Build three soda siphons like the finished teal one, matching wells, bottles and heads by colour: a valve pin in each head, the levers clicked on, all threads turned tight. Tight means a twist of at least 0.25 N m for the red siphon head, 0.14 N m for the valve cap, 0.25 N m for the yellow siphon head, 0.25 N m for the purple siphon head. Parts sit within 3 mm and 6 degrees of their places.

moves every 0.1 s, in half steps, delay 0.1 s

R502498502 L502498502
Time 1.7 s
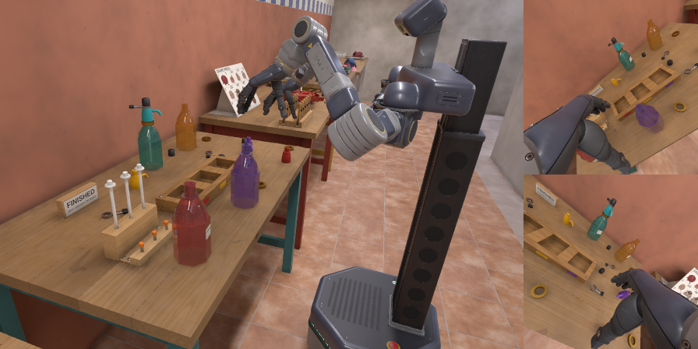C524 R523581575500600500406500534096t515488623i521606624m504606625r487607622l472604602e583577520 L506558486500600500594500466096t515512623i521394624m504394625r487393622l472396602e554549416

R502496502 L502496502
R502488502e500490500 L504488501e500490500
R502476502e500478500 L504476501e500478500
R504466501e500466500 L504464501e500466500
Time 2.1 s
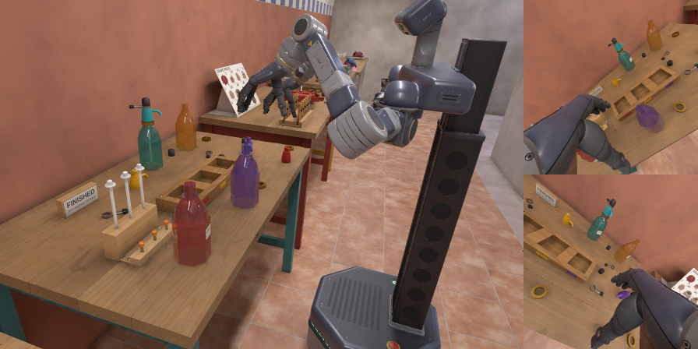C524 R523580575500600500406500534096t515488623i521606624m504606625r487607622l472604602e583575520 L506557486500600500594500466096t515512623i521394624m504394625r487393622l472396602e554548416

R504458501e498460500 L502456502e498460502
R502454502e496458503 L502452502e496460503
R502452502e496456503 L502452502e496458503
R502454502e498456500 L502456502e500458500
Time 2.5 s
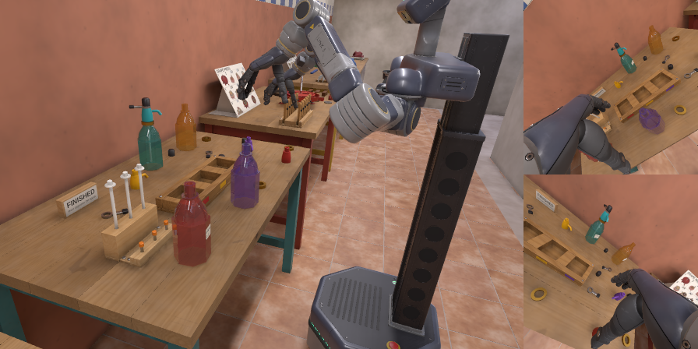C524 R523571575500600500406500534096t515488623i521606624m504606625r487607622l472604602e582567520 L506548486500600500594500466096t515512623i521394624m504394625r487393622l472396602e554539416

R502462502e500462500 L504462501e500462500
R504462501e500464500 L504460501e500464500
R504462501e500464500 L502460502e498464500
R502460500e500462500 L502460502e498462500
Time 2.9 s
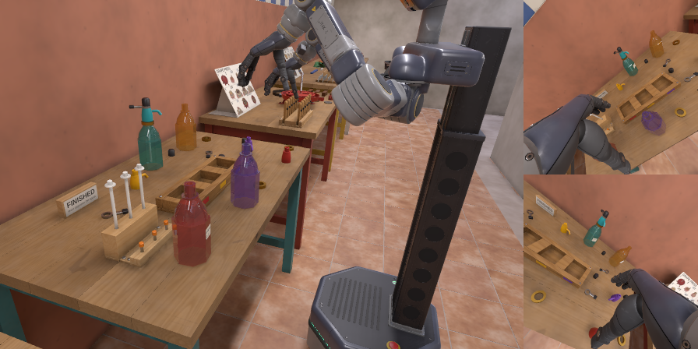C524 R523561575500600500406500534096t515488623i521606624m504606625r487607622l472604602e582558520 L506537486500600500594500466096t515512623i521394624m504394625r487393622l472396602e554530416

R502458502e500458500 L502458502e500460500
R502460502e500460500 L504460501e500462500
R502460502e500462500 L504458501e500462500
R502462502e500464500 L502460502e500464500
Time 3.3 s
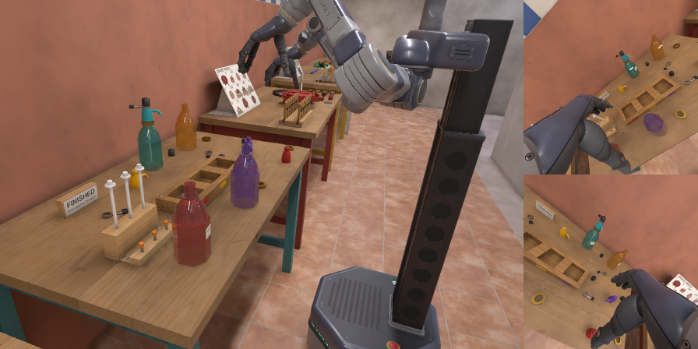C524 R523553575500600500406500534096t515488623i521606624m504606625r487607622l472604602e582549520 L506530486500600500594500466096t515512623i521394624m504394625r487393622l472396602e554522416

R504464501e500466500 L502464502e500466500
R504464501e500466500 L502464502e498466500
R502462502e500462500 L504460501e498464500
R502460502e500462500 L504460501e500462500
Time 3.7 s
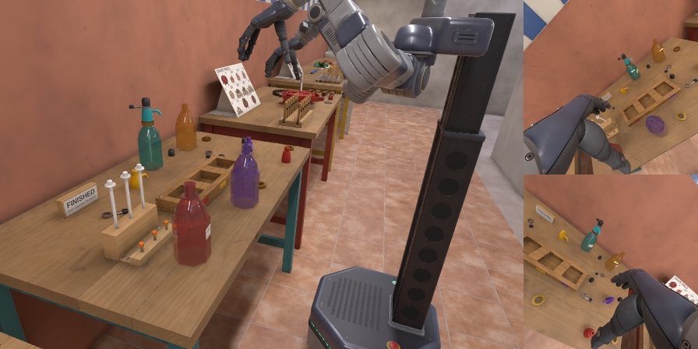C524 R523544575500600500406500534096t515488623i521606624m504606625r487607622l472604602e582541520 L506521486500600500594500466096t515512623i521394624m504394625r487393622l472396602e554513416

R504460501e500462500 L504460501e500462500
R504460501e500462500 L502460502e500462500
R502466502e500466500 L502464502e500466500
R502474502e502474500 L502474502e500472498
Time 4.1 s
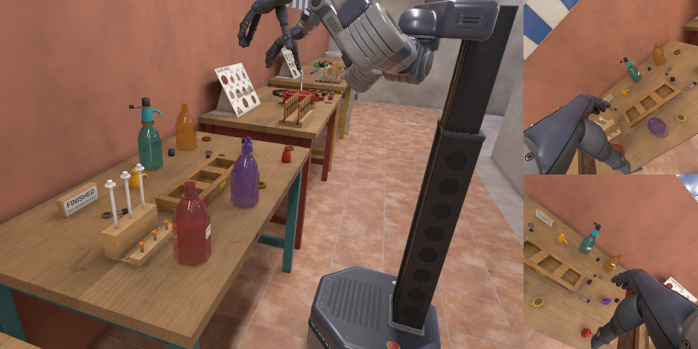C524 R523536575500600500406500534096t515488623i521606624m504606625r487607622l472604602e582532520 L506512486500600500594500466096t515512623i521394624m504394625r487393622l472396602e554505416

R502486502e504484499 L504486501e500484498
hold
hold
hold
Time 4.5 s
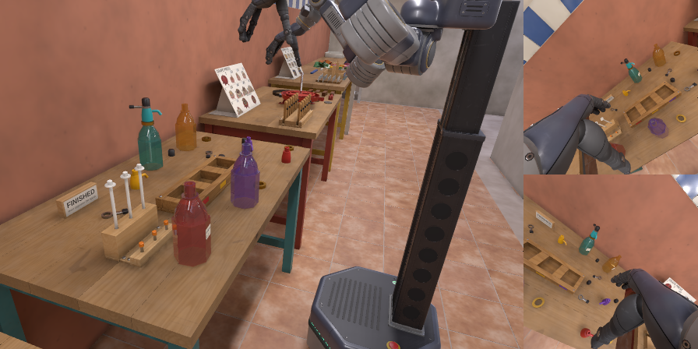C524 R523534575500600500406500534096t515488623i521606624m504606625r487607622l472604602e583528520 L506510486500600500594500466096t515512623i521394624m504394625r487393622l472396602e554501416

hold
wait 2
R500494502498500502500
R495486505499500506500e491502508
R489480508500500510500e487506515 L502498502
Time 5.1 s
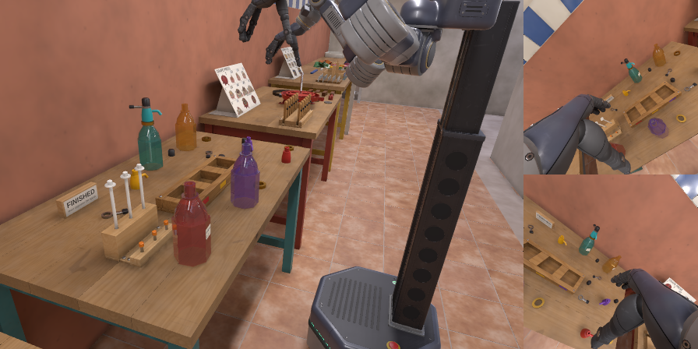C524 R523533575500600500406500534096t515488623i521606624m504606625r487607622l472604602e583528520 L506510486500600500594500466096t515512623i521394624m504394625r487393622l472396602e554501416

R484472511498500513500e483508518
R478464514497500517500e476506525
R476456515498500521500e475508527
R474448515501498524500e473508532
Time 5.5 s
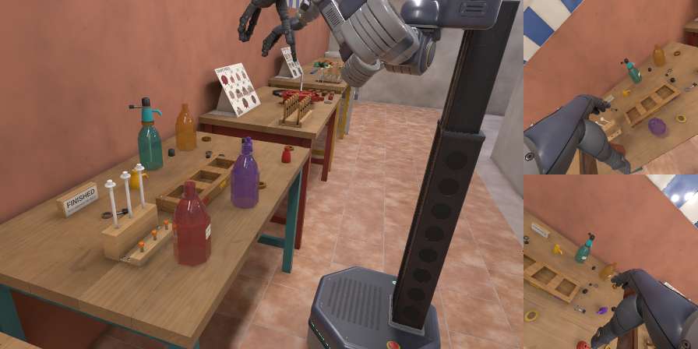C524 R518527577490600499406491534096t515488623i521606624m504606625r487607622l472604602e579529524 L506510486500600500594500466096t515512623i521394624m504394625r487393622l472396602e554501416

R473442517501496526500e469510541
R471436518501494526500e465510550
R472432515501494526500e464510556
R474432513503492528500e465514564
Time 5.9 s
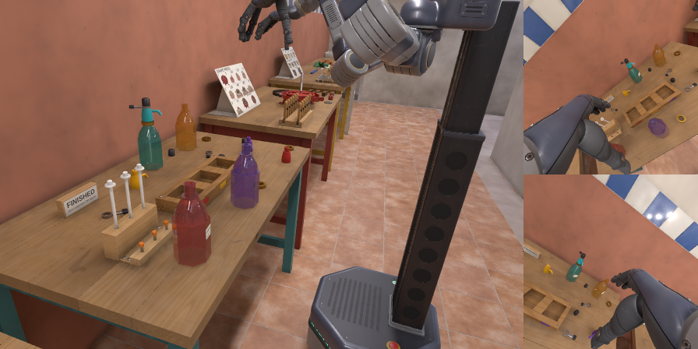C524 R510515581472596499409474531096t515488623i521606624m504606625r487607622l472604602e572531533 L506510486500600500594500466096t515512623i521394624m504394625r487393622l472396602e554501416

R478432510505488527500e467516570
R481436506507486525500e469512573
R484442501508484523500e473516581
R487450496510480519500e477516590
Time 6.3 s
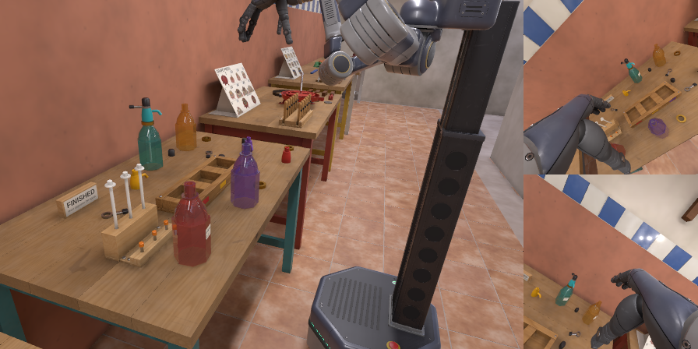C524 R504500583454589500414455523096t515488623i521606624m504606625r487607622l472604602e565534548 L506510486500600500594500466096t515512623i521394624m504394625r487393622l472396602e554501416

R491462496511478514500e482514595
R493476495512478510500e489516600
R497490496513478504500e496516607
R500506502514478497500e504510615
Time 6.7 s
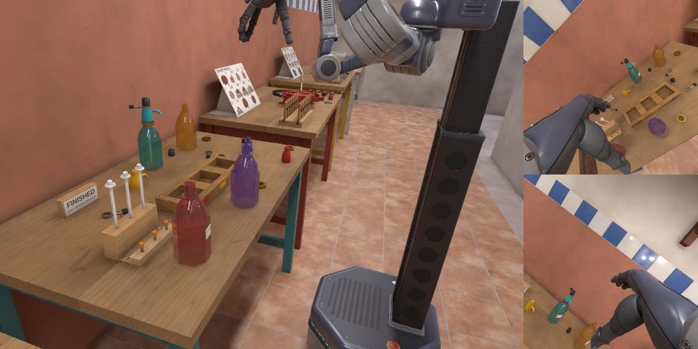C524 R500491581445583500417445505096t515488623i521606624m504606625r487607622l472604602e561537569 L506510486500600500594500466096t515512623i521394624m504394625r487393622l472396602e554501416

R504520509513480493500e514510615
R508532521512482489500e524508614
R512540530510486486500e534506612
R518544541507490484500e541500608
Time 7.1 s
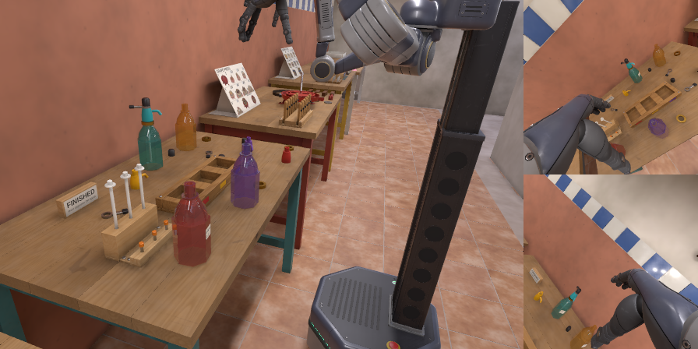C524 R500494582448585501415448488096t515488623i521606624m504606625r487607622l472604602e563539594 L506510486500600500594500466096t515512623i521394624m504394625r487393622l472396602e554501416

R522544553507494482500e549496605
R527540564507496484500e556490599
R528536574508500486500e565488595
R534534579506504487500e572486588
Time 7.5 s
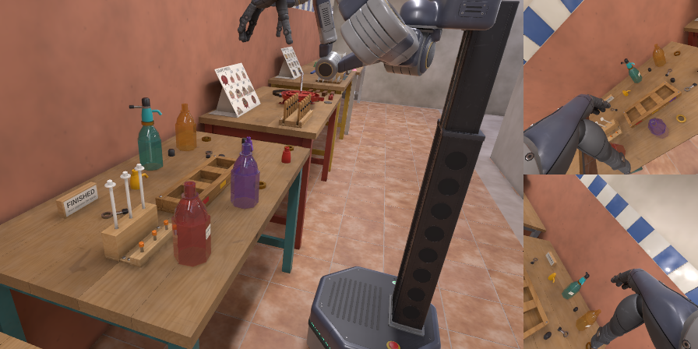C524 R504504592459591505410461480096t515488623i521606624m504606625r487607622l472604602e574538617 L506510486500600500594500466096t515512623i521394624m504394625r487393622l472396602e554501416

R538534580504506487500e577482581
R540534580504508487500e579484570
R544534579504510487500e581484562
R547536576502510487500e584484553
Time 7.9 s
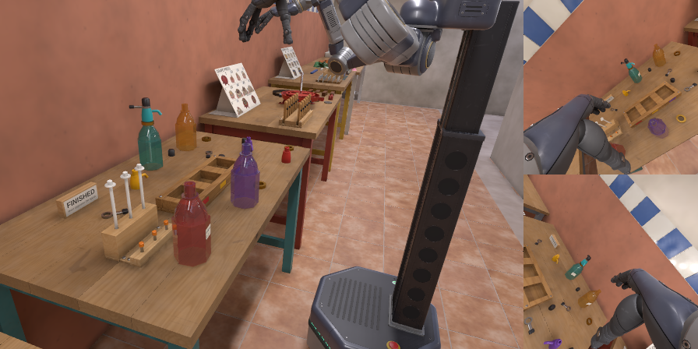C524 R511513609469595510406471481096t515488623i521606624m504606625r487607622l472604602e591535635 L506510487500600500594500466096t515512623i521394624m504394625r487393622l472396602e554501416

R550538572499510486500e584484545
R554536567497510486500e580484535
R555538563495510487500e581486529
R556538556493510487500e580484523
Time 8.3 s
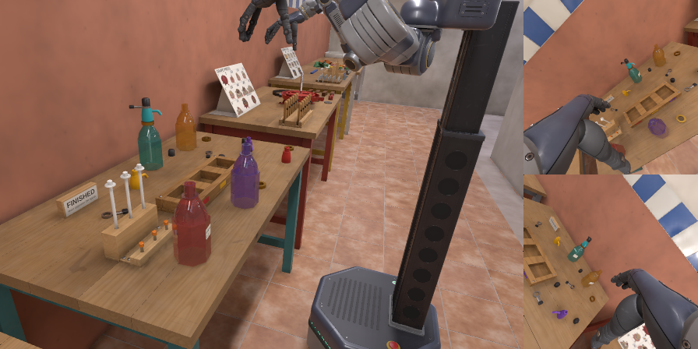C524 R524522628481597513402483490096t515488623i521606624m504606625r487607622l472604602e609531645 L506510487500600500594500466096t515512623i521394624m504394625r487393622l472396602e554501416

R555534551491512487500e572484517
R551532545492512489500e563486510
R550530539492510489500e560488507
R547526532492510491500e556492504
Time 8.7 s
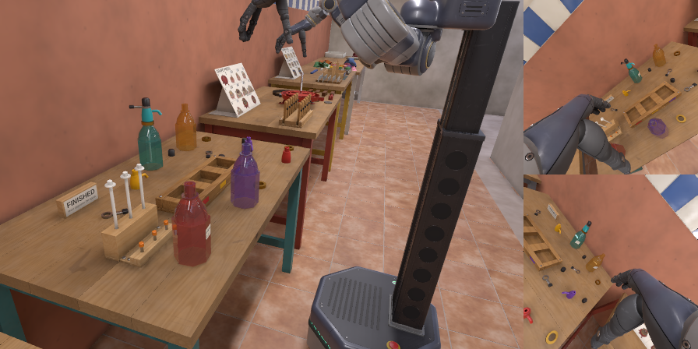C524 R535530639491599508400491499096t515488623i521606624m504606625r487607622l472604602e626528649 L506510487500600500594500466096t515512623i521394624m504394625r487393622l472396602e554501416

R542522527493508493500e547490501
R537520521495508493500e541490500
R532516518495508495500e530492498
R525512514495504497500e522498498
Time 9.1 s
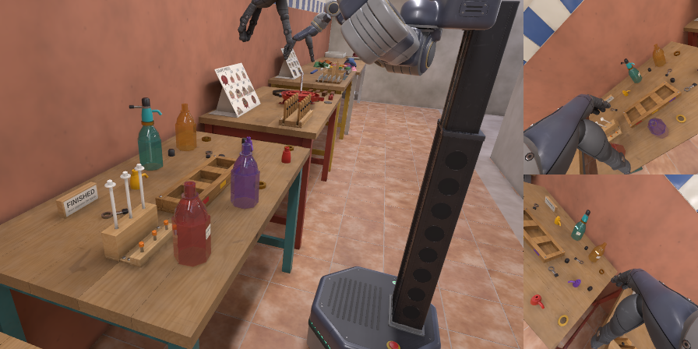C524 R545536646498600503400497506096t515488623i521606624m504606625r487607622l472604602e637526649 L506510487500600500594500466096t515512623i521394624m504394625r487393622l472396602e554501416

R518508509495502497500e516496499
R511504504
R506500501500502500500
hold
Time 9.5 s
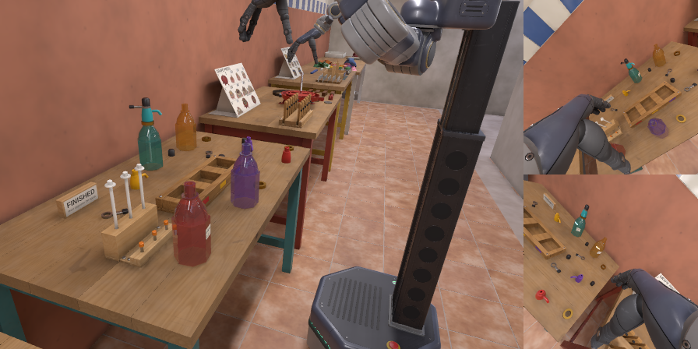C524 R549538648500600500400500508096t515488623i521606624m504606625r487607622l472604602e642526649 L506510487500600500594500466096t515512623i521394624m504394625r487393622l472396602e554501416

hold
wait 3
R504498497
hold
hold
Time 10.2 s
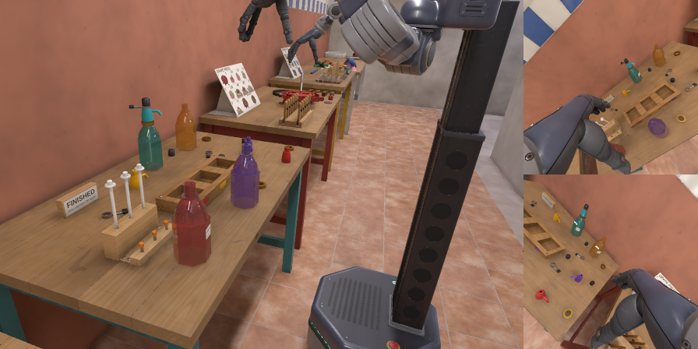C524 R549538648500600500400500509096t515488623i521606624m504606625r487607622l472604602e642526649 L506510487500600500594500466096t515512623i521394624m504394625r487393622l472396602e554501416

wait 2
Li501500500r500505501
Lm501500500r500528499l501515506
Li502500500m502500500r501560478l505546502
Lr502560452l507564478
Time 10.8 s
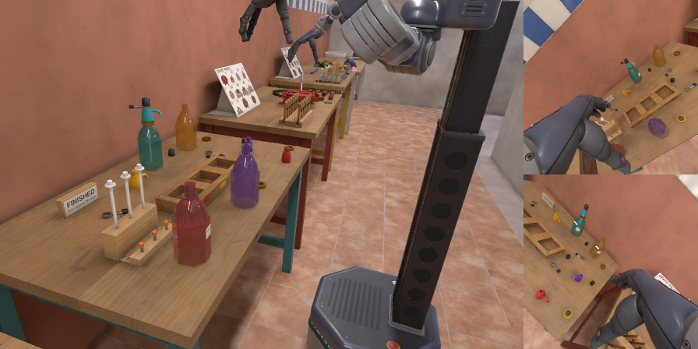C524 R549538648500600500400500509096t515488623i521606624m504606625r487607622l472604602e642526649 L506510487500600500594500466096t515512623i522394624m504394625r487411622l472404606e554501416

Lr504536447l506549454
Ll503521458
Li501500500l500502477
Ll500498494
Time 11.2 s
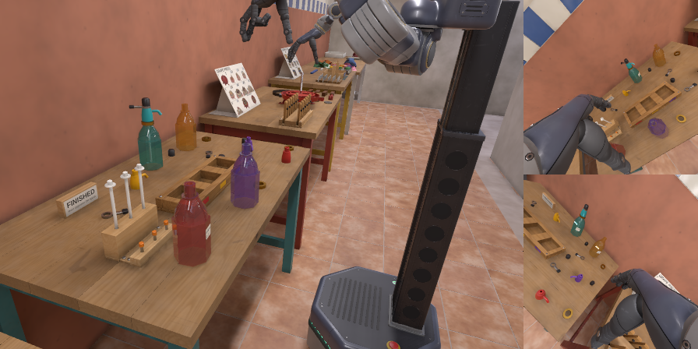C524 R549538648500600500400500509096t515488623i521606624m504606625r487607622l472604602e642526649 L506510487500600500594500466096t515512623i523394624m506394625r490460568l478462565e554501416

Lr500500499l500499497
Ri501500500r500495501 Ll501499498
Rm501500500r500472499l501485506
Ri502500500m502500500r501440477l505454502
Rr502440452l507436478
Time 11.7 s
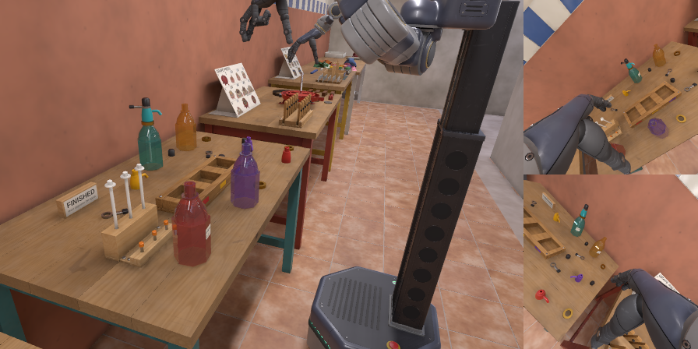C524 R549538648500600500400500509096t515488623i522606624m504606625r488604622l472604602e642526649 L506510487500600500594500466096t515512623i524395624m506394625r490460566l479461560e554501416

Rr504464447l506451454
Rr503491466l504479458
Rr500500487l501499479
Rr500501497l500501493
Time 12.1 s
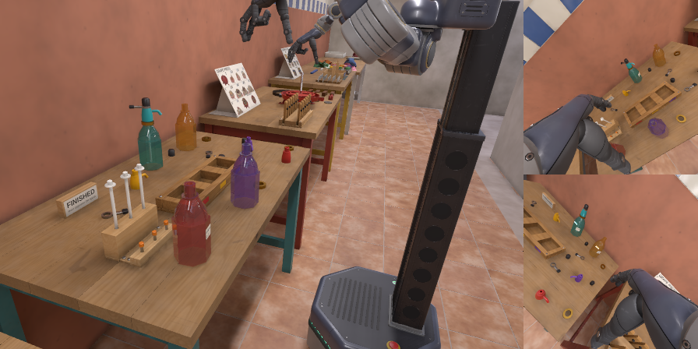C524 R549538648500600500400500509096t515488623i523606624m506606625r490540570l478537567e642526649 L506510487500600500594500466096t515512623i524395624m506394625r490460566l479461560e554501416

R502498500t500506501i501490501m500493500l500501496 L502502500t500494501i500510501m500507500
Rt500512501i501485501m500488500r500500499 L500512502500502500500t500488501i500515501m500512500
Ri500486501m500488500 L497526507500506500500i500514501m500512500
R502498500t500513500i500489500m500488500 L494546513500510500500t500487500i500511500m500512500
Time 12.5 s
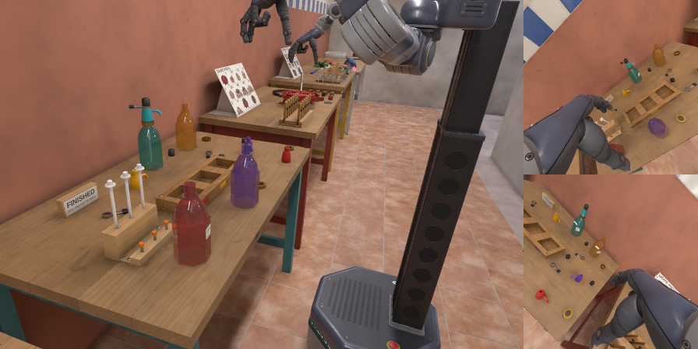C524 R549538648500600500400500509090t515493624i524596626m506600625r490540566l478539560e642526649 L506511487500600500594500465090t515507624i524404626m506400625r490460566l479461560e554502416

R502498502t500513500i500488500m500488500 L489566518500514502500t500487500i500511500m500512500
R502500502500500498500t500514500i500489500m500488500 L486582521500518502500t500486500i500511500m500512500e496558499
Rt500513500i500489500m500488500 L486592525500520500500t500488500i500509500m500512500e496560503
Rt500510500i500495500m500489500 L485594525500520500500t500496500m500505500e497564505
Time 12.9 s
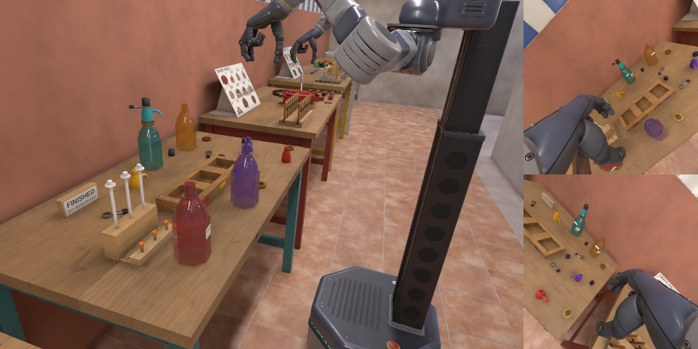C524 R549538648500600500400500509063t515507624i524583626m506587625r490540566l478539560e642526649 L504522490500600500591500458063t515493624i524416626m506413625r490460566l479461560e552512416

Rt500503500i500496500m500495500 L485594525500520502500t500497500m500505500e499564506
Rt500502500m501496500 L485594527500520502500t500500501i500502500m500501500e502564508
R504498499i500497500 L487596527500520500500t501488499i499507499m500507499r500500498l500500498e502562510
Rt501511499i499493499m500494499r500500498l501500498 L485594525500518500500t500499500i500501500m500501500r499500500l500500499e503560514
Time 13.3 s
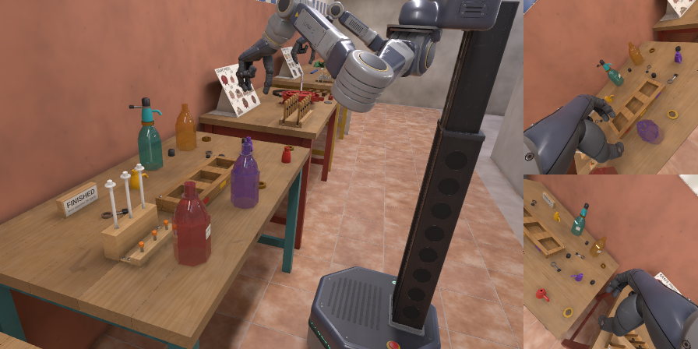C524 R549538648501600500400501509043t515517624i524576626m506576625r490540566l478539560e642526649 L500543496500600500583500444048t515485624i524423626m506422625r490460566l479461560e552526417

Rt500501500i500499500m500499500r499500500l501500500 L485594525502518502500t500499500i500499500e505558515
Ri500502500m500501500r500500501 L485594525502520502500r500500501l500500501
Rl500500501 L486590525500520502500i500498500
Rt500498500 L488578521500516502500
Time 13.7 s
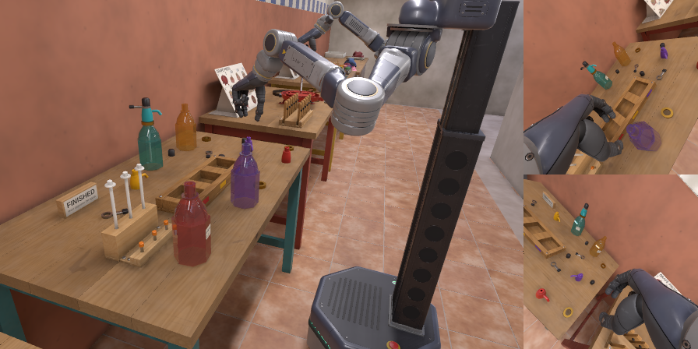C524 R549538648501600500400501509037t515521624i523572625m506573625r490540566l479539559e642526649 L496567503500600500572500431043t515482625i524425625m506424625r490460566l479461559e553538420

L489562516500512500500
L494540511500508500500e498512509
L499522504500504502500
L500508500
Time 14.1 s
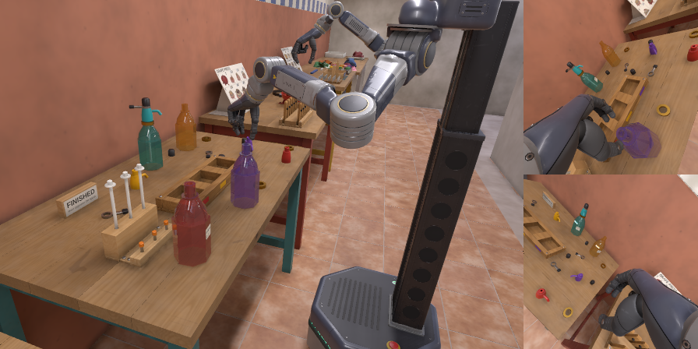C524 R549538648501600500400501509041t515519624i524575626m507574625r490540566l479539560e642526649 L493581507500600500565500424044t515482625i524424625m506423625r490460566l479461560e553545424

hold
hold
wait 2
L504498497
L504496497
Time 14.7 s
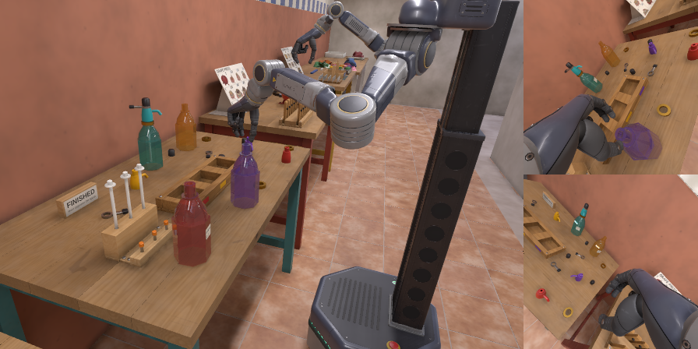C524 R549538648501600500400501509041t515519624i524575626m507574625r490540566l479539560e642526649 L493583508500600500565500424044t515482625i524424625m506423625r490460566l479461560e553545424

hold
L502498498
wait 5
L502506498
L504516497
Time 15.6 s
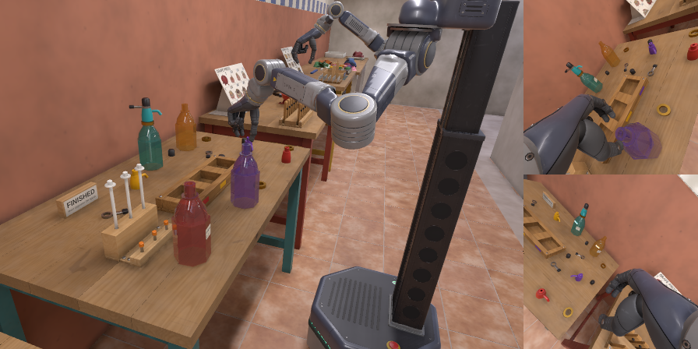C524 R549538648501600500400501509041t515519624i524575626m507574625r490540566l479539560e642526649 L493582507500600500565500424044t515482625i524424625m506423625r490460566l479461560e553545424

L503528495500502498500
L503536495
L504536497
L504532497t500495500i500504500m500504500
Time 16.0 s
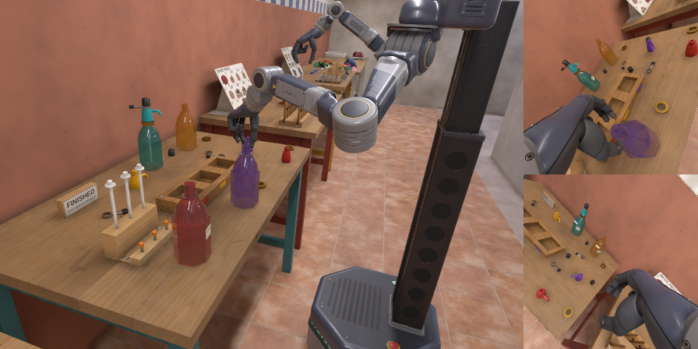C524 R549538648501600500400501509041t515519624i524575626m507574625r490540566l479539560e642526649 L493588507501600500564499423044t515482625i524424625m506423625r490460566l479461560e555548424

L502522498t500494500i500505500m500505500
L502512500t500494500i500505500
L502504500t500499500i500502500
Lt500492498i500504499m500504499r500500499l500500499
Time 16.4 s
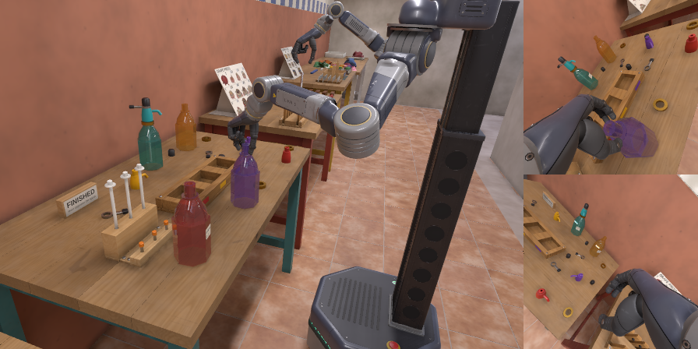C524 R549538648501600500400501509041t515519624i524575626m507574625r490540566l479539560e642526649 L493593507500600500564500423034t515477625i524428625m506428625r490460566l479461560e557551425

Lt500497500i500504500m500503500r499500500l501500500
Lt500490500i500511500m500511500r499500500
Lt500494499i500502500m500502500r500500499l501500500
Lt501484495i499505498m500505497r500500497l500500498
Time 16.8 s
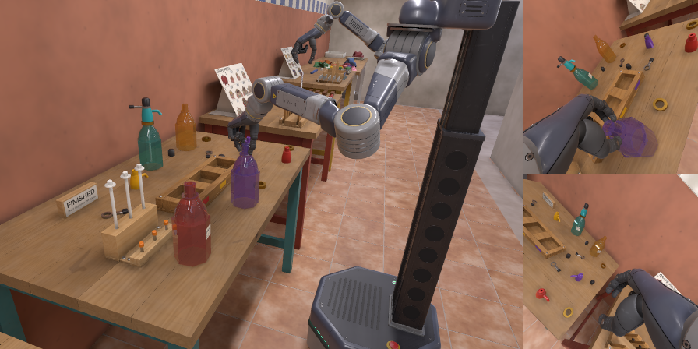C524 R549538648501600500400501509041t515519624i524575626m507574625r490540566l479539560e642526649 L494593507500600500564500423026t515474625i524433625m506432625r490460566l479461559e557551425

Lt502475490i498508496m500506495
Li498510496m500509496r500500497l501500497
Lt502476492i498515496m500512496r500500497
Lt502478492l501499498
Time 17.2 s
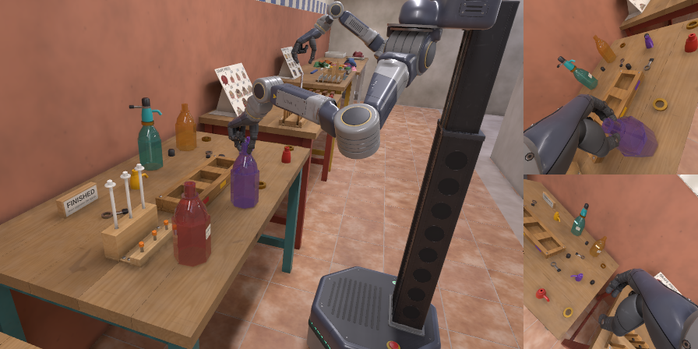C524 R549538648501600500400501509041t515519624i524575626m507574625r490540566l479539560e642526649 L493594507501600500564499423020t516469623i523433625m506434624r490460564l479461558e557551425

Lt502477492r500500497l500500498
Lt502476491l500500498
Li498513496r500499497l500500498
hold
L502494500r500499498l500499498
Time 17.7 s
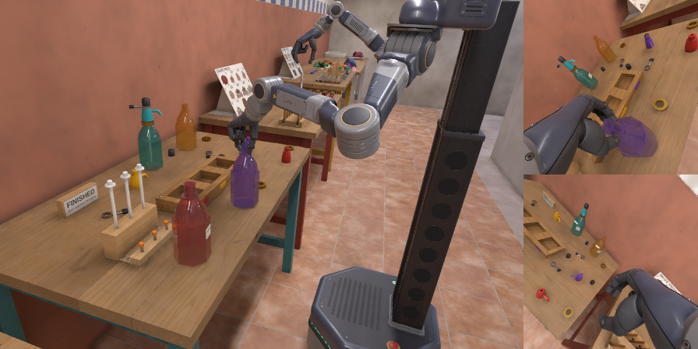C524 R549538648501600500400501509041t515519624i524575626m507574625r490540566l479539560e642526649 L493594507500600500564500423020t516470624i523435625m506436624r490460559l479460554e557551425

L500488500
L497478507r500499498l500499498
L495466515
L490454531498498500500e456470515
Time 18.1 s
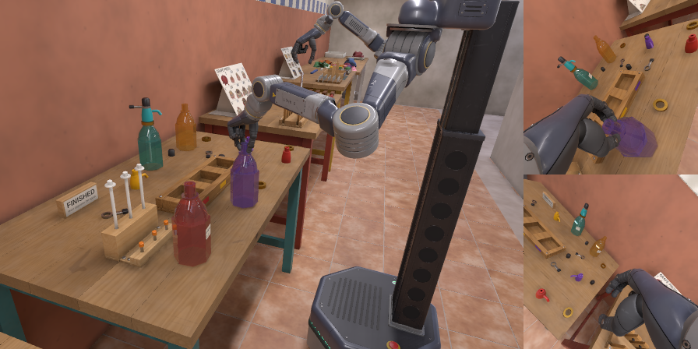C524 R549538648501600500400501509041t515519624i524575626m507574625r490540566l479539560e642526649 L493592507501600500564499423020t515470624i523435625m506435624r490459557l478459552e556551425

L484444546r500498499l500499499e440460528
L475442562496498499500e429458546
L468448575496498499500e423458564
R502500500 L464458586496498499500e425462578
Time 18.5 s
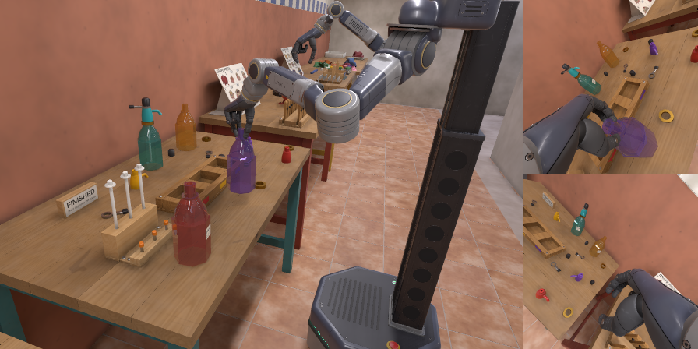C524 R549538648501600500400501509041t515519624i524575626m507574625r490540566l479539560e642526649 L489582517502600498565497424020t515470624i523435625m506435624r490457556l478458551e544543431

L463466593493498497500e430460591
L461476595493498497500e438460600
L460484597494498499500e449464606
L460492597494496499500e462472611
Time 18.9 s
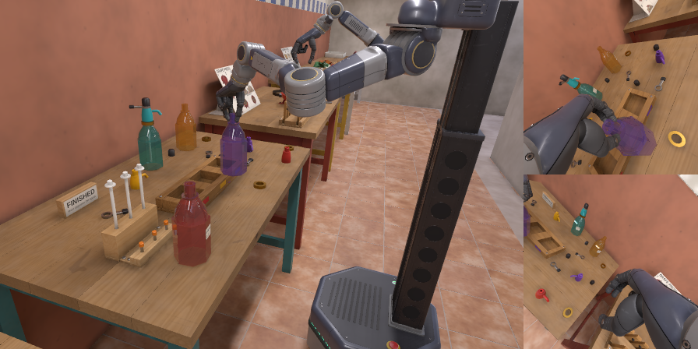C524 R549538648501600500400501509041t515519624i524575626m507574625r490540566l479539560e642526649 L480576537504600493566492425020t515470624i523435625m506435624r490457556l478458551e529535451

L459498595496496499500e473474615
L460504589496498499500e484476617
L463508582494498499500e496480619
L470510567e504484605
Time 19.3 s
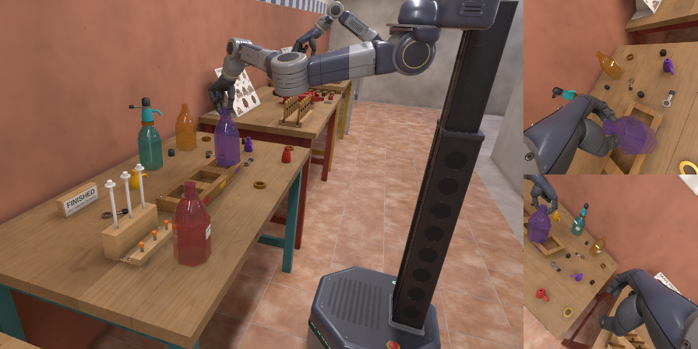C524 R549538648501600500400501509041t515519624i524575626m507574625r490540566l479539560e642526649 L471577558507599489567487427020t515470624i523435625m506435624r490457556l478458551e522529476

L477510551496498501500e513488587
L483504530e511490565
L490500514e508492541
L494496503e505494524
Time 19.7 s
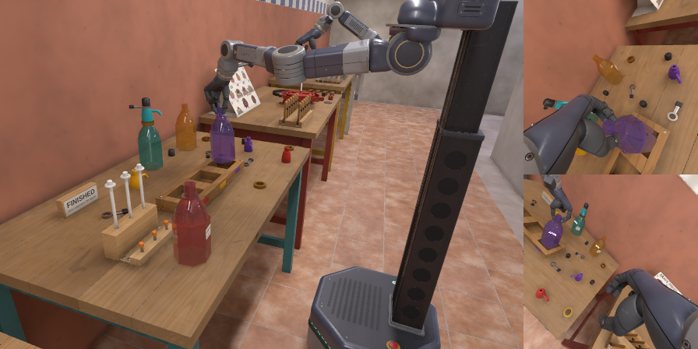C524 R549538649501600500400501509041t515519624i524575626m507574625r490540566l479539560e642526649 L466580571508599486568484428020t515470624i523435625m506435624r490457556l478458551e524527495

Le502496512
hold
hold
L503494495
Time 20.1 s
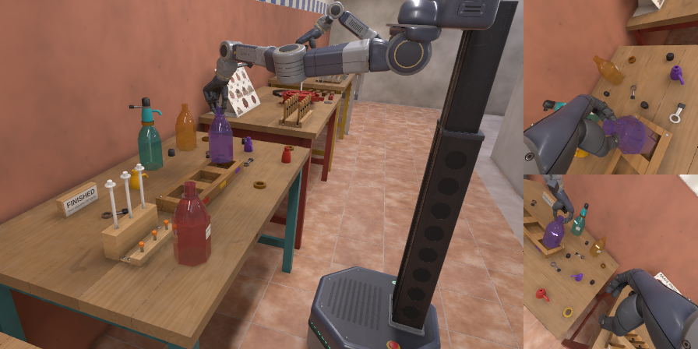C524 R549538648501600500400501509041t515519624i524575626m507574625r490540566l479539560e642526649 L465580572508599486568485428020t515470624i523435625m506435624r490457556l478458551e524526496

hold
hold
hold
hold
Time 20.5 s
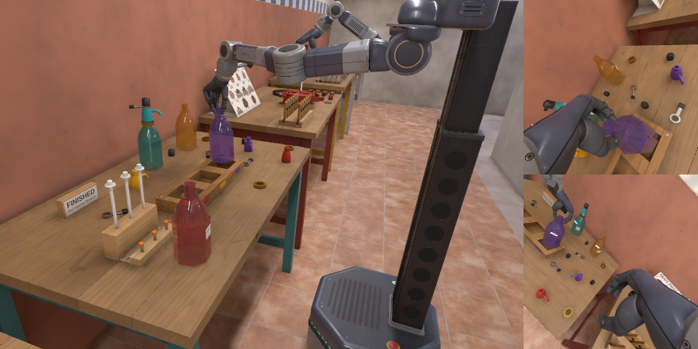C524 R549538649501600500400501509041t515519624i524575626m507574625r490540566l479539560e642526649 L465580572508599486568485428020t515470624i523435625m506435624r490457556l478458551e524526496

hold
hold
hold
L505492495
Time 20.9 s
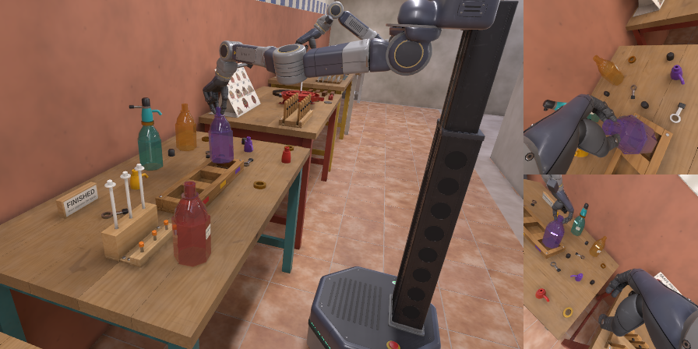C524 R549538649501600500400501509041t515519624i524575626m507574625r490540566l479539560e642526649 L465580572508599486568485428020t515470624i523435625m506435624r490457556l478458551e524526496

hold
hold
hold
hold
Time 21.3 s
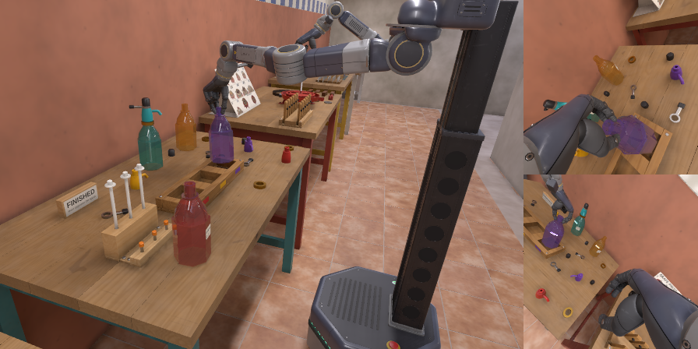C524 R549538648501600500400501509041t515519624i524575626m507574625r490540566l479539560e642526649 L465580572508599486568485428020t515470624i523435625m506435624r490457556l478458551e524526496

hold
hold
hold
L504494491498498500500
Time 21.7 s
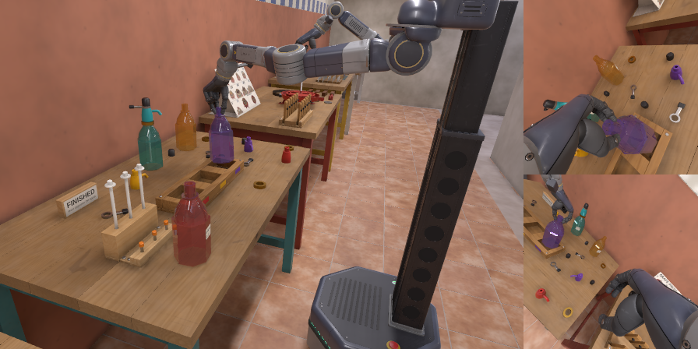C524 R549538649501600500400501509041t515519624i524575626m507574625r490540566l479539560e642526649 L465580572508599486568485428020t515470624i523435625m506435624r490457556l478458551e524526496

L505496485498496500500
L505498483500494500500
L505500485
L502502491500498500500
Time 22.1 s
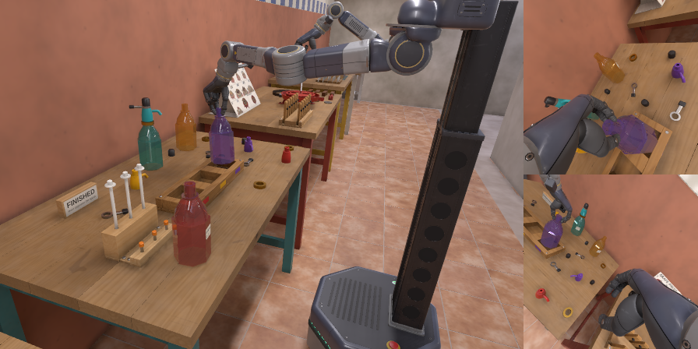C524 R549538649501600500400501509041t515519624i524575626m507574625r490540566l479539560e642526649 L465581570508599486570484430020t515470624i523435625m506435624r490457556l478458551e524527493

L500502500
L500498508
L498496509
L499500504
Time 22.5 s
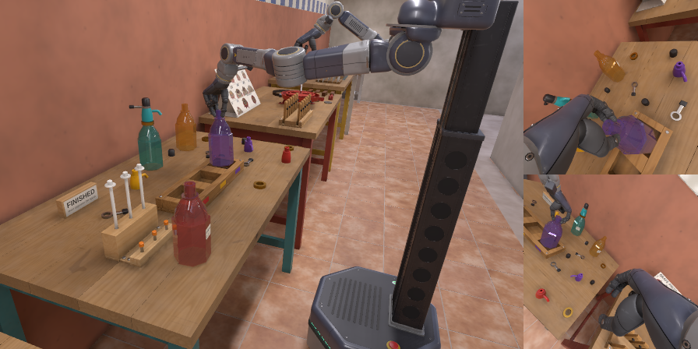C524 R549538648501600500400501509041t515519624i524575626m507574625r490540566l479539560e642526649 L465582570508599486570484431020t515470624i523435625m506435624r490457556l478458551e524527494

L502506500
L503510495
L503510493
hold
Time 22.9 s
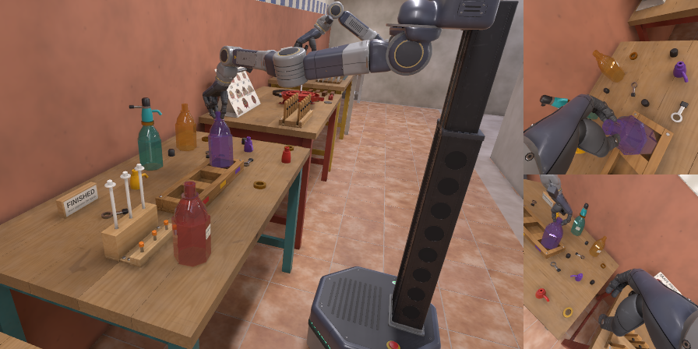C524 R549538648501600500400501509041t515519624i524575626m507574625r490540566l479539560e642526649 L464585571508599486570484431020t515470624i523435625m506435624r490457556l478458551e525528496

L506496497
hold
hold
L506498487505500503500
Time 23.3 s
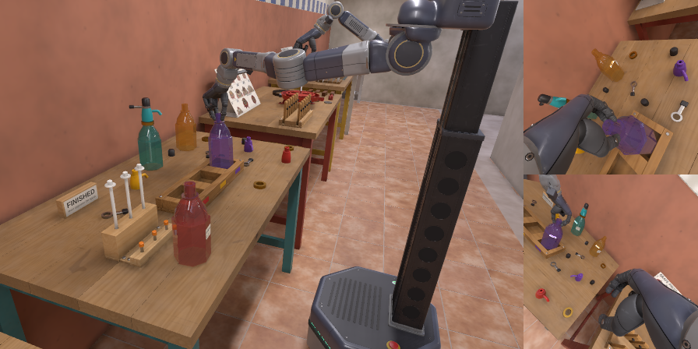C524 R549538648501600500400501509041t515519624i524575626m507574625r490540566l479539560e642526649 L465586571508599486570484431020t515470624i523435625m506435624r490457556l478458551e525529496

L512504479509500504500
L517510472511500506500
L519510472512500508500
L514510479e503516461
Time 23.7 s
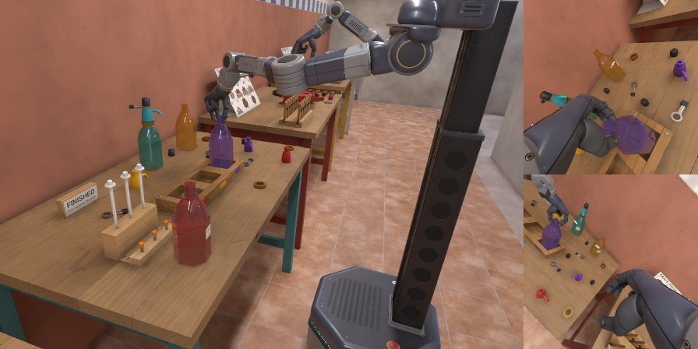C524 R549538649501600500400501509041t515519624i524575626m507574625r490540566l479539560e642526649 L466588568505599491571490430020t515470624i523435625m506435624r490457556l478458551e524533486

L508508490504500501500e501506485
L506502497e502502498
Le501500504
L504494497
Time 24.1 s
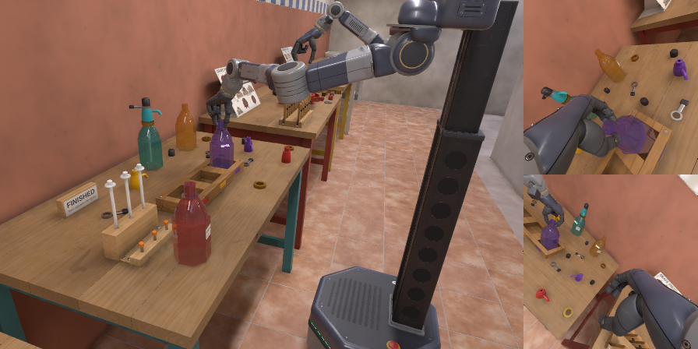C524 R549538648501600500400501509041t515519624i524575626m507574625r490540566l479539560e642526649 L468591565502600495571495430020t515470624i523435625m506435624r490457556l478458551e524536480

hold
L503498495t502482494i499510497m499508497
Lt501494498i500504499m500503499
L504498497t500501500i500499500m500499500
Lt500502500i500498500m501498500
Lt500503500i499497500m500497500
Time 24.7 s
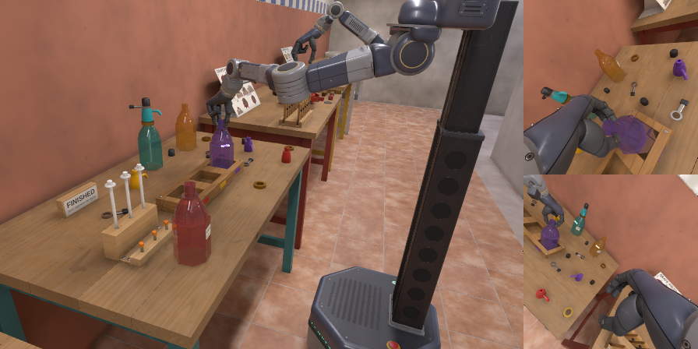C524 R549538648501600500400501509041t515519624i524575626m507574625r490540566l479539560e642526649 L468591565502600496571495430021t515471624i524434625m506435625r490457556l478458551e524536480

Lt500504500i500496500m500496500
Lt500506500i500494500m500494500r500502504l501502504
Li500497500l500501503
Lm500498500r500502507l501502506
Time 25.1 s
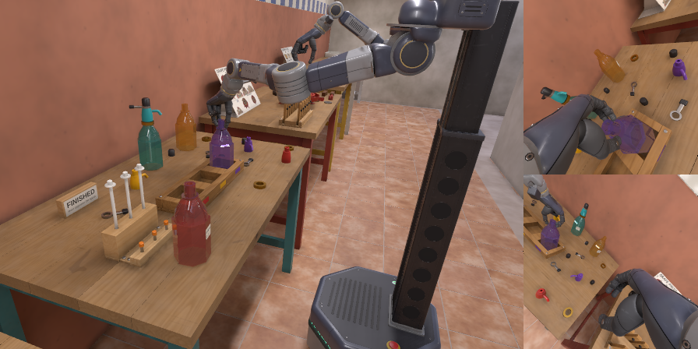C524 R549538648501600500400501509041t515519624i524575626m507574625r490540566l479539560e642526649 L468591565502600495571495430031t515475624i523429625m506429625r490457556l478459551e524536481

Ll500501502
Lr500500503l501502503
L502492498r500500502l501501503
L502484498r500500502
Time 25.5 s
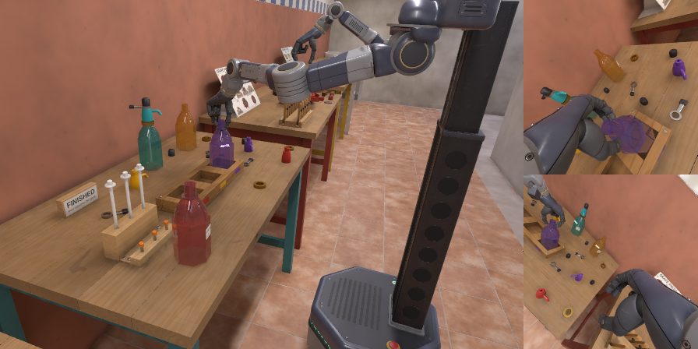C524 R549538648501600500400501509041t515519624i524575626m507574625r490540566l479539560e642526649 L468591565502600495571495430035t515478624i523428625m506427625r490459563l478461556e524536481

L501472496l500500502
L501462494t500505500i500496500m500497500r500500502
L501456482
L501460465l500499501e494482471
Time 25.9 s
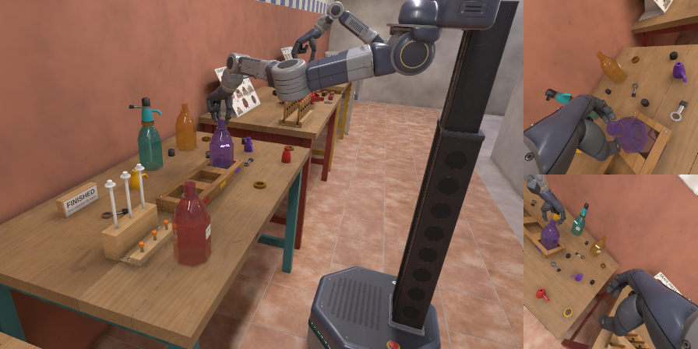C524 R549538648501600500400501509041t515519624i524575626m507574625r490540566l479539560e642526649 L468585565502600495571495430037t515479624i523427625m506427625r490459565l479461559e524534480

L498472439e498488447
L498484415500498500500
L499494398502498502500
L500500392
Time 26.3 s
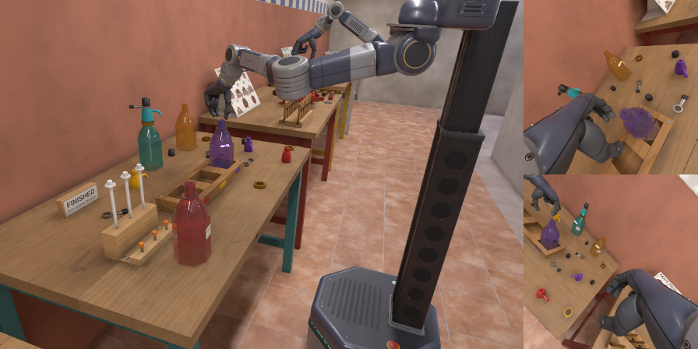C524 R549538649501600500400501509041t515519624i524575626m507574625r490540566l479539560e642526649 L468579556502600495571495430044t515483624i523424625m506424625r490459566l479461560e524532468

L499502388500498500500e525510418
L497500389
L497500389502498500500
L499502390
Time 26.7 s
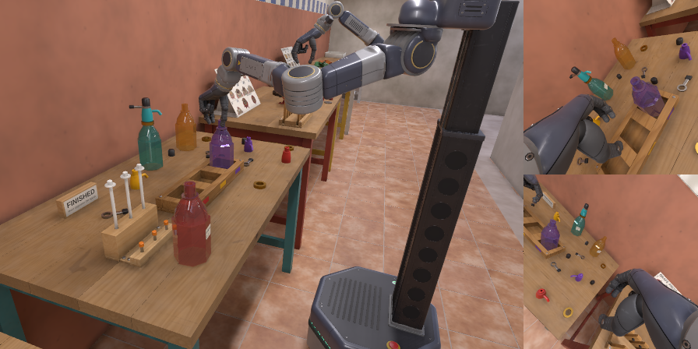C524 R549538648501600500400501509041t515519624i524575626m507574625r490540566l479539560e642526649 L467579532501600496572497431044t515483624i523424625m506424625r490459566l479461560e530535449

L499502390500498500500e539508438
L497500391500498500500e542504441
L497500389500498500500e541506449
L497502391502498500500e542508455
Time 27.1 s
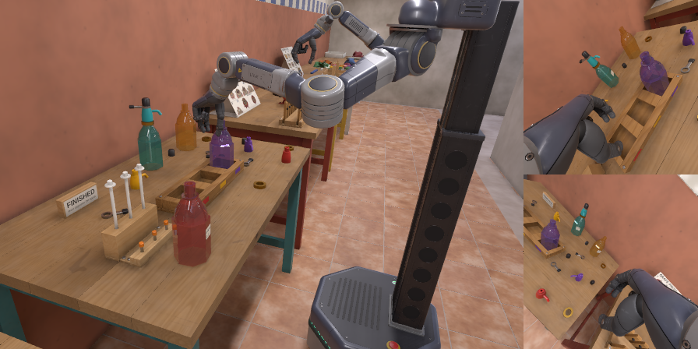C524 R549538648501600500400501509041t515519624i524575626m507574625r490540566l479539560e642526649 L466580505501600497574498432044t515483624i523424625m506424625r490459566l479461560e539539434

L497502391e541506460
L499500390500498500500
L499500390
L497500391500498500500
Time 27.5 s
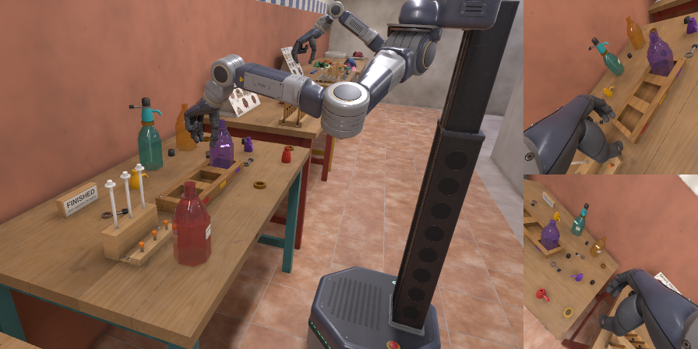C524 R549538648501600500400501509041t515519624i524575626m507574625r490540566l479539560e642526649 L465580481500600498574499433044t515483624i523424625m506424625r490459566l479461560e549540424

L497502389502496500500e528498476
L497502391e524494479
L499500390e519492484
L500500392500498500500e512492489
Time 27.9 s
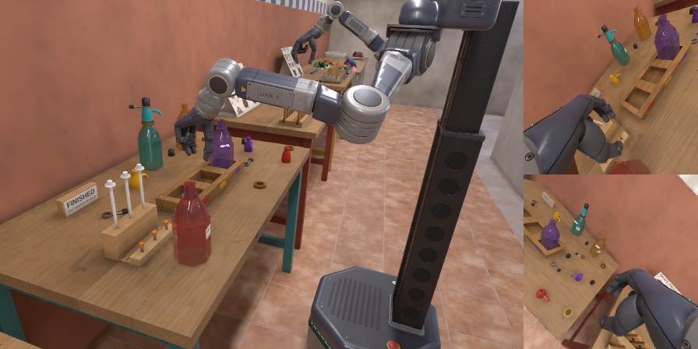C524 R549538648501600500400501509041t515519624i524575626m507574625r490540566l479539560e642526649 L464581457500600499576499435044t515483624i523424625m506424625r490459566l479461560e556541419

L500502402e505492493
L499502419e500492498
L499500443500498502500e498492498
L499500465
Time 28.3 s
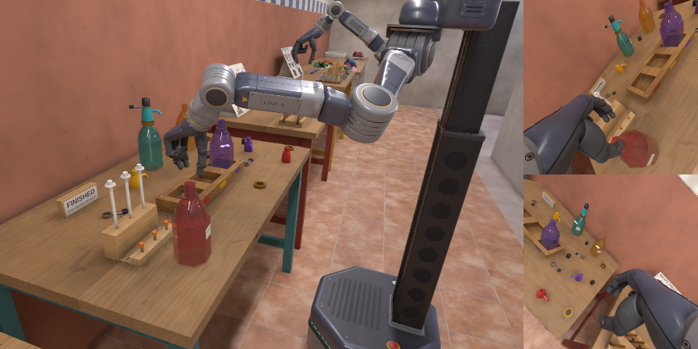C524 R549538648501600500400501509041t515519624i524575626m507574625r490540566l479539560e642526649 L464581436500600500576500435044t515483624i523424625m506424625r490459566l479461560e558539417

L501500484
hold
hold
hold
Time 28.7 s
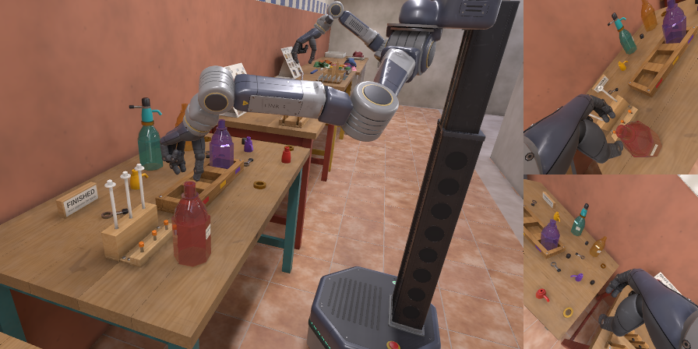C524 R549538648501600500400501509041t515519624i524575626m507574625r490540566l479539560e642526649 L463582431500600500577500436044t515483624i523424625m506424625r490459566l479461560e558538417

hold
L502500502
L501500504
hold
hold
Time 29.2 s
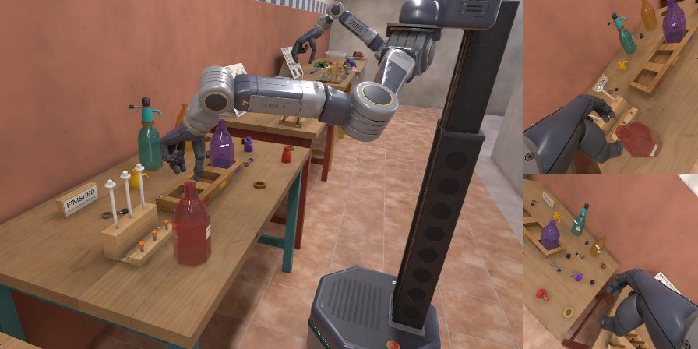C524 R549538648501600500400501509041t515519624i524575626m507574625r490540566l479539560e642526649 L463582431500600500577500436044t515483624i523424625m506424625r490459566l479461560e558539417

hold
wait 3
L504506499
L504516499
L504530499
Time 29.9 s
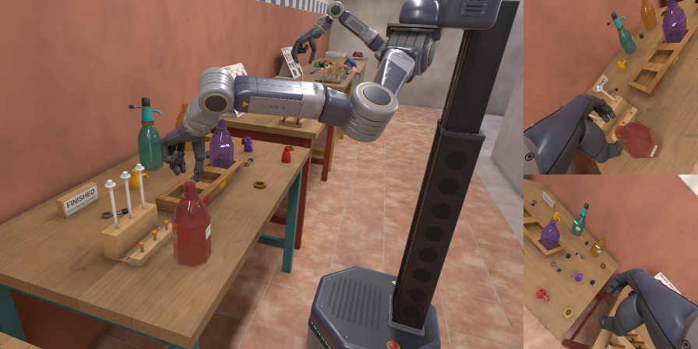C524 R549538648501600500400501509041t515519624i524575626m507574625r490540566l479539560e642526649 L463583431500600500577500436044t515483624i523424625m506424625r490459566l479461560e558539417

L504536501
L504536501
L502532500t500496500i500504500m500503500
L502522500t500495500m500504500
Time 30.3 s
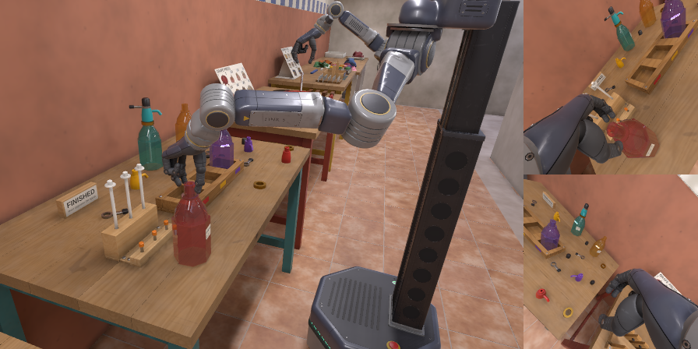C524 R549538648501600500400501509041t515519624i524575626m507574625r490540566l479539560e642526649 L464591431500600500577500436044t515483624i523424625m506424625r490459566l479461560e558543419

L502512500i500505500
L502504500t500496500i500504500m500504500
Lm500503500
Lt500497500
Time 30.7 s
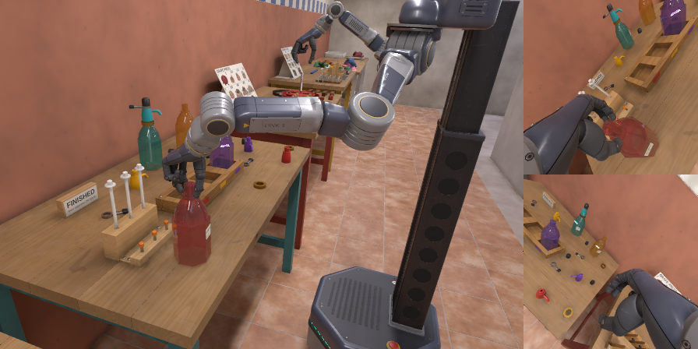C524 R549538648501600500400501509041t515519624i524575626m507574625r490540566l479539560e642526649 L464594431500600500577500436033t515478624i523430625m506429625r490459566l479461560e558544419

Lt500490500i500509500m500510500
Li501510500
Lt500499500i500501500m501500500
Lt501491497i499502498m500500498r500500498l500500498
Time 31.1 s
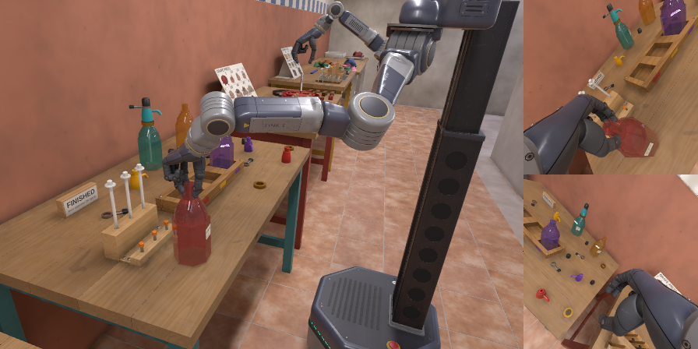C524 R549538648501600500400501509041t515519624i524575626m507574625r490540566l479539560e642526649 L464593431500600500577500436022t515473625i524436626m506436626r490459566l479461560e558544419

Lt502480493i498507496m500505496r500500497
Lt503474491i498511496m499510496l501500497
Lt503477491r499500497
Lt503476492i498514496m500511496r499500497l501499498
Ll500500498
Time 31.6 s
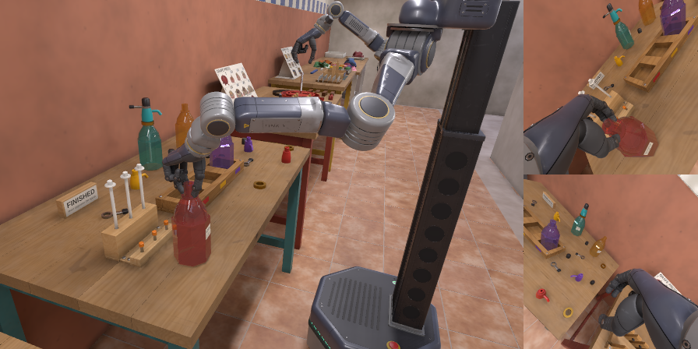C524 R549538648501600500400501509041t515519624i524575626m507574625r490540566l479539560e642526649 L464594431500600500577500436020t515470623i523435625m505436624r490459563l479461557e558544419

Li499515496r500500497l500500498
Lt503479493i499512496m500508497l500500498
L502496502t502484495i499510497m500506498r500499497l500499498
L502492502r500499497l500499498
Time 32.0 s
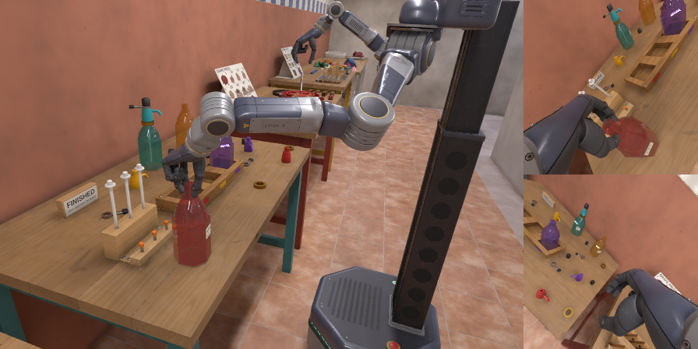C524 R549538648501600500400501509041t515519624i524575626m507574625r490540566l479539560e642526649 L464594431500600500577500436020t515471624i524435625m506437624r490459559l479460554e558544419

L501484504l500499498
L500474510500502498500t502482494m500507497r500499498l500499498
L496462521t503479493i498512497m499509497
L493454536498502500500t503476492i498513496m499510496r500499499e487476496
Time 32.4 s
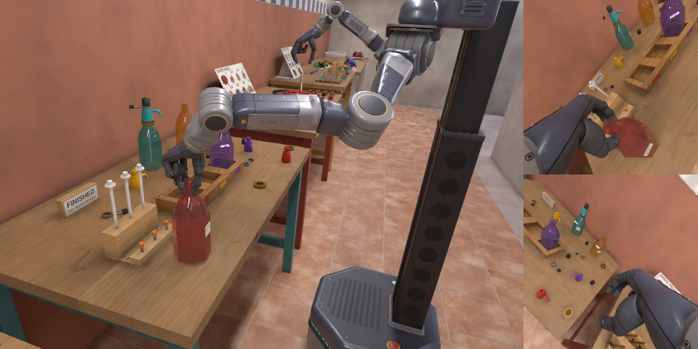C524 R549538648501600500400501509041t515519624i524575626m507574625r490540566l479539560e642526649 L463591433501600500576499435020t515471624i524435625m506436624r490458557l478459552e558543419

L489446551496502501500t503475491i497514495r500499499
L484446566496502499500t503474490i497517494m500512495
L481452579497502496500
L479462590495504497500
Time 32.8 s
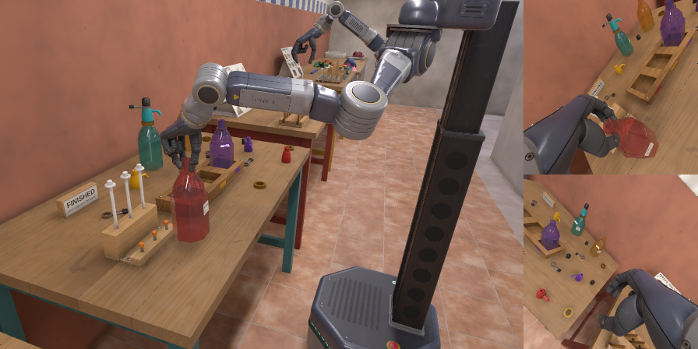C524 R549538648501600500400501509041t515519624i524575626m507574625r490540566l479539560e642526649 L460582445502600497575497434019t515470624i524435625m506437624r490457556l478458551e554539420

L475468594496504499500e453476531
L476474598496504499500e450472536
L476480598495504497500
L476486598493504497500
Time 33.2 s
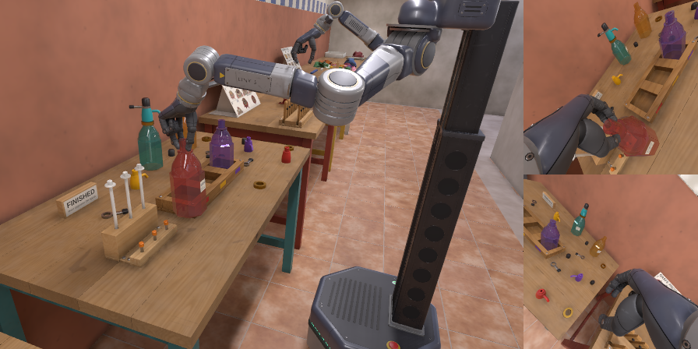C524 R549538648501600500400501509041t515519624i524575626m507574625r490540566l479539560e642526649 L454577463503600494573494432019t515470624i524435625m506437624r490457556l478458551e544534426

L476490598494504499500
L476496598496504499500
L477502594495504497500e453480572
L478506588496504499500
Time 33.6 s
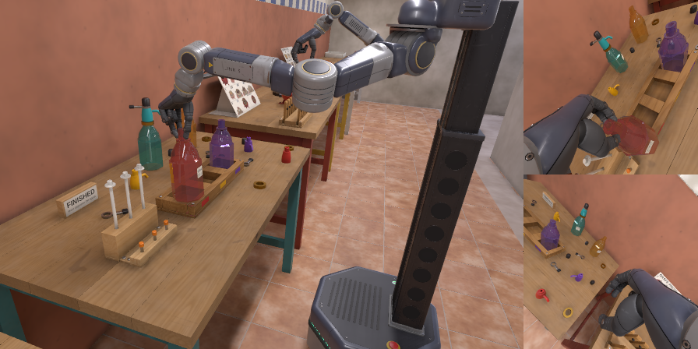C524 R549538648501600500400501509041t515519624i524575626m507574625r490540566l479539560e642526649 L448577487506599490571489430019t515470624i524435625m506438624r490457556l478458551e533530439

L482506575496504499500
L487506560
L492504542498502500500
L497502525
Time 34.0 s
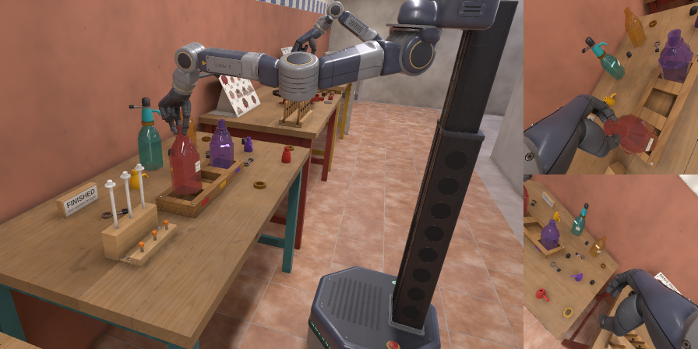C524 R549538648501600500400501509041t515519624i524575626m507574625r490540566l479539560e642526649 L443580502507599487569486429019t515470624i524435625m506438624r490457556l478458551e526528453

L500496512498500500500
L503494504
hold
hold
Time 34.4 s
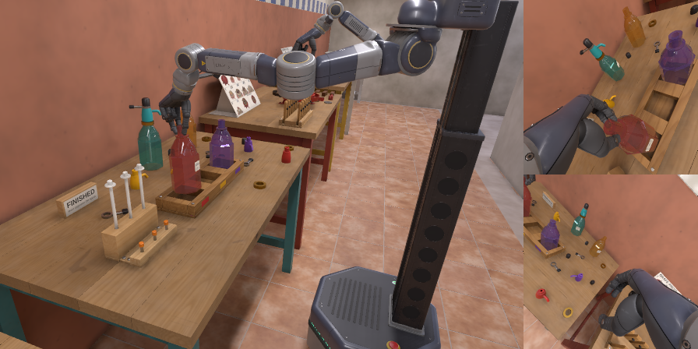C524 R549538648501600500400501509041t515519624i524575626m507574625r490540566l479539560e642526649 L443580505507599486569485429019t515470624i524435625m506438624r490457556l478458551e525528457

hold
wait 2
L504492497
hold
hold
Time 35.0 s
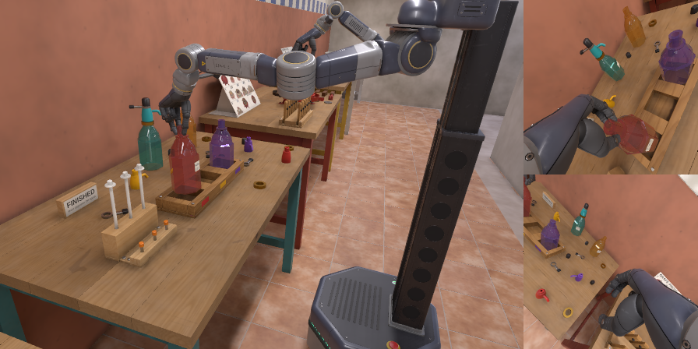C524 R549538648501600500400501509041t515519624i524575626m507574625r490540566l479539560e642526649 L443580505507599486569485429019t515470624i524435625m506438624r490457556l478458551e525528457

L504492499
hold
hold
hold
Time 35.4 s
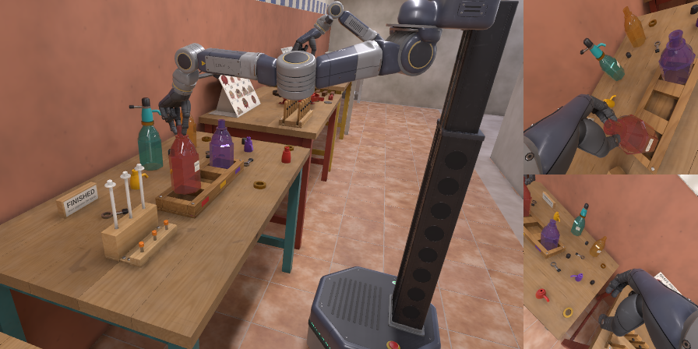C524 R549538648501600500400501509041t515519624i524575626m507574625r490540566l479539560e642526649 L443580505507599486569485429019t515470624i524435625m506438624r490457556l478458551e525528457

hold
hold
L505494495500502500500
L506496489
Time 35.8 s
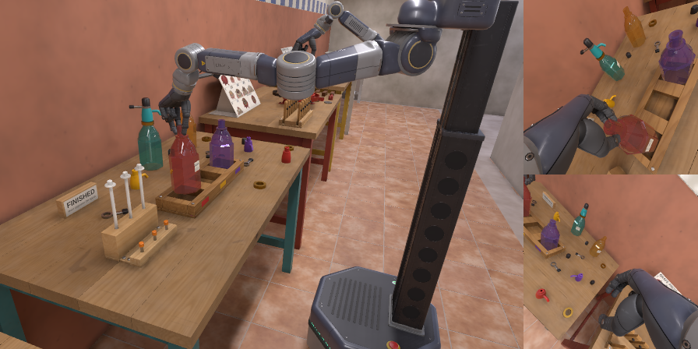C524 R549538648501600500400501509041t515519624i524575626m507574625r490540566l479539560e642526649 L443580505507599486569485429019t515470624i524435625m506438624r490457556l478458551e525528457

L505498485500502500500
L504500487
L501502496
L501502506
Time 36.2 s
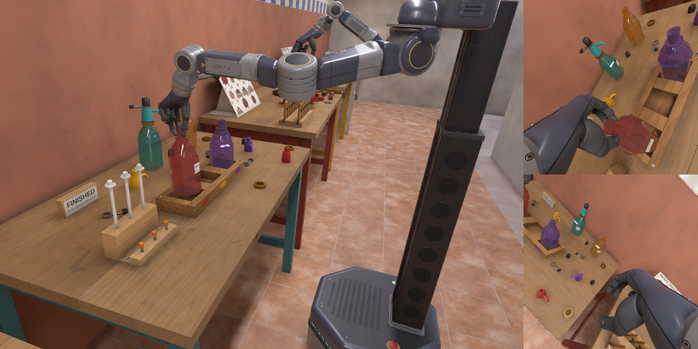C524 R549538648501600500400501509041t515519624i524575626m507574625r490540566l479539560e642526649 L443581502507599486568485428019t515470624i524435625m506438624r490457556l478458551e526529455

L500498512
L498496513
L499500506
L502508502
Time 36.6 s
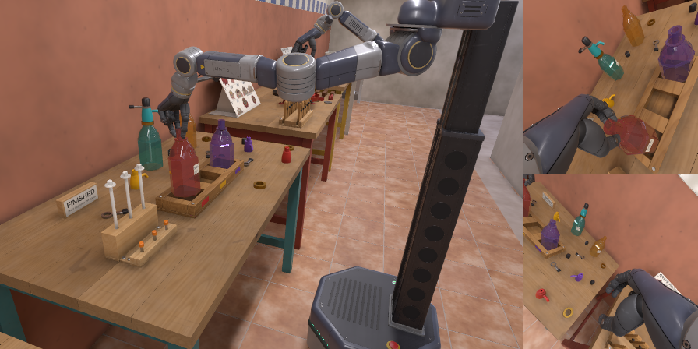C524 R549538648501600500400501509041t515519624i524575626m507574625r490540566l479539560e642526649 L442582504507599486568485428019t515470624i524435625m506438624r490457556l478458551e525529458

L506512499
L506508497
L504502497
hold
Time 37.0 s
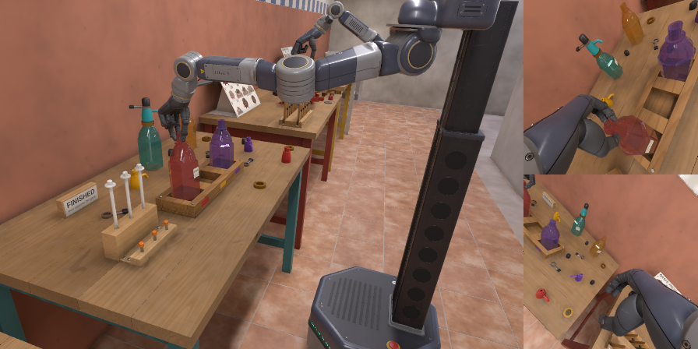C524 R549538648501600500400501509041t515519624i524575626m507574625r490540566l479539560e642526649 L442586504507599486568485428019t515470624i524435625m506438624r490457556l478458551e525531458

hold
L504492499
L506494497
L508498490502500502500i497518494
L515504483507500505500
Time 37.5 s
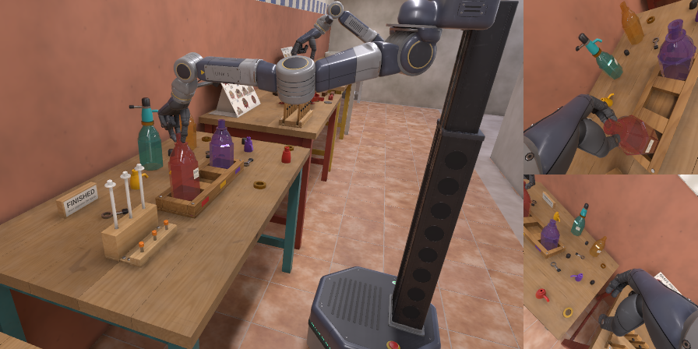C524 R549538648501600500400501509041t515519624i524575626m507574625r490540566l479539560e642526649 L442586504507599486568485428019t515470624i524435625m506438624r490457556l478458551e525531458

L518508476512500508500e522522455
L519508474512500508500e524522455
L515508481509500504500e515518475
L509508492e507512495
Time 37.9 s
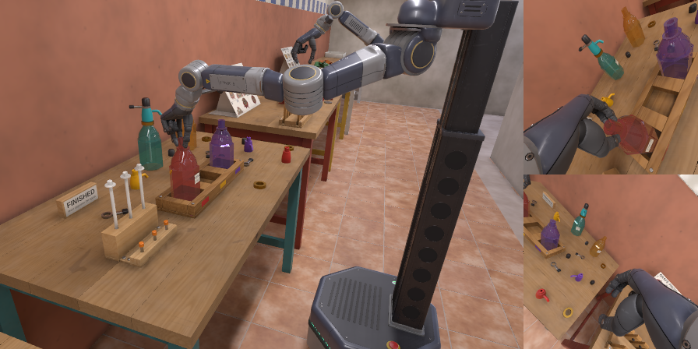C524 R549538648501600500400501509041t515519624i524575626m507574625r490540566l479539560e642526649 L445589499502600493568494427019t515470624i524435625m506438624r490457556l478458551e530536448

Le501502504
hold
L504496499
hold
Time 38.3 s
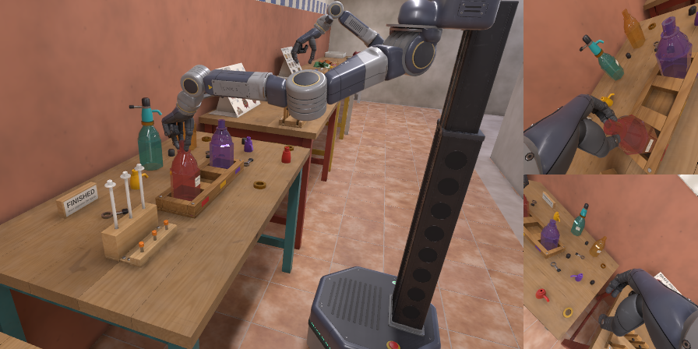C524 R549538648501600500400501509041t515519624i524575626m507574625r490540566l479539560e642526649 L445591499501600495568496427019t515470624i524435625m506438624r490457556l478458551e531537447

L504500499t502480494i498514496m500508497
Lt501493498i499505499m500503499
L504500499500500500500t500501500i500499500m500499500
Lt500502500i500498500m500498500
Lt500503500i500496500m500496500
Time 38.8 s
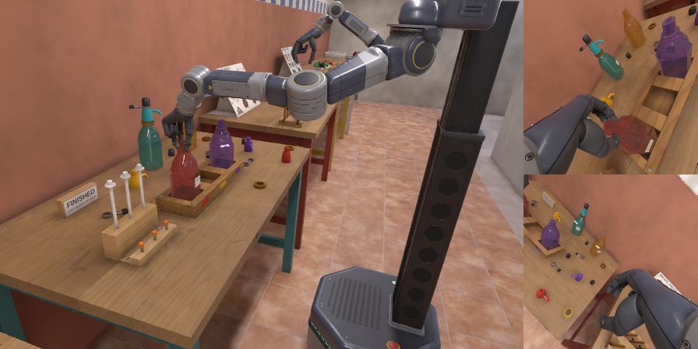C524 R549538648501600500400501509041t515519624i524575626m507574625r490540566l479539560e642526649 L445591499501600495568496427022t514472624i524434626m506437625r490457556l478458551e531538447

Lt500503500i500496500m500496500
Lt501506500i500494500m500492500r500500503l501502502
Lr500501504l501503503
Li500498500m500496501r500502507l501502505
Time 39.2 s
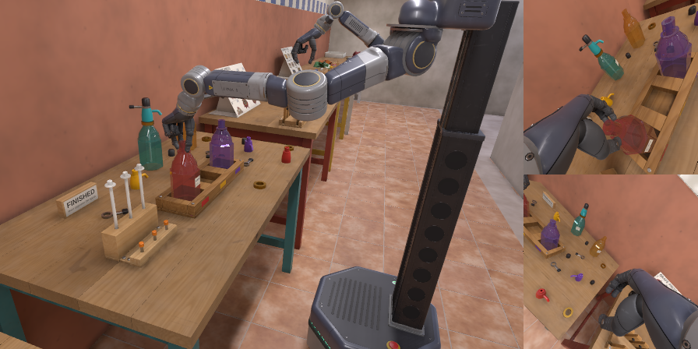C524 R549538648501600500400501509041t515519624i524575626m507574625r490540566l479539560e642526649 L445591499501600495568496427032t515477624i524429626m506431625r490458557l478459552e531538447

Lr500501504
R502500498t500498500i500502500m500502500 L502496500r500500504l500500503
R495504493 L502492500r500500502
R483508487 L502484500r500500502l500500502
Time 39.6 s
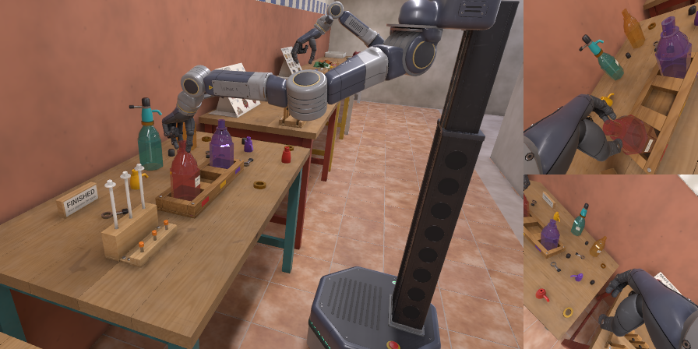C524 R549538648501600500400501509042t515518624i524575626m507575625r490540566l479539560e642526649 L445591499501600495568496427036t515479624i524428626m506428625r490459563l479461557e531538447

R467518478 L502472498r500500502
R451530467500502502500 L504462497r500500502l501500502
R435538458e449504502 L511452492
R426542453500502500500 L522444486r500501501l500500501
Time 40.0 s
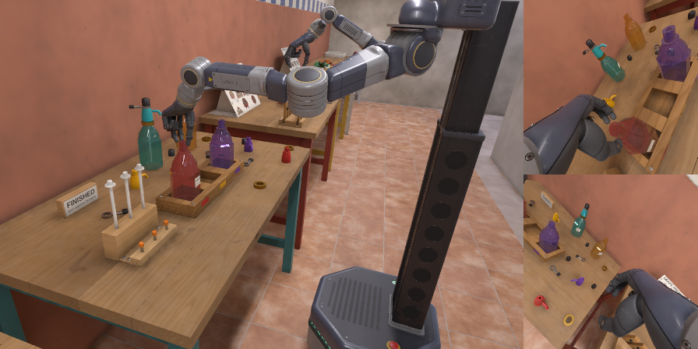C524 R540544643500600500400500510044t515517624i524576626m507576625r490540566l479539560e636527649 L446584499501600495568496427036t515479624i524428626m506428625r490459565l479461559e531535446

R423544450500504500500 L538440474502500500500
R423546450 L554440465e530488443
R423546450502502502500 L565440457504500501500e540486433
R423546450502504502500 L574440451e546488434
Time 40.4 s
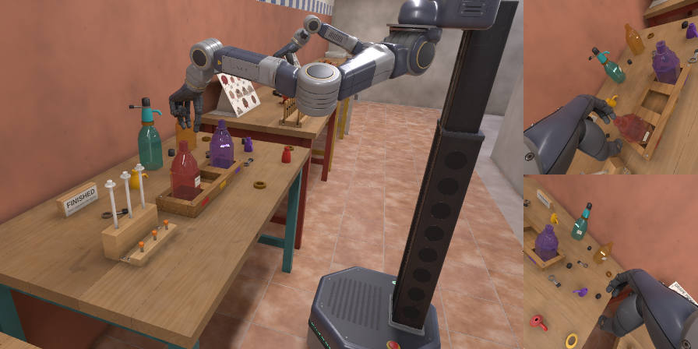C524 R524553633501600499401501511044t515517624i524577626m507576625r490540566l479539560e622529648 L453573494501600496568496427036t515479624i524428626m506428625r490460566l478461559e535532437

R423546450500504502500 L578440450504500499500e549490440
R423546452 L574440453e551488445
R422546454500502502500 L567446457504500499500
R422546452500504502500 L556456465
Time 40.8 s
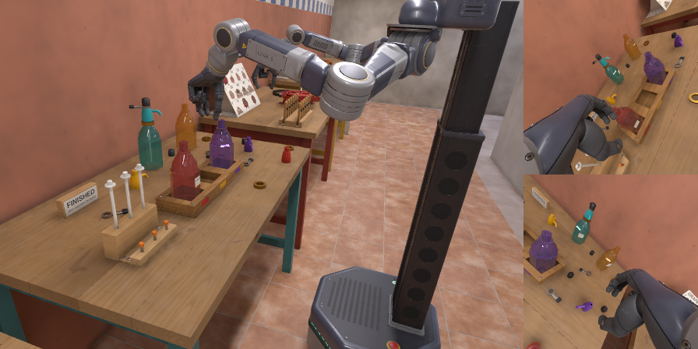C524 R505564621501600500401501513044t515517624i524577626m507576625r490540566l479539560e605531644 L470558482499600498568499427036t515479624i524428626m506428625r490460566l478461559e547530422

R422546452500504502500 L540468476
R424544454e428504453 L526480485502502498500
R433540458500502502500e438500455 L513490493
R445532466500504502500
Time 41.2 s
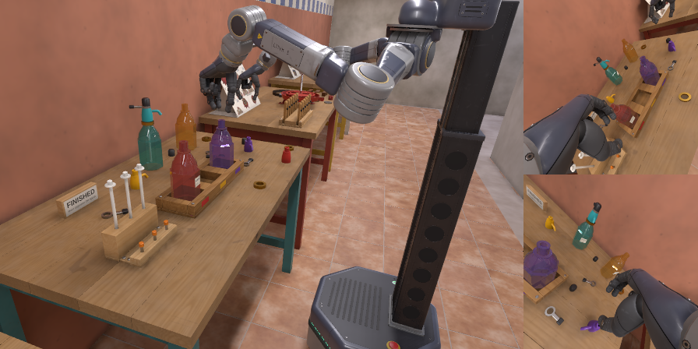C524 R487575610501600500401501515044t515517624i524577626m507576625r490540566l479539560e589533634 L478553477500600500568500427036t515479624i524428626m506428625r490460566l478461559e554529416

R463522479
R479512488
R493504495
R500500500500500502500
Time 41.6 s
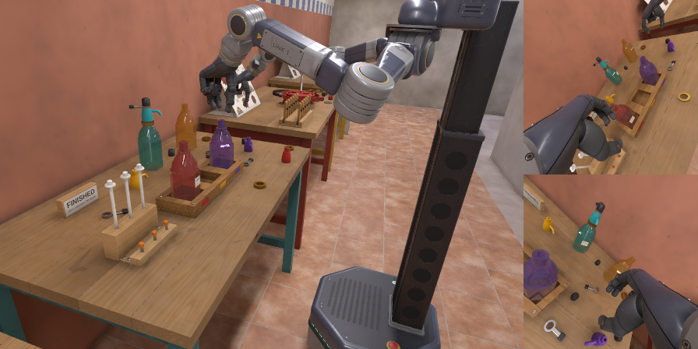C524 R480579606500600500401500517044t515517624i524577626m507576625r490540566l479539560e581533627 L478553477500600500568500427036t515479624i524428626m506428625r490460566l478461559e554529416

hold
hold
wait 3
R502498502 L502500502
hold
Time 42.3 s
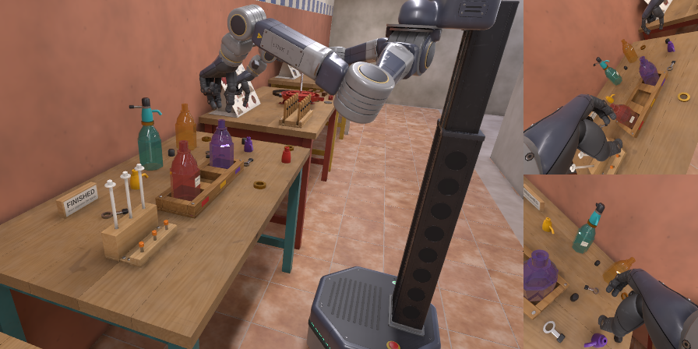C524 R479579606500600500401500517044t515517624i524577626m507576625r490540566l479539560e581533627 L478553477500600500568500427036t515479624i524428626m506428625r490460566l478461559e554529416

R502498502
L502498502
hold
B502500500
B508499500
B516499500
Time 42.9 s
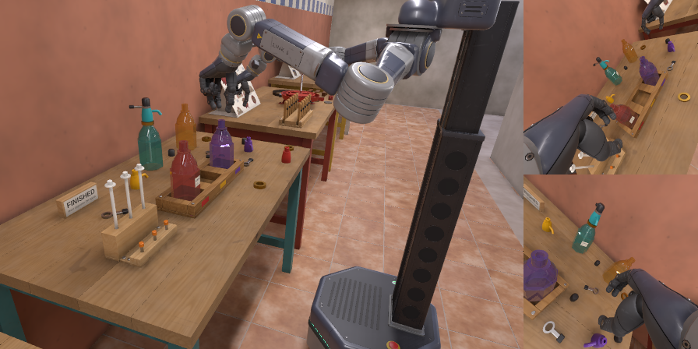C524 R479579606500600500401500517044t515517624i524577626m507576625r490540566l479539560e580533627 L478553477500600500568500427036t515479624i524428626m506428625r490460566l478461559e554529416

B524498500
B532497500
B538497500
B544497500
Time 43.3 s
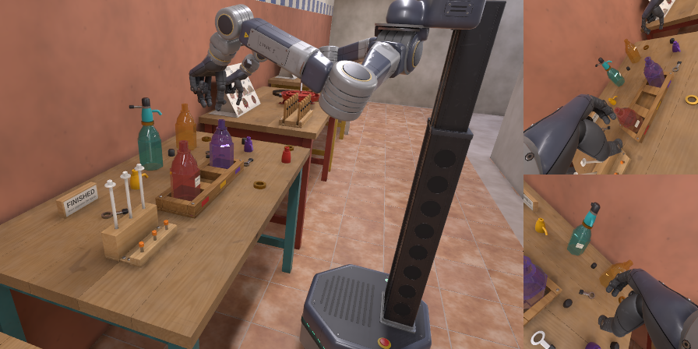C524 R472579609500600500401500517044t515517624i524577626m507576625r490540566l479539560e571533631 L471553480500600500568500427036t515479624i524428626m506428625r490460566l478461559e544529421

B548496500
B550496500
B551496500
B551496500
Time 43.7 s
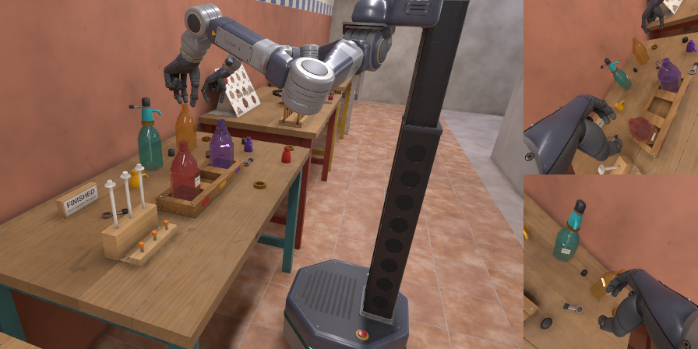C524 R451579619500600500401500517044t515517624i524577626m507576625r490540566l479539560e552533640 L450553490500600500568500427036t515479624i524428626m506428625r490460566l478461559e526529429

B550496500
B547496500
B543497500
B537497500
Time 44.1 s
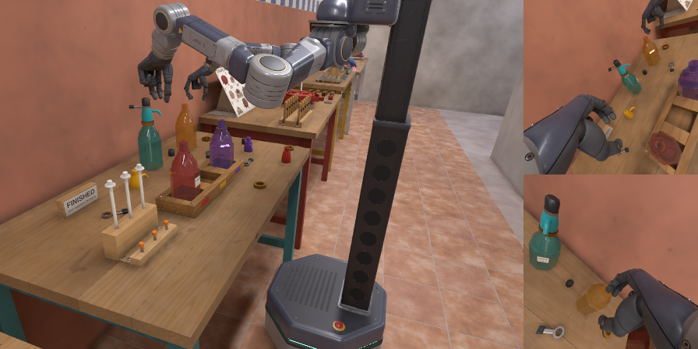C524 R431580628500600500401500517044t515517624i524577626m507576625r490540566l479539560e532533649 L429553499500600500568500427036t515479624i524428626m506428625r490460566l478461559e506529438

B531498500
B523498500
B515499500
B507499500
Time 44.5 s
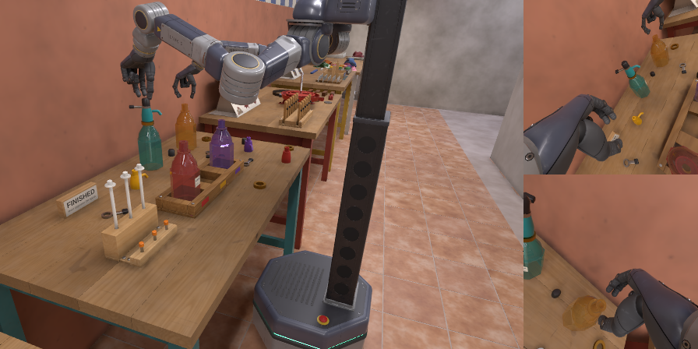C524 R418580634500600500401500517044t515517624i524577626m507576625r490540566l479539560e520533655 L417553505500600500568500427036t515479624i524428626m506428625r490460566l478461559e493529444

hold
hold
L502498502
hold
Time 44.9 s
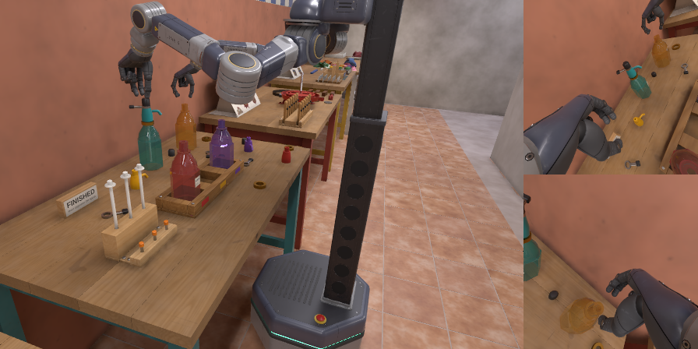C524 R417579635500600500401500517044t515517624i524577626m507576625r490540566l479539560e518533656 L416553506500600500568500427036t515479624i524428626m506428625r490460566l478461559e492529445

hold
hold
hold
hold
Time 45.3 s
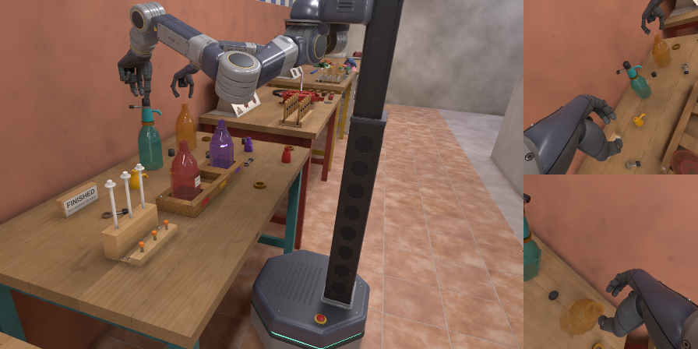C524 R417580634500600500401500517044t515517624i524577626m507576625r490540566l479539560e518533655 L415553506500600500568500427036t515479624i524428626m506428625r490460566l478461559e491529445

hold
hold
hold
R502502500
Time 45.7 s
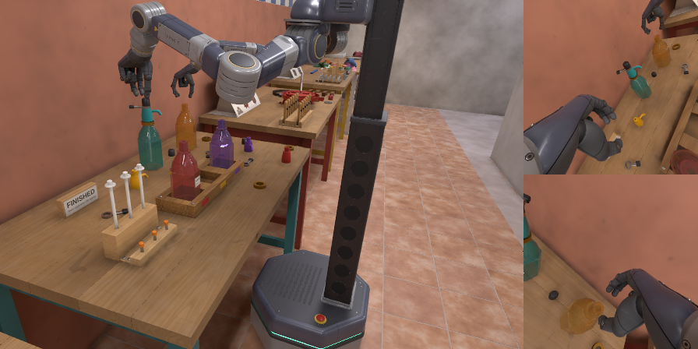C524 R417579635500600500401500517044t515517624i524577626m507576625r490540566l479539560e518533655 L415553506500600500568500427036t515479624i524428626m506428625r490460566l478461559e491529445

R502506500
R504508501
R504508501
R504508501
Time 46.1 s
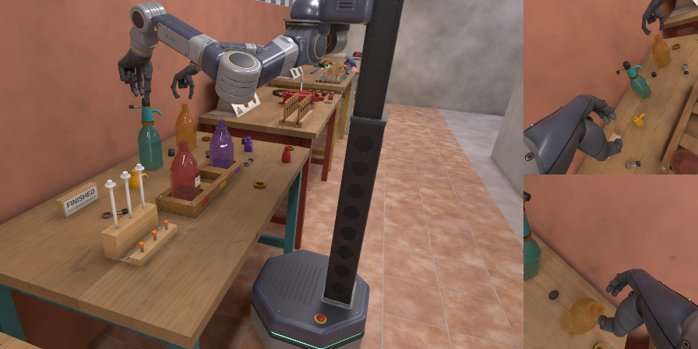C524 R417581634500600500401500517044t515517624i524577626m507576625r490540566l479539560e518534655 L415553506500600500568500427036t515479624i524428626m506428625r490460566l478461559e491529445

R504508501
hold
hold
R502498502
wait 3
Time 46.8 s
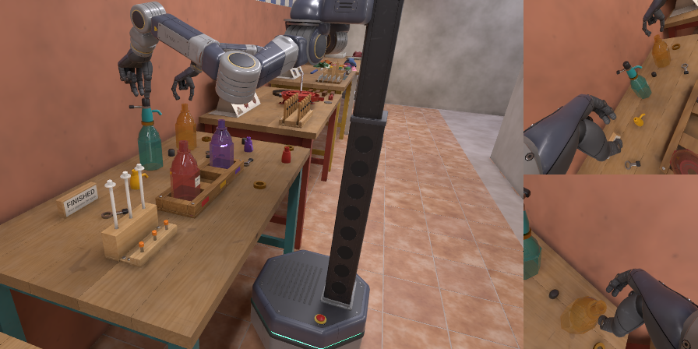C524 R417582635500600500401500517044t515517624i524577626m507576625r490540566l479539560e518535655 L415553506500600500568500427036t515479624i524428626m506428625r490460566l478461559e491529445

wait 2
R504506501
R504516501500502500500
R504526499
R504534499
R504536499
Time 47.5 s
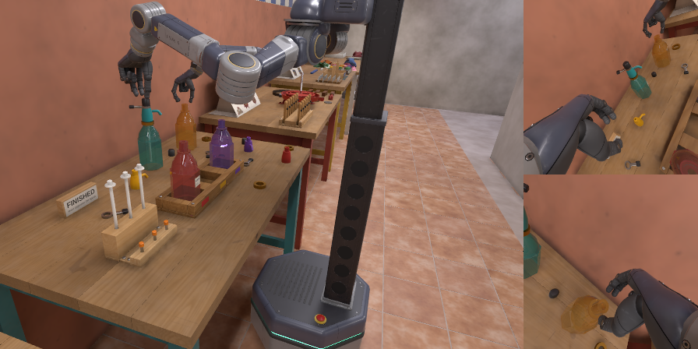C524 R417585635500600500402500518044t515517624i524577626m507576625r490540566l479539560e519537655 L415553506500600500568500427036t515479624i524428626m506428625r490460566l478461559e491529445

R504530501t500504500i500495500m500496500
R504522501t500505500m500495500
R502512502i500495500m500495500
R502506500t500504500i500496500m500495500
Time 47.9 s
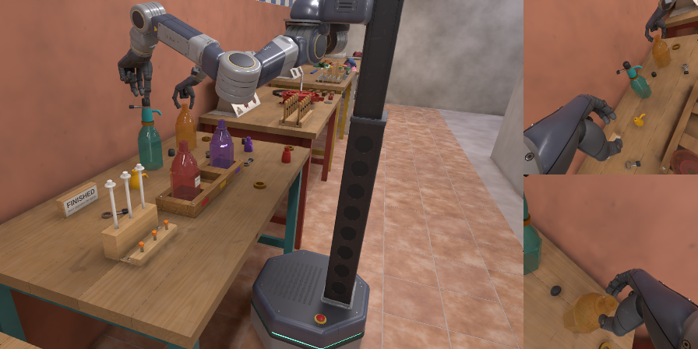C524 R417593635500600500402500518039t515520624i524573626m507573625r490540566l479539560e519540653 L415553506500600500568500427036t515479624i524428626m506428625r490460566l478461559e491529445

Rt500499500i500499500m500499500
Rt500507499i500496499m500496499r500500499l500500499
Rt500502500i500496500m500497500l501500500
Rt500510500i500493500m500492500
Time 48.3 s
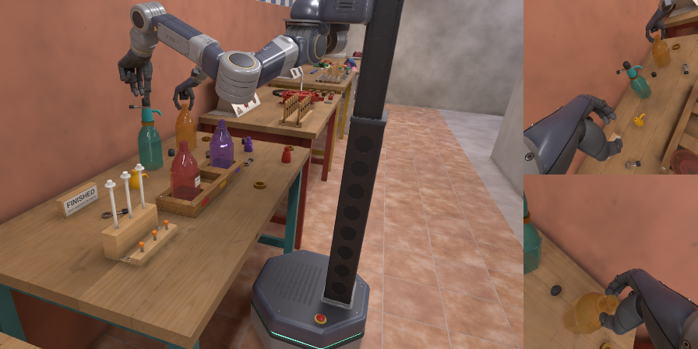C524 R417594634500600500402500518032t515523624i524570625m507570625r490540566l479539559e519540653 L415553506500600500568500427036t515479624i524428626m506428625r490460566l478461559e491529445

Rt500498500i500496500m500496500
Rt500497500i500495500m500495500
R502498502t500505499i500498499m500498499
Rt501517496i499493498m499493497r500500498l500500498
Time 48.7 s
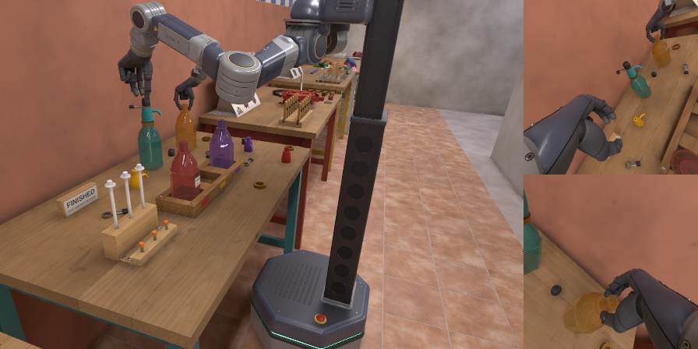C524 R417593634500600500402500518024t515526624i524564625m507564625r490540566l479539559e519540653 L415553506500600500568500427036t515479624i524428626m506428625r490460566l478461559e491529445

Rt502528492i498489496m499489495r500500497l500500497
Rt503528490i498487495m499488494
Ri498486495m500487494r500500497l501500497
Rt503527490r500500497
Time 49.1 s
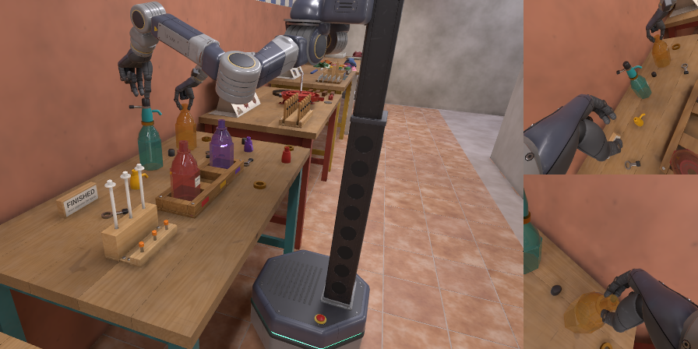C524 R417594634500600500402500518020t515528624i524563625m506563625r490540563l479539557e519540653 L415553506500600500568500427036t515479624i524428626m506428625r490460566l478461559e491529445

Rl501501498
Rm499487495r500500497l500500498
hold
Rr500501497l500500498
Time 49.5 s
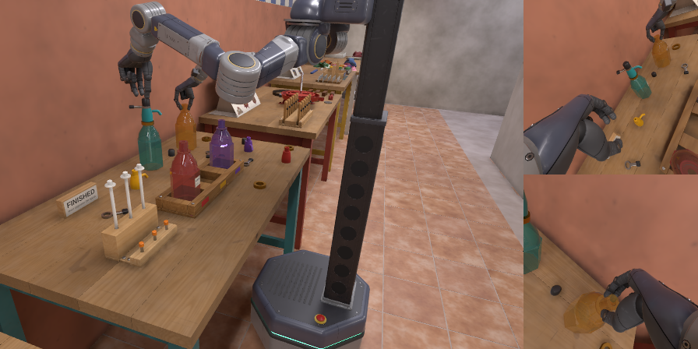C524 R417594634500600500402500518019t515529624i524562625m506563625r491540560l479540554e519540653 L415553506500600500568500427036t515479624i524428626m506428625r490460566l478461559e491529445

R502494502
R502488500
R505476493498500500500r499501499l500501499e494484503
R507464484498498500500
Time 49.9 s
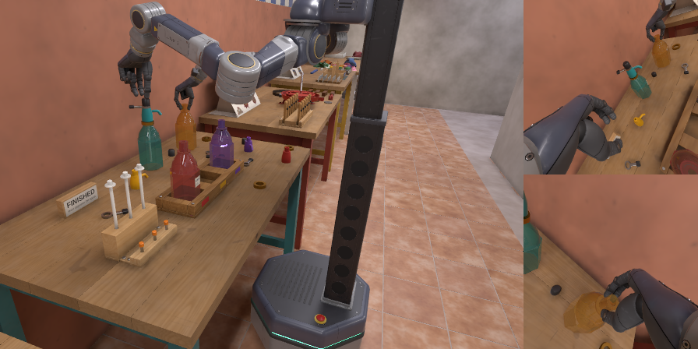C524 R417593635500600500402500518019t515529624i524563625m506563625r491541558l479540552e519540653 L415553506500600500568500427036t515479624i524428626m506428625r490460566l478461559e491529445

R513452471500494500500
R518442456500492498500r500501499l500501499
R523438439499490496500
R524440426499486496500
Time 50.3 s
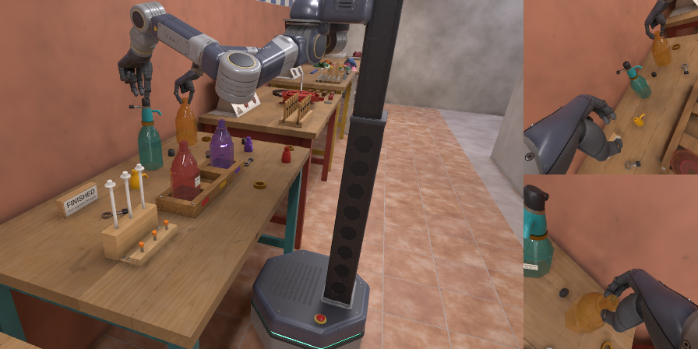C524 R419585628501600500401501514019t515529624i524563625m506563625r490541557l479541552e519537655 L415553506500600500568500427036t515479624i524428626m506428625r490460566l478461559e492529445

R527442417499484496500e482474491
R530440413499484496500e477468488
R532440410499484496500e474474481
R532442410499484496500e471474475
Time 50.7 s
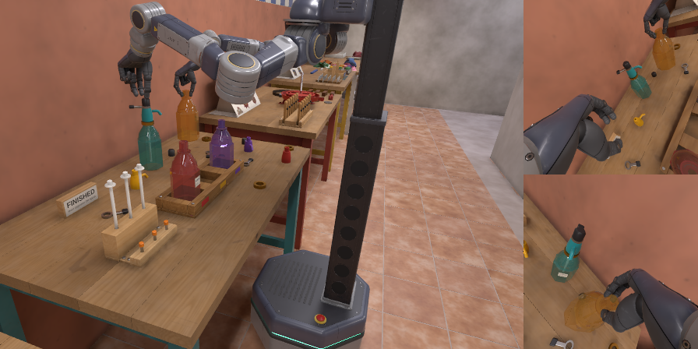C524 R426572608504600500400504502019t515529624i524563625m506563625r490542556l478541551e515531653 L415553506500600500568500427036t515479624i524428626m506428625r490460566l478461559e491529445

R532442410499484496500e470470473
R530442413501484496500e467468466
R530442413501484496500e466464462
R530442413499484496500e468466459
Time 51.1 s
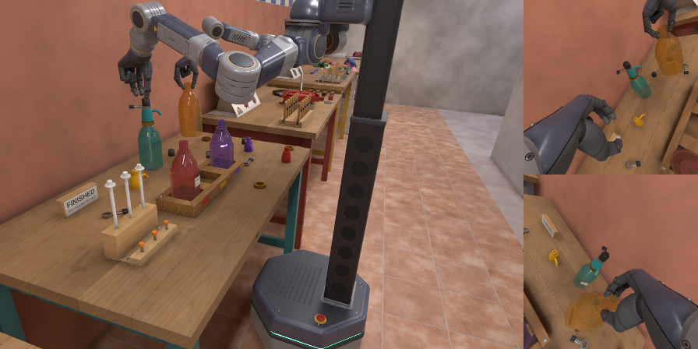C524 R432560588507600501401507489019t515529624i524563625m506563625r490542556l478541551e509525648 L415553506500600500568500427036t515479624i524428626m506428625r490460566l478461559e491529445

R532442412499484496500e469468455
R532442410499484496500e467464447
R530450413501484496500e471468446
R530462413501484496500e472474440
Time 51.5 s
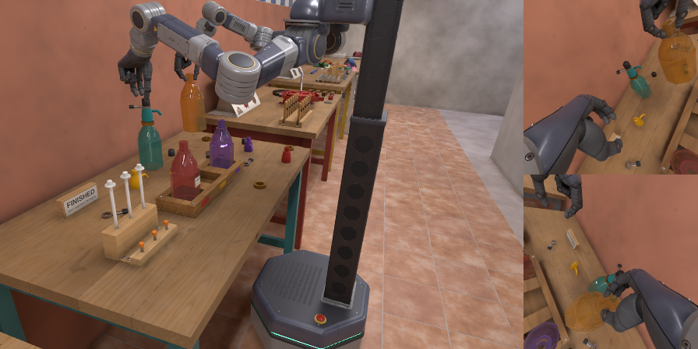C524 R438549569509600502403510477019t515529624i524563625m506563625r490542556l478541551e502518638 L415553506500600500568500427036t515479624i524428626m506428625r490460566l478461559e491529445

R530478413501486496500e476484439
R530498415499486496500e481494445
R530524421499486496500
R527546430502486498500
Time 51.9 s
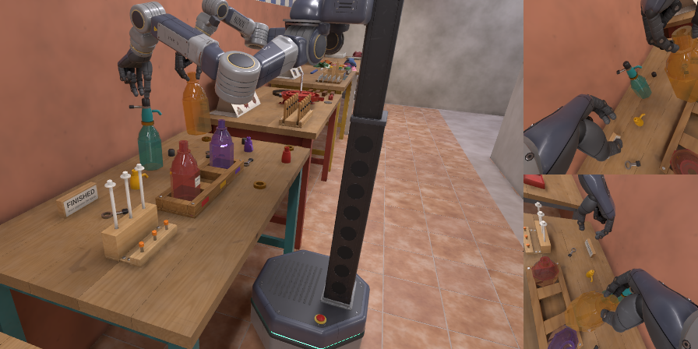C524 R444547549512599504407513467019t515529624i524563625m506563625r490542556l478541551e497514626 L415553506500600500568500427036t515479624i524428626m506428625r490460566l478461559e491529445

R523564439502488498500
R520574445500490498500
R518580456500492498500e498536470
R516578464500494500500e502536477
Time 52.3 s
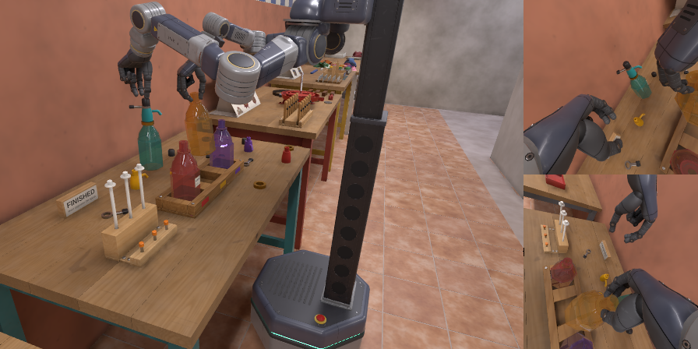C524 R448563536514599506410515459019t515529624i524563625m506563625r490542556l478541551e496521616 L415553506500600500568500427036t515479624i524428626m506428625r490460566l478461559e491529445

R512566475500496500500e502532479
R511550482500496500500e503526483
R508530488e502516487
R505516495e500508492
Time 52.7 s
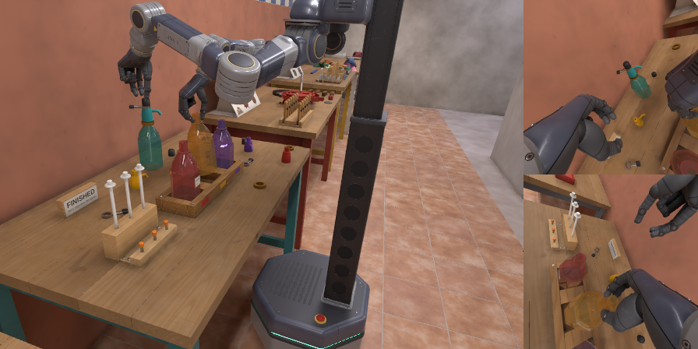C524 R450578530514599507412515456019t515529624i524563625m506563625r490542556l478541551e496528612 L415553506500600500568500427036t515479624i524428626m506428625r490460566l478461559e491529445

R504504497e498500492
hold
hold
R504492501500500498500
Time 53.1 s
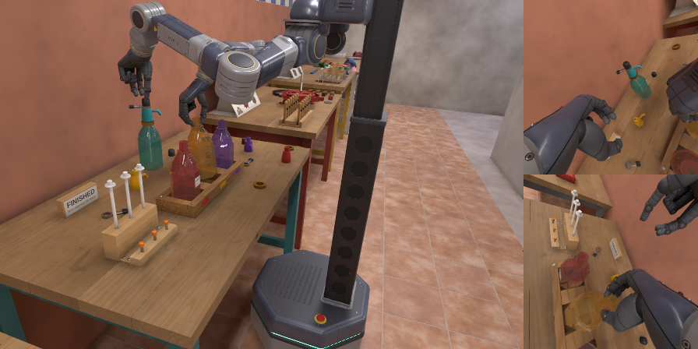C524 R450580530514599507412515456019t515529624i524563625m506563625r490542556l478541551e496530611 L415553506500600500568500427036t515479624i524428626m506428625r490460566l478461559e491529445

hold
Rt501527490r500501499
hold
hold
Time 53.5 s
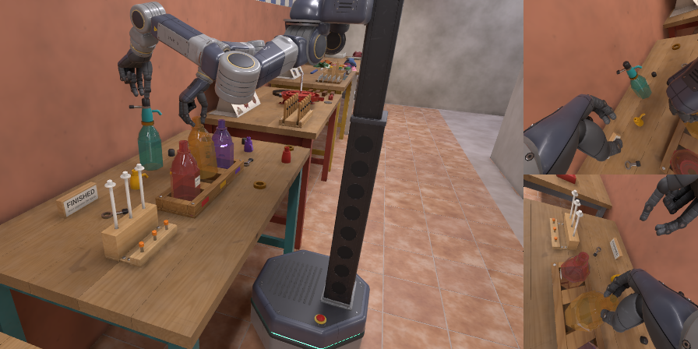C524 R450580529514599507412516456019t515529624i524562625m506563625r490542556l478541551e496530611 L415553506500600500568500427036t515479624i524428626m506428625r490460566l478461559e491529445

hold
hold
R507496505
R510500508500498500500
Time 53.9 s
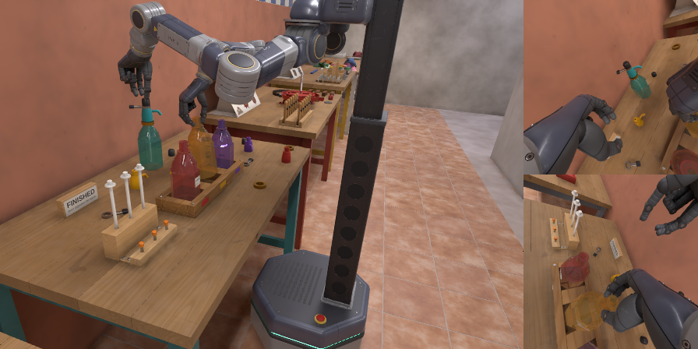C524 R450579530514599507412516456019t514529624i524562625m506563625r490543556l478541551e496530611 L415553506500600500568500427036t515479624i524428626m506428625r490460566l478461559e491529445

R510504508
R509506506
R503506504
R498502498
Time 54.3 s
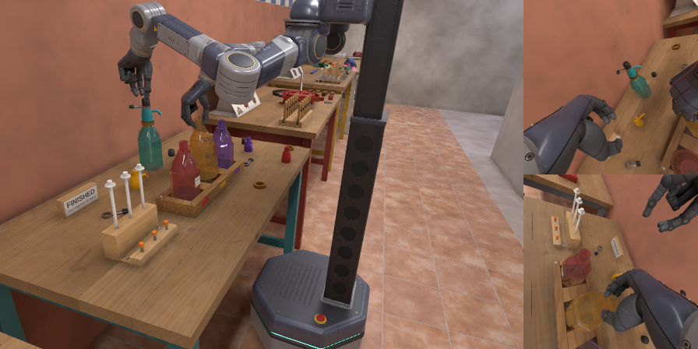C524 R452581531514599507412516455019t514529624i524562625m506563625r490543556l478541551e497531613 L415553506500600500568500427036t515479624i524428626m506428625r490460566l478461559e491529445

R493498495
R493496495t504527490
R496502499
R502508500
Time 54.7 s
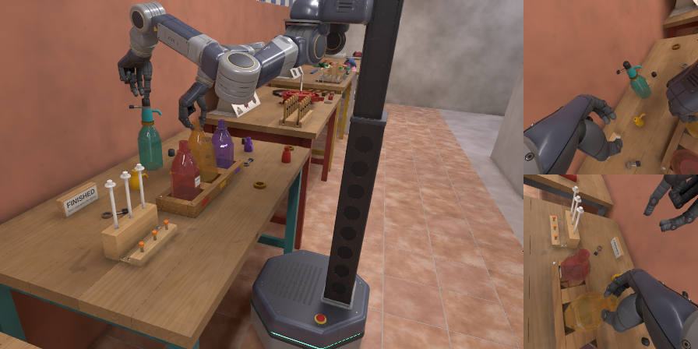C524 R450583530514599507412516455019t514529624i524562625m506563625r490543556l478541551e497531612 L415553506500600500568500427036t515479624i524428626m506428625r490460566l478461559e491529445

R504512501
R505510503
hold
R504496501
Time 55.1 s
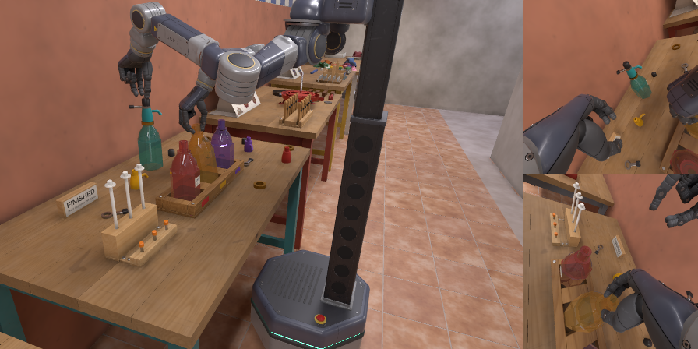C524 R450586530514599507412516455019t515529624i524562625m506563625r490543556l478541551e497533612 L415553506500600500568500427036t515479624i524428626m506428625r490460566l478461559e491529445

hold
hold
R509498504499500504500
R516500507497500507500
R522504510498500509500
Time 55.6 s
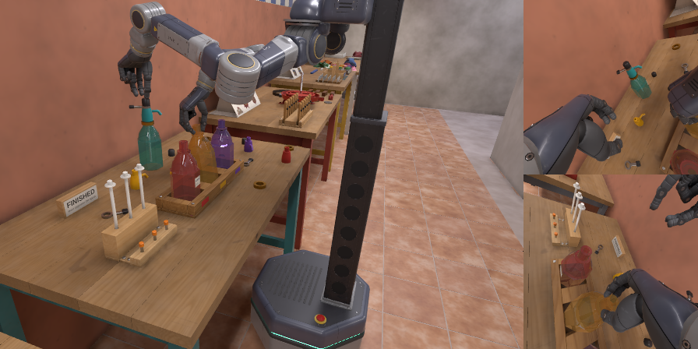C524 R451587530513599507412515455019t515529624i524562625m506563625r490543556l478541551e497534612 L415553506500600500568500427036t515479624i524428626m506428625r490460566l478461559e491529445

R527506511496500511500
R527508511496500511500e507508527
R524506510496500511500
R515504505
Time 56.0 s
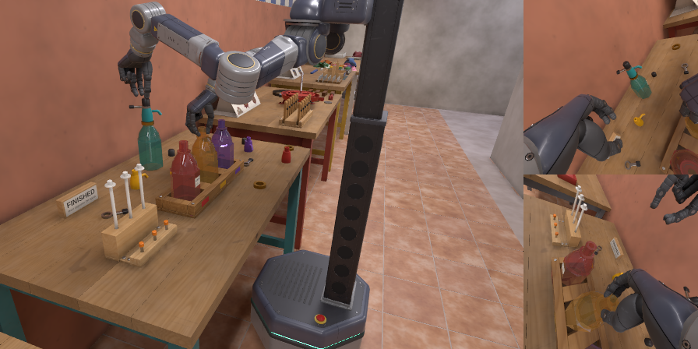C524 R455589532505600504411506455019t515528624i524562625m506563625r490543556l478541551e499537618 L415553506500600500568500427036t515479624i524428626m506428625r490460566l478461559e491529445

R509504502
R504500501
hold
hold
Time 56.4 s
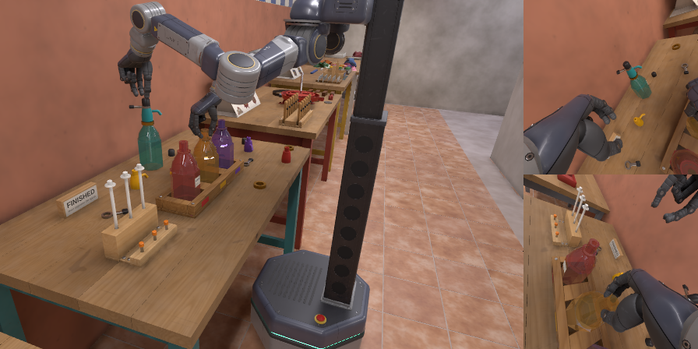C524 R457591533503600503411504455019t515528624i524562625m506562625r490543556l478541551e500538620 L415553506500600500568500427036t515479624i524428626m506428625r490460566l478461559e491529445

R502502502t502521493i498490497m500490496
Rt500507498i499497499m500497499
R502500502500500500500t500499500i500501500m500501500
R502500502t500498500i500502500m500502500
Rt500497500i500503500m500503500
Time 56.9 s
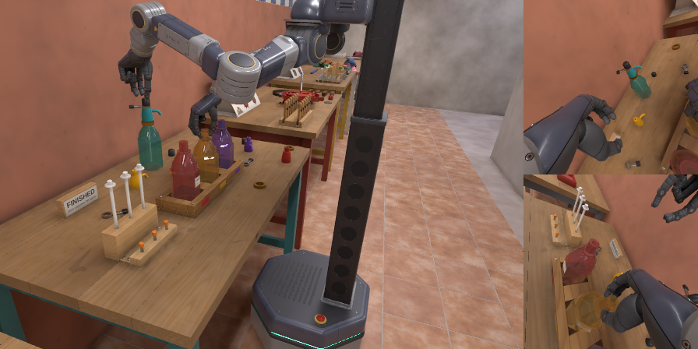C524 R456591532502600503411503455023t515526624i524564625m506564625r490543556l478541551e500538620 L415553506500600500568500427036t515479624i524428626m506428625r490460566l478461559e491529445

Rt500497500i500504500m500504500
Rt500494500i500507500m500508500r500499504l500500503
Rt500496500l500499503
Rt500498500r500498507l501498506
Rr500499503l500499504 L502498502
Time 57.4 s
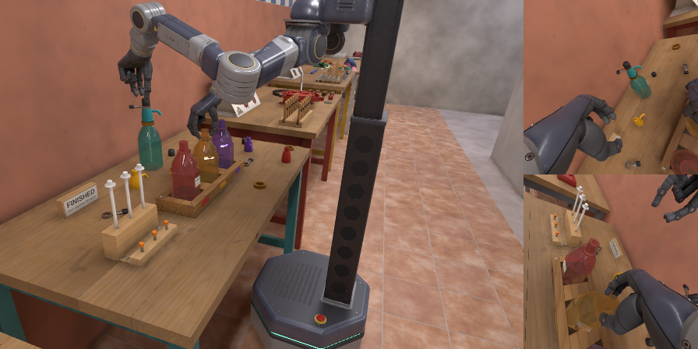C524 R456591533503600503411504455035t515521624i524570625m506571625r490542558l478541553e500538620 L415553506500600500568500427036t515479624i524428626m506428625r490460566l478461559e491529445

Rl500500503
R502492502r500500502l500500502
R502484502r500500503
R502470502
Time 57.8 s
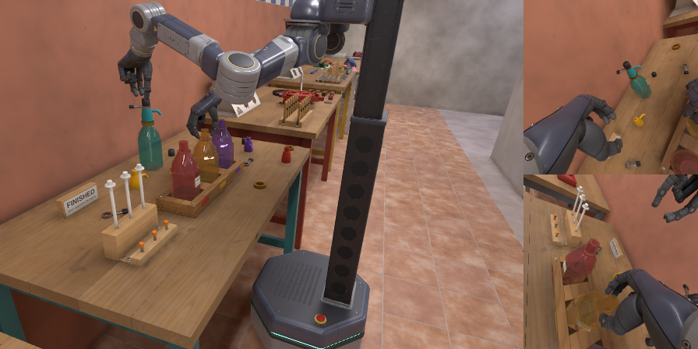C524 R456591533503600503411504455036t515521624i524572625m506572625r490541562l478540557e500538620 L415553506500600500568500427036t515479624i524428626m506428625r490460566l478461559e491529445

R503460504t500496500i500505500m500504500r500500502l500500501
R501458518500502500500t500487500i500514500m500513500r500500502
R498460533500506500500e501480526
R495472558500510500500e508484543
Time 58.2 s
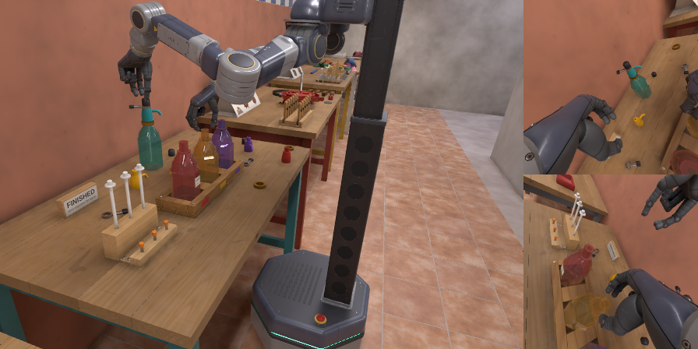C524 R456583534502600503411503455045t515517624i524577625m506577625r490541565l478540559e499535621 L415553506500600500568500427036t515479624i524428626m506428625r490460566l478461559e491529445

R491484581500514502500l501499501e520498561
R489496600500516502500e528502570
R486502607498518500500e534504571
R486508607498518500500
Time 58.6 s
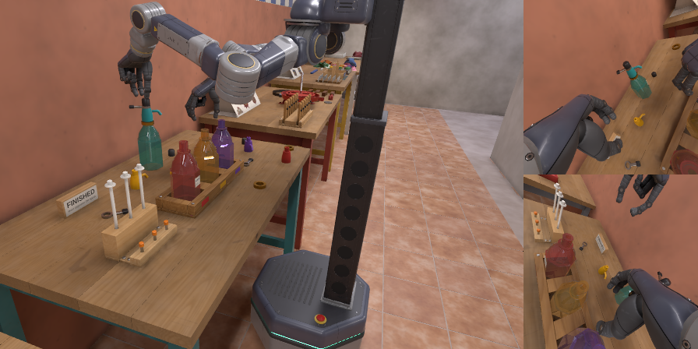C524 R454579547502600502407503463062t515508624i524585625m506585625r490541566l479539559e503534634 L415553506500600500568500427036t515479624i524428626m506428625r490460566l478461559e491529445

R486518605500518500500
R487530602500518500500
R487538600500518500500e548518550
R487544600500518500500e547516544
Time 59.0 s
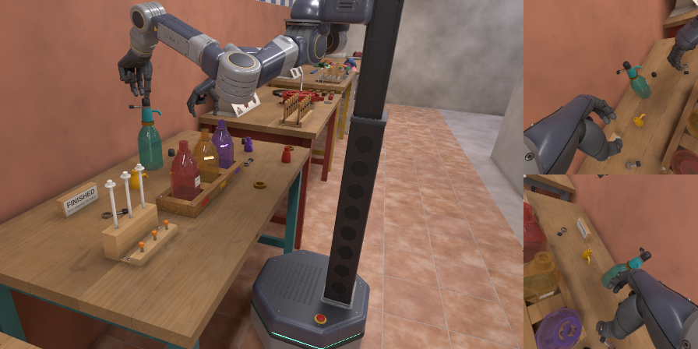C524 R450584573502600501403502477063t515508624i524585625m506585625r490541566l479539560e514538648 L415553506500600500568500427036t515479624i524428626m506428625r490460566l478461559e491529445

R487544600500518502500e548518540
R488546598500516502500e547522532
R489546600500516500500e546520528
R487546600500518500500e543518522
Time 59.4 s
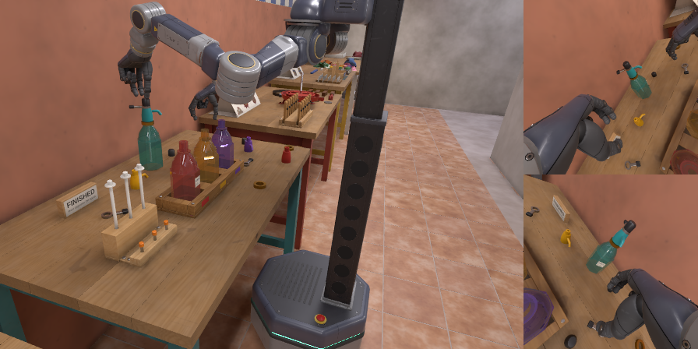C524 R447594595501600501400501490063t515508624i524585625m506585625r490541566l479539560e525542658 L415553506500600500568500427036t515479624i524428626m506428625r490460566l478461559e491529445

R487544600500518502500e538516519
R488546598500518502500e533516514
R488546598500518502500e529514511
R486544598500516502500
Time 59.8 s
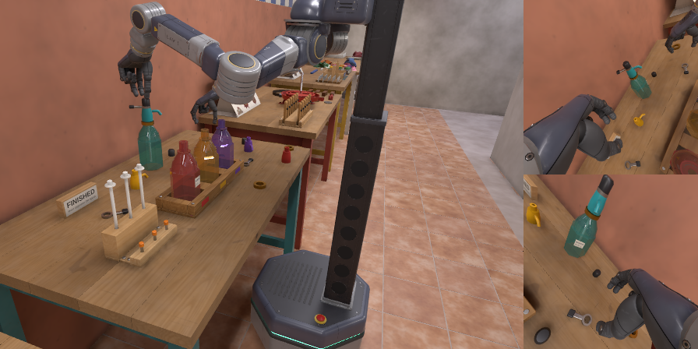C524 R443604617501600500400501504063t515508624i524585625m506585625r490541566l479539560e534545662 L415553506500600500568500427036t515479624i524428626m506428625r490460566l478461559e491529445

R486544598500516502500
R486544598500518502500
R488546598500518502500e504508497
R488546598500518502500
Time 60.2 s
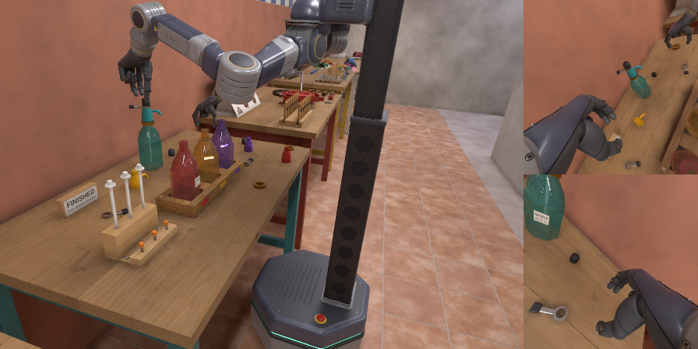C524 R440614639500600500401500517063t515508624i524585625m506585625r490541566l479539560e538549663 L415553506500600500568500427036t515479624i524428626m506428625r490460566l478461559e491529445

R486544596500518502500
R488540586500516502500
R492532573502512502500
R494522552502508500500
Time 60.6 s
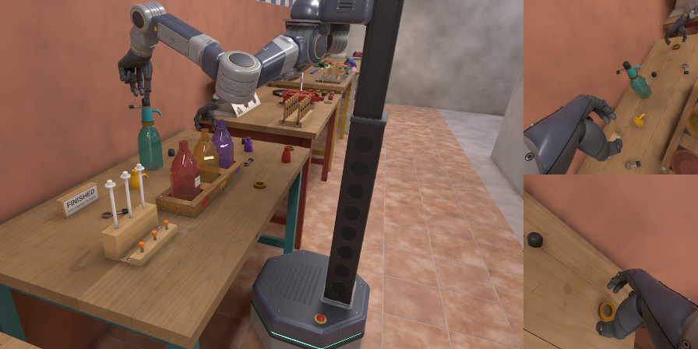C524 R437624659500600500404500530063t515508624i524585625m506585625r490541566l479539560e537550661 L415553506500600500568500427036t515479624i524428626m506428625r490460566l478461559e491529445

R496512531500506500500
R501504514
hold
R502498500
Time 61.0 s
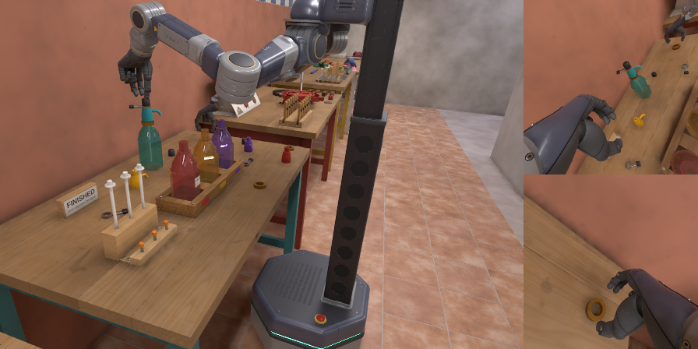C524 R436628668500600500406500534063t515508624i524585625m506585625r490541566l479539560e535551659 L415553506500600500568500427036t515479624i524428626m506428625r490460566l478461559e491529445

hold
hold
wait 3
R504508499e493498497
R504520499
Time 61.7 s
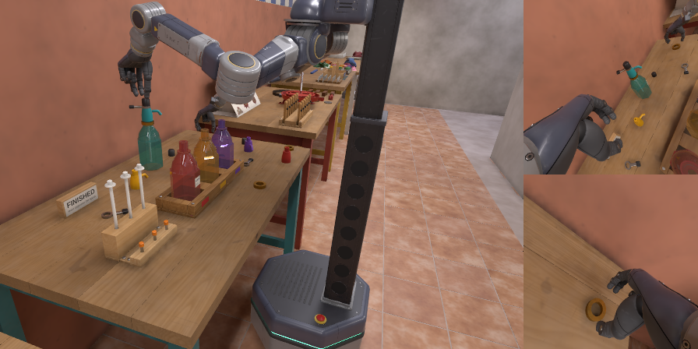C524 R435628667500600500406500534063t515508624i524585625m506585625r490541566l479539560e535551659 L415553506500600500568500427036t515479624i524428626m506428625r490460566l478461559e491529445

R504530499
R504534497500502502500
R504530497
R504522499
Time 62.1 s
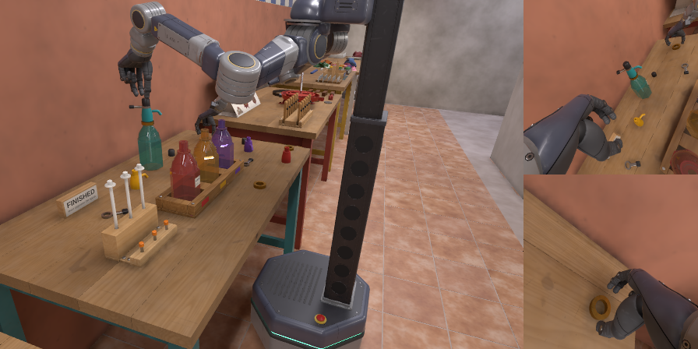C524 R436634667500600500406500534063t515508624i524585625m506585625r490541566l479539560e534553657 L415553506500600500568500427036t515479624i524428626m506428625r490460566l478461559e491529445

R504518499
R504516499
R502512502
R502508500
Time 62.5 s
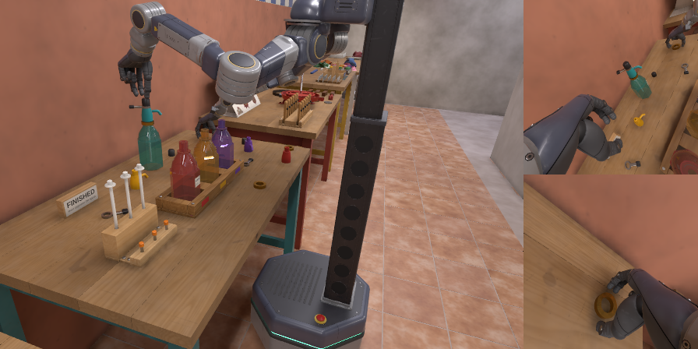C524 R436639667499600500406499535063t515508624i524585625m506585625r490541566l479539560e533555655 L415553506500600500568500427036t515479624i524428626m506428625r490460566l478461559e491529445

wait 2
Rt501501500
Rt501502500
Rt501506500i500495500m500496500
R504502499i500494500m500495500
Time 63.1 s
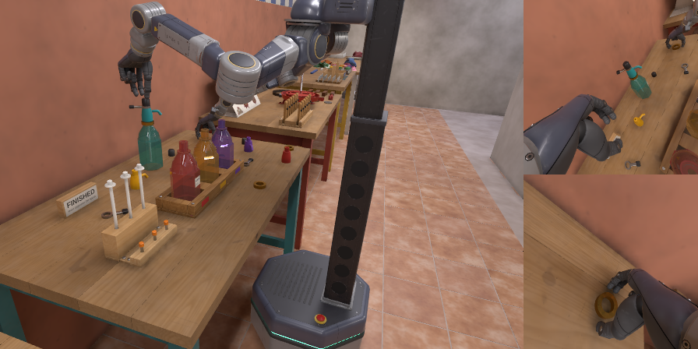C524 R436639667499600500406499535063t515507624i524585625m506585625r490541566l479539560e532555654 L415553506500600500568500427036t515479624i524428626m506428625r490460566l478461559e491529445

R504500499
R502498500t500506500i500495500m500495500
Rt500505500i500495500m500495500
Rt500505500i500495500m500495500
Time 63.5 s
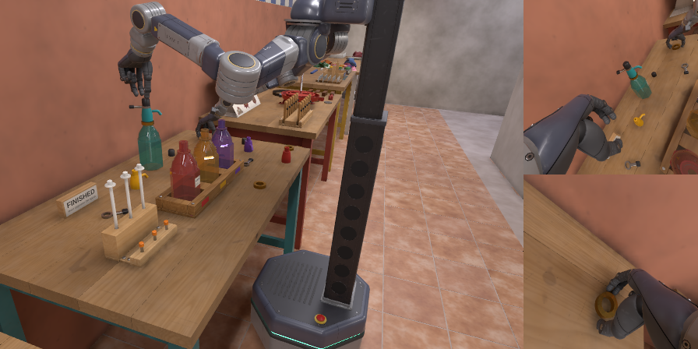C524 R436639667500600500406500535054t515511624i524579625m506580625r490541566l479539560e532555655 L415553506500600500568500427036t515479624i524428626m506428625r490460566l478461559e491529445

Rt500505500i500496500m500495500
Rt500505500i500496500m500496500
Rt500504500i500496500m500496500
Rt500500501i500496500m500495500
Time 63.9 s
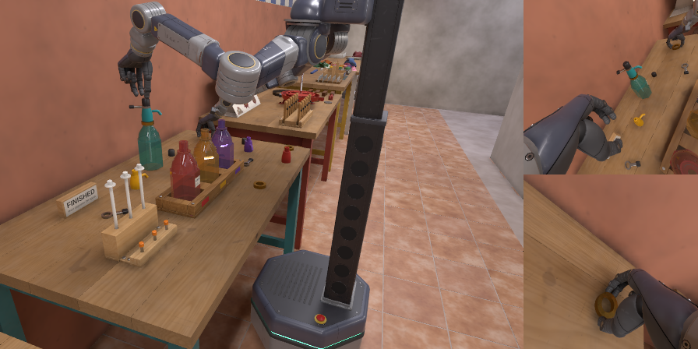C524 R436639667499600500406499535043t515516624i524574625m506574625r490541566l479539560e532555655 L415553506500600500568500427036t515479624i524428626m506428625r490460566l478461559e491529445

Rt500502500i499500500m500499500
Rt500508499i499498500m500498499r500500498l500501498
Rt501515497i499496499m500496498r500500497l500500497
Rt501516497i499494499m500495498l501500497
Ri499492498m500493498r500500497l501500497
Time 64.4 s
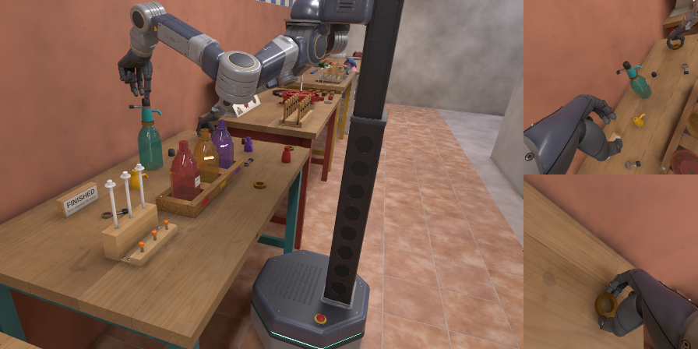C524 R436639667500600500406499535040t515518624i524573625m506573625r490541565l479539558e532555655 L415553506500600500568500427036t515479624i524428626m506428625r490460566l478461559e491529445

Rt501514498r500500497
Rl500500498
Rr499500497l500500498
hold
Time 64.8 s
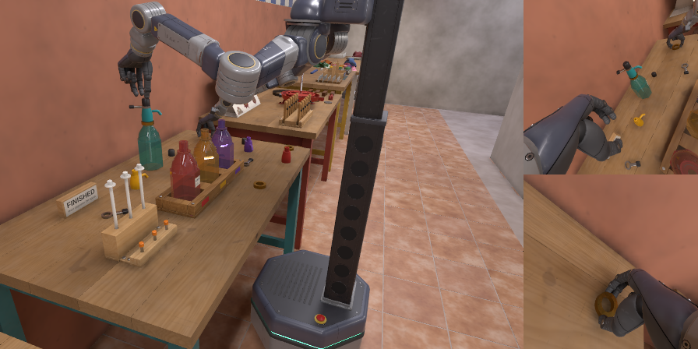C524 R436639667499600500406499535039t515518624i524572625m506572625r491540561l479539555e532555655 L415553506500600500568500427036t515479624i524428626m506428625r490460566l478461559e491529445

Rr500500497l500501498
R504494499
R504486497
R504470491r500501498l500501498
R510458478e514484522
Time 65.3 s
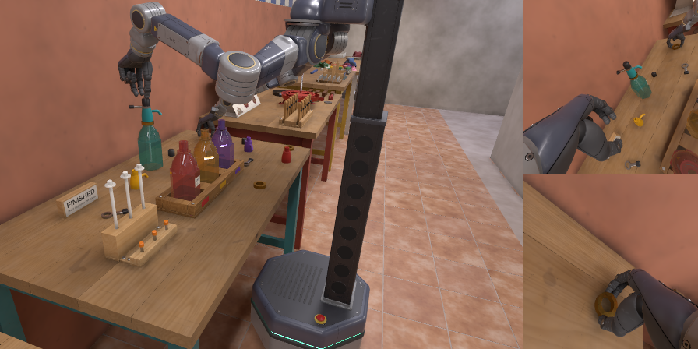C524 R436639667500600500406499535039t515518624i523572625m506572625r490540558l479540553e533555655 L415553506500600500568500427036t515479624i524428626m506428625r490460566l478461559e491529445

R516450456
R522446437r499501499l500501500
R526444424
R530444413e516498511
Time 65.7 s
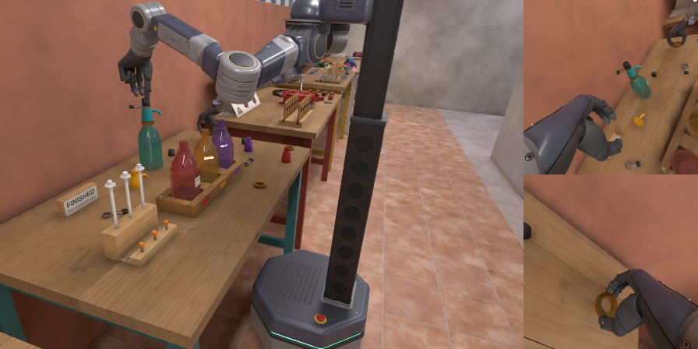C524 R439628658499600501406499535039t515518624i523572625m506572625r490541556l478541551e539553660 L415553506500600500568500427036t515479624i524428626m506428625r490460566l478461559e491529445

R531446408r500502499e507496507
R529446409
R529446409
R529446407
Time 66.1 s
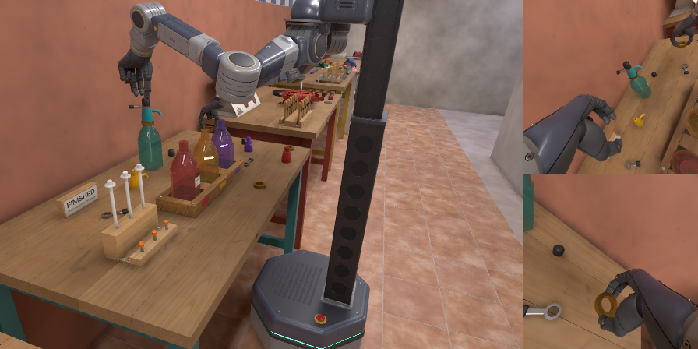C524 R445616639499600501406499535039t515518624i523572625m506572625r490543556l478542551e542553662 L415553506500600500568500427036t515479624i524428626m506428625r490460566l478461559e491529445

R529446407e476494492
R531446406e468490490
R531446408e460492483
R529446409e455494478
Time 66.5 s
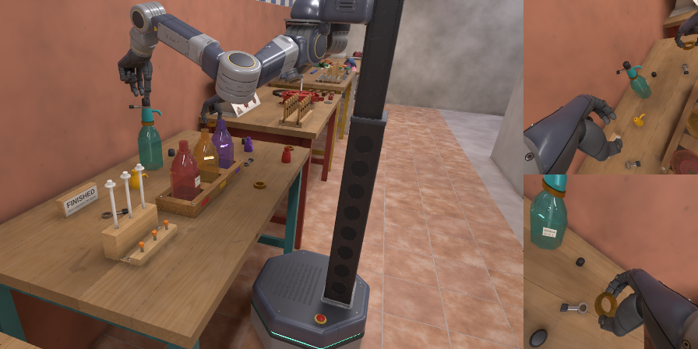C524 R450606621499600501406499535039t515518624i523572625m506572625r490543556l478542551e538552660 L415553506500600500568500427036t515479624i524428626m506428625r490460566l478461559e491529445

R530446411e450492471
R530446411e447490465
R529444409e441488458
R529446409e438486451
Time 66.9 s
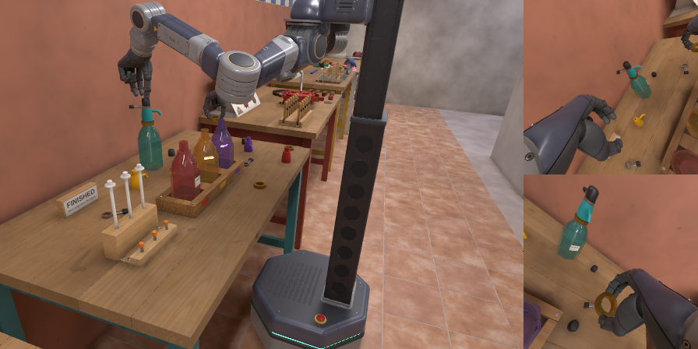C524 R456594601499600500406499535039t515518624i523572625m506572625r490543556l478542551e527551654 L415553506500600500568500427036t515479624i524428626m506428625r490460566l478461559e491529445

R531454408e438488443
R531464408e443490436
R528480415e453496436
R525494428e464498442
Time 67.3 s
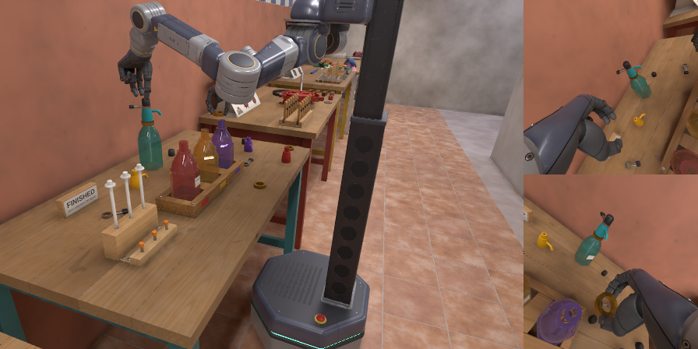C524 R463583581499600500406499535039t515518624i523572625m506572625r490543556l478542551e514548642 L415553506500600500568500427036t515479624i524428626m506428625r490460566l478461559e491529445

R519502450
R513504471
R506504489
hold
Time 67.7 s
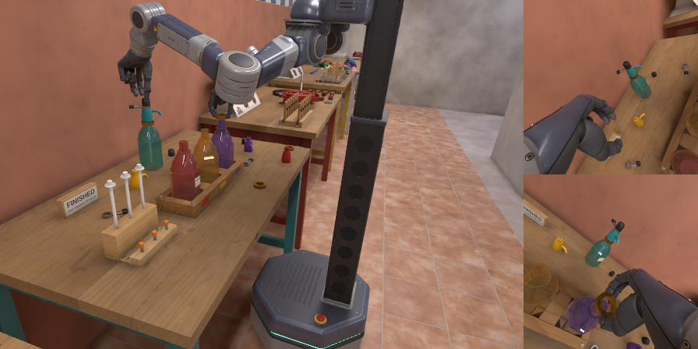C524 R467582566499600501406499535039t515518624i523572625m506572625r490543556l478542551e509548632 L415553506500600500568500427036t515479624i524428626m506428625r490460566l478461559e491529445

hold
hold
Rt500515498i500493499
hold
hold
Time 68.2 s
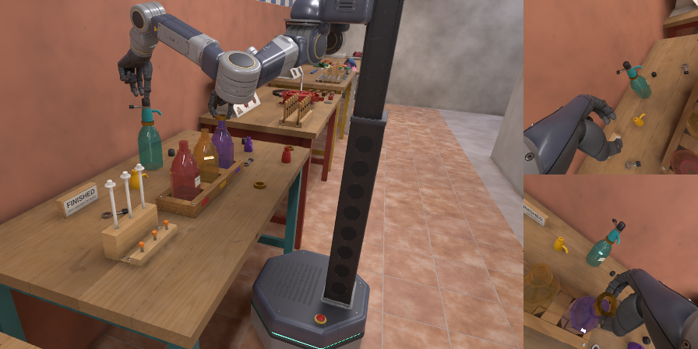C524 R467583566499600500406499535039t515518624i524572625m506572625r490543556l478542551e509548631 L415553506500600500568500427036t515479624i524428626m506428625r490460566l478461559e491529445

R504498501498500500500
R504500501498500498500
R502504502
R502508502
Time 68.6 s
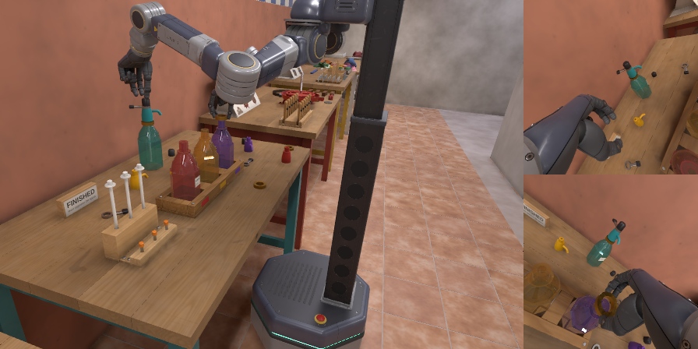C524 R467583566500600500406500535039t514519625i525572625m506572625r490543556l478542551e509549632 L415553506500600500568500427036t515479624i524428626m506428625r490460566l478461559e491529445

R502514500
R502520500
R504526501
R504528501
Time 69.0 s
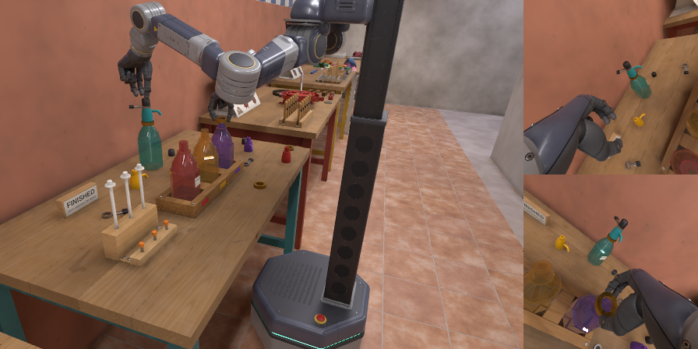C524 R467586566500600499406500535039t514519625i525572625m506572625r490543556l478542551e510550632 L415553506500600500568500427036t515479624i524428626m506428625r490460566l478461559e491529445

R502522502t502514497i499492499m500493499
R502514502
R502506502
hold
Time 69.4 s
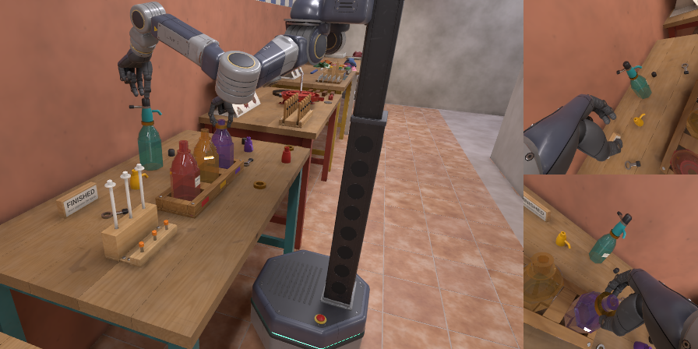C524 R467591566500600500406501535039t514519624i525572626m506572625r490543556l478542551e511553632 L415553506500600500568500427036t515479624i524428626m506428625r490460566l478461559e491529445

hold
Rt501507499i499496499m500497499
Rt500501500i499500500m500500501
Rt500499500i500502500m500502500
Rt500497500i500503500m500503500
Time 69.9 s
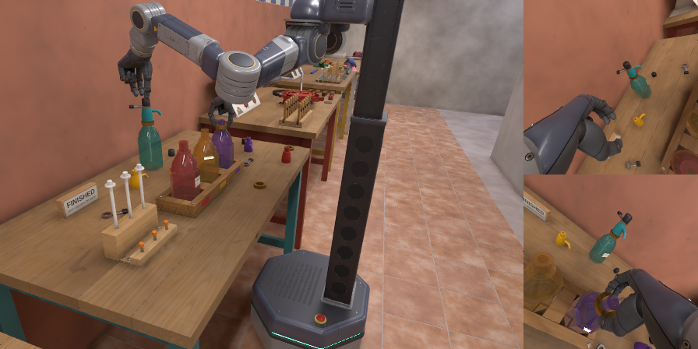C524 R467591566500600500406500535041t514517624i524573626m506573626r490543556l478542551e512553632 L415553506500600500568500427036t515479624i524428626m506428625r490460566l478461559e491529445

Rt500496500i500504500m500504499
Rt500493500i500508500m500508500r500499502l500499501
Rt500496500m500507500r500496504l500500503
Rt501498500r500499505l500499504
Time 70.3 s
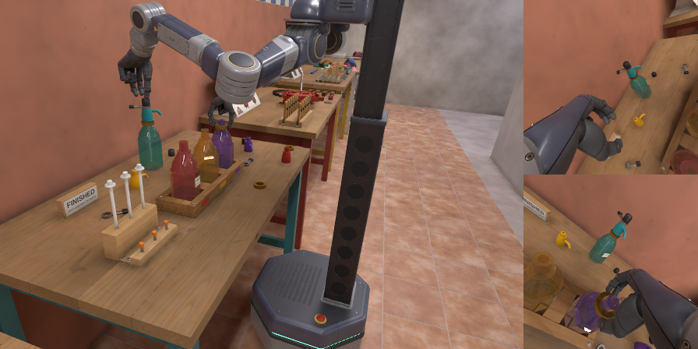C524 R467591566500600500406500535049t514514624i524577626m506577625r490543556l478542551e512553632 L415553506500600500568500427036t515479624i524428626m506428625r490460566l478461559e491529445

Ri499501500r500499503l501497504
Rr500500506l501498505
R502496502
R502492502r500499505e494490501
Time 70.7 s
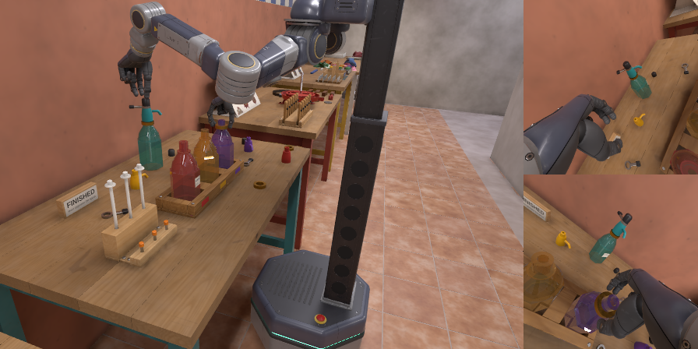C524 R467591566500600499406501535056t515511624i524582626m506582626r490540563l479539557e512553632 L415553506500600500568500427036t515479624i524428626m506428625r490460566l478461559e491529445

R502480502r500500502l500500502
R504468501
R508460500
R515456501
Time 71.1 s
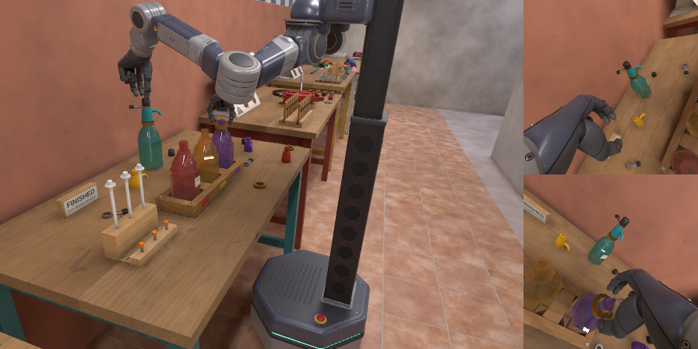C524 R468586566500600499406500535056t515511624i524582626m506582626r490540566l478539560e510551632 L415553506500600500568500427036t515479624i524428626m506428625r490460566l478461559e491529445

R531462502t500497500i500504500m500503500
R554474504e498496502
R570494505i500503500e507508505
R580520503e516524507
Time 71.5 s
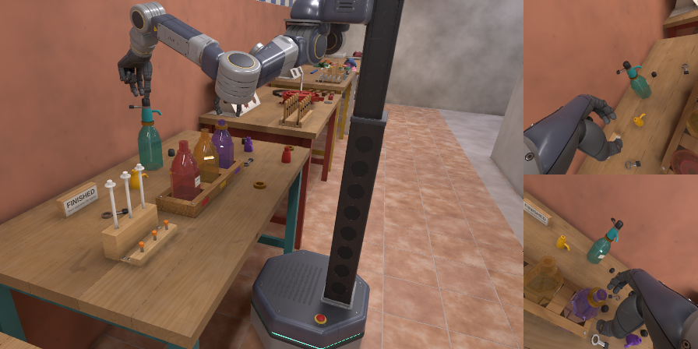C524 R476579566500600499406500535061t515509624i524585626m506585625r490540566l478539560e509549632 L415553506500600500568500427036t515479624i524428626m506428625r490460566l478461559e491529445

R580546503
R570566503500498500500
R560580503
R553588502e535532512
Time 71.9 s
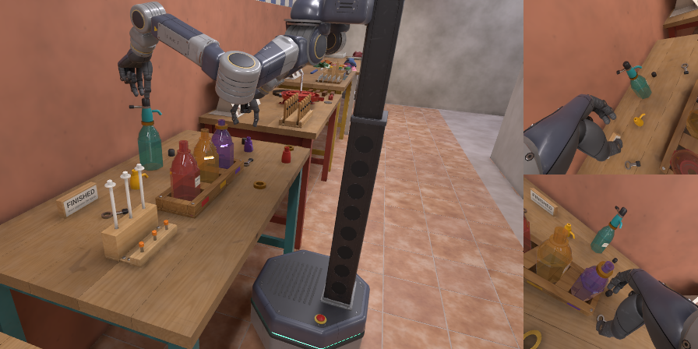C524 R491591566500600499406500534062t515509624i524585626m506585625r490540566l478539560e515556633 L415553506500600500568500427036t515479624i524428626m506428625r490460566l478461559e491529445

R545586502e529524511
R537576503e524520508
R531558502e519516504
R521536502e513510502
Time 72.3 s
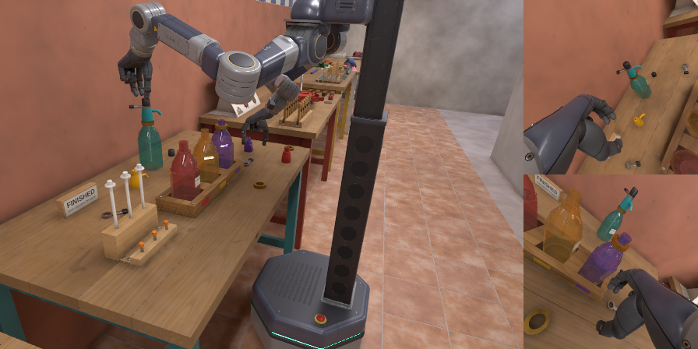C524 R500607567500600499406500534062t515509624i524585626m506585625r490540566l478539560e521562636 L415553506500600500568500427036t515479624i524428626m506428625r490460566l478461559e491529445

R513520502e506504501
hold
hold
hold
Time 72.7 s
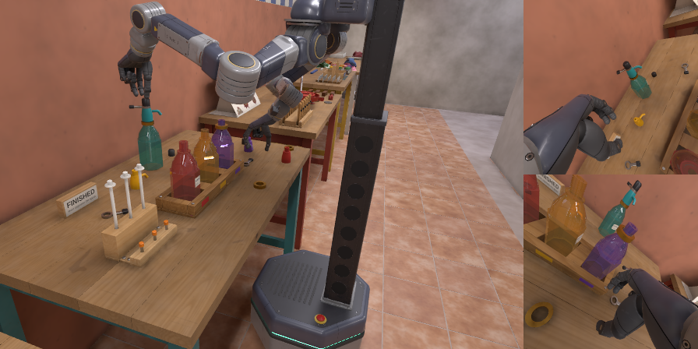C524 R503613567500600499406500534062t515509624i524585626m506585625r490540566l478539560e523564636 L415553506500600500568500427036t515479624i524428626m506428625r490460566l478461559e491529445

B498504500
B492515500
B485528500
B479539500
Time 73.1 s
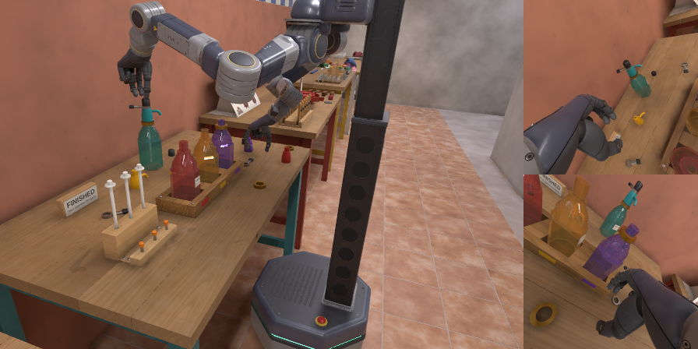C524 R503613565500600499406500534062t515509624i524585626m506585625r490540566l478539560e523564633 L415553505500600499568499427036t515479624i524428626m506428625r490460566l478461559e492529442

B477544501
B478542501
B483532500
B491518499
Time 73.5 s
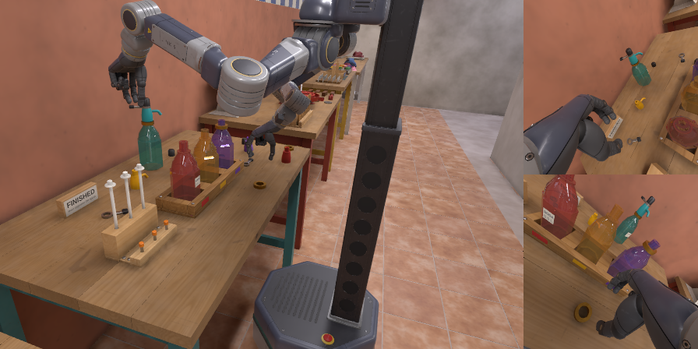C524 R506612543500600500406500534062t515509624i524585626m506585625r490540566l478539560e526564613 L419553481500600501568500427036t515479624i524428626m506428625r490460566l478461559e495529422

hold
hold
hold
hold
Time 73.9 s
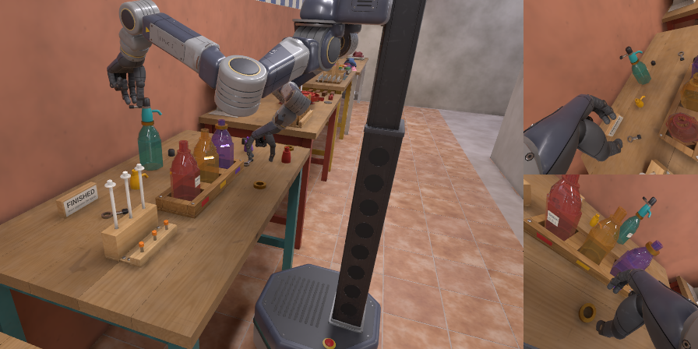C524 R506613540500600499406500534062t515509624i524585626m506585625r490540566l478539560e527563609 L419553480500600499568499427036t515479624i524428626m506428625r490460566l478461559e494529417

hold
hold
hold
hold
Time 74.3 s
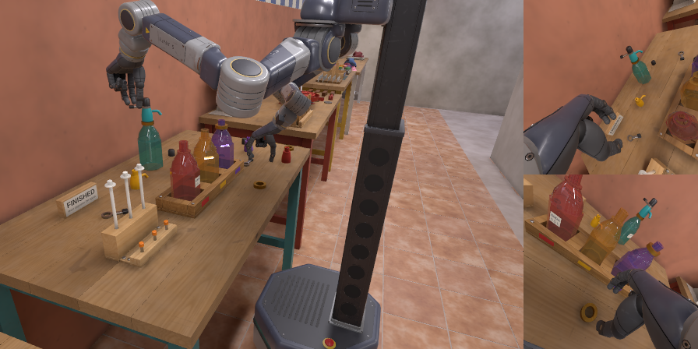C524 R506612538500600500406500534062t515509624i524585626m506585625r490540566l478539560e527564608 L419553477500600500568500427036t515479624i524428626m506428625r490460566l478461559e495529417

hold
hold
hold
hold
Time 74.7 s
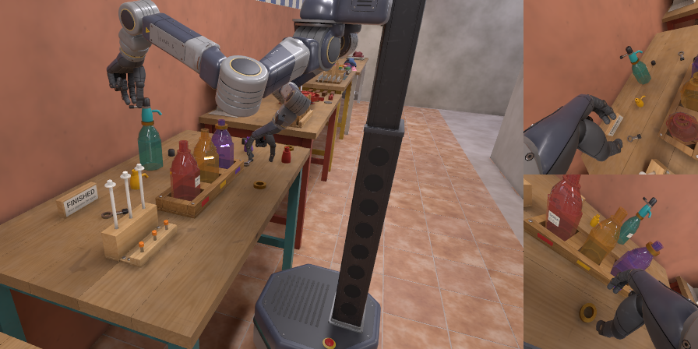C524 R506612539500600499406500534062t515509624i524585626m506585625r490540566l478539560e527564608 L419553478500600500568500427036t515479624i524428626m506428625r490460566l478461559e495529417

hold
hold
R502508502
R502518502
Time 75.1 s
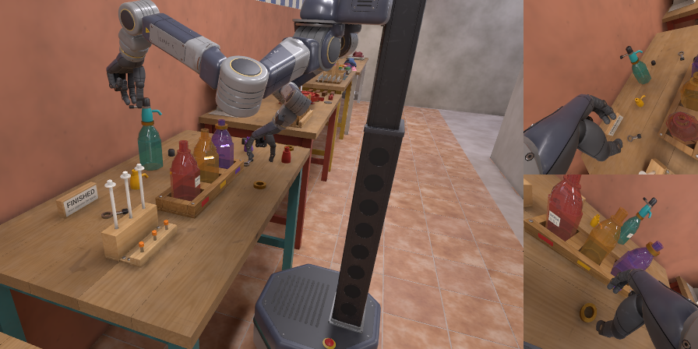C524 R506613539500600499406500534062t515509624i524585626m506585625r490540566l478539560e527564608 L419553478500600500568500427036t515479624i524428626m506428625r490460566l478461559e495529417

R503532504
R503546504
R503552504
R503548504e504504497
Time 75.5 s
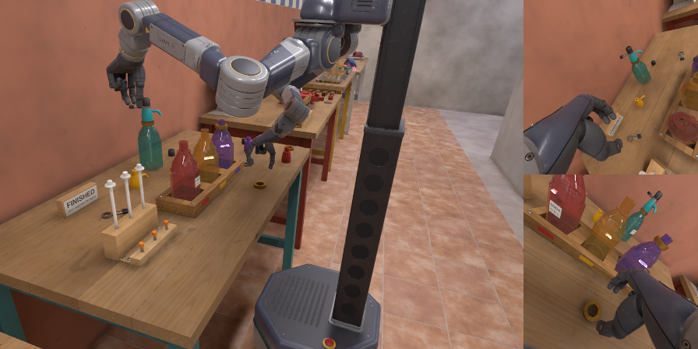C524 R506621539500600499406500534062t515509624i524585626m506585625r490540566l478539560e529565608 L419553478500600500568500427036t515479624i524428626m506428625r490460566l478461559e495529417

R502536502
R502522502
R502510502502502500500
hold
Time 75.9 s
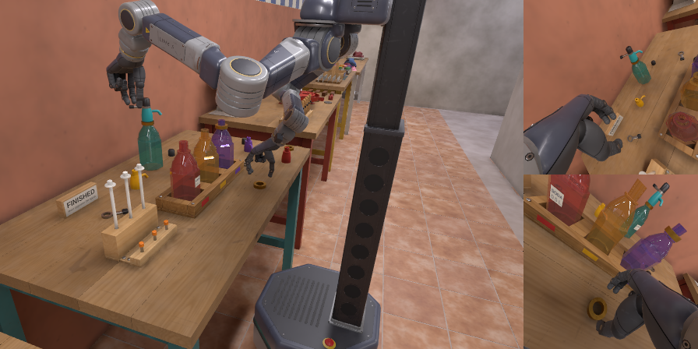C524 R506628540500600500406500534062t515509624i524585626m506585625r490540566l478539560e529566608 L419553478500600500568500427036t515479624i524428626m506428625r490460566l478461559e495529417

R502500502500500500500
hold
hold
hold
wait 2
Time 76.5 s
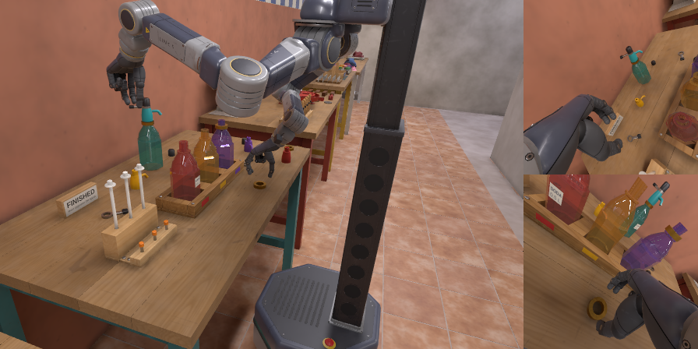C524 R506628540500600500406500534062t515509624i524585626m506585625r490540566l478539560e530566608 L419553478500600500568500427036t515479624i524428626m506428625r490460566l478461559e495529417

R502506500
R502516502
R502528502
R502536502500500502500
R502534502
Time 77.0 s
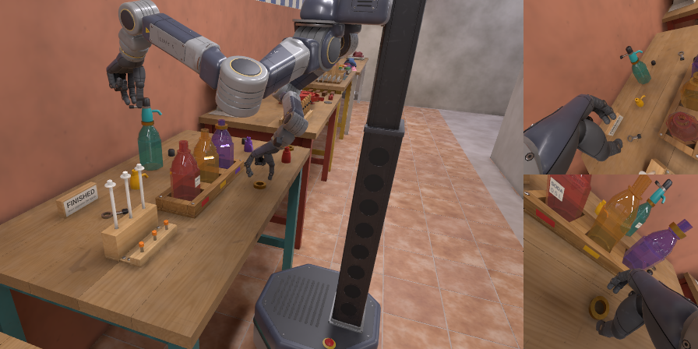C524 R506632540500600500406500534062t515509624i524585626m506585625r490540566l478539560e530567607 L419553478500600500568500427036t515479624i524428626m506428625r490460566l478461559e495529417

R502530502t500505500i500497500m500496500
R502522502i500496500m500495500
R502512502t500505500i500496500m500495500e496498499
R500504502t500504500i500495500m500496500
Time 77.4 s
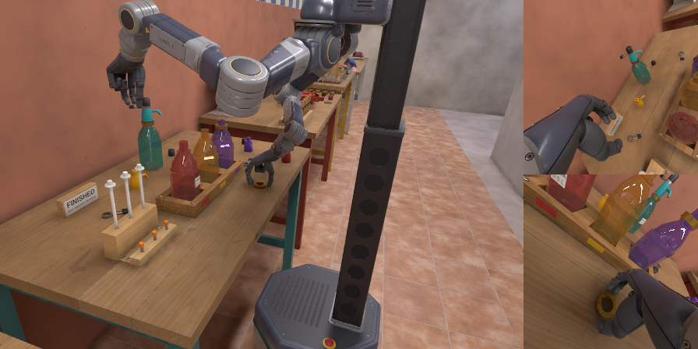C524 R506639540500600500406499534056t515512624i524583626m506582626r490540566l478539560e532569606 L419553478500600500568500427036t515479624i524428626m506428625r490460566l478461559e495529417

Rt500502500i500499500m500499500
R502500500t500507499i500497499m500497499r500500499l501500499
Rt501513498i500495499m500494498r500500497l501500497
Rt501515498i500493499m500492498
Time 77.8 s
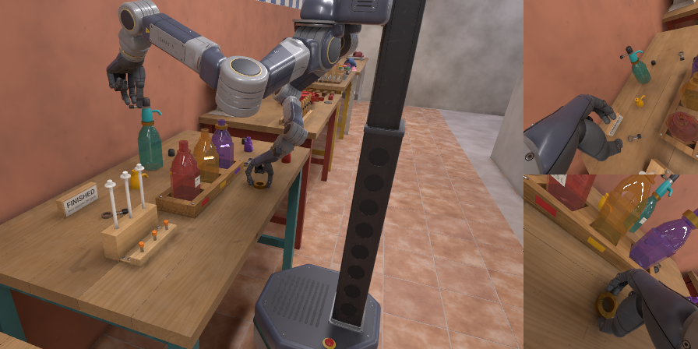C524 R506639540500600500406499534049t515515624i524580625m506579625r490540566l479539560e531568606 L419553478500600500568500427036t515479624i524428626m506428625r490460566l478461559e495529417

Rt501512499i500494500m500493499r500500497l501500497
Rt500511499i499493500m500492499r500500497l501500497
Rt500511498i499493499
Rt500512498i499492499m500491499r500500497l500500498
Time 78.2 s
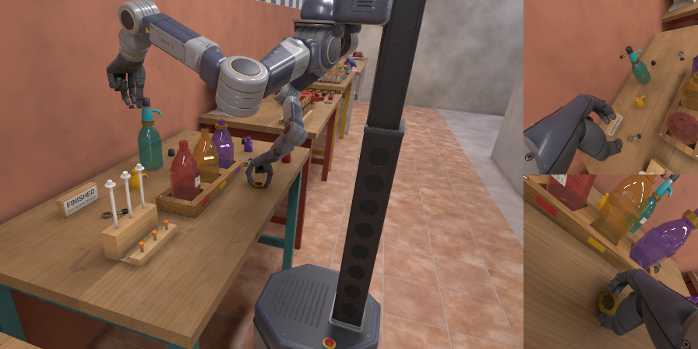C524 R506639540499600500406499534040t516521624i524576625m506575625r490540562l479539556e531568606 L419553478500600500568500427036t515479624i524428626m506428625r490460566l478461559e495529417

Rr500500497l500500498
Rm500492498l500500498
hold
Rt501513497m500493498r500501498l500501498
R502494502
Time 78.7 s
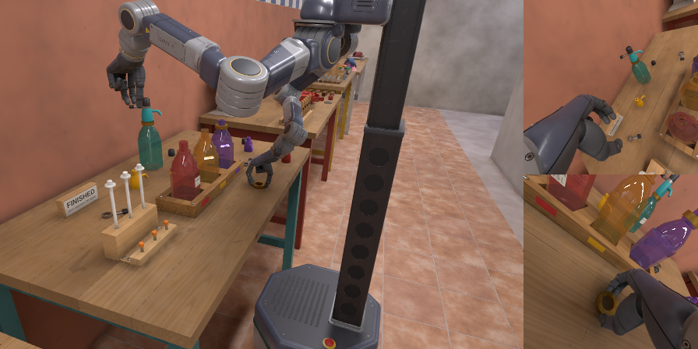C524 R506639540499600500406499534039t515521624i524575625m506574625r491540558l479539553e531568606 L419553478500600500568500427036t515479624i524428626m506428625r490460566l478461559e495529417

R502486500
R495468497500496500500r499501499l500501499
R486452490500492500500
R472438481500486500500e474474503
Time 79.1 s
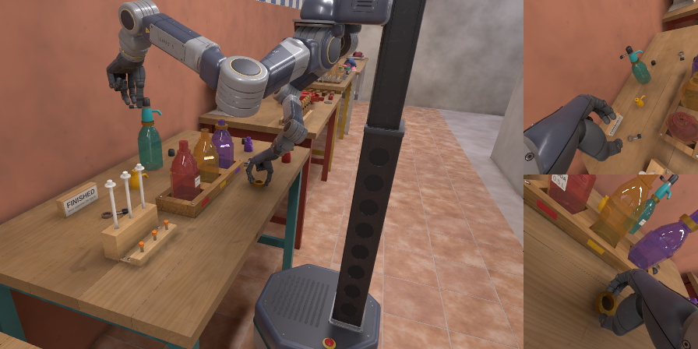C524 R506637539500600500406500534039t515521624i524575625m506574625r491541557l479540551e530568607 L419553478500600500568500427036t515479624i524428626m506428625r490460566l478461559e495529417

R460428473500480500500r500502499l500501500e463466499
R451420467500474500500e457460498
R446418462500470500500e455456497
R443416460498470500500e456452494
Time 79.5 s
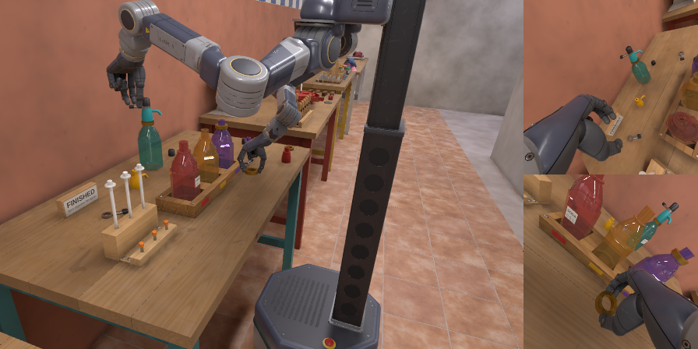C524 R497621534500600500402500519039t515521624i524575625m506574625r490543556l478542551e523561606 L419553478500600500568500427036t515479624i524428626m506428625r490460566l478461559e495529417

R441418458498470500500e458448492
R439420457500468502500e459446489
R437424457500466502500e463446489
R434428456498466500500e465446486
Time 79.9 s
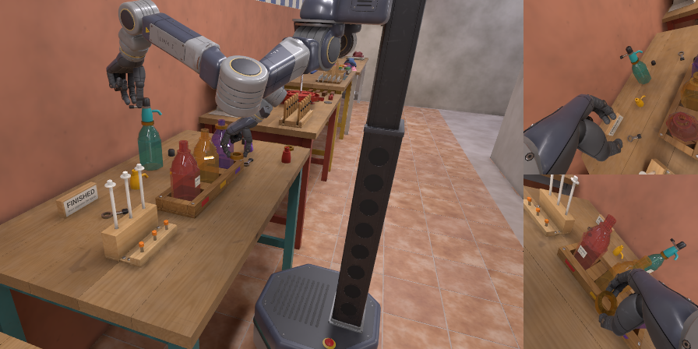C524 R484603524500600501400500495039t515521624i524575625m506574625r490543556l478542551e513550604 L419553478500600500568500427036t515479624i524428626m506428625r490460566l478461559e495529417

R430432452498466500500e466444484
R428434453500464500500
R430438452500462500500
R429448450498462502500
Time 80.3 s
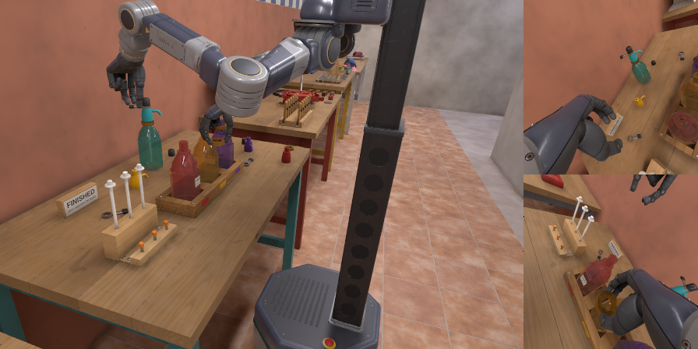C524 R468588514500600501405500469039t515521624i524575625m506574625r490543556l478542551e506537600 L419553478500600500568500427036t515479624i524428626m506428625r490460566l478461559e495529417

R428462453498464502500
R435484458498468500500
R444502464498472500500
R461510475498480502500e494498471
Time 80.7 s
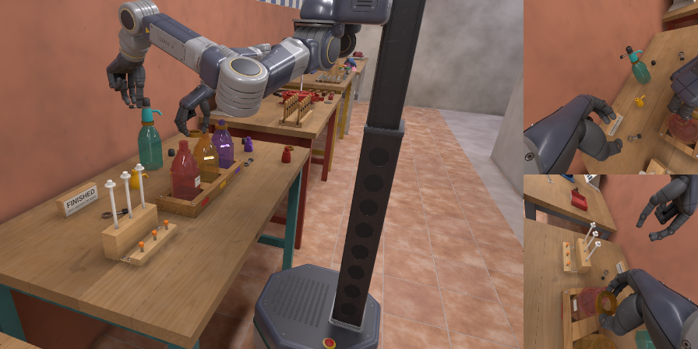C524 R452580503500600500417500444039t515521624i524575625m506574625r490543556l478542551e502531592 L419553478500600500568500427036t515479624i524428626m506428625r490460566l478461559e495529417

R479512488500488502500
R493508497
hold
hold
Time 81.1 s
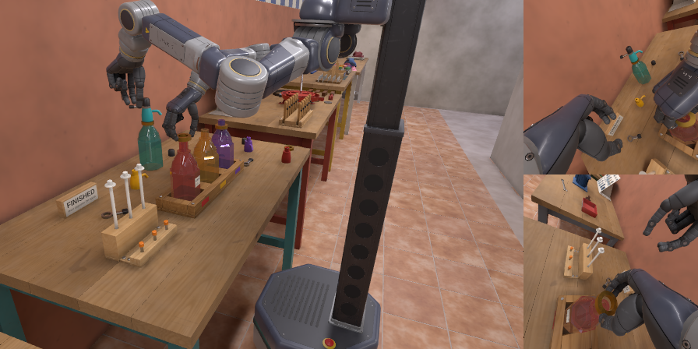C524 R446582498500600500423500436039t515521624i524575625m506574625r490543556l478542551e501531587 L419553478500600500568500427036t515479624i524428626m506428625r490460566l478461559e495529417

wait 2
R502500502
hold
R504500501
hold
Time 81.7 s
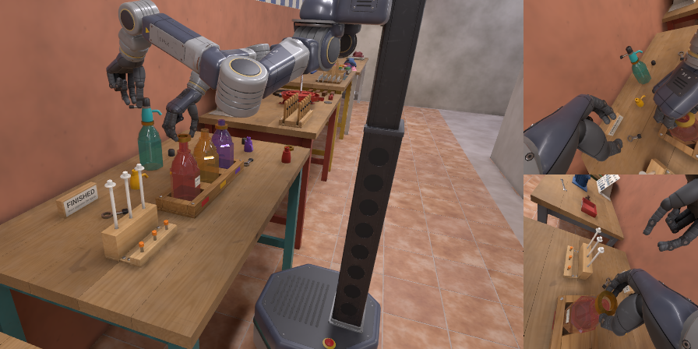C524 R446582499500600500423500436039t515521624i524575625m506574625r490543556l478542551e501531587 L419553478500600500568500427036t515479624i524428626m506428625r490460566l478461559e495529417

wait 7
R502496502
hold
hold
hold
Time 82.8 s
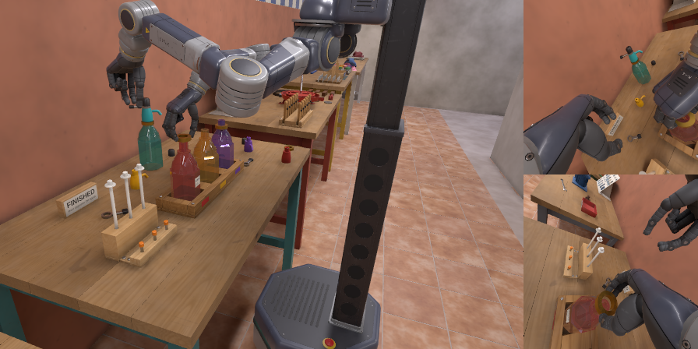C524 R446582499500600500423500436039t515521624i524575625m506574625r490543556l478542551e501531587 L419553478500600500568500427036t515479624i524428626m506428625r490460566l478461559e495529417

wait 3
R503500504
R502504508
R501506506
R503508504
R502514502
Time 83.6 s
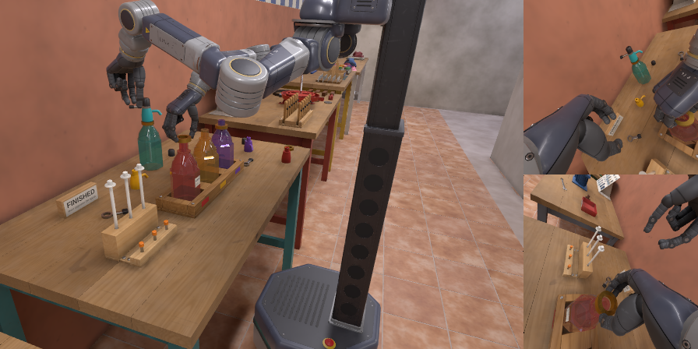C524 R446583499500600500423500436039t515521624i524575625m506574625r490543556l478542551e501532587 L419553478500600500568500427036t515479624i524428626m506428625r490460566l478461559e495529417

R502520502
R504526501
R504528501
R502522502
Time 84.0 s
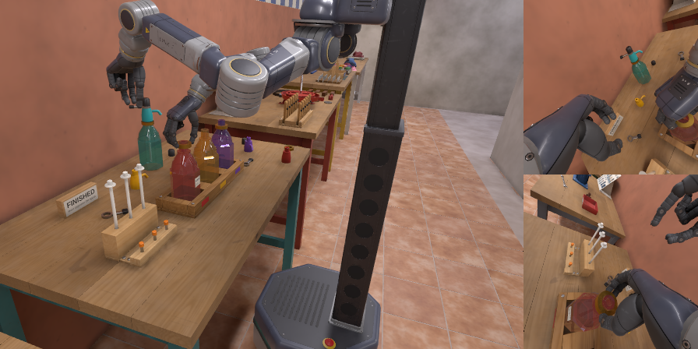C524 R446588500500600500423500436039t515521624i524575625m506574625r490543556l478542551e502534587 L419553478500600500568500427036t515479624i524428626m506428625r490460566l478461559e495529417

R502514500
hold
hold
hold
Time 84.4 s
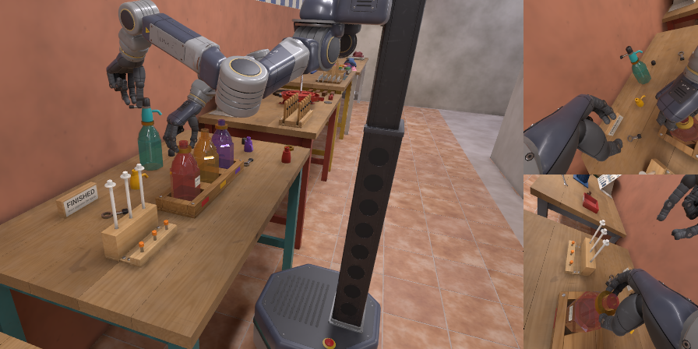C524 R446591499500600500423500436039t515521624i524575625m506574625r490543556l478542551e502536586 L419553478500600500568500427036t515479624i524428626m506428625r490460566l478461559e495529417

Rt500507499i500497500m500496499
Rt500499500i500499500m500499500
Rt500498500i500502500m500502500
Rt500498500i500503500m500503500
Rt500497500i500504500m500504500
Rt500494500i500506500m500506500r500499502l500499501
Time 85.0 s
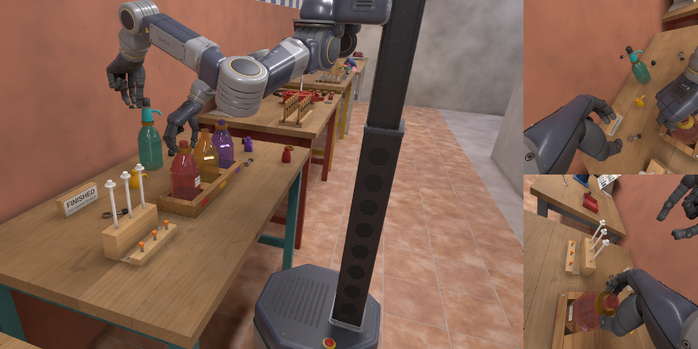C524 R446591499500600500423500436043t515518624i524577625m506576625r490543556l478542551e502536586 L419553478500600500568500427036t515479624i524428626m506428625r490460566l478461559e495529417

Ri500504500r500497503l501497503
Rr500498506l500499504
Rr500499504l500499503
Rr500500503l500501504
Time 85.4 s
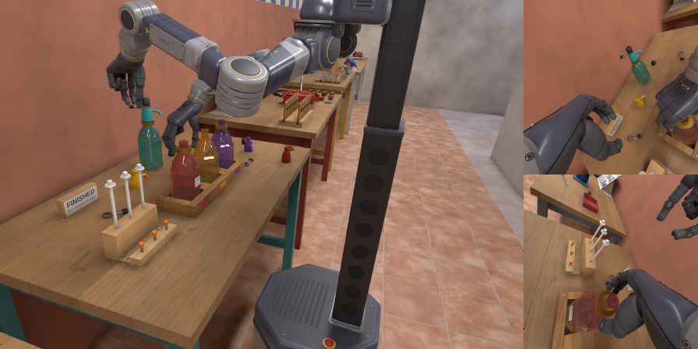C524 R446591499500600500423500436054t515513624i524582625m506581625r490540559l478540553e502536586 L419553478500600500568500427036t515479624i524428626m506428625r490460566l478461559e495529417

R504496501r500500502l501499504
R504490501r500500502l501499504
R502480502r500500502
R502468502r500500502e494478503
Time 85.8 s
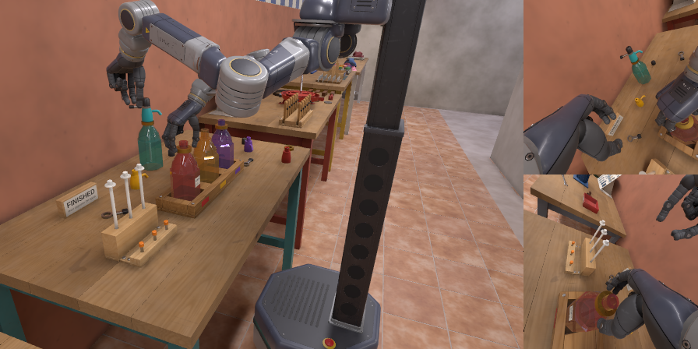C524 R446590499500600500423500436055t515512624i524582625m506582625r490540563l479539558e502536587 L419553478500600500568500427036t515479624i524428626m506428625r490460566l478461559e495529417

R505458507500498500500r500500502
R511454514r500500502
R520460529500496500500t500496500i500504500m500504500
R533470545498494500500
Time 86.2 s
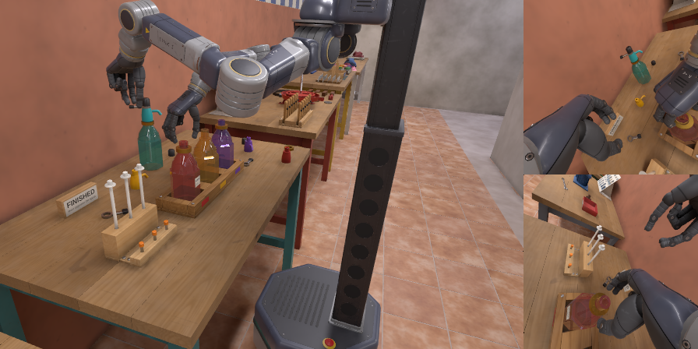C524 R446582501500600500424500435055t515512624i524582625m506582625r490540565l479539559e501532589 L419553478500600500568500427036t515479624i524428626m506428625r490460566l478461559e495529417

R543484565500492498500i500503500
R552494582500488498500e530504584
R558498589500488500500
R560500590500488500500
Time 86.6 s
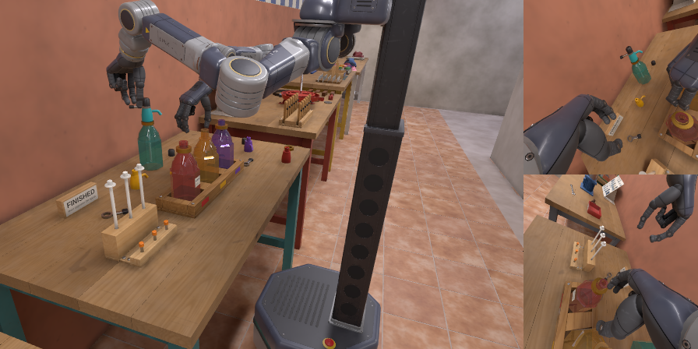C524 R455578514500600500428500431062t515509624i524585625m506585625r490540566l479539559e506532604 L419553478500600500568500427036t515479624i524428626m506428625r490460566l478461559e495529417

R560504590500486498500
R558508589502486498500e564510579
R557516587502488498500e572510576
R557524587500488500500e580516568
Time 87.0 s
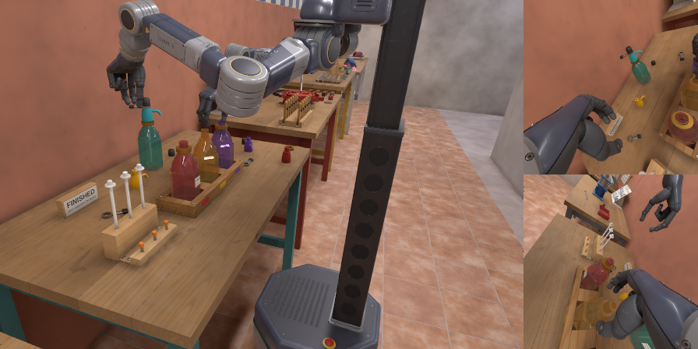C524 R467579533499600499435499424062t515508624i524585625m506585625r490540566l479539559e519535624 L419553478500600500568500427036t515479624i524428626m506428625r490460566l478461559e495529417

R557530587500488500500e589522562
R555536585502488498500e589520552
R555538583502488498500e594516545
R555538583500488498500e599512540
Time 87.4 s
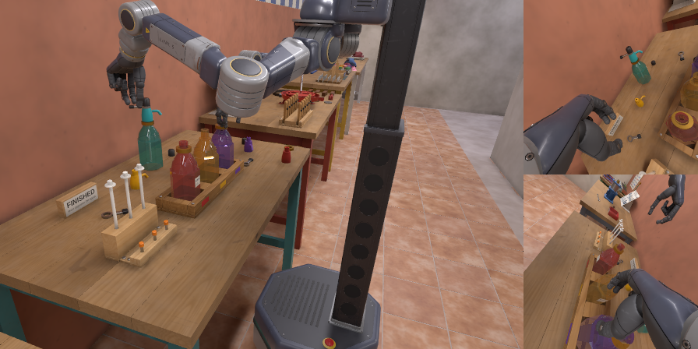C524 R479585552499600500442499419062t515508624i524585625m506585625r490540566l479539559e539540638 L419553478500600500568500427036t515479624i524428626m506428625r490460566l478461559e495529417

R555538585500488500500
R555538585502488500500
R555536583502488498500
R555536583500488498500e591502507
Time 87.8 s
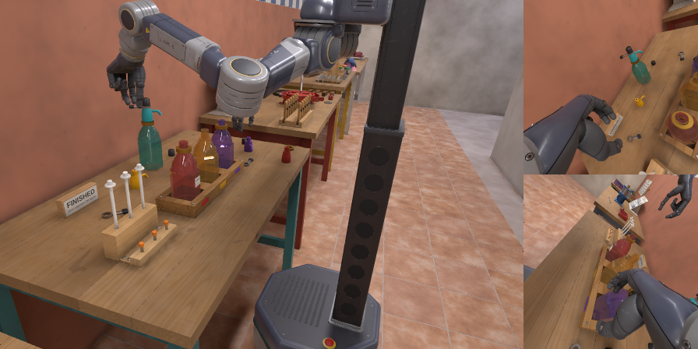C524 R491594571499600500449499414062t515508624i524585625m506585625r490540566l479539559e562543644 L419553478500600500568500427036t515479624i524428626m506428625r490460566l478461559e495529417

R555538583500488500500e588500501
R555538585502488500500e580500495
R555536583502488498500e569502491
R555536583500488500500e561496490
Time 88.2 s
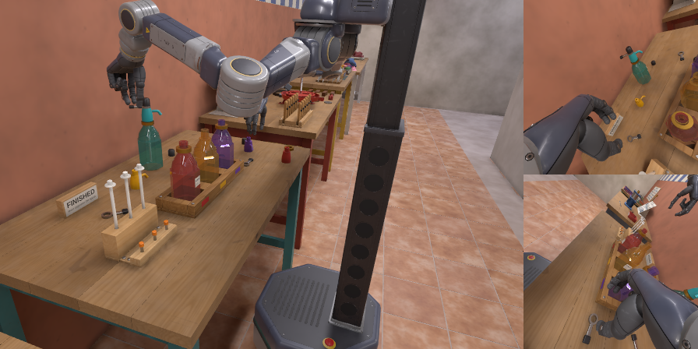C524 R503602589499600500457499410062t515508624i524585625m506585625r490540566l479539559e582543645 L419553478500600500568500427036t515479624i524428626m506428625r490460566l478461559e495529417

R555538583500488500500e555498487
R553538586502488500500e544500487
R553538584502488500500e535500489
R553536584502488500500e529498490
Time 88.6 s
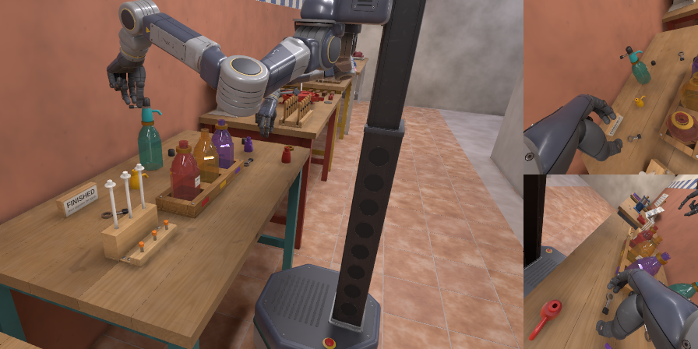C524 R514610607499600499465499406062t515508624i524585625m506585625r490540566l479539559e595543642 L419553478500600500568500427036t515479624i524428626m506428625r490460566l478461559e495529417

R555536583500488498500e521498492
R555536583500488498500e513500495
R553536584502488500500e507502497
R553536584502490500500
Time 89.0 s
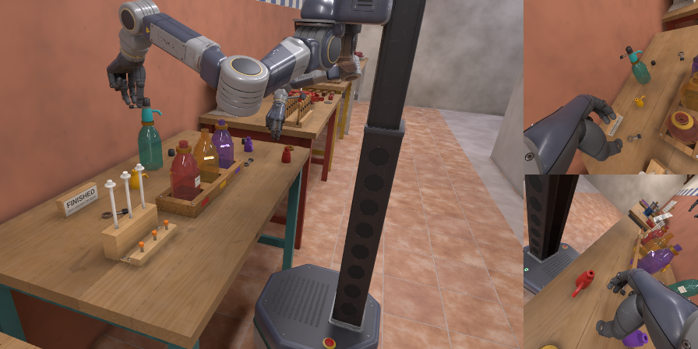C524 R526619626500600499473499404062t515508624i524585625m506585625r490540566l479539559e600543640 L419553478500600500568500427036t515479624i524428626m506428625r490460566l478461559e495529417

R551534576500490500500e493500503
R545530567500490500500e487498507
R534522550502492500500
R521514533
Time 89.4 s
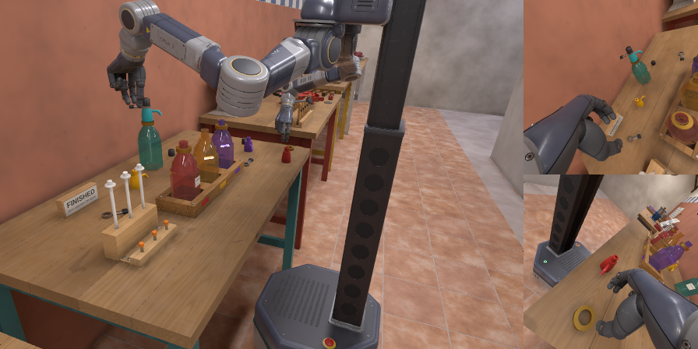C524 R537626643500600499481499402062t515508624i524585625m506585625r490540566l479539559e600544640 L419553478500600500568500427036t515479624i524428626m506428625r490460566l478461559e495529417

R511508516502498500500
R505504505
R502500500
hold
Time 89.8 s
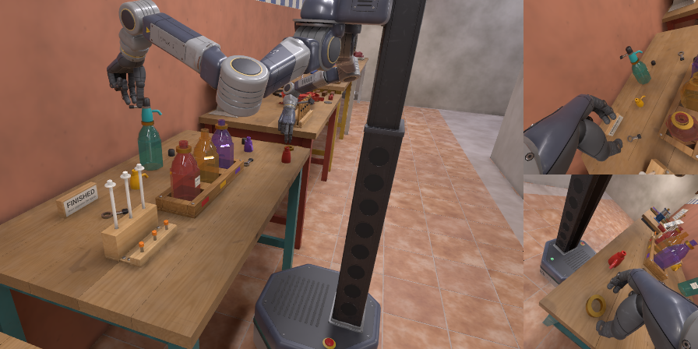C524 R540629648500600500483500401062t515508624i524585625m506585625r490540566l479539559e599544640 L419553478500600500568500427036t515479624i524428626m506428625r490460566l478461559e495529417

hold
hold
hold
R500500498
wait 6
R504506497
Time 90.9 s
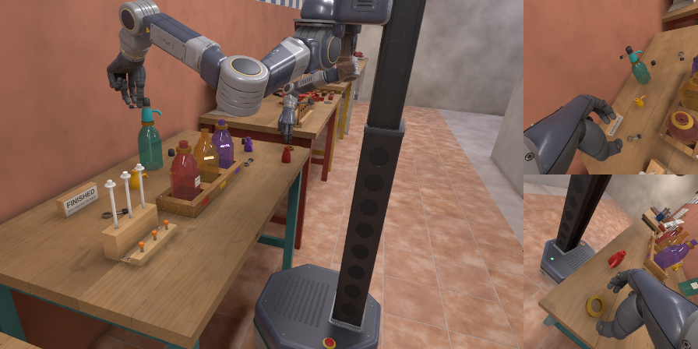C524 R539629648500600500483500401062t515508624i524585625m506585625r490540566l479539559e599544640 L419553478500600500568500427036t515479624i524428626m506428625r490460566l478461559e495529417

R506516497
R507526497
R509532496
R507534497
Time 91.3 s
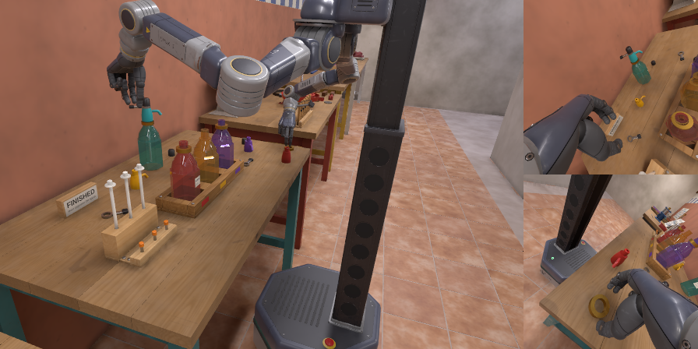C524 R540633647500600500483500402062t515508624i524585625m506585625r490540566l479539559e598546639 L419553478500600500568500427036t515479624i524428626m506428625r490460566l478461559e495529417

R504530497t500505500i500496500m500496500
R500520498t500506500i500495500m500495500e486506503
R500512500t500506500i500495500
Rt500504500i500495500m500495500
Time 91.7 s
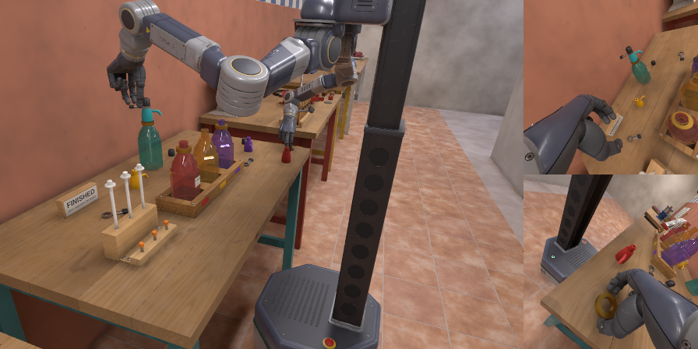C524 R541639647500600500483500402054t515513624i524581625m506582625r490540566l479539559e596549638 L419553478500600500568500427036t515479624i524428626m506428625r490460566l478461559e495529417

Rt500504500i500498500m500498500
Rt500509499i499496499m500496499r500500497l500501498
R502500500t501513498i499494499m500494498l501500497
Rt501513498i499493499m500493498r500500497l501500497
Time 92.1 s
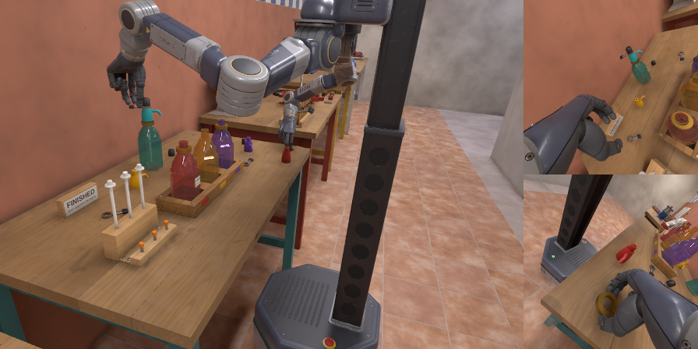C524 R541639647500600500483500402046t515517624i524578625m506579625r490540565l479539559e596549638 L419553478500600500568500427036t515479624i524428626m506428625r490460566l478461559e495529417

Rt501512498i500493499m500493499r500500497l501501498
Ri500493499r500500497l500500498
Ri500492499l500500498
Rt500512498m500494499r500500497l500500498
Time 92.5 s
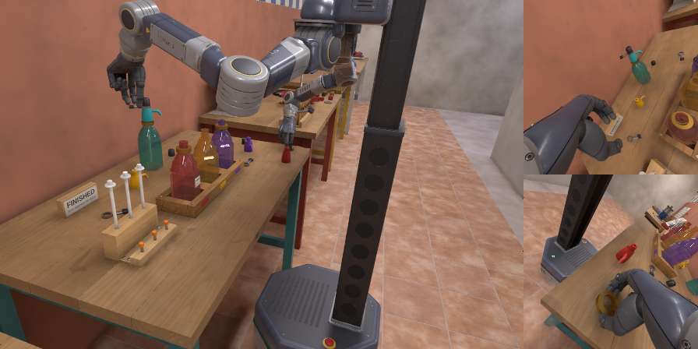C524 R541639647500600500483500401040t515521624i524576625m506576624r490540561l479540556e596549638 L419553478500600500568500427036t515479624i524428626m506428625r490460566l478461559e495529417

Rt500513498l500501498
hold
R502498500r500501498l500501498
R502494500
R502486498
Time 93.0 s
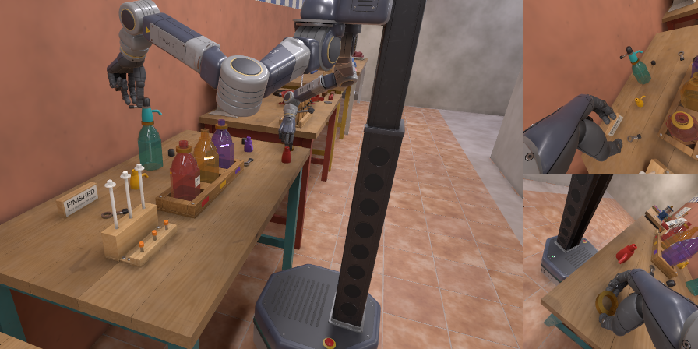C524 R541639647500600500483500401040t515521624i524575625m506575625r490541558l479541552e596549638 L419553478500600500568500427036t515479624i524428626m506428625r490460566l478461559e495529417

R496472491t501513498r499501499l500501499
R488460478
R474454462
R461450446r500501499e500482510
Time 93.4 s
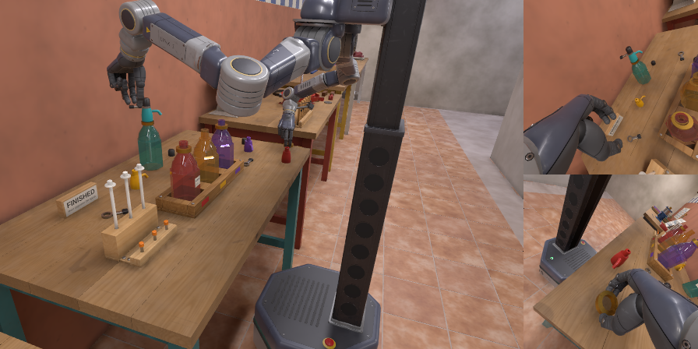C524 R539633644500600500483500401040t515521624i524575625m506575625r490542557l478542551e598547638 L419553478500600500568500427036t515479624i524428626m506428625r490460566l478461559e495529417

R452448432e494482511
R447448425e488488510
R444448421e480492512
R444450421498500500500e472494514
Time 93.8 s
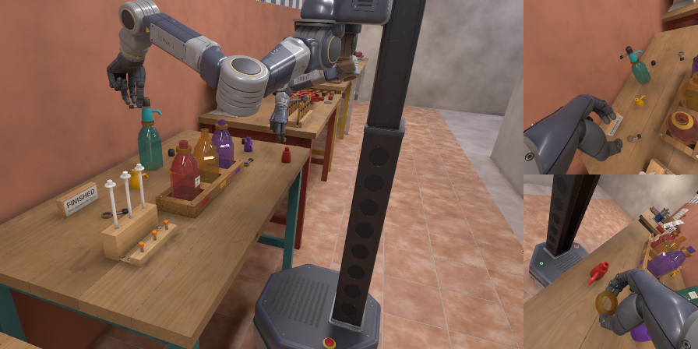C524 R528621629500600500483500401040t515521624i524575625m506575625r490542556l478542551e598544640 L419553478500600500568500427036t515479624i524428626m506428625r490460566l478461559e495529417

R446450421e464494515
R444448421
R444448421
R444450421e442492515
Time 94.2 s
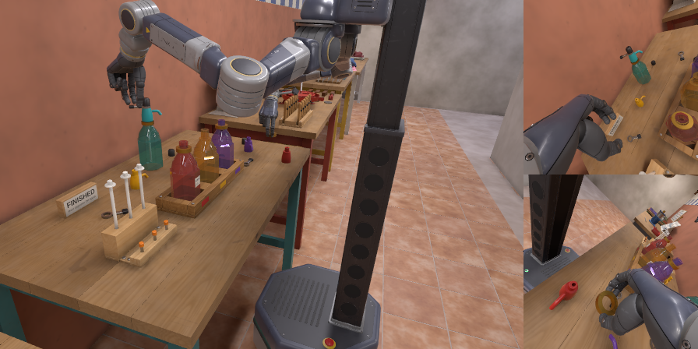C524 R517612613500600500483500401040t515521624i524575625m506575625r490542556l478542551e591542643 L419553478500600500568500427036t515479624i524428626m506428625r490460566l478461559e495529417

R446450423e434488515
R446448423e427490510
R444450421e422490507
R444450421t502513497i498492499r500501500e413486502
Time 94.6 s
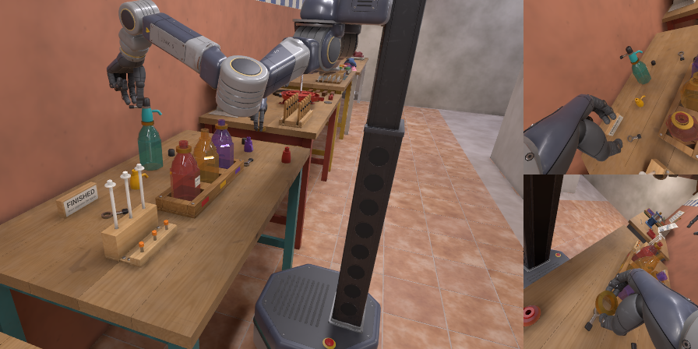C524 R502599594500600500483500401040t515521624i524575625m506575625r490542556l478542551e577540646 L419553478500600500568500427036t515479624i524428626m506428625r490460566l478461559e495529417

R446450423e412484497
R446450423e409482491
R444450423e405480484
R444450421e406478477
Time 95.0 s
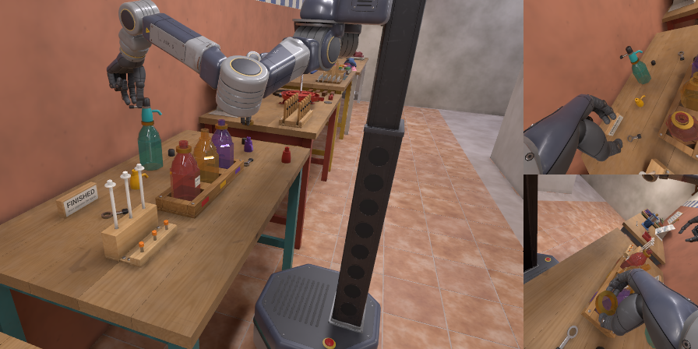C524 R491590579501600500483500401040t516521624i523576625m506575625r490543556l478542551e557536646 L419553478500600500568500427036t515479624i524428626m506428625r490460566l478461559e495529417

R444454421e406476469
R444462419e407480459
R443474417e409484450
R441484416e414486443
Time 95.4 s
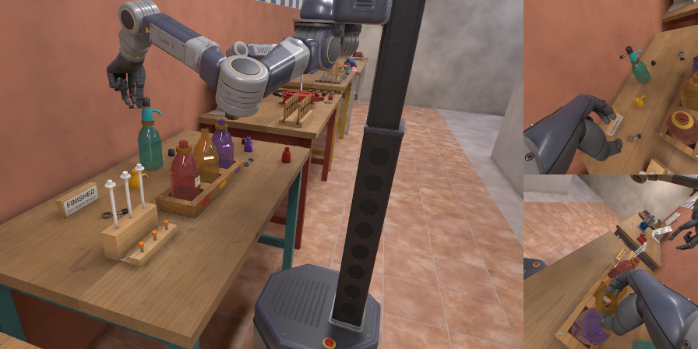C524 R477580559501600500483500401040t516521624i523576625m506575625r490543556l478542551e536531639 L419553478500600500568500427036t515479624i524428626m506428625r490460566l478461559e495529417

R441494416e418492434
R441502418e425498427
R447510425e440502432
R457514437
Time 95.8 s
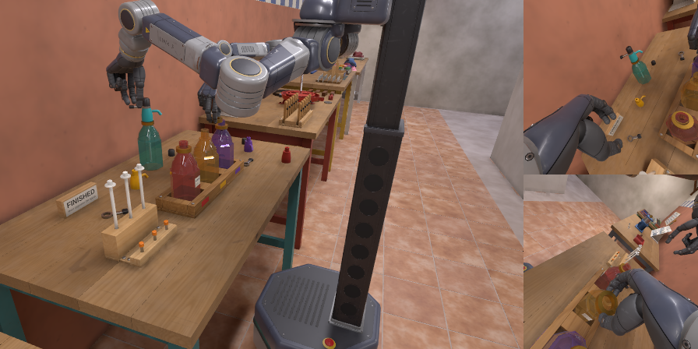C524 R463579540501600500483500401040t516521624i523576625m506575625r490543556l478542551e518528625 L419553478500600500568500427036t515479624i524428626m506428625r490460566l478461559e495529417

R472514459
R484512479
R495506493
Rt500513497i500492499
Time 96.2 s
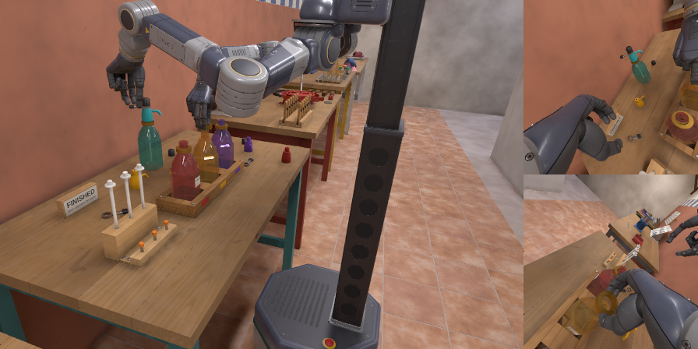C524 R457582531501600500483500401040t516521624i523576625m506575625r490543556l478542551e511530615 L419553478500600500568500427036t515479624i524428626m506428625r490460566l478461559e495529417

hold
hold
hold
hold
R505498503
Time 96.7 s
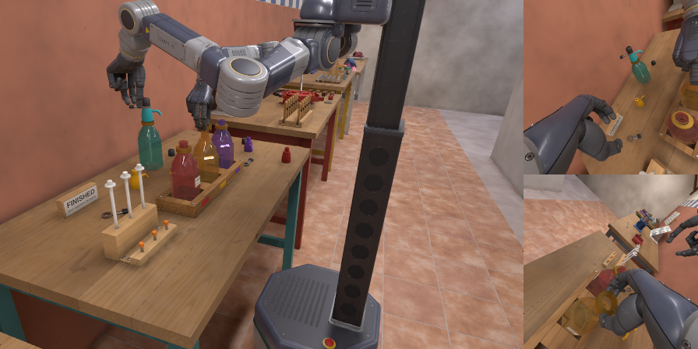C524 R457582531500600500483500401040t515521624i524575625m506575625r490543556l478542551e511530615 L419553478500600500568500427036t515479624i524428626m506428625r490460566l478461559e495529417

hold
hold
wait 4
R502500508
R498502513502500502500
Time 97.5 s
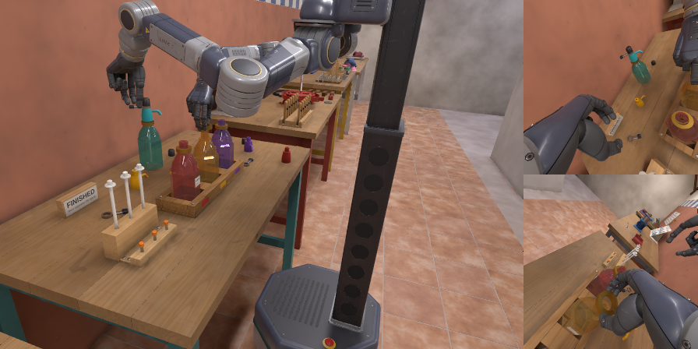C524 R457582532500600500483500401040t515521624i524575625m506575625r490543556l478542551e511530615 L419553478500600500568500427036t515479624i524428626m506428625r490460566l478461559e495529417

R500506510
R503508504500500500500
R502514502
R502520500
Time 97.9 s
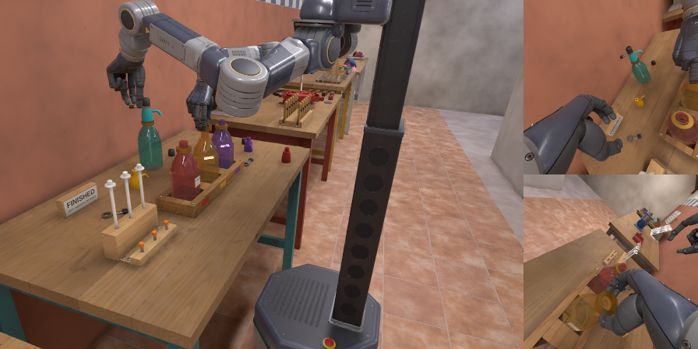C524 R457584533500600500483500401040t515521624i524575625m506575625r490543556l478542551e511531616 L419553478500600500568500427036t515479624i524428626m506428625r490460566l478461559e495529417

R502526500e499510494
R502528502e499510494
R502522502
R504514501
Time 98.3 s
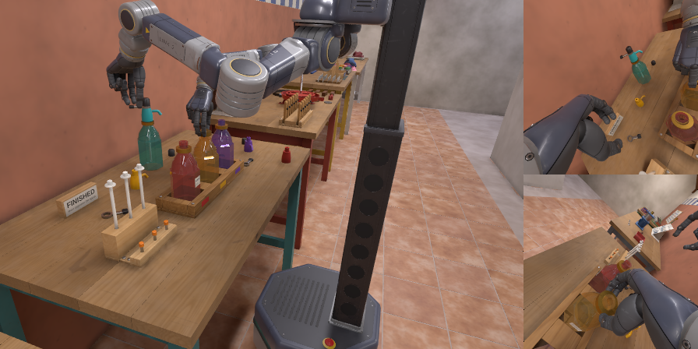C524 R456589533500600500483500401040t515521624i524575625m506575625r490543556l478542551e512533615 L419553478500600500568500427036t515479624i524428626m506428625r490460566l478461559e495529417

R504506501
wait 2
Rt500506499i499496500m500497500
Rt501500500i500499500m500499500
Rt500499500i500502500m500502500
Rt500498500i500503500m500503500
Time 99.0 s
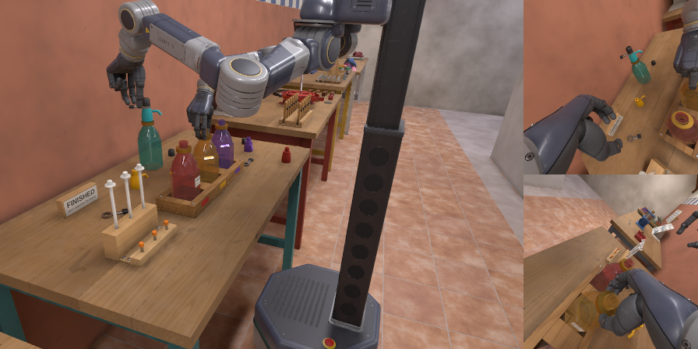C524 R457591533500600500483500401041t515520624i524576625m506576625r490543556l478542551e512534615 L419553478500600500568500427036t515479624i524428626m506428625r490460566l478461559e495529417

Rt500497500i500504500m500504500
Rt500493500i500505500m500505500r500499502l500499501
Ri500503500m500503500r500500504l500500503
Rr500499505l500499504
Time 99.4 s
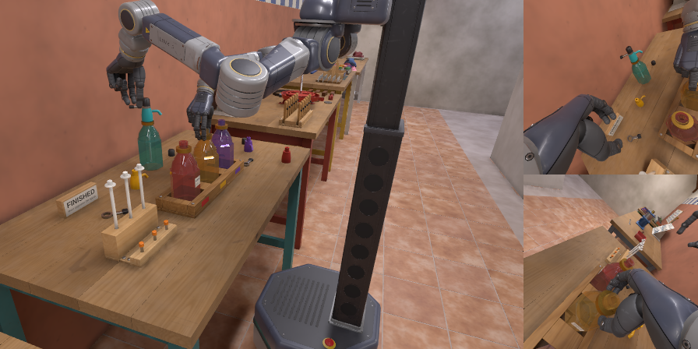C524 R457591533500600500483500401051t515515624i524581625m506580625r490543557l478541552e512534615 L419553478500600500568500427036t515479624i524428626m506428625r490460566l478461559e495529417

Rm500501500r500497505l501497504
Rr500497504l501498505
R502496502r500498503 L504502497t500499500i500502499m501501499
R502490502r500500502 L504506489t500492499i499505499m500504499r500500499l501500499
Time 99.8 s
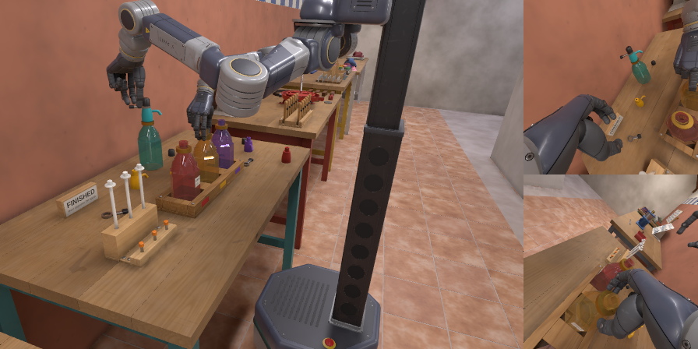C524 R457591533500600500483500401055t515512624i524581625m506582625r490540563l479539557e512534615 L419553478500600500568500427036t515479624i524428626m506428625r490460566l478461559e495529417

R502480502r500500502l500500502 L505516475502502502500t500497500i500504500m500503500r499500500l501500500
R502468500 L506530458503502504500t500494500i500503500m500503500
R505460503r500500502 L507542442505502505500t501485497i499507499m500507498r500500498l500499498
R508454511500502500500e500474512 L508550427505502505500t500498500i500502500m500502500r501500500l500500501
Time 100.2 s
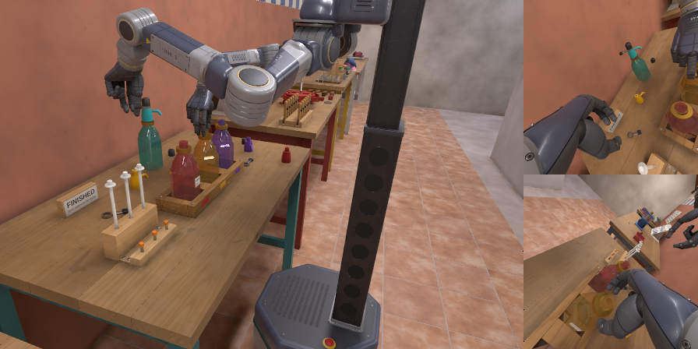C524 R457586533500600500483500401055t515512624i524581625m506582625r490540565l478539560e512532615 L419558471498600502567502426027t515474624i524432625m506432625r490460566l479461559e499533416

R512454528500504500500e511474526 L509554421505504505500t499503501i500498501m500499501r500500501l500500501
R519460547500508500500e524480540 L509556421505504505500t499509502i501496501
R527466566500512500500e539486554 L508554427503504504500
R532472583500514500500e555490565 L508546437503502504500
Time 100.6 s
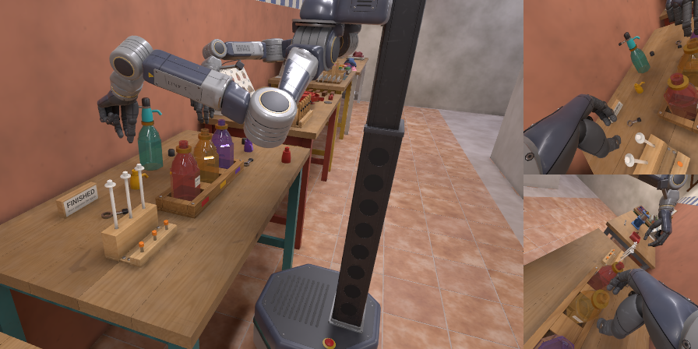C524 R459578539500600500480500402055t515512624i524581625m506582625r490540566l478539560e515527621 L420569455495600506565508425025t515473624i524433626m506433625r490460566l479461560e509543414

R534476593500514500500e566492567 L507532454503502504500
R537478597500516498500e571494562 L505520471
R539478596500516498500e574494555 L503510485
R537478595500516500500e577490550 L503504493500500500500
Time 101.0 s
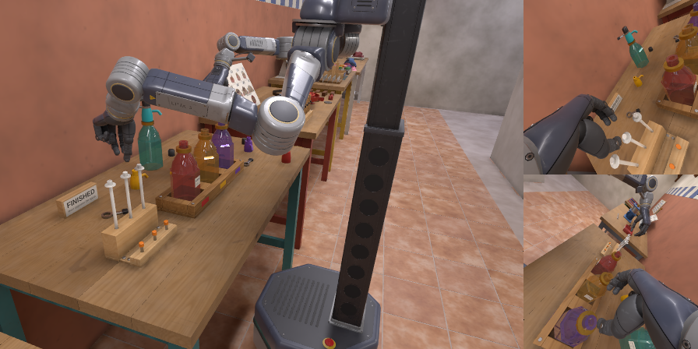C524 R467572561500600500467500406055t515512624i524581625m506582625r490540566l478539560e529525636 L421578444493599508564510424028t515475624i524432626m506432625r490460566l479461560e514547414

R537476595500516500500
R537476595500516498500
R537478595500516498500e575494528
R537478595502516500500e576490524
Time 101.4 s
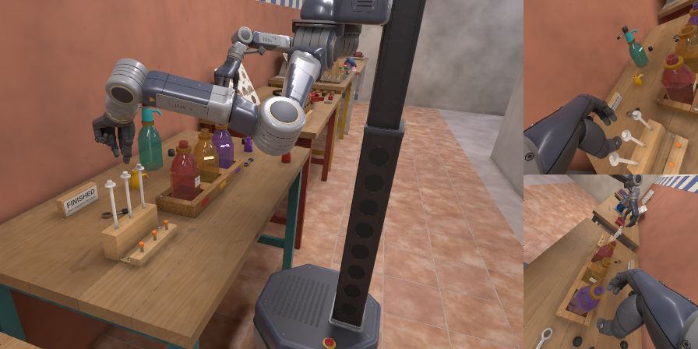C524 R474567582500600500455499411055t515512624i524581625m506582625r490540566l478539560e547525646 L421578444493599508564511424028t515475624i524432626m506432626r490460566l479461560e514547414

R537476595502516500500e577492520
R537478595500514500500e570492513
R537478595500514500500
R537478595500516500500
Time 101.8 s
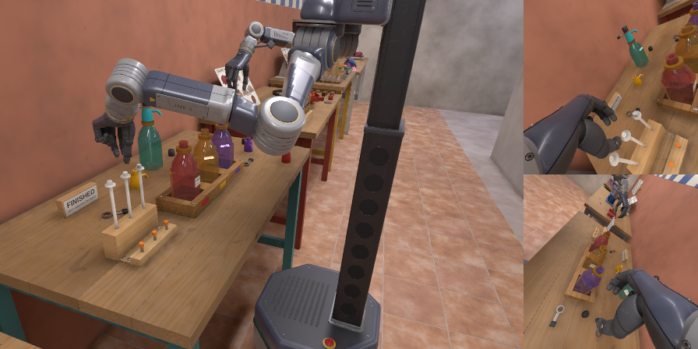C524 R482562603499600500445499416055t515512624i524581625m506582625r490540566l478539560e564523650 L421578444493599508564510424028t515475624i524432626m506432626r490460566l479461560e514547414

R537478595500516498500e555494502 L502498502
R535478595502516498500e551488500
R535476595502516500500e549486499
R537476595500516500500e540492496
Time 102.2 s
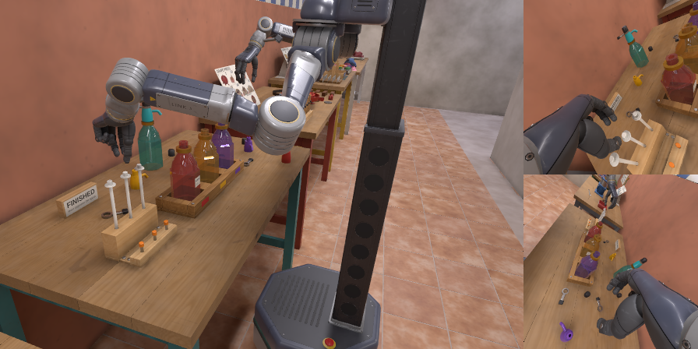C524 R489557624500600500435500424055t515512624i524581625m506582625r490540566l478539560e578522651 L421578444493599508564510424028t515475624i524432626m506432626r490460566l479461560e514547414

R535478587500516500500e530494496
R531484576500514500500e524490497
R523488559500510498500
R515490538502506500500
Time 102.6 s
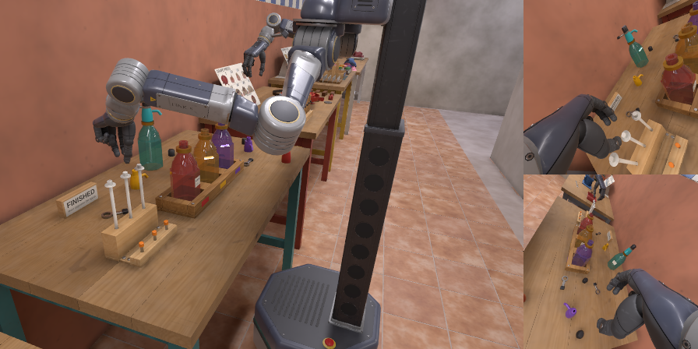C524 R496553642499600500427499432055t515512624i524581625m506582625r490540566l478539560e586520650 L421578444493599508564510424028t515475624i524432626m506432626r490460566l479461560e514547414

R508494519
hold
R502498500
hold
hold
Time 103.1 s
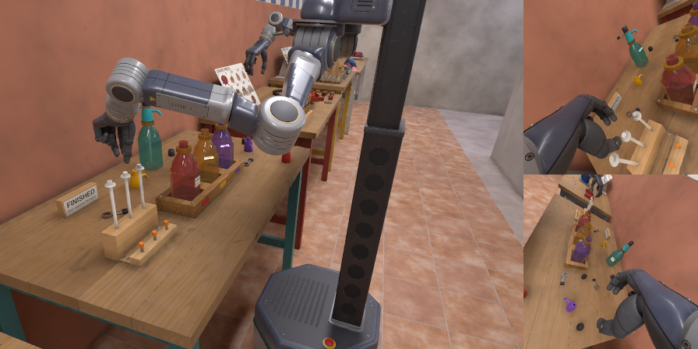C524 R497552646499600501426500433055t515512624i524581625m506582625r490540566l478539560e587520650 L421578444493599508564510424028t515475624i524432626m506432626r490460566l479461560e514547414

hold
hold
R502500498 L502498498
hold
R502500498
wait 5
L502508500
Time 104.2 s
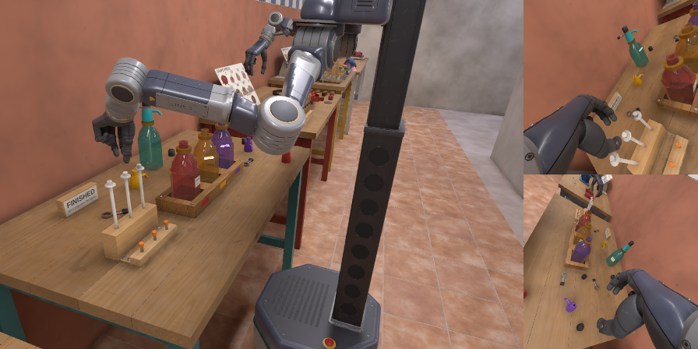C524 R497552646499600501426500433055t515512624i524581625m506582625r490540566l478539560e587520650 L421578444493599508564510424028t515475624i524432626m506432626r490460566l479461560e514547414

L502518500
L502528500
L502534500e505512505
L502536500e505512505
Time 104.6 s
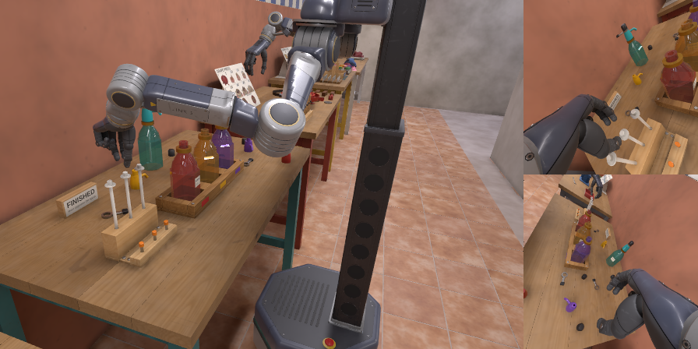C524 R497552646499600501426500433055t515512624i524581625m506582625r490540566l478539560e587520650 L421581444493599508564510424028t515475624i524432626m506432626r490460566l479461560e514549415

L502532500t500494500i500505500m500505500e503512506
L502522500i500506500
R502498500 L502512500t500494500i500506500m500506500
Lt500497499i499502499m500502499r500500499
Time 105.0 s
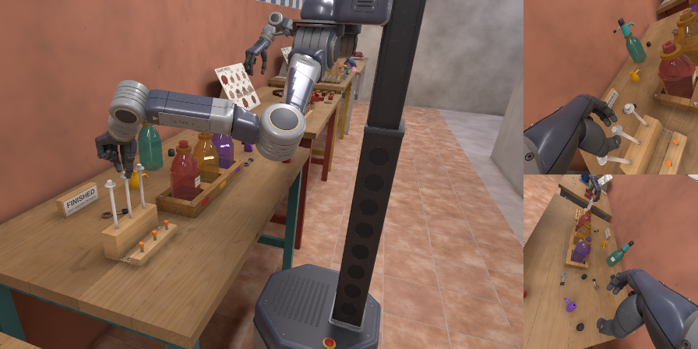C524 R497552646499600501426500433055t515512624i524581625m506582625r490540566l478539560e587520650 L421589444493599508564510424020t515471625i524436626m506436626r490460566l479461560e515551416

Lt501493498i499504499m500504499r500500498l500500498
Lt500499500i500502500m500501500r500500499l500500499
Lt500496499i500503499m500503499r500500499l500500499
Lt500499501i500503500m500504500r500500501l501500501
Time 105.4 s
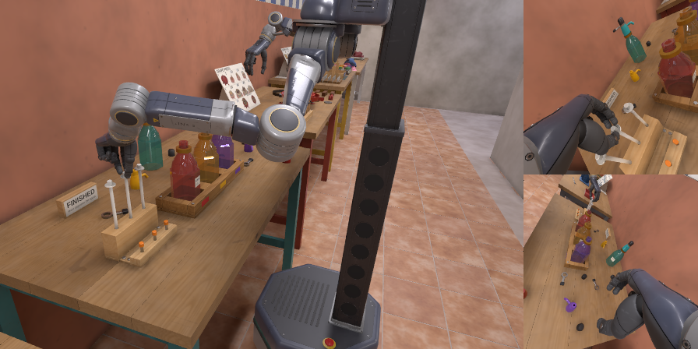C524 R497552646499600501426500433055t515512624i524581625m506582625r490540566l478539560e587520650 L421589444493599508564510424010t515465623i523440625m506440625r490460565l478461559e515552416

Li500504500
Lt500498501i500502501m500503501
L502500500t500501500i500504500m500499500
Li500505500m500499500
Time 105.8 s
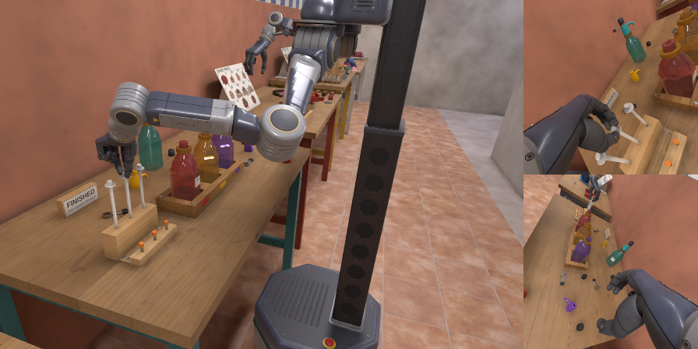C524 R497552646499600501426500433055t515512624i524581625m506582625r490540566l478539560e587520650 L421589444493599508564510424007t515465624i524443625m506443625r490460566l479461560e515552416

Lt500499500i500501500m500501500
Lt500493498i500501499m500504499r500500499l500500499
Lt501489497i499501498m500505498r500500497l500500497
Lt501492498i499502499m500504498
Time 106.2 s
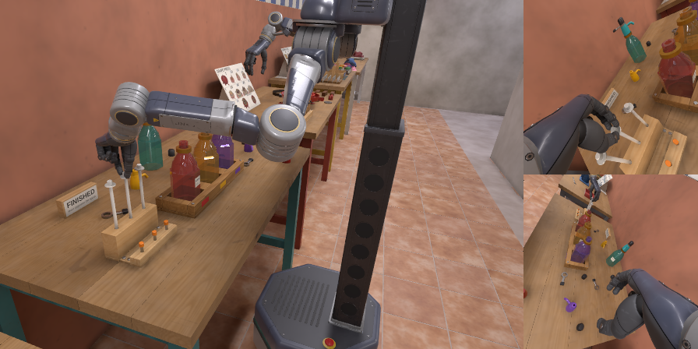C524 R497552646499600501426500433055t515512624i524581625m506582625r490540566l478539560e587520650 L421589444493599508564510424006t515464624i524445626m506443626r490460566l479461559e515552416

Lt501493498i499503499r500500497
Lm500505498r500500497l501499498
Ll501499498
Lr500500497l501499498
L502498500r500499497l500500498
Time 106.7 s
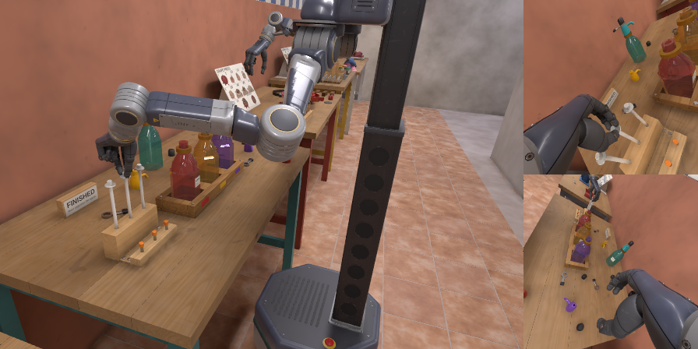C524 R497552646499600501426500433055t515512624i524581625m506582625r490540566l478539560e587520650 L421589444493599508564510424004t516463624i524445625m507443625r490460561l479460555e515552416

L502490500
L502480500r500499498l500500498
L502462500
L502444500
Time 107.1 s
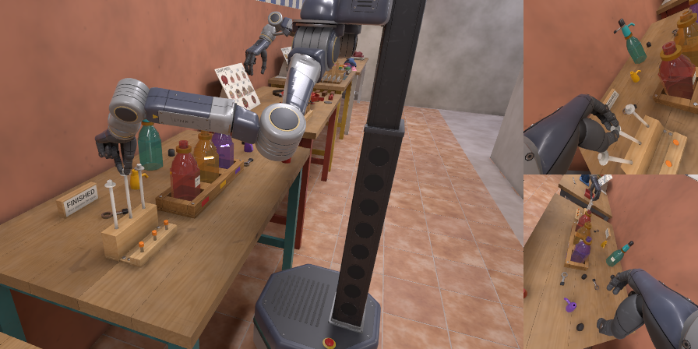C524 R497552646500600501426500433055t515512624i524581625m506582625r490540566l478539560e587520650 L421586444493599508564510424004t516463624i524445625m507443625r490459558l479460553e515551416

L502430500r500499499l500499499
L502422502e487460484
L499418504e483454485
L492416510r500499499e476454490
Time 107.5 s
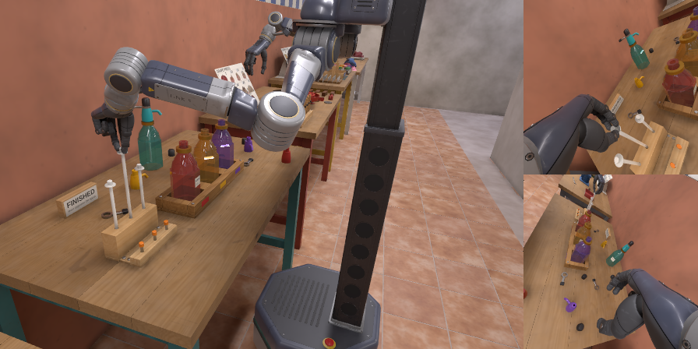C524 R497552646499600501426500433055t515512624i524581625m506582625r490540566l478539560e587520650 L421571444493599508564510424004t516463624i524445625m507443625r490458557l478459552e513545413

L487414517e467454496
L481414520e465450499
L478414525e462444501
L477414527
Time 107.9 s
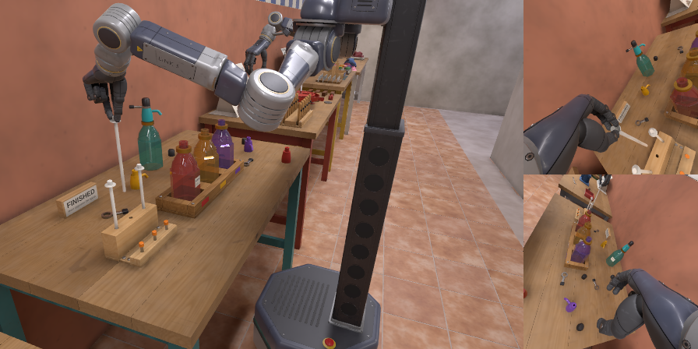C524 R497552646500600501426500433055t515512624i524581625m506582625r490540566l478539560e587520650 L417552448493599508564510424004t516463624i524445625m507443625r490458557l478459552e507534412

L472424534
L465440541
L456458549
L448474557e442468538
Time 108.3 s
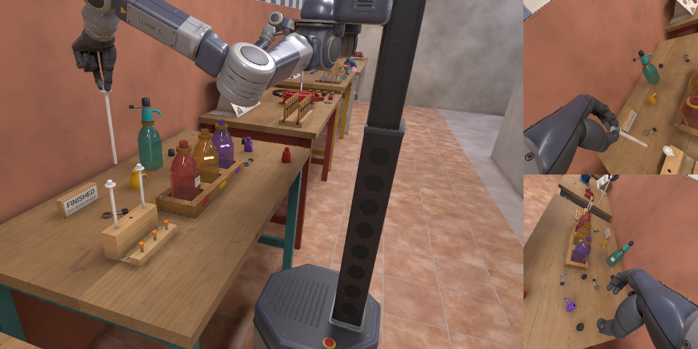C524 R497552646499600501426500433055t515512624i524581625m506582625r490540566l478539560e587520650 L410537456494599508564510424004t516463624i524445625m507443625r490458557l478459552e497523415

L441484564e445472543
L440490569t500493498e444472549
L440492569t500492498i499504499m499505498l500499499
L439490567t500491497m499506497
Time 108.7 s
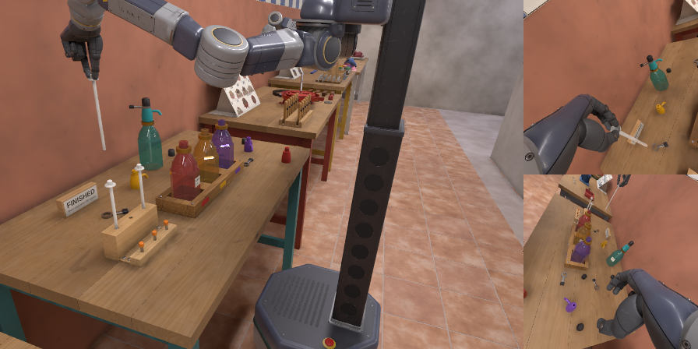C524 R497552646499600501426500433055t515512624i524581625m506582625r490540566l478539560e587520650 L397534470494599508564510424004t516463624i524445625m507443625r490458557l478459552e484517424

L442490568t500490497i499504498
L448488569i499505498m500506497r499499499
L465488572
L484486574
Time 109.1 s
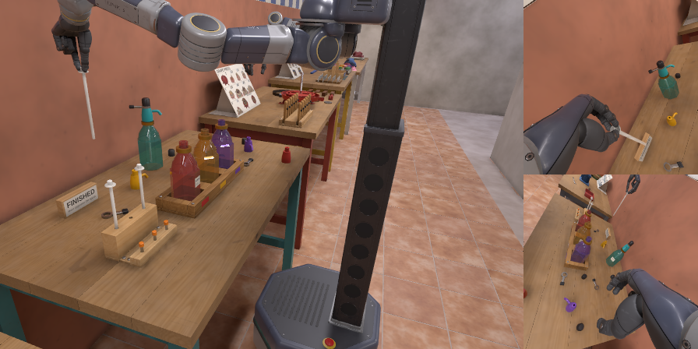C524 R497552646500600501426500433055t515512624i524581625m506582625r490540566l478539560e587519650 L384532486494599508564510424003t516462624i523445625m506444625r490457556l478458551e472512440

L505486578e486486531
L524484581
L534480583
L535480585
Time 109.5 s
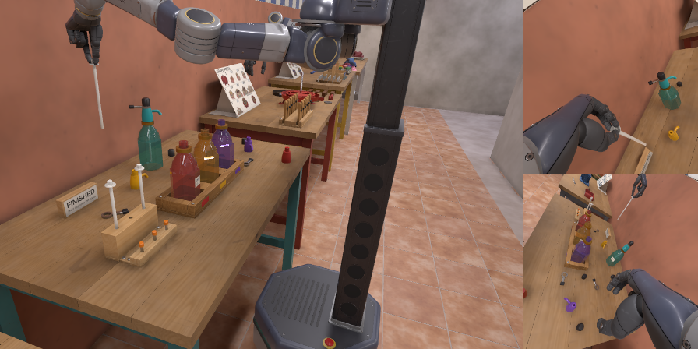C524 R497552646499600501426500433055t515512624i524581625m506582625r490540566l478539560e587520650 L386529504493599508564510424003t516463624i523446625m506444625r490457556l478458551e469509447

L535482587
L535484585e493488526
L537482585e493482528
L537480585e492484534
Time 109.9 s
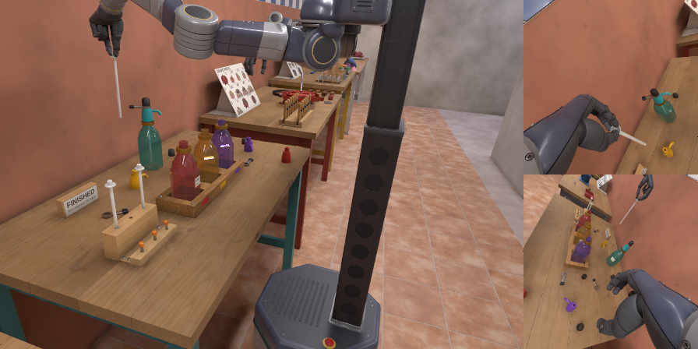C524 R497552646500600500426500433055t515512624i524581625m506582625r490540566l478539560e587520650 L393525523493599508564510424003t516463624i523446625m506444625r490457556l478458551e467507451

L537482585502500500500e490484541
L534482583e490482545
L534482583
L536484583
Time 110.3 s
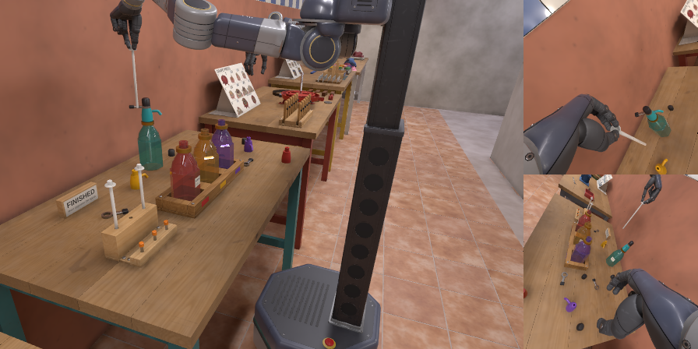C524 R497552646499600501426500433055t515512624i524581625m506582625r490540566l478539560e587520650 L400522542493599508564511424003t516463624i523446625m506444625r490457556l478458551e465503459

L543486573
L552492561e498484531
L565500542
L576508526
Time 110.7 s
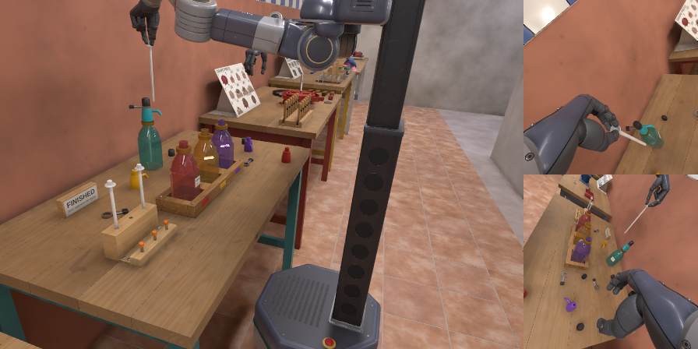C524 R497552646499600500426500433055t515512624i524581625m506582625r490540566l478539560e587520650 L410520558493599508564511424003t516463624i523446625m506444625r490457556l478458551e464499468

L584516512
L591520507e504498477
L593520505e504496479
L593520505e504496487
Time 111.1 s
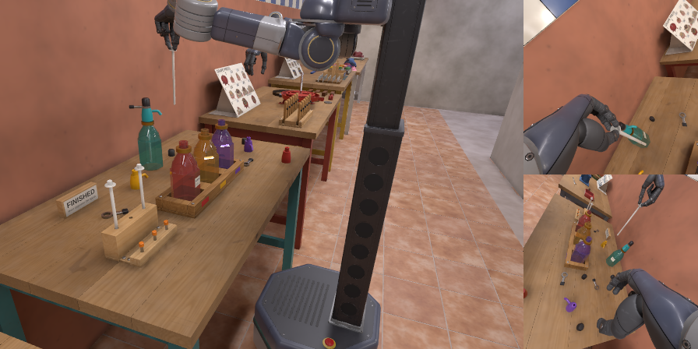C524 R497552646499600500426500433055t515512624i524581625m506582625r490540566l478539560e587520650 L429523562493599508564511424003t516463624i523446625m506444625r490457556l478458551e465499464

L591522507e503496493
L591520507e502492500
L593520505e501490506
L591520505e500490510
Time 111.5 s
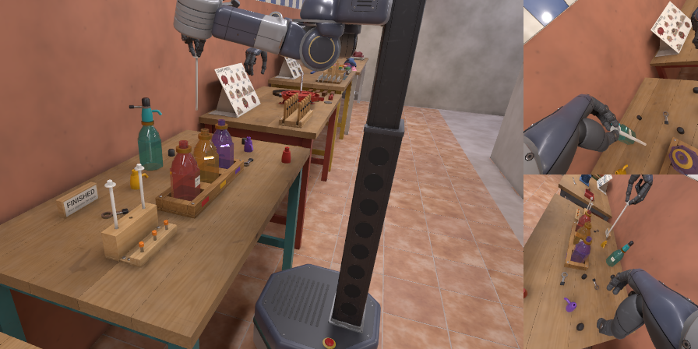C524 R497552646499600500426500433055t515512624i524581625m506582625r490540566l478539560e587520650 L449528564493599509564511424003t516463624i523446625m506444625r490457556l478458551e466497461

L582518505
L570514503
L549510501
L531506500t499490497i499503499
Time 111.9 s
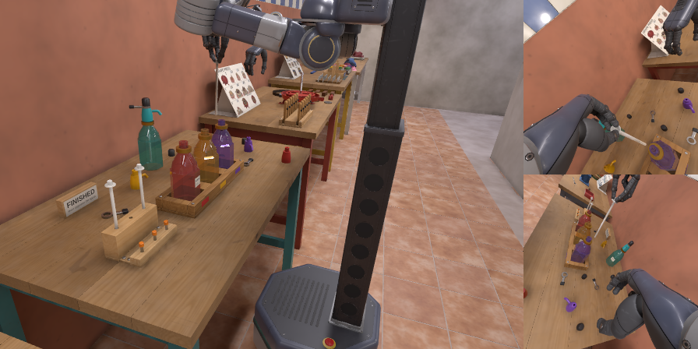C524 R497552646499600500426500433055t515512624i524581625m506582625r490540566l478539560e587520650 L464532565493599509564511424003t516463624i523446625m506444625r490457556l478458551e466496464

hold
L506500497
hold
Lt499493498i500502499m500505498
hold
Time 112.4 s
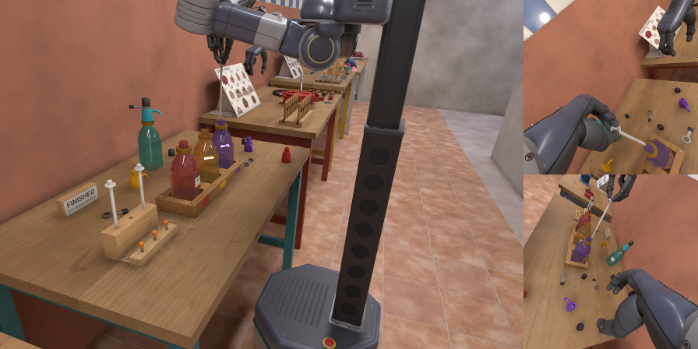C524 R497552646499600500426500433055t515512624i524581625m506582625r490540566l478539560e587520650 L468533565493599508564511424003t515462624i523445625m506443625r490457556l478458551e465495465

hold
hold
L501498496
hold
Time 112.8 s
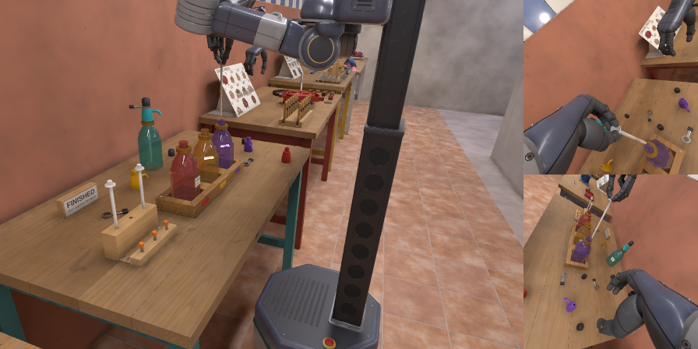C524 R497552646499600500426500433055t515512624i524581625m506582625r490540566l478539560e587520650 L468533565493599508564511424004t515463624i524445625m506443625r490457556l478458551e465495465

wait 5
L502502491
L506506487
L508508486498500500500
L508508486t500493498
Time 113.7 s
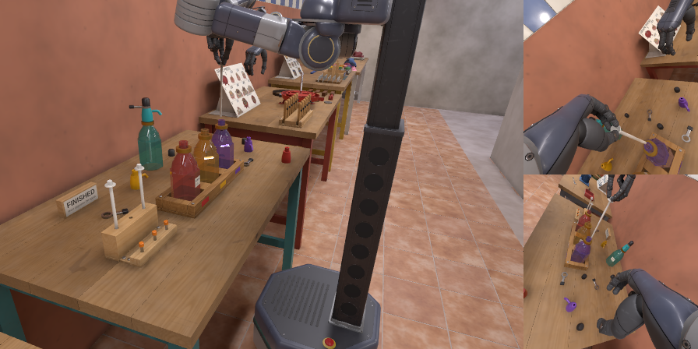C524 R497552646499600500426500433055t515512624i524581625m506582625r490540566l478539560e587520650 L468533564493599508564511424004t515463624i524445625m506443625r490457556l478458551e465496464

hold
hold
hold
hold
hold
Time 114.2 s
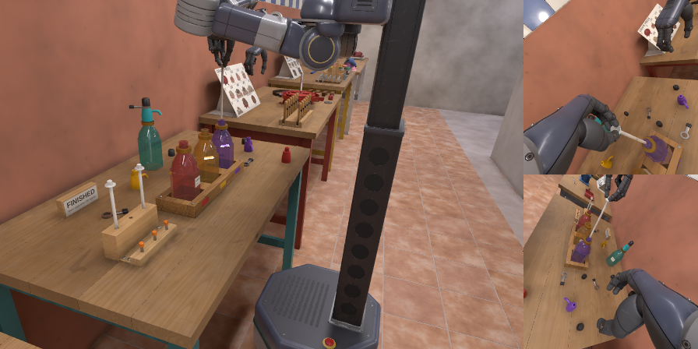C524 R497552646499600500426500433055t515512624i524581625m506582625r490540566l478539560e587520650 L469535563493600507564510424004t515463624i524445625m506443625r490457556l478458551e466496463

hold
L503500495502500500500
L503502495
L501504496e501498496
L502506498
L502508498
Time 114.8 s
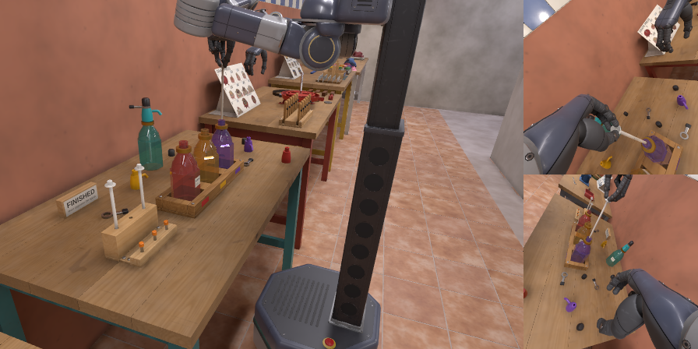C524 R497552646499600500426500433055t515512624i524581625m506582625r490540566l478539560e587520650 L469535562493599508564510424004t515463624i524445625m506443625r490457556l478458551e466496463

L502512498
L501510496t501492498i500501500
L501506496
hold
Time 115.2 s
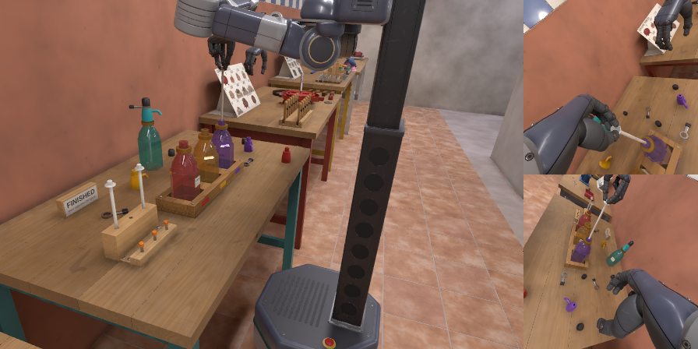C524 R497552646499600500426500433055t515512624i524581625m506582625r490540566l478539560e587520650 L469537562494599508564510424004t515463624i524445625m506443625r490457556l478458551e465497463

L502500498
hold
hold
L502514498
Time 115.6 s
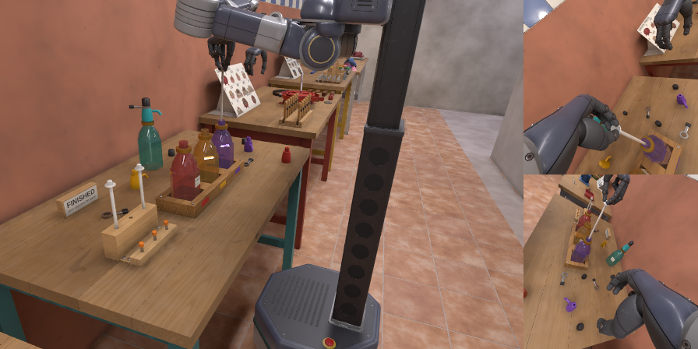C524 R497552646499600500426500433055t515512624i524581625m506582625r490540566l478539560e587520650 L469538562493599508564510424003t516462625i524444625m506443625r490457556l478458551e465497463

L502530498
L500550500
L498566502e494530503
L500574502e495532505
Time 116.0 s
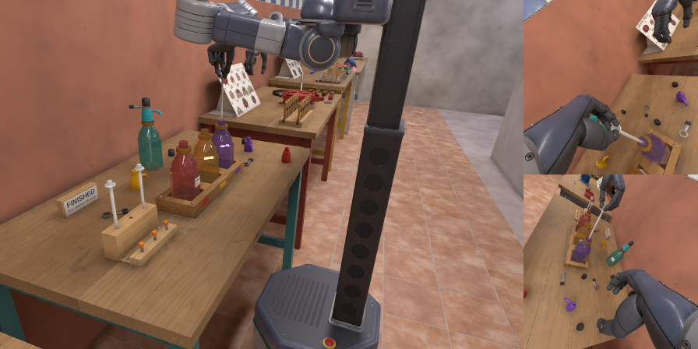C524 R497552646499600500426500433055t515512624i524581625m506582625r490540566l478539560e587520650 L469546563494599508564510424003t516462625i524444625m506443625r490457556l478458551e465501463

L500574502t499493497i499503499e493542505
L498574502e495542507
Re498500500 L498576500
L498574500
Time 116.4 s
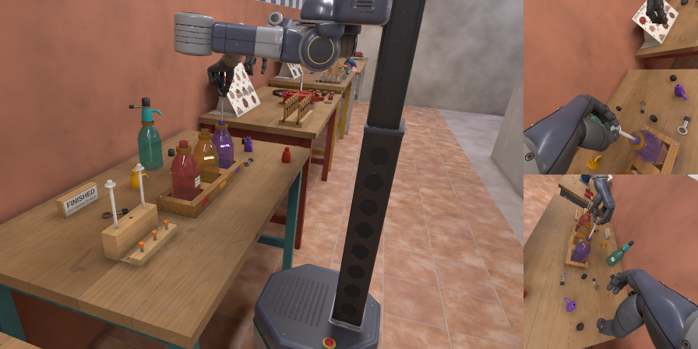C524 R497552646499600501426500433055t515512624i524581625m506582625r490540566l478539560e587520650 L469561564494599508564510424003t516462624i524445625m506443625r490457556l478458551e463509464

L500572502
L500570502
L500558502
L500540500
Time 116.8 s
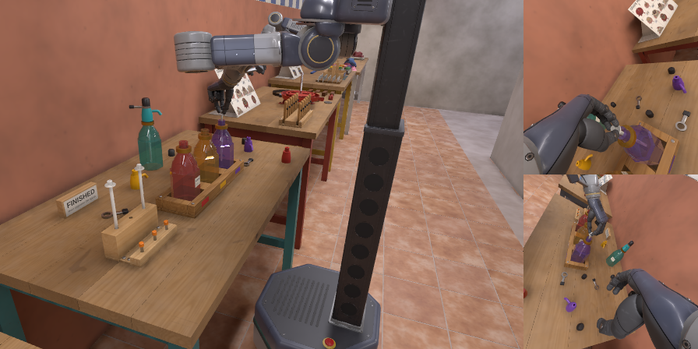C524 R497552646499600500426500433055t515512624i524581625m506582625r490540566l478539560e587519650 L468579565494599508564510424003t516462624i524445625m506443625r490457556l478458551e463519466

L502520498
L499506496
hold
Lt499492498m499506497
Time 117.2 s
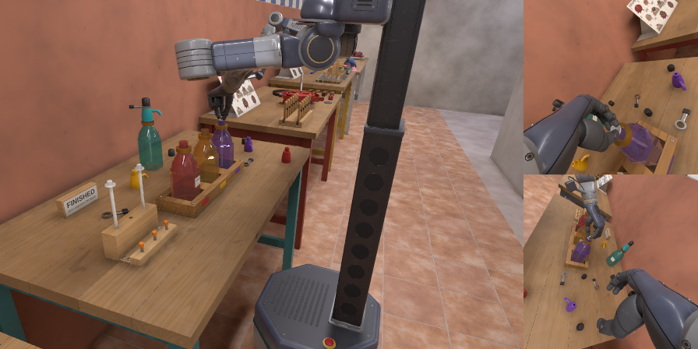C524 R497552646499600500426500433055t515512624i524581625m506582625r490540566l478539560e587519650 L468583565493599508564511424003t516462624i524445625m506443625r490457556l478458551e464523466

Lt499491497i499503499m499507497
Lt500493498m500505498
Lt500498499i500501499m500502499
Lt500501500i500499500m501499500
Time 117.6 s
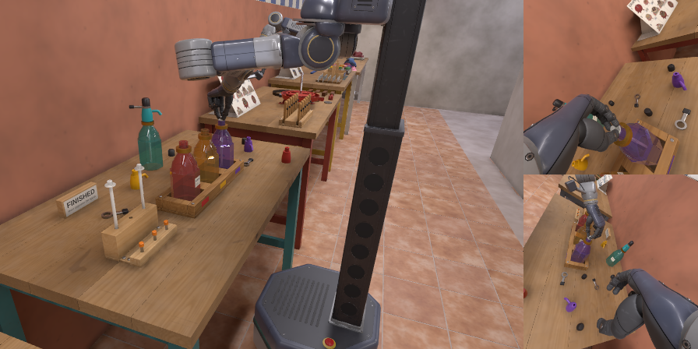C524 R497552646499600500426500433055t515512624i524581625m506582625r490540566l478539560e587519650 L468583565493599508564510424003t516462624i524445625m506443625r490457556l478458551e464523466

Lt500503500i500498500m500498500
Lt500504500i500496500m500496500
Lt500505500i500495500m500495500
Lt499507500i500493500m500494500r500502504l501502503
Lt499507500i500495500m500495500r500501503l501503504
Lt499504500m500496500r500502507l500502504
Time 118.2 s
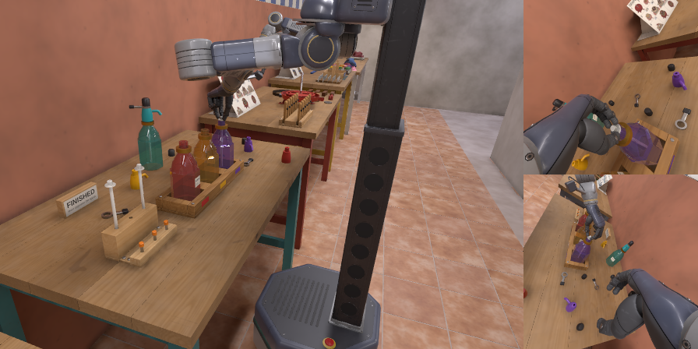C524 R497552646499600500426500433055t515512624i524581625m506582625r490540566l478539560e587519650 L468583565493599508564510424014t516467624i524439625m506438625r490457556l478458551e464524466

Lt500501500m500499500r500500504
Lm500501500r500501503l500500502
L502492498r500500502
L502484498r500500502l501500502e498488500
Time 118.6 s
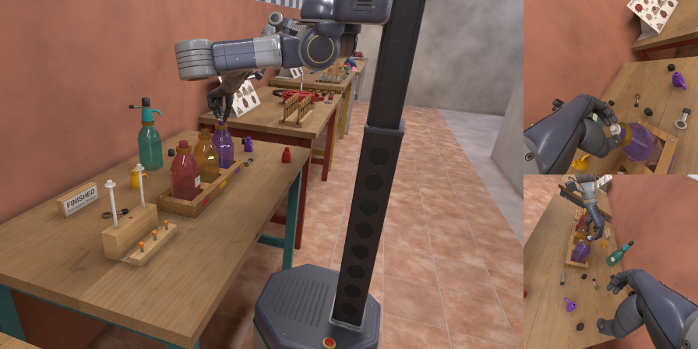C524 R497552646499600500426500433055t515512624i524581625m506582625r490540566l478539560e587519650 L468584565493599508564510424021t515471624i524436625m506435625r490459562l478460555e464524466

L501474494r500500502e497476496
L497466486t500504500i500496500m500496500r500500502l501500502
L490466467500504500500
L482474447500506500500r500501501l500500502
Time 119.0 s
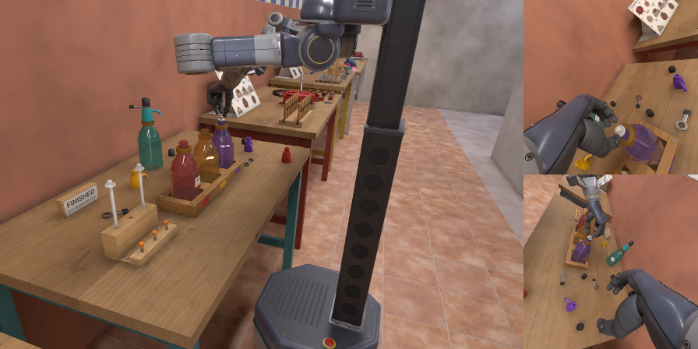C524 R497552646499600500426500433055t515512624i524581625m506582625r490540566l478539560e587520650 L467578564493599508564511424021t515471624i524435625m506435625r490459565l479460557e463519465

L473486422500506500500r500501501e525476410
L465496405502508500500e540472392
Re496500501 L462500397502510500500e552468390
L462502395500510500500e562462398
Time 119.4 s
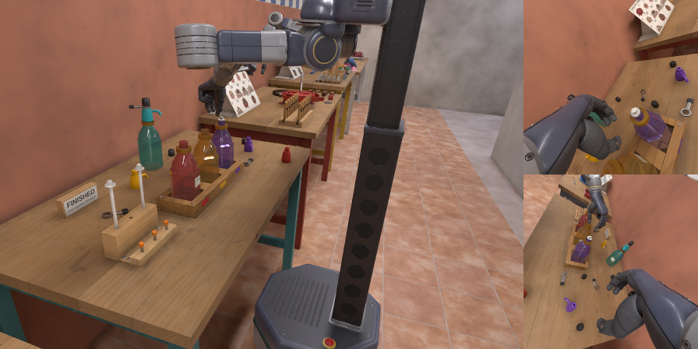C524 R497552646499600500426500433055t515512624i524581625m506582625r490540566l478539560e587519650 L461575549494599509560511421028t515475624i524432625m506432625r490460566l478461559e469514445

L462504397500510500500e565452414
L462504397500510500500
L462502397498510500500
L460502400500508500500
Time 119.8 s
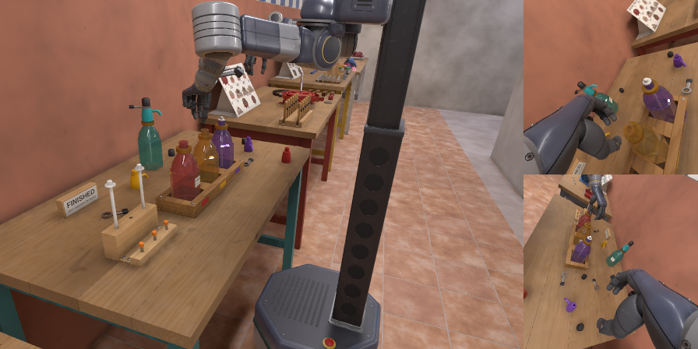C524 R497552646499600500426500433055t515512624i524581625m506582625r490540566l478539560e587520650 L453576526494599509554511416028t515475624i524432625m506432625r490460566l478460559e484504426

L460502400500508500500
L460504398500510500500
L462504397500512500500
L464504397500512500500
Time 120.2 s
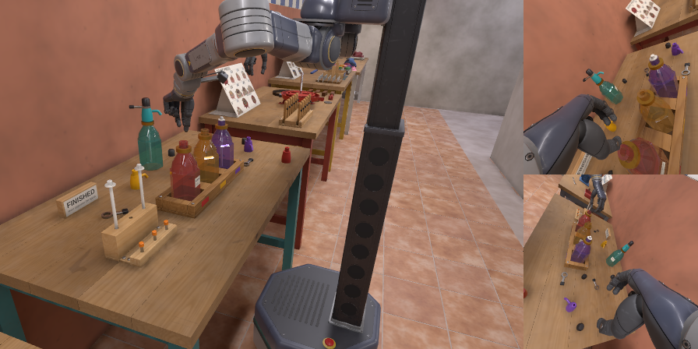C524 R497552646499600500426500433055t515512624i524581625m506582625r490540566l478539560e587520650 L445576507495599509549511414028t515475624i524432625m506432625r490460566l478460559e499506413

L464504399500512500500e541552480
L462502399498510500500e523534492
L460502398498510500500e512532498
L462504399498510500500e502526502
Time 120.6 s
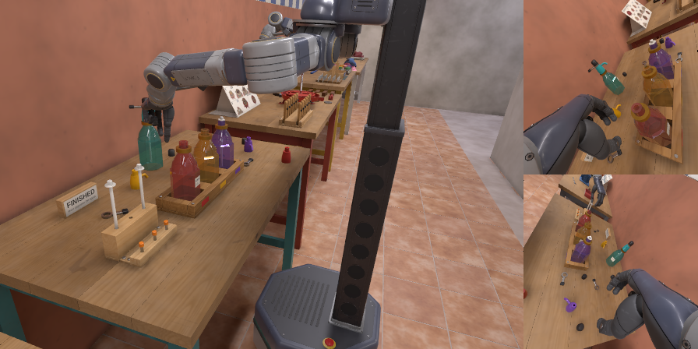C524 R497552646499600501426500433055t515512624i524581625m506582625r490540566l478539560e587520650 L435577481495599510542511410028t515475624i524432625m506432625r490460566l478460559e509519408

L466504407500510500500e496514503
L470502420500508500500
L479500443498506500500
L489500465
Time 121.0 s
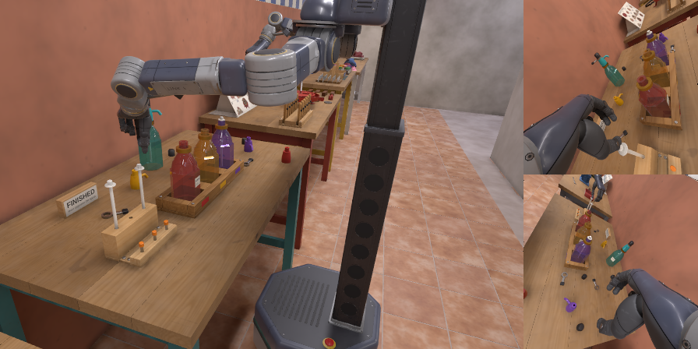C524 R497552645499600501426500433055t515512624i524581625m506582625r490540566l478539560e587520650 L428578463496599511536512407028t515475624i524432625m506432625r490460566l478460559e508523408

L495500485
hold
L502498500
hold
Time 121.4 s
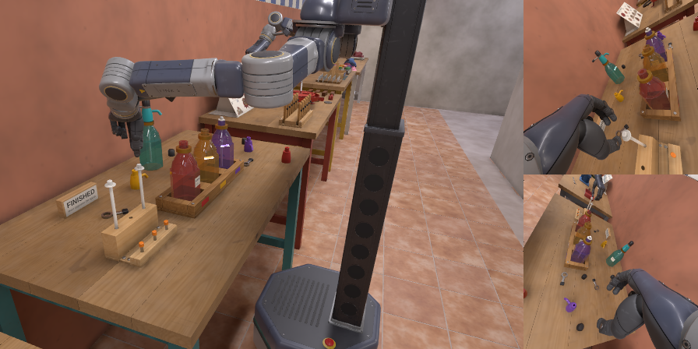C524 R497552646499600501426500433055t515512624i524581625m506582625r490540566l478539560e587520650 L425578457496599510534511407028t515475624i524432625m506432625r490460566l478460559e507524409

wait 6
L502500502
hold
hold
hold
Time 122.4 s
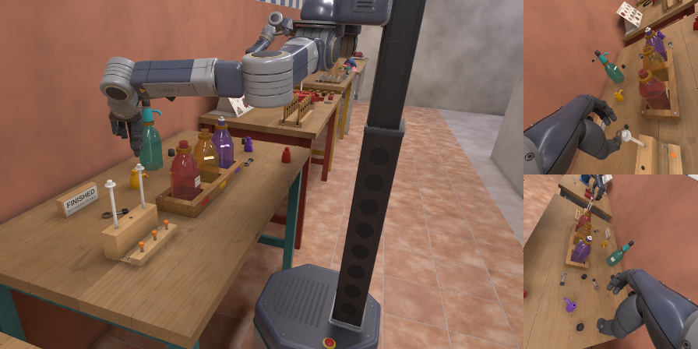C524 R497552646499600501426500433055t515512624i524581625m506582625r490540566l478539560e587520650 L425578457496599510534511407028t515475624i524432625m506432625r490460566l478460559e507524409

L502506500
L504514499
L504524499
L504532499e497514505
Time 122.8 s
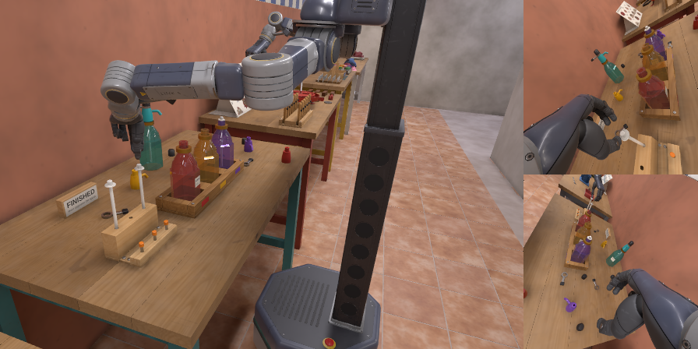C524 R497552646499600501426500433055t515512624i524581625m506582625r490540566l478539560e587520650 L425581457496599510534511407028t515475624i524432625m506432625r490460566l478460559e507525409

L502534502e495512505
L502530500t500497500i500503500m500504500
L502522500i500504500
L502512500m500505500
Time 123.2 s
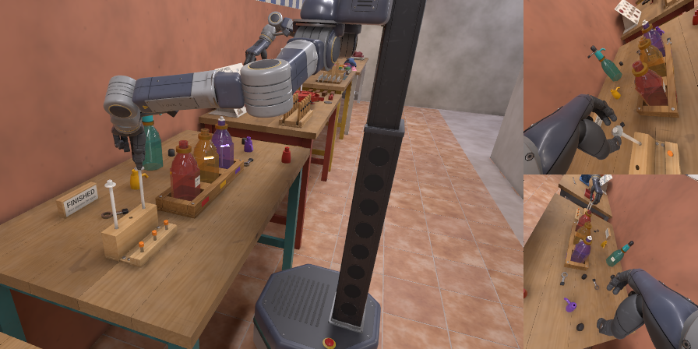C524 R497552646500600501426500433055t515512624i524581625m506582625r490540566l478539560e587520650 L425587457496599510534511407027t515474624i524432625m506432625r490460566l478460559e507528410

Lt500497500i500504500m500505500
Li500504500
Li500504500m500505500
Lt500497500i500504500m500505500
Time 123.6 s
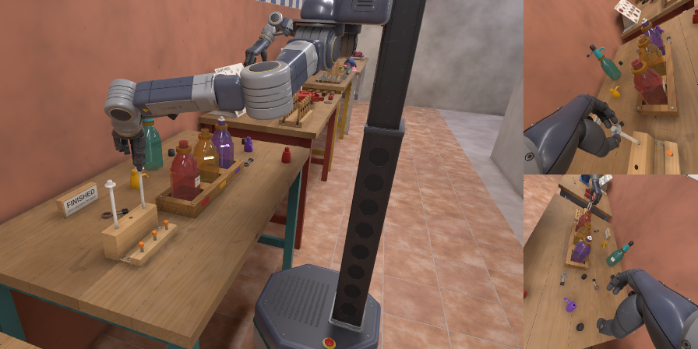C524 R497552646499600501426500433055t515512624i524581625m506582625r490540566l478539560e587520650 L425589457496599510534511407017t515470624i524438625m506439625r490460566l478460559e507529410

Li500504500m500505500
Lt500497500i500504500m500505500
Lt500497500i500505500m500505500
Li500505500m500505500
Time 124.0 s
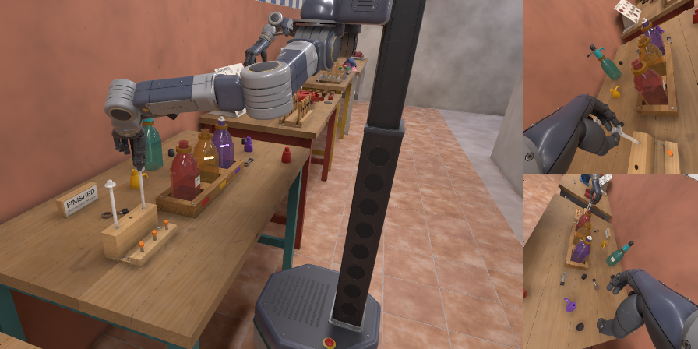C524 R497552646499600501426500433055t515512624i524581625m506582625r490540566l478539560e587520650 L425589457496599510534511407009t516468624i524443625m506445625r490460566l478460559e507529410

Lt499497501i499505500
Lt499500500i499501500m500501499
L502500500t500495498i499501499m500502498r500500499l501500499
Lt501490496i499503498m500504497r500500497l501500497
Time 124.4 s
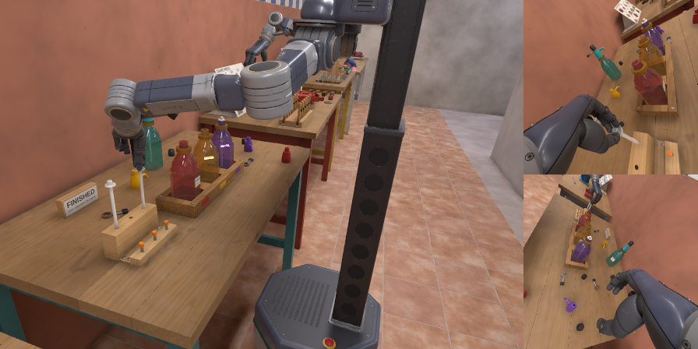C524 R497552646499600501426500433055t515512624i524581625m506582625r490540566l478539560e587520650 L425589457496599510534511407006t515468625i524446626m506448625r490460566l478460559e507529410

Lt502488496i499504498
Lt501490497i499505498r500500497
Li499506498m499504498r500500497l501500498
Ll501500498
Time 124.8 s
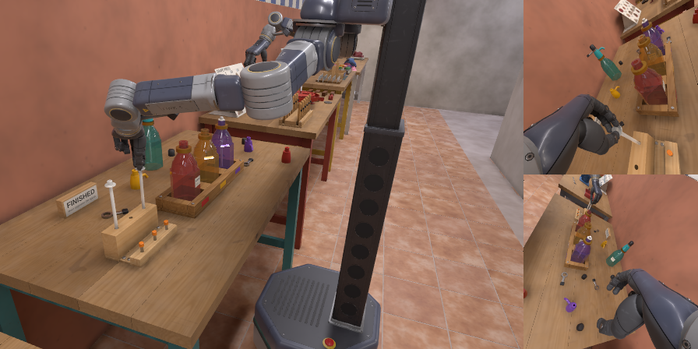C524 R497552646499600501426500433055t515512624i524581625m506582625r490540566l478539560e587520650 L425589457496599510534511407003t516465623i524445625m507448625r490460563l479460557e507529410

Lr500500497l500500498
L502498500r500500497l500500498
L502490500
L502478500i498506498m500503500r500499497l500499498
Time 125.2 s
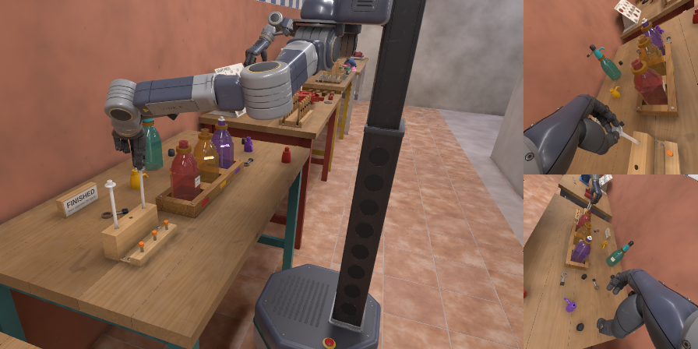C524 R497552646499600501426500433055t515512624i524581625m506582625r490540566l478539560e587520650 L425589457496599510534511407003t515465623i524446625m506449624r490460560l479460554e507529410

L502460500
L502444500e499466494
L504432499t501490497i498507497r500499499l500499499e497460494
L505424503e497460496
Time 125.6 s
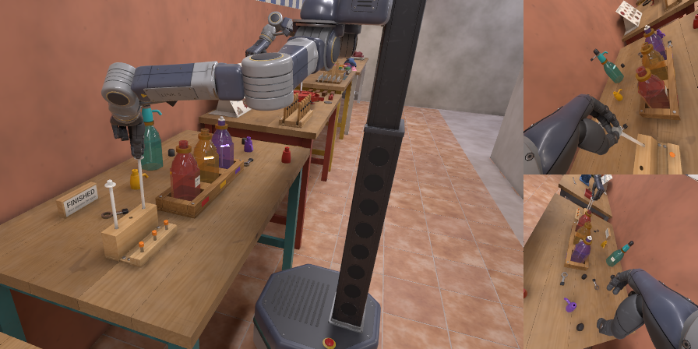C524 R497552646500600501426500433055t515512624i524581625m506582625r490540566l478539560e587520650 L425579457496599510534511407002t515465623i524446625m506450625r490459557l478459552e507525409

L506422511e501456496
L512424522i499507498r500499499l500499499
L520426539
L522428551
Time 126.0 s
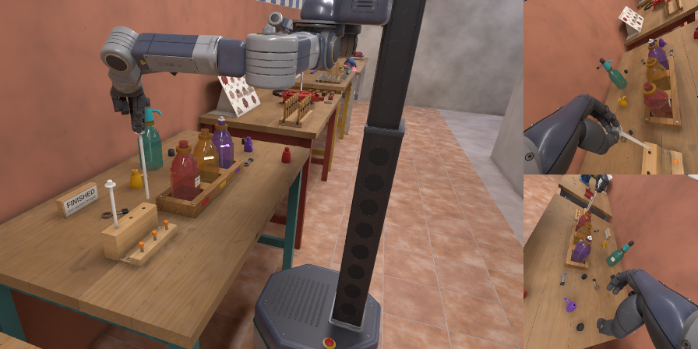C524 R497552645500600501426500433055t515512624i524581625m506582625r490540566l478539560e587520650 L427565459496599510534511407002t515465623i524446625m506450625r490459557l478458551e508516408

L525432556e498456502
L528432560e497452505
L528432562t500492498m500502499r499499500e495454507
L528434562t500494499i498506498m500501500e494458509
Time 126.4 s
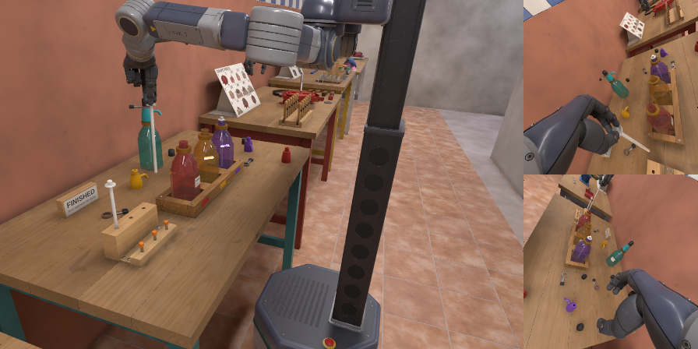C524 R497552646500600501426500433055t515512624i524581625m506582625r490540566l478539560e587520650 L432547473496599510534510407002t515465623i525446626m506450625r490458556l478458551e509506408

L528434562e492456512
L529438564t501493498i498505498m500501499e484472513
L531448567e478490512
L534460571e470504514
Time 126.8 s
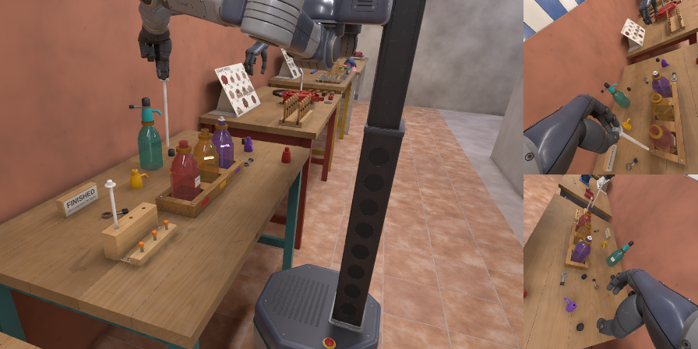C524 R497552646499600501426500433055t515512624i524581625m506582625r490540566l478539560e587520650 L437535486496599510534510407002t515465624i524446626m506450625r489457556l478458551e507497410

L535474575e463510517
L536488581e457514520
L537498585e450520526
L539502584e447516533
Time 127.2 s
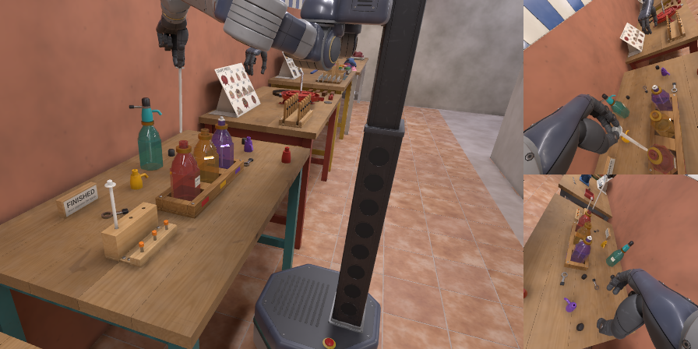C524 R497552646499600501426500433055t515512624i524581625m506582625r490540566l478539560e587520650 L446529505496599510534510407002t515465624i524445626m506450625r489457556l478458551e500499414

L539504584e448508536
L538508582e447508541
L535510575e449510542
L531510563e453512544
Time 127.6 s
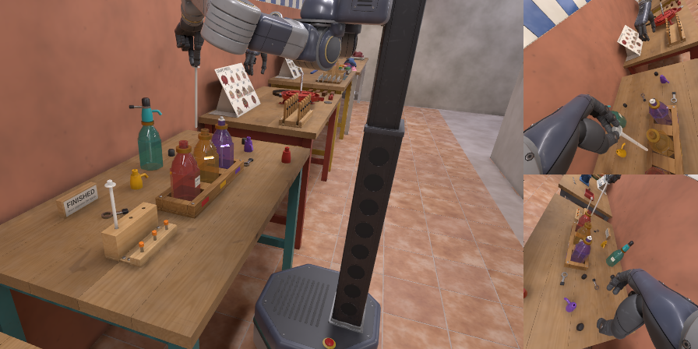C524 R497552646499600501426500433055t515512624i524581625m506582625r490540566l478539560e587520650 L454531524496599510534510406002t515465624i524445626m506450625r489457556l478458551e489501421

L520508543e466514533
L513504524e478514523
L508502509
hold
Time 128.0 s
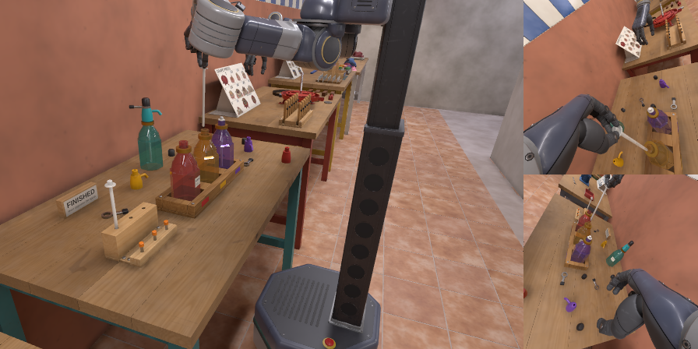C524 R497552646499600500426500433055t515512624i524581625m506582625r490540566l478539560e587520650 L457532533496599510534510407002t515465624i524445626m506450625r489457556l478458551e481504428

hold
Li498507497m500501500
hold
hold
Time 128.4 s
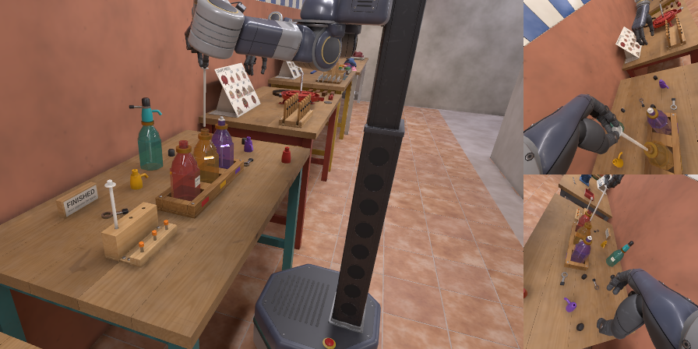C524 R497552646499600501426500433055t515512624i524581625m506582625r490540566l478539560e587520650 L457532533496599510534511407002t515465624i524446626m506450625r489457556l478458551e481504428

hold
L499498496
hold
hold
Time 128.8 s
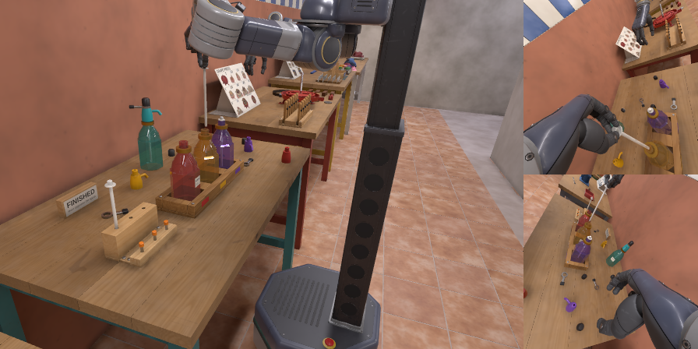C524 R497552646499600500426500433055t515512624i524581625m506582625r490540566l478539560e587520650 L457532532496599510534511407002t515465624i524446625m506450625r489457556l478458551e481504428

hold
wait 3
L502504500
L500506500
L498508500
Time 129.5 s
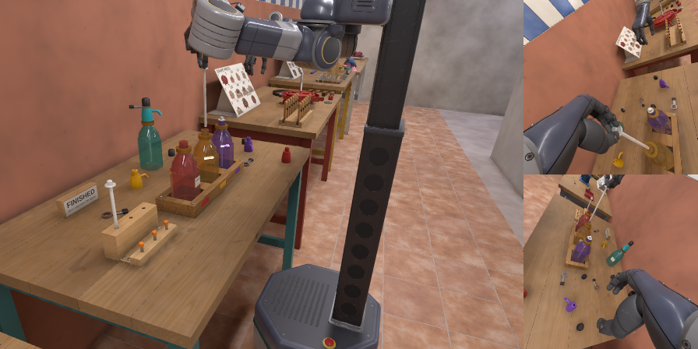C524 R497552646499600500426500433055t515512624i524581625m506582625r490540566l478539560e587520650 L457533532496599510534511407002t515465624i524446625m506450625r489457556l478458551e481504428

L496508501
hold
hold
hold
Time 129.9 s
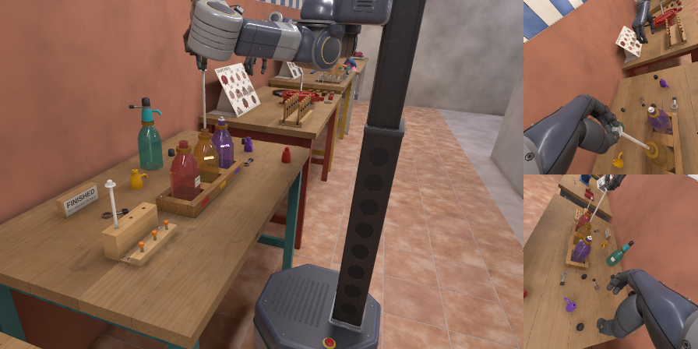C524 R497552646499600500426500433055t515512624i524581625m506582625r490540566l478539560e587520650 L456534533496599510534511407002t515465624i524446625m506450625r489457556l478458551e481505429

hold
hold
L504498497
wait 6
L502500498
L500502498
L500504498
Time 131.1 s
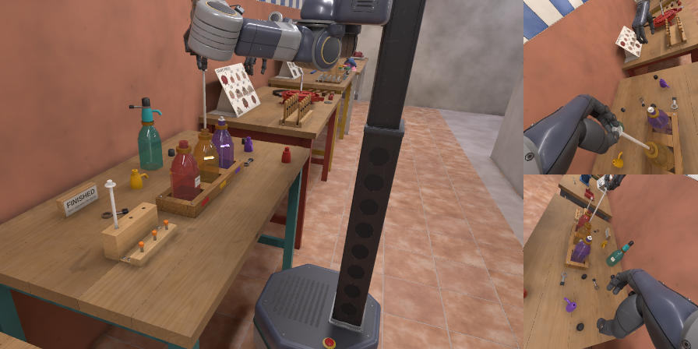C524 R497552646499600500426500433055t515512624i524581625m506582625r490540566l478539560e587520650 L456534533496599510534511407002t515465624i524446625m506450625r489457556l478458551e481505429

L502506498
L502508498
L502510498498500500500
L502510498
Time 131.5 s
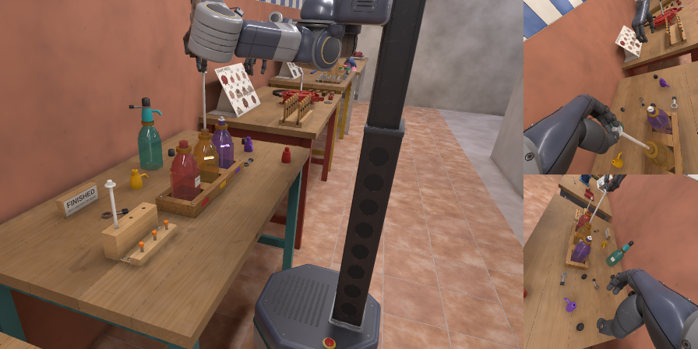C524 R497552646499600500426500433055t515512624i524581625m506582625r490540566l478539560e587520650 L456536533496599510534511407002t515465624i524446625m506450625r489457556l478458551e481506428

L502508498
hold
hold
hold
L504512497
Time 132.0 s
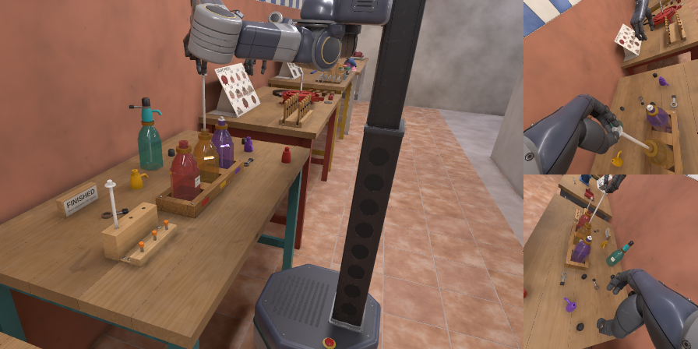C524 R497552646499600500426500433055t515512624i524581625m506582625r490540566l478539560e587520650 L456538533496600509534510406002t515465624i524446625m506450625r489457556l478458551e481507429

L504530497
L502552498e501528496
L502568498e503532493
Re500498500 L504574497e505536493
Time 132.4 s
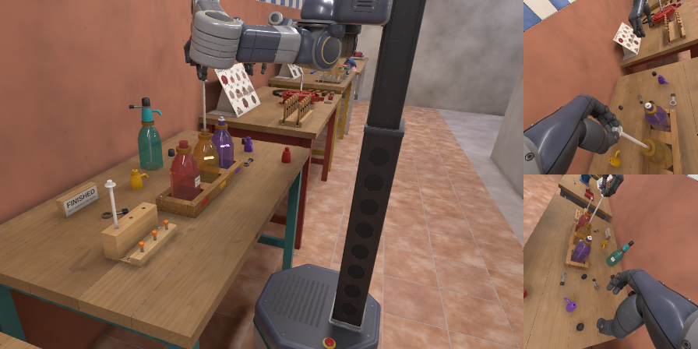C524 R497552646499600500426500433055t515512624i524581625m506582625r490540566l478539560e587520650 L456544533496600509534510406002t515465624i524446625m506450625r489457556l478458551e481510428

L504574497t502492498e505538495
L504574497t502493498m501500500e504540499
L504574497t502492498e506538497
L504576497t502493498e507544497
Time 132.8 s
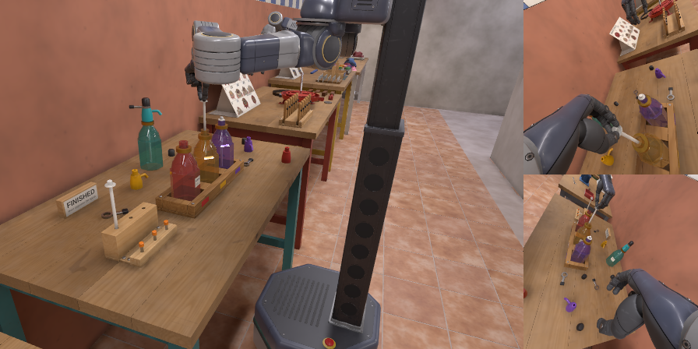C524 R497552646499600501426500433055t515512624i524581625m506582625r490540566l478539560e587519650 L456561532496600509534510406002t515465624i524446625m506450625r489457556l478458551e482518427

L502572498m500501500e506540501
L502568498t501493498e506536501
L503560495
L503540495
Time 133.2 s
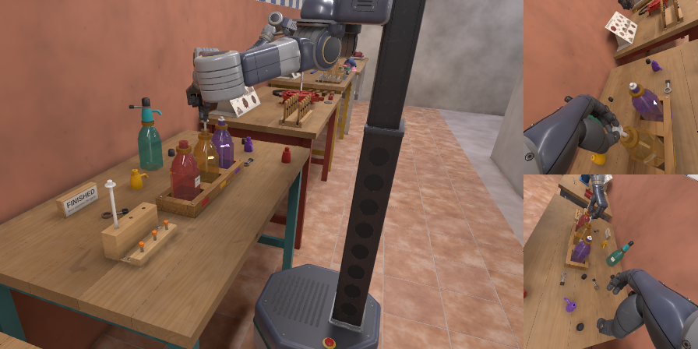C524 R497552646499600501426500433055t515512624i524581625m506582625r490540566l478539560e587519650 L457577532496600509534510406003t516465624i524445625m507450626r489457556l478458551e484527427

L502520498
hold
hold
Lt500494498i499505498
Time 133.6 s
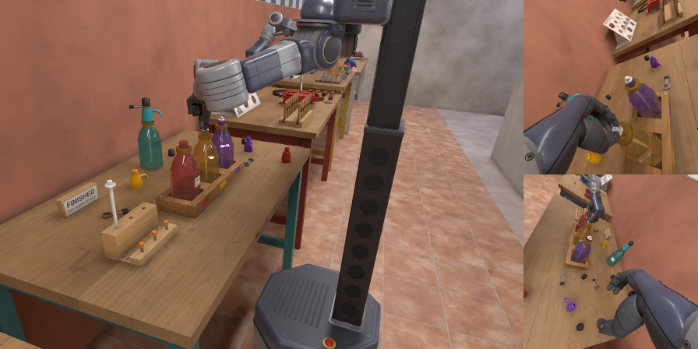C524 R497552646499600501426500433055t515512624i524581625m506582625r490540566l478539560e587520650 L457583532496600509534510406003t516465624i524445625m506450625r489457556l478458551e485531427

Lt500498500i500502500
Lt500501500i500499500m500499500
Lt500502500i500498500m500497500
Lt500503500i500497500m500496500
Lt500504500i500496500m500495500
L502500500t500508500i499493500m500486500r500501502l501502503
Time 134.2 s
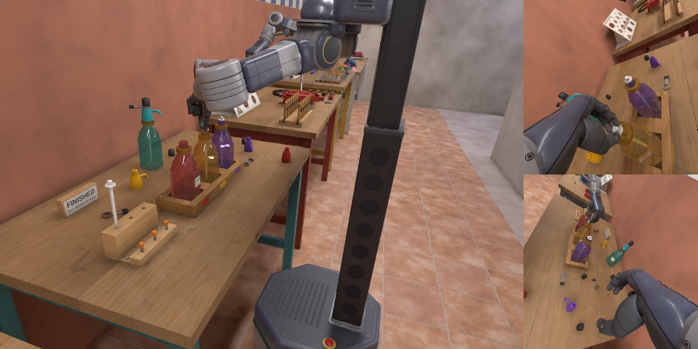C524 R497552646499600500426500433055t515512624i524581625m506582625r490540566l478539560e587520650 L457583532496600509534510406007t516467624i524443626m506448625r489457556l478458551e485531427

Lt499507500m500489500r500502506l501503504
Lt499503500m500493500r500501504l500502504
Lt499498500r500501503l501502503
L502498498t500496500r500500502l501502503
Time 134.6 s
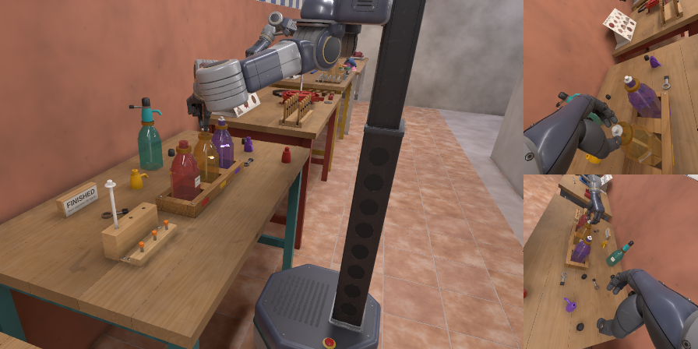C524 R497552646499600500426500433055t515512624i524581625m506582625r490540566l478539560e587520650 L457583532496600509534510406023t515474624i523436626m506436625r490459561l478460554e484531427

L502494498l501501503
L502486498t500498500r500500502
L501476496r500500502
L498468490t500504500i500496500m500495500r500500502l500500501
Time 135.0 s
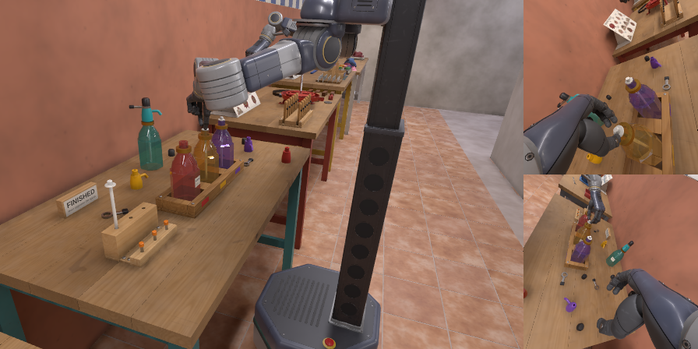C524 R497552646499600500426500433055t515512624i524581625m506582625r490540566l478539560e587520650 L457582532496600509534510406019t515471624i523436626m506436625r490459563l479462558e484530427

L493466473r500500502l500500501
L485472454502498500500m500496500
L475484432500496500500l500499501e541490461
L467494415500496500500r500500501e553498457
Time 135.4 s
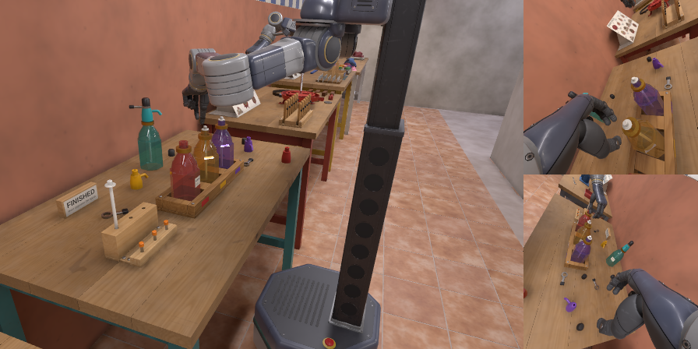C524 R497552646499600500426500433055t515512624i524581625m506582625r490540566l478539560e587520650 L454575525496599510535510407027t515474624i523432626m506432625r490459565l478462559e488527422

L463500405500496500500e559506458
L463502403500496500500l501500500e558512464
L463502403500496500500e554512471
L463504401500494500500e547512479
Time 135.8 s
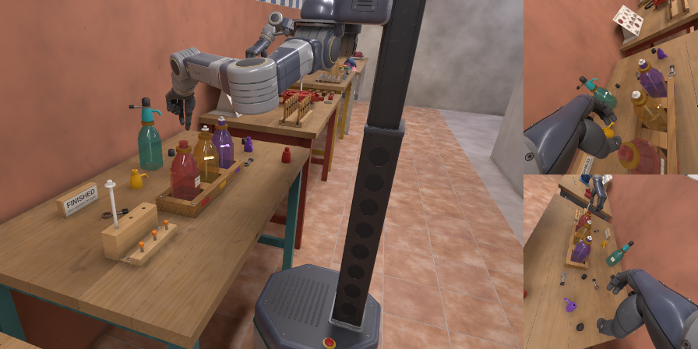C524 R497552646499600500426500433055t515512624i524581625m506582625r490540566l478539560e587520650 L446575504496599510538510408028t515474624i523432626m506432625r490459566l479461560e501528413

L463504401e540512484
L463502401500496498500e529510490
L463502401500494500500e523508494
L465504403498494500500e517506495
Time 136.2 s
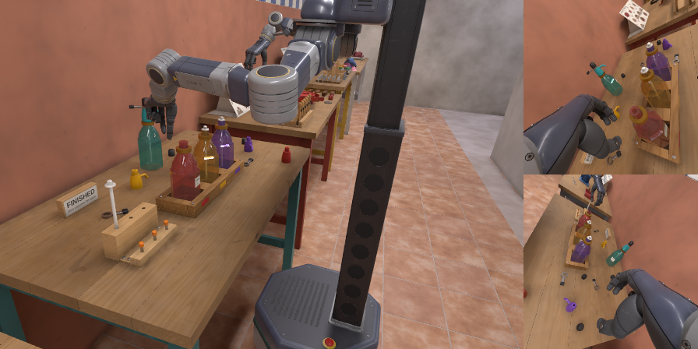C524 R497552646499600501426500433055t515512624i524581625m506582625r490540566l478539560e587519650 L437576483496599510541511410028t515474624i523432626m506432625r490459566l479461559e510531409

L465502403498496500500e508506498
L463502401500496500500e500502500
L463502403500496500500e494496501
L463502403498494500500e487498505
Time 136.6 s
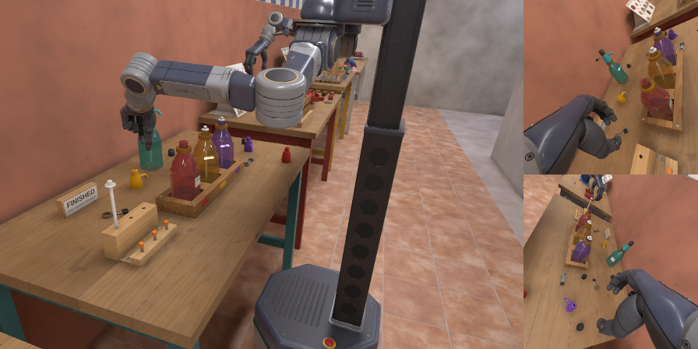C524 R497552646499600501426500433055t515512624i524581625m506582625r490540566l478539560e587520650 L429577461495599510545511411028t515474624i523432626m506432625r490459566l479461559e513532409

L463502403498494500500e481494506
L463502405500496500500e473494509
L467500415500496500500e469490510
L474502430498496500500
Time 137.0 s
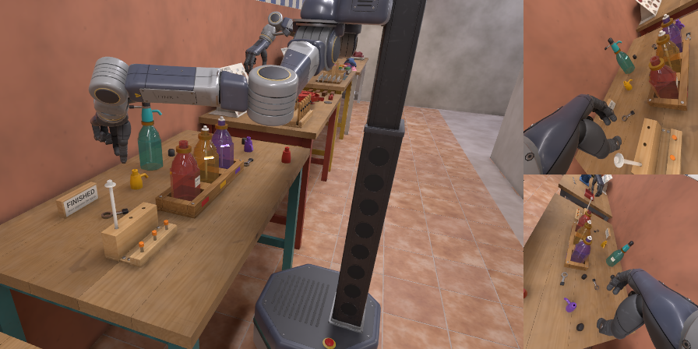C524 R497552646499600501426500433055t515512624i524581625m506582625r490540566l478539560e587520650 L420577440495599510548511413028t515474624i523432626m506432625r490459566l479461559e509531410

L482502450
L490500471498498500500
L497498486
hold
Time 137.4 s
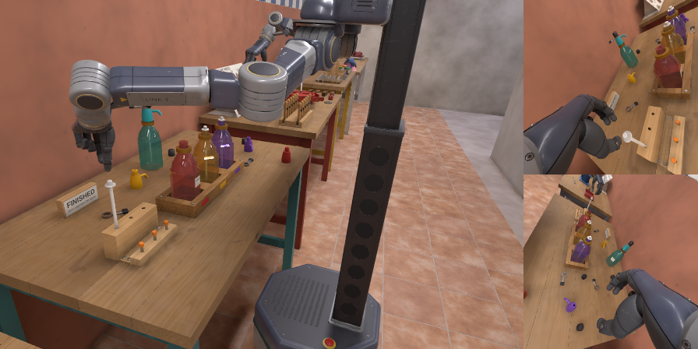C524 R497552645499600501426500433055t515512624i524581625m506582625r490540566l478539560e587520650 L416578431495599509549510414028t515474624i523432626m506432625r490459566l479461559e505530412

hold
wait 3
L502498502
hold
hold
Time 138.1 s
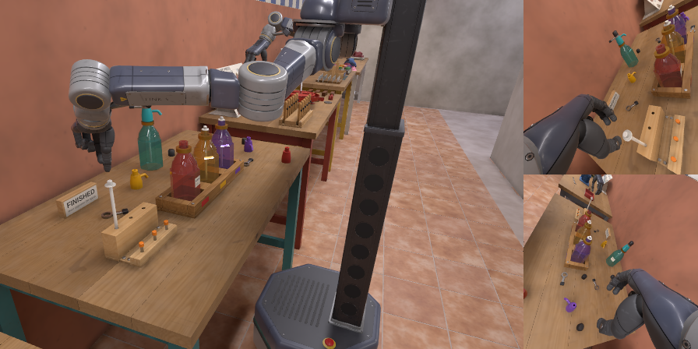C524 R497552645500600501426500433055t515512624i524581625m506582625r490540566l478539560e587520650 L416578431495599509549510414028t515474624i523432626m506432625r490459566l479461559e505530412

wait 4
L502506500
L504516501
L504528501502500500500
L504536501
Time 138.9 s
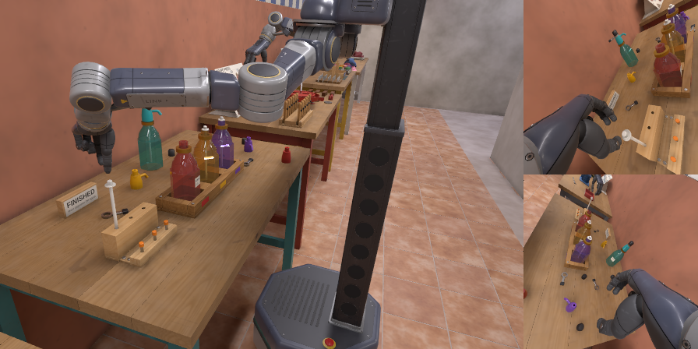C524 R497552646499600501426500433055t515512624i524581625m506582625r490540566l478539560e587520650 L416579431495600509549510414028t515474624i523432626m506432625r490459566l479461559e505531412

L504536499
L504532499t500496500i500505500m500504500e499510504
L502522500i500506500m500505500
L502512500t500496500i500506500m500505500
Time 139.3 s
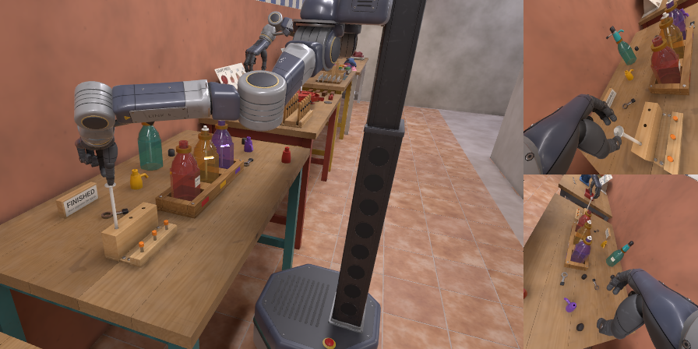C524 R497552645500600501426500433055t515512624i524581625m506582625r490540566l478539560e587520650 L417586431495599510549511414028t515474624i523432626m506432625r490459566l479461559e505535413

Lt500496500m500505500
L502500500m500503500
Li500503499m500502499
Lt500498500i500504500m500503500
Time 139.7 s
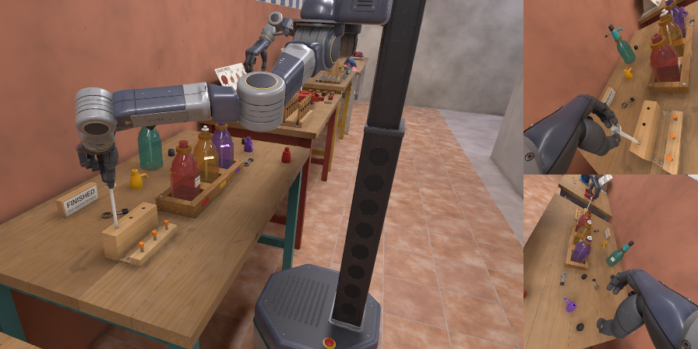C524 R497552646499600501426500433055t515512624i524581625m506582625r490540566l478539560e587520650 L417589431495599509549511414015t515469624i523439626m506439625r490459566l479461559e504535413

Lt500496500i500506500m500505500
Lt500496500
Lt500496500i500506500m500505500
Lt500495500i500506500m500505500
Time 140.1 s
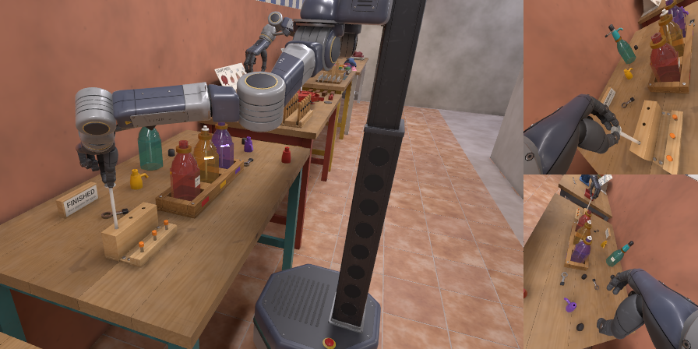C524 R497552645499600501426500433055t515512624i524581625m506582625r490540566l478539560e587520650 L417589431495599509549511414007t515466624i524444626m506443625r490459566l479461559e504535413

Lt500497499i500502499m500501499
Lt500493498i499503498m499502498r500500498l500500499
Lt501488496i498504497m499504497r500500497l500500497
Ll501500497
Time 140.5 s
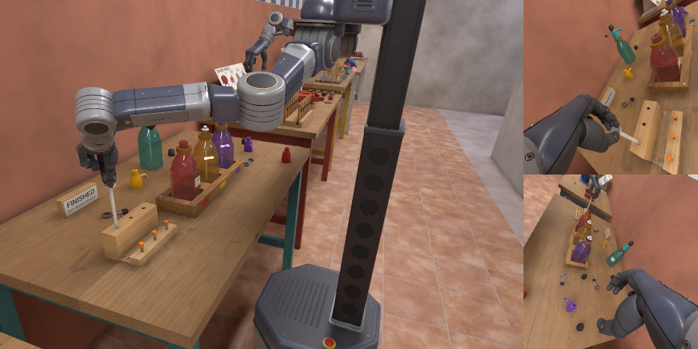C524 R497552646499600501426500433055t515512624i524581625m506582625r490540566l478539560e587520650 L417589431495599509549511414005t515465625i524446626m506444625r490459566l479461559e504535413

Lt501489496i499506498m500506497r500500497
Lr500500497l501499497
Lt501490497
Lr500500497
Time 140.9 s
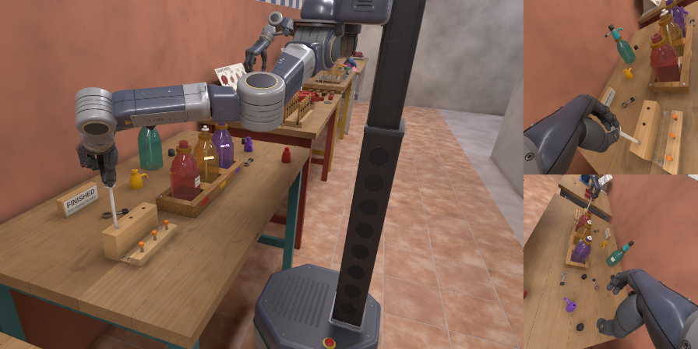C524 R497552646499600501426500433055t515512624i524581625m506582625r490540566l478539560e587520650 L417589431495599509549511414003t515463624i524447625m506444625r490460561l479460555e504535413

Lm500506498r500499497l500500498
L502498502
L502490502
L502480500r500499498l500499498
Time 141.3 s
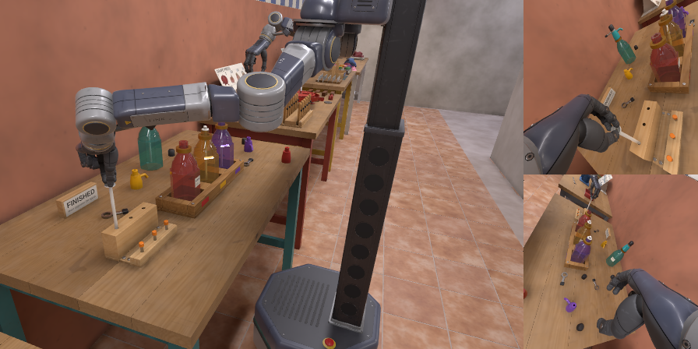C524 R497552645499600501426500433055t515512624i524581625m506582625r490540566l478539560e587520650 L417589431495599509549511414003t515463624i524447625m507444625r490459558l479460553e504535413

L502462500
L502446500
L504432499r500499499l500499499e500466490
L505426503e502460489
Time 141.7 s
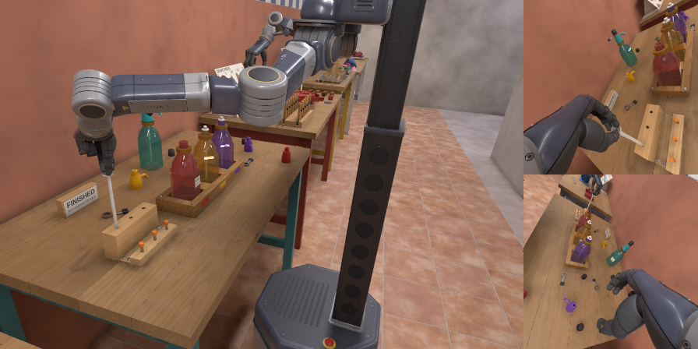C524 R497552645500600501426500433055t515512624i524581625m506582625r490540566l478539560e587520650 L417582431495599509549511414003t515463624i524447625m507444625r490458557l478459551e505532412

L509428513e506466491
L513432526e508470490
L520440543
L525446558
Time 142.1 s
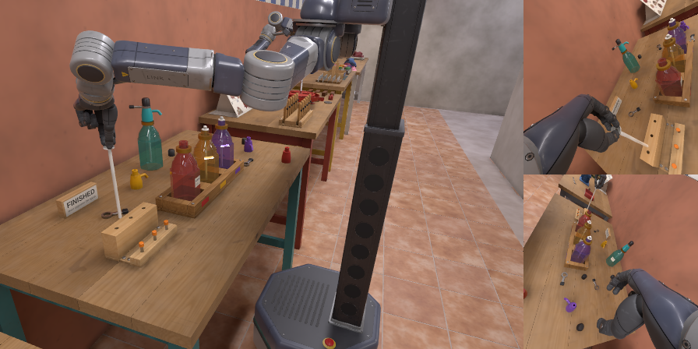C524 R497552645500600501426500433055t515512624i524581625m506582625r490540566l478539560e587519650 L419565435495599509549510414003t515463624i524447625m507444625r490457556l478458551e507525410

L531450567
L534452571e519478490
L534454573e515476493
L534456573e511474494
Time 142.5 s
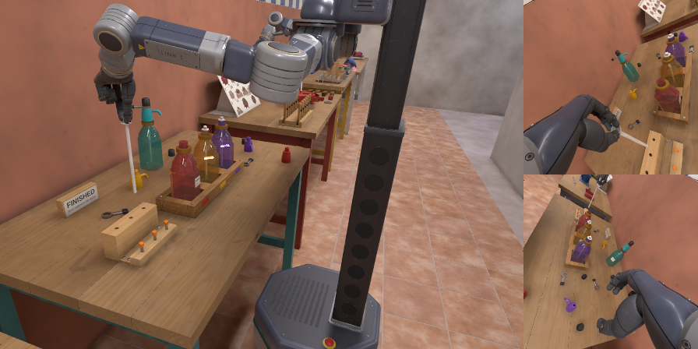C524 R497552646500600501426500433055t515512624i524581625m506582625r490540566l478539560e587520650 L425554450495599509549510414003t515463624i524447625m507444625r490457556l478458551e511520407

L532456573e504476497
L532454573e500474498
L532452573e498466500
L534456573e493468503
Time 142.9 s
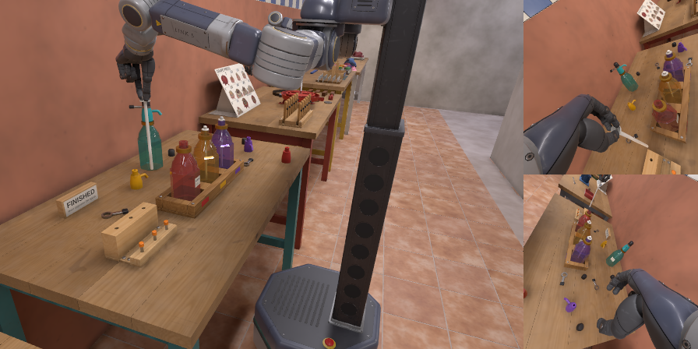C524 R497552646499600501426500433055t515512624i524581625m506582625r490540566l478539560e587519650 L432544466495599509550510414003t515463624i524447625m507444625r490457556l478458551e513514406

L534452573e487466507
L534456573t502489497m499507497e487468507
L535462575e483466509
L535472575e482464512
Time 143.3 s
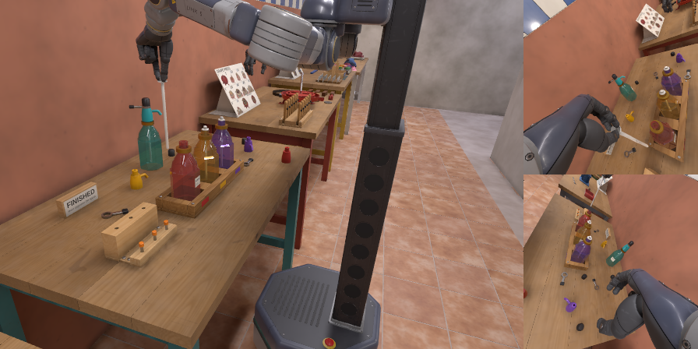C524 R497552646499600501426500433055t515512624i524581625m506582625r490540566l478539560e587519650 L439535482495599509550510414003t516463624i524447625m506445625r490457556l478458551e511507407

L531484567e482472512
L527494556e482480512
L520500539e485488509
L513504524e491492506
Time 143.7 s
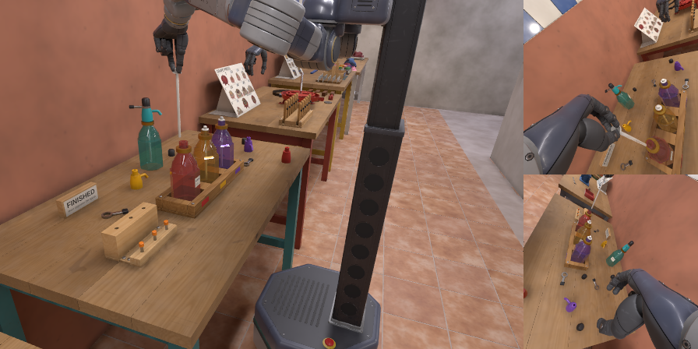C524 R497552646499600500426500433055t515512624i524581625m506582625r490540566l478539560e587520650 L445532497495599509549510414002t517463624i524447625m506445625r490457556l478458551e508500410

hold
L502500502
hold
hold
hold
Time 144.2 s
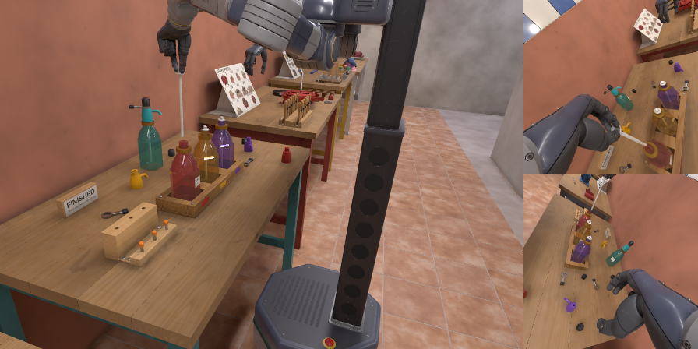C524 R497552646499600501426500433055t515512624i524581625m506582625r490540566l478539560e587520650 L446532499495599509549511414002t517463624i524447625m506445625r490457556l478458551e507499410

Lt499489496m500505497
hold
hold
L505502495
L509506492
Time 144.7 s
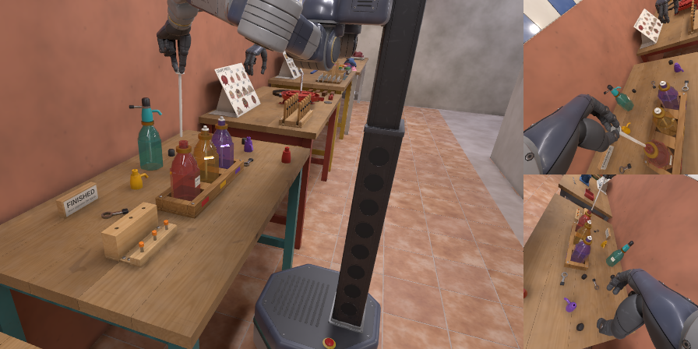C524 R497552646499600501426500433055t515512624i524581625m506582625r490540566l478539560e587520650 L446532499495599509549511414002t516463624i524447625m506445625r490457556l478458551e507499410

L508508490
L506508491
hold
L504502497
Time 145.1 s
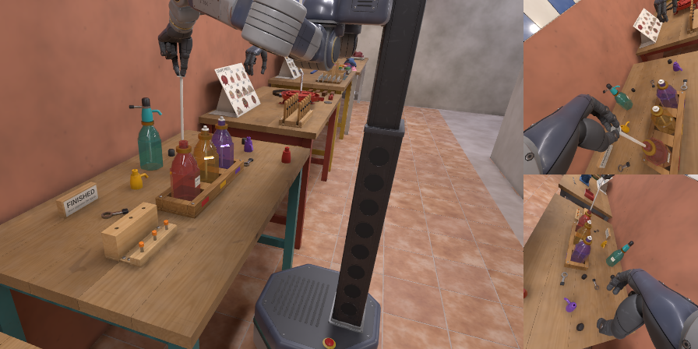C524 R497552646499600501426500433055t515512624i524581625m506582625r490540566l478539560e587520650 L447534497495599509549511414002t516463624i524447625m506445625r490457556l478458551e508501409

hold
hold
L502498500
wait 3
L504500501
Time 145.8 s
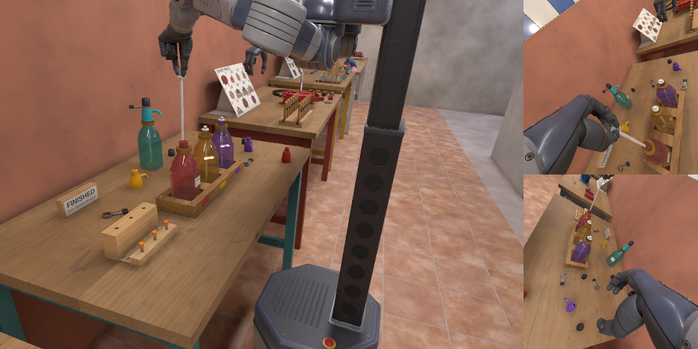C524 R497552646499600501426500433055t515512624i524581625m506582625r490540566l478539560e587520650 L447534497495599509549511414002t516463624i524447625m506445625r490457556l478458551e508501409

L507502505
L505504503
L504506499
L502508500
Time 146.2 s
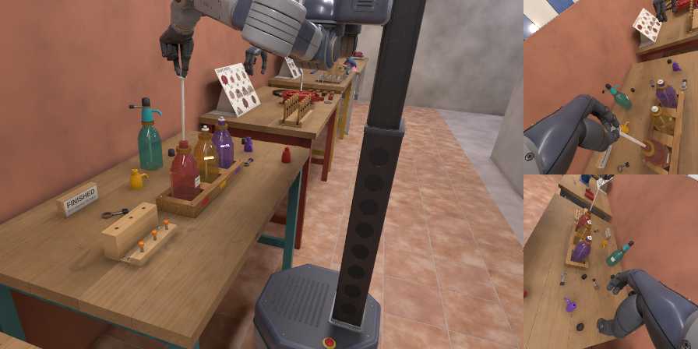C524 R497552646499600501426500433055t515512624i524581625m506582625r490540566l478539560e587520650 L448535498495599509549511414002t516463624i524447625m506445625r490457556l478458551e508501409

L502512500
L502510500
L502506498
hold
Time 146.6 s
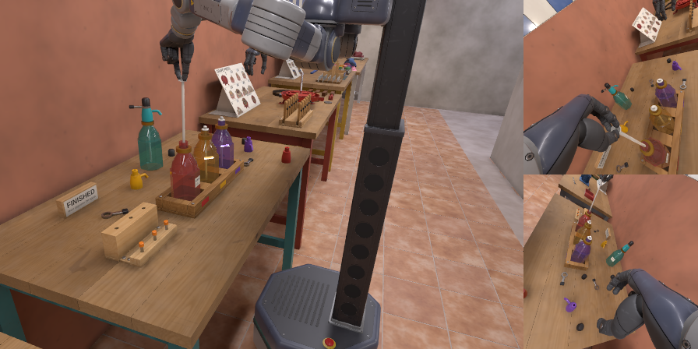C524 R497552646499600501426500433055t515512624i524581625m506582625r490540566l478539560e587520650 L448537498495599509549510414002t516463624i524447625m506445625r490457556l478458551e508502409

hold
hold
L502514500e500500500
L500532500e500508498
L500552498e498520498
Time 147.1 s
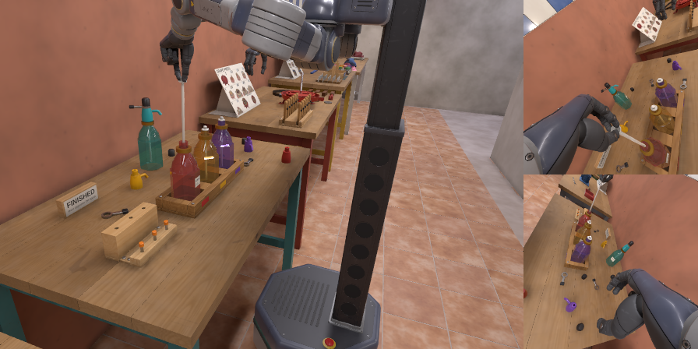C524 R497552646499600501426500433055t515512624i524581625m506582625r490540566l478539560e587520650 L448539498495599509549511414002t516463624i524447625m506445625r490457556l478458551e508502409

L500566500500500502500t498490496i498506498m500505498
L500574500
L500574500e498532498
L498574500
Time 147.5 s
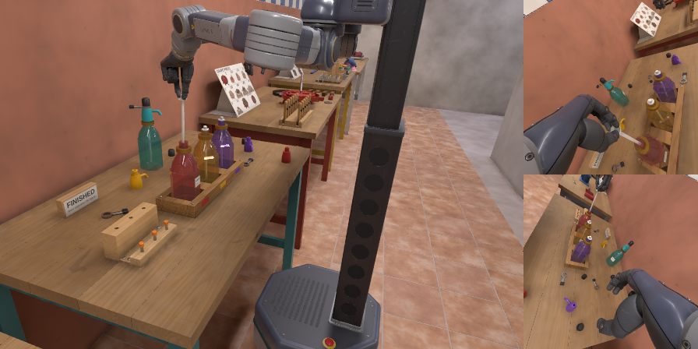C524 R497552646499600501426500433055t515512624i524581625m506582625r490540566l478539560e587520650 L447553498495599509550511414002t515463624i524447625m506444625r490457556l478458551e508509408

L498574500
L498574500
L500574500t501489496e493532505
L500568500
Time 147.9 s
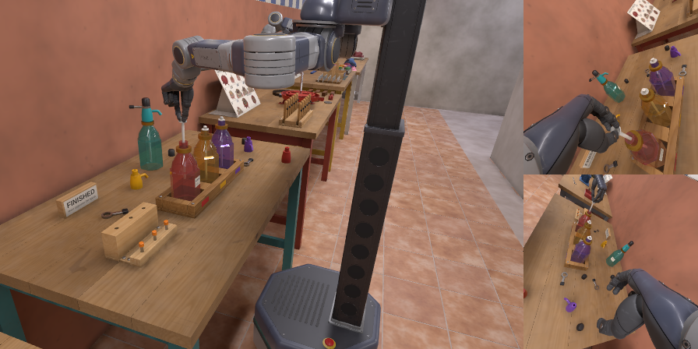C524 R497552646499600500426500433055t515512624i524581625m506582625r490540566l478539560e587520650 L446569498495599509549511414002t514463624i524448625m506444625r490457556l478458551e507517408

L500558498
L500540498
L500520500
L502506500
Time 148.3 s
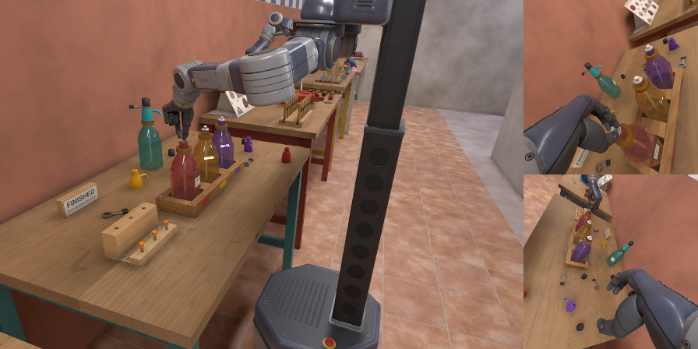C524 R497552646499600501426500433055t515512624i524581625m506582625r490540566l478539560e587520650 L446582499495599509549511414002t514463624i524448625m506444625r490457556l478458551e507524409

hold
L502500498
hold
Lt501492498i499504499m500505498
Lt500497499i500501499m500502499
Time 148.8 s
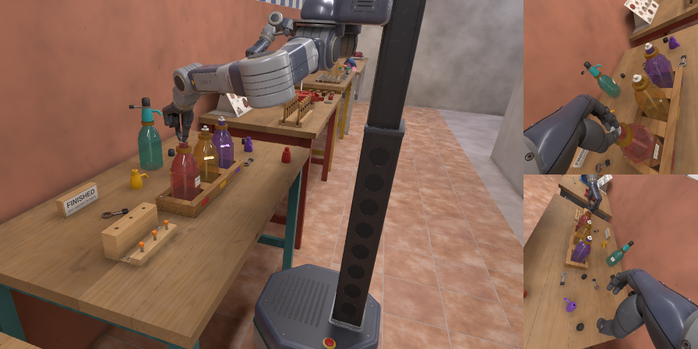C524 R497552646499600501426500433055t515512624i524581625m506582625r490540566l478539560e587520650 L446583499494599509549511414003t515464624i524447625m506444625r490457556l478458551e507524409

Lt500501500i500499500m500499500
Lt500502500i500498500m500498500
Lt500503500i500497500m500496500
Lt500504500i500496500m500496500
Lt500507500i501489500m500493500r500501502l500501504
Lt500508500i500491500m500496500r500502506l500501503
Lt501504501i500494500r500501505l501502506
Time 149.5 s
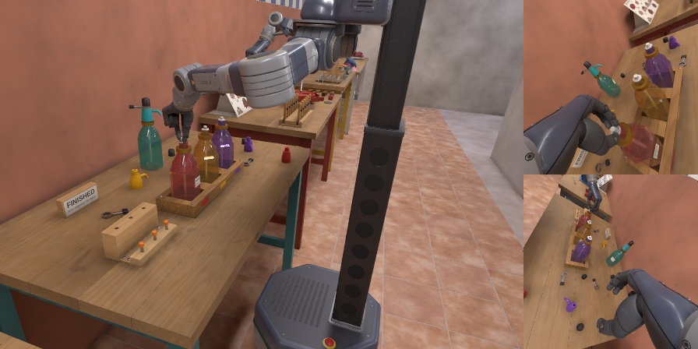C524 R497552646499600501426500433055t515512624i524581625m506582625r490540566l478539560e587520650 L446583498494599509549511414013t514468624i524442625m506439625r490458557l478459551e507524409

Lt501499501i499499500r500501503l500501503
L502498500r500500502
L502494500r500500502l500500502
L502486500r500500502
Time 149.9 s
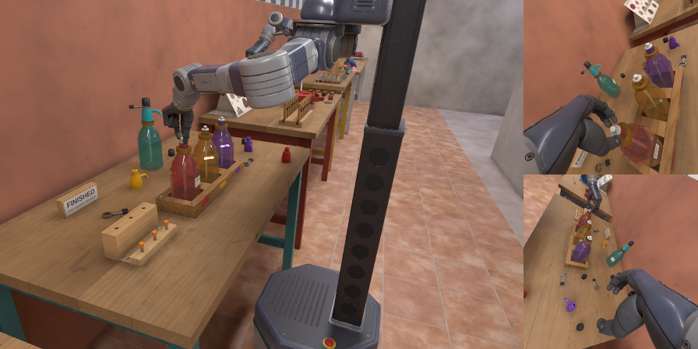C524 R497552646499600501426500433055t515512624i524581625m506582625r490540566l478539560e587520650 L446583499494599509550511414020t515471625i524436625m506436625r490459562l478460556e507524409

L500476500r500500502
L494470503500498500500t500503500i500496500m500496500r500500502l501500502
L482472512498496498500t500508500i500492500m500492500e470472512
L463480521498492498500i500493500m500493500r500500502e453474521
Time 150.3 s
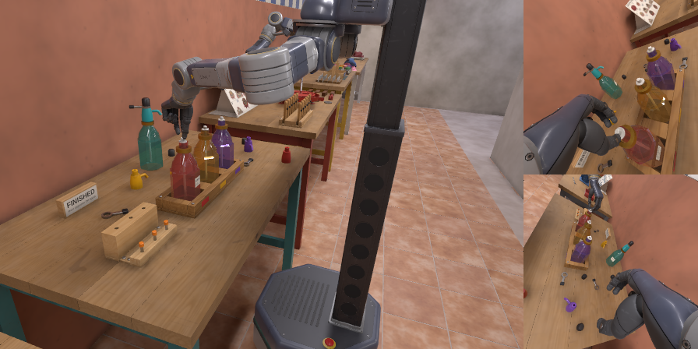C524 R497552646499600501426500433055t515512624i524581625m506582625r490540566l478539560e587520650 L445579499494599509550511414020t515471625i524436625m506436625r490459564l478461558e506522409

L444500529498488498500r500501501e439488534
L434522537498486498500e431498544
L430542540498486498500
L430554538496486499500
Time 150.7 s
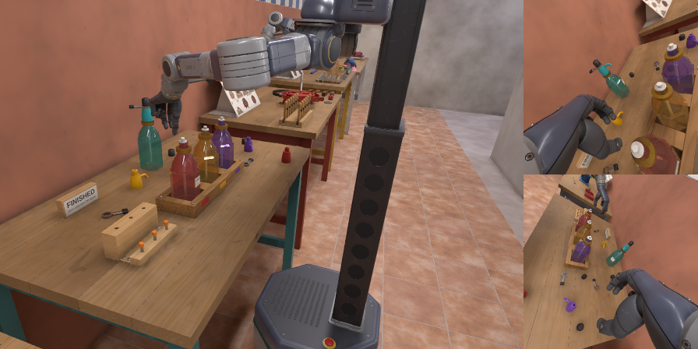C524 R497552646499600501426500433055t515512624i524581625m506582625r490540566l478539560e587519650 L434579505496600507557508418034t515478625i524429625m506429625r490460566l479461559e494518416

L432562538496486499500
L434566537498486498500e443530566
L434568537498486498500e450532569
L433568535496486499500e455536574
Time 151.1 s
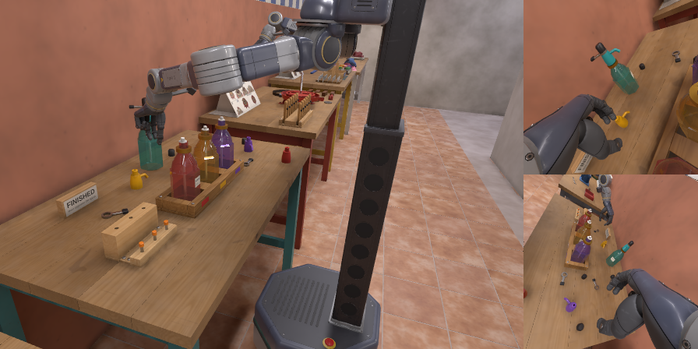C524 R497552646499600501426500433055t515512624i524581625m506582625r490540566l478539560e587520650 L418592514498600504565505424034t515478625i524429625m506429625r490460566l479461559e480524430

L433568535498486500500e460540579
L433566535498486500500e465538584
L441558532498488500500
L452548526498490500500
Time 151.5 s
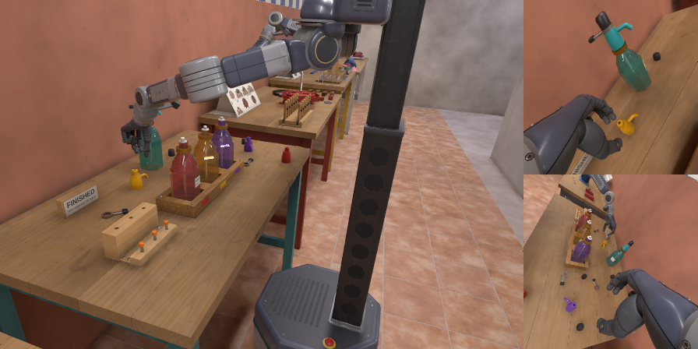C524 R497552646499600501426500433055t515512624i524581625m506582625r490540566l478539560e587519650 L403607522499600502573502431034t515478625i524429625m506429625r490460566l479461559e471532447

L469534516498494500500
L481520508498496500500
L492508502
hold
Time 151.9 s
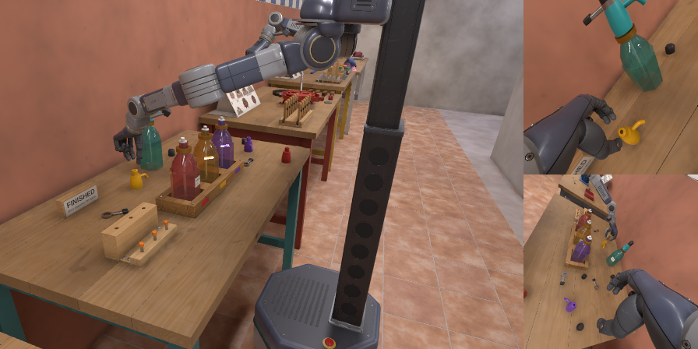C524 R497552646499600500426500433055t515512624i524581625m506582625r490540566l478539560e587519650 L395615527500600500576500435034t515478625i524429625m506429625r490460566l479461559e469538459

hold
hold
hold
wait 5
L502506498
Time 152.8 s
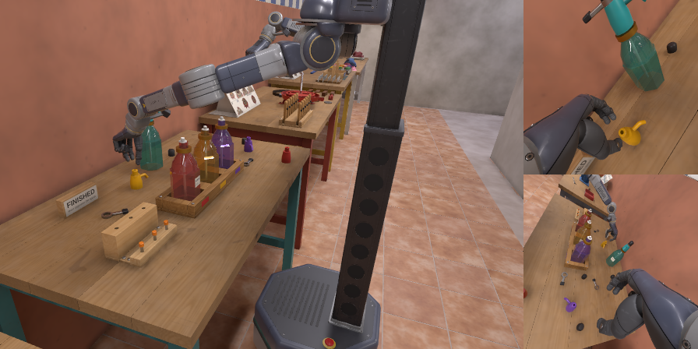C524 R497552646499600500426500433055t515512624i524581625m506582625r490540566l478539560e587519650 L395615527500600500576500436034t515478625i524429625m506429625r490460566l479461559e469538459

L502516498
L502528500
L502534500502500500500
L502534498
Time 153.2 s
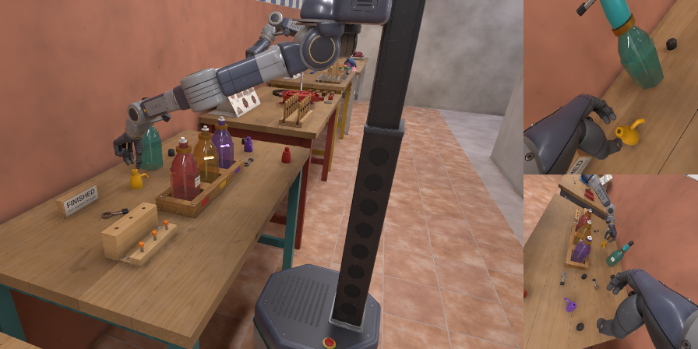C524 R497552646499600500426500433055t515512624i524581625m506582625r490540566l478539560e587519650 L395620527500600500576500436034t515478625i524429625m506429625r490460566l479461559e469540461

L502530498t500493500i500504500m500504500
L502522498t500492500i500505500m500505500
L502512498i500505500m500505500
Lt500498500i500501500m500501500
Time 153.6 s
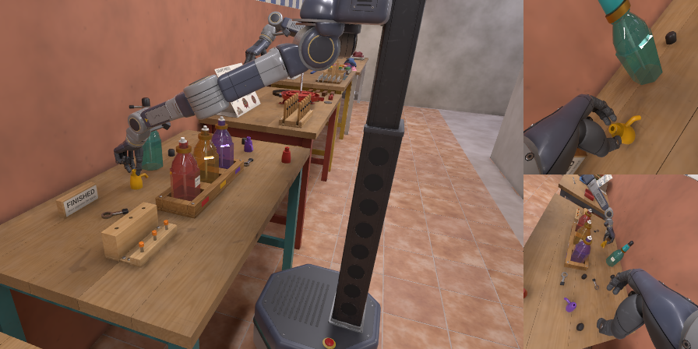C524 R497552646499600500426500433055t515512624i524581625m506582625r490540566l478539560e587519650 L395626527500600501576500436025t515472625i524433625m506432625r490460566l479461559e470545464

Lt500492498i500503499m500504499r500500499l500500499
Lt500496500i500503500m500504500r499500500l500501500
Lt500495500i500504500m500505500
Lt500500501i500503500m500504500r500500501l500500501
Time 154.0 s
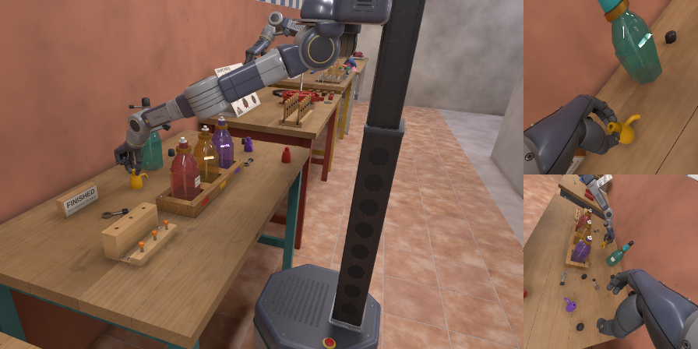C524 R497552646499600500426500433055t515512624i524581625m506582625r490540566l478539560e587519650 L395626527500600500576500436016t515467624i524436625m506437625r490460566l479461559e471546464

Lt500502500i500505500m500505500
L502500500i500499500m500505500
Lt500493498i500501500m500501499
Lt501483496i499504499m500503498r500500498l500500498
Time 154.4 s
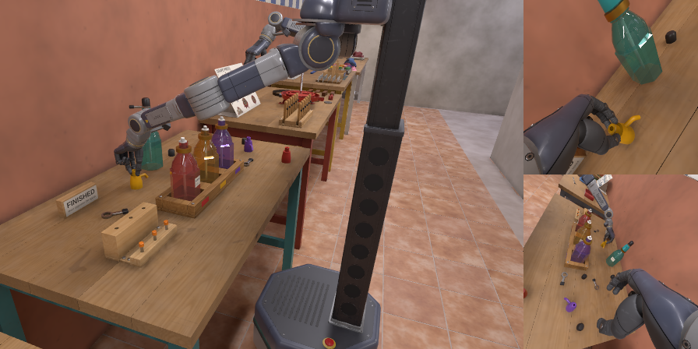C524 R497552646499600500426500433055t515512624i524581625m506582625r490540566l478539560e587519650 L394627527500600500577500436015t515470625i524438625m506441626r490460566l479461560e471546464

Lr500500497l501500497
Lt501486496i499506498m499506498
Lt501485495i499508497m499508497r500500497l501499497
Lt502483494i499510497m499509496r500500497
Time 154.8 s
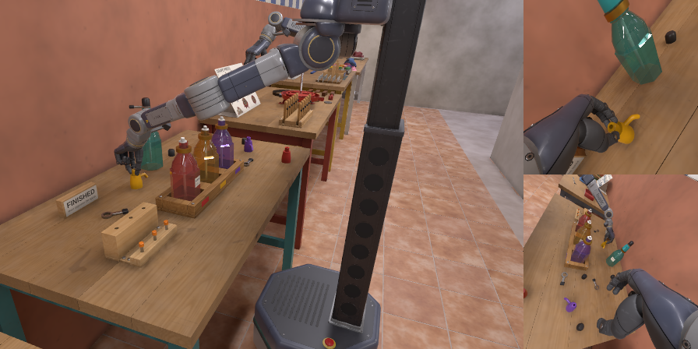C524 R497552646499600500426500433055t515512624i524581625m506582625r490540566l478539560e587519650 L395626527500600500576500436012t515465625i524437626m506439625r490460564l479461557e471546464

Ll500500498
Li498508497r500500497l500500498
Lt501483494l500500498
hold
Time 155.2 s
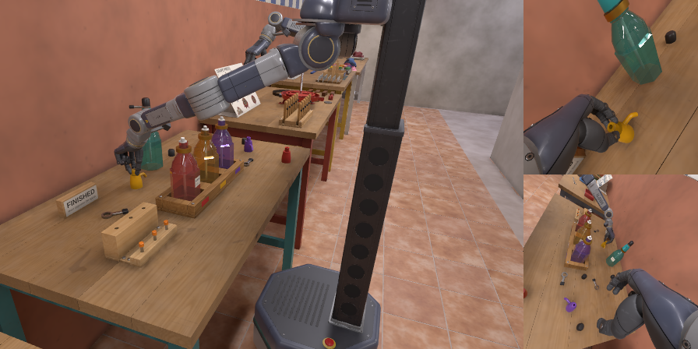C524 R497552646499600500426500433055t515512624i524581625m506582625r490540566l478539560e587519650 L395627527500600500576500436010t516464624i524439625m505440625r490460560l479460554e471546464

Lr500499497l500499498
L503496495
hold
Lt500484494r499499499l500499499
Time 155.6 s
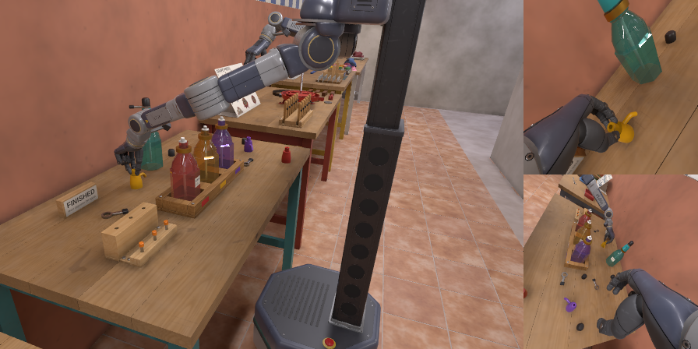C524 R497552646499600500426500433055t515512624i524581625m506582625r490540566l478539560e587519650 L395627526500600500576500436010t516464624i524438625m505440625r490459557l479459552e471546464

hold
L502498500
L502494500i499509497r500498499l500500499
L502490500e494488501
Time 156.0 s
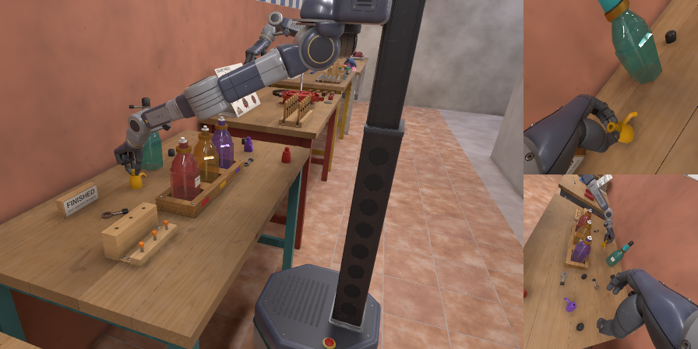C524 R497552646499600500426500433055t515512624i524581625m506582625r490540566l478539560e587519650 L395626526500600500577500436010t516464624i524438625m505440625r490459557l478458552e471546464

L506478497
L512464498500504500500
L520448500500512500500
L533438502500522500500t500482493i498510497m500509496
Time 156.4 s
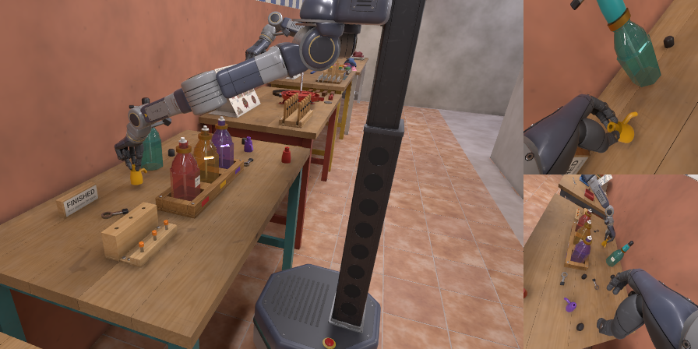C524 R497552646499600500426500433055t515512624i524581625m506582625r490540566l478539560e587520650 L396621526500600500575500434010t516464624i524438625m505440625r490457556l478458551e470542461

L545430502500528500500t500479492i497511496m500510495
L553428502500532500500t500477491i497512496m500512495e506472456
L558428503500536500500e507472460
L558426505500538500500e508476466
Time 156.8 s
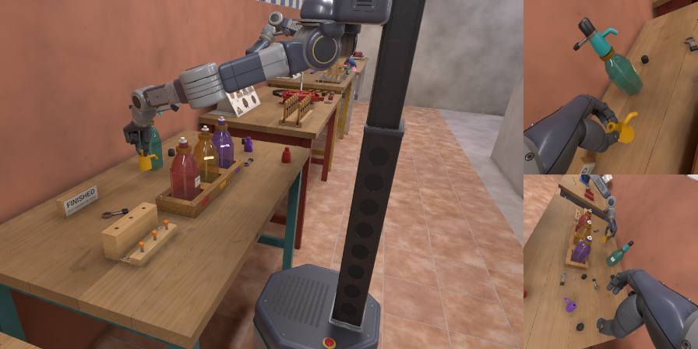C524 R497552646499600500426500433055t515512624i524581625m506582625r490540566l478539560e587519650 L406606527499600500559500419010t515464624i523439625m505440625r490457556l478458551e471536451

L558426505502538498500m500512494e507480472
L558428505502538498500e506478477
L558428503500538498500e504476481
L558426505500538500500e501472485
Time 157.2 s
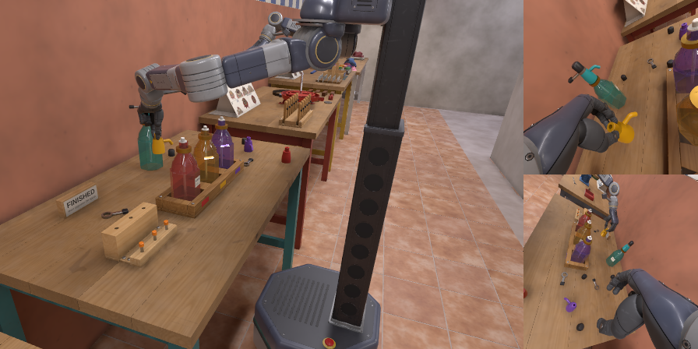C524 R497552646500600500426500433055t515512624i524581625m506582625r490540566l478539560e587520650 L418591528499600500534500406009t515464624i523439625m505440625r490457556l478458551e473530443

L558426505500538500500
L558428505502536498500
L558432503502536498500
L558440503500538498500
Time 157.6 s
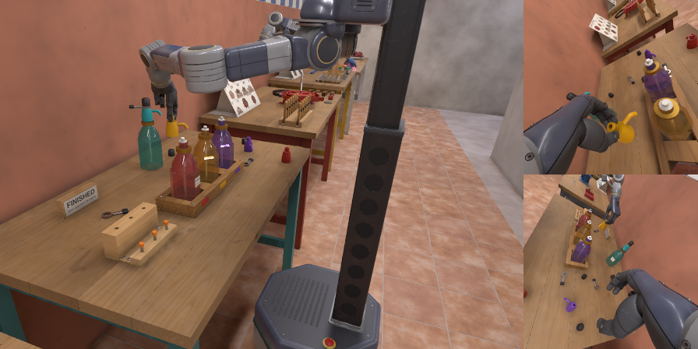C524 R497552646499600500426500433055t515512624i524581625m506582625r490540566l478539560e587520650 L431575529499600500507500400009t515464624i523439625m505440625r490457556l478458551e473525439

L558450505500538500500e495482505
L558464507500538500500e495484505
L558478505500536498500e495496507
L558490505500536498500e494506511
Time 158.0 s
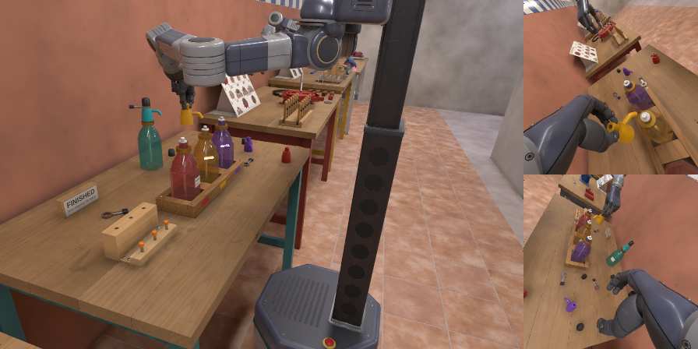C524 R497552646499600500426500433055t515512624i524581625m506582625r490540566l478539560e587519650 L443566531499600500478500402009t515464624i523439625m505440625r490457556l478458551e473521439

L554498504500534500500e496506509
L547504501500530500500e496506509
L537504501502524498500t499478491e496506509
L525504501500516498500
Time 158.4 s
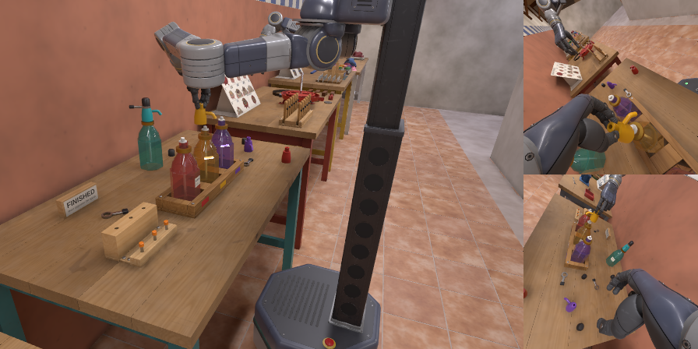C524 R497552646499600500426500433055t515512624i524581625m506582625r490540566l478539560e587519650 L454566532499600500455500411009t515464624i523439625m505440625r490457556l478458551e472522440

L514502499500508500500
hold
hold
hold
hold
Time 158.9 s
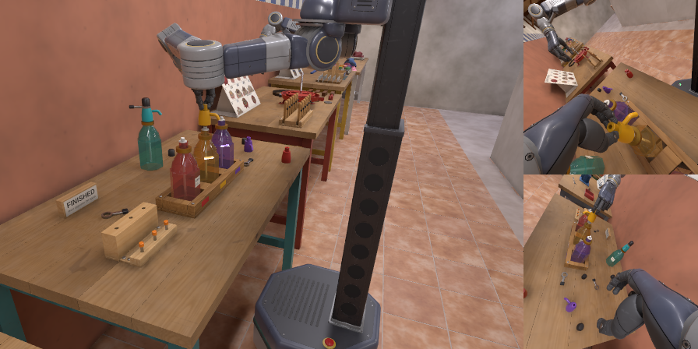C524 R497552646499600500426500433055t515512624i524581625m506582625r490540566l478539560e587520650 L456566532500600500450500413009t514464624i523439625m505440625r490457556l478458551e472523441

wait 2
L502504500
L502510500
L504514499
L504512497500500498500
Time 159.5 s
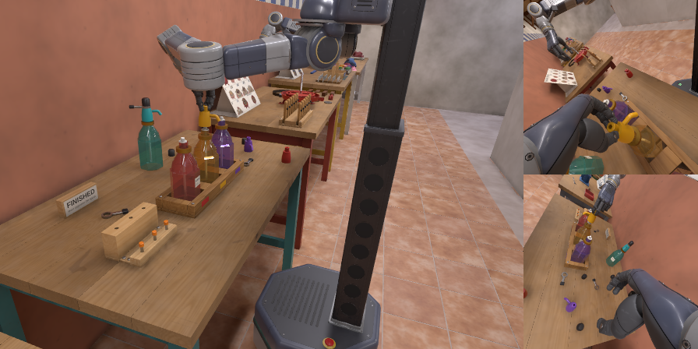C524 R497552646499600500426500433055t515512624i524581625m506582625r490540566l478539560e587520650 L456568532500600500450500413009t514464624i523439625m505440625r490457556l478458551e472523441

L502510498
L502506500
L502506500
L502508498
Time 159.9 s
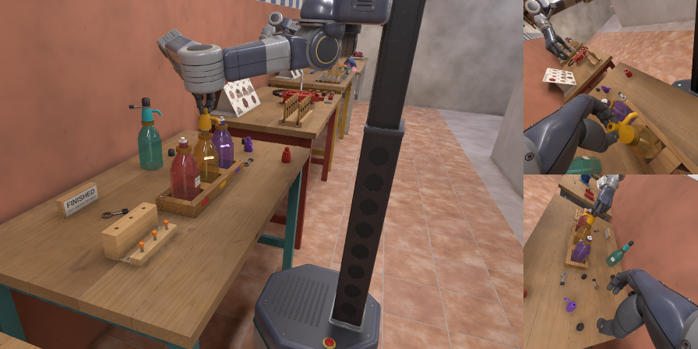C524 R497552646499600500426500433055t515512624i524581625m506582625r490540566l478539560e587520650 L457570532501600500450500413009t514464624i523439625m505440625r490457556l478458551e472525442

L500510498
L499510496
L501508496
L501506496500504502500
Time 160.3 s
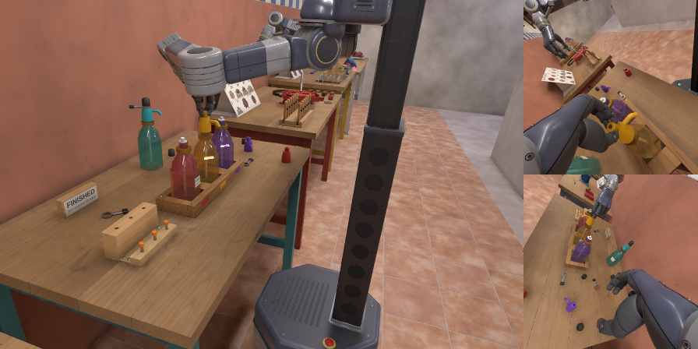C524 R497552646499600500426500433055t515512624i524581625m506582625r490540566l478539560e587520650 L456572532501600500450501413009t514464624i523439625m505440625r490457556l478458551e472526442

L501502496500520502500
L500502498498538500500e482496534
L500502500498552500500
L500502498500562500500
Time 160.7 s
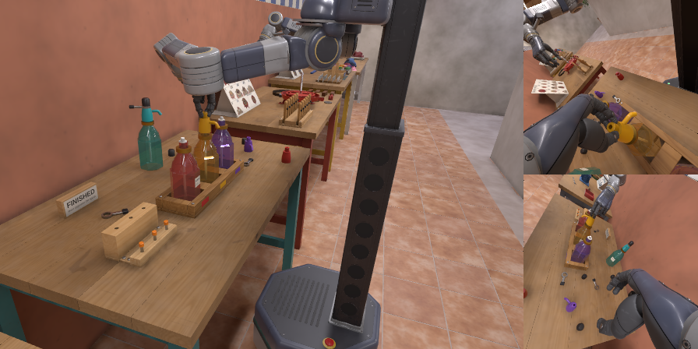C524 R497552646499600501426500433055t515512624i524581625m506582625r490540566l478539560e587519650 L456573532500600500434500425009t515464624i523439625m505440625r490457556l478458551e471527445

L500502498500566500500e475488562
L500502500498566500500
L500502500498566500500
L500502498500564500500e485486562
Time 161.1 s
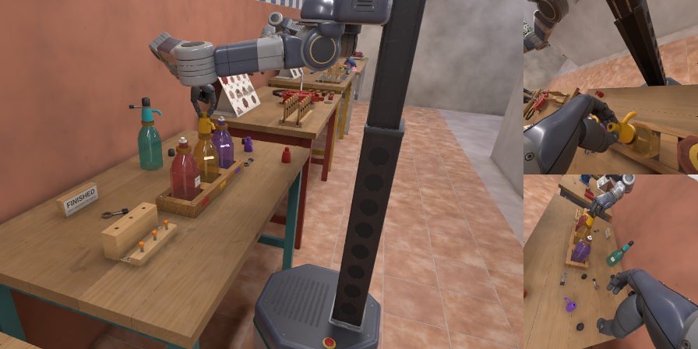C524 R497552646499600500426500433055t515512624i524581625m506582625r490540566l478539560e587520650 L456573532500600500406500465009t515464624i523439625m505440625r490457556l478458551e465525458

L500500498500552500500
L502500498498538500500
L502500498500520502500
L502500498500506502500
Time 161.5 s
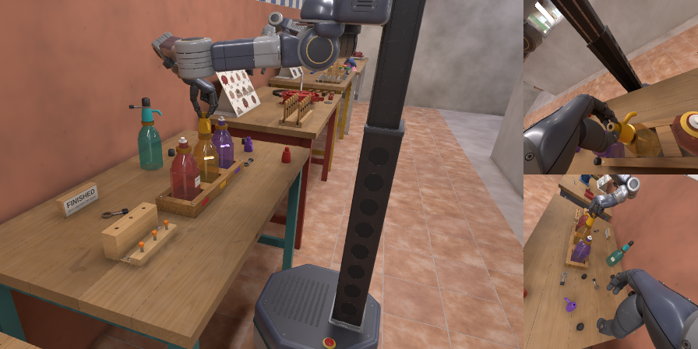C524 R497552646499600500426500433055t515512624i524581625m506582625r490540566l478539560e587520650 L456573533501600500400501499009t515464624i523439625m505440625r490457556l478458551e463522469

hold
hold
Lt499484494i498510497m501510496
L502502498500498500500t500494498i499503499m500503499
L502502498500494500500t500501500i500499500m500499500
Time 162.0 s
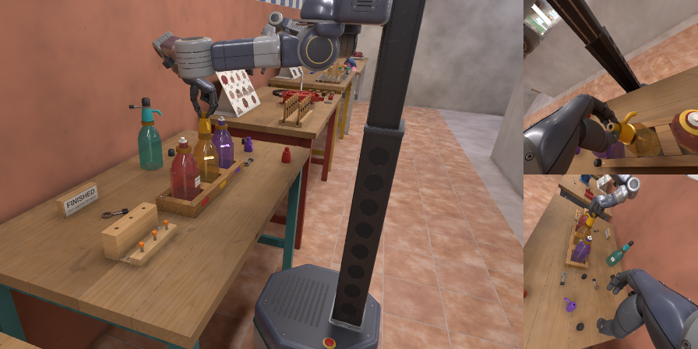C524 R497552646499600500426500433055t515512624i524581625m506582625r490540566l478539560e587520650 L456573533500600500400500500010t515464624i523439625m505440625r490457556l478458551e463522469

L500502498500494500500t500502500i500498500m499498500
L500502498500496500500t500503500i500497500m500496500
L502500498500496500500t500504500i500496500m500496500
L502494498t500513500i500486500m501487500r500502504l500501504
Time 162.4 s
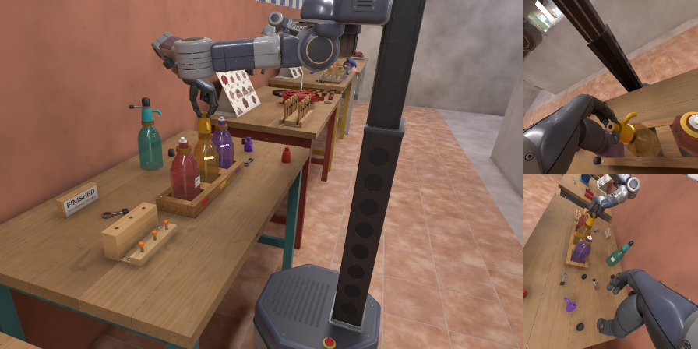C524 R497552646499600500426500433055t515512624i524581625m506582625r490540566l478539560e587520650 L456573532501600500400501496015t515467624i523437625m505437625r490457556l478458551e463523469

L502486498t500520500i500475500m501478500r500501504l500501503
L504476497500498502500t500526500i500473500m501474500r500502507l501502506
L508472498500494502500t500522500i500481500m501480500l501500503
L516478501500488500500i500493500m501490500r500500504l500500503e500486490
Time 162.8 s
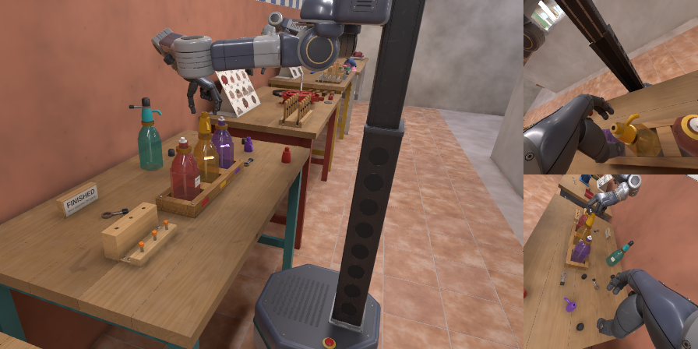C524 R497552646499600500426500433055t515512624i524581625m506582625r490540566l478539560e587520650 L456570533500600500400500494063t515489625i523410625m506413625r490459561l478460555e463522468

L525488503500482500500r500500502l500500502
L531494504500478500500r500500502
L534498506502474498500t500501500
L536498505502472500500r500500502l501500501
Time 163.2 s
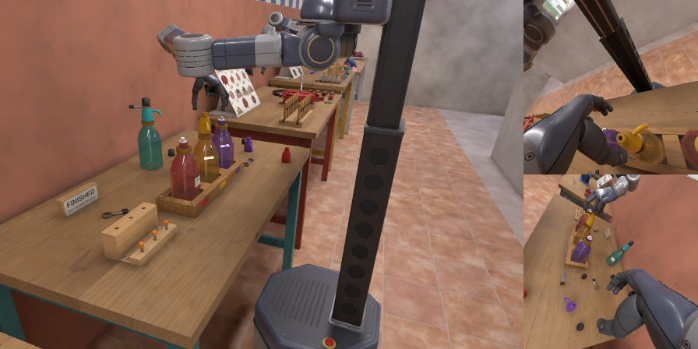C524 R497552646499600500426500433055t515512624i524581625m506582625r490540566l478539560e587520650 L462567534500600499402500479078t515499625i523407625m507407625r490459565l478460558e464520464

L536498505500474500500
L536498505500474500500
L536500505502474500500l500501501e509506472
L534500506502474500500e509502472
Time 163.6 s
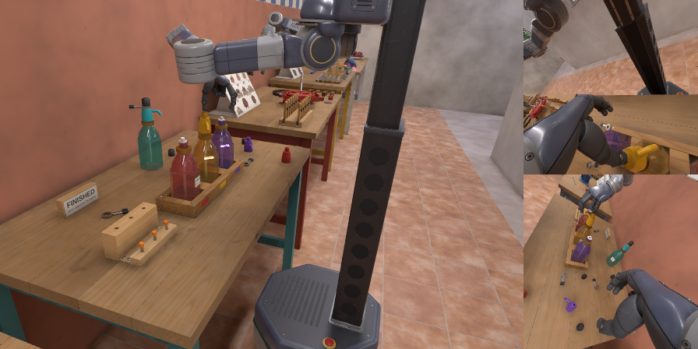C524 R497552646499600500426500433055t515512624i524581625m506582625r490540566l478539560e587520650 L469567536500600500408500460078t515500625i523407625m507407625r490459566l479460559e465523457

L533502504500474500500e508506478
L527512503500480500500e508512480
L519526502502486500500e507512484
L510542500
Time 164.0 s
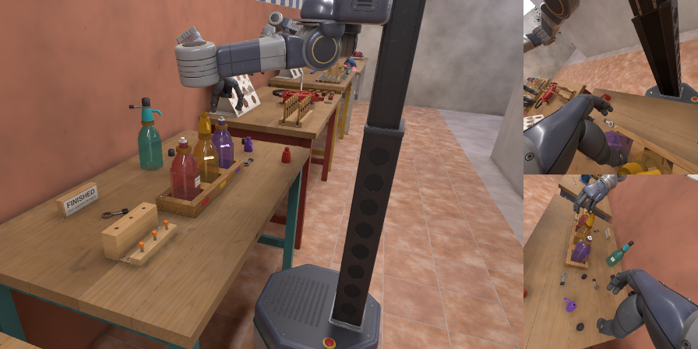C524 R497552646499600500426500433055t515512624i524581625m506582625r490540566l478539560e587519650 L475568537500600500416500446078t515500625i523407625m507407625r490459566l479461560e467524452

L506550499500498500500
L502542498
L501526496
L498512488
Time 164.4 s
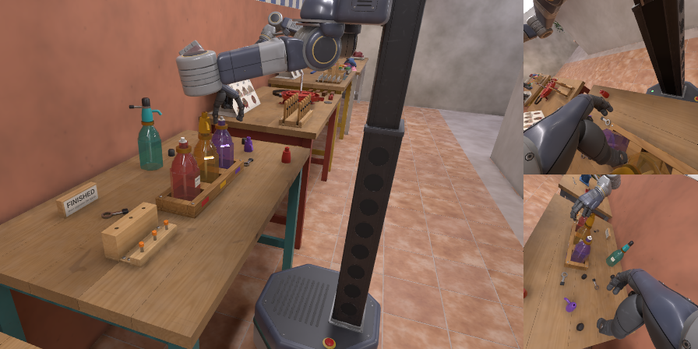C524 R497552646499600500426500433055t515512624i524581625m506582625r490540566l478539560e587520650 L476579538500600500418500443078t515500625i523407625m507407625r490459566l479461560e469529451

L494504481
L480500471
L463500466e505494485
L444500476e498492500
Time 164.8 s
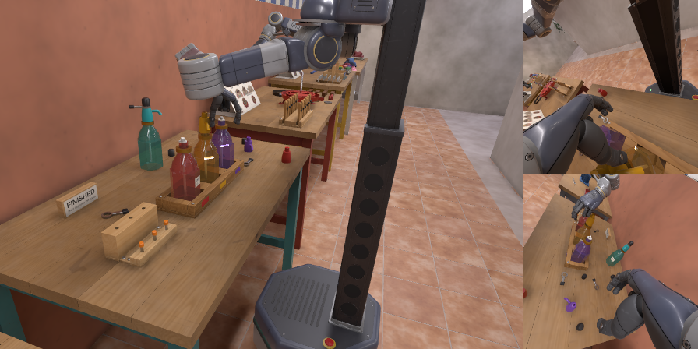C524 R497552646499600500426500433055t515512624i524581625m506582625r490540566l478539560e587520650 L473580533500600500418500443078t515500625i523407625m507407625r490459566l479461560e470530448

L436500496e490492520
L441500523e480494547
L454500546500500500500t499502499e477494561
L481500561e478496567
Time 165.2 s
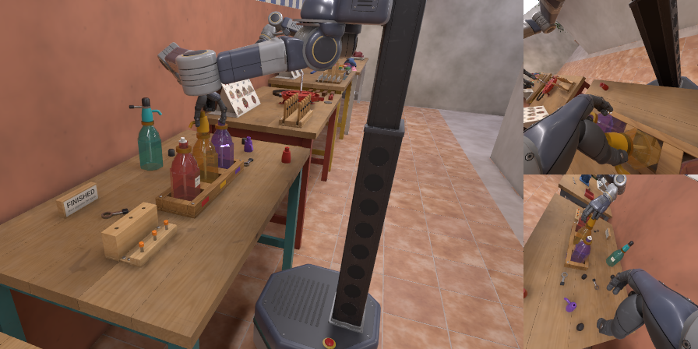C524 R497552646499600501426500433055t515512624i524581625m506582625r490540566l478539560e587519650 L460580535501600500418500443077t517499625i523407625m507407625r490459566l479461560e468529452

L509500566t497501499e485498558
L535498556e491500540
L556498538e496502521
L567500511t498498500e503506493
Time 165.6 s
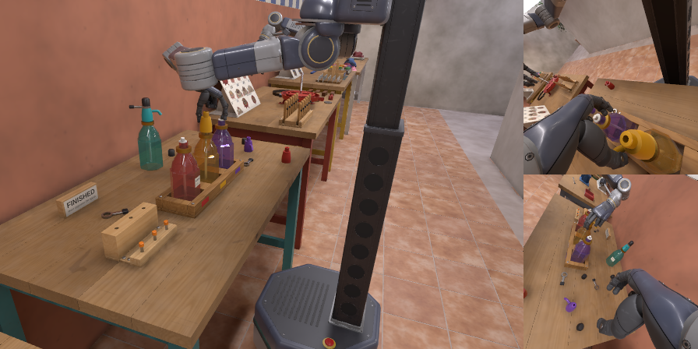C524 R497552646500600500426500433055t515512624i524581625m506582625r490540566l478539560e587519650 L463580548500600500418500443080t515502624i523407625m507407625r490459566l479461560e465528464

L568500485t499498501e507508472
L555500457t500498501e513508453
L535500438t501498501e519508439
L507500431t502498501e521504439
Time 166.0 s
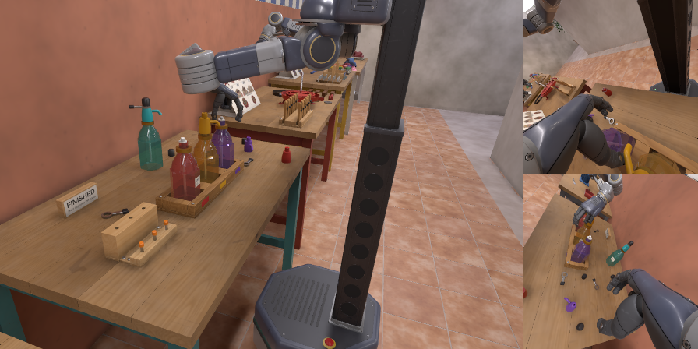C524 R497552646499600500426500433055t515512624i524581625m506582625r490540566l478539560e587520650 L475580543500600500418500443079t512500624i523407625m507407625r490459566l479461560e466529458

L481500434t503499500e519502450
L456500449t503500500e511500473
L439500471t504501500e500498500
L435502500t502503500e488494525
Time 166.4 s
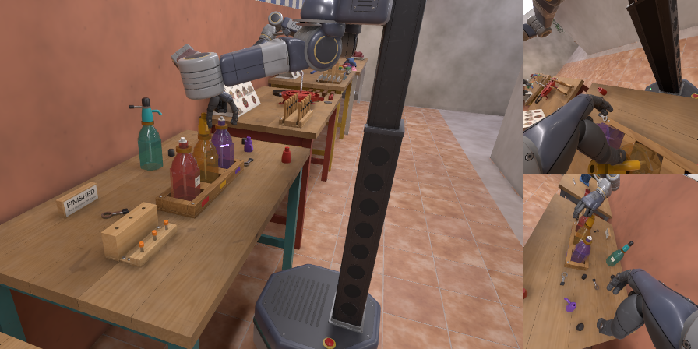C524 R498552646499600500426500433055t515512624i524581625m506582625r490540566l478539560e587520650 L471580532500600500418500443075t514497625i523407625m507407625r490459566l479461560e470530447

L440502526e479492549
L458500549t499504499e477492561
L481500563e480494565
L510500563t497502499
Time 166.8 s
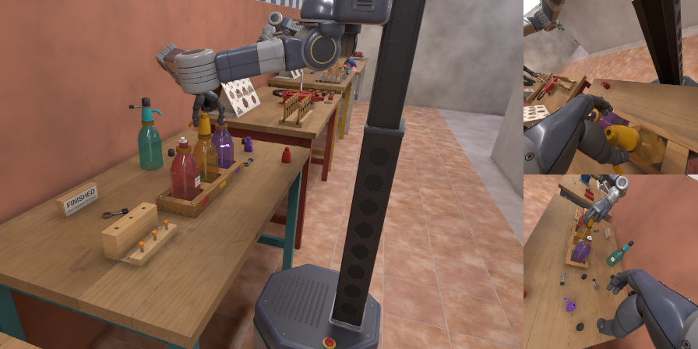C524 R497552646500600501426500433055t515512624i524581625m506582625r490540566l478539560e587519650 L458581539501600500418501443078t518500625i523407625m507407625r490459566l479461560e467528456

L537498556t497500500
L558498536t496498500
L569498509e502504491
L565500479t499496500e508502466
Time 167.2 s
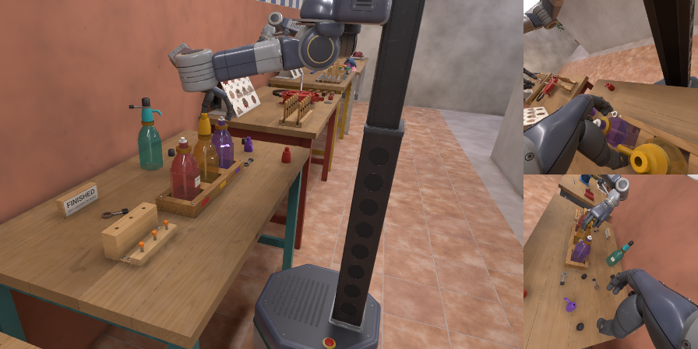C524 R497552646499600500426500433055t515512624i524581625m506582625r490540566l478539560e587519650 L467581549500600500418500443081t514503624i523407625m507407625r490459566l479461560e465529464

L554500455t501496501e513504451
L531500439e517506442
L510500435t502498501e520504443
L502500455t503499500
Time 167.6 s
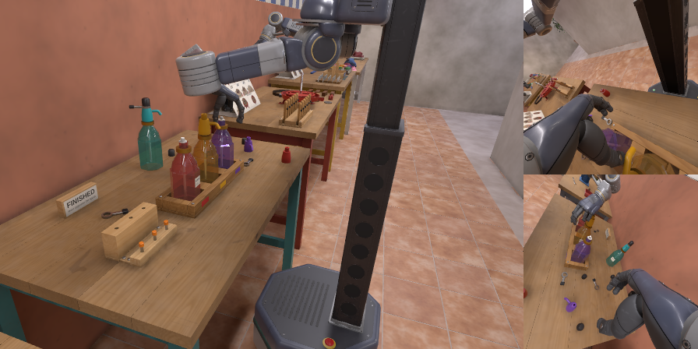C524 R497552646499600500426500433055t515512624i524581625m506582625r490540566l478539560e587520650 L476581540500600500418500443077t513499624i523407625m507407625r490459566l479461560e468529454

hold
Lt503501500
Lt503502500
Lt503502500
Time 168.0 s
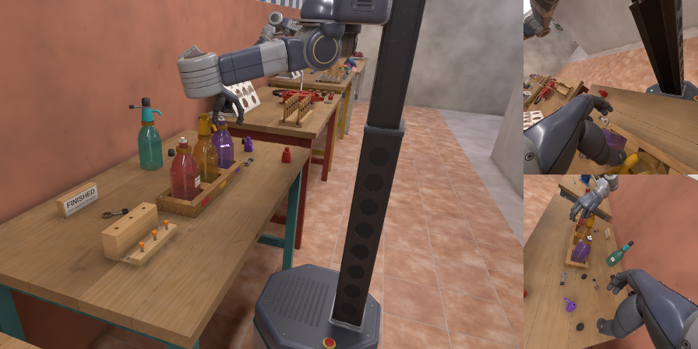C524 R497552646499600500426500433055t515512624i524581625m506582625r490540566l478539560e587520650 L476581536500600500418500443076t514497624i523407625m507407625r490459566l479461560e469530449

Lt502502500
L489500486t502503500
L467500466
L447500465t501503500
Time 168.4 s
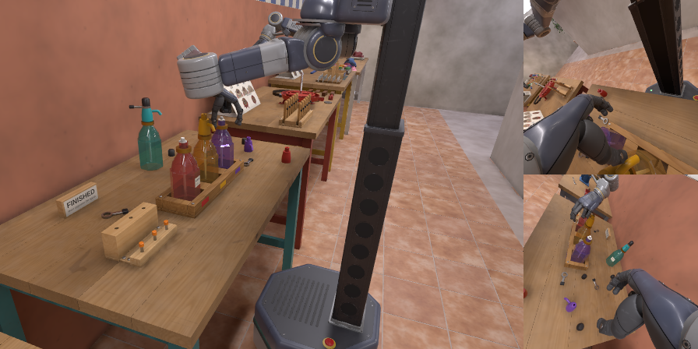C524 R497552646499600500426500433055t515512624i524581625m506582625r490540566l478539560e587520650 L474581534500600500418500443076t517498625i523407625m507407625r490459566l479461560e470530449

L434500486e492492514
L438500516t499503499e481490540
L449500540t498503499e476490557
L472500558t497503499
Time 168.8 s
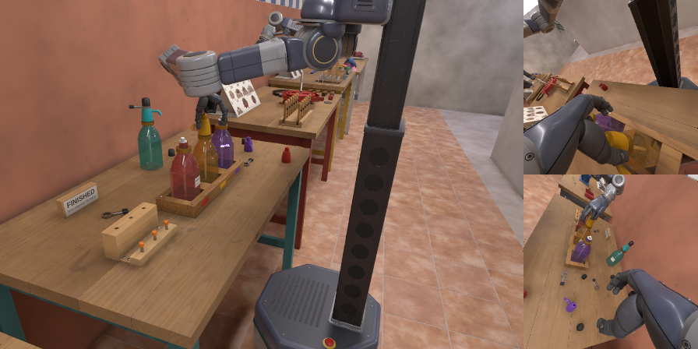C524 R497552646499600501426500433055t515512624i524581625m506582625r490540566l478539560e587519650 L461581534501600500418501443078t518500625i523407625m507407625r490459566l479461560e469529451

L498500565
L528500560t496500500
L551498545e495498525
L561498523t497497501
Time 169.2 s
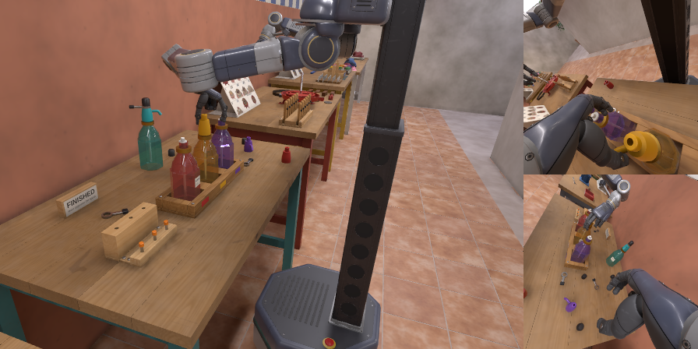C524 R497552646500600500426500433055t515512624i524581625m506582625r490540566l478539560e587520650 L462582547501600500418500443082t515504624i523407625m507407625r490459566l479461560e465529463

L562500496
L550500482t500495501
L530500478
L513494485t502496500
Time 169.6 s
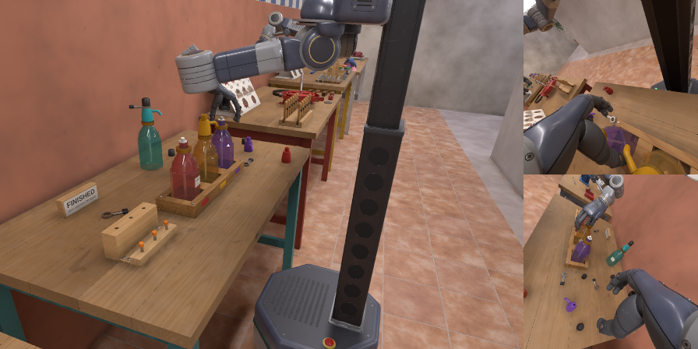C524 R497552646499600500426500433055t515512624i524581625m506582625r490540566l478539560e587520650 L473582547500600500418500443079t512501624i523407625m507407625r490459566l479461560e466530461

L505482493t503497500
L500466498e494478503
L496450501t503500500e493470505
L494446501500494500500t501495500i500508500m500508500e494472503
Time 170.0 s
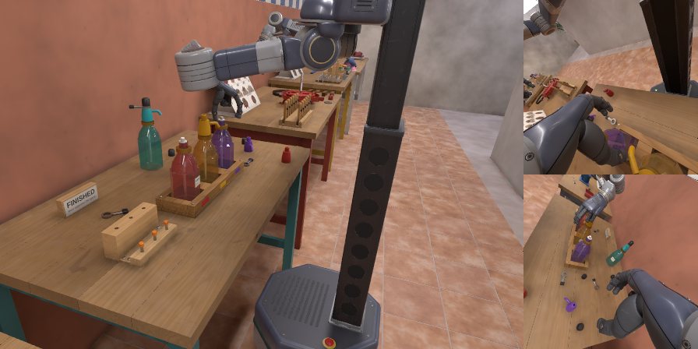C524 R497552646499600500426500433055t515512624i524581625m506582625r490540566l478539560e587520650 L474577546500600500418500443076t515497624i523407625m507407625r490459566l479461560e466528459

L491456496500486500500i500511500m500511500e498478492
L488474490500478500500i500505500m500505500e504488479
L485488487500470500500t500496500i500505500m500504500e508496470
L485498485500466500500t500496500i500502500m500502500e511498463
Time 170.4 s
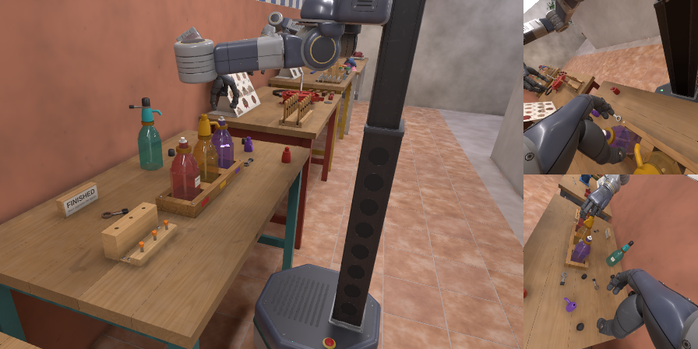C524 R497552646499600500426500433055t515512624i524581625m506582625r490540566l478539560e587520650 L471569546500600500426500433063t515493624i523415625m507415625r490459566l479461560e466523457

L486502482500466500500t500498500i500501500m500502500e513496461
L486500482500464500500t500490499i500505499m500506499r500500498l500499498
L484498483500464500500t500497500i500502500m500502500r500501500l501500500
L484500483500464500500t500488499i500506500m500506499r500500498l500500498
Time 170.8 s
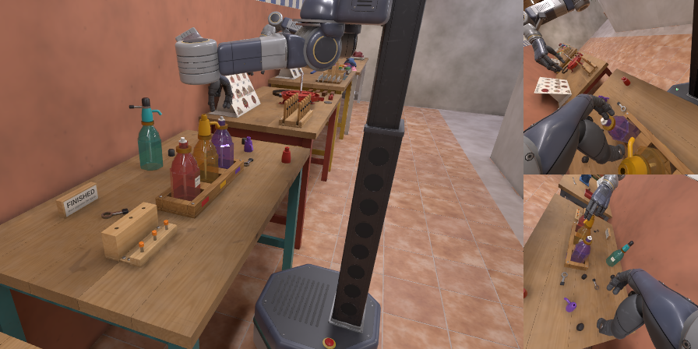C524 R497552646499600500426500433055t515512624i524581625m506582625r490540566l478539560e587520650 L468569542500600500447500415052t515486624i523419625m506419625r490459566l478461559e468522449

L484500483500464500500t500504500i500498500m500497500r500500501l500500501
L484500483500464502500m500497500e516488466
L485500485500466502500i500496500e515486471
L485500485502466500500e515488473
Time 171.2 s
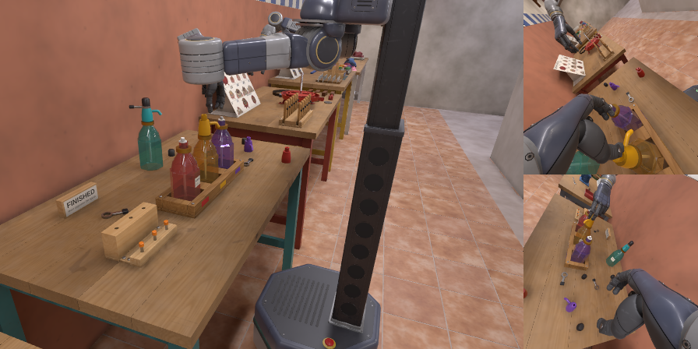C524 R497552646499600500426500433055t515512624i524581625m506582625r490540566l478539560e587520650 L464569539500600499472500404054t515487624i523419625m506418625r490460566l478461559e472521441

L485500485502464500500e515482473
L484500483500464500500e514482477
L486500482500464500500
L485498485500466502500
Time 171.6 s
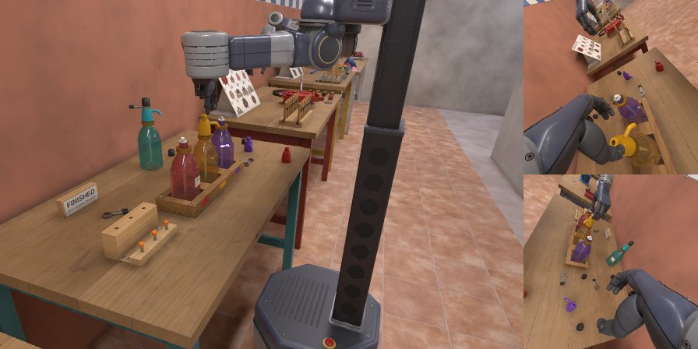C524 R497552646499600500426500433055t515512624i524581625m506582625r490540566l478539560e587520650 L460569536501600500499500400056t515489624i523417625m506418625r490459566l478461559e475517435

L485500485500466500500
L487500486500470500500
L492500489500480500500e504480497
L497498493500488500500e503484495
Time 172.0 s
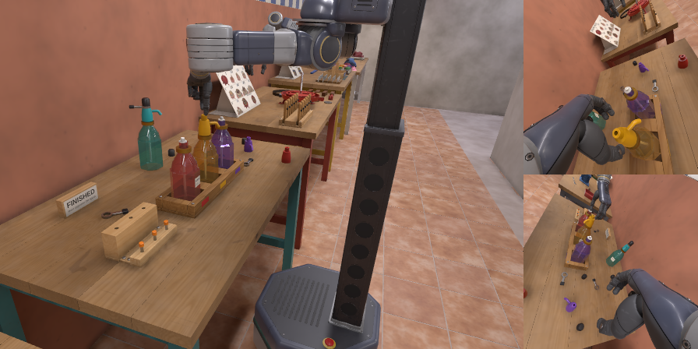C524 R497552646499600500426500433055t515512624i524581625m506582625r490540566l478539560e587519650 L457569533501600500522500402056t515489624i523417625m506418625r490459566l478461559e478513431

hold
hold
L502500500
hold
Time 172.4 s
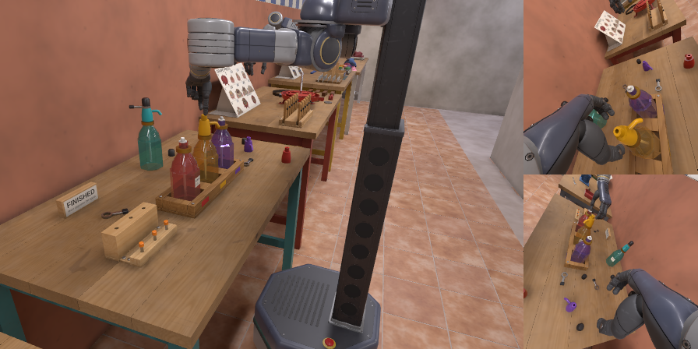C524 R497552646499600500426500433055t515512624i524581625m506582625r490540566l478539560e587520650 L457569533501600500526500403056t515489624i523417625m506418625r490459566l478461559e478511431

hold
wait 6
L502506498
L501518496498500502500
L499532496
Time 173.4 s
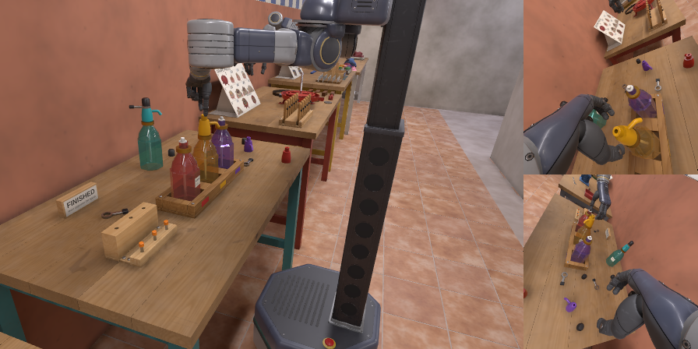C524 R497552646499600500426500433055t515512624i524581625m506582625r490540566l478539560e587520650 L457571533500600500525500403056t515489624i523417625m506418625r490459566l478461559e478512431

L499544496
L499550496
L501550496e500524500
L502538498e498514502
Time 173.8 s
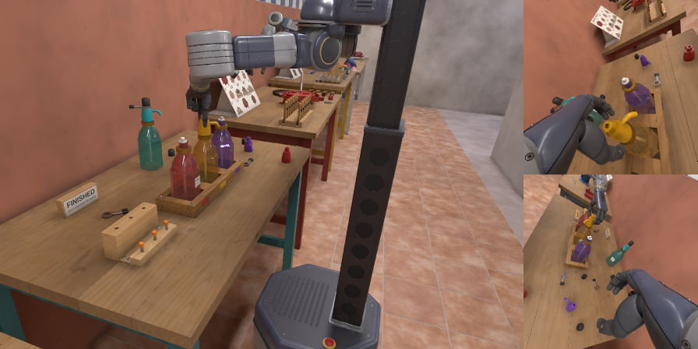C524 R497552646499600500426500433055t515512624i524581625m506582625r490540566l478539560e587520650 L456580532500600499525499403056t515489624i523417625m506418625r490459566l478461559e478517431

L502524500
L502510500
L502502498
hold
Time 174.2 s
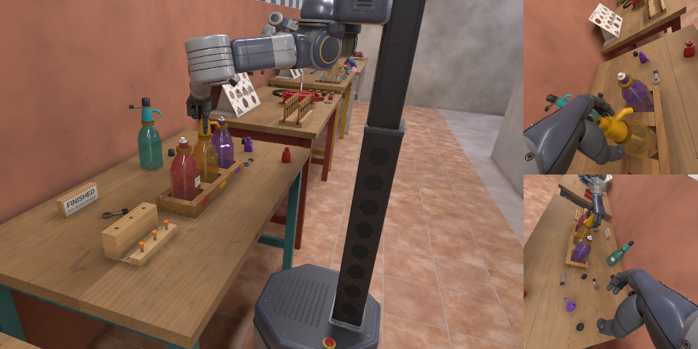C524 R497552646499600500426500433055t515512624i524581625m506582625r490540566l478539560e587520650 L456585532500600499525499403056t515489624i523417625m506418625r490459566l478461559e478519432

Lt500494500i500505500m500505500
hold
Li500505500
Lt500496500i500505500m500504500
Lt500496500i500505500m500504500
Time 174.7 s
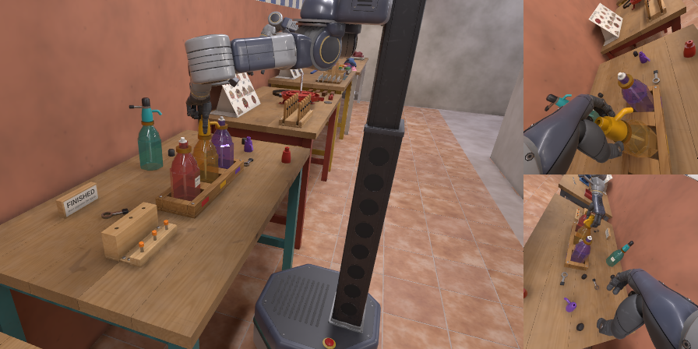C524 R497552646499600500426500433055t515512624i524581625m506582625r490540566l478539560e587519650 L456585532500600499525500403046t516483624i523422625m506422625r490459566l478461559e478519432

Li500505500m500504500
Lt499497500i500505500m500504500
Lt499497500i500499500m500504500
Lt500497500i500499500m500504500
Lt500499500i500501500m500499500
Lt501486497i499509498m500506498r500500498l501500499
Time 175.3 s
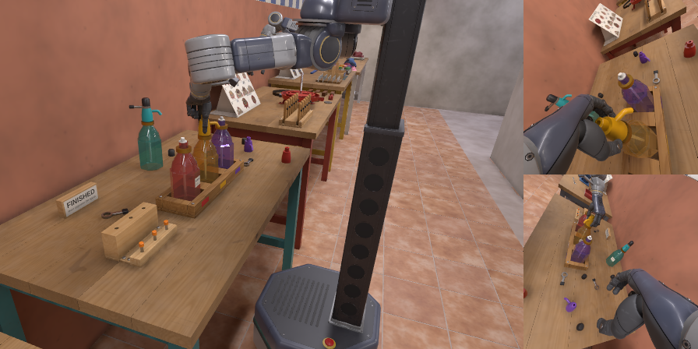C524 R497552646499600500426500433055t515512624i524581625m506582625r490540566l478539560e587519650 L456585532500600499525500403038t515479624i524426626m506427625r490459566l478461559e478519432

Lt502474493i499515497m499512496r500500497l501500497
L502500498500510500500t502477494i499513497
L502500498500526500500t502475493i499514497m499512496r500500497
L502500498500542500500i498514497m500512496r500500497l501500498
L502500498500556500500t502474492i498516496m500513495l501500498
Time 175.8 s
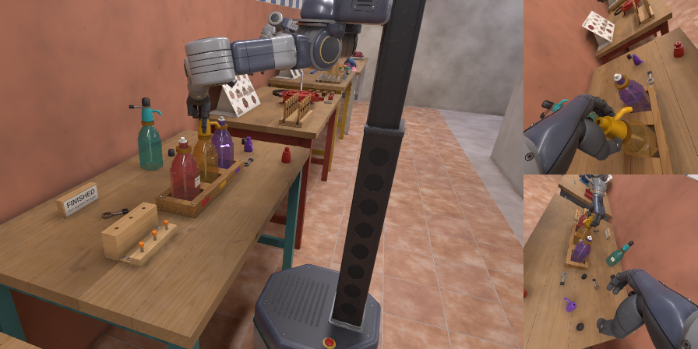C524 R497552646499600500426500433055t515512624i524581625m506582625r490540566l478539560e587519650 L456585532500600499512499401033t516477624i524428625m505429625r490460563l479461557e478521432

L502500498500562500500t502473491i498517496m500514495r500500497l500500498
L502500498502562500500r500500497l500500498e482524534
L502500498502562500500t501475492i498516496l500500498
L502498498500562500500r500499497l500499498
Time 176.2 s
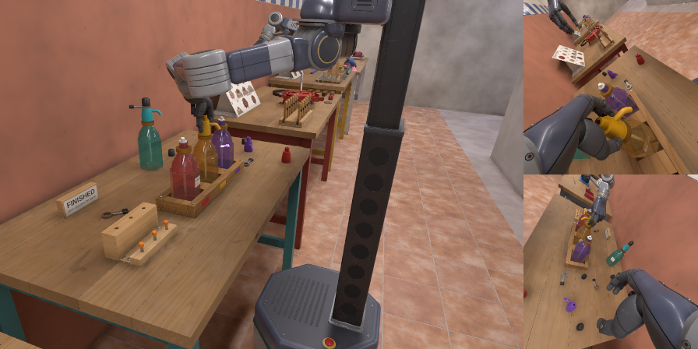C524 R497552646499600500426500433055t515512624i524581625m506582625r490540566l478539560e587519650 L456585532500600500468500405033t516476624i524428625m505429625r490460559l479461554e475527437

L502498498500562500500l500499498
L502500498500562500500t501473491i498517496e472498556
L502500498500562500500t501469489i497519495m501516494r499499499l500499499
L504500497500564500500t499466487i497521495m501517494
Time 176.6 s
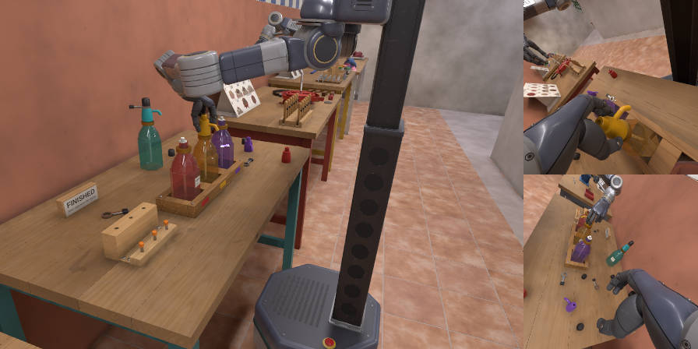C524 R497552646499600500426500433055t515512624i524581625m506582625r490540566l478539560e587519650 L456585533500600500428500430032t519476624i524428625m504430625r490459557l479460552e470529447

L503500495500558500500t497464486i498522494m501517493r499499499l500499499e478490557
L505500493500544500500t494464486r500499499
L504500491498528500500t491465486
L504500491498516500500t488465486i499523493m502515494
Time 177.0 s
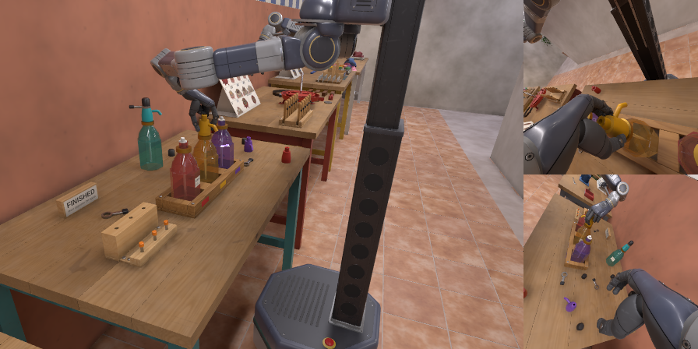C524 R497552646500600500426500433055t515512624i524581625m506582625r490540566l478539560e588520650 L456585533500600500409500458031t525475624i522427626m504432624r490458556l478458551e466527458

hold
Lt489465485i498519494r500499500
hold
L499504496500504502500t489464485i498517495
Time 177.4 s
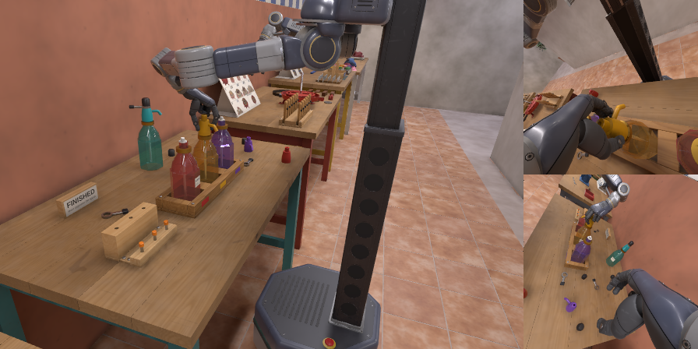C524 R497552646499600501426500433055t515512624i524581625m506582625r490540566l478539560e587520650 L456584533501600500407501463030t522476624i524431625m505431625r490457556l478458551e465527460

L499504496500512502500
L499504496498520502500
L500506498498524502500
L500506498498524502500t487465485m501517493
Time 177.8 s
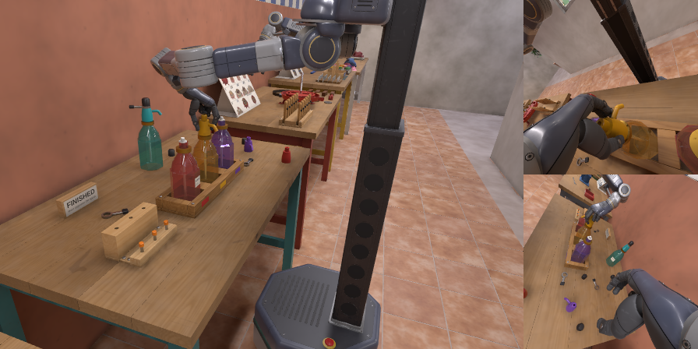C524 R497552646499600500426500433055t515512624i524581625m506582625r490540566l478539560e587520650 L456584532501600500404501472029t522475624i524431625m505431625r490457556l478458551e465527462

L499506496498520502500
L500506498498514502500
L498506498
Lt486465485i499515496
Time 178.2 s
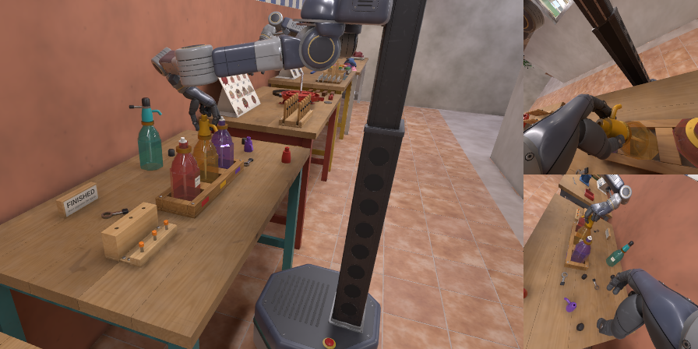C524 R498552646499600501426500433055t515512624i524581625m506582625r490540566l478539560e587520650 L457584532501600500402501481029t522475624i523432625m506431624r490457556l478458551e464526465

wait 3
Lt493481494i499508498m501509497
Lt501500500i499500500m500501500
Lt500502500i500499500m500499500
Lt499503500i500497500m500497500
Lt498504500i500497500m500495501
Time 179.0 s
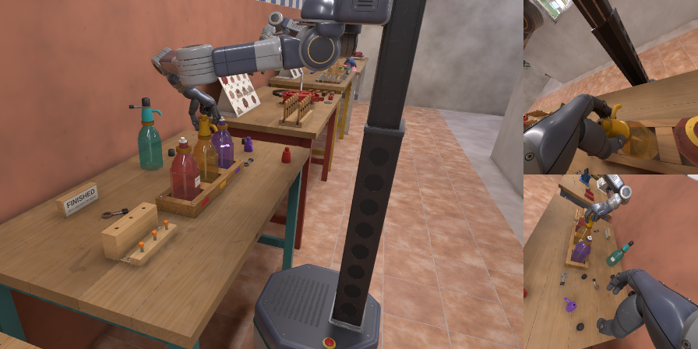C524 R497552646499600500426500433055t515512624i524581625m506582625r490540566l478539560e587520650 L457584532501600500401501483031t525476624i523430625m506431624r490457556l478458551e464526465

Lt496509500i500492500m500490501r500501502l500501501
Lt493511500i500489500m500487501r500500504l501502505
Lt494507500i500489500r500501505l500501504
Lt495503500i500497500m500498500r500501503l501502504
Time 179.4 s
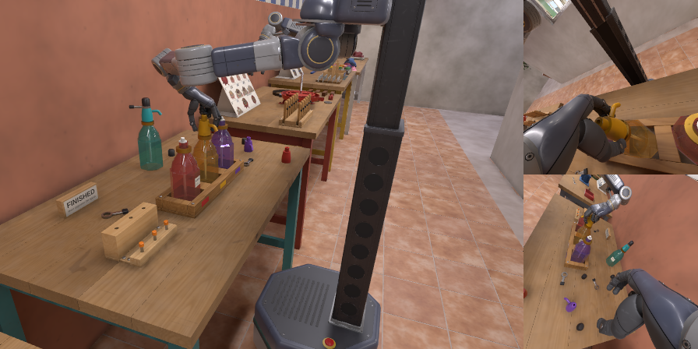C524 R497552646500600500426500433055t515512624i524581625m506582625r490540566l478539560e587520650 L456585532501600499401500484048t521484624i523422625m506421625r490458558l478459552e464526466

L502498498r500503504l500501504
R501504496t500505500i500492500m500492500 L502494498t498499500l501501504
R499514494i500490500m500490500 L502486498r500501504l500499503
R498530492t500505500i500495500m501494500 L502472498r500500502l500500502e498480498
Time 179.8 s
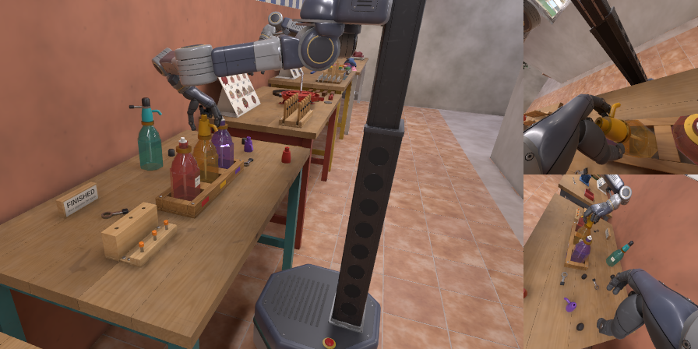C524 R497553646499600500426500433053t515513624i524580625m506581625r490540566l478539560e587520650 L456585532500600499401500483054t516487624i523419625m506419625r490460563l479461558e464526466

R498548488500502500500t500504500i500496500m501496500 L502454498r500500502l500500501e496474501
R495568487t499504500 L501440496r500500501e499470494
R495586483500502500500m500498500e499540494 L501434494500496500500e500468492
R494594481t500504500e497544493 L497440486500490500500e503472483
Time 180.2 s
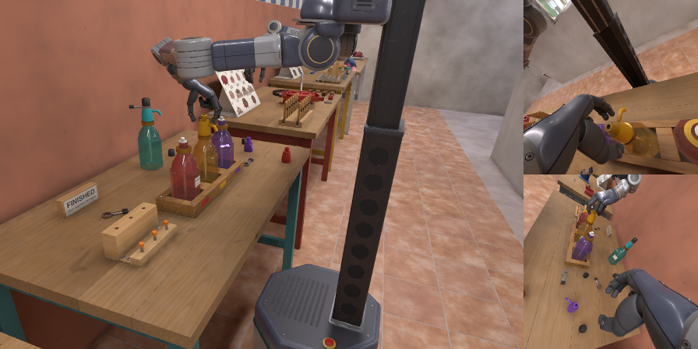C524 R496563644500600500425500434039t515518624i524572625m507573625r490540566l478539560e588525649 L456575532500600499401500483053t515487624i523419625m506419625r490460565l478461559e464521465

R492596481500502500500i500497500m500498500r500500499l500500499e496550489 L493452473500482500500
R492596481i500499500m500499500r500501500l501500500e493550487 L489466461500474500500
R492596479500502500500t500503500i500498500m500498500r500500499e491550485 L485478454502468500500
R492596479t500500501i500501500m500501500r500500501e489548486 L484486448502464500500
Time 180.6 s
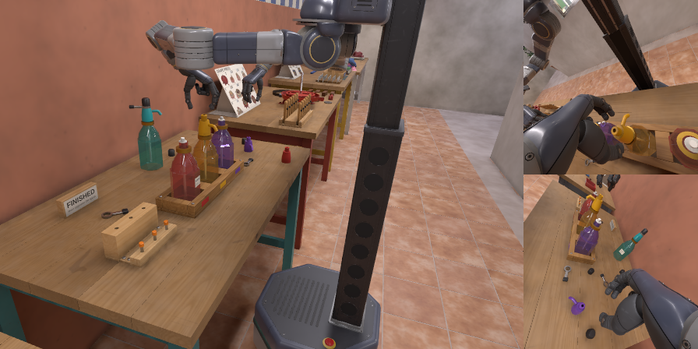C524 R494585640500600500424500434034t515522624i524570625m507571625r490540566l479539559e588536646 L454565527500600499404499470053t515487624i523419625m506419625r490460566l478461560e465516457

R492594481500502500500e489546484 L484488446500462500500
R493588483t500499500e488542482 L484488446500462500500
R495576485e489536484 L484488448500462500500
R498556488502502502500 L484488448500464500500
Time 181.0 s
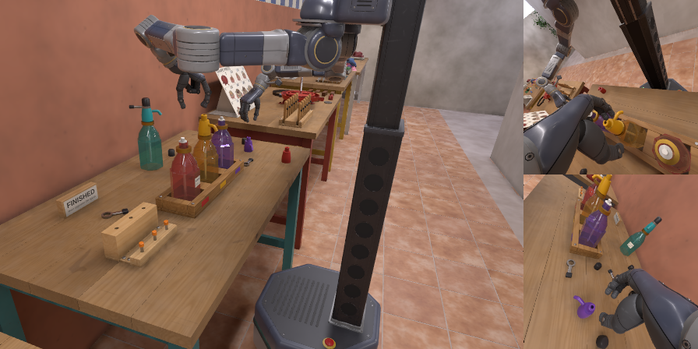C524 R492606636501600499424500435034t515522625i524571625m507571625r490540567l479539560e585546643 L450562516500600500417500445053t515487624i523419625m506419625r490460566l478461560e470515443

R498536492 L484488448500464500500
R499518496 L484488448500462500500
R502506498500500500500 L484488446500462500500e534492455
L484488448500464500500
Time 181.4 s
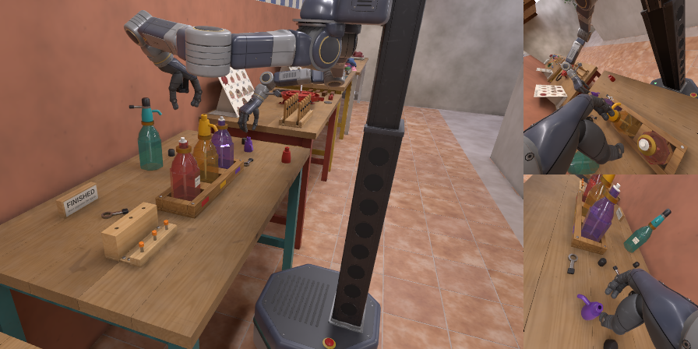C524 R492615635500600500423500436034t515522624i524571625m507572625r490540567l479539560e584551641 L446559505500600500436500423053t515487624i523419625m506419625r490460566l478461560e478515432

L484488448500464500500
L484488448500462500500
L484488448500462502500e538494464
L484488448500464502500e537490469
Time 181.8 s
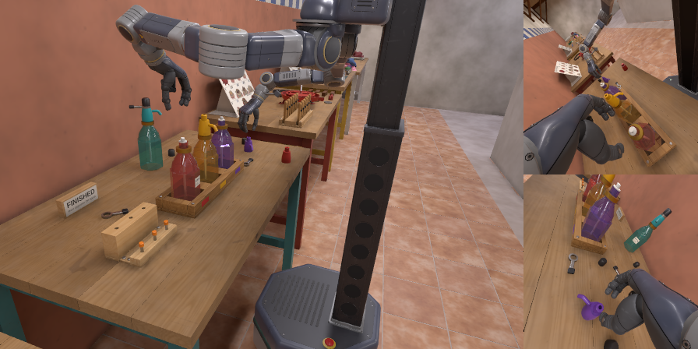C524 R492615635500600500423500436034t515522624i524571625m507572625r490540567l479539560e584551641 L443557495500600500456500410053t515487624i523419625m506419625r490460566l478461560e486514422

L484488450500464500500e539488470
L484488450500462500500
L484488448500462500500
L487488452500466500500
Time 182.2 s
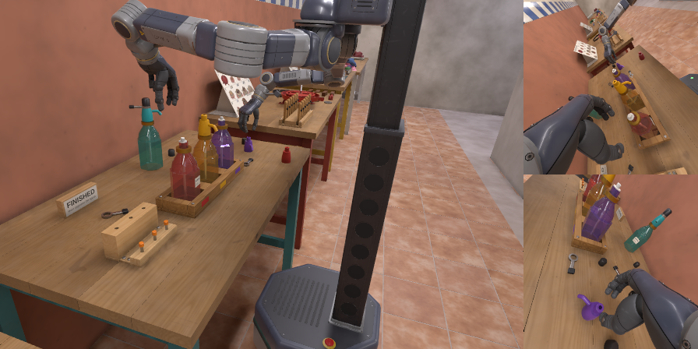C524 R492615635500600500423500436034t515522624i524571625m507572625r490540567l479539560e584551641 L438554482500600500488500401053t515487624i523419625m506419625r490460566l478461560e495512415

L488490458500470500500
L492492467500476500500e522488488
L494494479500484500500
L498496490498492500500
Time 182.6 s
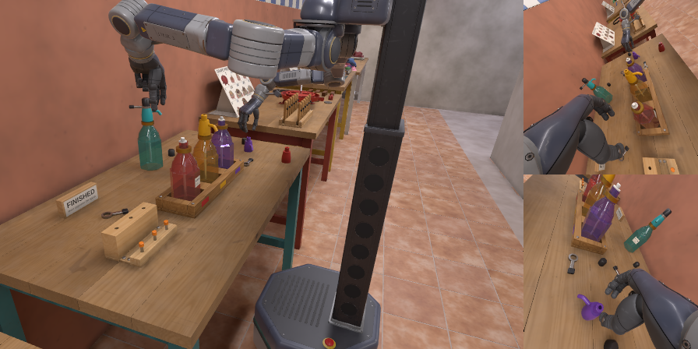C524 R492615635500600500423500436034t515522624i524571625m507572625r490540567l479539560e584551641 L435552473500600500511500401053t515487624i523419625m506419625r490460566l478461560e502511411

hold
L502498498
hold
hold
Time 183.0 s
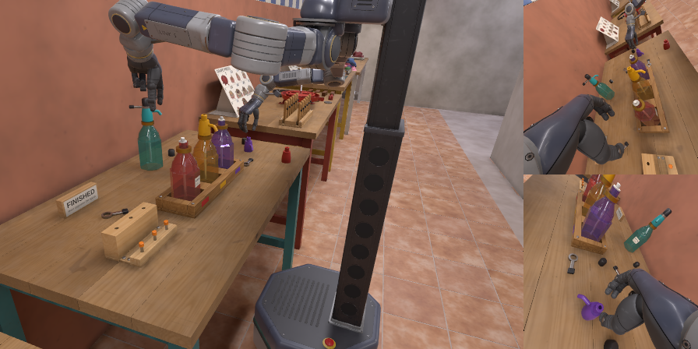C524 R492615635500600500423500436034t515522624i524571625m507572625r490540567l479539560e584550640 L434552472500600499514499401053t515487624i523419625m506419625r490460566l478461560e502510411

hold
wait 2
R500508500
R500516500
R500528502
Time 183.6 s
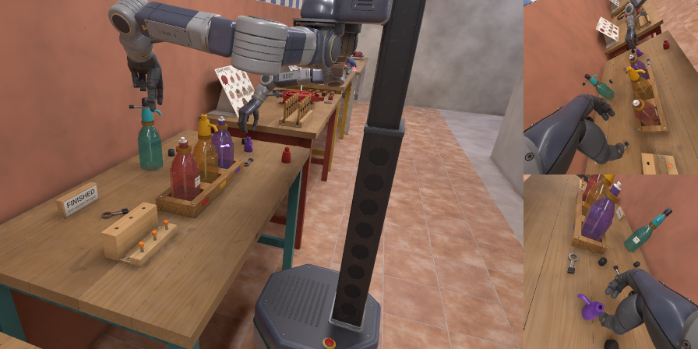C524 R492616635500600500423500436034t515522624i524571625m507572625r490540567l479539560e584551640 L434552472500600499514499401053t515487624i523419625m506419625r490460566l478461560e502510411

R500536502
R500536500
R502532500t500504500i500495500m500496500
R502522500t500505500
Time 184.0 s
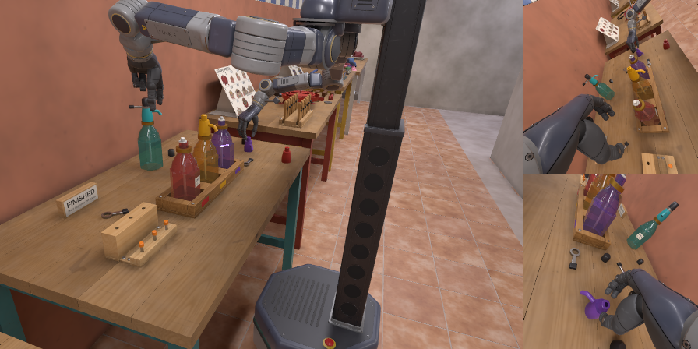C524 R491624635500600500423500436034t515522624i524571625m507572625r490540567l479539560e582554638 L434552472500600499514499401053t515487624i523419625m506419625r490460566l478461560e502510411

R502512500i500494500m500496500
R502504500t500504500m500495500
Rt500502500m500499500r500500499
Rt500509498i499495499m499496499r500500498l500500498
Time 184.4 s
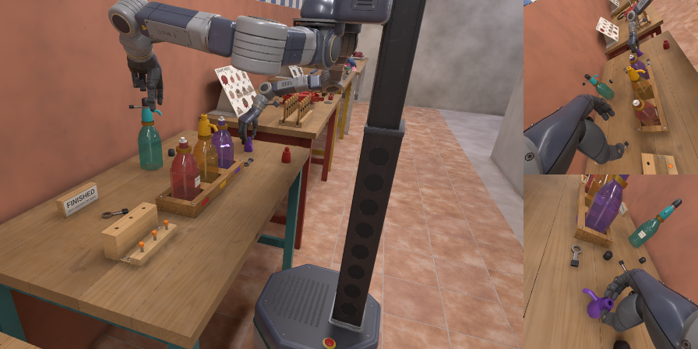C524 R491627635500600500423500436023t515528624i524565626m507566625r490540567l479539560e581556637 L434552472500600499514499401053t515487624i523419625m506419625r490460566l478461560e503510411

Rt500504500i500494500m500495500r500500499l499500500
Rt500503500m500496500
Rt500496501i500501500m500497501r500500501l500500501
Rm500496500
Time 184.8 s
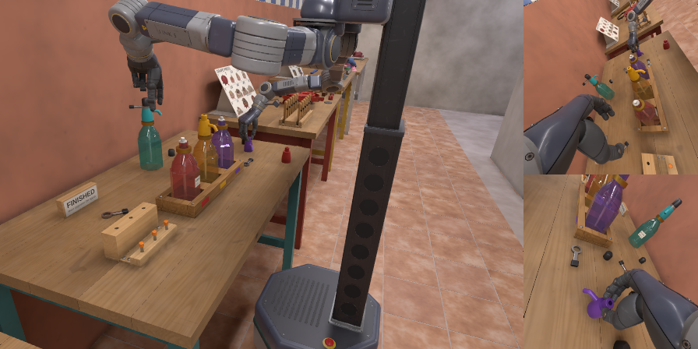C524 R491627635500600500423500436015t515531624i524560626m506562625r490540565l478539559e581556637 L434552472500600499514499401053t515487624i523419625m506419625r490460566l478461560e502510411

Rm500495500
Rm500495500
R502500500m500495500
Rt500506499i500498500m500499499
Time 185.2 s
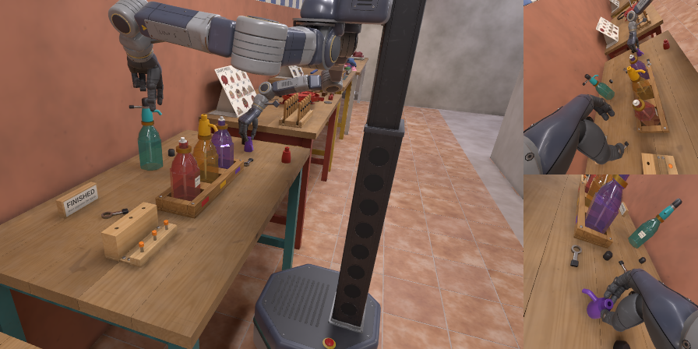C524 R491626635500600500423500436017t515528625i524562625m506557626r490540566l479539560e581556637 L434552472500600499514499401053t515487624i523419625m506419625r490460566l478461560e502510411

Rt501512497i499495499m500497498r500501498l500500498
Rt501514496m499496497r500500497l501500497
Rt501511497i499495498m499493497
Rt500512497i499494498m499492496r500500497l501501497
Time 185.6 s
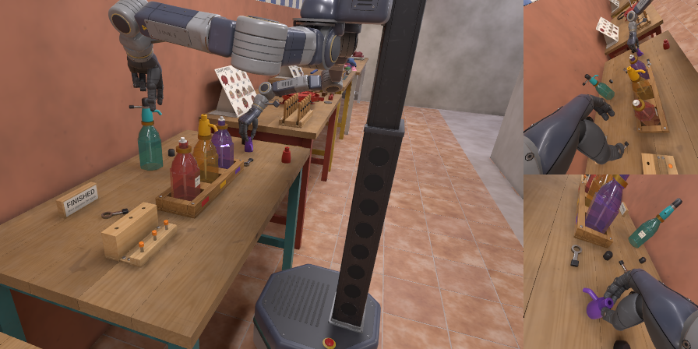C524 R491627635500600500423500436012t516532624i523561625m506557625r490540564l479539558e581556637 L434552472500600499514499401053t515487624i523419625m506419625r490460566l478461560e503510411

Rt500514496i499492498m500491496r500500497
Rt501516495i499492498l500500498
Rm500491496r500500497l500500498
R502492500l500500498e500492508
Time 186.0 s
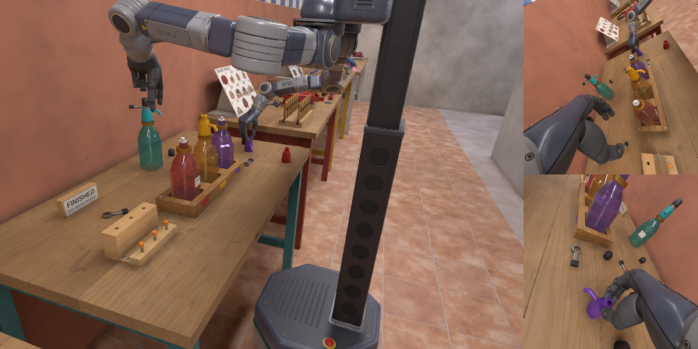C524 R491627635500600500423500436011t516532624i523560625m506556625r491540561l479540555e581556637 L434552472500600499514499401053t515487624i523419625m506419625r490460566l478461560e502510411

R502484500500498500500r500500497l500501498
R499472494500494500500
R497460486500492500500
R493450473500484500500t500518494i499492497r499501499l500501498
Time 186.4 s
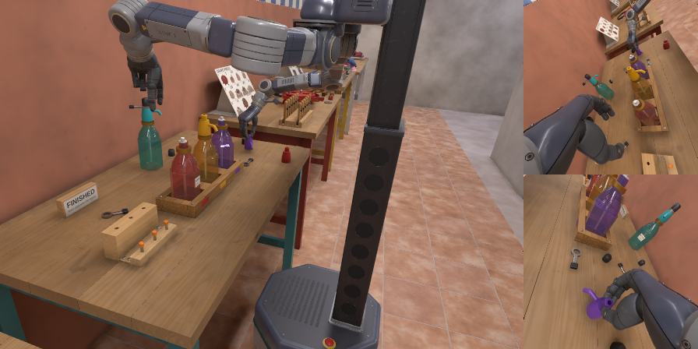C524 R491622634500600500425500434011t516532624i523560625m506556625r491540558l479541553e582554639 L434552472500600499514499401053t515487624i523419625m506419625r490460566l478461560e502510411

R489446461498474500500t500520493i499490496m499490495
R484444450498468500500t501522492i498489496m499488494e467472519
R483444444500464500500t501524491r500501499e459470518
R483444442500462500500e452472515
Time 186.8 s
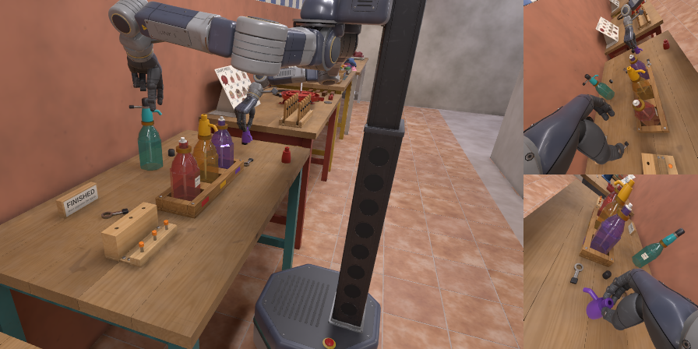C524 R488611625500600500440500420010t515533624i524559625m506556625r490541557l478541551e578549642 L434552472500600499514499401053t515487624i523419625m506419625r490460566l478461560e502510411

R483444442500462500500r500502499e449474512
R483444442500464500500e445474509
R483444442500464500500e442470507
R481444443498464500500e437472502
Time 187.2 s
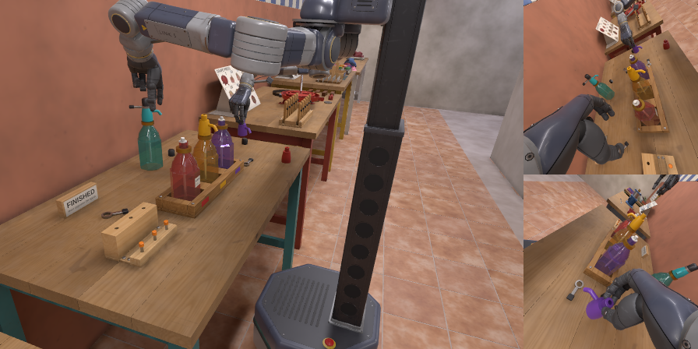C524 R484600614500600500462500408010t515533624i523559625m506556625r490542556l478541551e567543645 L434552472500600499514499401053t515487624i523419625m506419625r490460566l478461560e502510411

R481444443498462500500e435472498
R481444445500462500500e432470495
R483444444500464500500e431470489
R483444442500464500500e430470483
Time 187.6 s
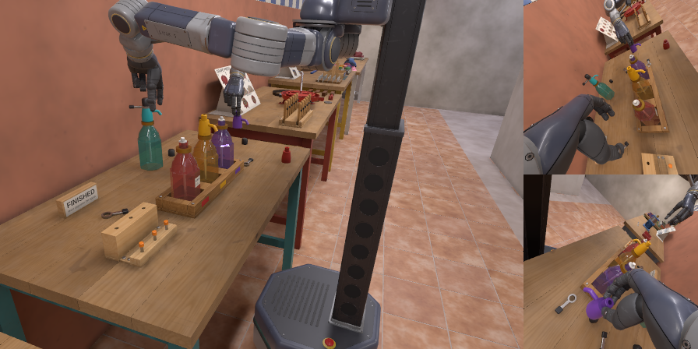C524 R480588601500600500489500401010t515533624i523559625m506556625r490543556l478541551e553537645 L434552472500600499514499401053t515487624i523419625m506419625r490460566l478461560e503510411

R483446442500462500500e429468479
R483446442500462500500e426466474
R483444442498464500500e429468469
R483446444498464500500e430470463
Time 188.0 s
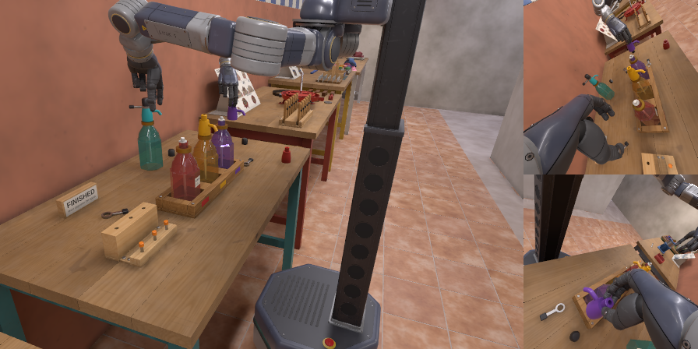C524 R475574587500600500521500402010t515533624i523559625m506556625r490543556l478541551e538529641 L434552472500600499514499401053t515487624i523419625m506419625r490460566l478461560e503510411

R483452444500464500500e431468456
R483466444500464500500
R483480444500464500500
R486494450500466500500
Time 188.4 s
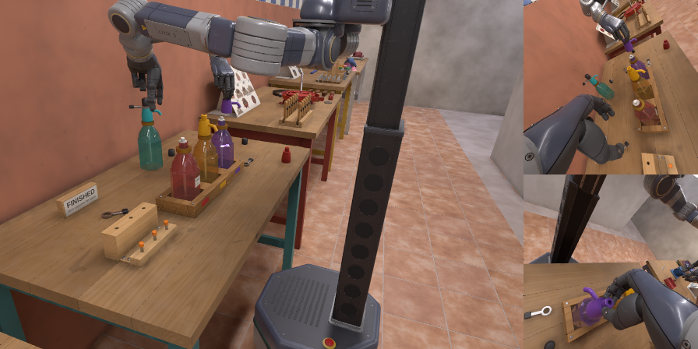C524 R470566574500600499548499412010t515533624i523559625m506556625r490543556l478541551e523523632 L434552471500600499514499401053t515487624i523419625m506419625r490460566l478461560e503510411

R488502458500472502500
R492506471500482502500
R497504484500488500500
Rt500522492i498488496
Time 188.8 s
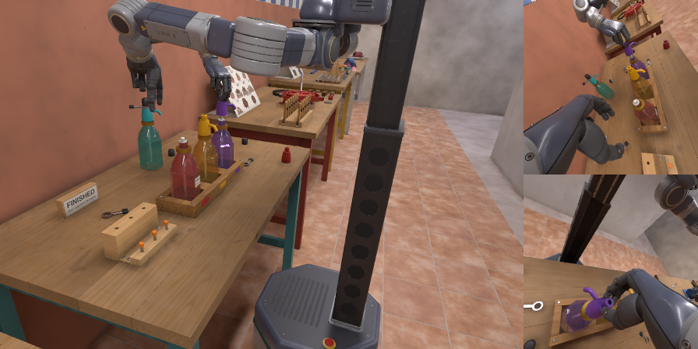C524 R467566566500600500563500422010t515533624i523559625m506556625r490543556l478541551e514522622 L434552471500600500514500401053t515487624i523419625m506419625r490460566l478461560e503510411

hold
hold
hold
hold
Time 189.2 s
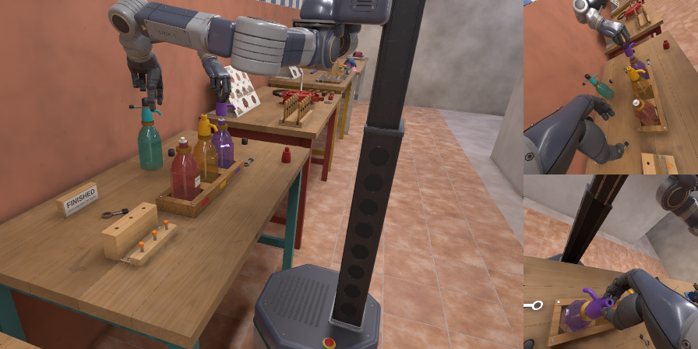C524 R467566566500600500564500423010t515533624i524559625m506556625r490543556l478541551e513522620 L434552471500600500514500401053t515487624i523419625m506419625r490460566l478461560e503510411

hold
hold
R504498501
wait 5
R504504501
R504510499
R504512497e500502498
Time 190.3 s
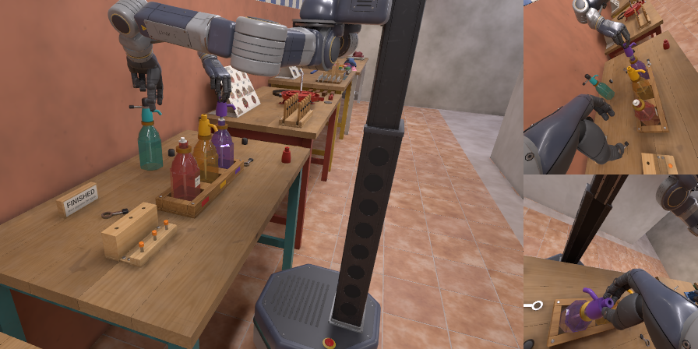C524 R467567566500600500564500423010t515533624i524559625m506556625r490543556l478541551e513523621 L434552471500600500514500401053t515487624i523419625m506419625r490460566l478461560e503510411

R504512497e497500496
R504508499
R504506501
R504508501
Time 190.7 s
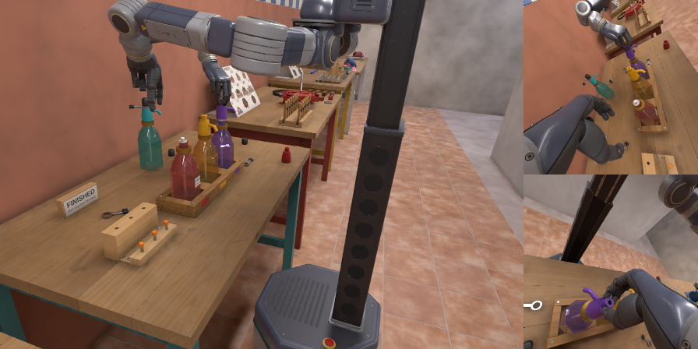C524 R467569565500600500564500423010t515533624i524559625m506556625r490543556l478541551e513523620 L434552471500600500514500401053t515487624i523419625m506419625r490460566l478461560e503510411

R502510502
R503510504
R503508504
R501506504
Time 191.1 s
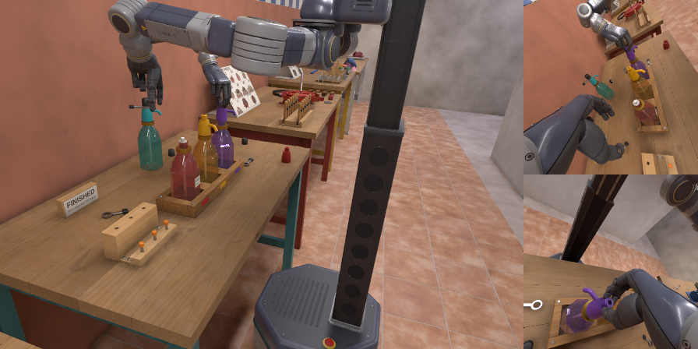C524 R468572565500600500564500423010t515533624i524559625m506556625r490543556l478541551e513524620 L434552471500600500514500401053t515487624i523419625m506419625r490460566l478461560e503510411

R501506504500502502500
R503502504502518502500
R503500504502538500500e524506528
R503502504500554500500
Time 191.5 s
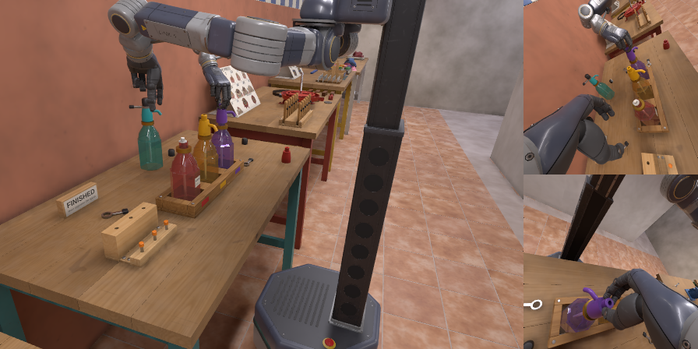C524 R467573565500600500560500420010t514533624i524559625m506556625r490543556l478541551e514525622 L434552471500600500514500401053t515487624i523419625m506419625r490460566l478461560e503510411

R503502504500562500500t504523492i498489495e545514544 L503498504
R503502504500566500500
R503502504500568500500e551508543
R503502504500568502500
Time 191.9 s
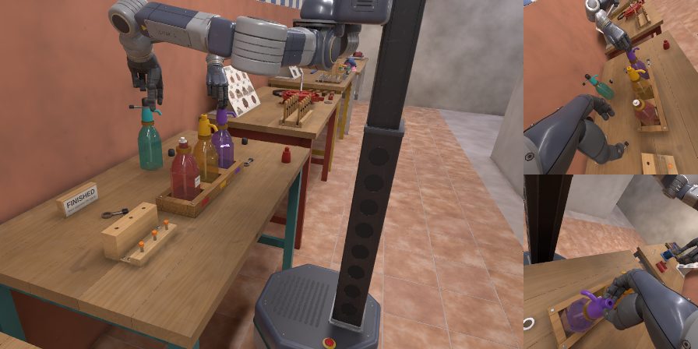C524 R467573565500600500526500403010t512532624i524558625m506557625r490543556l478541551e523528630 L434552472500600500514500401053t515487624i523419625m506419625r490460566l478461560e503510411

R503502504500564502500e545500534
R505500503498552500500
R505500503498538500500t506523492e524492518
R503502504500520500500
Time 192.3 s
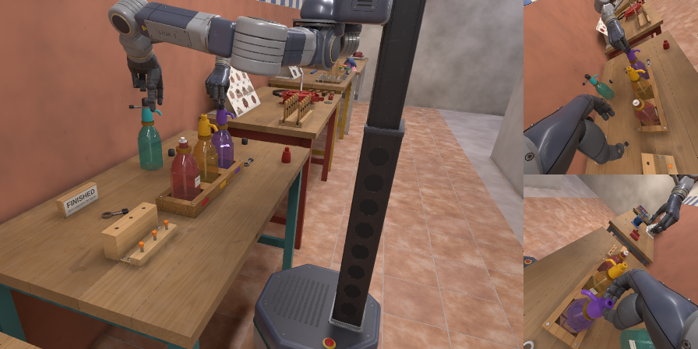C524 R467573566500600500475500403010t513532624i524558624m506557625r490543556l478541551e533528638 L434552472500600500514500401053t515487624i523419625m506419625r490460566l478461560e503510411

hold
R504500501500502500500
hold
hold
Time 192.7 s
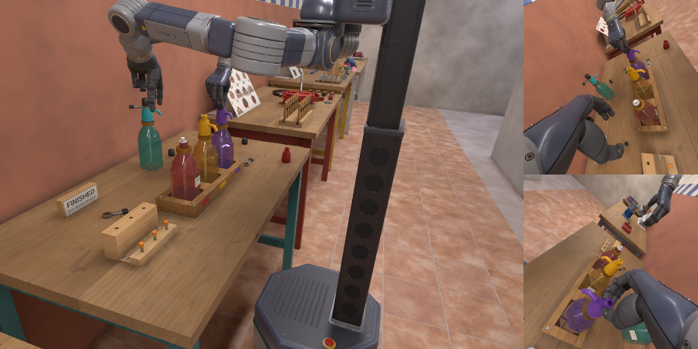C524 R467573566500600500466500406010t514533624i524558624m506557625r490543556l478541551e534527639 L434552471500600500514500401053t515487624i523419625m506419625r490460566l478461560e503510411

R504502501500498500500t504518494i498491496m500490495
R504502501500496500500t501506499i499497499m500497499
R504502501500494500500t500499500i500501500m500501500
R504502501500494500500t500498500i500502500m500502500
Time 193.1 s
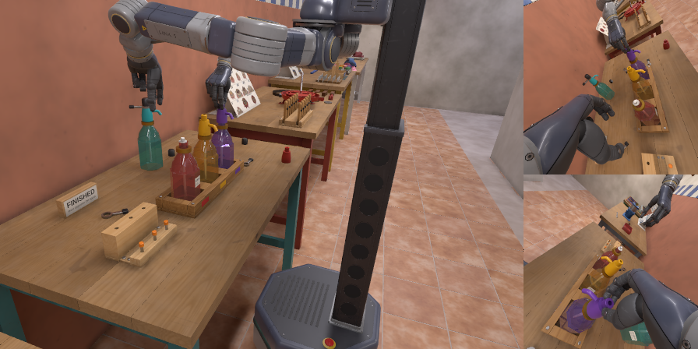C524 R467573566499600500467500405011t514532624i524559624m506557625r490543556l478541551e534527639 L434552472500600500514500401053t515487624i523419625m506419625r490460566l478461560e503510411

R504502501500496500500t500497500i500503500m500504500
R502500502500496500500t500496500i500504500m500505500
R502492502t501489500i500514501m500517501r500500503l500500503
R504484501t501482500i500522501m500526500r500499504l500499503
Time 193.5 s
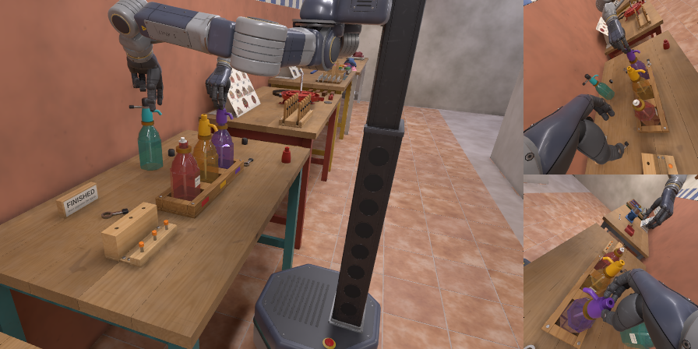C524 R467573566500600500471500404019t514528624i524563625m506561625r490543556l478541551e534527639 L434552472500600500514500401053t515487624i523419625m506419625r490460566l478461560e503510411

R506476499500498500500t501477500i500526501m500527500r500497505l501498506
R508472498500492500500t500480500i500520500m500521500r500498506l500499503
R513478495500482500500m500511500
R520488490500472500500r500500504l500500502
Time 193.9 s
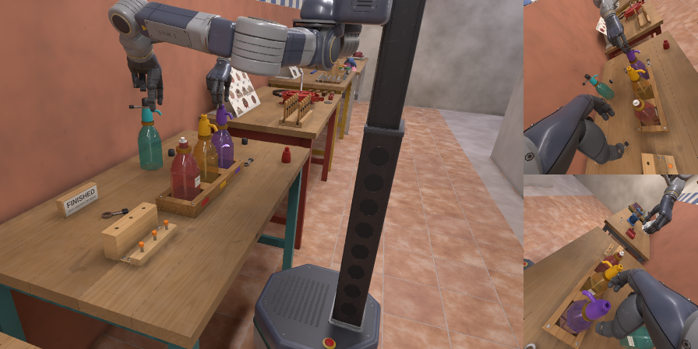C524 R468568565499600500475500403072t515504625i524591626m506591625r490540563l478540556e533526638 L434552472500600500514500401053t515487624i523419625m506419625r490460566l478461560e503510411

R524494487500466500500e481498487
R526498487500462500500e481496487
R528500486500462500500r500500501l500500502
R528500486500462500500
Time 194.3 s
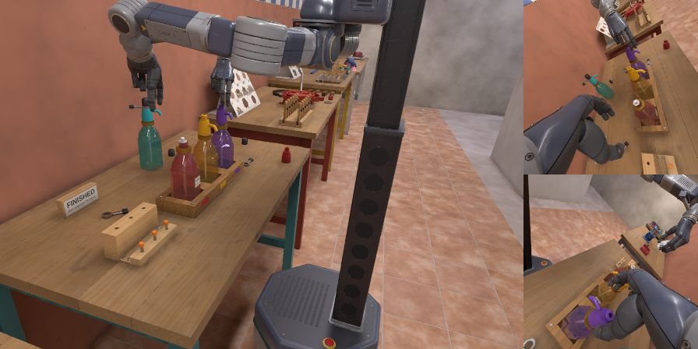C524 R473567563499600500501500400078t514500625i524593626m506594625r490540566l478540558e530525636 L434552472500600500514500401053t515487624i523419625m506419625r490460566l478461560e503510411

R526498487500462500500
R526498487500462500500l501499501
R528498486500462498500e476492482
R528502486502464498500e478496482
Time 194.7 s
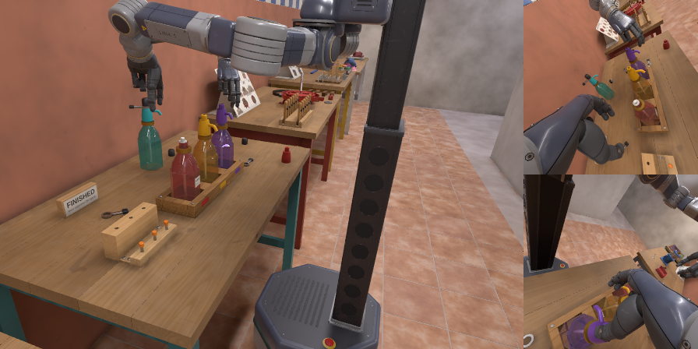C524 R479567559499600500530500405078t514500625i524593626m506594625r490540566l479539560e526526633 L434552472500600500514500401053t515487624i523419625m506419625r490460566l478461560e503510411

R522512490502470500500e482504483
R517524495500476500500e490510488
R512540498500486500500
R506550501
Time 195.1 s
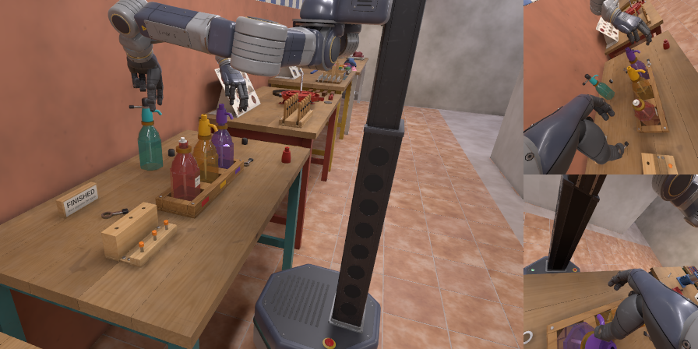C524 R483571557500600500550500413078t514500625i524593626m506594625r490540566l479539560e522527630 L434552471500600500514500401053t515487624i523419625m506419625r490460566l478461560e503510411

R504544501
R502528502
R502514502
hold
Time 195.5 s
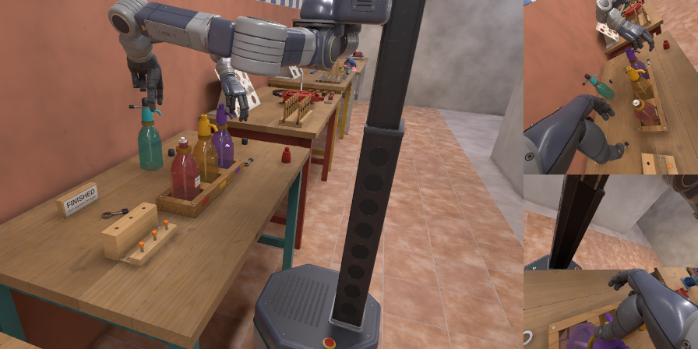C524 R483580557500600500550500414078t515500625i524593626m506594625r490540566l479539560e523532629 L434552472500600500514500401053t515487624i523419625m506419625r490460566l478461560e503510411

hold
hold
R503498493
R502498481
R497500464e478494480
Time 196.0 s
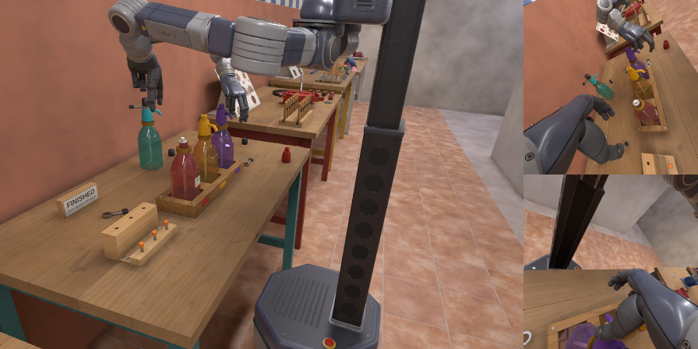C524 R483580556500600500550500413078t515500625i524593626m506594625r490540566l479539560e523532629 L434552472500600500514500401053t515487624i523419625m506419625r490460566l478461560e503510411

R487500452e467494468
R467500455e461492459
R447500467
R437500492
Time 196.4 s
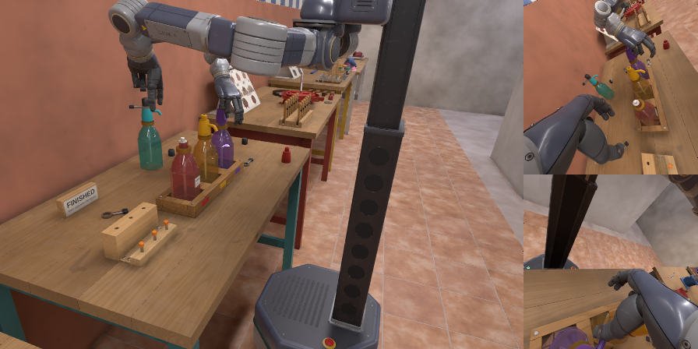C524 R477580547500600501550500413079t516500625i524593626m506594625r490540566l479539560e516531622 L434552472500600500514500401053t515487624i523419625m506419625r490460566l478461560e503510411

R440498518
R454498546
R474500564e504492509
R503500569t498498499e520494531
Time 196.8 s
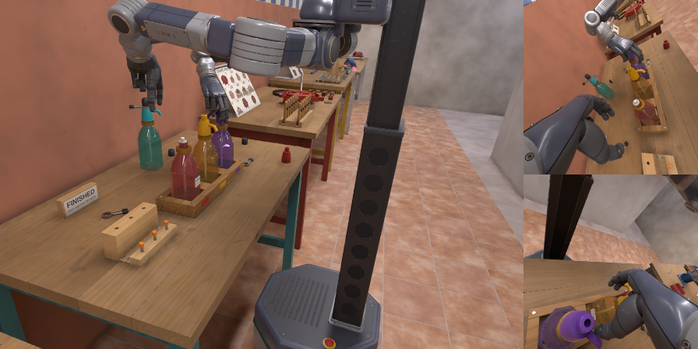C524 R465580552500600500550500413076t515502625i524593626m506594625r490540566l479539560e511530616 L434552471500600500514500401053t515487624i523419625m506419625r490460566l478461560e503510411

R529500564t499497499e533500545
R551500545t500496499
R568500524t502496500
R570500495
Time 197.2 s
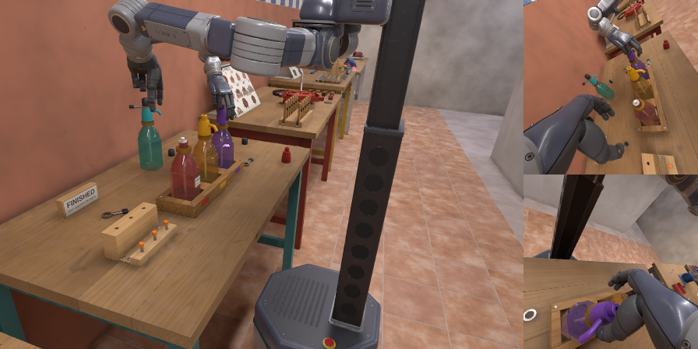C524 R472580563500600500550500414079t512500624i524593626m506594625r490540566l479539560e518530625 L434552472500600500514500401053t515487624i523419625m506419625r490460566l478461560e503510411

R561500468t504500500e519506517
R540500445
R516500436t503504501
R488500435
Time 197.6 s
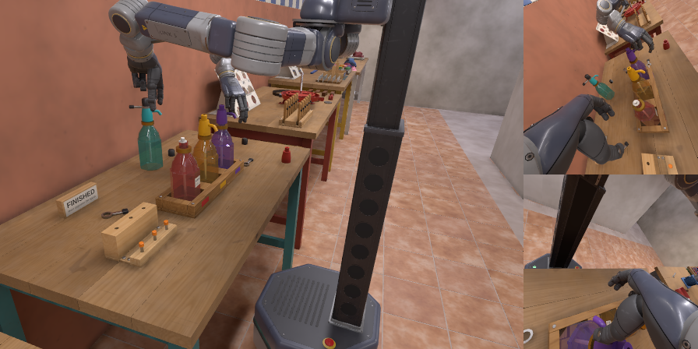C524 R483581556500600501550501414082t516497624i524593626m506594625r490540566l479539560e522532629 L435552472500600499514499401053t515487624i523419625m506419625r490460566l478461560e503510411

R463500444t500504501
R445500468t499504501e458490451
R436498494t498503500e465484458
R441498523t497502500e479488474
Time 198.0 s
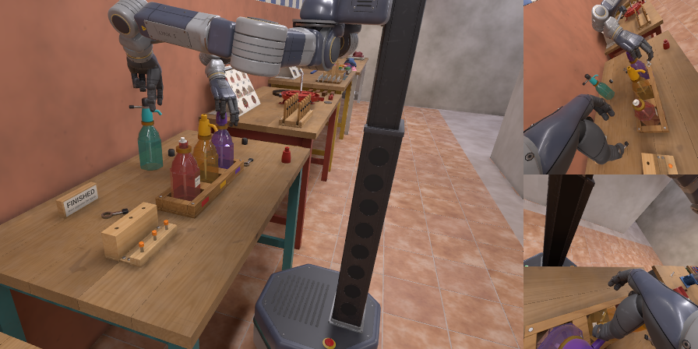C524 R473581546500600501550500413077t518501625i524593626m506594625r490540566l479539560e514531619 L434552471500600500514500401053t515487624i523419625m506419625r490460566l478461560e503510411

R454500548e492492491
R480500563t497498500e506498511
R503500571t497497499e522502530
R532500561t499496499e535502546
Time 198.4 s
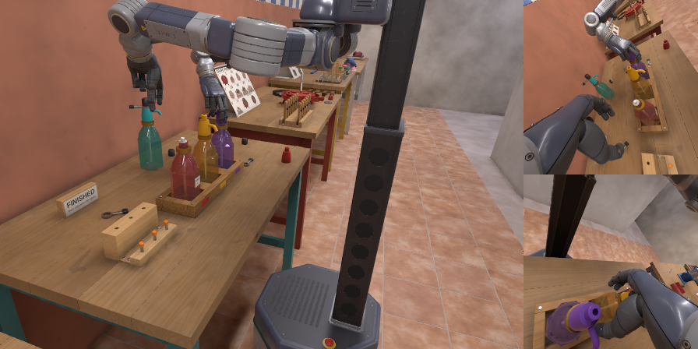C524 R465581556500600500550500413074t514504625i524593626m506594625r490540566l479539560e512530617 L434552471500600500514500401053t515487624i523419625m506419625r490460566l478461560e503510411

R554500547t500495499e542504551
R567500520t502496500e541510543
R570500493t503497500e534514530
R558500464t504499500e516512511
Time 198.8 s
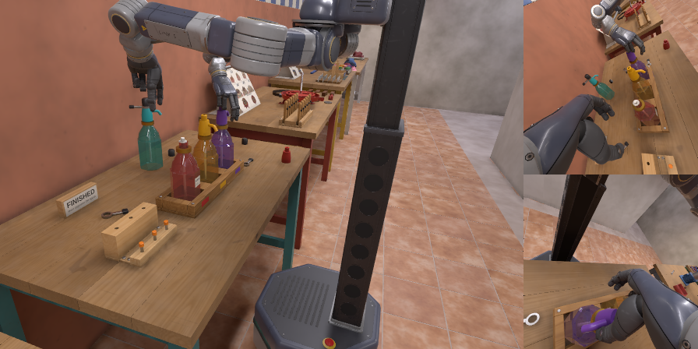C524 R476581563500600500550501414081t512498624i524593626m506594625r490540566l479539560e521531627 L434552472500600499514499401053t515487624i523419625m506419625r490460566l478461560e503510411

R540500443t504502501e494510491
R514500434e475504474
R488500435t502504501e462498460
R460500449t500505501e456492451
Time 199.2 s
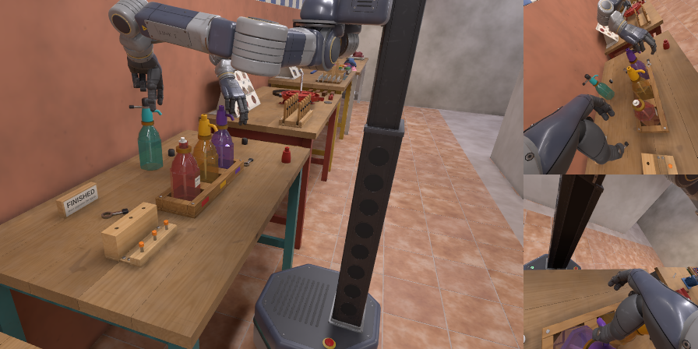C524 R483581553500600501550501414082t516497624i524593626m506594625r490540566l479539560e521533627 L434552472500600500514499401053t515487624i523419625m506419625r490460566l478461560e503510411

R443498468t499504500
R436498498t497504500
R440500526
R456500549t496499500
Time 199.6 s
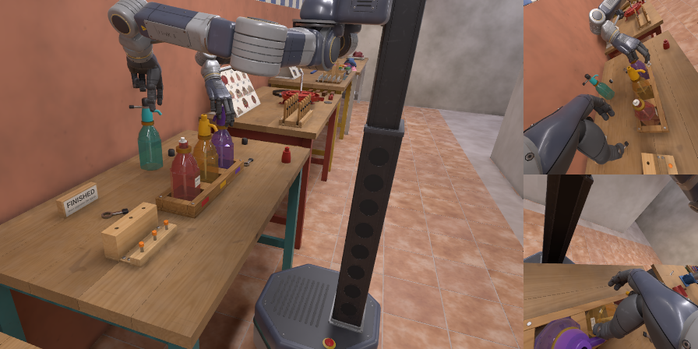C524 R469581547500600500550500413075t518503625i524593626m506594625r490540566l479539560e512531617 L434552471500600500514500401053t515487624i523419625m506419625r490460566l478461560e503510411

R480500565t497498499e507494513
R507500570t497497499e523496534
R532500563t499496499e535502546
R551500543t500495500e539508545
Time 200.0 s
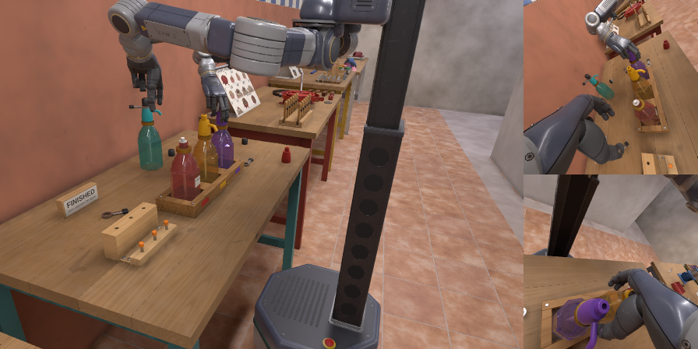C524 R466582560500600500550500413075t512504624i524593626m506594625r490540566l479539560e514530619 L434552472500600500514500401053t515487624i523419625m506419625r490460566l478461560e503510411

R557500522t502495500e536508538
R545500503t503497500
R528498497t504499500
R514490497t504501500
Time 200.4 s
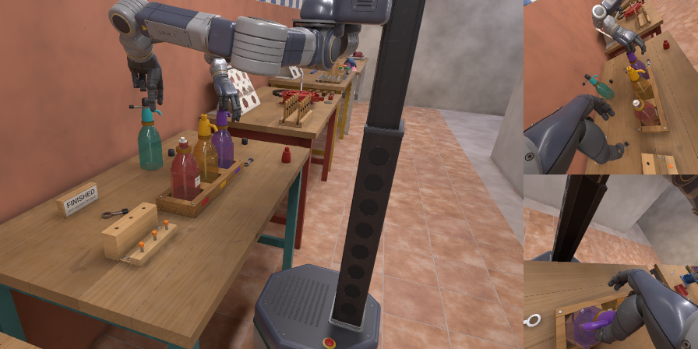C524 R476582564500600500550501414081t512497624i524593626m506594625r490540566l479539560e522532628 L434552472500600500514500401053t515487624i523419625m506419625r490460566l478461560e503510411

R504478499t504502501
R498460500t503503501
R496448503t501503501i500497500m500496500
R493450503500494500500t499501500i500489500m500489500e484470493
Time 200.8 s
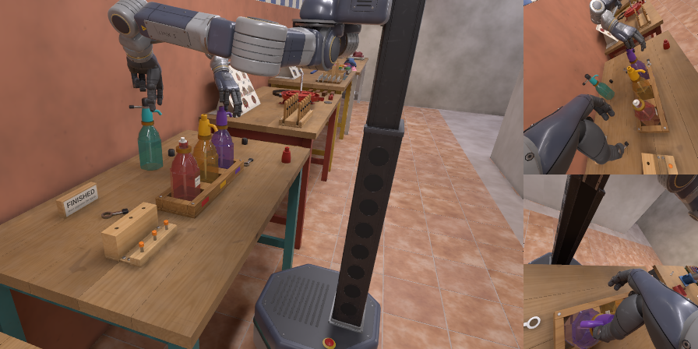C524 R476576564500600500550500413080t517499624i524593626m506594625r490540566l479539560e522530628 L434552472500600500514500401053t515487624i523419625m506419625r490460566l478461560e503510411

R487460505500486500500t499507500i499498500m500497500r500500499l500500499e477468484
R481480506500478500500t499502500i500499500m500498500r500500499
R477494506500470500500t499510500i500496500m500496500r500501500
R477500506500468500500t500505501i500495500r500501500
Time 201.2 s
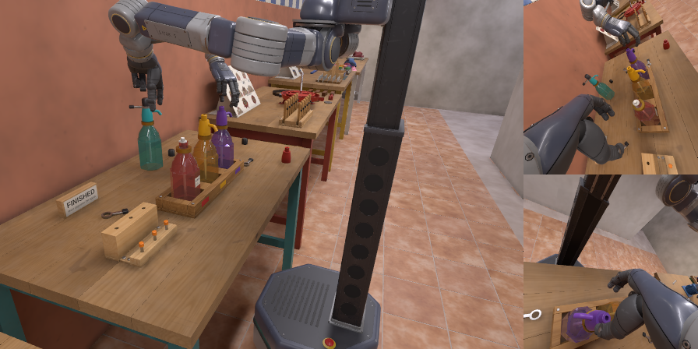C524 R472569564500600500561500421070t516503625i524589626m506588625r490540566l479539559e517524625 L434552472500600500514500401053t515487624i523419625m506419625r490460566l478461560e503510411

R479500506500470500500t500516500i499491500m500490499r500500498l500501498
R485500505500478500500t500502500i500498500m500498500r500499500l500500501
R493500503500486500500r500500501l500500501
R499500504500492502500t500497499
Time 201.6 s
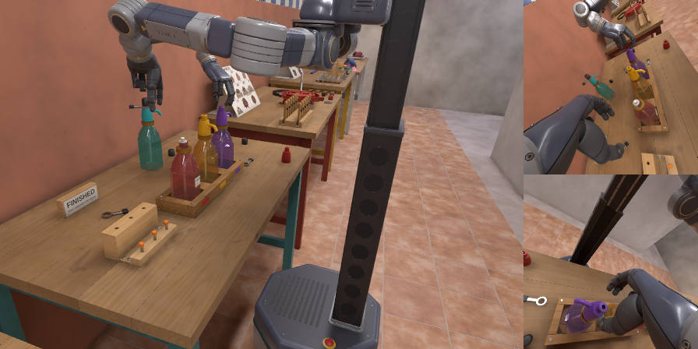C524 R468569565500600500575500434052t515514625i523581626m506580625r490540565l479539559e511523618 L434552472500600500514500401053t515487624i523419625m506419625r490460566l478461560e503510411

hold
hold
hold
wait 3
R502508500
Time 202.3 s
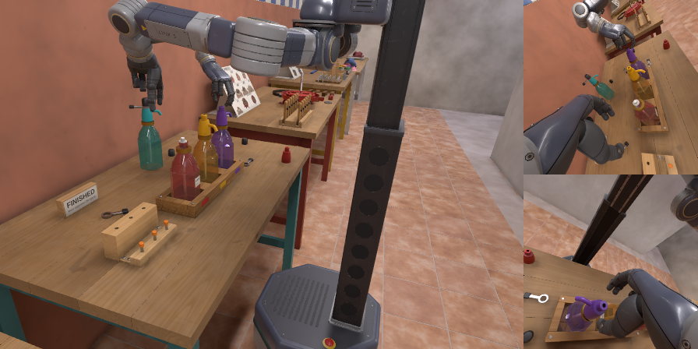C524 R467569566500600500577500436055t515512624i524582626m506582625r490541566l479539560e510522617 L434552472500600500514500401053t515487624i523419625m506419625r490460566l478461560e503510411

R502518502
R502532502500500498500e499510494
R502544502e499512494
R502552500
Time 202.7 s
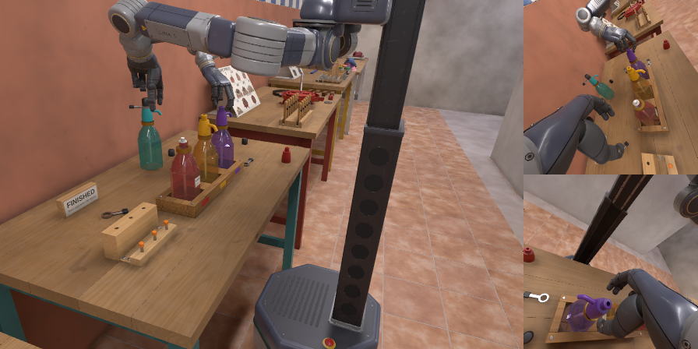C524 R467575566501600500577500436055t515512624i524582626m506582625r490541566l479539560e510524616 L434552472500600500514500401053t515487624i523419625m506419625r490460566l478461560e503510411

R502550502
R504538501
R504524501
R502510502
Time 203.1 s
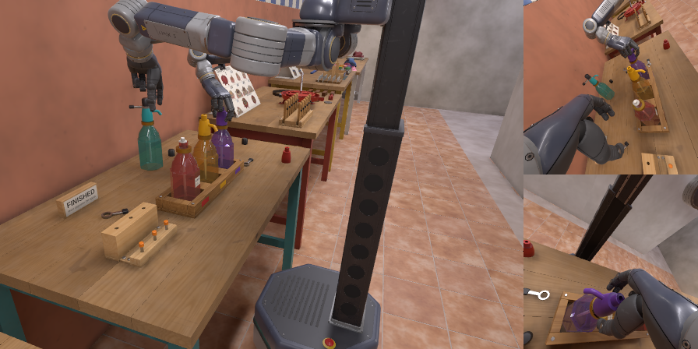C524 R467584566501600500577499436055t515512624i524582626m506582625r490541566l479539560e511529615 L434552472500600500514500401053t515487624i523419625m506419625r490460566l478461560e503510411

R502502502
hold
Rt500505500i500496500m500496500
Rt500506500i500495500m500495500
Ri500495500m500495500
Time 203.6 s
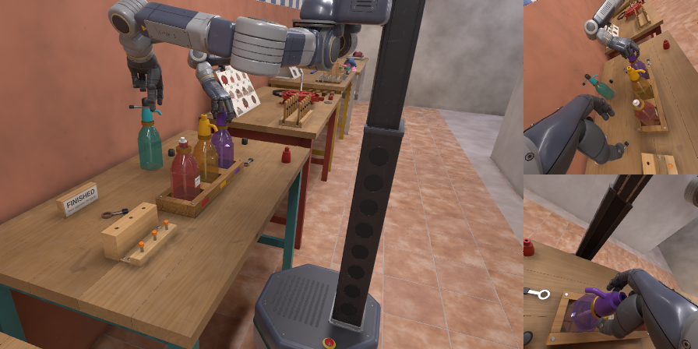C524 R467585566501600500577500436052t516514624i524580626m506580625r490541566l479539560e511530615 L434552472500600500514500401053t515487624i523419625m506419625r490460566l478461560e503510411

Rt499504500i500495500m500495500
Rt499504500i500494500m500495500
Ri500494500m500495500
Rt500504500i500494500m500495500
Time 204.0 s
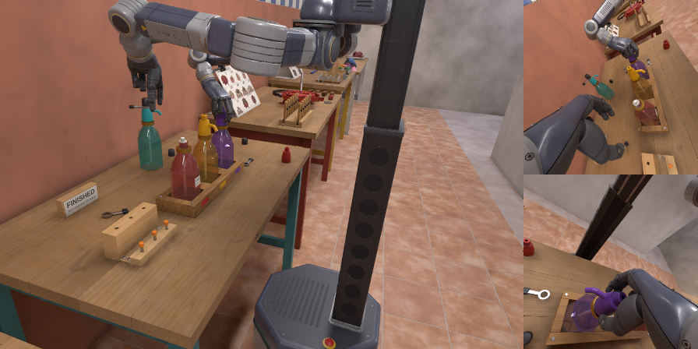C524 R467585566501600500577500436040t515519624i524573626m506574625r490541566l479539560e511530615 L434552472500600500514500401053t515487624i523419625m506419625r490460566l478461560e503510411

Rt500499500m500495500
Rt501506499i499495499m500497499r500500499
Rt502521495i498489497m500491496r500500497l500500498
Rt503536488i498482494m500485493l501500497
Rt504539486i498480494m500483493r500500497
R502498502500504500500i498479493m500482493r500500497l501501497
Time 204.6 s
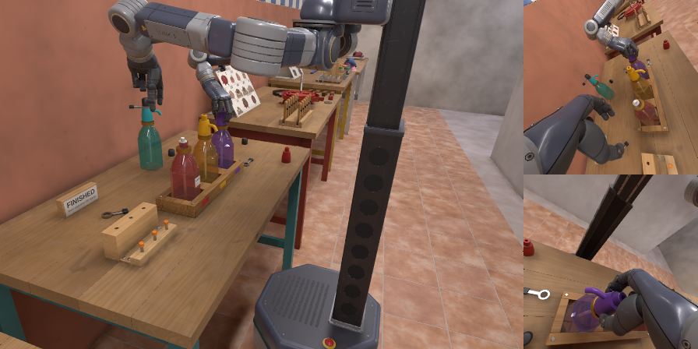C524 R467585566501600500577500436034t515521624i524570626m506570625r490540564l479539558e511530615 L434552472500600500514500401053t515487624i523419625m506419625r490460566l478461560e503510411

R502498502500520500500t504538486r500500497
R502498502500538500500m499481493r500500497l500500498
R504498501500554502500r500500497l500500498e533508543
R504498501500564502500
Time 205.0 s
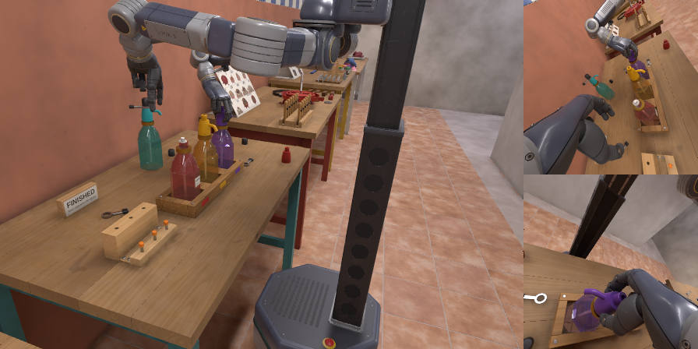C524 R467585566501600500566500425033t514522624i525570625m507571625r490540561l479540555e513531618 L434552471500600500514500401053t515487624i523419625m506419625r490460566l478461560e503510411

R502498502498568500500t505534488i497482495m499483494r500501497l500501498
R502498502498568500500t506538486i496480494m499481493l500501498
R502498502500568500500t506535487i496482494m499482493e549510542
R502498502500568500500t507529491i497485495m499485494r499501498l500501498
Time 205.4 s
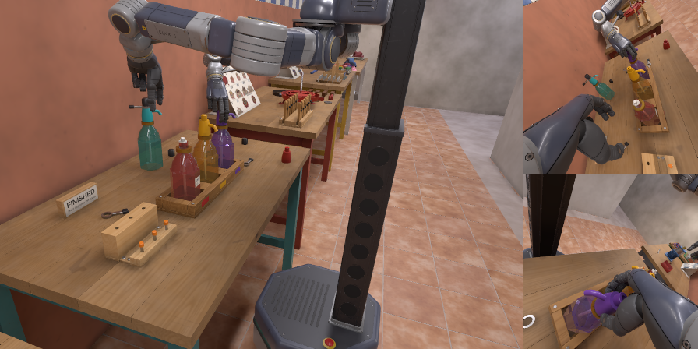C524 R468585566500600500522500402033t513522624i525569625m506571625r491541558l479540553e524535629 L434552472500600500514500401053t515487624i523419625m506419625r490460566l478461560e503510411

R500500502498568500500t509532489i497483495m499483493
R500500502498566500500t512536487i497482494m499480492r499501499l500501499e543498531
R500500502500554500500t513537486i497481494m499479492r500502499
R498502502500540502500t515537486
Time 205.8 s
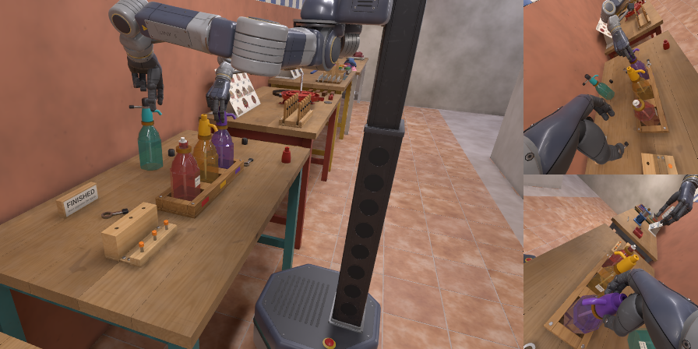C524 R468585565501600500473500404031t508523623i525567625m506571625r490542556l478542551e534535637 L435552472500600500514500401053t515487624i523419625m506419625r490460566l478461560e502510411

R499502504498524502500t517537486i496483495r500501500
Rt519537486
R497502505500504500500
Rt521537486i496484494m498478491
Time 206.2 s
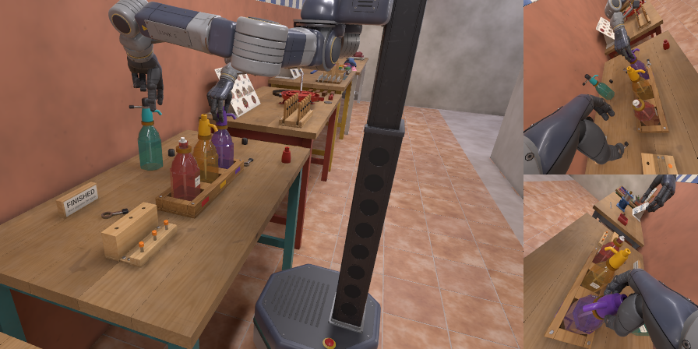C524 R468585565500600499456499410030t506524623i525566625m507571625r490543556l478542551e537534639 L435552472500600500514500401053t515487624i523419625m506419625r490460566l478461560e502510411

R497502505500504500500
R497504505500514500500t522538485
R497504505502522500500
R499504504502524500500
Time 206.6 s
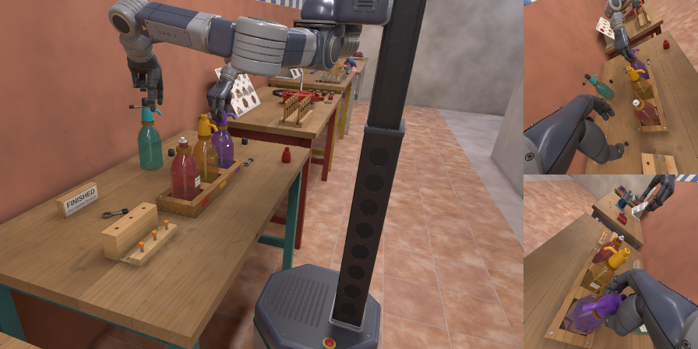C524 R468585565500600499456500410030t507524623i525566625m506571625r490543556l478542551e537534639 L435552472500600500514500401053t515487624i523419625m506419625r490460566l478461560e502510411

R499504504500522500500t523538484i495483493e507490507
hold
Ri495481493m500483493
hold
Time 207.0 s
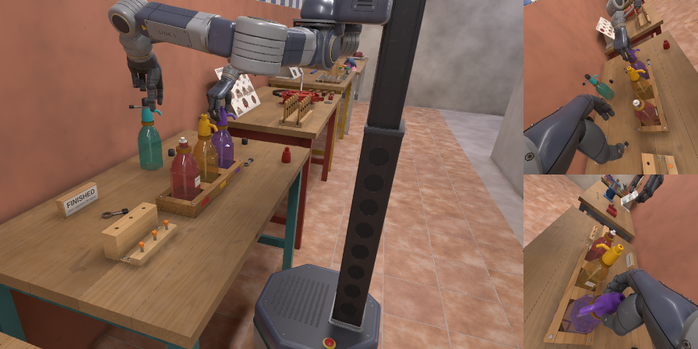C524 R467584566499600499444499417030t511523624i525567625m505568624r490543556l478542551e538532640 L434552472500600500514500401053t515487624i523419625m506419625r490460566l478461560e502510411

hold
R506506501502510498500
R506506501502518498500
R506506501502518498500
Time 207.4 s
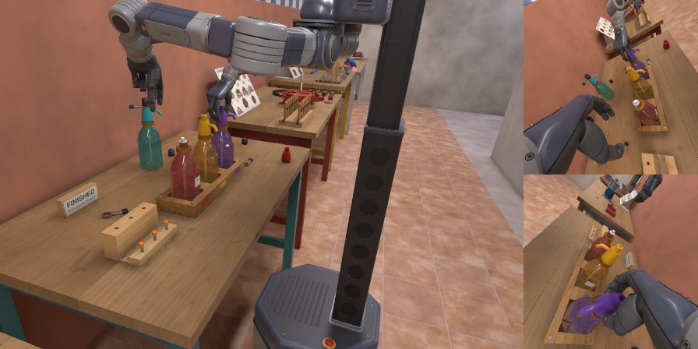C524 R467584566499600499442499419030t511523624i524568625m504568624r490543556l478542551e539532640 L434552472500600500514500401053t515487624i523419625m506419625r490460566l478461560e503510411

R508506500502514498500m501485494
R508506500502510498500
hold
hold
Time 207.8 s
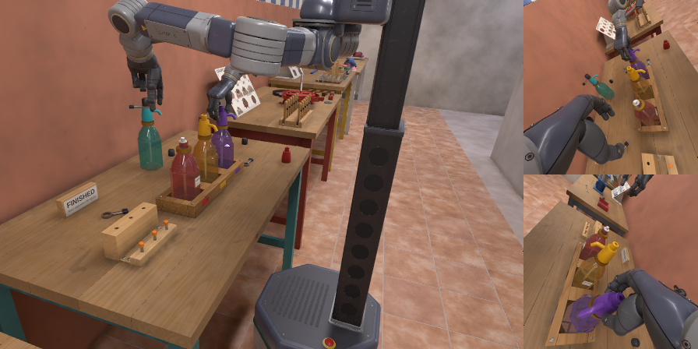C524 R467584566499600499435499424029t511523624i524568625m505567624r490543556l478542551e539532641 L434552472500600500514499401053t515487624i523419625m506419625r490460566l478461560e503510411

R508506500502512498500
R508506500502520498500
R508506500502520498500
R508506500502518498500
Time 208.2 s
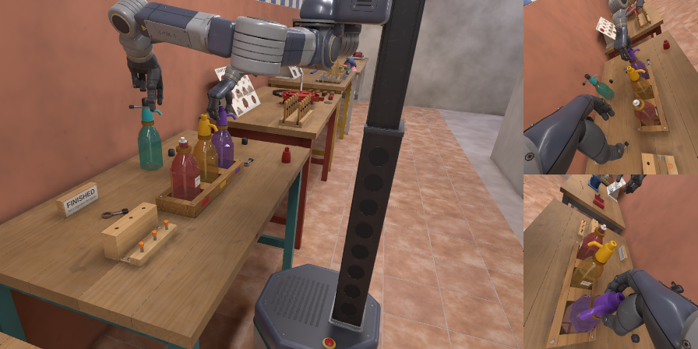C524 R467584566499600499430498428029t510524623i524568625m505567624r490543556l478542551e540532641 L434552472500600500514499401053t515487624i523419625m506419625r490460566l478461560e503510411

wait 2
Ri496479493
hold
Rt515529491i497484495m500488495
Rt507510499i499494499m500496499
Rt500499500i500501500m500501500
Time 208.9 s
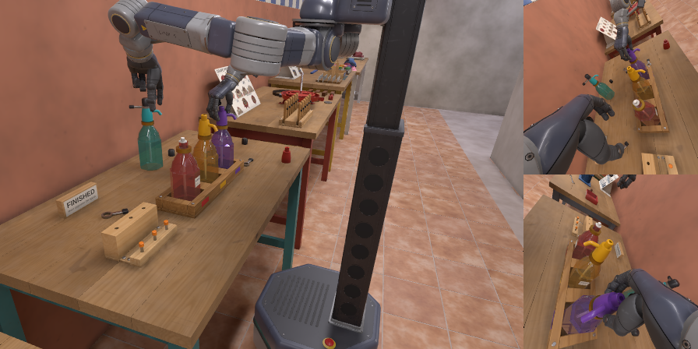C524 R467584566499600499426498433029t508524623i524568625m505568624r490543556l478542551e540532641 L434552472500600500514499401053t515487624i523419625m506419625r490460566l478461560e503510411

R506506501504504497500t501498500i500502500m500502500
Rt502497500i500504500m500503500
Rt502496500i500504500m500504500
Rt505488500i499513500m500512500r500498504l500498504
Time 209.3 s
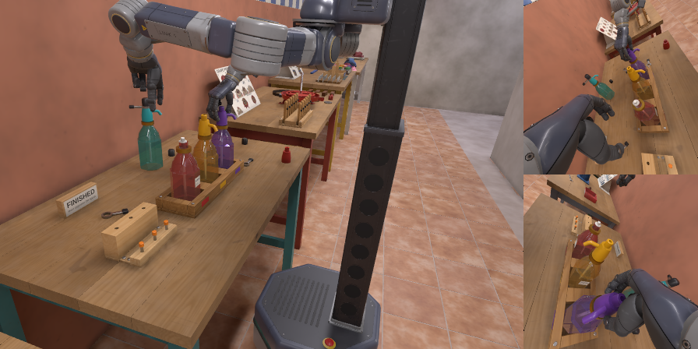C524 R467584565499600499425499434035t507521623i525570625m505570625r490543556l478542551e540531641 L434552472500600500514500401053t515487624i523419625m506419625r490460566l478461560e503510411

Rt506490500i499513500m501513500r500499503l500499503
Rt506495501i499508500m501509500r500498507l501498506
Ri499500500m501501500r500500504
Rt502502501m500497501r500500504l500500503 L505498503t500496500i500504500m500504500
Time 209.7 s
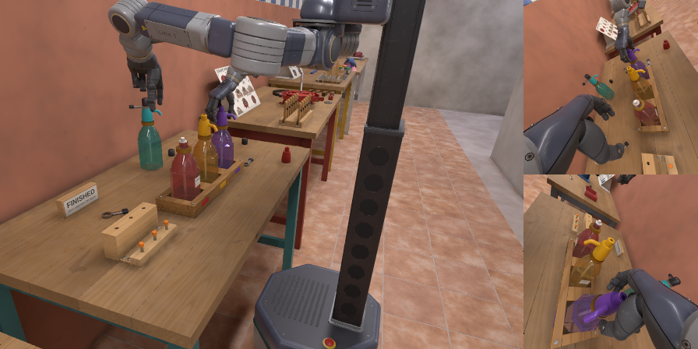C524 R468585566500600500425500434058t513511623i524583625m506583625r490542560l478540554e540531641 L434552472500600500514500401053t515487624i523419625m506419625r490460566l478461560e503510411

R502492502r500500502l500500502e496490501 L510502510t500495500i500505500m500510500
R502482502i500499500r500500502l500500502e496484503 L518506519500502502500m500504500
R504466499e494480501 L531514537500506500500t500496500i500505500m500504500
R504450501r500500502e494476501 L544520557500508500500t500497500i500504500m500503500
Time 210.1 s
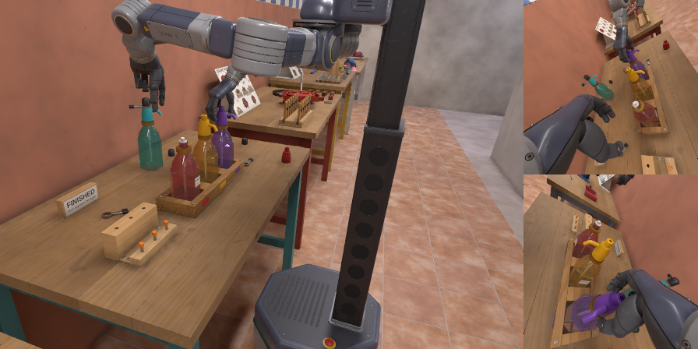C524 R467583566500600500425500434053t515513624i523581625m506580626r490541564l478540558e539530641 L436553474500600500514500401043t515483624i523423625m506426625r490460566l478461560e503511410

R505440507r500499501l501500501e496472503 L555526573500510500500t500497500i500504500
R507434513r500499501e503466507 L562530580500512500500t500500501i500499500m500499500
R512440530 L565532583502512500500t501491499i500504499m500503499r500500499l500500499
R520454549 L565532585502512502500t500498500i500501500m500500501r500500501l501500500e476510513
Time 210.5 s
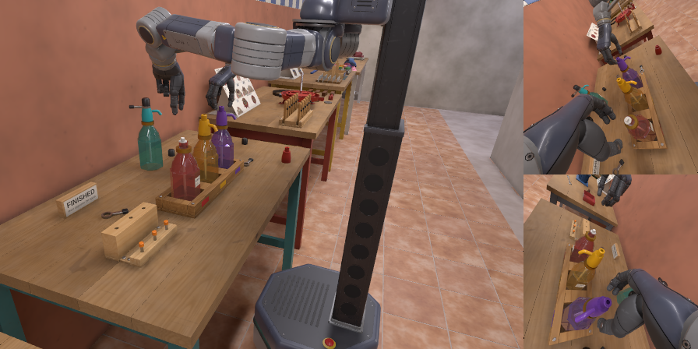C524 R468571567500600500425500434053t515513624i523581625m506580626r490541566l479539559e540523643 L447559488500600499506499400037t515480624i523428625m506428625r490460566l478461560e502512411

R528468570 L565530585500512502500t501489498i500505499m500506499r500500499l501500499e469500518
R535476587 L565530583500512500500t499502501i500499501m500499501r500500501l500500501e462500524
R537482595 L565532583500512500500e455504529
R537484595 L563532584502510500500t499505501e448504536
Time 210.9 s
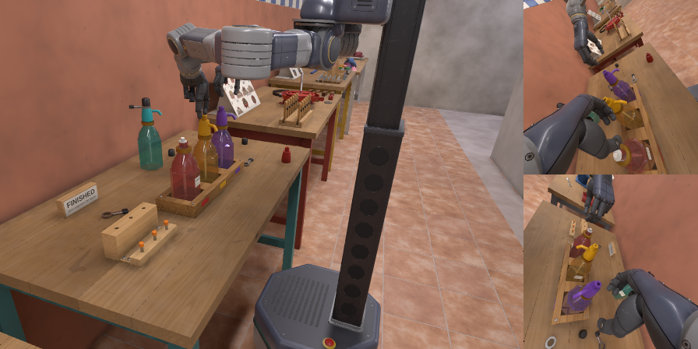C524 R473563581500600500425500434053t515513624i523581625m506580626r490540566l479539560e552521648 L460566507500600499497499400027t516473623i523430625m506431625r490460565l479461559e496513415

R537484595 L563532582502510500500e444502545
R537482595 L563532582502512500500e439502554
R537484595 L565532581500512502500
R535484597 L565532581500512502500
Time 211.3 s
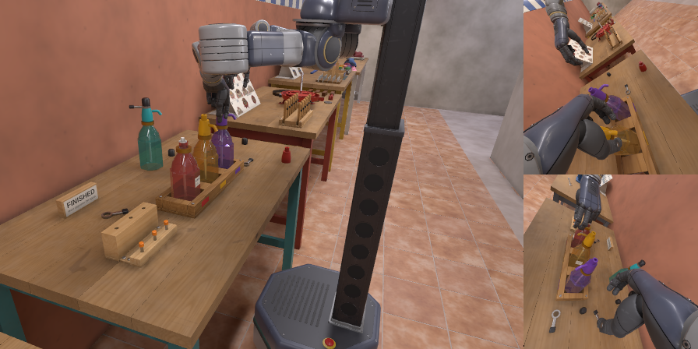C524 R481559603499600500425499434053t515513624i523581625m506580626r490540566l479539560e569523651 L474574525500600500488500401034t515477624i523428626m506428625r490460566l478461560e484513424

R535482597e542502498 L563532582502512500500
R537484595e540492498 L563532582502512500500
R536484593 L563534582502512500500
R536482591 L562534580500512500500e457518606
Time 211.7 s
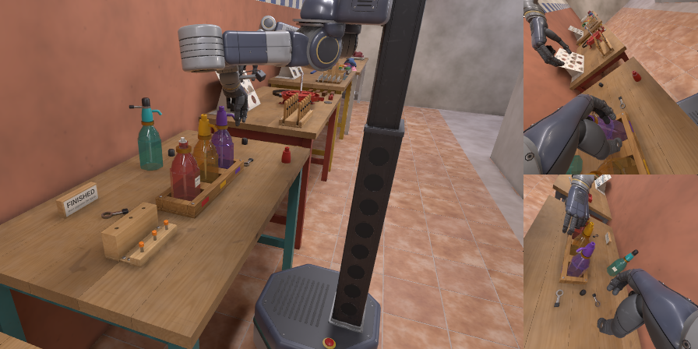C524 R489556624500600500425499434053t515513624i523581625m506580626r490540566l479539560e581524650 L488581544500600500479500402034t515477624i523428626m506428625r490460566l478461560e470515443

R532484581 L562536578500510502500
R527486568e508486500 L562538578502510502500
R519490545 L562542578502512500500
R511494524 L559544576502512500500
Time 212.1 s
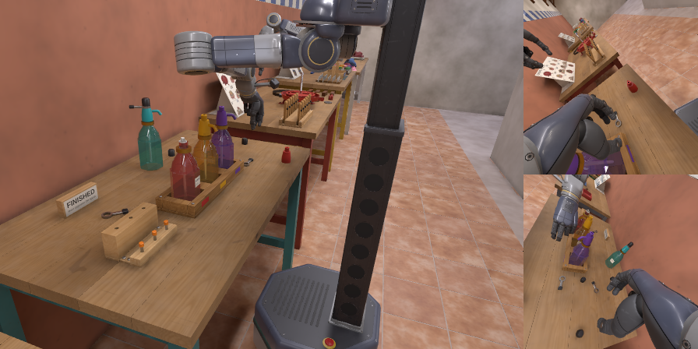C524 R495553643499600500425499434053t515513624i523581625m506580626r490540566l479539560e586523650 L501589562500600499471499404034t515477624i523428626m506428625r490460566l478461560e463521467

R506498509 L559544574502510500500e509538600
L559544574502510502500
L559544576502512502500
L557544577502512500500
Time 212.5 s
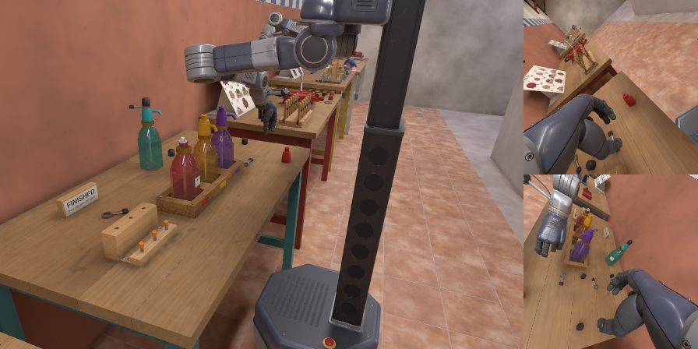C524 R497552646500600500425500434053t515513624i523581625m506580626r490540566l479539560e586522650 L514600579500600500462499407034t515477624i523428626m506428625r490460566l478461560e465529490

L557544577502510500500e542530594
L557542575502510500500e548524589
L552538567502510502500e549524576
L544532557502508502500e546524560
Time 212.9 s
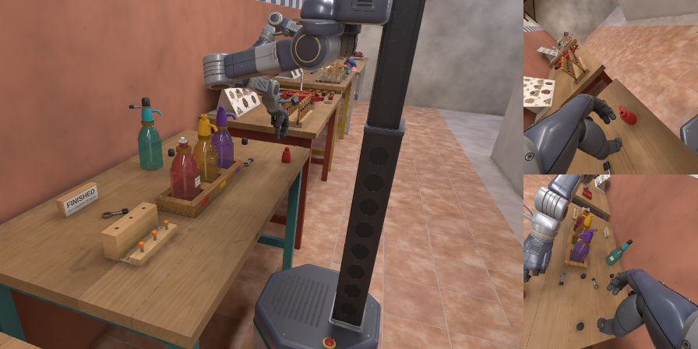C524 R497552646500600500425500434053t515513624i523581625m506580626r490540566l479539560e586522650 L526608594500600499455499410034t515477624i523428626m506428625r490460566l478461560e474536511

L528522539502506500500e534518540
L517512523
hold
L502500500
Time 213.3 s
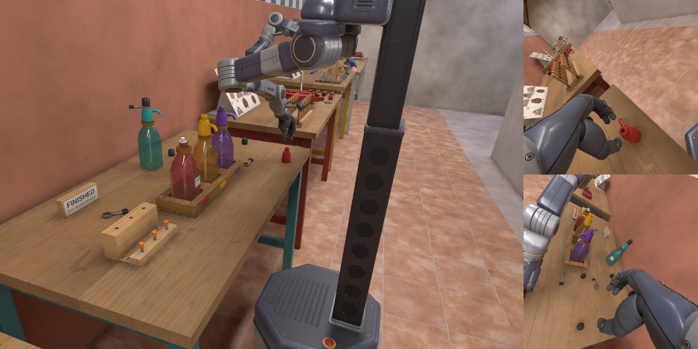C524 R497552646500600500425500434053t515513624i523581625m506580626r490540566l479539560e586522650 L534615606499600500450500413034t515477624i523428626m506428625r490460566l478461560e482540521

hold
R502498498
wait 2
R499498496
R499498494
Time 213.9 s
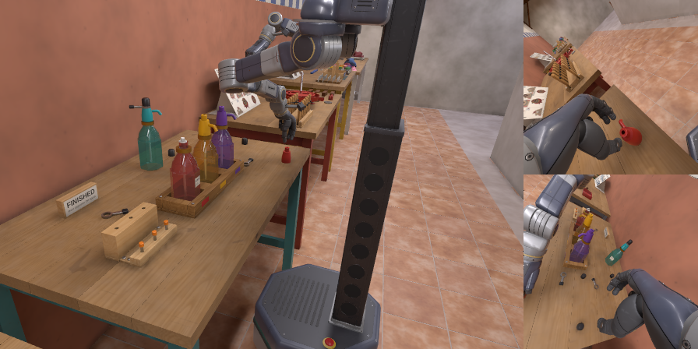C524 R497552646500600500425500434053t515513624i523581625m506580626r490540566l479539560e586522650 L535615606500600500450500413034t515477624i523428626m506428625r490460566l478461560e482540521

hold
hold
L502498498
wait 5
L501506496
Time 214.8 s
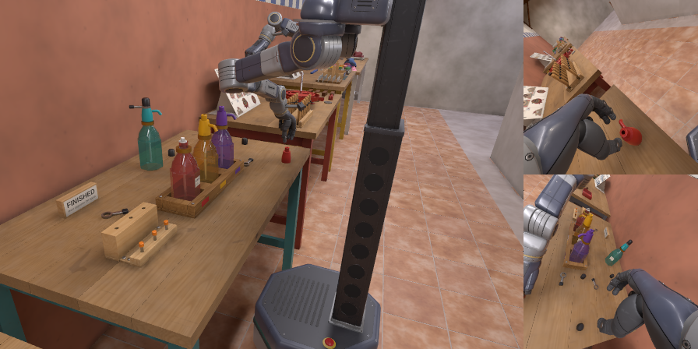C524 R497552646500600500425500434053t515513624i523581625m506580626r490540566l479539560e586522650 L535615606500600500450500413034t515477624i523428626m506428625r490460566l478461560e482540521

L503516495
L503526493500502500500
L503534493
L501534496
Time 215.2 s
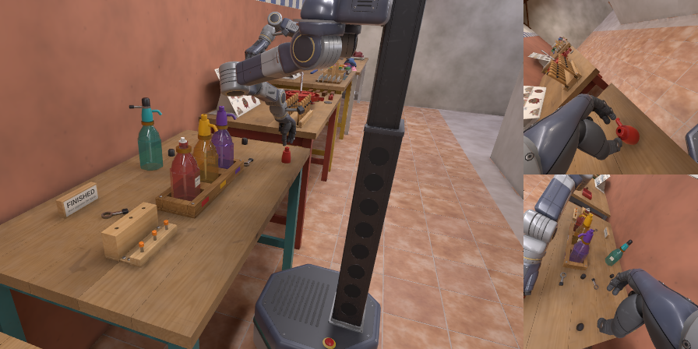C524 R497552646500600500425500434053t515513624i523581625m506580626r490540566l479539560e586522650 L535620606500600500450500414034t515477624i523428626m506428625r490460566l478461560e483542521

L502530498t500495500i500505500m500504500
L502522498t500494500m500505500
L502512498i500506500m500505500
L502504498t500499500i500501500m500501500
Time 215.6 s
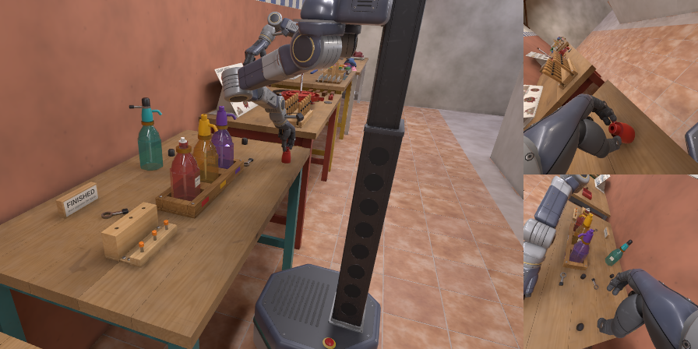C524 R497552646500600500425500434053t515513624i523581625m506580626r490540566l479539560e586522650 L535626606500600500450500414026t515473624i523432626m506432625r490460566l478461560e485547520

Lt501493498i500504499m500504499r500500499l501500499e501496504
Lt500498500i500502500m500503500r500499500l501500500
Lt500493499i500504499m500504499r500499499l500500499
Lt501488496i499507498m500506497r500500497l500500497
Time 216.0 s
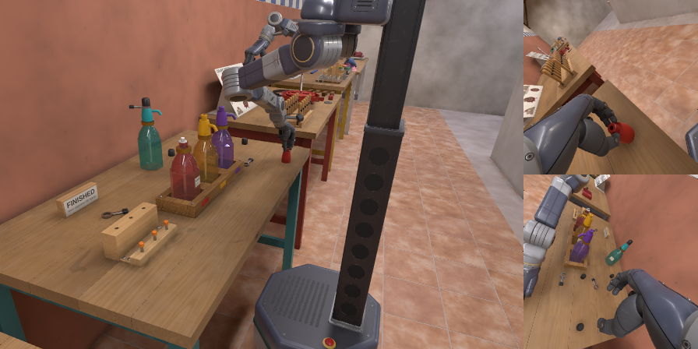C524 R497552646500600500425500434053t515513624i523581625m506580626r490540566l479539560e586522650 L535626606500600500450500414018t515469624i523436625m506436625r490460566l479461560e485546521

Lt502478492i499512496m500510495r500500497l501500497
Lt502479492i499512496m500510496r500500497
Lt502482493r500500497l501499497
Lt502482493i498512496
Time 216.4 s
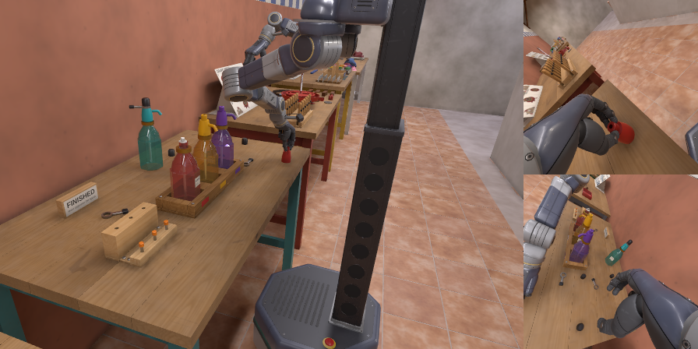C524 R497552646500600500425500434053t515513624i523581625m506580626r490540566l479539560e586522650 L535626606500600500450500414010t516464623i524438625m506439623r490460563l479461557e485546521

Lt501485495i498510497m500507498r500500497
Lt501489497i498508498m500505499r500500497l500500498
Lt501489496m500505498l500500498
L502498498t501488496r499499497l500500498
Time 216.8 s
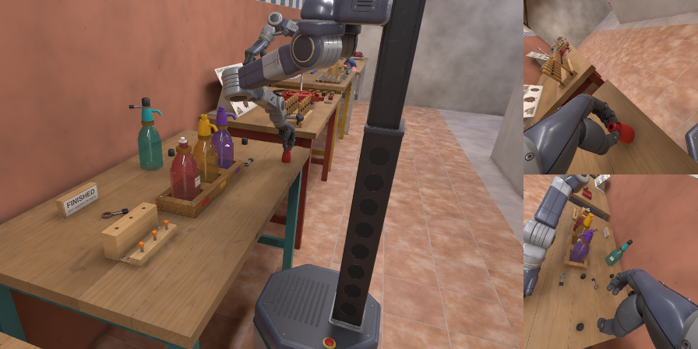C524 R497552646500600500425500434053t515513624i523581625m506580626r490540566l479539560e586522650 L535626606500600500450500414011t516465623i524439625m506440624r491460559l479460554e485546521

L502494498l500499498
L499486496
L495470495500498500500
L486456490500496500500r500498499l500499499
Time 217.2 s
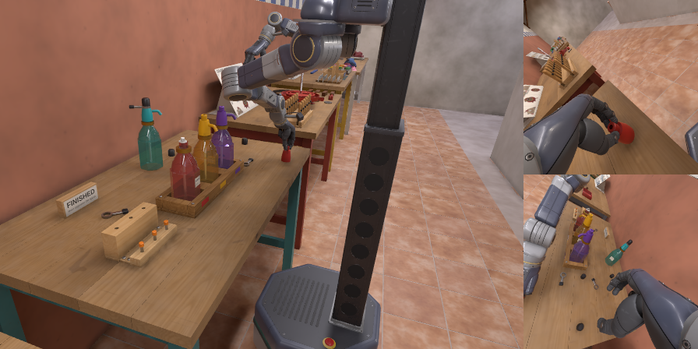C524 R497552646500600500425500434053t515513624i523581625m506580626r490540566l479539560e586522650 L534625605500600500450500413011t516465623i524439625m506439624r490459557l479459551e485546521

L470444483500494500500e467466478
L455436478500490500500t501485495i498509497m500506498e461462469
L442430473500488500500t502483493i498511496m500507497e457460457
L435428468500486498500t502480492m499508496e456460449
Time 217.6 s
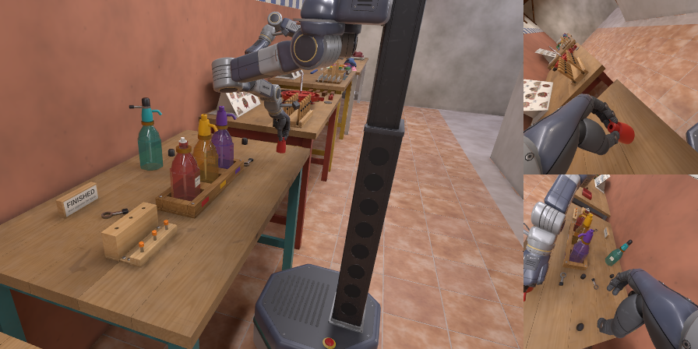C524 R496552646500600500425500434053t515513624i523581625m506580626r490540566l479539560e586522650 L527612602500600500455500411011t516465623i524439625m506439624r490457556l478458551e478539516

L430428467500486498500i498512495e459458447
L432428466500486500500t502481493
L432426466498484500500
L434428466498484500500
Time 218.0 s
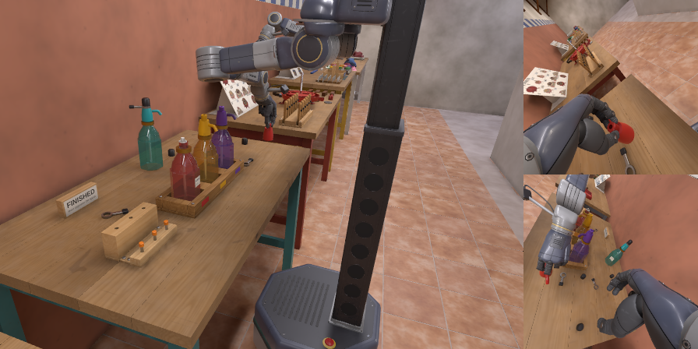C524 R496552646500600500425500434053t515513624i523581625m506580626r490540566l479539560e586522650 L511596595500600501465501406010t516464623i524439624m505440624r490457556l478458551e469530503

L438426461500486500500e477456441
L444426454500486500500
L451426446498484500500
L458424441498484500500
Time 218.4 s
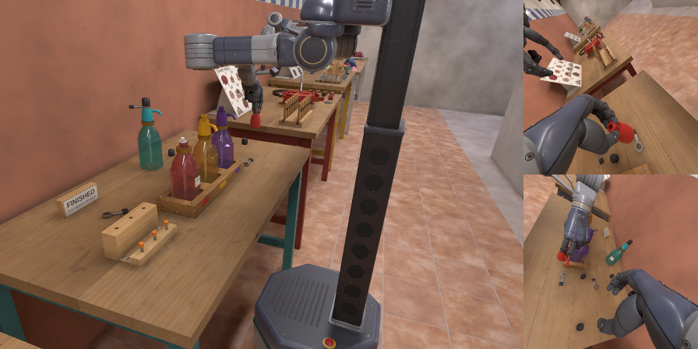C524 R497552646500600500425500434053t515513624i523581625m506580626r490540566l479539560e586523650 L499582588500600501475501403009t516464623i524439624m505440624r490457556l478458551e463521490

L463426436500484500500e495456430
Re500496500 L462428432500484500500e500456425
L460438428500484500500e507462419
L459450422498482500500e512472414
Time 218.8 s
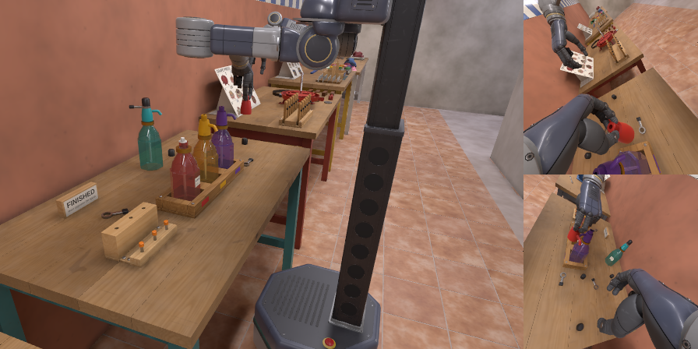C524 R497552646500600500425500434053t515513624i523581625m506580626r490540566l479539560e586522650 L489564572500600501489501401009t516464623i524439624m505440624r490457556l478458551e462511473

L454460417498480500500e518484413
L451470414500480498500e525492408
L450480410500480498500e534494402
L450482408500478500500e542496410
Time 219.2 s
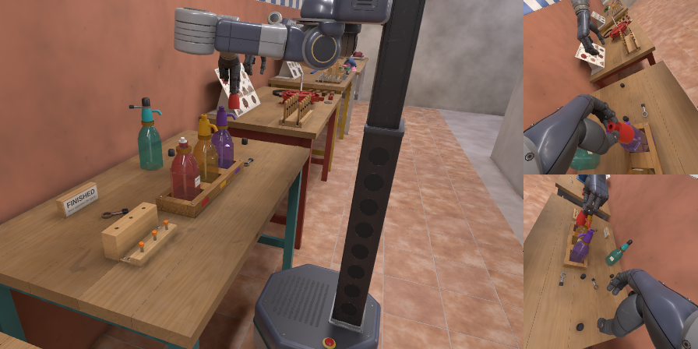C524 R496552646500600500425500434053t515513624i523581625m506580626r490540566l479539560e586522650 L478557554500600500504500400009t516464623i524439624m505440624r490457556l478458551e466507453

L448484410500478500500e547502414
L448484410498478500500e550504419
R502498498 L450490410498478500500e553506427
L450500410500478500500e558512430
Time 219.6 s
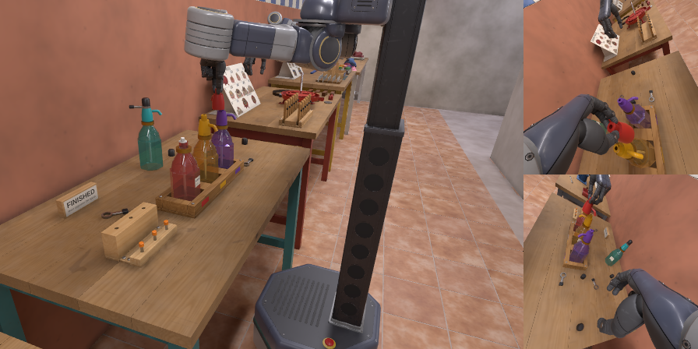C524 R496552646500600500425500434053t515513624i523581625m506580626r490540566l479539560e586522650 L466553535500600500521500402009t516464623i524439624m505440624r490457556l478458551e477507433

L450512412500478500500e556522440
L451524414498480500500e552524451
L451534416498480500500e551526456
L454540417500480500500e552524462
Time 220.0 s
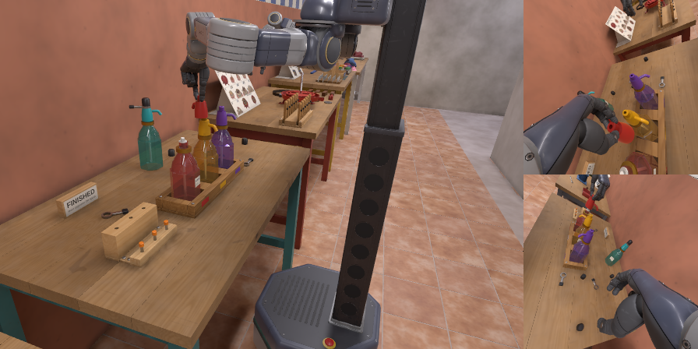C524 R497552646500600500425500434053t515513624i523581625m506580626r490540566l479539560e586522650 L457556518500600500535500406009t516464623i524439624m505440624r490457556l478458551e490511419

L459538426500482500500t501482493i497512496m501508497
L468532439498486500500
L478522457498490500500
L487512474500494500500
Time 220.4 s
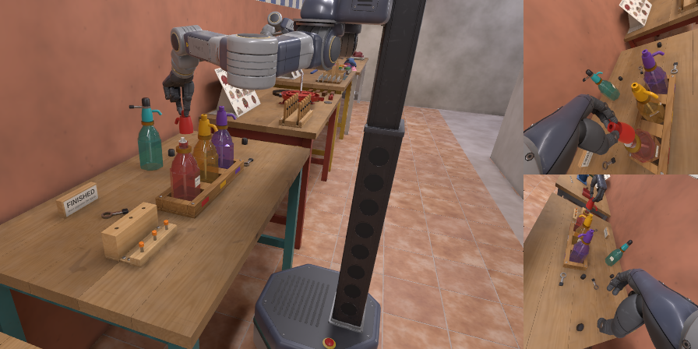C524 R496552646500600500425500434053t515513624i523581625m506580626r490540566l479539560e586522650 L447565501500600500548500412010t516464623i524439625m506439624r490457556l478458551e500517412

L496504489
hold
hold
L502498500
hold
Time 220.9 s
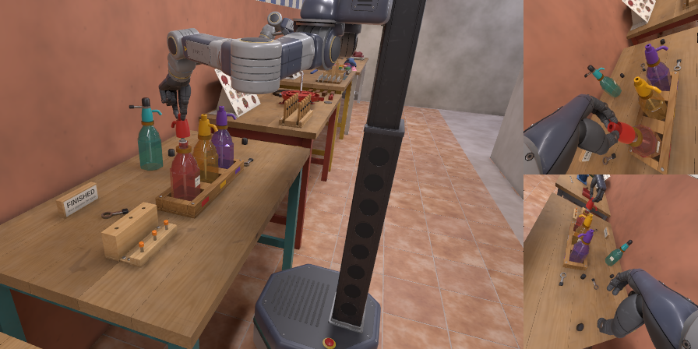C524 R496552646500600500425500434053t515513624i523581625m506580626r490540566l479539560e586522650 L445566498500600500549500413010t516464623i524439625m506439624r490457556l478458551e501518411

hold
hold
L502498500
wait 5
L502504500
L500510500500498502500
L500512500
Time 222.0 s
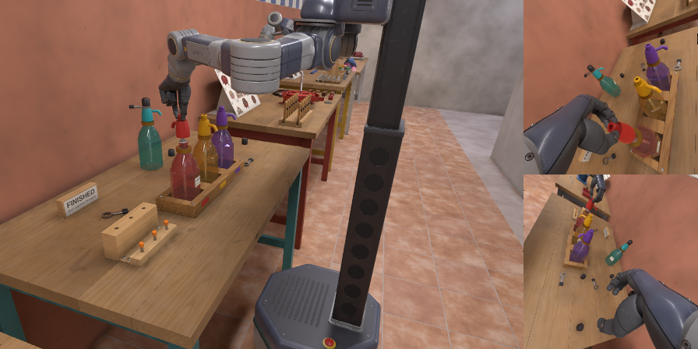C524 R496552646500600500425500434053t515513624i523581625m506580626r490540566l479539560e586522650 L445567499500600500549500413010t516464623i524439625m506439624r490457556l478458551e501519412

L500510500
L502508500
L502506500
L502506500
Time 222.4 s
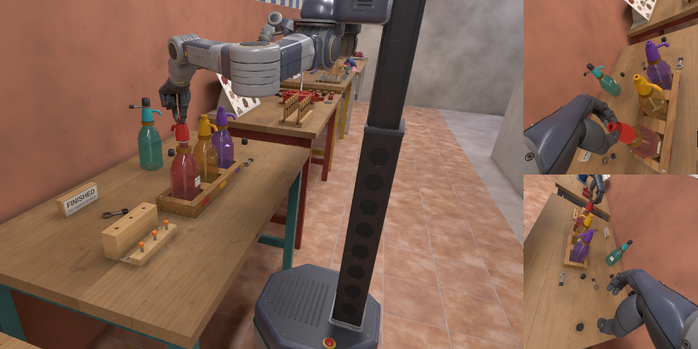C524 R496552646500600500425500434053t515513624i523581625m506580626r490540566l479539560e586522650 L445570499500600500550500413010t516464623i524439625m506439624r490457556l478458551e501520412

L504508497
L506510497e498500502
L506510497e500496500
L506506497e502502500
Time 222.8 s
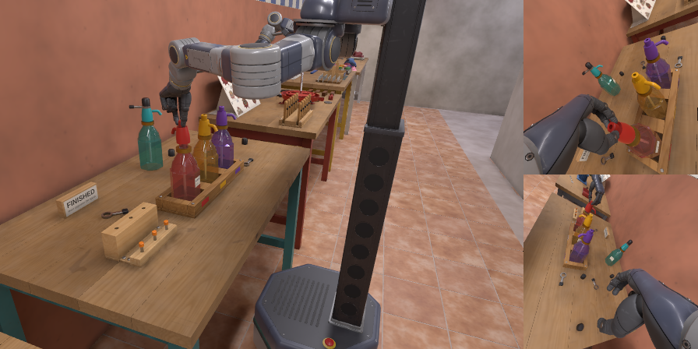C524 R496552646500600500425500434053t515513624i523581625m506580626r490540566l479539560e586522650 L445572499500600500550500413010t516464623i524439625m506439624r490457556l478458551e502521412

L505504495500504500500e502506500
L504502497500520500500
L502500498500538500500
L500502498500552500500
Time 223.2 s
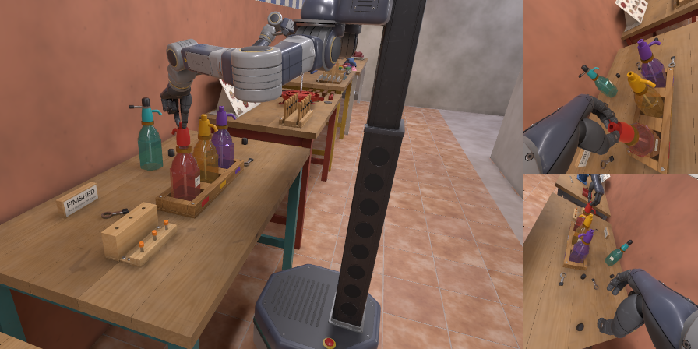C524 R497552646500600500425500434053t515513624i523581625m506580626r490540566l479539560e586522650 L446573498499600500544500410010t516465623i524439625m506440624r490457556l478458551e502522411

L500502498500562500500t499482492
L500500498498566500500e455508531
L500500498498566500500
L500500498500566500500
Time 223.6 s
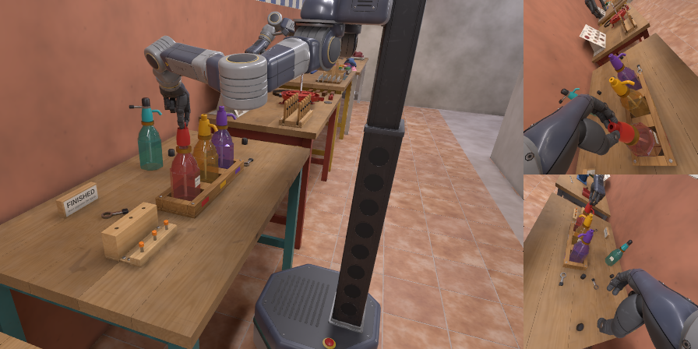C524 R496552646500600500425500434053t515513624i523581625m506580626r490540566l479539560e586522650 L445573498499600500496500400010t517465623i523439625m506440624r490457556l478458551e496527416

L500500498500564500500t497482493e451498540
L500500498498552500500
L500500498498536500500
L500500498498520500500
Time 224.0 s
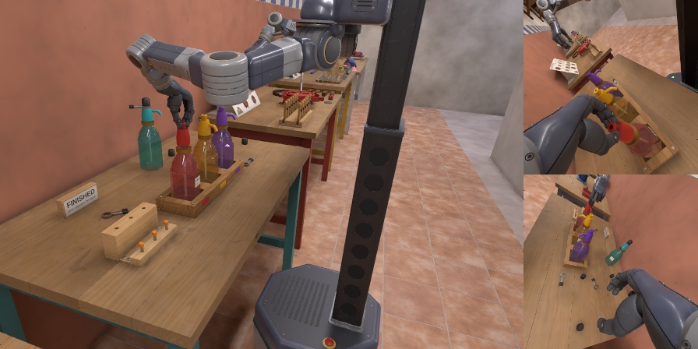C524 R496552646500600500425500434053t515513624i523581625m506580626r490540566l479539560e586522650 L445573498500600501455500411010t516465623i523439625m506440624r490457556l478458551e486527424

hold
hold
L502502498500498500500t498486495i498509497m500506497
L502502498500496500500t499495499i499503499m500502499
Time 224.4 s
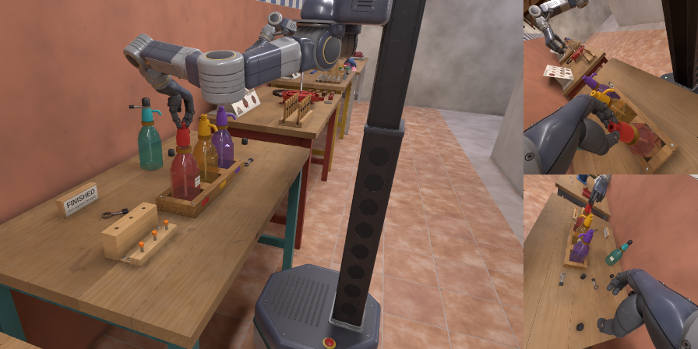C524 R497552646500600500425500434053t515513624i523581625m506580626r490540566l479539560e586522650 L445573499500600500450500414010t516465623i523439625m506440624r490457556l478458551e484527426

L502500498500494500500t500501500i500499500m500499500
L500500498500494500500t500502500i500498500m500498500
L500502498500494500500t500503500i500497500m500496500
L502500498t500504500i500496500m500496500
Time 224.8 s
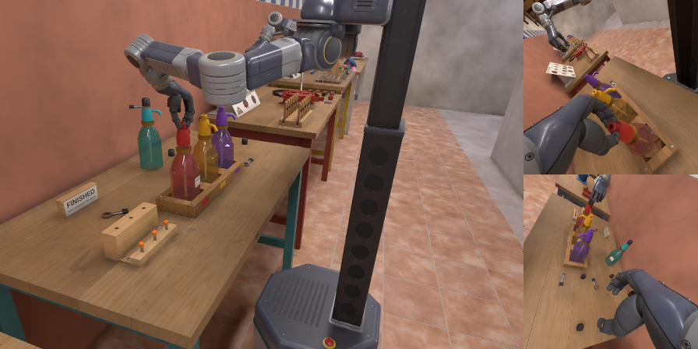C524 R497552646500600500425500434053t515513624i523581625m506580626r490540566l479539560e586522650 L445573498500600501453500412015t516467623i524436625m506438624r490457556l478458551e485527425

L502492498t499513501i500487500m500486501r500500503l500501504
L502484500t499521501i500477500m500480501r500501504l500501503
L502476502500496500500t499527501i500474500m500474501r500502507l501502506e498482498
L501472504500492500500t500521500i500483500l500500503
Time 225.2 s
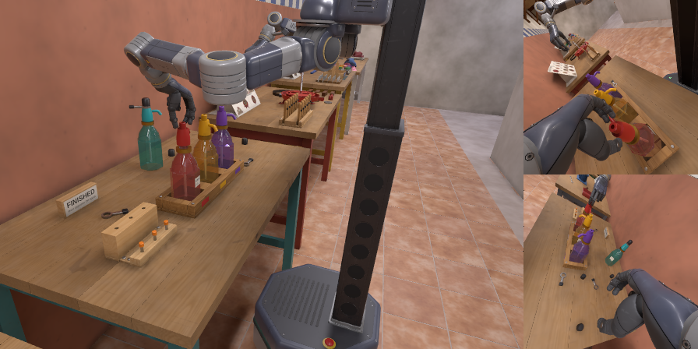C524 R496552646500600500425500434053t515513624i523581625m506580626r490540566l479539560e586522650 L445571498500600500454500411047t515482624i524419625m506422625r490458559l478459554e485527425

L494478511500484500500t500513500m500489500r500500503l500500503
L489488518500474500500r500500502l500500502
L488496523500468500500r500500502
L486498523500464500500
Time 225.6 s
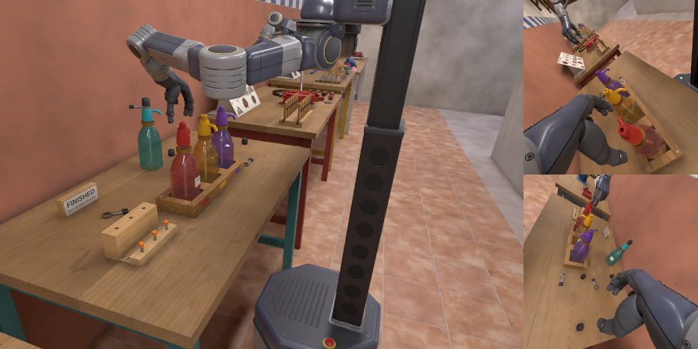C524 R496552646500600500425500434053t515513624i523581625m506580626r490540566l479539560e586522650 L443567502500600500469500405078t515500625i524407625m506407625r490459564l478460558e485524424

L486500525500464500500r500500502l500500501e503492495
L486500525500464502500r500501501e500486498
L486498525500462502500
L486498523500462502500
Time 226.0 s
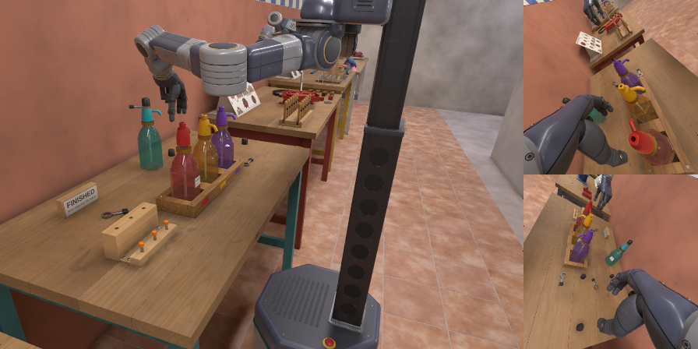C524 R496552646500600500425500434053t515513624i523581625m506580626r490540566l479539560e586522650 L439567507500600500496500400078t515500625i524407625m506407625r490460566l478460559e486522423

L486498523502464500500l501501501
L486498525502464500500
L486498525500464502500e489476508
L488502523500466502500e488470510
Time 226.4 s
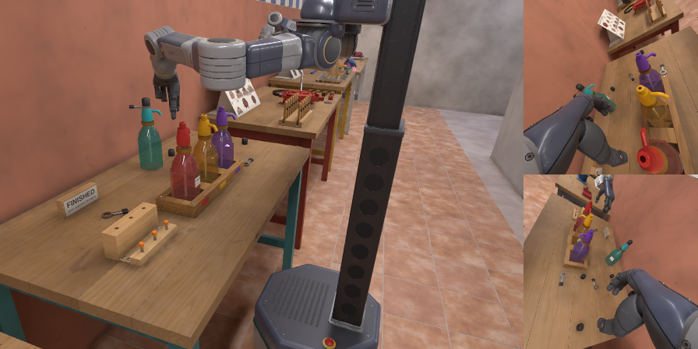C524 R496552646500600500425500434053t515513624i523581625m506580626r490540566l479539560e586522650 L436567513500600500524500403078t515500625i524407625m506407625r490460566l479461560e485520424

L489512518500472500500
L492524514500480500500
L497540507500488502500
L500550500
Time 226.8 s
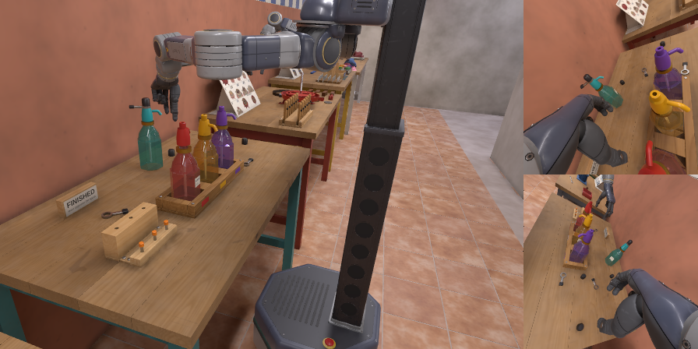C524 R496552646500600500425500434053t515513624i523581625m506580626r490540566l479539560e586522650 L433571517500600500542500409078t515500625i524407625m506407625r490460566l479461560e483516426

L502542498
L504528497
L502514498
hold
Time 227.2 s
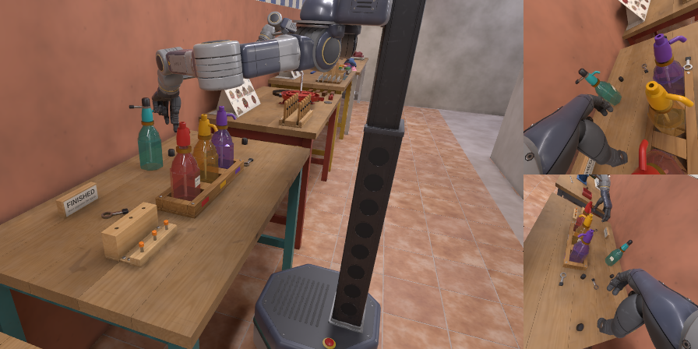C524 R496552646500600500425500434053t515513624i523581625m506580626r490540566l479539560e586522650 L433579517499600500543500410078t515500625i524407625m506407625r490460566l479461560e483521426

L502498500
hold
L504498499
L509500502e498496502
L516500509e496490503
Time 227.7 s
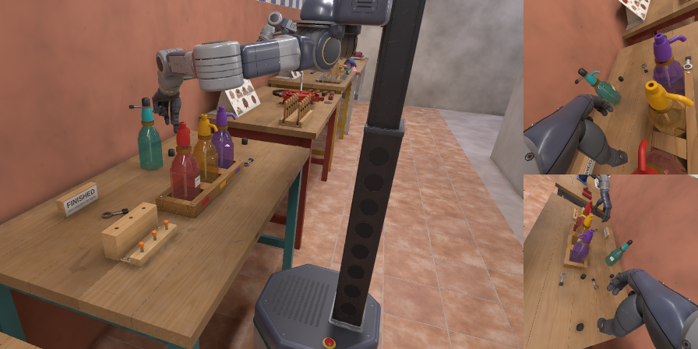C524 R496552646500600500425500434053t515513624i523581625m506580626r490540566l479539560e586522650 L434580517499600500543500410078t515500625i524407625m506407625r490460566l479461560e483521426

L535500512e500492500
L552498508e508492490
L559498491e522494477
L559500470e536494465
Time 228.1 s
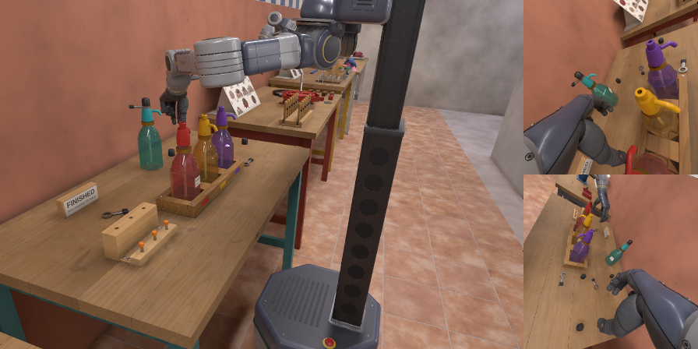C524 R496552646500600500425500434053t515513624i523581625m506580626r490540566l479539560e586522650 L440580519499600500543500410078t514499625i524407625m506407625r490460566l479461560e484519425

L543500447e549500458
L520500433e553506459
L489500435t502503499e543508469
L465502444e522506486
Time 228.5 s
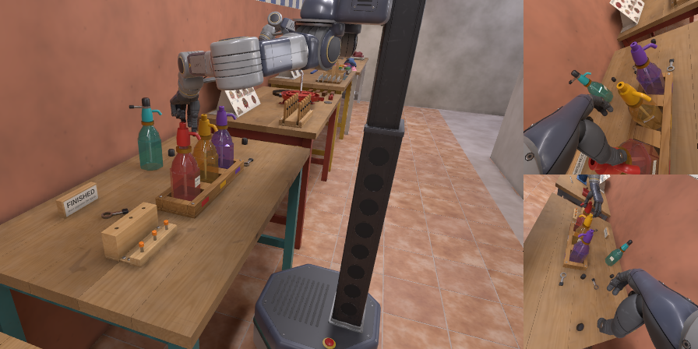C524 R497552646500600500425500434053t515513624i523581625m506580626r490540566l479539560e586522650 L449580509499600500543500410075t515497625i524407625m506407625r490460566l479461560e494519416

L444502464500500498500t499504499
L433500489
L438500518t497502500
L451500542t497500500e449500540
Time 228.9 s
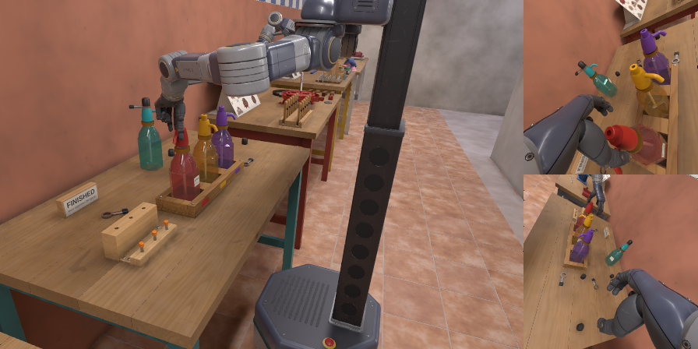C524 R497552646500600500425500434053t515513624i523581625m506580626r490540566l479539560e586522650 L438580502500600500543500410079t518501624i524407625m506407625r490460566l479461560e494521416

L475498560t496499500e449490542
L500498565t497497500e457488539
L528498560t498496500e472488526
L552498547t500495501e488486510
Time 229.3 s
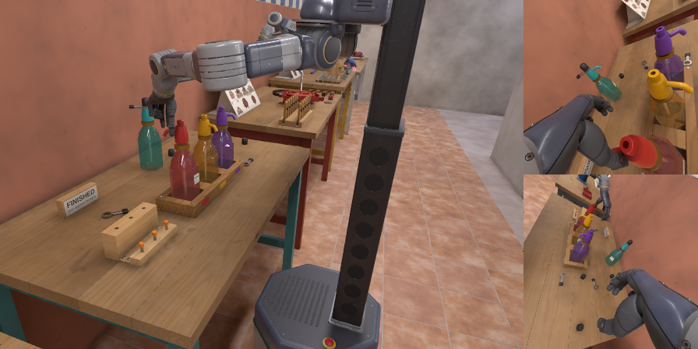C524 R496552646500600500425500434053t515513624i523581625m506580626r490540566l479539560e586522650 L432581513500600500543500410082t513504624i524407625m506407625r490460566l479461560e484520425

L567498522t503496501e506486491
L570500493t504496501e524492475
L561500466e540494462
L544502445t505500500
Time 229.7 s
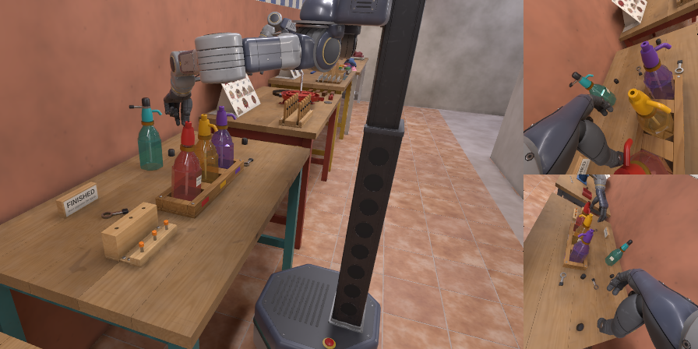C524 R496552646500600500425500434053t515513624i523581625m506580626r490540566l479539560e586522650 L442580519500600500543500410077t511499624i524407625m506407625r490460566l479461560e485517423

L516502434
L489500433t503504500
L461502444t501505500
L442502462t499506500e495510505
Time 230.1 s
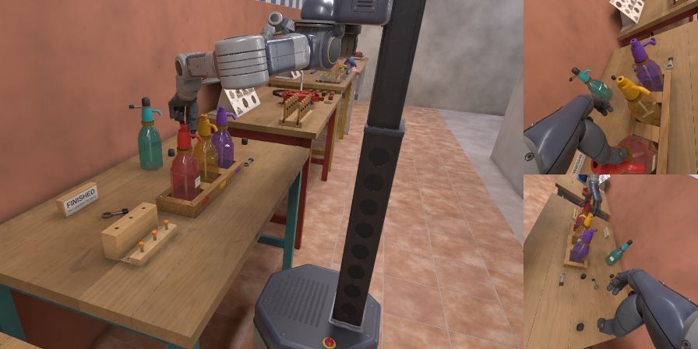C524 R497552646500600500425500434053t515513624i523581625m506580626r490540566l479539560e586522650 L449581508499600500543500410073t516495625i524407625m506407625r490460566l479461560e496519415

L433500492e468502523
L435500521t496503499
L453500544t495502499
L475498560t495498500
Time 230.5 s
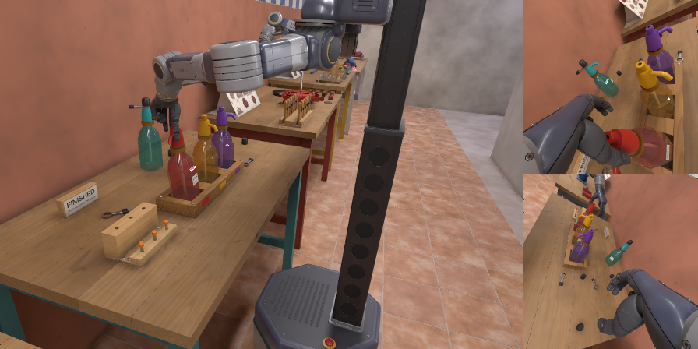C524 R496552646500600500425500434053t515513624i523581625m506580626r490540566l479539560e586522650 L435581503500600500543500410082t519504624i524407625m506407625r490460566l479461560e491520418

L505498566t496495500e460488536
L530498561t498495501e471482528
L553498543t500494501e490486510
L567498520t502495501e506484491
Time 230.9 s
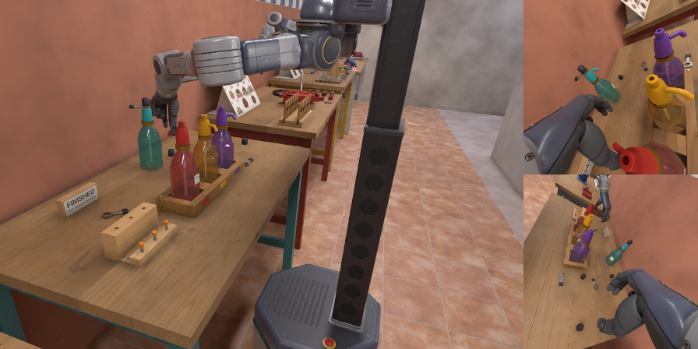C524 R496552646500600500425500434053t515513624i523581625m506580626r490540566l479539560e586522650 L434581517500600500543500410081t511503623i524407625m506407625r490460566l479461560e483519426

L567500489t503495501e524488475
L560500464t504497500e540492462
L540500443t505499500
L515502432t505502500
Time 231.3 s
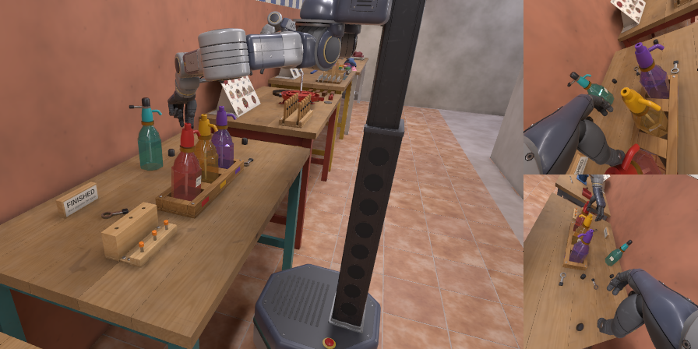C524 R496552646500600500425500434053t515513624i523581625m506580626r490540566l479539560e586522650 L447581516499600500543500410074t512496625i524407625m506407625r490460566l479461560e487516421

L483500434t503504500
L459502445t501505500
L441502469t499506500e493514505
L433500492t497505499e471506520
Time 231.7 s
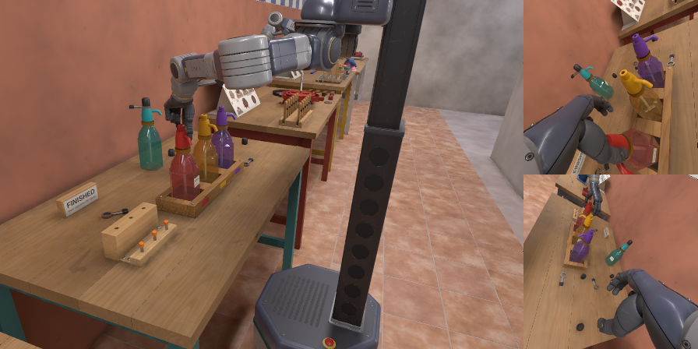C524 R497552646500600500425500434053t515513624i523581625m506580626r490540566l479539560e586522650 L445581503500600500543500410074t519496625i524407625m506407625r490460566l479461560e497518414

L441500520t496504499e455504533
L456500535t495501499e456506535
L478498533t496499500e468500526
L492494524t497497500
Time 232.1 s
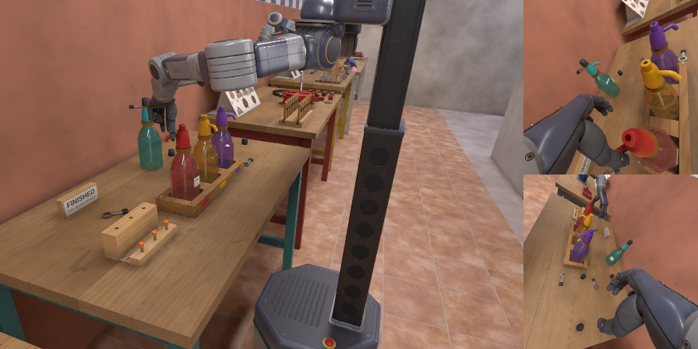C524 R496552646500600500425500434053t515513624i523581625m506580626r490540566l479539560e586522650 L432582505500600500543500410081t516503624i524407625m506407625r490460566l479461560e489520420

L500486510t498497501
L504476501t500496501
L505458495
L508444488500502500500t502495500i500504500m500504500
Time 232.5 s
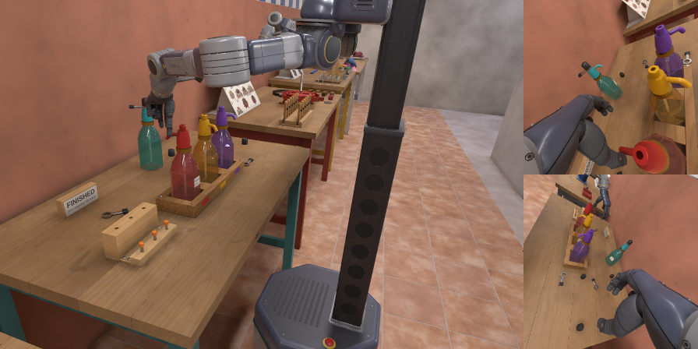C524 R496552646500600500425500434053t515513624i523581625m506580626r490540566l479539560e586522650 L431579509500600500543500410079t513501624i524407625m506407625r490460566l479461560e486518422

L521450482500506500500t501489500i500511500m500511500e515476485
L536466475500512500500t501496500i500501500m500502500e524486479
L551484468500516500500t501493500i500504500m500504500r500500499l500500499e537502470
L558496464500520500500t500499500i500503500m500503500r500499500l500499500e539512472
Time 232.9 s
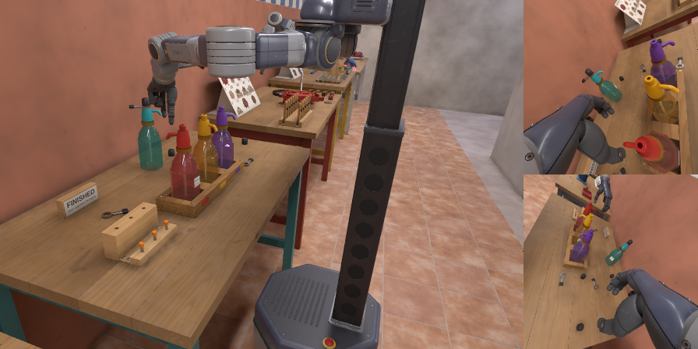C524 R496552646500600500425500434053t515513624i523581625m506580626r490540566l479539560e586522650 L434570506500600500540500408065t514494625i524414625m506413625r490460566l479461560e490514419

L550502472500518500500t500497500i500504500l500500501e536512475
L531502482500512500500t500498500i500501500m500501500r500500501l500500501
L515502491t501487499i499505500m500505499r500500498l500500499
L506500497t500498500i500502500m500501500r500501500l500500499
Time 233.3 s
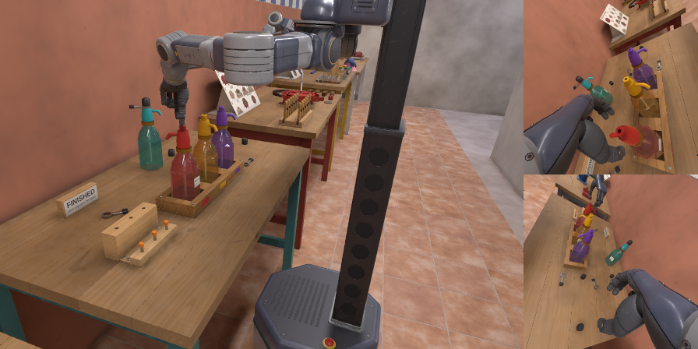C524 R497552646500600500425500434053t515513624i523581625m506580626r490540566l479539560e586522650 L445569499499600500527500404059t515490625i524416626m506416625r490459566l479461560e498516413

Lt500493500i500505500m500505500r500500499
Lt500505500i500499500m500499501r500500501l500500501
Lt500504500
Li500498500
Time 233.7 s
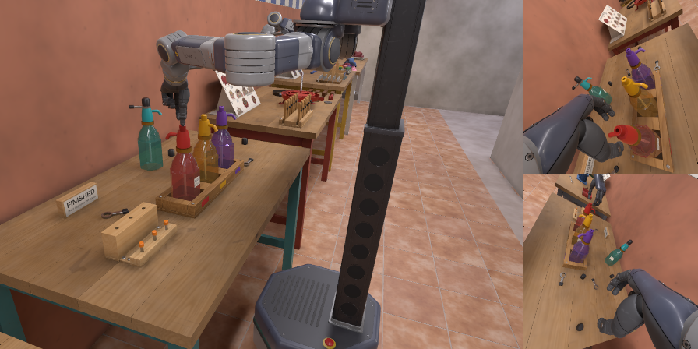C524 R496552646500600500425500434053t515513624i523581625m506580626r490540566l479539560e586522650 L445569499499600500526500404049t515484624i524420626m506420625r490460565l478461559e499516413

hold
hold
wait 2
L502508500
L502518500
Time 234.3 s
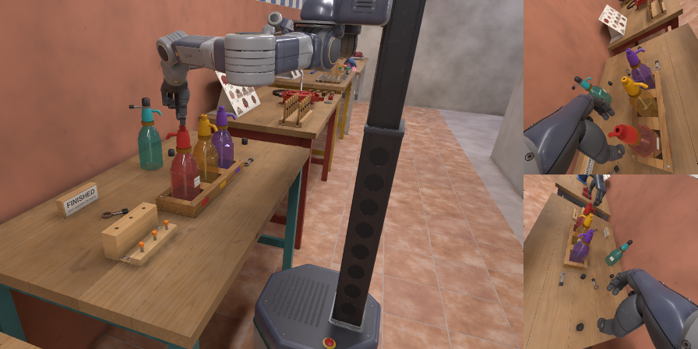C524 R496552646500600500425500434053t515513624i523581625m506580626r490540566l479539560e586522650 L445569499499600500526500404055t515488624i524418626m506418626r490460566l478461560e499516413

L502532500502500498500
L502544500
L502550500e497520505
L502550498
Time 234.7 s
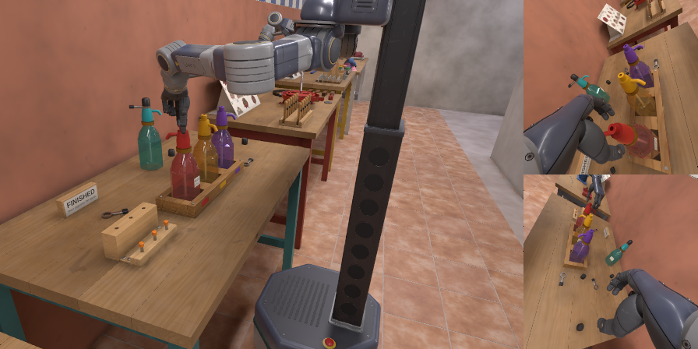C524 R496552646500600500425500434053t515513624i523581625m506580626r490540566l479539560e586522650 L446576499501600501526500404055t515489624i524418626m506418626r490460566l478461560e499521413

L502538498
L504526499
hold
L502502500
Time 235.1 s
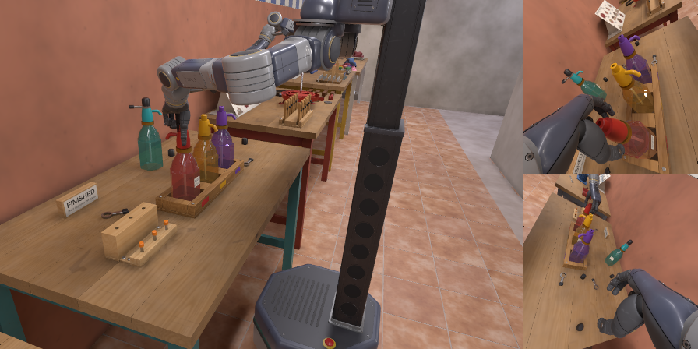C524 R496552646500600500425500434053t515513624i523581625m506580626r490540566l479539560e586522650 L446585499501600500526500404055t515489624i524418626m506418626r490460566l478461560e499524414

hold
Lt500494500i500505500m500505500
hold
Li500505500m500505500
Lt500496500i500505500m500506500
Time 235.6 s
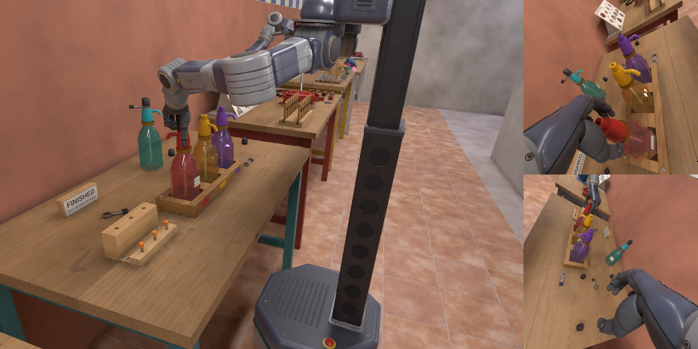C524 R496552646500600500425500434053t515513624i523581625m506580626r490540566l479539560e586522650 L446585499500600500526500404048t515485624i524422626m506421626r490460566l478461560e499525414

Lt500496500i500505500m500506500
Lt500496500i500505500m500506500
L502500498t500496500i500506500m500506500
Lt500501500i500506500m500501500
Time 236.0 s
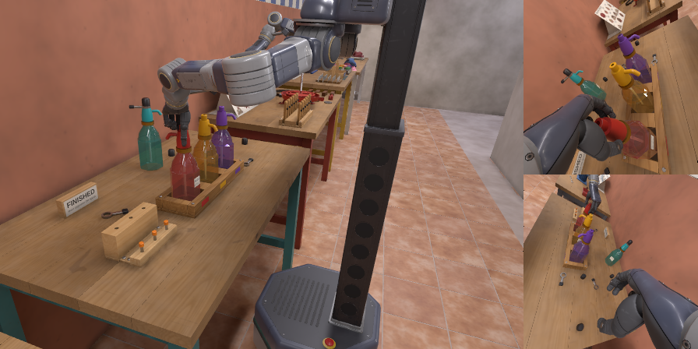C524 R496552646500600500425500434053t515513624i523581625m506580626r490540566l479539560e586522650 L446585499500600500526500404039t515481624i524427626m506427626r490460566l478461560e499525414

Lt501487497i499507498m500507497r500500499l501500499
Lt502472491i498513496m500514494r500500497l501500497
Lt504460485i498519494m500519492
Lt504462486r500500497
L502498498500510500500i498520494m499520492r500500497l501500498
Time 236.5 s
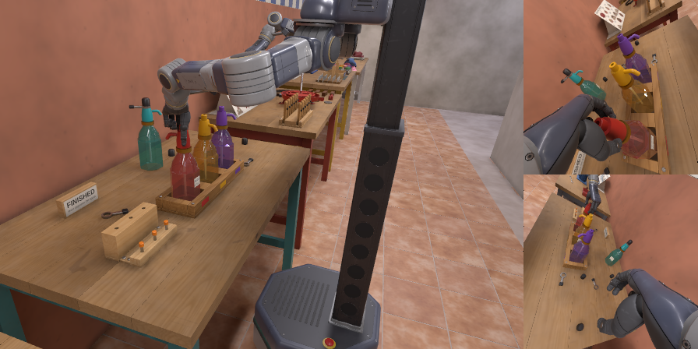C524 R496552646500600500425500434053t515513624i523581625m506580626r490540566l479539560e586522650 L446585499500600500526500404033t515478624i524429625m507429625r490460563l479461557e499525414

L502498500500526500500t504463486l501500498
L502498500500540500500r500500497l501500498
L502498500500552500500r500500497l500500498e468512524
L502498500500558500500
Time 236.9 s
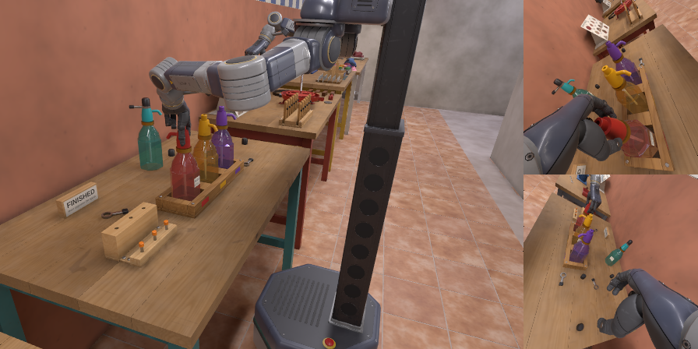C524 R496552646500600500425500434053t515513624i523581625m506580626r490540566l479539560e586522650 L446585499501600500509500400033t516477624i525430625m506429625r490460561l479461555e496527416

L502498498500558502500r500499497l500500498
L502498500500558502500e456500537
L502498500500558500500
L502498500500558500500i497520494r499499499l500499499
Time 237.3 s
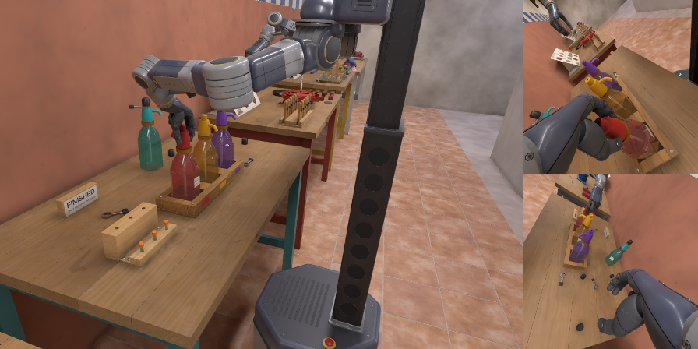C524 R496552646500600500425500434053t515513624i523581625m506580626r490540566l479539560e586522650 L446585499500600500461500408033t517477624i525430625m505430625r491459557l479461553e488529422

L502498498500558500500e456490545
L502498498500560500500
L504498497500560500500t497463486m501518493r500499499l500499499
L504498497500552500500e468490543
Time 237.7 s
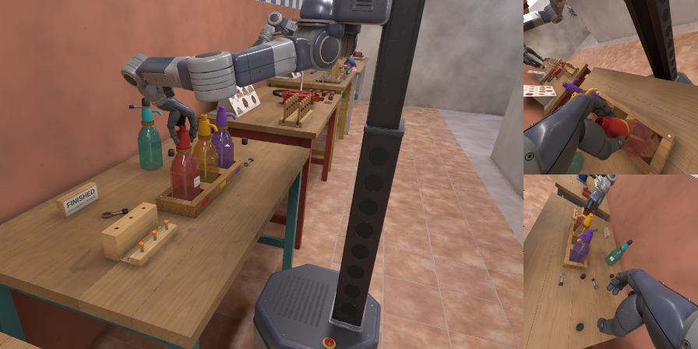C524 R496552646500600500425500434053t515513624i523581625m506580626r490540566l479539560e586522650 L445585500500600501425500434031t524477624i524429625m504432625r490459557l479459552e479527432

L503498495500542500500t491464485r500498499l500499499
L503498495500528500500t488464485i497521493
L505498493498514500500t485464485m501515493
L505498493
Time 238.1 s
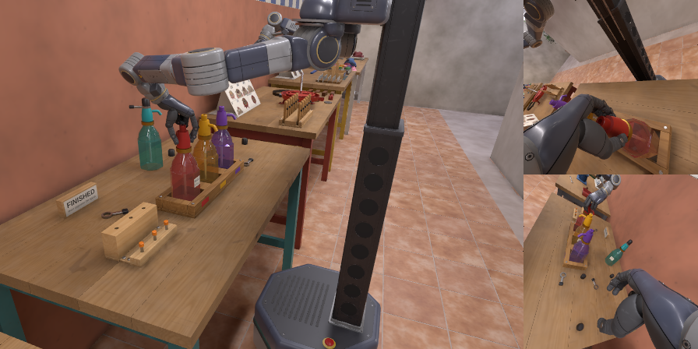C524 R496552646500600500425500434053t515513624i523581625m506580626r490540566l479539560e586522650 L445585500500600501411501453030t528476624i523429625m504433625r490457556l478458551e474526439

Lt483464485i499522493m502515493
hold
L503498495500508500500t482464485
L502500498500514500500
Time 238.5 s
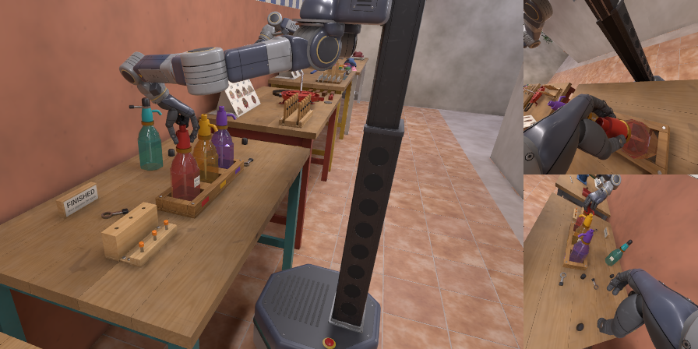C524 R496552646500600500425500434053t515513624i523581625m506580626r490540566l479539560e586522650 L445585499500600500411500455031t523476624i523429625m505431625r490457556l478458551e474526439

L500502500500516500500t486465485i498519495m500518493
L498504500500516502500
L498504502500514502500
L500504502i498517495m502519492
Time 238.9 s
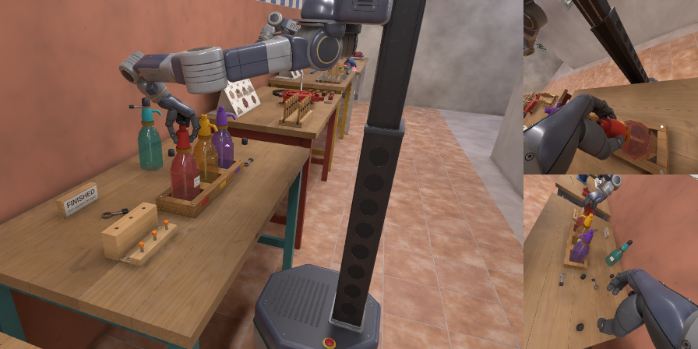C524 R496552646500600500425500434053t515513624i523581625m506580626r490540566l479539560e586522650 L446585499501600500407501463030t522476624i524431625m504431625r490457556l478458551e473526440

hold
hold
Lt490470489i499514496m500515494
Lt494489497i500505499m500506498
Lt500501500i500499500m500499500
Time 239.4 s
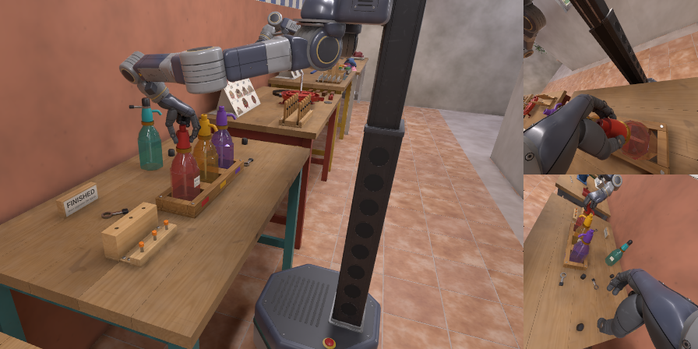C524 R497552646500600500425500434053t515513624i523581625m506580626r490540566l479539560e586522650 L446585499501600500407501464030t522476624i524431625m505431625r490457556l478458551e473526441

Lt499502500i499498500m500498500
Lt498503500i499497500m500496500
L500502500t497504500i499496500m500496500
Lt495510500i500490500m500489500r500501502l500501501
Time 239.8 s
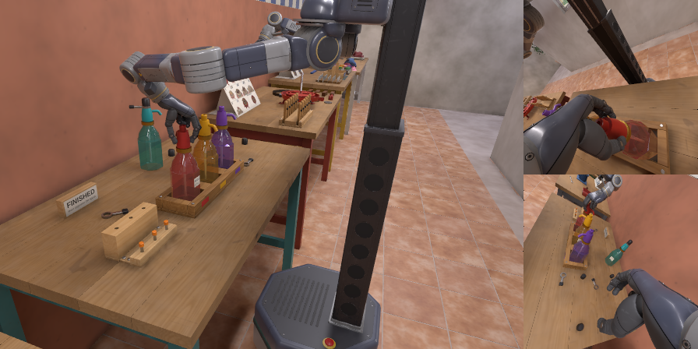C524 R496552646500600500425500434053t515513624i523581625m506580626r490540566l479539560e586522650 L446585499501600500406501466036t524479624i524428625m505428625r490457556l478458551e472526441

Lt493510500i500489500m501492500r500502506l501502505
Lt494506500i500493500m501495500r500502504l500501504
Lt496501500i500499500r500501507l500501503
L502498498i500502500r500501505l501502503
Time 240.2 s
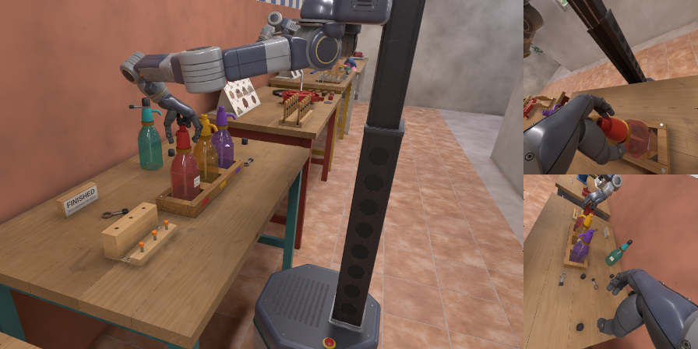C524 R496552646500600500425500434053t515513624i523581625m506580626r490540566l479539560e586522650 L445585499500600500406500466055t517488624i523417625m506419625r490459560l478460555e472526442

L502492498r500501505l501502503
L502484498r500500502e498488500
L502470498r500500501e498478498
L502454498l500499501
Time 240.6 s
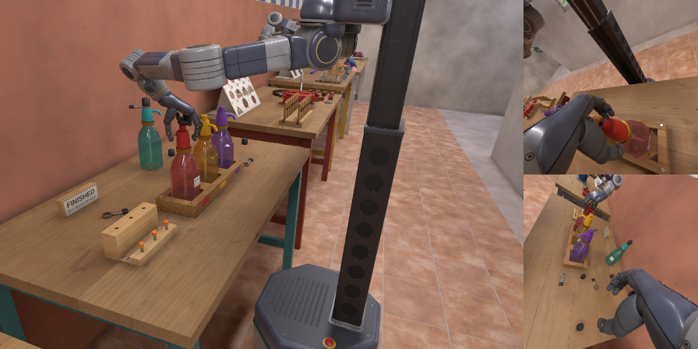C524 R496552646500600500425500434053t515513624i523581625m506580626r490540566l479539560e586522650 L445583499500600500406500466053t515487624i523419625m506419625r490460566l479462558e472524441

L501442496
L502440489500498500500t500496500i500503500m500503500l500499501
L499456474502494498500t500488500i500512500m500511500e506478487
L498478456501492496500t500488500m500512500e510474480
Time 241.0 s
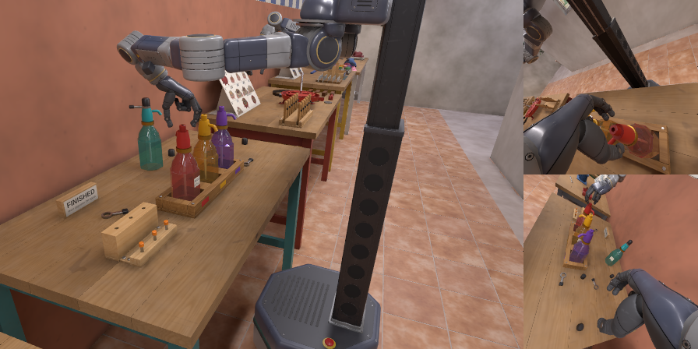C524 R496552646500600500425500434053t515513624i523581625m506580626r490540566l479539560e586522650 L445571498500600500406500465050t515486624i523421625m506421625r490460566l478461559e472519440

L497508440501488496500t500497500i500504500m500504500e519484470
L496536427502484498500t500492499i500503499m500503499r500500499e525504463
L496558427501484496500t499500500i500502500m500502500r500500501e525526469
L495570432501486496500t500497500i500504500m500504500e520536478
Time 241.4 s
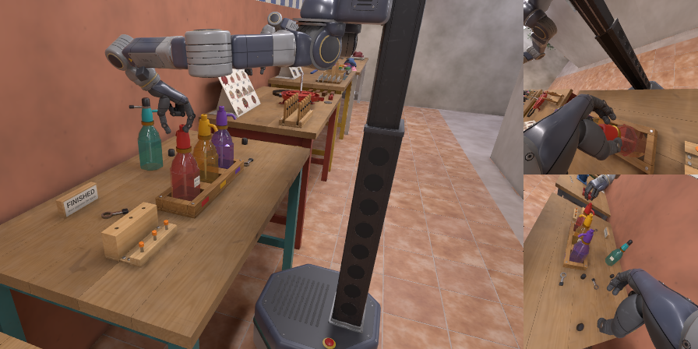C524 R497552646500600500425500434053t515513624i523581625m506580626r490540566l479539560e586522650 L444575484503600502410503456031t515476624i523430625m506429625r490460566l478461559e477516432

L496576436502488498500t500496500i500502500m500502500r499500500e519536482
L496580438502488498500t502479495i499509498m500509497r500500497l501500498e516542489
L497580440502488498500t500498500i500501500m500501500r500500499l501500500e511542496
L498580439502488498500t501489497i499507499m500507499r500500498l500500499e508542500
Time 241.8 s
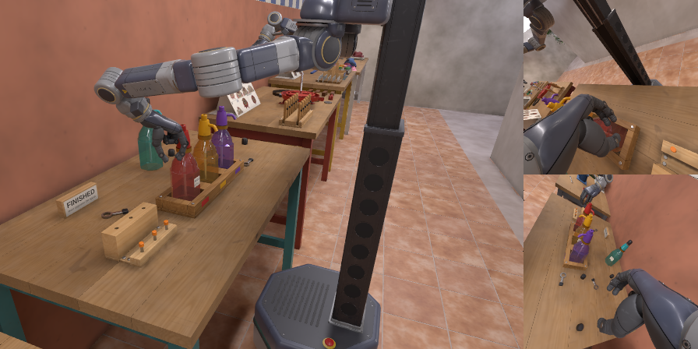C524 R496552646500600500425500434053t515513624i523581625m506580626r490540566l479539560e586522650 L443592470506600504415507447014t516465622i523436624m506436623r490460565l479461558e482525428

L498580437502488498500t499511502i501496501m500496502r500500502l500500502e507540505
L497580440502486498500t499508502r500500501e502538512
L498572447502488498500i501495501
L498558458502492500500
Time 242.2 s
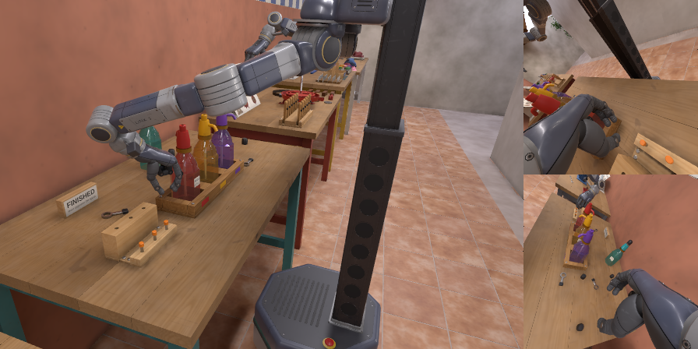C524 R496552646500600500425500434053t515513624i523581625m506580626r490540566l479539560e586522650 L442610457508599506421510439023t515471624i524434625m506434625r490460566l479461560e484534429

L500540469500494500500
L500522480
L500510492
L502502498
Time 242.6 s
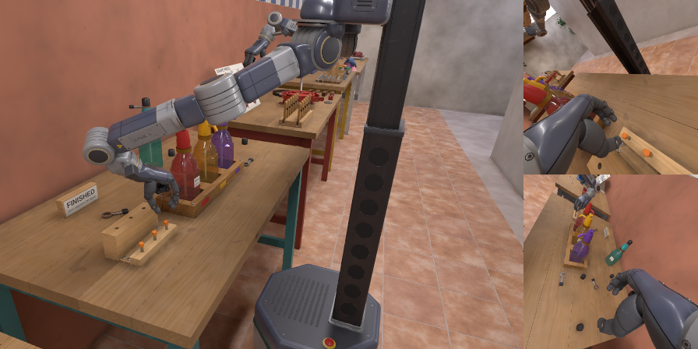C524 R496552646500600500425500434053t515513624i523581625m506580626r490540566l479539560e586522650 L442618451508599507424511437026t515474625i524433625m506433625r490460566l479461560e483539432

hold
L502498500500498500500
hold
hold
hold
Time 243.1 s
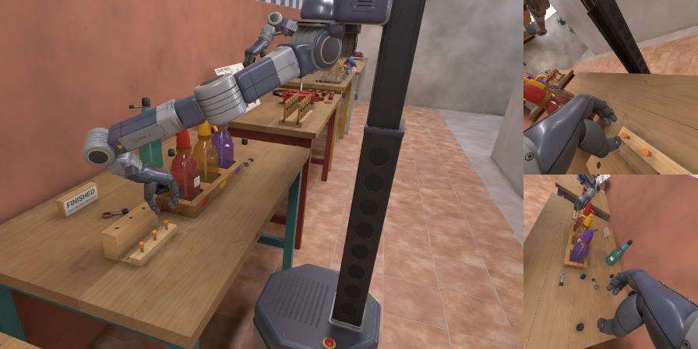C524 R496552646500600500425500434053t515513624i523581625m506580626r490540566l479539560e586522650 L442618451508599507424511436026t515474625i524433625m506433625r490460566l479461560e483539432

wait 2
L502506500
L500516500
L500526500
L500534500
L502534500
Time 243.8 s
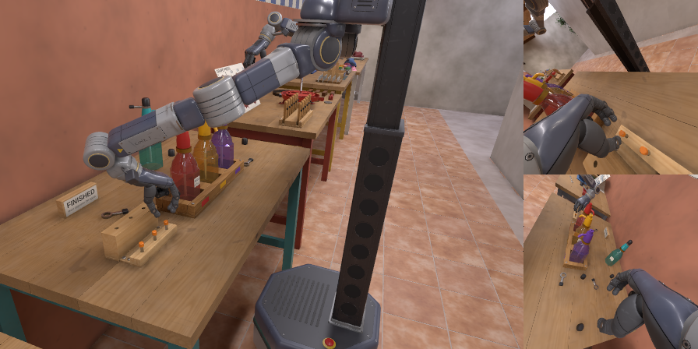C524 R496552646500600500425500434053t515513624i523581625m506580626r490540566l479539560e586522650 L441621451508599507424511436026t515474625i524433625m506433625r490460566l479461560e482541435

L502530502498502500500t500494500i500504500m500504500
L502522500t500493500m500505500
L502512500i500505500m500505500
L502504500500500502500t500498500m500502500
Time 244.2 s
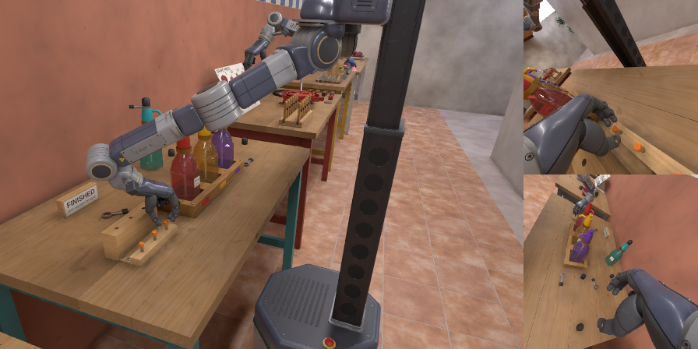C524 R496552646500600500425500434053t515513624i523581625m506580626r490540566l479539560e586522650 L441628451509599506424511436019t515470625i524436625m506436625r490460566l479461560e480545441

Lt501495498i500502499m500502499l500500499
Lt500499500i500502500m500502500l501500500
Lt500497499l500500499
Lt500500501m500502501l501500500
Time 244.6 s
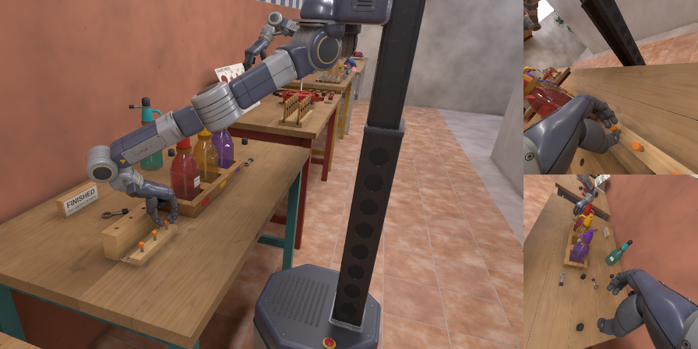C524 R496552646500600500425500434053t515513624i523581625m506580626r490540566l479539560e586522650 L441629451508599506423510436011t515465624i524439625m506439625r490460566l479461559e480545441

Lt500497500i500505500m500505500l500500501
Lm500505500l500500501
Lt500496500i500505500m500506500
Lt500498500i500501500m500501500
Lt501494498i499502499m500502498r500500499l500500499
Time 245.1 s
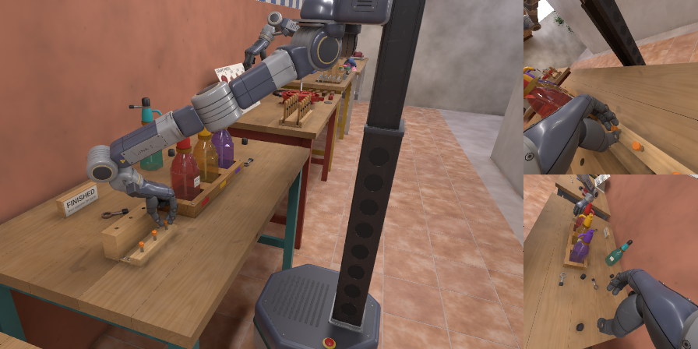C524 R496552646500600500425500434053t515513624i523581625m506580626r490540566l479539560e586522650 L441629451508599506423510436006t515464625i524443626m506444626r490460566l479461560e480545441

Lt501489496i499504498m500503497r500500497l501500497
Lt501488496i499505498m500505497
Li499506498r500500497
Lr500500497l501500497
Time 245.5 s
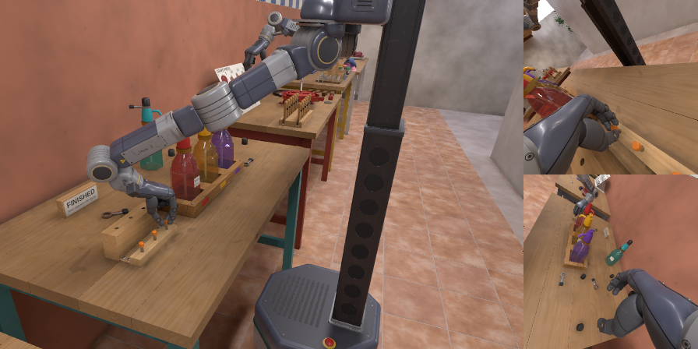C524 R496552646500600500425500434053t515513624i523581625m506580626r490540566l479539560e586522650 L441629451508599506423510436004t515462624i524443625m506444625r490460564l479461558e480545441

Li498507498
Lr500500497
Lr500500497l500500498
L504494499
L504486499r500499497l500500498
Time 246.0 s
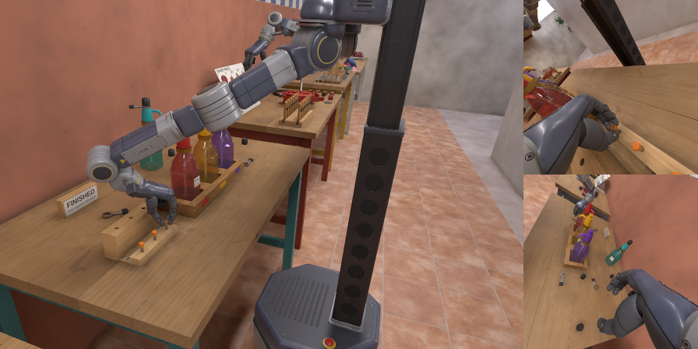C524 R496552646500600500425500434053t515513624i523581625m506580626r490540566l479539560e586522650 L441629451508599506423510436003t515462624i524443626m506444625r490460560l479461555e480545441

L502474500
L505462503e505478473
L510448510502500498500r499499499l500499499e512470465
L516440519504500497500e515470462
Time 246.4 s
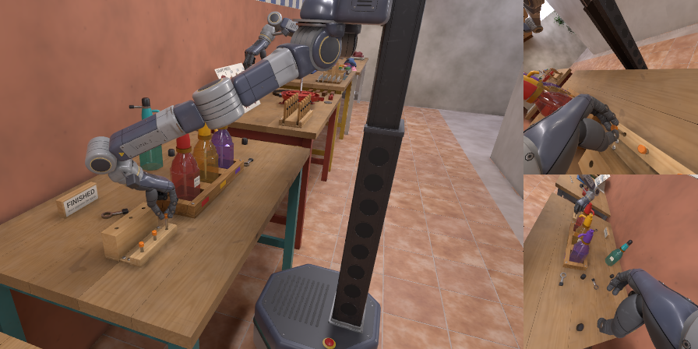C524 R496552646500600500425500434053t515513624i523581625m506580626r490540566l479539560e586522650 L441624452508599506423510436003t515462624i524443626m506444625r491460557l479461553e481542436

L523434534505500495500e521474463
L531432547505500493500r500498499l500499499e522476465
L538430558505500493500e524476467
L540428561507500493500e519480474
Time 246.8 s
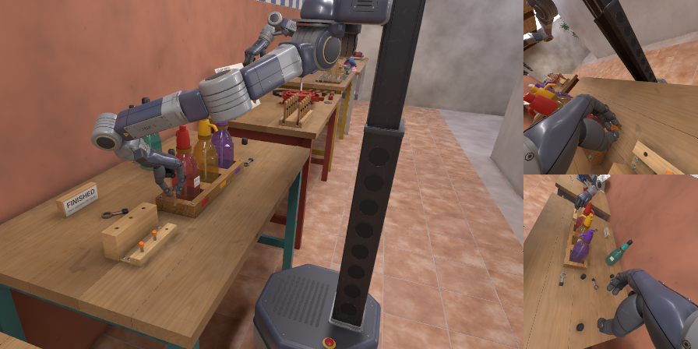C524 R496552646500600500425500434053t515513624i523581625m506580626r490540566l479539560e586522650 L447608461512599509424515437003t515462624i524443626m506444625r490458556l478459551e486536427

L543426563509500492500e515486481
L543428563509500492500e510486486
L541430563507498493500e508486488
L539434564506498491500e501490496
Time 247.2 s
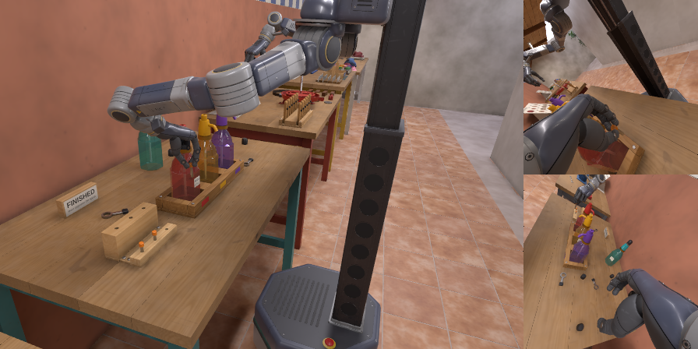C524 R496552646500600500425500434053t515513624i523581625m506580626r490540566l479539560e586522650 L456592475516598514425522438003t515462624i524443626m506444625r490457556l478459551e490532421

L532438569508500490500e489490506
L522442573508500490500e479494516
L507446578508500490500e467496529
L494450583509500492500e455494541
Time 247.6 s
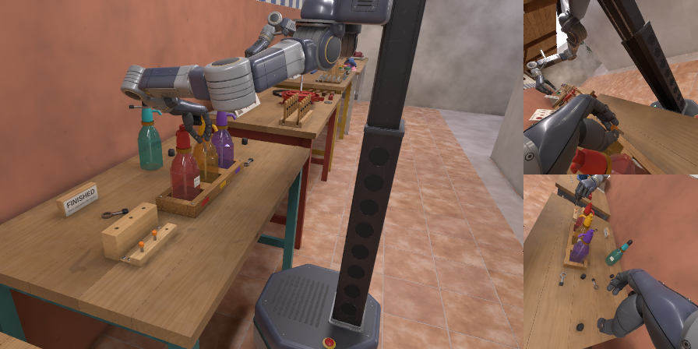C524 R496552646500600500425500434053t515513624i523581625m506580626r490540566l479539560e586522650 L462579491523595519427530439003t515462624i524443626m506444625r490457556l478459551e489529422

L482452587509500492500e451492550
L478452588508500490500e447494561
L476456588508500490500e450498567
L476460586509498492500e454496568
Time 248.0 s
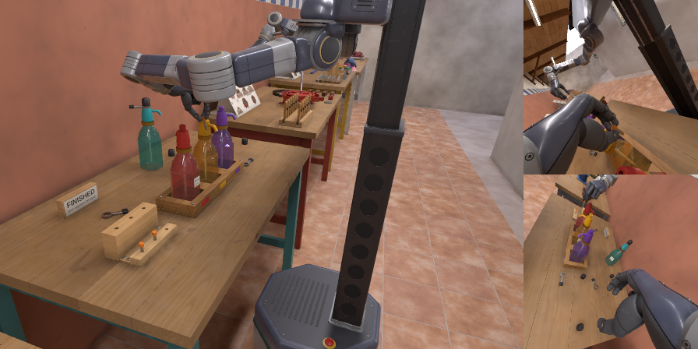C524 R496552646500600500425500434053t515513624i523581625m506580626r490540566l479539560e586522650 L459569508529593523429537441003t515462624i524443626m506444625r490457556l478459551e478527433

L478468578509498492500e461496564
L482478565507500495500e469496559
L488488545506500497500
L495494525504500497500m500503499l500499500
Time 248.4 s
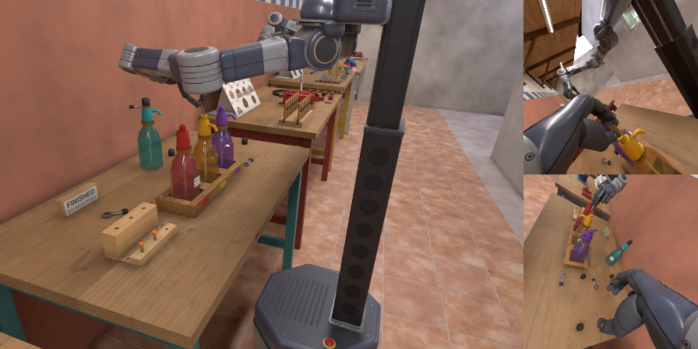C524 R496552646500600500425500434053t515513624i523581625m506580626r490540566l479539560e586522650 L453562527535589529431545443003t515462624i524443626m506444625r490457556l478459551e470526446

L500498508
hold
L502500498
hold
hold
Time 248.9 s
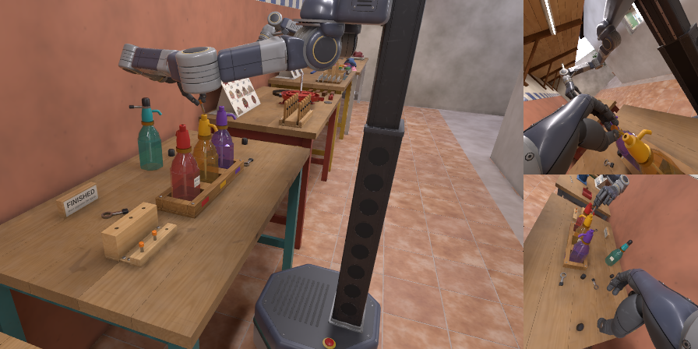C524 R497552646500600500425500434053t515513624i523581625m506580626r490540566l479539560e586522650 L453562529536589530432546443004t515462624i524443626m506444625r490457556l478458551e469527450

hold
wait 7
L502504500498500498500
L502510502497502494500
L502510500
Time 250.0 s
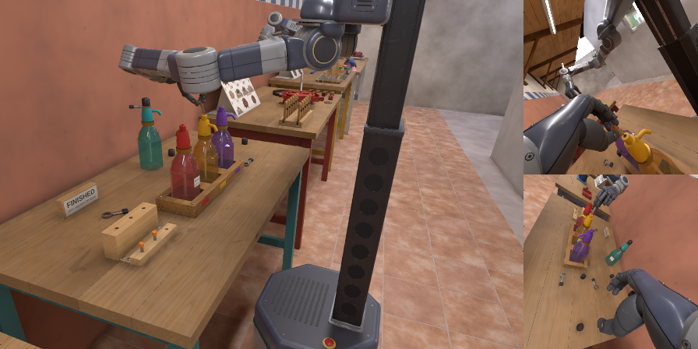C524 R496552646500600500425500434053t515513624i523581625m506580626r490540566l479539560e586522650 L453562529536589529432546443004t515462624i524443626m506444625r490457556l478458551e468527450

L502506498
L499502496
L499502494
L499502494
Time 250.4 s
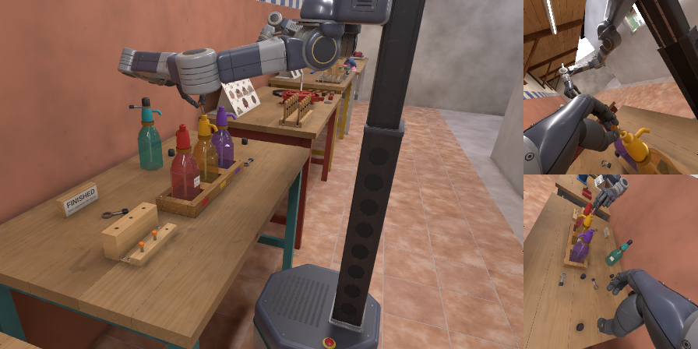C524 R496552646500600500425500434053t515513624i523581625m506580626r490540566l479539560e586522650 L452564529538588528432547443004t515462624i524443626m506444625r490457556l478458551e468528451

L499500494498500502500
L504498501492500510500
L511498506483500519500
L516498509479500527500e497458493
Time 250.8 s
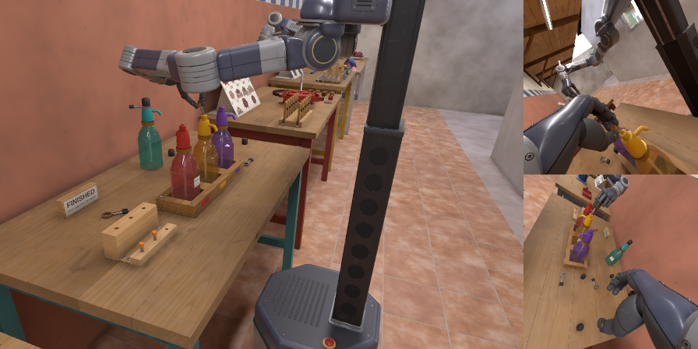C524 R496552646500600500425500434053t515513624i523581625m506580626r490540566l479539560e586522650 L452564529534591524430541441004t515462624i524443626m506444625r490457556l478458551e468527451

L516496511477500527500e495450497
L516496511479498527500
L516500511480500524500
L511500504489500514500
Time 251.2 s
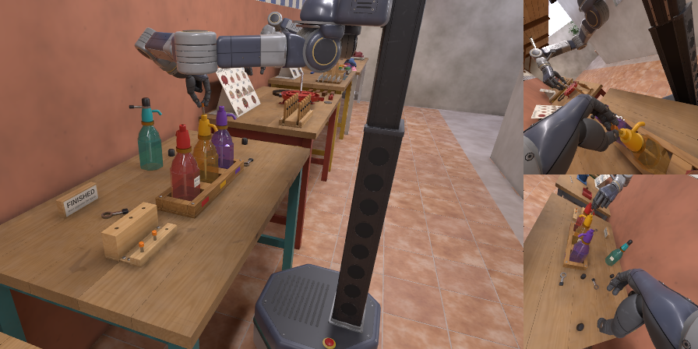C524 R497552646500600500425500434053t515513624i523581625m506580626r490540566l479539560e586522650 L455564531514599508425516436004t515462624i524443626m506444625r490457556l478458551e467517450

hold
hold
hold
L502506498
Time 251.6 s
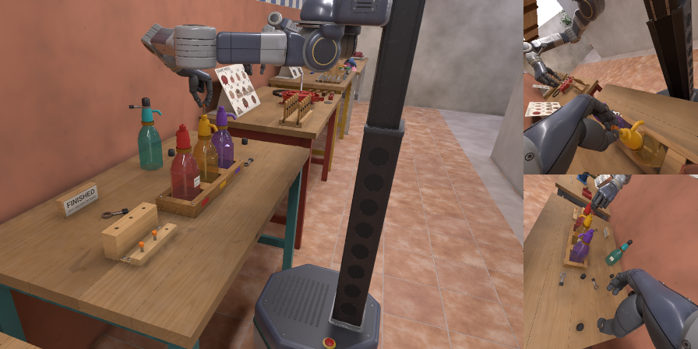C524 R496552646500600500425500434053t515513624i523581625m506580626r490540566l479539560e586522650 L456564532510599504424511436004t515462624i524443626m506444625r490457556l478458551e467515450

L502514500
L502522500498500502500
L504524499
L504520497
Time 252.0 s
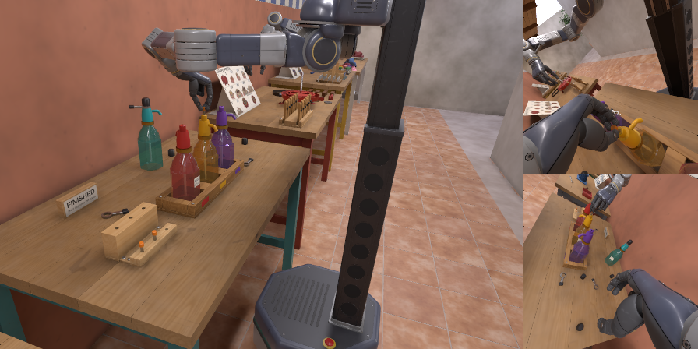C524 R496552646500600500425500434053t515513624i523581625m506580626r490540566l479539560e586522650 L456568532509599504424510436004t515462624i524443626m506444625r490457556l478458551e467516450

L502512498
L502506498
L502502498e497494507
hold
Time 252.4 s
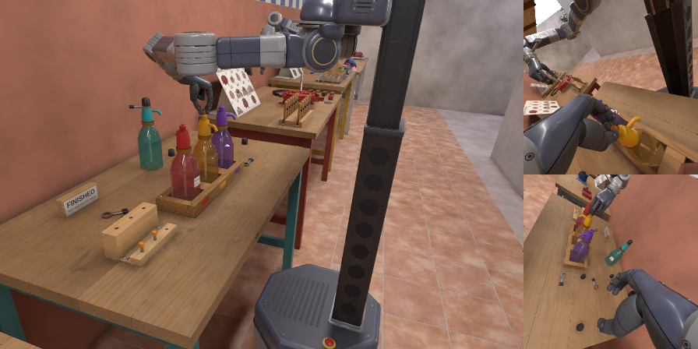C524 R496552646500600500425500434053t515513624i523581625m506580626r490540566l479539560e586522650 L456570532510599504424510436004t515462624i524443626m506444625r490457556l478458551e467518451

hold
hold
hold
Lt500495499i499504499m500502500
Lt501500500i500501500m500501500
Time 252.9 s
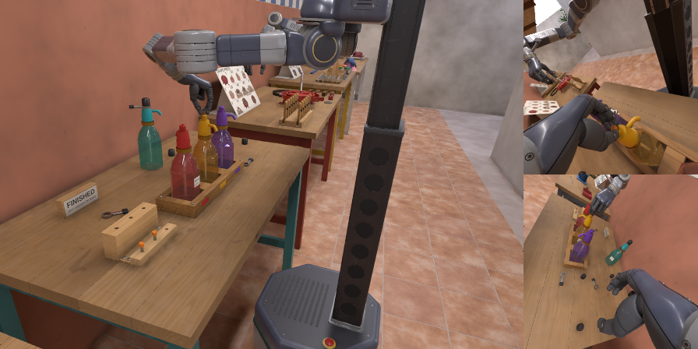C524 R496552646500600500425500434053t515513624i523581625m506580626r490540566l479539560e586522650 L456571532510599504424510436004t515462624i524443626m506444625r490457556l478458551e467517451

Lt500501500i500498500m500498500
Lt500502500i500497500m500497500
Lt500503500i500496500m500495500
Lt500506500i500494500m500493500r500501502l500501501
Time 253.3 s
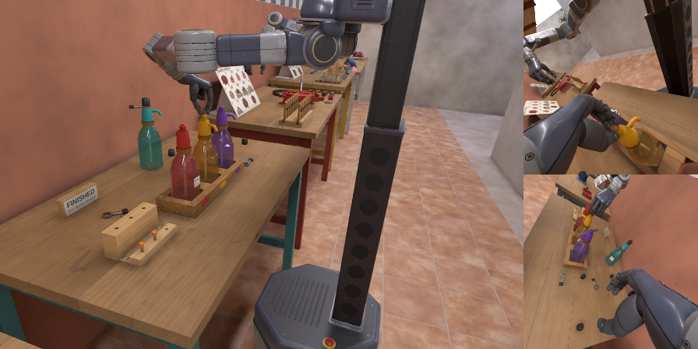C524 R496552646500600500425500434053t515513624i523581625m506580626r490540566l479539560e586522650 L456571532510599504424510436007t515464624i524441626m506442625r490457556l478458551e467517451

Li500496500m500495500r500503503l501502505
Lr500502506l500501503
Lr500501504l501502506
hold
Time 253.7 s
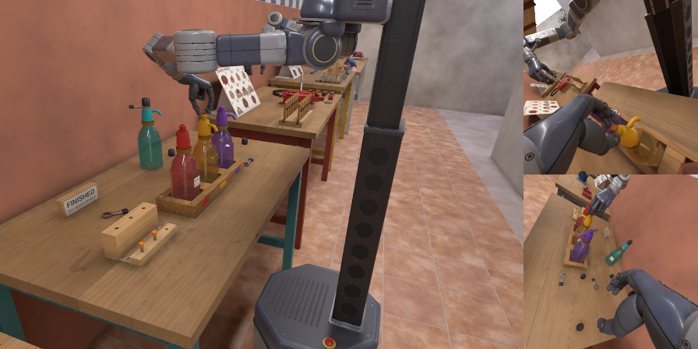C524 R496552646500600500425500434053t515513624i523581625m506580626r490540566l479539560e586522650 L456571532510599504424510436018t515469624i524436626m506436626r490459558l478460554e467517451

L502496498r500499504
L502490498l500500502
L501482496r500500502
L501472494r500500502
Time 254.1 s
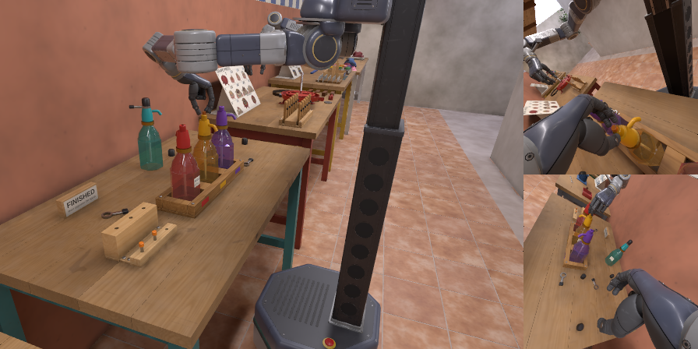C524 R496552646500600500425500434053t515513624i523581625m506580626r490540566l479539560e586522650 L456570532510599504424510436019t515470624i524436626m507436626r490459564l478461559e467517451

L499470482500496500500t500504500i500497500m500496500r500501501
L495472464500492500500
L493482440500488500500m500497500e521488451
L488494419502484500500e532492435
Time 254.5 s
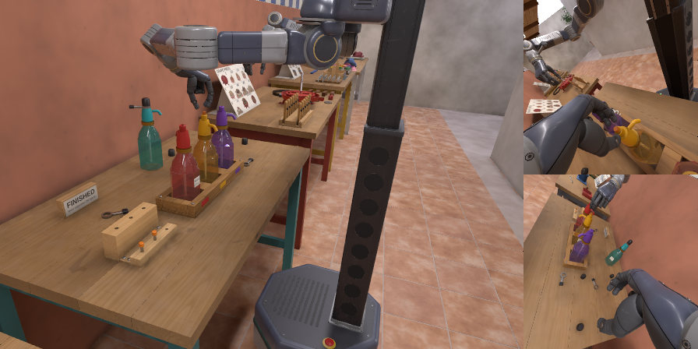C524 R496552646500600500425500434053t515513624i523581625m506580626r490540566l479539560e586522650 L455564528509599504426510434024t515472624i524434626m507433626r490460566l478461559e469515447

L484502405502480500500e541500429
L483506399500480500500e546504434
L483510399500480500500e549508438
L483514401500478502500e552508441
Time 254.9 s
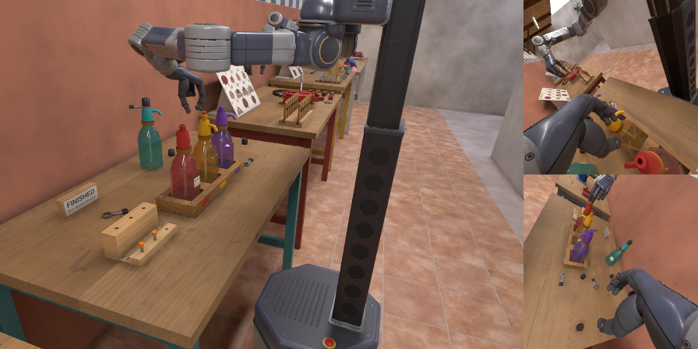C524 R496552646500600500425500434053t515513624i523581625m506580626r490540566l479539560e586522650 L452564512509599506434510425026t515474624i524433626m507433626r490460566l478461559e478514431

L483520403500480502500e549508450
L484530407500482500500e543516461
L486544415500482500500e541524468
L487558421500484500500e532530477
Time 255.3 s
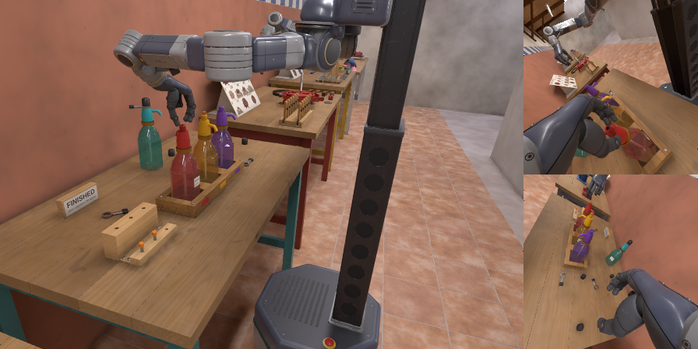C524 R497552646500600500425500434053t515513624i523581625m506580626r490540566l479539560e586522650 L447568488507599508448510415026t515474624i524433626m507433626r490460566l478461559e489516420

L488568425500484500500e529530482
L488570429500484500500
L488572429498486502500
L488572429498486502500
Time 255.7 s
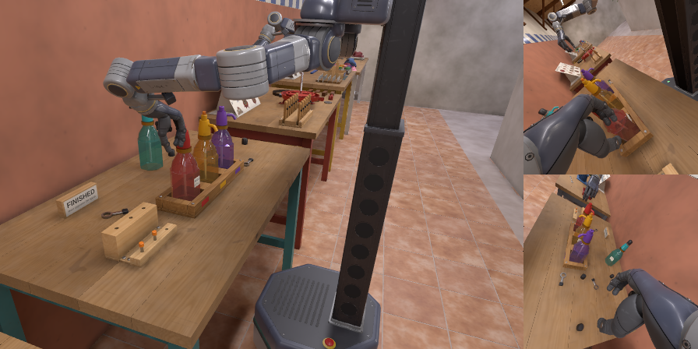C524 R496552646500600500425500434053t515513624i523581625m506580626r490540566l479539560e586522650 L444583471506599510460511409026t515474624i524433626m507433626r490460566l478461559e496523415

L488570429500484502500e510534500
L489570431500484500500e507526503
L489572431498486500500
L489572431498486502500
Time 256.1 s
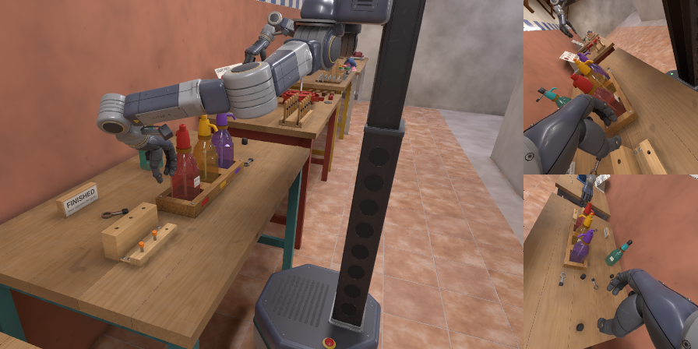C524 R496552646500600500425500434053t515513624i523581625m506580626r490540566l479539560e586522650 L441599456504599510470511405026t515474624i524433626m507433626r490460566l478461559e499531415

L490566435500486502500
L491556443500488502500
L496542458498492500500
L497528474498494500500
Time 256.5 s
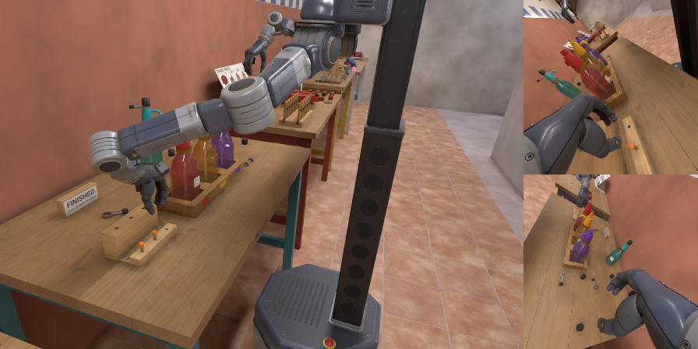C524 R496552646500600500425500434053t515513624i523581625m506580626r490540566l479539560e586522650 L438614441502599511480511403026t515474624i524433626m507433626r490460566l478461559e498539418

L497514486
L501504494
hold
hold
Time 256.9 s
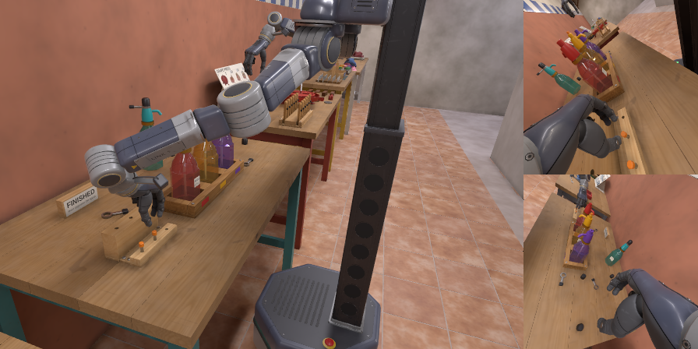C524 R496552646500600500425500434053t515513624i523581625m506580626r490540566l479539560e586522650 L438618438502599510483511402026t515474624i524433626m507433626r490460566l478461559e496541420

hold
hold
hold
L501498504
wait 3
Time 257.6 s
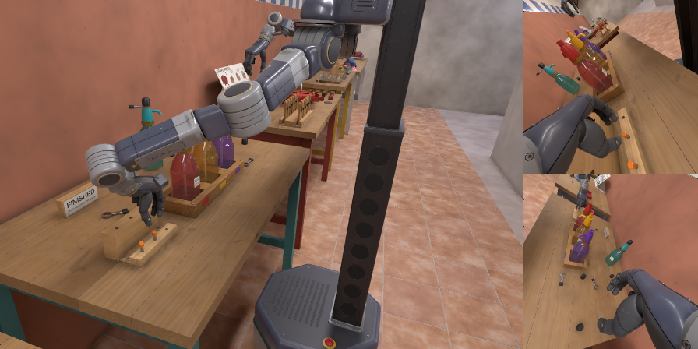C524 R496552646500600500425500434053t515513624i523581625m506580626r490540566l479539560e586522650 L438618438502599510483510402026t515474624i524433626m507433626r490460566l478461559e497541420

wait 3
L502506500
L502516500
L500528502e487506517
L500534500
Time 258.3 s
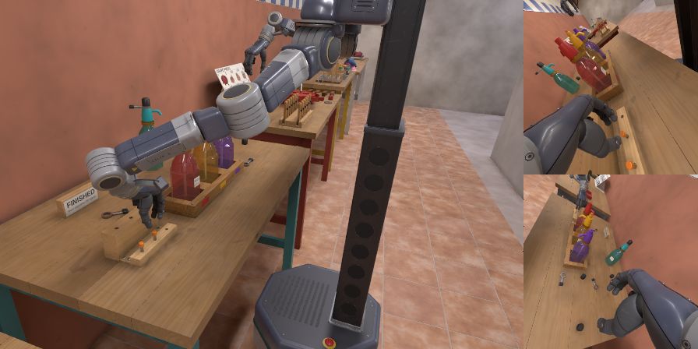C524 R496552646500600500425500434053t515513624i523581625m506580626r490540566l479539560e586522650 L438620438502599510483511402026t515474624i524433626m507433626r490460566l478461559e496542421

L502534500
L502530502t500495500i500507500m500505500
L502522500t500494500m500506500
L502514500t500494500m500506500
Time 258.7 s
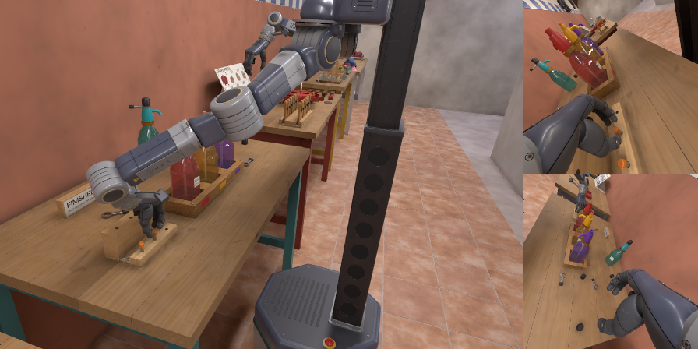C524 R496552646500600500425500434053t515513624i523581625m506580626r490540566l479539560e586522650 L437628438502599510483511402022t515472624i524436626m507435626r490460566l478461559e492545426

Lt500499499i499503499m500501499l501500500
Lt500495499i499504499m500503499r500500499l501500499
Lt500498500i500505500m500504500r500500501l501500500
Li500505500
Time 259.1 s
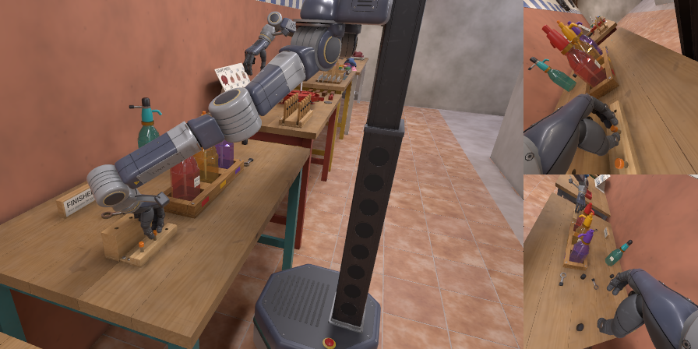C524 R496552646500600500425500434053t515513624i523581625m506580626r490540566l479539560e586522650 L437629438502599510483511402011t515467624i523442625m507439625r490460565l479461559e491546427

Lt500498501i500505500m500504501r500500501l500500501
Lt500496500i500506500m500505500
Lt500499500i500503500m500506500
Lt500496499i499502499m500502499
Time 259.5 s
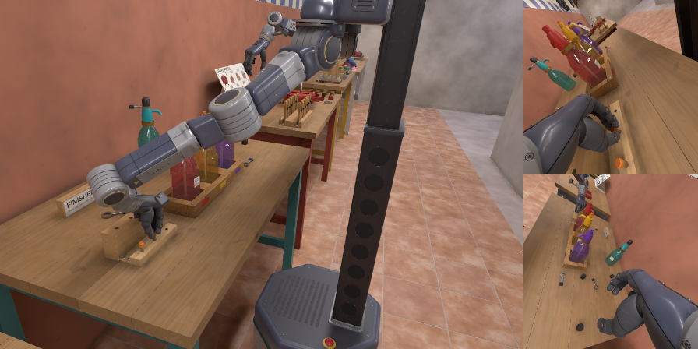C524 R496552646500600500425500434053t515513624i523581625m506580626r490540566l479539560e586522650 L437629438502599510483510402006t515465625i524446627m507443626r490460566l479461560e491546427

Lt501492497i498504497m499503497r500500498l500500498
Lt501486495m499504496r500500497
Lt501490497i500501498m500503498l501500497
Lt501493498i500503499r500500497l501499497
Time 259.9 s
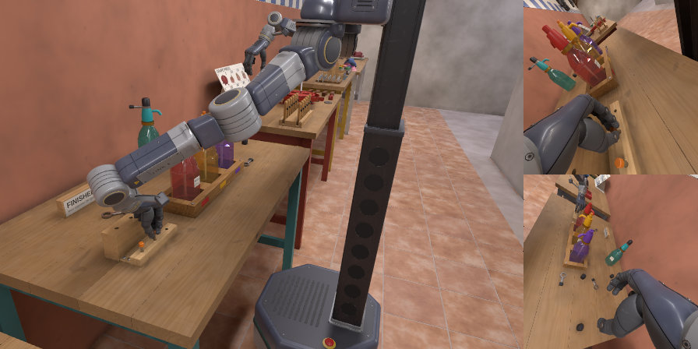C524 R496552646500600500425500434053t515513624i523581625m506580626r490540566l479539560e586522650 L437629438502599510483510402003t515464624i523447625m506444625r490460564l479461558e491546427

Lr500500497
Lt500494498i499504498m499505498r500500497l500500498
Lr500500497l500500498
Lt500493498l500500498
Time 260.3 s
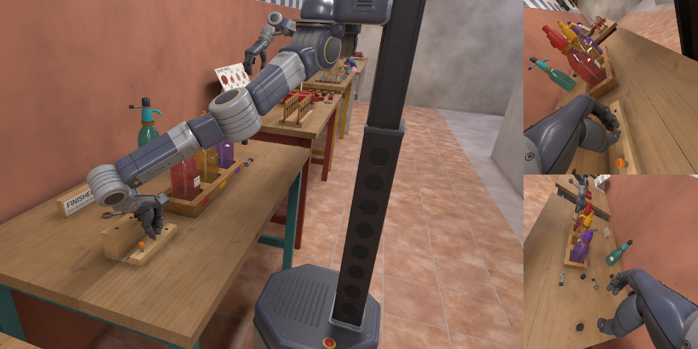C524 R496552646500600500425500434053t515513624i523581625m506580626r490540566l479539560e586522650 L437629438502599510483510402003t516464624i524447625m506443625r490460561l479460555e491546427

L502494500i499503499m500505498r500499497l500499498
L502486500t500492498l500499498
L502472502l500499498
L503460504i499504499r499499498
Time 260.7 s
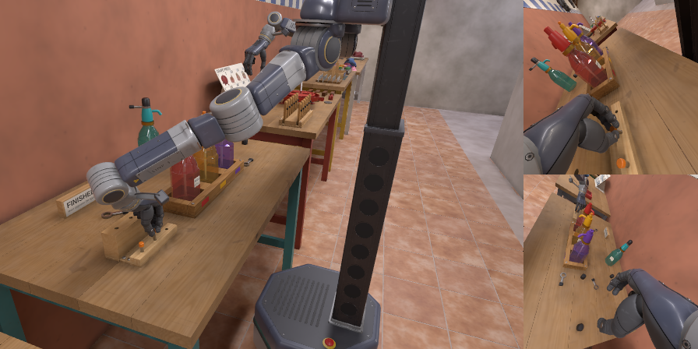C524 R496552646500600500425500434053t515513624i523581625m506580626r490540566l479539560e586522650 L437627438502599510483510402003t516464624i524447625m506444625r490459558l479459552e492545426

L504448511502500500500t500492497m500506497l500499499
L506438521506500499500e523472471
L507430537508500498500t500491497r500498499e523470471
L508426551510500498500t500490497e522474475
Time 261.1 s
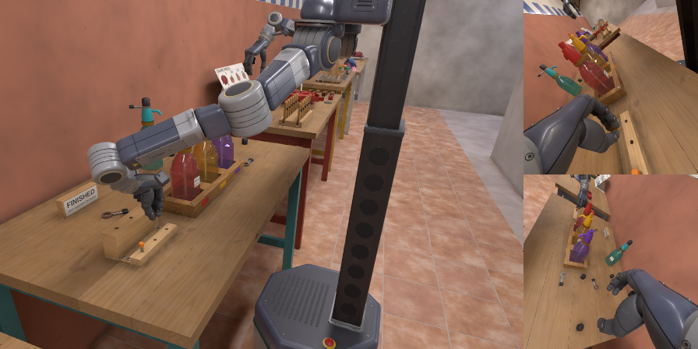C524 R496552646500600500425500434053t515513624i523581625m506580626r490540566l479539560e586522650 L438615442502599512483513402003t515464624i524448625m506444625r490458556l478458551e497541420

L510424561514500497500i499504498e519478480
L510422563514500497500
L511420565514500497500
L511420565514500497500e510484490
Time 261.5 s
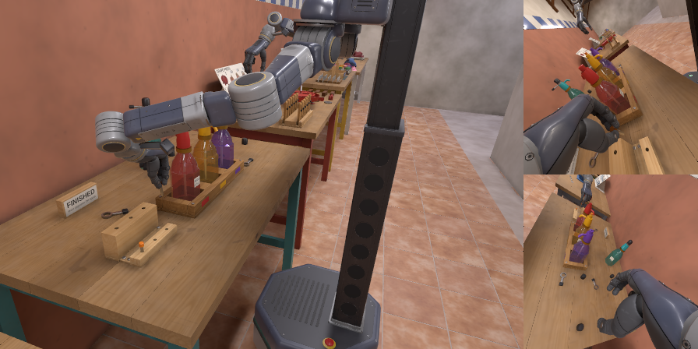C524 R496552646500600500425500434053t515513624i523581625m506580626r490540566l479539560e586522650 L440598455504598521483521404003t515463624i524448625m506444625r490457556l478458551e502535415

L511422565514500497500e505484493
L510422565514500497500e501486496
L510420565514500499500e499484496
L510422565516500497500e494486499
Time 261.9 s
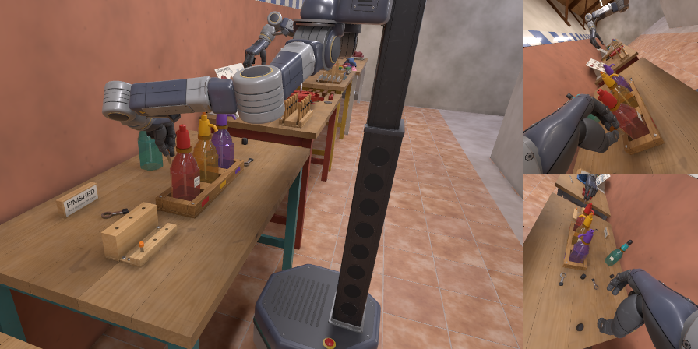C524 R496552646500600500425500434053t515513624i523581625m506580626r490540566l479539560e586522650 L442581470506595530483531406003t515463624i524448625m506444625r490457556l478458551e504532413

L511426567516500497500e492490502
L511432569514500497500e489492504
L510448565514500497500e487498507
L509464557514500497500e485504509
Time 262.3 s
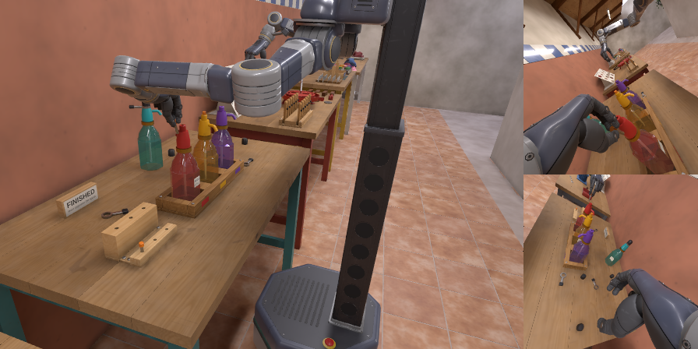C524 R496552646500600500425500434053t515513624i523581625m506580626r490540566l479539560e586522650 L444565486508591540484541410003t515463624i524448625m506444625r490457556l478458551e502529412

L506480542510500498500
L505492526506500501500
L504498511
hold
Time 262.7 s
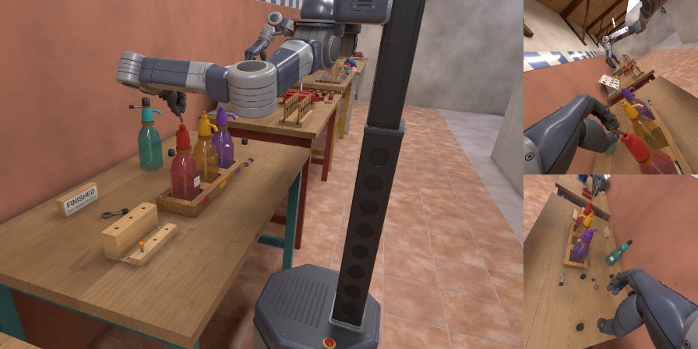C524 R496552646500600500425500434053t515513624i523581625m506580626r490540566l479539560e586522650 L444561494508589545484546413003t515463624i524448625m506444625r490457556l478458551e500530414

hold
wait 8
L504502501498498502500
L507506503499496504500
L507506503499496504500
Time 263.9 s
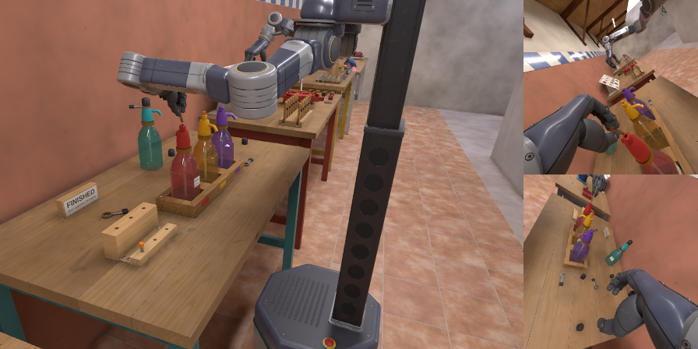C524 R496552646500600500425500434053t515513624i523581625m506580626r490540566l479539560e586522650 L445562495507589545484546412003t515463624i524448625m506444625r490457556l478458551e501530414

L507506503497498505500
hold
L502504498
L501504496
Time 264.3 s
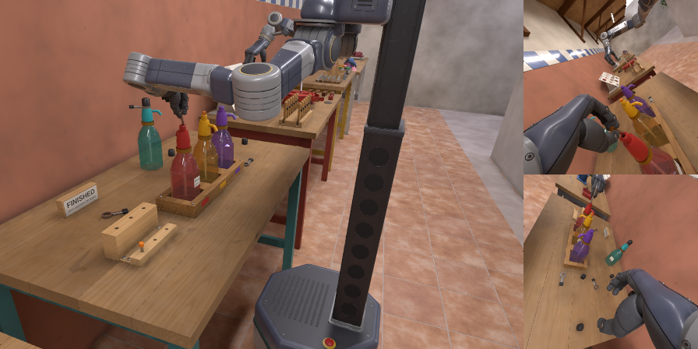C524 R496552646500600500425500434053t515513624i523581625m506580626r490540566l479539560e586522650 L445563495504590544485544411003t515463624i524448625m506444625r490457556l478458551e502531413

L501502494
L501500494
L501500496498500502500
L502500502487500505500
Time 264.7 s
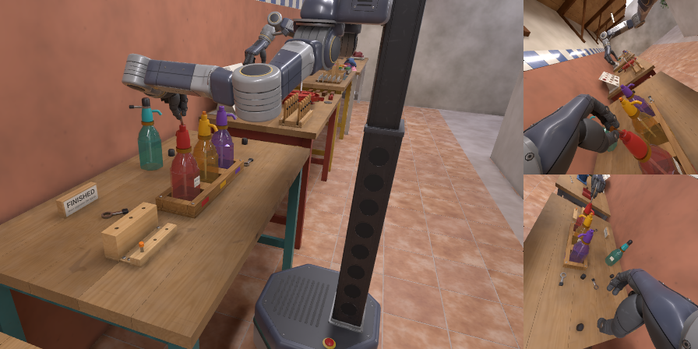C524 R496552646500600500425500434053t515513624i523581625m506580626r490540566l479539560e586522650 L445564494504590544485544411003t515463624i524448625m506444625r490457556l478458551e503531413

L504498511474500505500e482452499
L505498517469500506500e474438503
L506498519467500506500
L506498519467500506500
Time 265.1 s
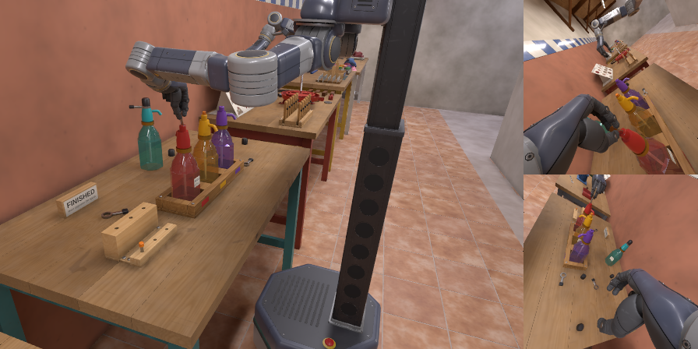C524 R496552646500600500425500434053t515513624i523581625m506580626r490540566l479539560e586522650 L445564496501596529483529406003t515464624i524448625m506444625r490457556l478458551e500523413

L505500517469500506500
L504500511480500504500
L503498504
L504498497
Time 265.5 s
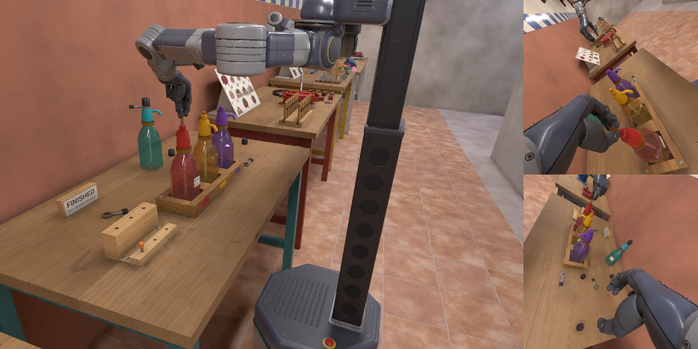C524 R496552646500600500425500434053t515513624i523581625m506580626r490540566l479539560e586522650 L446565499497600508482508402003t515464624i524448625m506444625r490457556l478458551e494512416

hold
hold
hold
L502508500
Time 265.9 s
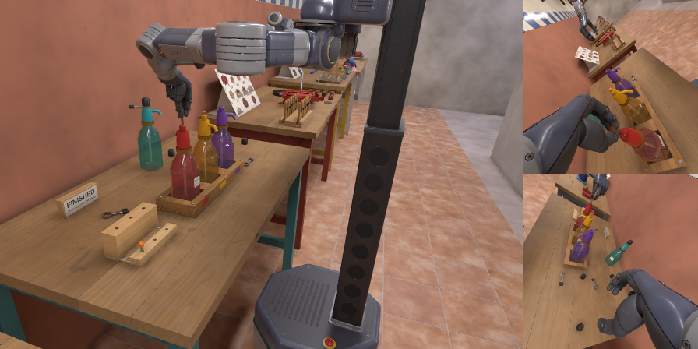C524 R496552646500600500425500434053t515513624i523581625m506580626r490540566l479539560e586522650 L446565498497600507483507402003t515464624i524448625m506444625r490457556l478458551e494512416

L502516500t499490497m500506497e496498503
L502520500498500500500e493500505
L502522502
L502520502
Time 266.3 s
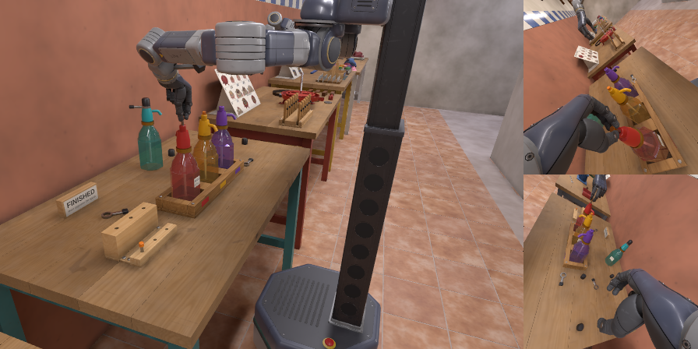C524 R496552646500600500425500434053t515513624i523581625m506580626r490540566l479539560e586522650 L446568499497600507483506402003t515464624i524448625m506444625r490457556l478458551e494512416

L502512500
L502506498
hold
hold
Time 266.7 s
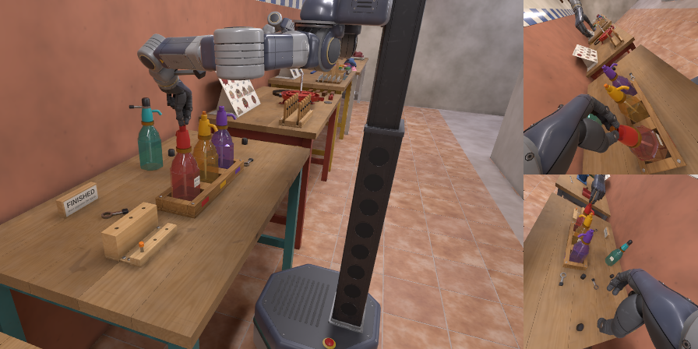C524 R496552646500600500425500434053t515513624i523581625m506580626r490540566l479539560e586522650 L446571499497600507483506402003t515464624i524448625m507443625r490457556l478458551e494514416

hold
Lt500495499i499502500m500503499
Lt500501500i500501500m500501500
Lt500501500i500498500m500499500
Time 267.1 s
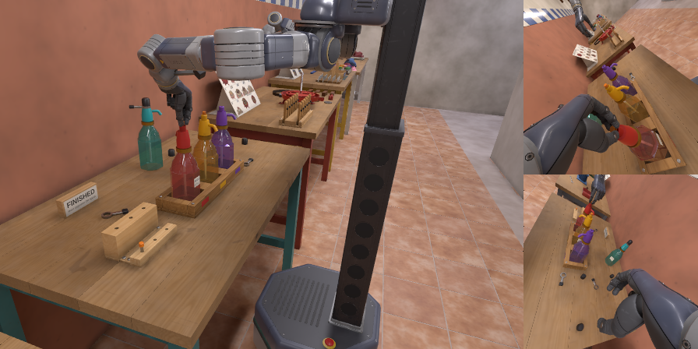C524 R496552646500600500425500434053t515513624i523581625m506580626r490540566l479539560e586522650 L446571499497600507483506402003t515464624i524448625m507443625r490457556l478458551e494514416

Lt500503500i500497500m500497500
Lt500503500i500495500m500496500
Lt500506500i501490500m500494500r500501502l500501501
Lt500504500i500492500r500503503l500500503
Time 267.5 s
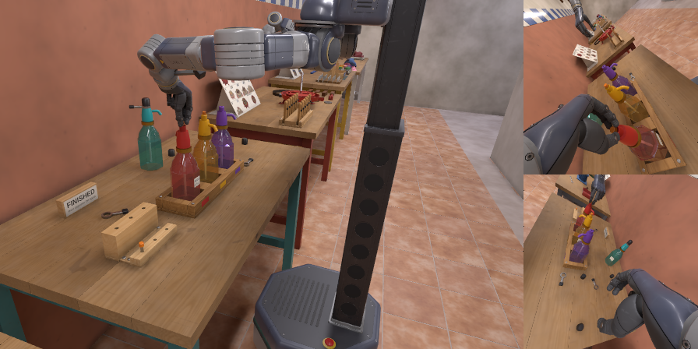C524 R496552646500600500425500434053t515513624i523581625m506580626r490540566l479539560e586522650 L446571499497600507483506402010t515467624i524444625m507440626r490457556l478458551e494514416

Lt500502500i500494500r500501505l500501504
Lr500501503l501503504
Lr500499505l501502505
L502496500r500501505
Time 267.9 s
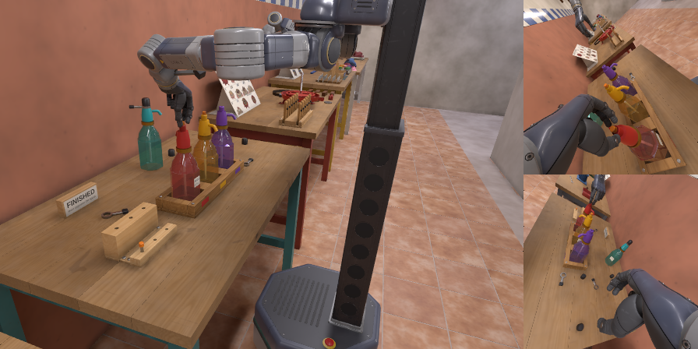C524 R496552646500600500425500434053t515513624i523581625m506580626r490540566l479539560e586522650 L446571499497600507483506402019t515471624i524437625m507436626r490459561l478461556e494514416

L502490500r500501505
L504482497l500500502
L503474495500498500500
L499474484500496500500t500503500i499496501m500497500e506482497
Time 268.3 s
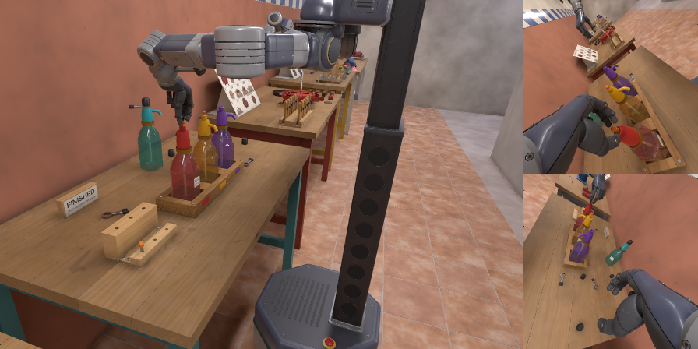C524 R496552646500600500425500434053t515513624i523581625m506580626r490540566l479539560e586522650 L446568499497600507483506402019t515470624i524437625m507436626r490460566l478461559e494513416

L496480466500494500500
L492496447500490500500
L491518431502486498500i500499500e538512476
L489536421502484498500e538520476
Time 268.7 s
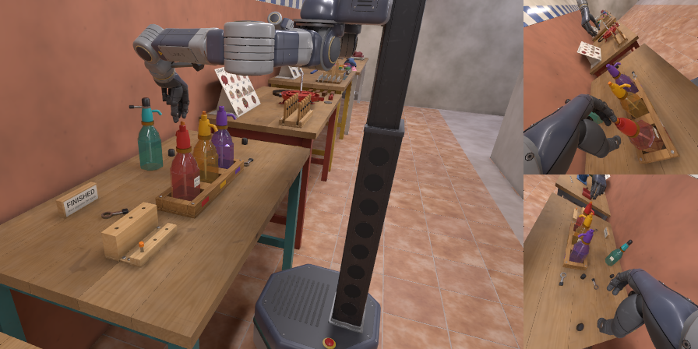C524 R496552646500600500425500434053t515513624i523581625m506580626r490540566l479539560e586522650 L444566490497600506489506401025t514473624i523433626m507433626r490460566l478461560e498512413

L488550419502484498500e539534480
L489560421502484500500e532534486
L489564421500484500500
L489566423500484498500
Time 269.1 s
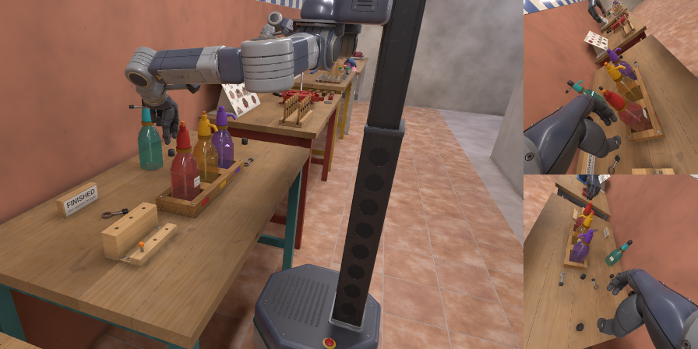C524 R496552646500600500425500434053t515513624i523581625m506580626r490540566l479539560e586522650 L442578472497600508502508400025t514473624i523433626m507433626r490460566l478461560e507518409

L489564423502484498500
L489564423502484500500e518534499
L489564423500486500500e513530502
L489564423500486500500e507534505
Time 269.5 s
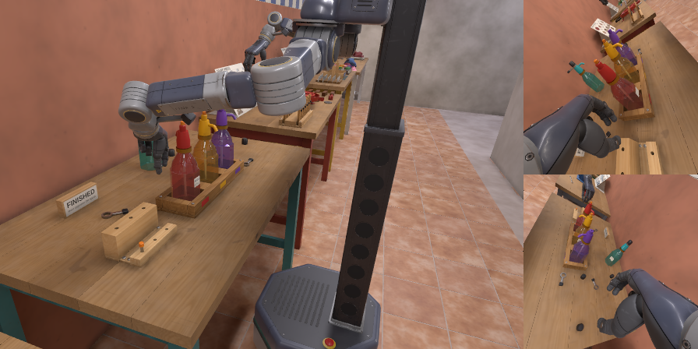C524 R496552646500600500425500434053t515513624i523581625m506580626r490540566l479539560e586522650 L439592455497600509514509401025t514473624i523433626m507433626r490460566l478461560e512526408

L489564423500484500500e503536507
L489564423500484500500e498534511
L490564425500484500500e490536514
L491558431500486500500e483532516
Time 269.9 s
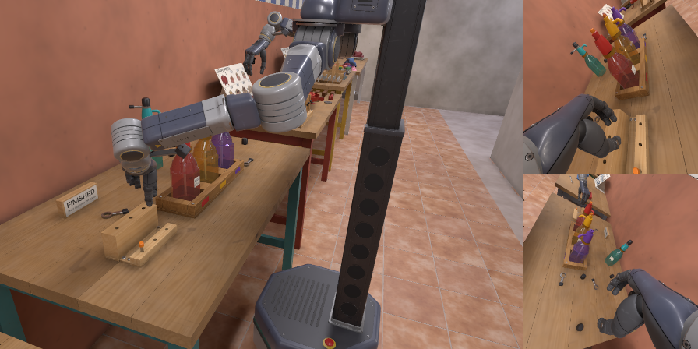C524 R496552646500600500425500434053t515513624i523581625m506580626r490540566l479539560e586522650 L436605440497600509524510403025t514473624i523433626m507433626r490460566l478461560e513534409

L492550438500488500500e479526516
L495538454500490500500e478520514
L496524470500494500500
L499510484
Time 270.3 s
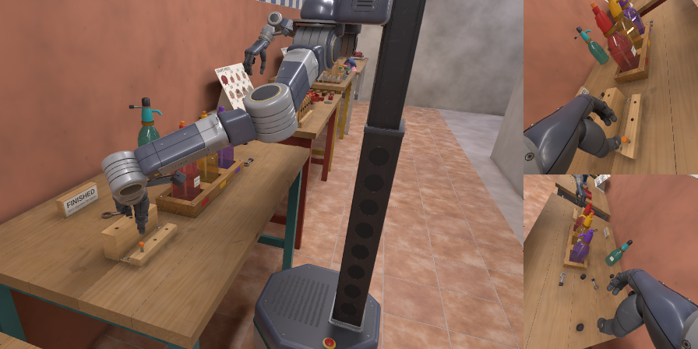C524 R496552646500600500425500434053t515513624i523581625m506580626r490540566l479539560e586522650 L434617426497599510533511406025t514473624i523433626m507433626r490460566l478461560e510540413

L501502494500498500500
L502500500
hold
hold
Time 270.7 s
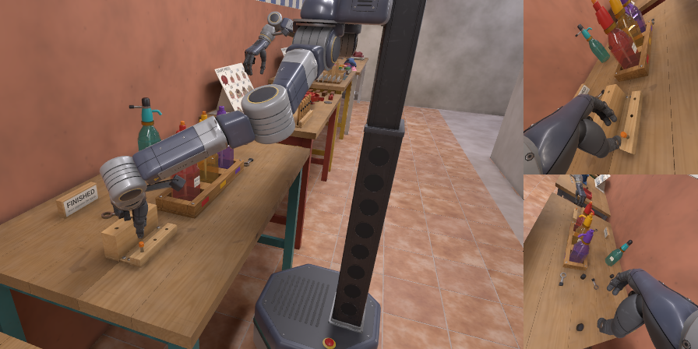C524 R496552646500600500425500434053t515513624i523581625m506580626r490540566l479539560e586522650 L434618425497599510534511407025t514473624i523433626m507433626r490460566l478461560e509541414

hold
hold
hold
hold
hold
L500496500
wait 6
L502506502
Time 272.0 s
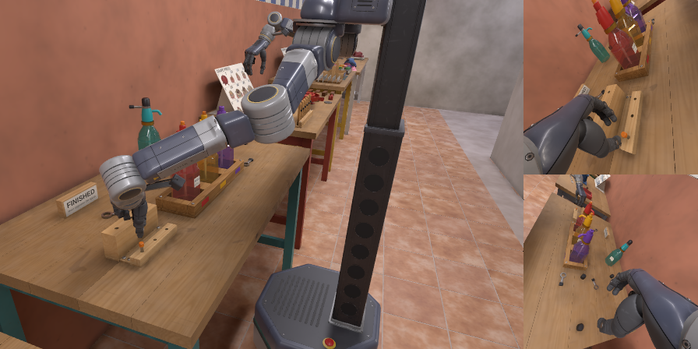C524 R496552646500600500425500434053t515513624i523581625m506580626r490540566l479539560e586522650 L434618425497599510534511407025t514473624i523433626m507433626r490460566l478461560e508541414

L502516502
L500528502498502500500
L500536500
L500536500
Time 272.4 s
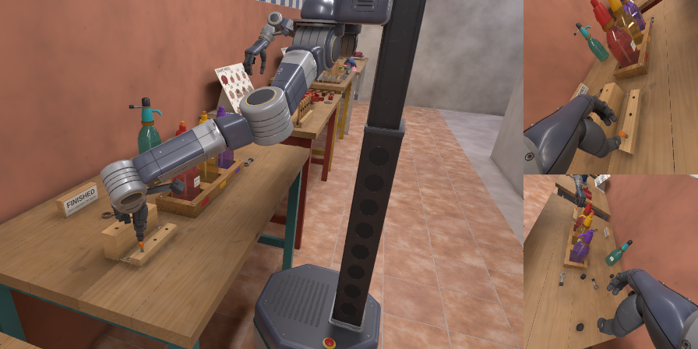C524 R496552646500600500425500434053t515513624i523581625m506580626r490540566l479539560e586522650 L434621425497599510534510406025t514473624i523433626m507433626r490460566l478461560e507543415

L502530500t501495500i500505500m500505500
L502522502i500506500m500506500
L502512500t500495500i500506500m500506500
Lt500499499i500502499m500502499
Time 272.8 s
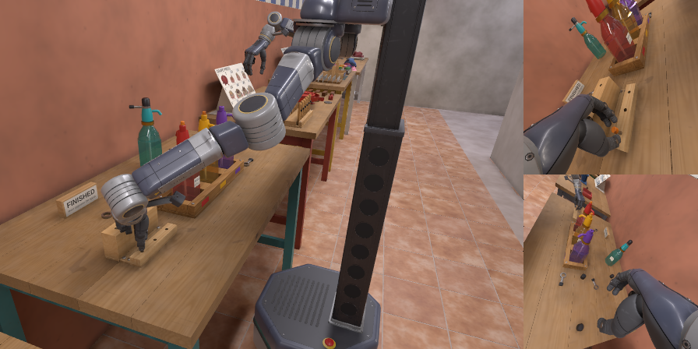C524 R496552646500600500425500434053t515513624i523581625m506580626r490540566l479539560e586522650 L433628425497599509534510406018t515470624i524437626m507437626r490460566l478461560e504547419

L502500500t500495499i500504499m499503499r500500499l501500499
Lt500498500i500504500m500504500r499500500l501500500
Lt500498500m500504500r499500500
Lt500498500i500504500m500504500r500500501
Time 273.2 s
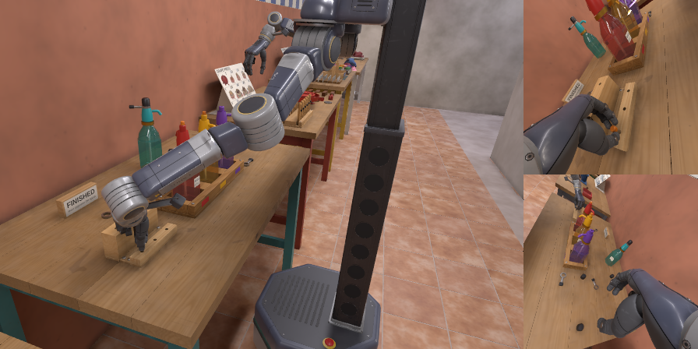C524 R496552646500600500425500434053t515513624i523581625m506580626r490540566l479539560e586522650 L433629425497600509534510406010t515466624i524441625m506441625r490460566l479461559e504547419

Lt500497501i500506500m500505500
Lt500501500m500505500
Lt500499500i500501500m500501500
Lt501493497i499501498m500501498r500500498l500500499
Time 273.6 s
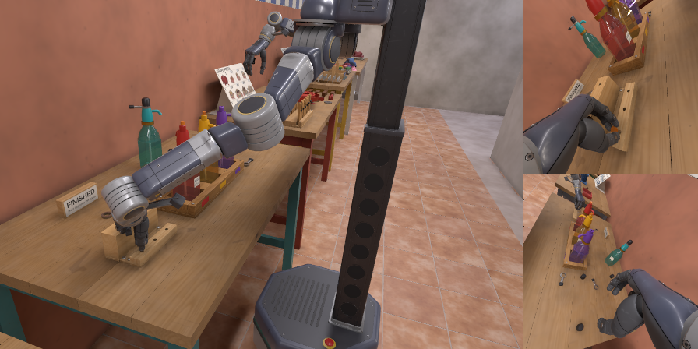C524 R496552646500600500425500434053t515513624i523581625m506580626r490540566l479539560e586522650 L433629425497600509534510406006t515466625i524445626m506444626r490460566l479461560e504547419

Lt501488496i499502498m499502498r500500497l500500497
Lt501487496i499504498m499504498l501500497
Lt501490497i499505498m499505498r500500497
Li499506498r500500497l501499497
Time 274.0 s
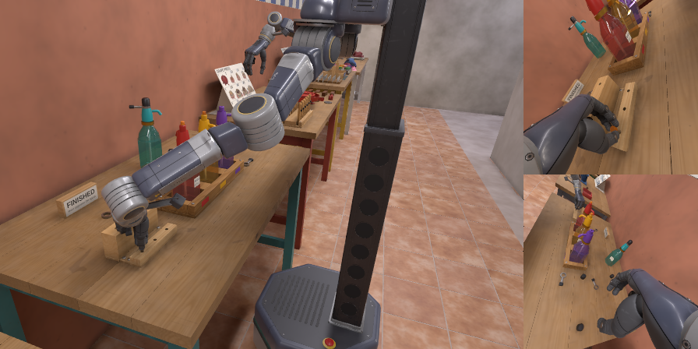C524 R496552646500600500425500434053t515513624i523581625m506580626r490540566l479539560e586522650 L433629425497600509534510406005t515464624i524445625m506444625r490460564l479461558e504547419

Lm500506497
Lr500500497
Lr500500497l500500498
hold
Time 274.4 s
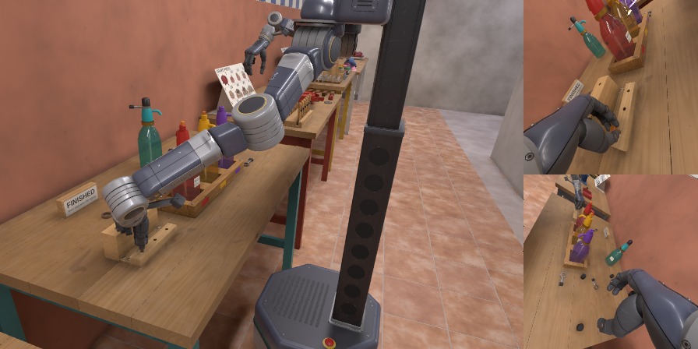C524 R496552646500600500425500434053t515513624i523581625m506580626r490540566l479539560e586522650 L433629425497600509534510406003t516463623i524446625m506445625r490460561l479460555e504547419

Lt500491497r500499497l500500498e503516507
Le507528513
Le505526513
Lr500499499l500499499e503524514
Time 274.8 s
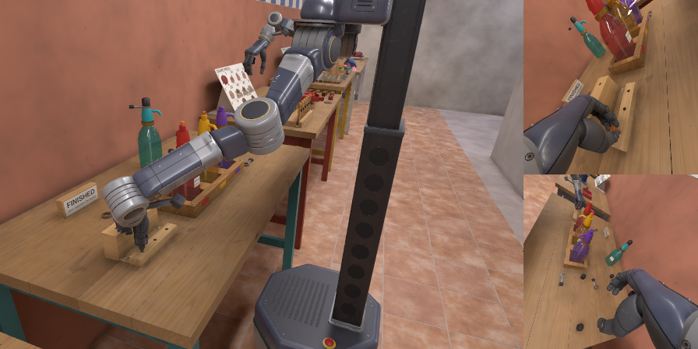C524 R496552646500600500425500434053t515513624i523581625m506580626r490540566l479539560e586522650 L433629425497600509534510406003t516463623i524446625m506445625r490460558l479460553e505550420

Le501522516
Le499522516
Lr499499499l500499499e499520516
Le497520517
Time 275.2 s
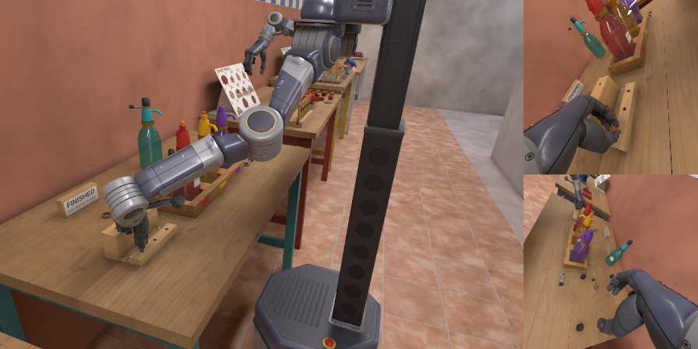C524 R496552646500600500425500434053t515513624i523581625m506580626r490540566l479539560e586522650 L433629425497600509534510406003t515463623i524446625m506445625r490459557l478459551e505555423

Le496520519
Le494518520
Le494516520
L502494500
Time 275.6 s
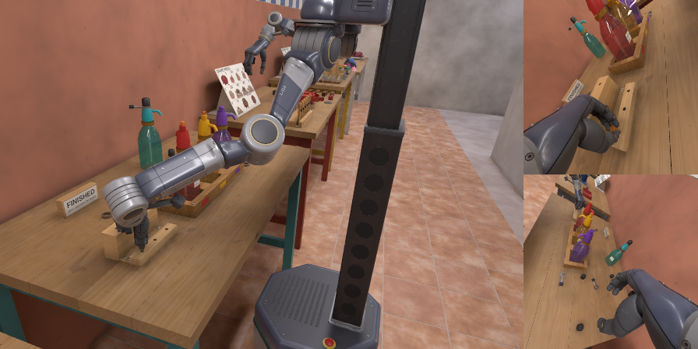C524 R496552646500600500425500434053t515513624i523581625m506580626r490540566l479539560e586522650 L434629425497599509534510406003t515463623i524446625m506445625r490458556l478458551e505560427

L502490502
L502478500
L502466502
L500452510
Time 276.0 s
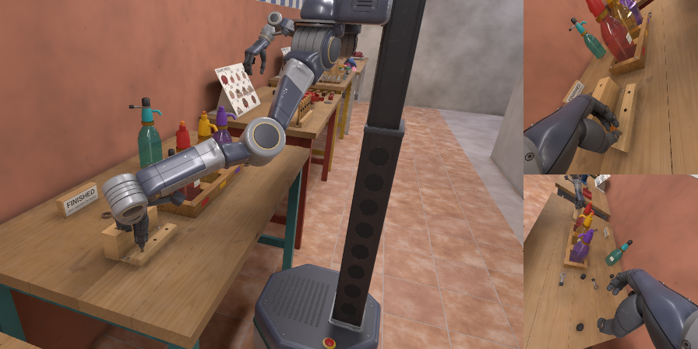C524 R496552646500600500425500434053t515513624i523581625m506580626r490540566l479539560e586522650 L434627425497600509534510406003t515463623i524446625m506445625r490458556l478458551e506561428

L496442523502500502500
L494438542504500501500
L489438561504500501500
L486442576506500501500
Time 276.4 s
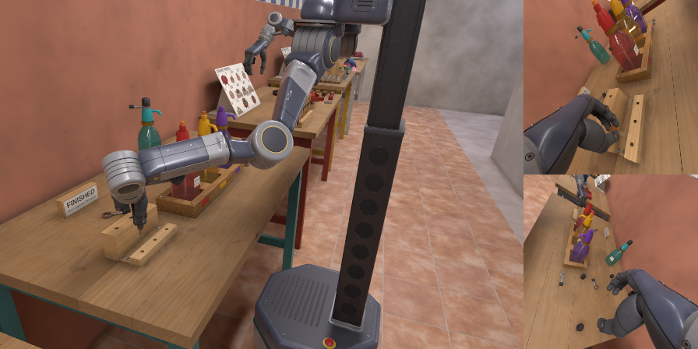C524 R496552646500600500425500434053t515513624i523581625m506580626r490540566l479539560e586522650 L432615431496599510534511406003t515463623i524446625m506445625r490458556l478458551e510563428

L484448587507500503500
L483454593507500503500
L482458595509500502500
L482460597509500502500
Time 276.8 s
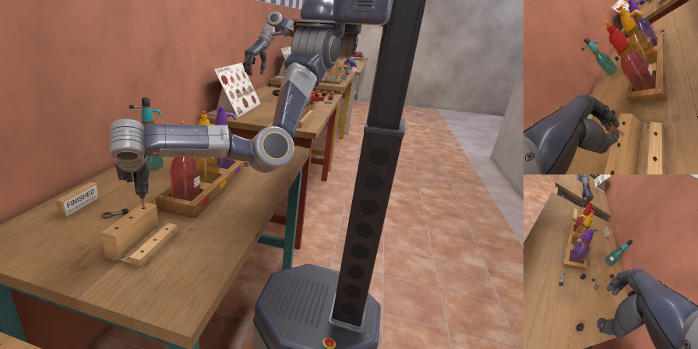C524 R496552646500600500425500434053t515513624i523581625m506580626r490540566l479539560e586522650 L429603449494599514533515407003t515463623i524446625m506445625r490458556l478458551e510567431

L482462597507500503500
L482462597507500503500
L482462597507500503500t499492497r500499500e477500519
L482462595509500502500e475496517
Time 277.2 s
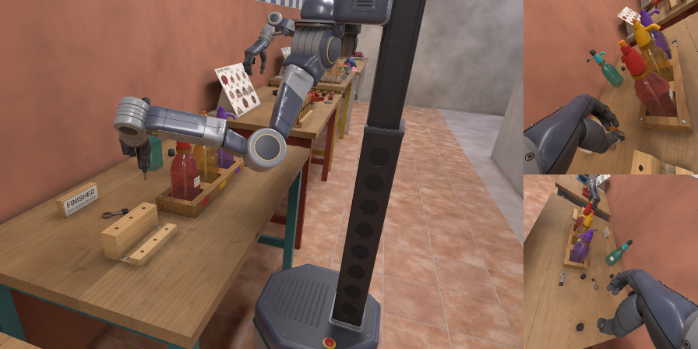C524 R496552646500600500425500434053t515513624i523581625m506580626r490540566l479539560e586522650 L424595471493598519533520408003t515463623i524446625m506445625r490458556l478458551e507569437

L482460595509500502500e471496520
L488460594507500503500e472498522
L497462592507500503500e478500523
L513462587507500503500e488506521
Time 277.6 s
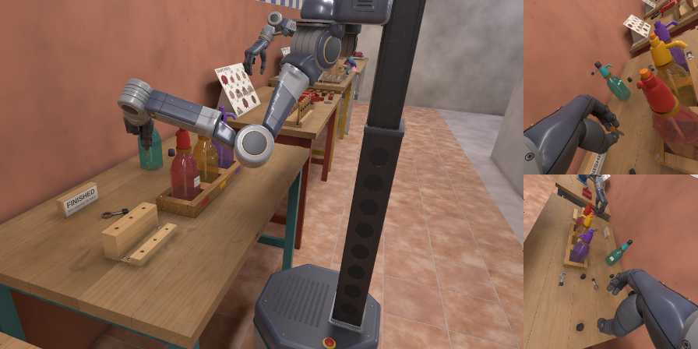C524 R496552646500600500425500434053t515513624i523581625m506580626r490540566l479539560e586522650 L420587493492597524533525409003t515464623i524447625m506445625r490457556l478458551e501568441

L532462583507500505500e499512518
L550462578509500504500
L561462574509500502500
L567462573507500503500
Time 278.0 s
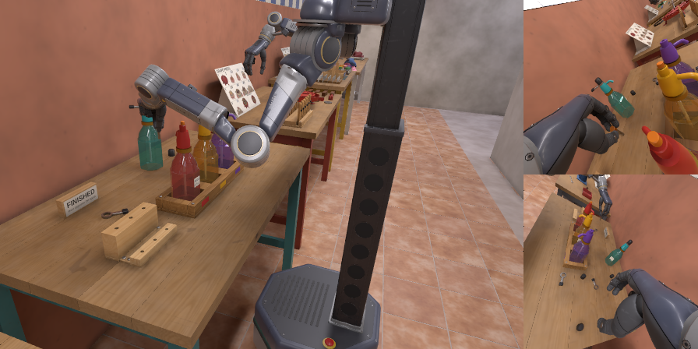C524 R496552646500600500425500434053t515513624i523581625m506580626r490540566l479539560e586522650 L426578512489595529532531410003t515464623i524447625m506445625r490457556l478458551e500571445

L567462575507500503500
L567464575506500501500
L569464572508500500500
L569468572509500502500
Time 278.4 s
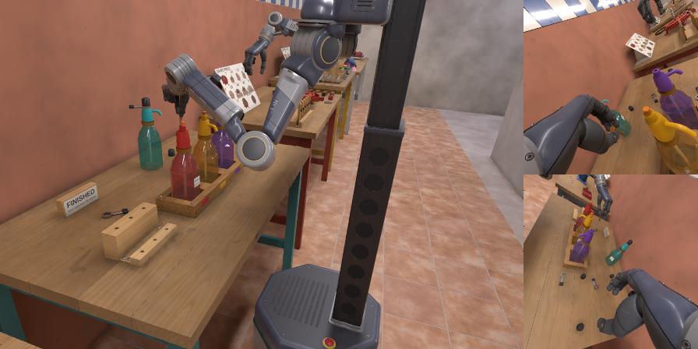C524 R497552646500600500425500434053t515513624i523581625m506580626r490540566l479539560e586522650 L438571526488594533532535412003t515464623i524447625m506445625r490457556l478458551e503575450

L569474574507500503500
L572480576507500503500
L572484578509502502500
L567488571509502502500
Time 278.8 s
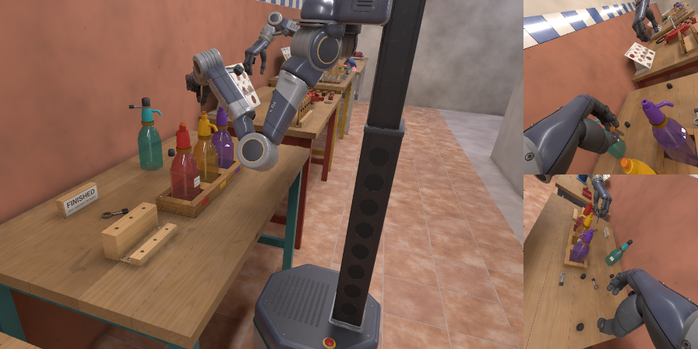C524 R497552646500600500425500434053t515513624i523581625m506580626r490540566l479539560e586522650 L455564546486591538531541414003t515464623i524447625m506445625r490457556l478458551e504578456

L559492562507500503500
L544494547t501491497
L530496527502500502500
L514498511
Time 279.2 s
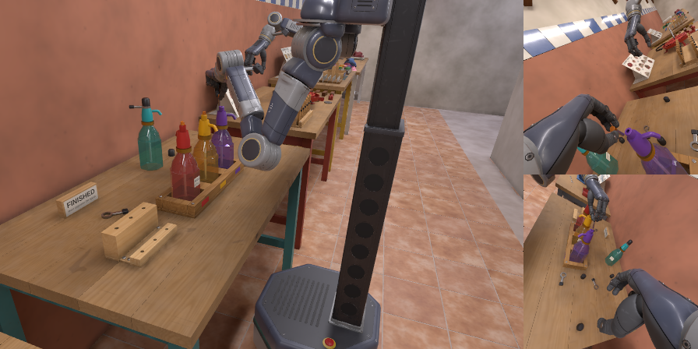C524 R497552646500600500425500434053t515513624i523581625m506580626r490540566l479539560e586522650 L468562560485589542530545416003t515464623i524447625m506445625r490457556l478458551e505580463

L507498503502500500500
hold
hold
hold
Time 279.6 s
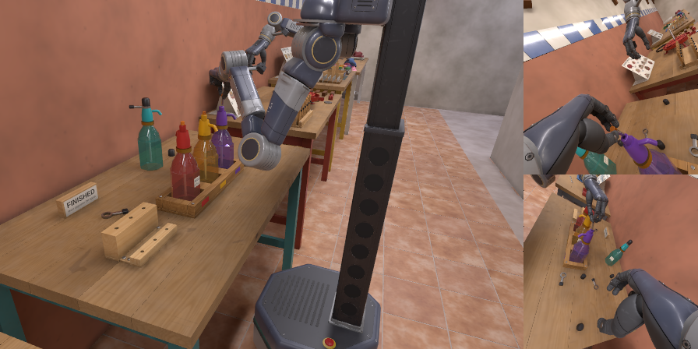C524 R496552646500600500425500434053t515513624i523581625m506580626r490540566l479539560e586522650 L470562562485589543530546416003t515464623i524447625m506445625r490457556l478458551e505580464

hold
L501500496
L501500494
hold
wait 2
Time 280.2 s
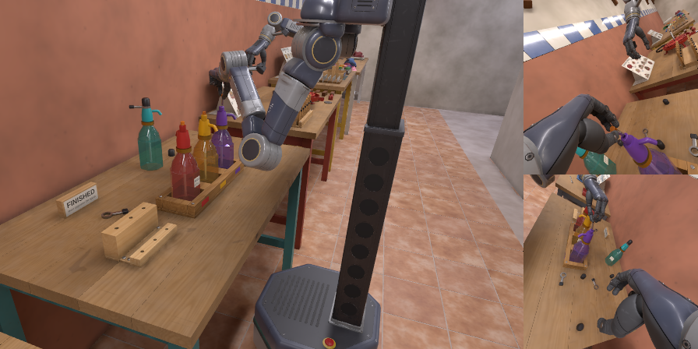C524 R497552646500600500425500434053t515513624i523581625m506580626r490540566l479539560e586522650 L470562562485589543530546416003t515464623i524447625m506445625r490457556l478458551e506581464

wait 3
L498504500503500504500
L496508501505498505500
L498508498
L501504496
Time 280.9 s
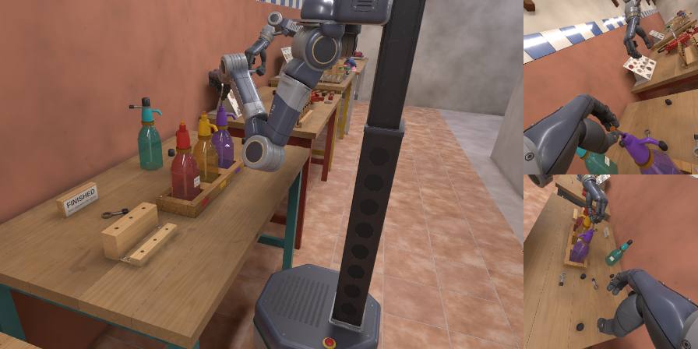C524 R496552646500600500425500434053t515513624i523581625m506580626r490540566l479539560e586522650 L469563562483588545530548418003t515464623i524447625m506445625r490457556l478458551e508582464

L503502493
L503502493
L502502491
L503500493498500498500
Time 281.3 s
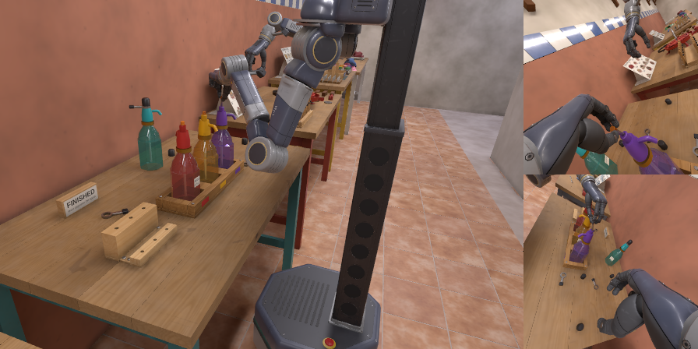C524 R497552646500600500425500434053t515513624i523581625m506580626r490540566l479539560e586522650 L469564561482588545530548418003t515464623i524447625m506445625r490457556l478458551e510583464

L502500500487502494500
L498500509476502490500
L495498515469500490500
L493498518467498488500
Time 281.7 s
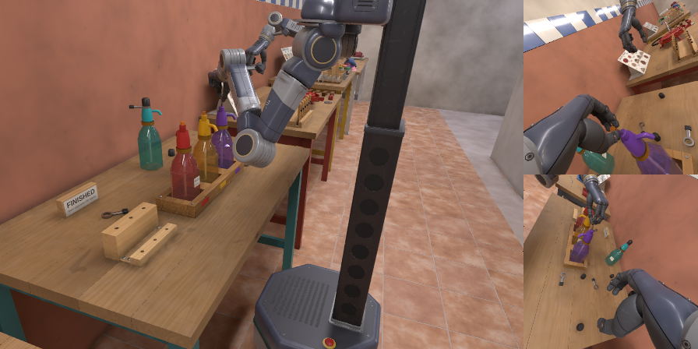C524 R497552646500600500425500434053t515513624i523581625m506580626r490540566l479539560e586522650 L469565562486592536531539413003t515464623i524447625m506445625r490457556l478458551e501578465

L495498517469500488500e415436535
L495498515472500491500
L499498506483500495500
hold
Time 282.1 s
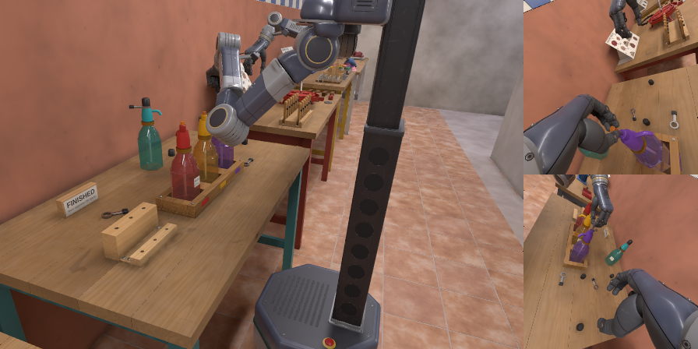C524 R496552646500600500425500434053t515513624i523581625m506580626r490540566l479539560e586522650 L467565565495599511534513407003t515464623i524447625m506445625r490457556l478458551e483565472

L501498496
hold
L500500498
L500508500
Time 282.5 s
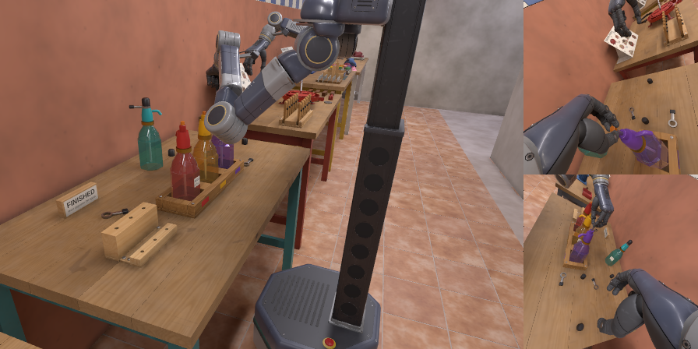C524 R497552646500600500425500434053t515513624i523581625m506580626r490540566l479539560e586522650 L468565565495599511534512407003t515464623i524447625m506445625r490457556l478458551e482564473

L502516500
L502520498500500500500
L502522498
L502518498498500500500
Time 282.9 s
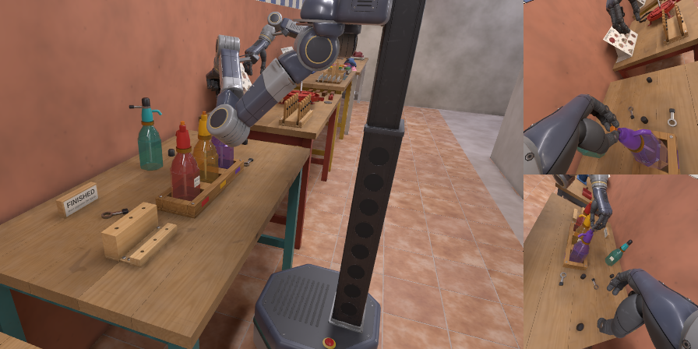C524 R497552646500600500425500434053t515513624i523581625m506580626r490540566l479539560e586522650 L468568566495599511534512407003t515464623i524447625m506445625r490457556l478458551e483566473

L502512498
L502506498
hold
hold
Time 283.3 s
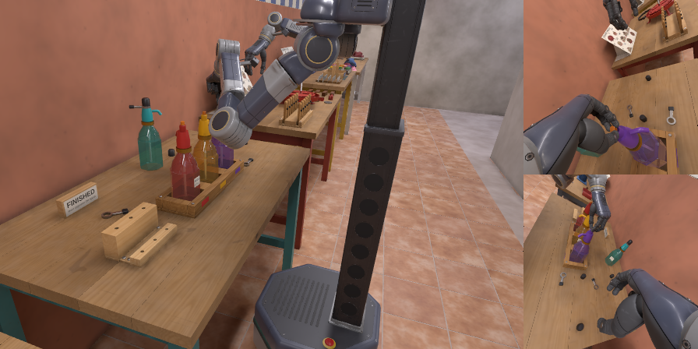C524 R497552646500600500425500434053t515513624i523581625m506580626r490540566l479539560e586522650 L467571566495599510534511406003t515464623i524447625m506445625r490457556l478458551e485567472

Lt501493498m500504498
Lt500498499i499501499m500501499
Lt500501500i500499500m500499500
Lt500502500i500498500m500498500
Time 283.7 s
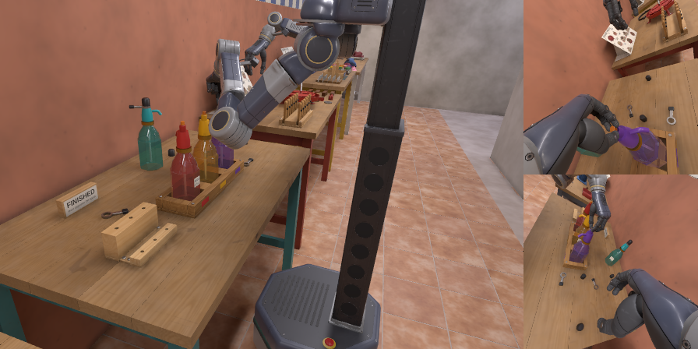C524 R497552646500600500425500434053t515513624i523581625m506580626r490540566l479539560e586522650 L467571566495599510534511406004t515464623i524447625m506445625r490457556l478458551e485567472

Lt500503500i500497500m500497500
Lt500504500i500496500m500496500
Lt500505500i500492500m500494500r500501502l500502504
Lt500503500r500502506l500501503
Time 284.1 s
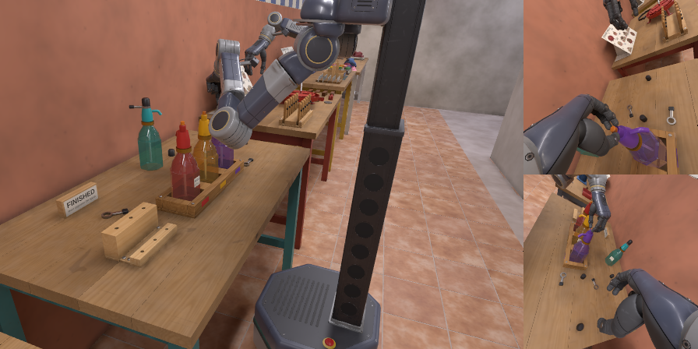C524 R497552646500600500425500434053t515513624i523581625m506580626r490540566l479539560e586522650 L467571566495599510534511406012t515468623i524442625m506441625r490457556l478458551e485567472

Lt500501501r500501504l501502506
Lr500501503l501500504
R501500496t500504500i500496500m500495500 Lr500500502l500500503
R502506491500504500500t500510500i500490500 L502494498l500500502
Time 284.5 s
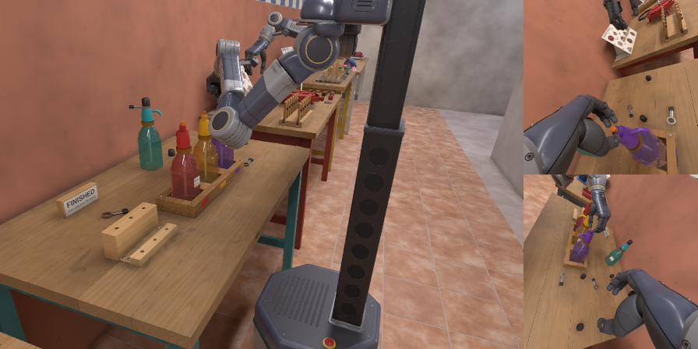C524 R497552646500600500425500434053t515513624i523581625m506580626r490540566l479539560e586522650 L467571566495599510534511406019t515470624i524436625m506437625r490459561l479460557e485567472

R501518485500508500500t500510500i500495500m500495500 L501486496r500500502l500500502
R501536475500516500500t500504500i500496500m500494500 L501474494r500500502
R501554465500524500500m500498500 L498466488r500500502
R502570457500530500500t501508498i500494499m500495498r500500499l500500499 L492464471r500500502l501501501
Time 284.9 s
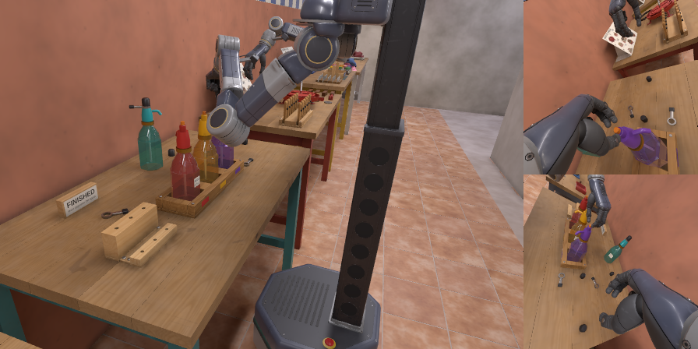C524 R496557643500600500420500439037t515522625i523574625m506574626r490540566l479539560e588525649 L467568565495599510534511406019t515470624i524436625m506437625r490459563l478460559e483566473

R501580451500534500500t500502500i500498500m500498500r500500501l500499500e535536483 L484468450500500498500
R500584447502536500500t501510498i500496499m500494498r500500499l500500499 L476474427498500498500
R502584445502536500500t502520494i499491498m500489497r500500497l500500498 L470482410r500501501
R502584445500536502500t500498501i500500501m500501501r500500501l500500501 L467488401498500498500e515500440
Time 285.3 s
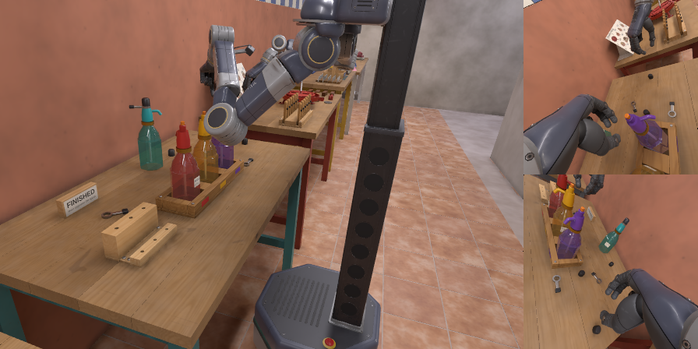C524 R496577632501600500407501464026t515528623i523569624m506568624r490540566l479539559e595533645 L463561553495599509534510406019t515470624i524436625m506437625r490459565l479461560e482564468

R502584447500536502500t499492502m500504502r500500501l500500501 L464488399495500497500e515496442
R500584449500536500500 L465488401e517496450
R500584449500536500500 L465490401496500499500e519498452
R500584449502536500500 L465490401496500499500
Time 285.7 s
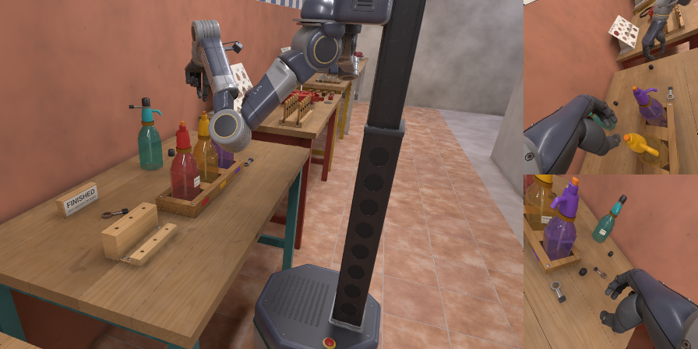C524 R496596621501600499400501491030t515525624i523570626m506570625r490540566l479539560e598543640 L455558531497600507534508406019t515470624i524436625m506437625r490460566l479461560e486564456

R500584449502536502500t500499500 L465488401496500499500
R500584449502538502500 L466488399496500499500
R501582451502536500500 L466488399496500499500
R502574457502532500500e491558441 L465488401e510472447
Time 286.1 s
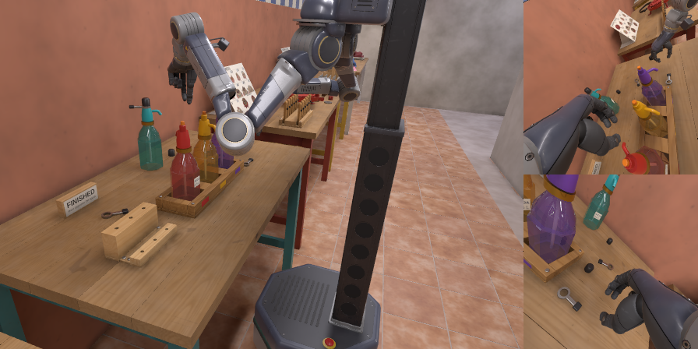C524 R496615609500600499402501519032t515524624i523570626m506570625r490540566l479539560e598562627 L447556509498600504534505406019t515470624i524436625m506437625r490460566l479461560e490563446

R501562465502526500500e485530472 L465490403495500497500e511464439
R501542475502518500500e484514491 L467488402e513458440
R501526485500512500500e489508496 L467488404496500499500e514458444
R503512493 L471490414e512460455
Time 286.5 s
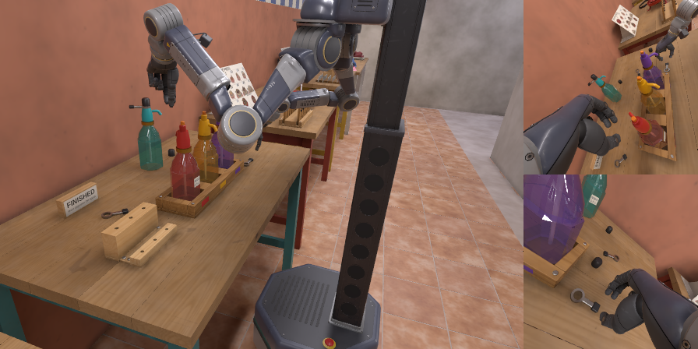C524 R496627602501600500407501536032t515523624i523570626m506570625r490540566l479539560e596571619 L439554487499600502534502406019t515470624i524436625m506437625r490460566l479461560e493556434

L476492429498500498500e511460459
L484492450e507470472
L490494469498500500500
hold
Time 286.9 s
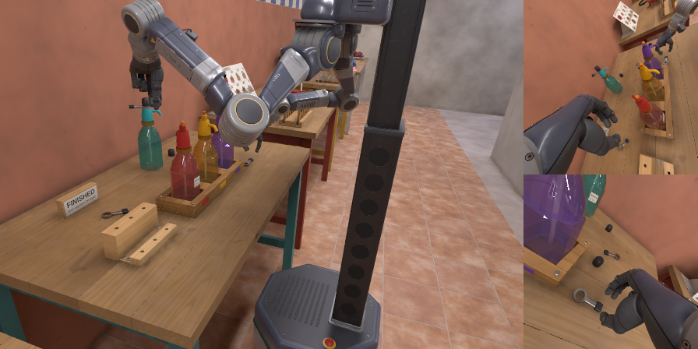C524 R496628602501600500407501537032t515523624i523570626m506570625r490540566l479539560e595572619 L434552473500600501534501406019t515470624i524436625m506437625r490460566l479461560e495548425

L502498498
hold
hold
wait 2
R500500502
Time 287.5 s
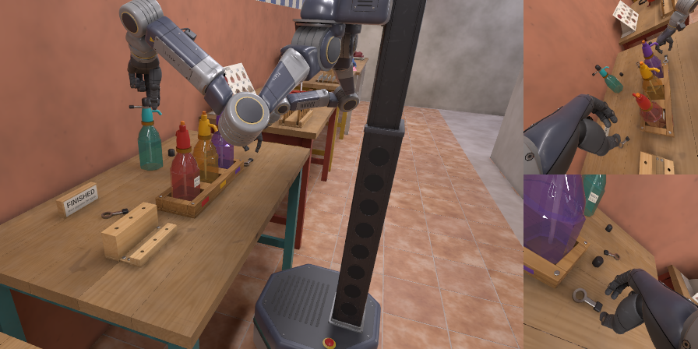C524 R496628602501600500407501537032t515523624i523570626m506570625r490540566l479539560e595571619 L434552472500600500534500406019t515470624i524436625m506437625r490460566l479461560e496548425

R503500504 L503498504
R502500502
hold
hold
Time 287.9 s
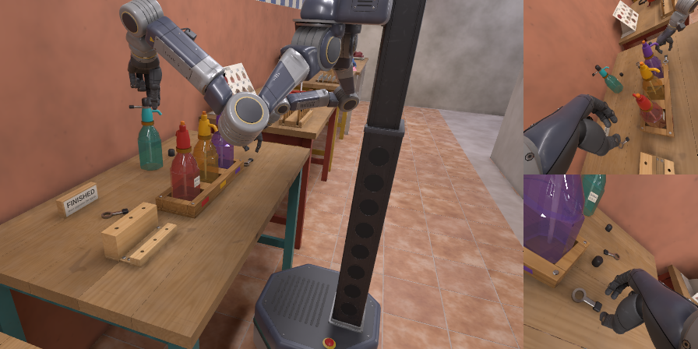C524 R496628602501600500407501537032t515523624i523570626m506570625r490540566l479539560e595571619 L434552473500600500534500406019t515470624i524436625m506437625r490460566l479461560e495548425

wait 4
R502508500e497498505
R502516500500500502500e494494511
R500528502e490492514
R501536504500502502500e493498503
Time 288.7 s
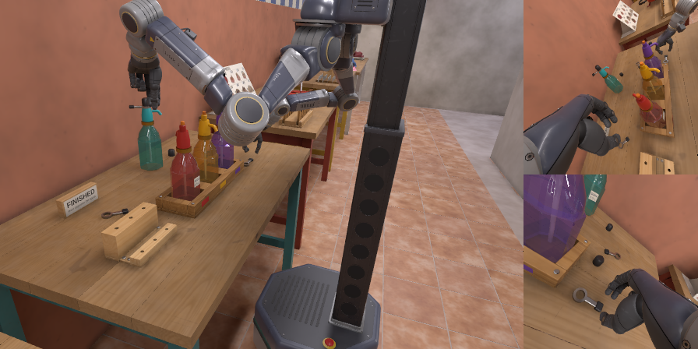C524 R496630602500600500407500537032t515523624i523570626m506570625r490540566l479539560e595571620 L434552473500600500534500406019t515470624i524436625m506437625r490460566l479461560e495548425

R502536502e497506494
R502532500t500505500i500495500m500496500
R502522500i500494500m500495500
R502512500t500505500i500494500m500495500
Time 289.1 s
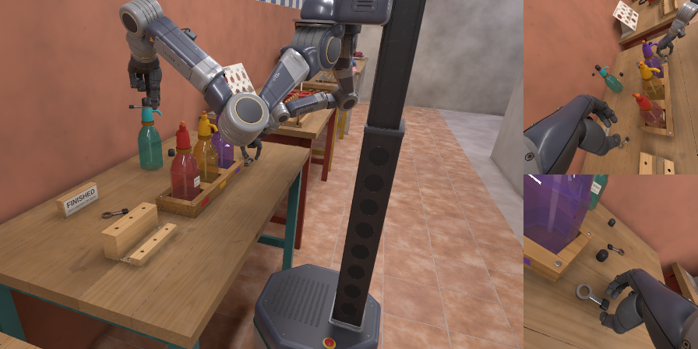C524 R496637602500600500407500538031t515524624i523569626m506569625r490540566l479539560e594571620 L434552473500600500534500406019t515470624i524436625m506437625r490460566l479461560e495548425

R502506500t500501500i500498500m500499500
R502502502t501505499i500496499m500497499l500500499
Rt501511497i500494498m500495498r500500497l500500497
Rt502517495i499491497m500492497l501500497
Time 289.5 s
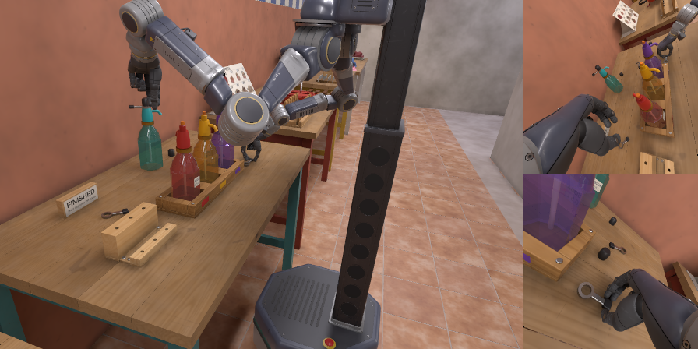C524 R496639602499600500407500538021t515529624i523564626m506565625r490540566l479539559e594572619 L434552473500600500534500406019t515470624i524436625m506437625r490460566l479461560e495548425

Rr500500497
Rt501514496i499491498m500493498r500500497l501501498
Rl501501498
Rr500500497l500500498
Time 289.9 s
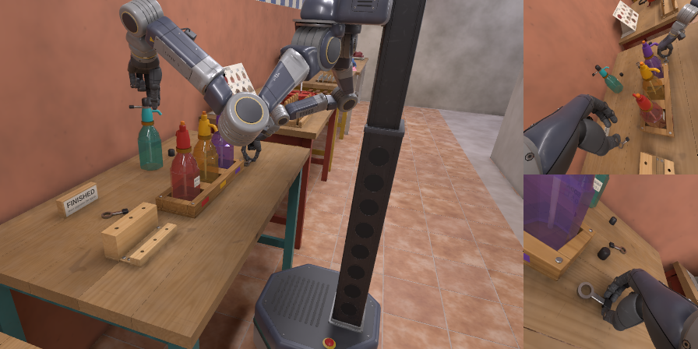C524 R496639602500600500407500538016t515532624i524562625m506563624r490540563l479539557e594572619 L434552473500600500534500406019t515470624i524436625m506437625r490460566l479461560e495548425

Rt501515495r500500497l500500498
hold
Ri498492497r500501497l500501498
R502494500
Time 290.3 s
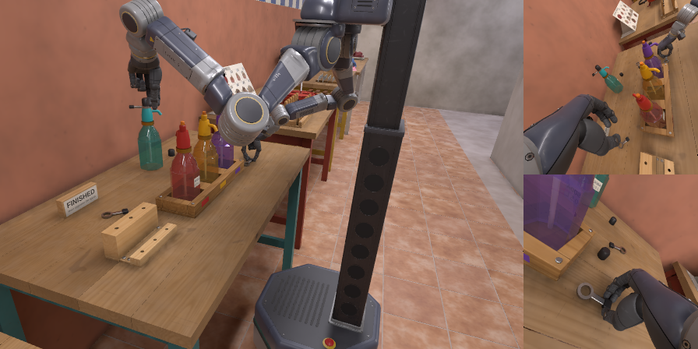C524 R496639602500600500407500538015t515532624i524562626m506562625r490540559l479540554e594572619 L434552473500600500534500406019t515470624i524436625m506437625r490460566l479461560e495548425

R500486500
R496470499500498500500t502514495r499501499l500501499
R491454498500496502500
R481436496500492502500
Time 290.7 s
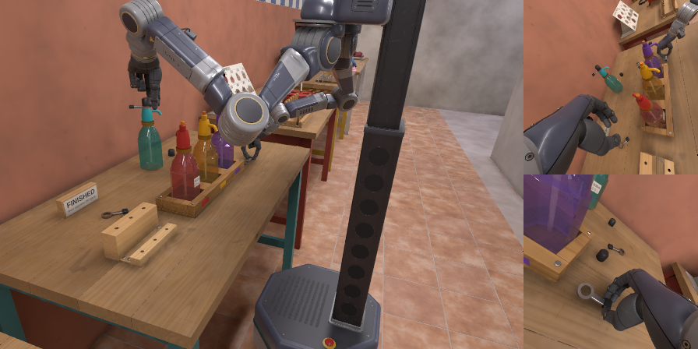C524 R495636602500600500407500537015t515532624i523562625m506562625r490541557l479541552e593571620 L434552473500600500534500406019t515470624i524436625m506437625r490460566l479461560e495548425

R470422494500486502500t502514496r500501499
R460412491501482504500
R454408493501480504500
R449410491501480504500
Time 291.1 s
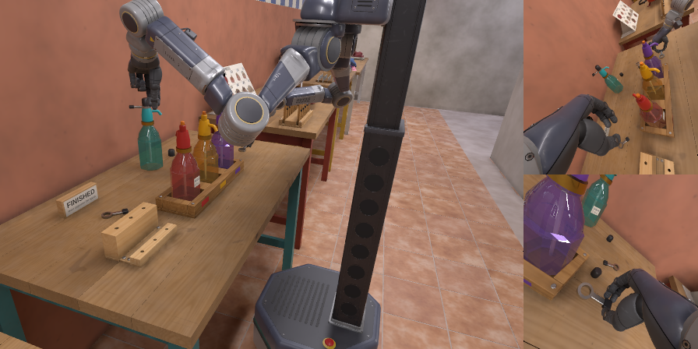C524 R490622601498600500405498530015t515532623i523562625m506562625r490542556l478542552e588568626 L434552473500600500534500406019t515470624i524436625m506437625r490460566l479461560e495548425

R447414490501478504500e432466540
R439422487501474506500e426458541
R430430487501472506500e424454537
R422442486499468506500e422452529
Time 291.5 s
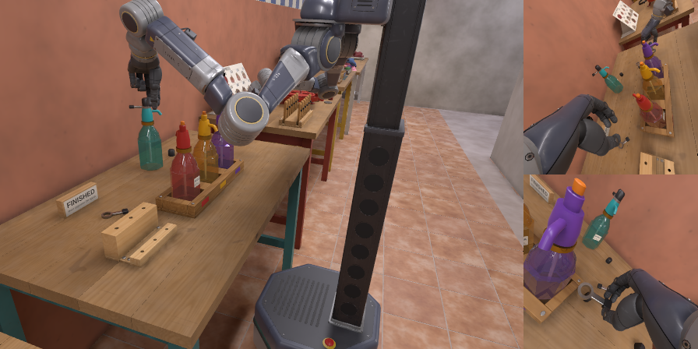C524 R478603599495600501401495514015t515532624i523562625m506562625r490542556l478542551e573561634 L434552473500600500534500406019t515470624i524436625m506437625r490460566l479461560e495548425

R416450486500466508500e423450523
R416454486500464508500
R417456481498464509500
R430458473498466509500
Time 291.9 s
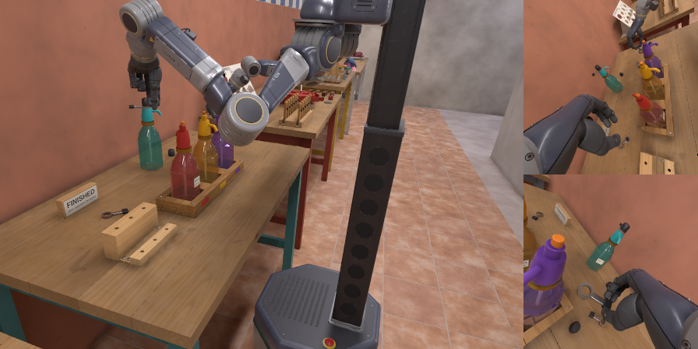C524 R457590595491600499402491485015t515532624i523562625m506562625r490542556l478542551e556550640 L434552473500600500534500406019t515470624i524436625m506437625r490460566l479461560e495548425

R447460459498466509500
R471462443498464509500
R488460427498464509500e461482489
R501460418495464507500e463484489
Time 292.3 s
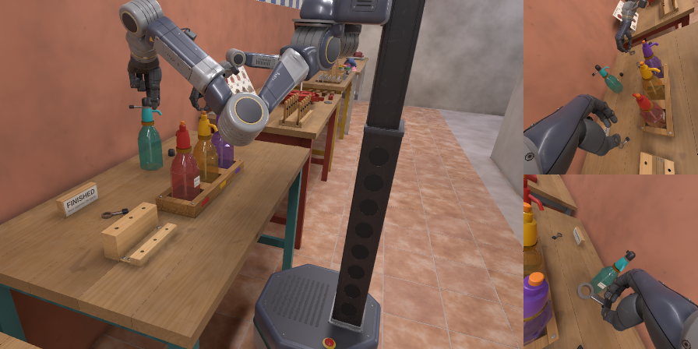C524 R445582588486599495408485463015t515532624i523562625m506562625r490542556l478542551e543543638 L434552473500600500534500406019t515470624i524436625m506437625r490460566l479461560e496548425

R506460413495464507500e462488485
R507462411495464507500e459492477
R505460411495466505500e456492474
R505466411495466505500e453494468 L502500502
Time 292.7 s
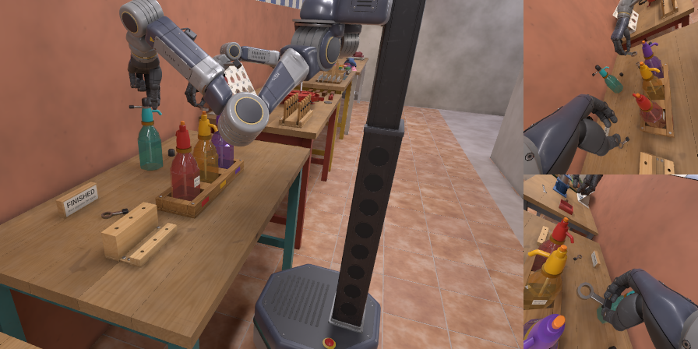C524 R445572566483598487426479437015t515532624i523562625m506562625r490542556l478542551e534540635 L434552473500600500534500406019t515470624i524436625m506437625r490460566l479461560e496548425

R506472413495464505500e454498464
R507482421494468503500e458502463
R506490436494474503500e467506466
R504498456496482503500
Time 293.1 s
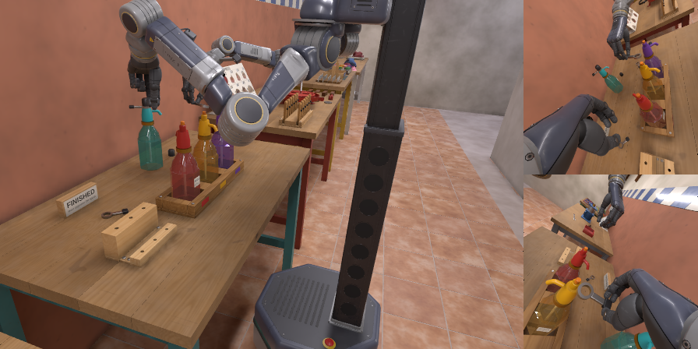C524 R445566547485597479445475421015t515532624i523562625m506562625r490542556l478542551e524539628 L434552473500600500534500406019t515470624i524436625m506437625r490460566l479461560e496548425

R503502475496490501500
R504502489498496500500
hold
R504498501
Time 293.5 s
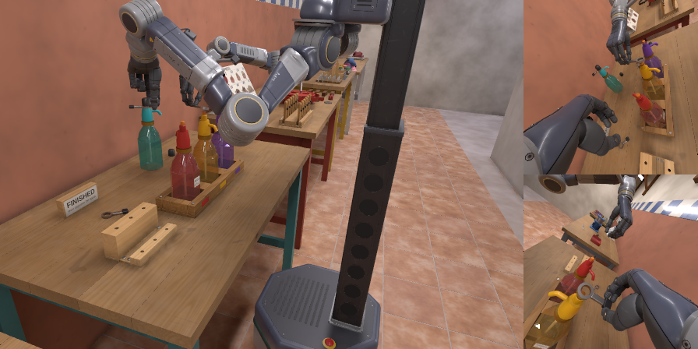C524 R446566540486596476453472416015t515532624i523562625m506562625r490542556l478542551e521540624 L434552473500600500534500406019t515470624i524436625m506437625r490460566l479461560e496548425

hold
hold
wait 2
Rt503515496m499493497r500501499l500500499
hold
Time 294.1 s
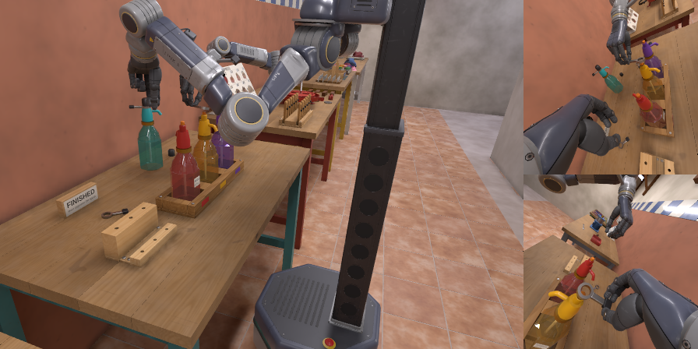C524 R446566540486596476453472416015t515532624i523562625m506562625r490542556l478542551e521540624 L434552473500600500534500406019t515470624i524436625m506437625r490460566l479461560e496548425

hold
hold
R501502504496500501500
R499508506494502501500
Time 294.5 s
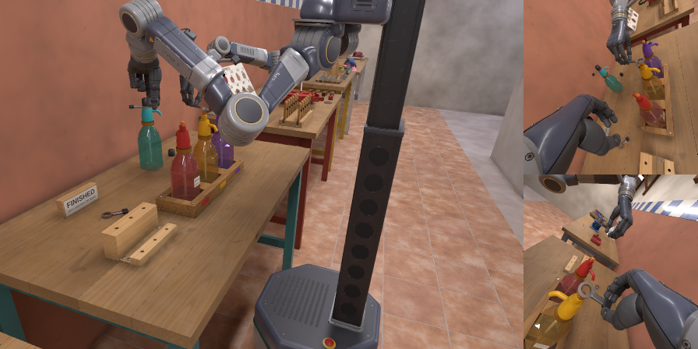C524 R446566540486596476453472416015t516532624i523562625m506561625r490543555l478542551e521540624 L434552473500600500534500406019t515470624i524436625m506437625r490460566l479461560e496548425

R501514506
R503518504498502500500t501515495m500494497
R502518502
R502514502
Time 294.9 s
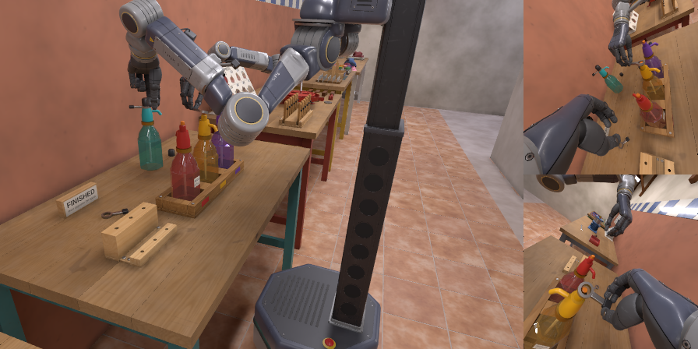C524 R445569540485595473452470418015t516532624i523562625m506561624r490543555l478542550e523544623 L434552473500600500534500406019t515470624i524436625m506437625r490460566l479461560e496548425

R502506500
R502502498
R501500496
R503500495502500500500
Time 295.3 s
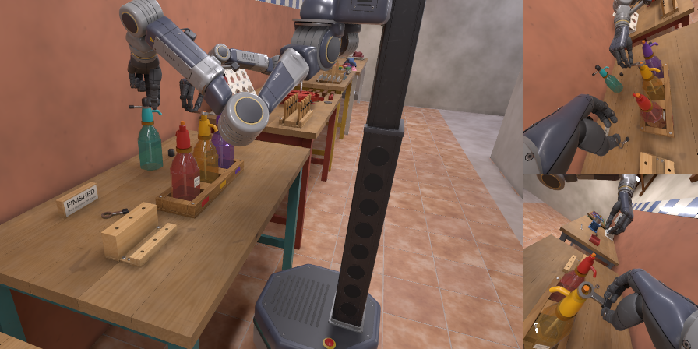C524 R445571540485595473452470418015t515532624i523562625m506562624r490543555l478542550e523545623 L434552473500600500534500406019t515470624i524436625m506437625r490460566l479461560e496548425

R501500496509500494500
R501500494519500490500
R499500494524500487500e462450485
R499502496524500487500
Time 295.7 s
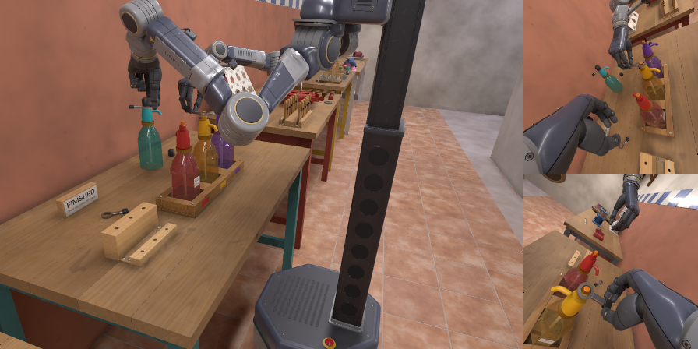C524 R445572539491598483450480415015t515532624i523561625m506562624r490543555l478542550e520541621 L434552473500600500534500406019t515470624i524436625m506437625r490460566l479461560e496548425

R502504498520500488500
R502504500517500491500
R502502502509500496500
hold
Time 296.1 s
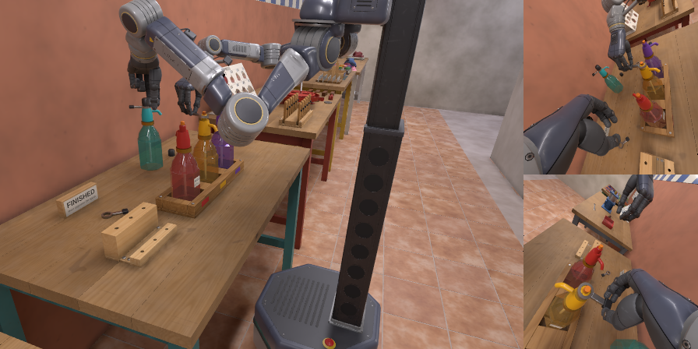C524 R445573539499600497450497414015t515532624i523561625m506562624r490543555l478542550e513532617 L434552473500600500534500406019t515470624i524436625m506437625r490460566l479461560e495548425

hold
hold
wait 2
R502500502
R502504502
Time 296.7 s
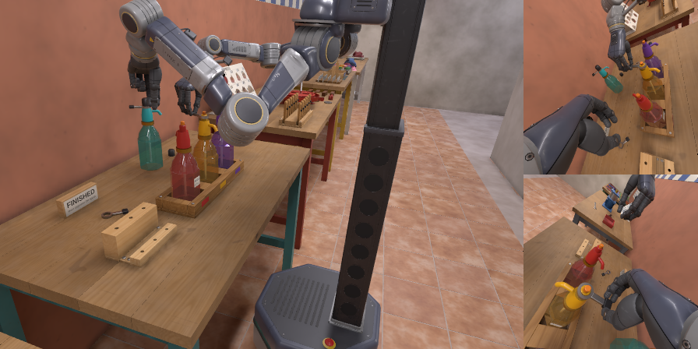C524 R445573539499600497450497414015t515532624i523562625m506562624r490543555l478542550e513532617 L434552473500600500534500406019t515470624i524436625m506437625r490460566l479461560e496548425

R504504501
R504504501502500500500t501511496i500495498m500495498
Rt500504499i500498499m500498499
Rt500499500i500501500m500501500
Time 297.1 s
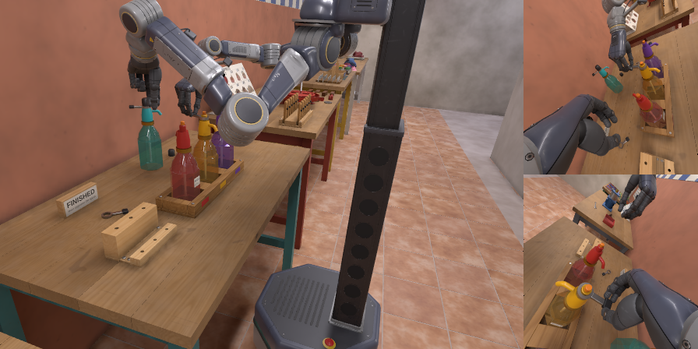C524 R445574539499600497450497414015t515532624i523562625m506562624r490543555l478542550e513532617 L434552473500600500534500406019t515470624i524436625m506437625r490460566l479461560e496548425

Rt500498500i499502500m500502500
Rt500497500i500503500m500503500
Rt500497500i500504500m500504500
Rt500497500m500503500r500499501l500500501
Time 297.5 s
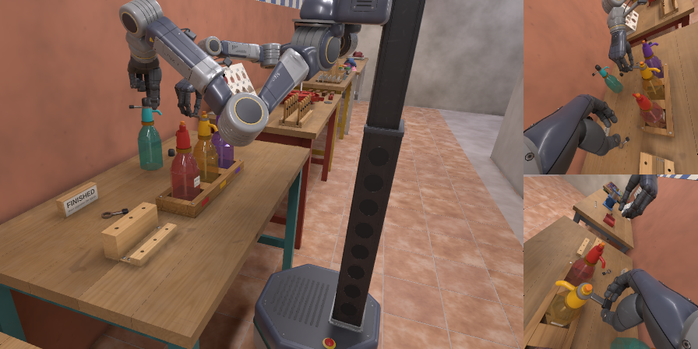C524 R445574539499600498450498414020t515529624i523564625m506564624r490543555l478542550e513532617 L434552473500600500534500406019t515470624i524436625m506437625r490460566l479461560e496548425

Ri500503500r500498504l500499503
Rm500501500r500497505l501497504
R506494499t500499500m500501500r500499506l501499504
R511490496502500500500m500501501r500499504
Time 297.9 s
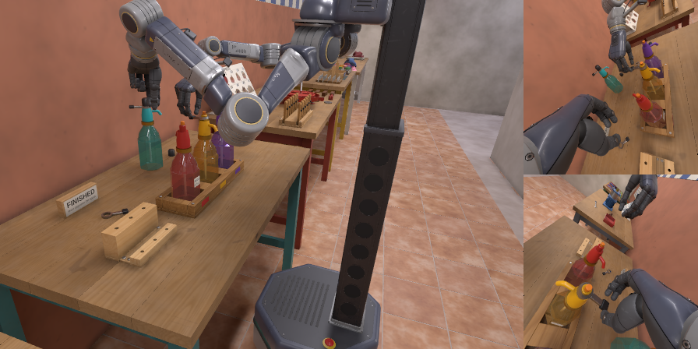C524 R445574539499600498450498414026t515526624i523568625m506567624r490541559l478540553e513532617 L434552473500600500534500406019t515470624i524436625m506437625r490460566l479461560e496548425

R522486490l500500502e496484503
R532486484502500500500r500500502l500500502
R539492480r500500502
R543496480502500500500r500500502l500500502
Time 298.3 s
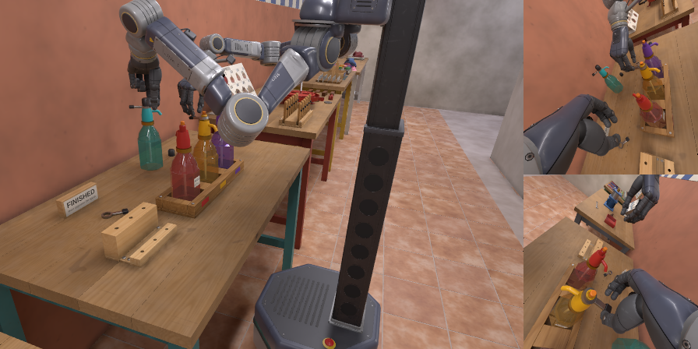C524 R448572537499600499450499414028t515526624i523568625m506568625r490540563l478540556e512530618 L434552473500600500534500406019t515470624i524436625m506437625r490460566l479461560e495548425

R537498483r500500502
R526498489r500500502l500500502
R515500495l501500501
Rl501500501
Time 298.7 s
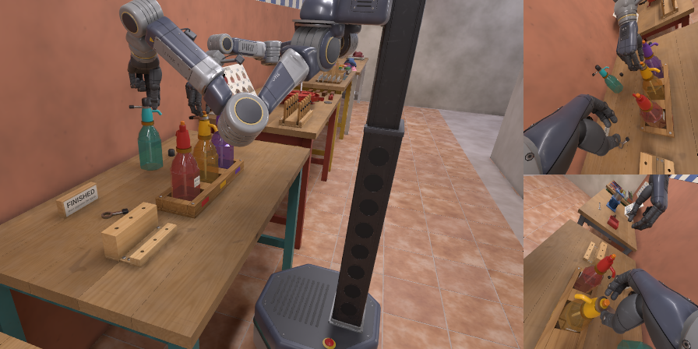C524 R456572533499600500450500414028t515526624i523568625m506568625r490540565l478540558e513530619 L434552473500600500534500406019t515470624i524436625m506437625r490460566l479461560e495548425

hold
Rt500503500i500497500m500496500
Rt500504500i500496500
hold
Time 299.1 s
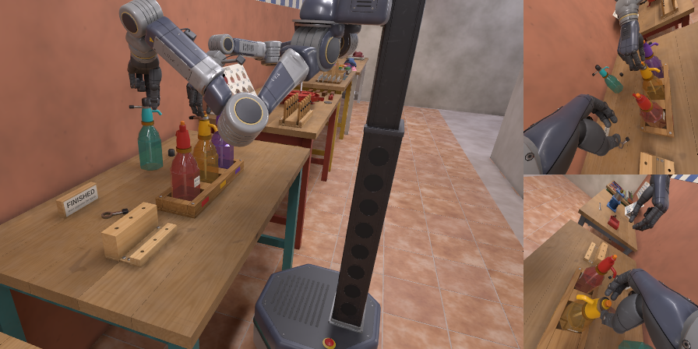C524 R457572533500600500450500414027t515526624i523568625m506567625r490540566l479540559e513530619 L434552473500600500534500406019t515470624i524436625m506437625r490460566l479461560e495548425

Rt500503500i500499500m500498499
Rt500501500i500499500m500499500
Rt501503499i500498500m500497499r500500499
Rt500499500i500501500m500501500r499500500
R502504502t500505499i500498499m500498499r500500499
R502510502t500498501i500501500m500502501r500500501
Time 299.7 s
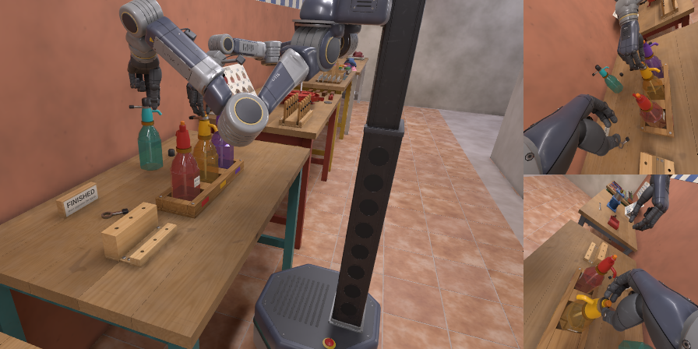C524 R457572533500600500450500414017t515531623i523563625m506562625r490540566l479540559e513530619 L434552473500600500534500406019t515470624i524436625m506437625r490460566l479461560e495548425

R502514502
R502516502t500497501i500501501
R502518502
R502520502
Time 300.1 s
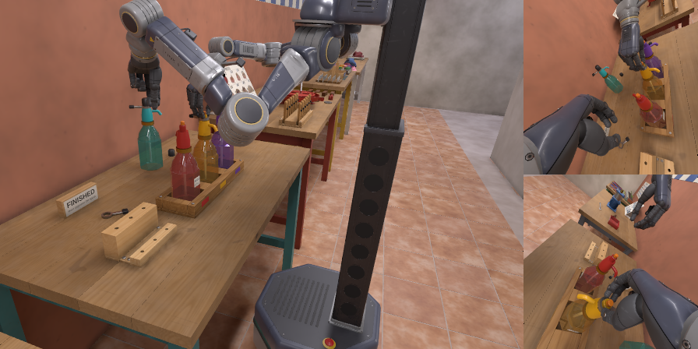C524 R456574532499600500450499414018t515530624i523564625m506562624r490540567l479540559e514531619 L434552473500600500534500406019t515470624i524436625m506437625r490460566l479461560e495548425

hold
R503518504m501504503
Rm501505503
Rm501505504
R505518503t500497500i501503500m500510504
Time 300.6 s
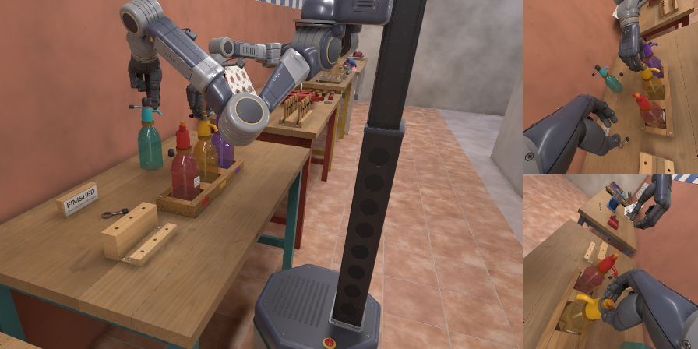C524 R456574532499600499450499414019t515529624i523564626m506561623r490540567l479540559e514532618 L434552473500600500534500406019t515470624i524436625m506437625r490460566l479461560e495548425

Rt500496500i501504500m500511504
Ri500503500m500513505
Rm500514505
Rt500498501m501515506
R505510503m501516506e500498500
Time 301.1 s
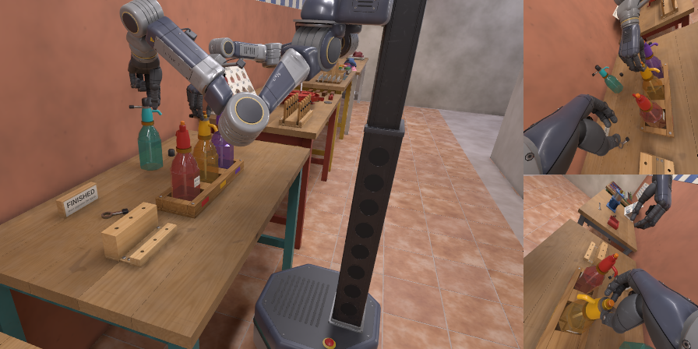C524 R456574532498600499450499414025t515525624i524568626m506562623r490540567l479540559e514532618 L434552473500600500534500406019t515470624i524436625m506437625r490460566l479461560e495548425

R503502504t500500501m501517506e498492500
R502486502t500502500m501517506e496488499
R502470500m500517505e493482497
R501456506500504498500m500499500e496476503
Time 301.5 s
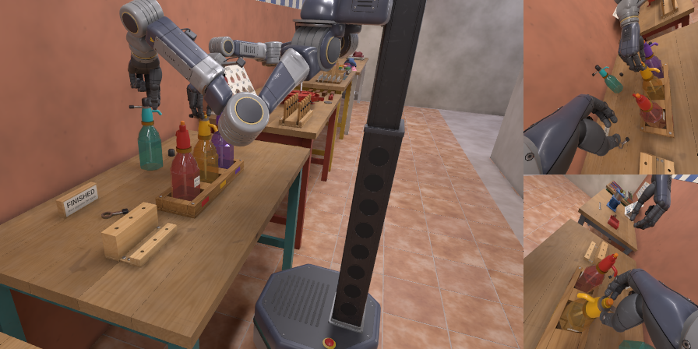C524 R456573533499600500450500414032t515525625i524568626m507574628r490540567l479540559e513530619 L434552473500600500534500406019t515470624i524436625m506437625r490460566l479461560e495548425

R503452518500508500500t500498499i500503500m499493497
R502466540500514500500m500492497
R496484564500522500500i500502500m500495498
R492504585500530500500m500498499e539500545
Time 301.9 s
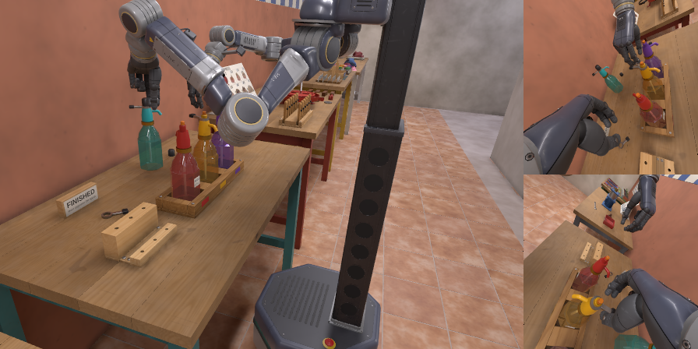C524 R456564537500600500444500417032t515525624i524570626m506573626r490540567l479540559e514526622 L434552472500600500534500406019t515470624i524436625m506437625r490460566l479461560e496548425

R490518596500534500500e548506550
R491532600500536500500e549514544
R492540597500536500500e550524537
R493552589500532500500e546526530
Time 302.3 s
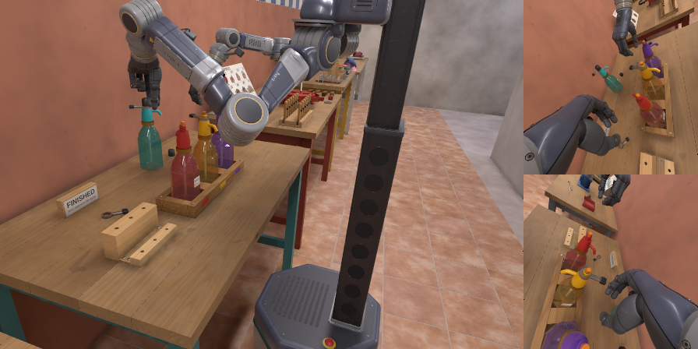C524 R453568557500600500425500433032t515524624i524570626m506570625r490540567l479540559e525527632 L434552473500600500534500406019t515470624i524436625m506437625r490460566l479461560e495548425

R493566581500528500500e543532522
R494576573500526500500e540538515
R495582568500526500500e536542507
R494586566500524502500e533542504
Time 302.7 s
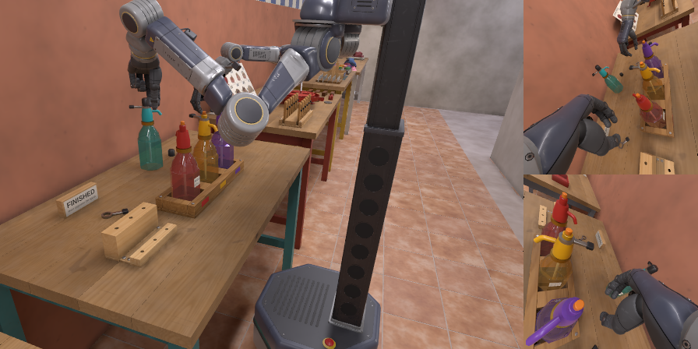C524 R451582575500600499412500452032t515524624i524570626m506570625r490540567l479540559e535534637 L434552473500600500534500406019t515470624i524436625m506437625r490460566l479461560e495548425

R494588564500524502500e530544498
R494586564502524500500e525542493
R494586564502524500500e520540490
R496588564500522500500e518540488
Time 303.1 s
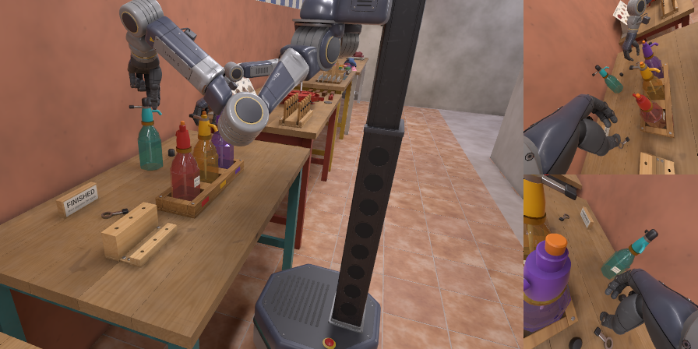C524 R449601589500600500405500469032t515524624i524570626m506571625r490540567l479540559e542544637 L434552473500600500534500406019t515470624i524436625m506437625r490460566l479461560e496548425

R495588560500522502500e515538485
R496580552500520502500e509534484
R498568543500516500500e503528483
R500548531502510500500e499520486
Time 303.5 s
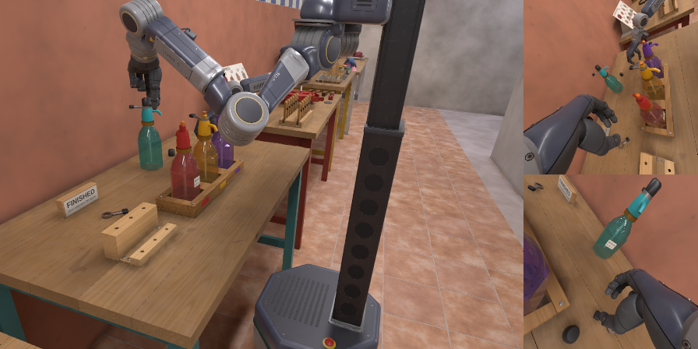C524 R448621602500600499401500485032t515524624i524570626m506571625r490540567l479540559e545552634 L434552473500600500534500406019t515470624i524436625m506437625r490460566l479461560e496548425

R499526516502506502500e498510490
R501512506
hold
R502498502
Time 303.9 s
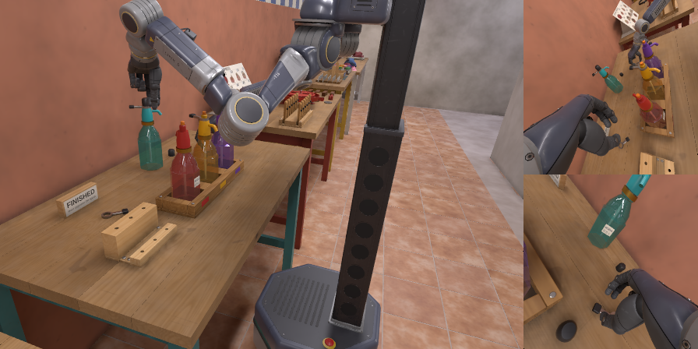C524 R447628607500600500400500490032t515524624i524570626m506571625r490540567l479540559e545555632 L434552473500600500534500406019t515470624i524436625m506437625r490460566l479461560e496548425

hold
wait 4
R502506500
R502516500
R502528500498502500500
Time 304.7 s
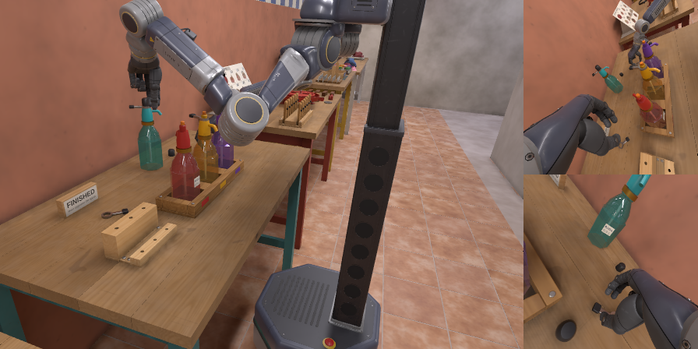C524 R447628607500600500400500490032t515524624i524570626m506571625r490540567l479540559e545555632 L434552473500600500534500406019t515470624i524436625m506437625r490460566l479461560e496548425

R504536499
R504536499
R502530500t500503500i500495500m500496500
R502520500t500504500m500495500
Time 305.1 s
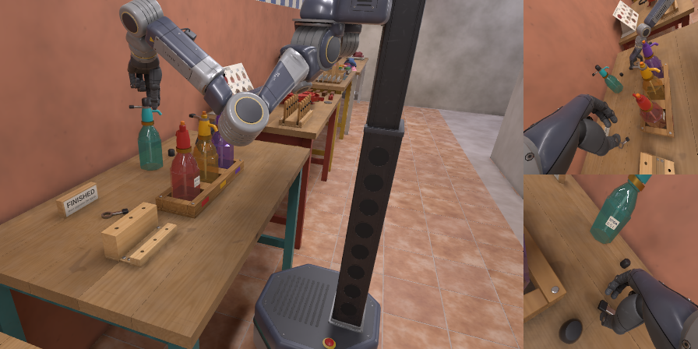C524 R448636607500600499400500491032t515524624i524570626m506571625r490540567l479540559e545558630 L434552473500600500534500406019t515470624i524436625m506437625r490460566l479461560e496548425

R502512502i500494500m500495500
R502506500t500504500i500496500m500495500
Rt500503500
Rt500499500m500499500r500500499
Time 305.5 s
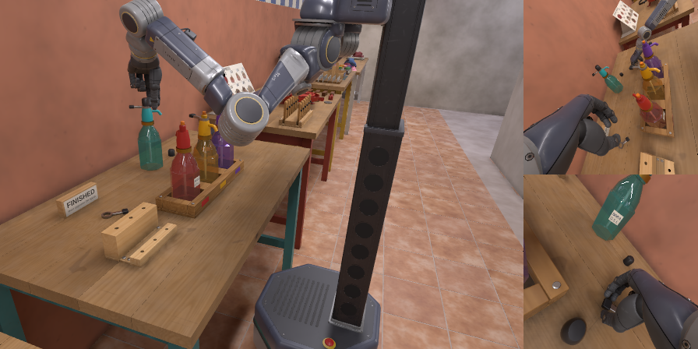C524 R448639607500600499400500491022t515528624i524564626m506565625r490540567l479540559e544559628 L434552473500600500534500406019t515470624i524436625m506437625r490460566l479461560e496548425

Rt501504499i500496499m500498499
Rt501510497i499493498m500495498r500500497l500500498
Rt502517495i499491497m499492497r500500497
Rr500500497l501500497
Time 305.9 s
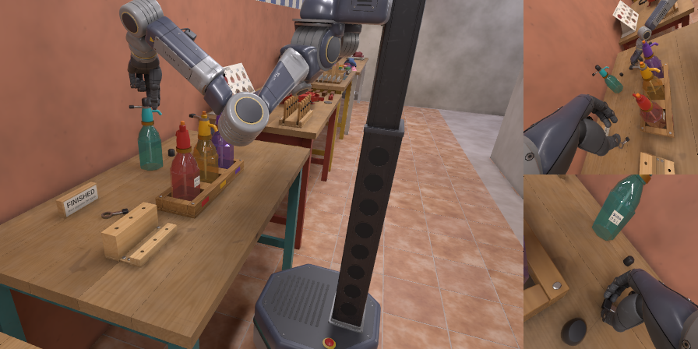C524 R448639607500600499400500491017t515530624i524562625m506562625r490540565l479540559e544559628 L434552473500600500534500406019t515470624i524436625m506437625r490460566l479461560e496548425

Rr500500497
Ri499492498r500500497l501501498
Rt501514496r500500497l500500498
Rr500500497l500500498
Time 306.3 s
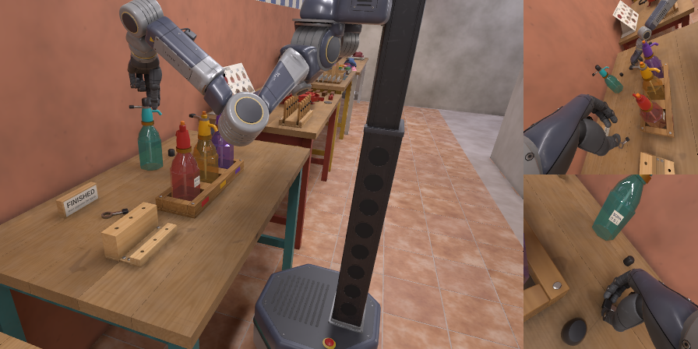C524 R448639607500600499400500491016t515531623i524561625m506562625r490540562l479540556e544559628 L434552473500600500534500406019t515470624i524436625m506437625r490460566l479461560e496548425

hold
Ri498492497r500501497l500501498
R502492502
R502484500
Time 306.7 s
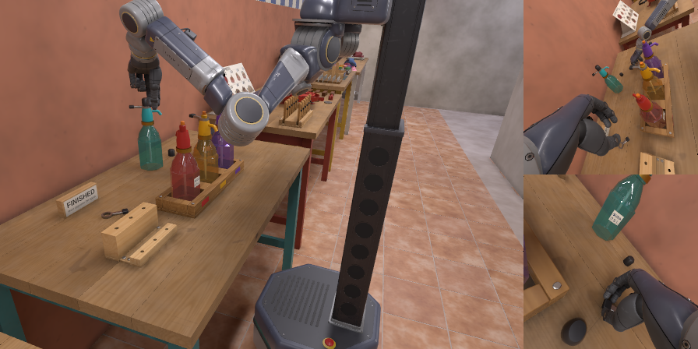C524 R448639607500600499400500491016t515531624i524561625m506562625r490540559l479540554e544559628 L434552473500600500534500406019t515470624i524436625m506437625r490460566l479461560e496548425

R504466499500502500500r500501499l500501498e501486514
R504448497500504500500
R503426493500508502500
R504410487500514502500r499501499
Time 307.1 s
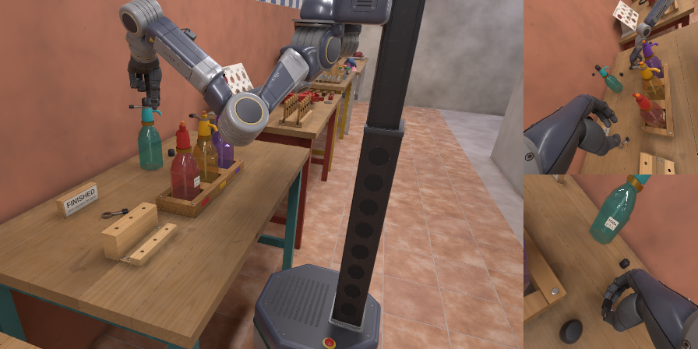C524 R448632606500600500400500493015t515531624i523561625m506561625r490541557l478542551e545557631 L434552473500600500534500406019t515470624i524436625m506437625r490460566l479461560e496548425

R505402483500518502500e505482515
R506400478501520504500e498480513
R505406475501524504500e491486506
R507418472501530504500e483494497
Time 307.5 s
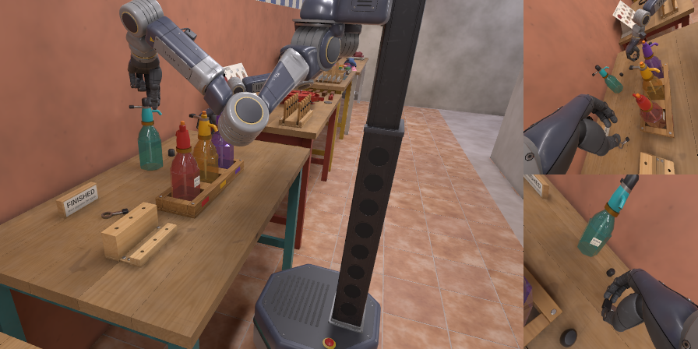C524 R448612603497600500400497505015t515531624i523561625m506561625r490542556l478542551e548554634 L434552473500600500534500406019t515470624i524436625m506437625r490460566l479461560e496548425

R508434466501534506500e475500488
R507444464501534506500
R507452462501536506500
R507456462501536506500
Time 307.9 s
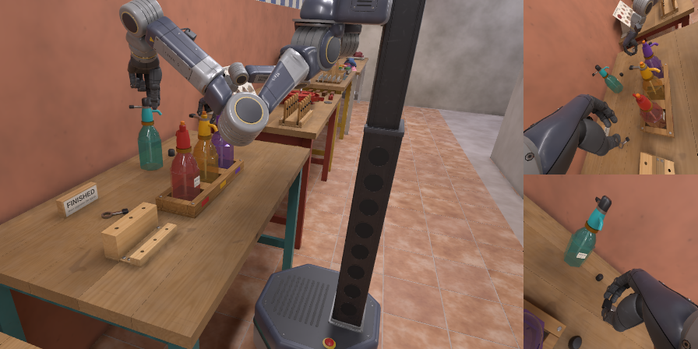C524 R449596596493600502405493529015t515531624i523561625m506561625r490542556l478542551e543553632 L434552473500600500534500406019t515470624i524436625m506437625r490460566l479461560e495548425

R507456462503536506500
R509456464505538505500
R509456462505538505500e438486461
R507458462503536506500e437480457
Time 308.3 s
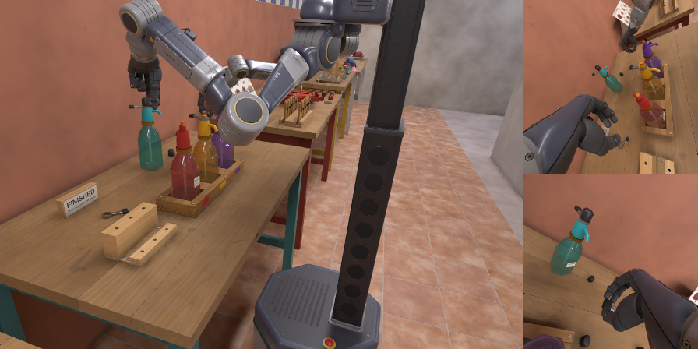C524 R450588589490599505415489552015t515531624i523561625m506561625r490542556l478542551e533554625 L434552473500600500534500406019t515470624i524436625m506437625r490460566l479461560e495548425

R505456462505536503500
R507458464505536503500
R508462468505532503500
R506466470505526503500e454466460
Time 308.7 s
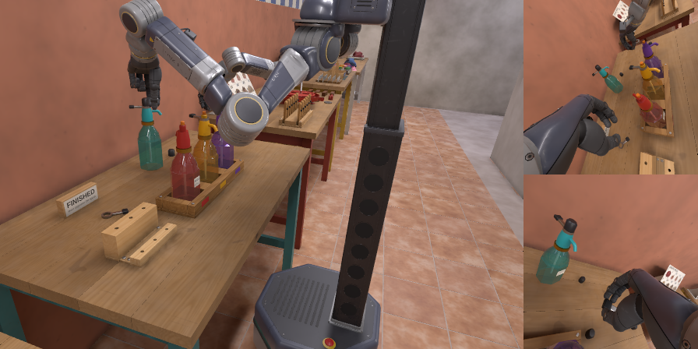C524 R451578581488599511433484573015t515531624i523561625m506561625r490542556l478542551e520550615 L434552473500600500534500406019t515470624i524436625m506437625r490460566l479461560e495548425

R505470471504524501500e442400483
R506466470504530501500e431338483
R506462470507536503500e438328455
R508468466507538503500e456362429 Le498500500
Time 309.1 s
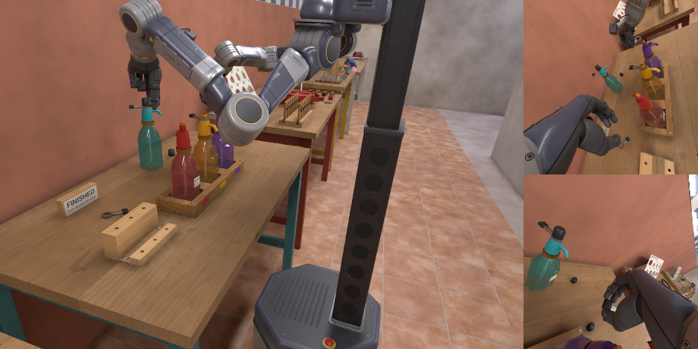C524 R452571574489598517451480585015t515531624i523561625m506561625r490542556l478542551e507530609 L434552473500600500534500406019t515470624i524436625m506437625r490460566l479461560e496548425

R507476464504536501500e473398422
R506488468504532501500e481436422
R505498475504528499500e489462433
R505502485502520500500e495476452
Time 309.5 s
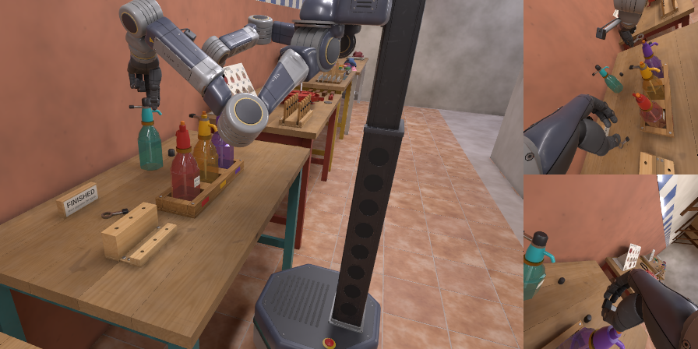C524 R453565566493597525476474594015t515531624i523561625m506561625r490542556l478542551e500506593 L434552472500600500534500406019t515470624i524436625m506437625r490460566l479461560e495548425

R504502491500510500500e497492472
R504500497500504500500e497500486
Re499502494
hold
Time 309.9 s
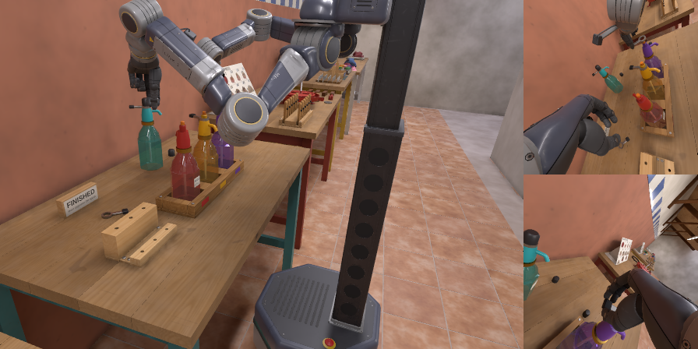C524 R453566563496596527488473596015t515531624i523561625m506561625r490542556l478542551e499503586 L434552473500600500534500406019t515470624i524436625m506437625r490460566l479461560e495548425

hold
hold
hold
R504500501
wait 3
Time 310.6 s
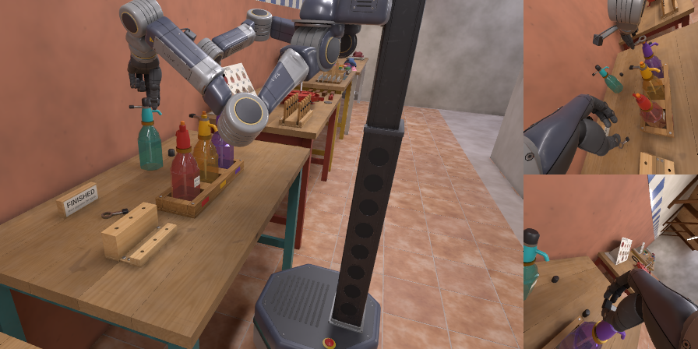C524 R454566563496596527488473595015t515531624i523561625m506561625r490542556l478542551e499503586 L434552473500600500534500406019t515470624i524436625m506437625r490460566l479461560e495548425

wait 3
R502504502502504500500
R502510502502506500500e497504482
R502514502e497502486
R502516502500500500500e498500488
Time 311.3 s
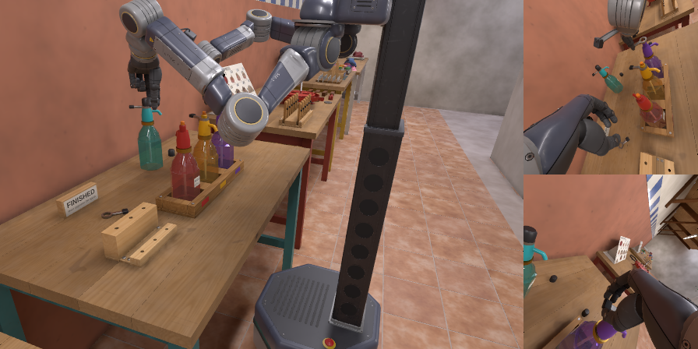C524 R454568563497596528491472595015t515531624i523561625m506561625r490542556l478542551e499504584 L434552473500600500534500406019t515470624i524436625m506437625r490460566l479461560e495548425

R504518501t500514496r500501499e498502488
R502514502500500500500e500496488
R503506504e501494494
R503500506e501490496
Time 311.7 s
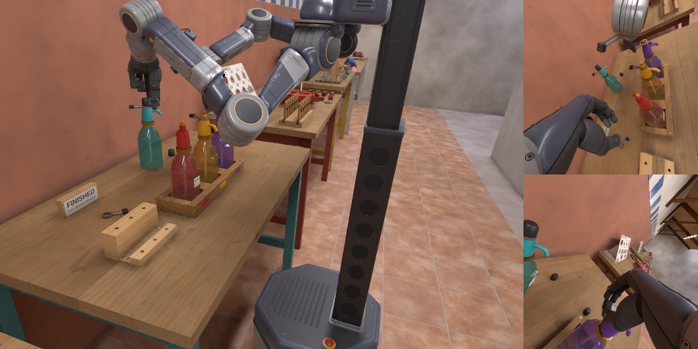C524 R454572563498596528491472595015t514531624i523560625m506561625r490543556l478542551e499503582 L434552473500600500534500406019t515470624i524436625m506437625r490460566l479461560e496548425

R503500507e502490498
R503500507498500500500e502488500
R504500509489500498500
R504500509479500498500
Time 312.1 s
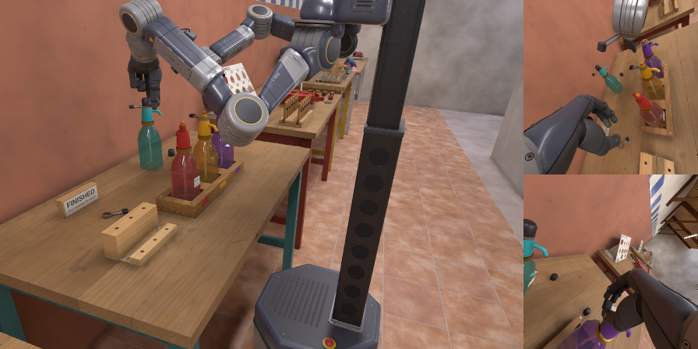C524 R454572564498596527491473596015t514531624i523561625m505561624r490543556l478542551e499501582 L434552473500600500534500406019t515470624i524436625m506437625r490460566l479461560e495548425

R502500508473500497500
R503502507473500497500
R503506506475500497500
R503506504481498498500
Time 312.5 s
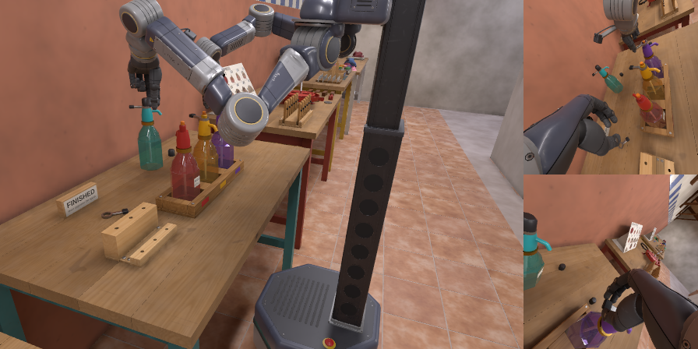C524 R454573565500600508491492599015t514530624i523561625m505561624r490543556l478542551e501499591 L434552473500600500534500406019t515470624i524436625m506437625r490460566l479461560e495548425

R502504502489498498500
hold
hold
hold
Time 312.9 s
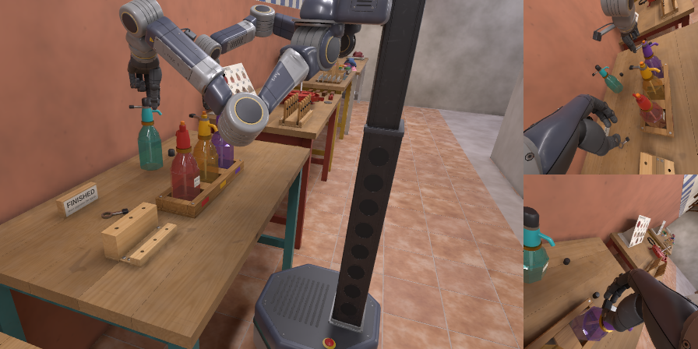C524 R454574565501600501490499599015t514530624i523560625m505561624r490543556l478542551e502500595 L434552473500600500534500406019t515470624i524436625m506437625r490460566l479461560e496548425

R504500501
R504504501
R502506502
R502504502t501511497i499494498m500496498
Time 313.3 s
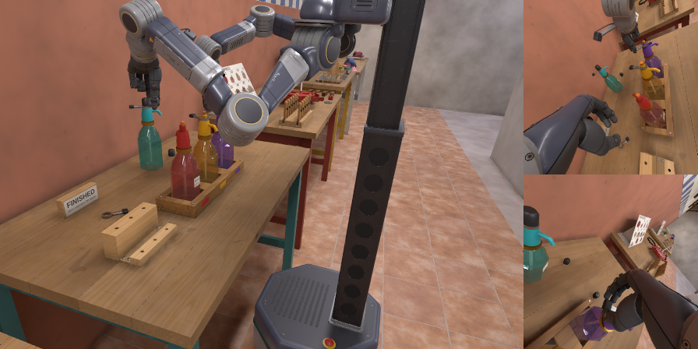C524 R454574565501600501490499599015t514531624i523560625m505561625r490543556l478542551e502500595 L434552473500600500534500406019t515470624i524436625m506437625r490460566l479461560e496548425

R504502501t500504499i500498499m500499499
Rt500499500i500501500m500501500
Rt500498500i500502500m500502500
Rt500497500i500503500m500503500
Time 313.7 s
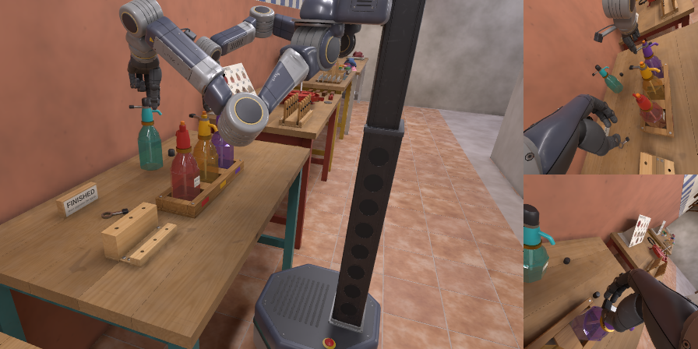C524 R454575565501600501490499599018t514529624i523562625m506562625r490543556l478542551e502501595 L434552473500600500534500406019t515470624i524436625m506437625r490460566l479461560e496548425

Rt500497500i500503500m500503500
Ri500504500m500504500r500500501l500500501
Ri500504500r500499504l500499504
Rt501499500r500497505l500499503
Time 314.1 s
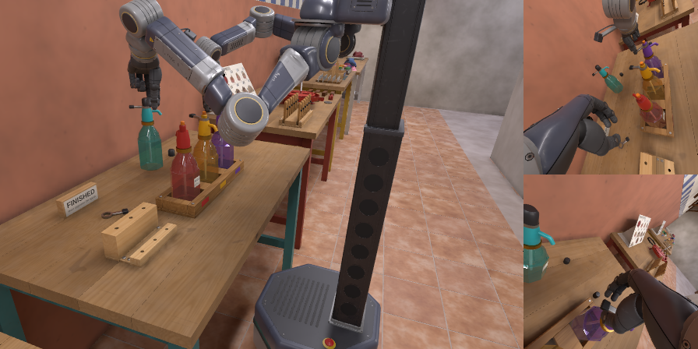C524 R454575565501600501490499599025t514526624i523566625m506566625r490543556l478542551e502501595 L434552473500600500534500406019t515470624i524436625m506437625r490460566l479461560e496548425

R506494501m501501500r500498506l501498505
R515488501498500502500m501501501r500499503l500500503e505484505
R525484503r500500502l500500503
R536486507r500500502l500500502
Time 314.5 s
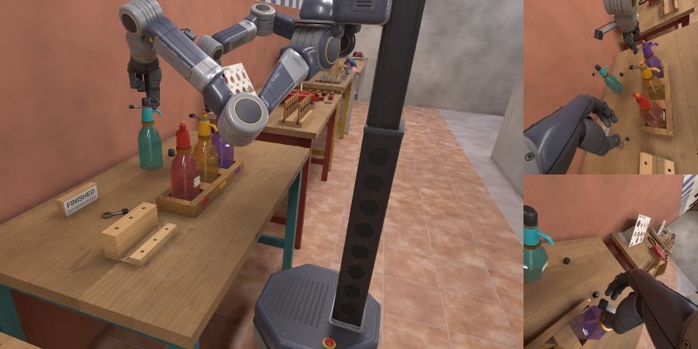C524 R455574564501600501490499599027t515526624i523568625m506568625r490540562l478540556e502499596 L434552473500600500534500406019t515470624i524436625m506437625r490460566l479461560e496548425

R546492507t500500501
R550496507r500500502
R542498504r500500502l501500501
R529498503r500500502
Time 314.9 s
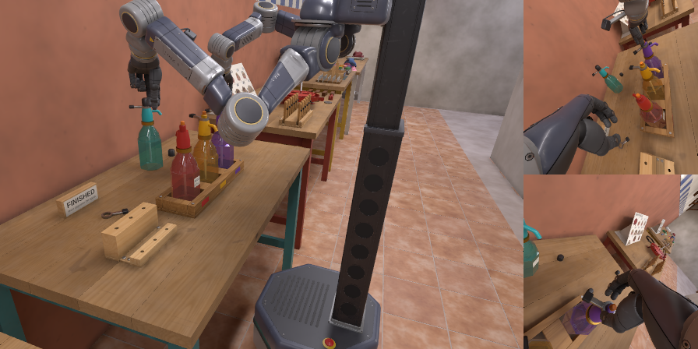C524 R465572566500600500490500599028t515525625i523568625m507568626r490540564l478540558e504496601 L434552473500600500534500406019t515470624i524436625m506437625r490460566l479461560e495548425

R516498501
Rl500499501
R504500501
Rt500504500i500497501m500496500
hold
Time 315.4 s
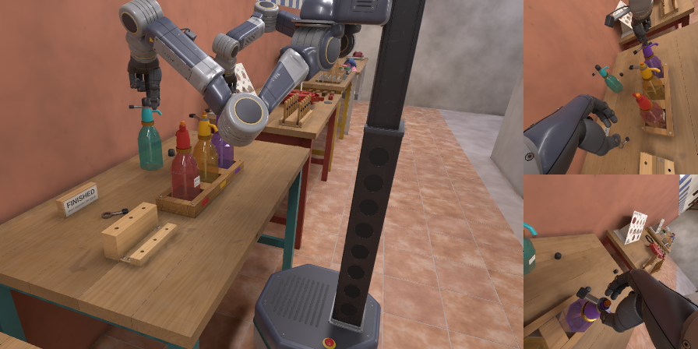C524 R468572566500600500490500599028t515526625i523568625m507568626r490540566l478539559e505496603 L434552473500600500534500406019t515470624i524436625m506437625r490460566l479461560e495548425

Rt500502499i500501500m500499499
Rt501507498i500497499m500497499r500500499
R502500502t500501500i500498500m500499500r500500501
R502504502r500500501
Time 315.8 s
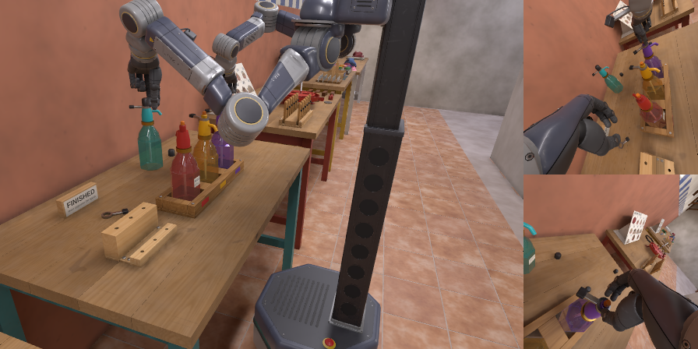C524 R468572566500600500490500599019t515531624i523565625m507564625r490540566l478539559e505496603 L434552473500600500534500406019t515470624i524436625m506437625r490460566l479461560e495548425

R502510502
R502514502
R502516502r500500499
R502516502e497504496
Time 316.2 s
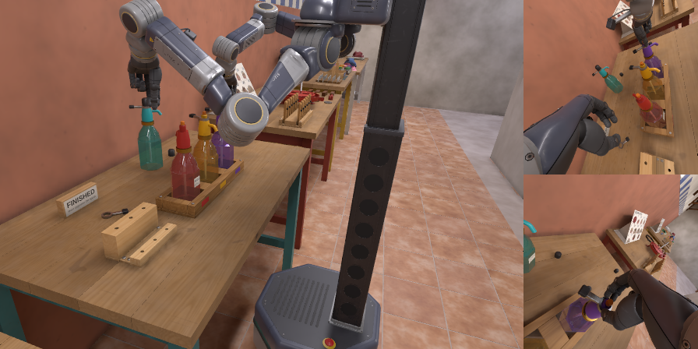C524 R468574566500600501490500599019t515530625i523564626m507564625r490540567l478539560e505497602 L434552473500600500534500406019t515470624i524436625m506437625r490460566l479461560e495548425

R502520502498500500500i501500499
hold
Rt501500500
hold
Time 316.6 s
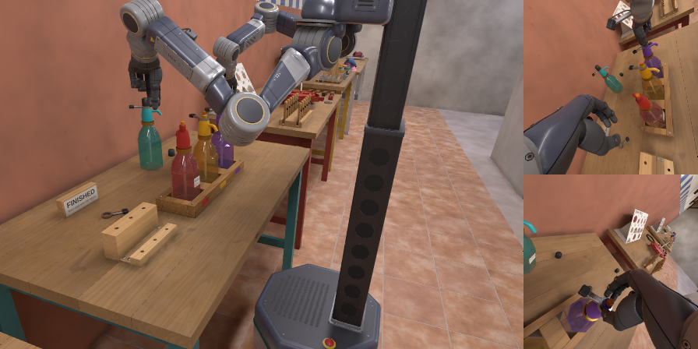C524 R468574566499600500490500599020t514530624i524565625m506564625r490540566l478539559e505497602 L434552472500600500534500406019t515470624i524436625m506437625r490460566l479461560e495548425

hold
Rt501501500i499500500
Rt501500500i499501500m500501500
Rt501498500i500502500m500502500
Rt501497500i500502500m500503500
Rt501496501m500503501
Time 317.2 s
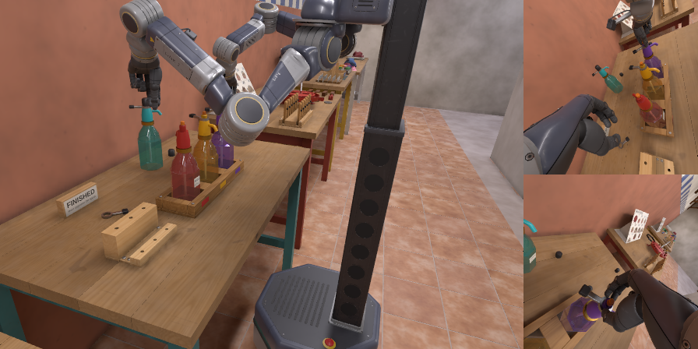C524 R467575566500600500490500599022t514529623i524566625m506565625r490540566l478539559e505497603 L434552472500600500534500406019t515470624i524436625m506437625r490460566l479461560e495548425

Re496522501
R502504502e498532511
R504498501t501502500e498534511 L504498501t500504500i500496501m501496501
R504492501e499518506 L502506502t500507500i500493501m501493501
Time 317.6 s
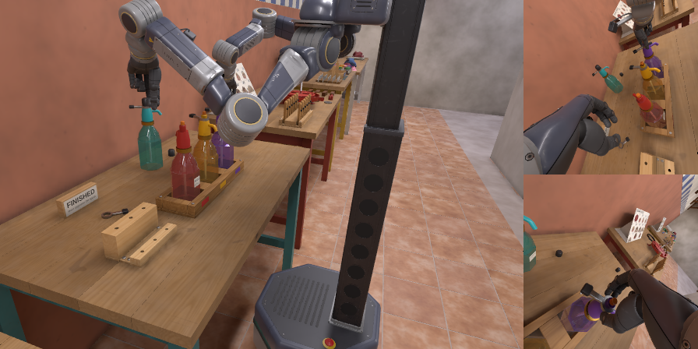C524 R467577566500600500490500599029t515524625i524568625m506568625r490540566l478539559e504502604 L433552473500600500534500406019t515470624i524436625m506437625r490460566l479461560e495548425

R504486501t501503500e500502502 L494520503500498500500i500494500m500494500
R502474502 L485542505500496500500
R502462502t501504500 L475562509500496500500
R505456505500498500500t500502500 L468580512500496500500
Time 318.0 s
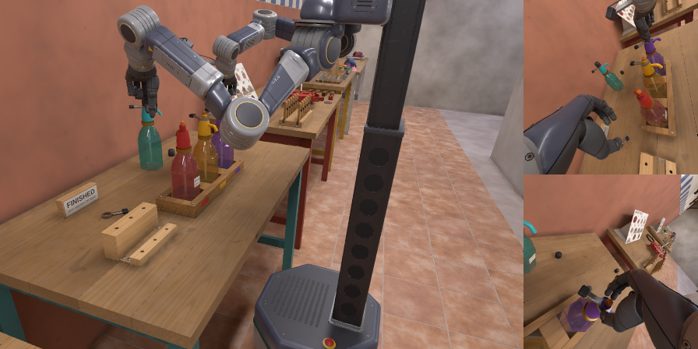C524 R467572566500600500490500599027t515526625i524567625m506568625r490540566l478539559e504503605 L431559473500600500535500407032t515477624i524430625m506430625r490460566l479461560e496550426

R507452513500496500500t500500499 L462592513500494500500e504532522
R511458526500488500500 L462596513498494502500e504528522
R518468541500480500500 L461596511498494502500e501526526
R523478559500472500500 L462596513500494502500e495524529
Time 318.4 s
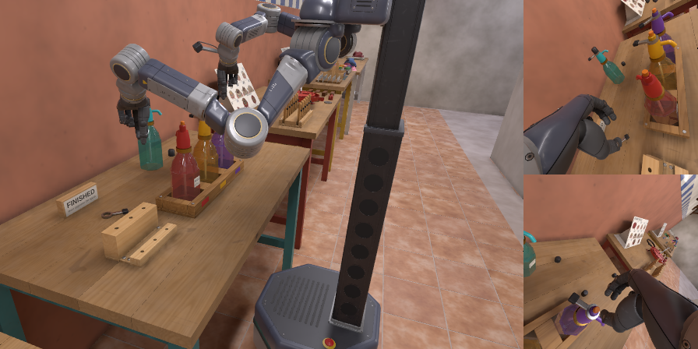C524 R469563570500600500483500599026t515527624i524567625m506568625r490540566l478539559e507497609 L422579476500600500539500408032t515477624i524430625m506430625r490460566l479461560e497557431

R528486570500466500500 L460598514500494502500e492522530
R530490574500464500500 L460596514498494502500e488518531
R531490576500464500500 L460596514498494502500e482512532
R531490576500462500500t500500501e588502579 L460596512500494502500
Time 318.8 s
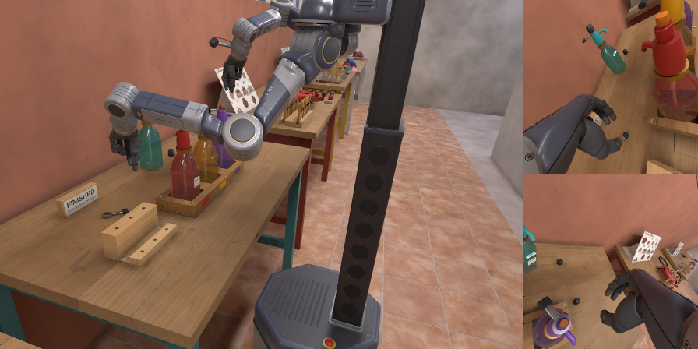C524 R474560585500600500459500591026t515527624i524567625m506568625r490540566l478539559e520491624 L413601478500600500543500410032t515477624i524430625m506430625r490460566l479461560e495562437

R530490574500462500500e597530583 L461596511500492502500
R531490576500464500500e605550578 L463586511
R529490576500464500500e615558570 L469572510500496502500
R529490576500464500500e622544552 L477550506500496502500
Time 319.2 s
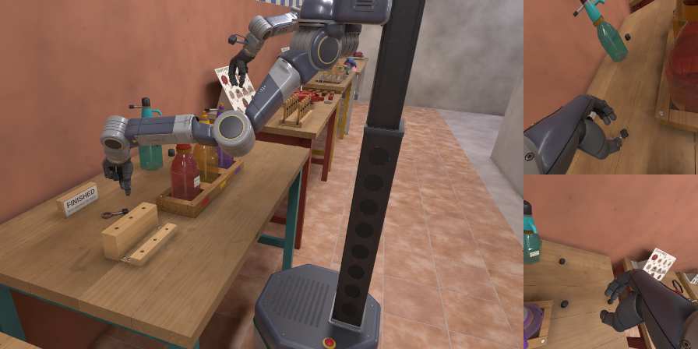C524 R480558601500600500435500576026t515527625i524567625m506568625r490540566l478539559e541496642 L404622481501600500547500412032t515477624i524430625m506430625r490460566l479461560e490562445

R531490576500464500500e629522534 L487530505
R530490574500462500500 L494512501500498502500
R530490574500462500500
R530490574500462500500
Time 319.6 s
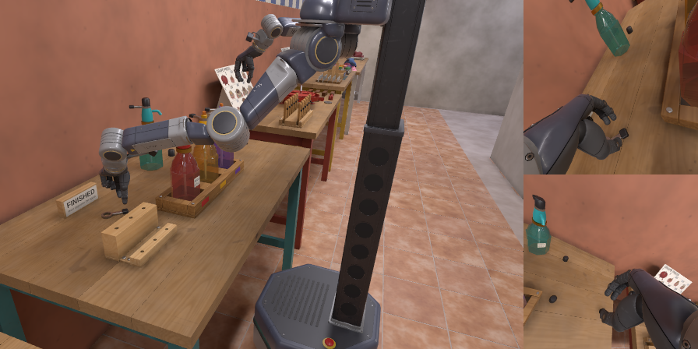C524 R486556616500600500418500557026t515527625i524567625m506568625r490540566l478539559e570503650 L401628482501600500548500412032t515477624i524430625m506430625r490460566l479461560e486561450

R529490576500462500500e596522490
R529490576500464500500e583520486
R528490574500464500500e564524486
R527492566500466502500
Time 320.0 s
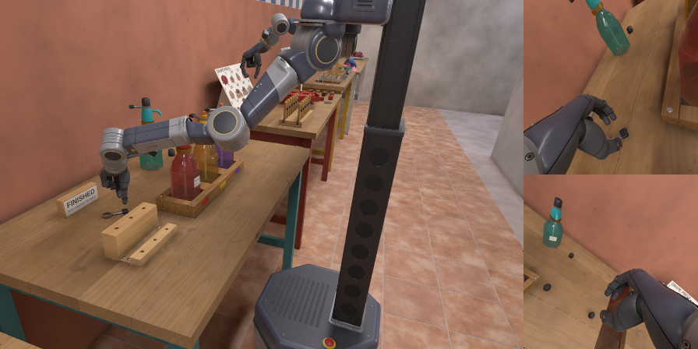C524 R493554634501600499404501529026t515527625i524567625m506568625r490540566l478539559e592508649 L401628482500600500549500413032t515477624i524430625m506430625r490460566l479461560e486561450

R523492557502470502500
R518494539502478500500
R510496522500486500500
R506498509
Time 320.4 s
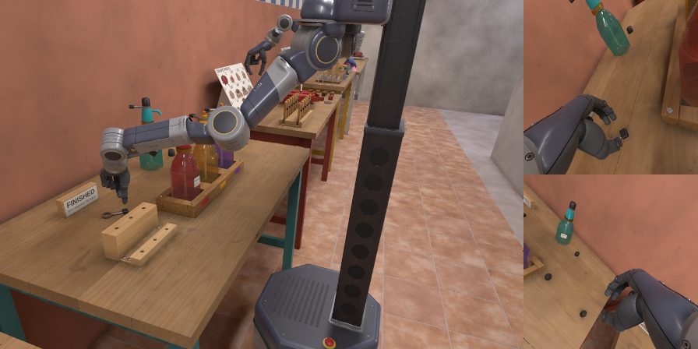C524 R497552645500600500401500510026t515527625i524567625m506568625r490540566l478539559e600514646 L401628482500600500549500413032t515477624i524430625m506430625r490460566l479461560e486561450

R502498502
hold
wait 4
R501498496 L500498498
hold
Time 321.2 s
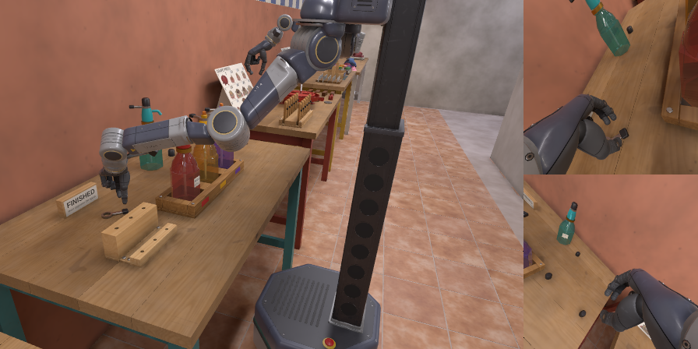C524 R497552646500600500400500509026t515527625i524567625m506568625r490540566l478539559e600515646 L401628482500600500549500413032t515477624i524430625m506430625r490460566l479461560e486561450

hold
hold
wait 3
L504506499
L504516499
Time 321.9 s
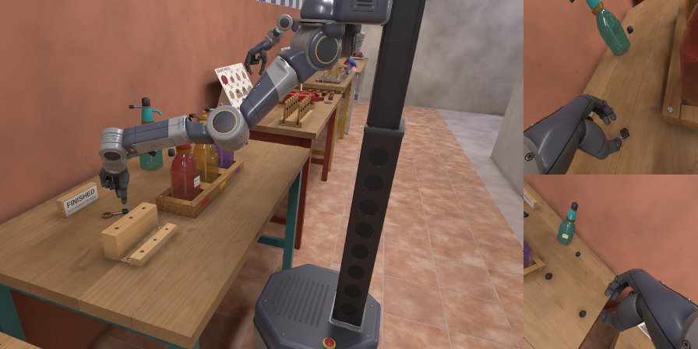C524 R497552646500600500400500509026t515527625i524567625m506568625r490540566l478539559e600515646 L401628481500600500549500413032t515477624i524430625m506430625r490460566l479461560e485561450

L502528500498500500500
L502534500
L502534500
L502530500t500494500i500503500m500504500
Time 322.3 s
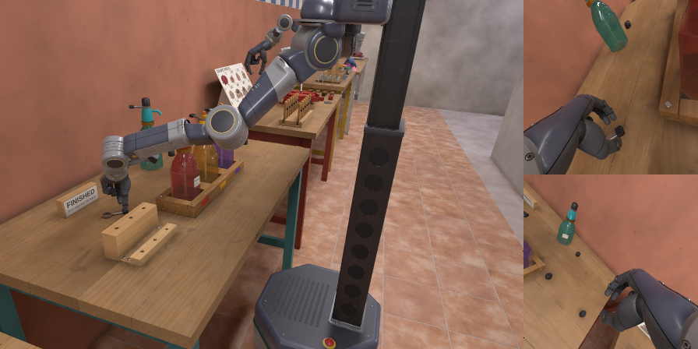C524 R497552646500600500400500509026t515527625i524567625m506568625r490540566l478539559e600515646 L401635482500600499549499413032t515477624i524430625m506430625r490460566l479461560e484561453

L502522500i500504500
L502512498t500494500i500504500m500505500
Lt500496500i500504500m500504500
L504500499t500499500i499500500m501500500
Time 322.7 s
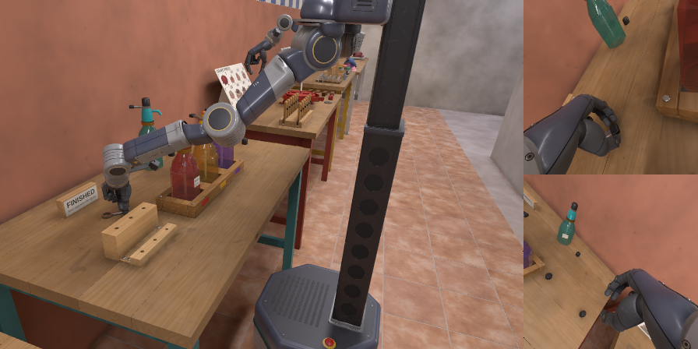C524 R497552646500600500400500509026t515527625i524567625m506568625r490540566l478539559e600515646 L401639481500600499549499413022t515471625i524434625m506435625r490460566l479461560e482561456

Lt501494498i499502499m500502499r500500499l500500499
Lt501489497i499505499m500505498r500500497l500500497
Lt502483495i499508498m499508497l501500497
Lm500508497r500500497
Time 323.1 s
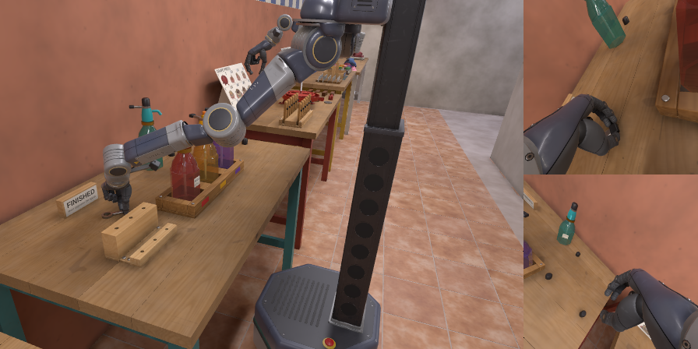C524 R497552646500600500400500509026t515527625i524567625m506568625r490540566l478539559e600515646 L401639482500600499549499413016t515467624i523436625m506436625r490460564l479461558e483561456

Lr500500497l501499497
Lt501486495i499507498
Lr500500497
Lr500499497l500500498
L502494500
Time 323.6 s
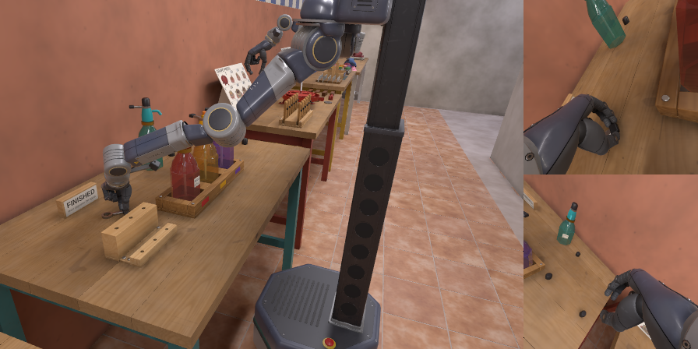C524 R497552646500600500400500509026t515527625i524567625m506568625r490540566l478539559e600515646 L401639481500600499549499413015t516466624i523436625m507436625r490460561l479460555e483561456

L502490500r500499497l500500498
L504480499
L508464500502504502500
L516450501502512502500i500508498r499499499l500499499
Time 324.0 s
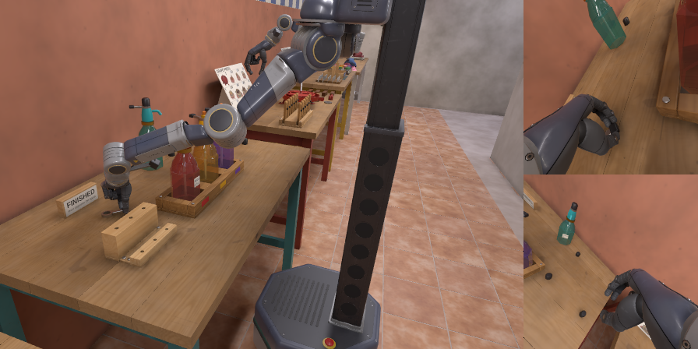C524 R496552646500600500400500509026t515527625i524567625m506568625r490540566l478539559e600515646 L401637482500600499549499413015t516466624i523436625m507436625r490459557l479460552e484561455

L527438501502520502500
L535428501504526501500
L539424503506530501500i499507498r500498499l500499499e512494467
L544422504506534501500e506488470
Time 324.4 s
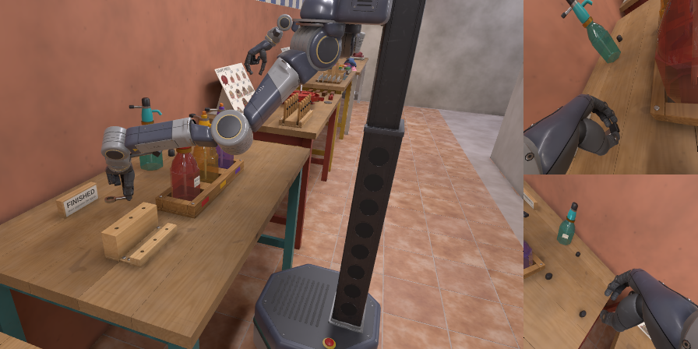C524 R497552646500600500400500509026t515527625i524567625m506568625r490540566l478539559e600515646 L406624482498600502536502407015t515466624i524436625m507436625r490459557l478459551e489563448

L544422504508536500500e503486475
L544422504508536500500
L544422504508536498500
L544420504508536498500
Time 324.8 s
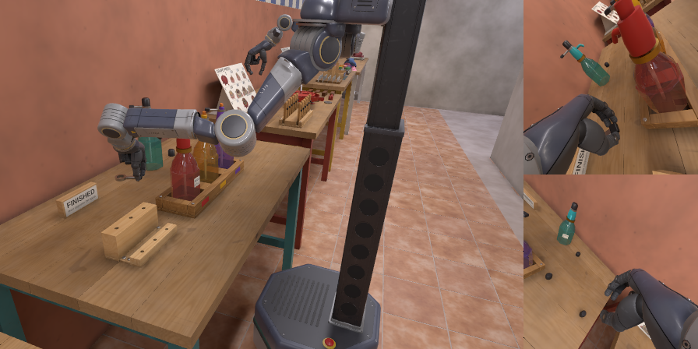C524 R497552646500600500400500509026t515527625i524567625m506568625r490540566l478539559e600515646 L416608483498600507511507401015t515466624i524436625m507436625r490457556l478458551e491561442

L544420504508536498500
L544420504506536499500
L544420504506536499500
L544424504507536497500e482468489
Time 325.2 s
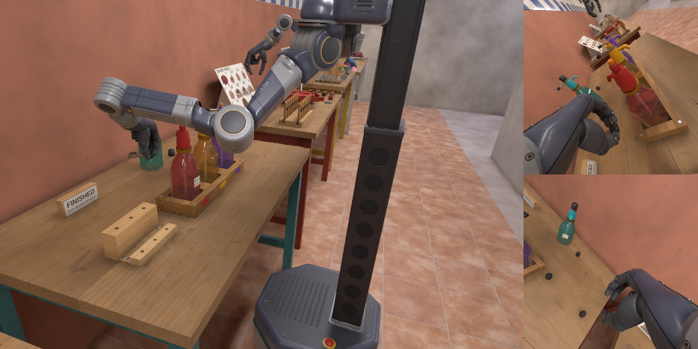C524 R496552646500600500400500509026t515527625i524567625m506568625r490540566l478539559e600515646 L425591484501599511484511402015t515466624i524436625m507436625r490457556l478458551e490557439

L544428506507536497500e481460483
L542434504507536497500e482454479
L542444504507536495500e482450479
L544452504507536495500e484454483
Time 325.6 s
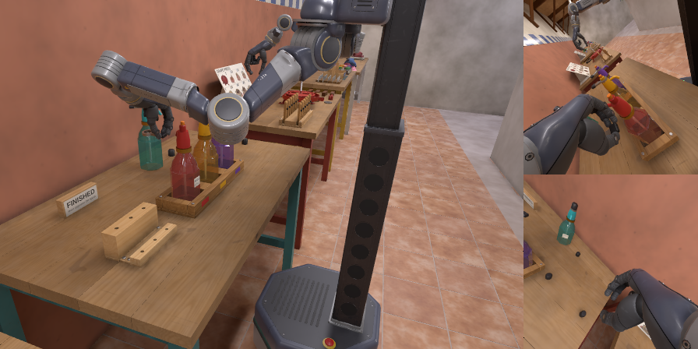C524 R497552646500600500400500509026t515527625i524567625m506568625r490540566l478539559e600515646 L434575485506599515459516410015t515466624i524436625m507436625r490457556l478458551e486550435

L544460504507536495500e486462490
L542472506505536495500e488464492
R502500500 L542482506505536495500e490456488
L540492505505532495500e491454487
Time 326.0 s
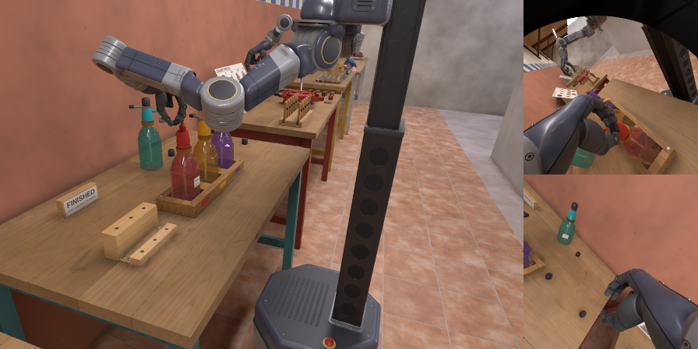C524 R497552646500600500400500509026t515527625i524567625m506568625r490540566l478539559e600515646 L443567486513598517439521424015t515466624i524436625m507436625r490457556l478458551e484541432

L535498501505528495500e492460491
L527502501503520495500e493470495
L518504501502514498500e494482499
L510502500
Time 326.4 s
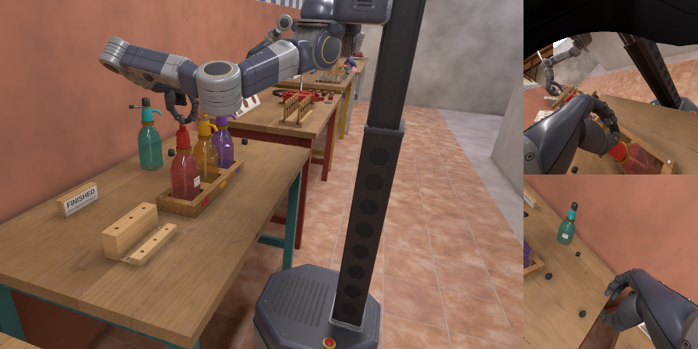C524 R497552646500600500400500509026t515527625i524567625m506568625r490540566l478539559e600515646 L451566487521597516423526441015t515466624i524436625m507436625r490457556l478458551e483532429

hold
hold
hold
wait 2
L500502498502504500500e494490503
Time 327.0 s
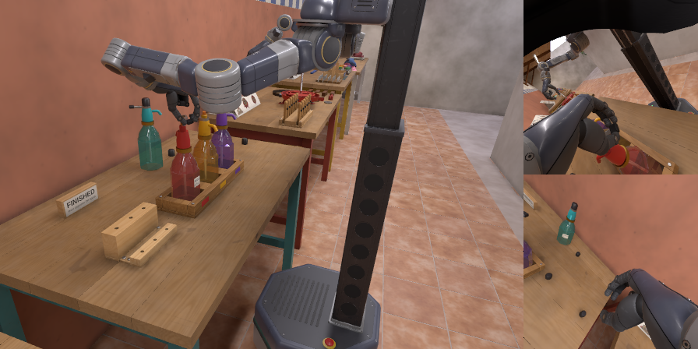C524 R496552646500600500400500509026t515527625i524567625m506568625r490540566l478539559e600515646 L452566488522596516422527444015t515466624i524436625m507436625r490457556l478458551e482532429

L497504496504506497500e491484506
L497504496504506497500e491482506
L497506496504506497500t501487496i499508498e491482506
L499510496
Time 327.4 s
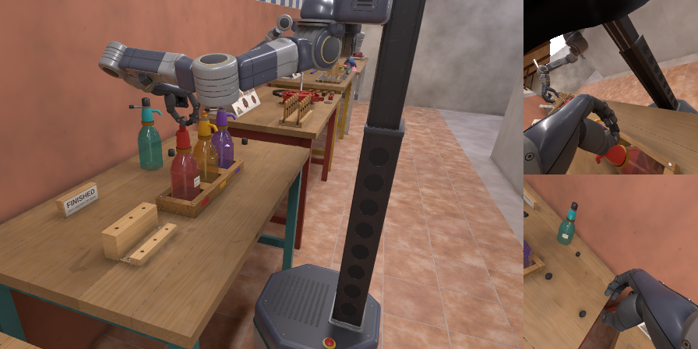C524 R496552646500600500400500509026t515527625i524567625m506568625r490540566l478539559e600515646 L452567487524596517420529448015t515466624i524436625m507436625r490457556l478458551e481529430

L502516498e494492503
L504518499e496488501
L504514499e498492500
L504508499e500498500
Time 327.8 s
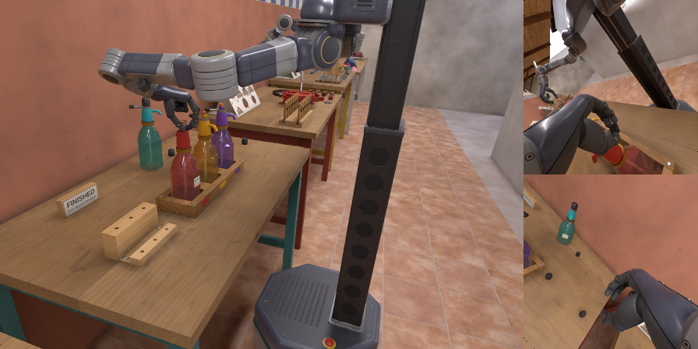C524 R496552646500600500400500509026t515527625i524567625m506568625r490540566l478539559e600515646 L452571487525595517420530449015t515467624i524437625m507437625r490457556l478458551e480526430

L504502501
L505500503
L507500505500500502500
L507500503496500509500
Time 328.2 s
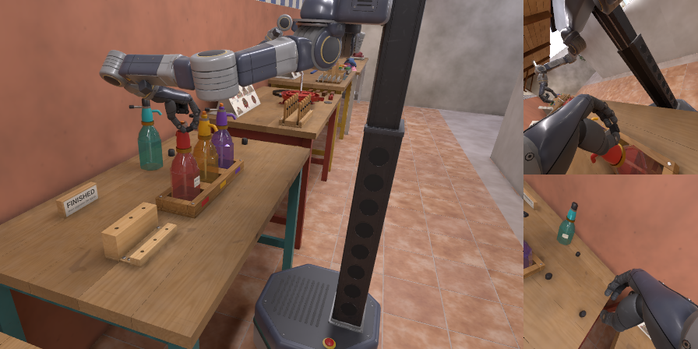C524 R496552646500600500400500509026t515527625i524567625m506568625r490540566l478539559e600515646 L452572488524595517420530449015t516467624i524437625m507437624r490457556l478458551e480526430

L507500503489500518500
L507500503486502523500
L507500503486500523500
L504502501488500521500e506476489
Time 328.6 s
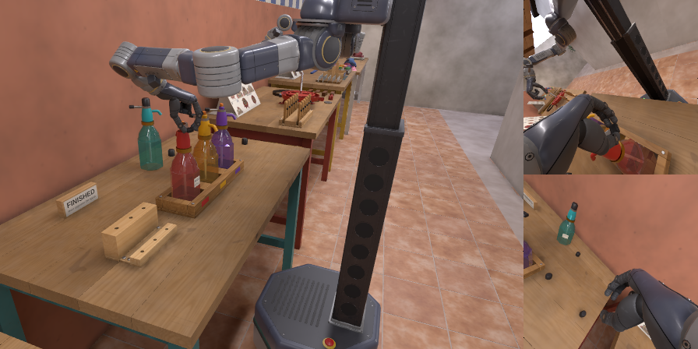C524 R497552646500600500400500509026t515527625i524567625m506568625r490540566l478539559e600515646 L453572488511599509416514447015t516467624i524437625m507437624r490457556l478458551e482524427

L504504499489500516500
hold
L502500500
hold
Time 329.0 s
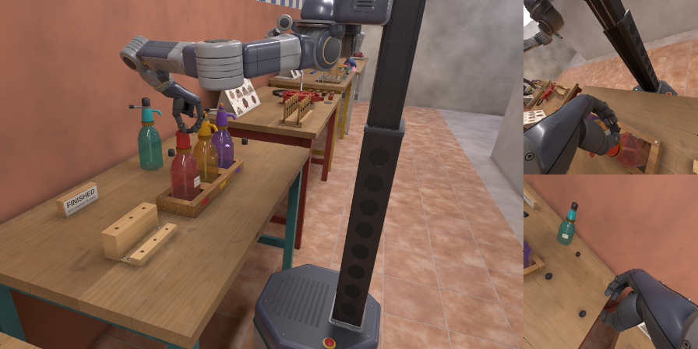C524 R497552646500600500400500509026t515527625i524567625m506568625r490540566l478539559e600515646 L453573488502600503416503446015t516467624i524437625m507437624r490457556l478458551e483520425

L502500500500500502500
hold
hold
L502500498
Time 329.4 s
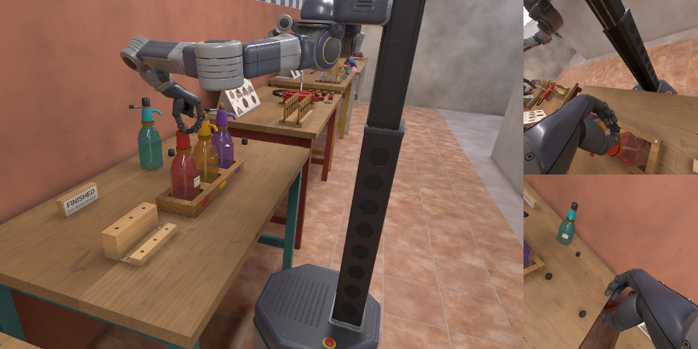C524 R496552646500600500400500509026t515527625i524567625m506568625r490540566l478539559e600515646 L452573488501600503416502446015t516467624i524437625m507437624r490457556l478458551e483521425

L502504498
L502506500
L502506500t500490497i499506498m499504499
Lt500496499i500502499m500502499
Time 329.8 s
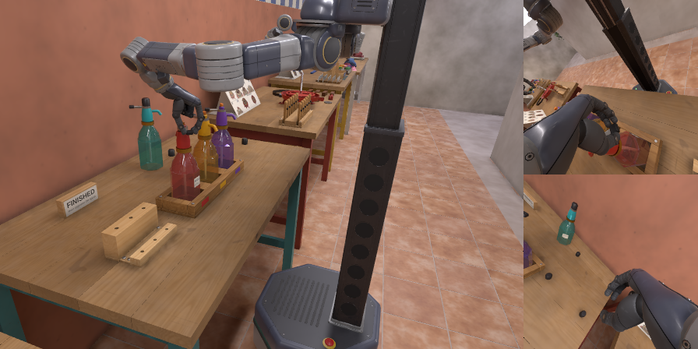C524 R496552646500600500400500509026t515527625i524567625m506568625r490540566l478539559e600515646 L452574488501600503416502446015t516467624i524437625m507437624r490457556l478458551e483521425

Lt500501500i500499500m500499500
Lt500502500i500498500m500498500
Lt500503500i500496500m500497500
Lt500503500m500497500
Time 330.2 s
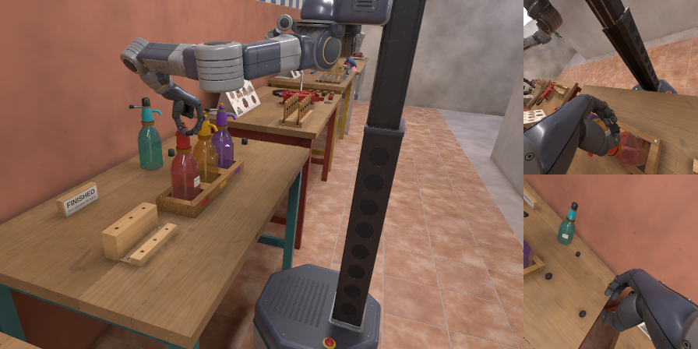C524 R496552646500600500400500509026t515527625i524567625m506568625r490540566l478539559e600515646 L452575488501600503416502446019t515469624i524435625m507435625r490457556l478458551e484521425

Lt500503500m500498500r500501501l500500501
Lt500503500r500502504l500501504
Lt500503500m500499500l501503504
L498494502498500500500r500502506l500501504
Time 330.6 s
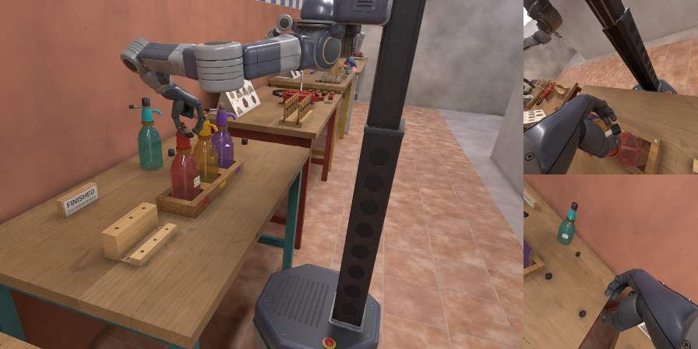C524 R496552646500600500400500509026t515527625i524567625m506568625r490540566l478539559e600515646 L452575488501600503416502446025t515473624i524432625m507433625r490458558l478459553e484521425

L496490509r500500504l500500502
L491486518498500502500r500500503l500500502
L485486527496500503500r500500502
L481490536r500501503l501500502
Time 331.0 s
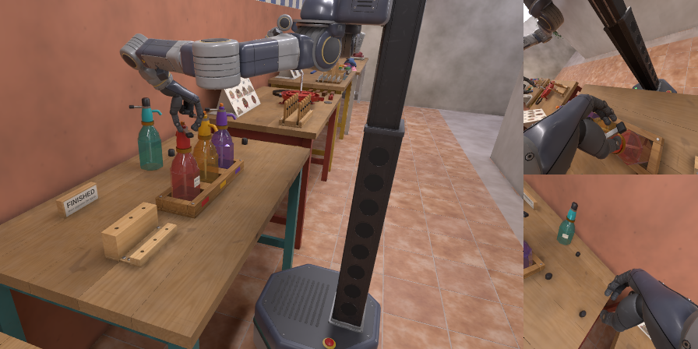C524 R496552646500600500400500509026t515527625i524567625m506568625r490540566l478539559e600515646 L451572491500600501416501446027t515474624i524432625m507432625r490459563l478460556e482520427

L477496539r500500502
L482498532r500500502l501500502
L488500521e486496521
L496500509e494492509
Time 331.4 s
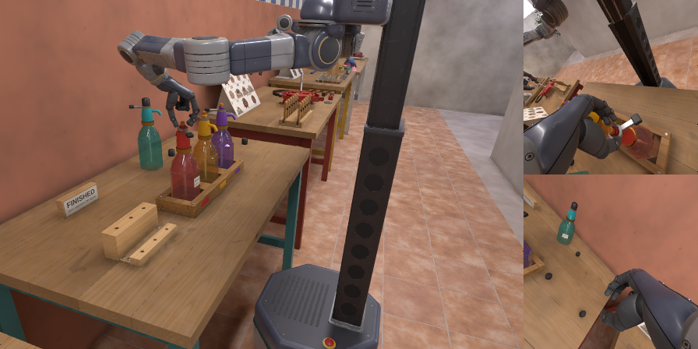C524 R496552646500600500400500509026t515527625i524567625m506568625r490540566l478539559e600515646 L446572499500600500416500446027t515474624i524432625m507432625r490460566l479460558e476520434

Ll500501501
hold
Lt500497500i500503500m500504500l500500501
Lt500496500
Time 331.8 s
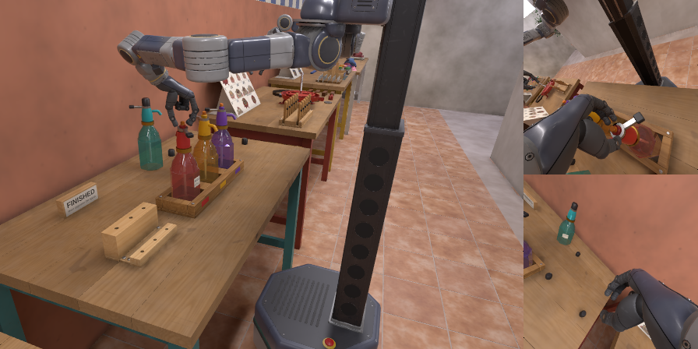C524 R497552646500600500400500509026t515527625i524567625m506568625r490540566l478539559e600515646 L445572499500600500416500446027t515474624i524432625m507432625r490460566l479461559e475519436

Li500504500
Lt500496500i499501500
Lt500499500i500501500
Lt500496499i500501500m500502499l500500499
Lt500501500m500501500l501500500
L502504500t500496499m500502500r500500499l500500499
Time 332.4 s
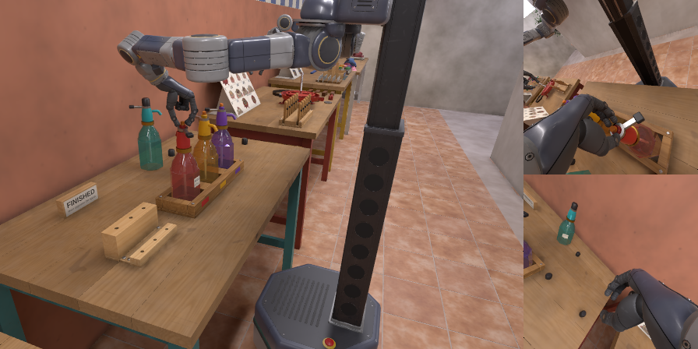C524 R497552646500600500400500509026t515527625i524567625m506568625r490540566l478539559e600515646 L445572499500600500416500446017t515468624i524436625m507437624r490460566l479461559e475519435

L502510500t501490498i499504499m499504499r500500497l500500497
L502514498t500502501i500499501m500499501r500500501l500500501
L502518498r500500501l500500501
L504520499t500505501
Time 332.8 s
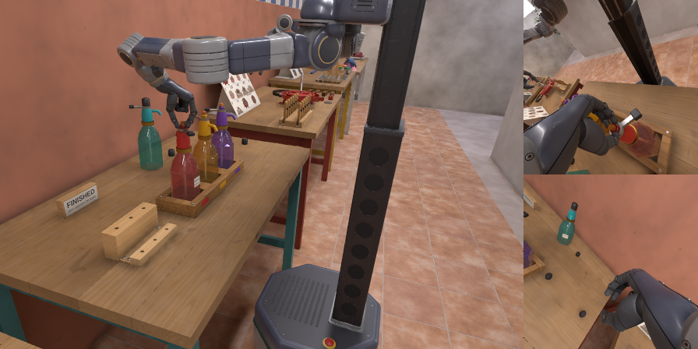C524 R496552646500600500400500509026t515527625i524567625m506568625r490540566l478539559e600515646 L445573499500600500416500446015t515468624i523438625m506438625r490460565l479461559e475520436

L504522499m500497501
L500522498i501495501
Li501493502m500495502
Li501492502
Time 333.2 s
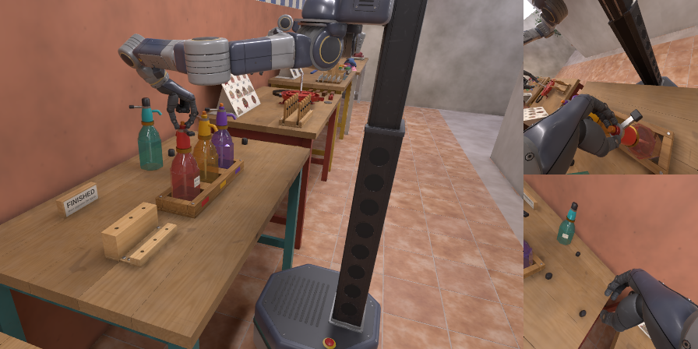C524 R497552646499600500400500509026t515527625i524567625m506568625r490540566l478539559e600515646 L446574500500600501416501446017t514472625i523441624m506439624r490460566l478461559e475521436

Lt501499500i501492502m500495502
Lt501503500i501487502m500490502
Li501486503m500490503
Lt501504500i502485503m500489503
Li502485504m500490504
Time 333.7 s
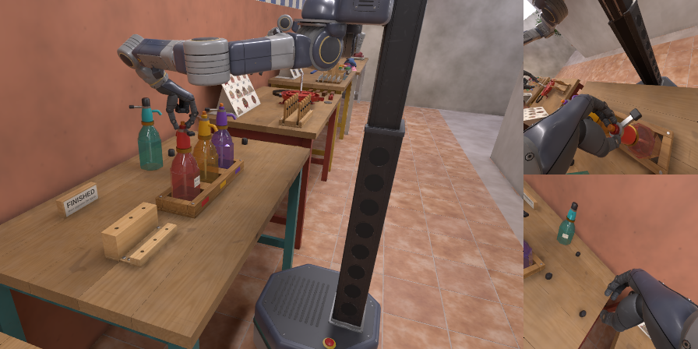C524 R497552646500600500400500509026t515527625i524567625m506568625r490540566l478539559e599515646 L445574499500600501416501446021t515473624i523438623m506436623r490460566l478461559e475521436

Rt500496500i500504501m500503500 Lt499500500i502485504m500489504
R500508500500498500500t500491500i500509501m500509500 L504514499t499499500i502485504
R498522502500494500500i500508500m500508500 L504508499i502485503
R493540507500490500500e494520501 L504492501t500499500i502485503
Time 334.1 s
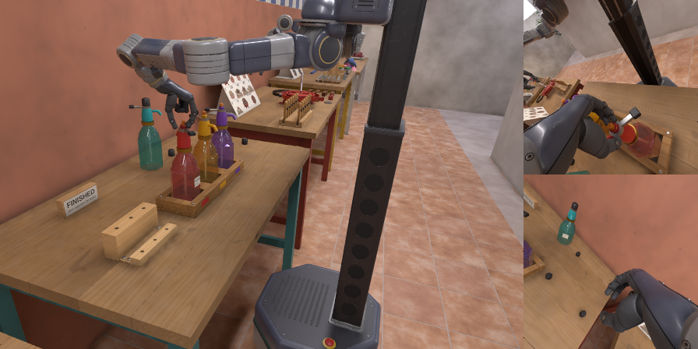C524 R497553646500600500400500508033t515523625i524571626m506571625r490540566l478539559e599515646 L445573499501600501416501446026t515475624i523435625m506432625r490460566l478461559e475520436

R492558510500486500500e492528502 L504470501i500499500m500499500
R492578514500482500500i500501500 L503450495500498502500i499509498m500506498e503472493
R491590516502478500500 L500448492500494500500i499511498m500507498e501470496
R489596516502476500500 L497458486500484500500
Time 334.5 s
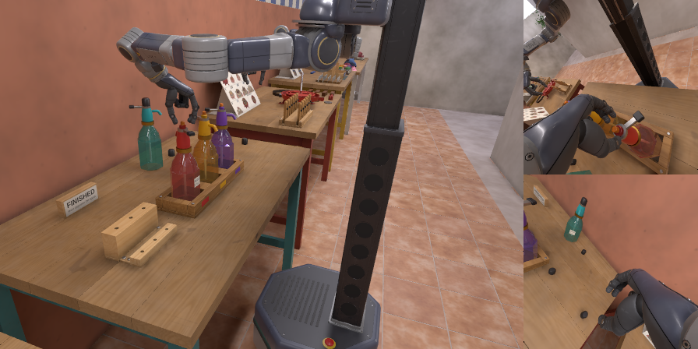C524 R495563648500600499400500500043t515518625i524576625m506576626r490540566l478539559e598522647 L445570499500600500416500446034t515474624i525423627m506426627r490460566l478461559e475518435

R489598516500476500500 L494470481500476500500
R487596517500478502500 L491478473500470500500
R487596515500478502500e466550492 L490486469500464500500
R489596516502476500500 L492488467500462500500
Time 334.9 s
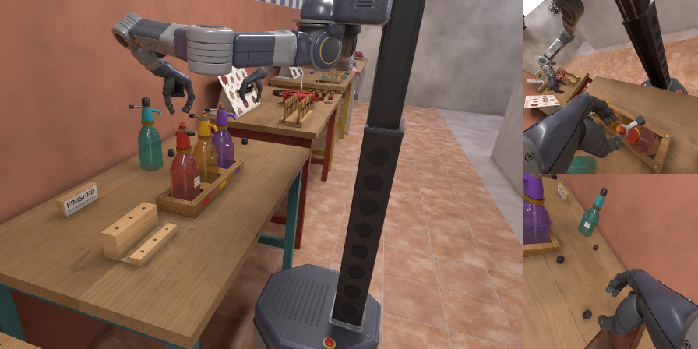C524 R492585652500600499402500482044t515518625i524576625m506576626r490540566l478539559e592536645 L444561496500600500424500435027t515474624i524432626m506432626r490460566l478461559e478514431

R489596516502476500500 L492488467500462500500
R489596516500476500500 L492488467500462500500e530494468
R487594517500478502500 L490488467500462500500e533488469
R489582516502480502500 L490488467500462500500e531492472
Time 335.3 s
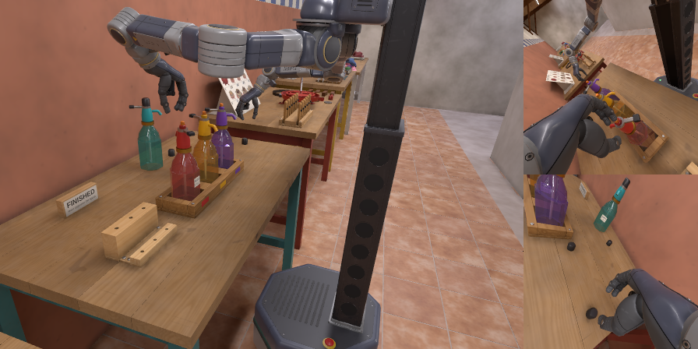C524 R489609656501600499407500462044t515518625i524576625m506576626r490540566l478539559e583546643 L441558488500600500449500414027t515474624i524432626m506432625r490460566l478461559e486513423

R492568512502484500500 L492488467500464500500e532498474
R496546509502488500500 L492488467500464500500e532492476
R499528504 L492488467500462500500e536492475
R500510502500498502500 L492486469500462502500e534490477
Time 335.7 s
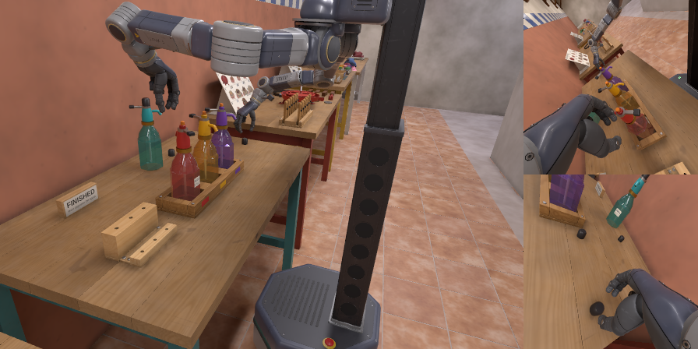C524 R486625659501600500413501451044t515518625i524576625m506576626r490540566l478539559e572552641 L439556481501600500475500403027t515474624i524432626m506432625r490460566l478461559e493512417

R502502500 L492486469500462502500e533492479
L492488471500466500500e526494485
L493490475500472500500e524492487
L495494483500480500500
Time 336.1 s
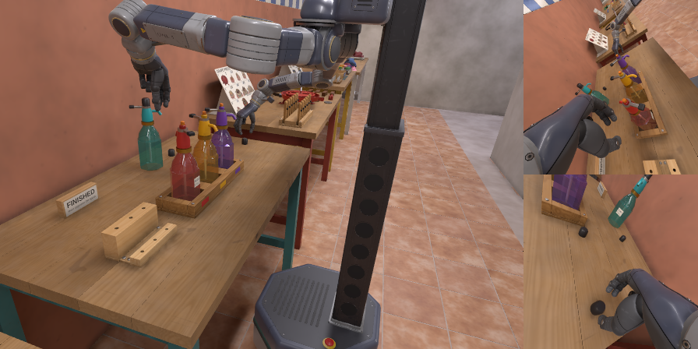C524 R486626659500600500413500450044t515518625i524576625m506576626r490540566l478539559e571553640 L437553475500600500500500400027t515474624i524432626m506432625r490460566l478461559e501510412

L498496490500488500500
hold
L502498498
hold
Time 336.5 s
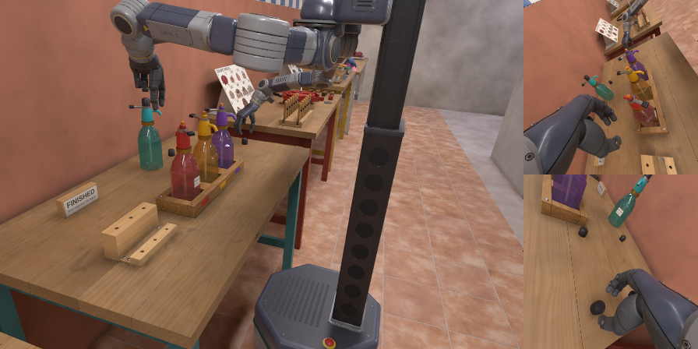C524 R486626660500600500413500450044t515518625i524576625m506576626r490540566l478539559e571553640 L435552472500600500514500401027t515474624i524432626m506432625r490460566l478461559e503509410

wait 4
R500506500
R500516500
R500528500502498500500
R500534500
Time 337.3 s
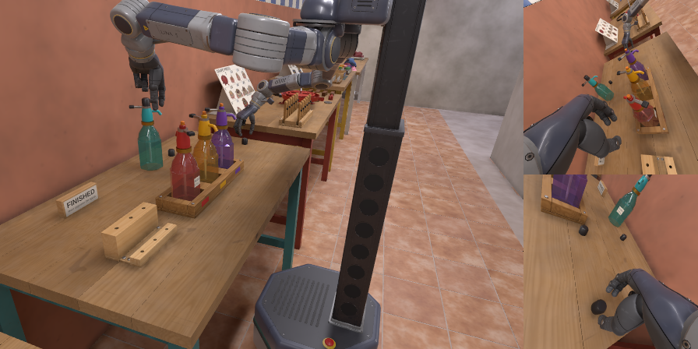C524 R486629660500600500413500450044t515518625i524576625m506576626r490540566l478539559e570554640 L435552472500600500513500401027t515474624i524432626m506432625r490460566l478461559e503509411

R500536500
R500532500t500505500i500496500m500495500
R502520500t500506500i500495500
R504512497t500506500i500495500m500495500
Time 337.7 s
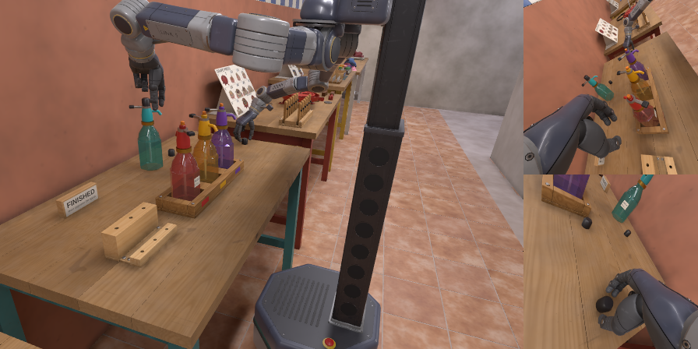C524 R486636660500600500414501450040t515520625i524574625m506574626r490540566l478539559e566557638 L435552472500600500513500401027t515474624i524432626m506432625r490460566l478461559e503509411

Rt500502500i500499500m500499500
R502500500t500506499i500497500m500497499r500500499l501500499
Rt499503500i500496500m500496500r500500501l501500500
Rt499505500i500495500m500495500
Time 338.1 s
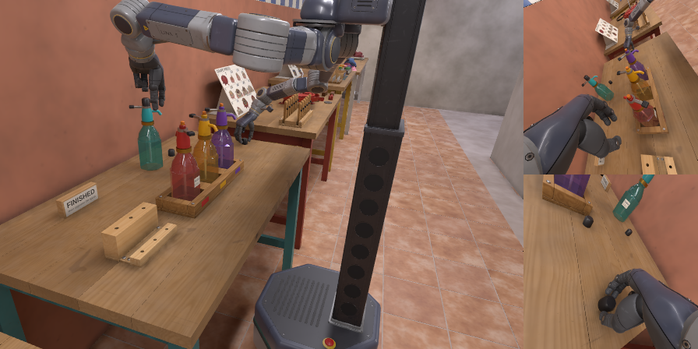C524 R486637660500600501414501450030t515526624i524570625m506570625r490540565l479539559e566557637 L435552472500600500513500401027t515474624i524432626m506432625r490460566l478461559e503509411

Rt500504500i500495500m500496500r500500501l500500501
Rt500501500i500494500m500495500
R502500500t500503499i500498499m500498499
Rt501509498i499497499m500497499r500500498l500500498
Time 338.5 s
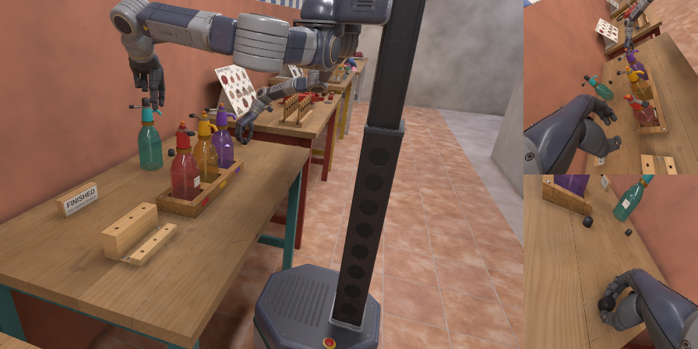C524 R486637660500600501414501450025t515526625i524566626m506566626r490540566l479539560e566557637 L435552472500600500513500401027t515474624i524432626m506432625r490460566l478461559e503509411

Rt501515496i499496498m500496498r500500497
Rt501515496m500495498l501500497
Ri499494498m500494498r500500497l501501497
Rr500500497
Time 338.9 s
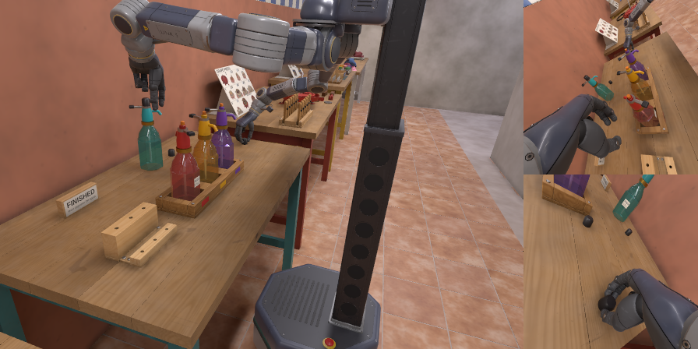C524 R486637660500600501414501450023t515529624i524566625m507566625r490540564l479539558e566557637 L435552472500600500513500401027t515474624i524432626m506432625r490460566l478461559e503509411

Ri499493499r500500497l501500498
Rm499493498r500500497l500500498
hold
R502498500i499493498r500501497l500500498
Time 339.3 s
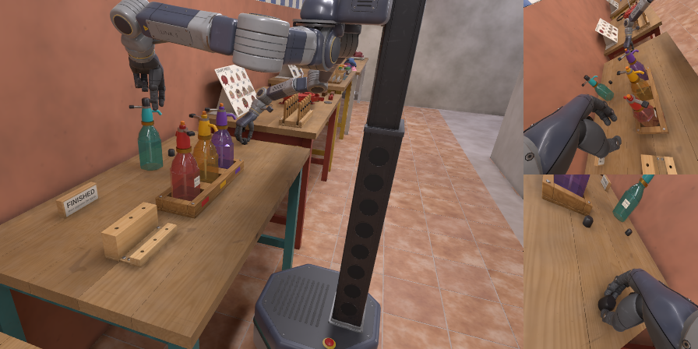C524 R486637660500600501414501450023t515529624i524566626m506566625r490540561l479540555e566557637 L435552472500600500513500401027t515474624i524432626m506432625r490460566l478461559e503509411

R502492500
R502484498r500501498l500501498e503490507
R500472492498496500500e508486509
R498460480498490502500r500501498e512486510
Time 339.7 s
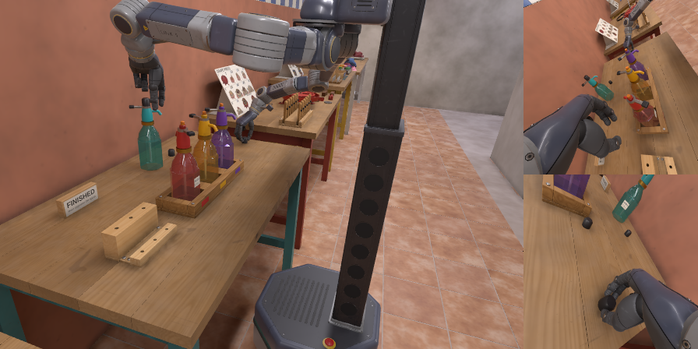C524 R486635660500600501414501449023t515529624i524566625m506566625r490541558l479540552e567556638 L435552472500600500513500401027t515474624i524432626m506432625r490460566l478461559e503509411

R495448462498482502500e514484511
R492440449498476502500r499501499l500501499e510482512
R490438435496470503500e502482512
R488438427496464503500e494482509
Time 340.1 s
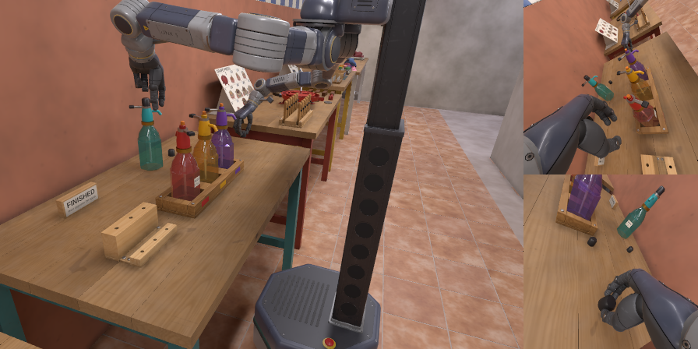C524 R484624650498600499422498437023t515529624i524566625m506566625r490542556l478541551e570553640 L435552472500600500513500401027t515474624i524432626m506432625r490460566l478461559e503509411

R485440423494462503500r500502499e485482509
R485438423494462503500e478480510
R487438423494462503500e473480509
R485436423494462503500e467478506
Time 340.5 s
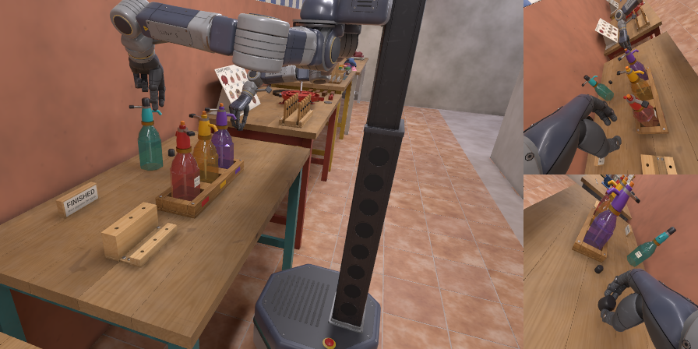C524 R480610634497600496444495418023t515529624i524566625m506566625r490543556l478542551e568549642 L435552472500600500513500401027t515474624i524432626m506432625r490460566l478461559e503509411

R485438423494464503500e460480504
R485438423494464501500e456478502
R488440425494462501500e447478500
R486438425494462501500e444476496
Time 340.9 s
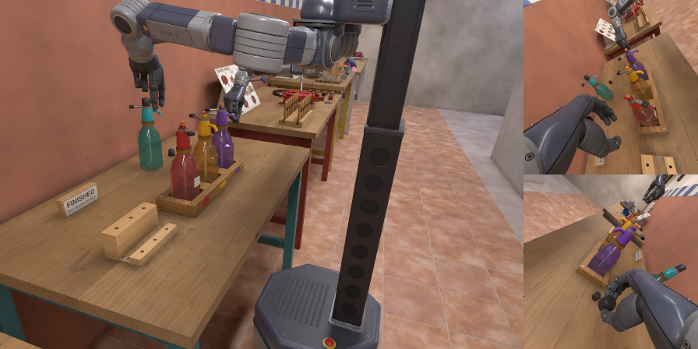C524 R477597617497600491469491405023t515529624i524566625m506566625r490543556l478542551e560544644 L435552472500600500513500401027t515474624i524432626m506432625r490460566l478461559e503509411

R485438423494464501500e440474493
R485438423494464501500e437472490
R486438425494464499500e430472483
R486438425494464499500t500513496e428472477
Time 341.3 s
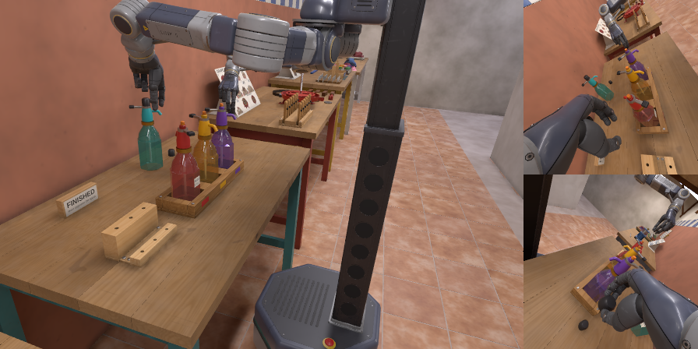C524 R474585602499599487494487401023t515529624i524566625m506566625r490543556l478542551e548538643 L435552472500600500513500401027t515474624i524432626m506432625r490460566l478461559e503509411

R487440423494462499500e427472471
R485440423494462499500e424468464
R486446425494464499500
R486456427496464499500
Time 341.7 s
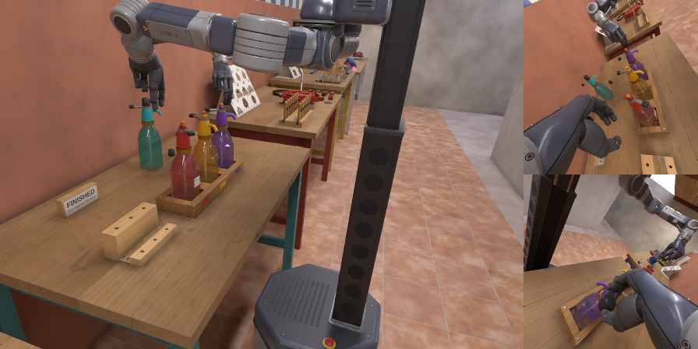C524 R470570583505598483525482405023t514529624i524566625m506566625r490543556l478542551e532532637 L435552472500600500513500401027t515474624i524432626m506432625r490460566l478461559e503509410

R489474433496468499500
R491488443496472499500
R494498460498480498500e462490460
R497502476498488498500e477490474
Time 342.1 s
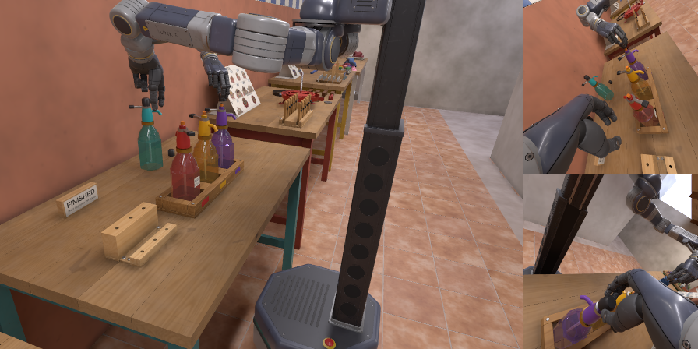C524 R467565569510598482546479414023t514529624i524566625m506566625r490543556l478542551e518528626 L435552472500600500513500401027t515474624i524432626m506432625r490460566l478461559e503509410

Re490496488
hold
hold
hold
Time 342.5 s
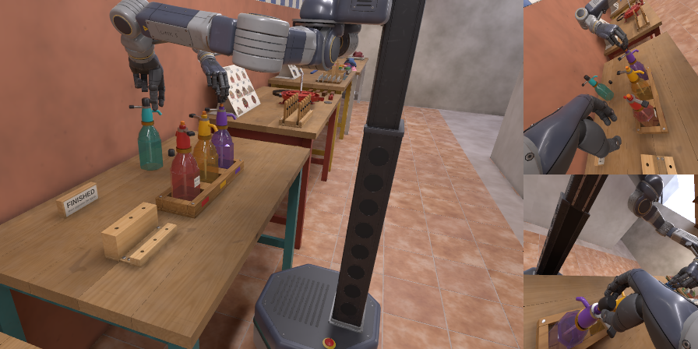C524 R467565567511598481549478416023t514529624i524566625m506566625r490543556l478542551e515527622 L435552472500600500513500401027t515474624i524432626m506432625r490460566l478461559e503509410

R502498500
hold
hold
hold
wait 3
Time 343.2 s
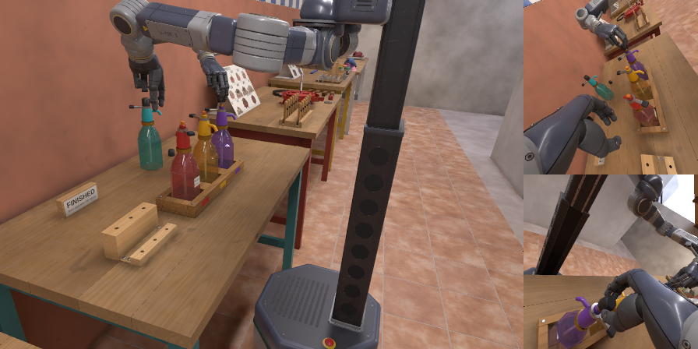C524 R467565567511598481549478416023t514529624i524566625m506566625r490543556l478542551e515527622 L435552472500600500513500401027t515474624i524432626m506432625r490460566l478461559e503509410

hold
R505500503
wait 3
R503502504
R501504506498500500500t500512497m501493497
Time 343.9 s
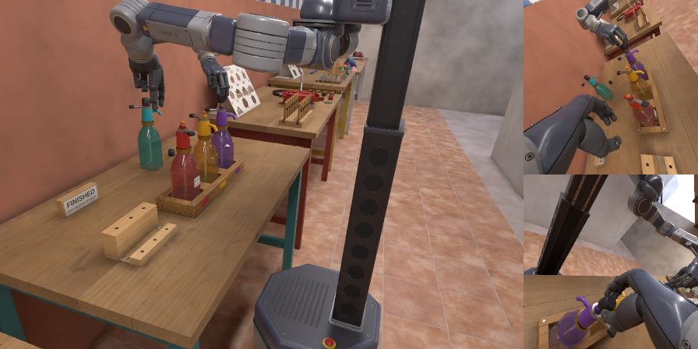C524 R467565567511598481549478416023t514529624i524566625m506566625r490543556l478542551e516527623 L435552472500600500513500401027t515474624i524432626m506432625r490460566l478461559e503509410

R502506508496500501500
R501506506
R503510506
R503514504
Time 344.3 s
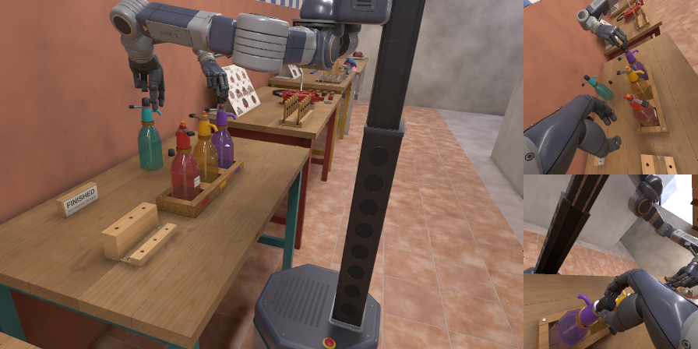C524 R466567568511597480549477416023t514528624i524566625m507566625r490543556l478542551e516528623 L435552472500600500513500401027t515474624i524432626m506432625r490460566l478461559e503509410

R504510501
R504504499
R506500497
R507500495500500502500t502513497
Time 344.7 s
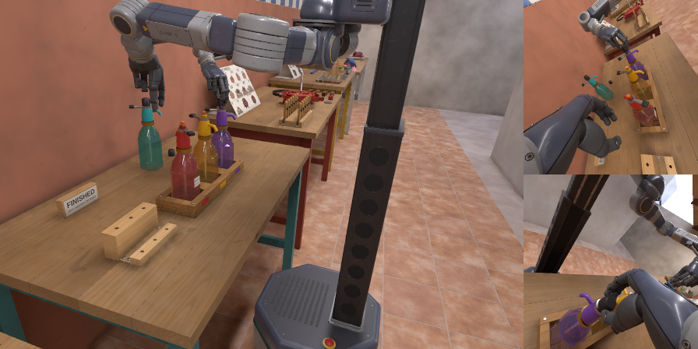C524 R466569568511597480549477416023t514528624i524566625m507566625r490543556l478542551e516529623 L435552472500600500513500401027t515474624i524432626m506432625r490460566l478461559e503509410

R509500492510500508500
R507500493521500512500
R507500495523500514500
R507502497521500512500
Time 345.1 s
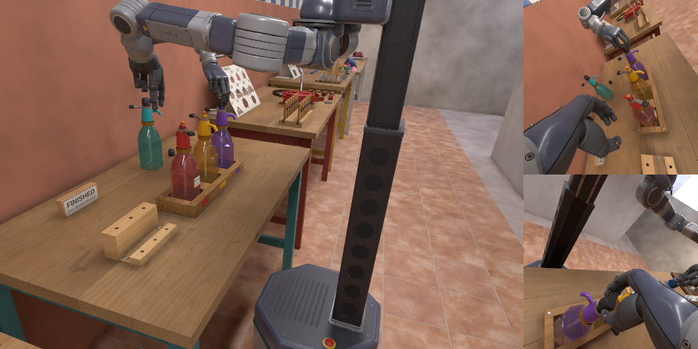C524 R467569567506599487550486414023t515528624i524566625m507566625r490543556l478542551e517528624 L435552472500600500513500401027t515474624i524432626m506432625r490460566l478461559e503509410

R504502499516500507500
R502502502509500504500
hold
hold
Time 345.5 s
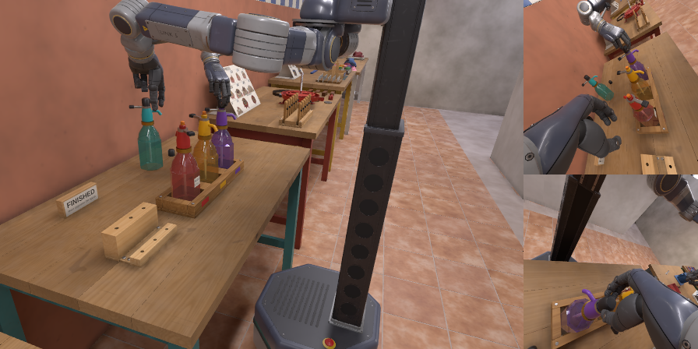C524 R467570566500600500551500414023t515528624i524566625m507566625r490543556l478542551e517525624 L435552472500600500513500401027t515474624i524432626m506432625r490460566l478461559e503509410

R505502503500532500500e519498523
R505502503500564500500
R505502505500586500500t502514496i498493498
R505502503500598500500m499492497e570508556
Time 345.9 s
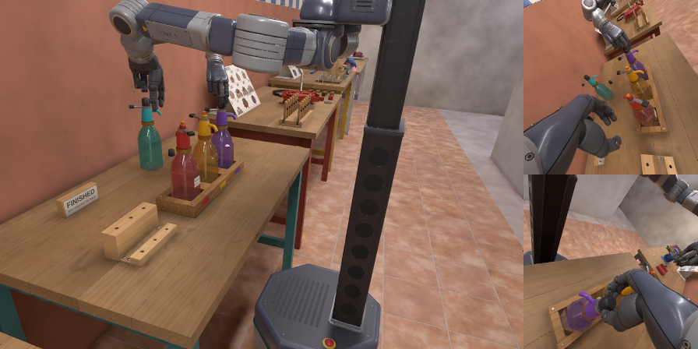C524 R467570566500600500521500402023t514528624i524566625m507566625r490543556l478542551e522526630 L435552472500600500513500401027t515474624i524432626m506432625r490460566l478461559e503509411

R505502503498600500500t503514496
R505502503498596502500e559480542
R504502501498590500500
R504502501498582500500
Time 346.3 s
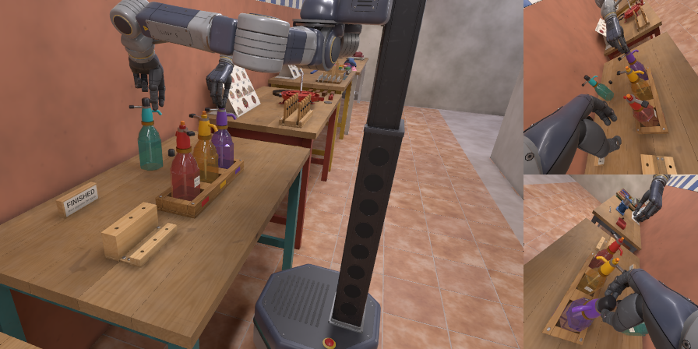C524 R468570566499600501458500409023t515529624i523566625m506566625r490543556l478542551e535524640 L435552472500600500513500401027t515474624i524432626m506432625r490460566l478461559e503509410

R504502501500578500500e507472507
R504502501500578500500
R504502501500578500500
R504502501500582500500
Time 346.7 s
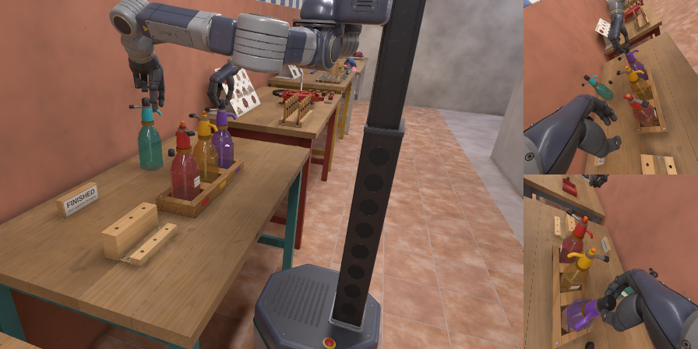C524 R468570566500600500411500455022t515529624i523566625m506566625r490543556l478542551e538518642 L435552472500600500513500401027t515474624i524432626m506432625r490460566l478461559e503509411

R502502502500590500500
R502502500500596502500e427502449
R502502500500600502500
R502502502500604500500e418508422
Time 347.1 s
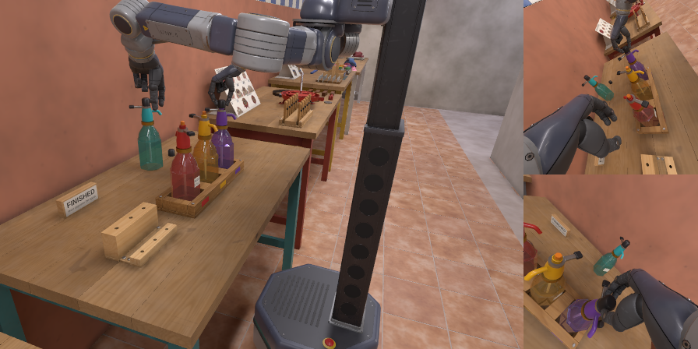C524 R468570566499600500402499521023t515529624i523566625m506566625r490543556l478542551e527517635 L435552472500600500513500401027t515474624i524432626m506432625r490460566l478461559e503509411

R502502502500606498500e423500415
R502502502502598500500e433470417
R502500502502578500500t500514497m500493498e452454432 Le500500500
R502500502502556500500t500509498i500495499m500496499e471458453
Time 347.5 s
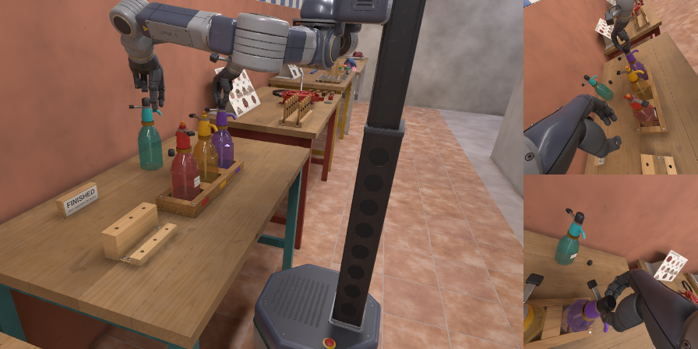C524 R467570565499600500442500581023t515528624i523566625m506565625r490543556l478542551e511516619 L435552472500600500513500401027t515474624i524432626m506432625r490460566l478461559e503509411

R502500502502530500500t500502500i500499500m500499500e485472472
Rt501499500i500501500m500501500
R504500501500498498500t501498500i499503500m500502500e500490498
R504500501500494500500t501497500i499504500m500504500
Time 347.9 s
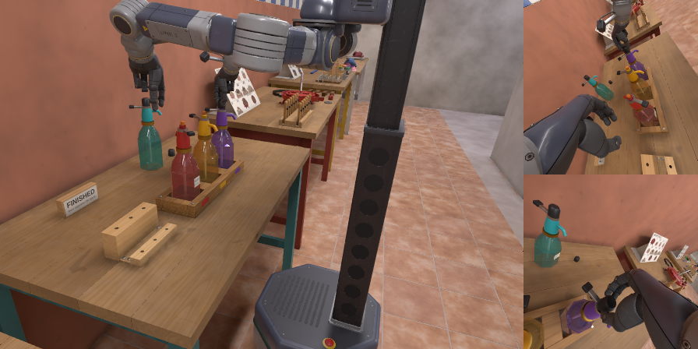C524 R467570565499600501458499591026t515527625i524567625m506567625r490543556l478542551e507509612 L435552472500600500513500401027t515474624i524432626m506432625r490460566l478461559e503509411

R502500502500492500500t500495500i500506500m500506500r500499501l500500501
R502500502500482500500t500495500r500498504l500499504
R504498501500460500500l500499503
R504498501500436500500r500498506l501498505e531482547
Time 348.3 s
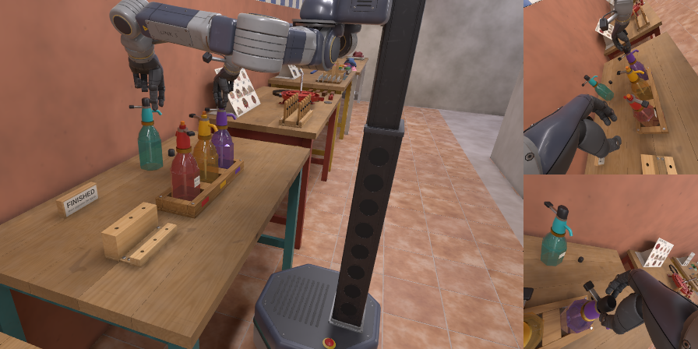C524 R467571565500600501448499585036t515522625i523573625m506572625r490542558l478541553e508508613 L435552472500600500513500401027t515474624i524432626m506432625r490460566l478461559e503509410

R503498504500418500500r500499504l500500503
R503498504500406500500l500500503e564482577
R505500503498402500500r500500502l500500502
R504498501498404500500r500500502e579490572
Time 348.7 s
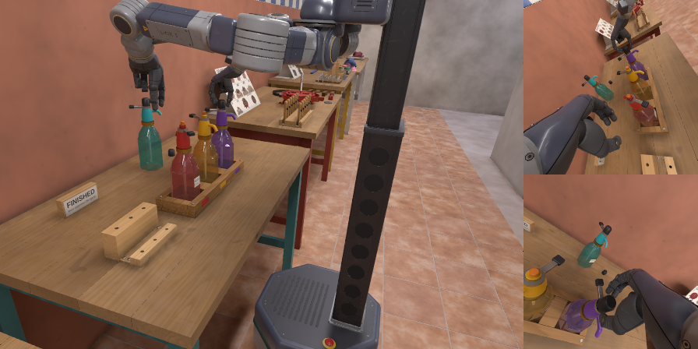C524 R468571566500600501407500537038t515521625i523573625m506573625r490541563l478540557e518504626 L435552472500600500513500401027t515474624i524432626m506432625r490460566l478461559e503509410

R504498501500408500500r500500502
R502498502500412500500r500500502l501500501
R500498502498422500500r500500502e546500530
R500498502498430500500
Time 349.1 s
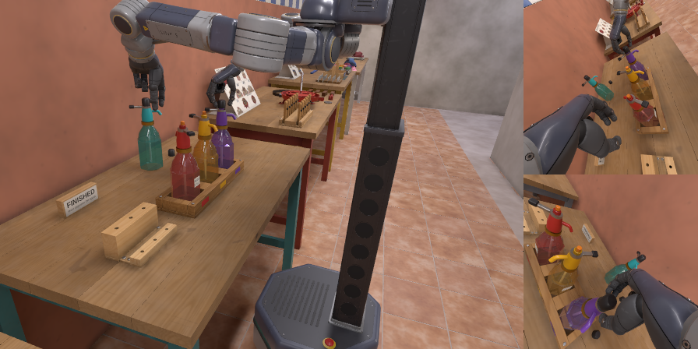C524 R468571566500600501405501470038t515521625i523573625m506573625r490540565l478540558e533503639 L435552472500600500513500401027t515474624i524432626m506432625r490460566l478461559e503509410

R500498502498434500500l500499501
R500496502498434500500
R500498502498434500500e501580506
R500500502498430500500
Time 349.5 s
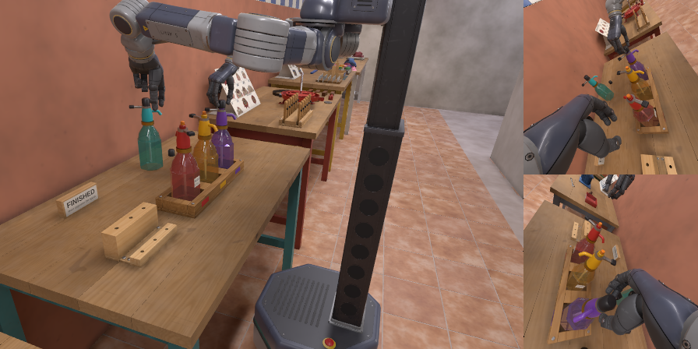C524 R468570566500600501431500428038t515521625i523573625m506573625r490540566l479539560e538507642 L435552472500600500513500401027t515474624i524432626m506432625r490460566l478461559e503509410

R502500502500420500500
R502498502502410500500
R502500500500404500500e438526455
R500500500500402500500
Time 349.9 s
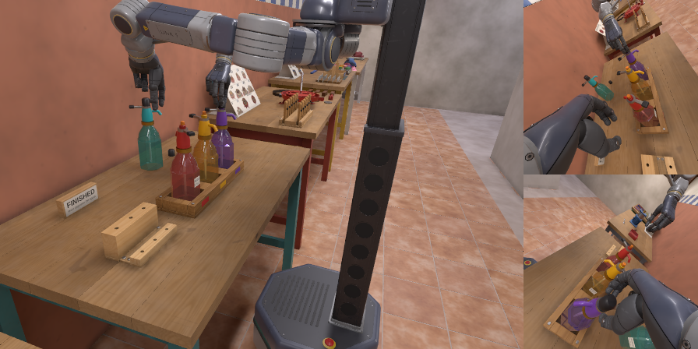C524 R468570567500600500477500403038t515521625i523573625m506573625r490540566l478539560e532522639 L435552472500600500513500401027t515474624i524432626m506432625r490460566l478461559e503509411

R500498500500402502500e424494435
R502498500502404502500t500504500i500497500m500497500
R502498500502420500500t500505500i500495500m500495500
R502498500502440500500t500505500
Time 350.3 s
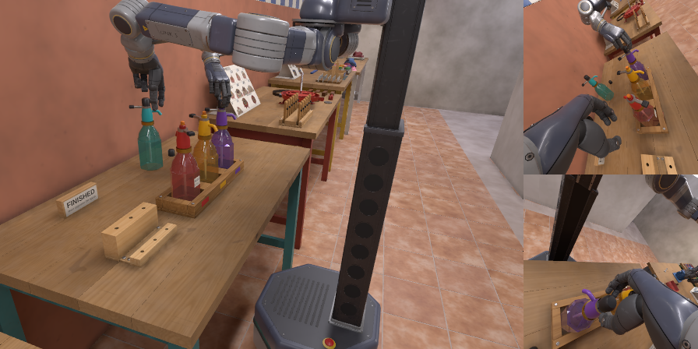C524 R467570566500600499555500416035t515522625i523572625m506572625r490540566l478539560e517522626 L435552472500600500513500401027t515474624i524432626m506432625r490460566l478461559e503509410

R502498502502468502500t500505500i500495500m500495500e476488470
R503500504502490502500t500505500i500495500m500495500
Rt500499500i500495500
R503500504500500500500t500502499i500499499m500499499
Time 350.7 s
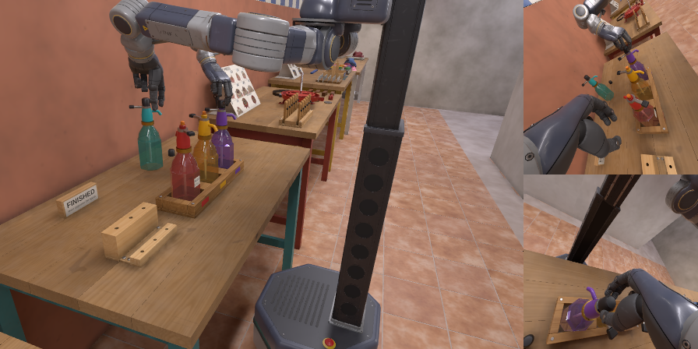C524 R467570566500600500571500429025t515527625i524567626m506567626r490540566l478539560e512520619 L435552472500600500513500401027t515474624i524432626m506432625r490460566l478461559e503508410

R502500502t501508498i500498499m500497499r500500499l501500499
R502500502500504500500t501515496i499496498m500495498r500500497l501500497
R503500504500528500500t501515496i499494499m500493498
R505500503500558500500i499493498r500500497e535510544
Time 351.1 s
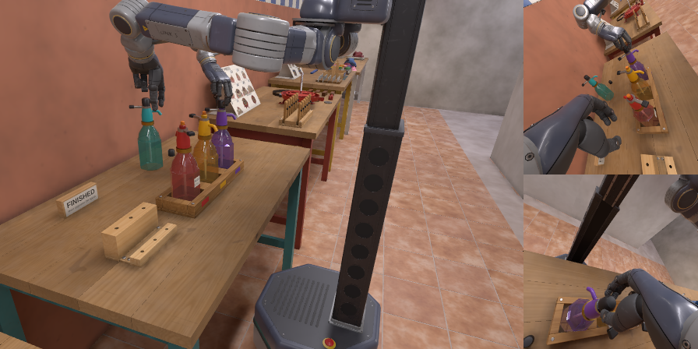C524 R467570566500600500568500427024t515528624i524566625m506567625r490540564l479539558e512521619 L435552472500600500513500401027t515474624i524432626m506432625r490460566l478461559e503508410

R505500503500582502500r500500497l501500497
R505500503500598502500e568510568
R503500504500604500500i499494499m499492497r500500497e574500565
R502500502498604500500t503513497r500500497l500500498e572486557
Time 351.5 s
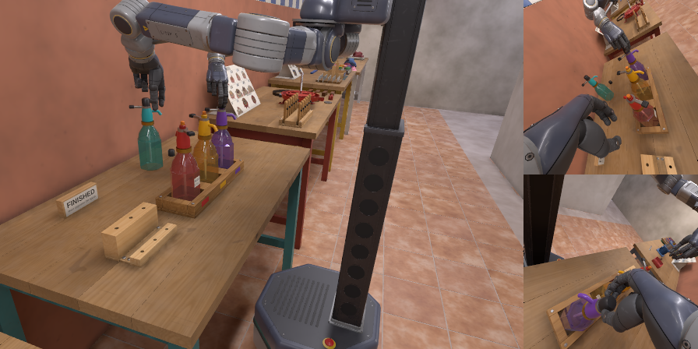C524 R467570566500600501511501401023t514529624i524566625m507567625r490540561l480539555e523523632 L435552472500600500513500401027t515474624i524432626m506432625r490460566l478461559e503509410

R502500502498598502500
R502500502498590502500e545442532
R502500502498580502500r500501498l500501498
R503500504500570500500
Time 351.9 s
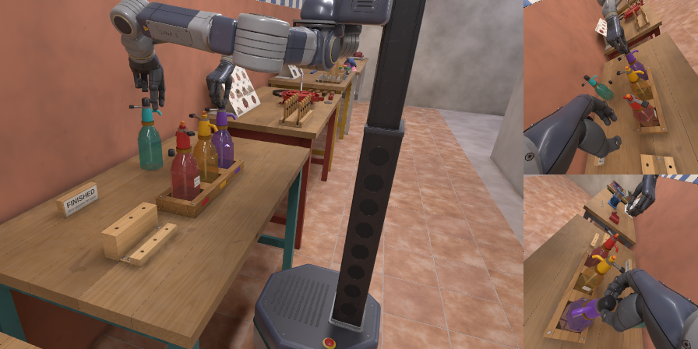C524 R467570566500600500443500418023t515529624i524566625m506567625r490540559l479539553e536516641 L435552472500600500513500401027t515474624i524432626m506432625r490460566l478461559e503509411

R502500502500564500500e498426492
R504500501500564500500i499493498r499501499l500501499
R504500501500566500500e480452479
R502500502500566500500
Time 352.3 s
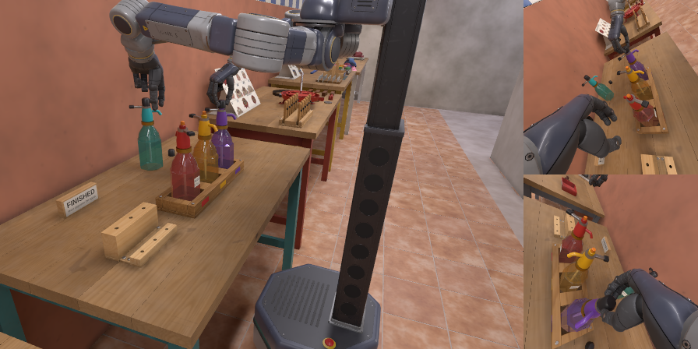C524 R468570566500600500411500454023t516529624i524566625m506566625r490541557l479541551e537500640 L435552472500600500513500401027t515474624i524432626m506432625r490460566l478461559e503509411

R502500502500568500500t501512497m500493498r500502499l500501500e463492475
R502500502498582502500
R502500502500594502500e431500446
R502500502500602500500
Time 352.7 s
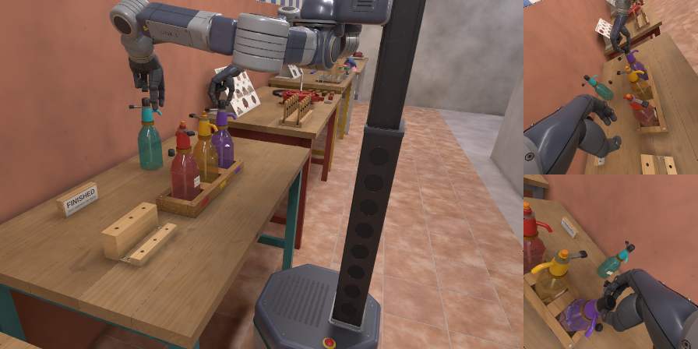C524 R468570566499600500401499510023t516529624i524566625m506566625r490543556l478542551e528498635 L435552472500600500513500401027t515474624i524432626m506432625r490460566l478461559e503509411

R500500502500604500500e421512419
R502500502500588500500
R504500501500564500500t501511497i499495499m500495498
R505500503500538500500t501505499i500498499m500498499e477506468
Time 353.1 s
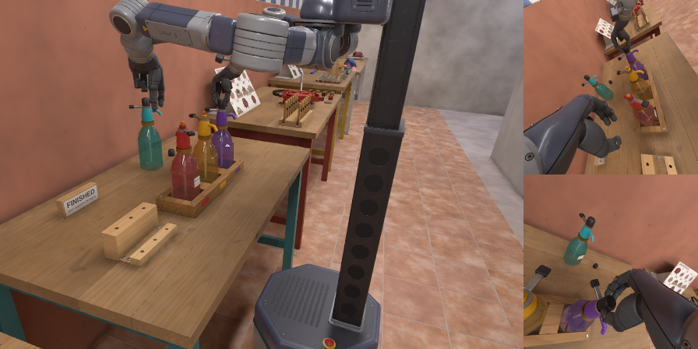C524 R467570566499600500430500571023t515528624i524566625m506566625r490543556l478542551e513500620 L435552472500600500513500401027t515474624i524432626m506432625r490460566l478461559e503509411

R503500504500516500500t500499500i500501500m500501500
R503498504500502500500t500498500i500502500m500502500
R502500502500496500500t500497500i500504500m500503500
R502500502500492500500t500497500i500504500m500504500
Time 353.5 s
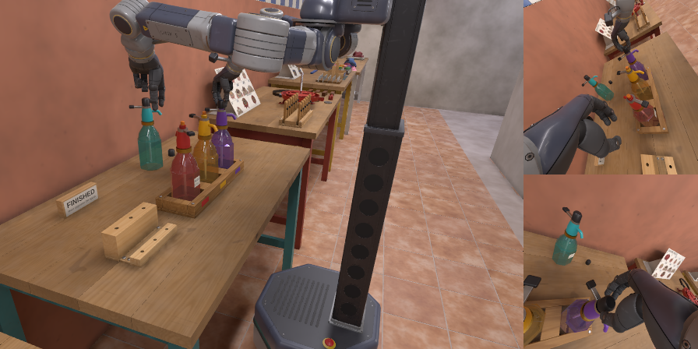C524 R468570566499600500438500579027t515526625i524567625m506567625r490543556l478542551e511501616 L435552472500600500513500401027t515474624i524432626m506432625r490460566l478461559e503509411

R504500501500488500500t500495500i500505500m500505500r500498503l500499503
R502498502500468500500r500497504
R502498502500442500500r500498506l501498506e535488542
R504498501500420500500
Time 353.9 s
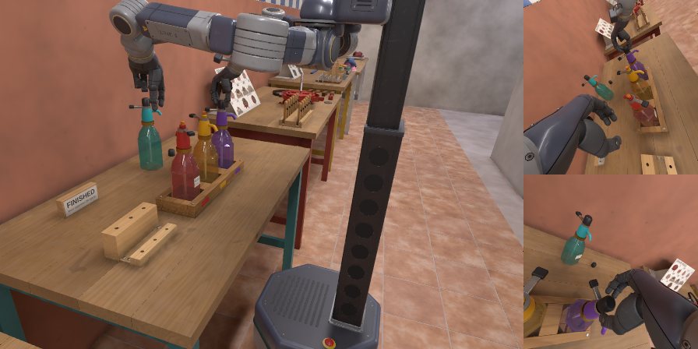C524 R467570566500600500424500565037t515521624i524572625m506572625r490541559l478541554e513500619 L435552472500600500513500401027t515474624i524432626m506432625r490460566l478461559e503509411

R504500501500406500500m501501500l500500503e569488572
R504500501500400500500r500500502l500500502
R505500503500402500500r500500502l500500502e574488559
R502498502498414500500r500500502e558478536
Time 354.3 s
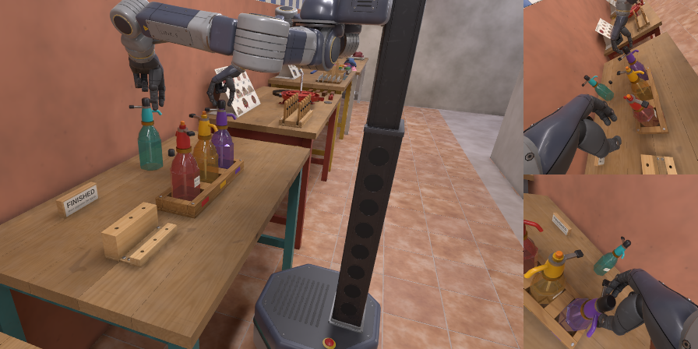C524 R468571566500600501400500501038t515520624i524573625m507573625r490540563l478540558e526498632 L435552472500600500513500401027t515474624i524432626m506432625r490460566l478461559e503509410

R500496502498428500500r500500502
R502498502498436500500
R500498502498440500500
R500498502498440500500r500500501
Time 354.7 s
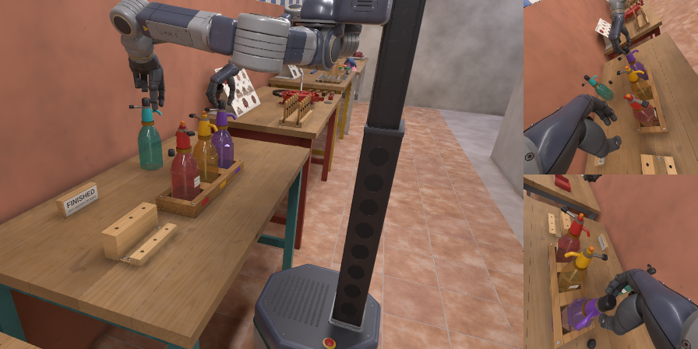C524 R468571566500600501414500449038t515520624i524573625m507574625r490540565l478540559e536495639 L435552472500600500513500401027t515474624i524432626m506432625r490460566l478461559e503509411

R500498502498440502500e503590516
R502500502500438502500e498610511
R502500502500428500500
R502500502502416500500
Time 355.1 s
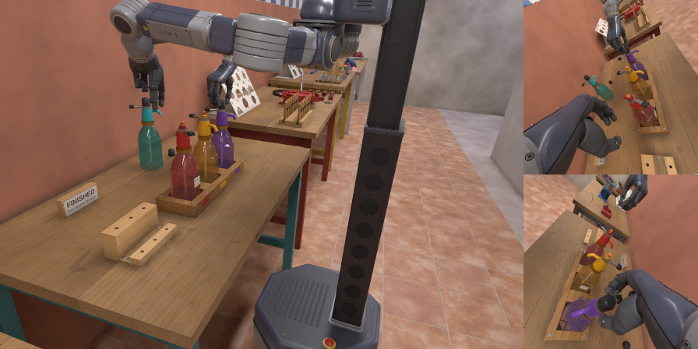C524 R468570566500600500446500416038t515520624i524573625m507574625r490540566l478540559e537512642 L435552472500600500513500401027t515474624i524432626m506432625r490460566l478461559e503509411

R502500500502406500500
R502500500500400500500e431520448
R502498500500398500500
R500498500502396502500t500501500
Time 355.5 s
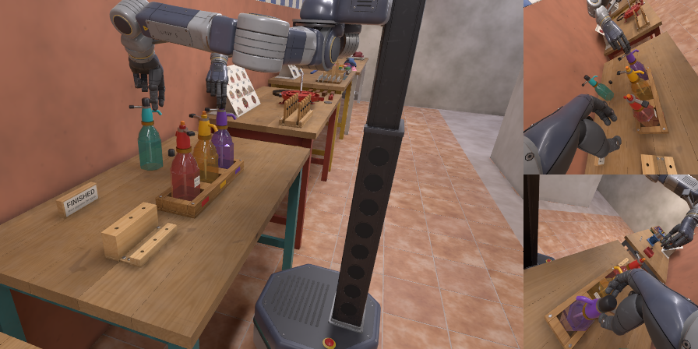C524 R467571566500600500514500401038t515520624i524573625m507574625r490540566l478540559e527522635 L435552472500600500513500401027t515474624i524432626m506432625r490460566l478461559e503509410

R502500500502410500500t500505500i500496500m500495500e431488428
R502498500502432500500
R502498502502458502500t500505500i500496500
Rt500505500i500496500m500495500
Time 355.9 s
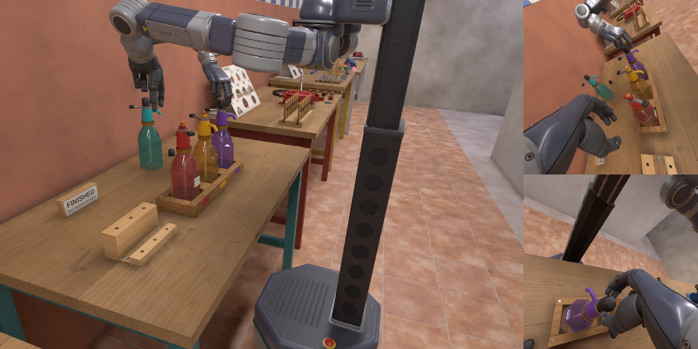C524 R467570566500600500568500427030t515524624i524569625m507569625r490540566l478540559e513521621 L435552472500600500513500401027t515474624i524432626m506432625r490460566l478461559e503509410

R503498504500496500500t500504500i500496500m500495500
Rt500499500i500496500m500495500
R502500502t500501500i499500500m500499500
Rt500507498i499498499m499497498r500500499
Rt501514497i499497499m499496498r500500497l501500498
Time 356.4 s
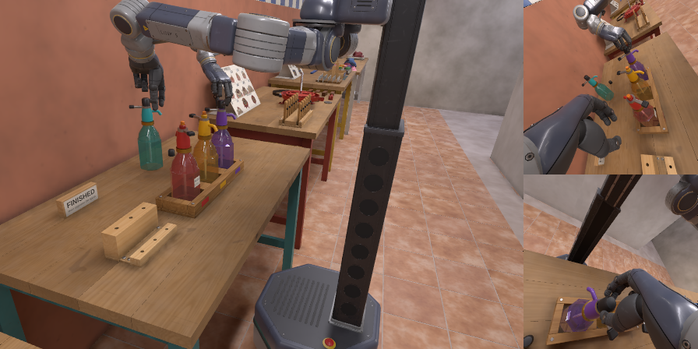C524 R467570566500600499571500430026t515526625i524566625m507567626r490540566l478540559e512521619 L435552472500600500513500401027t515474624i524432626m506432625r490460566l478461559e503509410

Rt501516495i499494498m499493497
R502498502500514500500t501514496r500500497l501500497
R502500502500544500500t500509498i500495499m500494498r500500497e527504534
R504500501500572502500t500508498l500500498
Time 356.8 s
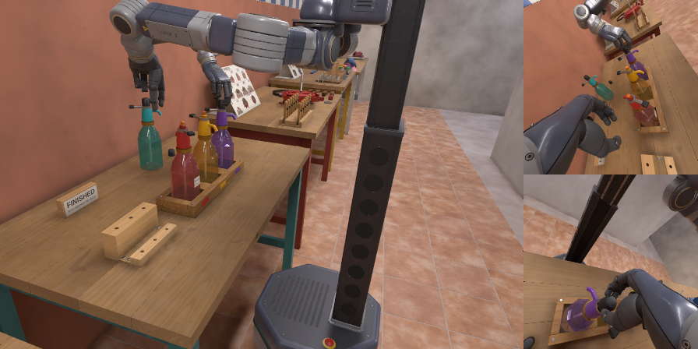C524 R467570566500600500565500424023t515529624i523566625m506567625r490540563l479540557e512521620 L435552472500600500513500401027t515474624i524432626m506432625r490460566l478461559e503509410

R504500501500592502500t500509498r500500497l500500498e564510567
R502500502500602500500t501511497i499495499m500493498r500500497l500500498e572502568
R503500504498604500500t501513497i499495499l500501498
R503500504498600502500i499494499m500492498r500501497l500501498e567482550
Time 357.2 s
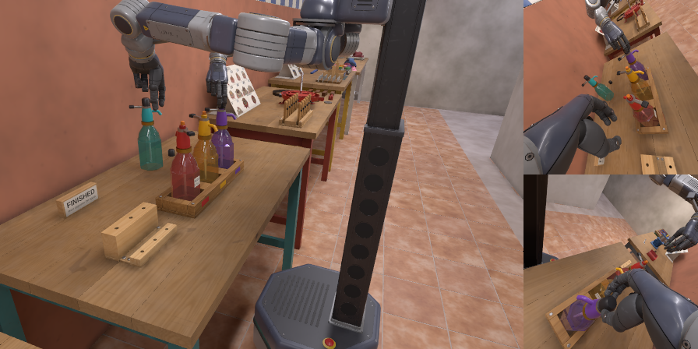C524 R468571566500600501510501401023t515528624i524566625m506567625r490540560l479540554e525522633 L436552472500600500513500401027t515474624i524432626m506432625r490460566l478461559e503509410

R502500502500590502500l500501498e552452539
R502500502500582502500m500492497l500501498e535430524
R502500502500574500500r499501499
R503500504498566500500e508428498
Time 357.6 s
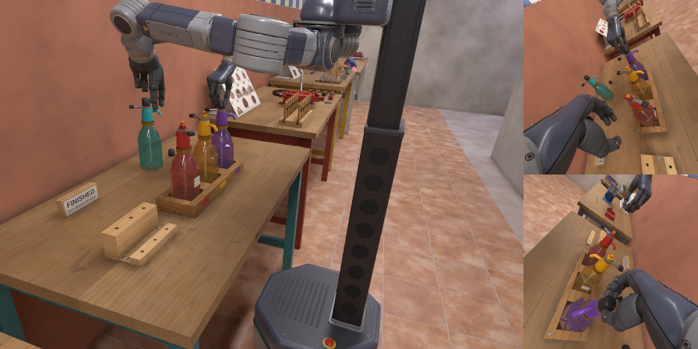C524 R468570566500600500444500417023t515528624i524566625m507567625r490541557l478541552e537513642 L435552472500600500513500401027t515474624i524432626m506432625r490460566l478461559e503509411

R503500504500564502500t502512497i499495499m499493498r500501499e495420485
R503500504500564500500t502513496i499495498r500501499e483430475
R502502502500564500500m499492497
R502500502500566500500t501511497m500493497r500501499
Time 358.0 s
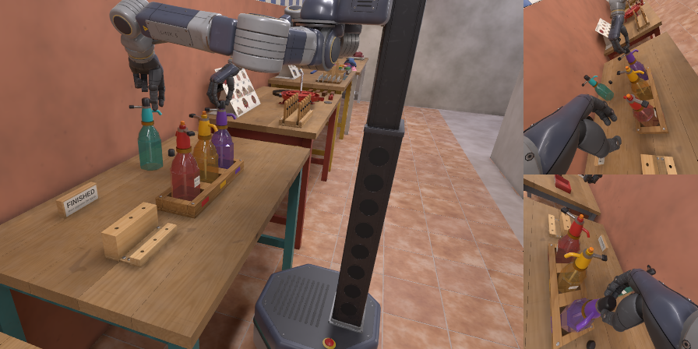C524 R468570566500600500409500459023t515529624i524566625m506567626r490542556l478542551e536497639 L435552472500600500513500401027t515474624i524432626m506432625r490460566l478461559e503509411

R502500502500570500500t501509498i499496499m500494498
R500500502500584500500e441502456
R500500502500596500500t500509498
R502500502500602502500t500511497i499495499e423506429
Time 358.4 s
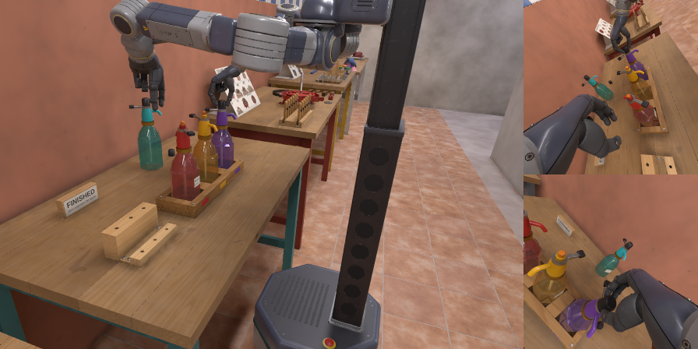C524 R468571566500600500401500515024t515528624i524566625m506567625r490543556l478541551e527496633 L435552472500600500513500401027t515474624i524432626m506432625r490460566l478461559e503509411

R502500502500600502500t500512497m500493498
R502500502500582500500t501514496i499494498e444514433
R505498503500558500500t501508498i499497499m500495498
R505498503500530500500t501502500i500499500m500499500
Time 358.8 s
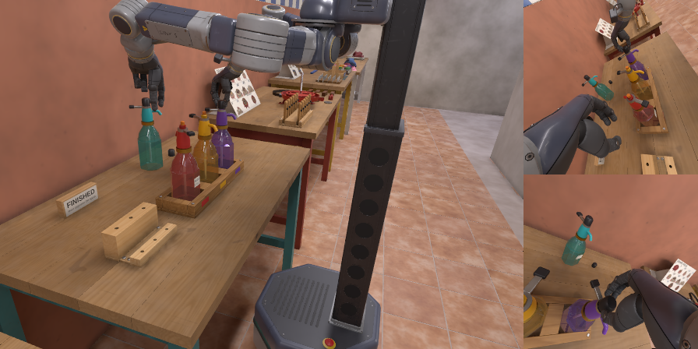C524 R467571566499600500432500573023t514528624i524565625m507567625r490543556l478541551e513498618 L435552472500600500513500401027t515474624i524432626m506432625r490460566l478461559e503509411

R505500503500510500500t500499500i500501500m500501500
R505500503500500500500t500498500i500503500m500502500
R502500502500494500500t500497500i500504500m500504500
R502498502500492500500t500495500i500505500m500505500r500500501
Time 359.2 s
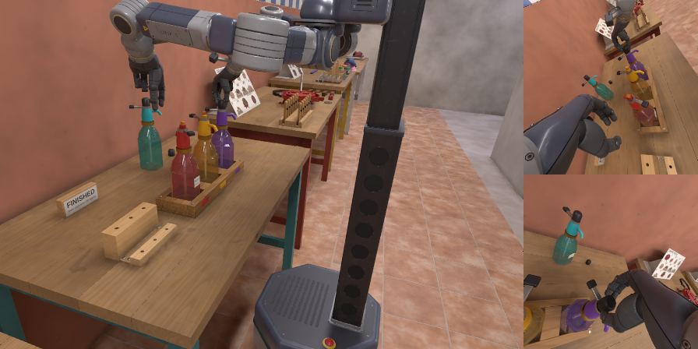C524 R468571566499600500438500579027t515526624i524567625m507568625r490543556l478541551e511499615 L435552472500600500513500401027t515474624i524432626m506432625r490460566l478461559e503509410

R502498502502484500500t500494500i500504500r500499502l501498503
R502498500500460500500t500496500i500503500r500498506l500498505e521488524
R502500502500436500500r500499504l500499504
R505500503500416500500r500499506l500500502e558488566
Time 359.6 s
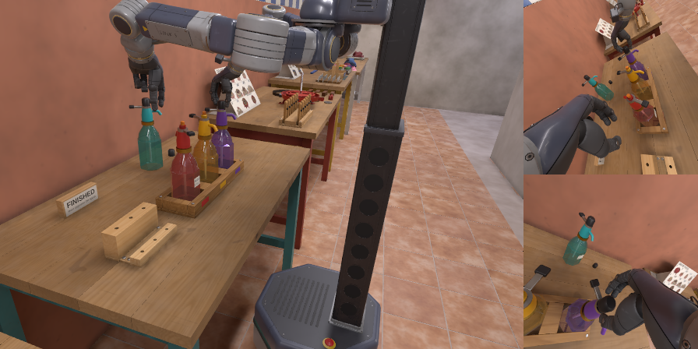C524 R467571566500600500426500567037t515520624i524572625m507573626r490542558l479540553e513498618 L435552472500600500513500401027t515474624i524432626m506432625r490460566l478461559e503509410

R505498503500402500500r500499505l500500502
R504498501500400500500e576494569
R504500501498404500500e571480550
R502498502498418500500r500500501l501500502
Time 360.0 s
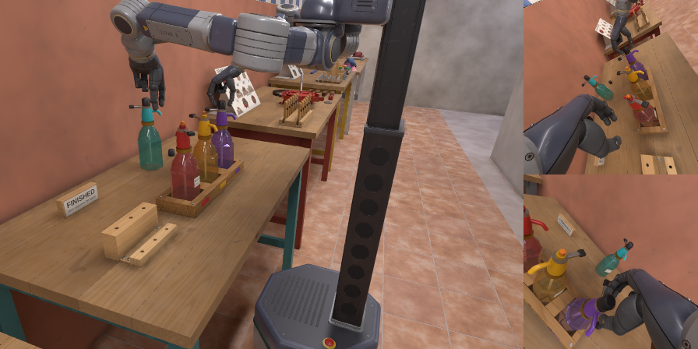C524 R468571566500600501400500505038t515520624i524573625m507573626r490540565l478540557e527496633 L436552472500600500513500401027t515474624i524432626m506432625r490460566l478461559e503509410

R500496502498432500500e534488518
R500498500498440500500
R500498502498442500500l500500501
R500498502500442500500
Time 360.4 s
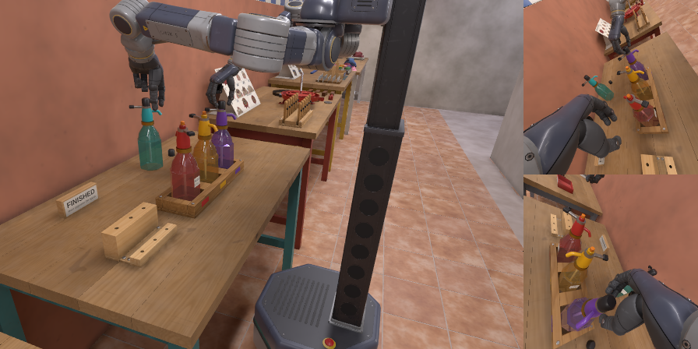C524 R468571566500600501415500447038t515520624i524573625m507573626r490540566l479540559e536493638 L435552472500600500513500401027t515474624i524432626m506432625r490460566l478461559e503509411

R502498502500440502500e504586520
R504500501498436500500e499616515
R502500502500424500500e483624495
R502500502502410500500
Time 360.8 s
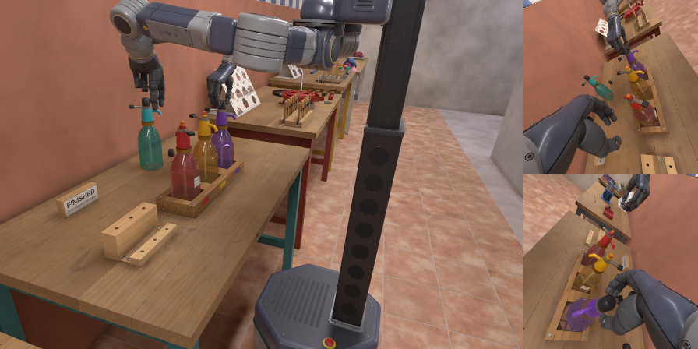C524 R468571566500600500448500414038t515520624i524573625m507573626r490540566l479539559e537510642 L435552472500600500513500401027t515474624i524432626m506432625r490460566l478461559e503509411

R502500502502400500500
R500500500500398500500e426514443
R500500498500396500500
R502498500502398502500t500504500i500498501m499496500e421478426
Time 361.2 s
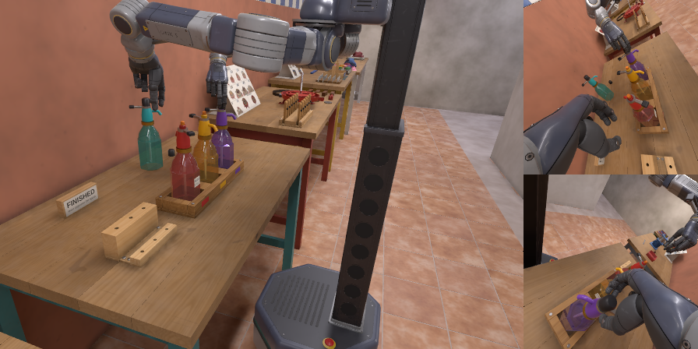C524 R467571566500600499520499402038t515520624i524573625m507573626r490540566l479539559e526523634 L435552472500600500513500401027t515474624i524432626m506432625r490460566l478461559e503509410

R502498500502416502500t500506500i500496501m499494500
R502496502502438500500e457482447
R502498502502466500500t500505500i500493500m500494500
Rt500504500i500493500m500495500
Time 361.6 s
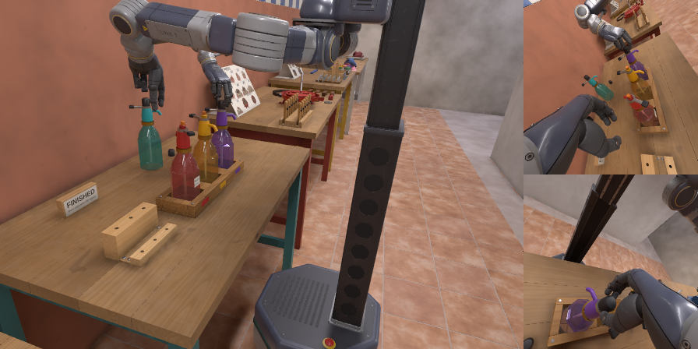C524 R467570566500600499569499428028t515525624i524569626m506568626r490540566l479539559e513520620 L435552472500600500513500401027t515474624i524432626m506432625r490460566l478461559e503508410

Rt500505500i500493500m500499500
Rt500503499i499497499m500498499
R502500502500504500500t501509498i499496498m500495498r500500498l500500499
R502500502500528500500t502513496i499493497m500492497r500500497l500500497
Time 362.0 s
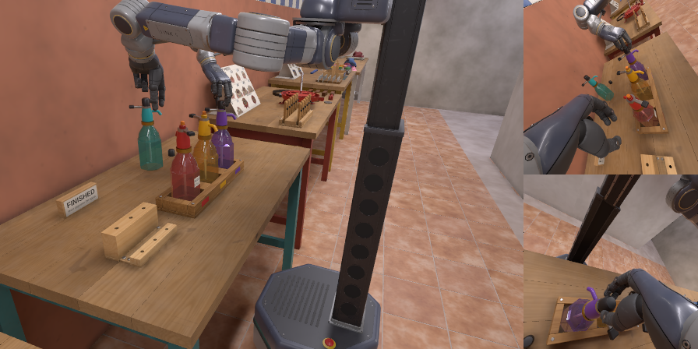C524 R467570566500600500570500429025t515527625i524566626m506567626r490540566l479539559e512519619 L435552472500600500513500401027t515474624i524432626m506432625r490460566l478461559e503508410

R503500504500558502500t501510497i499494498m500494497l501500497e535506546
R503500504500582502500t501511497i499494498m500494497r500500497
R505500503500596500500m500493498r500500497l501501498e568504568
R505500503498604500500t502513497i499493498m500493498l500500498
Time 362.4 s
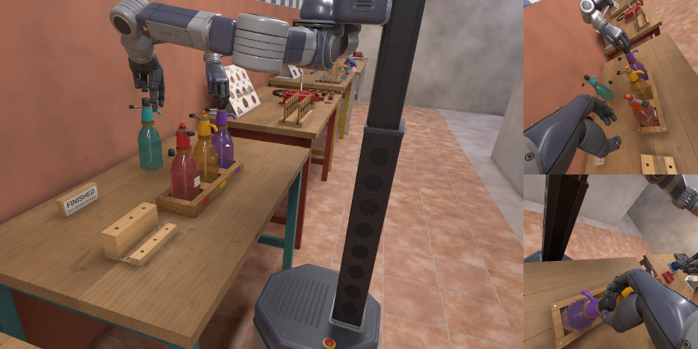C524 R467571566500600501530501405023t514527624i524565625m506566625r490540562l479540556e519521628 L435552472500600500513500401027t515474624i524432626m506432625r490460566l478461559e503509410

R502500502498604502500t503514497m500492498r500500497l500500498e572482557
R502500502498596502500r500500497l500500498
R502500502498588502500l500501498e542436527
R502500502498580500500r499501498l500501498
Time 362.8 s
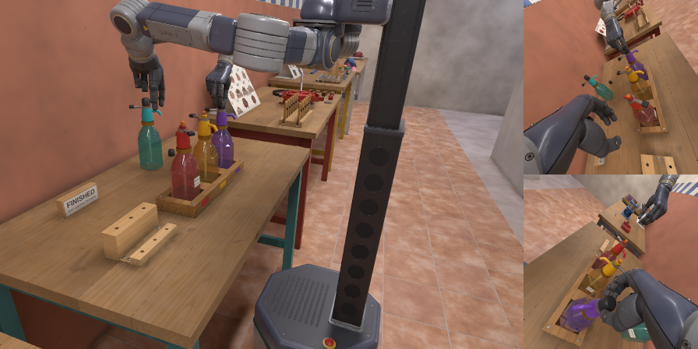C524 R467571566500600500457500410023t515528624i524565625m507566625r491540559l479540553e534517640 L435552472500600500513500401027t515474624i524432626m506432625r490460566l478461559e503509410

R505500503500572500500
R504500501500566500500e501442494
R504500501500564500500m499492497r500501499l500501499e492466491
R504502501500566500500t501511497i498494499m499493498
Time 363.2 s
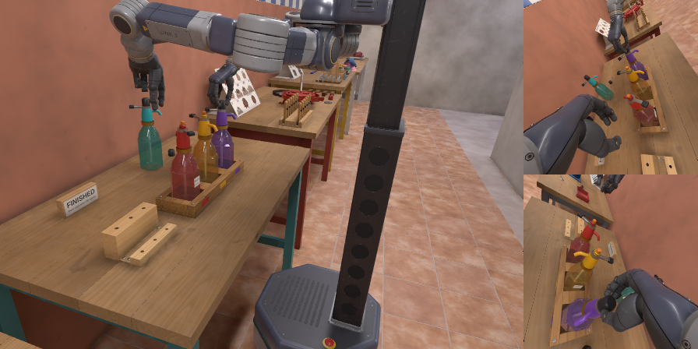C524 R468571566500600500417500444023t515528624i524565625m507566626r490541557l478541552e537501641 L435552472500600500513500401027t515474624i524432626m506432625r490460566l478461559e503509411

R504500501500568502500t501509498i499495499m499494498r500501499
R502500502500570502500t501511497i499494499m500493498r500502499
R502500502498580500500t501512497i499492498m500492497e445502460
R502500500498592500500t501513496
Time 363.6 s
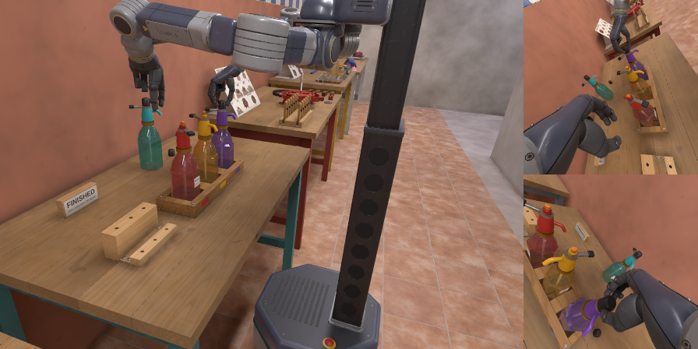C524 R468571566500600500400500493023t515528624i524566626m506566626r490542556l478542551e532499637 L435552472500600500513500401027t515474624i524432626m506432625r490460566l478461559e503509411

R502500500500600500500e419508426
R502500500500604500500
R502500502500588500500e440514430
R504500501502564500500t502512497i499494498m500494498
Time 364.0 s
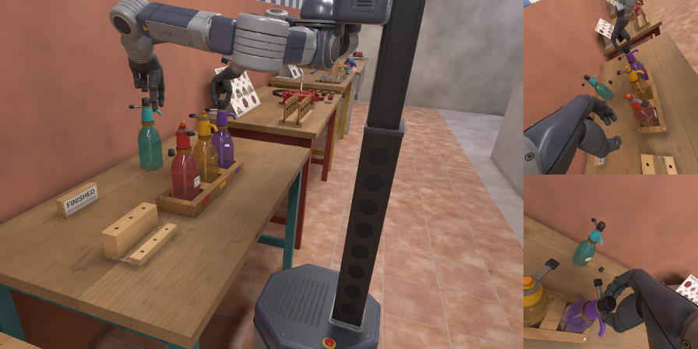C524 R467571566499600500421500562023t515527624i524565626m506566625r490543556l478542551e516501623 L435552472500600500513500401027t515474624i524432626m506432625r490460566l478461559e503509411

R505498503502538500500t501505499i499498499m500497499
R505498503500516500500t500499500i500501500m500501500
Rt500498500i500502500m500502500
R502500502500496500500t500497500i500503500m500503500
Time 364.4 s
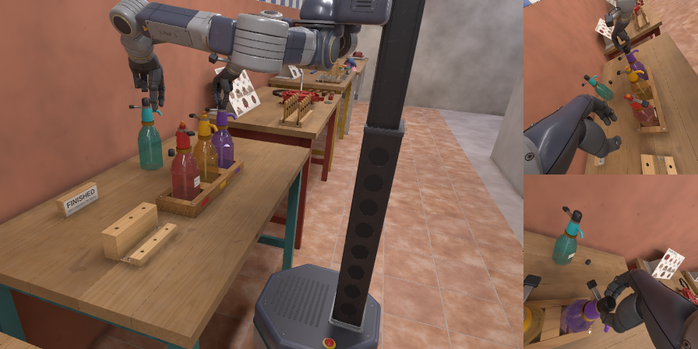C524 R468571566499600500439499579026t515526624i524566626m506567625r490543556l478542551e510503616 L435552472500600500513500401027t515474624i524432626m506432625r490460566l478461559e503509410

R502500502500492500500t500497500i500504500m500504500
R502500502500488500500t500495500i500507500m500506500r500499504l501498502
R502498500500468500500t500496500i500505500l501498503
R502498502500442500500t500498500r500498507l500498506e535484544
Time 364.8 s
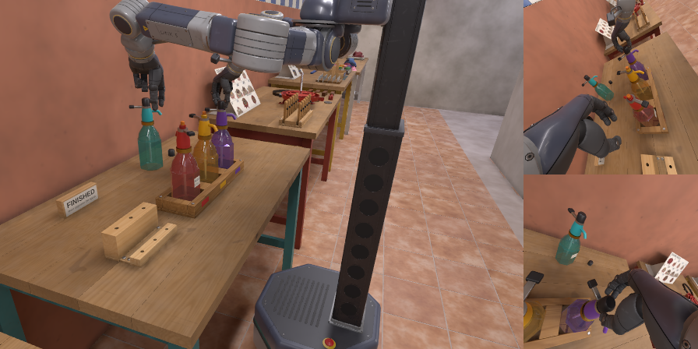C524 R468571566499600500434499576033t515523624i524570626m506571625r490543557l478541551e511503617 L435552472500600500513500401027t515474624i524432626m506432625r490460566l478461559e503509411

R503498504500420500500l500499505
R505500503500406500500r500501503e569488572
R504500501500400500500r500500502
R504498501500400500500r500500502l500500502e574486557
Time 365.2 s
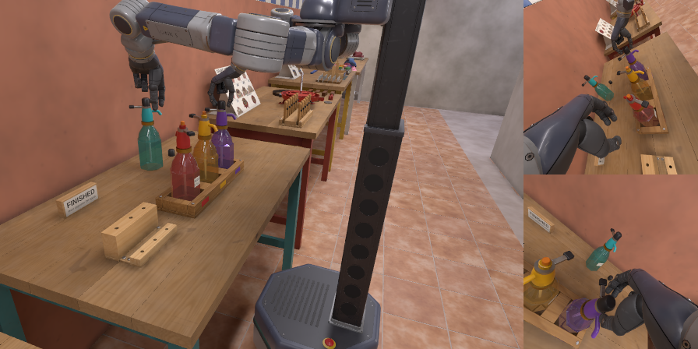C524 R468571566500600501404500529038t515521624i524573626m506573625r490541563l478539557e522500629 L435552472500600500513500401027t515474624i524432626m506432625r490460566l478461559e503509410

R504498501498412500500i499500500r500499502e560478537
R502498502498428500500
R500498500498436500500r500499501
R500498502498438500500
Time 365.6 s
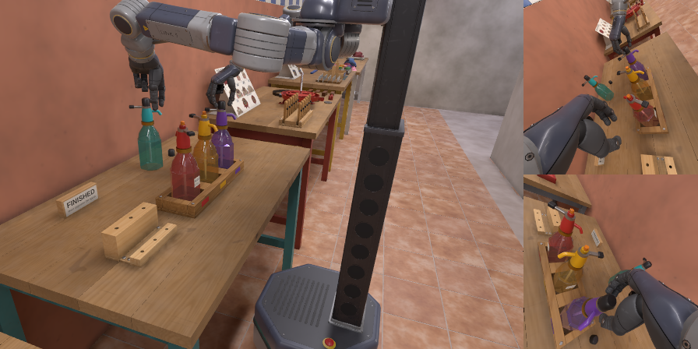C524 R468571566500600501409501459038t515521624i523573625m506574625r490541565l478539559e534496638 L435552472500600500513500401027t515474624i524432626m506432625r490460566l478461559e503509411

R501498504498438500500
R500498502498438500500
R502498500498438500500e498588509
R502498500500428500500
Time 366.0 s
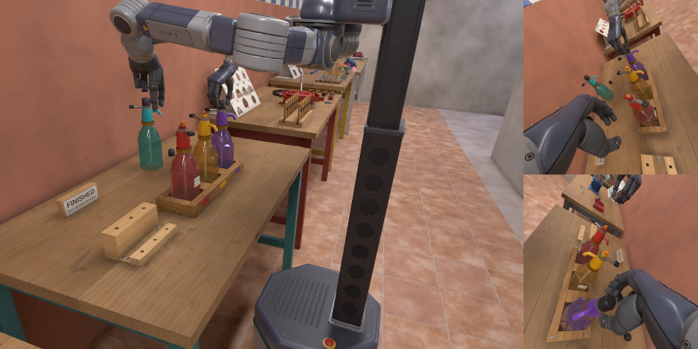C524 R467571566500600500437500422038t515521624i523573625m506574625r490540566l478539559e537505642 L435552472500600500513500401027t515474624i524432626m506432625r490460566l478461559e503509410

R502500502502414500500
R502500502500406502500
R502500500500400502500e431520448
R500500500502396500500
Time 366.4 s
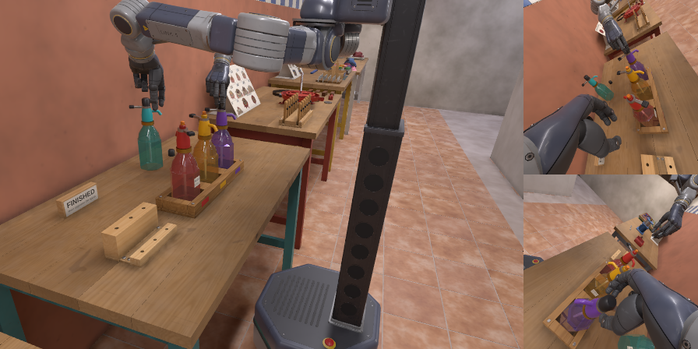C524 R468571566500600500497500400038t515521624i523573625m506574625r490540566l478539559e530521638 L435552472500600500513500401027t515474624i524432626m506432625r490460566l478461559e503509410

R500498500502398500500t500501500i500498500m500498500
R502498500502412500500t500505500i500495500m500495500e436486431
R502498500502434500500m500495500
R502498502502460500500t500504500i500495500m500495500
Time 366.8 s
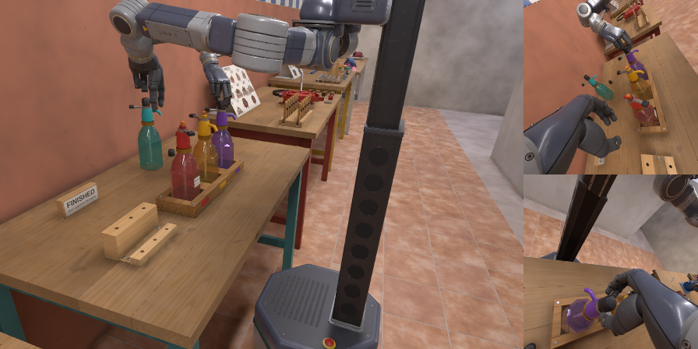C524 R467571566500600499562500422033t515523624i523570626m506571625r490540566l478539559e515520623 L435553472500600500513500401027t515474624i524432626m506432625r490460566l478461559e503509410

Rt500504500i500495500m500495500
R503500504500498502500i500495500m500495500
Rt500504500i500499500m500499500
R502500502t500503499i500498499m500498499
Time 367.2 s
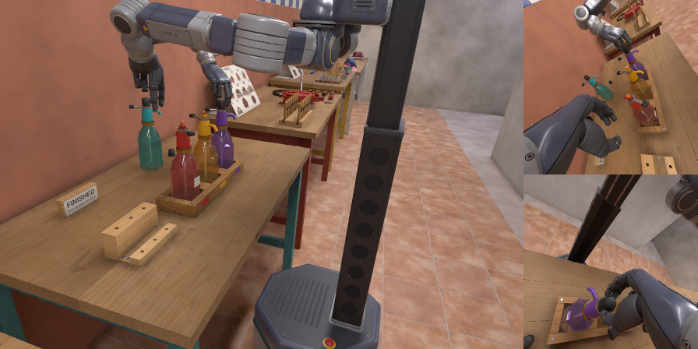C524 R467571566500600500571500429025t515526624i524566626m506566626r490540566l478539559e512519619 L435552472500600500513500401027t515474624i524432626m506432625r490460566l478461559e503509410

R502500502500506500500t501509498i500495499m500495498r500501498l501500498
R502500502500530500500t501513497i499492498m500492497r500500497
R503500504500560500500t501513497l501501497e537508546
R505500503500584502500t501514497i499492498m499491497r500500497
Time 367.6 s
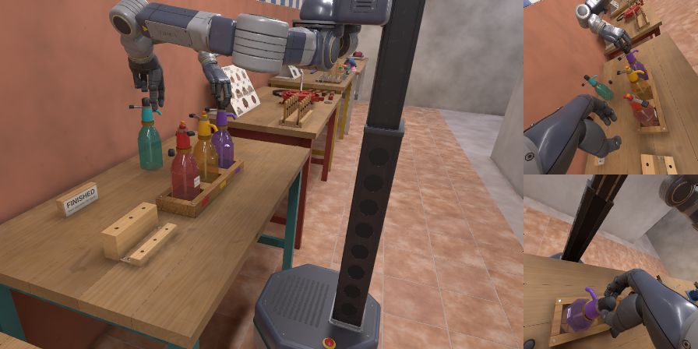C524 R467571566500600500559500419023t515528624i524566626m507566625r490540564l479539558e513520621 L435552472500600500513500401027t515474624i524432626m506432625r490460566l478461559e503509410

R505500503500600502500r500500497l501500498e570504570
R503500504498606500500t502513496r500500497l500500498e574492565
R503500504498604500500r500500497l500500498
R502500502498594502500e557468540
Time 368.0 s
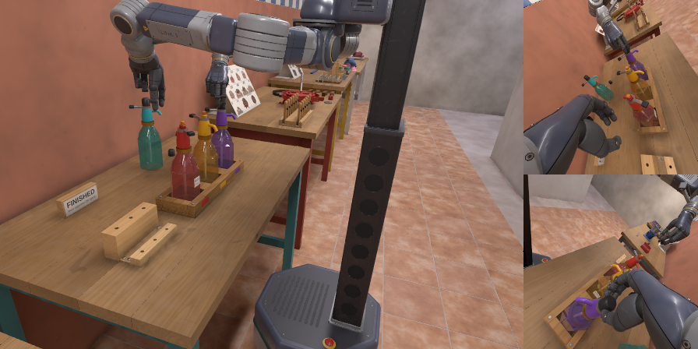C524 R467571566500600500489500401023t515528624i524565626m506566625r490540561l479540555e528520636 L435552472500600500513500401027t515474624i524432626m506432625r490460566l478461559e503509410

R502500502498586502500r500501497l500501498e539432525
R504500501500580500500
R505500503500572500500
R505500503500564502500i498492498r499501498l500501498e500446492
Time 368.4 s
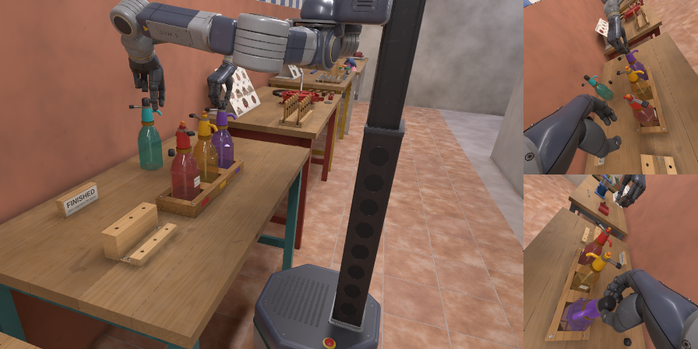C524 R468571566500600500432500427023t515528624i524565626m506565625r491541558l479541553e537507642 L435552472500600500513500401027t515474624i524432626m506432625r490460566l478461559e503509410

R505500503500564502500e492470489
R502500502500566500500
R502500502500568500500
R502500502500570500500r500502499
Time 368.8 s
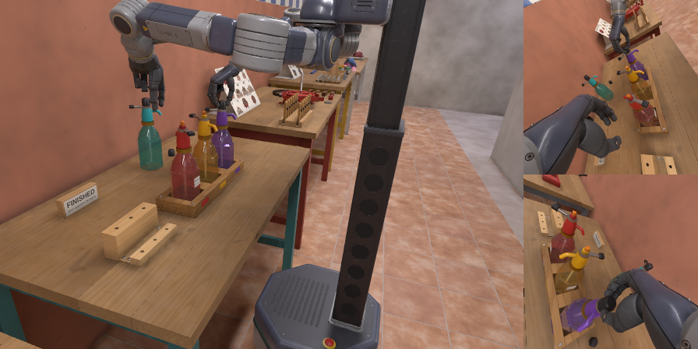C524 R468571566500600500406500467023t515528624i524565626m506565625r490542556l478542551e535499639 L435552472500600500513500401027t515474624i524432626m506432625r490460566l478461559e503509411

R502500502500582500500e443504460
R502500500500594502500
R502500500500602502500e419506426
R502500502500602500500
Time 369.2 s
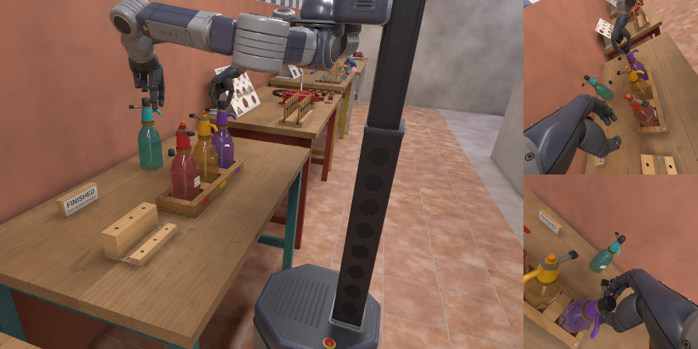C524 R468571566499600500405499530023t516528624i524565626m506565625r490543555l478542551e524500631 L435552472500600500513500401027t515474624i524432626m506432625r490460566l478461559e503509411

R502498502500584500500e442514432
R504498501500562500500t501511497i499494498m500495498
R505498503500536500500t500504499i500498499m500498499
R505498503500514500500t500499500i500501500m500501500
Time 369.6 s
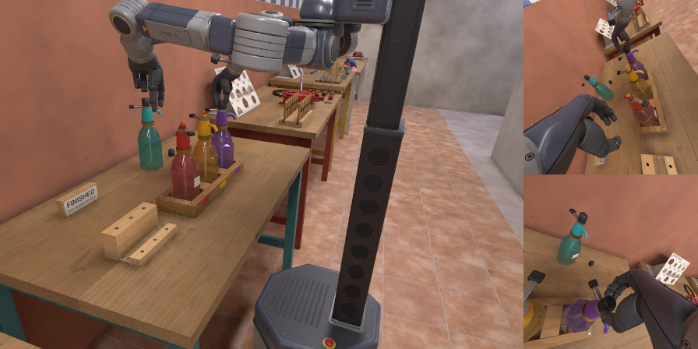C524 R467571566499600500434500575023t516527624i524565626m506565625r490543555l478542551e511502617 L435552472500600500513500401027t515474624i524432626m506432625r490460566l478461559e503508411

R505498503500502500500t500498500i500502500m500502500
R504500501500496500500t500497500i500503500m500503500
R502500502500492500500t500496500i500504500m500504500
R502500500500486500500t500495500i500507500m500506500r500499502l500499501
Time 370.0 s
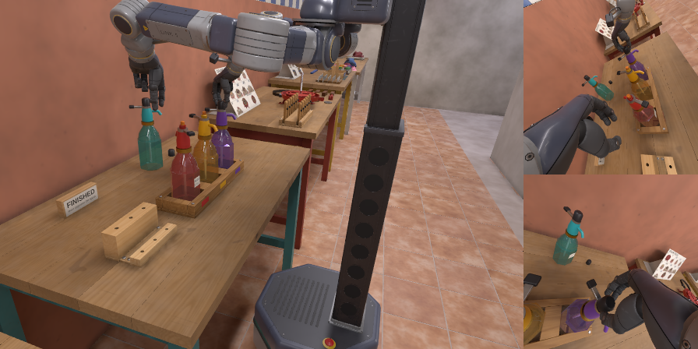C524 R468571566499600500437500578029t515524624i524568625m506568625r490543555l478542551e511503616 L435552472500600500513500401027t515474624i524432626m506432625r490460566l478461559e503508410

R502498502500466500500t500497500i500505500r500498506l501498505e518486521
R502498502500442500500r500498505l500499504
R503498504500418500500r500498507l500499503e554486561
R505500503500404500500l501498503
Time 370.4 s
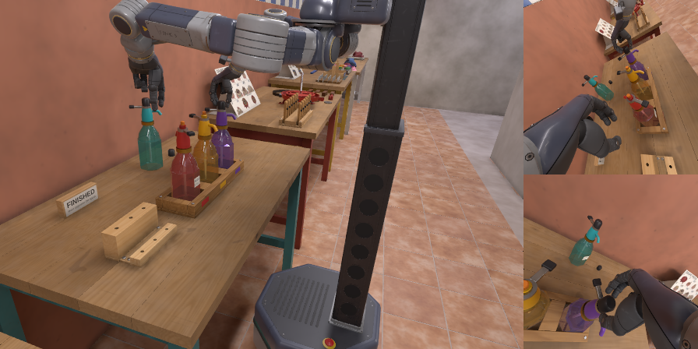C524 R467571566500600500420500559037t515521624i524573626m506573625r490541560l479540555e515501622 L435552472500600500513500401027t515474624i524432626m506432625r490460566l478461559e503509410

R505500503500400500500r500499504l501498503e576492569
R504498501498402500500r500500502e573480553
R502498502498414500500e558476536
R500498502498428500500r500500501l500501501
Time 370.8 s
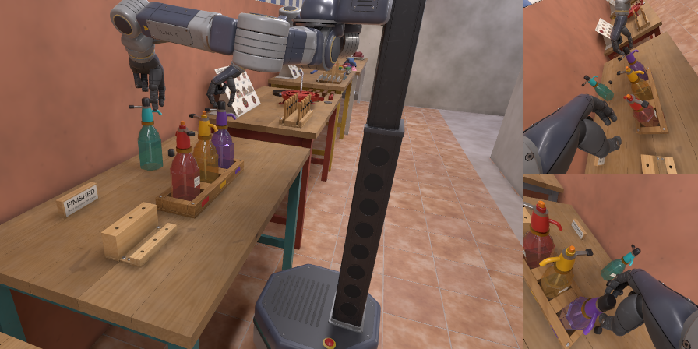C524 R468572566501600501402501482038t515521624i524573625m506573625r490540565l479538558e530498636 L435552472500600500513500401027t515474624i524432626m506432625r490460566l478461559e503509410

R500496500498438500500
R500498502498440500500
R500498502498440502500l500500501
R502498502498440502500e505590515
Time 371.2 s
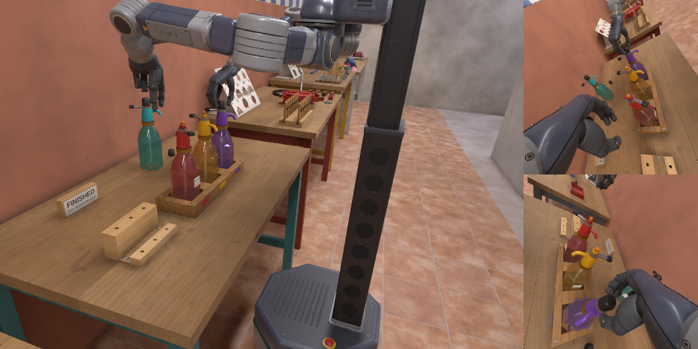C524 R468571566500600500421500439038t515521624i524573625m506573625r490540566l479539559e536498640 L435552472500600500513500401027t515474624i524432626m506432625r490460566l478461559e503509410

R502500502500436500500e498610509
R502500502500426500500
R502500500502416500500
R502500500502406500500
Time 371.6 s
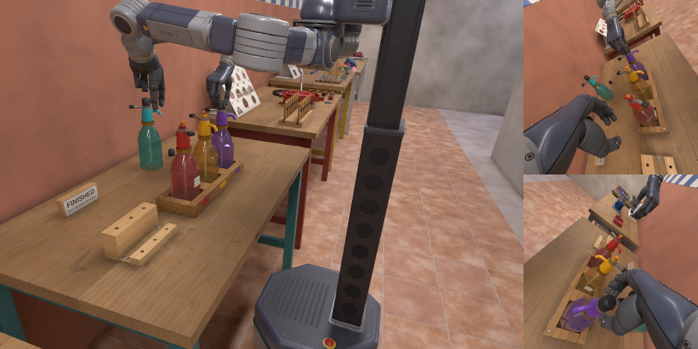C524 R468571566500600500462500408038t515521624i524573625m506573625r490540566l479539559e536517641 L435552472500600500513500401027t515474624i524432626m506432625r490460566l478461559e503509411

R502500500500400500500e433522448
R500498500500398500500
R500498502502398502500t500501500i500498500m501498500e423490427
R502500502502412502500t500504500i500495500m501495500
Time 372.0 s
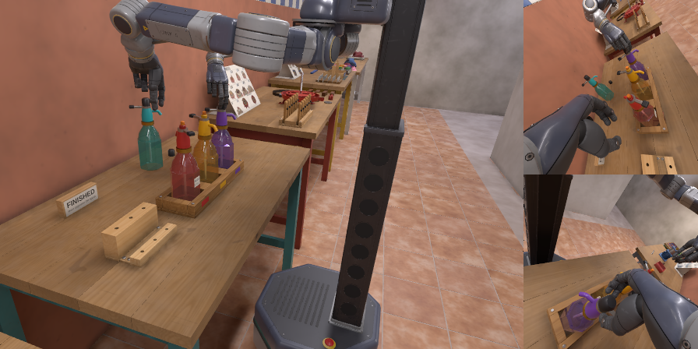C524 R467571566500600499535499406038t515521624i524573625m506573625r490540566l479539559e522523631 L435552472500600500513500401027t515474624i524432626m506432625r490460566l478461559e503509410

R502498500502432500500i500495500
R502498502502460500500t500504500i500494500m500495500e470488463
Rt500503500i500494500m500495500
Rt500503500i500494500m500495500
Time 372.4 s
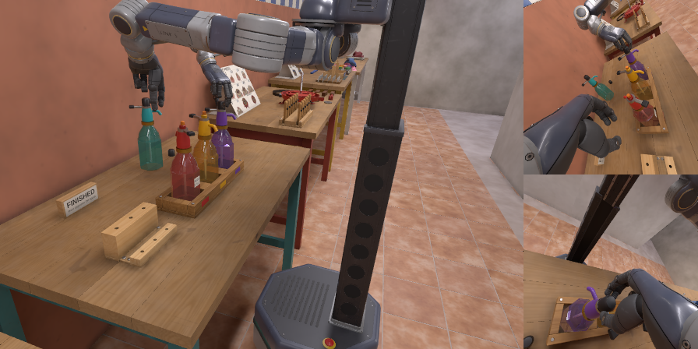C524 R467571566500600500571500429028t515525624i524567626m507568625r490540566l479539559e512521619 L435552472500600500513500401027t515474624i524432626m506432625r490460566l478461559e503509410

R502500502500500500500t500503501i500499500m500500499
R502500502t499500500i499498499m500499499
Rt500506499i499496499m500496499r500500499l500500499
R502500502500522502500t501512497i499491498m499491498r500500497l501500498
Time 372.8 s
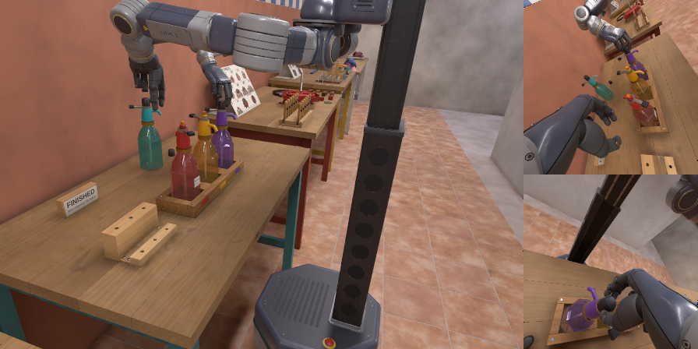C524 R467571566500600500571500429025t515526625i524565626m507567625r490540566l479539559e512520619 L435552472500600500513500401027t515474624i524432626m506432625r490460566l478461559e503509410

R503500504500552502500t501515496i499491498m499491497l501501497e533504543
R503500506500578500500r500500497
R503500504500596500500t502516495i498492497r500500497l501501497
R503500504500604502500t503518495i498490497m500491497r500500497e576502569
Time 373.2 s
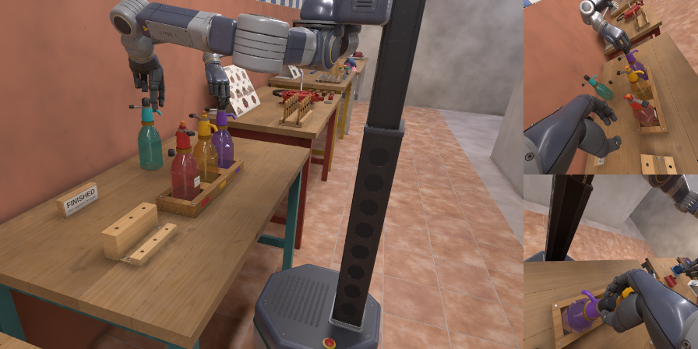C524 R467571566500600501534500406022t514527624i524564626m506565625r490540563l479540556e518522627 L435552472500600500513500401027t515474624i524432626m506432625r490460566l478461559e503509410

R503500504498604502500r500500497l500500498
R502500502498598502500m500490496r500500497l500500498e564478547
R504500501498590500500l500500498e550446535
R504500501498584500500
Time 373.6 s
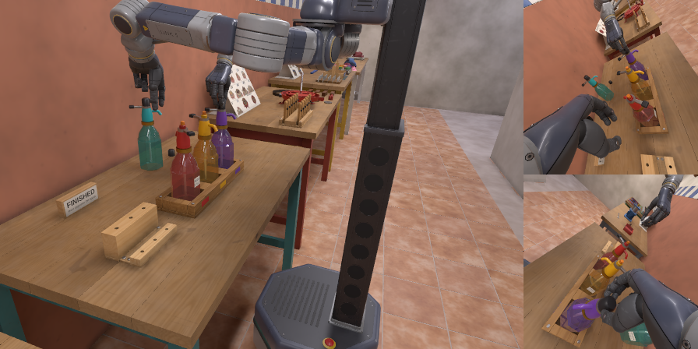C524 R467571566500600500461500408022t515528624i524564625m506565625r490540559l479540554e533520640 L435552472500600500513500401027t515474624i524432626m506432625r490460566l478461559e503509410

R503500504500576502500r500501498l500501498e513422504
R505500503500568502500e504446497
R504500501500566500500e493476493
R504500501500568500500m500491497r499501499l500501499
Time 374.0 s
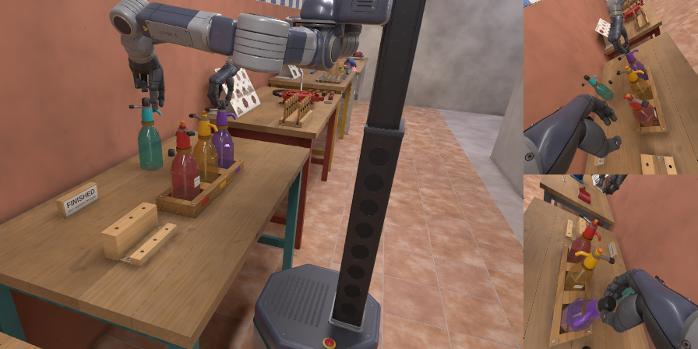C524 R468571566500600500418500443022t515528624i524564626m506565625r490541557l479541551e537506642 L435552472500600500513500401027t515474624i524432626m506432625r490460566l478461559e503509411

R504500501500568500500
R502500502500572500500
R502500502500582500500r500502499e444504462
R502500502500592502500
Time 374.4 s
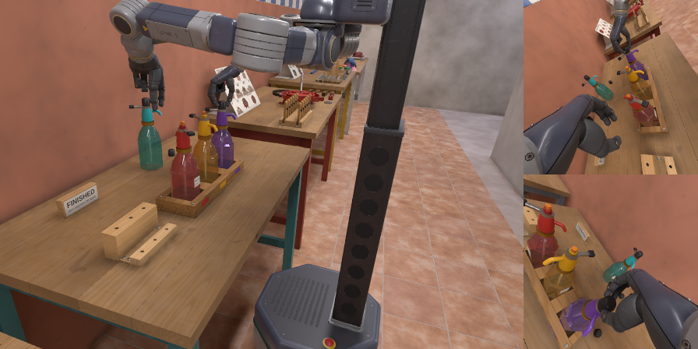C524 R468571566500600500401500485022t515528624i524564626m506565625r490541556l478542551e532504638 L435552472500600500513500401027t515474624i524432626m506432625r490460566l478461559e503509411

R502500502500588502500e429506438
R502500502500574500500t503515495i498491497
R505498503500560500500t506518494i498491497m499490496
R505498503500548500500e466506460
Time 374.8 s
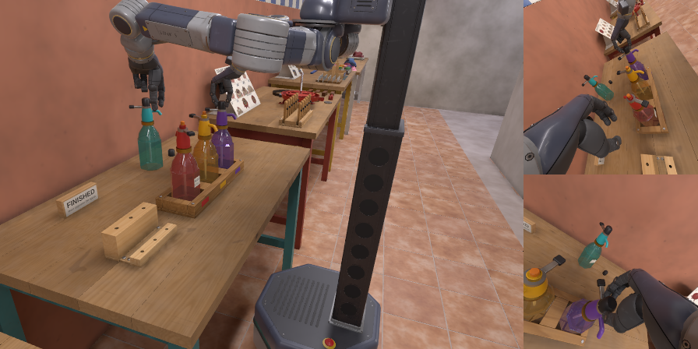C524 R467571566499600500411499545022t511528624i524563625m507566626r490543556l478542551e518506627 L435552472500600500513500401027t515474624i524432626m506432625r490460566l478461559e503509411

R505500503500536500500t509518495
R505498503500526500500t508515496i498493498m499491497
R505498503500516500500t503506499i499498499m500497499
Rt500499500i500501500m500501500
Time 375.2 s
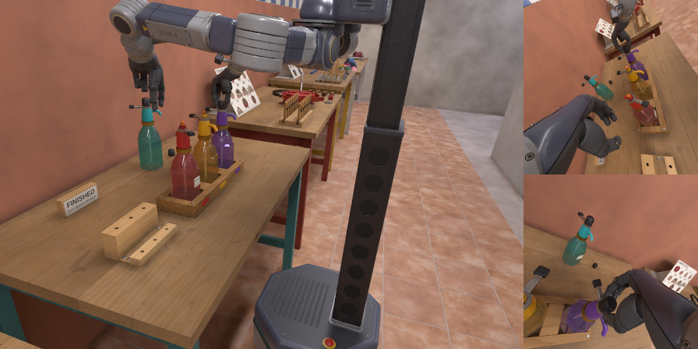C524 R467571566499600500428499569022t511527624i524563625m506566626r490543556l478542551e513507620 L435552472500600500513500401027t515474624i524432626m506432625r490460566l478461559e503509410

Rt500498500i500502500m500502500
R505498503500496498500t501497500i500503500m500503500
R504498501500492498500t501496500i500503500m500504500
R504500499500488500500t502494501i499508500m500506500r500499502l500499501
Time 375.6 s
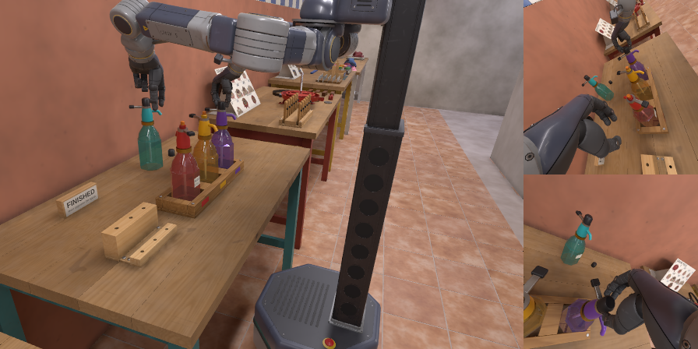C524 R468571566500600500428500569028t511525624i525566625m506569626r490543556l478542551e513507620 L435552472500600500513500401027t515474624i524432626m506432625r490460566l478461559e503509410

R502500500500472500500t503496501i499508500r500498506l500498505e516492519
R502498502500456500500i499505500r500499505l500498504
R503498504500440500500t503500500r500499503l501499506e544486549
R504500501500430500500t502506500i500496500m500495500r500499506l501499505
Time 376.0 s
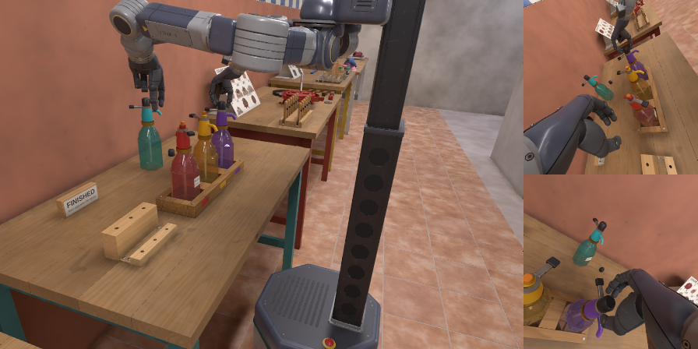C524 R468571566500600500416500554039t513520625i524574625m506574626r490541560l478540554e516506625 L435552472500600500513500401027t515474624i524432626m506432625r490460566l478461559e503509411

R504500501500440502500t501507500i500495500m500494500
R502498502498456502500i500495500m500494500
R502498502498474500500t500505500i500495500m500494500e524494518
Rt500505500i500495500m500494500
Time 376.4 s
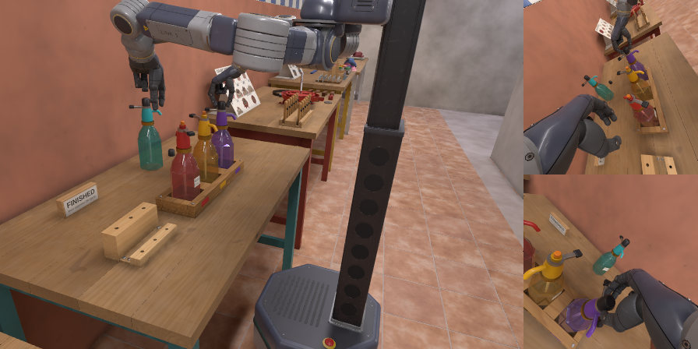C524 R468571566499600501401499513028t515526625i524569625m506568626r490540566l479539559e526505634 L435552472500600500513500401027t515474624i524432626m506432625r490460566l478461559e503509411

Rt500505500i500499500m500494500
Rt501506498i500497499m500497498r500500499
R504500499500502500500t502514495i499493497m500494496r500500497l500501498
R504500499500510500500t502523492i498488497m499490495l501500497
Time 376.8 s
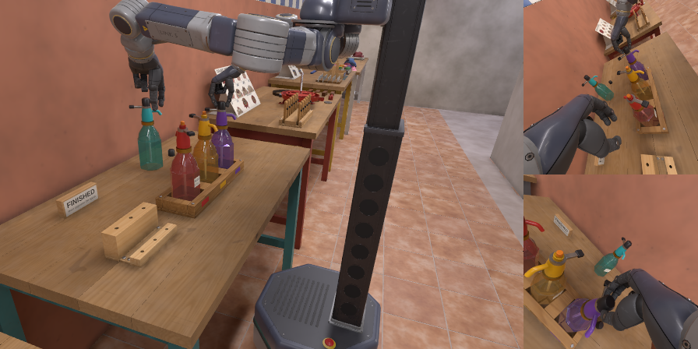C524 R468571566499600500400499509024t515528625i524568626m506565626r490540566l479539559e527504635 L435552472500600500513500401027t515474624i524432626m506432625r490460566l478461559e503509411

R502498500500520500500t503525491i498487496m499488494r500500497
R502498500500528500500m499487495r500500497l501501497
R502498500500534502500r500500497l501500498
R502498502500536502500r500500497l500500498
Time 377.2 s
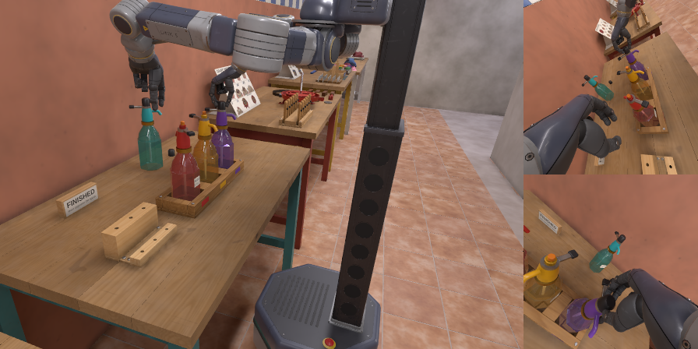C524 R468572566500600500403499525021t512530624i524566625m506564625r490540562l479540556e524505632 L435552472500600500513500401027t515474624i524432626m506432625r490460566l478461559e503509410

R502498502500536500500t508524492r500500497l500500498e473498475
R502498502500536500500
R502498502500536500500t511524492r500501497l500501498
R502498502500532500500
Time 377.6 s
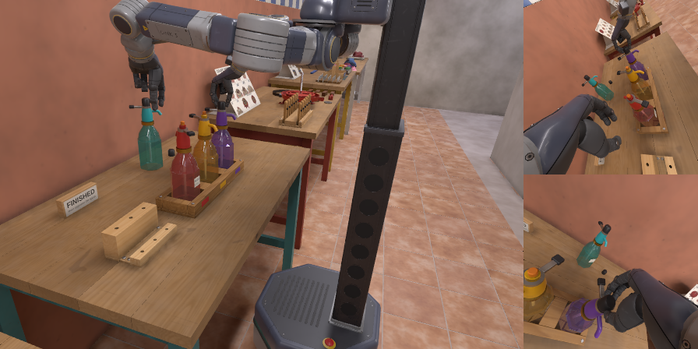C524 R468572566499600500413499550020t509530623i524565625m506564625r490540559l479540553e518505626 L435552472500600500513500401027t515474624i524432626m506432625r490460566l478461559e503509410

R502498502500526500500
R502498502500518500500t514524492i497488497r499501499l500501499
R502498502500514500500
Rt516525491r499501499l500501499
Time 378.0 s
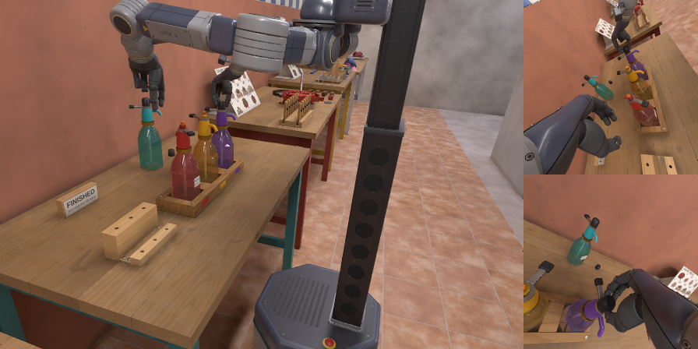C524 R468572566499600500423499563020t508530623i524565625m506564625r490541557l478541552e514507622 L435552472500600500513500401027t515474624i524432626m506432625r490460566l478461559e503509410

Rt515525491i498487496m500492497r500502499
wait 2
Rt508514497i498492498m500497499
Rt501501500i499499500m500499500r500499500
Rt500499500i500501500m500501500
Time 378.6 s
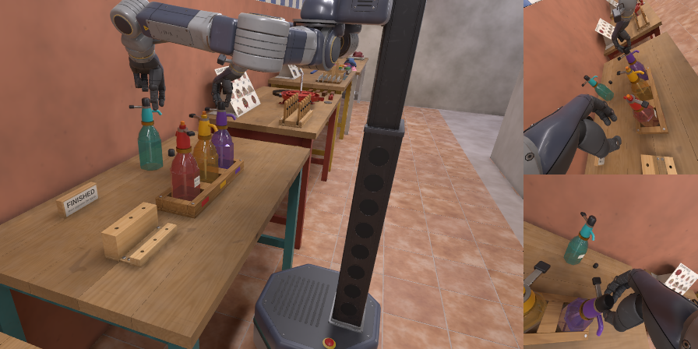C524 R468572567499600501424499565018t511530624i524566626m506560624r490543556l478542551e514507622 L435552472500600500513500401027t515474624i524432626m506432625r490460566l478461559e503509411

R499498496t500498500i500503500m500503500
Rt501497500i500504500m500504500
Rt503493500i500507500m500509500r500499502l500499501
R502498498500500500500t505492500i500505500m501511500r500499504l500499504
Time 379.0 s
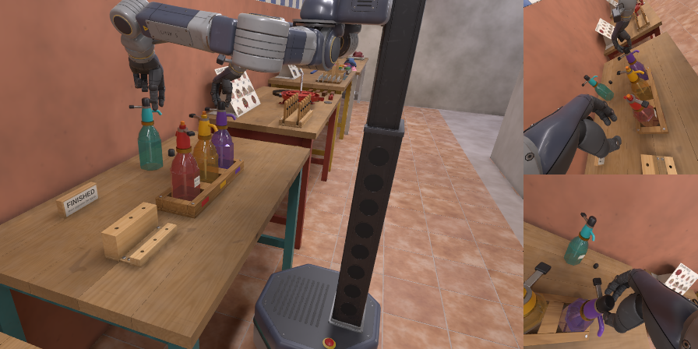C524 R468571566499600500424499565026t510526624i524570626m505564624r490542556l478542551e513507621 L435552472500600500513500401027t515474624i524432626m506432625r490460566l478461559e503509411

Rm501510500r500499503l500499503
Rt503497501m501504501r500499506l501499505
Ri500499500l500500503
Rr500500504l500500503
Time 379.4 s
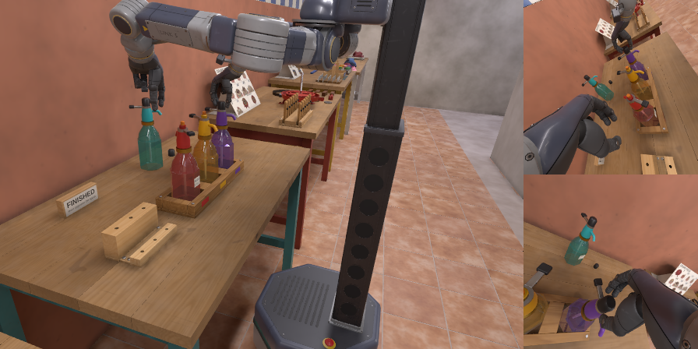C524 R468571566499600501425499566040t514519624i524574626m506575625r490540562l478540556e513507621 L435552472500600500513500401027t515474624i524432626m506432625r490460566l478461559e503509410

Rt500501500r500500502l500500502
R502500502r500500502
Rr500500502
Rl501500501
R502498502500490500500e505494505
R502498502500470500500l500499501e521486526
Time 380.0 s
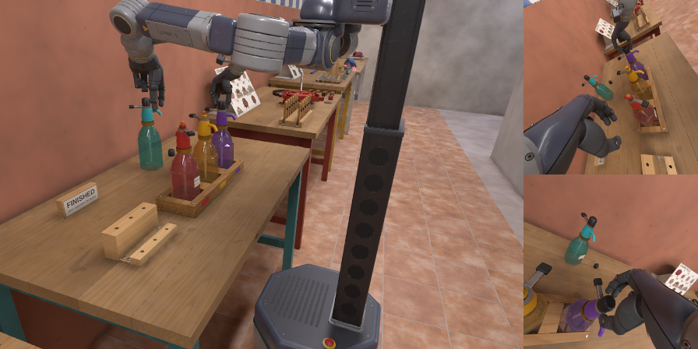C524 R468571566499600501424499566038t515520625i524573626m506574625r490540566l478540559e513507621 L435552472500600500513500401027t515474624i524432626m506432625r490460566l478461559e503509410

R503498504500450500500l500499501
R505500503500434500500
R504498501498434500500t500506500i500494500m500495500e553496553
R504498501498448500500
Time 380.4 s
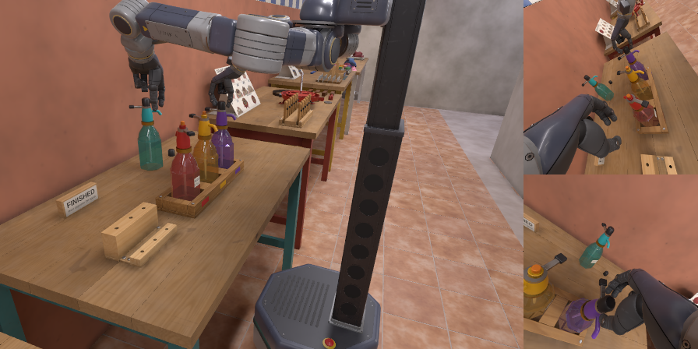C524 R468571566500600501407499536038t515520625i524573626m507574625r490540566l479539560e520506629 L435552472500600500513500401027t515474624i524432626m506432625r490460566l478461559e503509411

R502500502500466500500t500506500i500494500m500495500
R502500500500484500500t500505500i500494500m500495500
Rt500505500i499499500m500495500
Rt500500499m500495500
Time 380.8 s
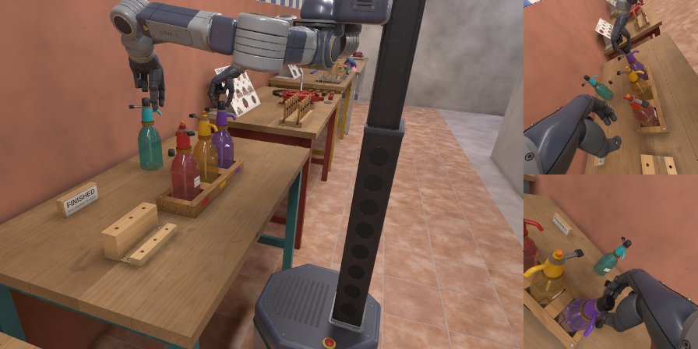C524 R468571566500600501400500509026t515526625i524567626m506568625r490540566l479539560e527505635 L435552472500600500513500401027t515474624i524432626m506432625r490460566l478461559e503509410

Rt501502499i499496499m500499500
R502500502500506500500t502511497i499490498m500496498r500500499l500500499
R504500501500514500500t502520495i499487497m499492497r500500497l501500497e488494488
R504500501500524500500m499492497
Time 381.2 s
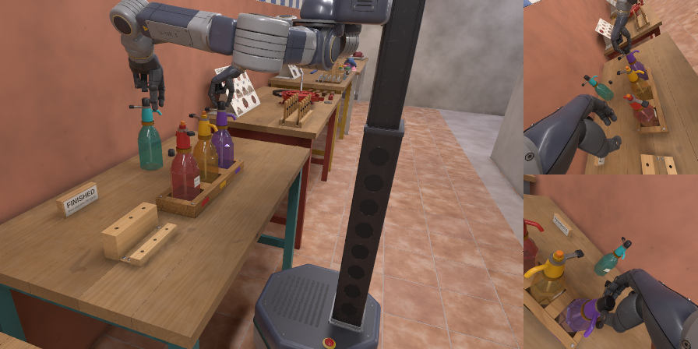C524 R467571566500600500401500510024t515527624i524566626m507566626r490540566l479539560e526505634 L435552472500600500513500401027t515474624i524432626m506432625r490460566l478461559e503509410

R504498501500532502500r500500497
R502498502500536502500t504520494i498487496m500490496r500500497l501500497
R502500502500536500500t506523492i497486495m500489495
R502500502500536500500t508525491i497485495m500488495r500500497e470502469
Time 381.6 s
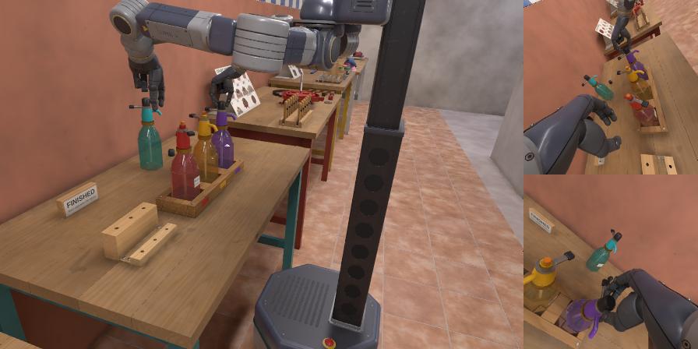C524 R468571566499600501405499532021t511529624i525565626m506565625r490540562l479539556e521505630 L435552472500600500513500401027t515474624i524432626m506432625r490460566l478461559e503509410

R502498502500536500500t509525491r500500497l500500498
R502498502500534500500t511525491l500500498
R502498502500528500500r500501497l500501498
R502498502500522500500t514525491
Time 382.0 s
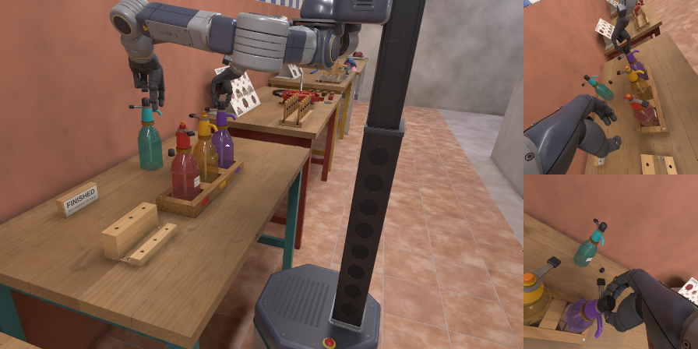C524 R468571566499600500415499553020t508530623i525564625m506564625r491540559l479539554e516507624 L435552472500600500513500401027t515474624i524432626m506432625r490460566l478461559e503509410

R502498502500516500500
R502498502500510500500t516525491r499501499l500501499
R502498502500506500500
Rt518525491i496486495r499501499
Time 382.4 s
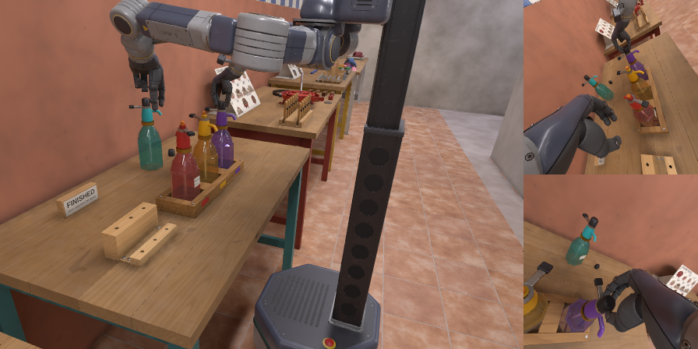C524 R468571566499600500424499564019t507530623i526564625m507564625r490541557l479540552e513508622 L435552472500600500513500401027t515474624i524432626m506432625r490460566l478461559e503509410

hold
Rt519525491i496485495r500502499l500501499
Rt511514497i497492498m499494498r500501500l500501500
Rt501501500i500499500m500499500r500499500l500500501
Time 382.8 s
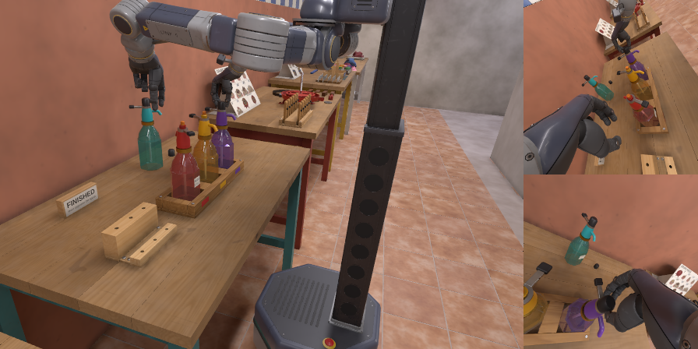C524 R468571566499600501424499565019t507530623i525564625m507564625r490542556l479541551e513508621 L435552472500600500513500401027t515474624i524432626m506432625r490460566l478461559e503509410

Rt500499500i500501500m500501500l500499501
Rt500498500i500503500m500503500r500499500
Rt501497500i500504500m500504500
Rt503493500i500507500m500507500r500500502l501500501
Rt506491500i499507499m500506500r500499504l501498503
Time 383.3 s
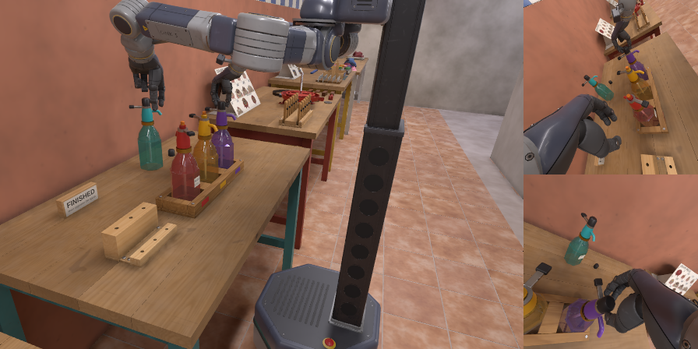C524 R467571566499600501424499565024t506528624i526566626m506566625r490541557l478541552e513508621 L435552472500600500513500401027t515474624i524432626m506432625r490460566l478461559e503509410

Rt506494500l501499505
Rt505498501i499502500r500500506
Ri499500500r500500505l500500503
Rt502501500
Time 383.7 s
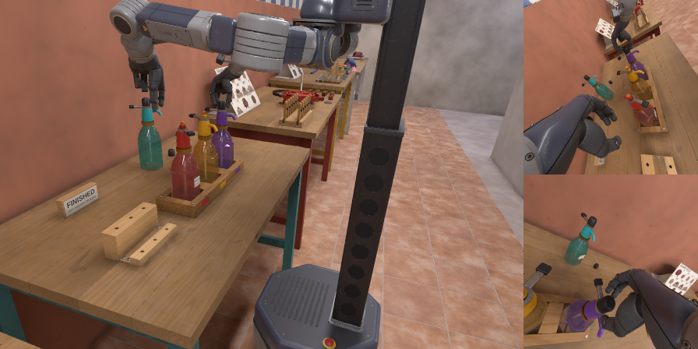C524 R467571566499600501425499566039t513520624i525574625m506573625r490540561l479539556e513508621 L435552472500600500513500401027t515474624i524432626m506432625r490460566l478461559e503509410

Rr500500502l500500502
Rt501500500
Rr500500501
Rl501500501
R502496502
R502492502e502488502
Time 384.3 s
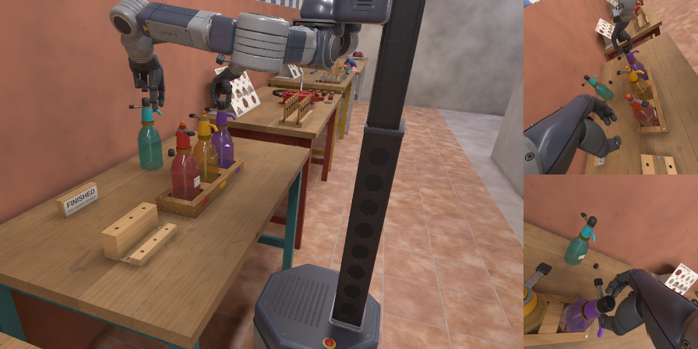C524 R468571566500600501424499566038t515520624i524573625m506573625r490540566l478539559e513508621 L435552472500600500513500401027t515474624i524432626m506432625r490460566l478461559e503509410

R504482501
R504470501
R503464504500498500500t500497500i500503500m500503500
R502464510500492500500
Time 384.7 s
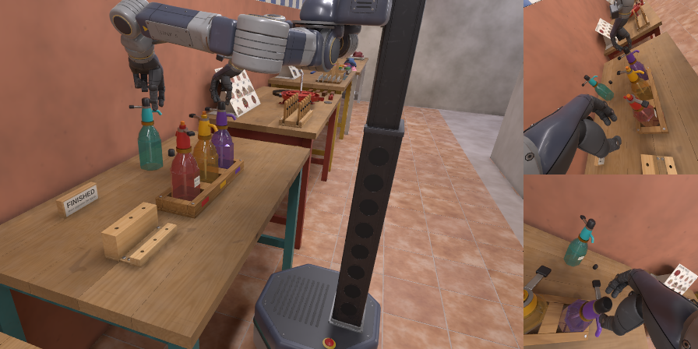C524 R468568566499600501424499566038t515520624i524573625m506573625r490540566l479539559e514505621 L435552472500600500513500401027t515474624i524432626m506432625r490460566l478461559e503509411

R502470520500486500500m500503500
R499484529500478500500
R497500537500472500500e544496547
R498516543498468500500e553504551
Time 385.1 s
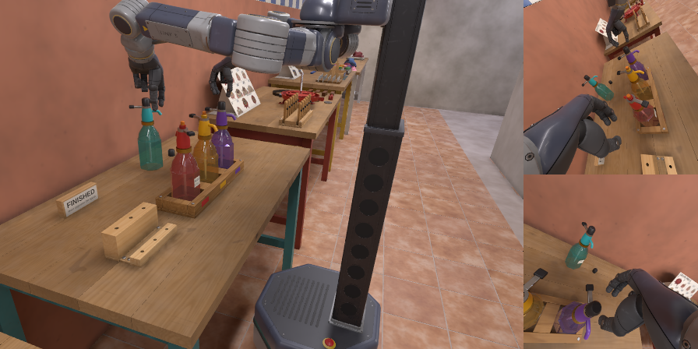C524 R467562570500600501418499557044t514518624i524576625m506576625r490540566l479539559e519502627 L435552472500600500513500401027t515474624i524432626m506432625r490460566l478461559e503509411

R498536545498466500500
R498554543500468500500
R497570539500470500500e546538536
R497584537500472500500e543544532
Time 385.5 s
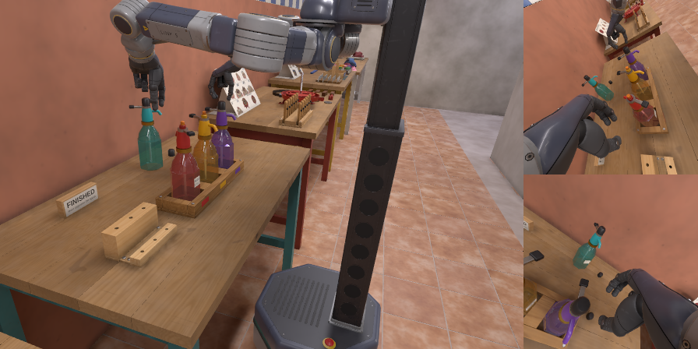C524 R466569579500600500406500535044t514517624i524576625m506576625r490540566l479539559e530506637 L435552472500600500513500401027t515474624i524432626m506432625r490460566l478461559e503509410

R497592537500472502500e537546525
R499596537500472502500e534546520 Le498498500
R499598537500474500500e532546516
R499596537498474500500e524544508
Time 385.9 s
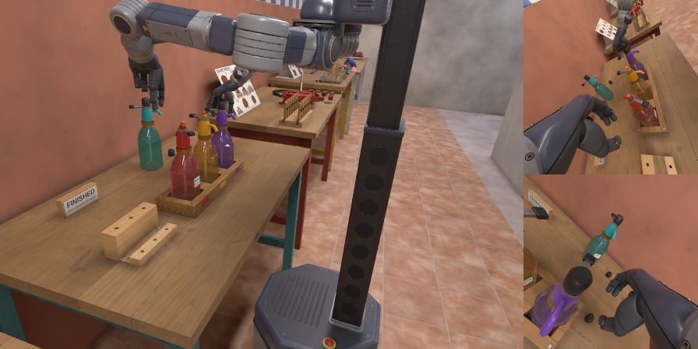C524 R465589587500600501401500514044t514517624i524576625m506576625r490540566l479539559e539515643 L435552472500600500513500401027t515474624i524432626m506432625r490460566l478461559e503509410

R499596535498474500500e517536505
R499596535500474502500e506532499
R498590531500476502500e499534494
R499578525500482500500e495528493
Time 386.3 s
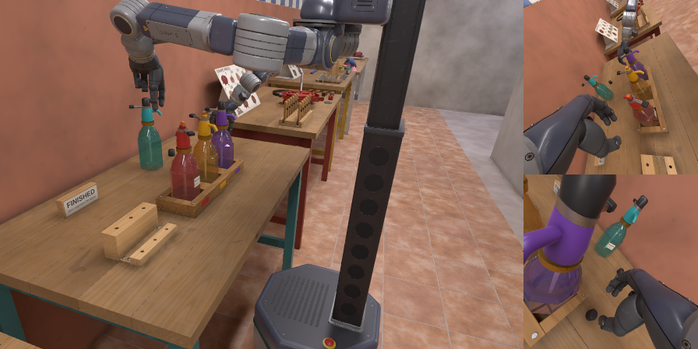C524 R464611594500600500400500494044t514517624i524576625m506576625r490540566l479539559e542523644 L435552472500600500513500401027t515474624i524432626m506432625r490460566l478461559e503509410

R499562516500488500500e488522490
R500540510500492502500
R503520506
R503508504
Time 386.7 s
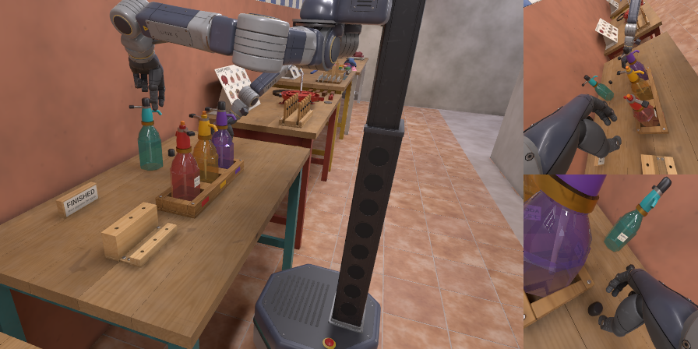C524 R463625598500600500401500483044t514517624i524576625m506576625r490540566l479539559e541529642 L435552472500600500513500401027t515474624i524432626m506432625r490460566l478461559e503509410

hold
hold
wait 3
R502498498
hold
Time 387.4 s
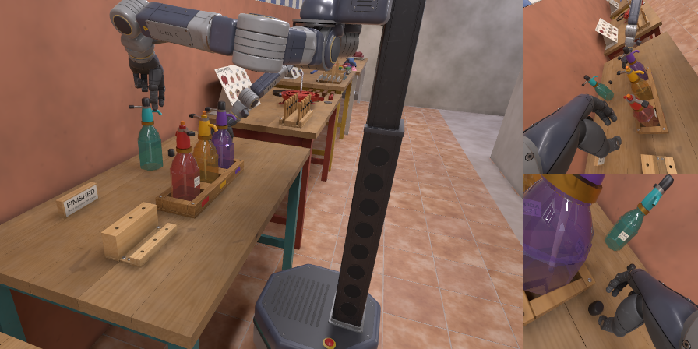C524 R463626599499600500401499483044t514517624i524576625m506576625r490540566l479539559e541530642 L435552472500600500513500401027t515474624i524432626m506432625r490460566l478461559e503509411

hold
hold
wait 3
R504508501
R504516501
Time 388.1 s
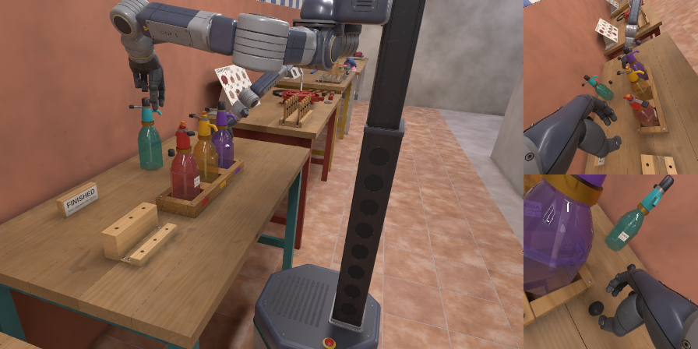C524 R463626598499600500401499483044t514517624i524576625m506576625r490540566l479539559e541530642 L435552472500600500513500401027t515474624i524432626m506432625r490460566l478461559e503509411

R504528501500500498500
R504536499
R504536499
R502530500t501505500i500496500m500496500
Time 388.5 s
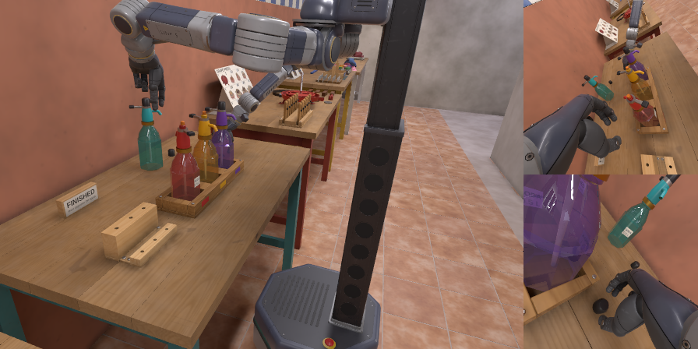C524 R464632598501600500401501483044t514517624i524576625m506576625r490540566l479539559e541534641 L435552472500600500513500401027t515474624i524432626m506432625r490460566l478461559e503509411

R502522500t501506500m500495500
R502514500i500496500
Rt500504500i500496500m500495500
Ri500499500m500499500
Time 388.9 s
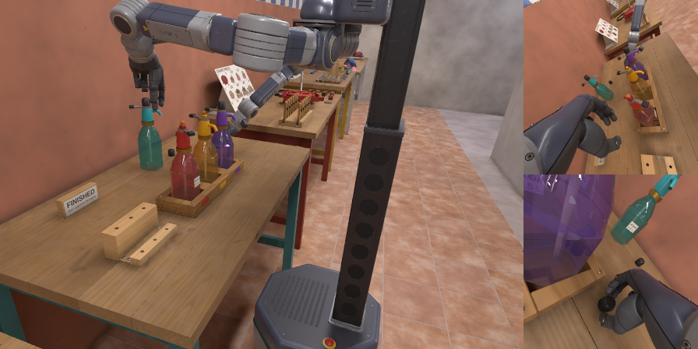C524 R464637598500600500401500483036t515522624i524573625m506573625r490540566l479539559e541539639 L435552472500600500513500401027t515474624i524432626m506432625r490460566l478461559e503509410

Rt500506499i500497500m500497499r500500498l500500498
Rt500504500i500496500m500495500r500500501l500500501
Rt500504500m500496500r500500501l500500501
Rt500500501i500496500m500499500r500500501l500500501
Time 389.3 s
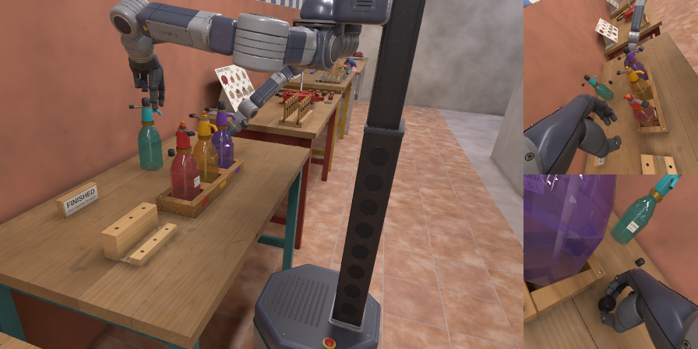C524 R464637598500600500401500483027t515527624i524569625m506569625r490540565l479539558e541539639 L435552472500600500513500401027t515474624i524432626m506432625r490460566l478461559e503509411

Rt500498500i500496500m500502500
Rt500501500i500501500m500499500
R502500502t500507499i499499500m500497500r500500499
Rt501512497i499498499m500495499r500500497l500500497
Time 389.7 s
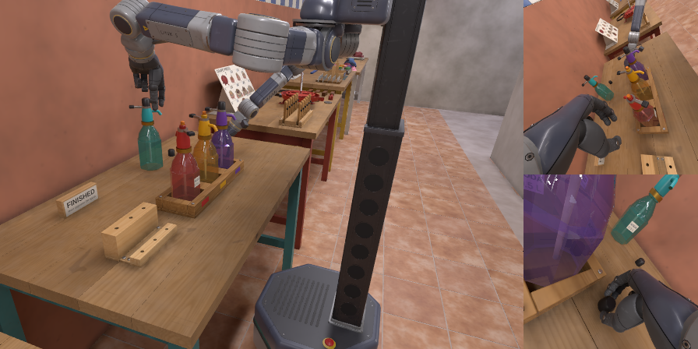C524 R464637598500600500401500483027t515526625i524566625m506568625r490540566l479539560e541539639 L435552472500600500513500401027t515474624i524432626m506432625r490460566l478461559e503509411

Rt500506498i500498499m500497499l501500497
Rt500506498i500497499m500496498r500500497
Rt500506498i500496499m500495498r500500497l501501498
Rt500508498i499496499l500500498
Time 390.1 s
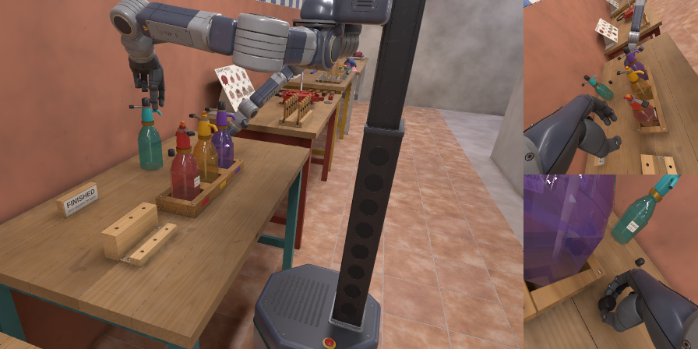C524 R464637599500600500401500483024t515528624i524567625m506567625r490540563l479539557e541539639 L435552472500600500513500401027t515474624i524432626m506432625r490460566l478461559e503509411

Rr500500497l500500498
Rt500509498r500500497l500500498
Rl500501498e506510499
Rt501509498r500501497l500501498e522526500
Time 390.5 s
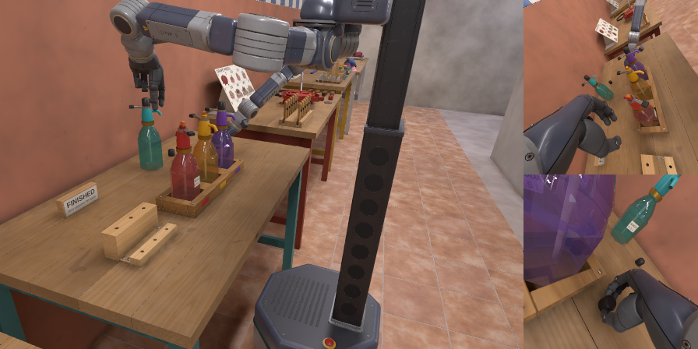C524 R464637598500600500402500483023t515528624i523566625m506567625r490540560l479540554e541539639 L435552472500600500513500401027t515474624i524432626m506432625r490460566l478461559e503509411

Ri500496499l500501498e532538498
Rt501510498e535544493
Rm500495498r500501499l500501499e537548489
R502500500i499495499l500501499e536550485
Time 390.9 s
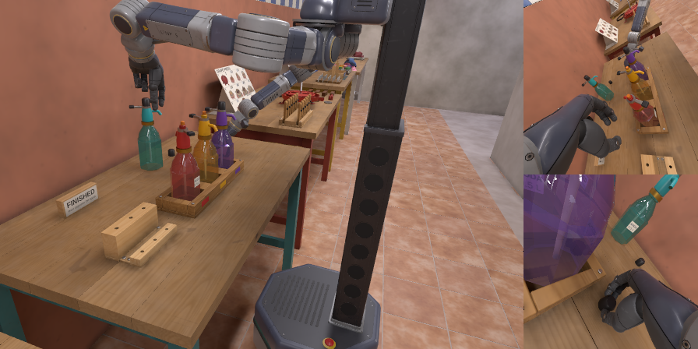C524 R464637598500600500401500483023t515528624i524566625m507567625r490541557l478541552e548547639 L435552472500600500513500401027t515474624i524432626m506432625r490460566l478461559e503509410

Rr499501499e535552479
Rt501510497m499494498r499501499e536552475
Re535554469
Rt501511497r500502499e532554463
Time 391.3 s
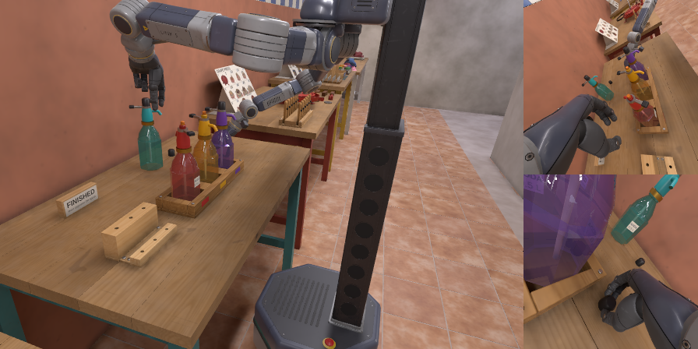C524 R464637598500600500401500483023t515528624i524566625m506567625r490542556l478542551e556558634 L435552472500600500513500401027t515474624i524432626m506432625r490460566l478461559e503509411

Re529552458
Re524550455
Rt501511497e521548449
R502498500e518544446
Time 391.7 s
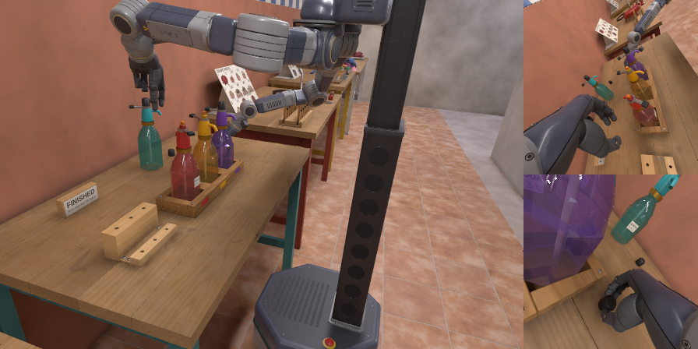C524 R464638598500600500401500483023t515529624i524566625m506566625r490543556l478542551e562569625 L435552472500600500513500401027t515474624i524432626m506432625r490460566l478461559e503509411

Re514540444
Re507536444
Re504532444
Re502528447
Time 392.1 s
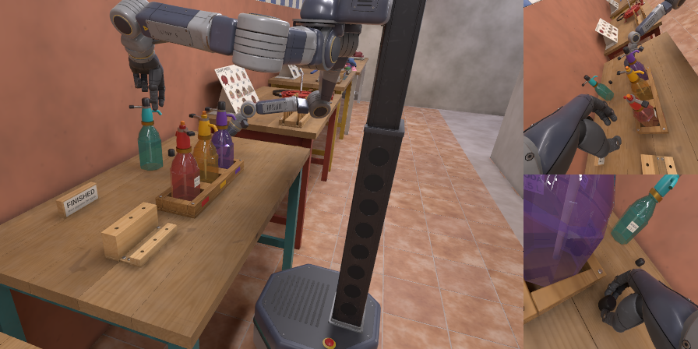C524 R464637598500600500401500483023t515529624i524566625m506566625r490543556l478542551e566579613 L435552472500600500513500401027t515474624i524432626m506432625r490460566l478461559e503509411

R502498502e500522455
R502492500e497510476
R500482500498498500500e497502496
R498468500e495496507
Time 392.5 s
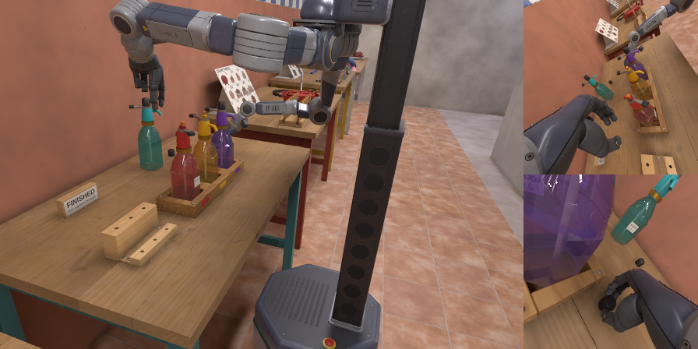C524 R464636598500600500402500483023t515529624i524566625m506566625r490543556l478542551e567583604 L435552472500600500513500401027t515474624i524432626m506432625r490460566l478461559e503509411

R495450495500496502500e491492516
R488434490500494502500
R479422484500490502500
R466416474498484502500
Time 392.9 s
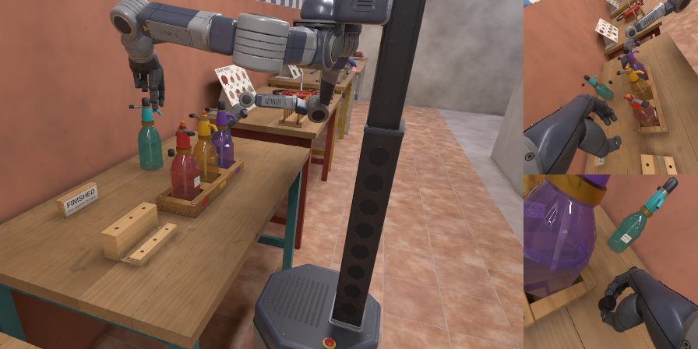C524 R461625597499600500402499479023t515529624i524566625m506566625r490543556l478542551e565582607 L435552472500600500513500401027t515474624i524432626m506432625r490460566l478461559e503509411

R457418468498480502500
R450422463499476504500
R445426460497474505500
R443430456497472505500
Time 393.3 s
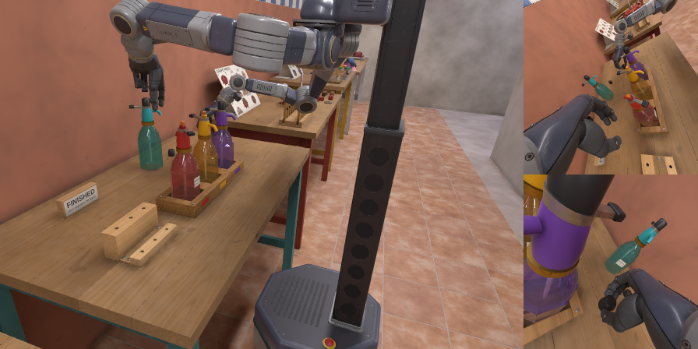C524 R451607589497600499407497463023t515529624i524566625m506566625r490543556l478542551e552574615 L435552472500600500513500401027t515474624i524432626m506432625r490460566l478461559e503509411

R440434452497470507500
R438436453497470507500
R440438452495470505500e420440495
R448438451495470505500e426442488
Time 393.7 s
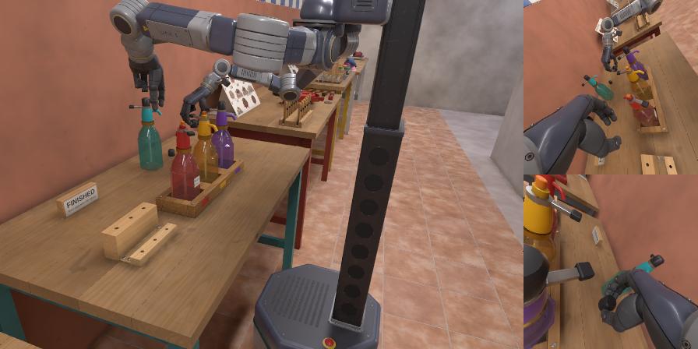C524 R437593578494600496418493443023t515529624i524566625m506566625r490543556l478542551e535563618 L435552472500600500513500401027t515474624i524432626m506432625r490460566l478461559e503509410

R462438448495470507500e439452481
R487442445495468507500t500511497i499494498
R513444442495468505500
R537444440494468503500
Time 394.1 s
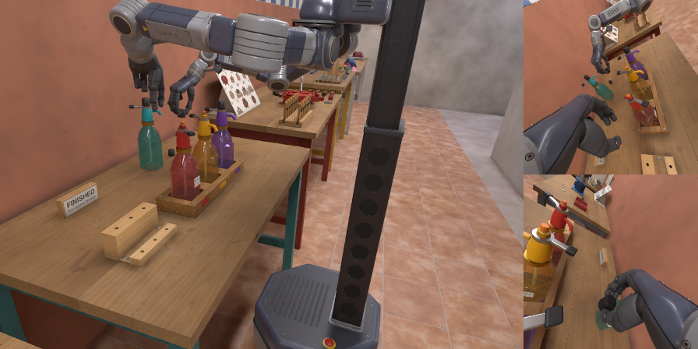C524 R430580566492599491434488426023t515529624i524566625m506566625r490543556l478542551e521552614 L435552472500600500513500401027t515474624i524432626m506432625r490460566l478461559e503509410

R555446436494468503500
R561452437494468503500
R563458435494466503500e495498495
R562466433494466503500e492498491
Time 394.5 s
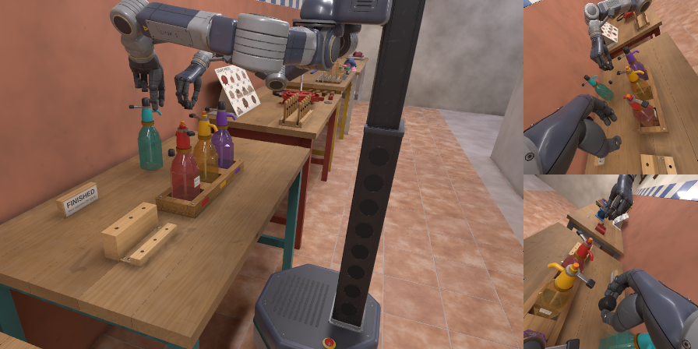C524 R441569552492599485455483412023t515529624i524566625m506566625r490543556l478542551e520551613 L435552472500600500513500401027t515474624i524432626m506432625r490460566l478461559e503509410

R561476435494466501500e493502487
R554488443494470499500e495506483
R544496455494476501500e497508484
R533500469496484501500
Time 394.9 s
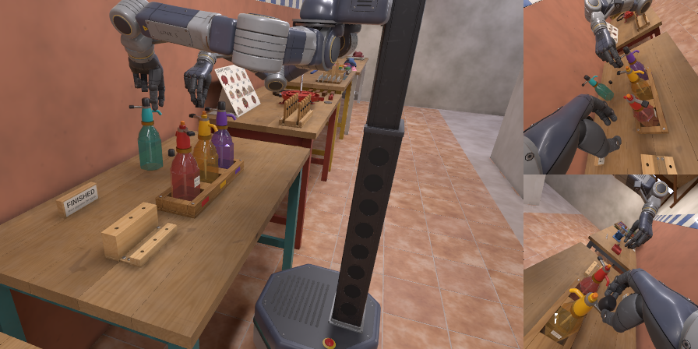C524 R453565538495598480477479405023t515529624i524566625m506566625r490543556l478542551e518552611 L435552472500600500513500401027t515474624i524432626m506432625r490460566l478461559e503509410

R521502482498490498500
hold
hold
R502498502
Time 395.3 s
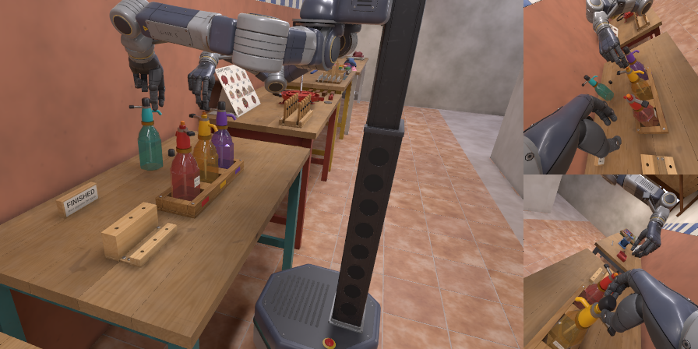C524 R457565534497598478483478404023t515529624i524566625m506566625r490543556l478542551e518553609 L435552472500600500513500401027t515474624i524432626m506432625r490460566l478461559e503509410

hold
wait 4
R502502502498500502500
R505506503
R505508503
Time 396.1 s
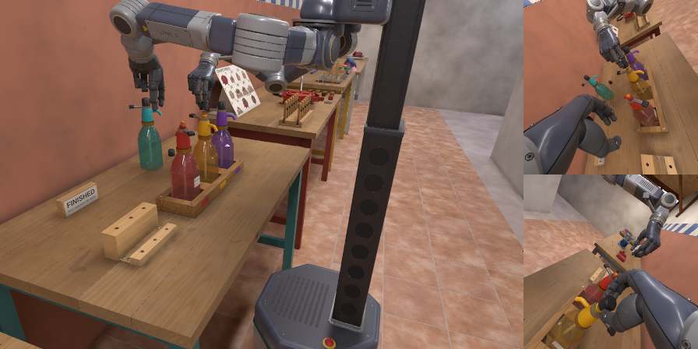C524 R457565534496597478483477404023t515529624i524566625m506566625r490543556l478542551e518553609 L435552472500600500513500401027t515474624i524432626m506432625r490460566l478461559e503509410

R503508504498502500500
R503512504
R505516503
R504510501
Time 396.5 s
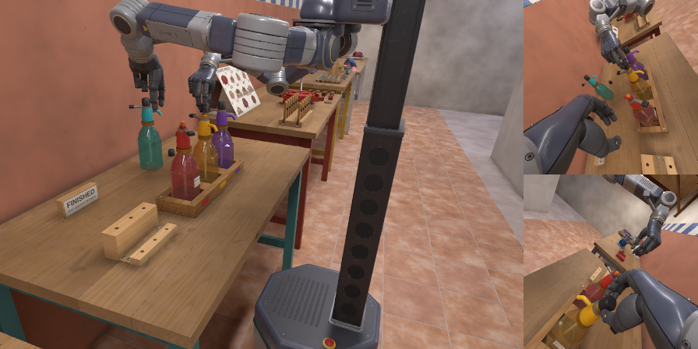C524 R457568535496597477483476404023t515529624i524566625m506566625r490543556l478542551e520555609 L435552472500600500513500401027t515474624i524432626m506432625r490460566l478461559e503509410

R502502498
R501500496
R501500494502500500500
R501498494512500498500
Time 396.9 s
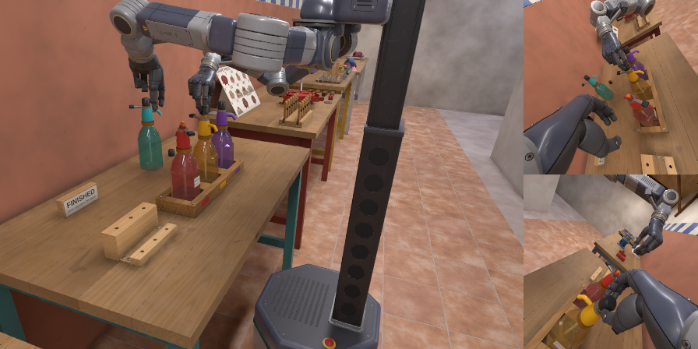C524 R457569534496597477483476404023t515529624i524566625m506566625r490543556l478542551e520556609 L435552472500600500513500401027t515474624i524432626m506432625r490460566l478461559e503509410

R502498491524500497500
R502502491526500497500
R501502494524500495500
R502502498518500497500
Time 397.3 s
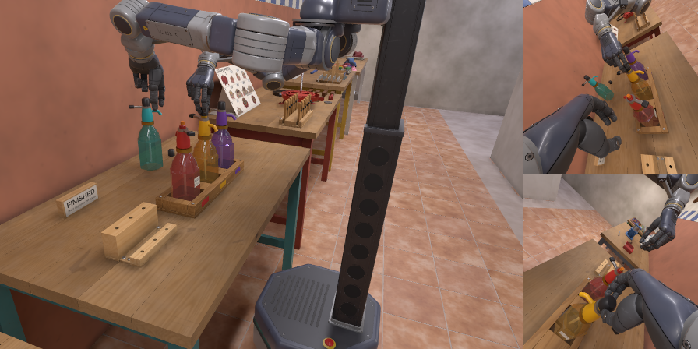C524 R457570533499600493482493402023t514528624i523565624m506566625r490543556l478542551e515551607 L435552472500600500513500401027t515474624i524432626m506432625r490460566l478461559e503509410

R502502500510498500500
hold
R502500502500500500500
R502500502
hold
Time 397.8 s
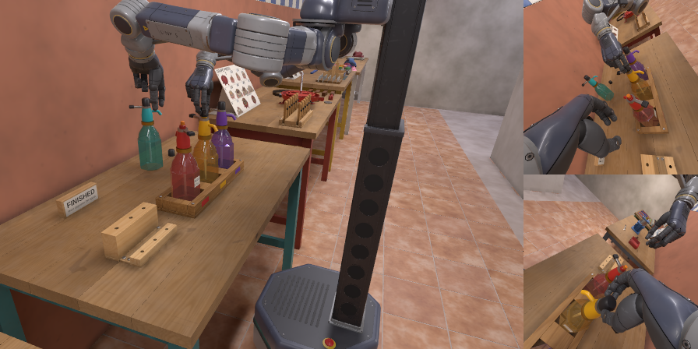C524 R457570533500600500483500401023t515528624i524565624m506566625r490543556l478542551e513547605 L435552472500600500513500401027t515474624i524432626m506432625r490460566l478461559e503509410

R502500502500504500500t501512497
R502500502500528500500m500494498e509504515
R504500501500556500500
R504500501500578500500t501513497
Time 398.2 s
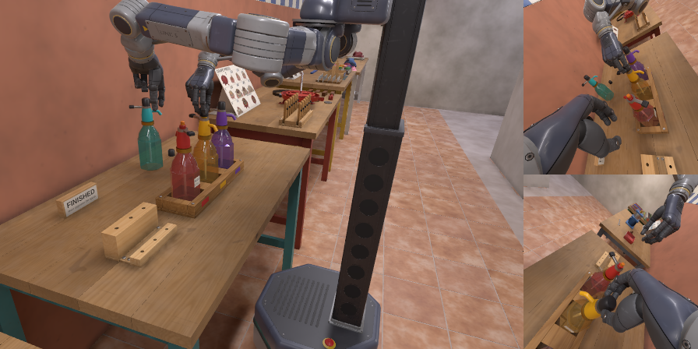C524 R457570533500600500468500405023t514528624i524565624m506566625r490543556l478542551e513548607 L435552472500600500513500401027t515474624i524432626m506432625r490460566l478461559e503509411

R504500499500590500500
R504500499500594500500
R502500500500596500500
R502500500500596500500
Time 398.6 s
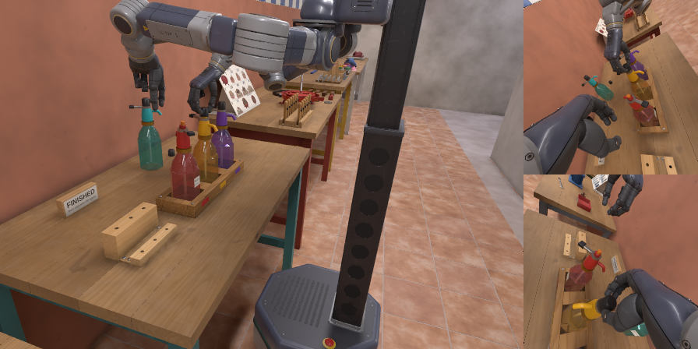C524 R457570532500600500416500445022t514529624i524566625m506566625r490543556l478542551e517552608 L435552472500600500513500401027t515474624i524432626m506432625r490460566l478461559e503509410

R502500500500596500500
R502500500500598500500e467490435
R502500500500598500500
R500500500500596500500t503512497i499494499m500493498
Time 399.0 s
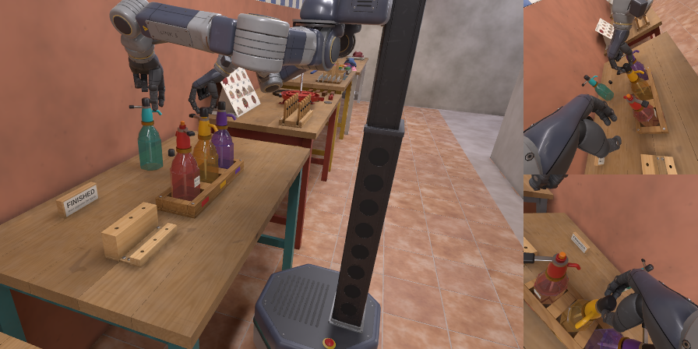C524 R457570532500600499401500515022t514529624i524566624m506566625r490543556l478542551e512552597 L435552472500600500513500401027t515474624i524432626m506432625r490460566l478461559e503509411

R502500498500594500500e470470420
R502500498502580500500e455416458
R502502500502564498500e452384485
R502502502500558498500e464388482
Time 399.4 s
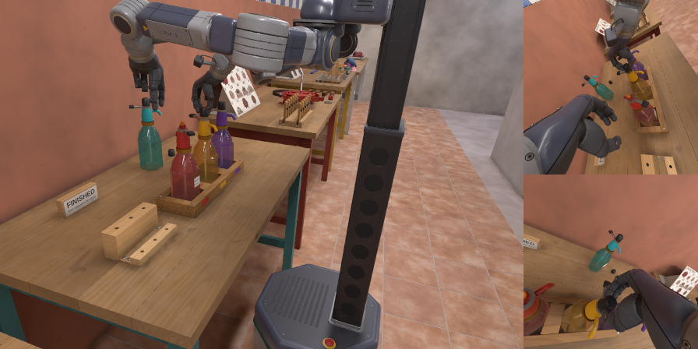C524 R456570532499600500430499571022t513529624i524565625m506567625r490543556l478542551e504543583 L435552472500600500513500401027t515474624i524432626m506432625r490460566l478461559e503509411

R502500502500556498500e476404468
R500500502500552498500t504511497e487428466
R500500502498536498500t502506499i499497499m500497499e492456471
R502500500498518500500t499500500i500501500m500501500
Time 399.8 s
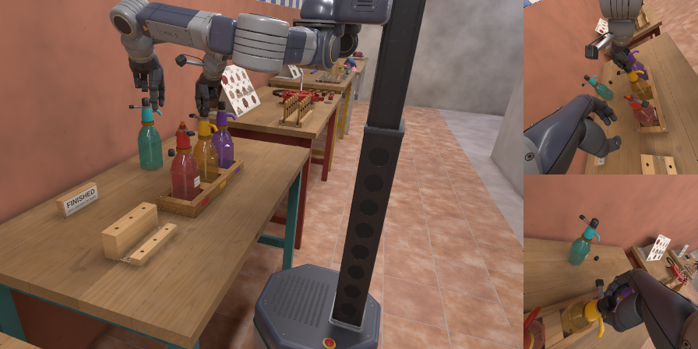C524 R456570532499600500463499593023t514529624i524565625m506566625r490543556l478542551e498522578 L435552472500600500513500401027t515474624i524432626m506432625r490460566l478461559e503509411

R502500502500504500500t499499500i500502500m500502500e498488492
R502500502500496498500t500497500i500503500m500503500e500488502
R502500500500492500500t500496500i500504500m500504500e501488506
R504498501500490500500t501494500i500505500m500505500r500498502l500499502e499486506
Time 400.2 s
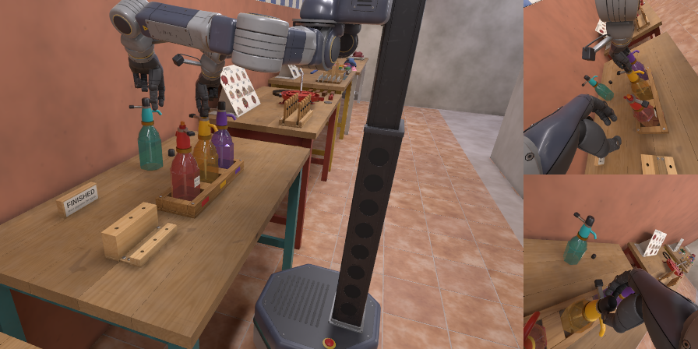C524 R456570532500600500466500594027t513527624i524567625m506569625r490543556l478542551e498518577 L435552472500600500513500401027t515474624i524432626m506432625r490460566l478461559e503509411

R504496501500474500500t501495500m500503500r500499504l500499503e498470519
R502498502500450500500r500498507l501498506e501464536
R503498504500428500500i500501500l500499504
R505498503500412500500t501499500r500500504l500500503e511480577
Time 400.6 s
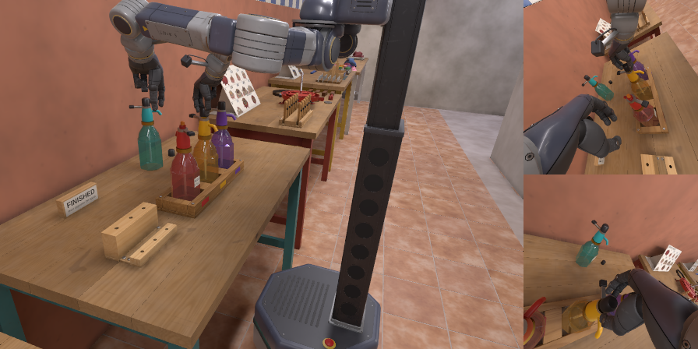C524 R456571532500600500441500580037t514521624i524572625m506573625r490541561l478540555e498513582 L435552472500600500513500401027t515474624i524432626m506432625r490460566l478461559e503509411

R505498503500404500500r500500502l500500502
R505498503500402500500r500500502
R505500503498402500500
R504498501498402500500r500500502l501500501
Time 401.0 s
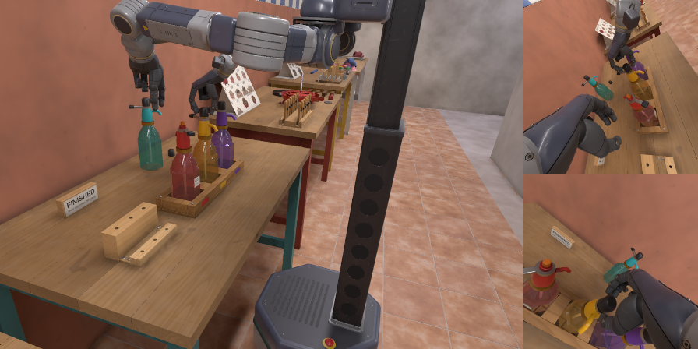C524 R457571532500600501402500521038t515520624i524573625m506573625r490541564l478540558e502510600 L435552472500600500513500401027t515474624i524432626m506432625r490460566l478461559e503508410

R502496502498408500500r500499501e539506574 Le496500503
R502496502498414500500r500499501
R500496502498418500500r500499501l500499501
R498496502498424500500e518518529
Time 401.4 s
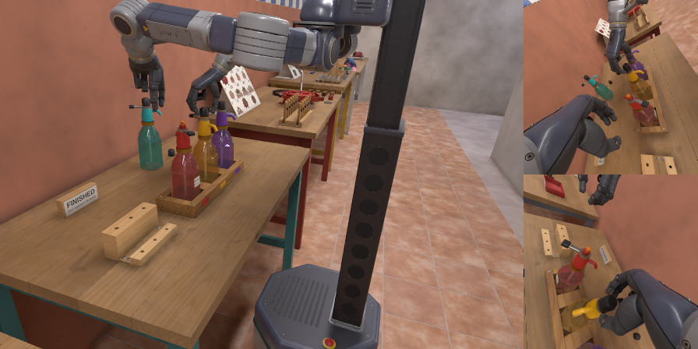C524 R457570532500600500411500454038t515520624i524573625m506573625r490540566l479540559e510512617 L435552472500600500513500401027t515474624i524432626m506432625r490460566l478461559e503508411

R499498504498426500500
R500498502500426500500
R502500502500426500500
R502498502500424500500
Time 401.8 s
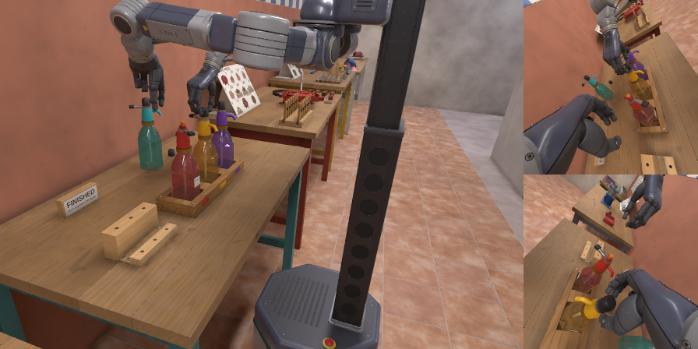C524 R457570533500600500450500413038t515520624i524573625m506573625r490540566l478539559e512518620 L435552472500600500513500401027t515474624i524432626m506432625r490460566l478461559e503508411

R500498502500416500500e478530457
R502500500500406502500
R502500500500400502500
R502498500500402500500t500503500i500498500m500497500e457488402
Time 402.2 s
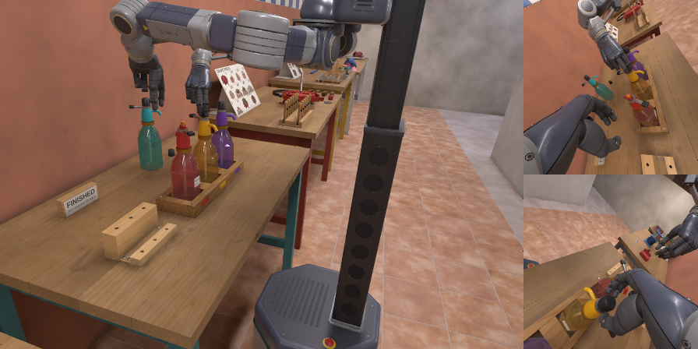C524 R456570533500600500514500401038t515520624i524573625m506573625r490540566l478539559e508525611 L435552472500600500513500401027t515474624i524432626m506432625r490460566l478461559e503508410

R502496500500420500500t500505500i500496500m500496500
R502496502500442502500m501496500
R503498504500468502500t500504500i500496500m501496500
Rt500504500i500496500m500496500
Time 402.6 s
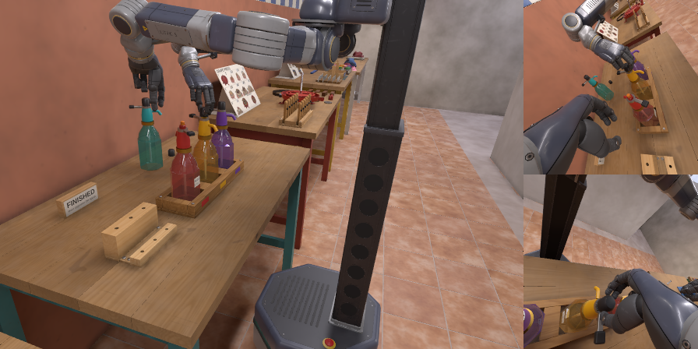C524 R456570532500600499562499422030t515525624i524569625m506569625r490540566l478539559e501522594 L435552472500600500513500401027t515474624i524432626m506432625r490460566l478461559e503508410

R505498503502498500500m500496500
Rt500499500i500499500m500495500
R502500502t501502500m500499500
Rt501509498i500497499m500497498r500501498l500501498
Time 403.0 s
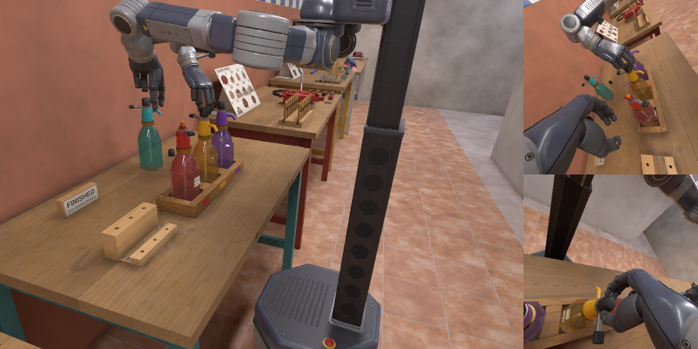C524 R456570532500600499564500423026t515525624i524567625m507566626r490540566l478539559e500522592 L435552472500600500513500401027t515474624i524432626m506432625r490460566l478461559e503508410

R502500502500504500500t501515497i499495499m499496498r500500497l501500497
R502500502500526500500t501514496i499494498m500494497l501501497
R502500502500554502500t502514497i499493499m500493498r500500497l501501497e518510564
R505500503500576502500m500493498r500500497
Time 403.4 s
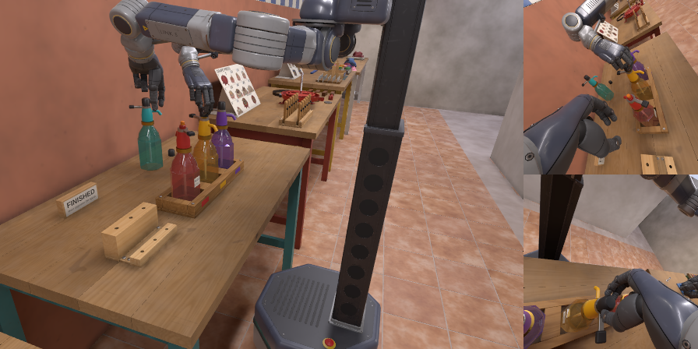C524 R456570532500600500553500415023t515528624i524567625m506566625r490540563l479540557e501523594 L435552472500600500513500401027t515474624i524432626m506432625r490460566l478461559e503508411

R505500503498590500500l500500498e540510592
R504500501498596500500t502513496i499493498r500500497l500500498
R504500501498596500500
R504500501498588500500r500501497l500501498e528472550
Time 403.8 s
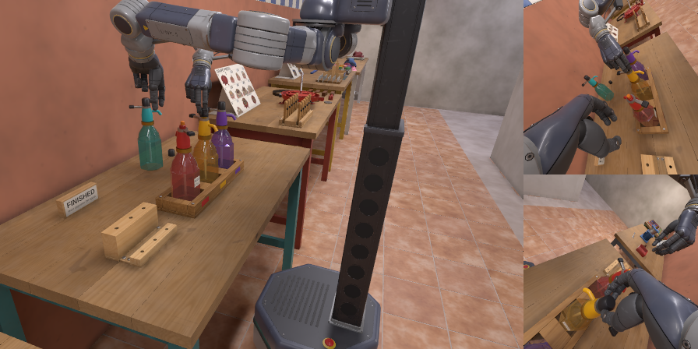C524 R456570533500600500497500400023t515528624i524566625m506566625r490540561l479540554e508524613 L435552472500600500513500401027t515474624i524432626m506432625r490460566l478461559e503508410

R504500501498580500500
R504500499500576500500
R504500499500574500500r500501498l500501498
R504500499500574500500
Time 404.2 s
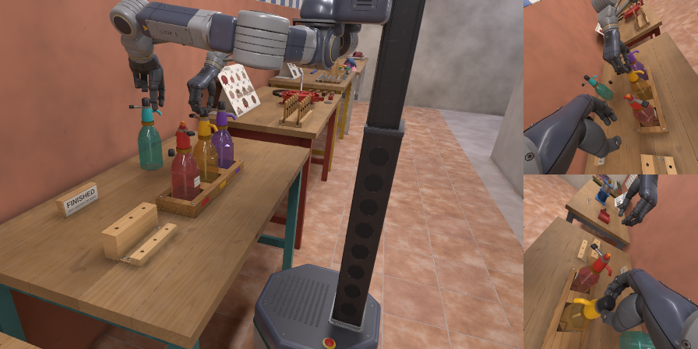C524 R456570533500600500434500425023t514528624i524566625m506566625r490541558l479541552e513516621 L435552472500600500513500401027t515474624i524432626m506432625r490460566l478461559e503508410

R504500499500578500500
R504500499500582502500r499501499
R502500500502586502500
R502500500502592500500e461494426
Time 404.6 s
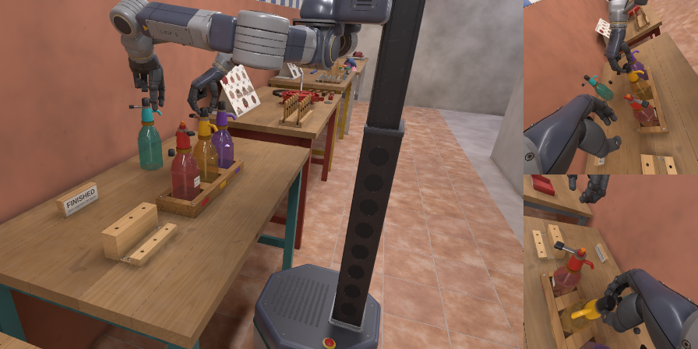C524 R457570533500600499403499475023t514528624i524566625m506566625r490542556l478542551e509510616 L435552472500600500513500401027t515474624i524432626m506432625r490460566l478461559e503508410

R502500498500596500500
R502498498502598500500e463506405
R502498500502598500500
R502500500502598500500e477510403
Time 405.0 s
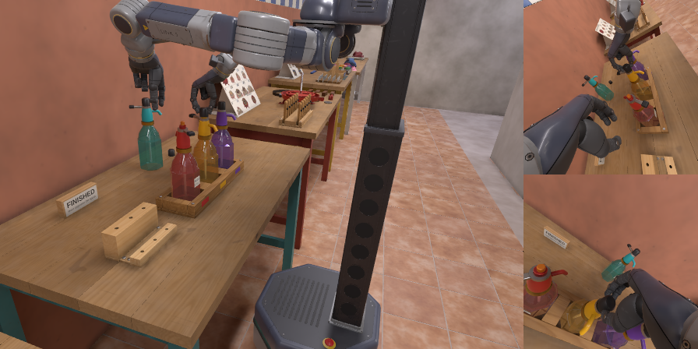C524 R457570532500600499411500545023t514528624i524566625m506565625r490542556l478542551e502510599 L435552472500600500513500401027t515474624i524432626m506432625r490460566l478461559e503508411

R502500500502588500500
R502498500502570500500t504514497r500501500e491504432
R502498500502546500500t502508498i499497499m500496499e497486452 Le498506500
R502500500500522500500t500501500i500499500m500499500r500499500e499482472
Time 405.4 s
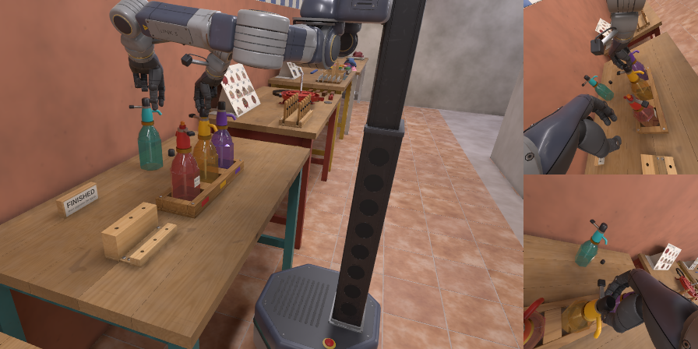C524 R456570532499600499448500585023t514528624i524566625m506565625r490542556l478542551e498512582 L435552472500600500513500401027t515474624i524432626m506432625r490460566l478461559e503507411

Rt500499500i500501500m500501500r500499500
R502498502500498498500t500497500i500503500m500503500e501482496
R502500502502494498500t501496500i500504500m500504500e502482498
R502498500502492500500t501495500i500506500m500506500r500500502l500499501
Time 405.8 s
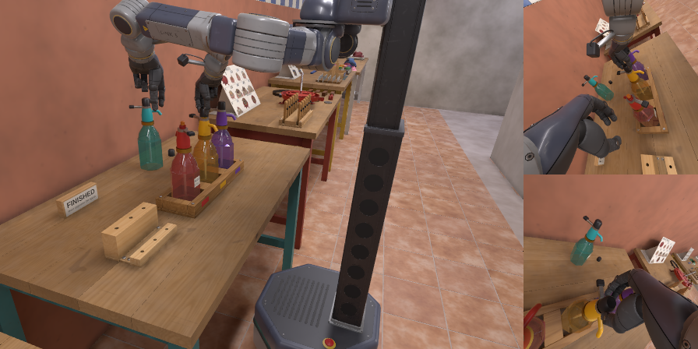C524 R456570532500600499455500589028t513525624i523568625m506568625r490542556l478542551e498508579 L435552472500600500513500401027t515474624i524432626m506432625r490460566l478461559e503509411

R504498499500478500500t501496500i500504500r500500504l500498504
R505498503500452500500r500497504l501498506
R503498506500426500500t501499500r500499506l500500504e510480563
R503500504500408500500r500500504l500500502
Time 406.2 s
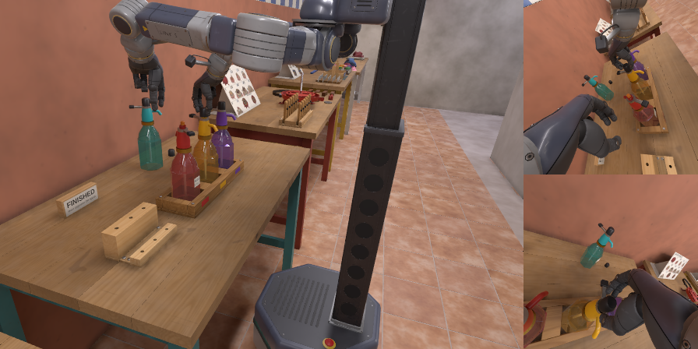C524 R456570532500600500433500574037t514521624i524573625m506573625r490540560l478540555e499506584 L435552472500600500513500401027t515474624i524432626m506432625r490460566l478461559e503508410

R505498503500398500500r500501503l500500502
R504496501498394500500r500500502
R504498501498396500500i500501500r500500502e537506597
R502500502498402500500r500500502l500500502
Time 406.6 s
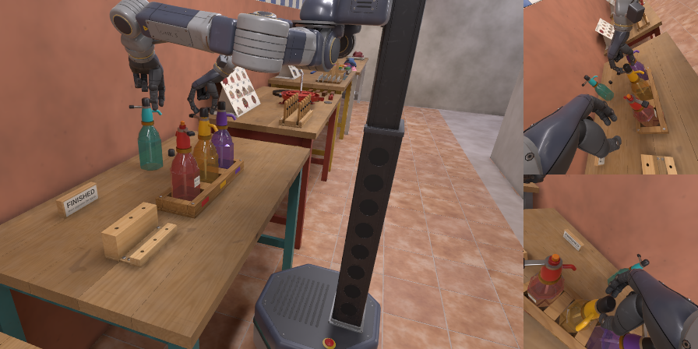C524 R457570532500600500400500506038t515521624i523573625m506573625r490540564l478540557e504504603 L435552472500600500513500401027t515474624i524432626m506432625r490460566l478461559e503509411

R502500502498408500500e535510567
R502498502498418500500l501500501
R500498502498428500500l501499501
R500498502498432500500
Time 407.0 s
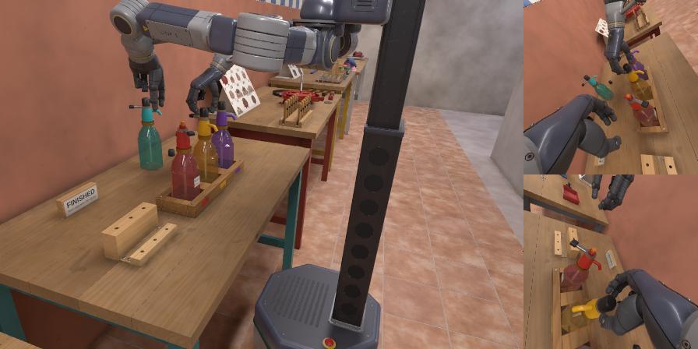C524 R457570532500600500418500443038t515521624i524574625m506573625r490541566l478540559e511506618 L435552472500600500513500401027t515474624i524432626m506432625r490460566l478461559e503509410

R500498502498430502500
R500498502500428502500
R502498502500426500500e490574480
R502498500500418500500e481588455
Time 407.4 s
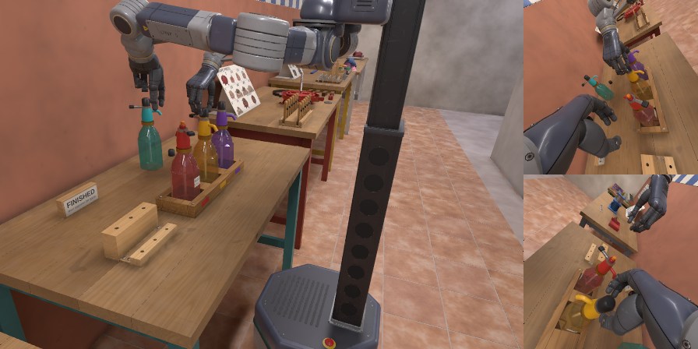C524 R456570533500600500458500409038t515521624i524574625m506573625r490541566l479539560e512516620 L435552472500600500513500401027t515474624i524432626m506432625r490460566l478461559e503509410

R502502502500408502500
R502502502502400502500
R502500500502396502500t500502500i500498500m500497500
R502498500500410500500t500505500i500496500m500495500
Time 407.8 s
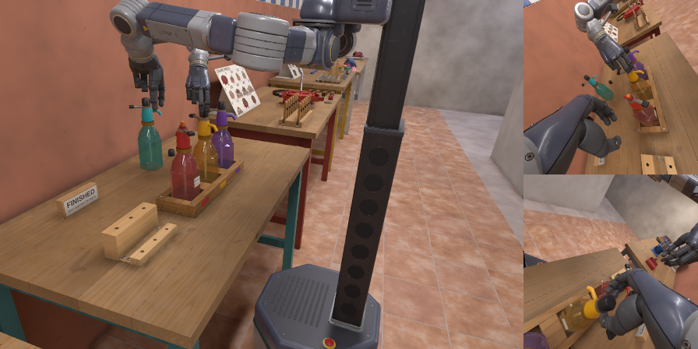C524 R456571533500600500527500404038t515521624i524574625m506573625r490541566l479539560e506528608 L435552472500600500513500401027t515474624i524432626m506432625r490460566l478461559e503508410

R502496500500432500500m500495500
R502496502500462502500t500504500i500496500m500495500
R505498503502486502500t500503500i500496500m500495500
Rt500504500i500496500m500495500
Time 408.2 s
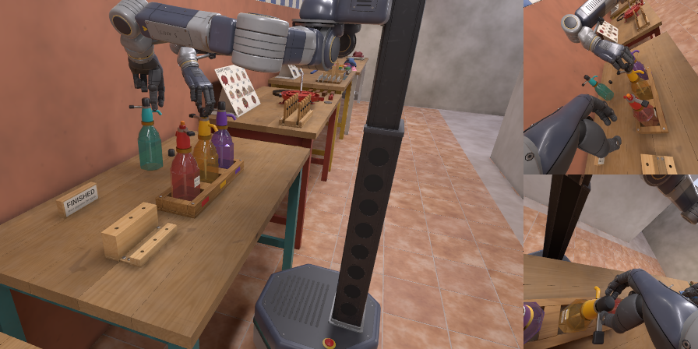C524 R456570532500600499564499423028t515525624i523569625m506567625r490541566l479539560e500524592 L435552472500600500513500401027t515474624i524432626m506432625r490460566l478461559e503508410

Ri500496500m500495500
R502498502t500499500i500496500m500500499
Rt501504499i500499500m500497499
R503500504500512500500t501510498i499497499m500495498r500500498l500500498
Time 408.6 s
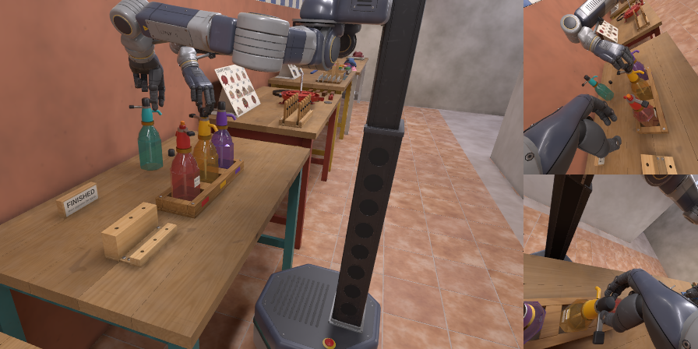C524 R456570532500600500564500423025t515525625i524566626m506565626r490541566l479539560e500524591 L435552472500600500513500401027t515474624i524432626m506432625r490460566l478461559e503508410

R503500504500538500500t501512497m500494498r500500497l501500497e513508544
R503500504500564500500t501510498
R503500504500582502500t501511498i499495499m499493498r500500497l501501497
R504500501498592502500t501512497i499494498m499492497r500500497e541516588
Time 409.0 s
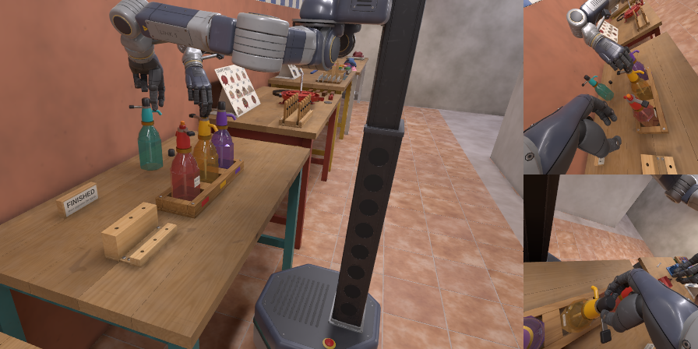C524 R456570533500600500535500406023t515528624i523567625m507565626r490540563l479539557e503526600 L435552472500600500513500401027t515474624i524432626m506432625r490460566l478461559e503508410

R504500501498598500500t502513496i499493498m499491497l500500498
R502500502498596500500r500500497l500500498
R502500502498588500500l500500498e525476546
R504498501498582500500r500501497l500501498
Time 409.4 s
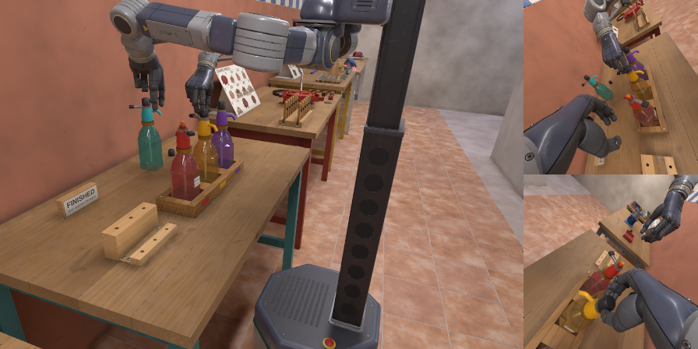C524 R456570533500600500465500406022t515528624i523566625m506564625r490540560l479540554e511528616 L435552472500600500513500401027t515474624i524432626m506432625r490460566l478461559e503509410

R504500501500580500500e504478511
R504500499500580500500
R504500499500580500500r500501498l500501498
R504498499498584500500
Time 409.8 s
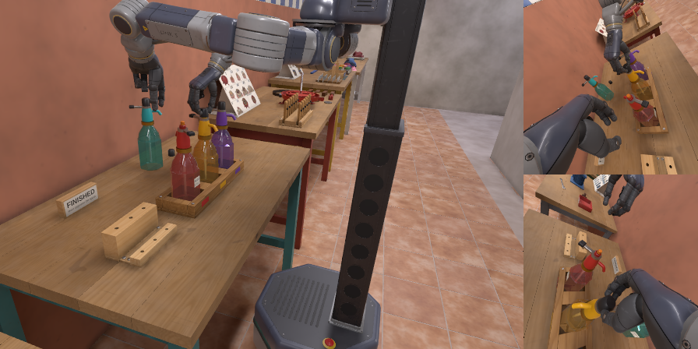C524 R456570533500600500418500443022t515528624i523566625m506564625r490541558l479541553e512522620 L435552472500600500513500401027t515474624i524432626m506432625r490460566l478461559e503509410

R504500499500588500500
R504500499500592500500t501514497r499501499e460488428
R502498500500596500500
R502498500500598500500
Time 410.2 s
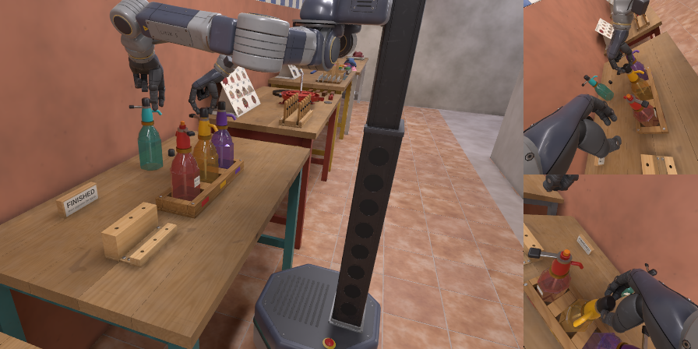C524 R456571533499600499400499506022t515528624i523566625m506564625r490542556l478541551e506520610 L435552472500600500513500401027t515474624i524432626m506432625r490460566l478461559e503509411

R502500500500598500500e469506402
R502500500500598498500e474498399
R504500499502592498500e483484412
R504500499502574498500e488466427
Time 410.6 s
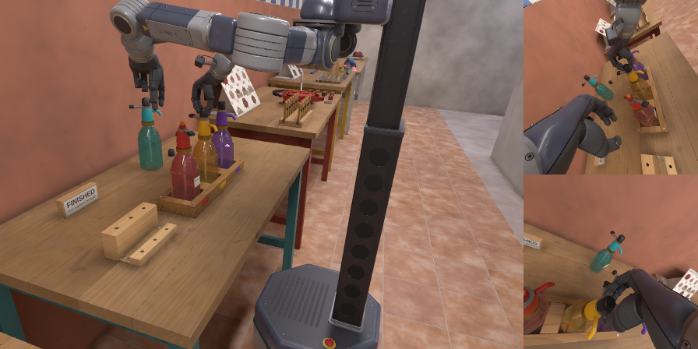C524 R456571532499600499430500571022t514527624i523565625m506564625r490542556l478541551e500520590 L435552472500600500513500401027t515474624i524432626m506432625r490460566l478461559e503508411

R504498499500552500500t502510497i500497499m500495498e493462451
R504498499500528500500t500502500i500499500m500499500
R504498499500510498500t500499500i500501500m500501500e497488486
R504500501500500498500t500497500i500502500m500502500e502484498
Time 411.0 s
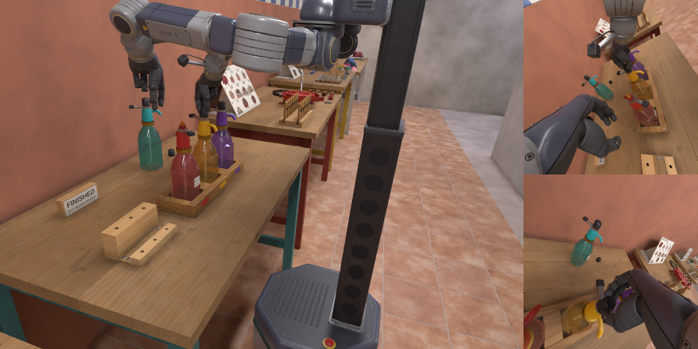C524 R456571532499600500456499590024t513527624i524566625m506565626r490542556l478541551e498514580 L435552472500600500513500401027t515474624i524432626m506432625r490460566l478461559e503509411

R502500502500494500500t501496500i500504500m500503500e500484498
R504498501500492500500t501495500i500506500m500507500r500500501l500500501e501488504
R504496499500482500500t501495500m500507499r500500503l500499503
R504500501500456498500t501497500r500499504
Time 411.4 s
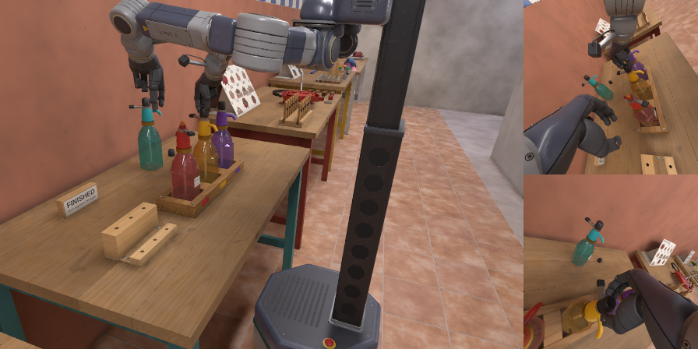C524 R456570532499600500452499588034t514522624i524571625m506570626r490542556l478541551e498511580 L435552472500600500513500401027t515474624i524432626m506432625r490460566l478461559e503509411

R503500504500430500500m501502500r500498507l501498506
R503498504500410500500r500500504l500500504
R503498504500400500500i500501500r500500504l500500503
R505498503500396500500r500500502l500500502e531496600
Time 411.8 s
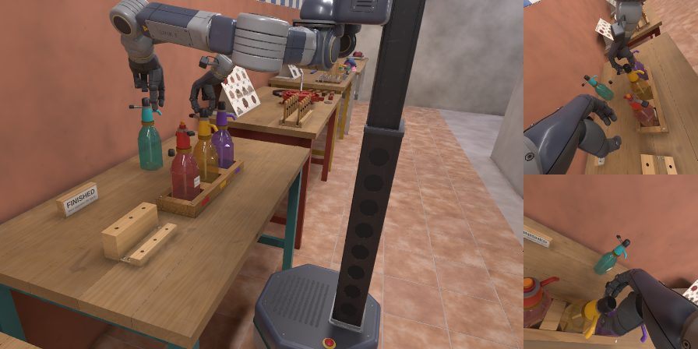C524 R456571532500600500412500548038t514520624i524573625m506574626r490541563l478540557e500509592 L435552472500600500513500401027t515474624i524432626m506432625r490460566l478461559e503509411

R504498501500396500500r500500502
R502500502498400500500r500500502e541502586
R502500502498406500500r500500501l501500501
R502498502498414500500r500499501
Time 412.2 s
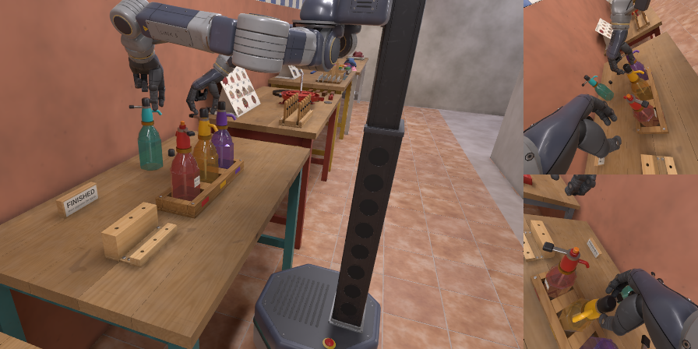C524 R457571533500600501404500473039t514520624i524573625m507574626r490541565l478540559e507509612 L435552472500600500513500401027t515474624i524432626m506432625r490460566l478461559e503509411

R502498502498424500500
R500498502498430500500e512526520
R500498500498428500500
R500498502500426500500
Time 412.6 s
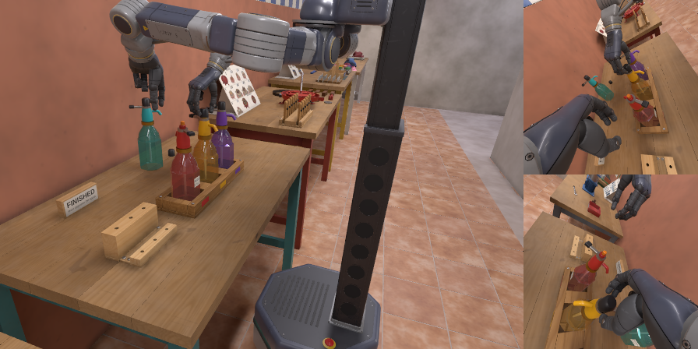C524 R457571533499600500434500425039t514520624i524573625m507574626r490540566l479540559e512513620 L435552472500600500513500401027t515474624i524432626m506432625r490460566l478461559e503509411

R502498502500424500500e490562478
R500498500500416500500e481568457
R502500502500408500500
R502502502500400500500
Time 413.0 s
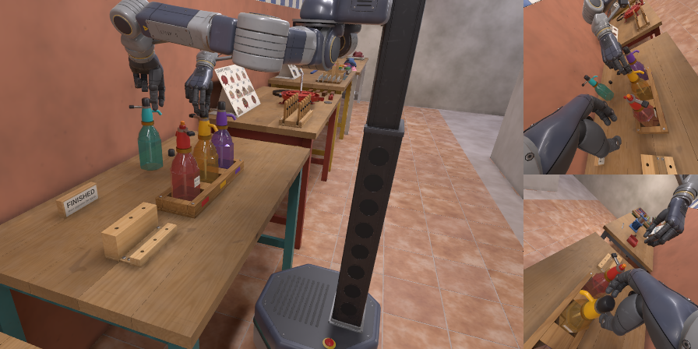C524 R456570533500600500489500401039t514520624i524573625m507574626r490540566l479540559e510525616 L435552472500600500513500401027t515474624i524432626m506432625r490460566l478461559e503509410

R502500502500396502500t501503500i500498500m500497500
R504498499500410502500t501505500i500496500m500494500
R504496499500434502500e471472422
R502496502502462502500t500504500i500496500m500494500
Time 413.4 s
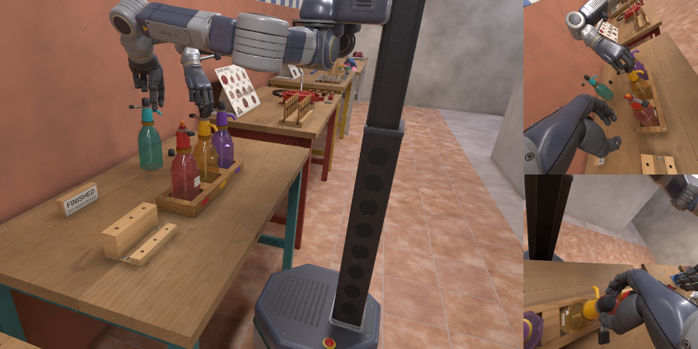C524 R456571532500600499555499417032t515523624i524571625m507570626r490540566l479540559e502526597 L435552472500600500513500401027t515474624i524432626m506432625r490460566l478461559e503508410

Rt500504500i500496500m500494499
Rt500504500m500494500
R503498504500500500500t500499500i500496500m500499500
Ri500496501
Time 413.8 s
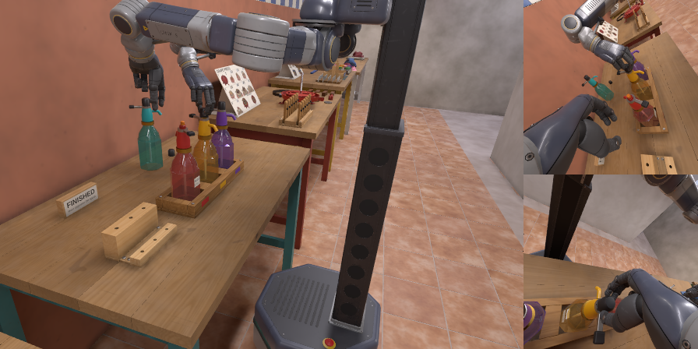C524 R456570532500600499564499423026t515526625i524567625m507565626r490540566l479540559e500523592 L435552472500600500513500401027t515474624i524432626m506432625r490460566l478461559e503508410

R502500502500502500500i500498500
R503500504500524502500t500507498m500495498
R503500504500552502500t501512497i499497498m500493497r500500497l500500498
R503500504500574500500t501514497i499496498m499493497e529520578
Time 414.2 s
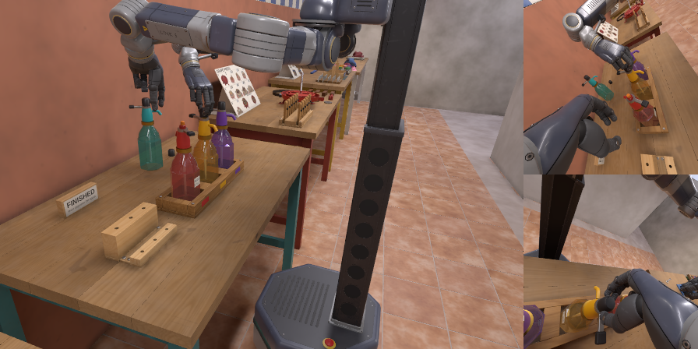C524 R456570532499600500554500416025t515526624i524566626m507565626r490540566l479540559e501524594 L435552472500600500513500401027t515474624i524432626m506432625r490460566l478461559e503508410

R503500504500588500500t502513497i499495498m499492497r500500497l501500497
R504500501500596500500t502514497i499494498m499491497r500500497e543508583
R504500501498598500500t501513497l501501498
R504498501498592500500r500500497l500500498
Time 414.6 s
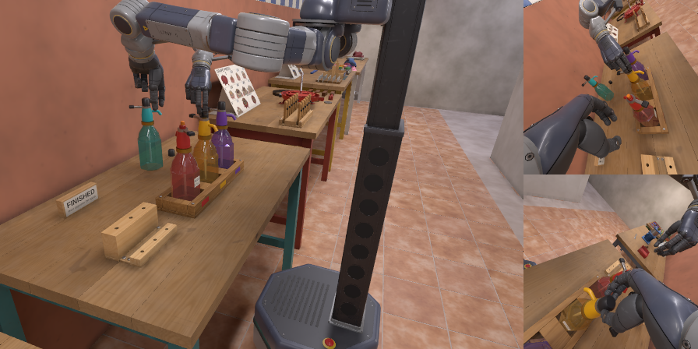C524 R456571533500600501490501400022t515528624i524566625m506565625r490540562l479540556e508527612 L435552472500600500513500401027t515474624i524432626m506432625r490460566l478461559e503508410

R504498501498584500500r500500497l500500498e519468537
R504500501498578500500
R504500501498576500500r500501497l500501498e498474502
R504500499500578500500
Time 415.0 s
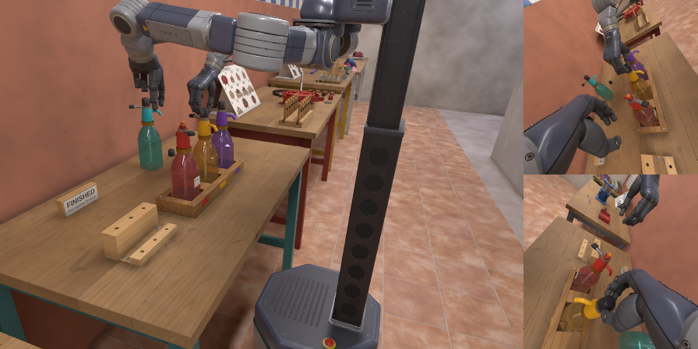C524 R456571533500600500439500421022t515528624i524566625m506565625r490540559l479540554e513521620 L435552472500600500513500401027t515474624i524432626m506432625r490460566l478461559e503508410

R504500499500582500500
R504500499500586500500t502513497i499494499r500501499l500501498
R502500500500590500500
R502500500500594500500e462496428
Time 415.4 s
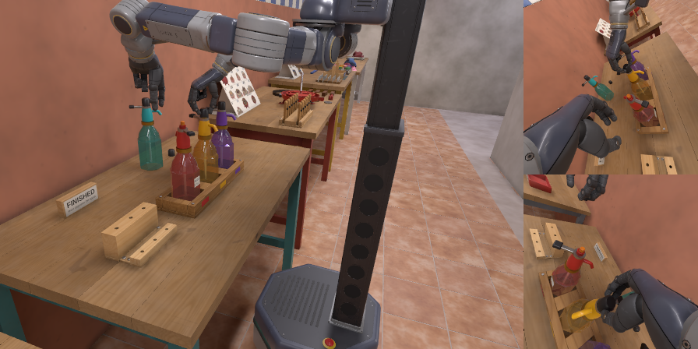C524 R457571533500600500402500478022t514528624i524566625m506564625r490541557l478541552e509518615 L435552472500600500513500401027t515474624i524432626m506432625r490460566l478461559e503509411

R502500500500598500500r500501499
R502500500500598500500e466504407
R502500500500598500500
R504500499500598500500e479506402
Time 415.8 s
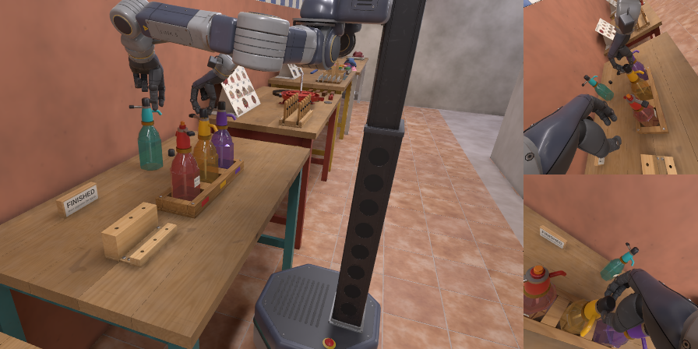C524 R456571532499600499408500540022t514527624i523565625m506564625r490542556l478542551e501518598 L435552472500600500513500401027t515474624i524432626m506432625r490460566l478461559e503508411

R504500499502586498500e486486419
R504500499502566498500m500492497r499501500e490468437
R504498501500542498500t502507499i500498500m500496499e494468460
R504498501500518498500t500499500i500501500m500501500r500499500
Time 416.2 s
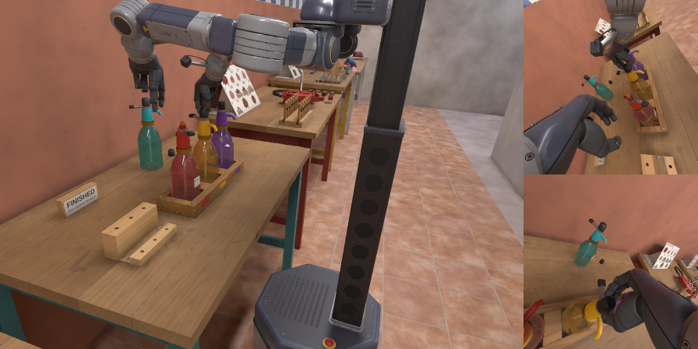C524 R456571532499600500452499588022t514527624i523565625m506564625r490543556l478542551e498516582 L435553472500600500513500401027t515474624i524432626m506432625r490460566l478461559e503509411

Rt500498500i500502500m500501500r501499500e500486490
R504500499500498500500t500497500i500503500m500502500
R504498499500494500500t500496500i500504500m500504500e500486500 Le500500500
R504500501500490500500t501495500i500506500m500508499r500499502l500499502
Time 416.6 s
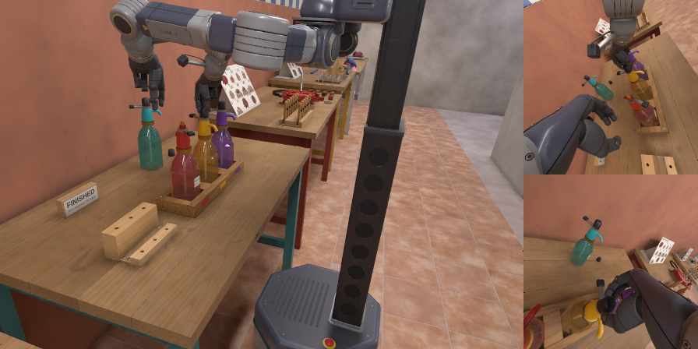C524 R456571532499600500455500589028t513525624i524567625m506567626r491542556l478542551e498512580 L435552472500600500513500401027t515474624i524432626m506432625r490460566l478461559e503508410

R502498502500472500500m500508499r499499504l500499503
R502498502500446500500m500504500l501498506
R505498503500422500500t501499500r500499506l500500504e511480567
R505500503500404500500t501500500l500500502
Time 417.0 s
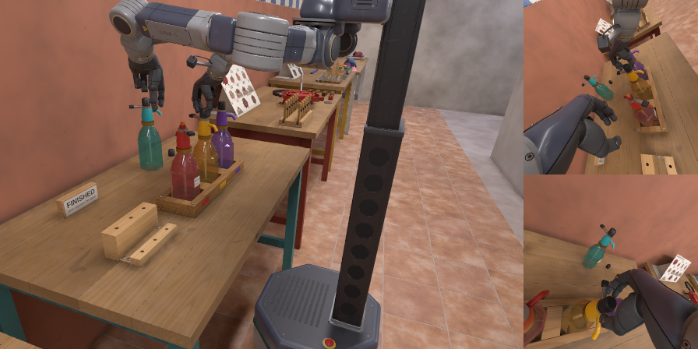C524 R456571532499600500430500572038t514520624i524573625m506574625r490541560l478540555e498510585 L435552472500600500513500401027t515474624i524432626m506432625r490460566l478461559e503508410

R505498503500396500500r500500504l500500502
R502498502500394500500m501500500r500500502
R502498502500398500500r500500502
R502498502498402500500l500500502e540508580
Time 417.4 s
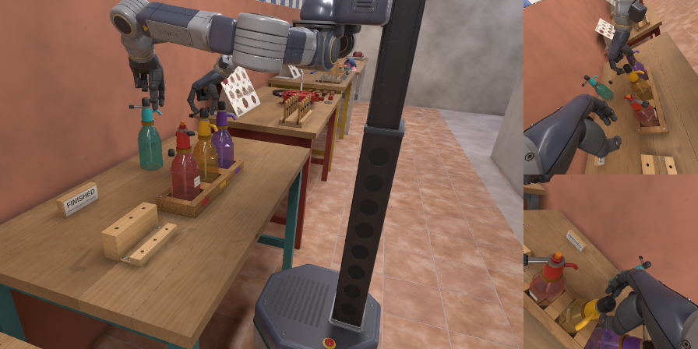C524 R456571532500600501400500502038t515520624i524573625m506574625r490540565l478540557e504508605 L435552472500600500513500401027t515474624i524432626m506432625r490460566l478461559e503509411

R502500502498410500500
R502500502498420500500
R502498502498426500500l501499501
R500496502498428500500
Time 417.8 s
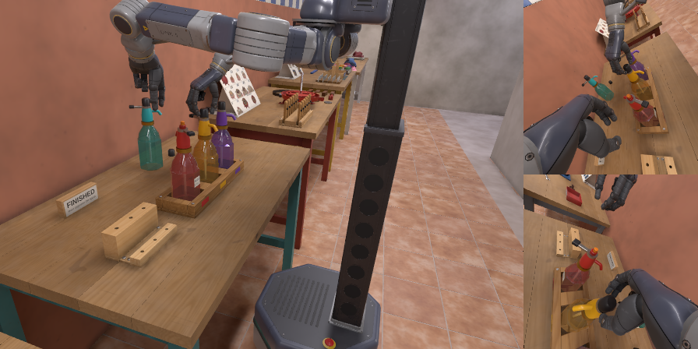C524 R457571532500600500416500446038t515520624i524573625m507574625r490540566l478540559e511511618 L435552472500600500513500401027t515474624i524432626m506432625r490460566l478461559e503508410

R500498502500428500500
R500500502500426500500
R502498500500422500500e488566472
R502498502500412500500
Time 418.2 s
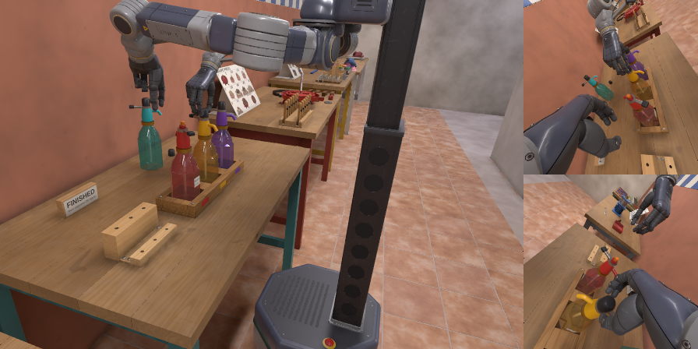C524 R456571533500600500463500407038t515520624i524573625m507574625r490540566l479539560e512520620 L435552472500600500513500401027t515474624i524432626m506432625r490460566l478461559e503508410

R502500502500404500500
R502500500500398502500
R502500500500400502500t500505500i500496500m500495500
R502498500500418500500
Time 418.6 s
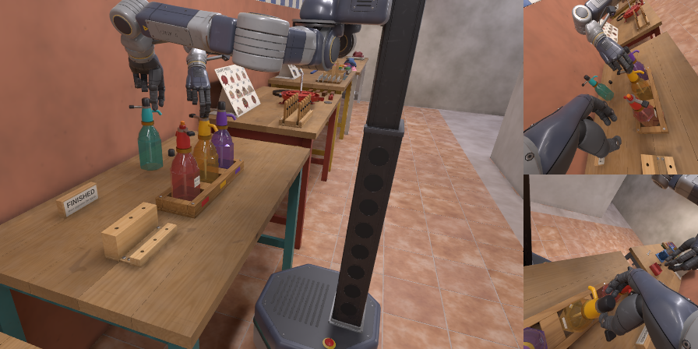C524 R456571533500600499534499406038t515520624i524573625m507574625r490540566l479539560e505527606 L435552472500600500513500401027t515474624i524432626m506432625r490460566l478461559e503508410

R504498501500444500500t500505500i500496500m500494500
R505496503502472502500t500504500i500495500m500494500
R503498504t500499500m500494500
Rt500499500i500495500m500494500
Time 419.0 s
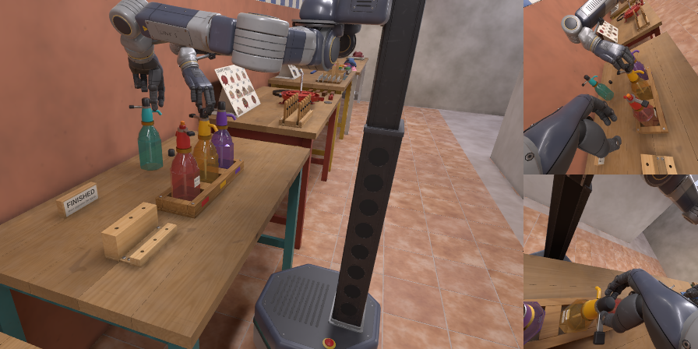C524 R456571532500600499564499423027t515525625i524567625m507566626r490540566l479539560e500524591 L435552472500600500513500401027t515474624i524432626m506432625r490460566l478461559e503508410

Rt500502500i500499500m500498499
R503500504500510502500t501508498i500498499m499497498r500500499l500500499e500496512
R501500504500536500500t501514497i499496498m499495497r500500497l500500497
R501500504500562500500t501515496i499494498m499492497l501500497
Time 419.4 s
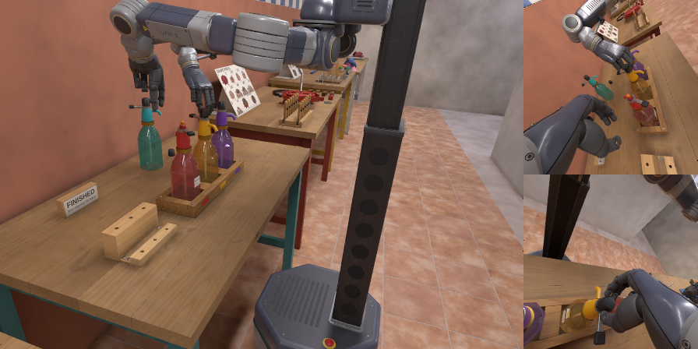C524 R456571532500600500559500419025t515526624i524566625m506565625r490540565l479539559e500524592 L435552472500600500513500401027t515474624i524432626m506432625r490460566l478461559e503508410

R503500504500580500500i499493498r500500497e534520583
R505500503500592502500t501512497r500500497l501501497
R504500501498596500500e542504580
R504500501498594500500t502512497r500500497
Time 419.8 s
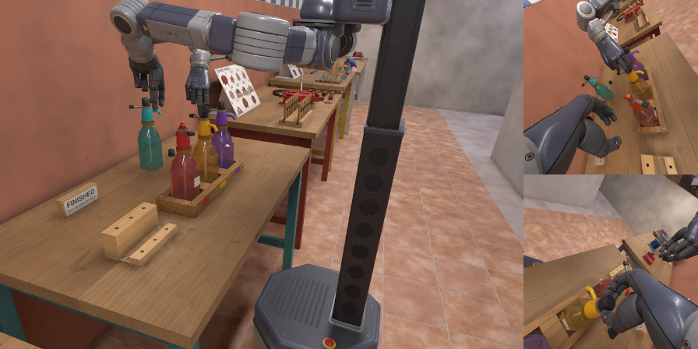C524 R456571533500600500501500400023t514528624i524566625m506565625r491540562l479539556e507527609 L435552472500600500513500401027t515474624i524432626m506432625r490460566l478461559e503508410

R504498501498588500500r500500497l500500498
R504500501500582500500
R504500501500578500500r499501498l500500498
R504500501500576502500
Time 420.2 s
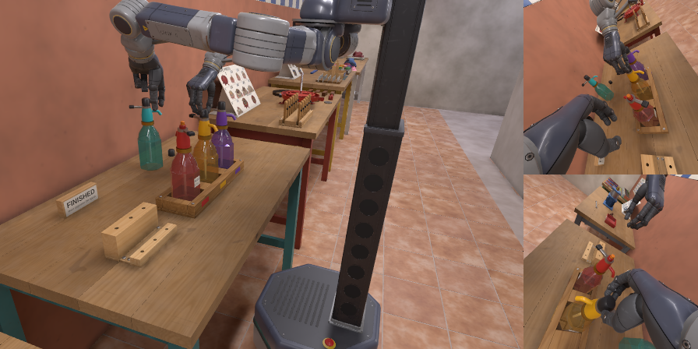C524 R456571533500600500440500420023t514528624i524565625m506565625r491540559l479540553e513523620 L435552472500600500513500401027t515474624i524432626m506432625r490460566l478461559e503508410

R504500499500578502500
R504500499500584500500t503512497r500501499l500501499
R504500499500588500500
R502500500500592500500
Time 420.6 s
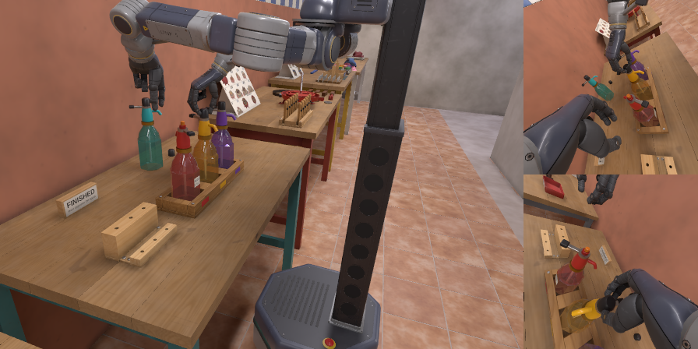C524 R456571533500600499405500469023t514528624i524565625m506565625r490541557l479541552e510518617 L435552472500600500513500401027t515474624i524432626m506432625r490460566l478461559e503508410

R502498500500596500500r500501499l500501499e460498420
R502498500500598500500
R502498498502598500500e467504404
R502498500502598500500t503513497r499501499
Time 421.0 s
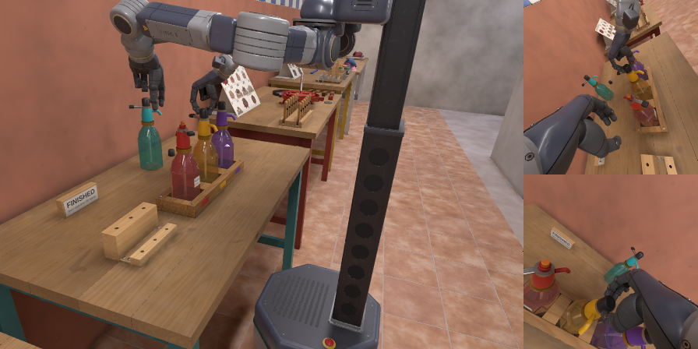C524 R456571533499600499405500530023t514527624i524565625m506564625r490542556l478542551e503518602 L435552472500600500513500401027t515474624i524432626m506432625r490460566l478461559e503508410

R504500499502594500500e482498408
R504500499502578498500e487474423
R504498499502556498500t503510498i499495499m500495498e491464445
R504498499500532500500t501503500i500498500m500498500
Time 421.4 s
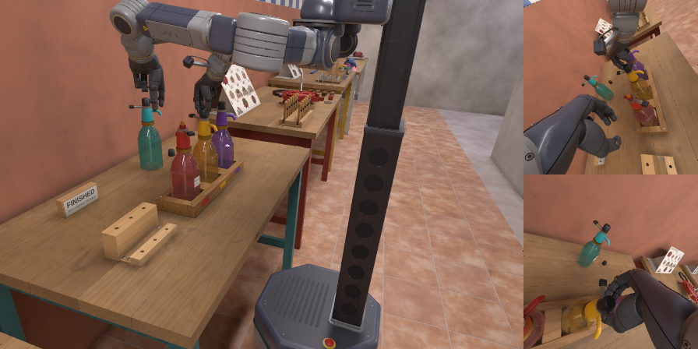C524 R456571532499600500448500586023t514527624i524565625m506564625r490543556l478542551e498517583 L435553472500600500513500401027t515474624i524432626m506432625r490460566l478461559e503508411

R502498500500512500500t500499500i500501500m500501500e497486484
R502498502500500498500t500498500i500502500m500502500e501480496
R502500502500496500500t500497500i500504500m500503500e499484496
R504500501500492500500t500496500i500505500m500504500e501488504
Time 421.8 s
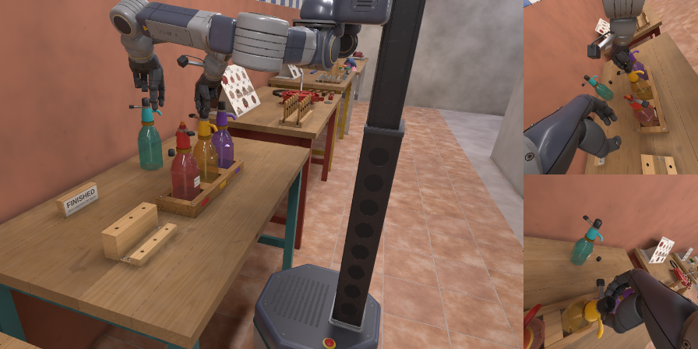C524 R456571532499600500456500590027t514525624i524566625m506566625r490543556l478542551e498512579 L435553472500600500513500401027t515474624i524432626m506432625r490460566l478461559e503508411

R504498499500486500500t501496500i500505500m500508500r500499504l500498504e502490510
R504498501500462500500i500504500l500499503
R503496504500436500500m501504500r500498507l501498506
R503498504500414500500
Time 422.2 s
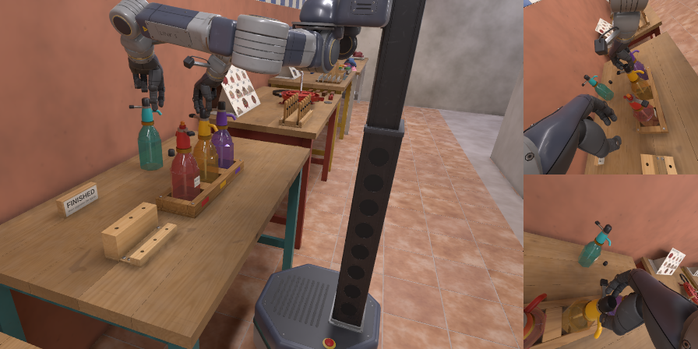C524 R456571532499600500437500578037t514521624i524572625m506574625r490541559l478540554e498510583 L435552472500600500513500401027t515474624i524432626m506432625r490460566l478461559e503509411

R505500503500400500500r500500504l500500503
R505498503500394500500m500499500r500500502l500500502
R502498502500394500500r500500502l500500502e534500593
R502500502500400500500
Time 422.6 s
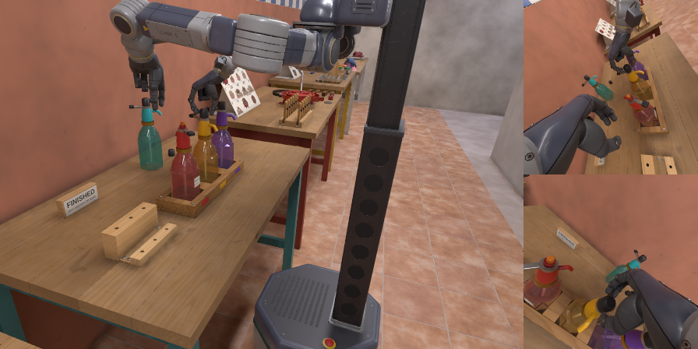C524 R457571533500600500401500514038t515521624i524573625m507574625r490541564l478540558e503509602 L435552472500600500513500401027t515474624i524432626m506432625r490460566l478461559e503509411

R504500501498406500500r500500502e538508572
R502500502498414500500
R500498502498422500500
R500498502498428500500e515524524
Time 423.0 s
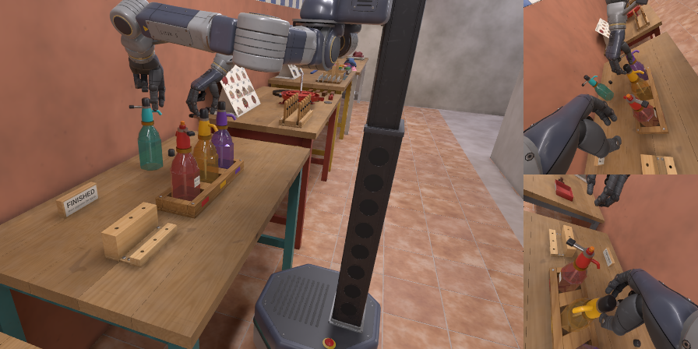C524 R457571533500600501415500447037t515521624i524573625m506573625r490540566l478539559e510510617 L435552472500600500513500401027t515474624i524432626m506432625r490460566l478461559e503509410

R500498502498430500500
R500498502498428500500
R502498500500428500500
R502498500500420502500e483568463
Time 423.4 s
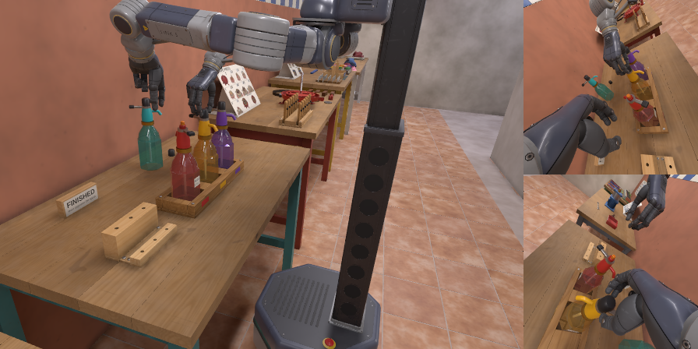C524 R456571533500600500454500411037t515521624i524573625m506573625r490540566l478539559e512517620 L435552472500600500513500401027t515474624i524432626m506432625r490460566l478461559e503508410

R502500502500410502500
R503502504500402500500
R500498502502396500500
R502498500500404500500t500505500i500496500m500495500
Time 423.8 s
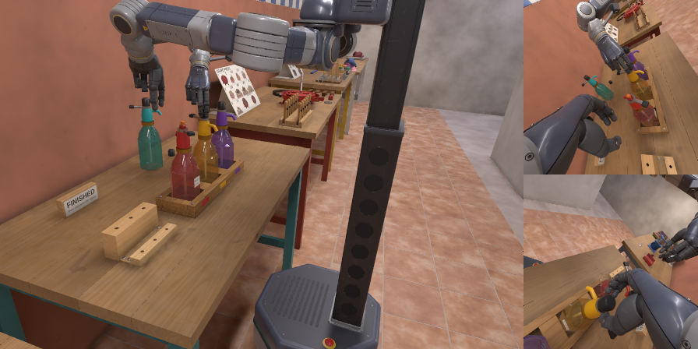C524 R456571533500600499521499402037t515521624i524573625m506573625r490540566l478539559e507527609 L435552472500600500513500401027t515474624i524432626m506432625r490460566l478461559e503509410

R504496497500426502500
R504498501500454502500i500496500m500495500
R503498504502480502500t500504500i500496500m500495500
R503498504t500504500i500496500m500495500
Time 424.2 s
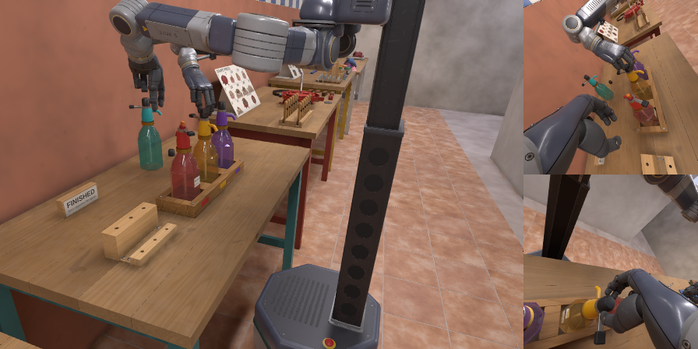C524 R456571532500600499564499423028t515525624i524569625m506568625r490540566l478539559e500525592 L435552472500600500513500401027t515474624i524432626m506432625r490460566l478461559e503508410

Rt500504500i500496500m500495500
R502500502500500500500t501502499i499500500m500498499
Rt501507498i499498499m500496498r500500498l501500499e499494496
Rt502512497i499495499m500494497r500500497l501500497
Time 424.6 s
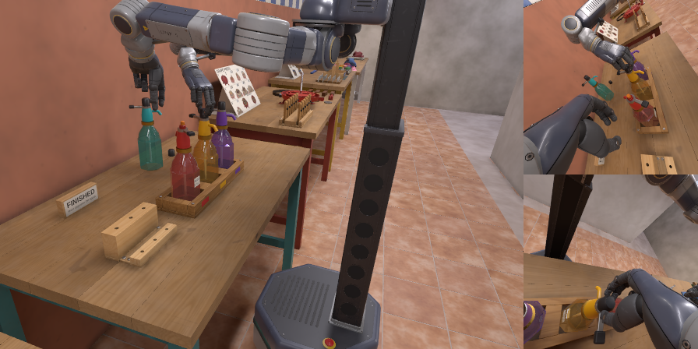C524 R456571532500600499564499423025t515526624i524567625m506566626r490540566l478539559e500524591 L435552472500600500513500401027t515474624i524432626m506432625r490460566l478461559e503508410

Rt501514496i499494498m500493497
Ri499493499r500500497
Rt501513497r500500497l501501498
Rm499492498l501501498
R505498503i499493498r500500497l500501498
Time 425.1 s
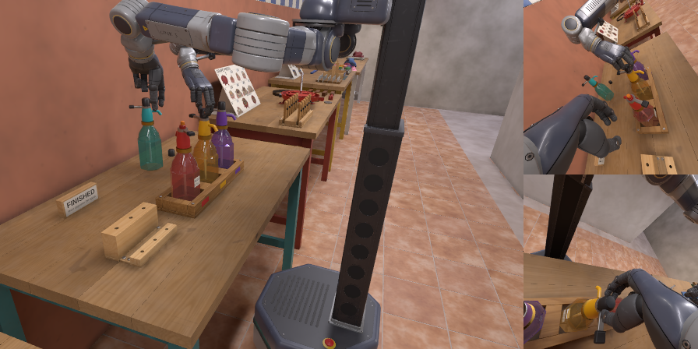C524 R456571532500600499564500423023t515528624i524566625m507565625r490540563l479540556e500523591 L435552472500600500513500401027t515474624i524432626m506432625r490460566l478461559e503508410

hold
Rm500493497r500501497l500500498
hold
Rr500501497l500501498
R503500504500506500500t502516496i499493498m500492497r500501498l500501498
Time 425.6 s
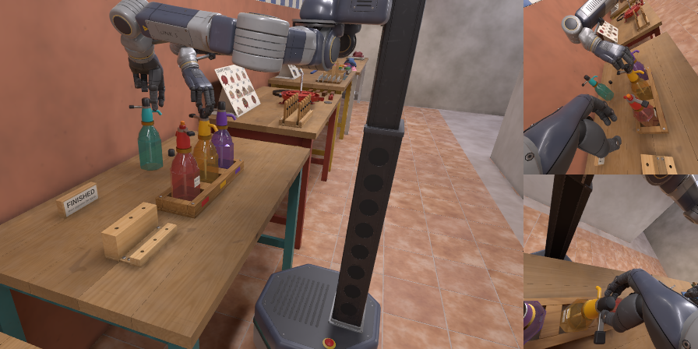C524 R456571532500600499564500423023t514528624i524566625m506565625r490541558l479541553e500523592 L435552472500600500513500401027t515474624i524432626m506432625r490460566l478461559e503508410

R503500504500532500500t502519494i499492497m499491496
R505500505500562500500i499491497m499490496r500501499e524518573
R505500505500588500500r500501499
R505500503500602500500t503518495e542514592
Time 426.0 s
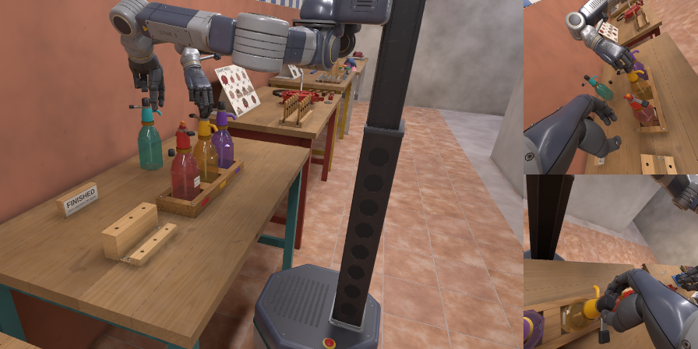C524 R456571533500600500551500414022t514528624i524566625m506565625r490542557l478542551e503526600 L435552472500600500513500401027t515474624i524432626m506432625r490460566l478461559e503508410

R505500503498600500500
R504500501498594500500e534486563
R504500501498588500500
R504500501500582500500
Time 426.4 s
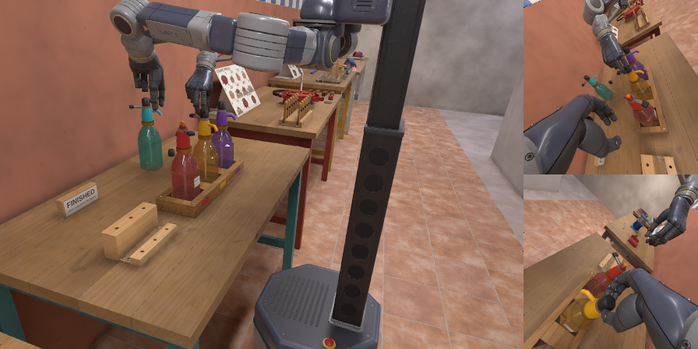C524 R456571533500600500473500404022t514529624i524566625m506565625r490543556l478542551e511526617 L435552472500600500513500401027t515474624i524432626m506432625r490460566l478461559e503508410

R504500501500578500500e504472511
R504500499500578500500
R506500499500578500500
R504500499500580502500
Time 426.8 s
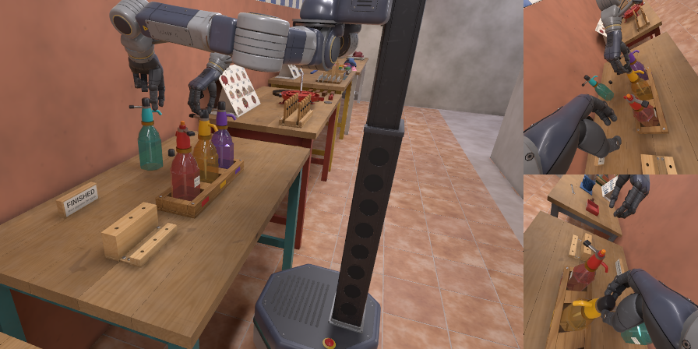C524 R456571533500600500423500436022t514529624i524566625m506565625r490543556l478542551e512520620 L435552472500600500513500401027t515474624i524432626m506432625r490460566l478461559e503508410

R504500499500588500500
R504500499498598500500e460492428
R504500499500604500500
R502498500500606500500
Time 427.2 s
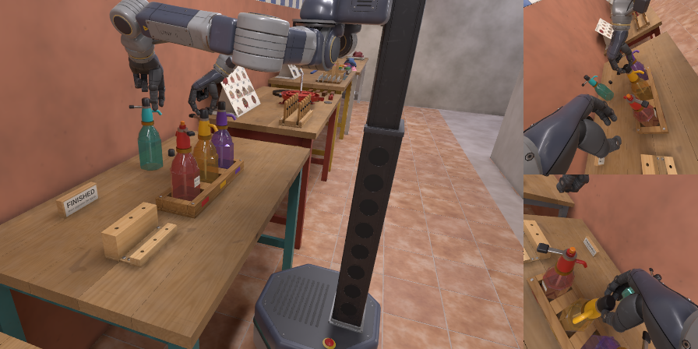C524 R457571533500600499400500498022t514528624i524566625m506565625r490543556l478542551e506517610 L435552472500600500513500401027t515474624i524432626m506432625r490460566l478461559e503509411

R502498500500594500500e470504406
R502498500500578500500
R502498502502562500500
R504500501502550498500e493498451
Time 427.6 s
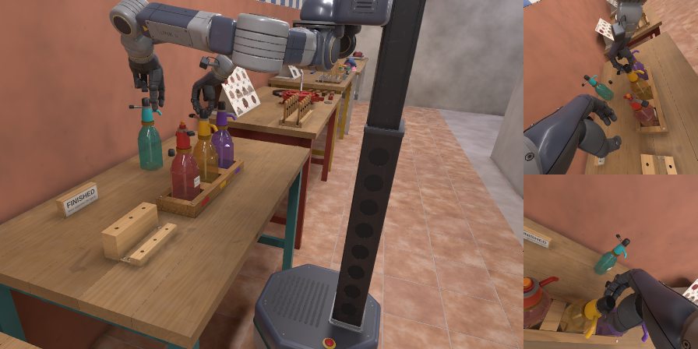C524 R456571532499600499418500557022t513528624i524565625m506565625r490543556l478542551e500519592 L435552472500600500513500401027t515474624i524432626m506432625r490460566l478461559e503509411

R504500501500538498500t507519494i498492498e495482464
R502500502500526500500t507515496i498494498m500493497e495474474
R502498502500516500500t503506499i499498499m500497499e496474480
Rt501499500i500501500m500501500
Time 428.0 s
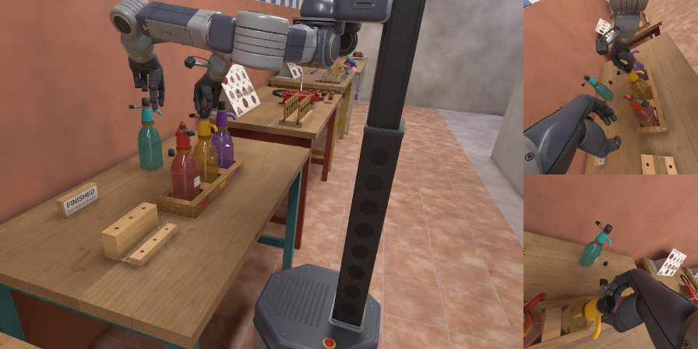C524 R457572532499600500443500582021t510528624i524565625m506564625r490543556l478542551e498516584 L435552472500600500513500401027t515474624i524432626m506432625r490460566l478461559e503508411

Rt501498500i500502500m500502500e499488496
R502500502500496500500t501497500i500503500m500503500e500484500 Le500500500
R502498502500492500500t501497500i500504500m500504500e501484504
R504498501500488500500t503494500i500505500m500506500r500498503l500499501
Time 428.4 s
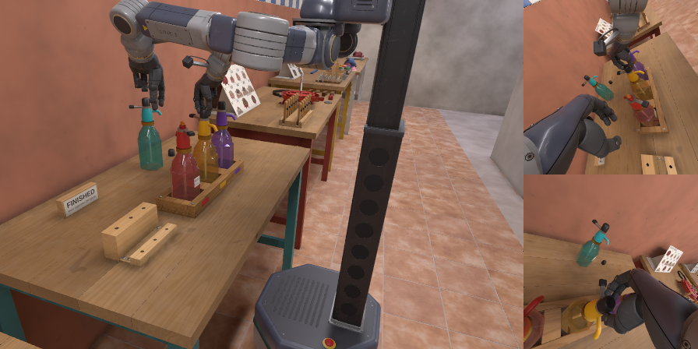C524 R456571532499600500444500583027t510525624i524567625m506567625r490543556l478542551e498512583 L435552472500600500513500401027t515474624i524432626m506432625r490460566l478461559e503508411

R504498501500474500500t503495500m500505500r500498506l501498505
R504500501500456500500t504497500i500503500r500499505l500499504
R503500504500440500500i500502501r500500503l500499503
R503498504500428500500r500500502l500500502
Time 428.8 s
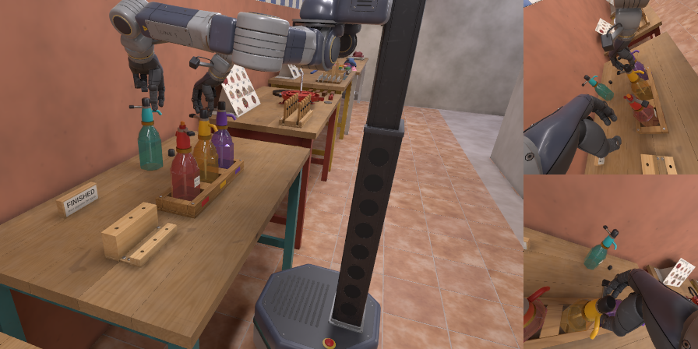C524 R457571532499600500429500570037t513520624i524572625m506572625r490541561l479540555e499511588 L435552472500600500513500401027t515474624i524432626m506432625r490460566l478461559e503508411

R504498501500424500500r500500502
R504498501500426500500t500503500i500497500m501497500r500499505l501499504
R502498502498438500500t500504500i500494500m501495500
R502498502498454500500m500495500e518498541
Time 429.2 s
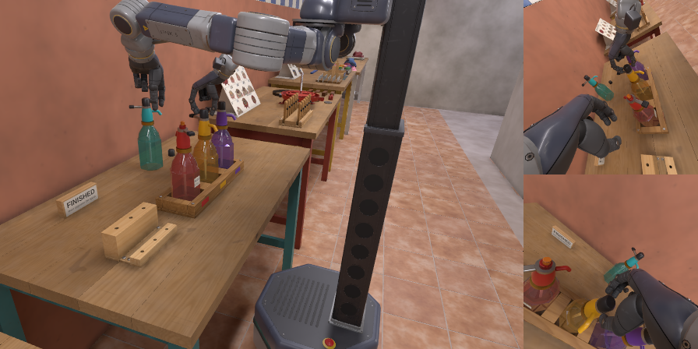C524 R457571533500600501402500522037t515520624i524573626m506572625r490540564l478539557e503510603 L435552472500600500513500401027t515474624i524432626m506432625r490460566l478461559e503508411

R504500499500476500500t500504500i500495500m500495500
Ri500494500m500495500
R502498502t500503501i500494500m500495500
R502498502498500500500t500503501i499500500m500501500
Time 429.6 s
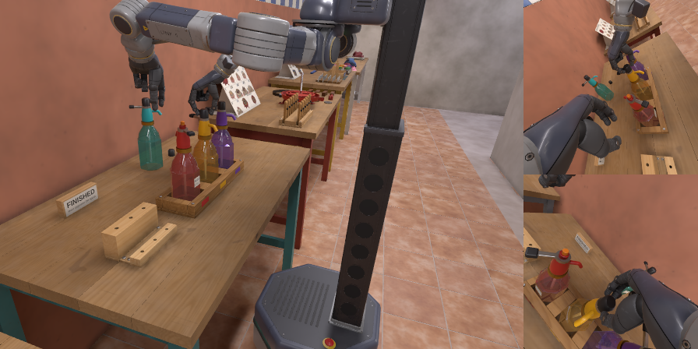C524 R457571533500600500400500500027t515525624i524567626m506566625r490540566l479539559e505510608 L435552472500600500513500401027t515474624i524432626m506432625r490460566l478461559e503508411

Rt501500500i499497499m500499499
Rt501507498i499494498m500496498r500501499l500501499
Rt501514496i499489497m499491497r500500497l500500498
R502500502500510500500t502522493i498486496m499488496l501500497
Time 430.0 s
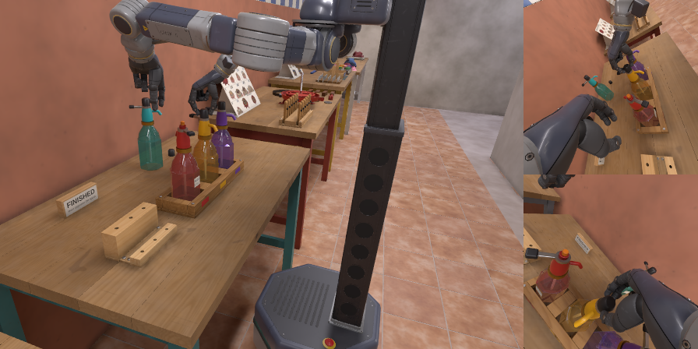C524 R457571533500600499400500500025t515526624i524566626m506566625r490540566l479539559e505510609 L435552472500600500513500401027t515474624i524432626m506432625r490460566l478461559e503508410

R504498501500520500500t502524492i498486495m499488495r500500497l501500497
R504498501500528500500t503524492i497485496m500488496r500500497
R504498501500534500500t504524492m500487495r500500497l500500498
R505498503500536500500i497486496r500500497l500500498e487496466
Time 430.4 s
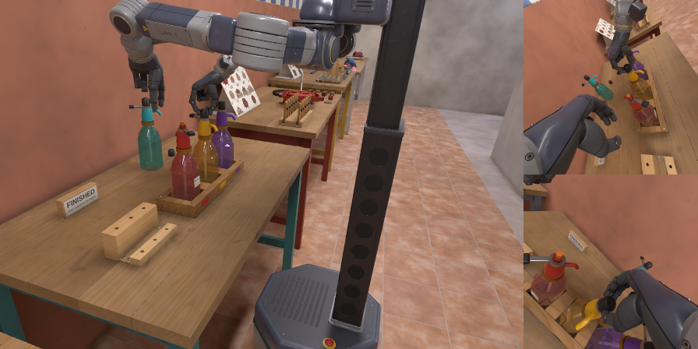C524 R456571532500600499401500513021t512528624i525563625m506564625r490540563l479539556e504511605 L435552472500600500513500401027t515474624i524432626m506432625r490460566l478461559e503508410

R505498503500536500500t508524492r500500497l500500498
R505498503500538500500
R505498503500538500500r500501497l500501498
R505498503502532500500t510525491
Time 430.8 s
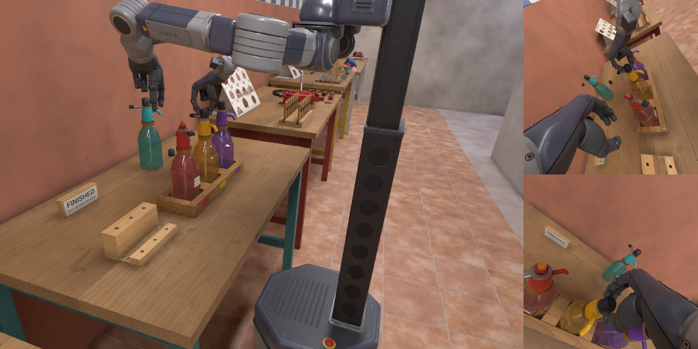C524 R456571532499600499408500539021t510528624i525563626m507565625r491540559l479539554e501511598 L435552472500600500513500401027t515474624i524432626m506432625r490460566l478461559e503509411

R505498503502526500500
R505498503500520500500t512525491r499501499l500501499
R505498503500514498500
hold
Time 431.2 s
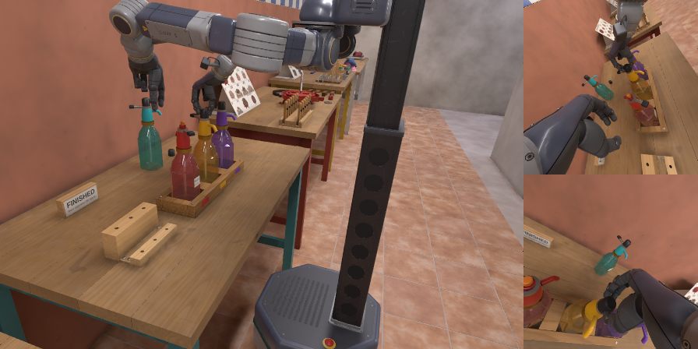C524 R456571532499600500417499556021t510528624i525563626m507565625r490541557l479540552e500512593 L435552472500600500513500401027t515474624i524432626m506432625r490460566l478461559e503509411

R504498501500504500500t513525492r500501499l500501499
hold
hold
Rt512522493i497488496m499488495r500501500
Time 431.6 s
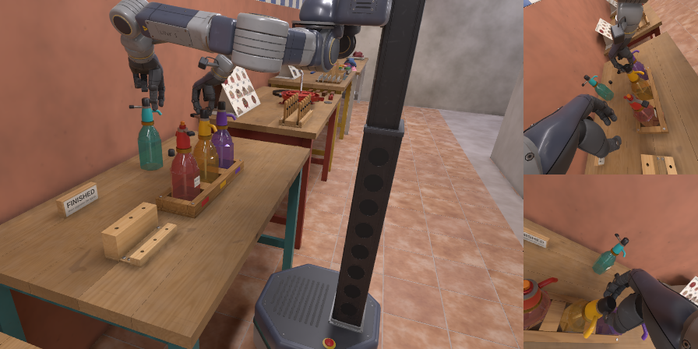C524 R456571532499600500419499559021t510528624i525563626m507565625r490542556l478542551e500512592 L435552472500600500513500401027t515474624i524432626m506432625r490460566l478461559e503509411

Rt505509498i499495498m499495498
Rt500499500i500501500m500501500r500499500
Rt500498500i500502500m500502500r500499500
Rt500497500i500503500m500503500
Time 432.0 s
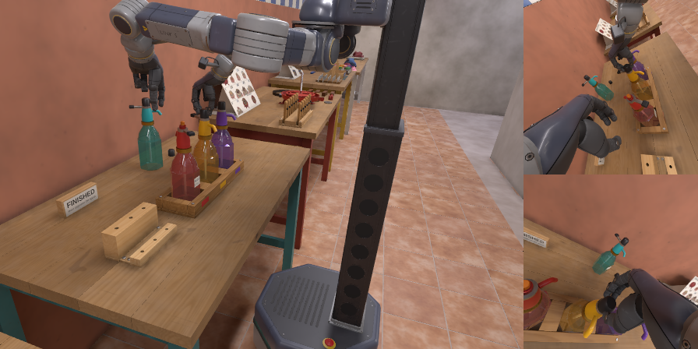C524 R456571532499600500419499559023t510527624i525564626m507566626r490542556l478542551e500512592 L435552472500600500513500401027t515474624i524432626m506432625r490460566l478461559e503509411

Rt500496500i500503500m500503500
Rt502493500i500509499m500507499r500499502l500499501
Rt503495500i499509499m500505499r500499506l501498505
Rt504498501i499505500m500503500r500500505l500498504
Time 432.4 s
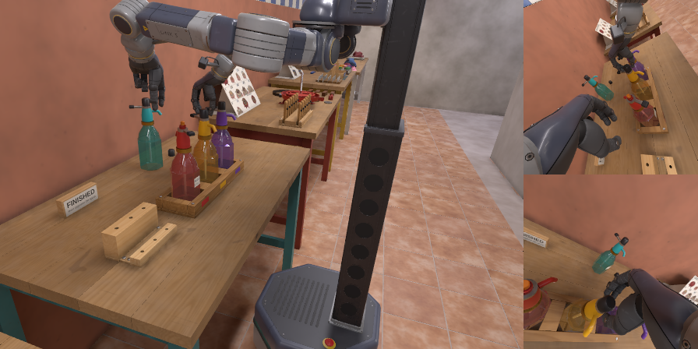C524 R457571532499600500419500559032t510522624i525569626m507570626r490541556l478542551e500512592 L435552472500600500513500401027t515474624i524432626m506432625r490460566l478461559e503509411

Ri499501500r500500504
Rr500500502l501498503
Rt501500500r500500502
Rr500500502
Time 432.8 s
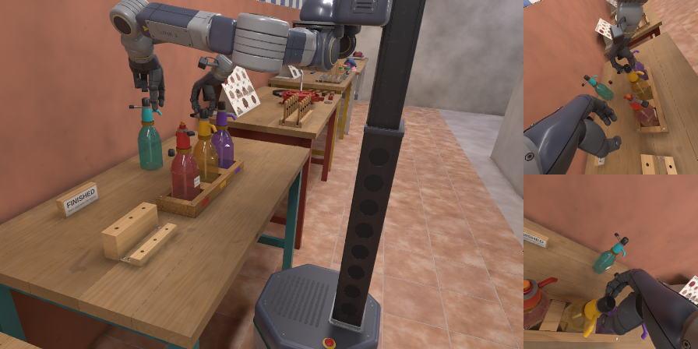C524 R457571532499600500420500559039t514520625i524574625m507573625r490541562l478539555e500512592 L435552472500600500513500401027t515474624i524432626m506432625r490460566l478461559e503509411

Rr500500502l500500502
Rr500500502
Rr500500502
R502494502l500501501
R502488502
R503476504l500501501e500484500
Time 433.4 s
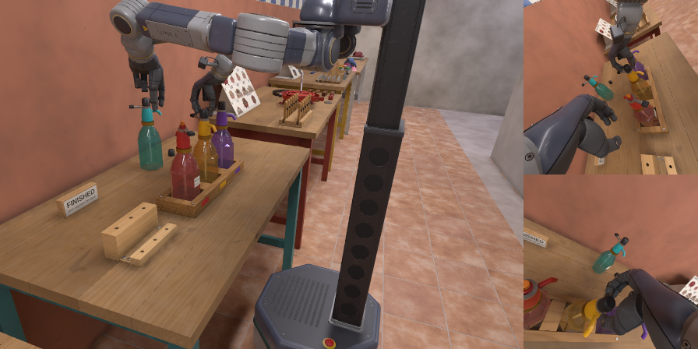C524 R457571532499600500419500559039t515520624i524574625m507573625r490541566l479538559e500512592 L435552472500600500513500401027t515474624i524432626m506432625r490460566l478461559e503509411

R503464506500498500500t500498500i500502500m499503500e503474506
R501462516500496500500t500497500
R496468533500492500500i500502500m500503500
R491480559500486500500
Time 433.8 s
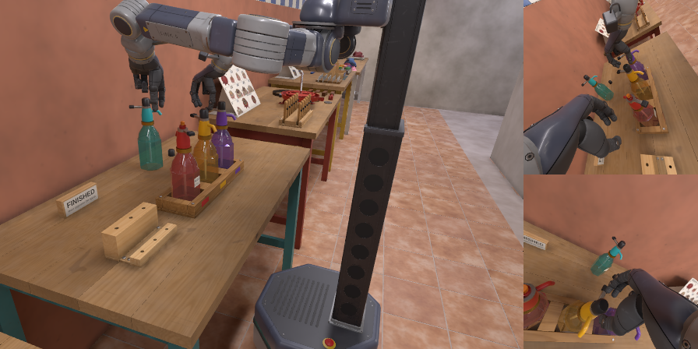C524 R456565534499600500419500558042t514519624i524575625m506575626r490541566l479539560e500508594 L435553472500600500513500401027t515474624i524432626m506432625r490460566l478461559e503509411

R487498580500480500500
R484508595500476500500e541502596
R481514603500474500500e551502598
R481522603500474500500e559506593
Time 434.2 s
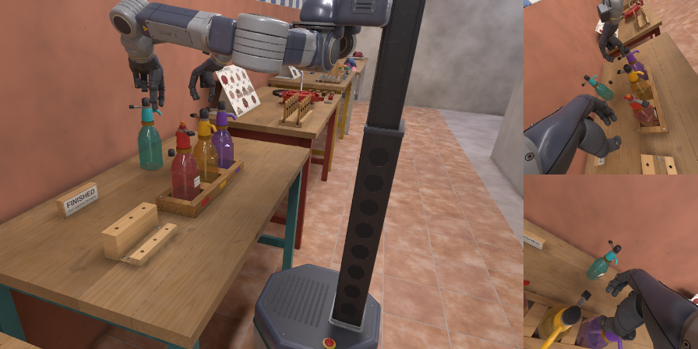C524 R453563547500600500412500548044t514517624i524576625m507576626r490541566l479539560e507507611 L435552472500600500513500401027t515474624i524432626m506432625r490460566l478461559e503508411

R483528601500474500500e563518586
R482536597500476500500e561526572
R483548593498478500500e556530557
R484558589498478502500e552532547
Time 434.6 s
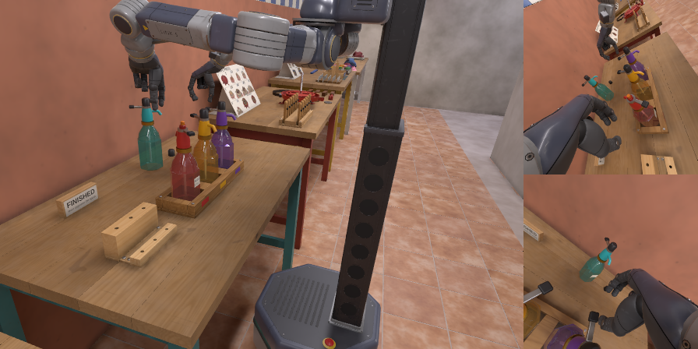C524 R449568570500600500405500530044t514517624i524576625m507576626r490541566l479539560e520510629 L435552472500600500513500401027t515474624i524432626m506432625r490460566l478461559e503508410

R486564584500480502500
R485566582500480500500
R485568582500480500500
R485568582500480502500e532536516
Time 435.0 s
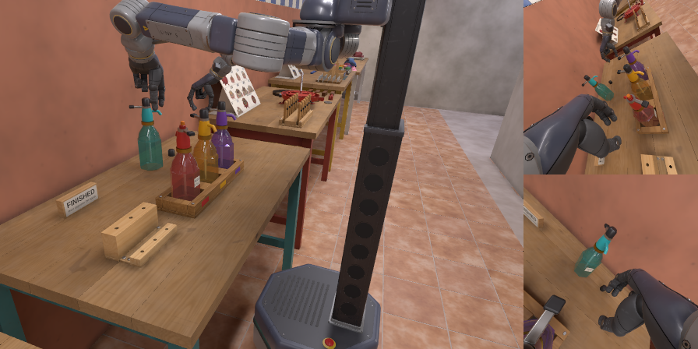C524 R444584591500600500401500512044t514517624i524576625m507576626r490541566l479539560e531518638 L435552472500600500513500401027t515474624i524432626m506432625r490460566l478461559e503509410

R487568580500480502500e524534510
R487568582500480502500e515536503
R485568582500480500500
R486562574500480500500
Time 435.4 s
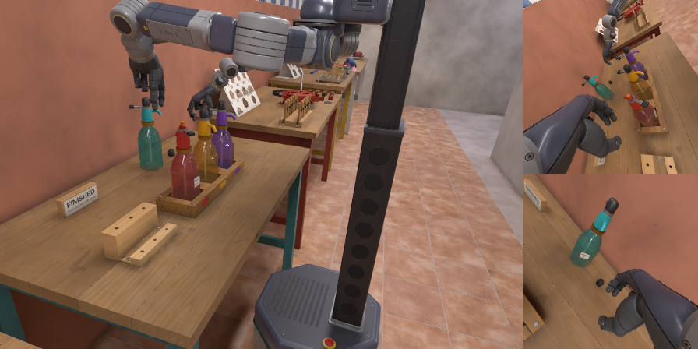C524 R441599609500600499400500497044t514517624i524576625m507576626r490541566l479539560e536526641 L435552472500600500513500401027t515474624i524432626m506432625r490460566l478461559e503508410

R488554563500482502500
R493538546502488502500
R497522527502492502500
R500510512
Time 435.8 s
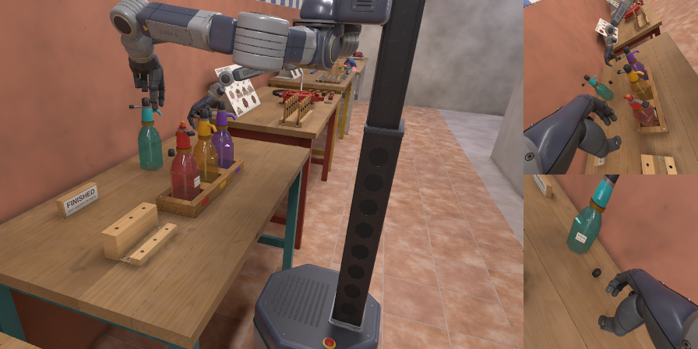C524 R438611623500600499401500485044t514517624i524576625m507576626r490541566l479539560e537536638 L435552472500600500513500401027t515474624i524432626m506432625r490460566l478461559e503508410

hold
hold
hold
hold
hold
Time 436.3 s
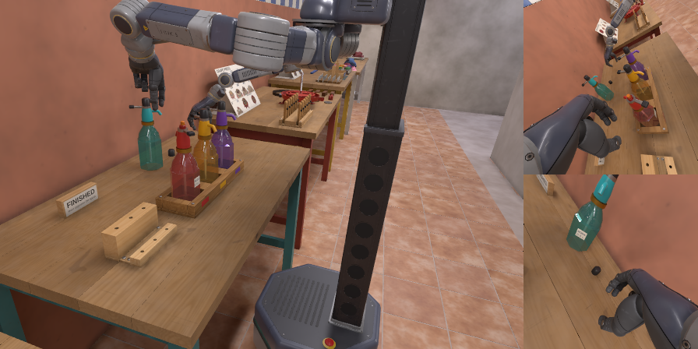C524 R437613624500600500401500483044t514517624i524576625m507576626r490541566l479539560e537538637 L435552472500600500513500401027t515474624i524432626m506432625r490460566l478461559e503508410

R502496498
hold
hold
hold
B502502500
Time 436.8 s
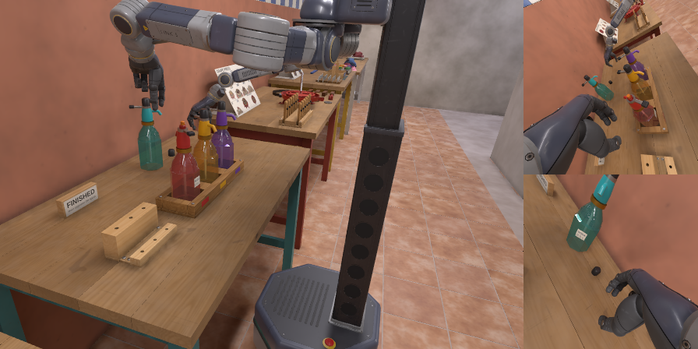C524 R437612624500600500401500483044t514517624i524576625m507576626r490541566l479539560e537538637 L435552472500600500513500401027t515474624i524432626m506432625r490460566l478461559e503508410

B509509500
B519520500
B529531500
B535537500
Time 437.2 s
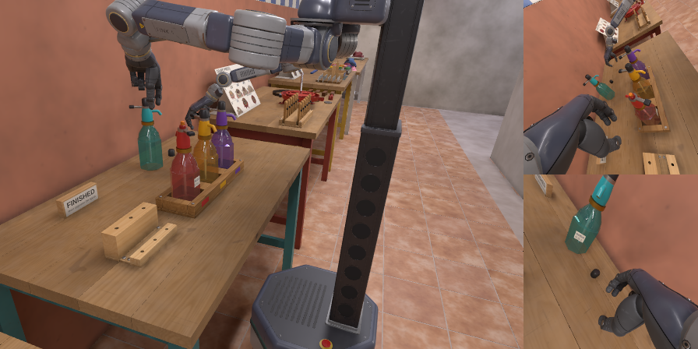C524 R433612622499600500401499483044t514517624i524576625m507576626r490541566l479539560e532538635 L432551471500600500513500401027t515474624i524432626m506432625r490460566l478461559e498508408

B537539500
B534536500
B527528500
B517518500
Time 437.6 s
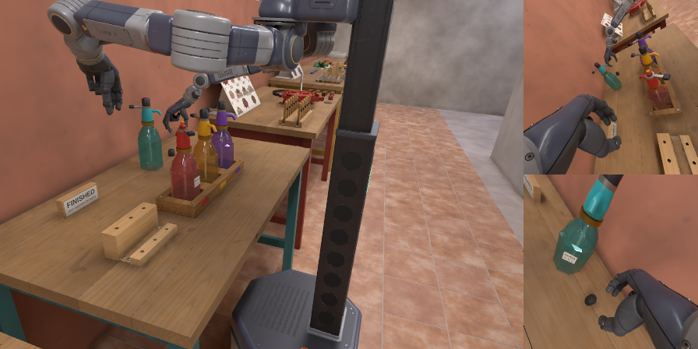C524 R411613611500600500401500483044t514517624i524576625m507576626r490541566l479539560e511538625 L409553459501600500513500401027t515474624i524432626m506432625r490460566l478461559e478508398

hold
hold
hold
hold
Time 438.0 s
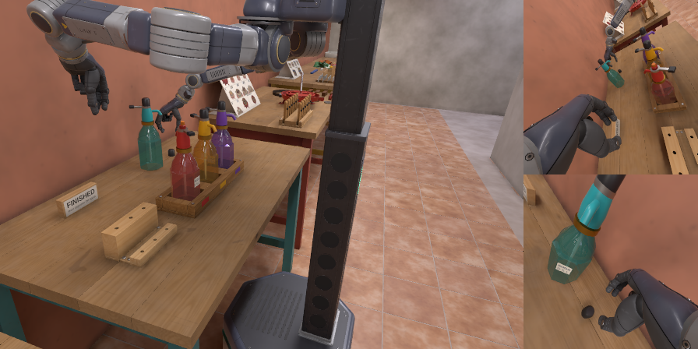C524 R406612608500600500401500483044t514517624i524576625m507576626r490541566l479539560e507537622 L405552456500600500513500401027t515474624i524432626m506432625r490460566l478461559e473508395

hold
hold
hold
hold
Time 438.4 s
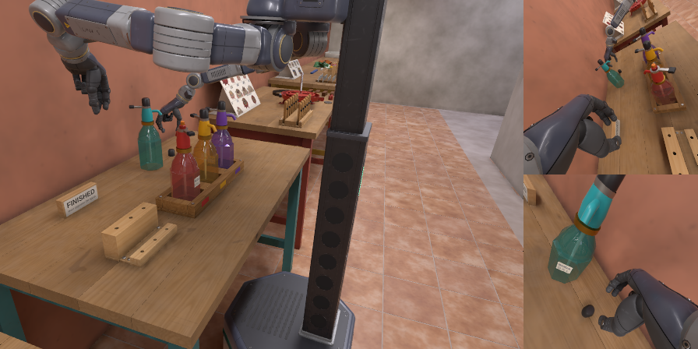C524 R406612608500600500401500483044t514517624i524576625m507576626r490541566l479539560e506538622 L404553457500600500513500401027t515474624i524432626m506432625r490460566l478461559e472508395

hold
hold
hold
hold
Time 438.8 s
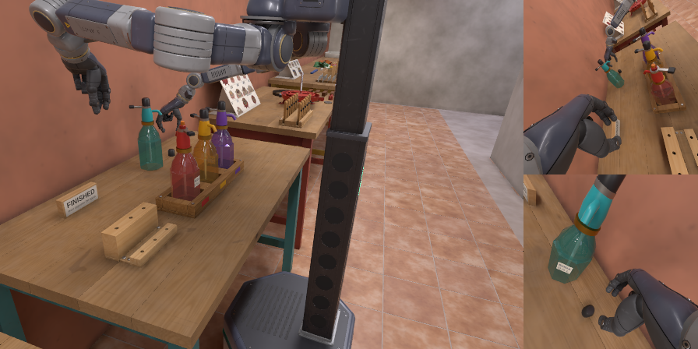C524 R407612609499600500401499483044t514517624i524576625m507576626r490541566l479539560e506538622 L405552457500600500513500401027t515474624i524432626m506432625r490460566l478461559e473508395

hold
hold
hold
hold
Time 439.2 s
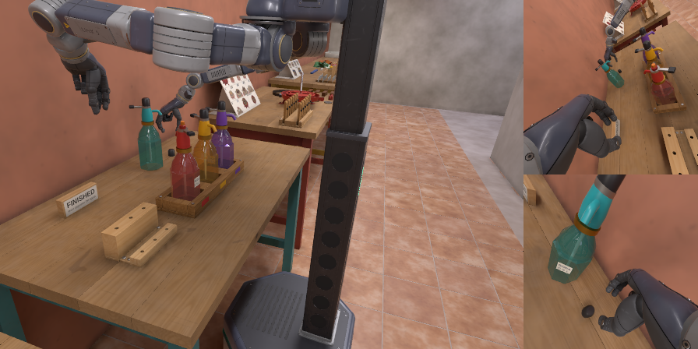C524 R406612608500600500401500483044t514517624i524576625m507576626r490541566l479539560e506538622 L405552457500600500513500401027t515474624i524432626m506432625r490460566l478461559e473508395

hold
hold
L504498501
hold
hold
L502498502
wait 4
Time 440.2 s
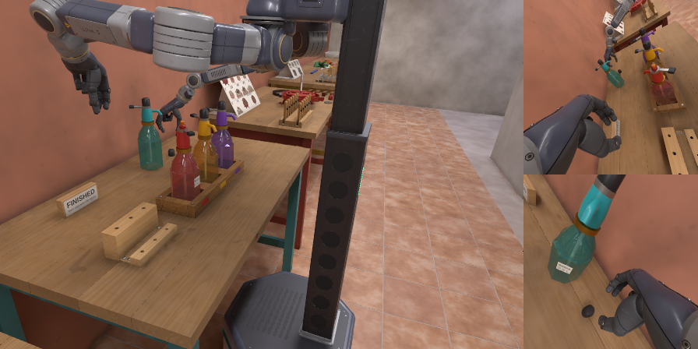C524 R406612608500600500401500483044t514517624i524576625m507576626r490541566l479539560e506538622 L405552457500600500513500401027t515474624i524432626m506432625r490460566l478461559e473508395

R502506500
R502516500
R502528500
R502538500
R502544500
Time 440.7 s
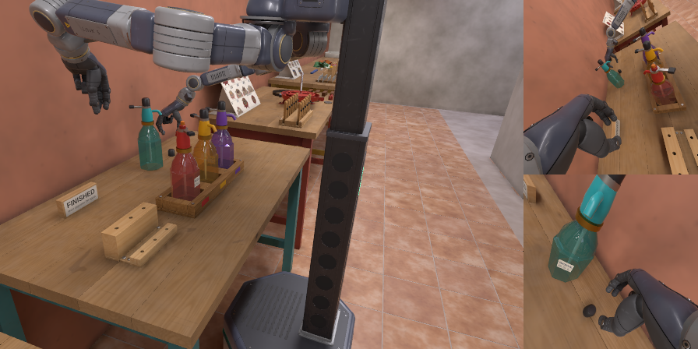C524 R406616608500600500401500483044t514517624i524576625m507576626r490541566l479539560e506540621 L405552457500600500513500401027t515474624i524432626m506432625r490460566l478461559e473508395

R502544500
R502532502
R502518500
R504508499
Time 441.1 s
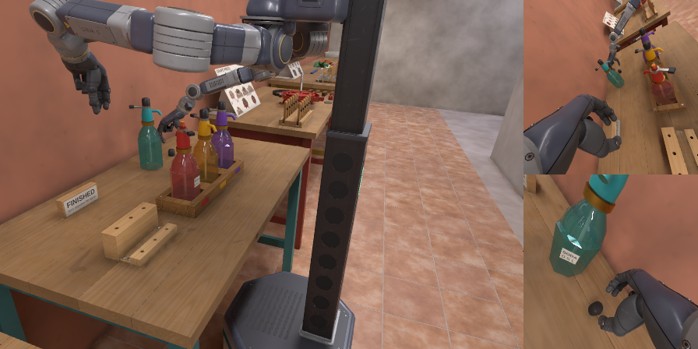C524 R406624608500600500401500483044t514517624i524576625m507576626r490541566l479539560e504546617 L405552457500600500513500401027t515474624i524432626m506432625r490460566l478461559e473508395

hold
hold
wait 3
R502506502
R502516502500500498500
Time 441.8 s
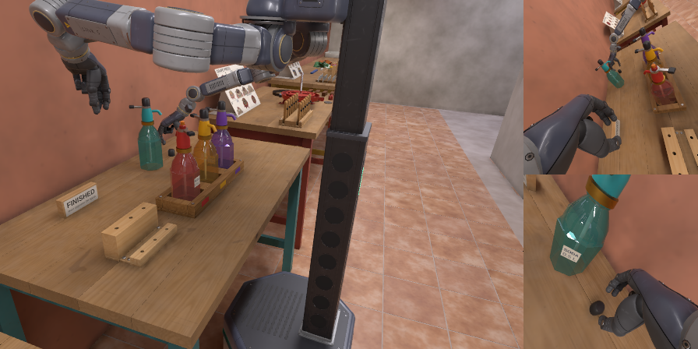C524 R406626608500600500401500483044t514517624i524576625m507576626r490541566l479539560e504547617 L405552457500600500513500401027t515474624i524432626m506432625r490460566l478461559e473508395

R502528500
R502534500
R502534502e488516480
R502530500t501505500i500496500m500495500e488512480
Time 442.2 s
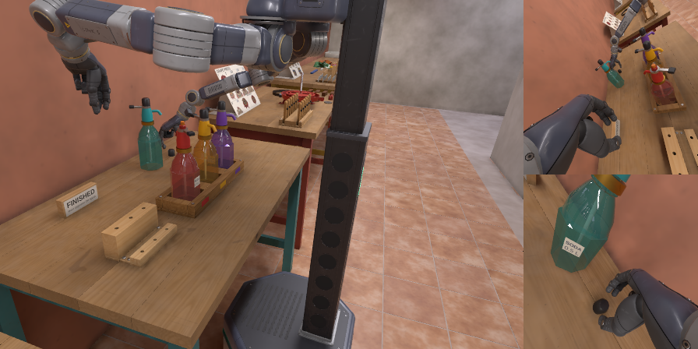C524 R406632609501600500401501483044t514517624i524576625m507576626r490541566l479539560e503550613 L405552457500600500513500401027t515474624i524432626m506432625r490460566l478461559e473508395

R502522500t501506500i500495500
R504512499i500495500m500494500
R504504499t500501500i499500500m500499500
R502500502t500505499i500498500m500497499r500500499l500500499
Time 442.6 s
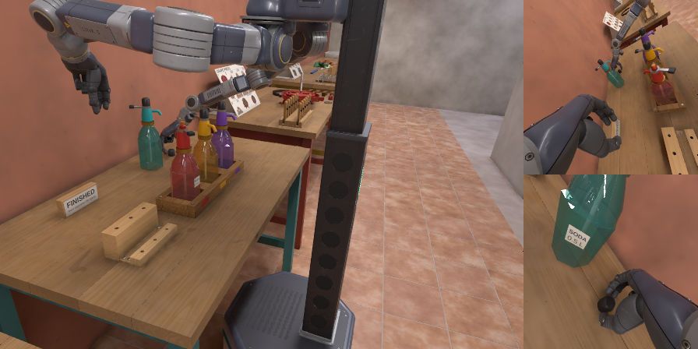C524 R406637609501600500401501483035t515522625i524572625m507572626r490541566l479539560e501552610 L405552457500600500513500401027t515474624i524432626m506432625r490460566l478461559e473508395

Rt500502500i500498500m500498500r499500500l501500500
Rt500503499m500497499
Rt500501500i500497500m500497500r500500501
Rt500503500i500495500m500495500
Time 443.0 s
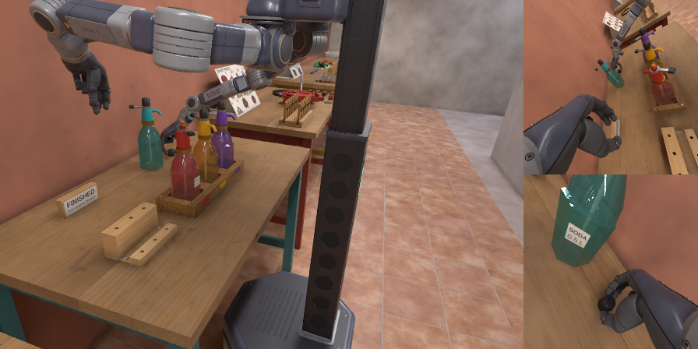C524 R406638609501600500401501483029t515525624i524569625m507568625r490541566l479539560e501552610 L405552457500600500513500401027t515474624i524432626m506432625r490460566l478461559e473508395

hold
Rt500500501i500495500m500495500
Rt500502500i500499500m500499500
Rt500508498i499498499m500498499r500500498l500500498
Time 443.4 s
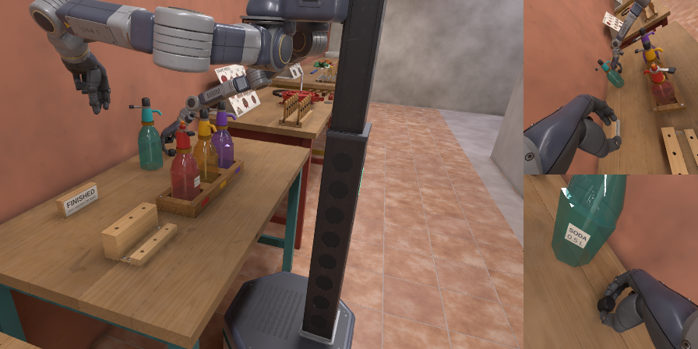C524 R406637609501600500401500483025t515525625i524565626m507565626r490541566l479539560e501552610 L405552457500600500513500401027t515474624i524432626m506432625r490460566l478461559e473508395

Rt501514496i499497498m499497498r500500497l500500497
Rt501514496i499495498m499495497
Ri499493499m499493498r500500497l501500497
Ri499492499m500493498r500500497
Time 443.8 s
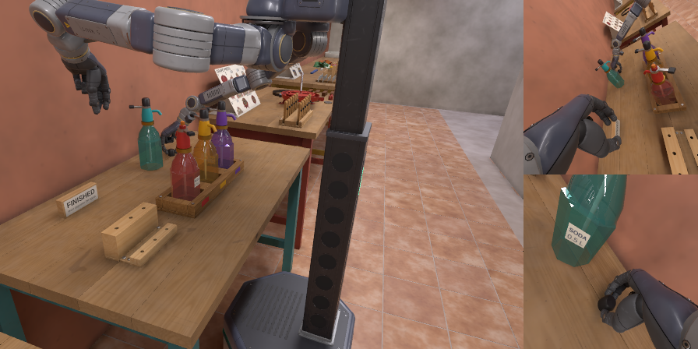C524 R406638609501600500401501483023t515528624i524566625m506565625r490540563l479539557e501552610 L405552457500600500513500401027t515474624i524432626m506432625r490460566l478461559e473508395

Rl501501498
Rr500500497l500500498
hold
R502492500r500500497l500500498
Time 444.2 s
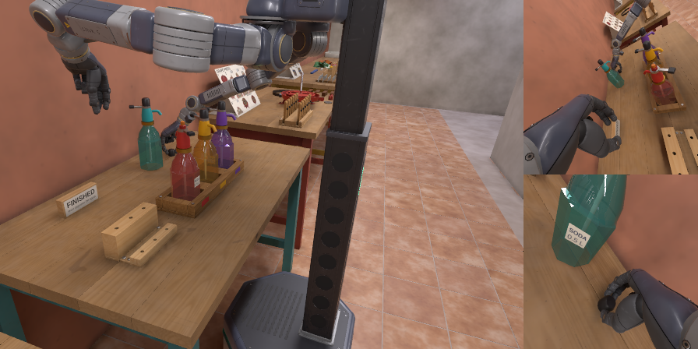C524 R406637609501600500401500483023t515528624i524565626m506565625r490540561l479540555e501552610 L405552457500600500513500401027t515474624i524432626m506432625r490460566l478461559e473508395

R504484499500498500500
R511468494500496502500
R520456486500492502500r499501498l500501499
R534444475500486502500
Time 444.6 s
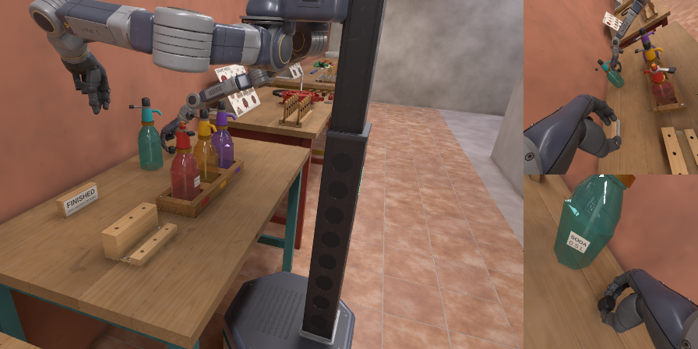C524 R407633608500600500402500481023t515528624i524565626m506565625r491540558l479540553e503551613 L405552457500600500513500401027t515474624i524432626m506432625r490460566l478461559e473508395

R548436464498478502500e546468548
R560432454498472502500r500501499l500501499
R567430448498470502500
R569430446496468503500
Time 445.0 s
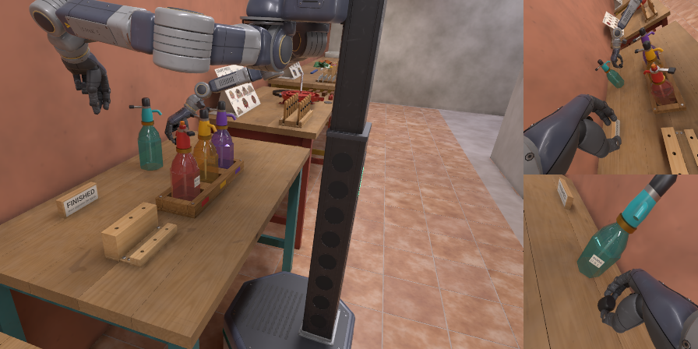C524 R418619599497600500407498464023t515528624i524565626m506565625r490541557l478541551e513544623 L405552457500600500513500401027t515474624i524432626m506432625r490460566l478461559e473508395

R567430444496466503500r500502499e543476524
R556428440496466503500e530472519
R544428434496466501500e517476513
R531426429496466501500e495478507
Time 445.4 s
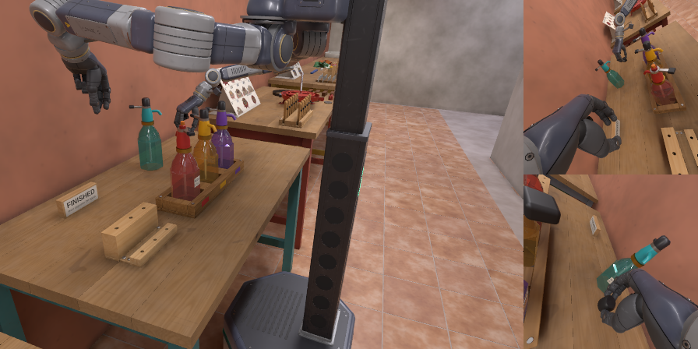C524 R431603587495600498418495442023t515528624i524565626m506565625r490543556l478541551e524538629 L405552457500600500513500401027t515474624i524432626m506432625r490460566l478461559e473508395

R520426423496466503500e480478502 L502500500
R515424420494464503500e469478498
R513424420494464501500e462478495
R513424420496466501500e455480490
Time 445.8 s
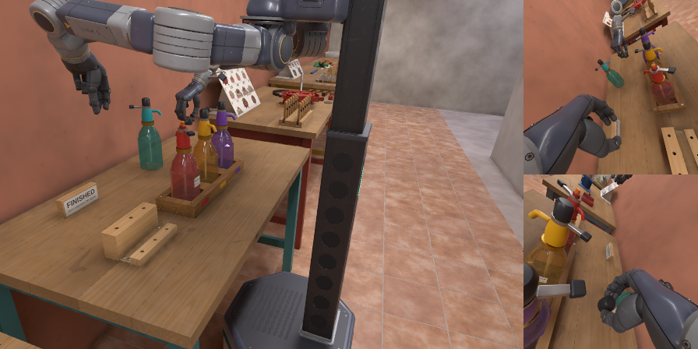C524 R435587570494600493436491423023t515528624i524565626m506565625r490543556l478541551e522533630 L405552457500600500513500401027t515474624i524432626m506432625r490460566l478461559e473508395

R513426420496466503500e453480487
R514430422494464503500e448476484
R513436420494464501500
R513448418494464501500
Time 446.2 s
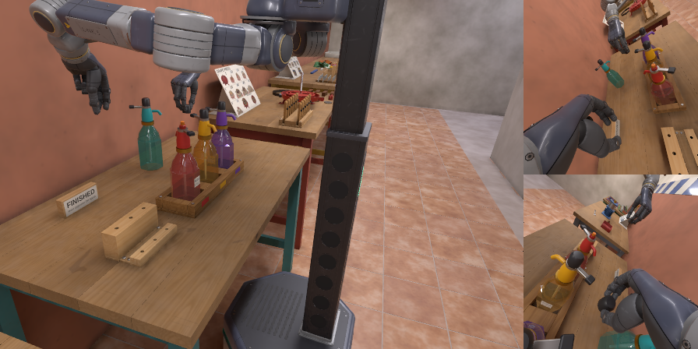C524 R437572552495599489459488409023t515528624i524565626m506565625r490543556l478541551e512528628 L405552457500600500513500401027t515474624i524432626m506432625r490460566l478461559e473508395

R512462416494464501500
R512476416494464501500e439498461
R514488416494464501500e438504453
R514494416494462501500e439508447
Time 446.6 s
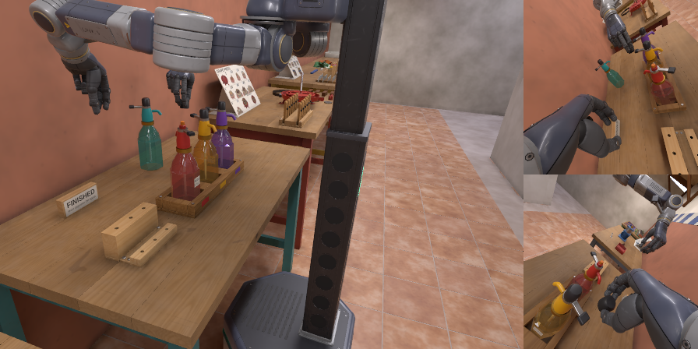C524 R440564533498599485486485402023t515528624i524565626m506565625r490543556l478541551e499526621 L405552457500600500513500401027t515474624i524432626m506432625r490460566l478461559e473508395

R514498416494462499500e440510440
R514498416494464499500e440508434
R515500418494464501500e444506429
R514502424496468501500
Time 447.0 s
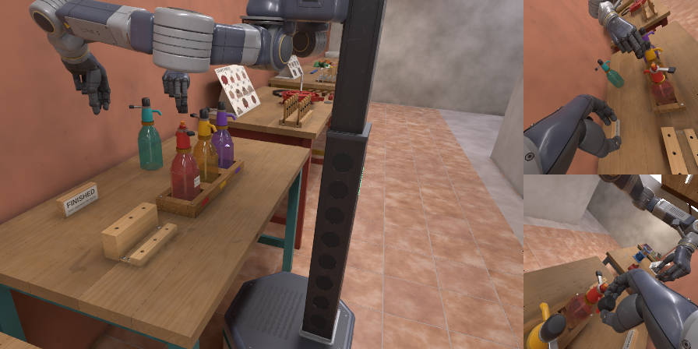C524 R443564514504598481514480403023t515528624i524565626m506565625r490543556l478541551e486528608 L405552457500600500513500401027t515474624i524432626m506432625r490460566l478461559e473508395

R512502437496472499500
R510504457496480499500
R507504474498488500500t500512498i499493498
hold
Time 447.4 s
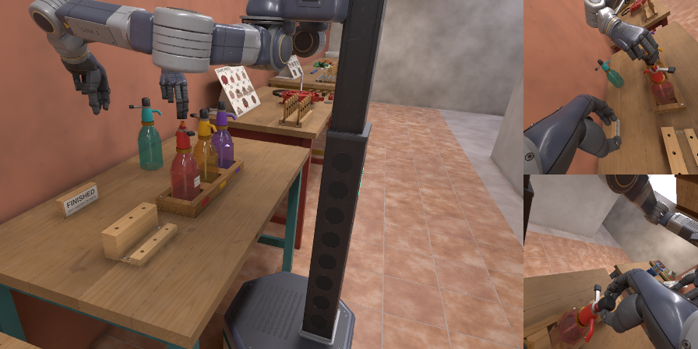C524 R445565501508598479532478408023t515528624i524565626m506565625r490543556l478541551e477529595 L405552456500600500513500401027t515474624i524432626m506432625r490460566l478461559e473508395

R502498500
R502498502
hold
hold
hold
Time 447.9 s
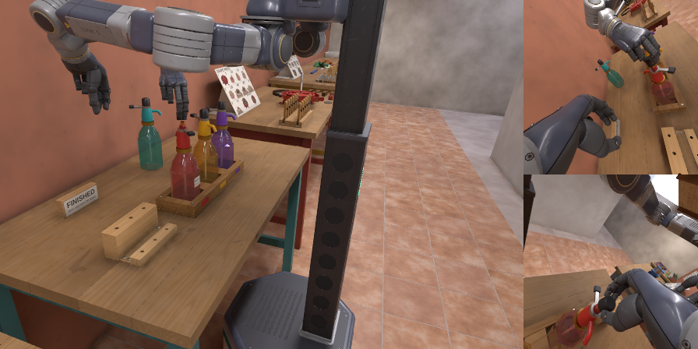C524 R445565500508598479533478408023t514527625i524565626m506565625r490543556l478541551e476530593 L405552457500600500513500401027t515474624i524432626m506432625r490460566l478461559e473508395

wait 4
R503500504
hold
hold
hold
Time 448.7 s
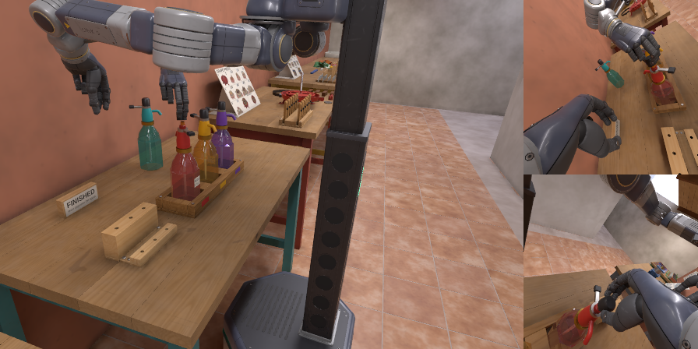C524 R445565501508598479533478408023t514527625i524565626m506565625r490543556l478541551e477530593 L405552457500600500513500401027t515474624i524432626m506432625r490460566l478461559e473508395

hold
Rt502513496
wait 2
R504504501502498500500
R504510501502498498500
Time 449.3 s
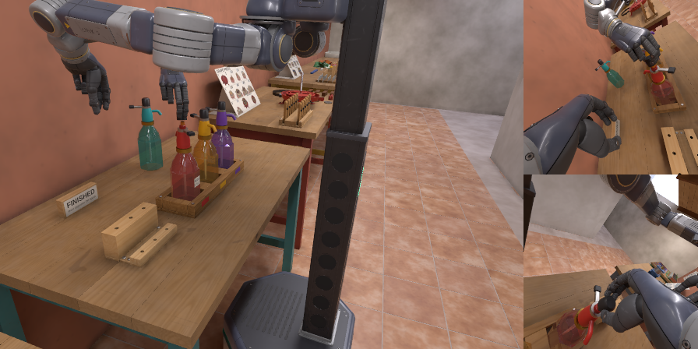C524 R445565501508598480533478408023t515527624i524565626m506565625r490543556l478541551e477530593 L405552457500600500513500401027t515474624i524432626m506432625r490460566l478461559e473508395

R503514504
R503516504
R502510502
R504504499
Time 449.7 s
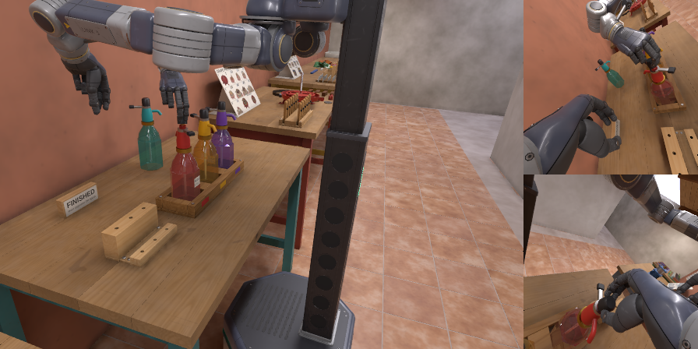C524 R445569501509598480534478408023t515527624i524565626m506565625r490543556l478541551e477531593 L405552457500600500513500401027t515474624i524432626m506432625r490460566l478461559e473508395

R506500497
R507498495502500502500
R507498493511500506500e488474490
R504500491522500508500
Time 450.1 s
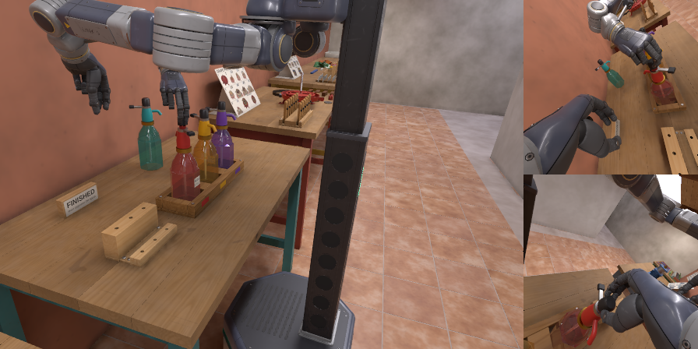C524 R445569500508598482534480408023t515527624i524565626m506565625r490543556l478541551e476531592 L405552457500600500513500401027t515474624i524432626m506432625r490460566l478461559e473508395

R505502493524500510500
R505502495522500510500
R506502499514500508500
R504502501505500505500
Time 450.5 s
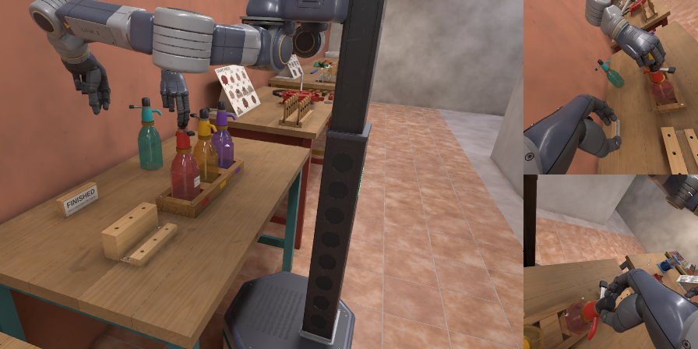C524 R445570499502600499535499406023t515527624i524565626m506564625r490543556l478541551e473523588 L405552456500600500513500401027t515474624i524432626m506432625r490460566l478461559e473508395

hold
hold
hold
R504500501500532500500
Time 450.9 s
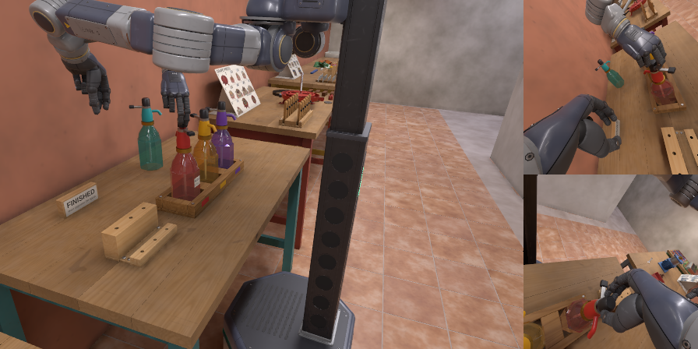C524 R445570499500600500535500406023t515527624i524565625m506564625r490543556l478541551e473522588 L405552457500600500513500401027t515474624i524432626m506432625r490460566l478461559e473508395

R504500501500562500500e516478542
R502500502500574500500t502514497i499493498e516456542
R502500502500576500500e515438534
R502500502498576502500
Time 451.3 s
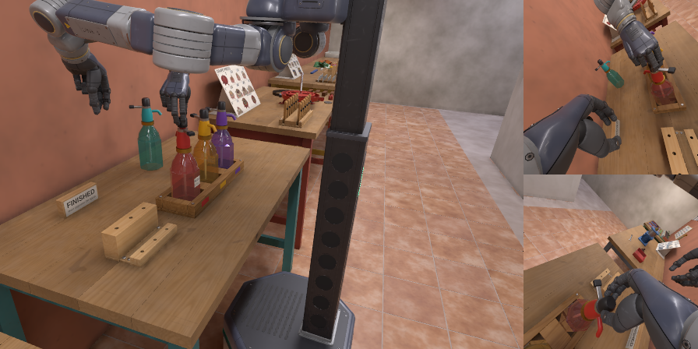C524 R445570499500600500491500400022t514527624i524565625m506564625r490543556l478541551e476517595 L405552457500600500513500401027t515474624i524432626m506432625r490460566l478461559e473508395

R504500501498572502500
R504500501500568500500
R504500501500568498500e494474481
R504500501500572500500
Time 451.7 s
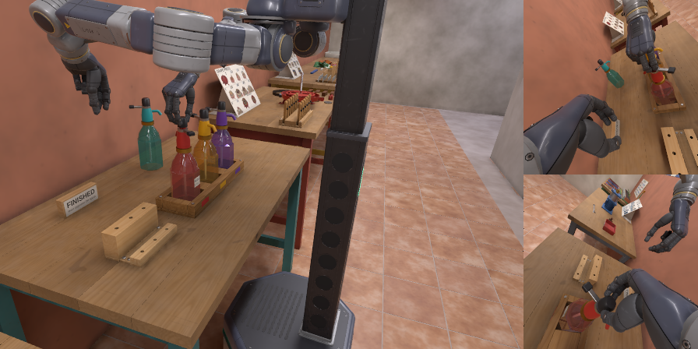C524 R446570499500600500441500419022t514528624i524565625m506565625r490543556l478541551e477503596 L405552457500600500513500401027t515474624i524432626m506432625r490460566l478461559e473508395

R504500501500576500500
R504500501500584500500
R502500502500594500500e470498418
R502500500500602500500
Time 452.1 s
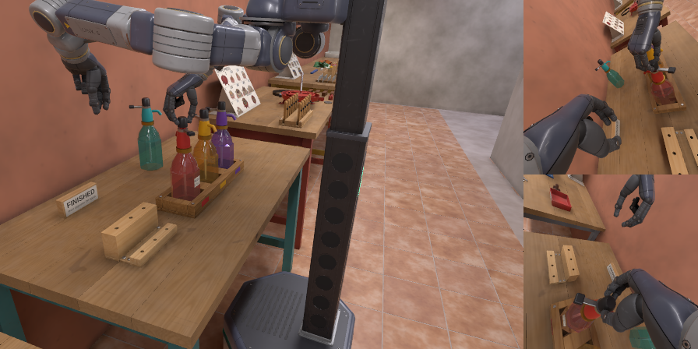C524 R446570499500600500406500466022t514528624i524565625m506565625r490543556l478541551e473501588 L405552457500600500513500401027t515474624i524432626m506432625r490460566l478461559e473509395

R502500500502604500500e474510397
R502500502502604500500t504514496
R504500501502604500500e489520402
R504500501502590500500e497506413
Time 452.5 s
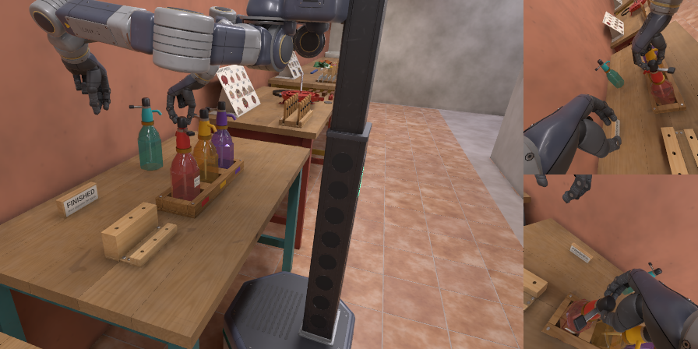C524 R445570499500600499409500541022t514527624i524565625m506565625r490543556l478541551e468503567 L405552457500600500513500401027t515474624i524432626m506432625r490460566l478461559e473508395

R504500501502568500500e504488434
R504500501502544498500t501506499i499497499m500497499e506480458
R504500501500520498500t500499500i500501500m500501500
Rt500498500i500502500m500502500e504484489
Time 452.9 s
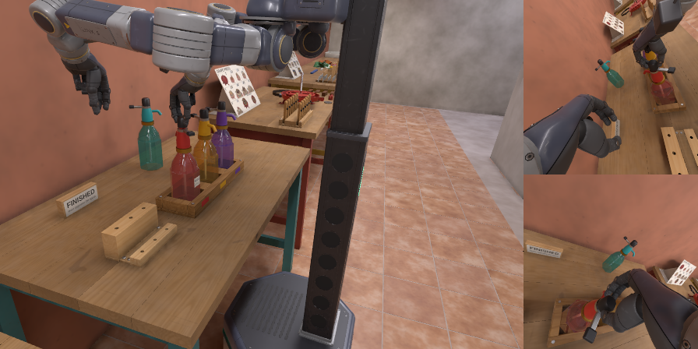C524 R445570499500600500435500576023t514527624i524565625m506565625r490543556l478541551e468501554 L405552457500600500513500401027t515474624i524432626m506432625r490460566l478461559e472508395

R504500501500498500500t500497500i500503500m500503500
R504498501502494500500t501496500i500504500m500504500e503486495
R504498501502490498500t501495500i500506500m500507500r500498502l500499501
R504498501500474500500i500505500m500505500r500499504l500499503
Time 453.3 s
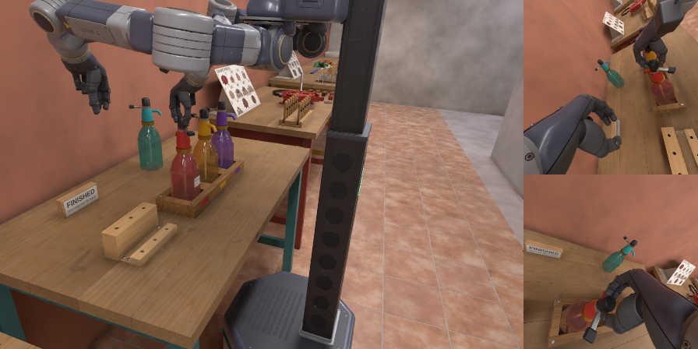C524 R446570499500600501434499575031t515523624i524569625m506569625r490543556l478541551e469498553 L405552457500600500513500401027t515474624i524432626m506432625r490460566l478461559e472508395

R502500502498450500500r500498507l501497504
R503498504500428500500t500499500l501499505
R503498504500412500500r500499503
R502498502500404500500r500500502l500500503e509488590
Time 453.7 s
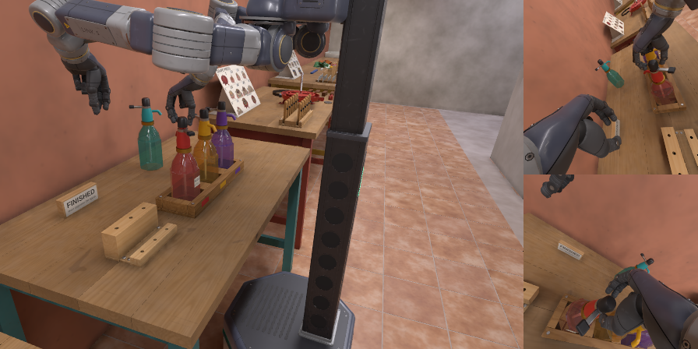C524 R446570499500600501408500540038t515520624i524573625m506573625r490541562l479539556e469496561 L405552457500600500513500401027t515474624i524432626m506432625r490460566l478461559e473508395

R504498501500402500500r500500502e516488595
R504500501498402500500l500500502
R502500502498402498500r500500502e528500590
R502498502498412498500
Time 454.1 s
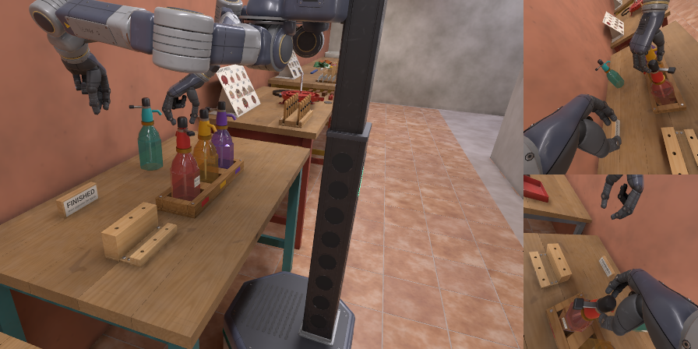C524 R446570499500600501405500467038t515520624i524573625m506573625r490541564l479539558e472494581 L405552457500600500513500401027t515474624i524432626m506432625r490460566l478461559e473508395

R502498502498424500500r500499501l500500501
R502498502500432500500
R500498500498436500500
R500498500498438500500
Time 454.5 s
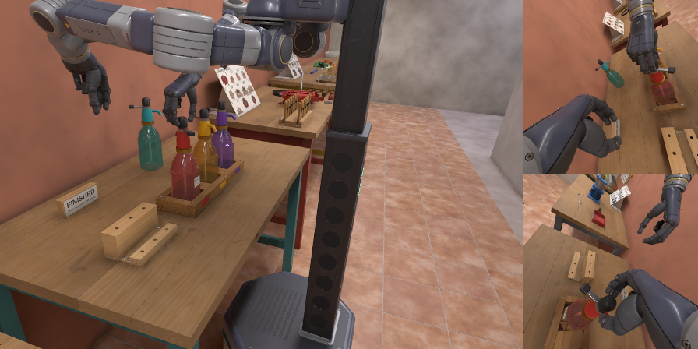C524 R446570499500600501438501421038t515520624i524573625m506573625r490540566l478539559e477496593 L405552457500600500513500401027t515474624i524432626m506432625r490460566l478461559e473508395

R500498502500438500500
R502500502500434500500e494606509
R502500502500424500500e489624488
R503500504500414500500
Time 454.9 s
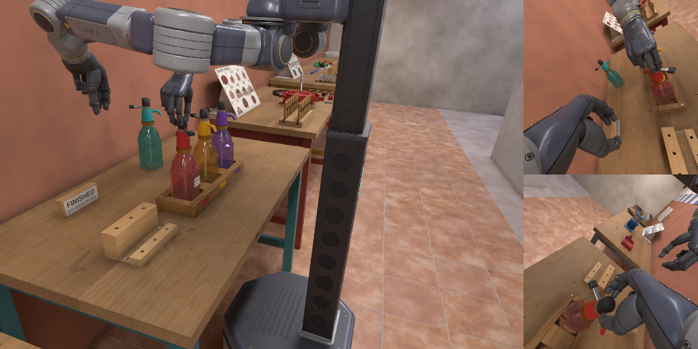C524 R446570499500600500482500402038t515520624i524573625m506573625r490540566l478539560e477511597 L405552457500600500513500401027t515474624i524432626m506432625r490460566l478461559e473508395

R502500502500408500500
R502500500500404500500
R502500500500400502500e468498406
R504498499500404502500t500505500i500495500m500495500
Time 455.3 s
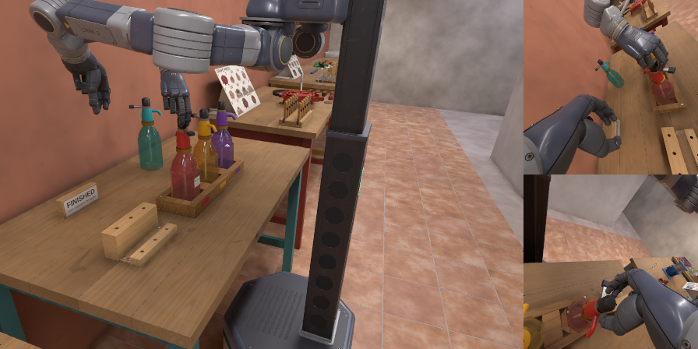C524 R445570499501600500550499414038t515520624i524573625m506573625r490540566l478539560e472525586 L405552457500600500513500401027t515474624i524432626m506432625r490460566l478461559e473509395

R502496502500424502500
R502498502502448500500t500505500i500495500m500495500
R503498504502472500500t500504500i500495500m500495500e495488464
Rt500504500i500495500m500495500
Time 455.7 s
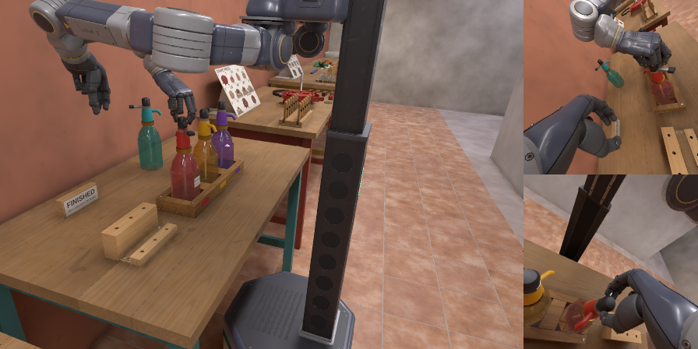C524 R446570499501600500586499449029t515525624i524568625m506568625r490540566l478539560e468523569 L405552456500600500513500401027t515474624i524432626m506432625r490460566l478461559e473508395

Rt500499500i500495500m500495500
Rt500503499i500498499m500498499
R502500502500508502500t501509498i499496499m500497498r500500498l501500498
R500500502500534502500t501515496i499495498m500495497r500500497
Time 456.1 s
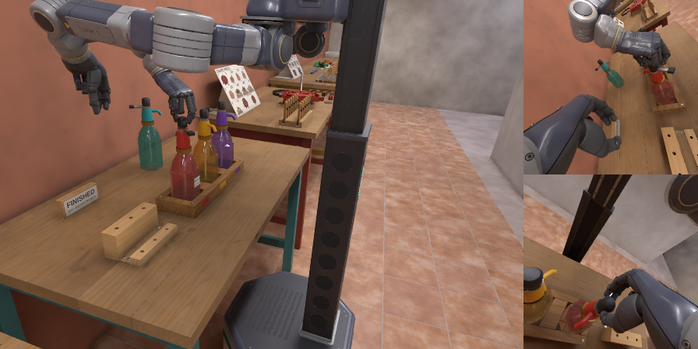C524 R446570499501600500587499450026t515525625i524565626m506565626r490540566l478539560e468522568 L405552457500600500513500401027t515474624i524432626m506432625r490460566l478461559e473508395

R500500502500564502500t502515496i499493498l501501497e513510567
R503500504500590500500i499492498m500493498r500500497l501500497
R505500503500602500500r500500497e528506594
R504500501498604500500l500500498
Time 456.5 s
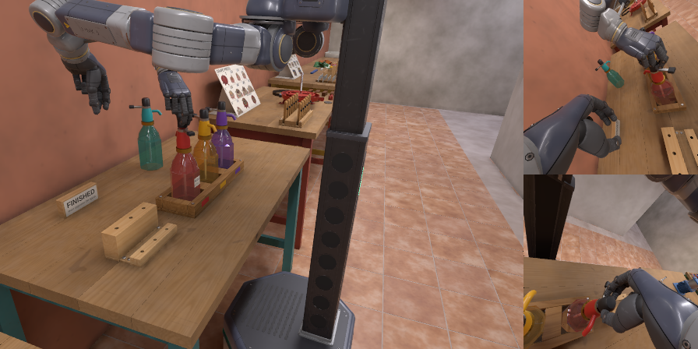C524 R445570499500600501549500413023t515528624i524566625m506565625r490540562l479540556e471524581 L405552457500600500513500401027t515474624i524432626m506432625r490460566l478461559e473508395

R502498502498602502500t502513497r500500497l500500498e529454576
R504498501498588502500e520410549 Le498500500
R504500501500574500500r500501497l500501498e512382518
R502500502500566500500e509382492
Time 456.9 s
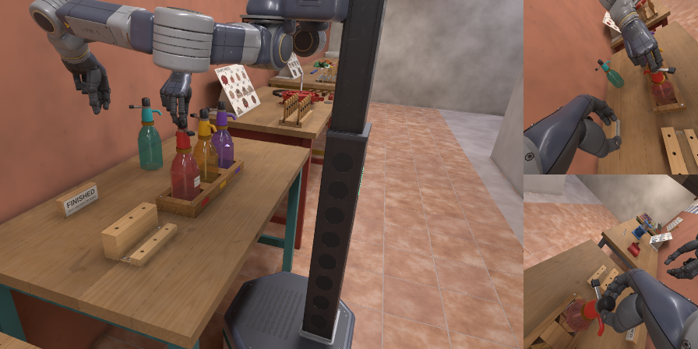C524 R446570499500600500481500402023t515527624i524565625m507565625r491540559l479539554e476514597 L405552457500600500513500401027t515474624i524432626m506432625r490460566l478461559e473508395

R504500501500564500500
R505500503500562500500r499501499l500501498e503432473
R505500503500560500500
R504500501500562500500
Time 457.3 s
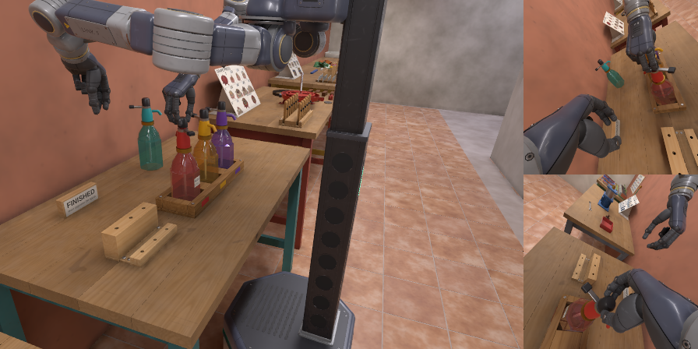C524 R446570499501600500438500421023t515527624i524565625m506565625r490541557l479541552e478493593 L405552456500600500513500401027t515474624i524432626m506432625r490460566l478461559e473509395

R504500501500570500500t503514497r500501499
R504500501500580502500e481494443
R502500500500590502500
R502500500502600500500e475502403
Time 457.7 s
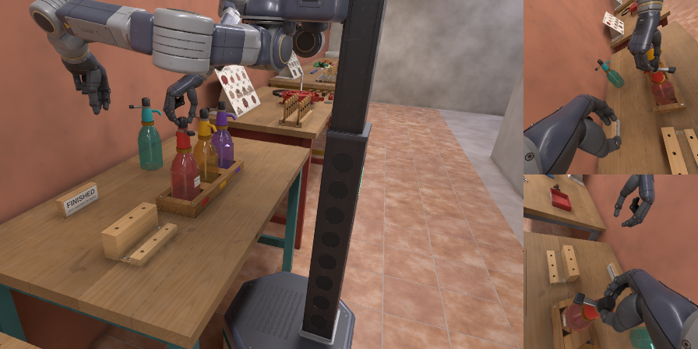C524 R446570499500600500406500466023t515528624i524565626m506565625r490542556l478541551e475488584 L405552457500600500513500401027t515474624i524432626m506432625r490460566l478461559e473509395

R504500499502606500500
R504500499502608500500e482520397
R504500499502596500500
R504500499502576500500e495522432
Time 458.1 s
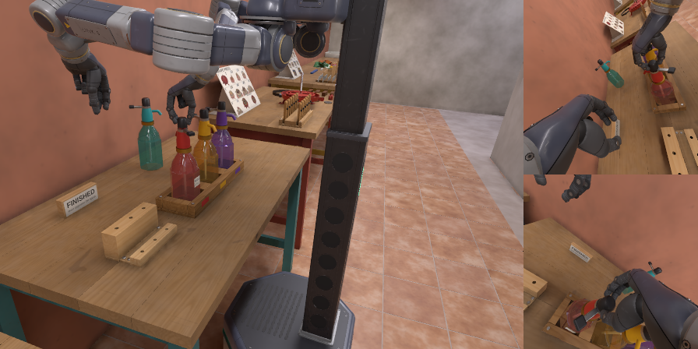C524 R446570499500600499406500533023t515527624i524565626m506565625r490542556l478541551e471491564 L405552457500600500513500401027t515474624i524432626m506432625r490460566l478461559e472509395

R504500501502548500500t501507498i499496499m500497499
R504500501502522500500t501500500i500500501m500499500
Rt500498500i500502500m500501500
R504500499500498500500t500497500i500503500m500503500
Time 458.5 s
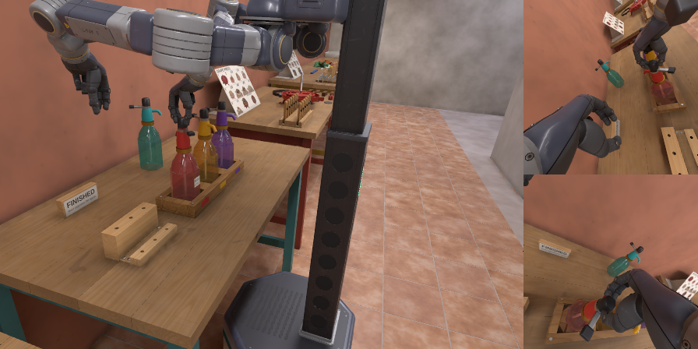C524 R446570499500600500425499567025t515526624i524566626m507566626r490542556l478541551e470494554 L405552457500600500513500401027t515474624i524432626m506432625r490460566l478461559e472509395

R504500499500494500500t500497500i500504499m500504500
R504500501500492500500t500494500i500507500m500507500r500499502l500499501
R504498501500476500500t500496500i500505500l501497503
R502498502500450500500r500499506l500498505e502486540
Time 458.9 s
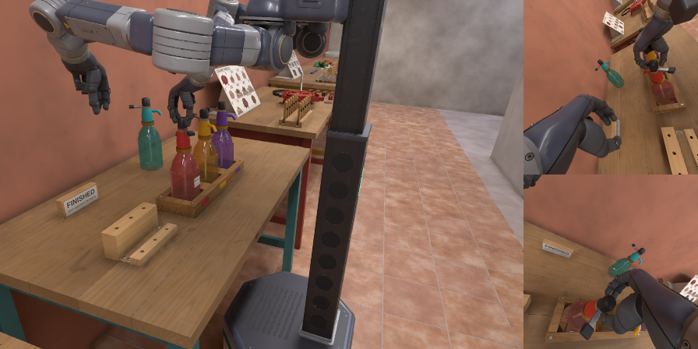C524 R446570499500600500422500562035t515522624i524572626m507571626r490541557l478541551e470494555 L405552456500600500513500401027t515474624i524432626m506432625r490460566l478461559e472509395

R503498504500424500500e506476564
R503498506500406500500l500500503
R503500506500398498500r500500502e517486597
R503500504500394498500r500500502l501500502e523488597
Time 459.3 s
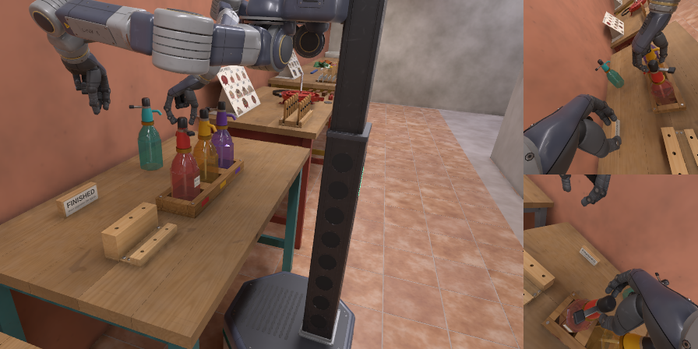C524 R446570499500600501400500506039t515520624i524573626m506574626r490541562l478539556e471490568 L405552457500600500513500401027t515474624i524432626m506432625r490460566l478461559e472509395

R502498502498402500500r500500502
R502498502498416500500r500500502e521500569
R504500501498426500500r500500502l500500502e521492545
R502498502498432500500
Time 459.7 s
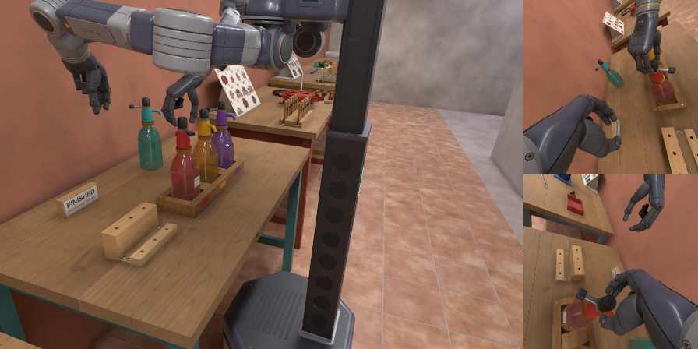C524 R446571499500600501419501441039t515520624i524573626m506574626r490541565l479539558e476488586 L405552457500600500513500401027t515474624i524432626m506432625r490460566l478461559e473509395

R500496502498438500500
R498498500498442500500
R500500500500440500500e493594538
R502498502500434500500e489634527
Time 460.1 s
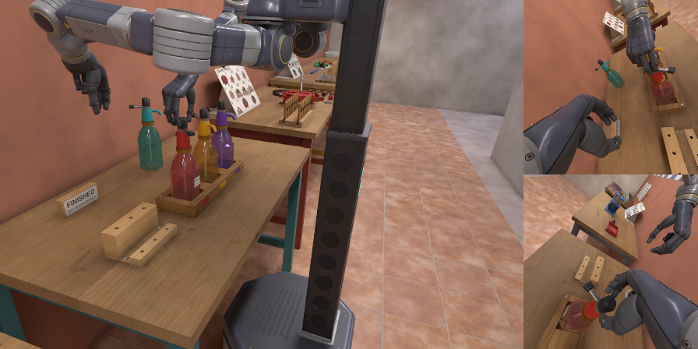C524 R446570499500600500450500413039t515520624i524573626m506574626r490541566l479539559e478493594 L405552456500600500513500401027t515474624i524432626m506432625r490460566l478461559e473509395

R502498502500428500500e491644508
R502500502500422500500e489626474
R502502502500410500500
R502500502500398500500
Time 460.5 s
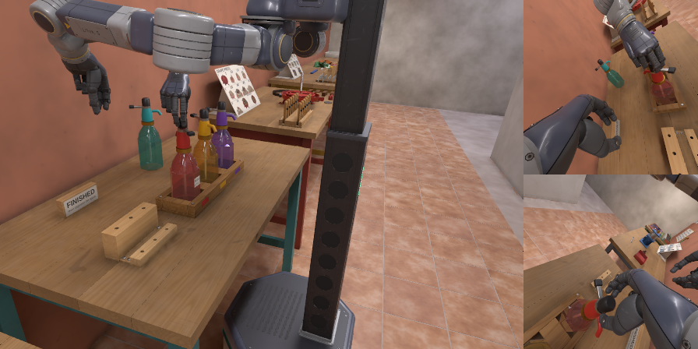C524 R446570499500600500501500400039t515520624i524573626m506574626r490541566l479539559e476521595 L405552457500600500513500401027t515474624i524432626m506432625r490460566l478461559e473509395

R502500500500394502500
R502498500500398502500t500505500i500494500m500494500
R502498500502418500500e479478410
R502498502502442502500t500505500i500494500m500494500
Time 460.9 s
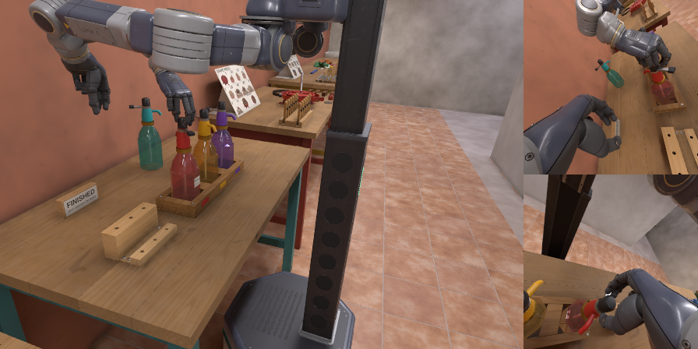C524 R445570499501600499575499434034t515522624i524571626m506571626r490541566l479539559e470526576 L405552456500600500513500401027t515474624i524432626m506432625r490460566l478461559e473509395

R502496502500470502500t500504500i500493500m500494500
Rt500504500i500493500m500494500
Rt500504500i500496500m500494500
R502500502502500502500t500503499i499497499m500498499
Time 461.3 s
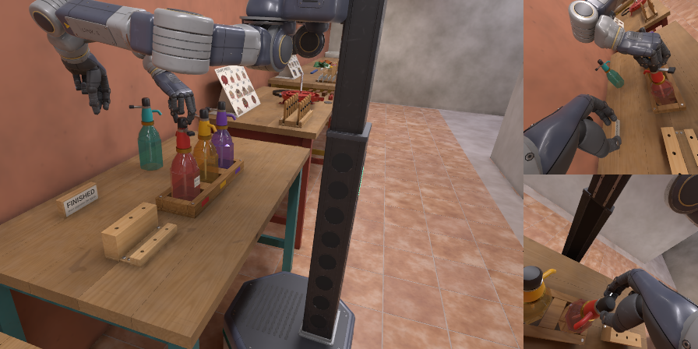C524 R446570499501600499587499450024t515525625i525565626m507565626r490541566l479539559e468523568 L405552457500600500513500401027t515474624i524432626m506432625r490460566l478461559e473509395

R502500502502506502500t501509498i499495498m500496498r500500499l500500499
R501500504500534502500t501514496i498492497m499494496r500500497l501500497
R501500504500566500500t501511497i499493498m500495497e513514569
R503500504500590500500r500500497
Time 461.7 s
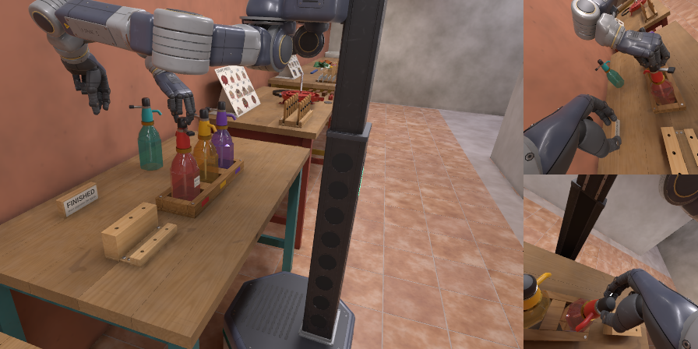C524 R445570499500600500581500441023t514526624i524564626m506564626r490541565l479539558e469524571 L405552456500600500513500401027t515474624i524432626m506432625r490460566l478461559e473509395

R503500504500602500500t502512497i499493498m500494498r500500497l501501497e531508598
R503498504498602502500t503513497i498492498m499493498
R504498501498598502500t503514497r500500497
R504500501498590500500r500500497l500500498e522470553
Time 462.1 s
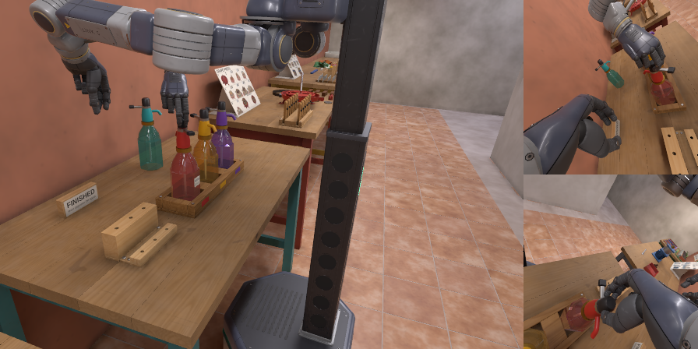C524 R445570499500600501513501401022t514527624i524564626m506564625r490541561l479540554e474525591 L405552457500600500513500401027t515474624i524432626m506432625r490460566l478461559e473509395

R504500501498582500500l500500498
R504500501500576500500i499491497r500501497
R504500501500574500500
R504500501500574500500l500501499
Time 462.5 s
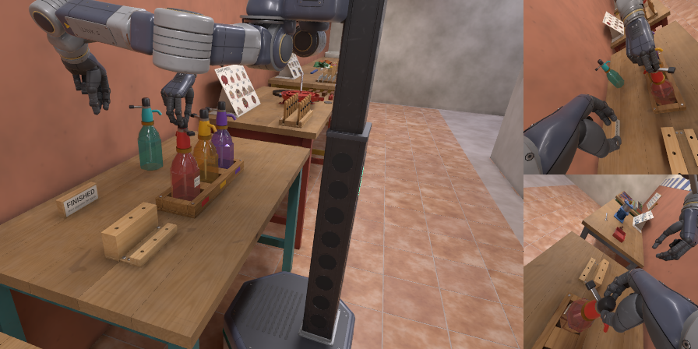C524 R446570499501600500454500411022t514527624i524564626m506564625r490541558l479540552e477517598 L405552457500600500513500401027t515474624i524432626m506432625r490460566l478461559e473509395

R504500501500576502500
R504500501500584502500r499501499
R504500501500592500500
R504500499500598500500r499501499l500501499
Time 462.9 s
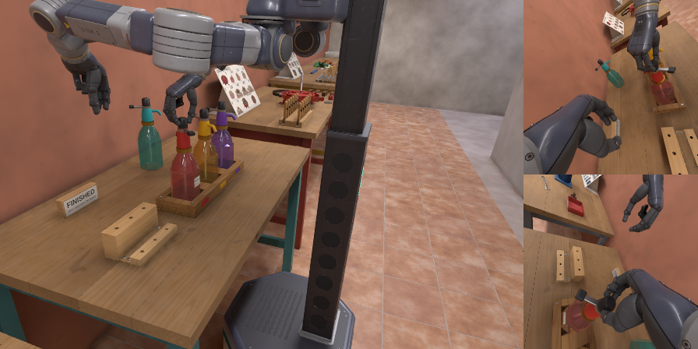C524 R446571499500600499412500453022t514527624i525564625m506564625r490542557l479541552e474513593 L405552457500600500513500401027t515474624i524432626m506432625r490460566l478461559e473509395

R502500500502604502500e467504392
R504498499502608502500e474502385
R504498499502608500500e483500389
R506500499502590500500e492484408 Le498502500
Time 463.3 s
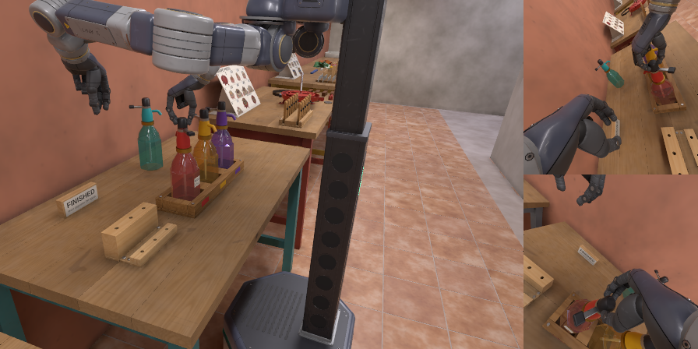C524 R445571499500600499402500520022t514527624i525564625m506564625r490542556l478542551e468514573 L405552457500600500513500401027t515474624i524432626m506432625r490460566l478461559e473509395

R506498501502566500500t503512497i498493498m500494498e499470431
R504498501502540500500t501505499i499497499m500497499e502468457
R504498501502516500500t500499500i500501500m500501500 Le496494503
R504498501500502500500t500498500i500502500m500502500e501486494
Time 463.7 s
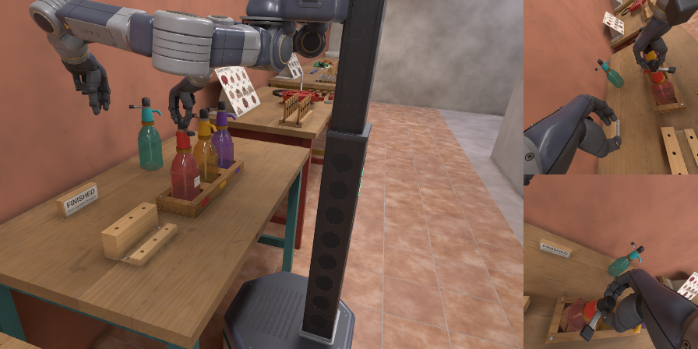C524 R446571499500600500426500567023t514527624i524564626m506565625r490542556l478542551e467509558 L405553457500600500513500401027t515474624i524432626m506432625r490460566l478461559e472509395

R504498501500496500500t500497500i500503500m500503500e502480498
R504498501500492500500t500496500i500503500m500503500e502482500
R502498500500488500500t501495500i500508500m500507500r500500503l500499503e501494504
R502498502500468500500m500505500r500499504
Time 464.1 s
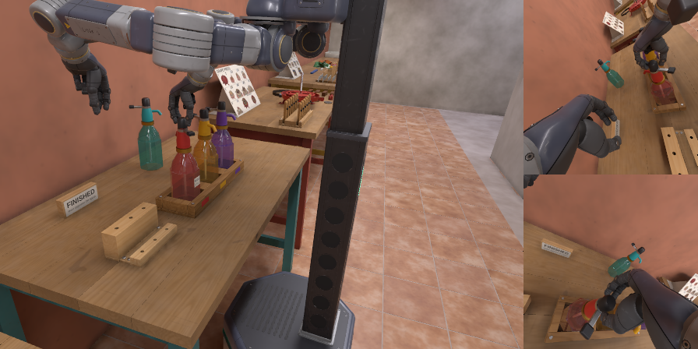C524 R446571499500600500423500564030t514523624i524568626m506569626r490542556l478542551e468506558 L405552457500600500513500401027t515474624i524432626m506432625r490460566l478461559e473508395

R503500504500442500500i499504500r500498507l501498506
R503500504500418500500l500499504
R503498504500404500500r500500504l500500503
R503498504500396500500r500500502l500500502e520494606
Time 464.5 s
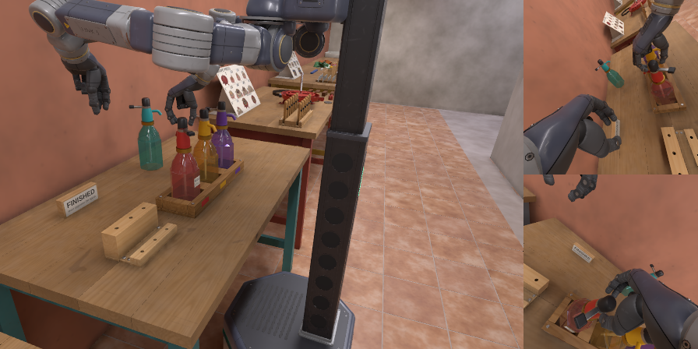C524 R446571499500600501402500520038t515520624i524574626m506573626r490540563l478540557e468504568 L405552457500600500513500401027t515474624i524432626m506432625r490460566l478461559e473508395

R502498502498394500500r500500502
R502498502498402500500e532500590
R504498501498412498500r500500502l501500501
R502498502500420498500
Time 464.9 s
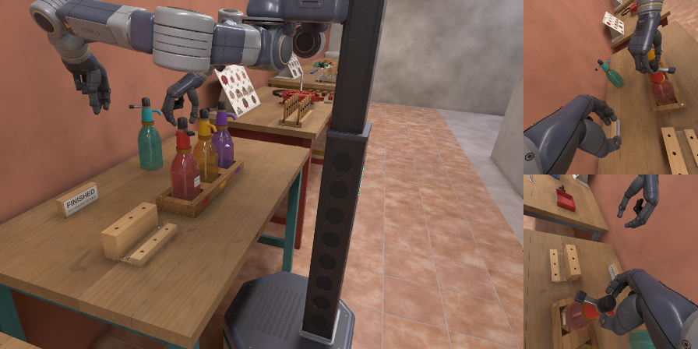C524 R446571499500600501411500454038t515520624i523574626m506573626r490541565l478540558e473504589 L405552457500600500513500401027t515474624i524432626m506432625r490460566l478461559e473508395

R500498500498426500500e515518534
R500498500498430500500l500499501
R500498502498432500500
R502498502498428500500e498576500
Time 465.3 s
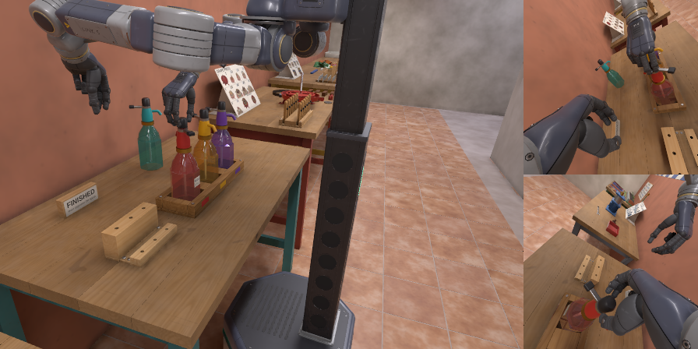C524 R446570499500600501456501410038t515520624i523574626m506573626r490541566l479539559e477507597 L405552457500600500513500401027t515474624i524432626m506432625r490460566l478461559e473508395

R502498502498426500500e495602483
R502500502500420500500e488596458
R502502502502406500500
R502502500500396500500
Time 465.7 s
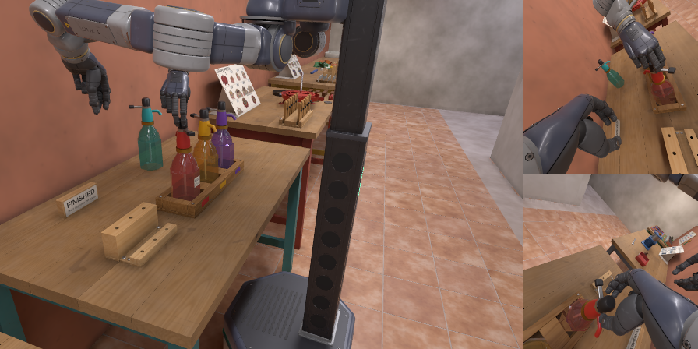C524 R446570500500600500513500401038t515520624i523574626m506573626r490541566l478539560e476525594 L405552457500600500513500401027t515474624i524432626m506432625r490460566l478461559e473508395

R502498500500394500500e465488403
R502498500500402502500t500505500i500494500m500494500
R502496500500422502500
R502498502500448500500t500505500i500494500m500494500
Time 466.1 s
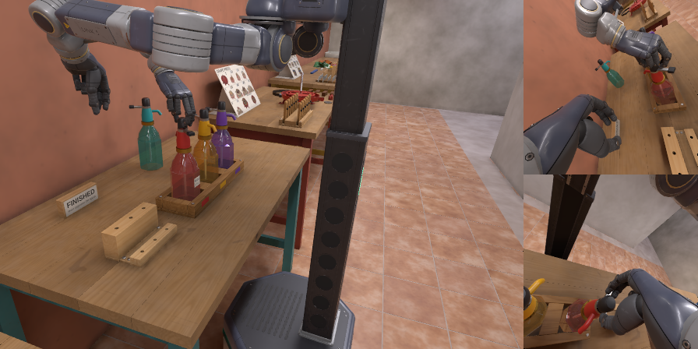C524 R445571499501600499577499436034t515522624i524571626m506570626r490541566l478539560e470526575 L405552456500600500513500401027t515474624i524432626m506432625r490460566l478461559e473508395

R503498504500476502500t500504500i500494500m500494500
Rt500504500i500494500m501494500
Rt500499500i500494500m501494500
Rt500504499i500497499m500497498
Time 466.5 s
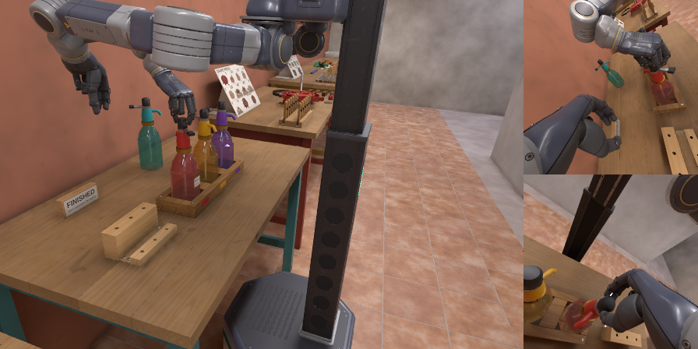C524 R446570499500600499587499450025t515525625i524565626m506565626r490541566l478539560e468525568 L405552457500600500513500401027t515474624i524432626m506432625r490460566l478461559e473508395

R500500502502512500500t501510497i499496498m499495497r500500498l501501498
R501500504502540500500t501517496i499494498m499494497r500500497e506502540
R501500504500570502500i499493498l501501497
R503500504500592502500t502514497i499492498r500500497l501500497
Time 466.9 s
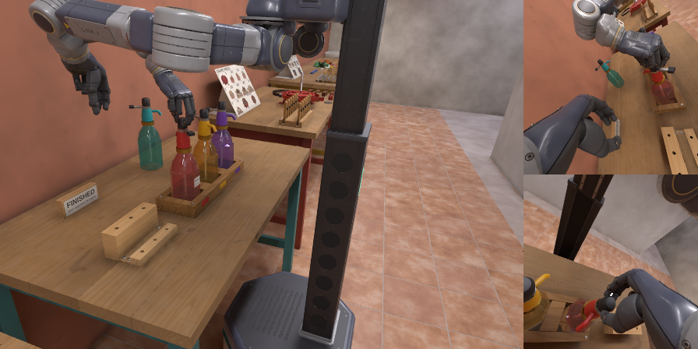C524 R445571499500600501575500433023t514527624i524565626m506564625r490541564l479540558e469525572 L405553456500600500513500401027t515474624i524432626m506432625r490460566l478461559e473508395

R503500504498604500500m500492497r500500497e530510594
R503500504498604500500l500500498
R505500503500598500500r500500497l500500498
R504500501500590500500
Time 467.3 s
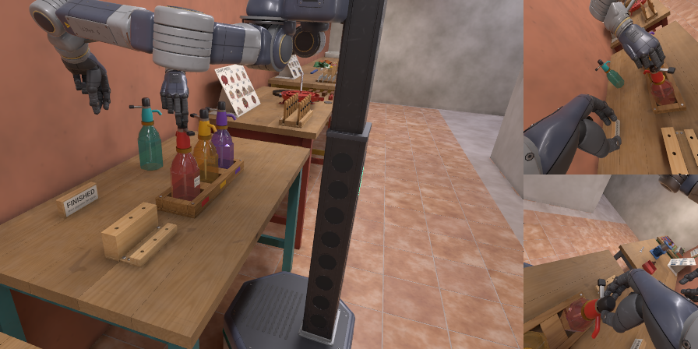C524 R445571499500600500509500400022t514527624i524564626m506564626r490540561l479540555e475527591 L405552457500600500513500401027t515474624i524432626m506432625r490460566l478461559e473508395

R504500501498584502500t503513497r500501497l500501498
R504500501498580502500
R504500501500578500500
R504500501500578500500r500501498l500501498
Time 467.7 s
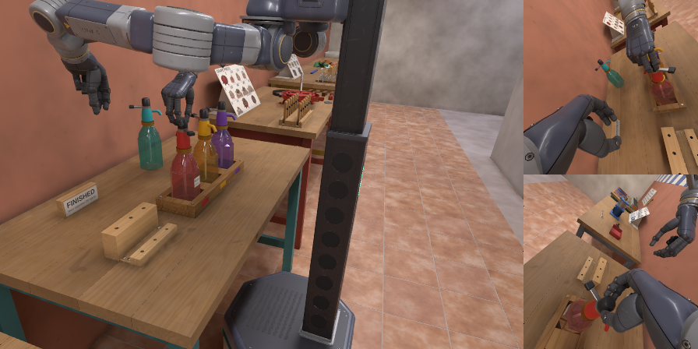C524 R446571499500600500455500410022t514527624i524564626m506564625r490541558l478541553e478521598 L405552457500600500513500401027t515474624i524432626m506432625r490460566l478461559e473508395

R504500501500582502500
R504500501500588502500
R504500499502596500500t504513496r500501499e466498419
R504500499502602500500
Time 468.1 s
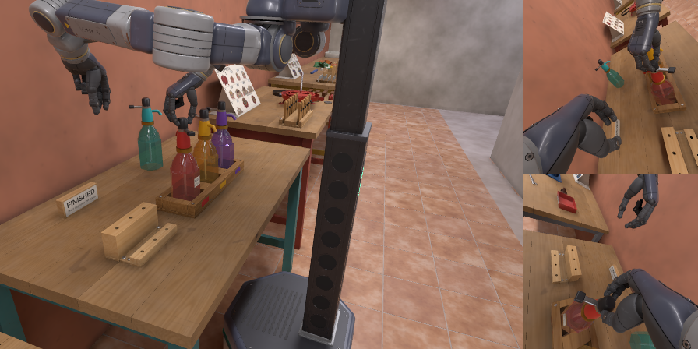C524 R446571499500600500412500453022t514527624i524564626m506564625r490542557l478541551e474518591 L405552457500600500513500401027t515474624i524432626m506432625r490460566l478461559e473508395

R504500499500606502500e471506393
R504500499500608502500e479500390
R506498499502600500500e486476397
R506498497502580500500e492462416
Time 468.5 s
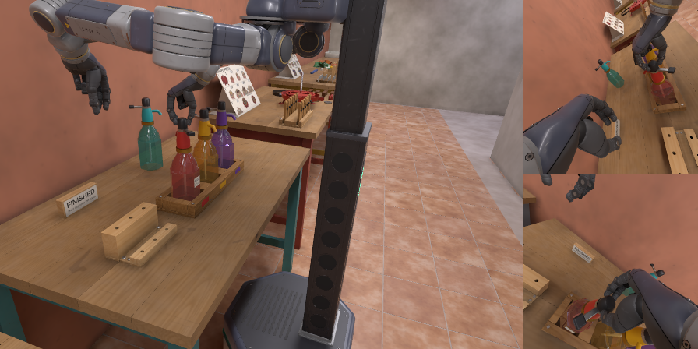C524 R446571499500600499408501538022t515527624i524564626m506564625r490543556l478541551e468519570 L405552457500600500513500401027t515474624i524432626m506432625r490460566l478461559e473508395

R504498497502554502500t502508499i499495499m500496499e499466443
R504498499502528500500t500501500i500499500m500499500e500474469 Le500496500
Rt500499500i500501500m500501500
R502498502500498500500t500498500i500503500m500502500
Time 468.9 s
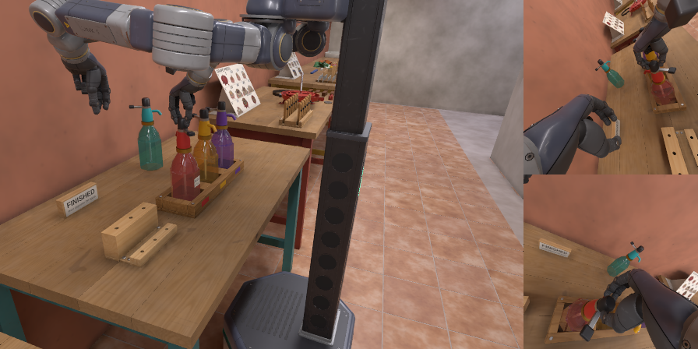C524 R446571499500600500426500567024t515526624i524565626m506564626r490543556l478541551e467511558 L405552457500600500513500401027t515474624i524432626m506432625r490460566l478461559e473507395

R502498502500494500500t500497500i500504500m500503500
R504500499500492500500t500494500i500508500m500508500r500499501l500499501
R504500499500480500500t500496500m500509499r500499504l501498503e500490512
R502498502500456502500i499504499l501498505
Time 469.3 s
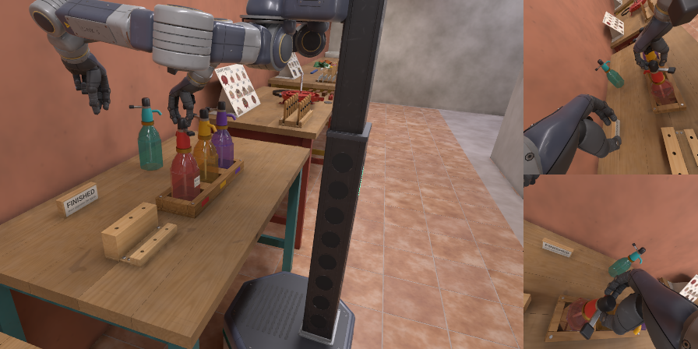C524 R446571499500600500422500562034t515522624i525571626m506570626r490542557l478541551e467511558 L405552457500600500513500401027t515474624i524432626m506432625r490460566l478461559e473507395

R503498504500430500500m500502499r500499507
R503498506500410500500m500499500e509482588
R503500506498398500500r500499505l500500502e518484603
R503500504498394498500r500500502e526490605
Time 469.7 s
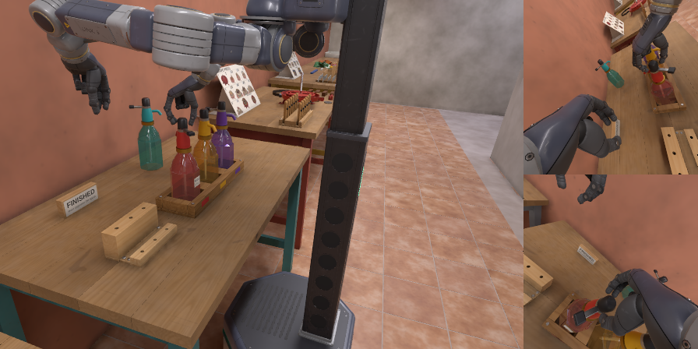C524 R446571499500600501401500510038t515520624i524573625m506574625r490541564l479539556e468507571 L405552457500600500513500401027t515474624i524432626m506432625r490460566l478461559e473507395

R502498502500398500500r500500502l500500502
R502498500498408500500l500500502e530506580
R504498499498416498500
R502498502498422500500l500500502
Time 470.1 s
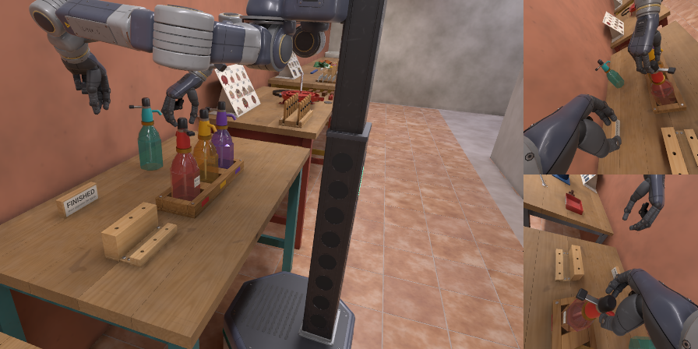C524 R446571499500600501419501441038t515520624i524573625m506573625r490541566l478539558e474506591 L405552457500600500513500401027t515474624i524432626m506432625r490460566l478461559e473508395

R500498502498426500500
R500498502498428500500
R500498502498428500500
R500498500498426500500e496572489
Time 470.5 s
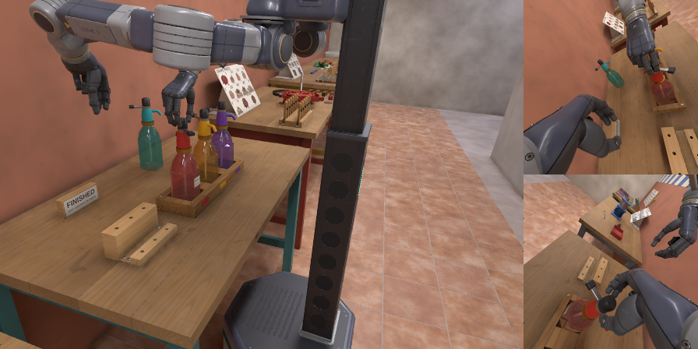C524 R446571499500600500463500407038t515520624i524573625m506573625r490541566l478539560e477511598 L405552457500600500513500401027t515474624i524432626m506432625r490460566l478461559e473508395

R502498500500422500500e489588465
R502500502502412500500
R502500502500402500500
R502500500500394500500
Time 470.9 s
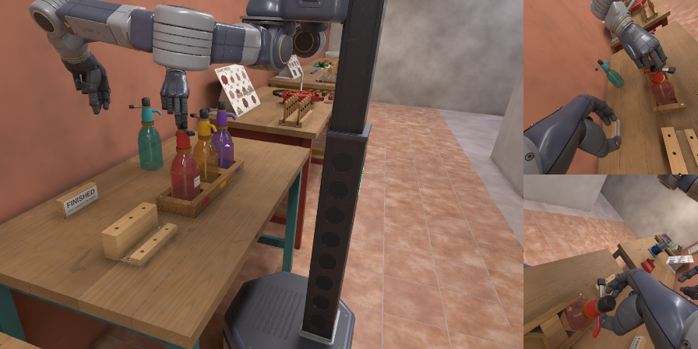C524 R445571500500600500525500403038t515520624i524573625m506573625r490541566l478539560e475526592 L405552457500600500513500401027t515474624i524432626m506432625r490460566l478461559e473508395

R502500500500396500500t500503500i500498500m500497500
R502498500500414500500t500504500i500496500m500496500e476476409
R502496502500436502500t500504500m500496500
R503498504500464502500t500504500i500496500m500496500
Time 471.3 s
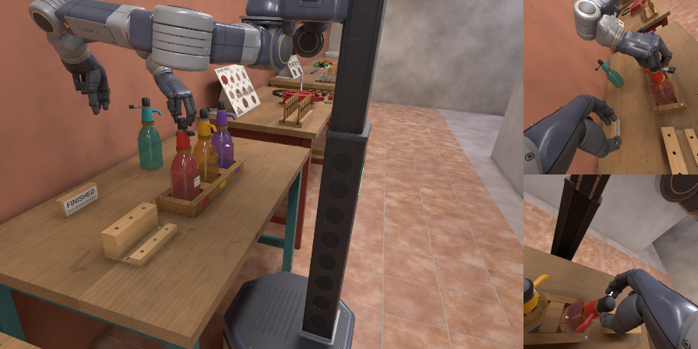C524 R445571499501600499581499442033t515523624i524571625m506570625r490541566l478539560e469526572 L405552456500600500513500401027t515474624i524432626m506432625r490460566l478461559e473508395

Rt500503500i500496500m500496500
Rt500503500m500496500
Rt500499500i500496500m500496500
R502498500502504502500t500499500i500501500m501500500
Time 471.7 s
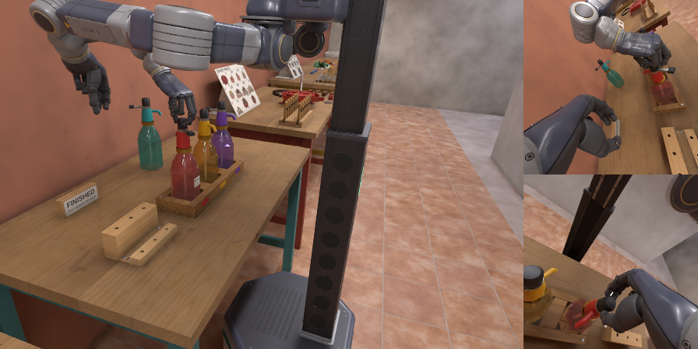C524 R445571499501600499587499450026t515526624i524567625m506567625r490541566l478539560e468524568 L405552457500600500513500401027t515474624i524432626m506432625r490460566l478461559e473507395

R502500502502528502500t501505499i500499500m500498499r500500499l501500499
R502500502500560502500t501511498i499496499m500496498r500500497l501500497e512514565
R503500504498586500500t501515497i499494499m500494498
R505498503498600500500i499494498r500500497e528514594
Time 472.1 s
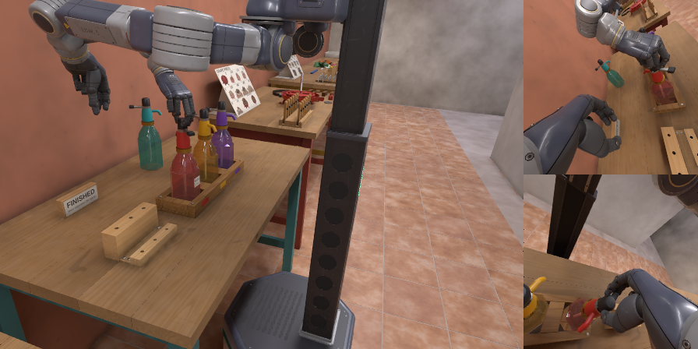C524 R445571499500600501567501426024t514527624i524566625m506565625r490541564l479539558e469525574 L405553456500600500513500401027t515474624i524432626m506432625r490460566l478461559e473508395

R505498503498602500500t502513497i499493498m500493498r500500497l501500497
R504498501500600500500t503512497i499492498e528486572
R504498501500592500500r500500497
R506498501498584502500t504512497r500500497l500500498
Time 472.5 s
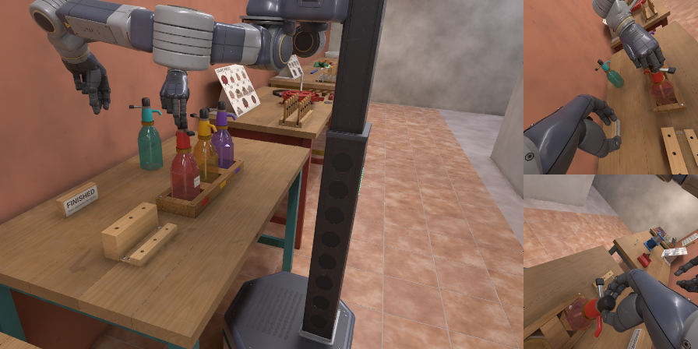C524 R445571499500600501507501400023t513529624i524566625m506565625r491540561l479539555e476526593 L405552457500600500513500401027t515474624i524432626m506432625r490460566l478461559e473508395

R506498501498580502500
R504500501500578500500r499501497l500500498e499474504
R504500501500578500500
R504500499500580502500
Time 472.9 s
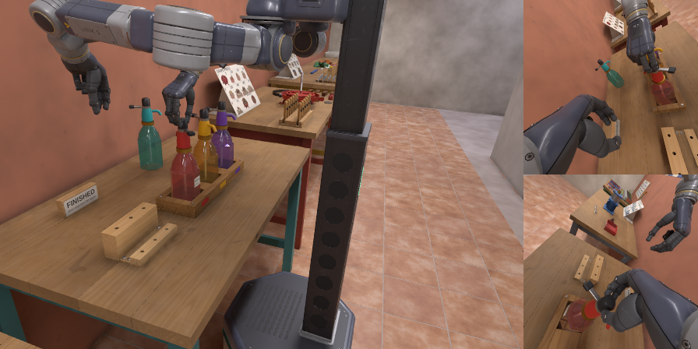C524 R446571500501600500448500415023t514528624i524566625m506565625r491540559l479539553e477520598 L405552457500600500513500401027t515474624i524432626m506432625r490460566l478461559e473508395

R504498499500586502500r500501499l500501499
R504498499500592500500e469492433
R502498498502600502500
R502498498502606502500r500501499l500501499
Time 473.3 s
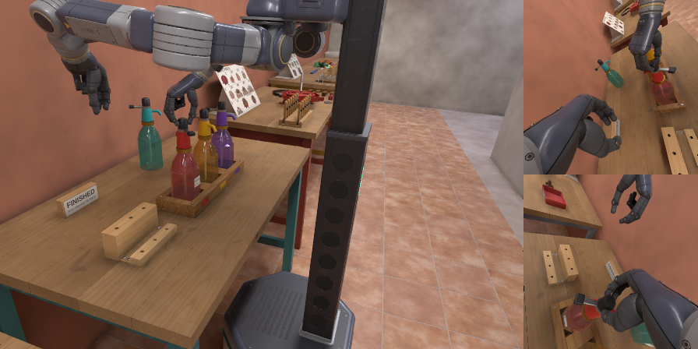C524 R446571499501600499404501472023t514528624i524566625m506565625r490542557l479540552e473518589 L405552457500600500513500401027t515474624i524432626m506432625r490460566l478461559e473508395

R504498497502608502500e476510386
R504500499502606502500e484484393
R504498499502588502500e491462410
R502498500502564500500t503510497i499494498m500495498r500501500e498462435 Le494504503
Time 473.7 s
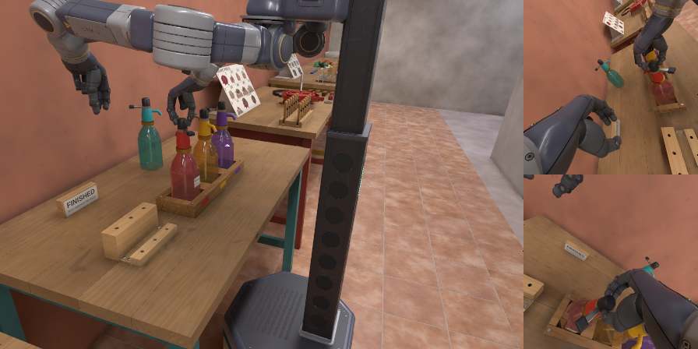C524 R446571499500600499412500548022t514528624i524566625m506565625r490542556l478541551e467517567 L405553457500600500513500401027t515474624i524432626m506432625r490460566l478461559e473507395

R502498500502536500500t501504499i500498499m500498499e501470461
R502498502502516500500t500499500i500501500m500501500r500499500
R502498502502502500500t500498500i500502500m500502500r500499500e500490492
R502498502500496500500t500497500i500503500m500503500e500488502
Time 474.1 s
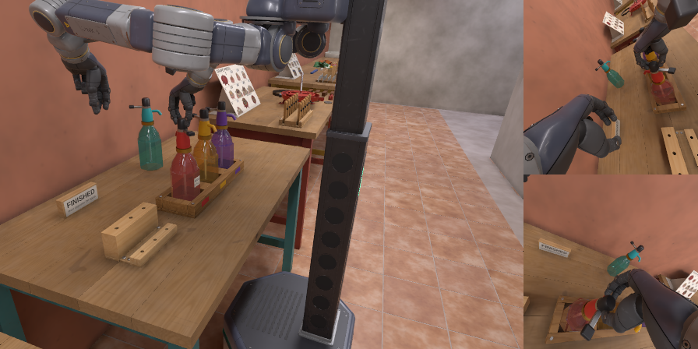C524 R446571499500600500426500567025t514527624i524567625m506566625r490542556l478541551e467511558 L405552457500600500513500401027t515474624i524432626m506432625r490460566l478461559e473507395

R502498500500492500500t501496500i500504500m500504500e500492502
R502498502500488500500t501495500i500505500m500506500r500498502l501498502
R502498502500466500500r500499506l500498505
R502498502500438500500l500499504
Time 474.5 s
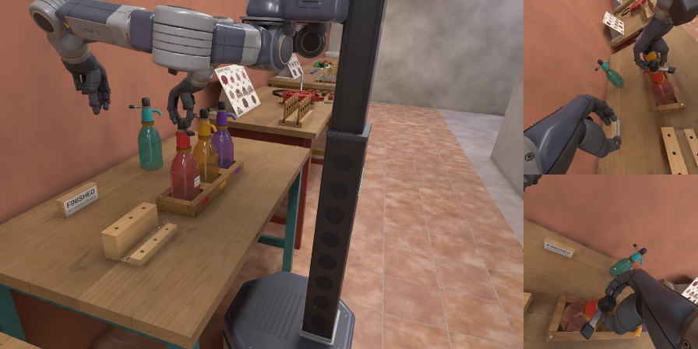C524 R446571499500600500420500560035t514522624i524572625m506572625r490541557l479540552e467510559 L405552456500600500513500401027t515474624i524432626m506432625r490460566l478461559e473508395

R503498504500416500500r500500504l500500503e506480576
R505498505500402500500r500500502l500501503
R505500503500396500500r500500502e522486602
R502498502498396500500l500500503
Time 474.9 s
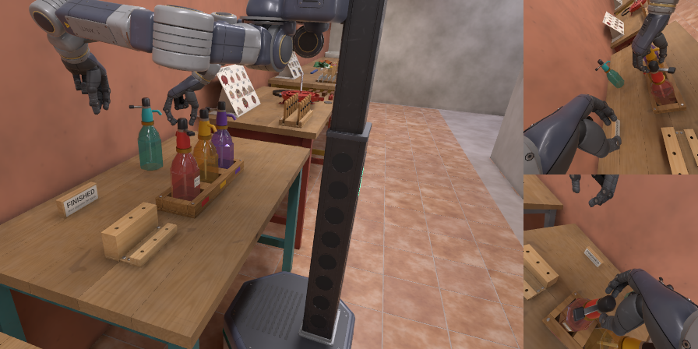C524 R446571499500600501400501498038t515521624i524573625m506573625r490540563l478540557e469507574 L405552457500600500513500401027t515474624i524432626m506432625r490460566l478461559e473508395

R502498502498404500500r500500502e531500588
R502498502498412498500r500500502
R502498502498420498500
R502498502498426500500
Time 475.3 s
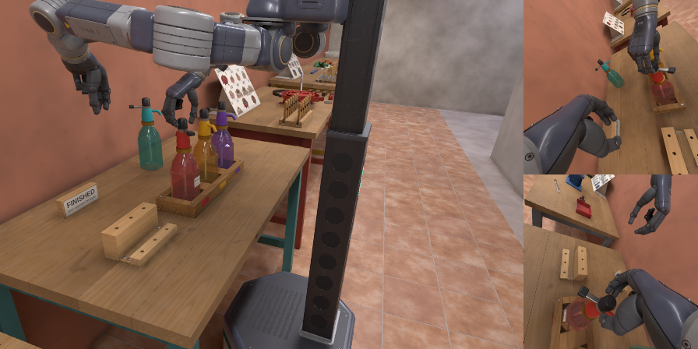C524 R446571499500600501421501439038t515521624i524573625m506573625r490541565l478540559e475506593 L405552457500600500513500401027t515474624i524432626m506432625r490460566l478461559e473508395

R500498500498430500500e510522522
R500498500498432500500
R500498500498428500500
R500498502500424500500e495592483
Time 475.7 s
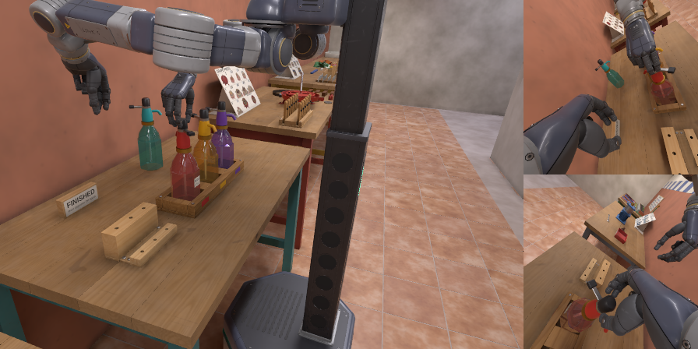C524 R446571499500600500469500405038t515521624i524573625m506573625r490541565l478540559e477511598 L405552457500600500513500401027t515474624i524432626m506432625r490460566l478461559e473508395

R502500502500418500500e488590458
R504502501500406500500
R502502500500398500500
R502498500500394500500
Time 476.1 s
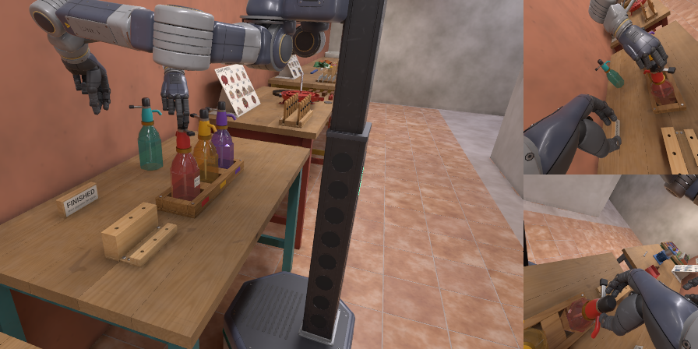C524 R446571499500600500534500406038t515521624i524573625m506573625r490541565l478540559e474527590 L405552457500600500513500401027t515474624i524432626m506432625r490460566l478461559e473507395

R502498500500404500500t500504500i500496500m500495500e471478402
R502496500500424502500
R502496502500450502500t500504500i500496500
R503498504502478502500t500503500i500496500m500495500
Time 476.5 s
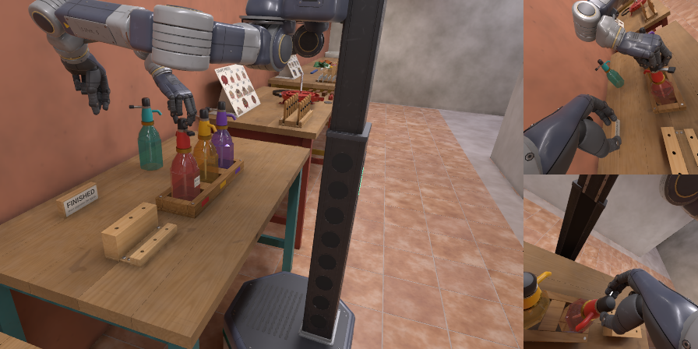C524 R445571499501600499581499442032t515523624i524570625m506570625r490541565l478540559e469525571 L405552456500600500513500401027t515474624i524432626m506432625r490460566l478461559e473507395

R503498504t500503500i500496500m500495500
Rt500503500i500496500m500495500
Rt500499500i500496500m500501500
R502500502500514500500t501501500i499500500m500498499
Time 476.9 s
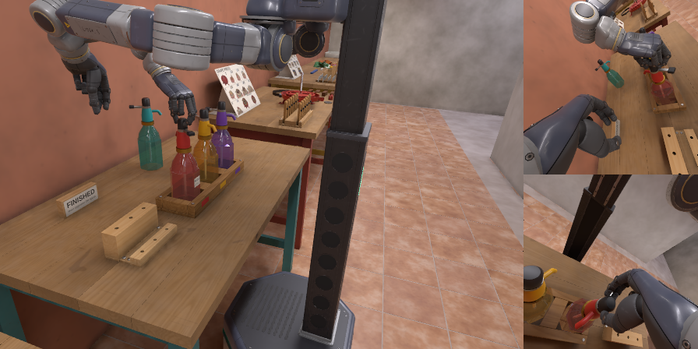C524 R446571499501600500587500450026t515525624i524566625m506566626r490541565l478540559e468524568 L405552457500600500513500401027t515474624i524432626m506432625r490460566l478461559e473507395

R502500502500544500500t501509498i499497499m500495498r500500499l501500499e507508546
R503500504500572502500t502516496i499494498m500491497r500500497l501500497
R503500504500592502500i499493498m500493498
R503498504498602500500t502515496i499492498m499492497r500500497e532512594
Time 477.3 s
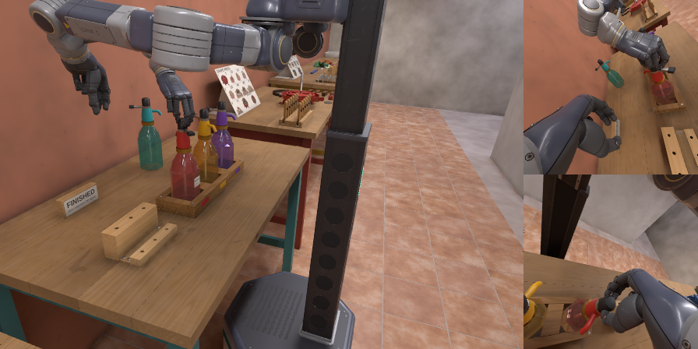C524 R445571499500600501561501421023t514528624i524565625m507565625r490541564l479540557e470526577 L405552457500600500513500401027t515474624i524432626m506432625r490460566l478461559e473508395

R505498503498602500500t502516496i498491498m499491497r500500497l500500498
R504498501498598500500t503517495i498491497l501501498e527480568
R504498501498590502500r499500497l501501498
R504498501500582502500i499491497r499500497l500501498
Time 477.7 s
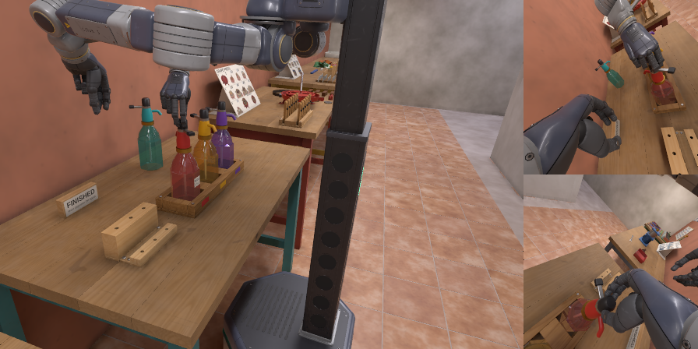C524 R446571499500600500491500400022t514528624i523565625m506565625r491540560l479540555e476525595 L405552457500600500513500401027t515474624i524432626m506432625r490460566l478461559e473508395

R504498501500578500500e502472508
R504498501500578500500r500501498l500500498
R504500501500578500500
R504498499500582502500r500501498l500501498
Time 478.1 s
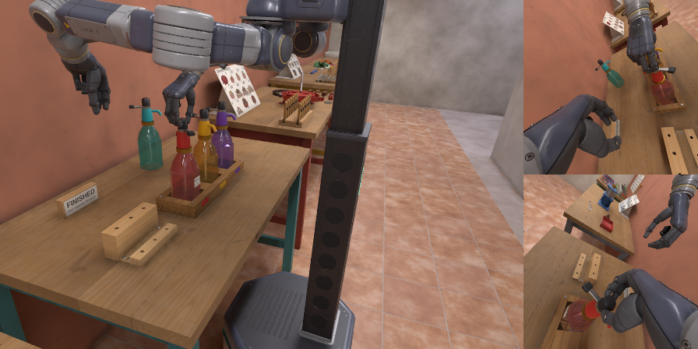C524 R446571499501600500442501418022t514528624i524565625m506565625r490541558l478541553e477519598 L405552457500600500513500401027t515474624i524432626m506432625r490460566l478461559e473508395

R504498499500588502500
R502498500500594502500e468494421
R502498500500602502500m500491496r500502499 Le498506500
R504498499502600502500e472504395
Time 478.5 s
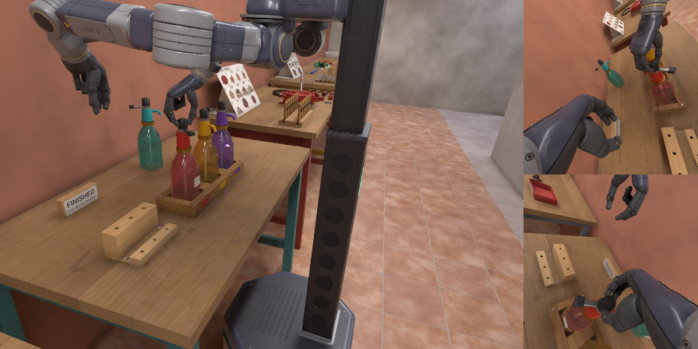C524 R446571499501600499402500480022t514528624i524565625m506565625r490541556l478542551e472517587 L405552457500600500513500401027t515474624i524432626m506432625r490460566l478461559e473507395

R504496499502586500500
R504498499502570502500e488504429
R504498501502556502500e493490442
R504496501502542500500e496472456
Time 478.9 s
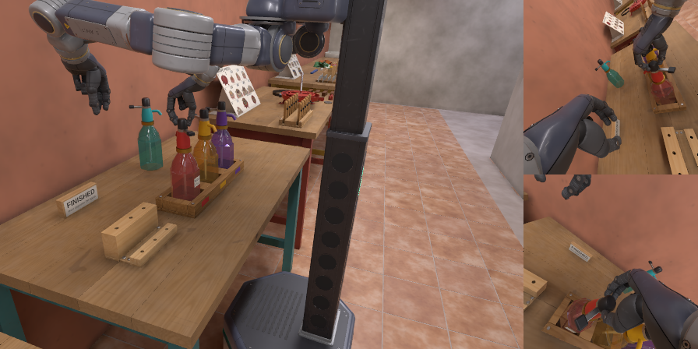C524 R446572499500600500408500539022t513528624i524565625m506565625r490543556l478542551e468519568 L405553457500600500513500401027t515474624i524432626m506432625r490460566l478461559e473508395

R502498500500530500500e497466466
R502498502500520500500t503509498i499495499m500494498e500470478 Le500502500
R504496501500512500500t501501500i500499500m500499500
Rt501498500i500502500m500501500e500484492
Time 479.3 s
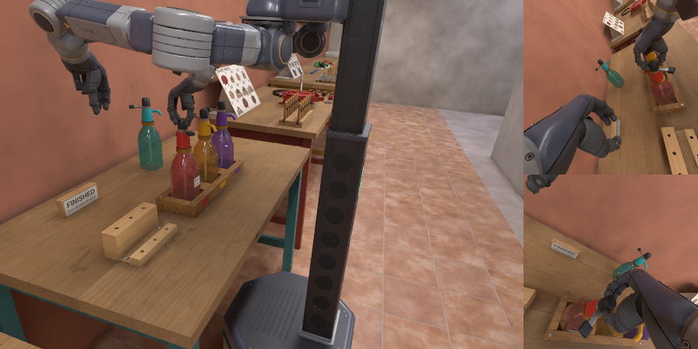C524 R446572499500600500417500556022t512528624i524565625m506565625r490543556l478542551e467513561 L405552457500600500513500401027t515474624i524432626m506432625r490460566l478461559e473508395

R504498501500498500500t502497500i500503500m500502500e501480494
R502498502500494500500t502496500i500504500m500503500e501482504
R504498501500492500500t501495500i500506500m500506499r500499502l500499501e501490504
R502498502500478500500t501496500r500498504l500498504e501490516
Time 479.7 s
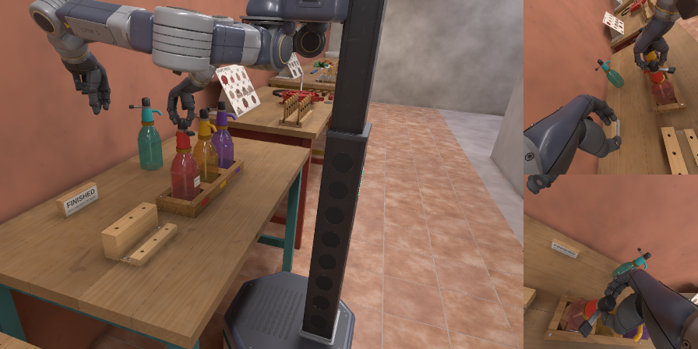C524 R446571499500600500416500555030t513524624i524569625m507569625r490543556l478542551e467509561 L405552457500600500513500401027t515474624i524432626m506432625r490460566l478461559e473508395

R502500502500450500500m500504500r500497505l501497504
R503500504500426500500t502498501r500499506l501499505
R503500504500406500500
R503498504500406500500t501505500i499496500m500495500r500500505l500500505
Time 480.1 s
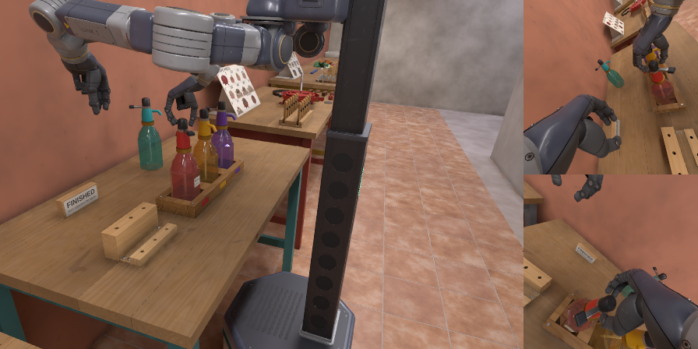C524 R446572499500600501401500515038t514521624i524573625m507574625r490541562l479539556e468507570 L405552456500600500513500401027t515474624i524432626m506432625r490460566l478461559e473508395

R503496504498424500500t500506500m500495500
R502496500498450500500i499496500m500495500
R502498500498478500500t500504500i500496500m500495500
Rt500504500i500496500m500495500
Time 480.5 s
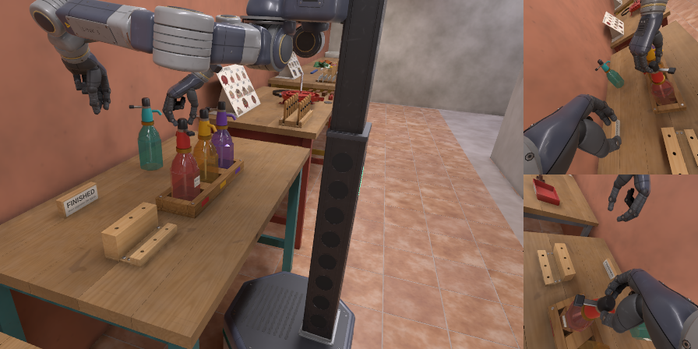C524 R446571499500600500406500466028t515526624i523569625m507569625r490540566l478539560e472508586 L405552457500600500513500401027t515474624i524432626m506432625r490460566l478461559e473508395

Rt500499500i500496500m500495500
Rt501502499i500499500m500499499
R504500501500504500500t501512497i499496499m500496498r500500499l501500498e498492492
R504500501500514500500t502522494i499493498m499492497r500500497
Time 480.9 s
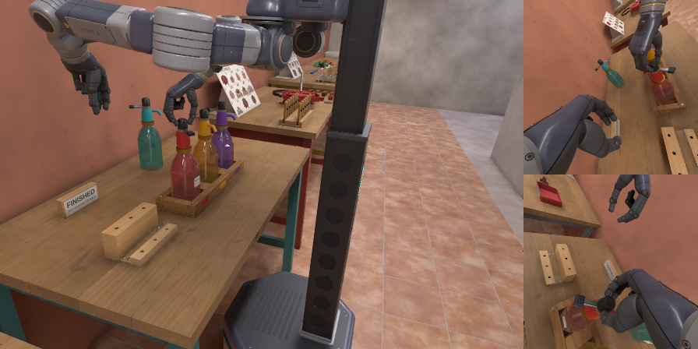C524 R446571499500600500406500466026t515526624i524566625m507566625r490540566l478539560e472508587 L405552457500600500513500401027t515474624i524432626m506432625r490460566l478461559e473508395

R504498501500524500500t503526492i499489497m499488496l501500497
R502498500500532500500t503524492m499488495r500500497l501500497
R502498500500536502500t504524492i498487496m500486494r500500497
R502498502500536502500r500500497l501500498
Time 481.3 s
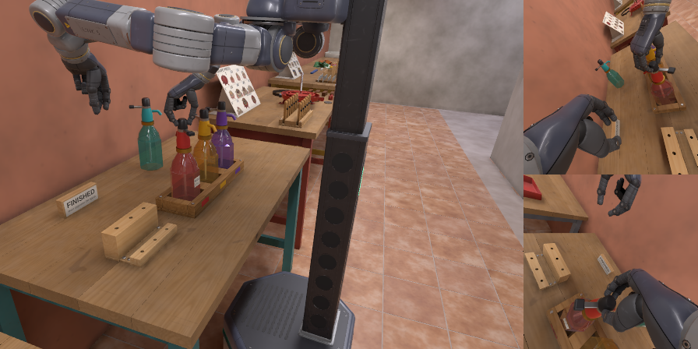C524 R446571499500600500401500485022t513529624i524565625m506566625r490540562l479539556e471508582 L405552457500600500513500401027t515474624i524432626m506432625r490460566l478461559e473508395

R500498502500536500500t507524492r500500497l500500498e491498465
R502498502500536500500i498489497m499486495r500500497l500500498
R503498504500534500500
R503498504500528500500t510525492r500501498l500501498
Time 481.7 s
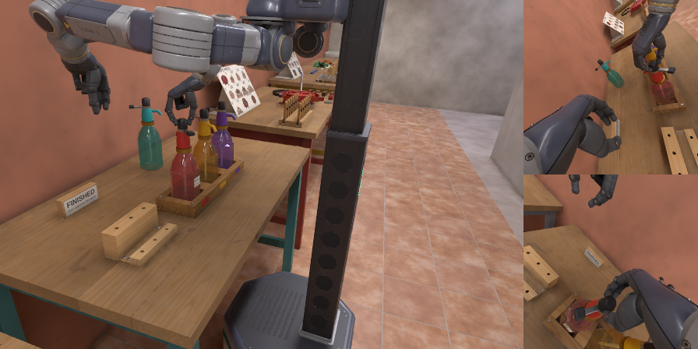C524 R446571499500600500400500509021t510529624i524564625m507566625r491540559l479539554e469508575 L405552456500600500513500401027t515474624i524432626m506432625r490460566l478461559e473508395

R503498504502522500500
R502498502502516500500t512525491m499486494r499501498
R502498502500512500500
Rt513525491i497490496r499501499l500501499
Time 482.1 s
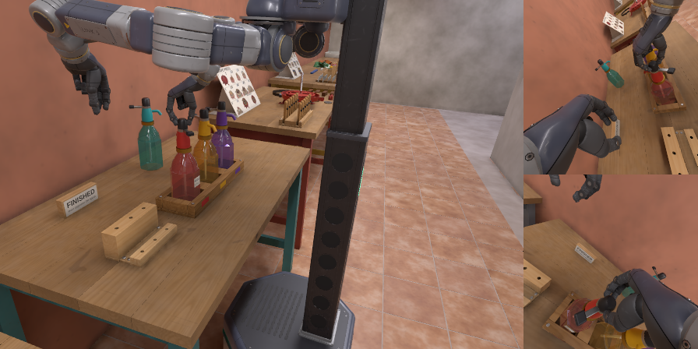C524 R446571499500600500403500526021t510529624i525564625m507566625r490541557l479540552e468509570 L405552457500600500513500401027t515474624i524432626m506432625r490460566l478461559e473508395

hold
hold
Rt507514496i498494498m499492497
Rt500501500i500499500m500499500
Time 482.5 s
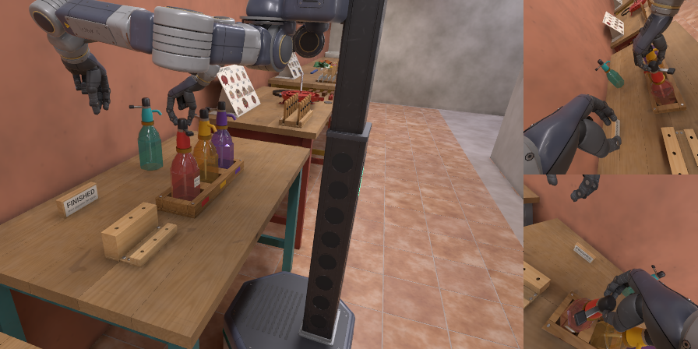C524 R446571499500600500404500527021t512529624i525564625m507566625r490542556l478541551e468510569 L405552457500600500513500401027t515474624i524432626m506432625r490460566l478461559e473508395

Rt499499500i500501500m500501500l500499500
Rt499498500i500503500m500503500
Rt500497500i500504500m500504500
Rt501493500i500507500m500507500r500500502l501500502
Rt503493500m500504500l501498503
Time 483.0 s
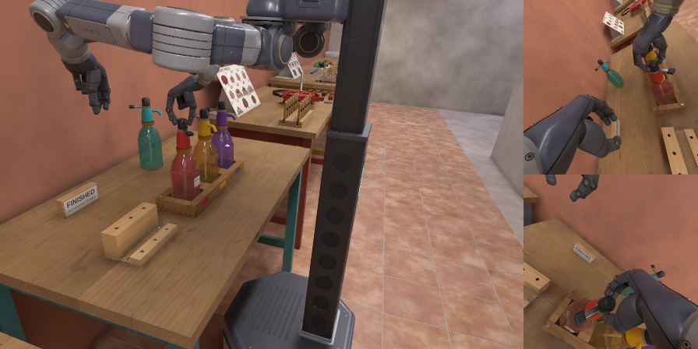C524 R446571499500600500404500528026t510527624i525567625m506568625r490542557l478540552e468510569 L405552457500600500513500401027t515474624i524432626m506432625r490460566l478461559e473508395

Rt504495500i499504500r500499506l501499505
Rt503499500r500499504l500499503
Rt502500500l500500502
Rr500500502l500500502
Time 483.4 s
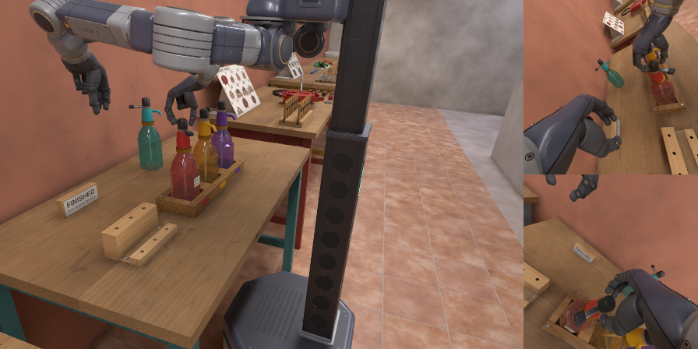C524 R446571499500600500404500528038t513520624i524573625m506573626r490541561l479539555e468510569 L405552457500600500513500401027t515474624i524432626m506432625r490460566l478461559e473508395

Rr500500502
Rr500500502l501500502
Rr500500502l501500502
Rr500500502
R502498502
R502492502
R502480502
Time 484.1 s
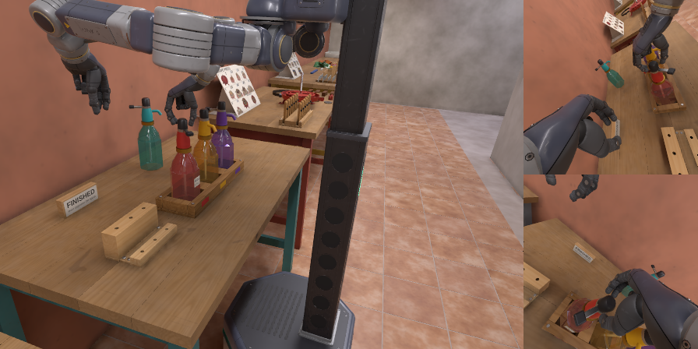C524 R446571499500600500404500528038t515520624i524573625m506573626r490541565l479539559e468510569 L405552457500600500513500401027t515474624i524432626m506432625r490460566l478461559e473508395

R504468501e502476500
R502462510
R494460523
R486466543500498500500
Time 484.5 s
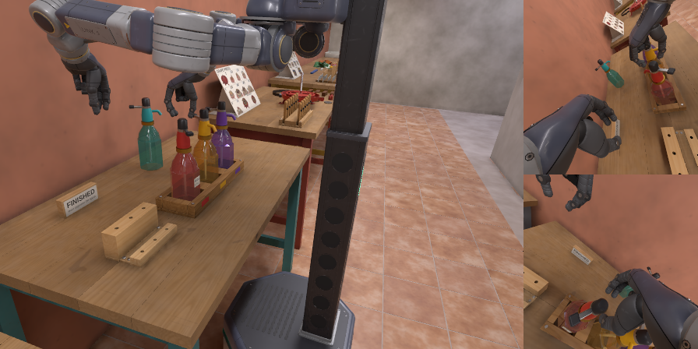C524 R445564500500600500404500528038t515520624i524573625m506573626r490541566l479539559e468506570 L405552456500600500513500401027t515474624i524432626m506432625r490460566l478461559e473508395

R478476565500496500500
R473484583500496500500e524490583
R471490593500496500500e533488589
R474492599500496500500
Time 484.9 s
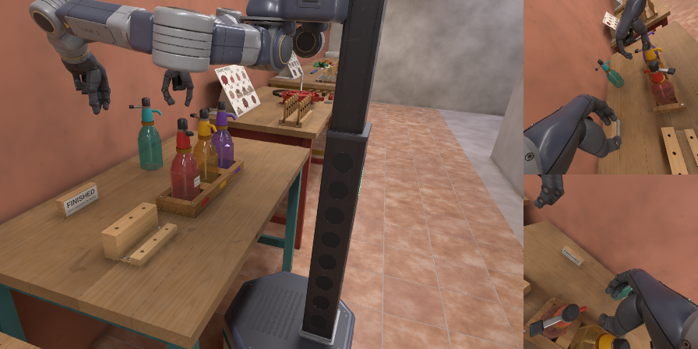C524 R440559515500600500403500525038t515520624i524573625m506573626r490541566l479539559e472503584 L405552457500600500513500401027t515474624i524432626m506432625r490460566l478461559e473508395

R483494601500496500500
R495492601500496500500e559498593
R509492602500496500500e568496589
R518492604500496500500e580500588
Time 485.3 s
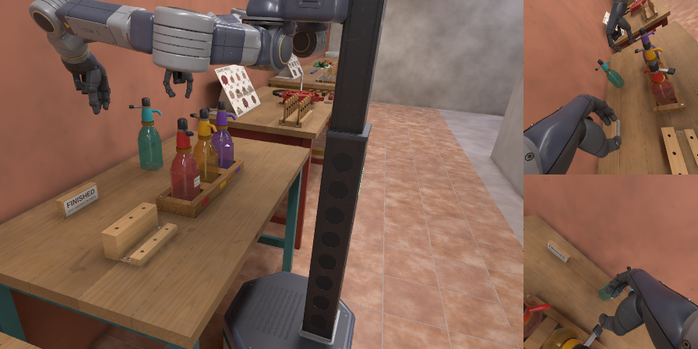C524 R436558537500600500402500522038t515520624i524573625m506573626r490541566l479539559e483502605 L405552457500600500513500401027t515474624i524432626m506432625r490460566l478461559e473508395

R522494606500496500500e589504583
R524494605500496500500e595502571
R524494603500496500500
R524492603500496500500
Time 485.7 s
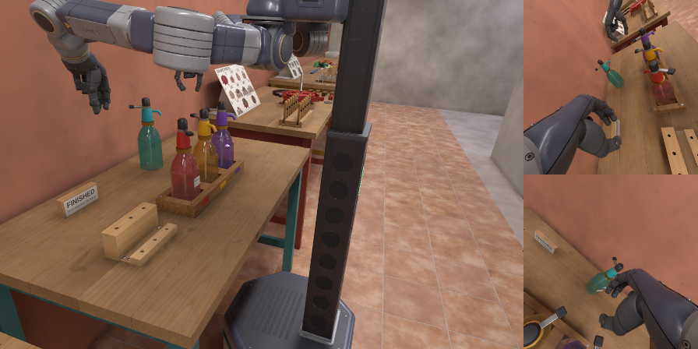C524 R441557560500600500402500519038t515520624i524573625m506573626r490541566l479539559e502502623 L405552457500600500513500401027t515474624i524432626m506432625r490460566l478461559e473508395

R524492603500496500500e609514546
R524492603500496500500e606508533
R524492603500496500500e602512523
R526494603500496500500e599518516
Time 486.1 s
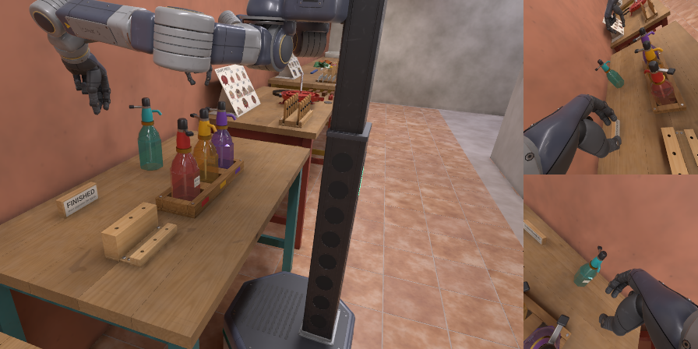C524 R445555583500600500401500516038t515520624i524573625m506573626r490541566l479539559e526505633 L405552457500600500513500401027t515474624i524432626m506432625r490460566l478461559e473508395

R529494600500496500500e591516507
R537492597502496500500e588518501
R548492591502496500500e589518495
R559494584500496500500e591522489
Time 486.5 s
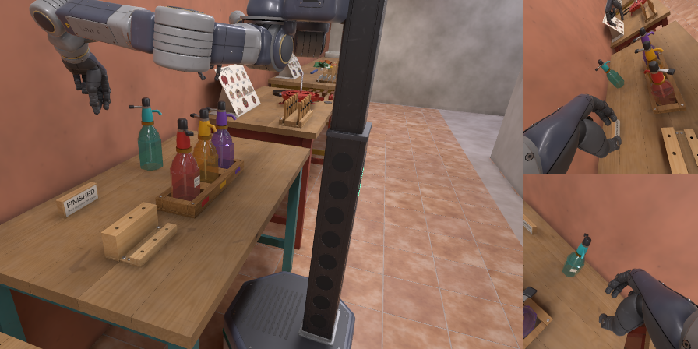C524 R452554605500600500401500513038t515520624i524573625m506573626r490541566l479539559e547508635 L405552457500600500513500401027t515474624i524432626m506432625r490460566l478461559e473508395

R568494579500496500500e588520481
R569494572500496500500e579522479
R563494563500496500500e567520477
R550496549e549512480
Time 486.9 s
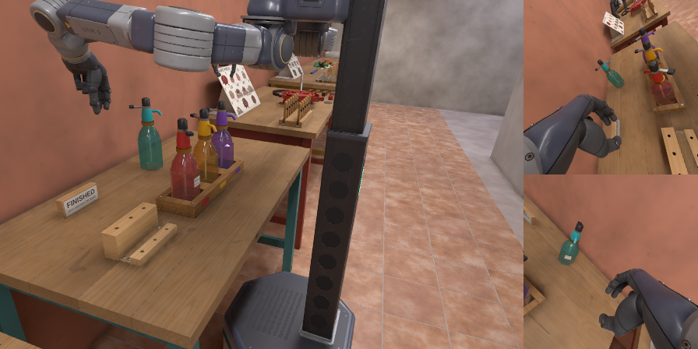C524 R466552622500600500400500510038t515520624i524573625m506573626r490541566l479539559e567513631 L405552457500600500513500401027t515474624i524432626m506432625r490460566l478461559e473508395

R533498532
R517498515500498498500
R509498504
hold
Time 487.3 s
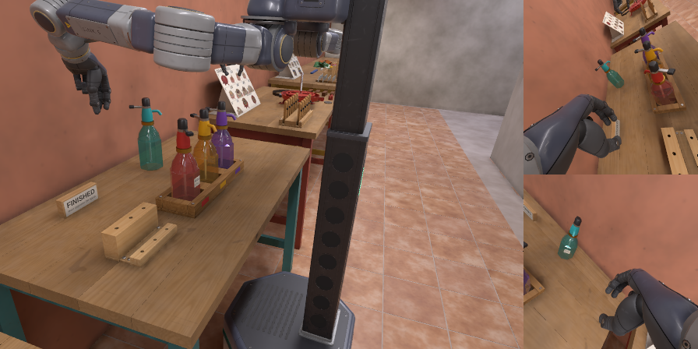C524 R472552628500600500400500508038t515520624i524573625m506573626r490541566l479539559e575516628 L405552457500600500513500401027t515474624i524432626m506432625r490460566l478461559e472508395

R502500500
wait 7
R502498498
hold
hold
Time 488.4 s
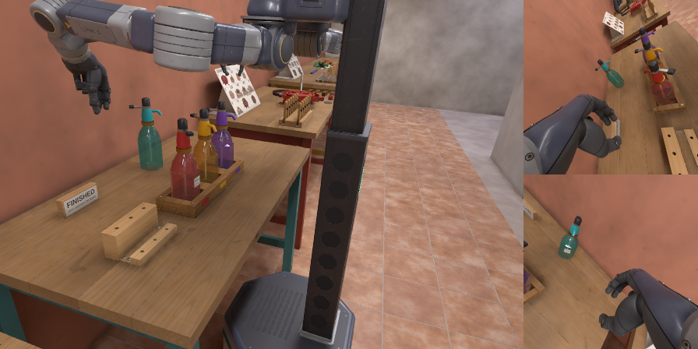C524 R473552628500600500400500508038t515520624i524573625m506573626r490541566l479539559e575516628 L405552457500600500513500401027t515474624i524432626m506432625r490460566l478461559e472508395

hold
hold
hold
hold
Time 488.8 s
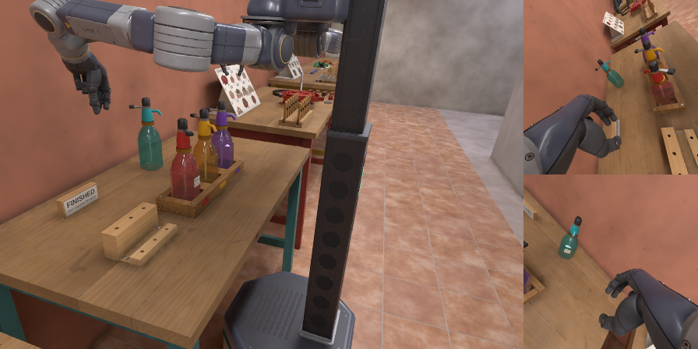C524 R472552628500600500400500508038t515520624i524573625m506573626r490541566l479539559e575515628 L405552457500600500513500401027t515474624i524432626m506432625r490460566l478461559e472508395

hold
hold
hold
hold
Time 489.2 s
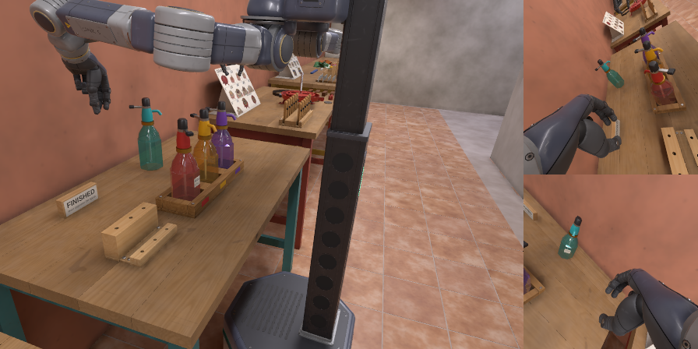C524 R472552628500600500400500508038t515520624i524573625m506573626r490541566l479539559e575515628 L405552457500600500513500401027t515474624i524432626m506432625r490460566l478461559e472508395

done
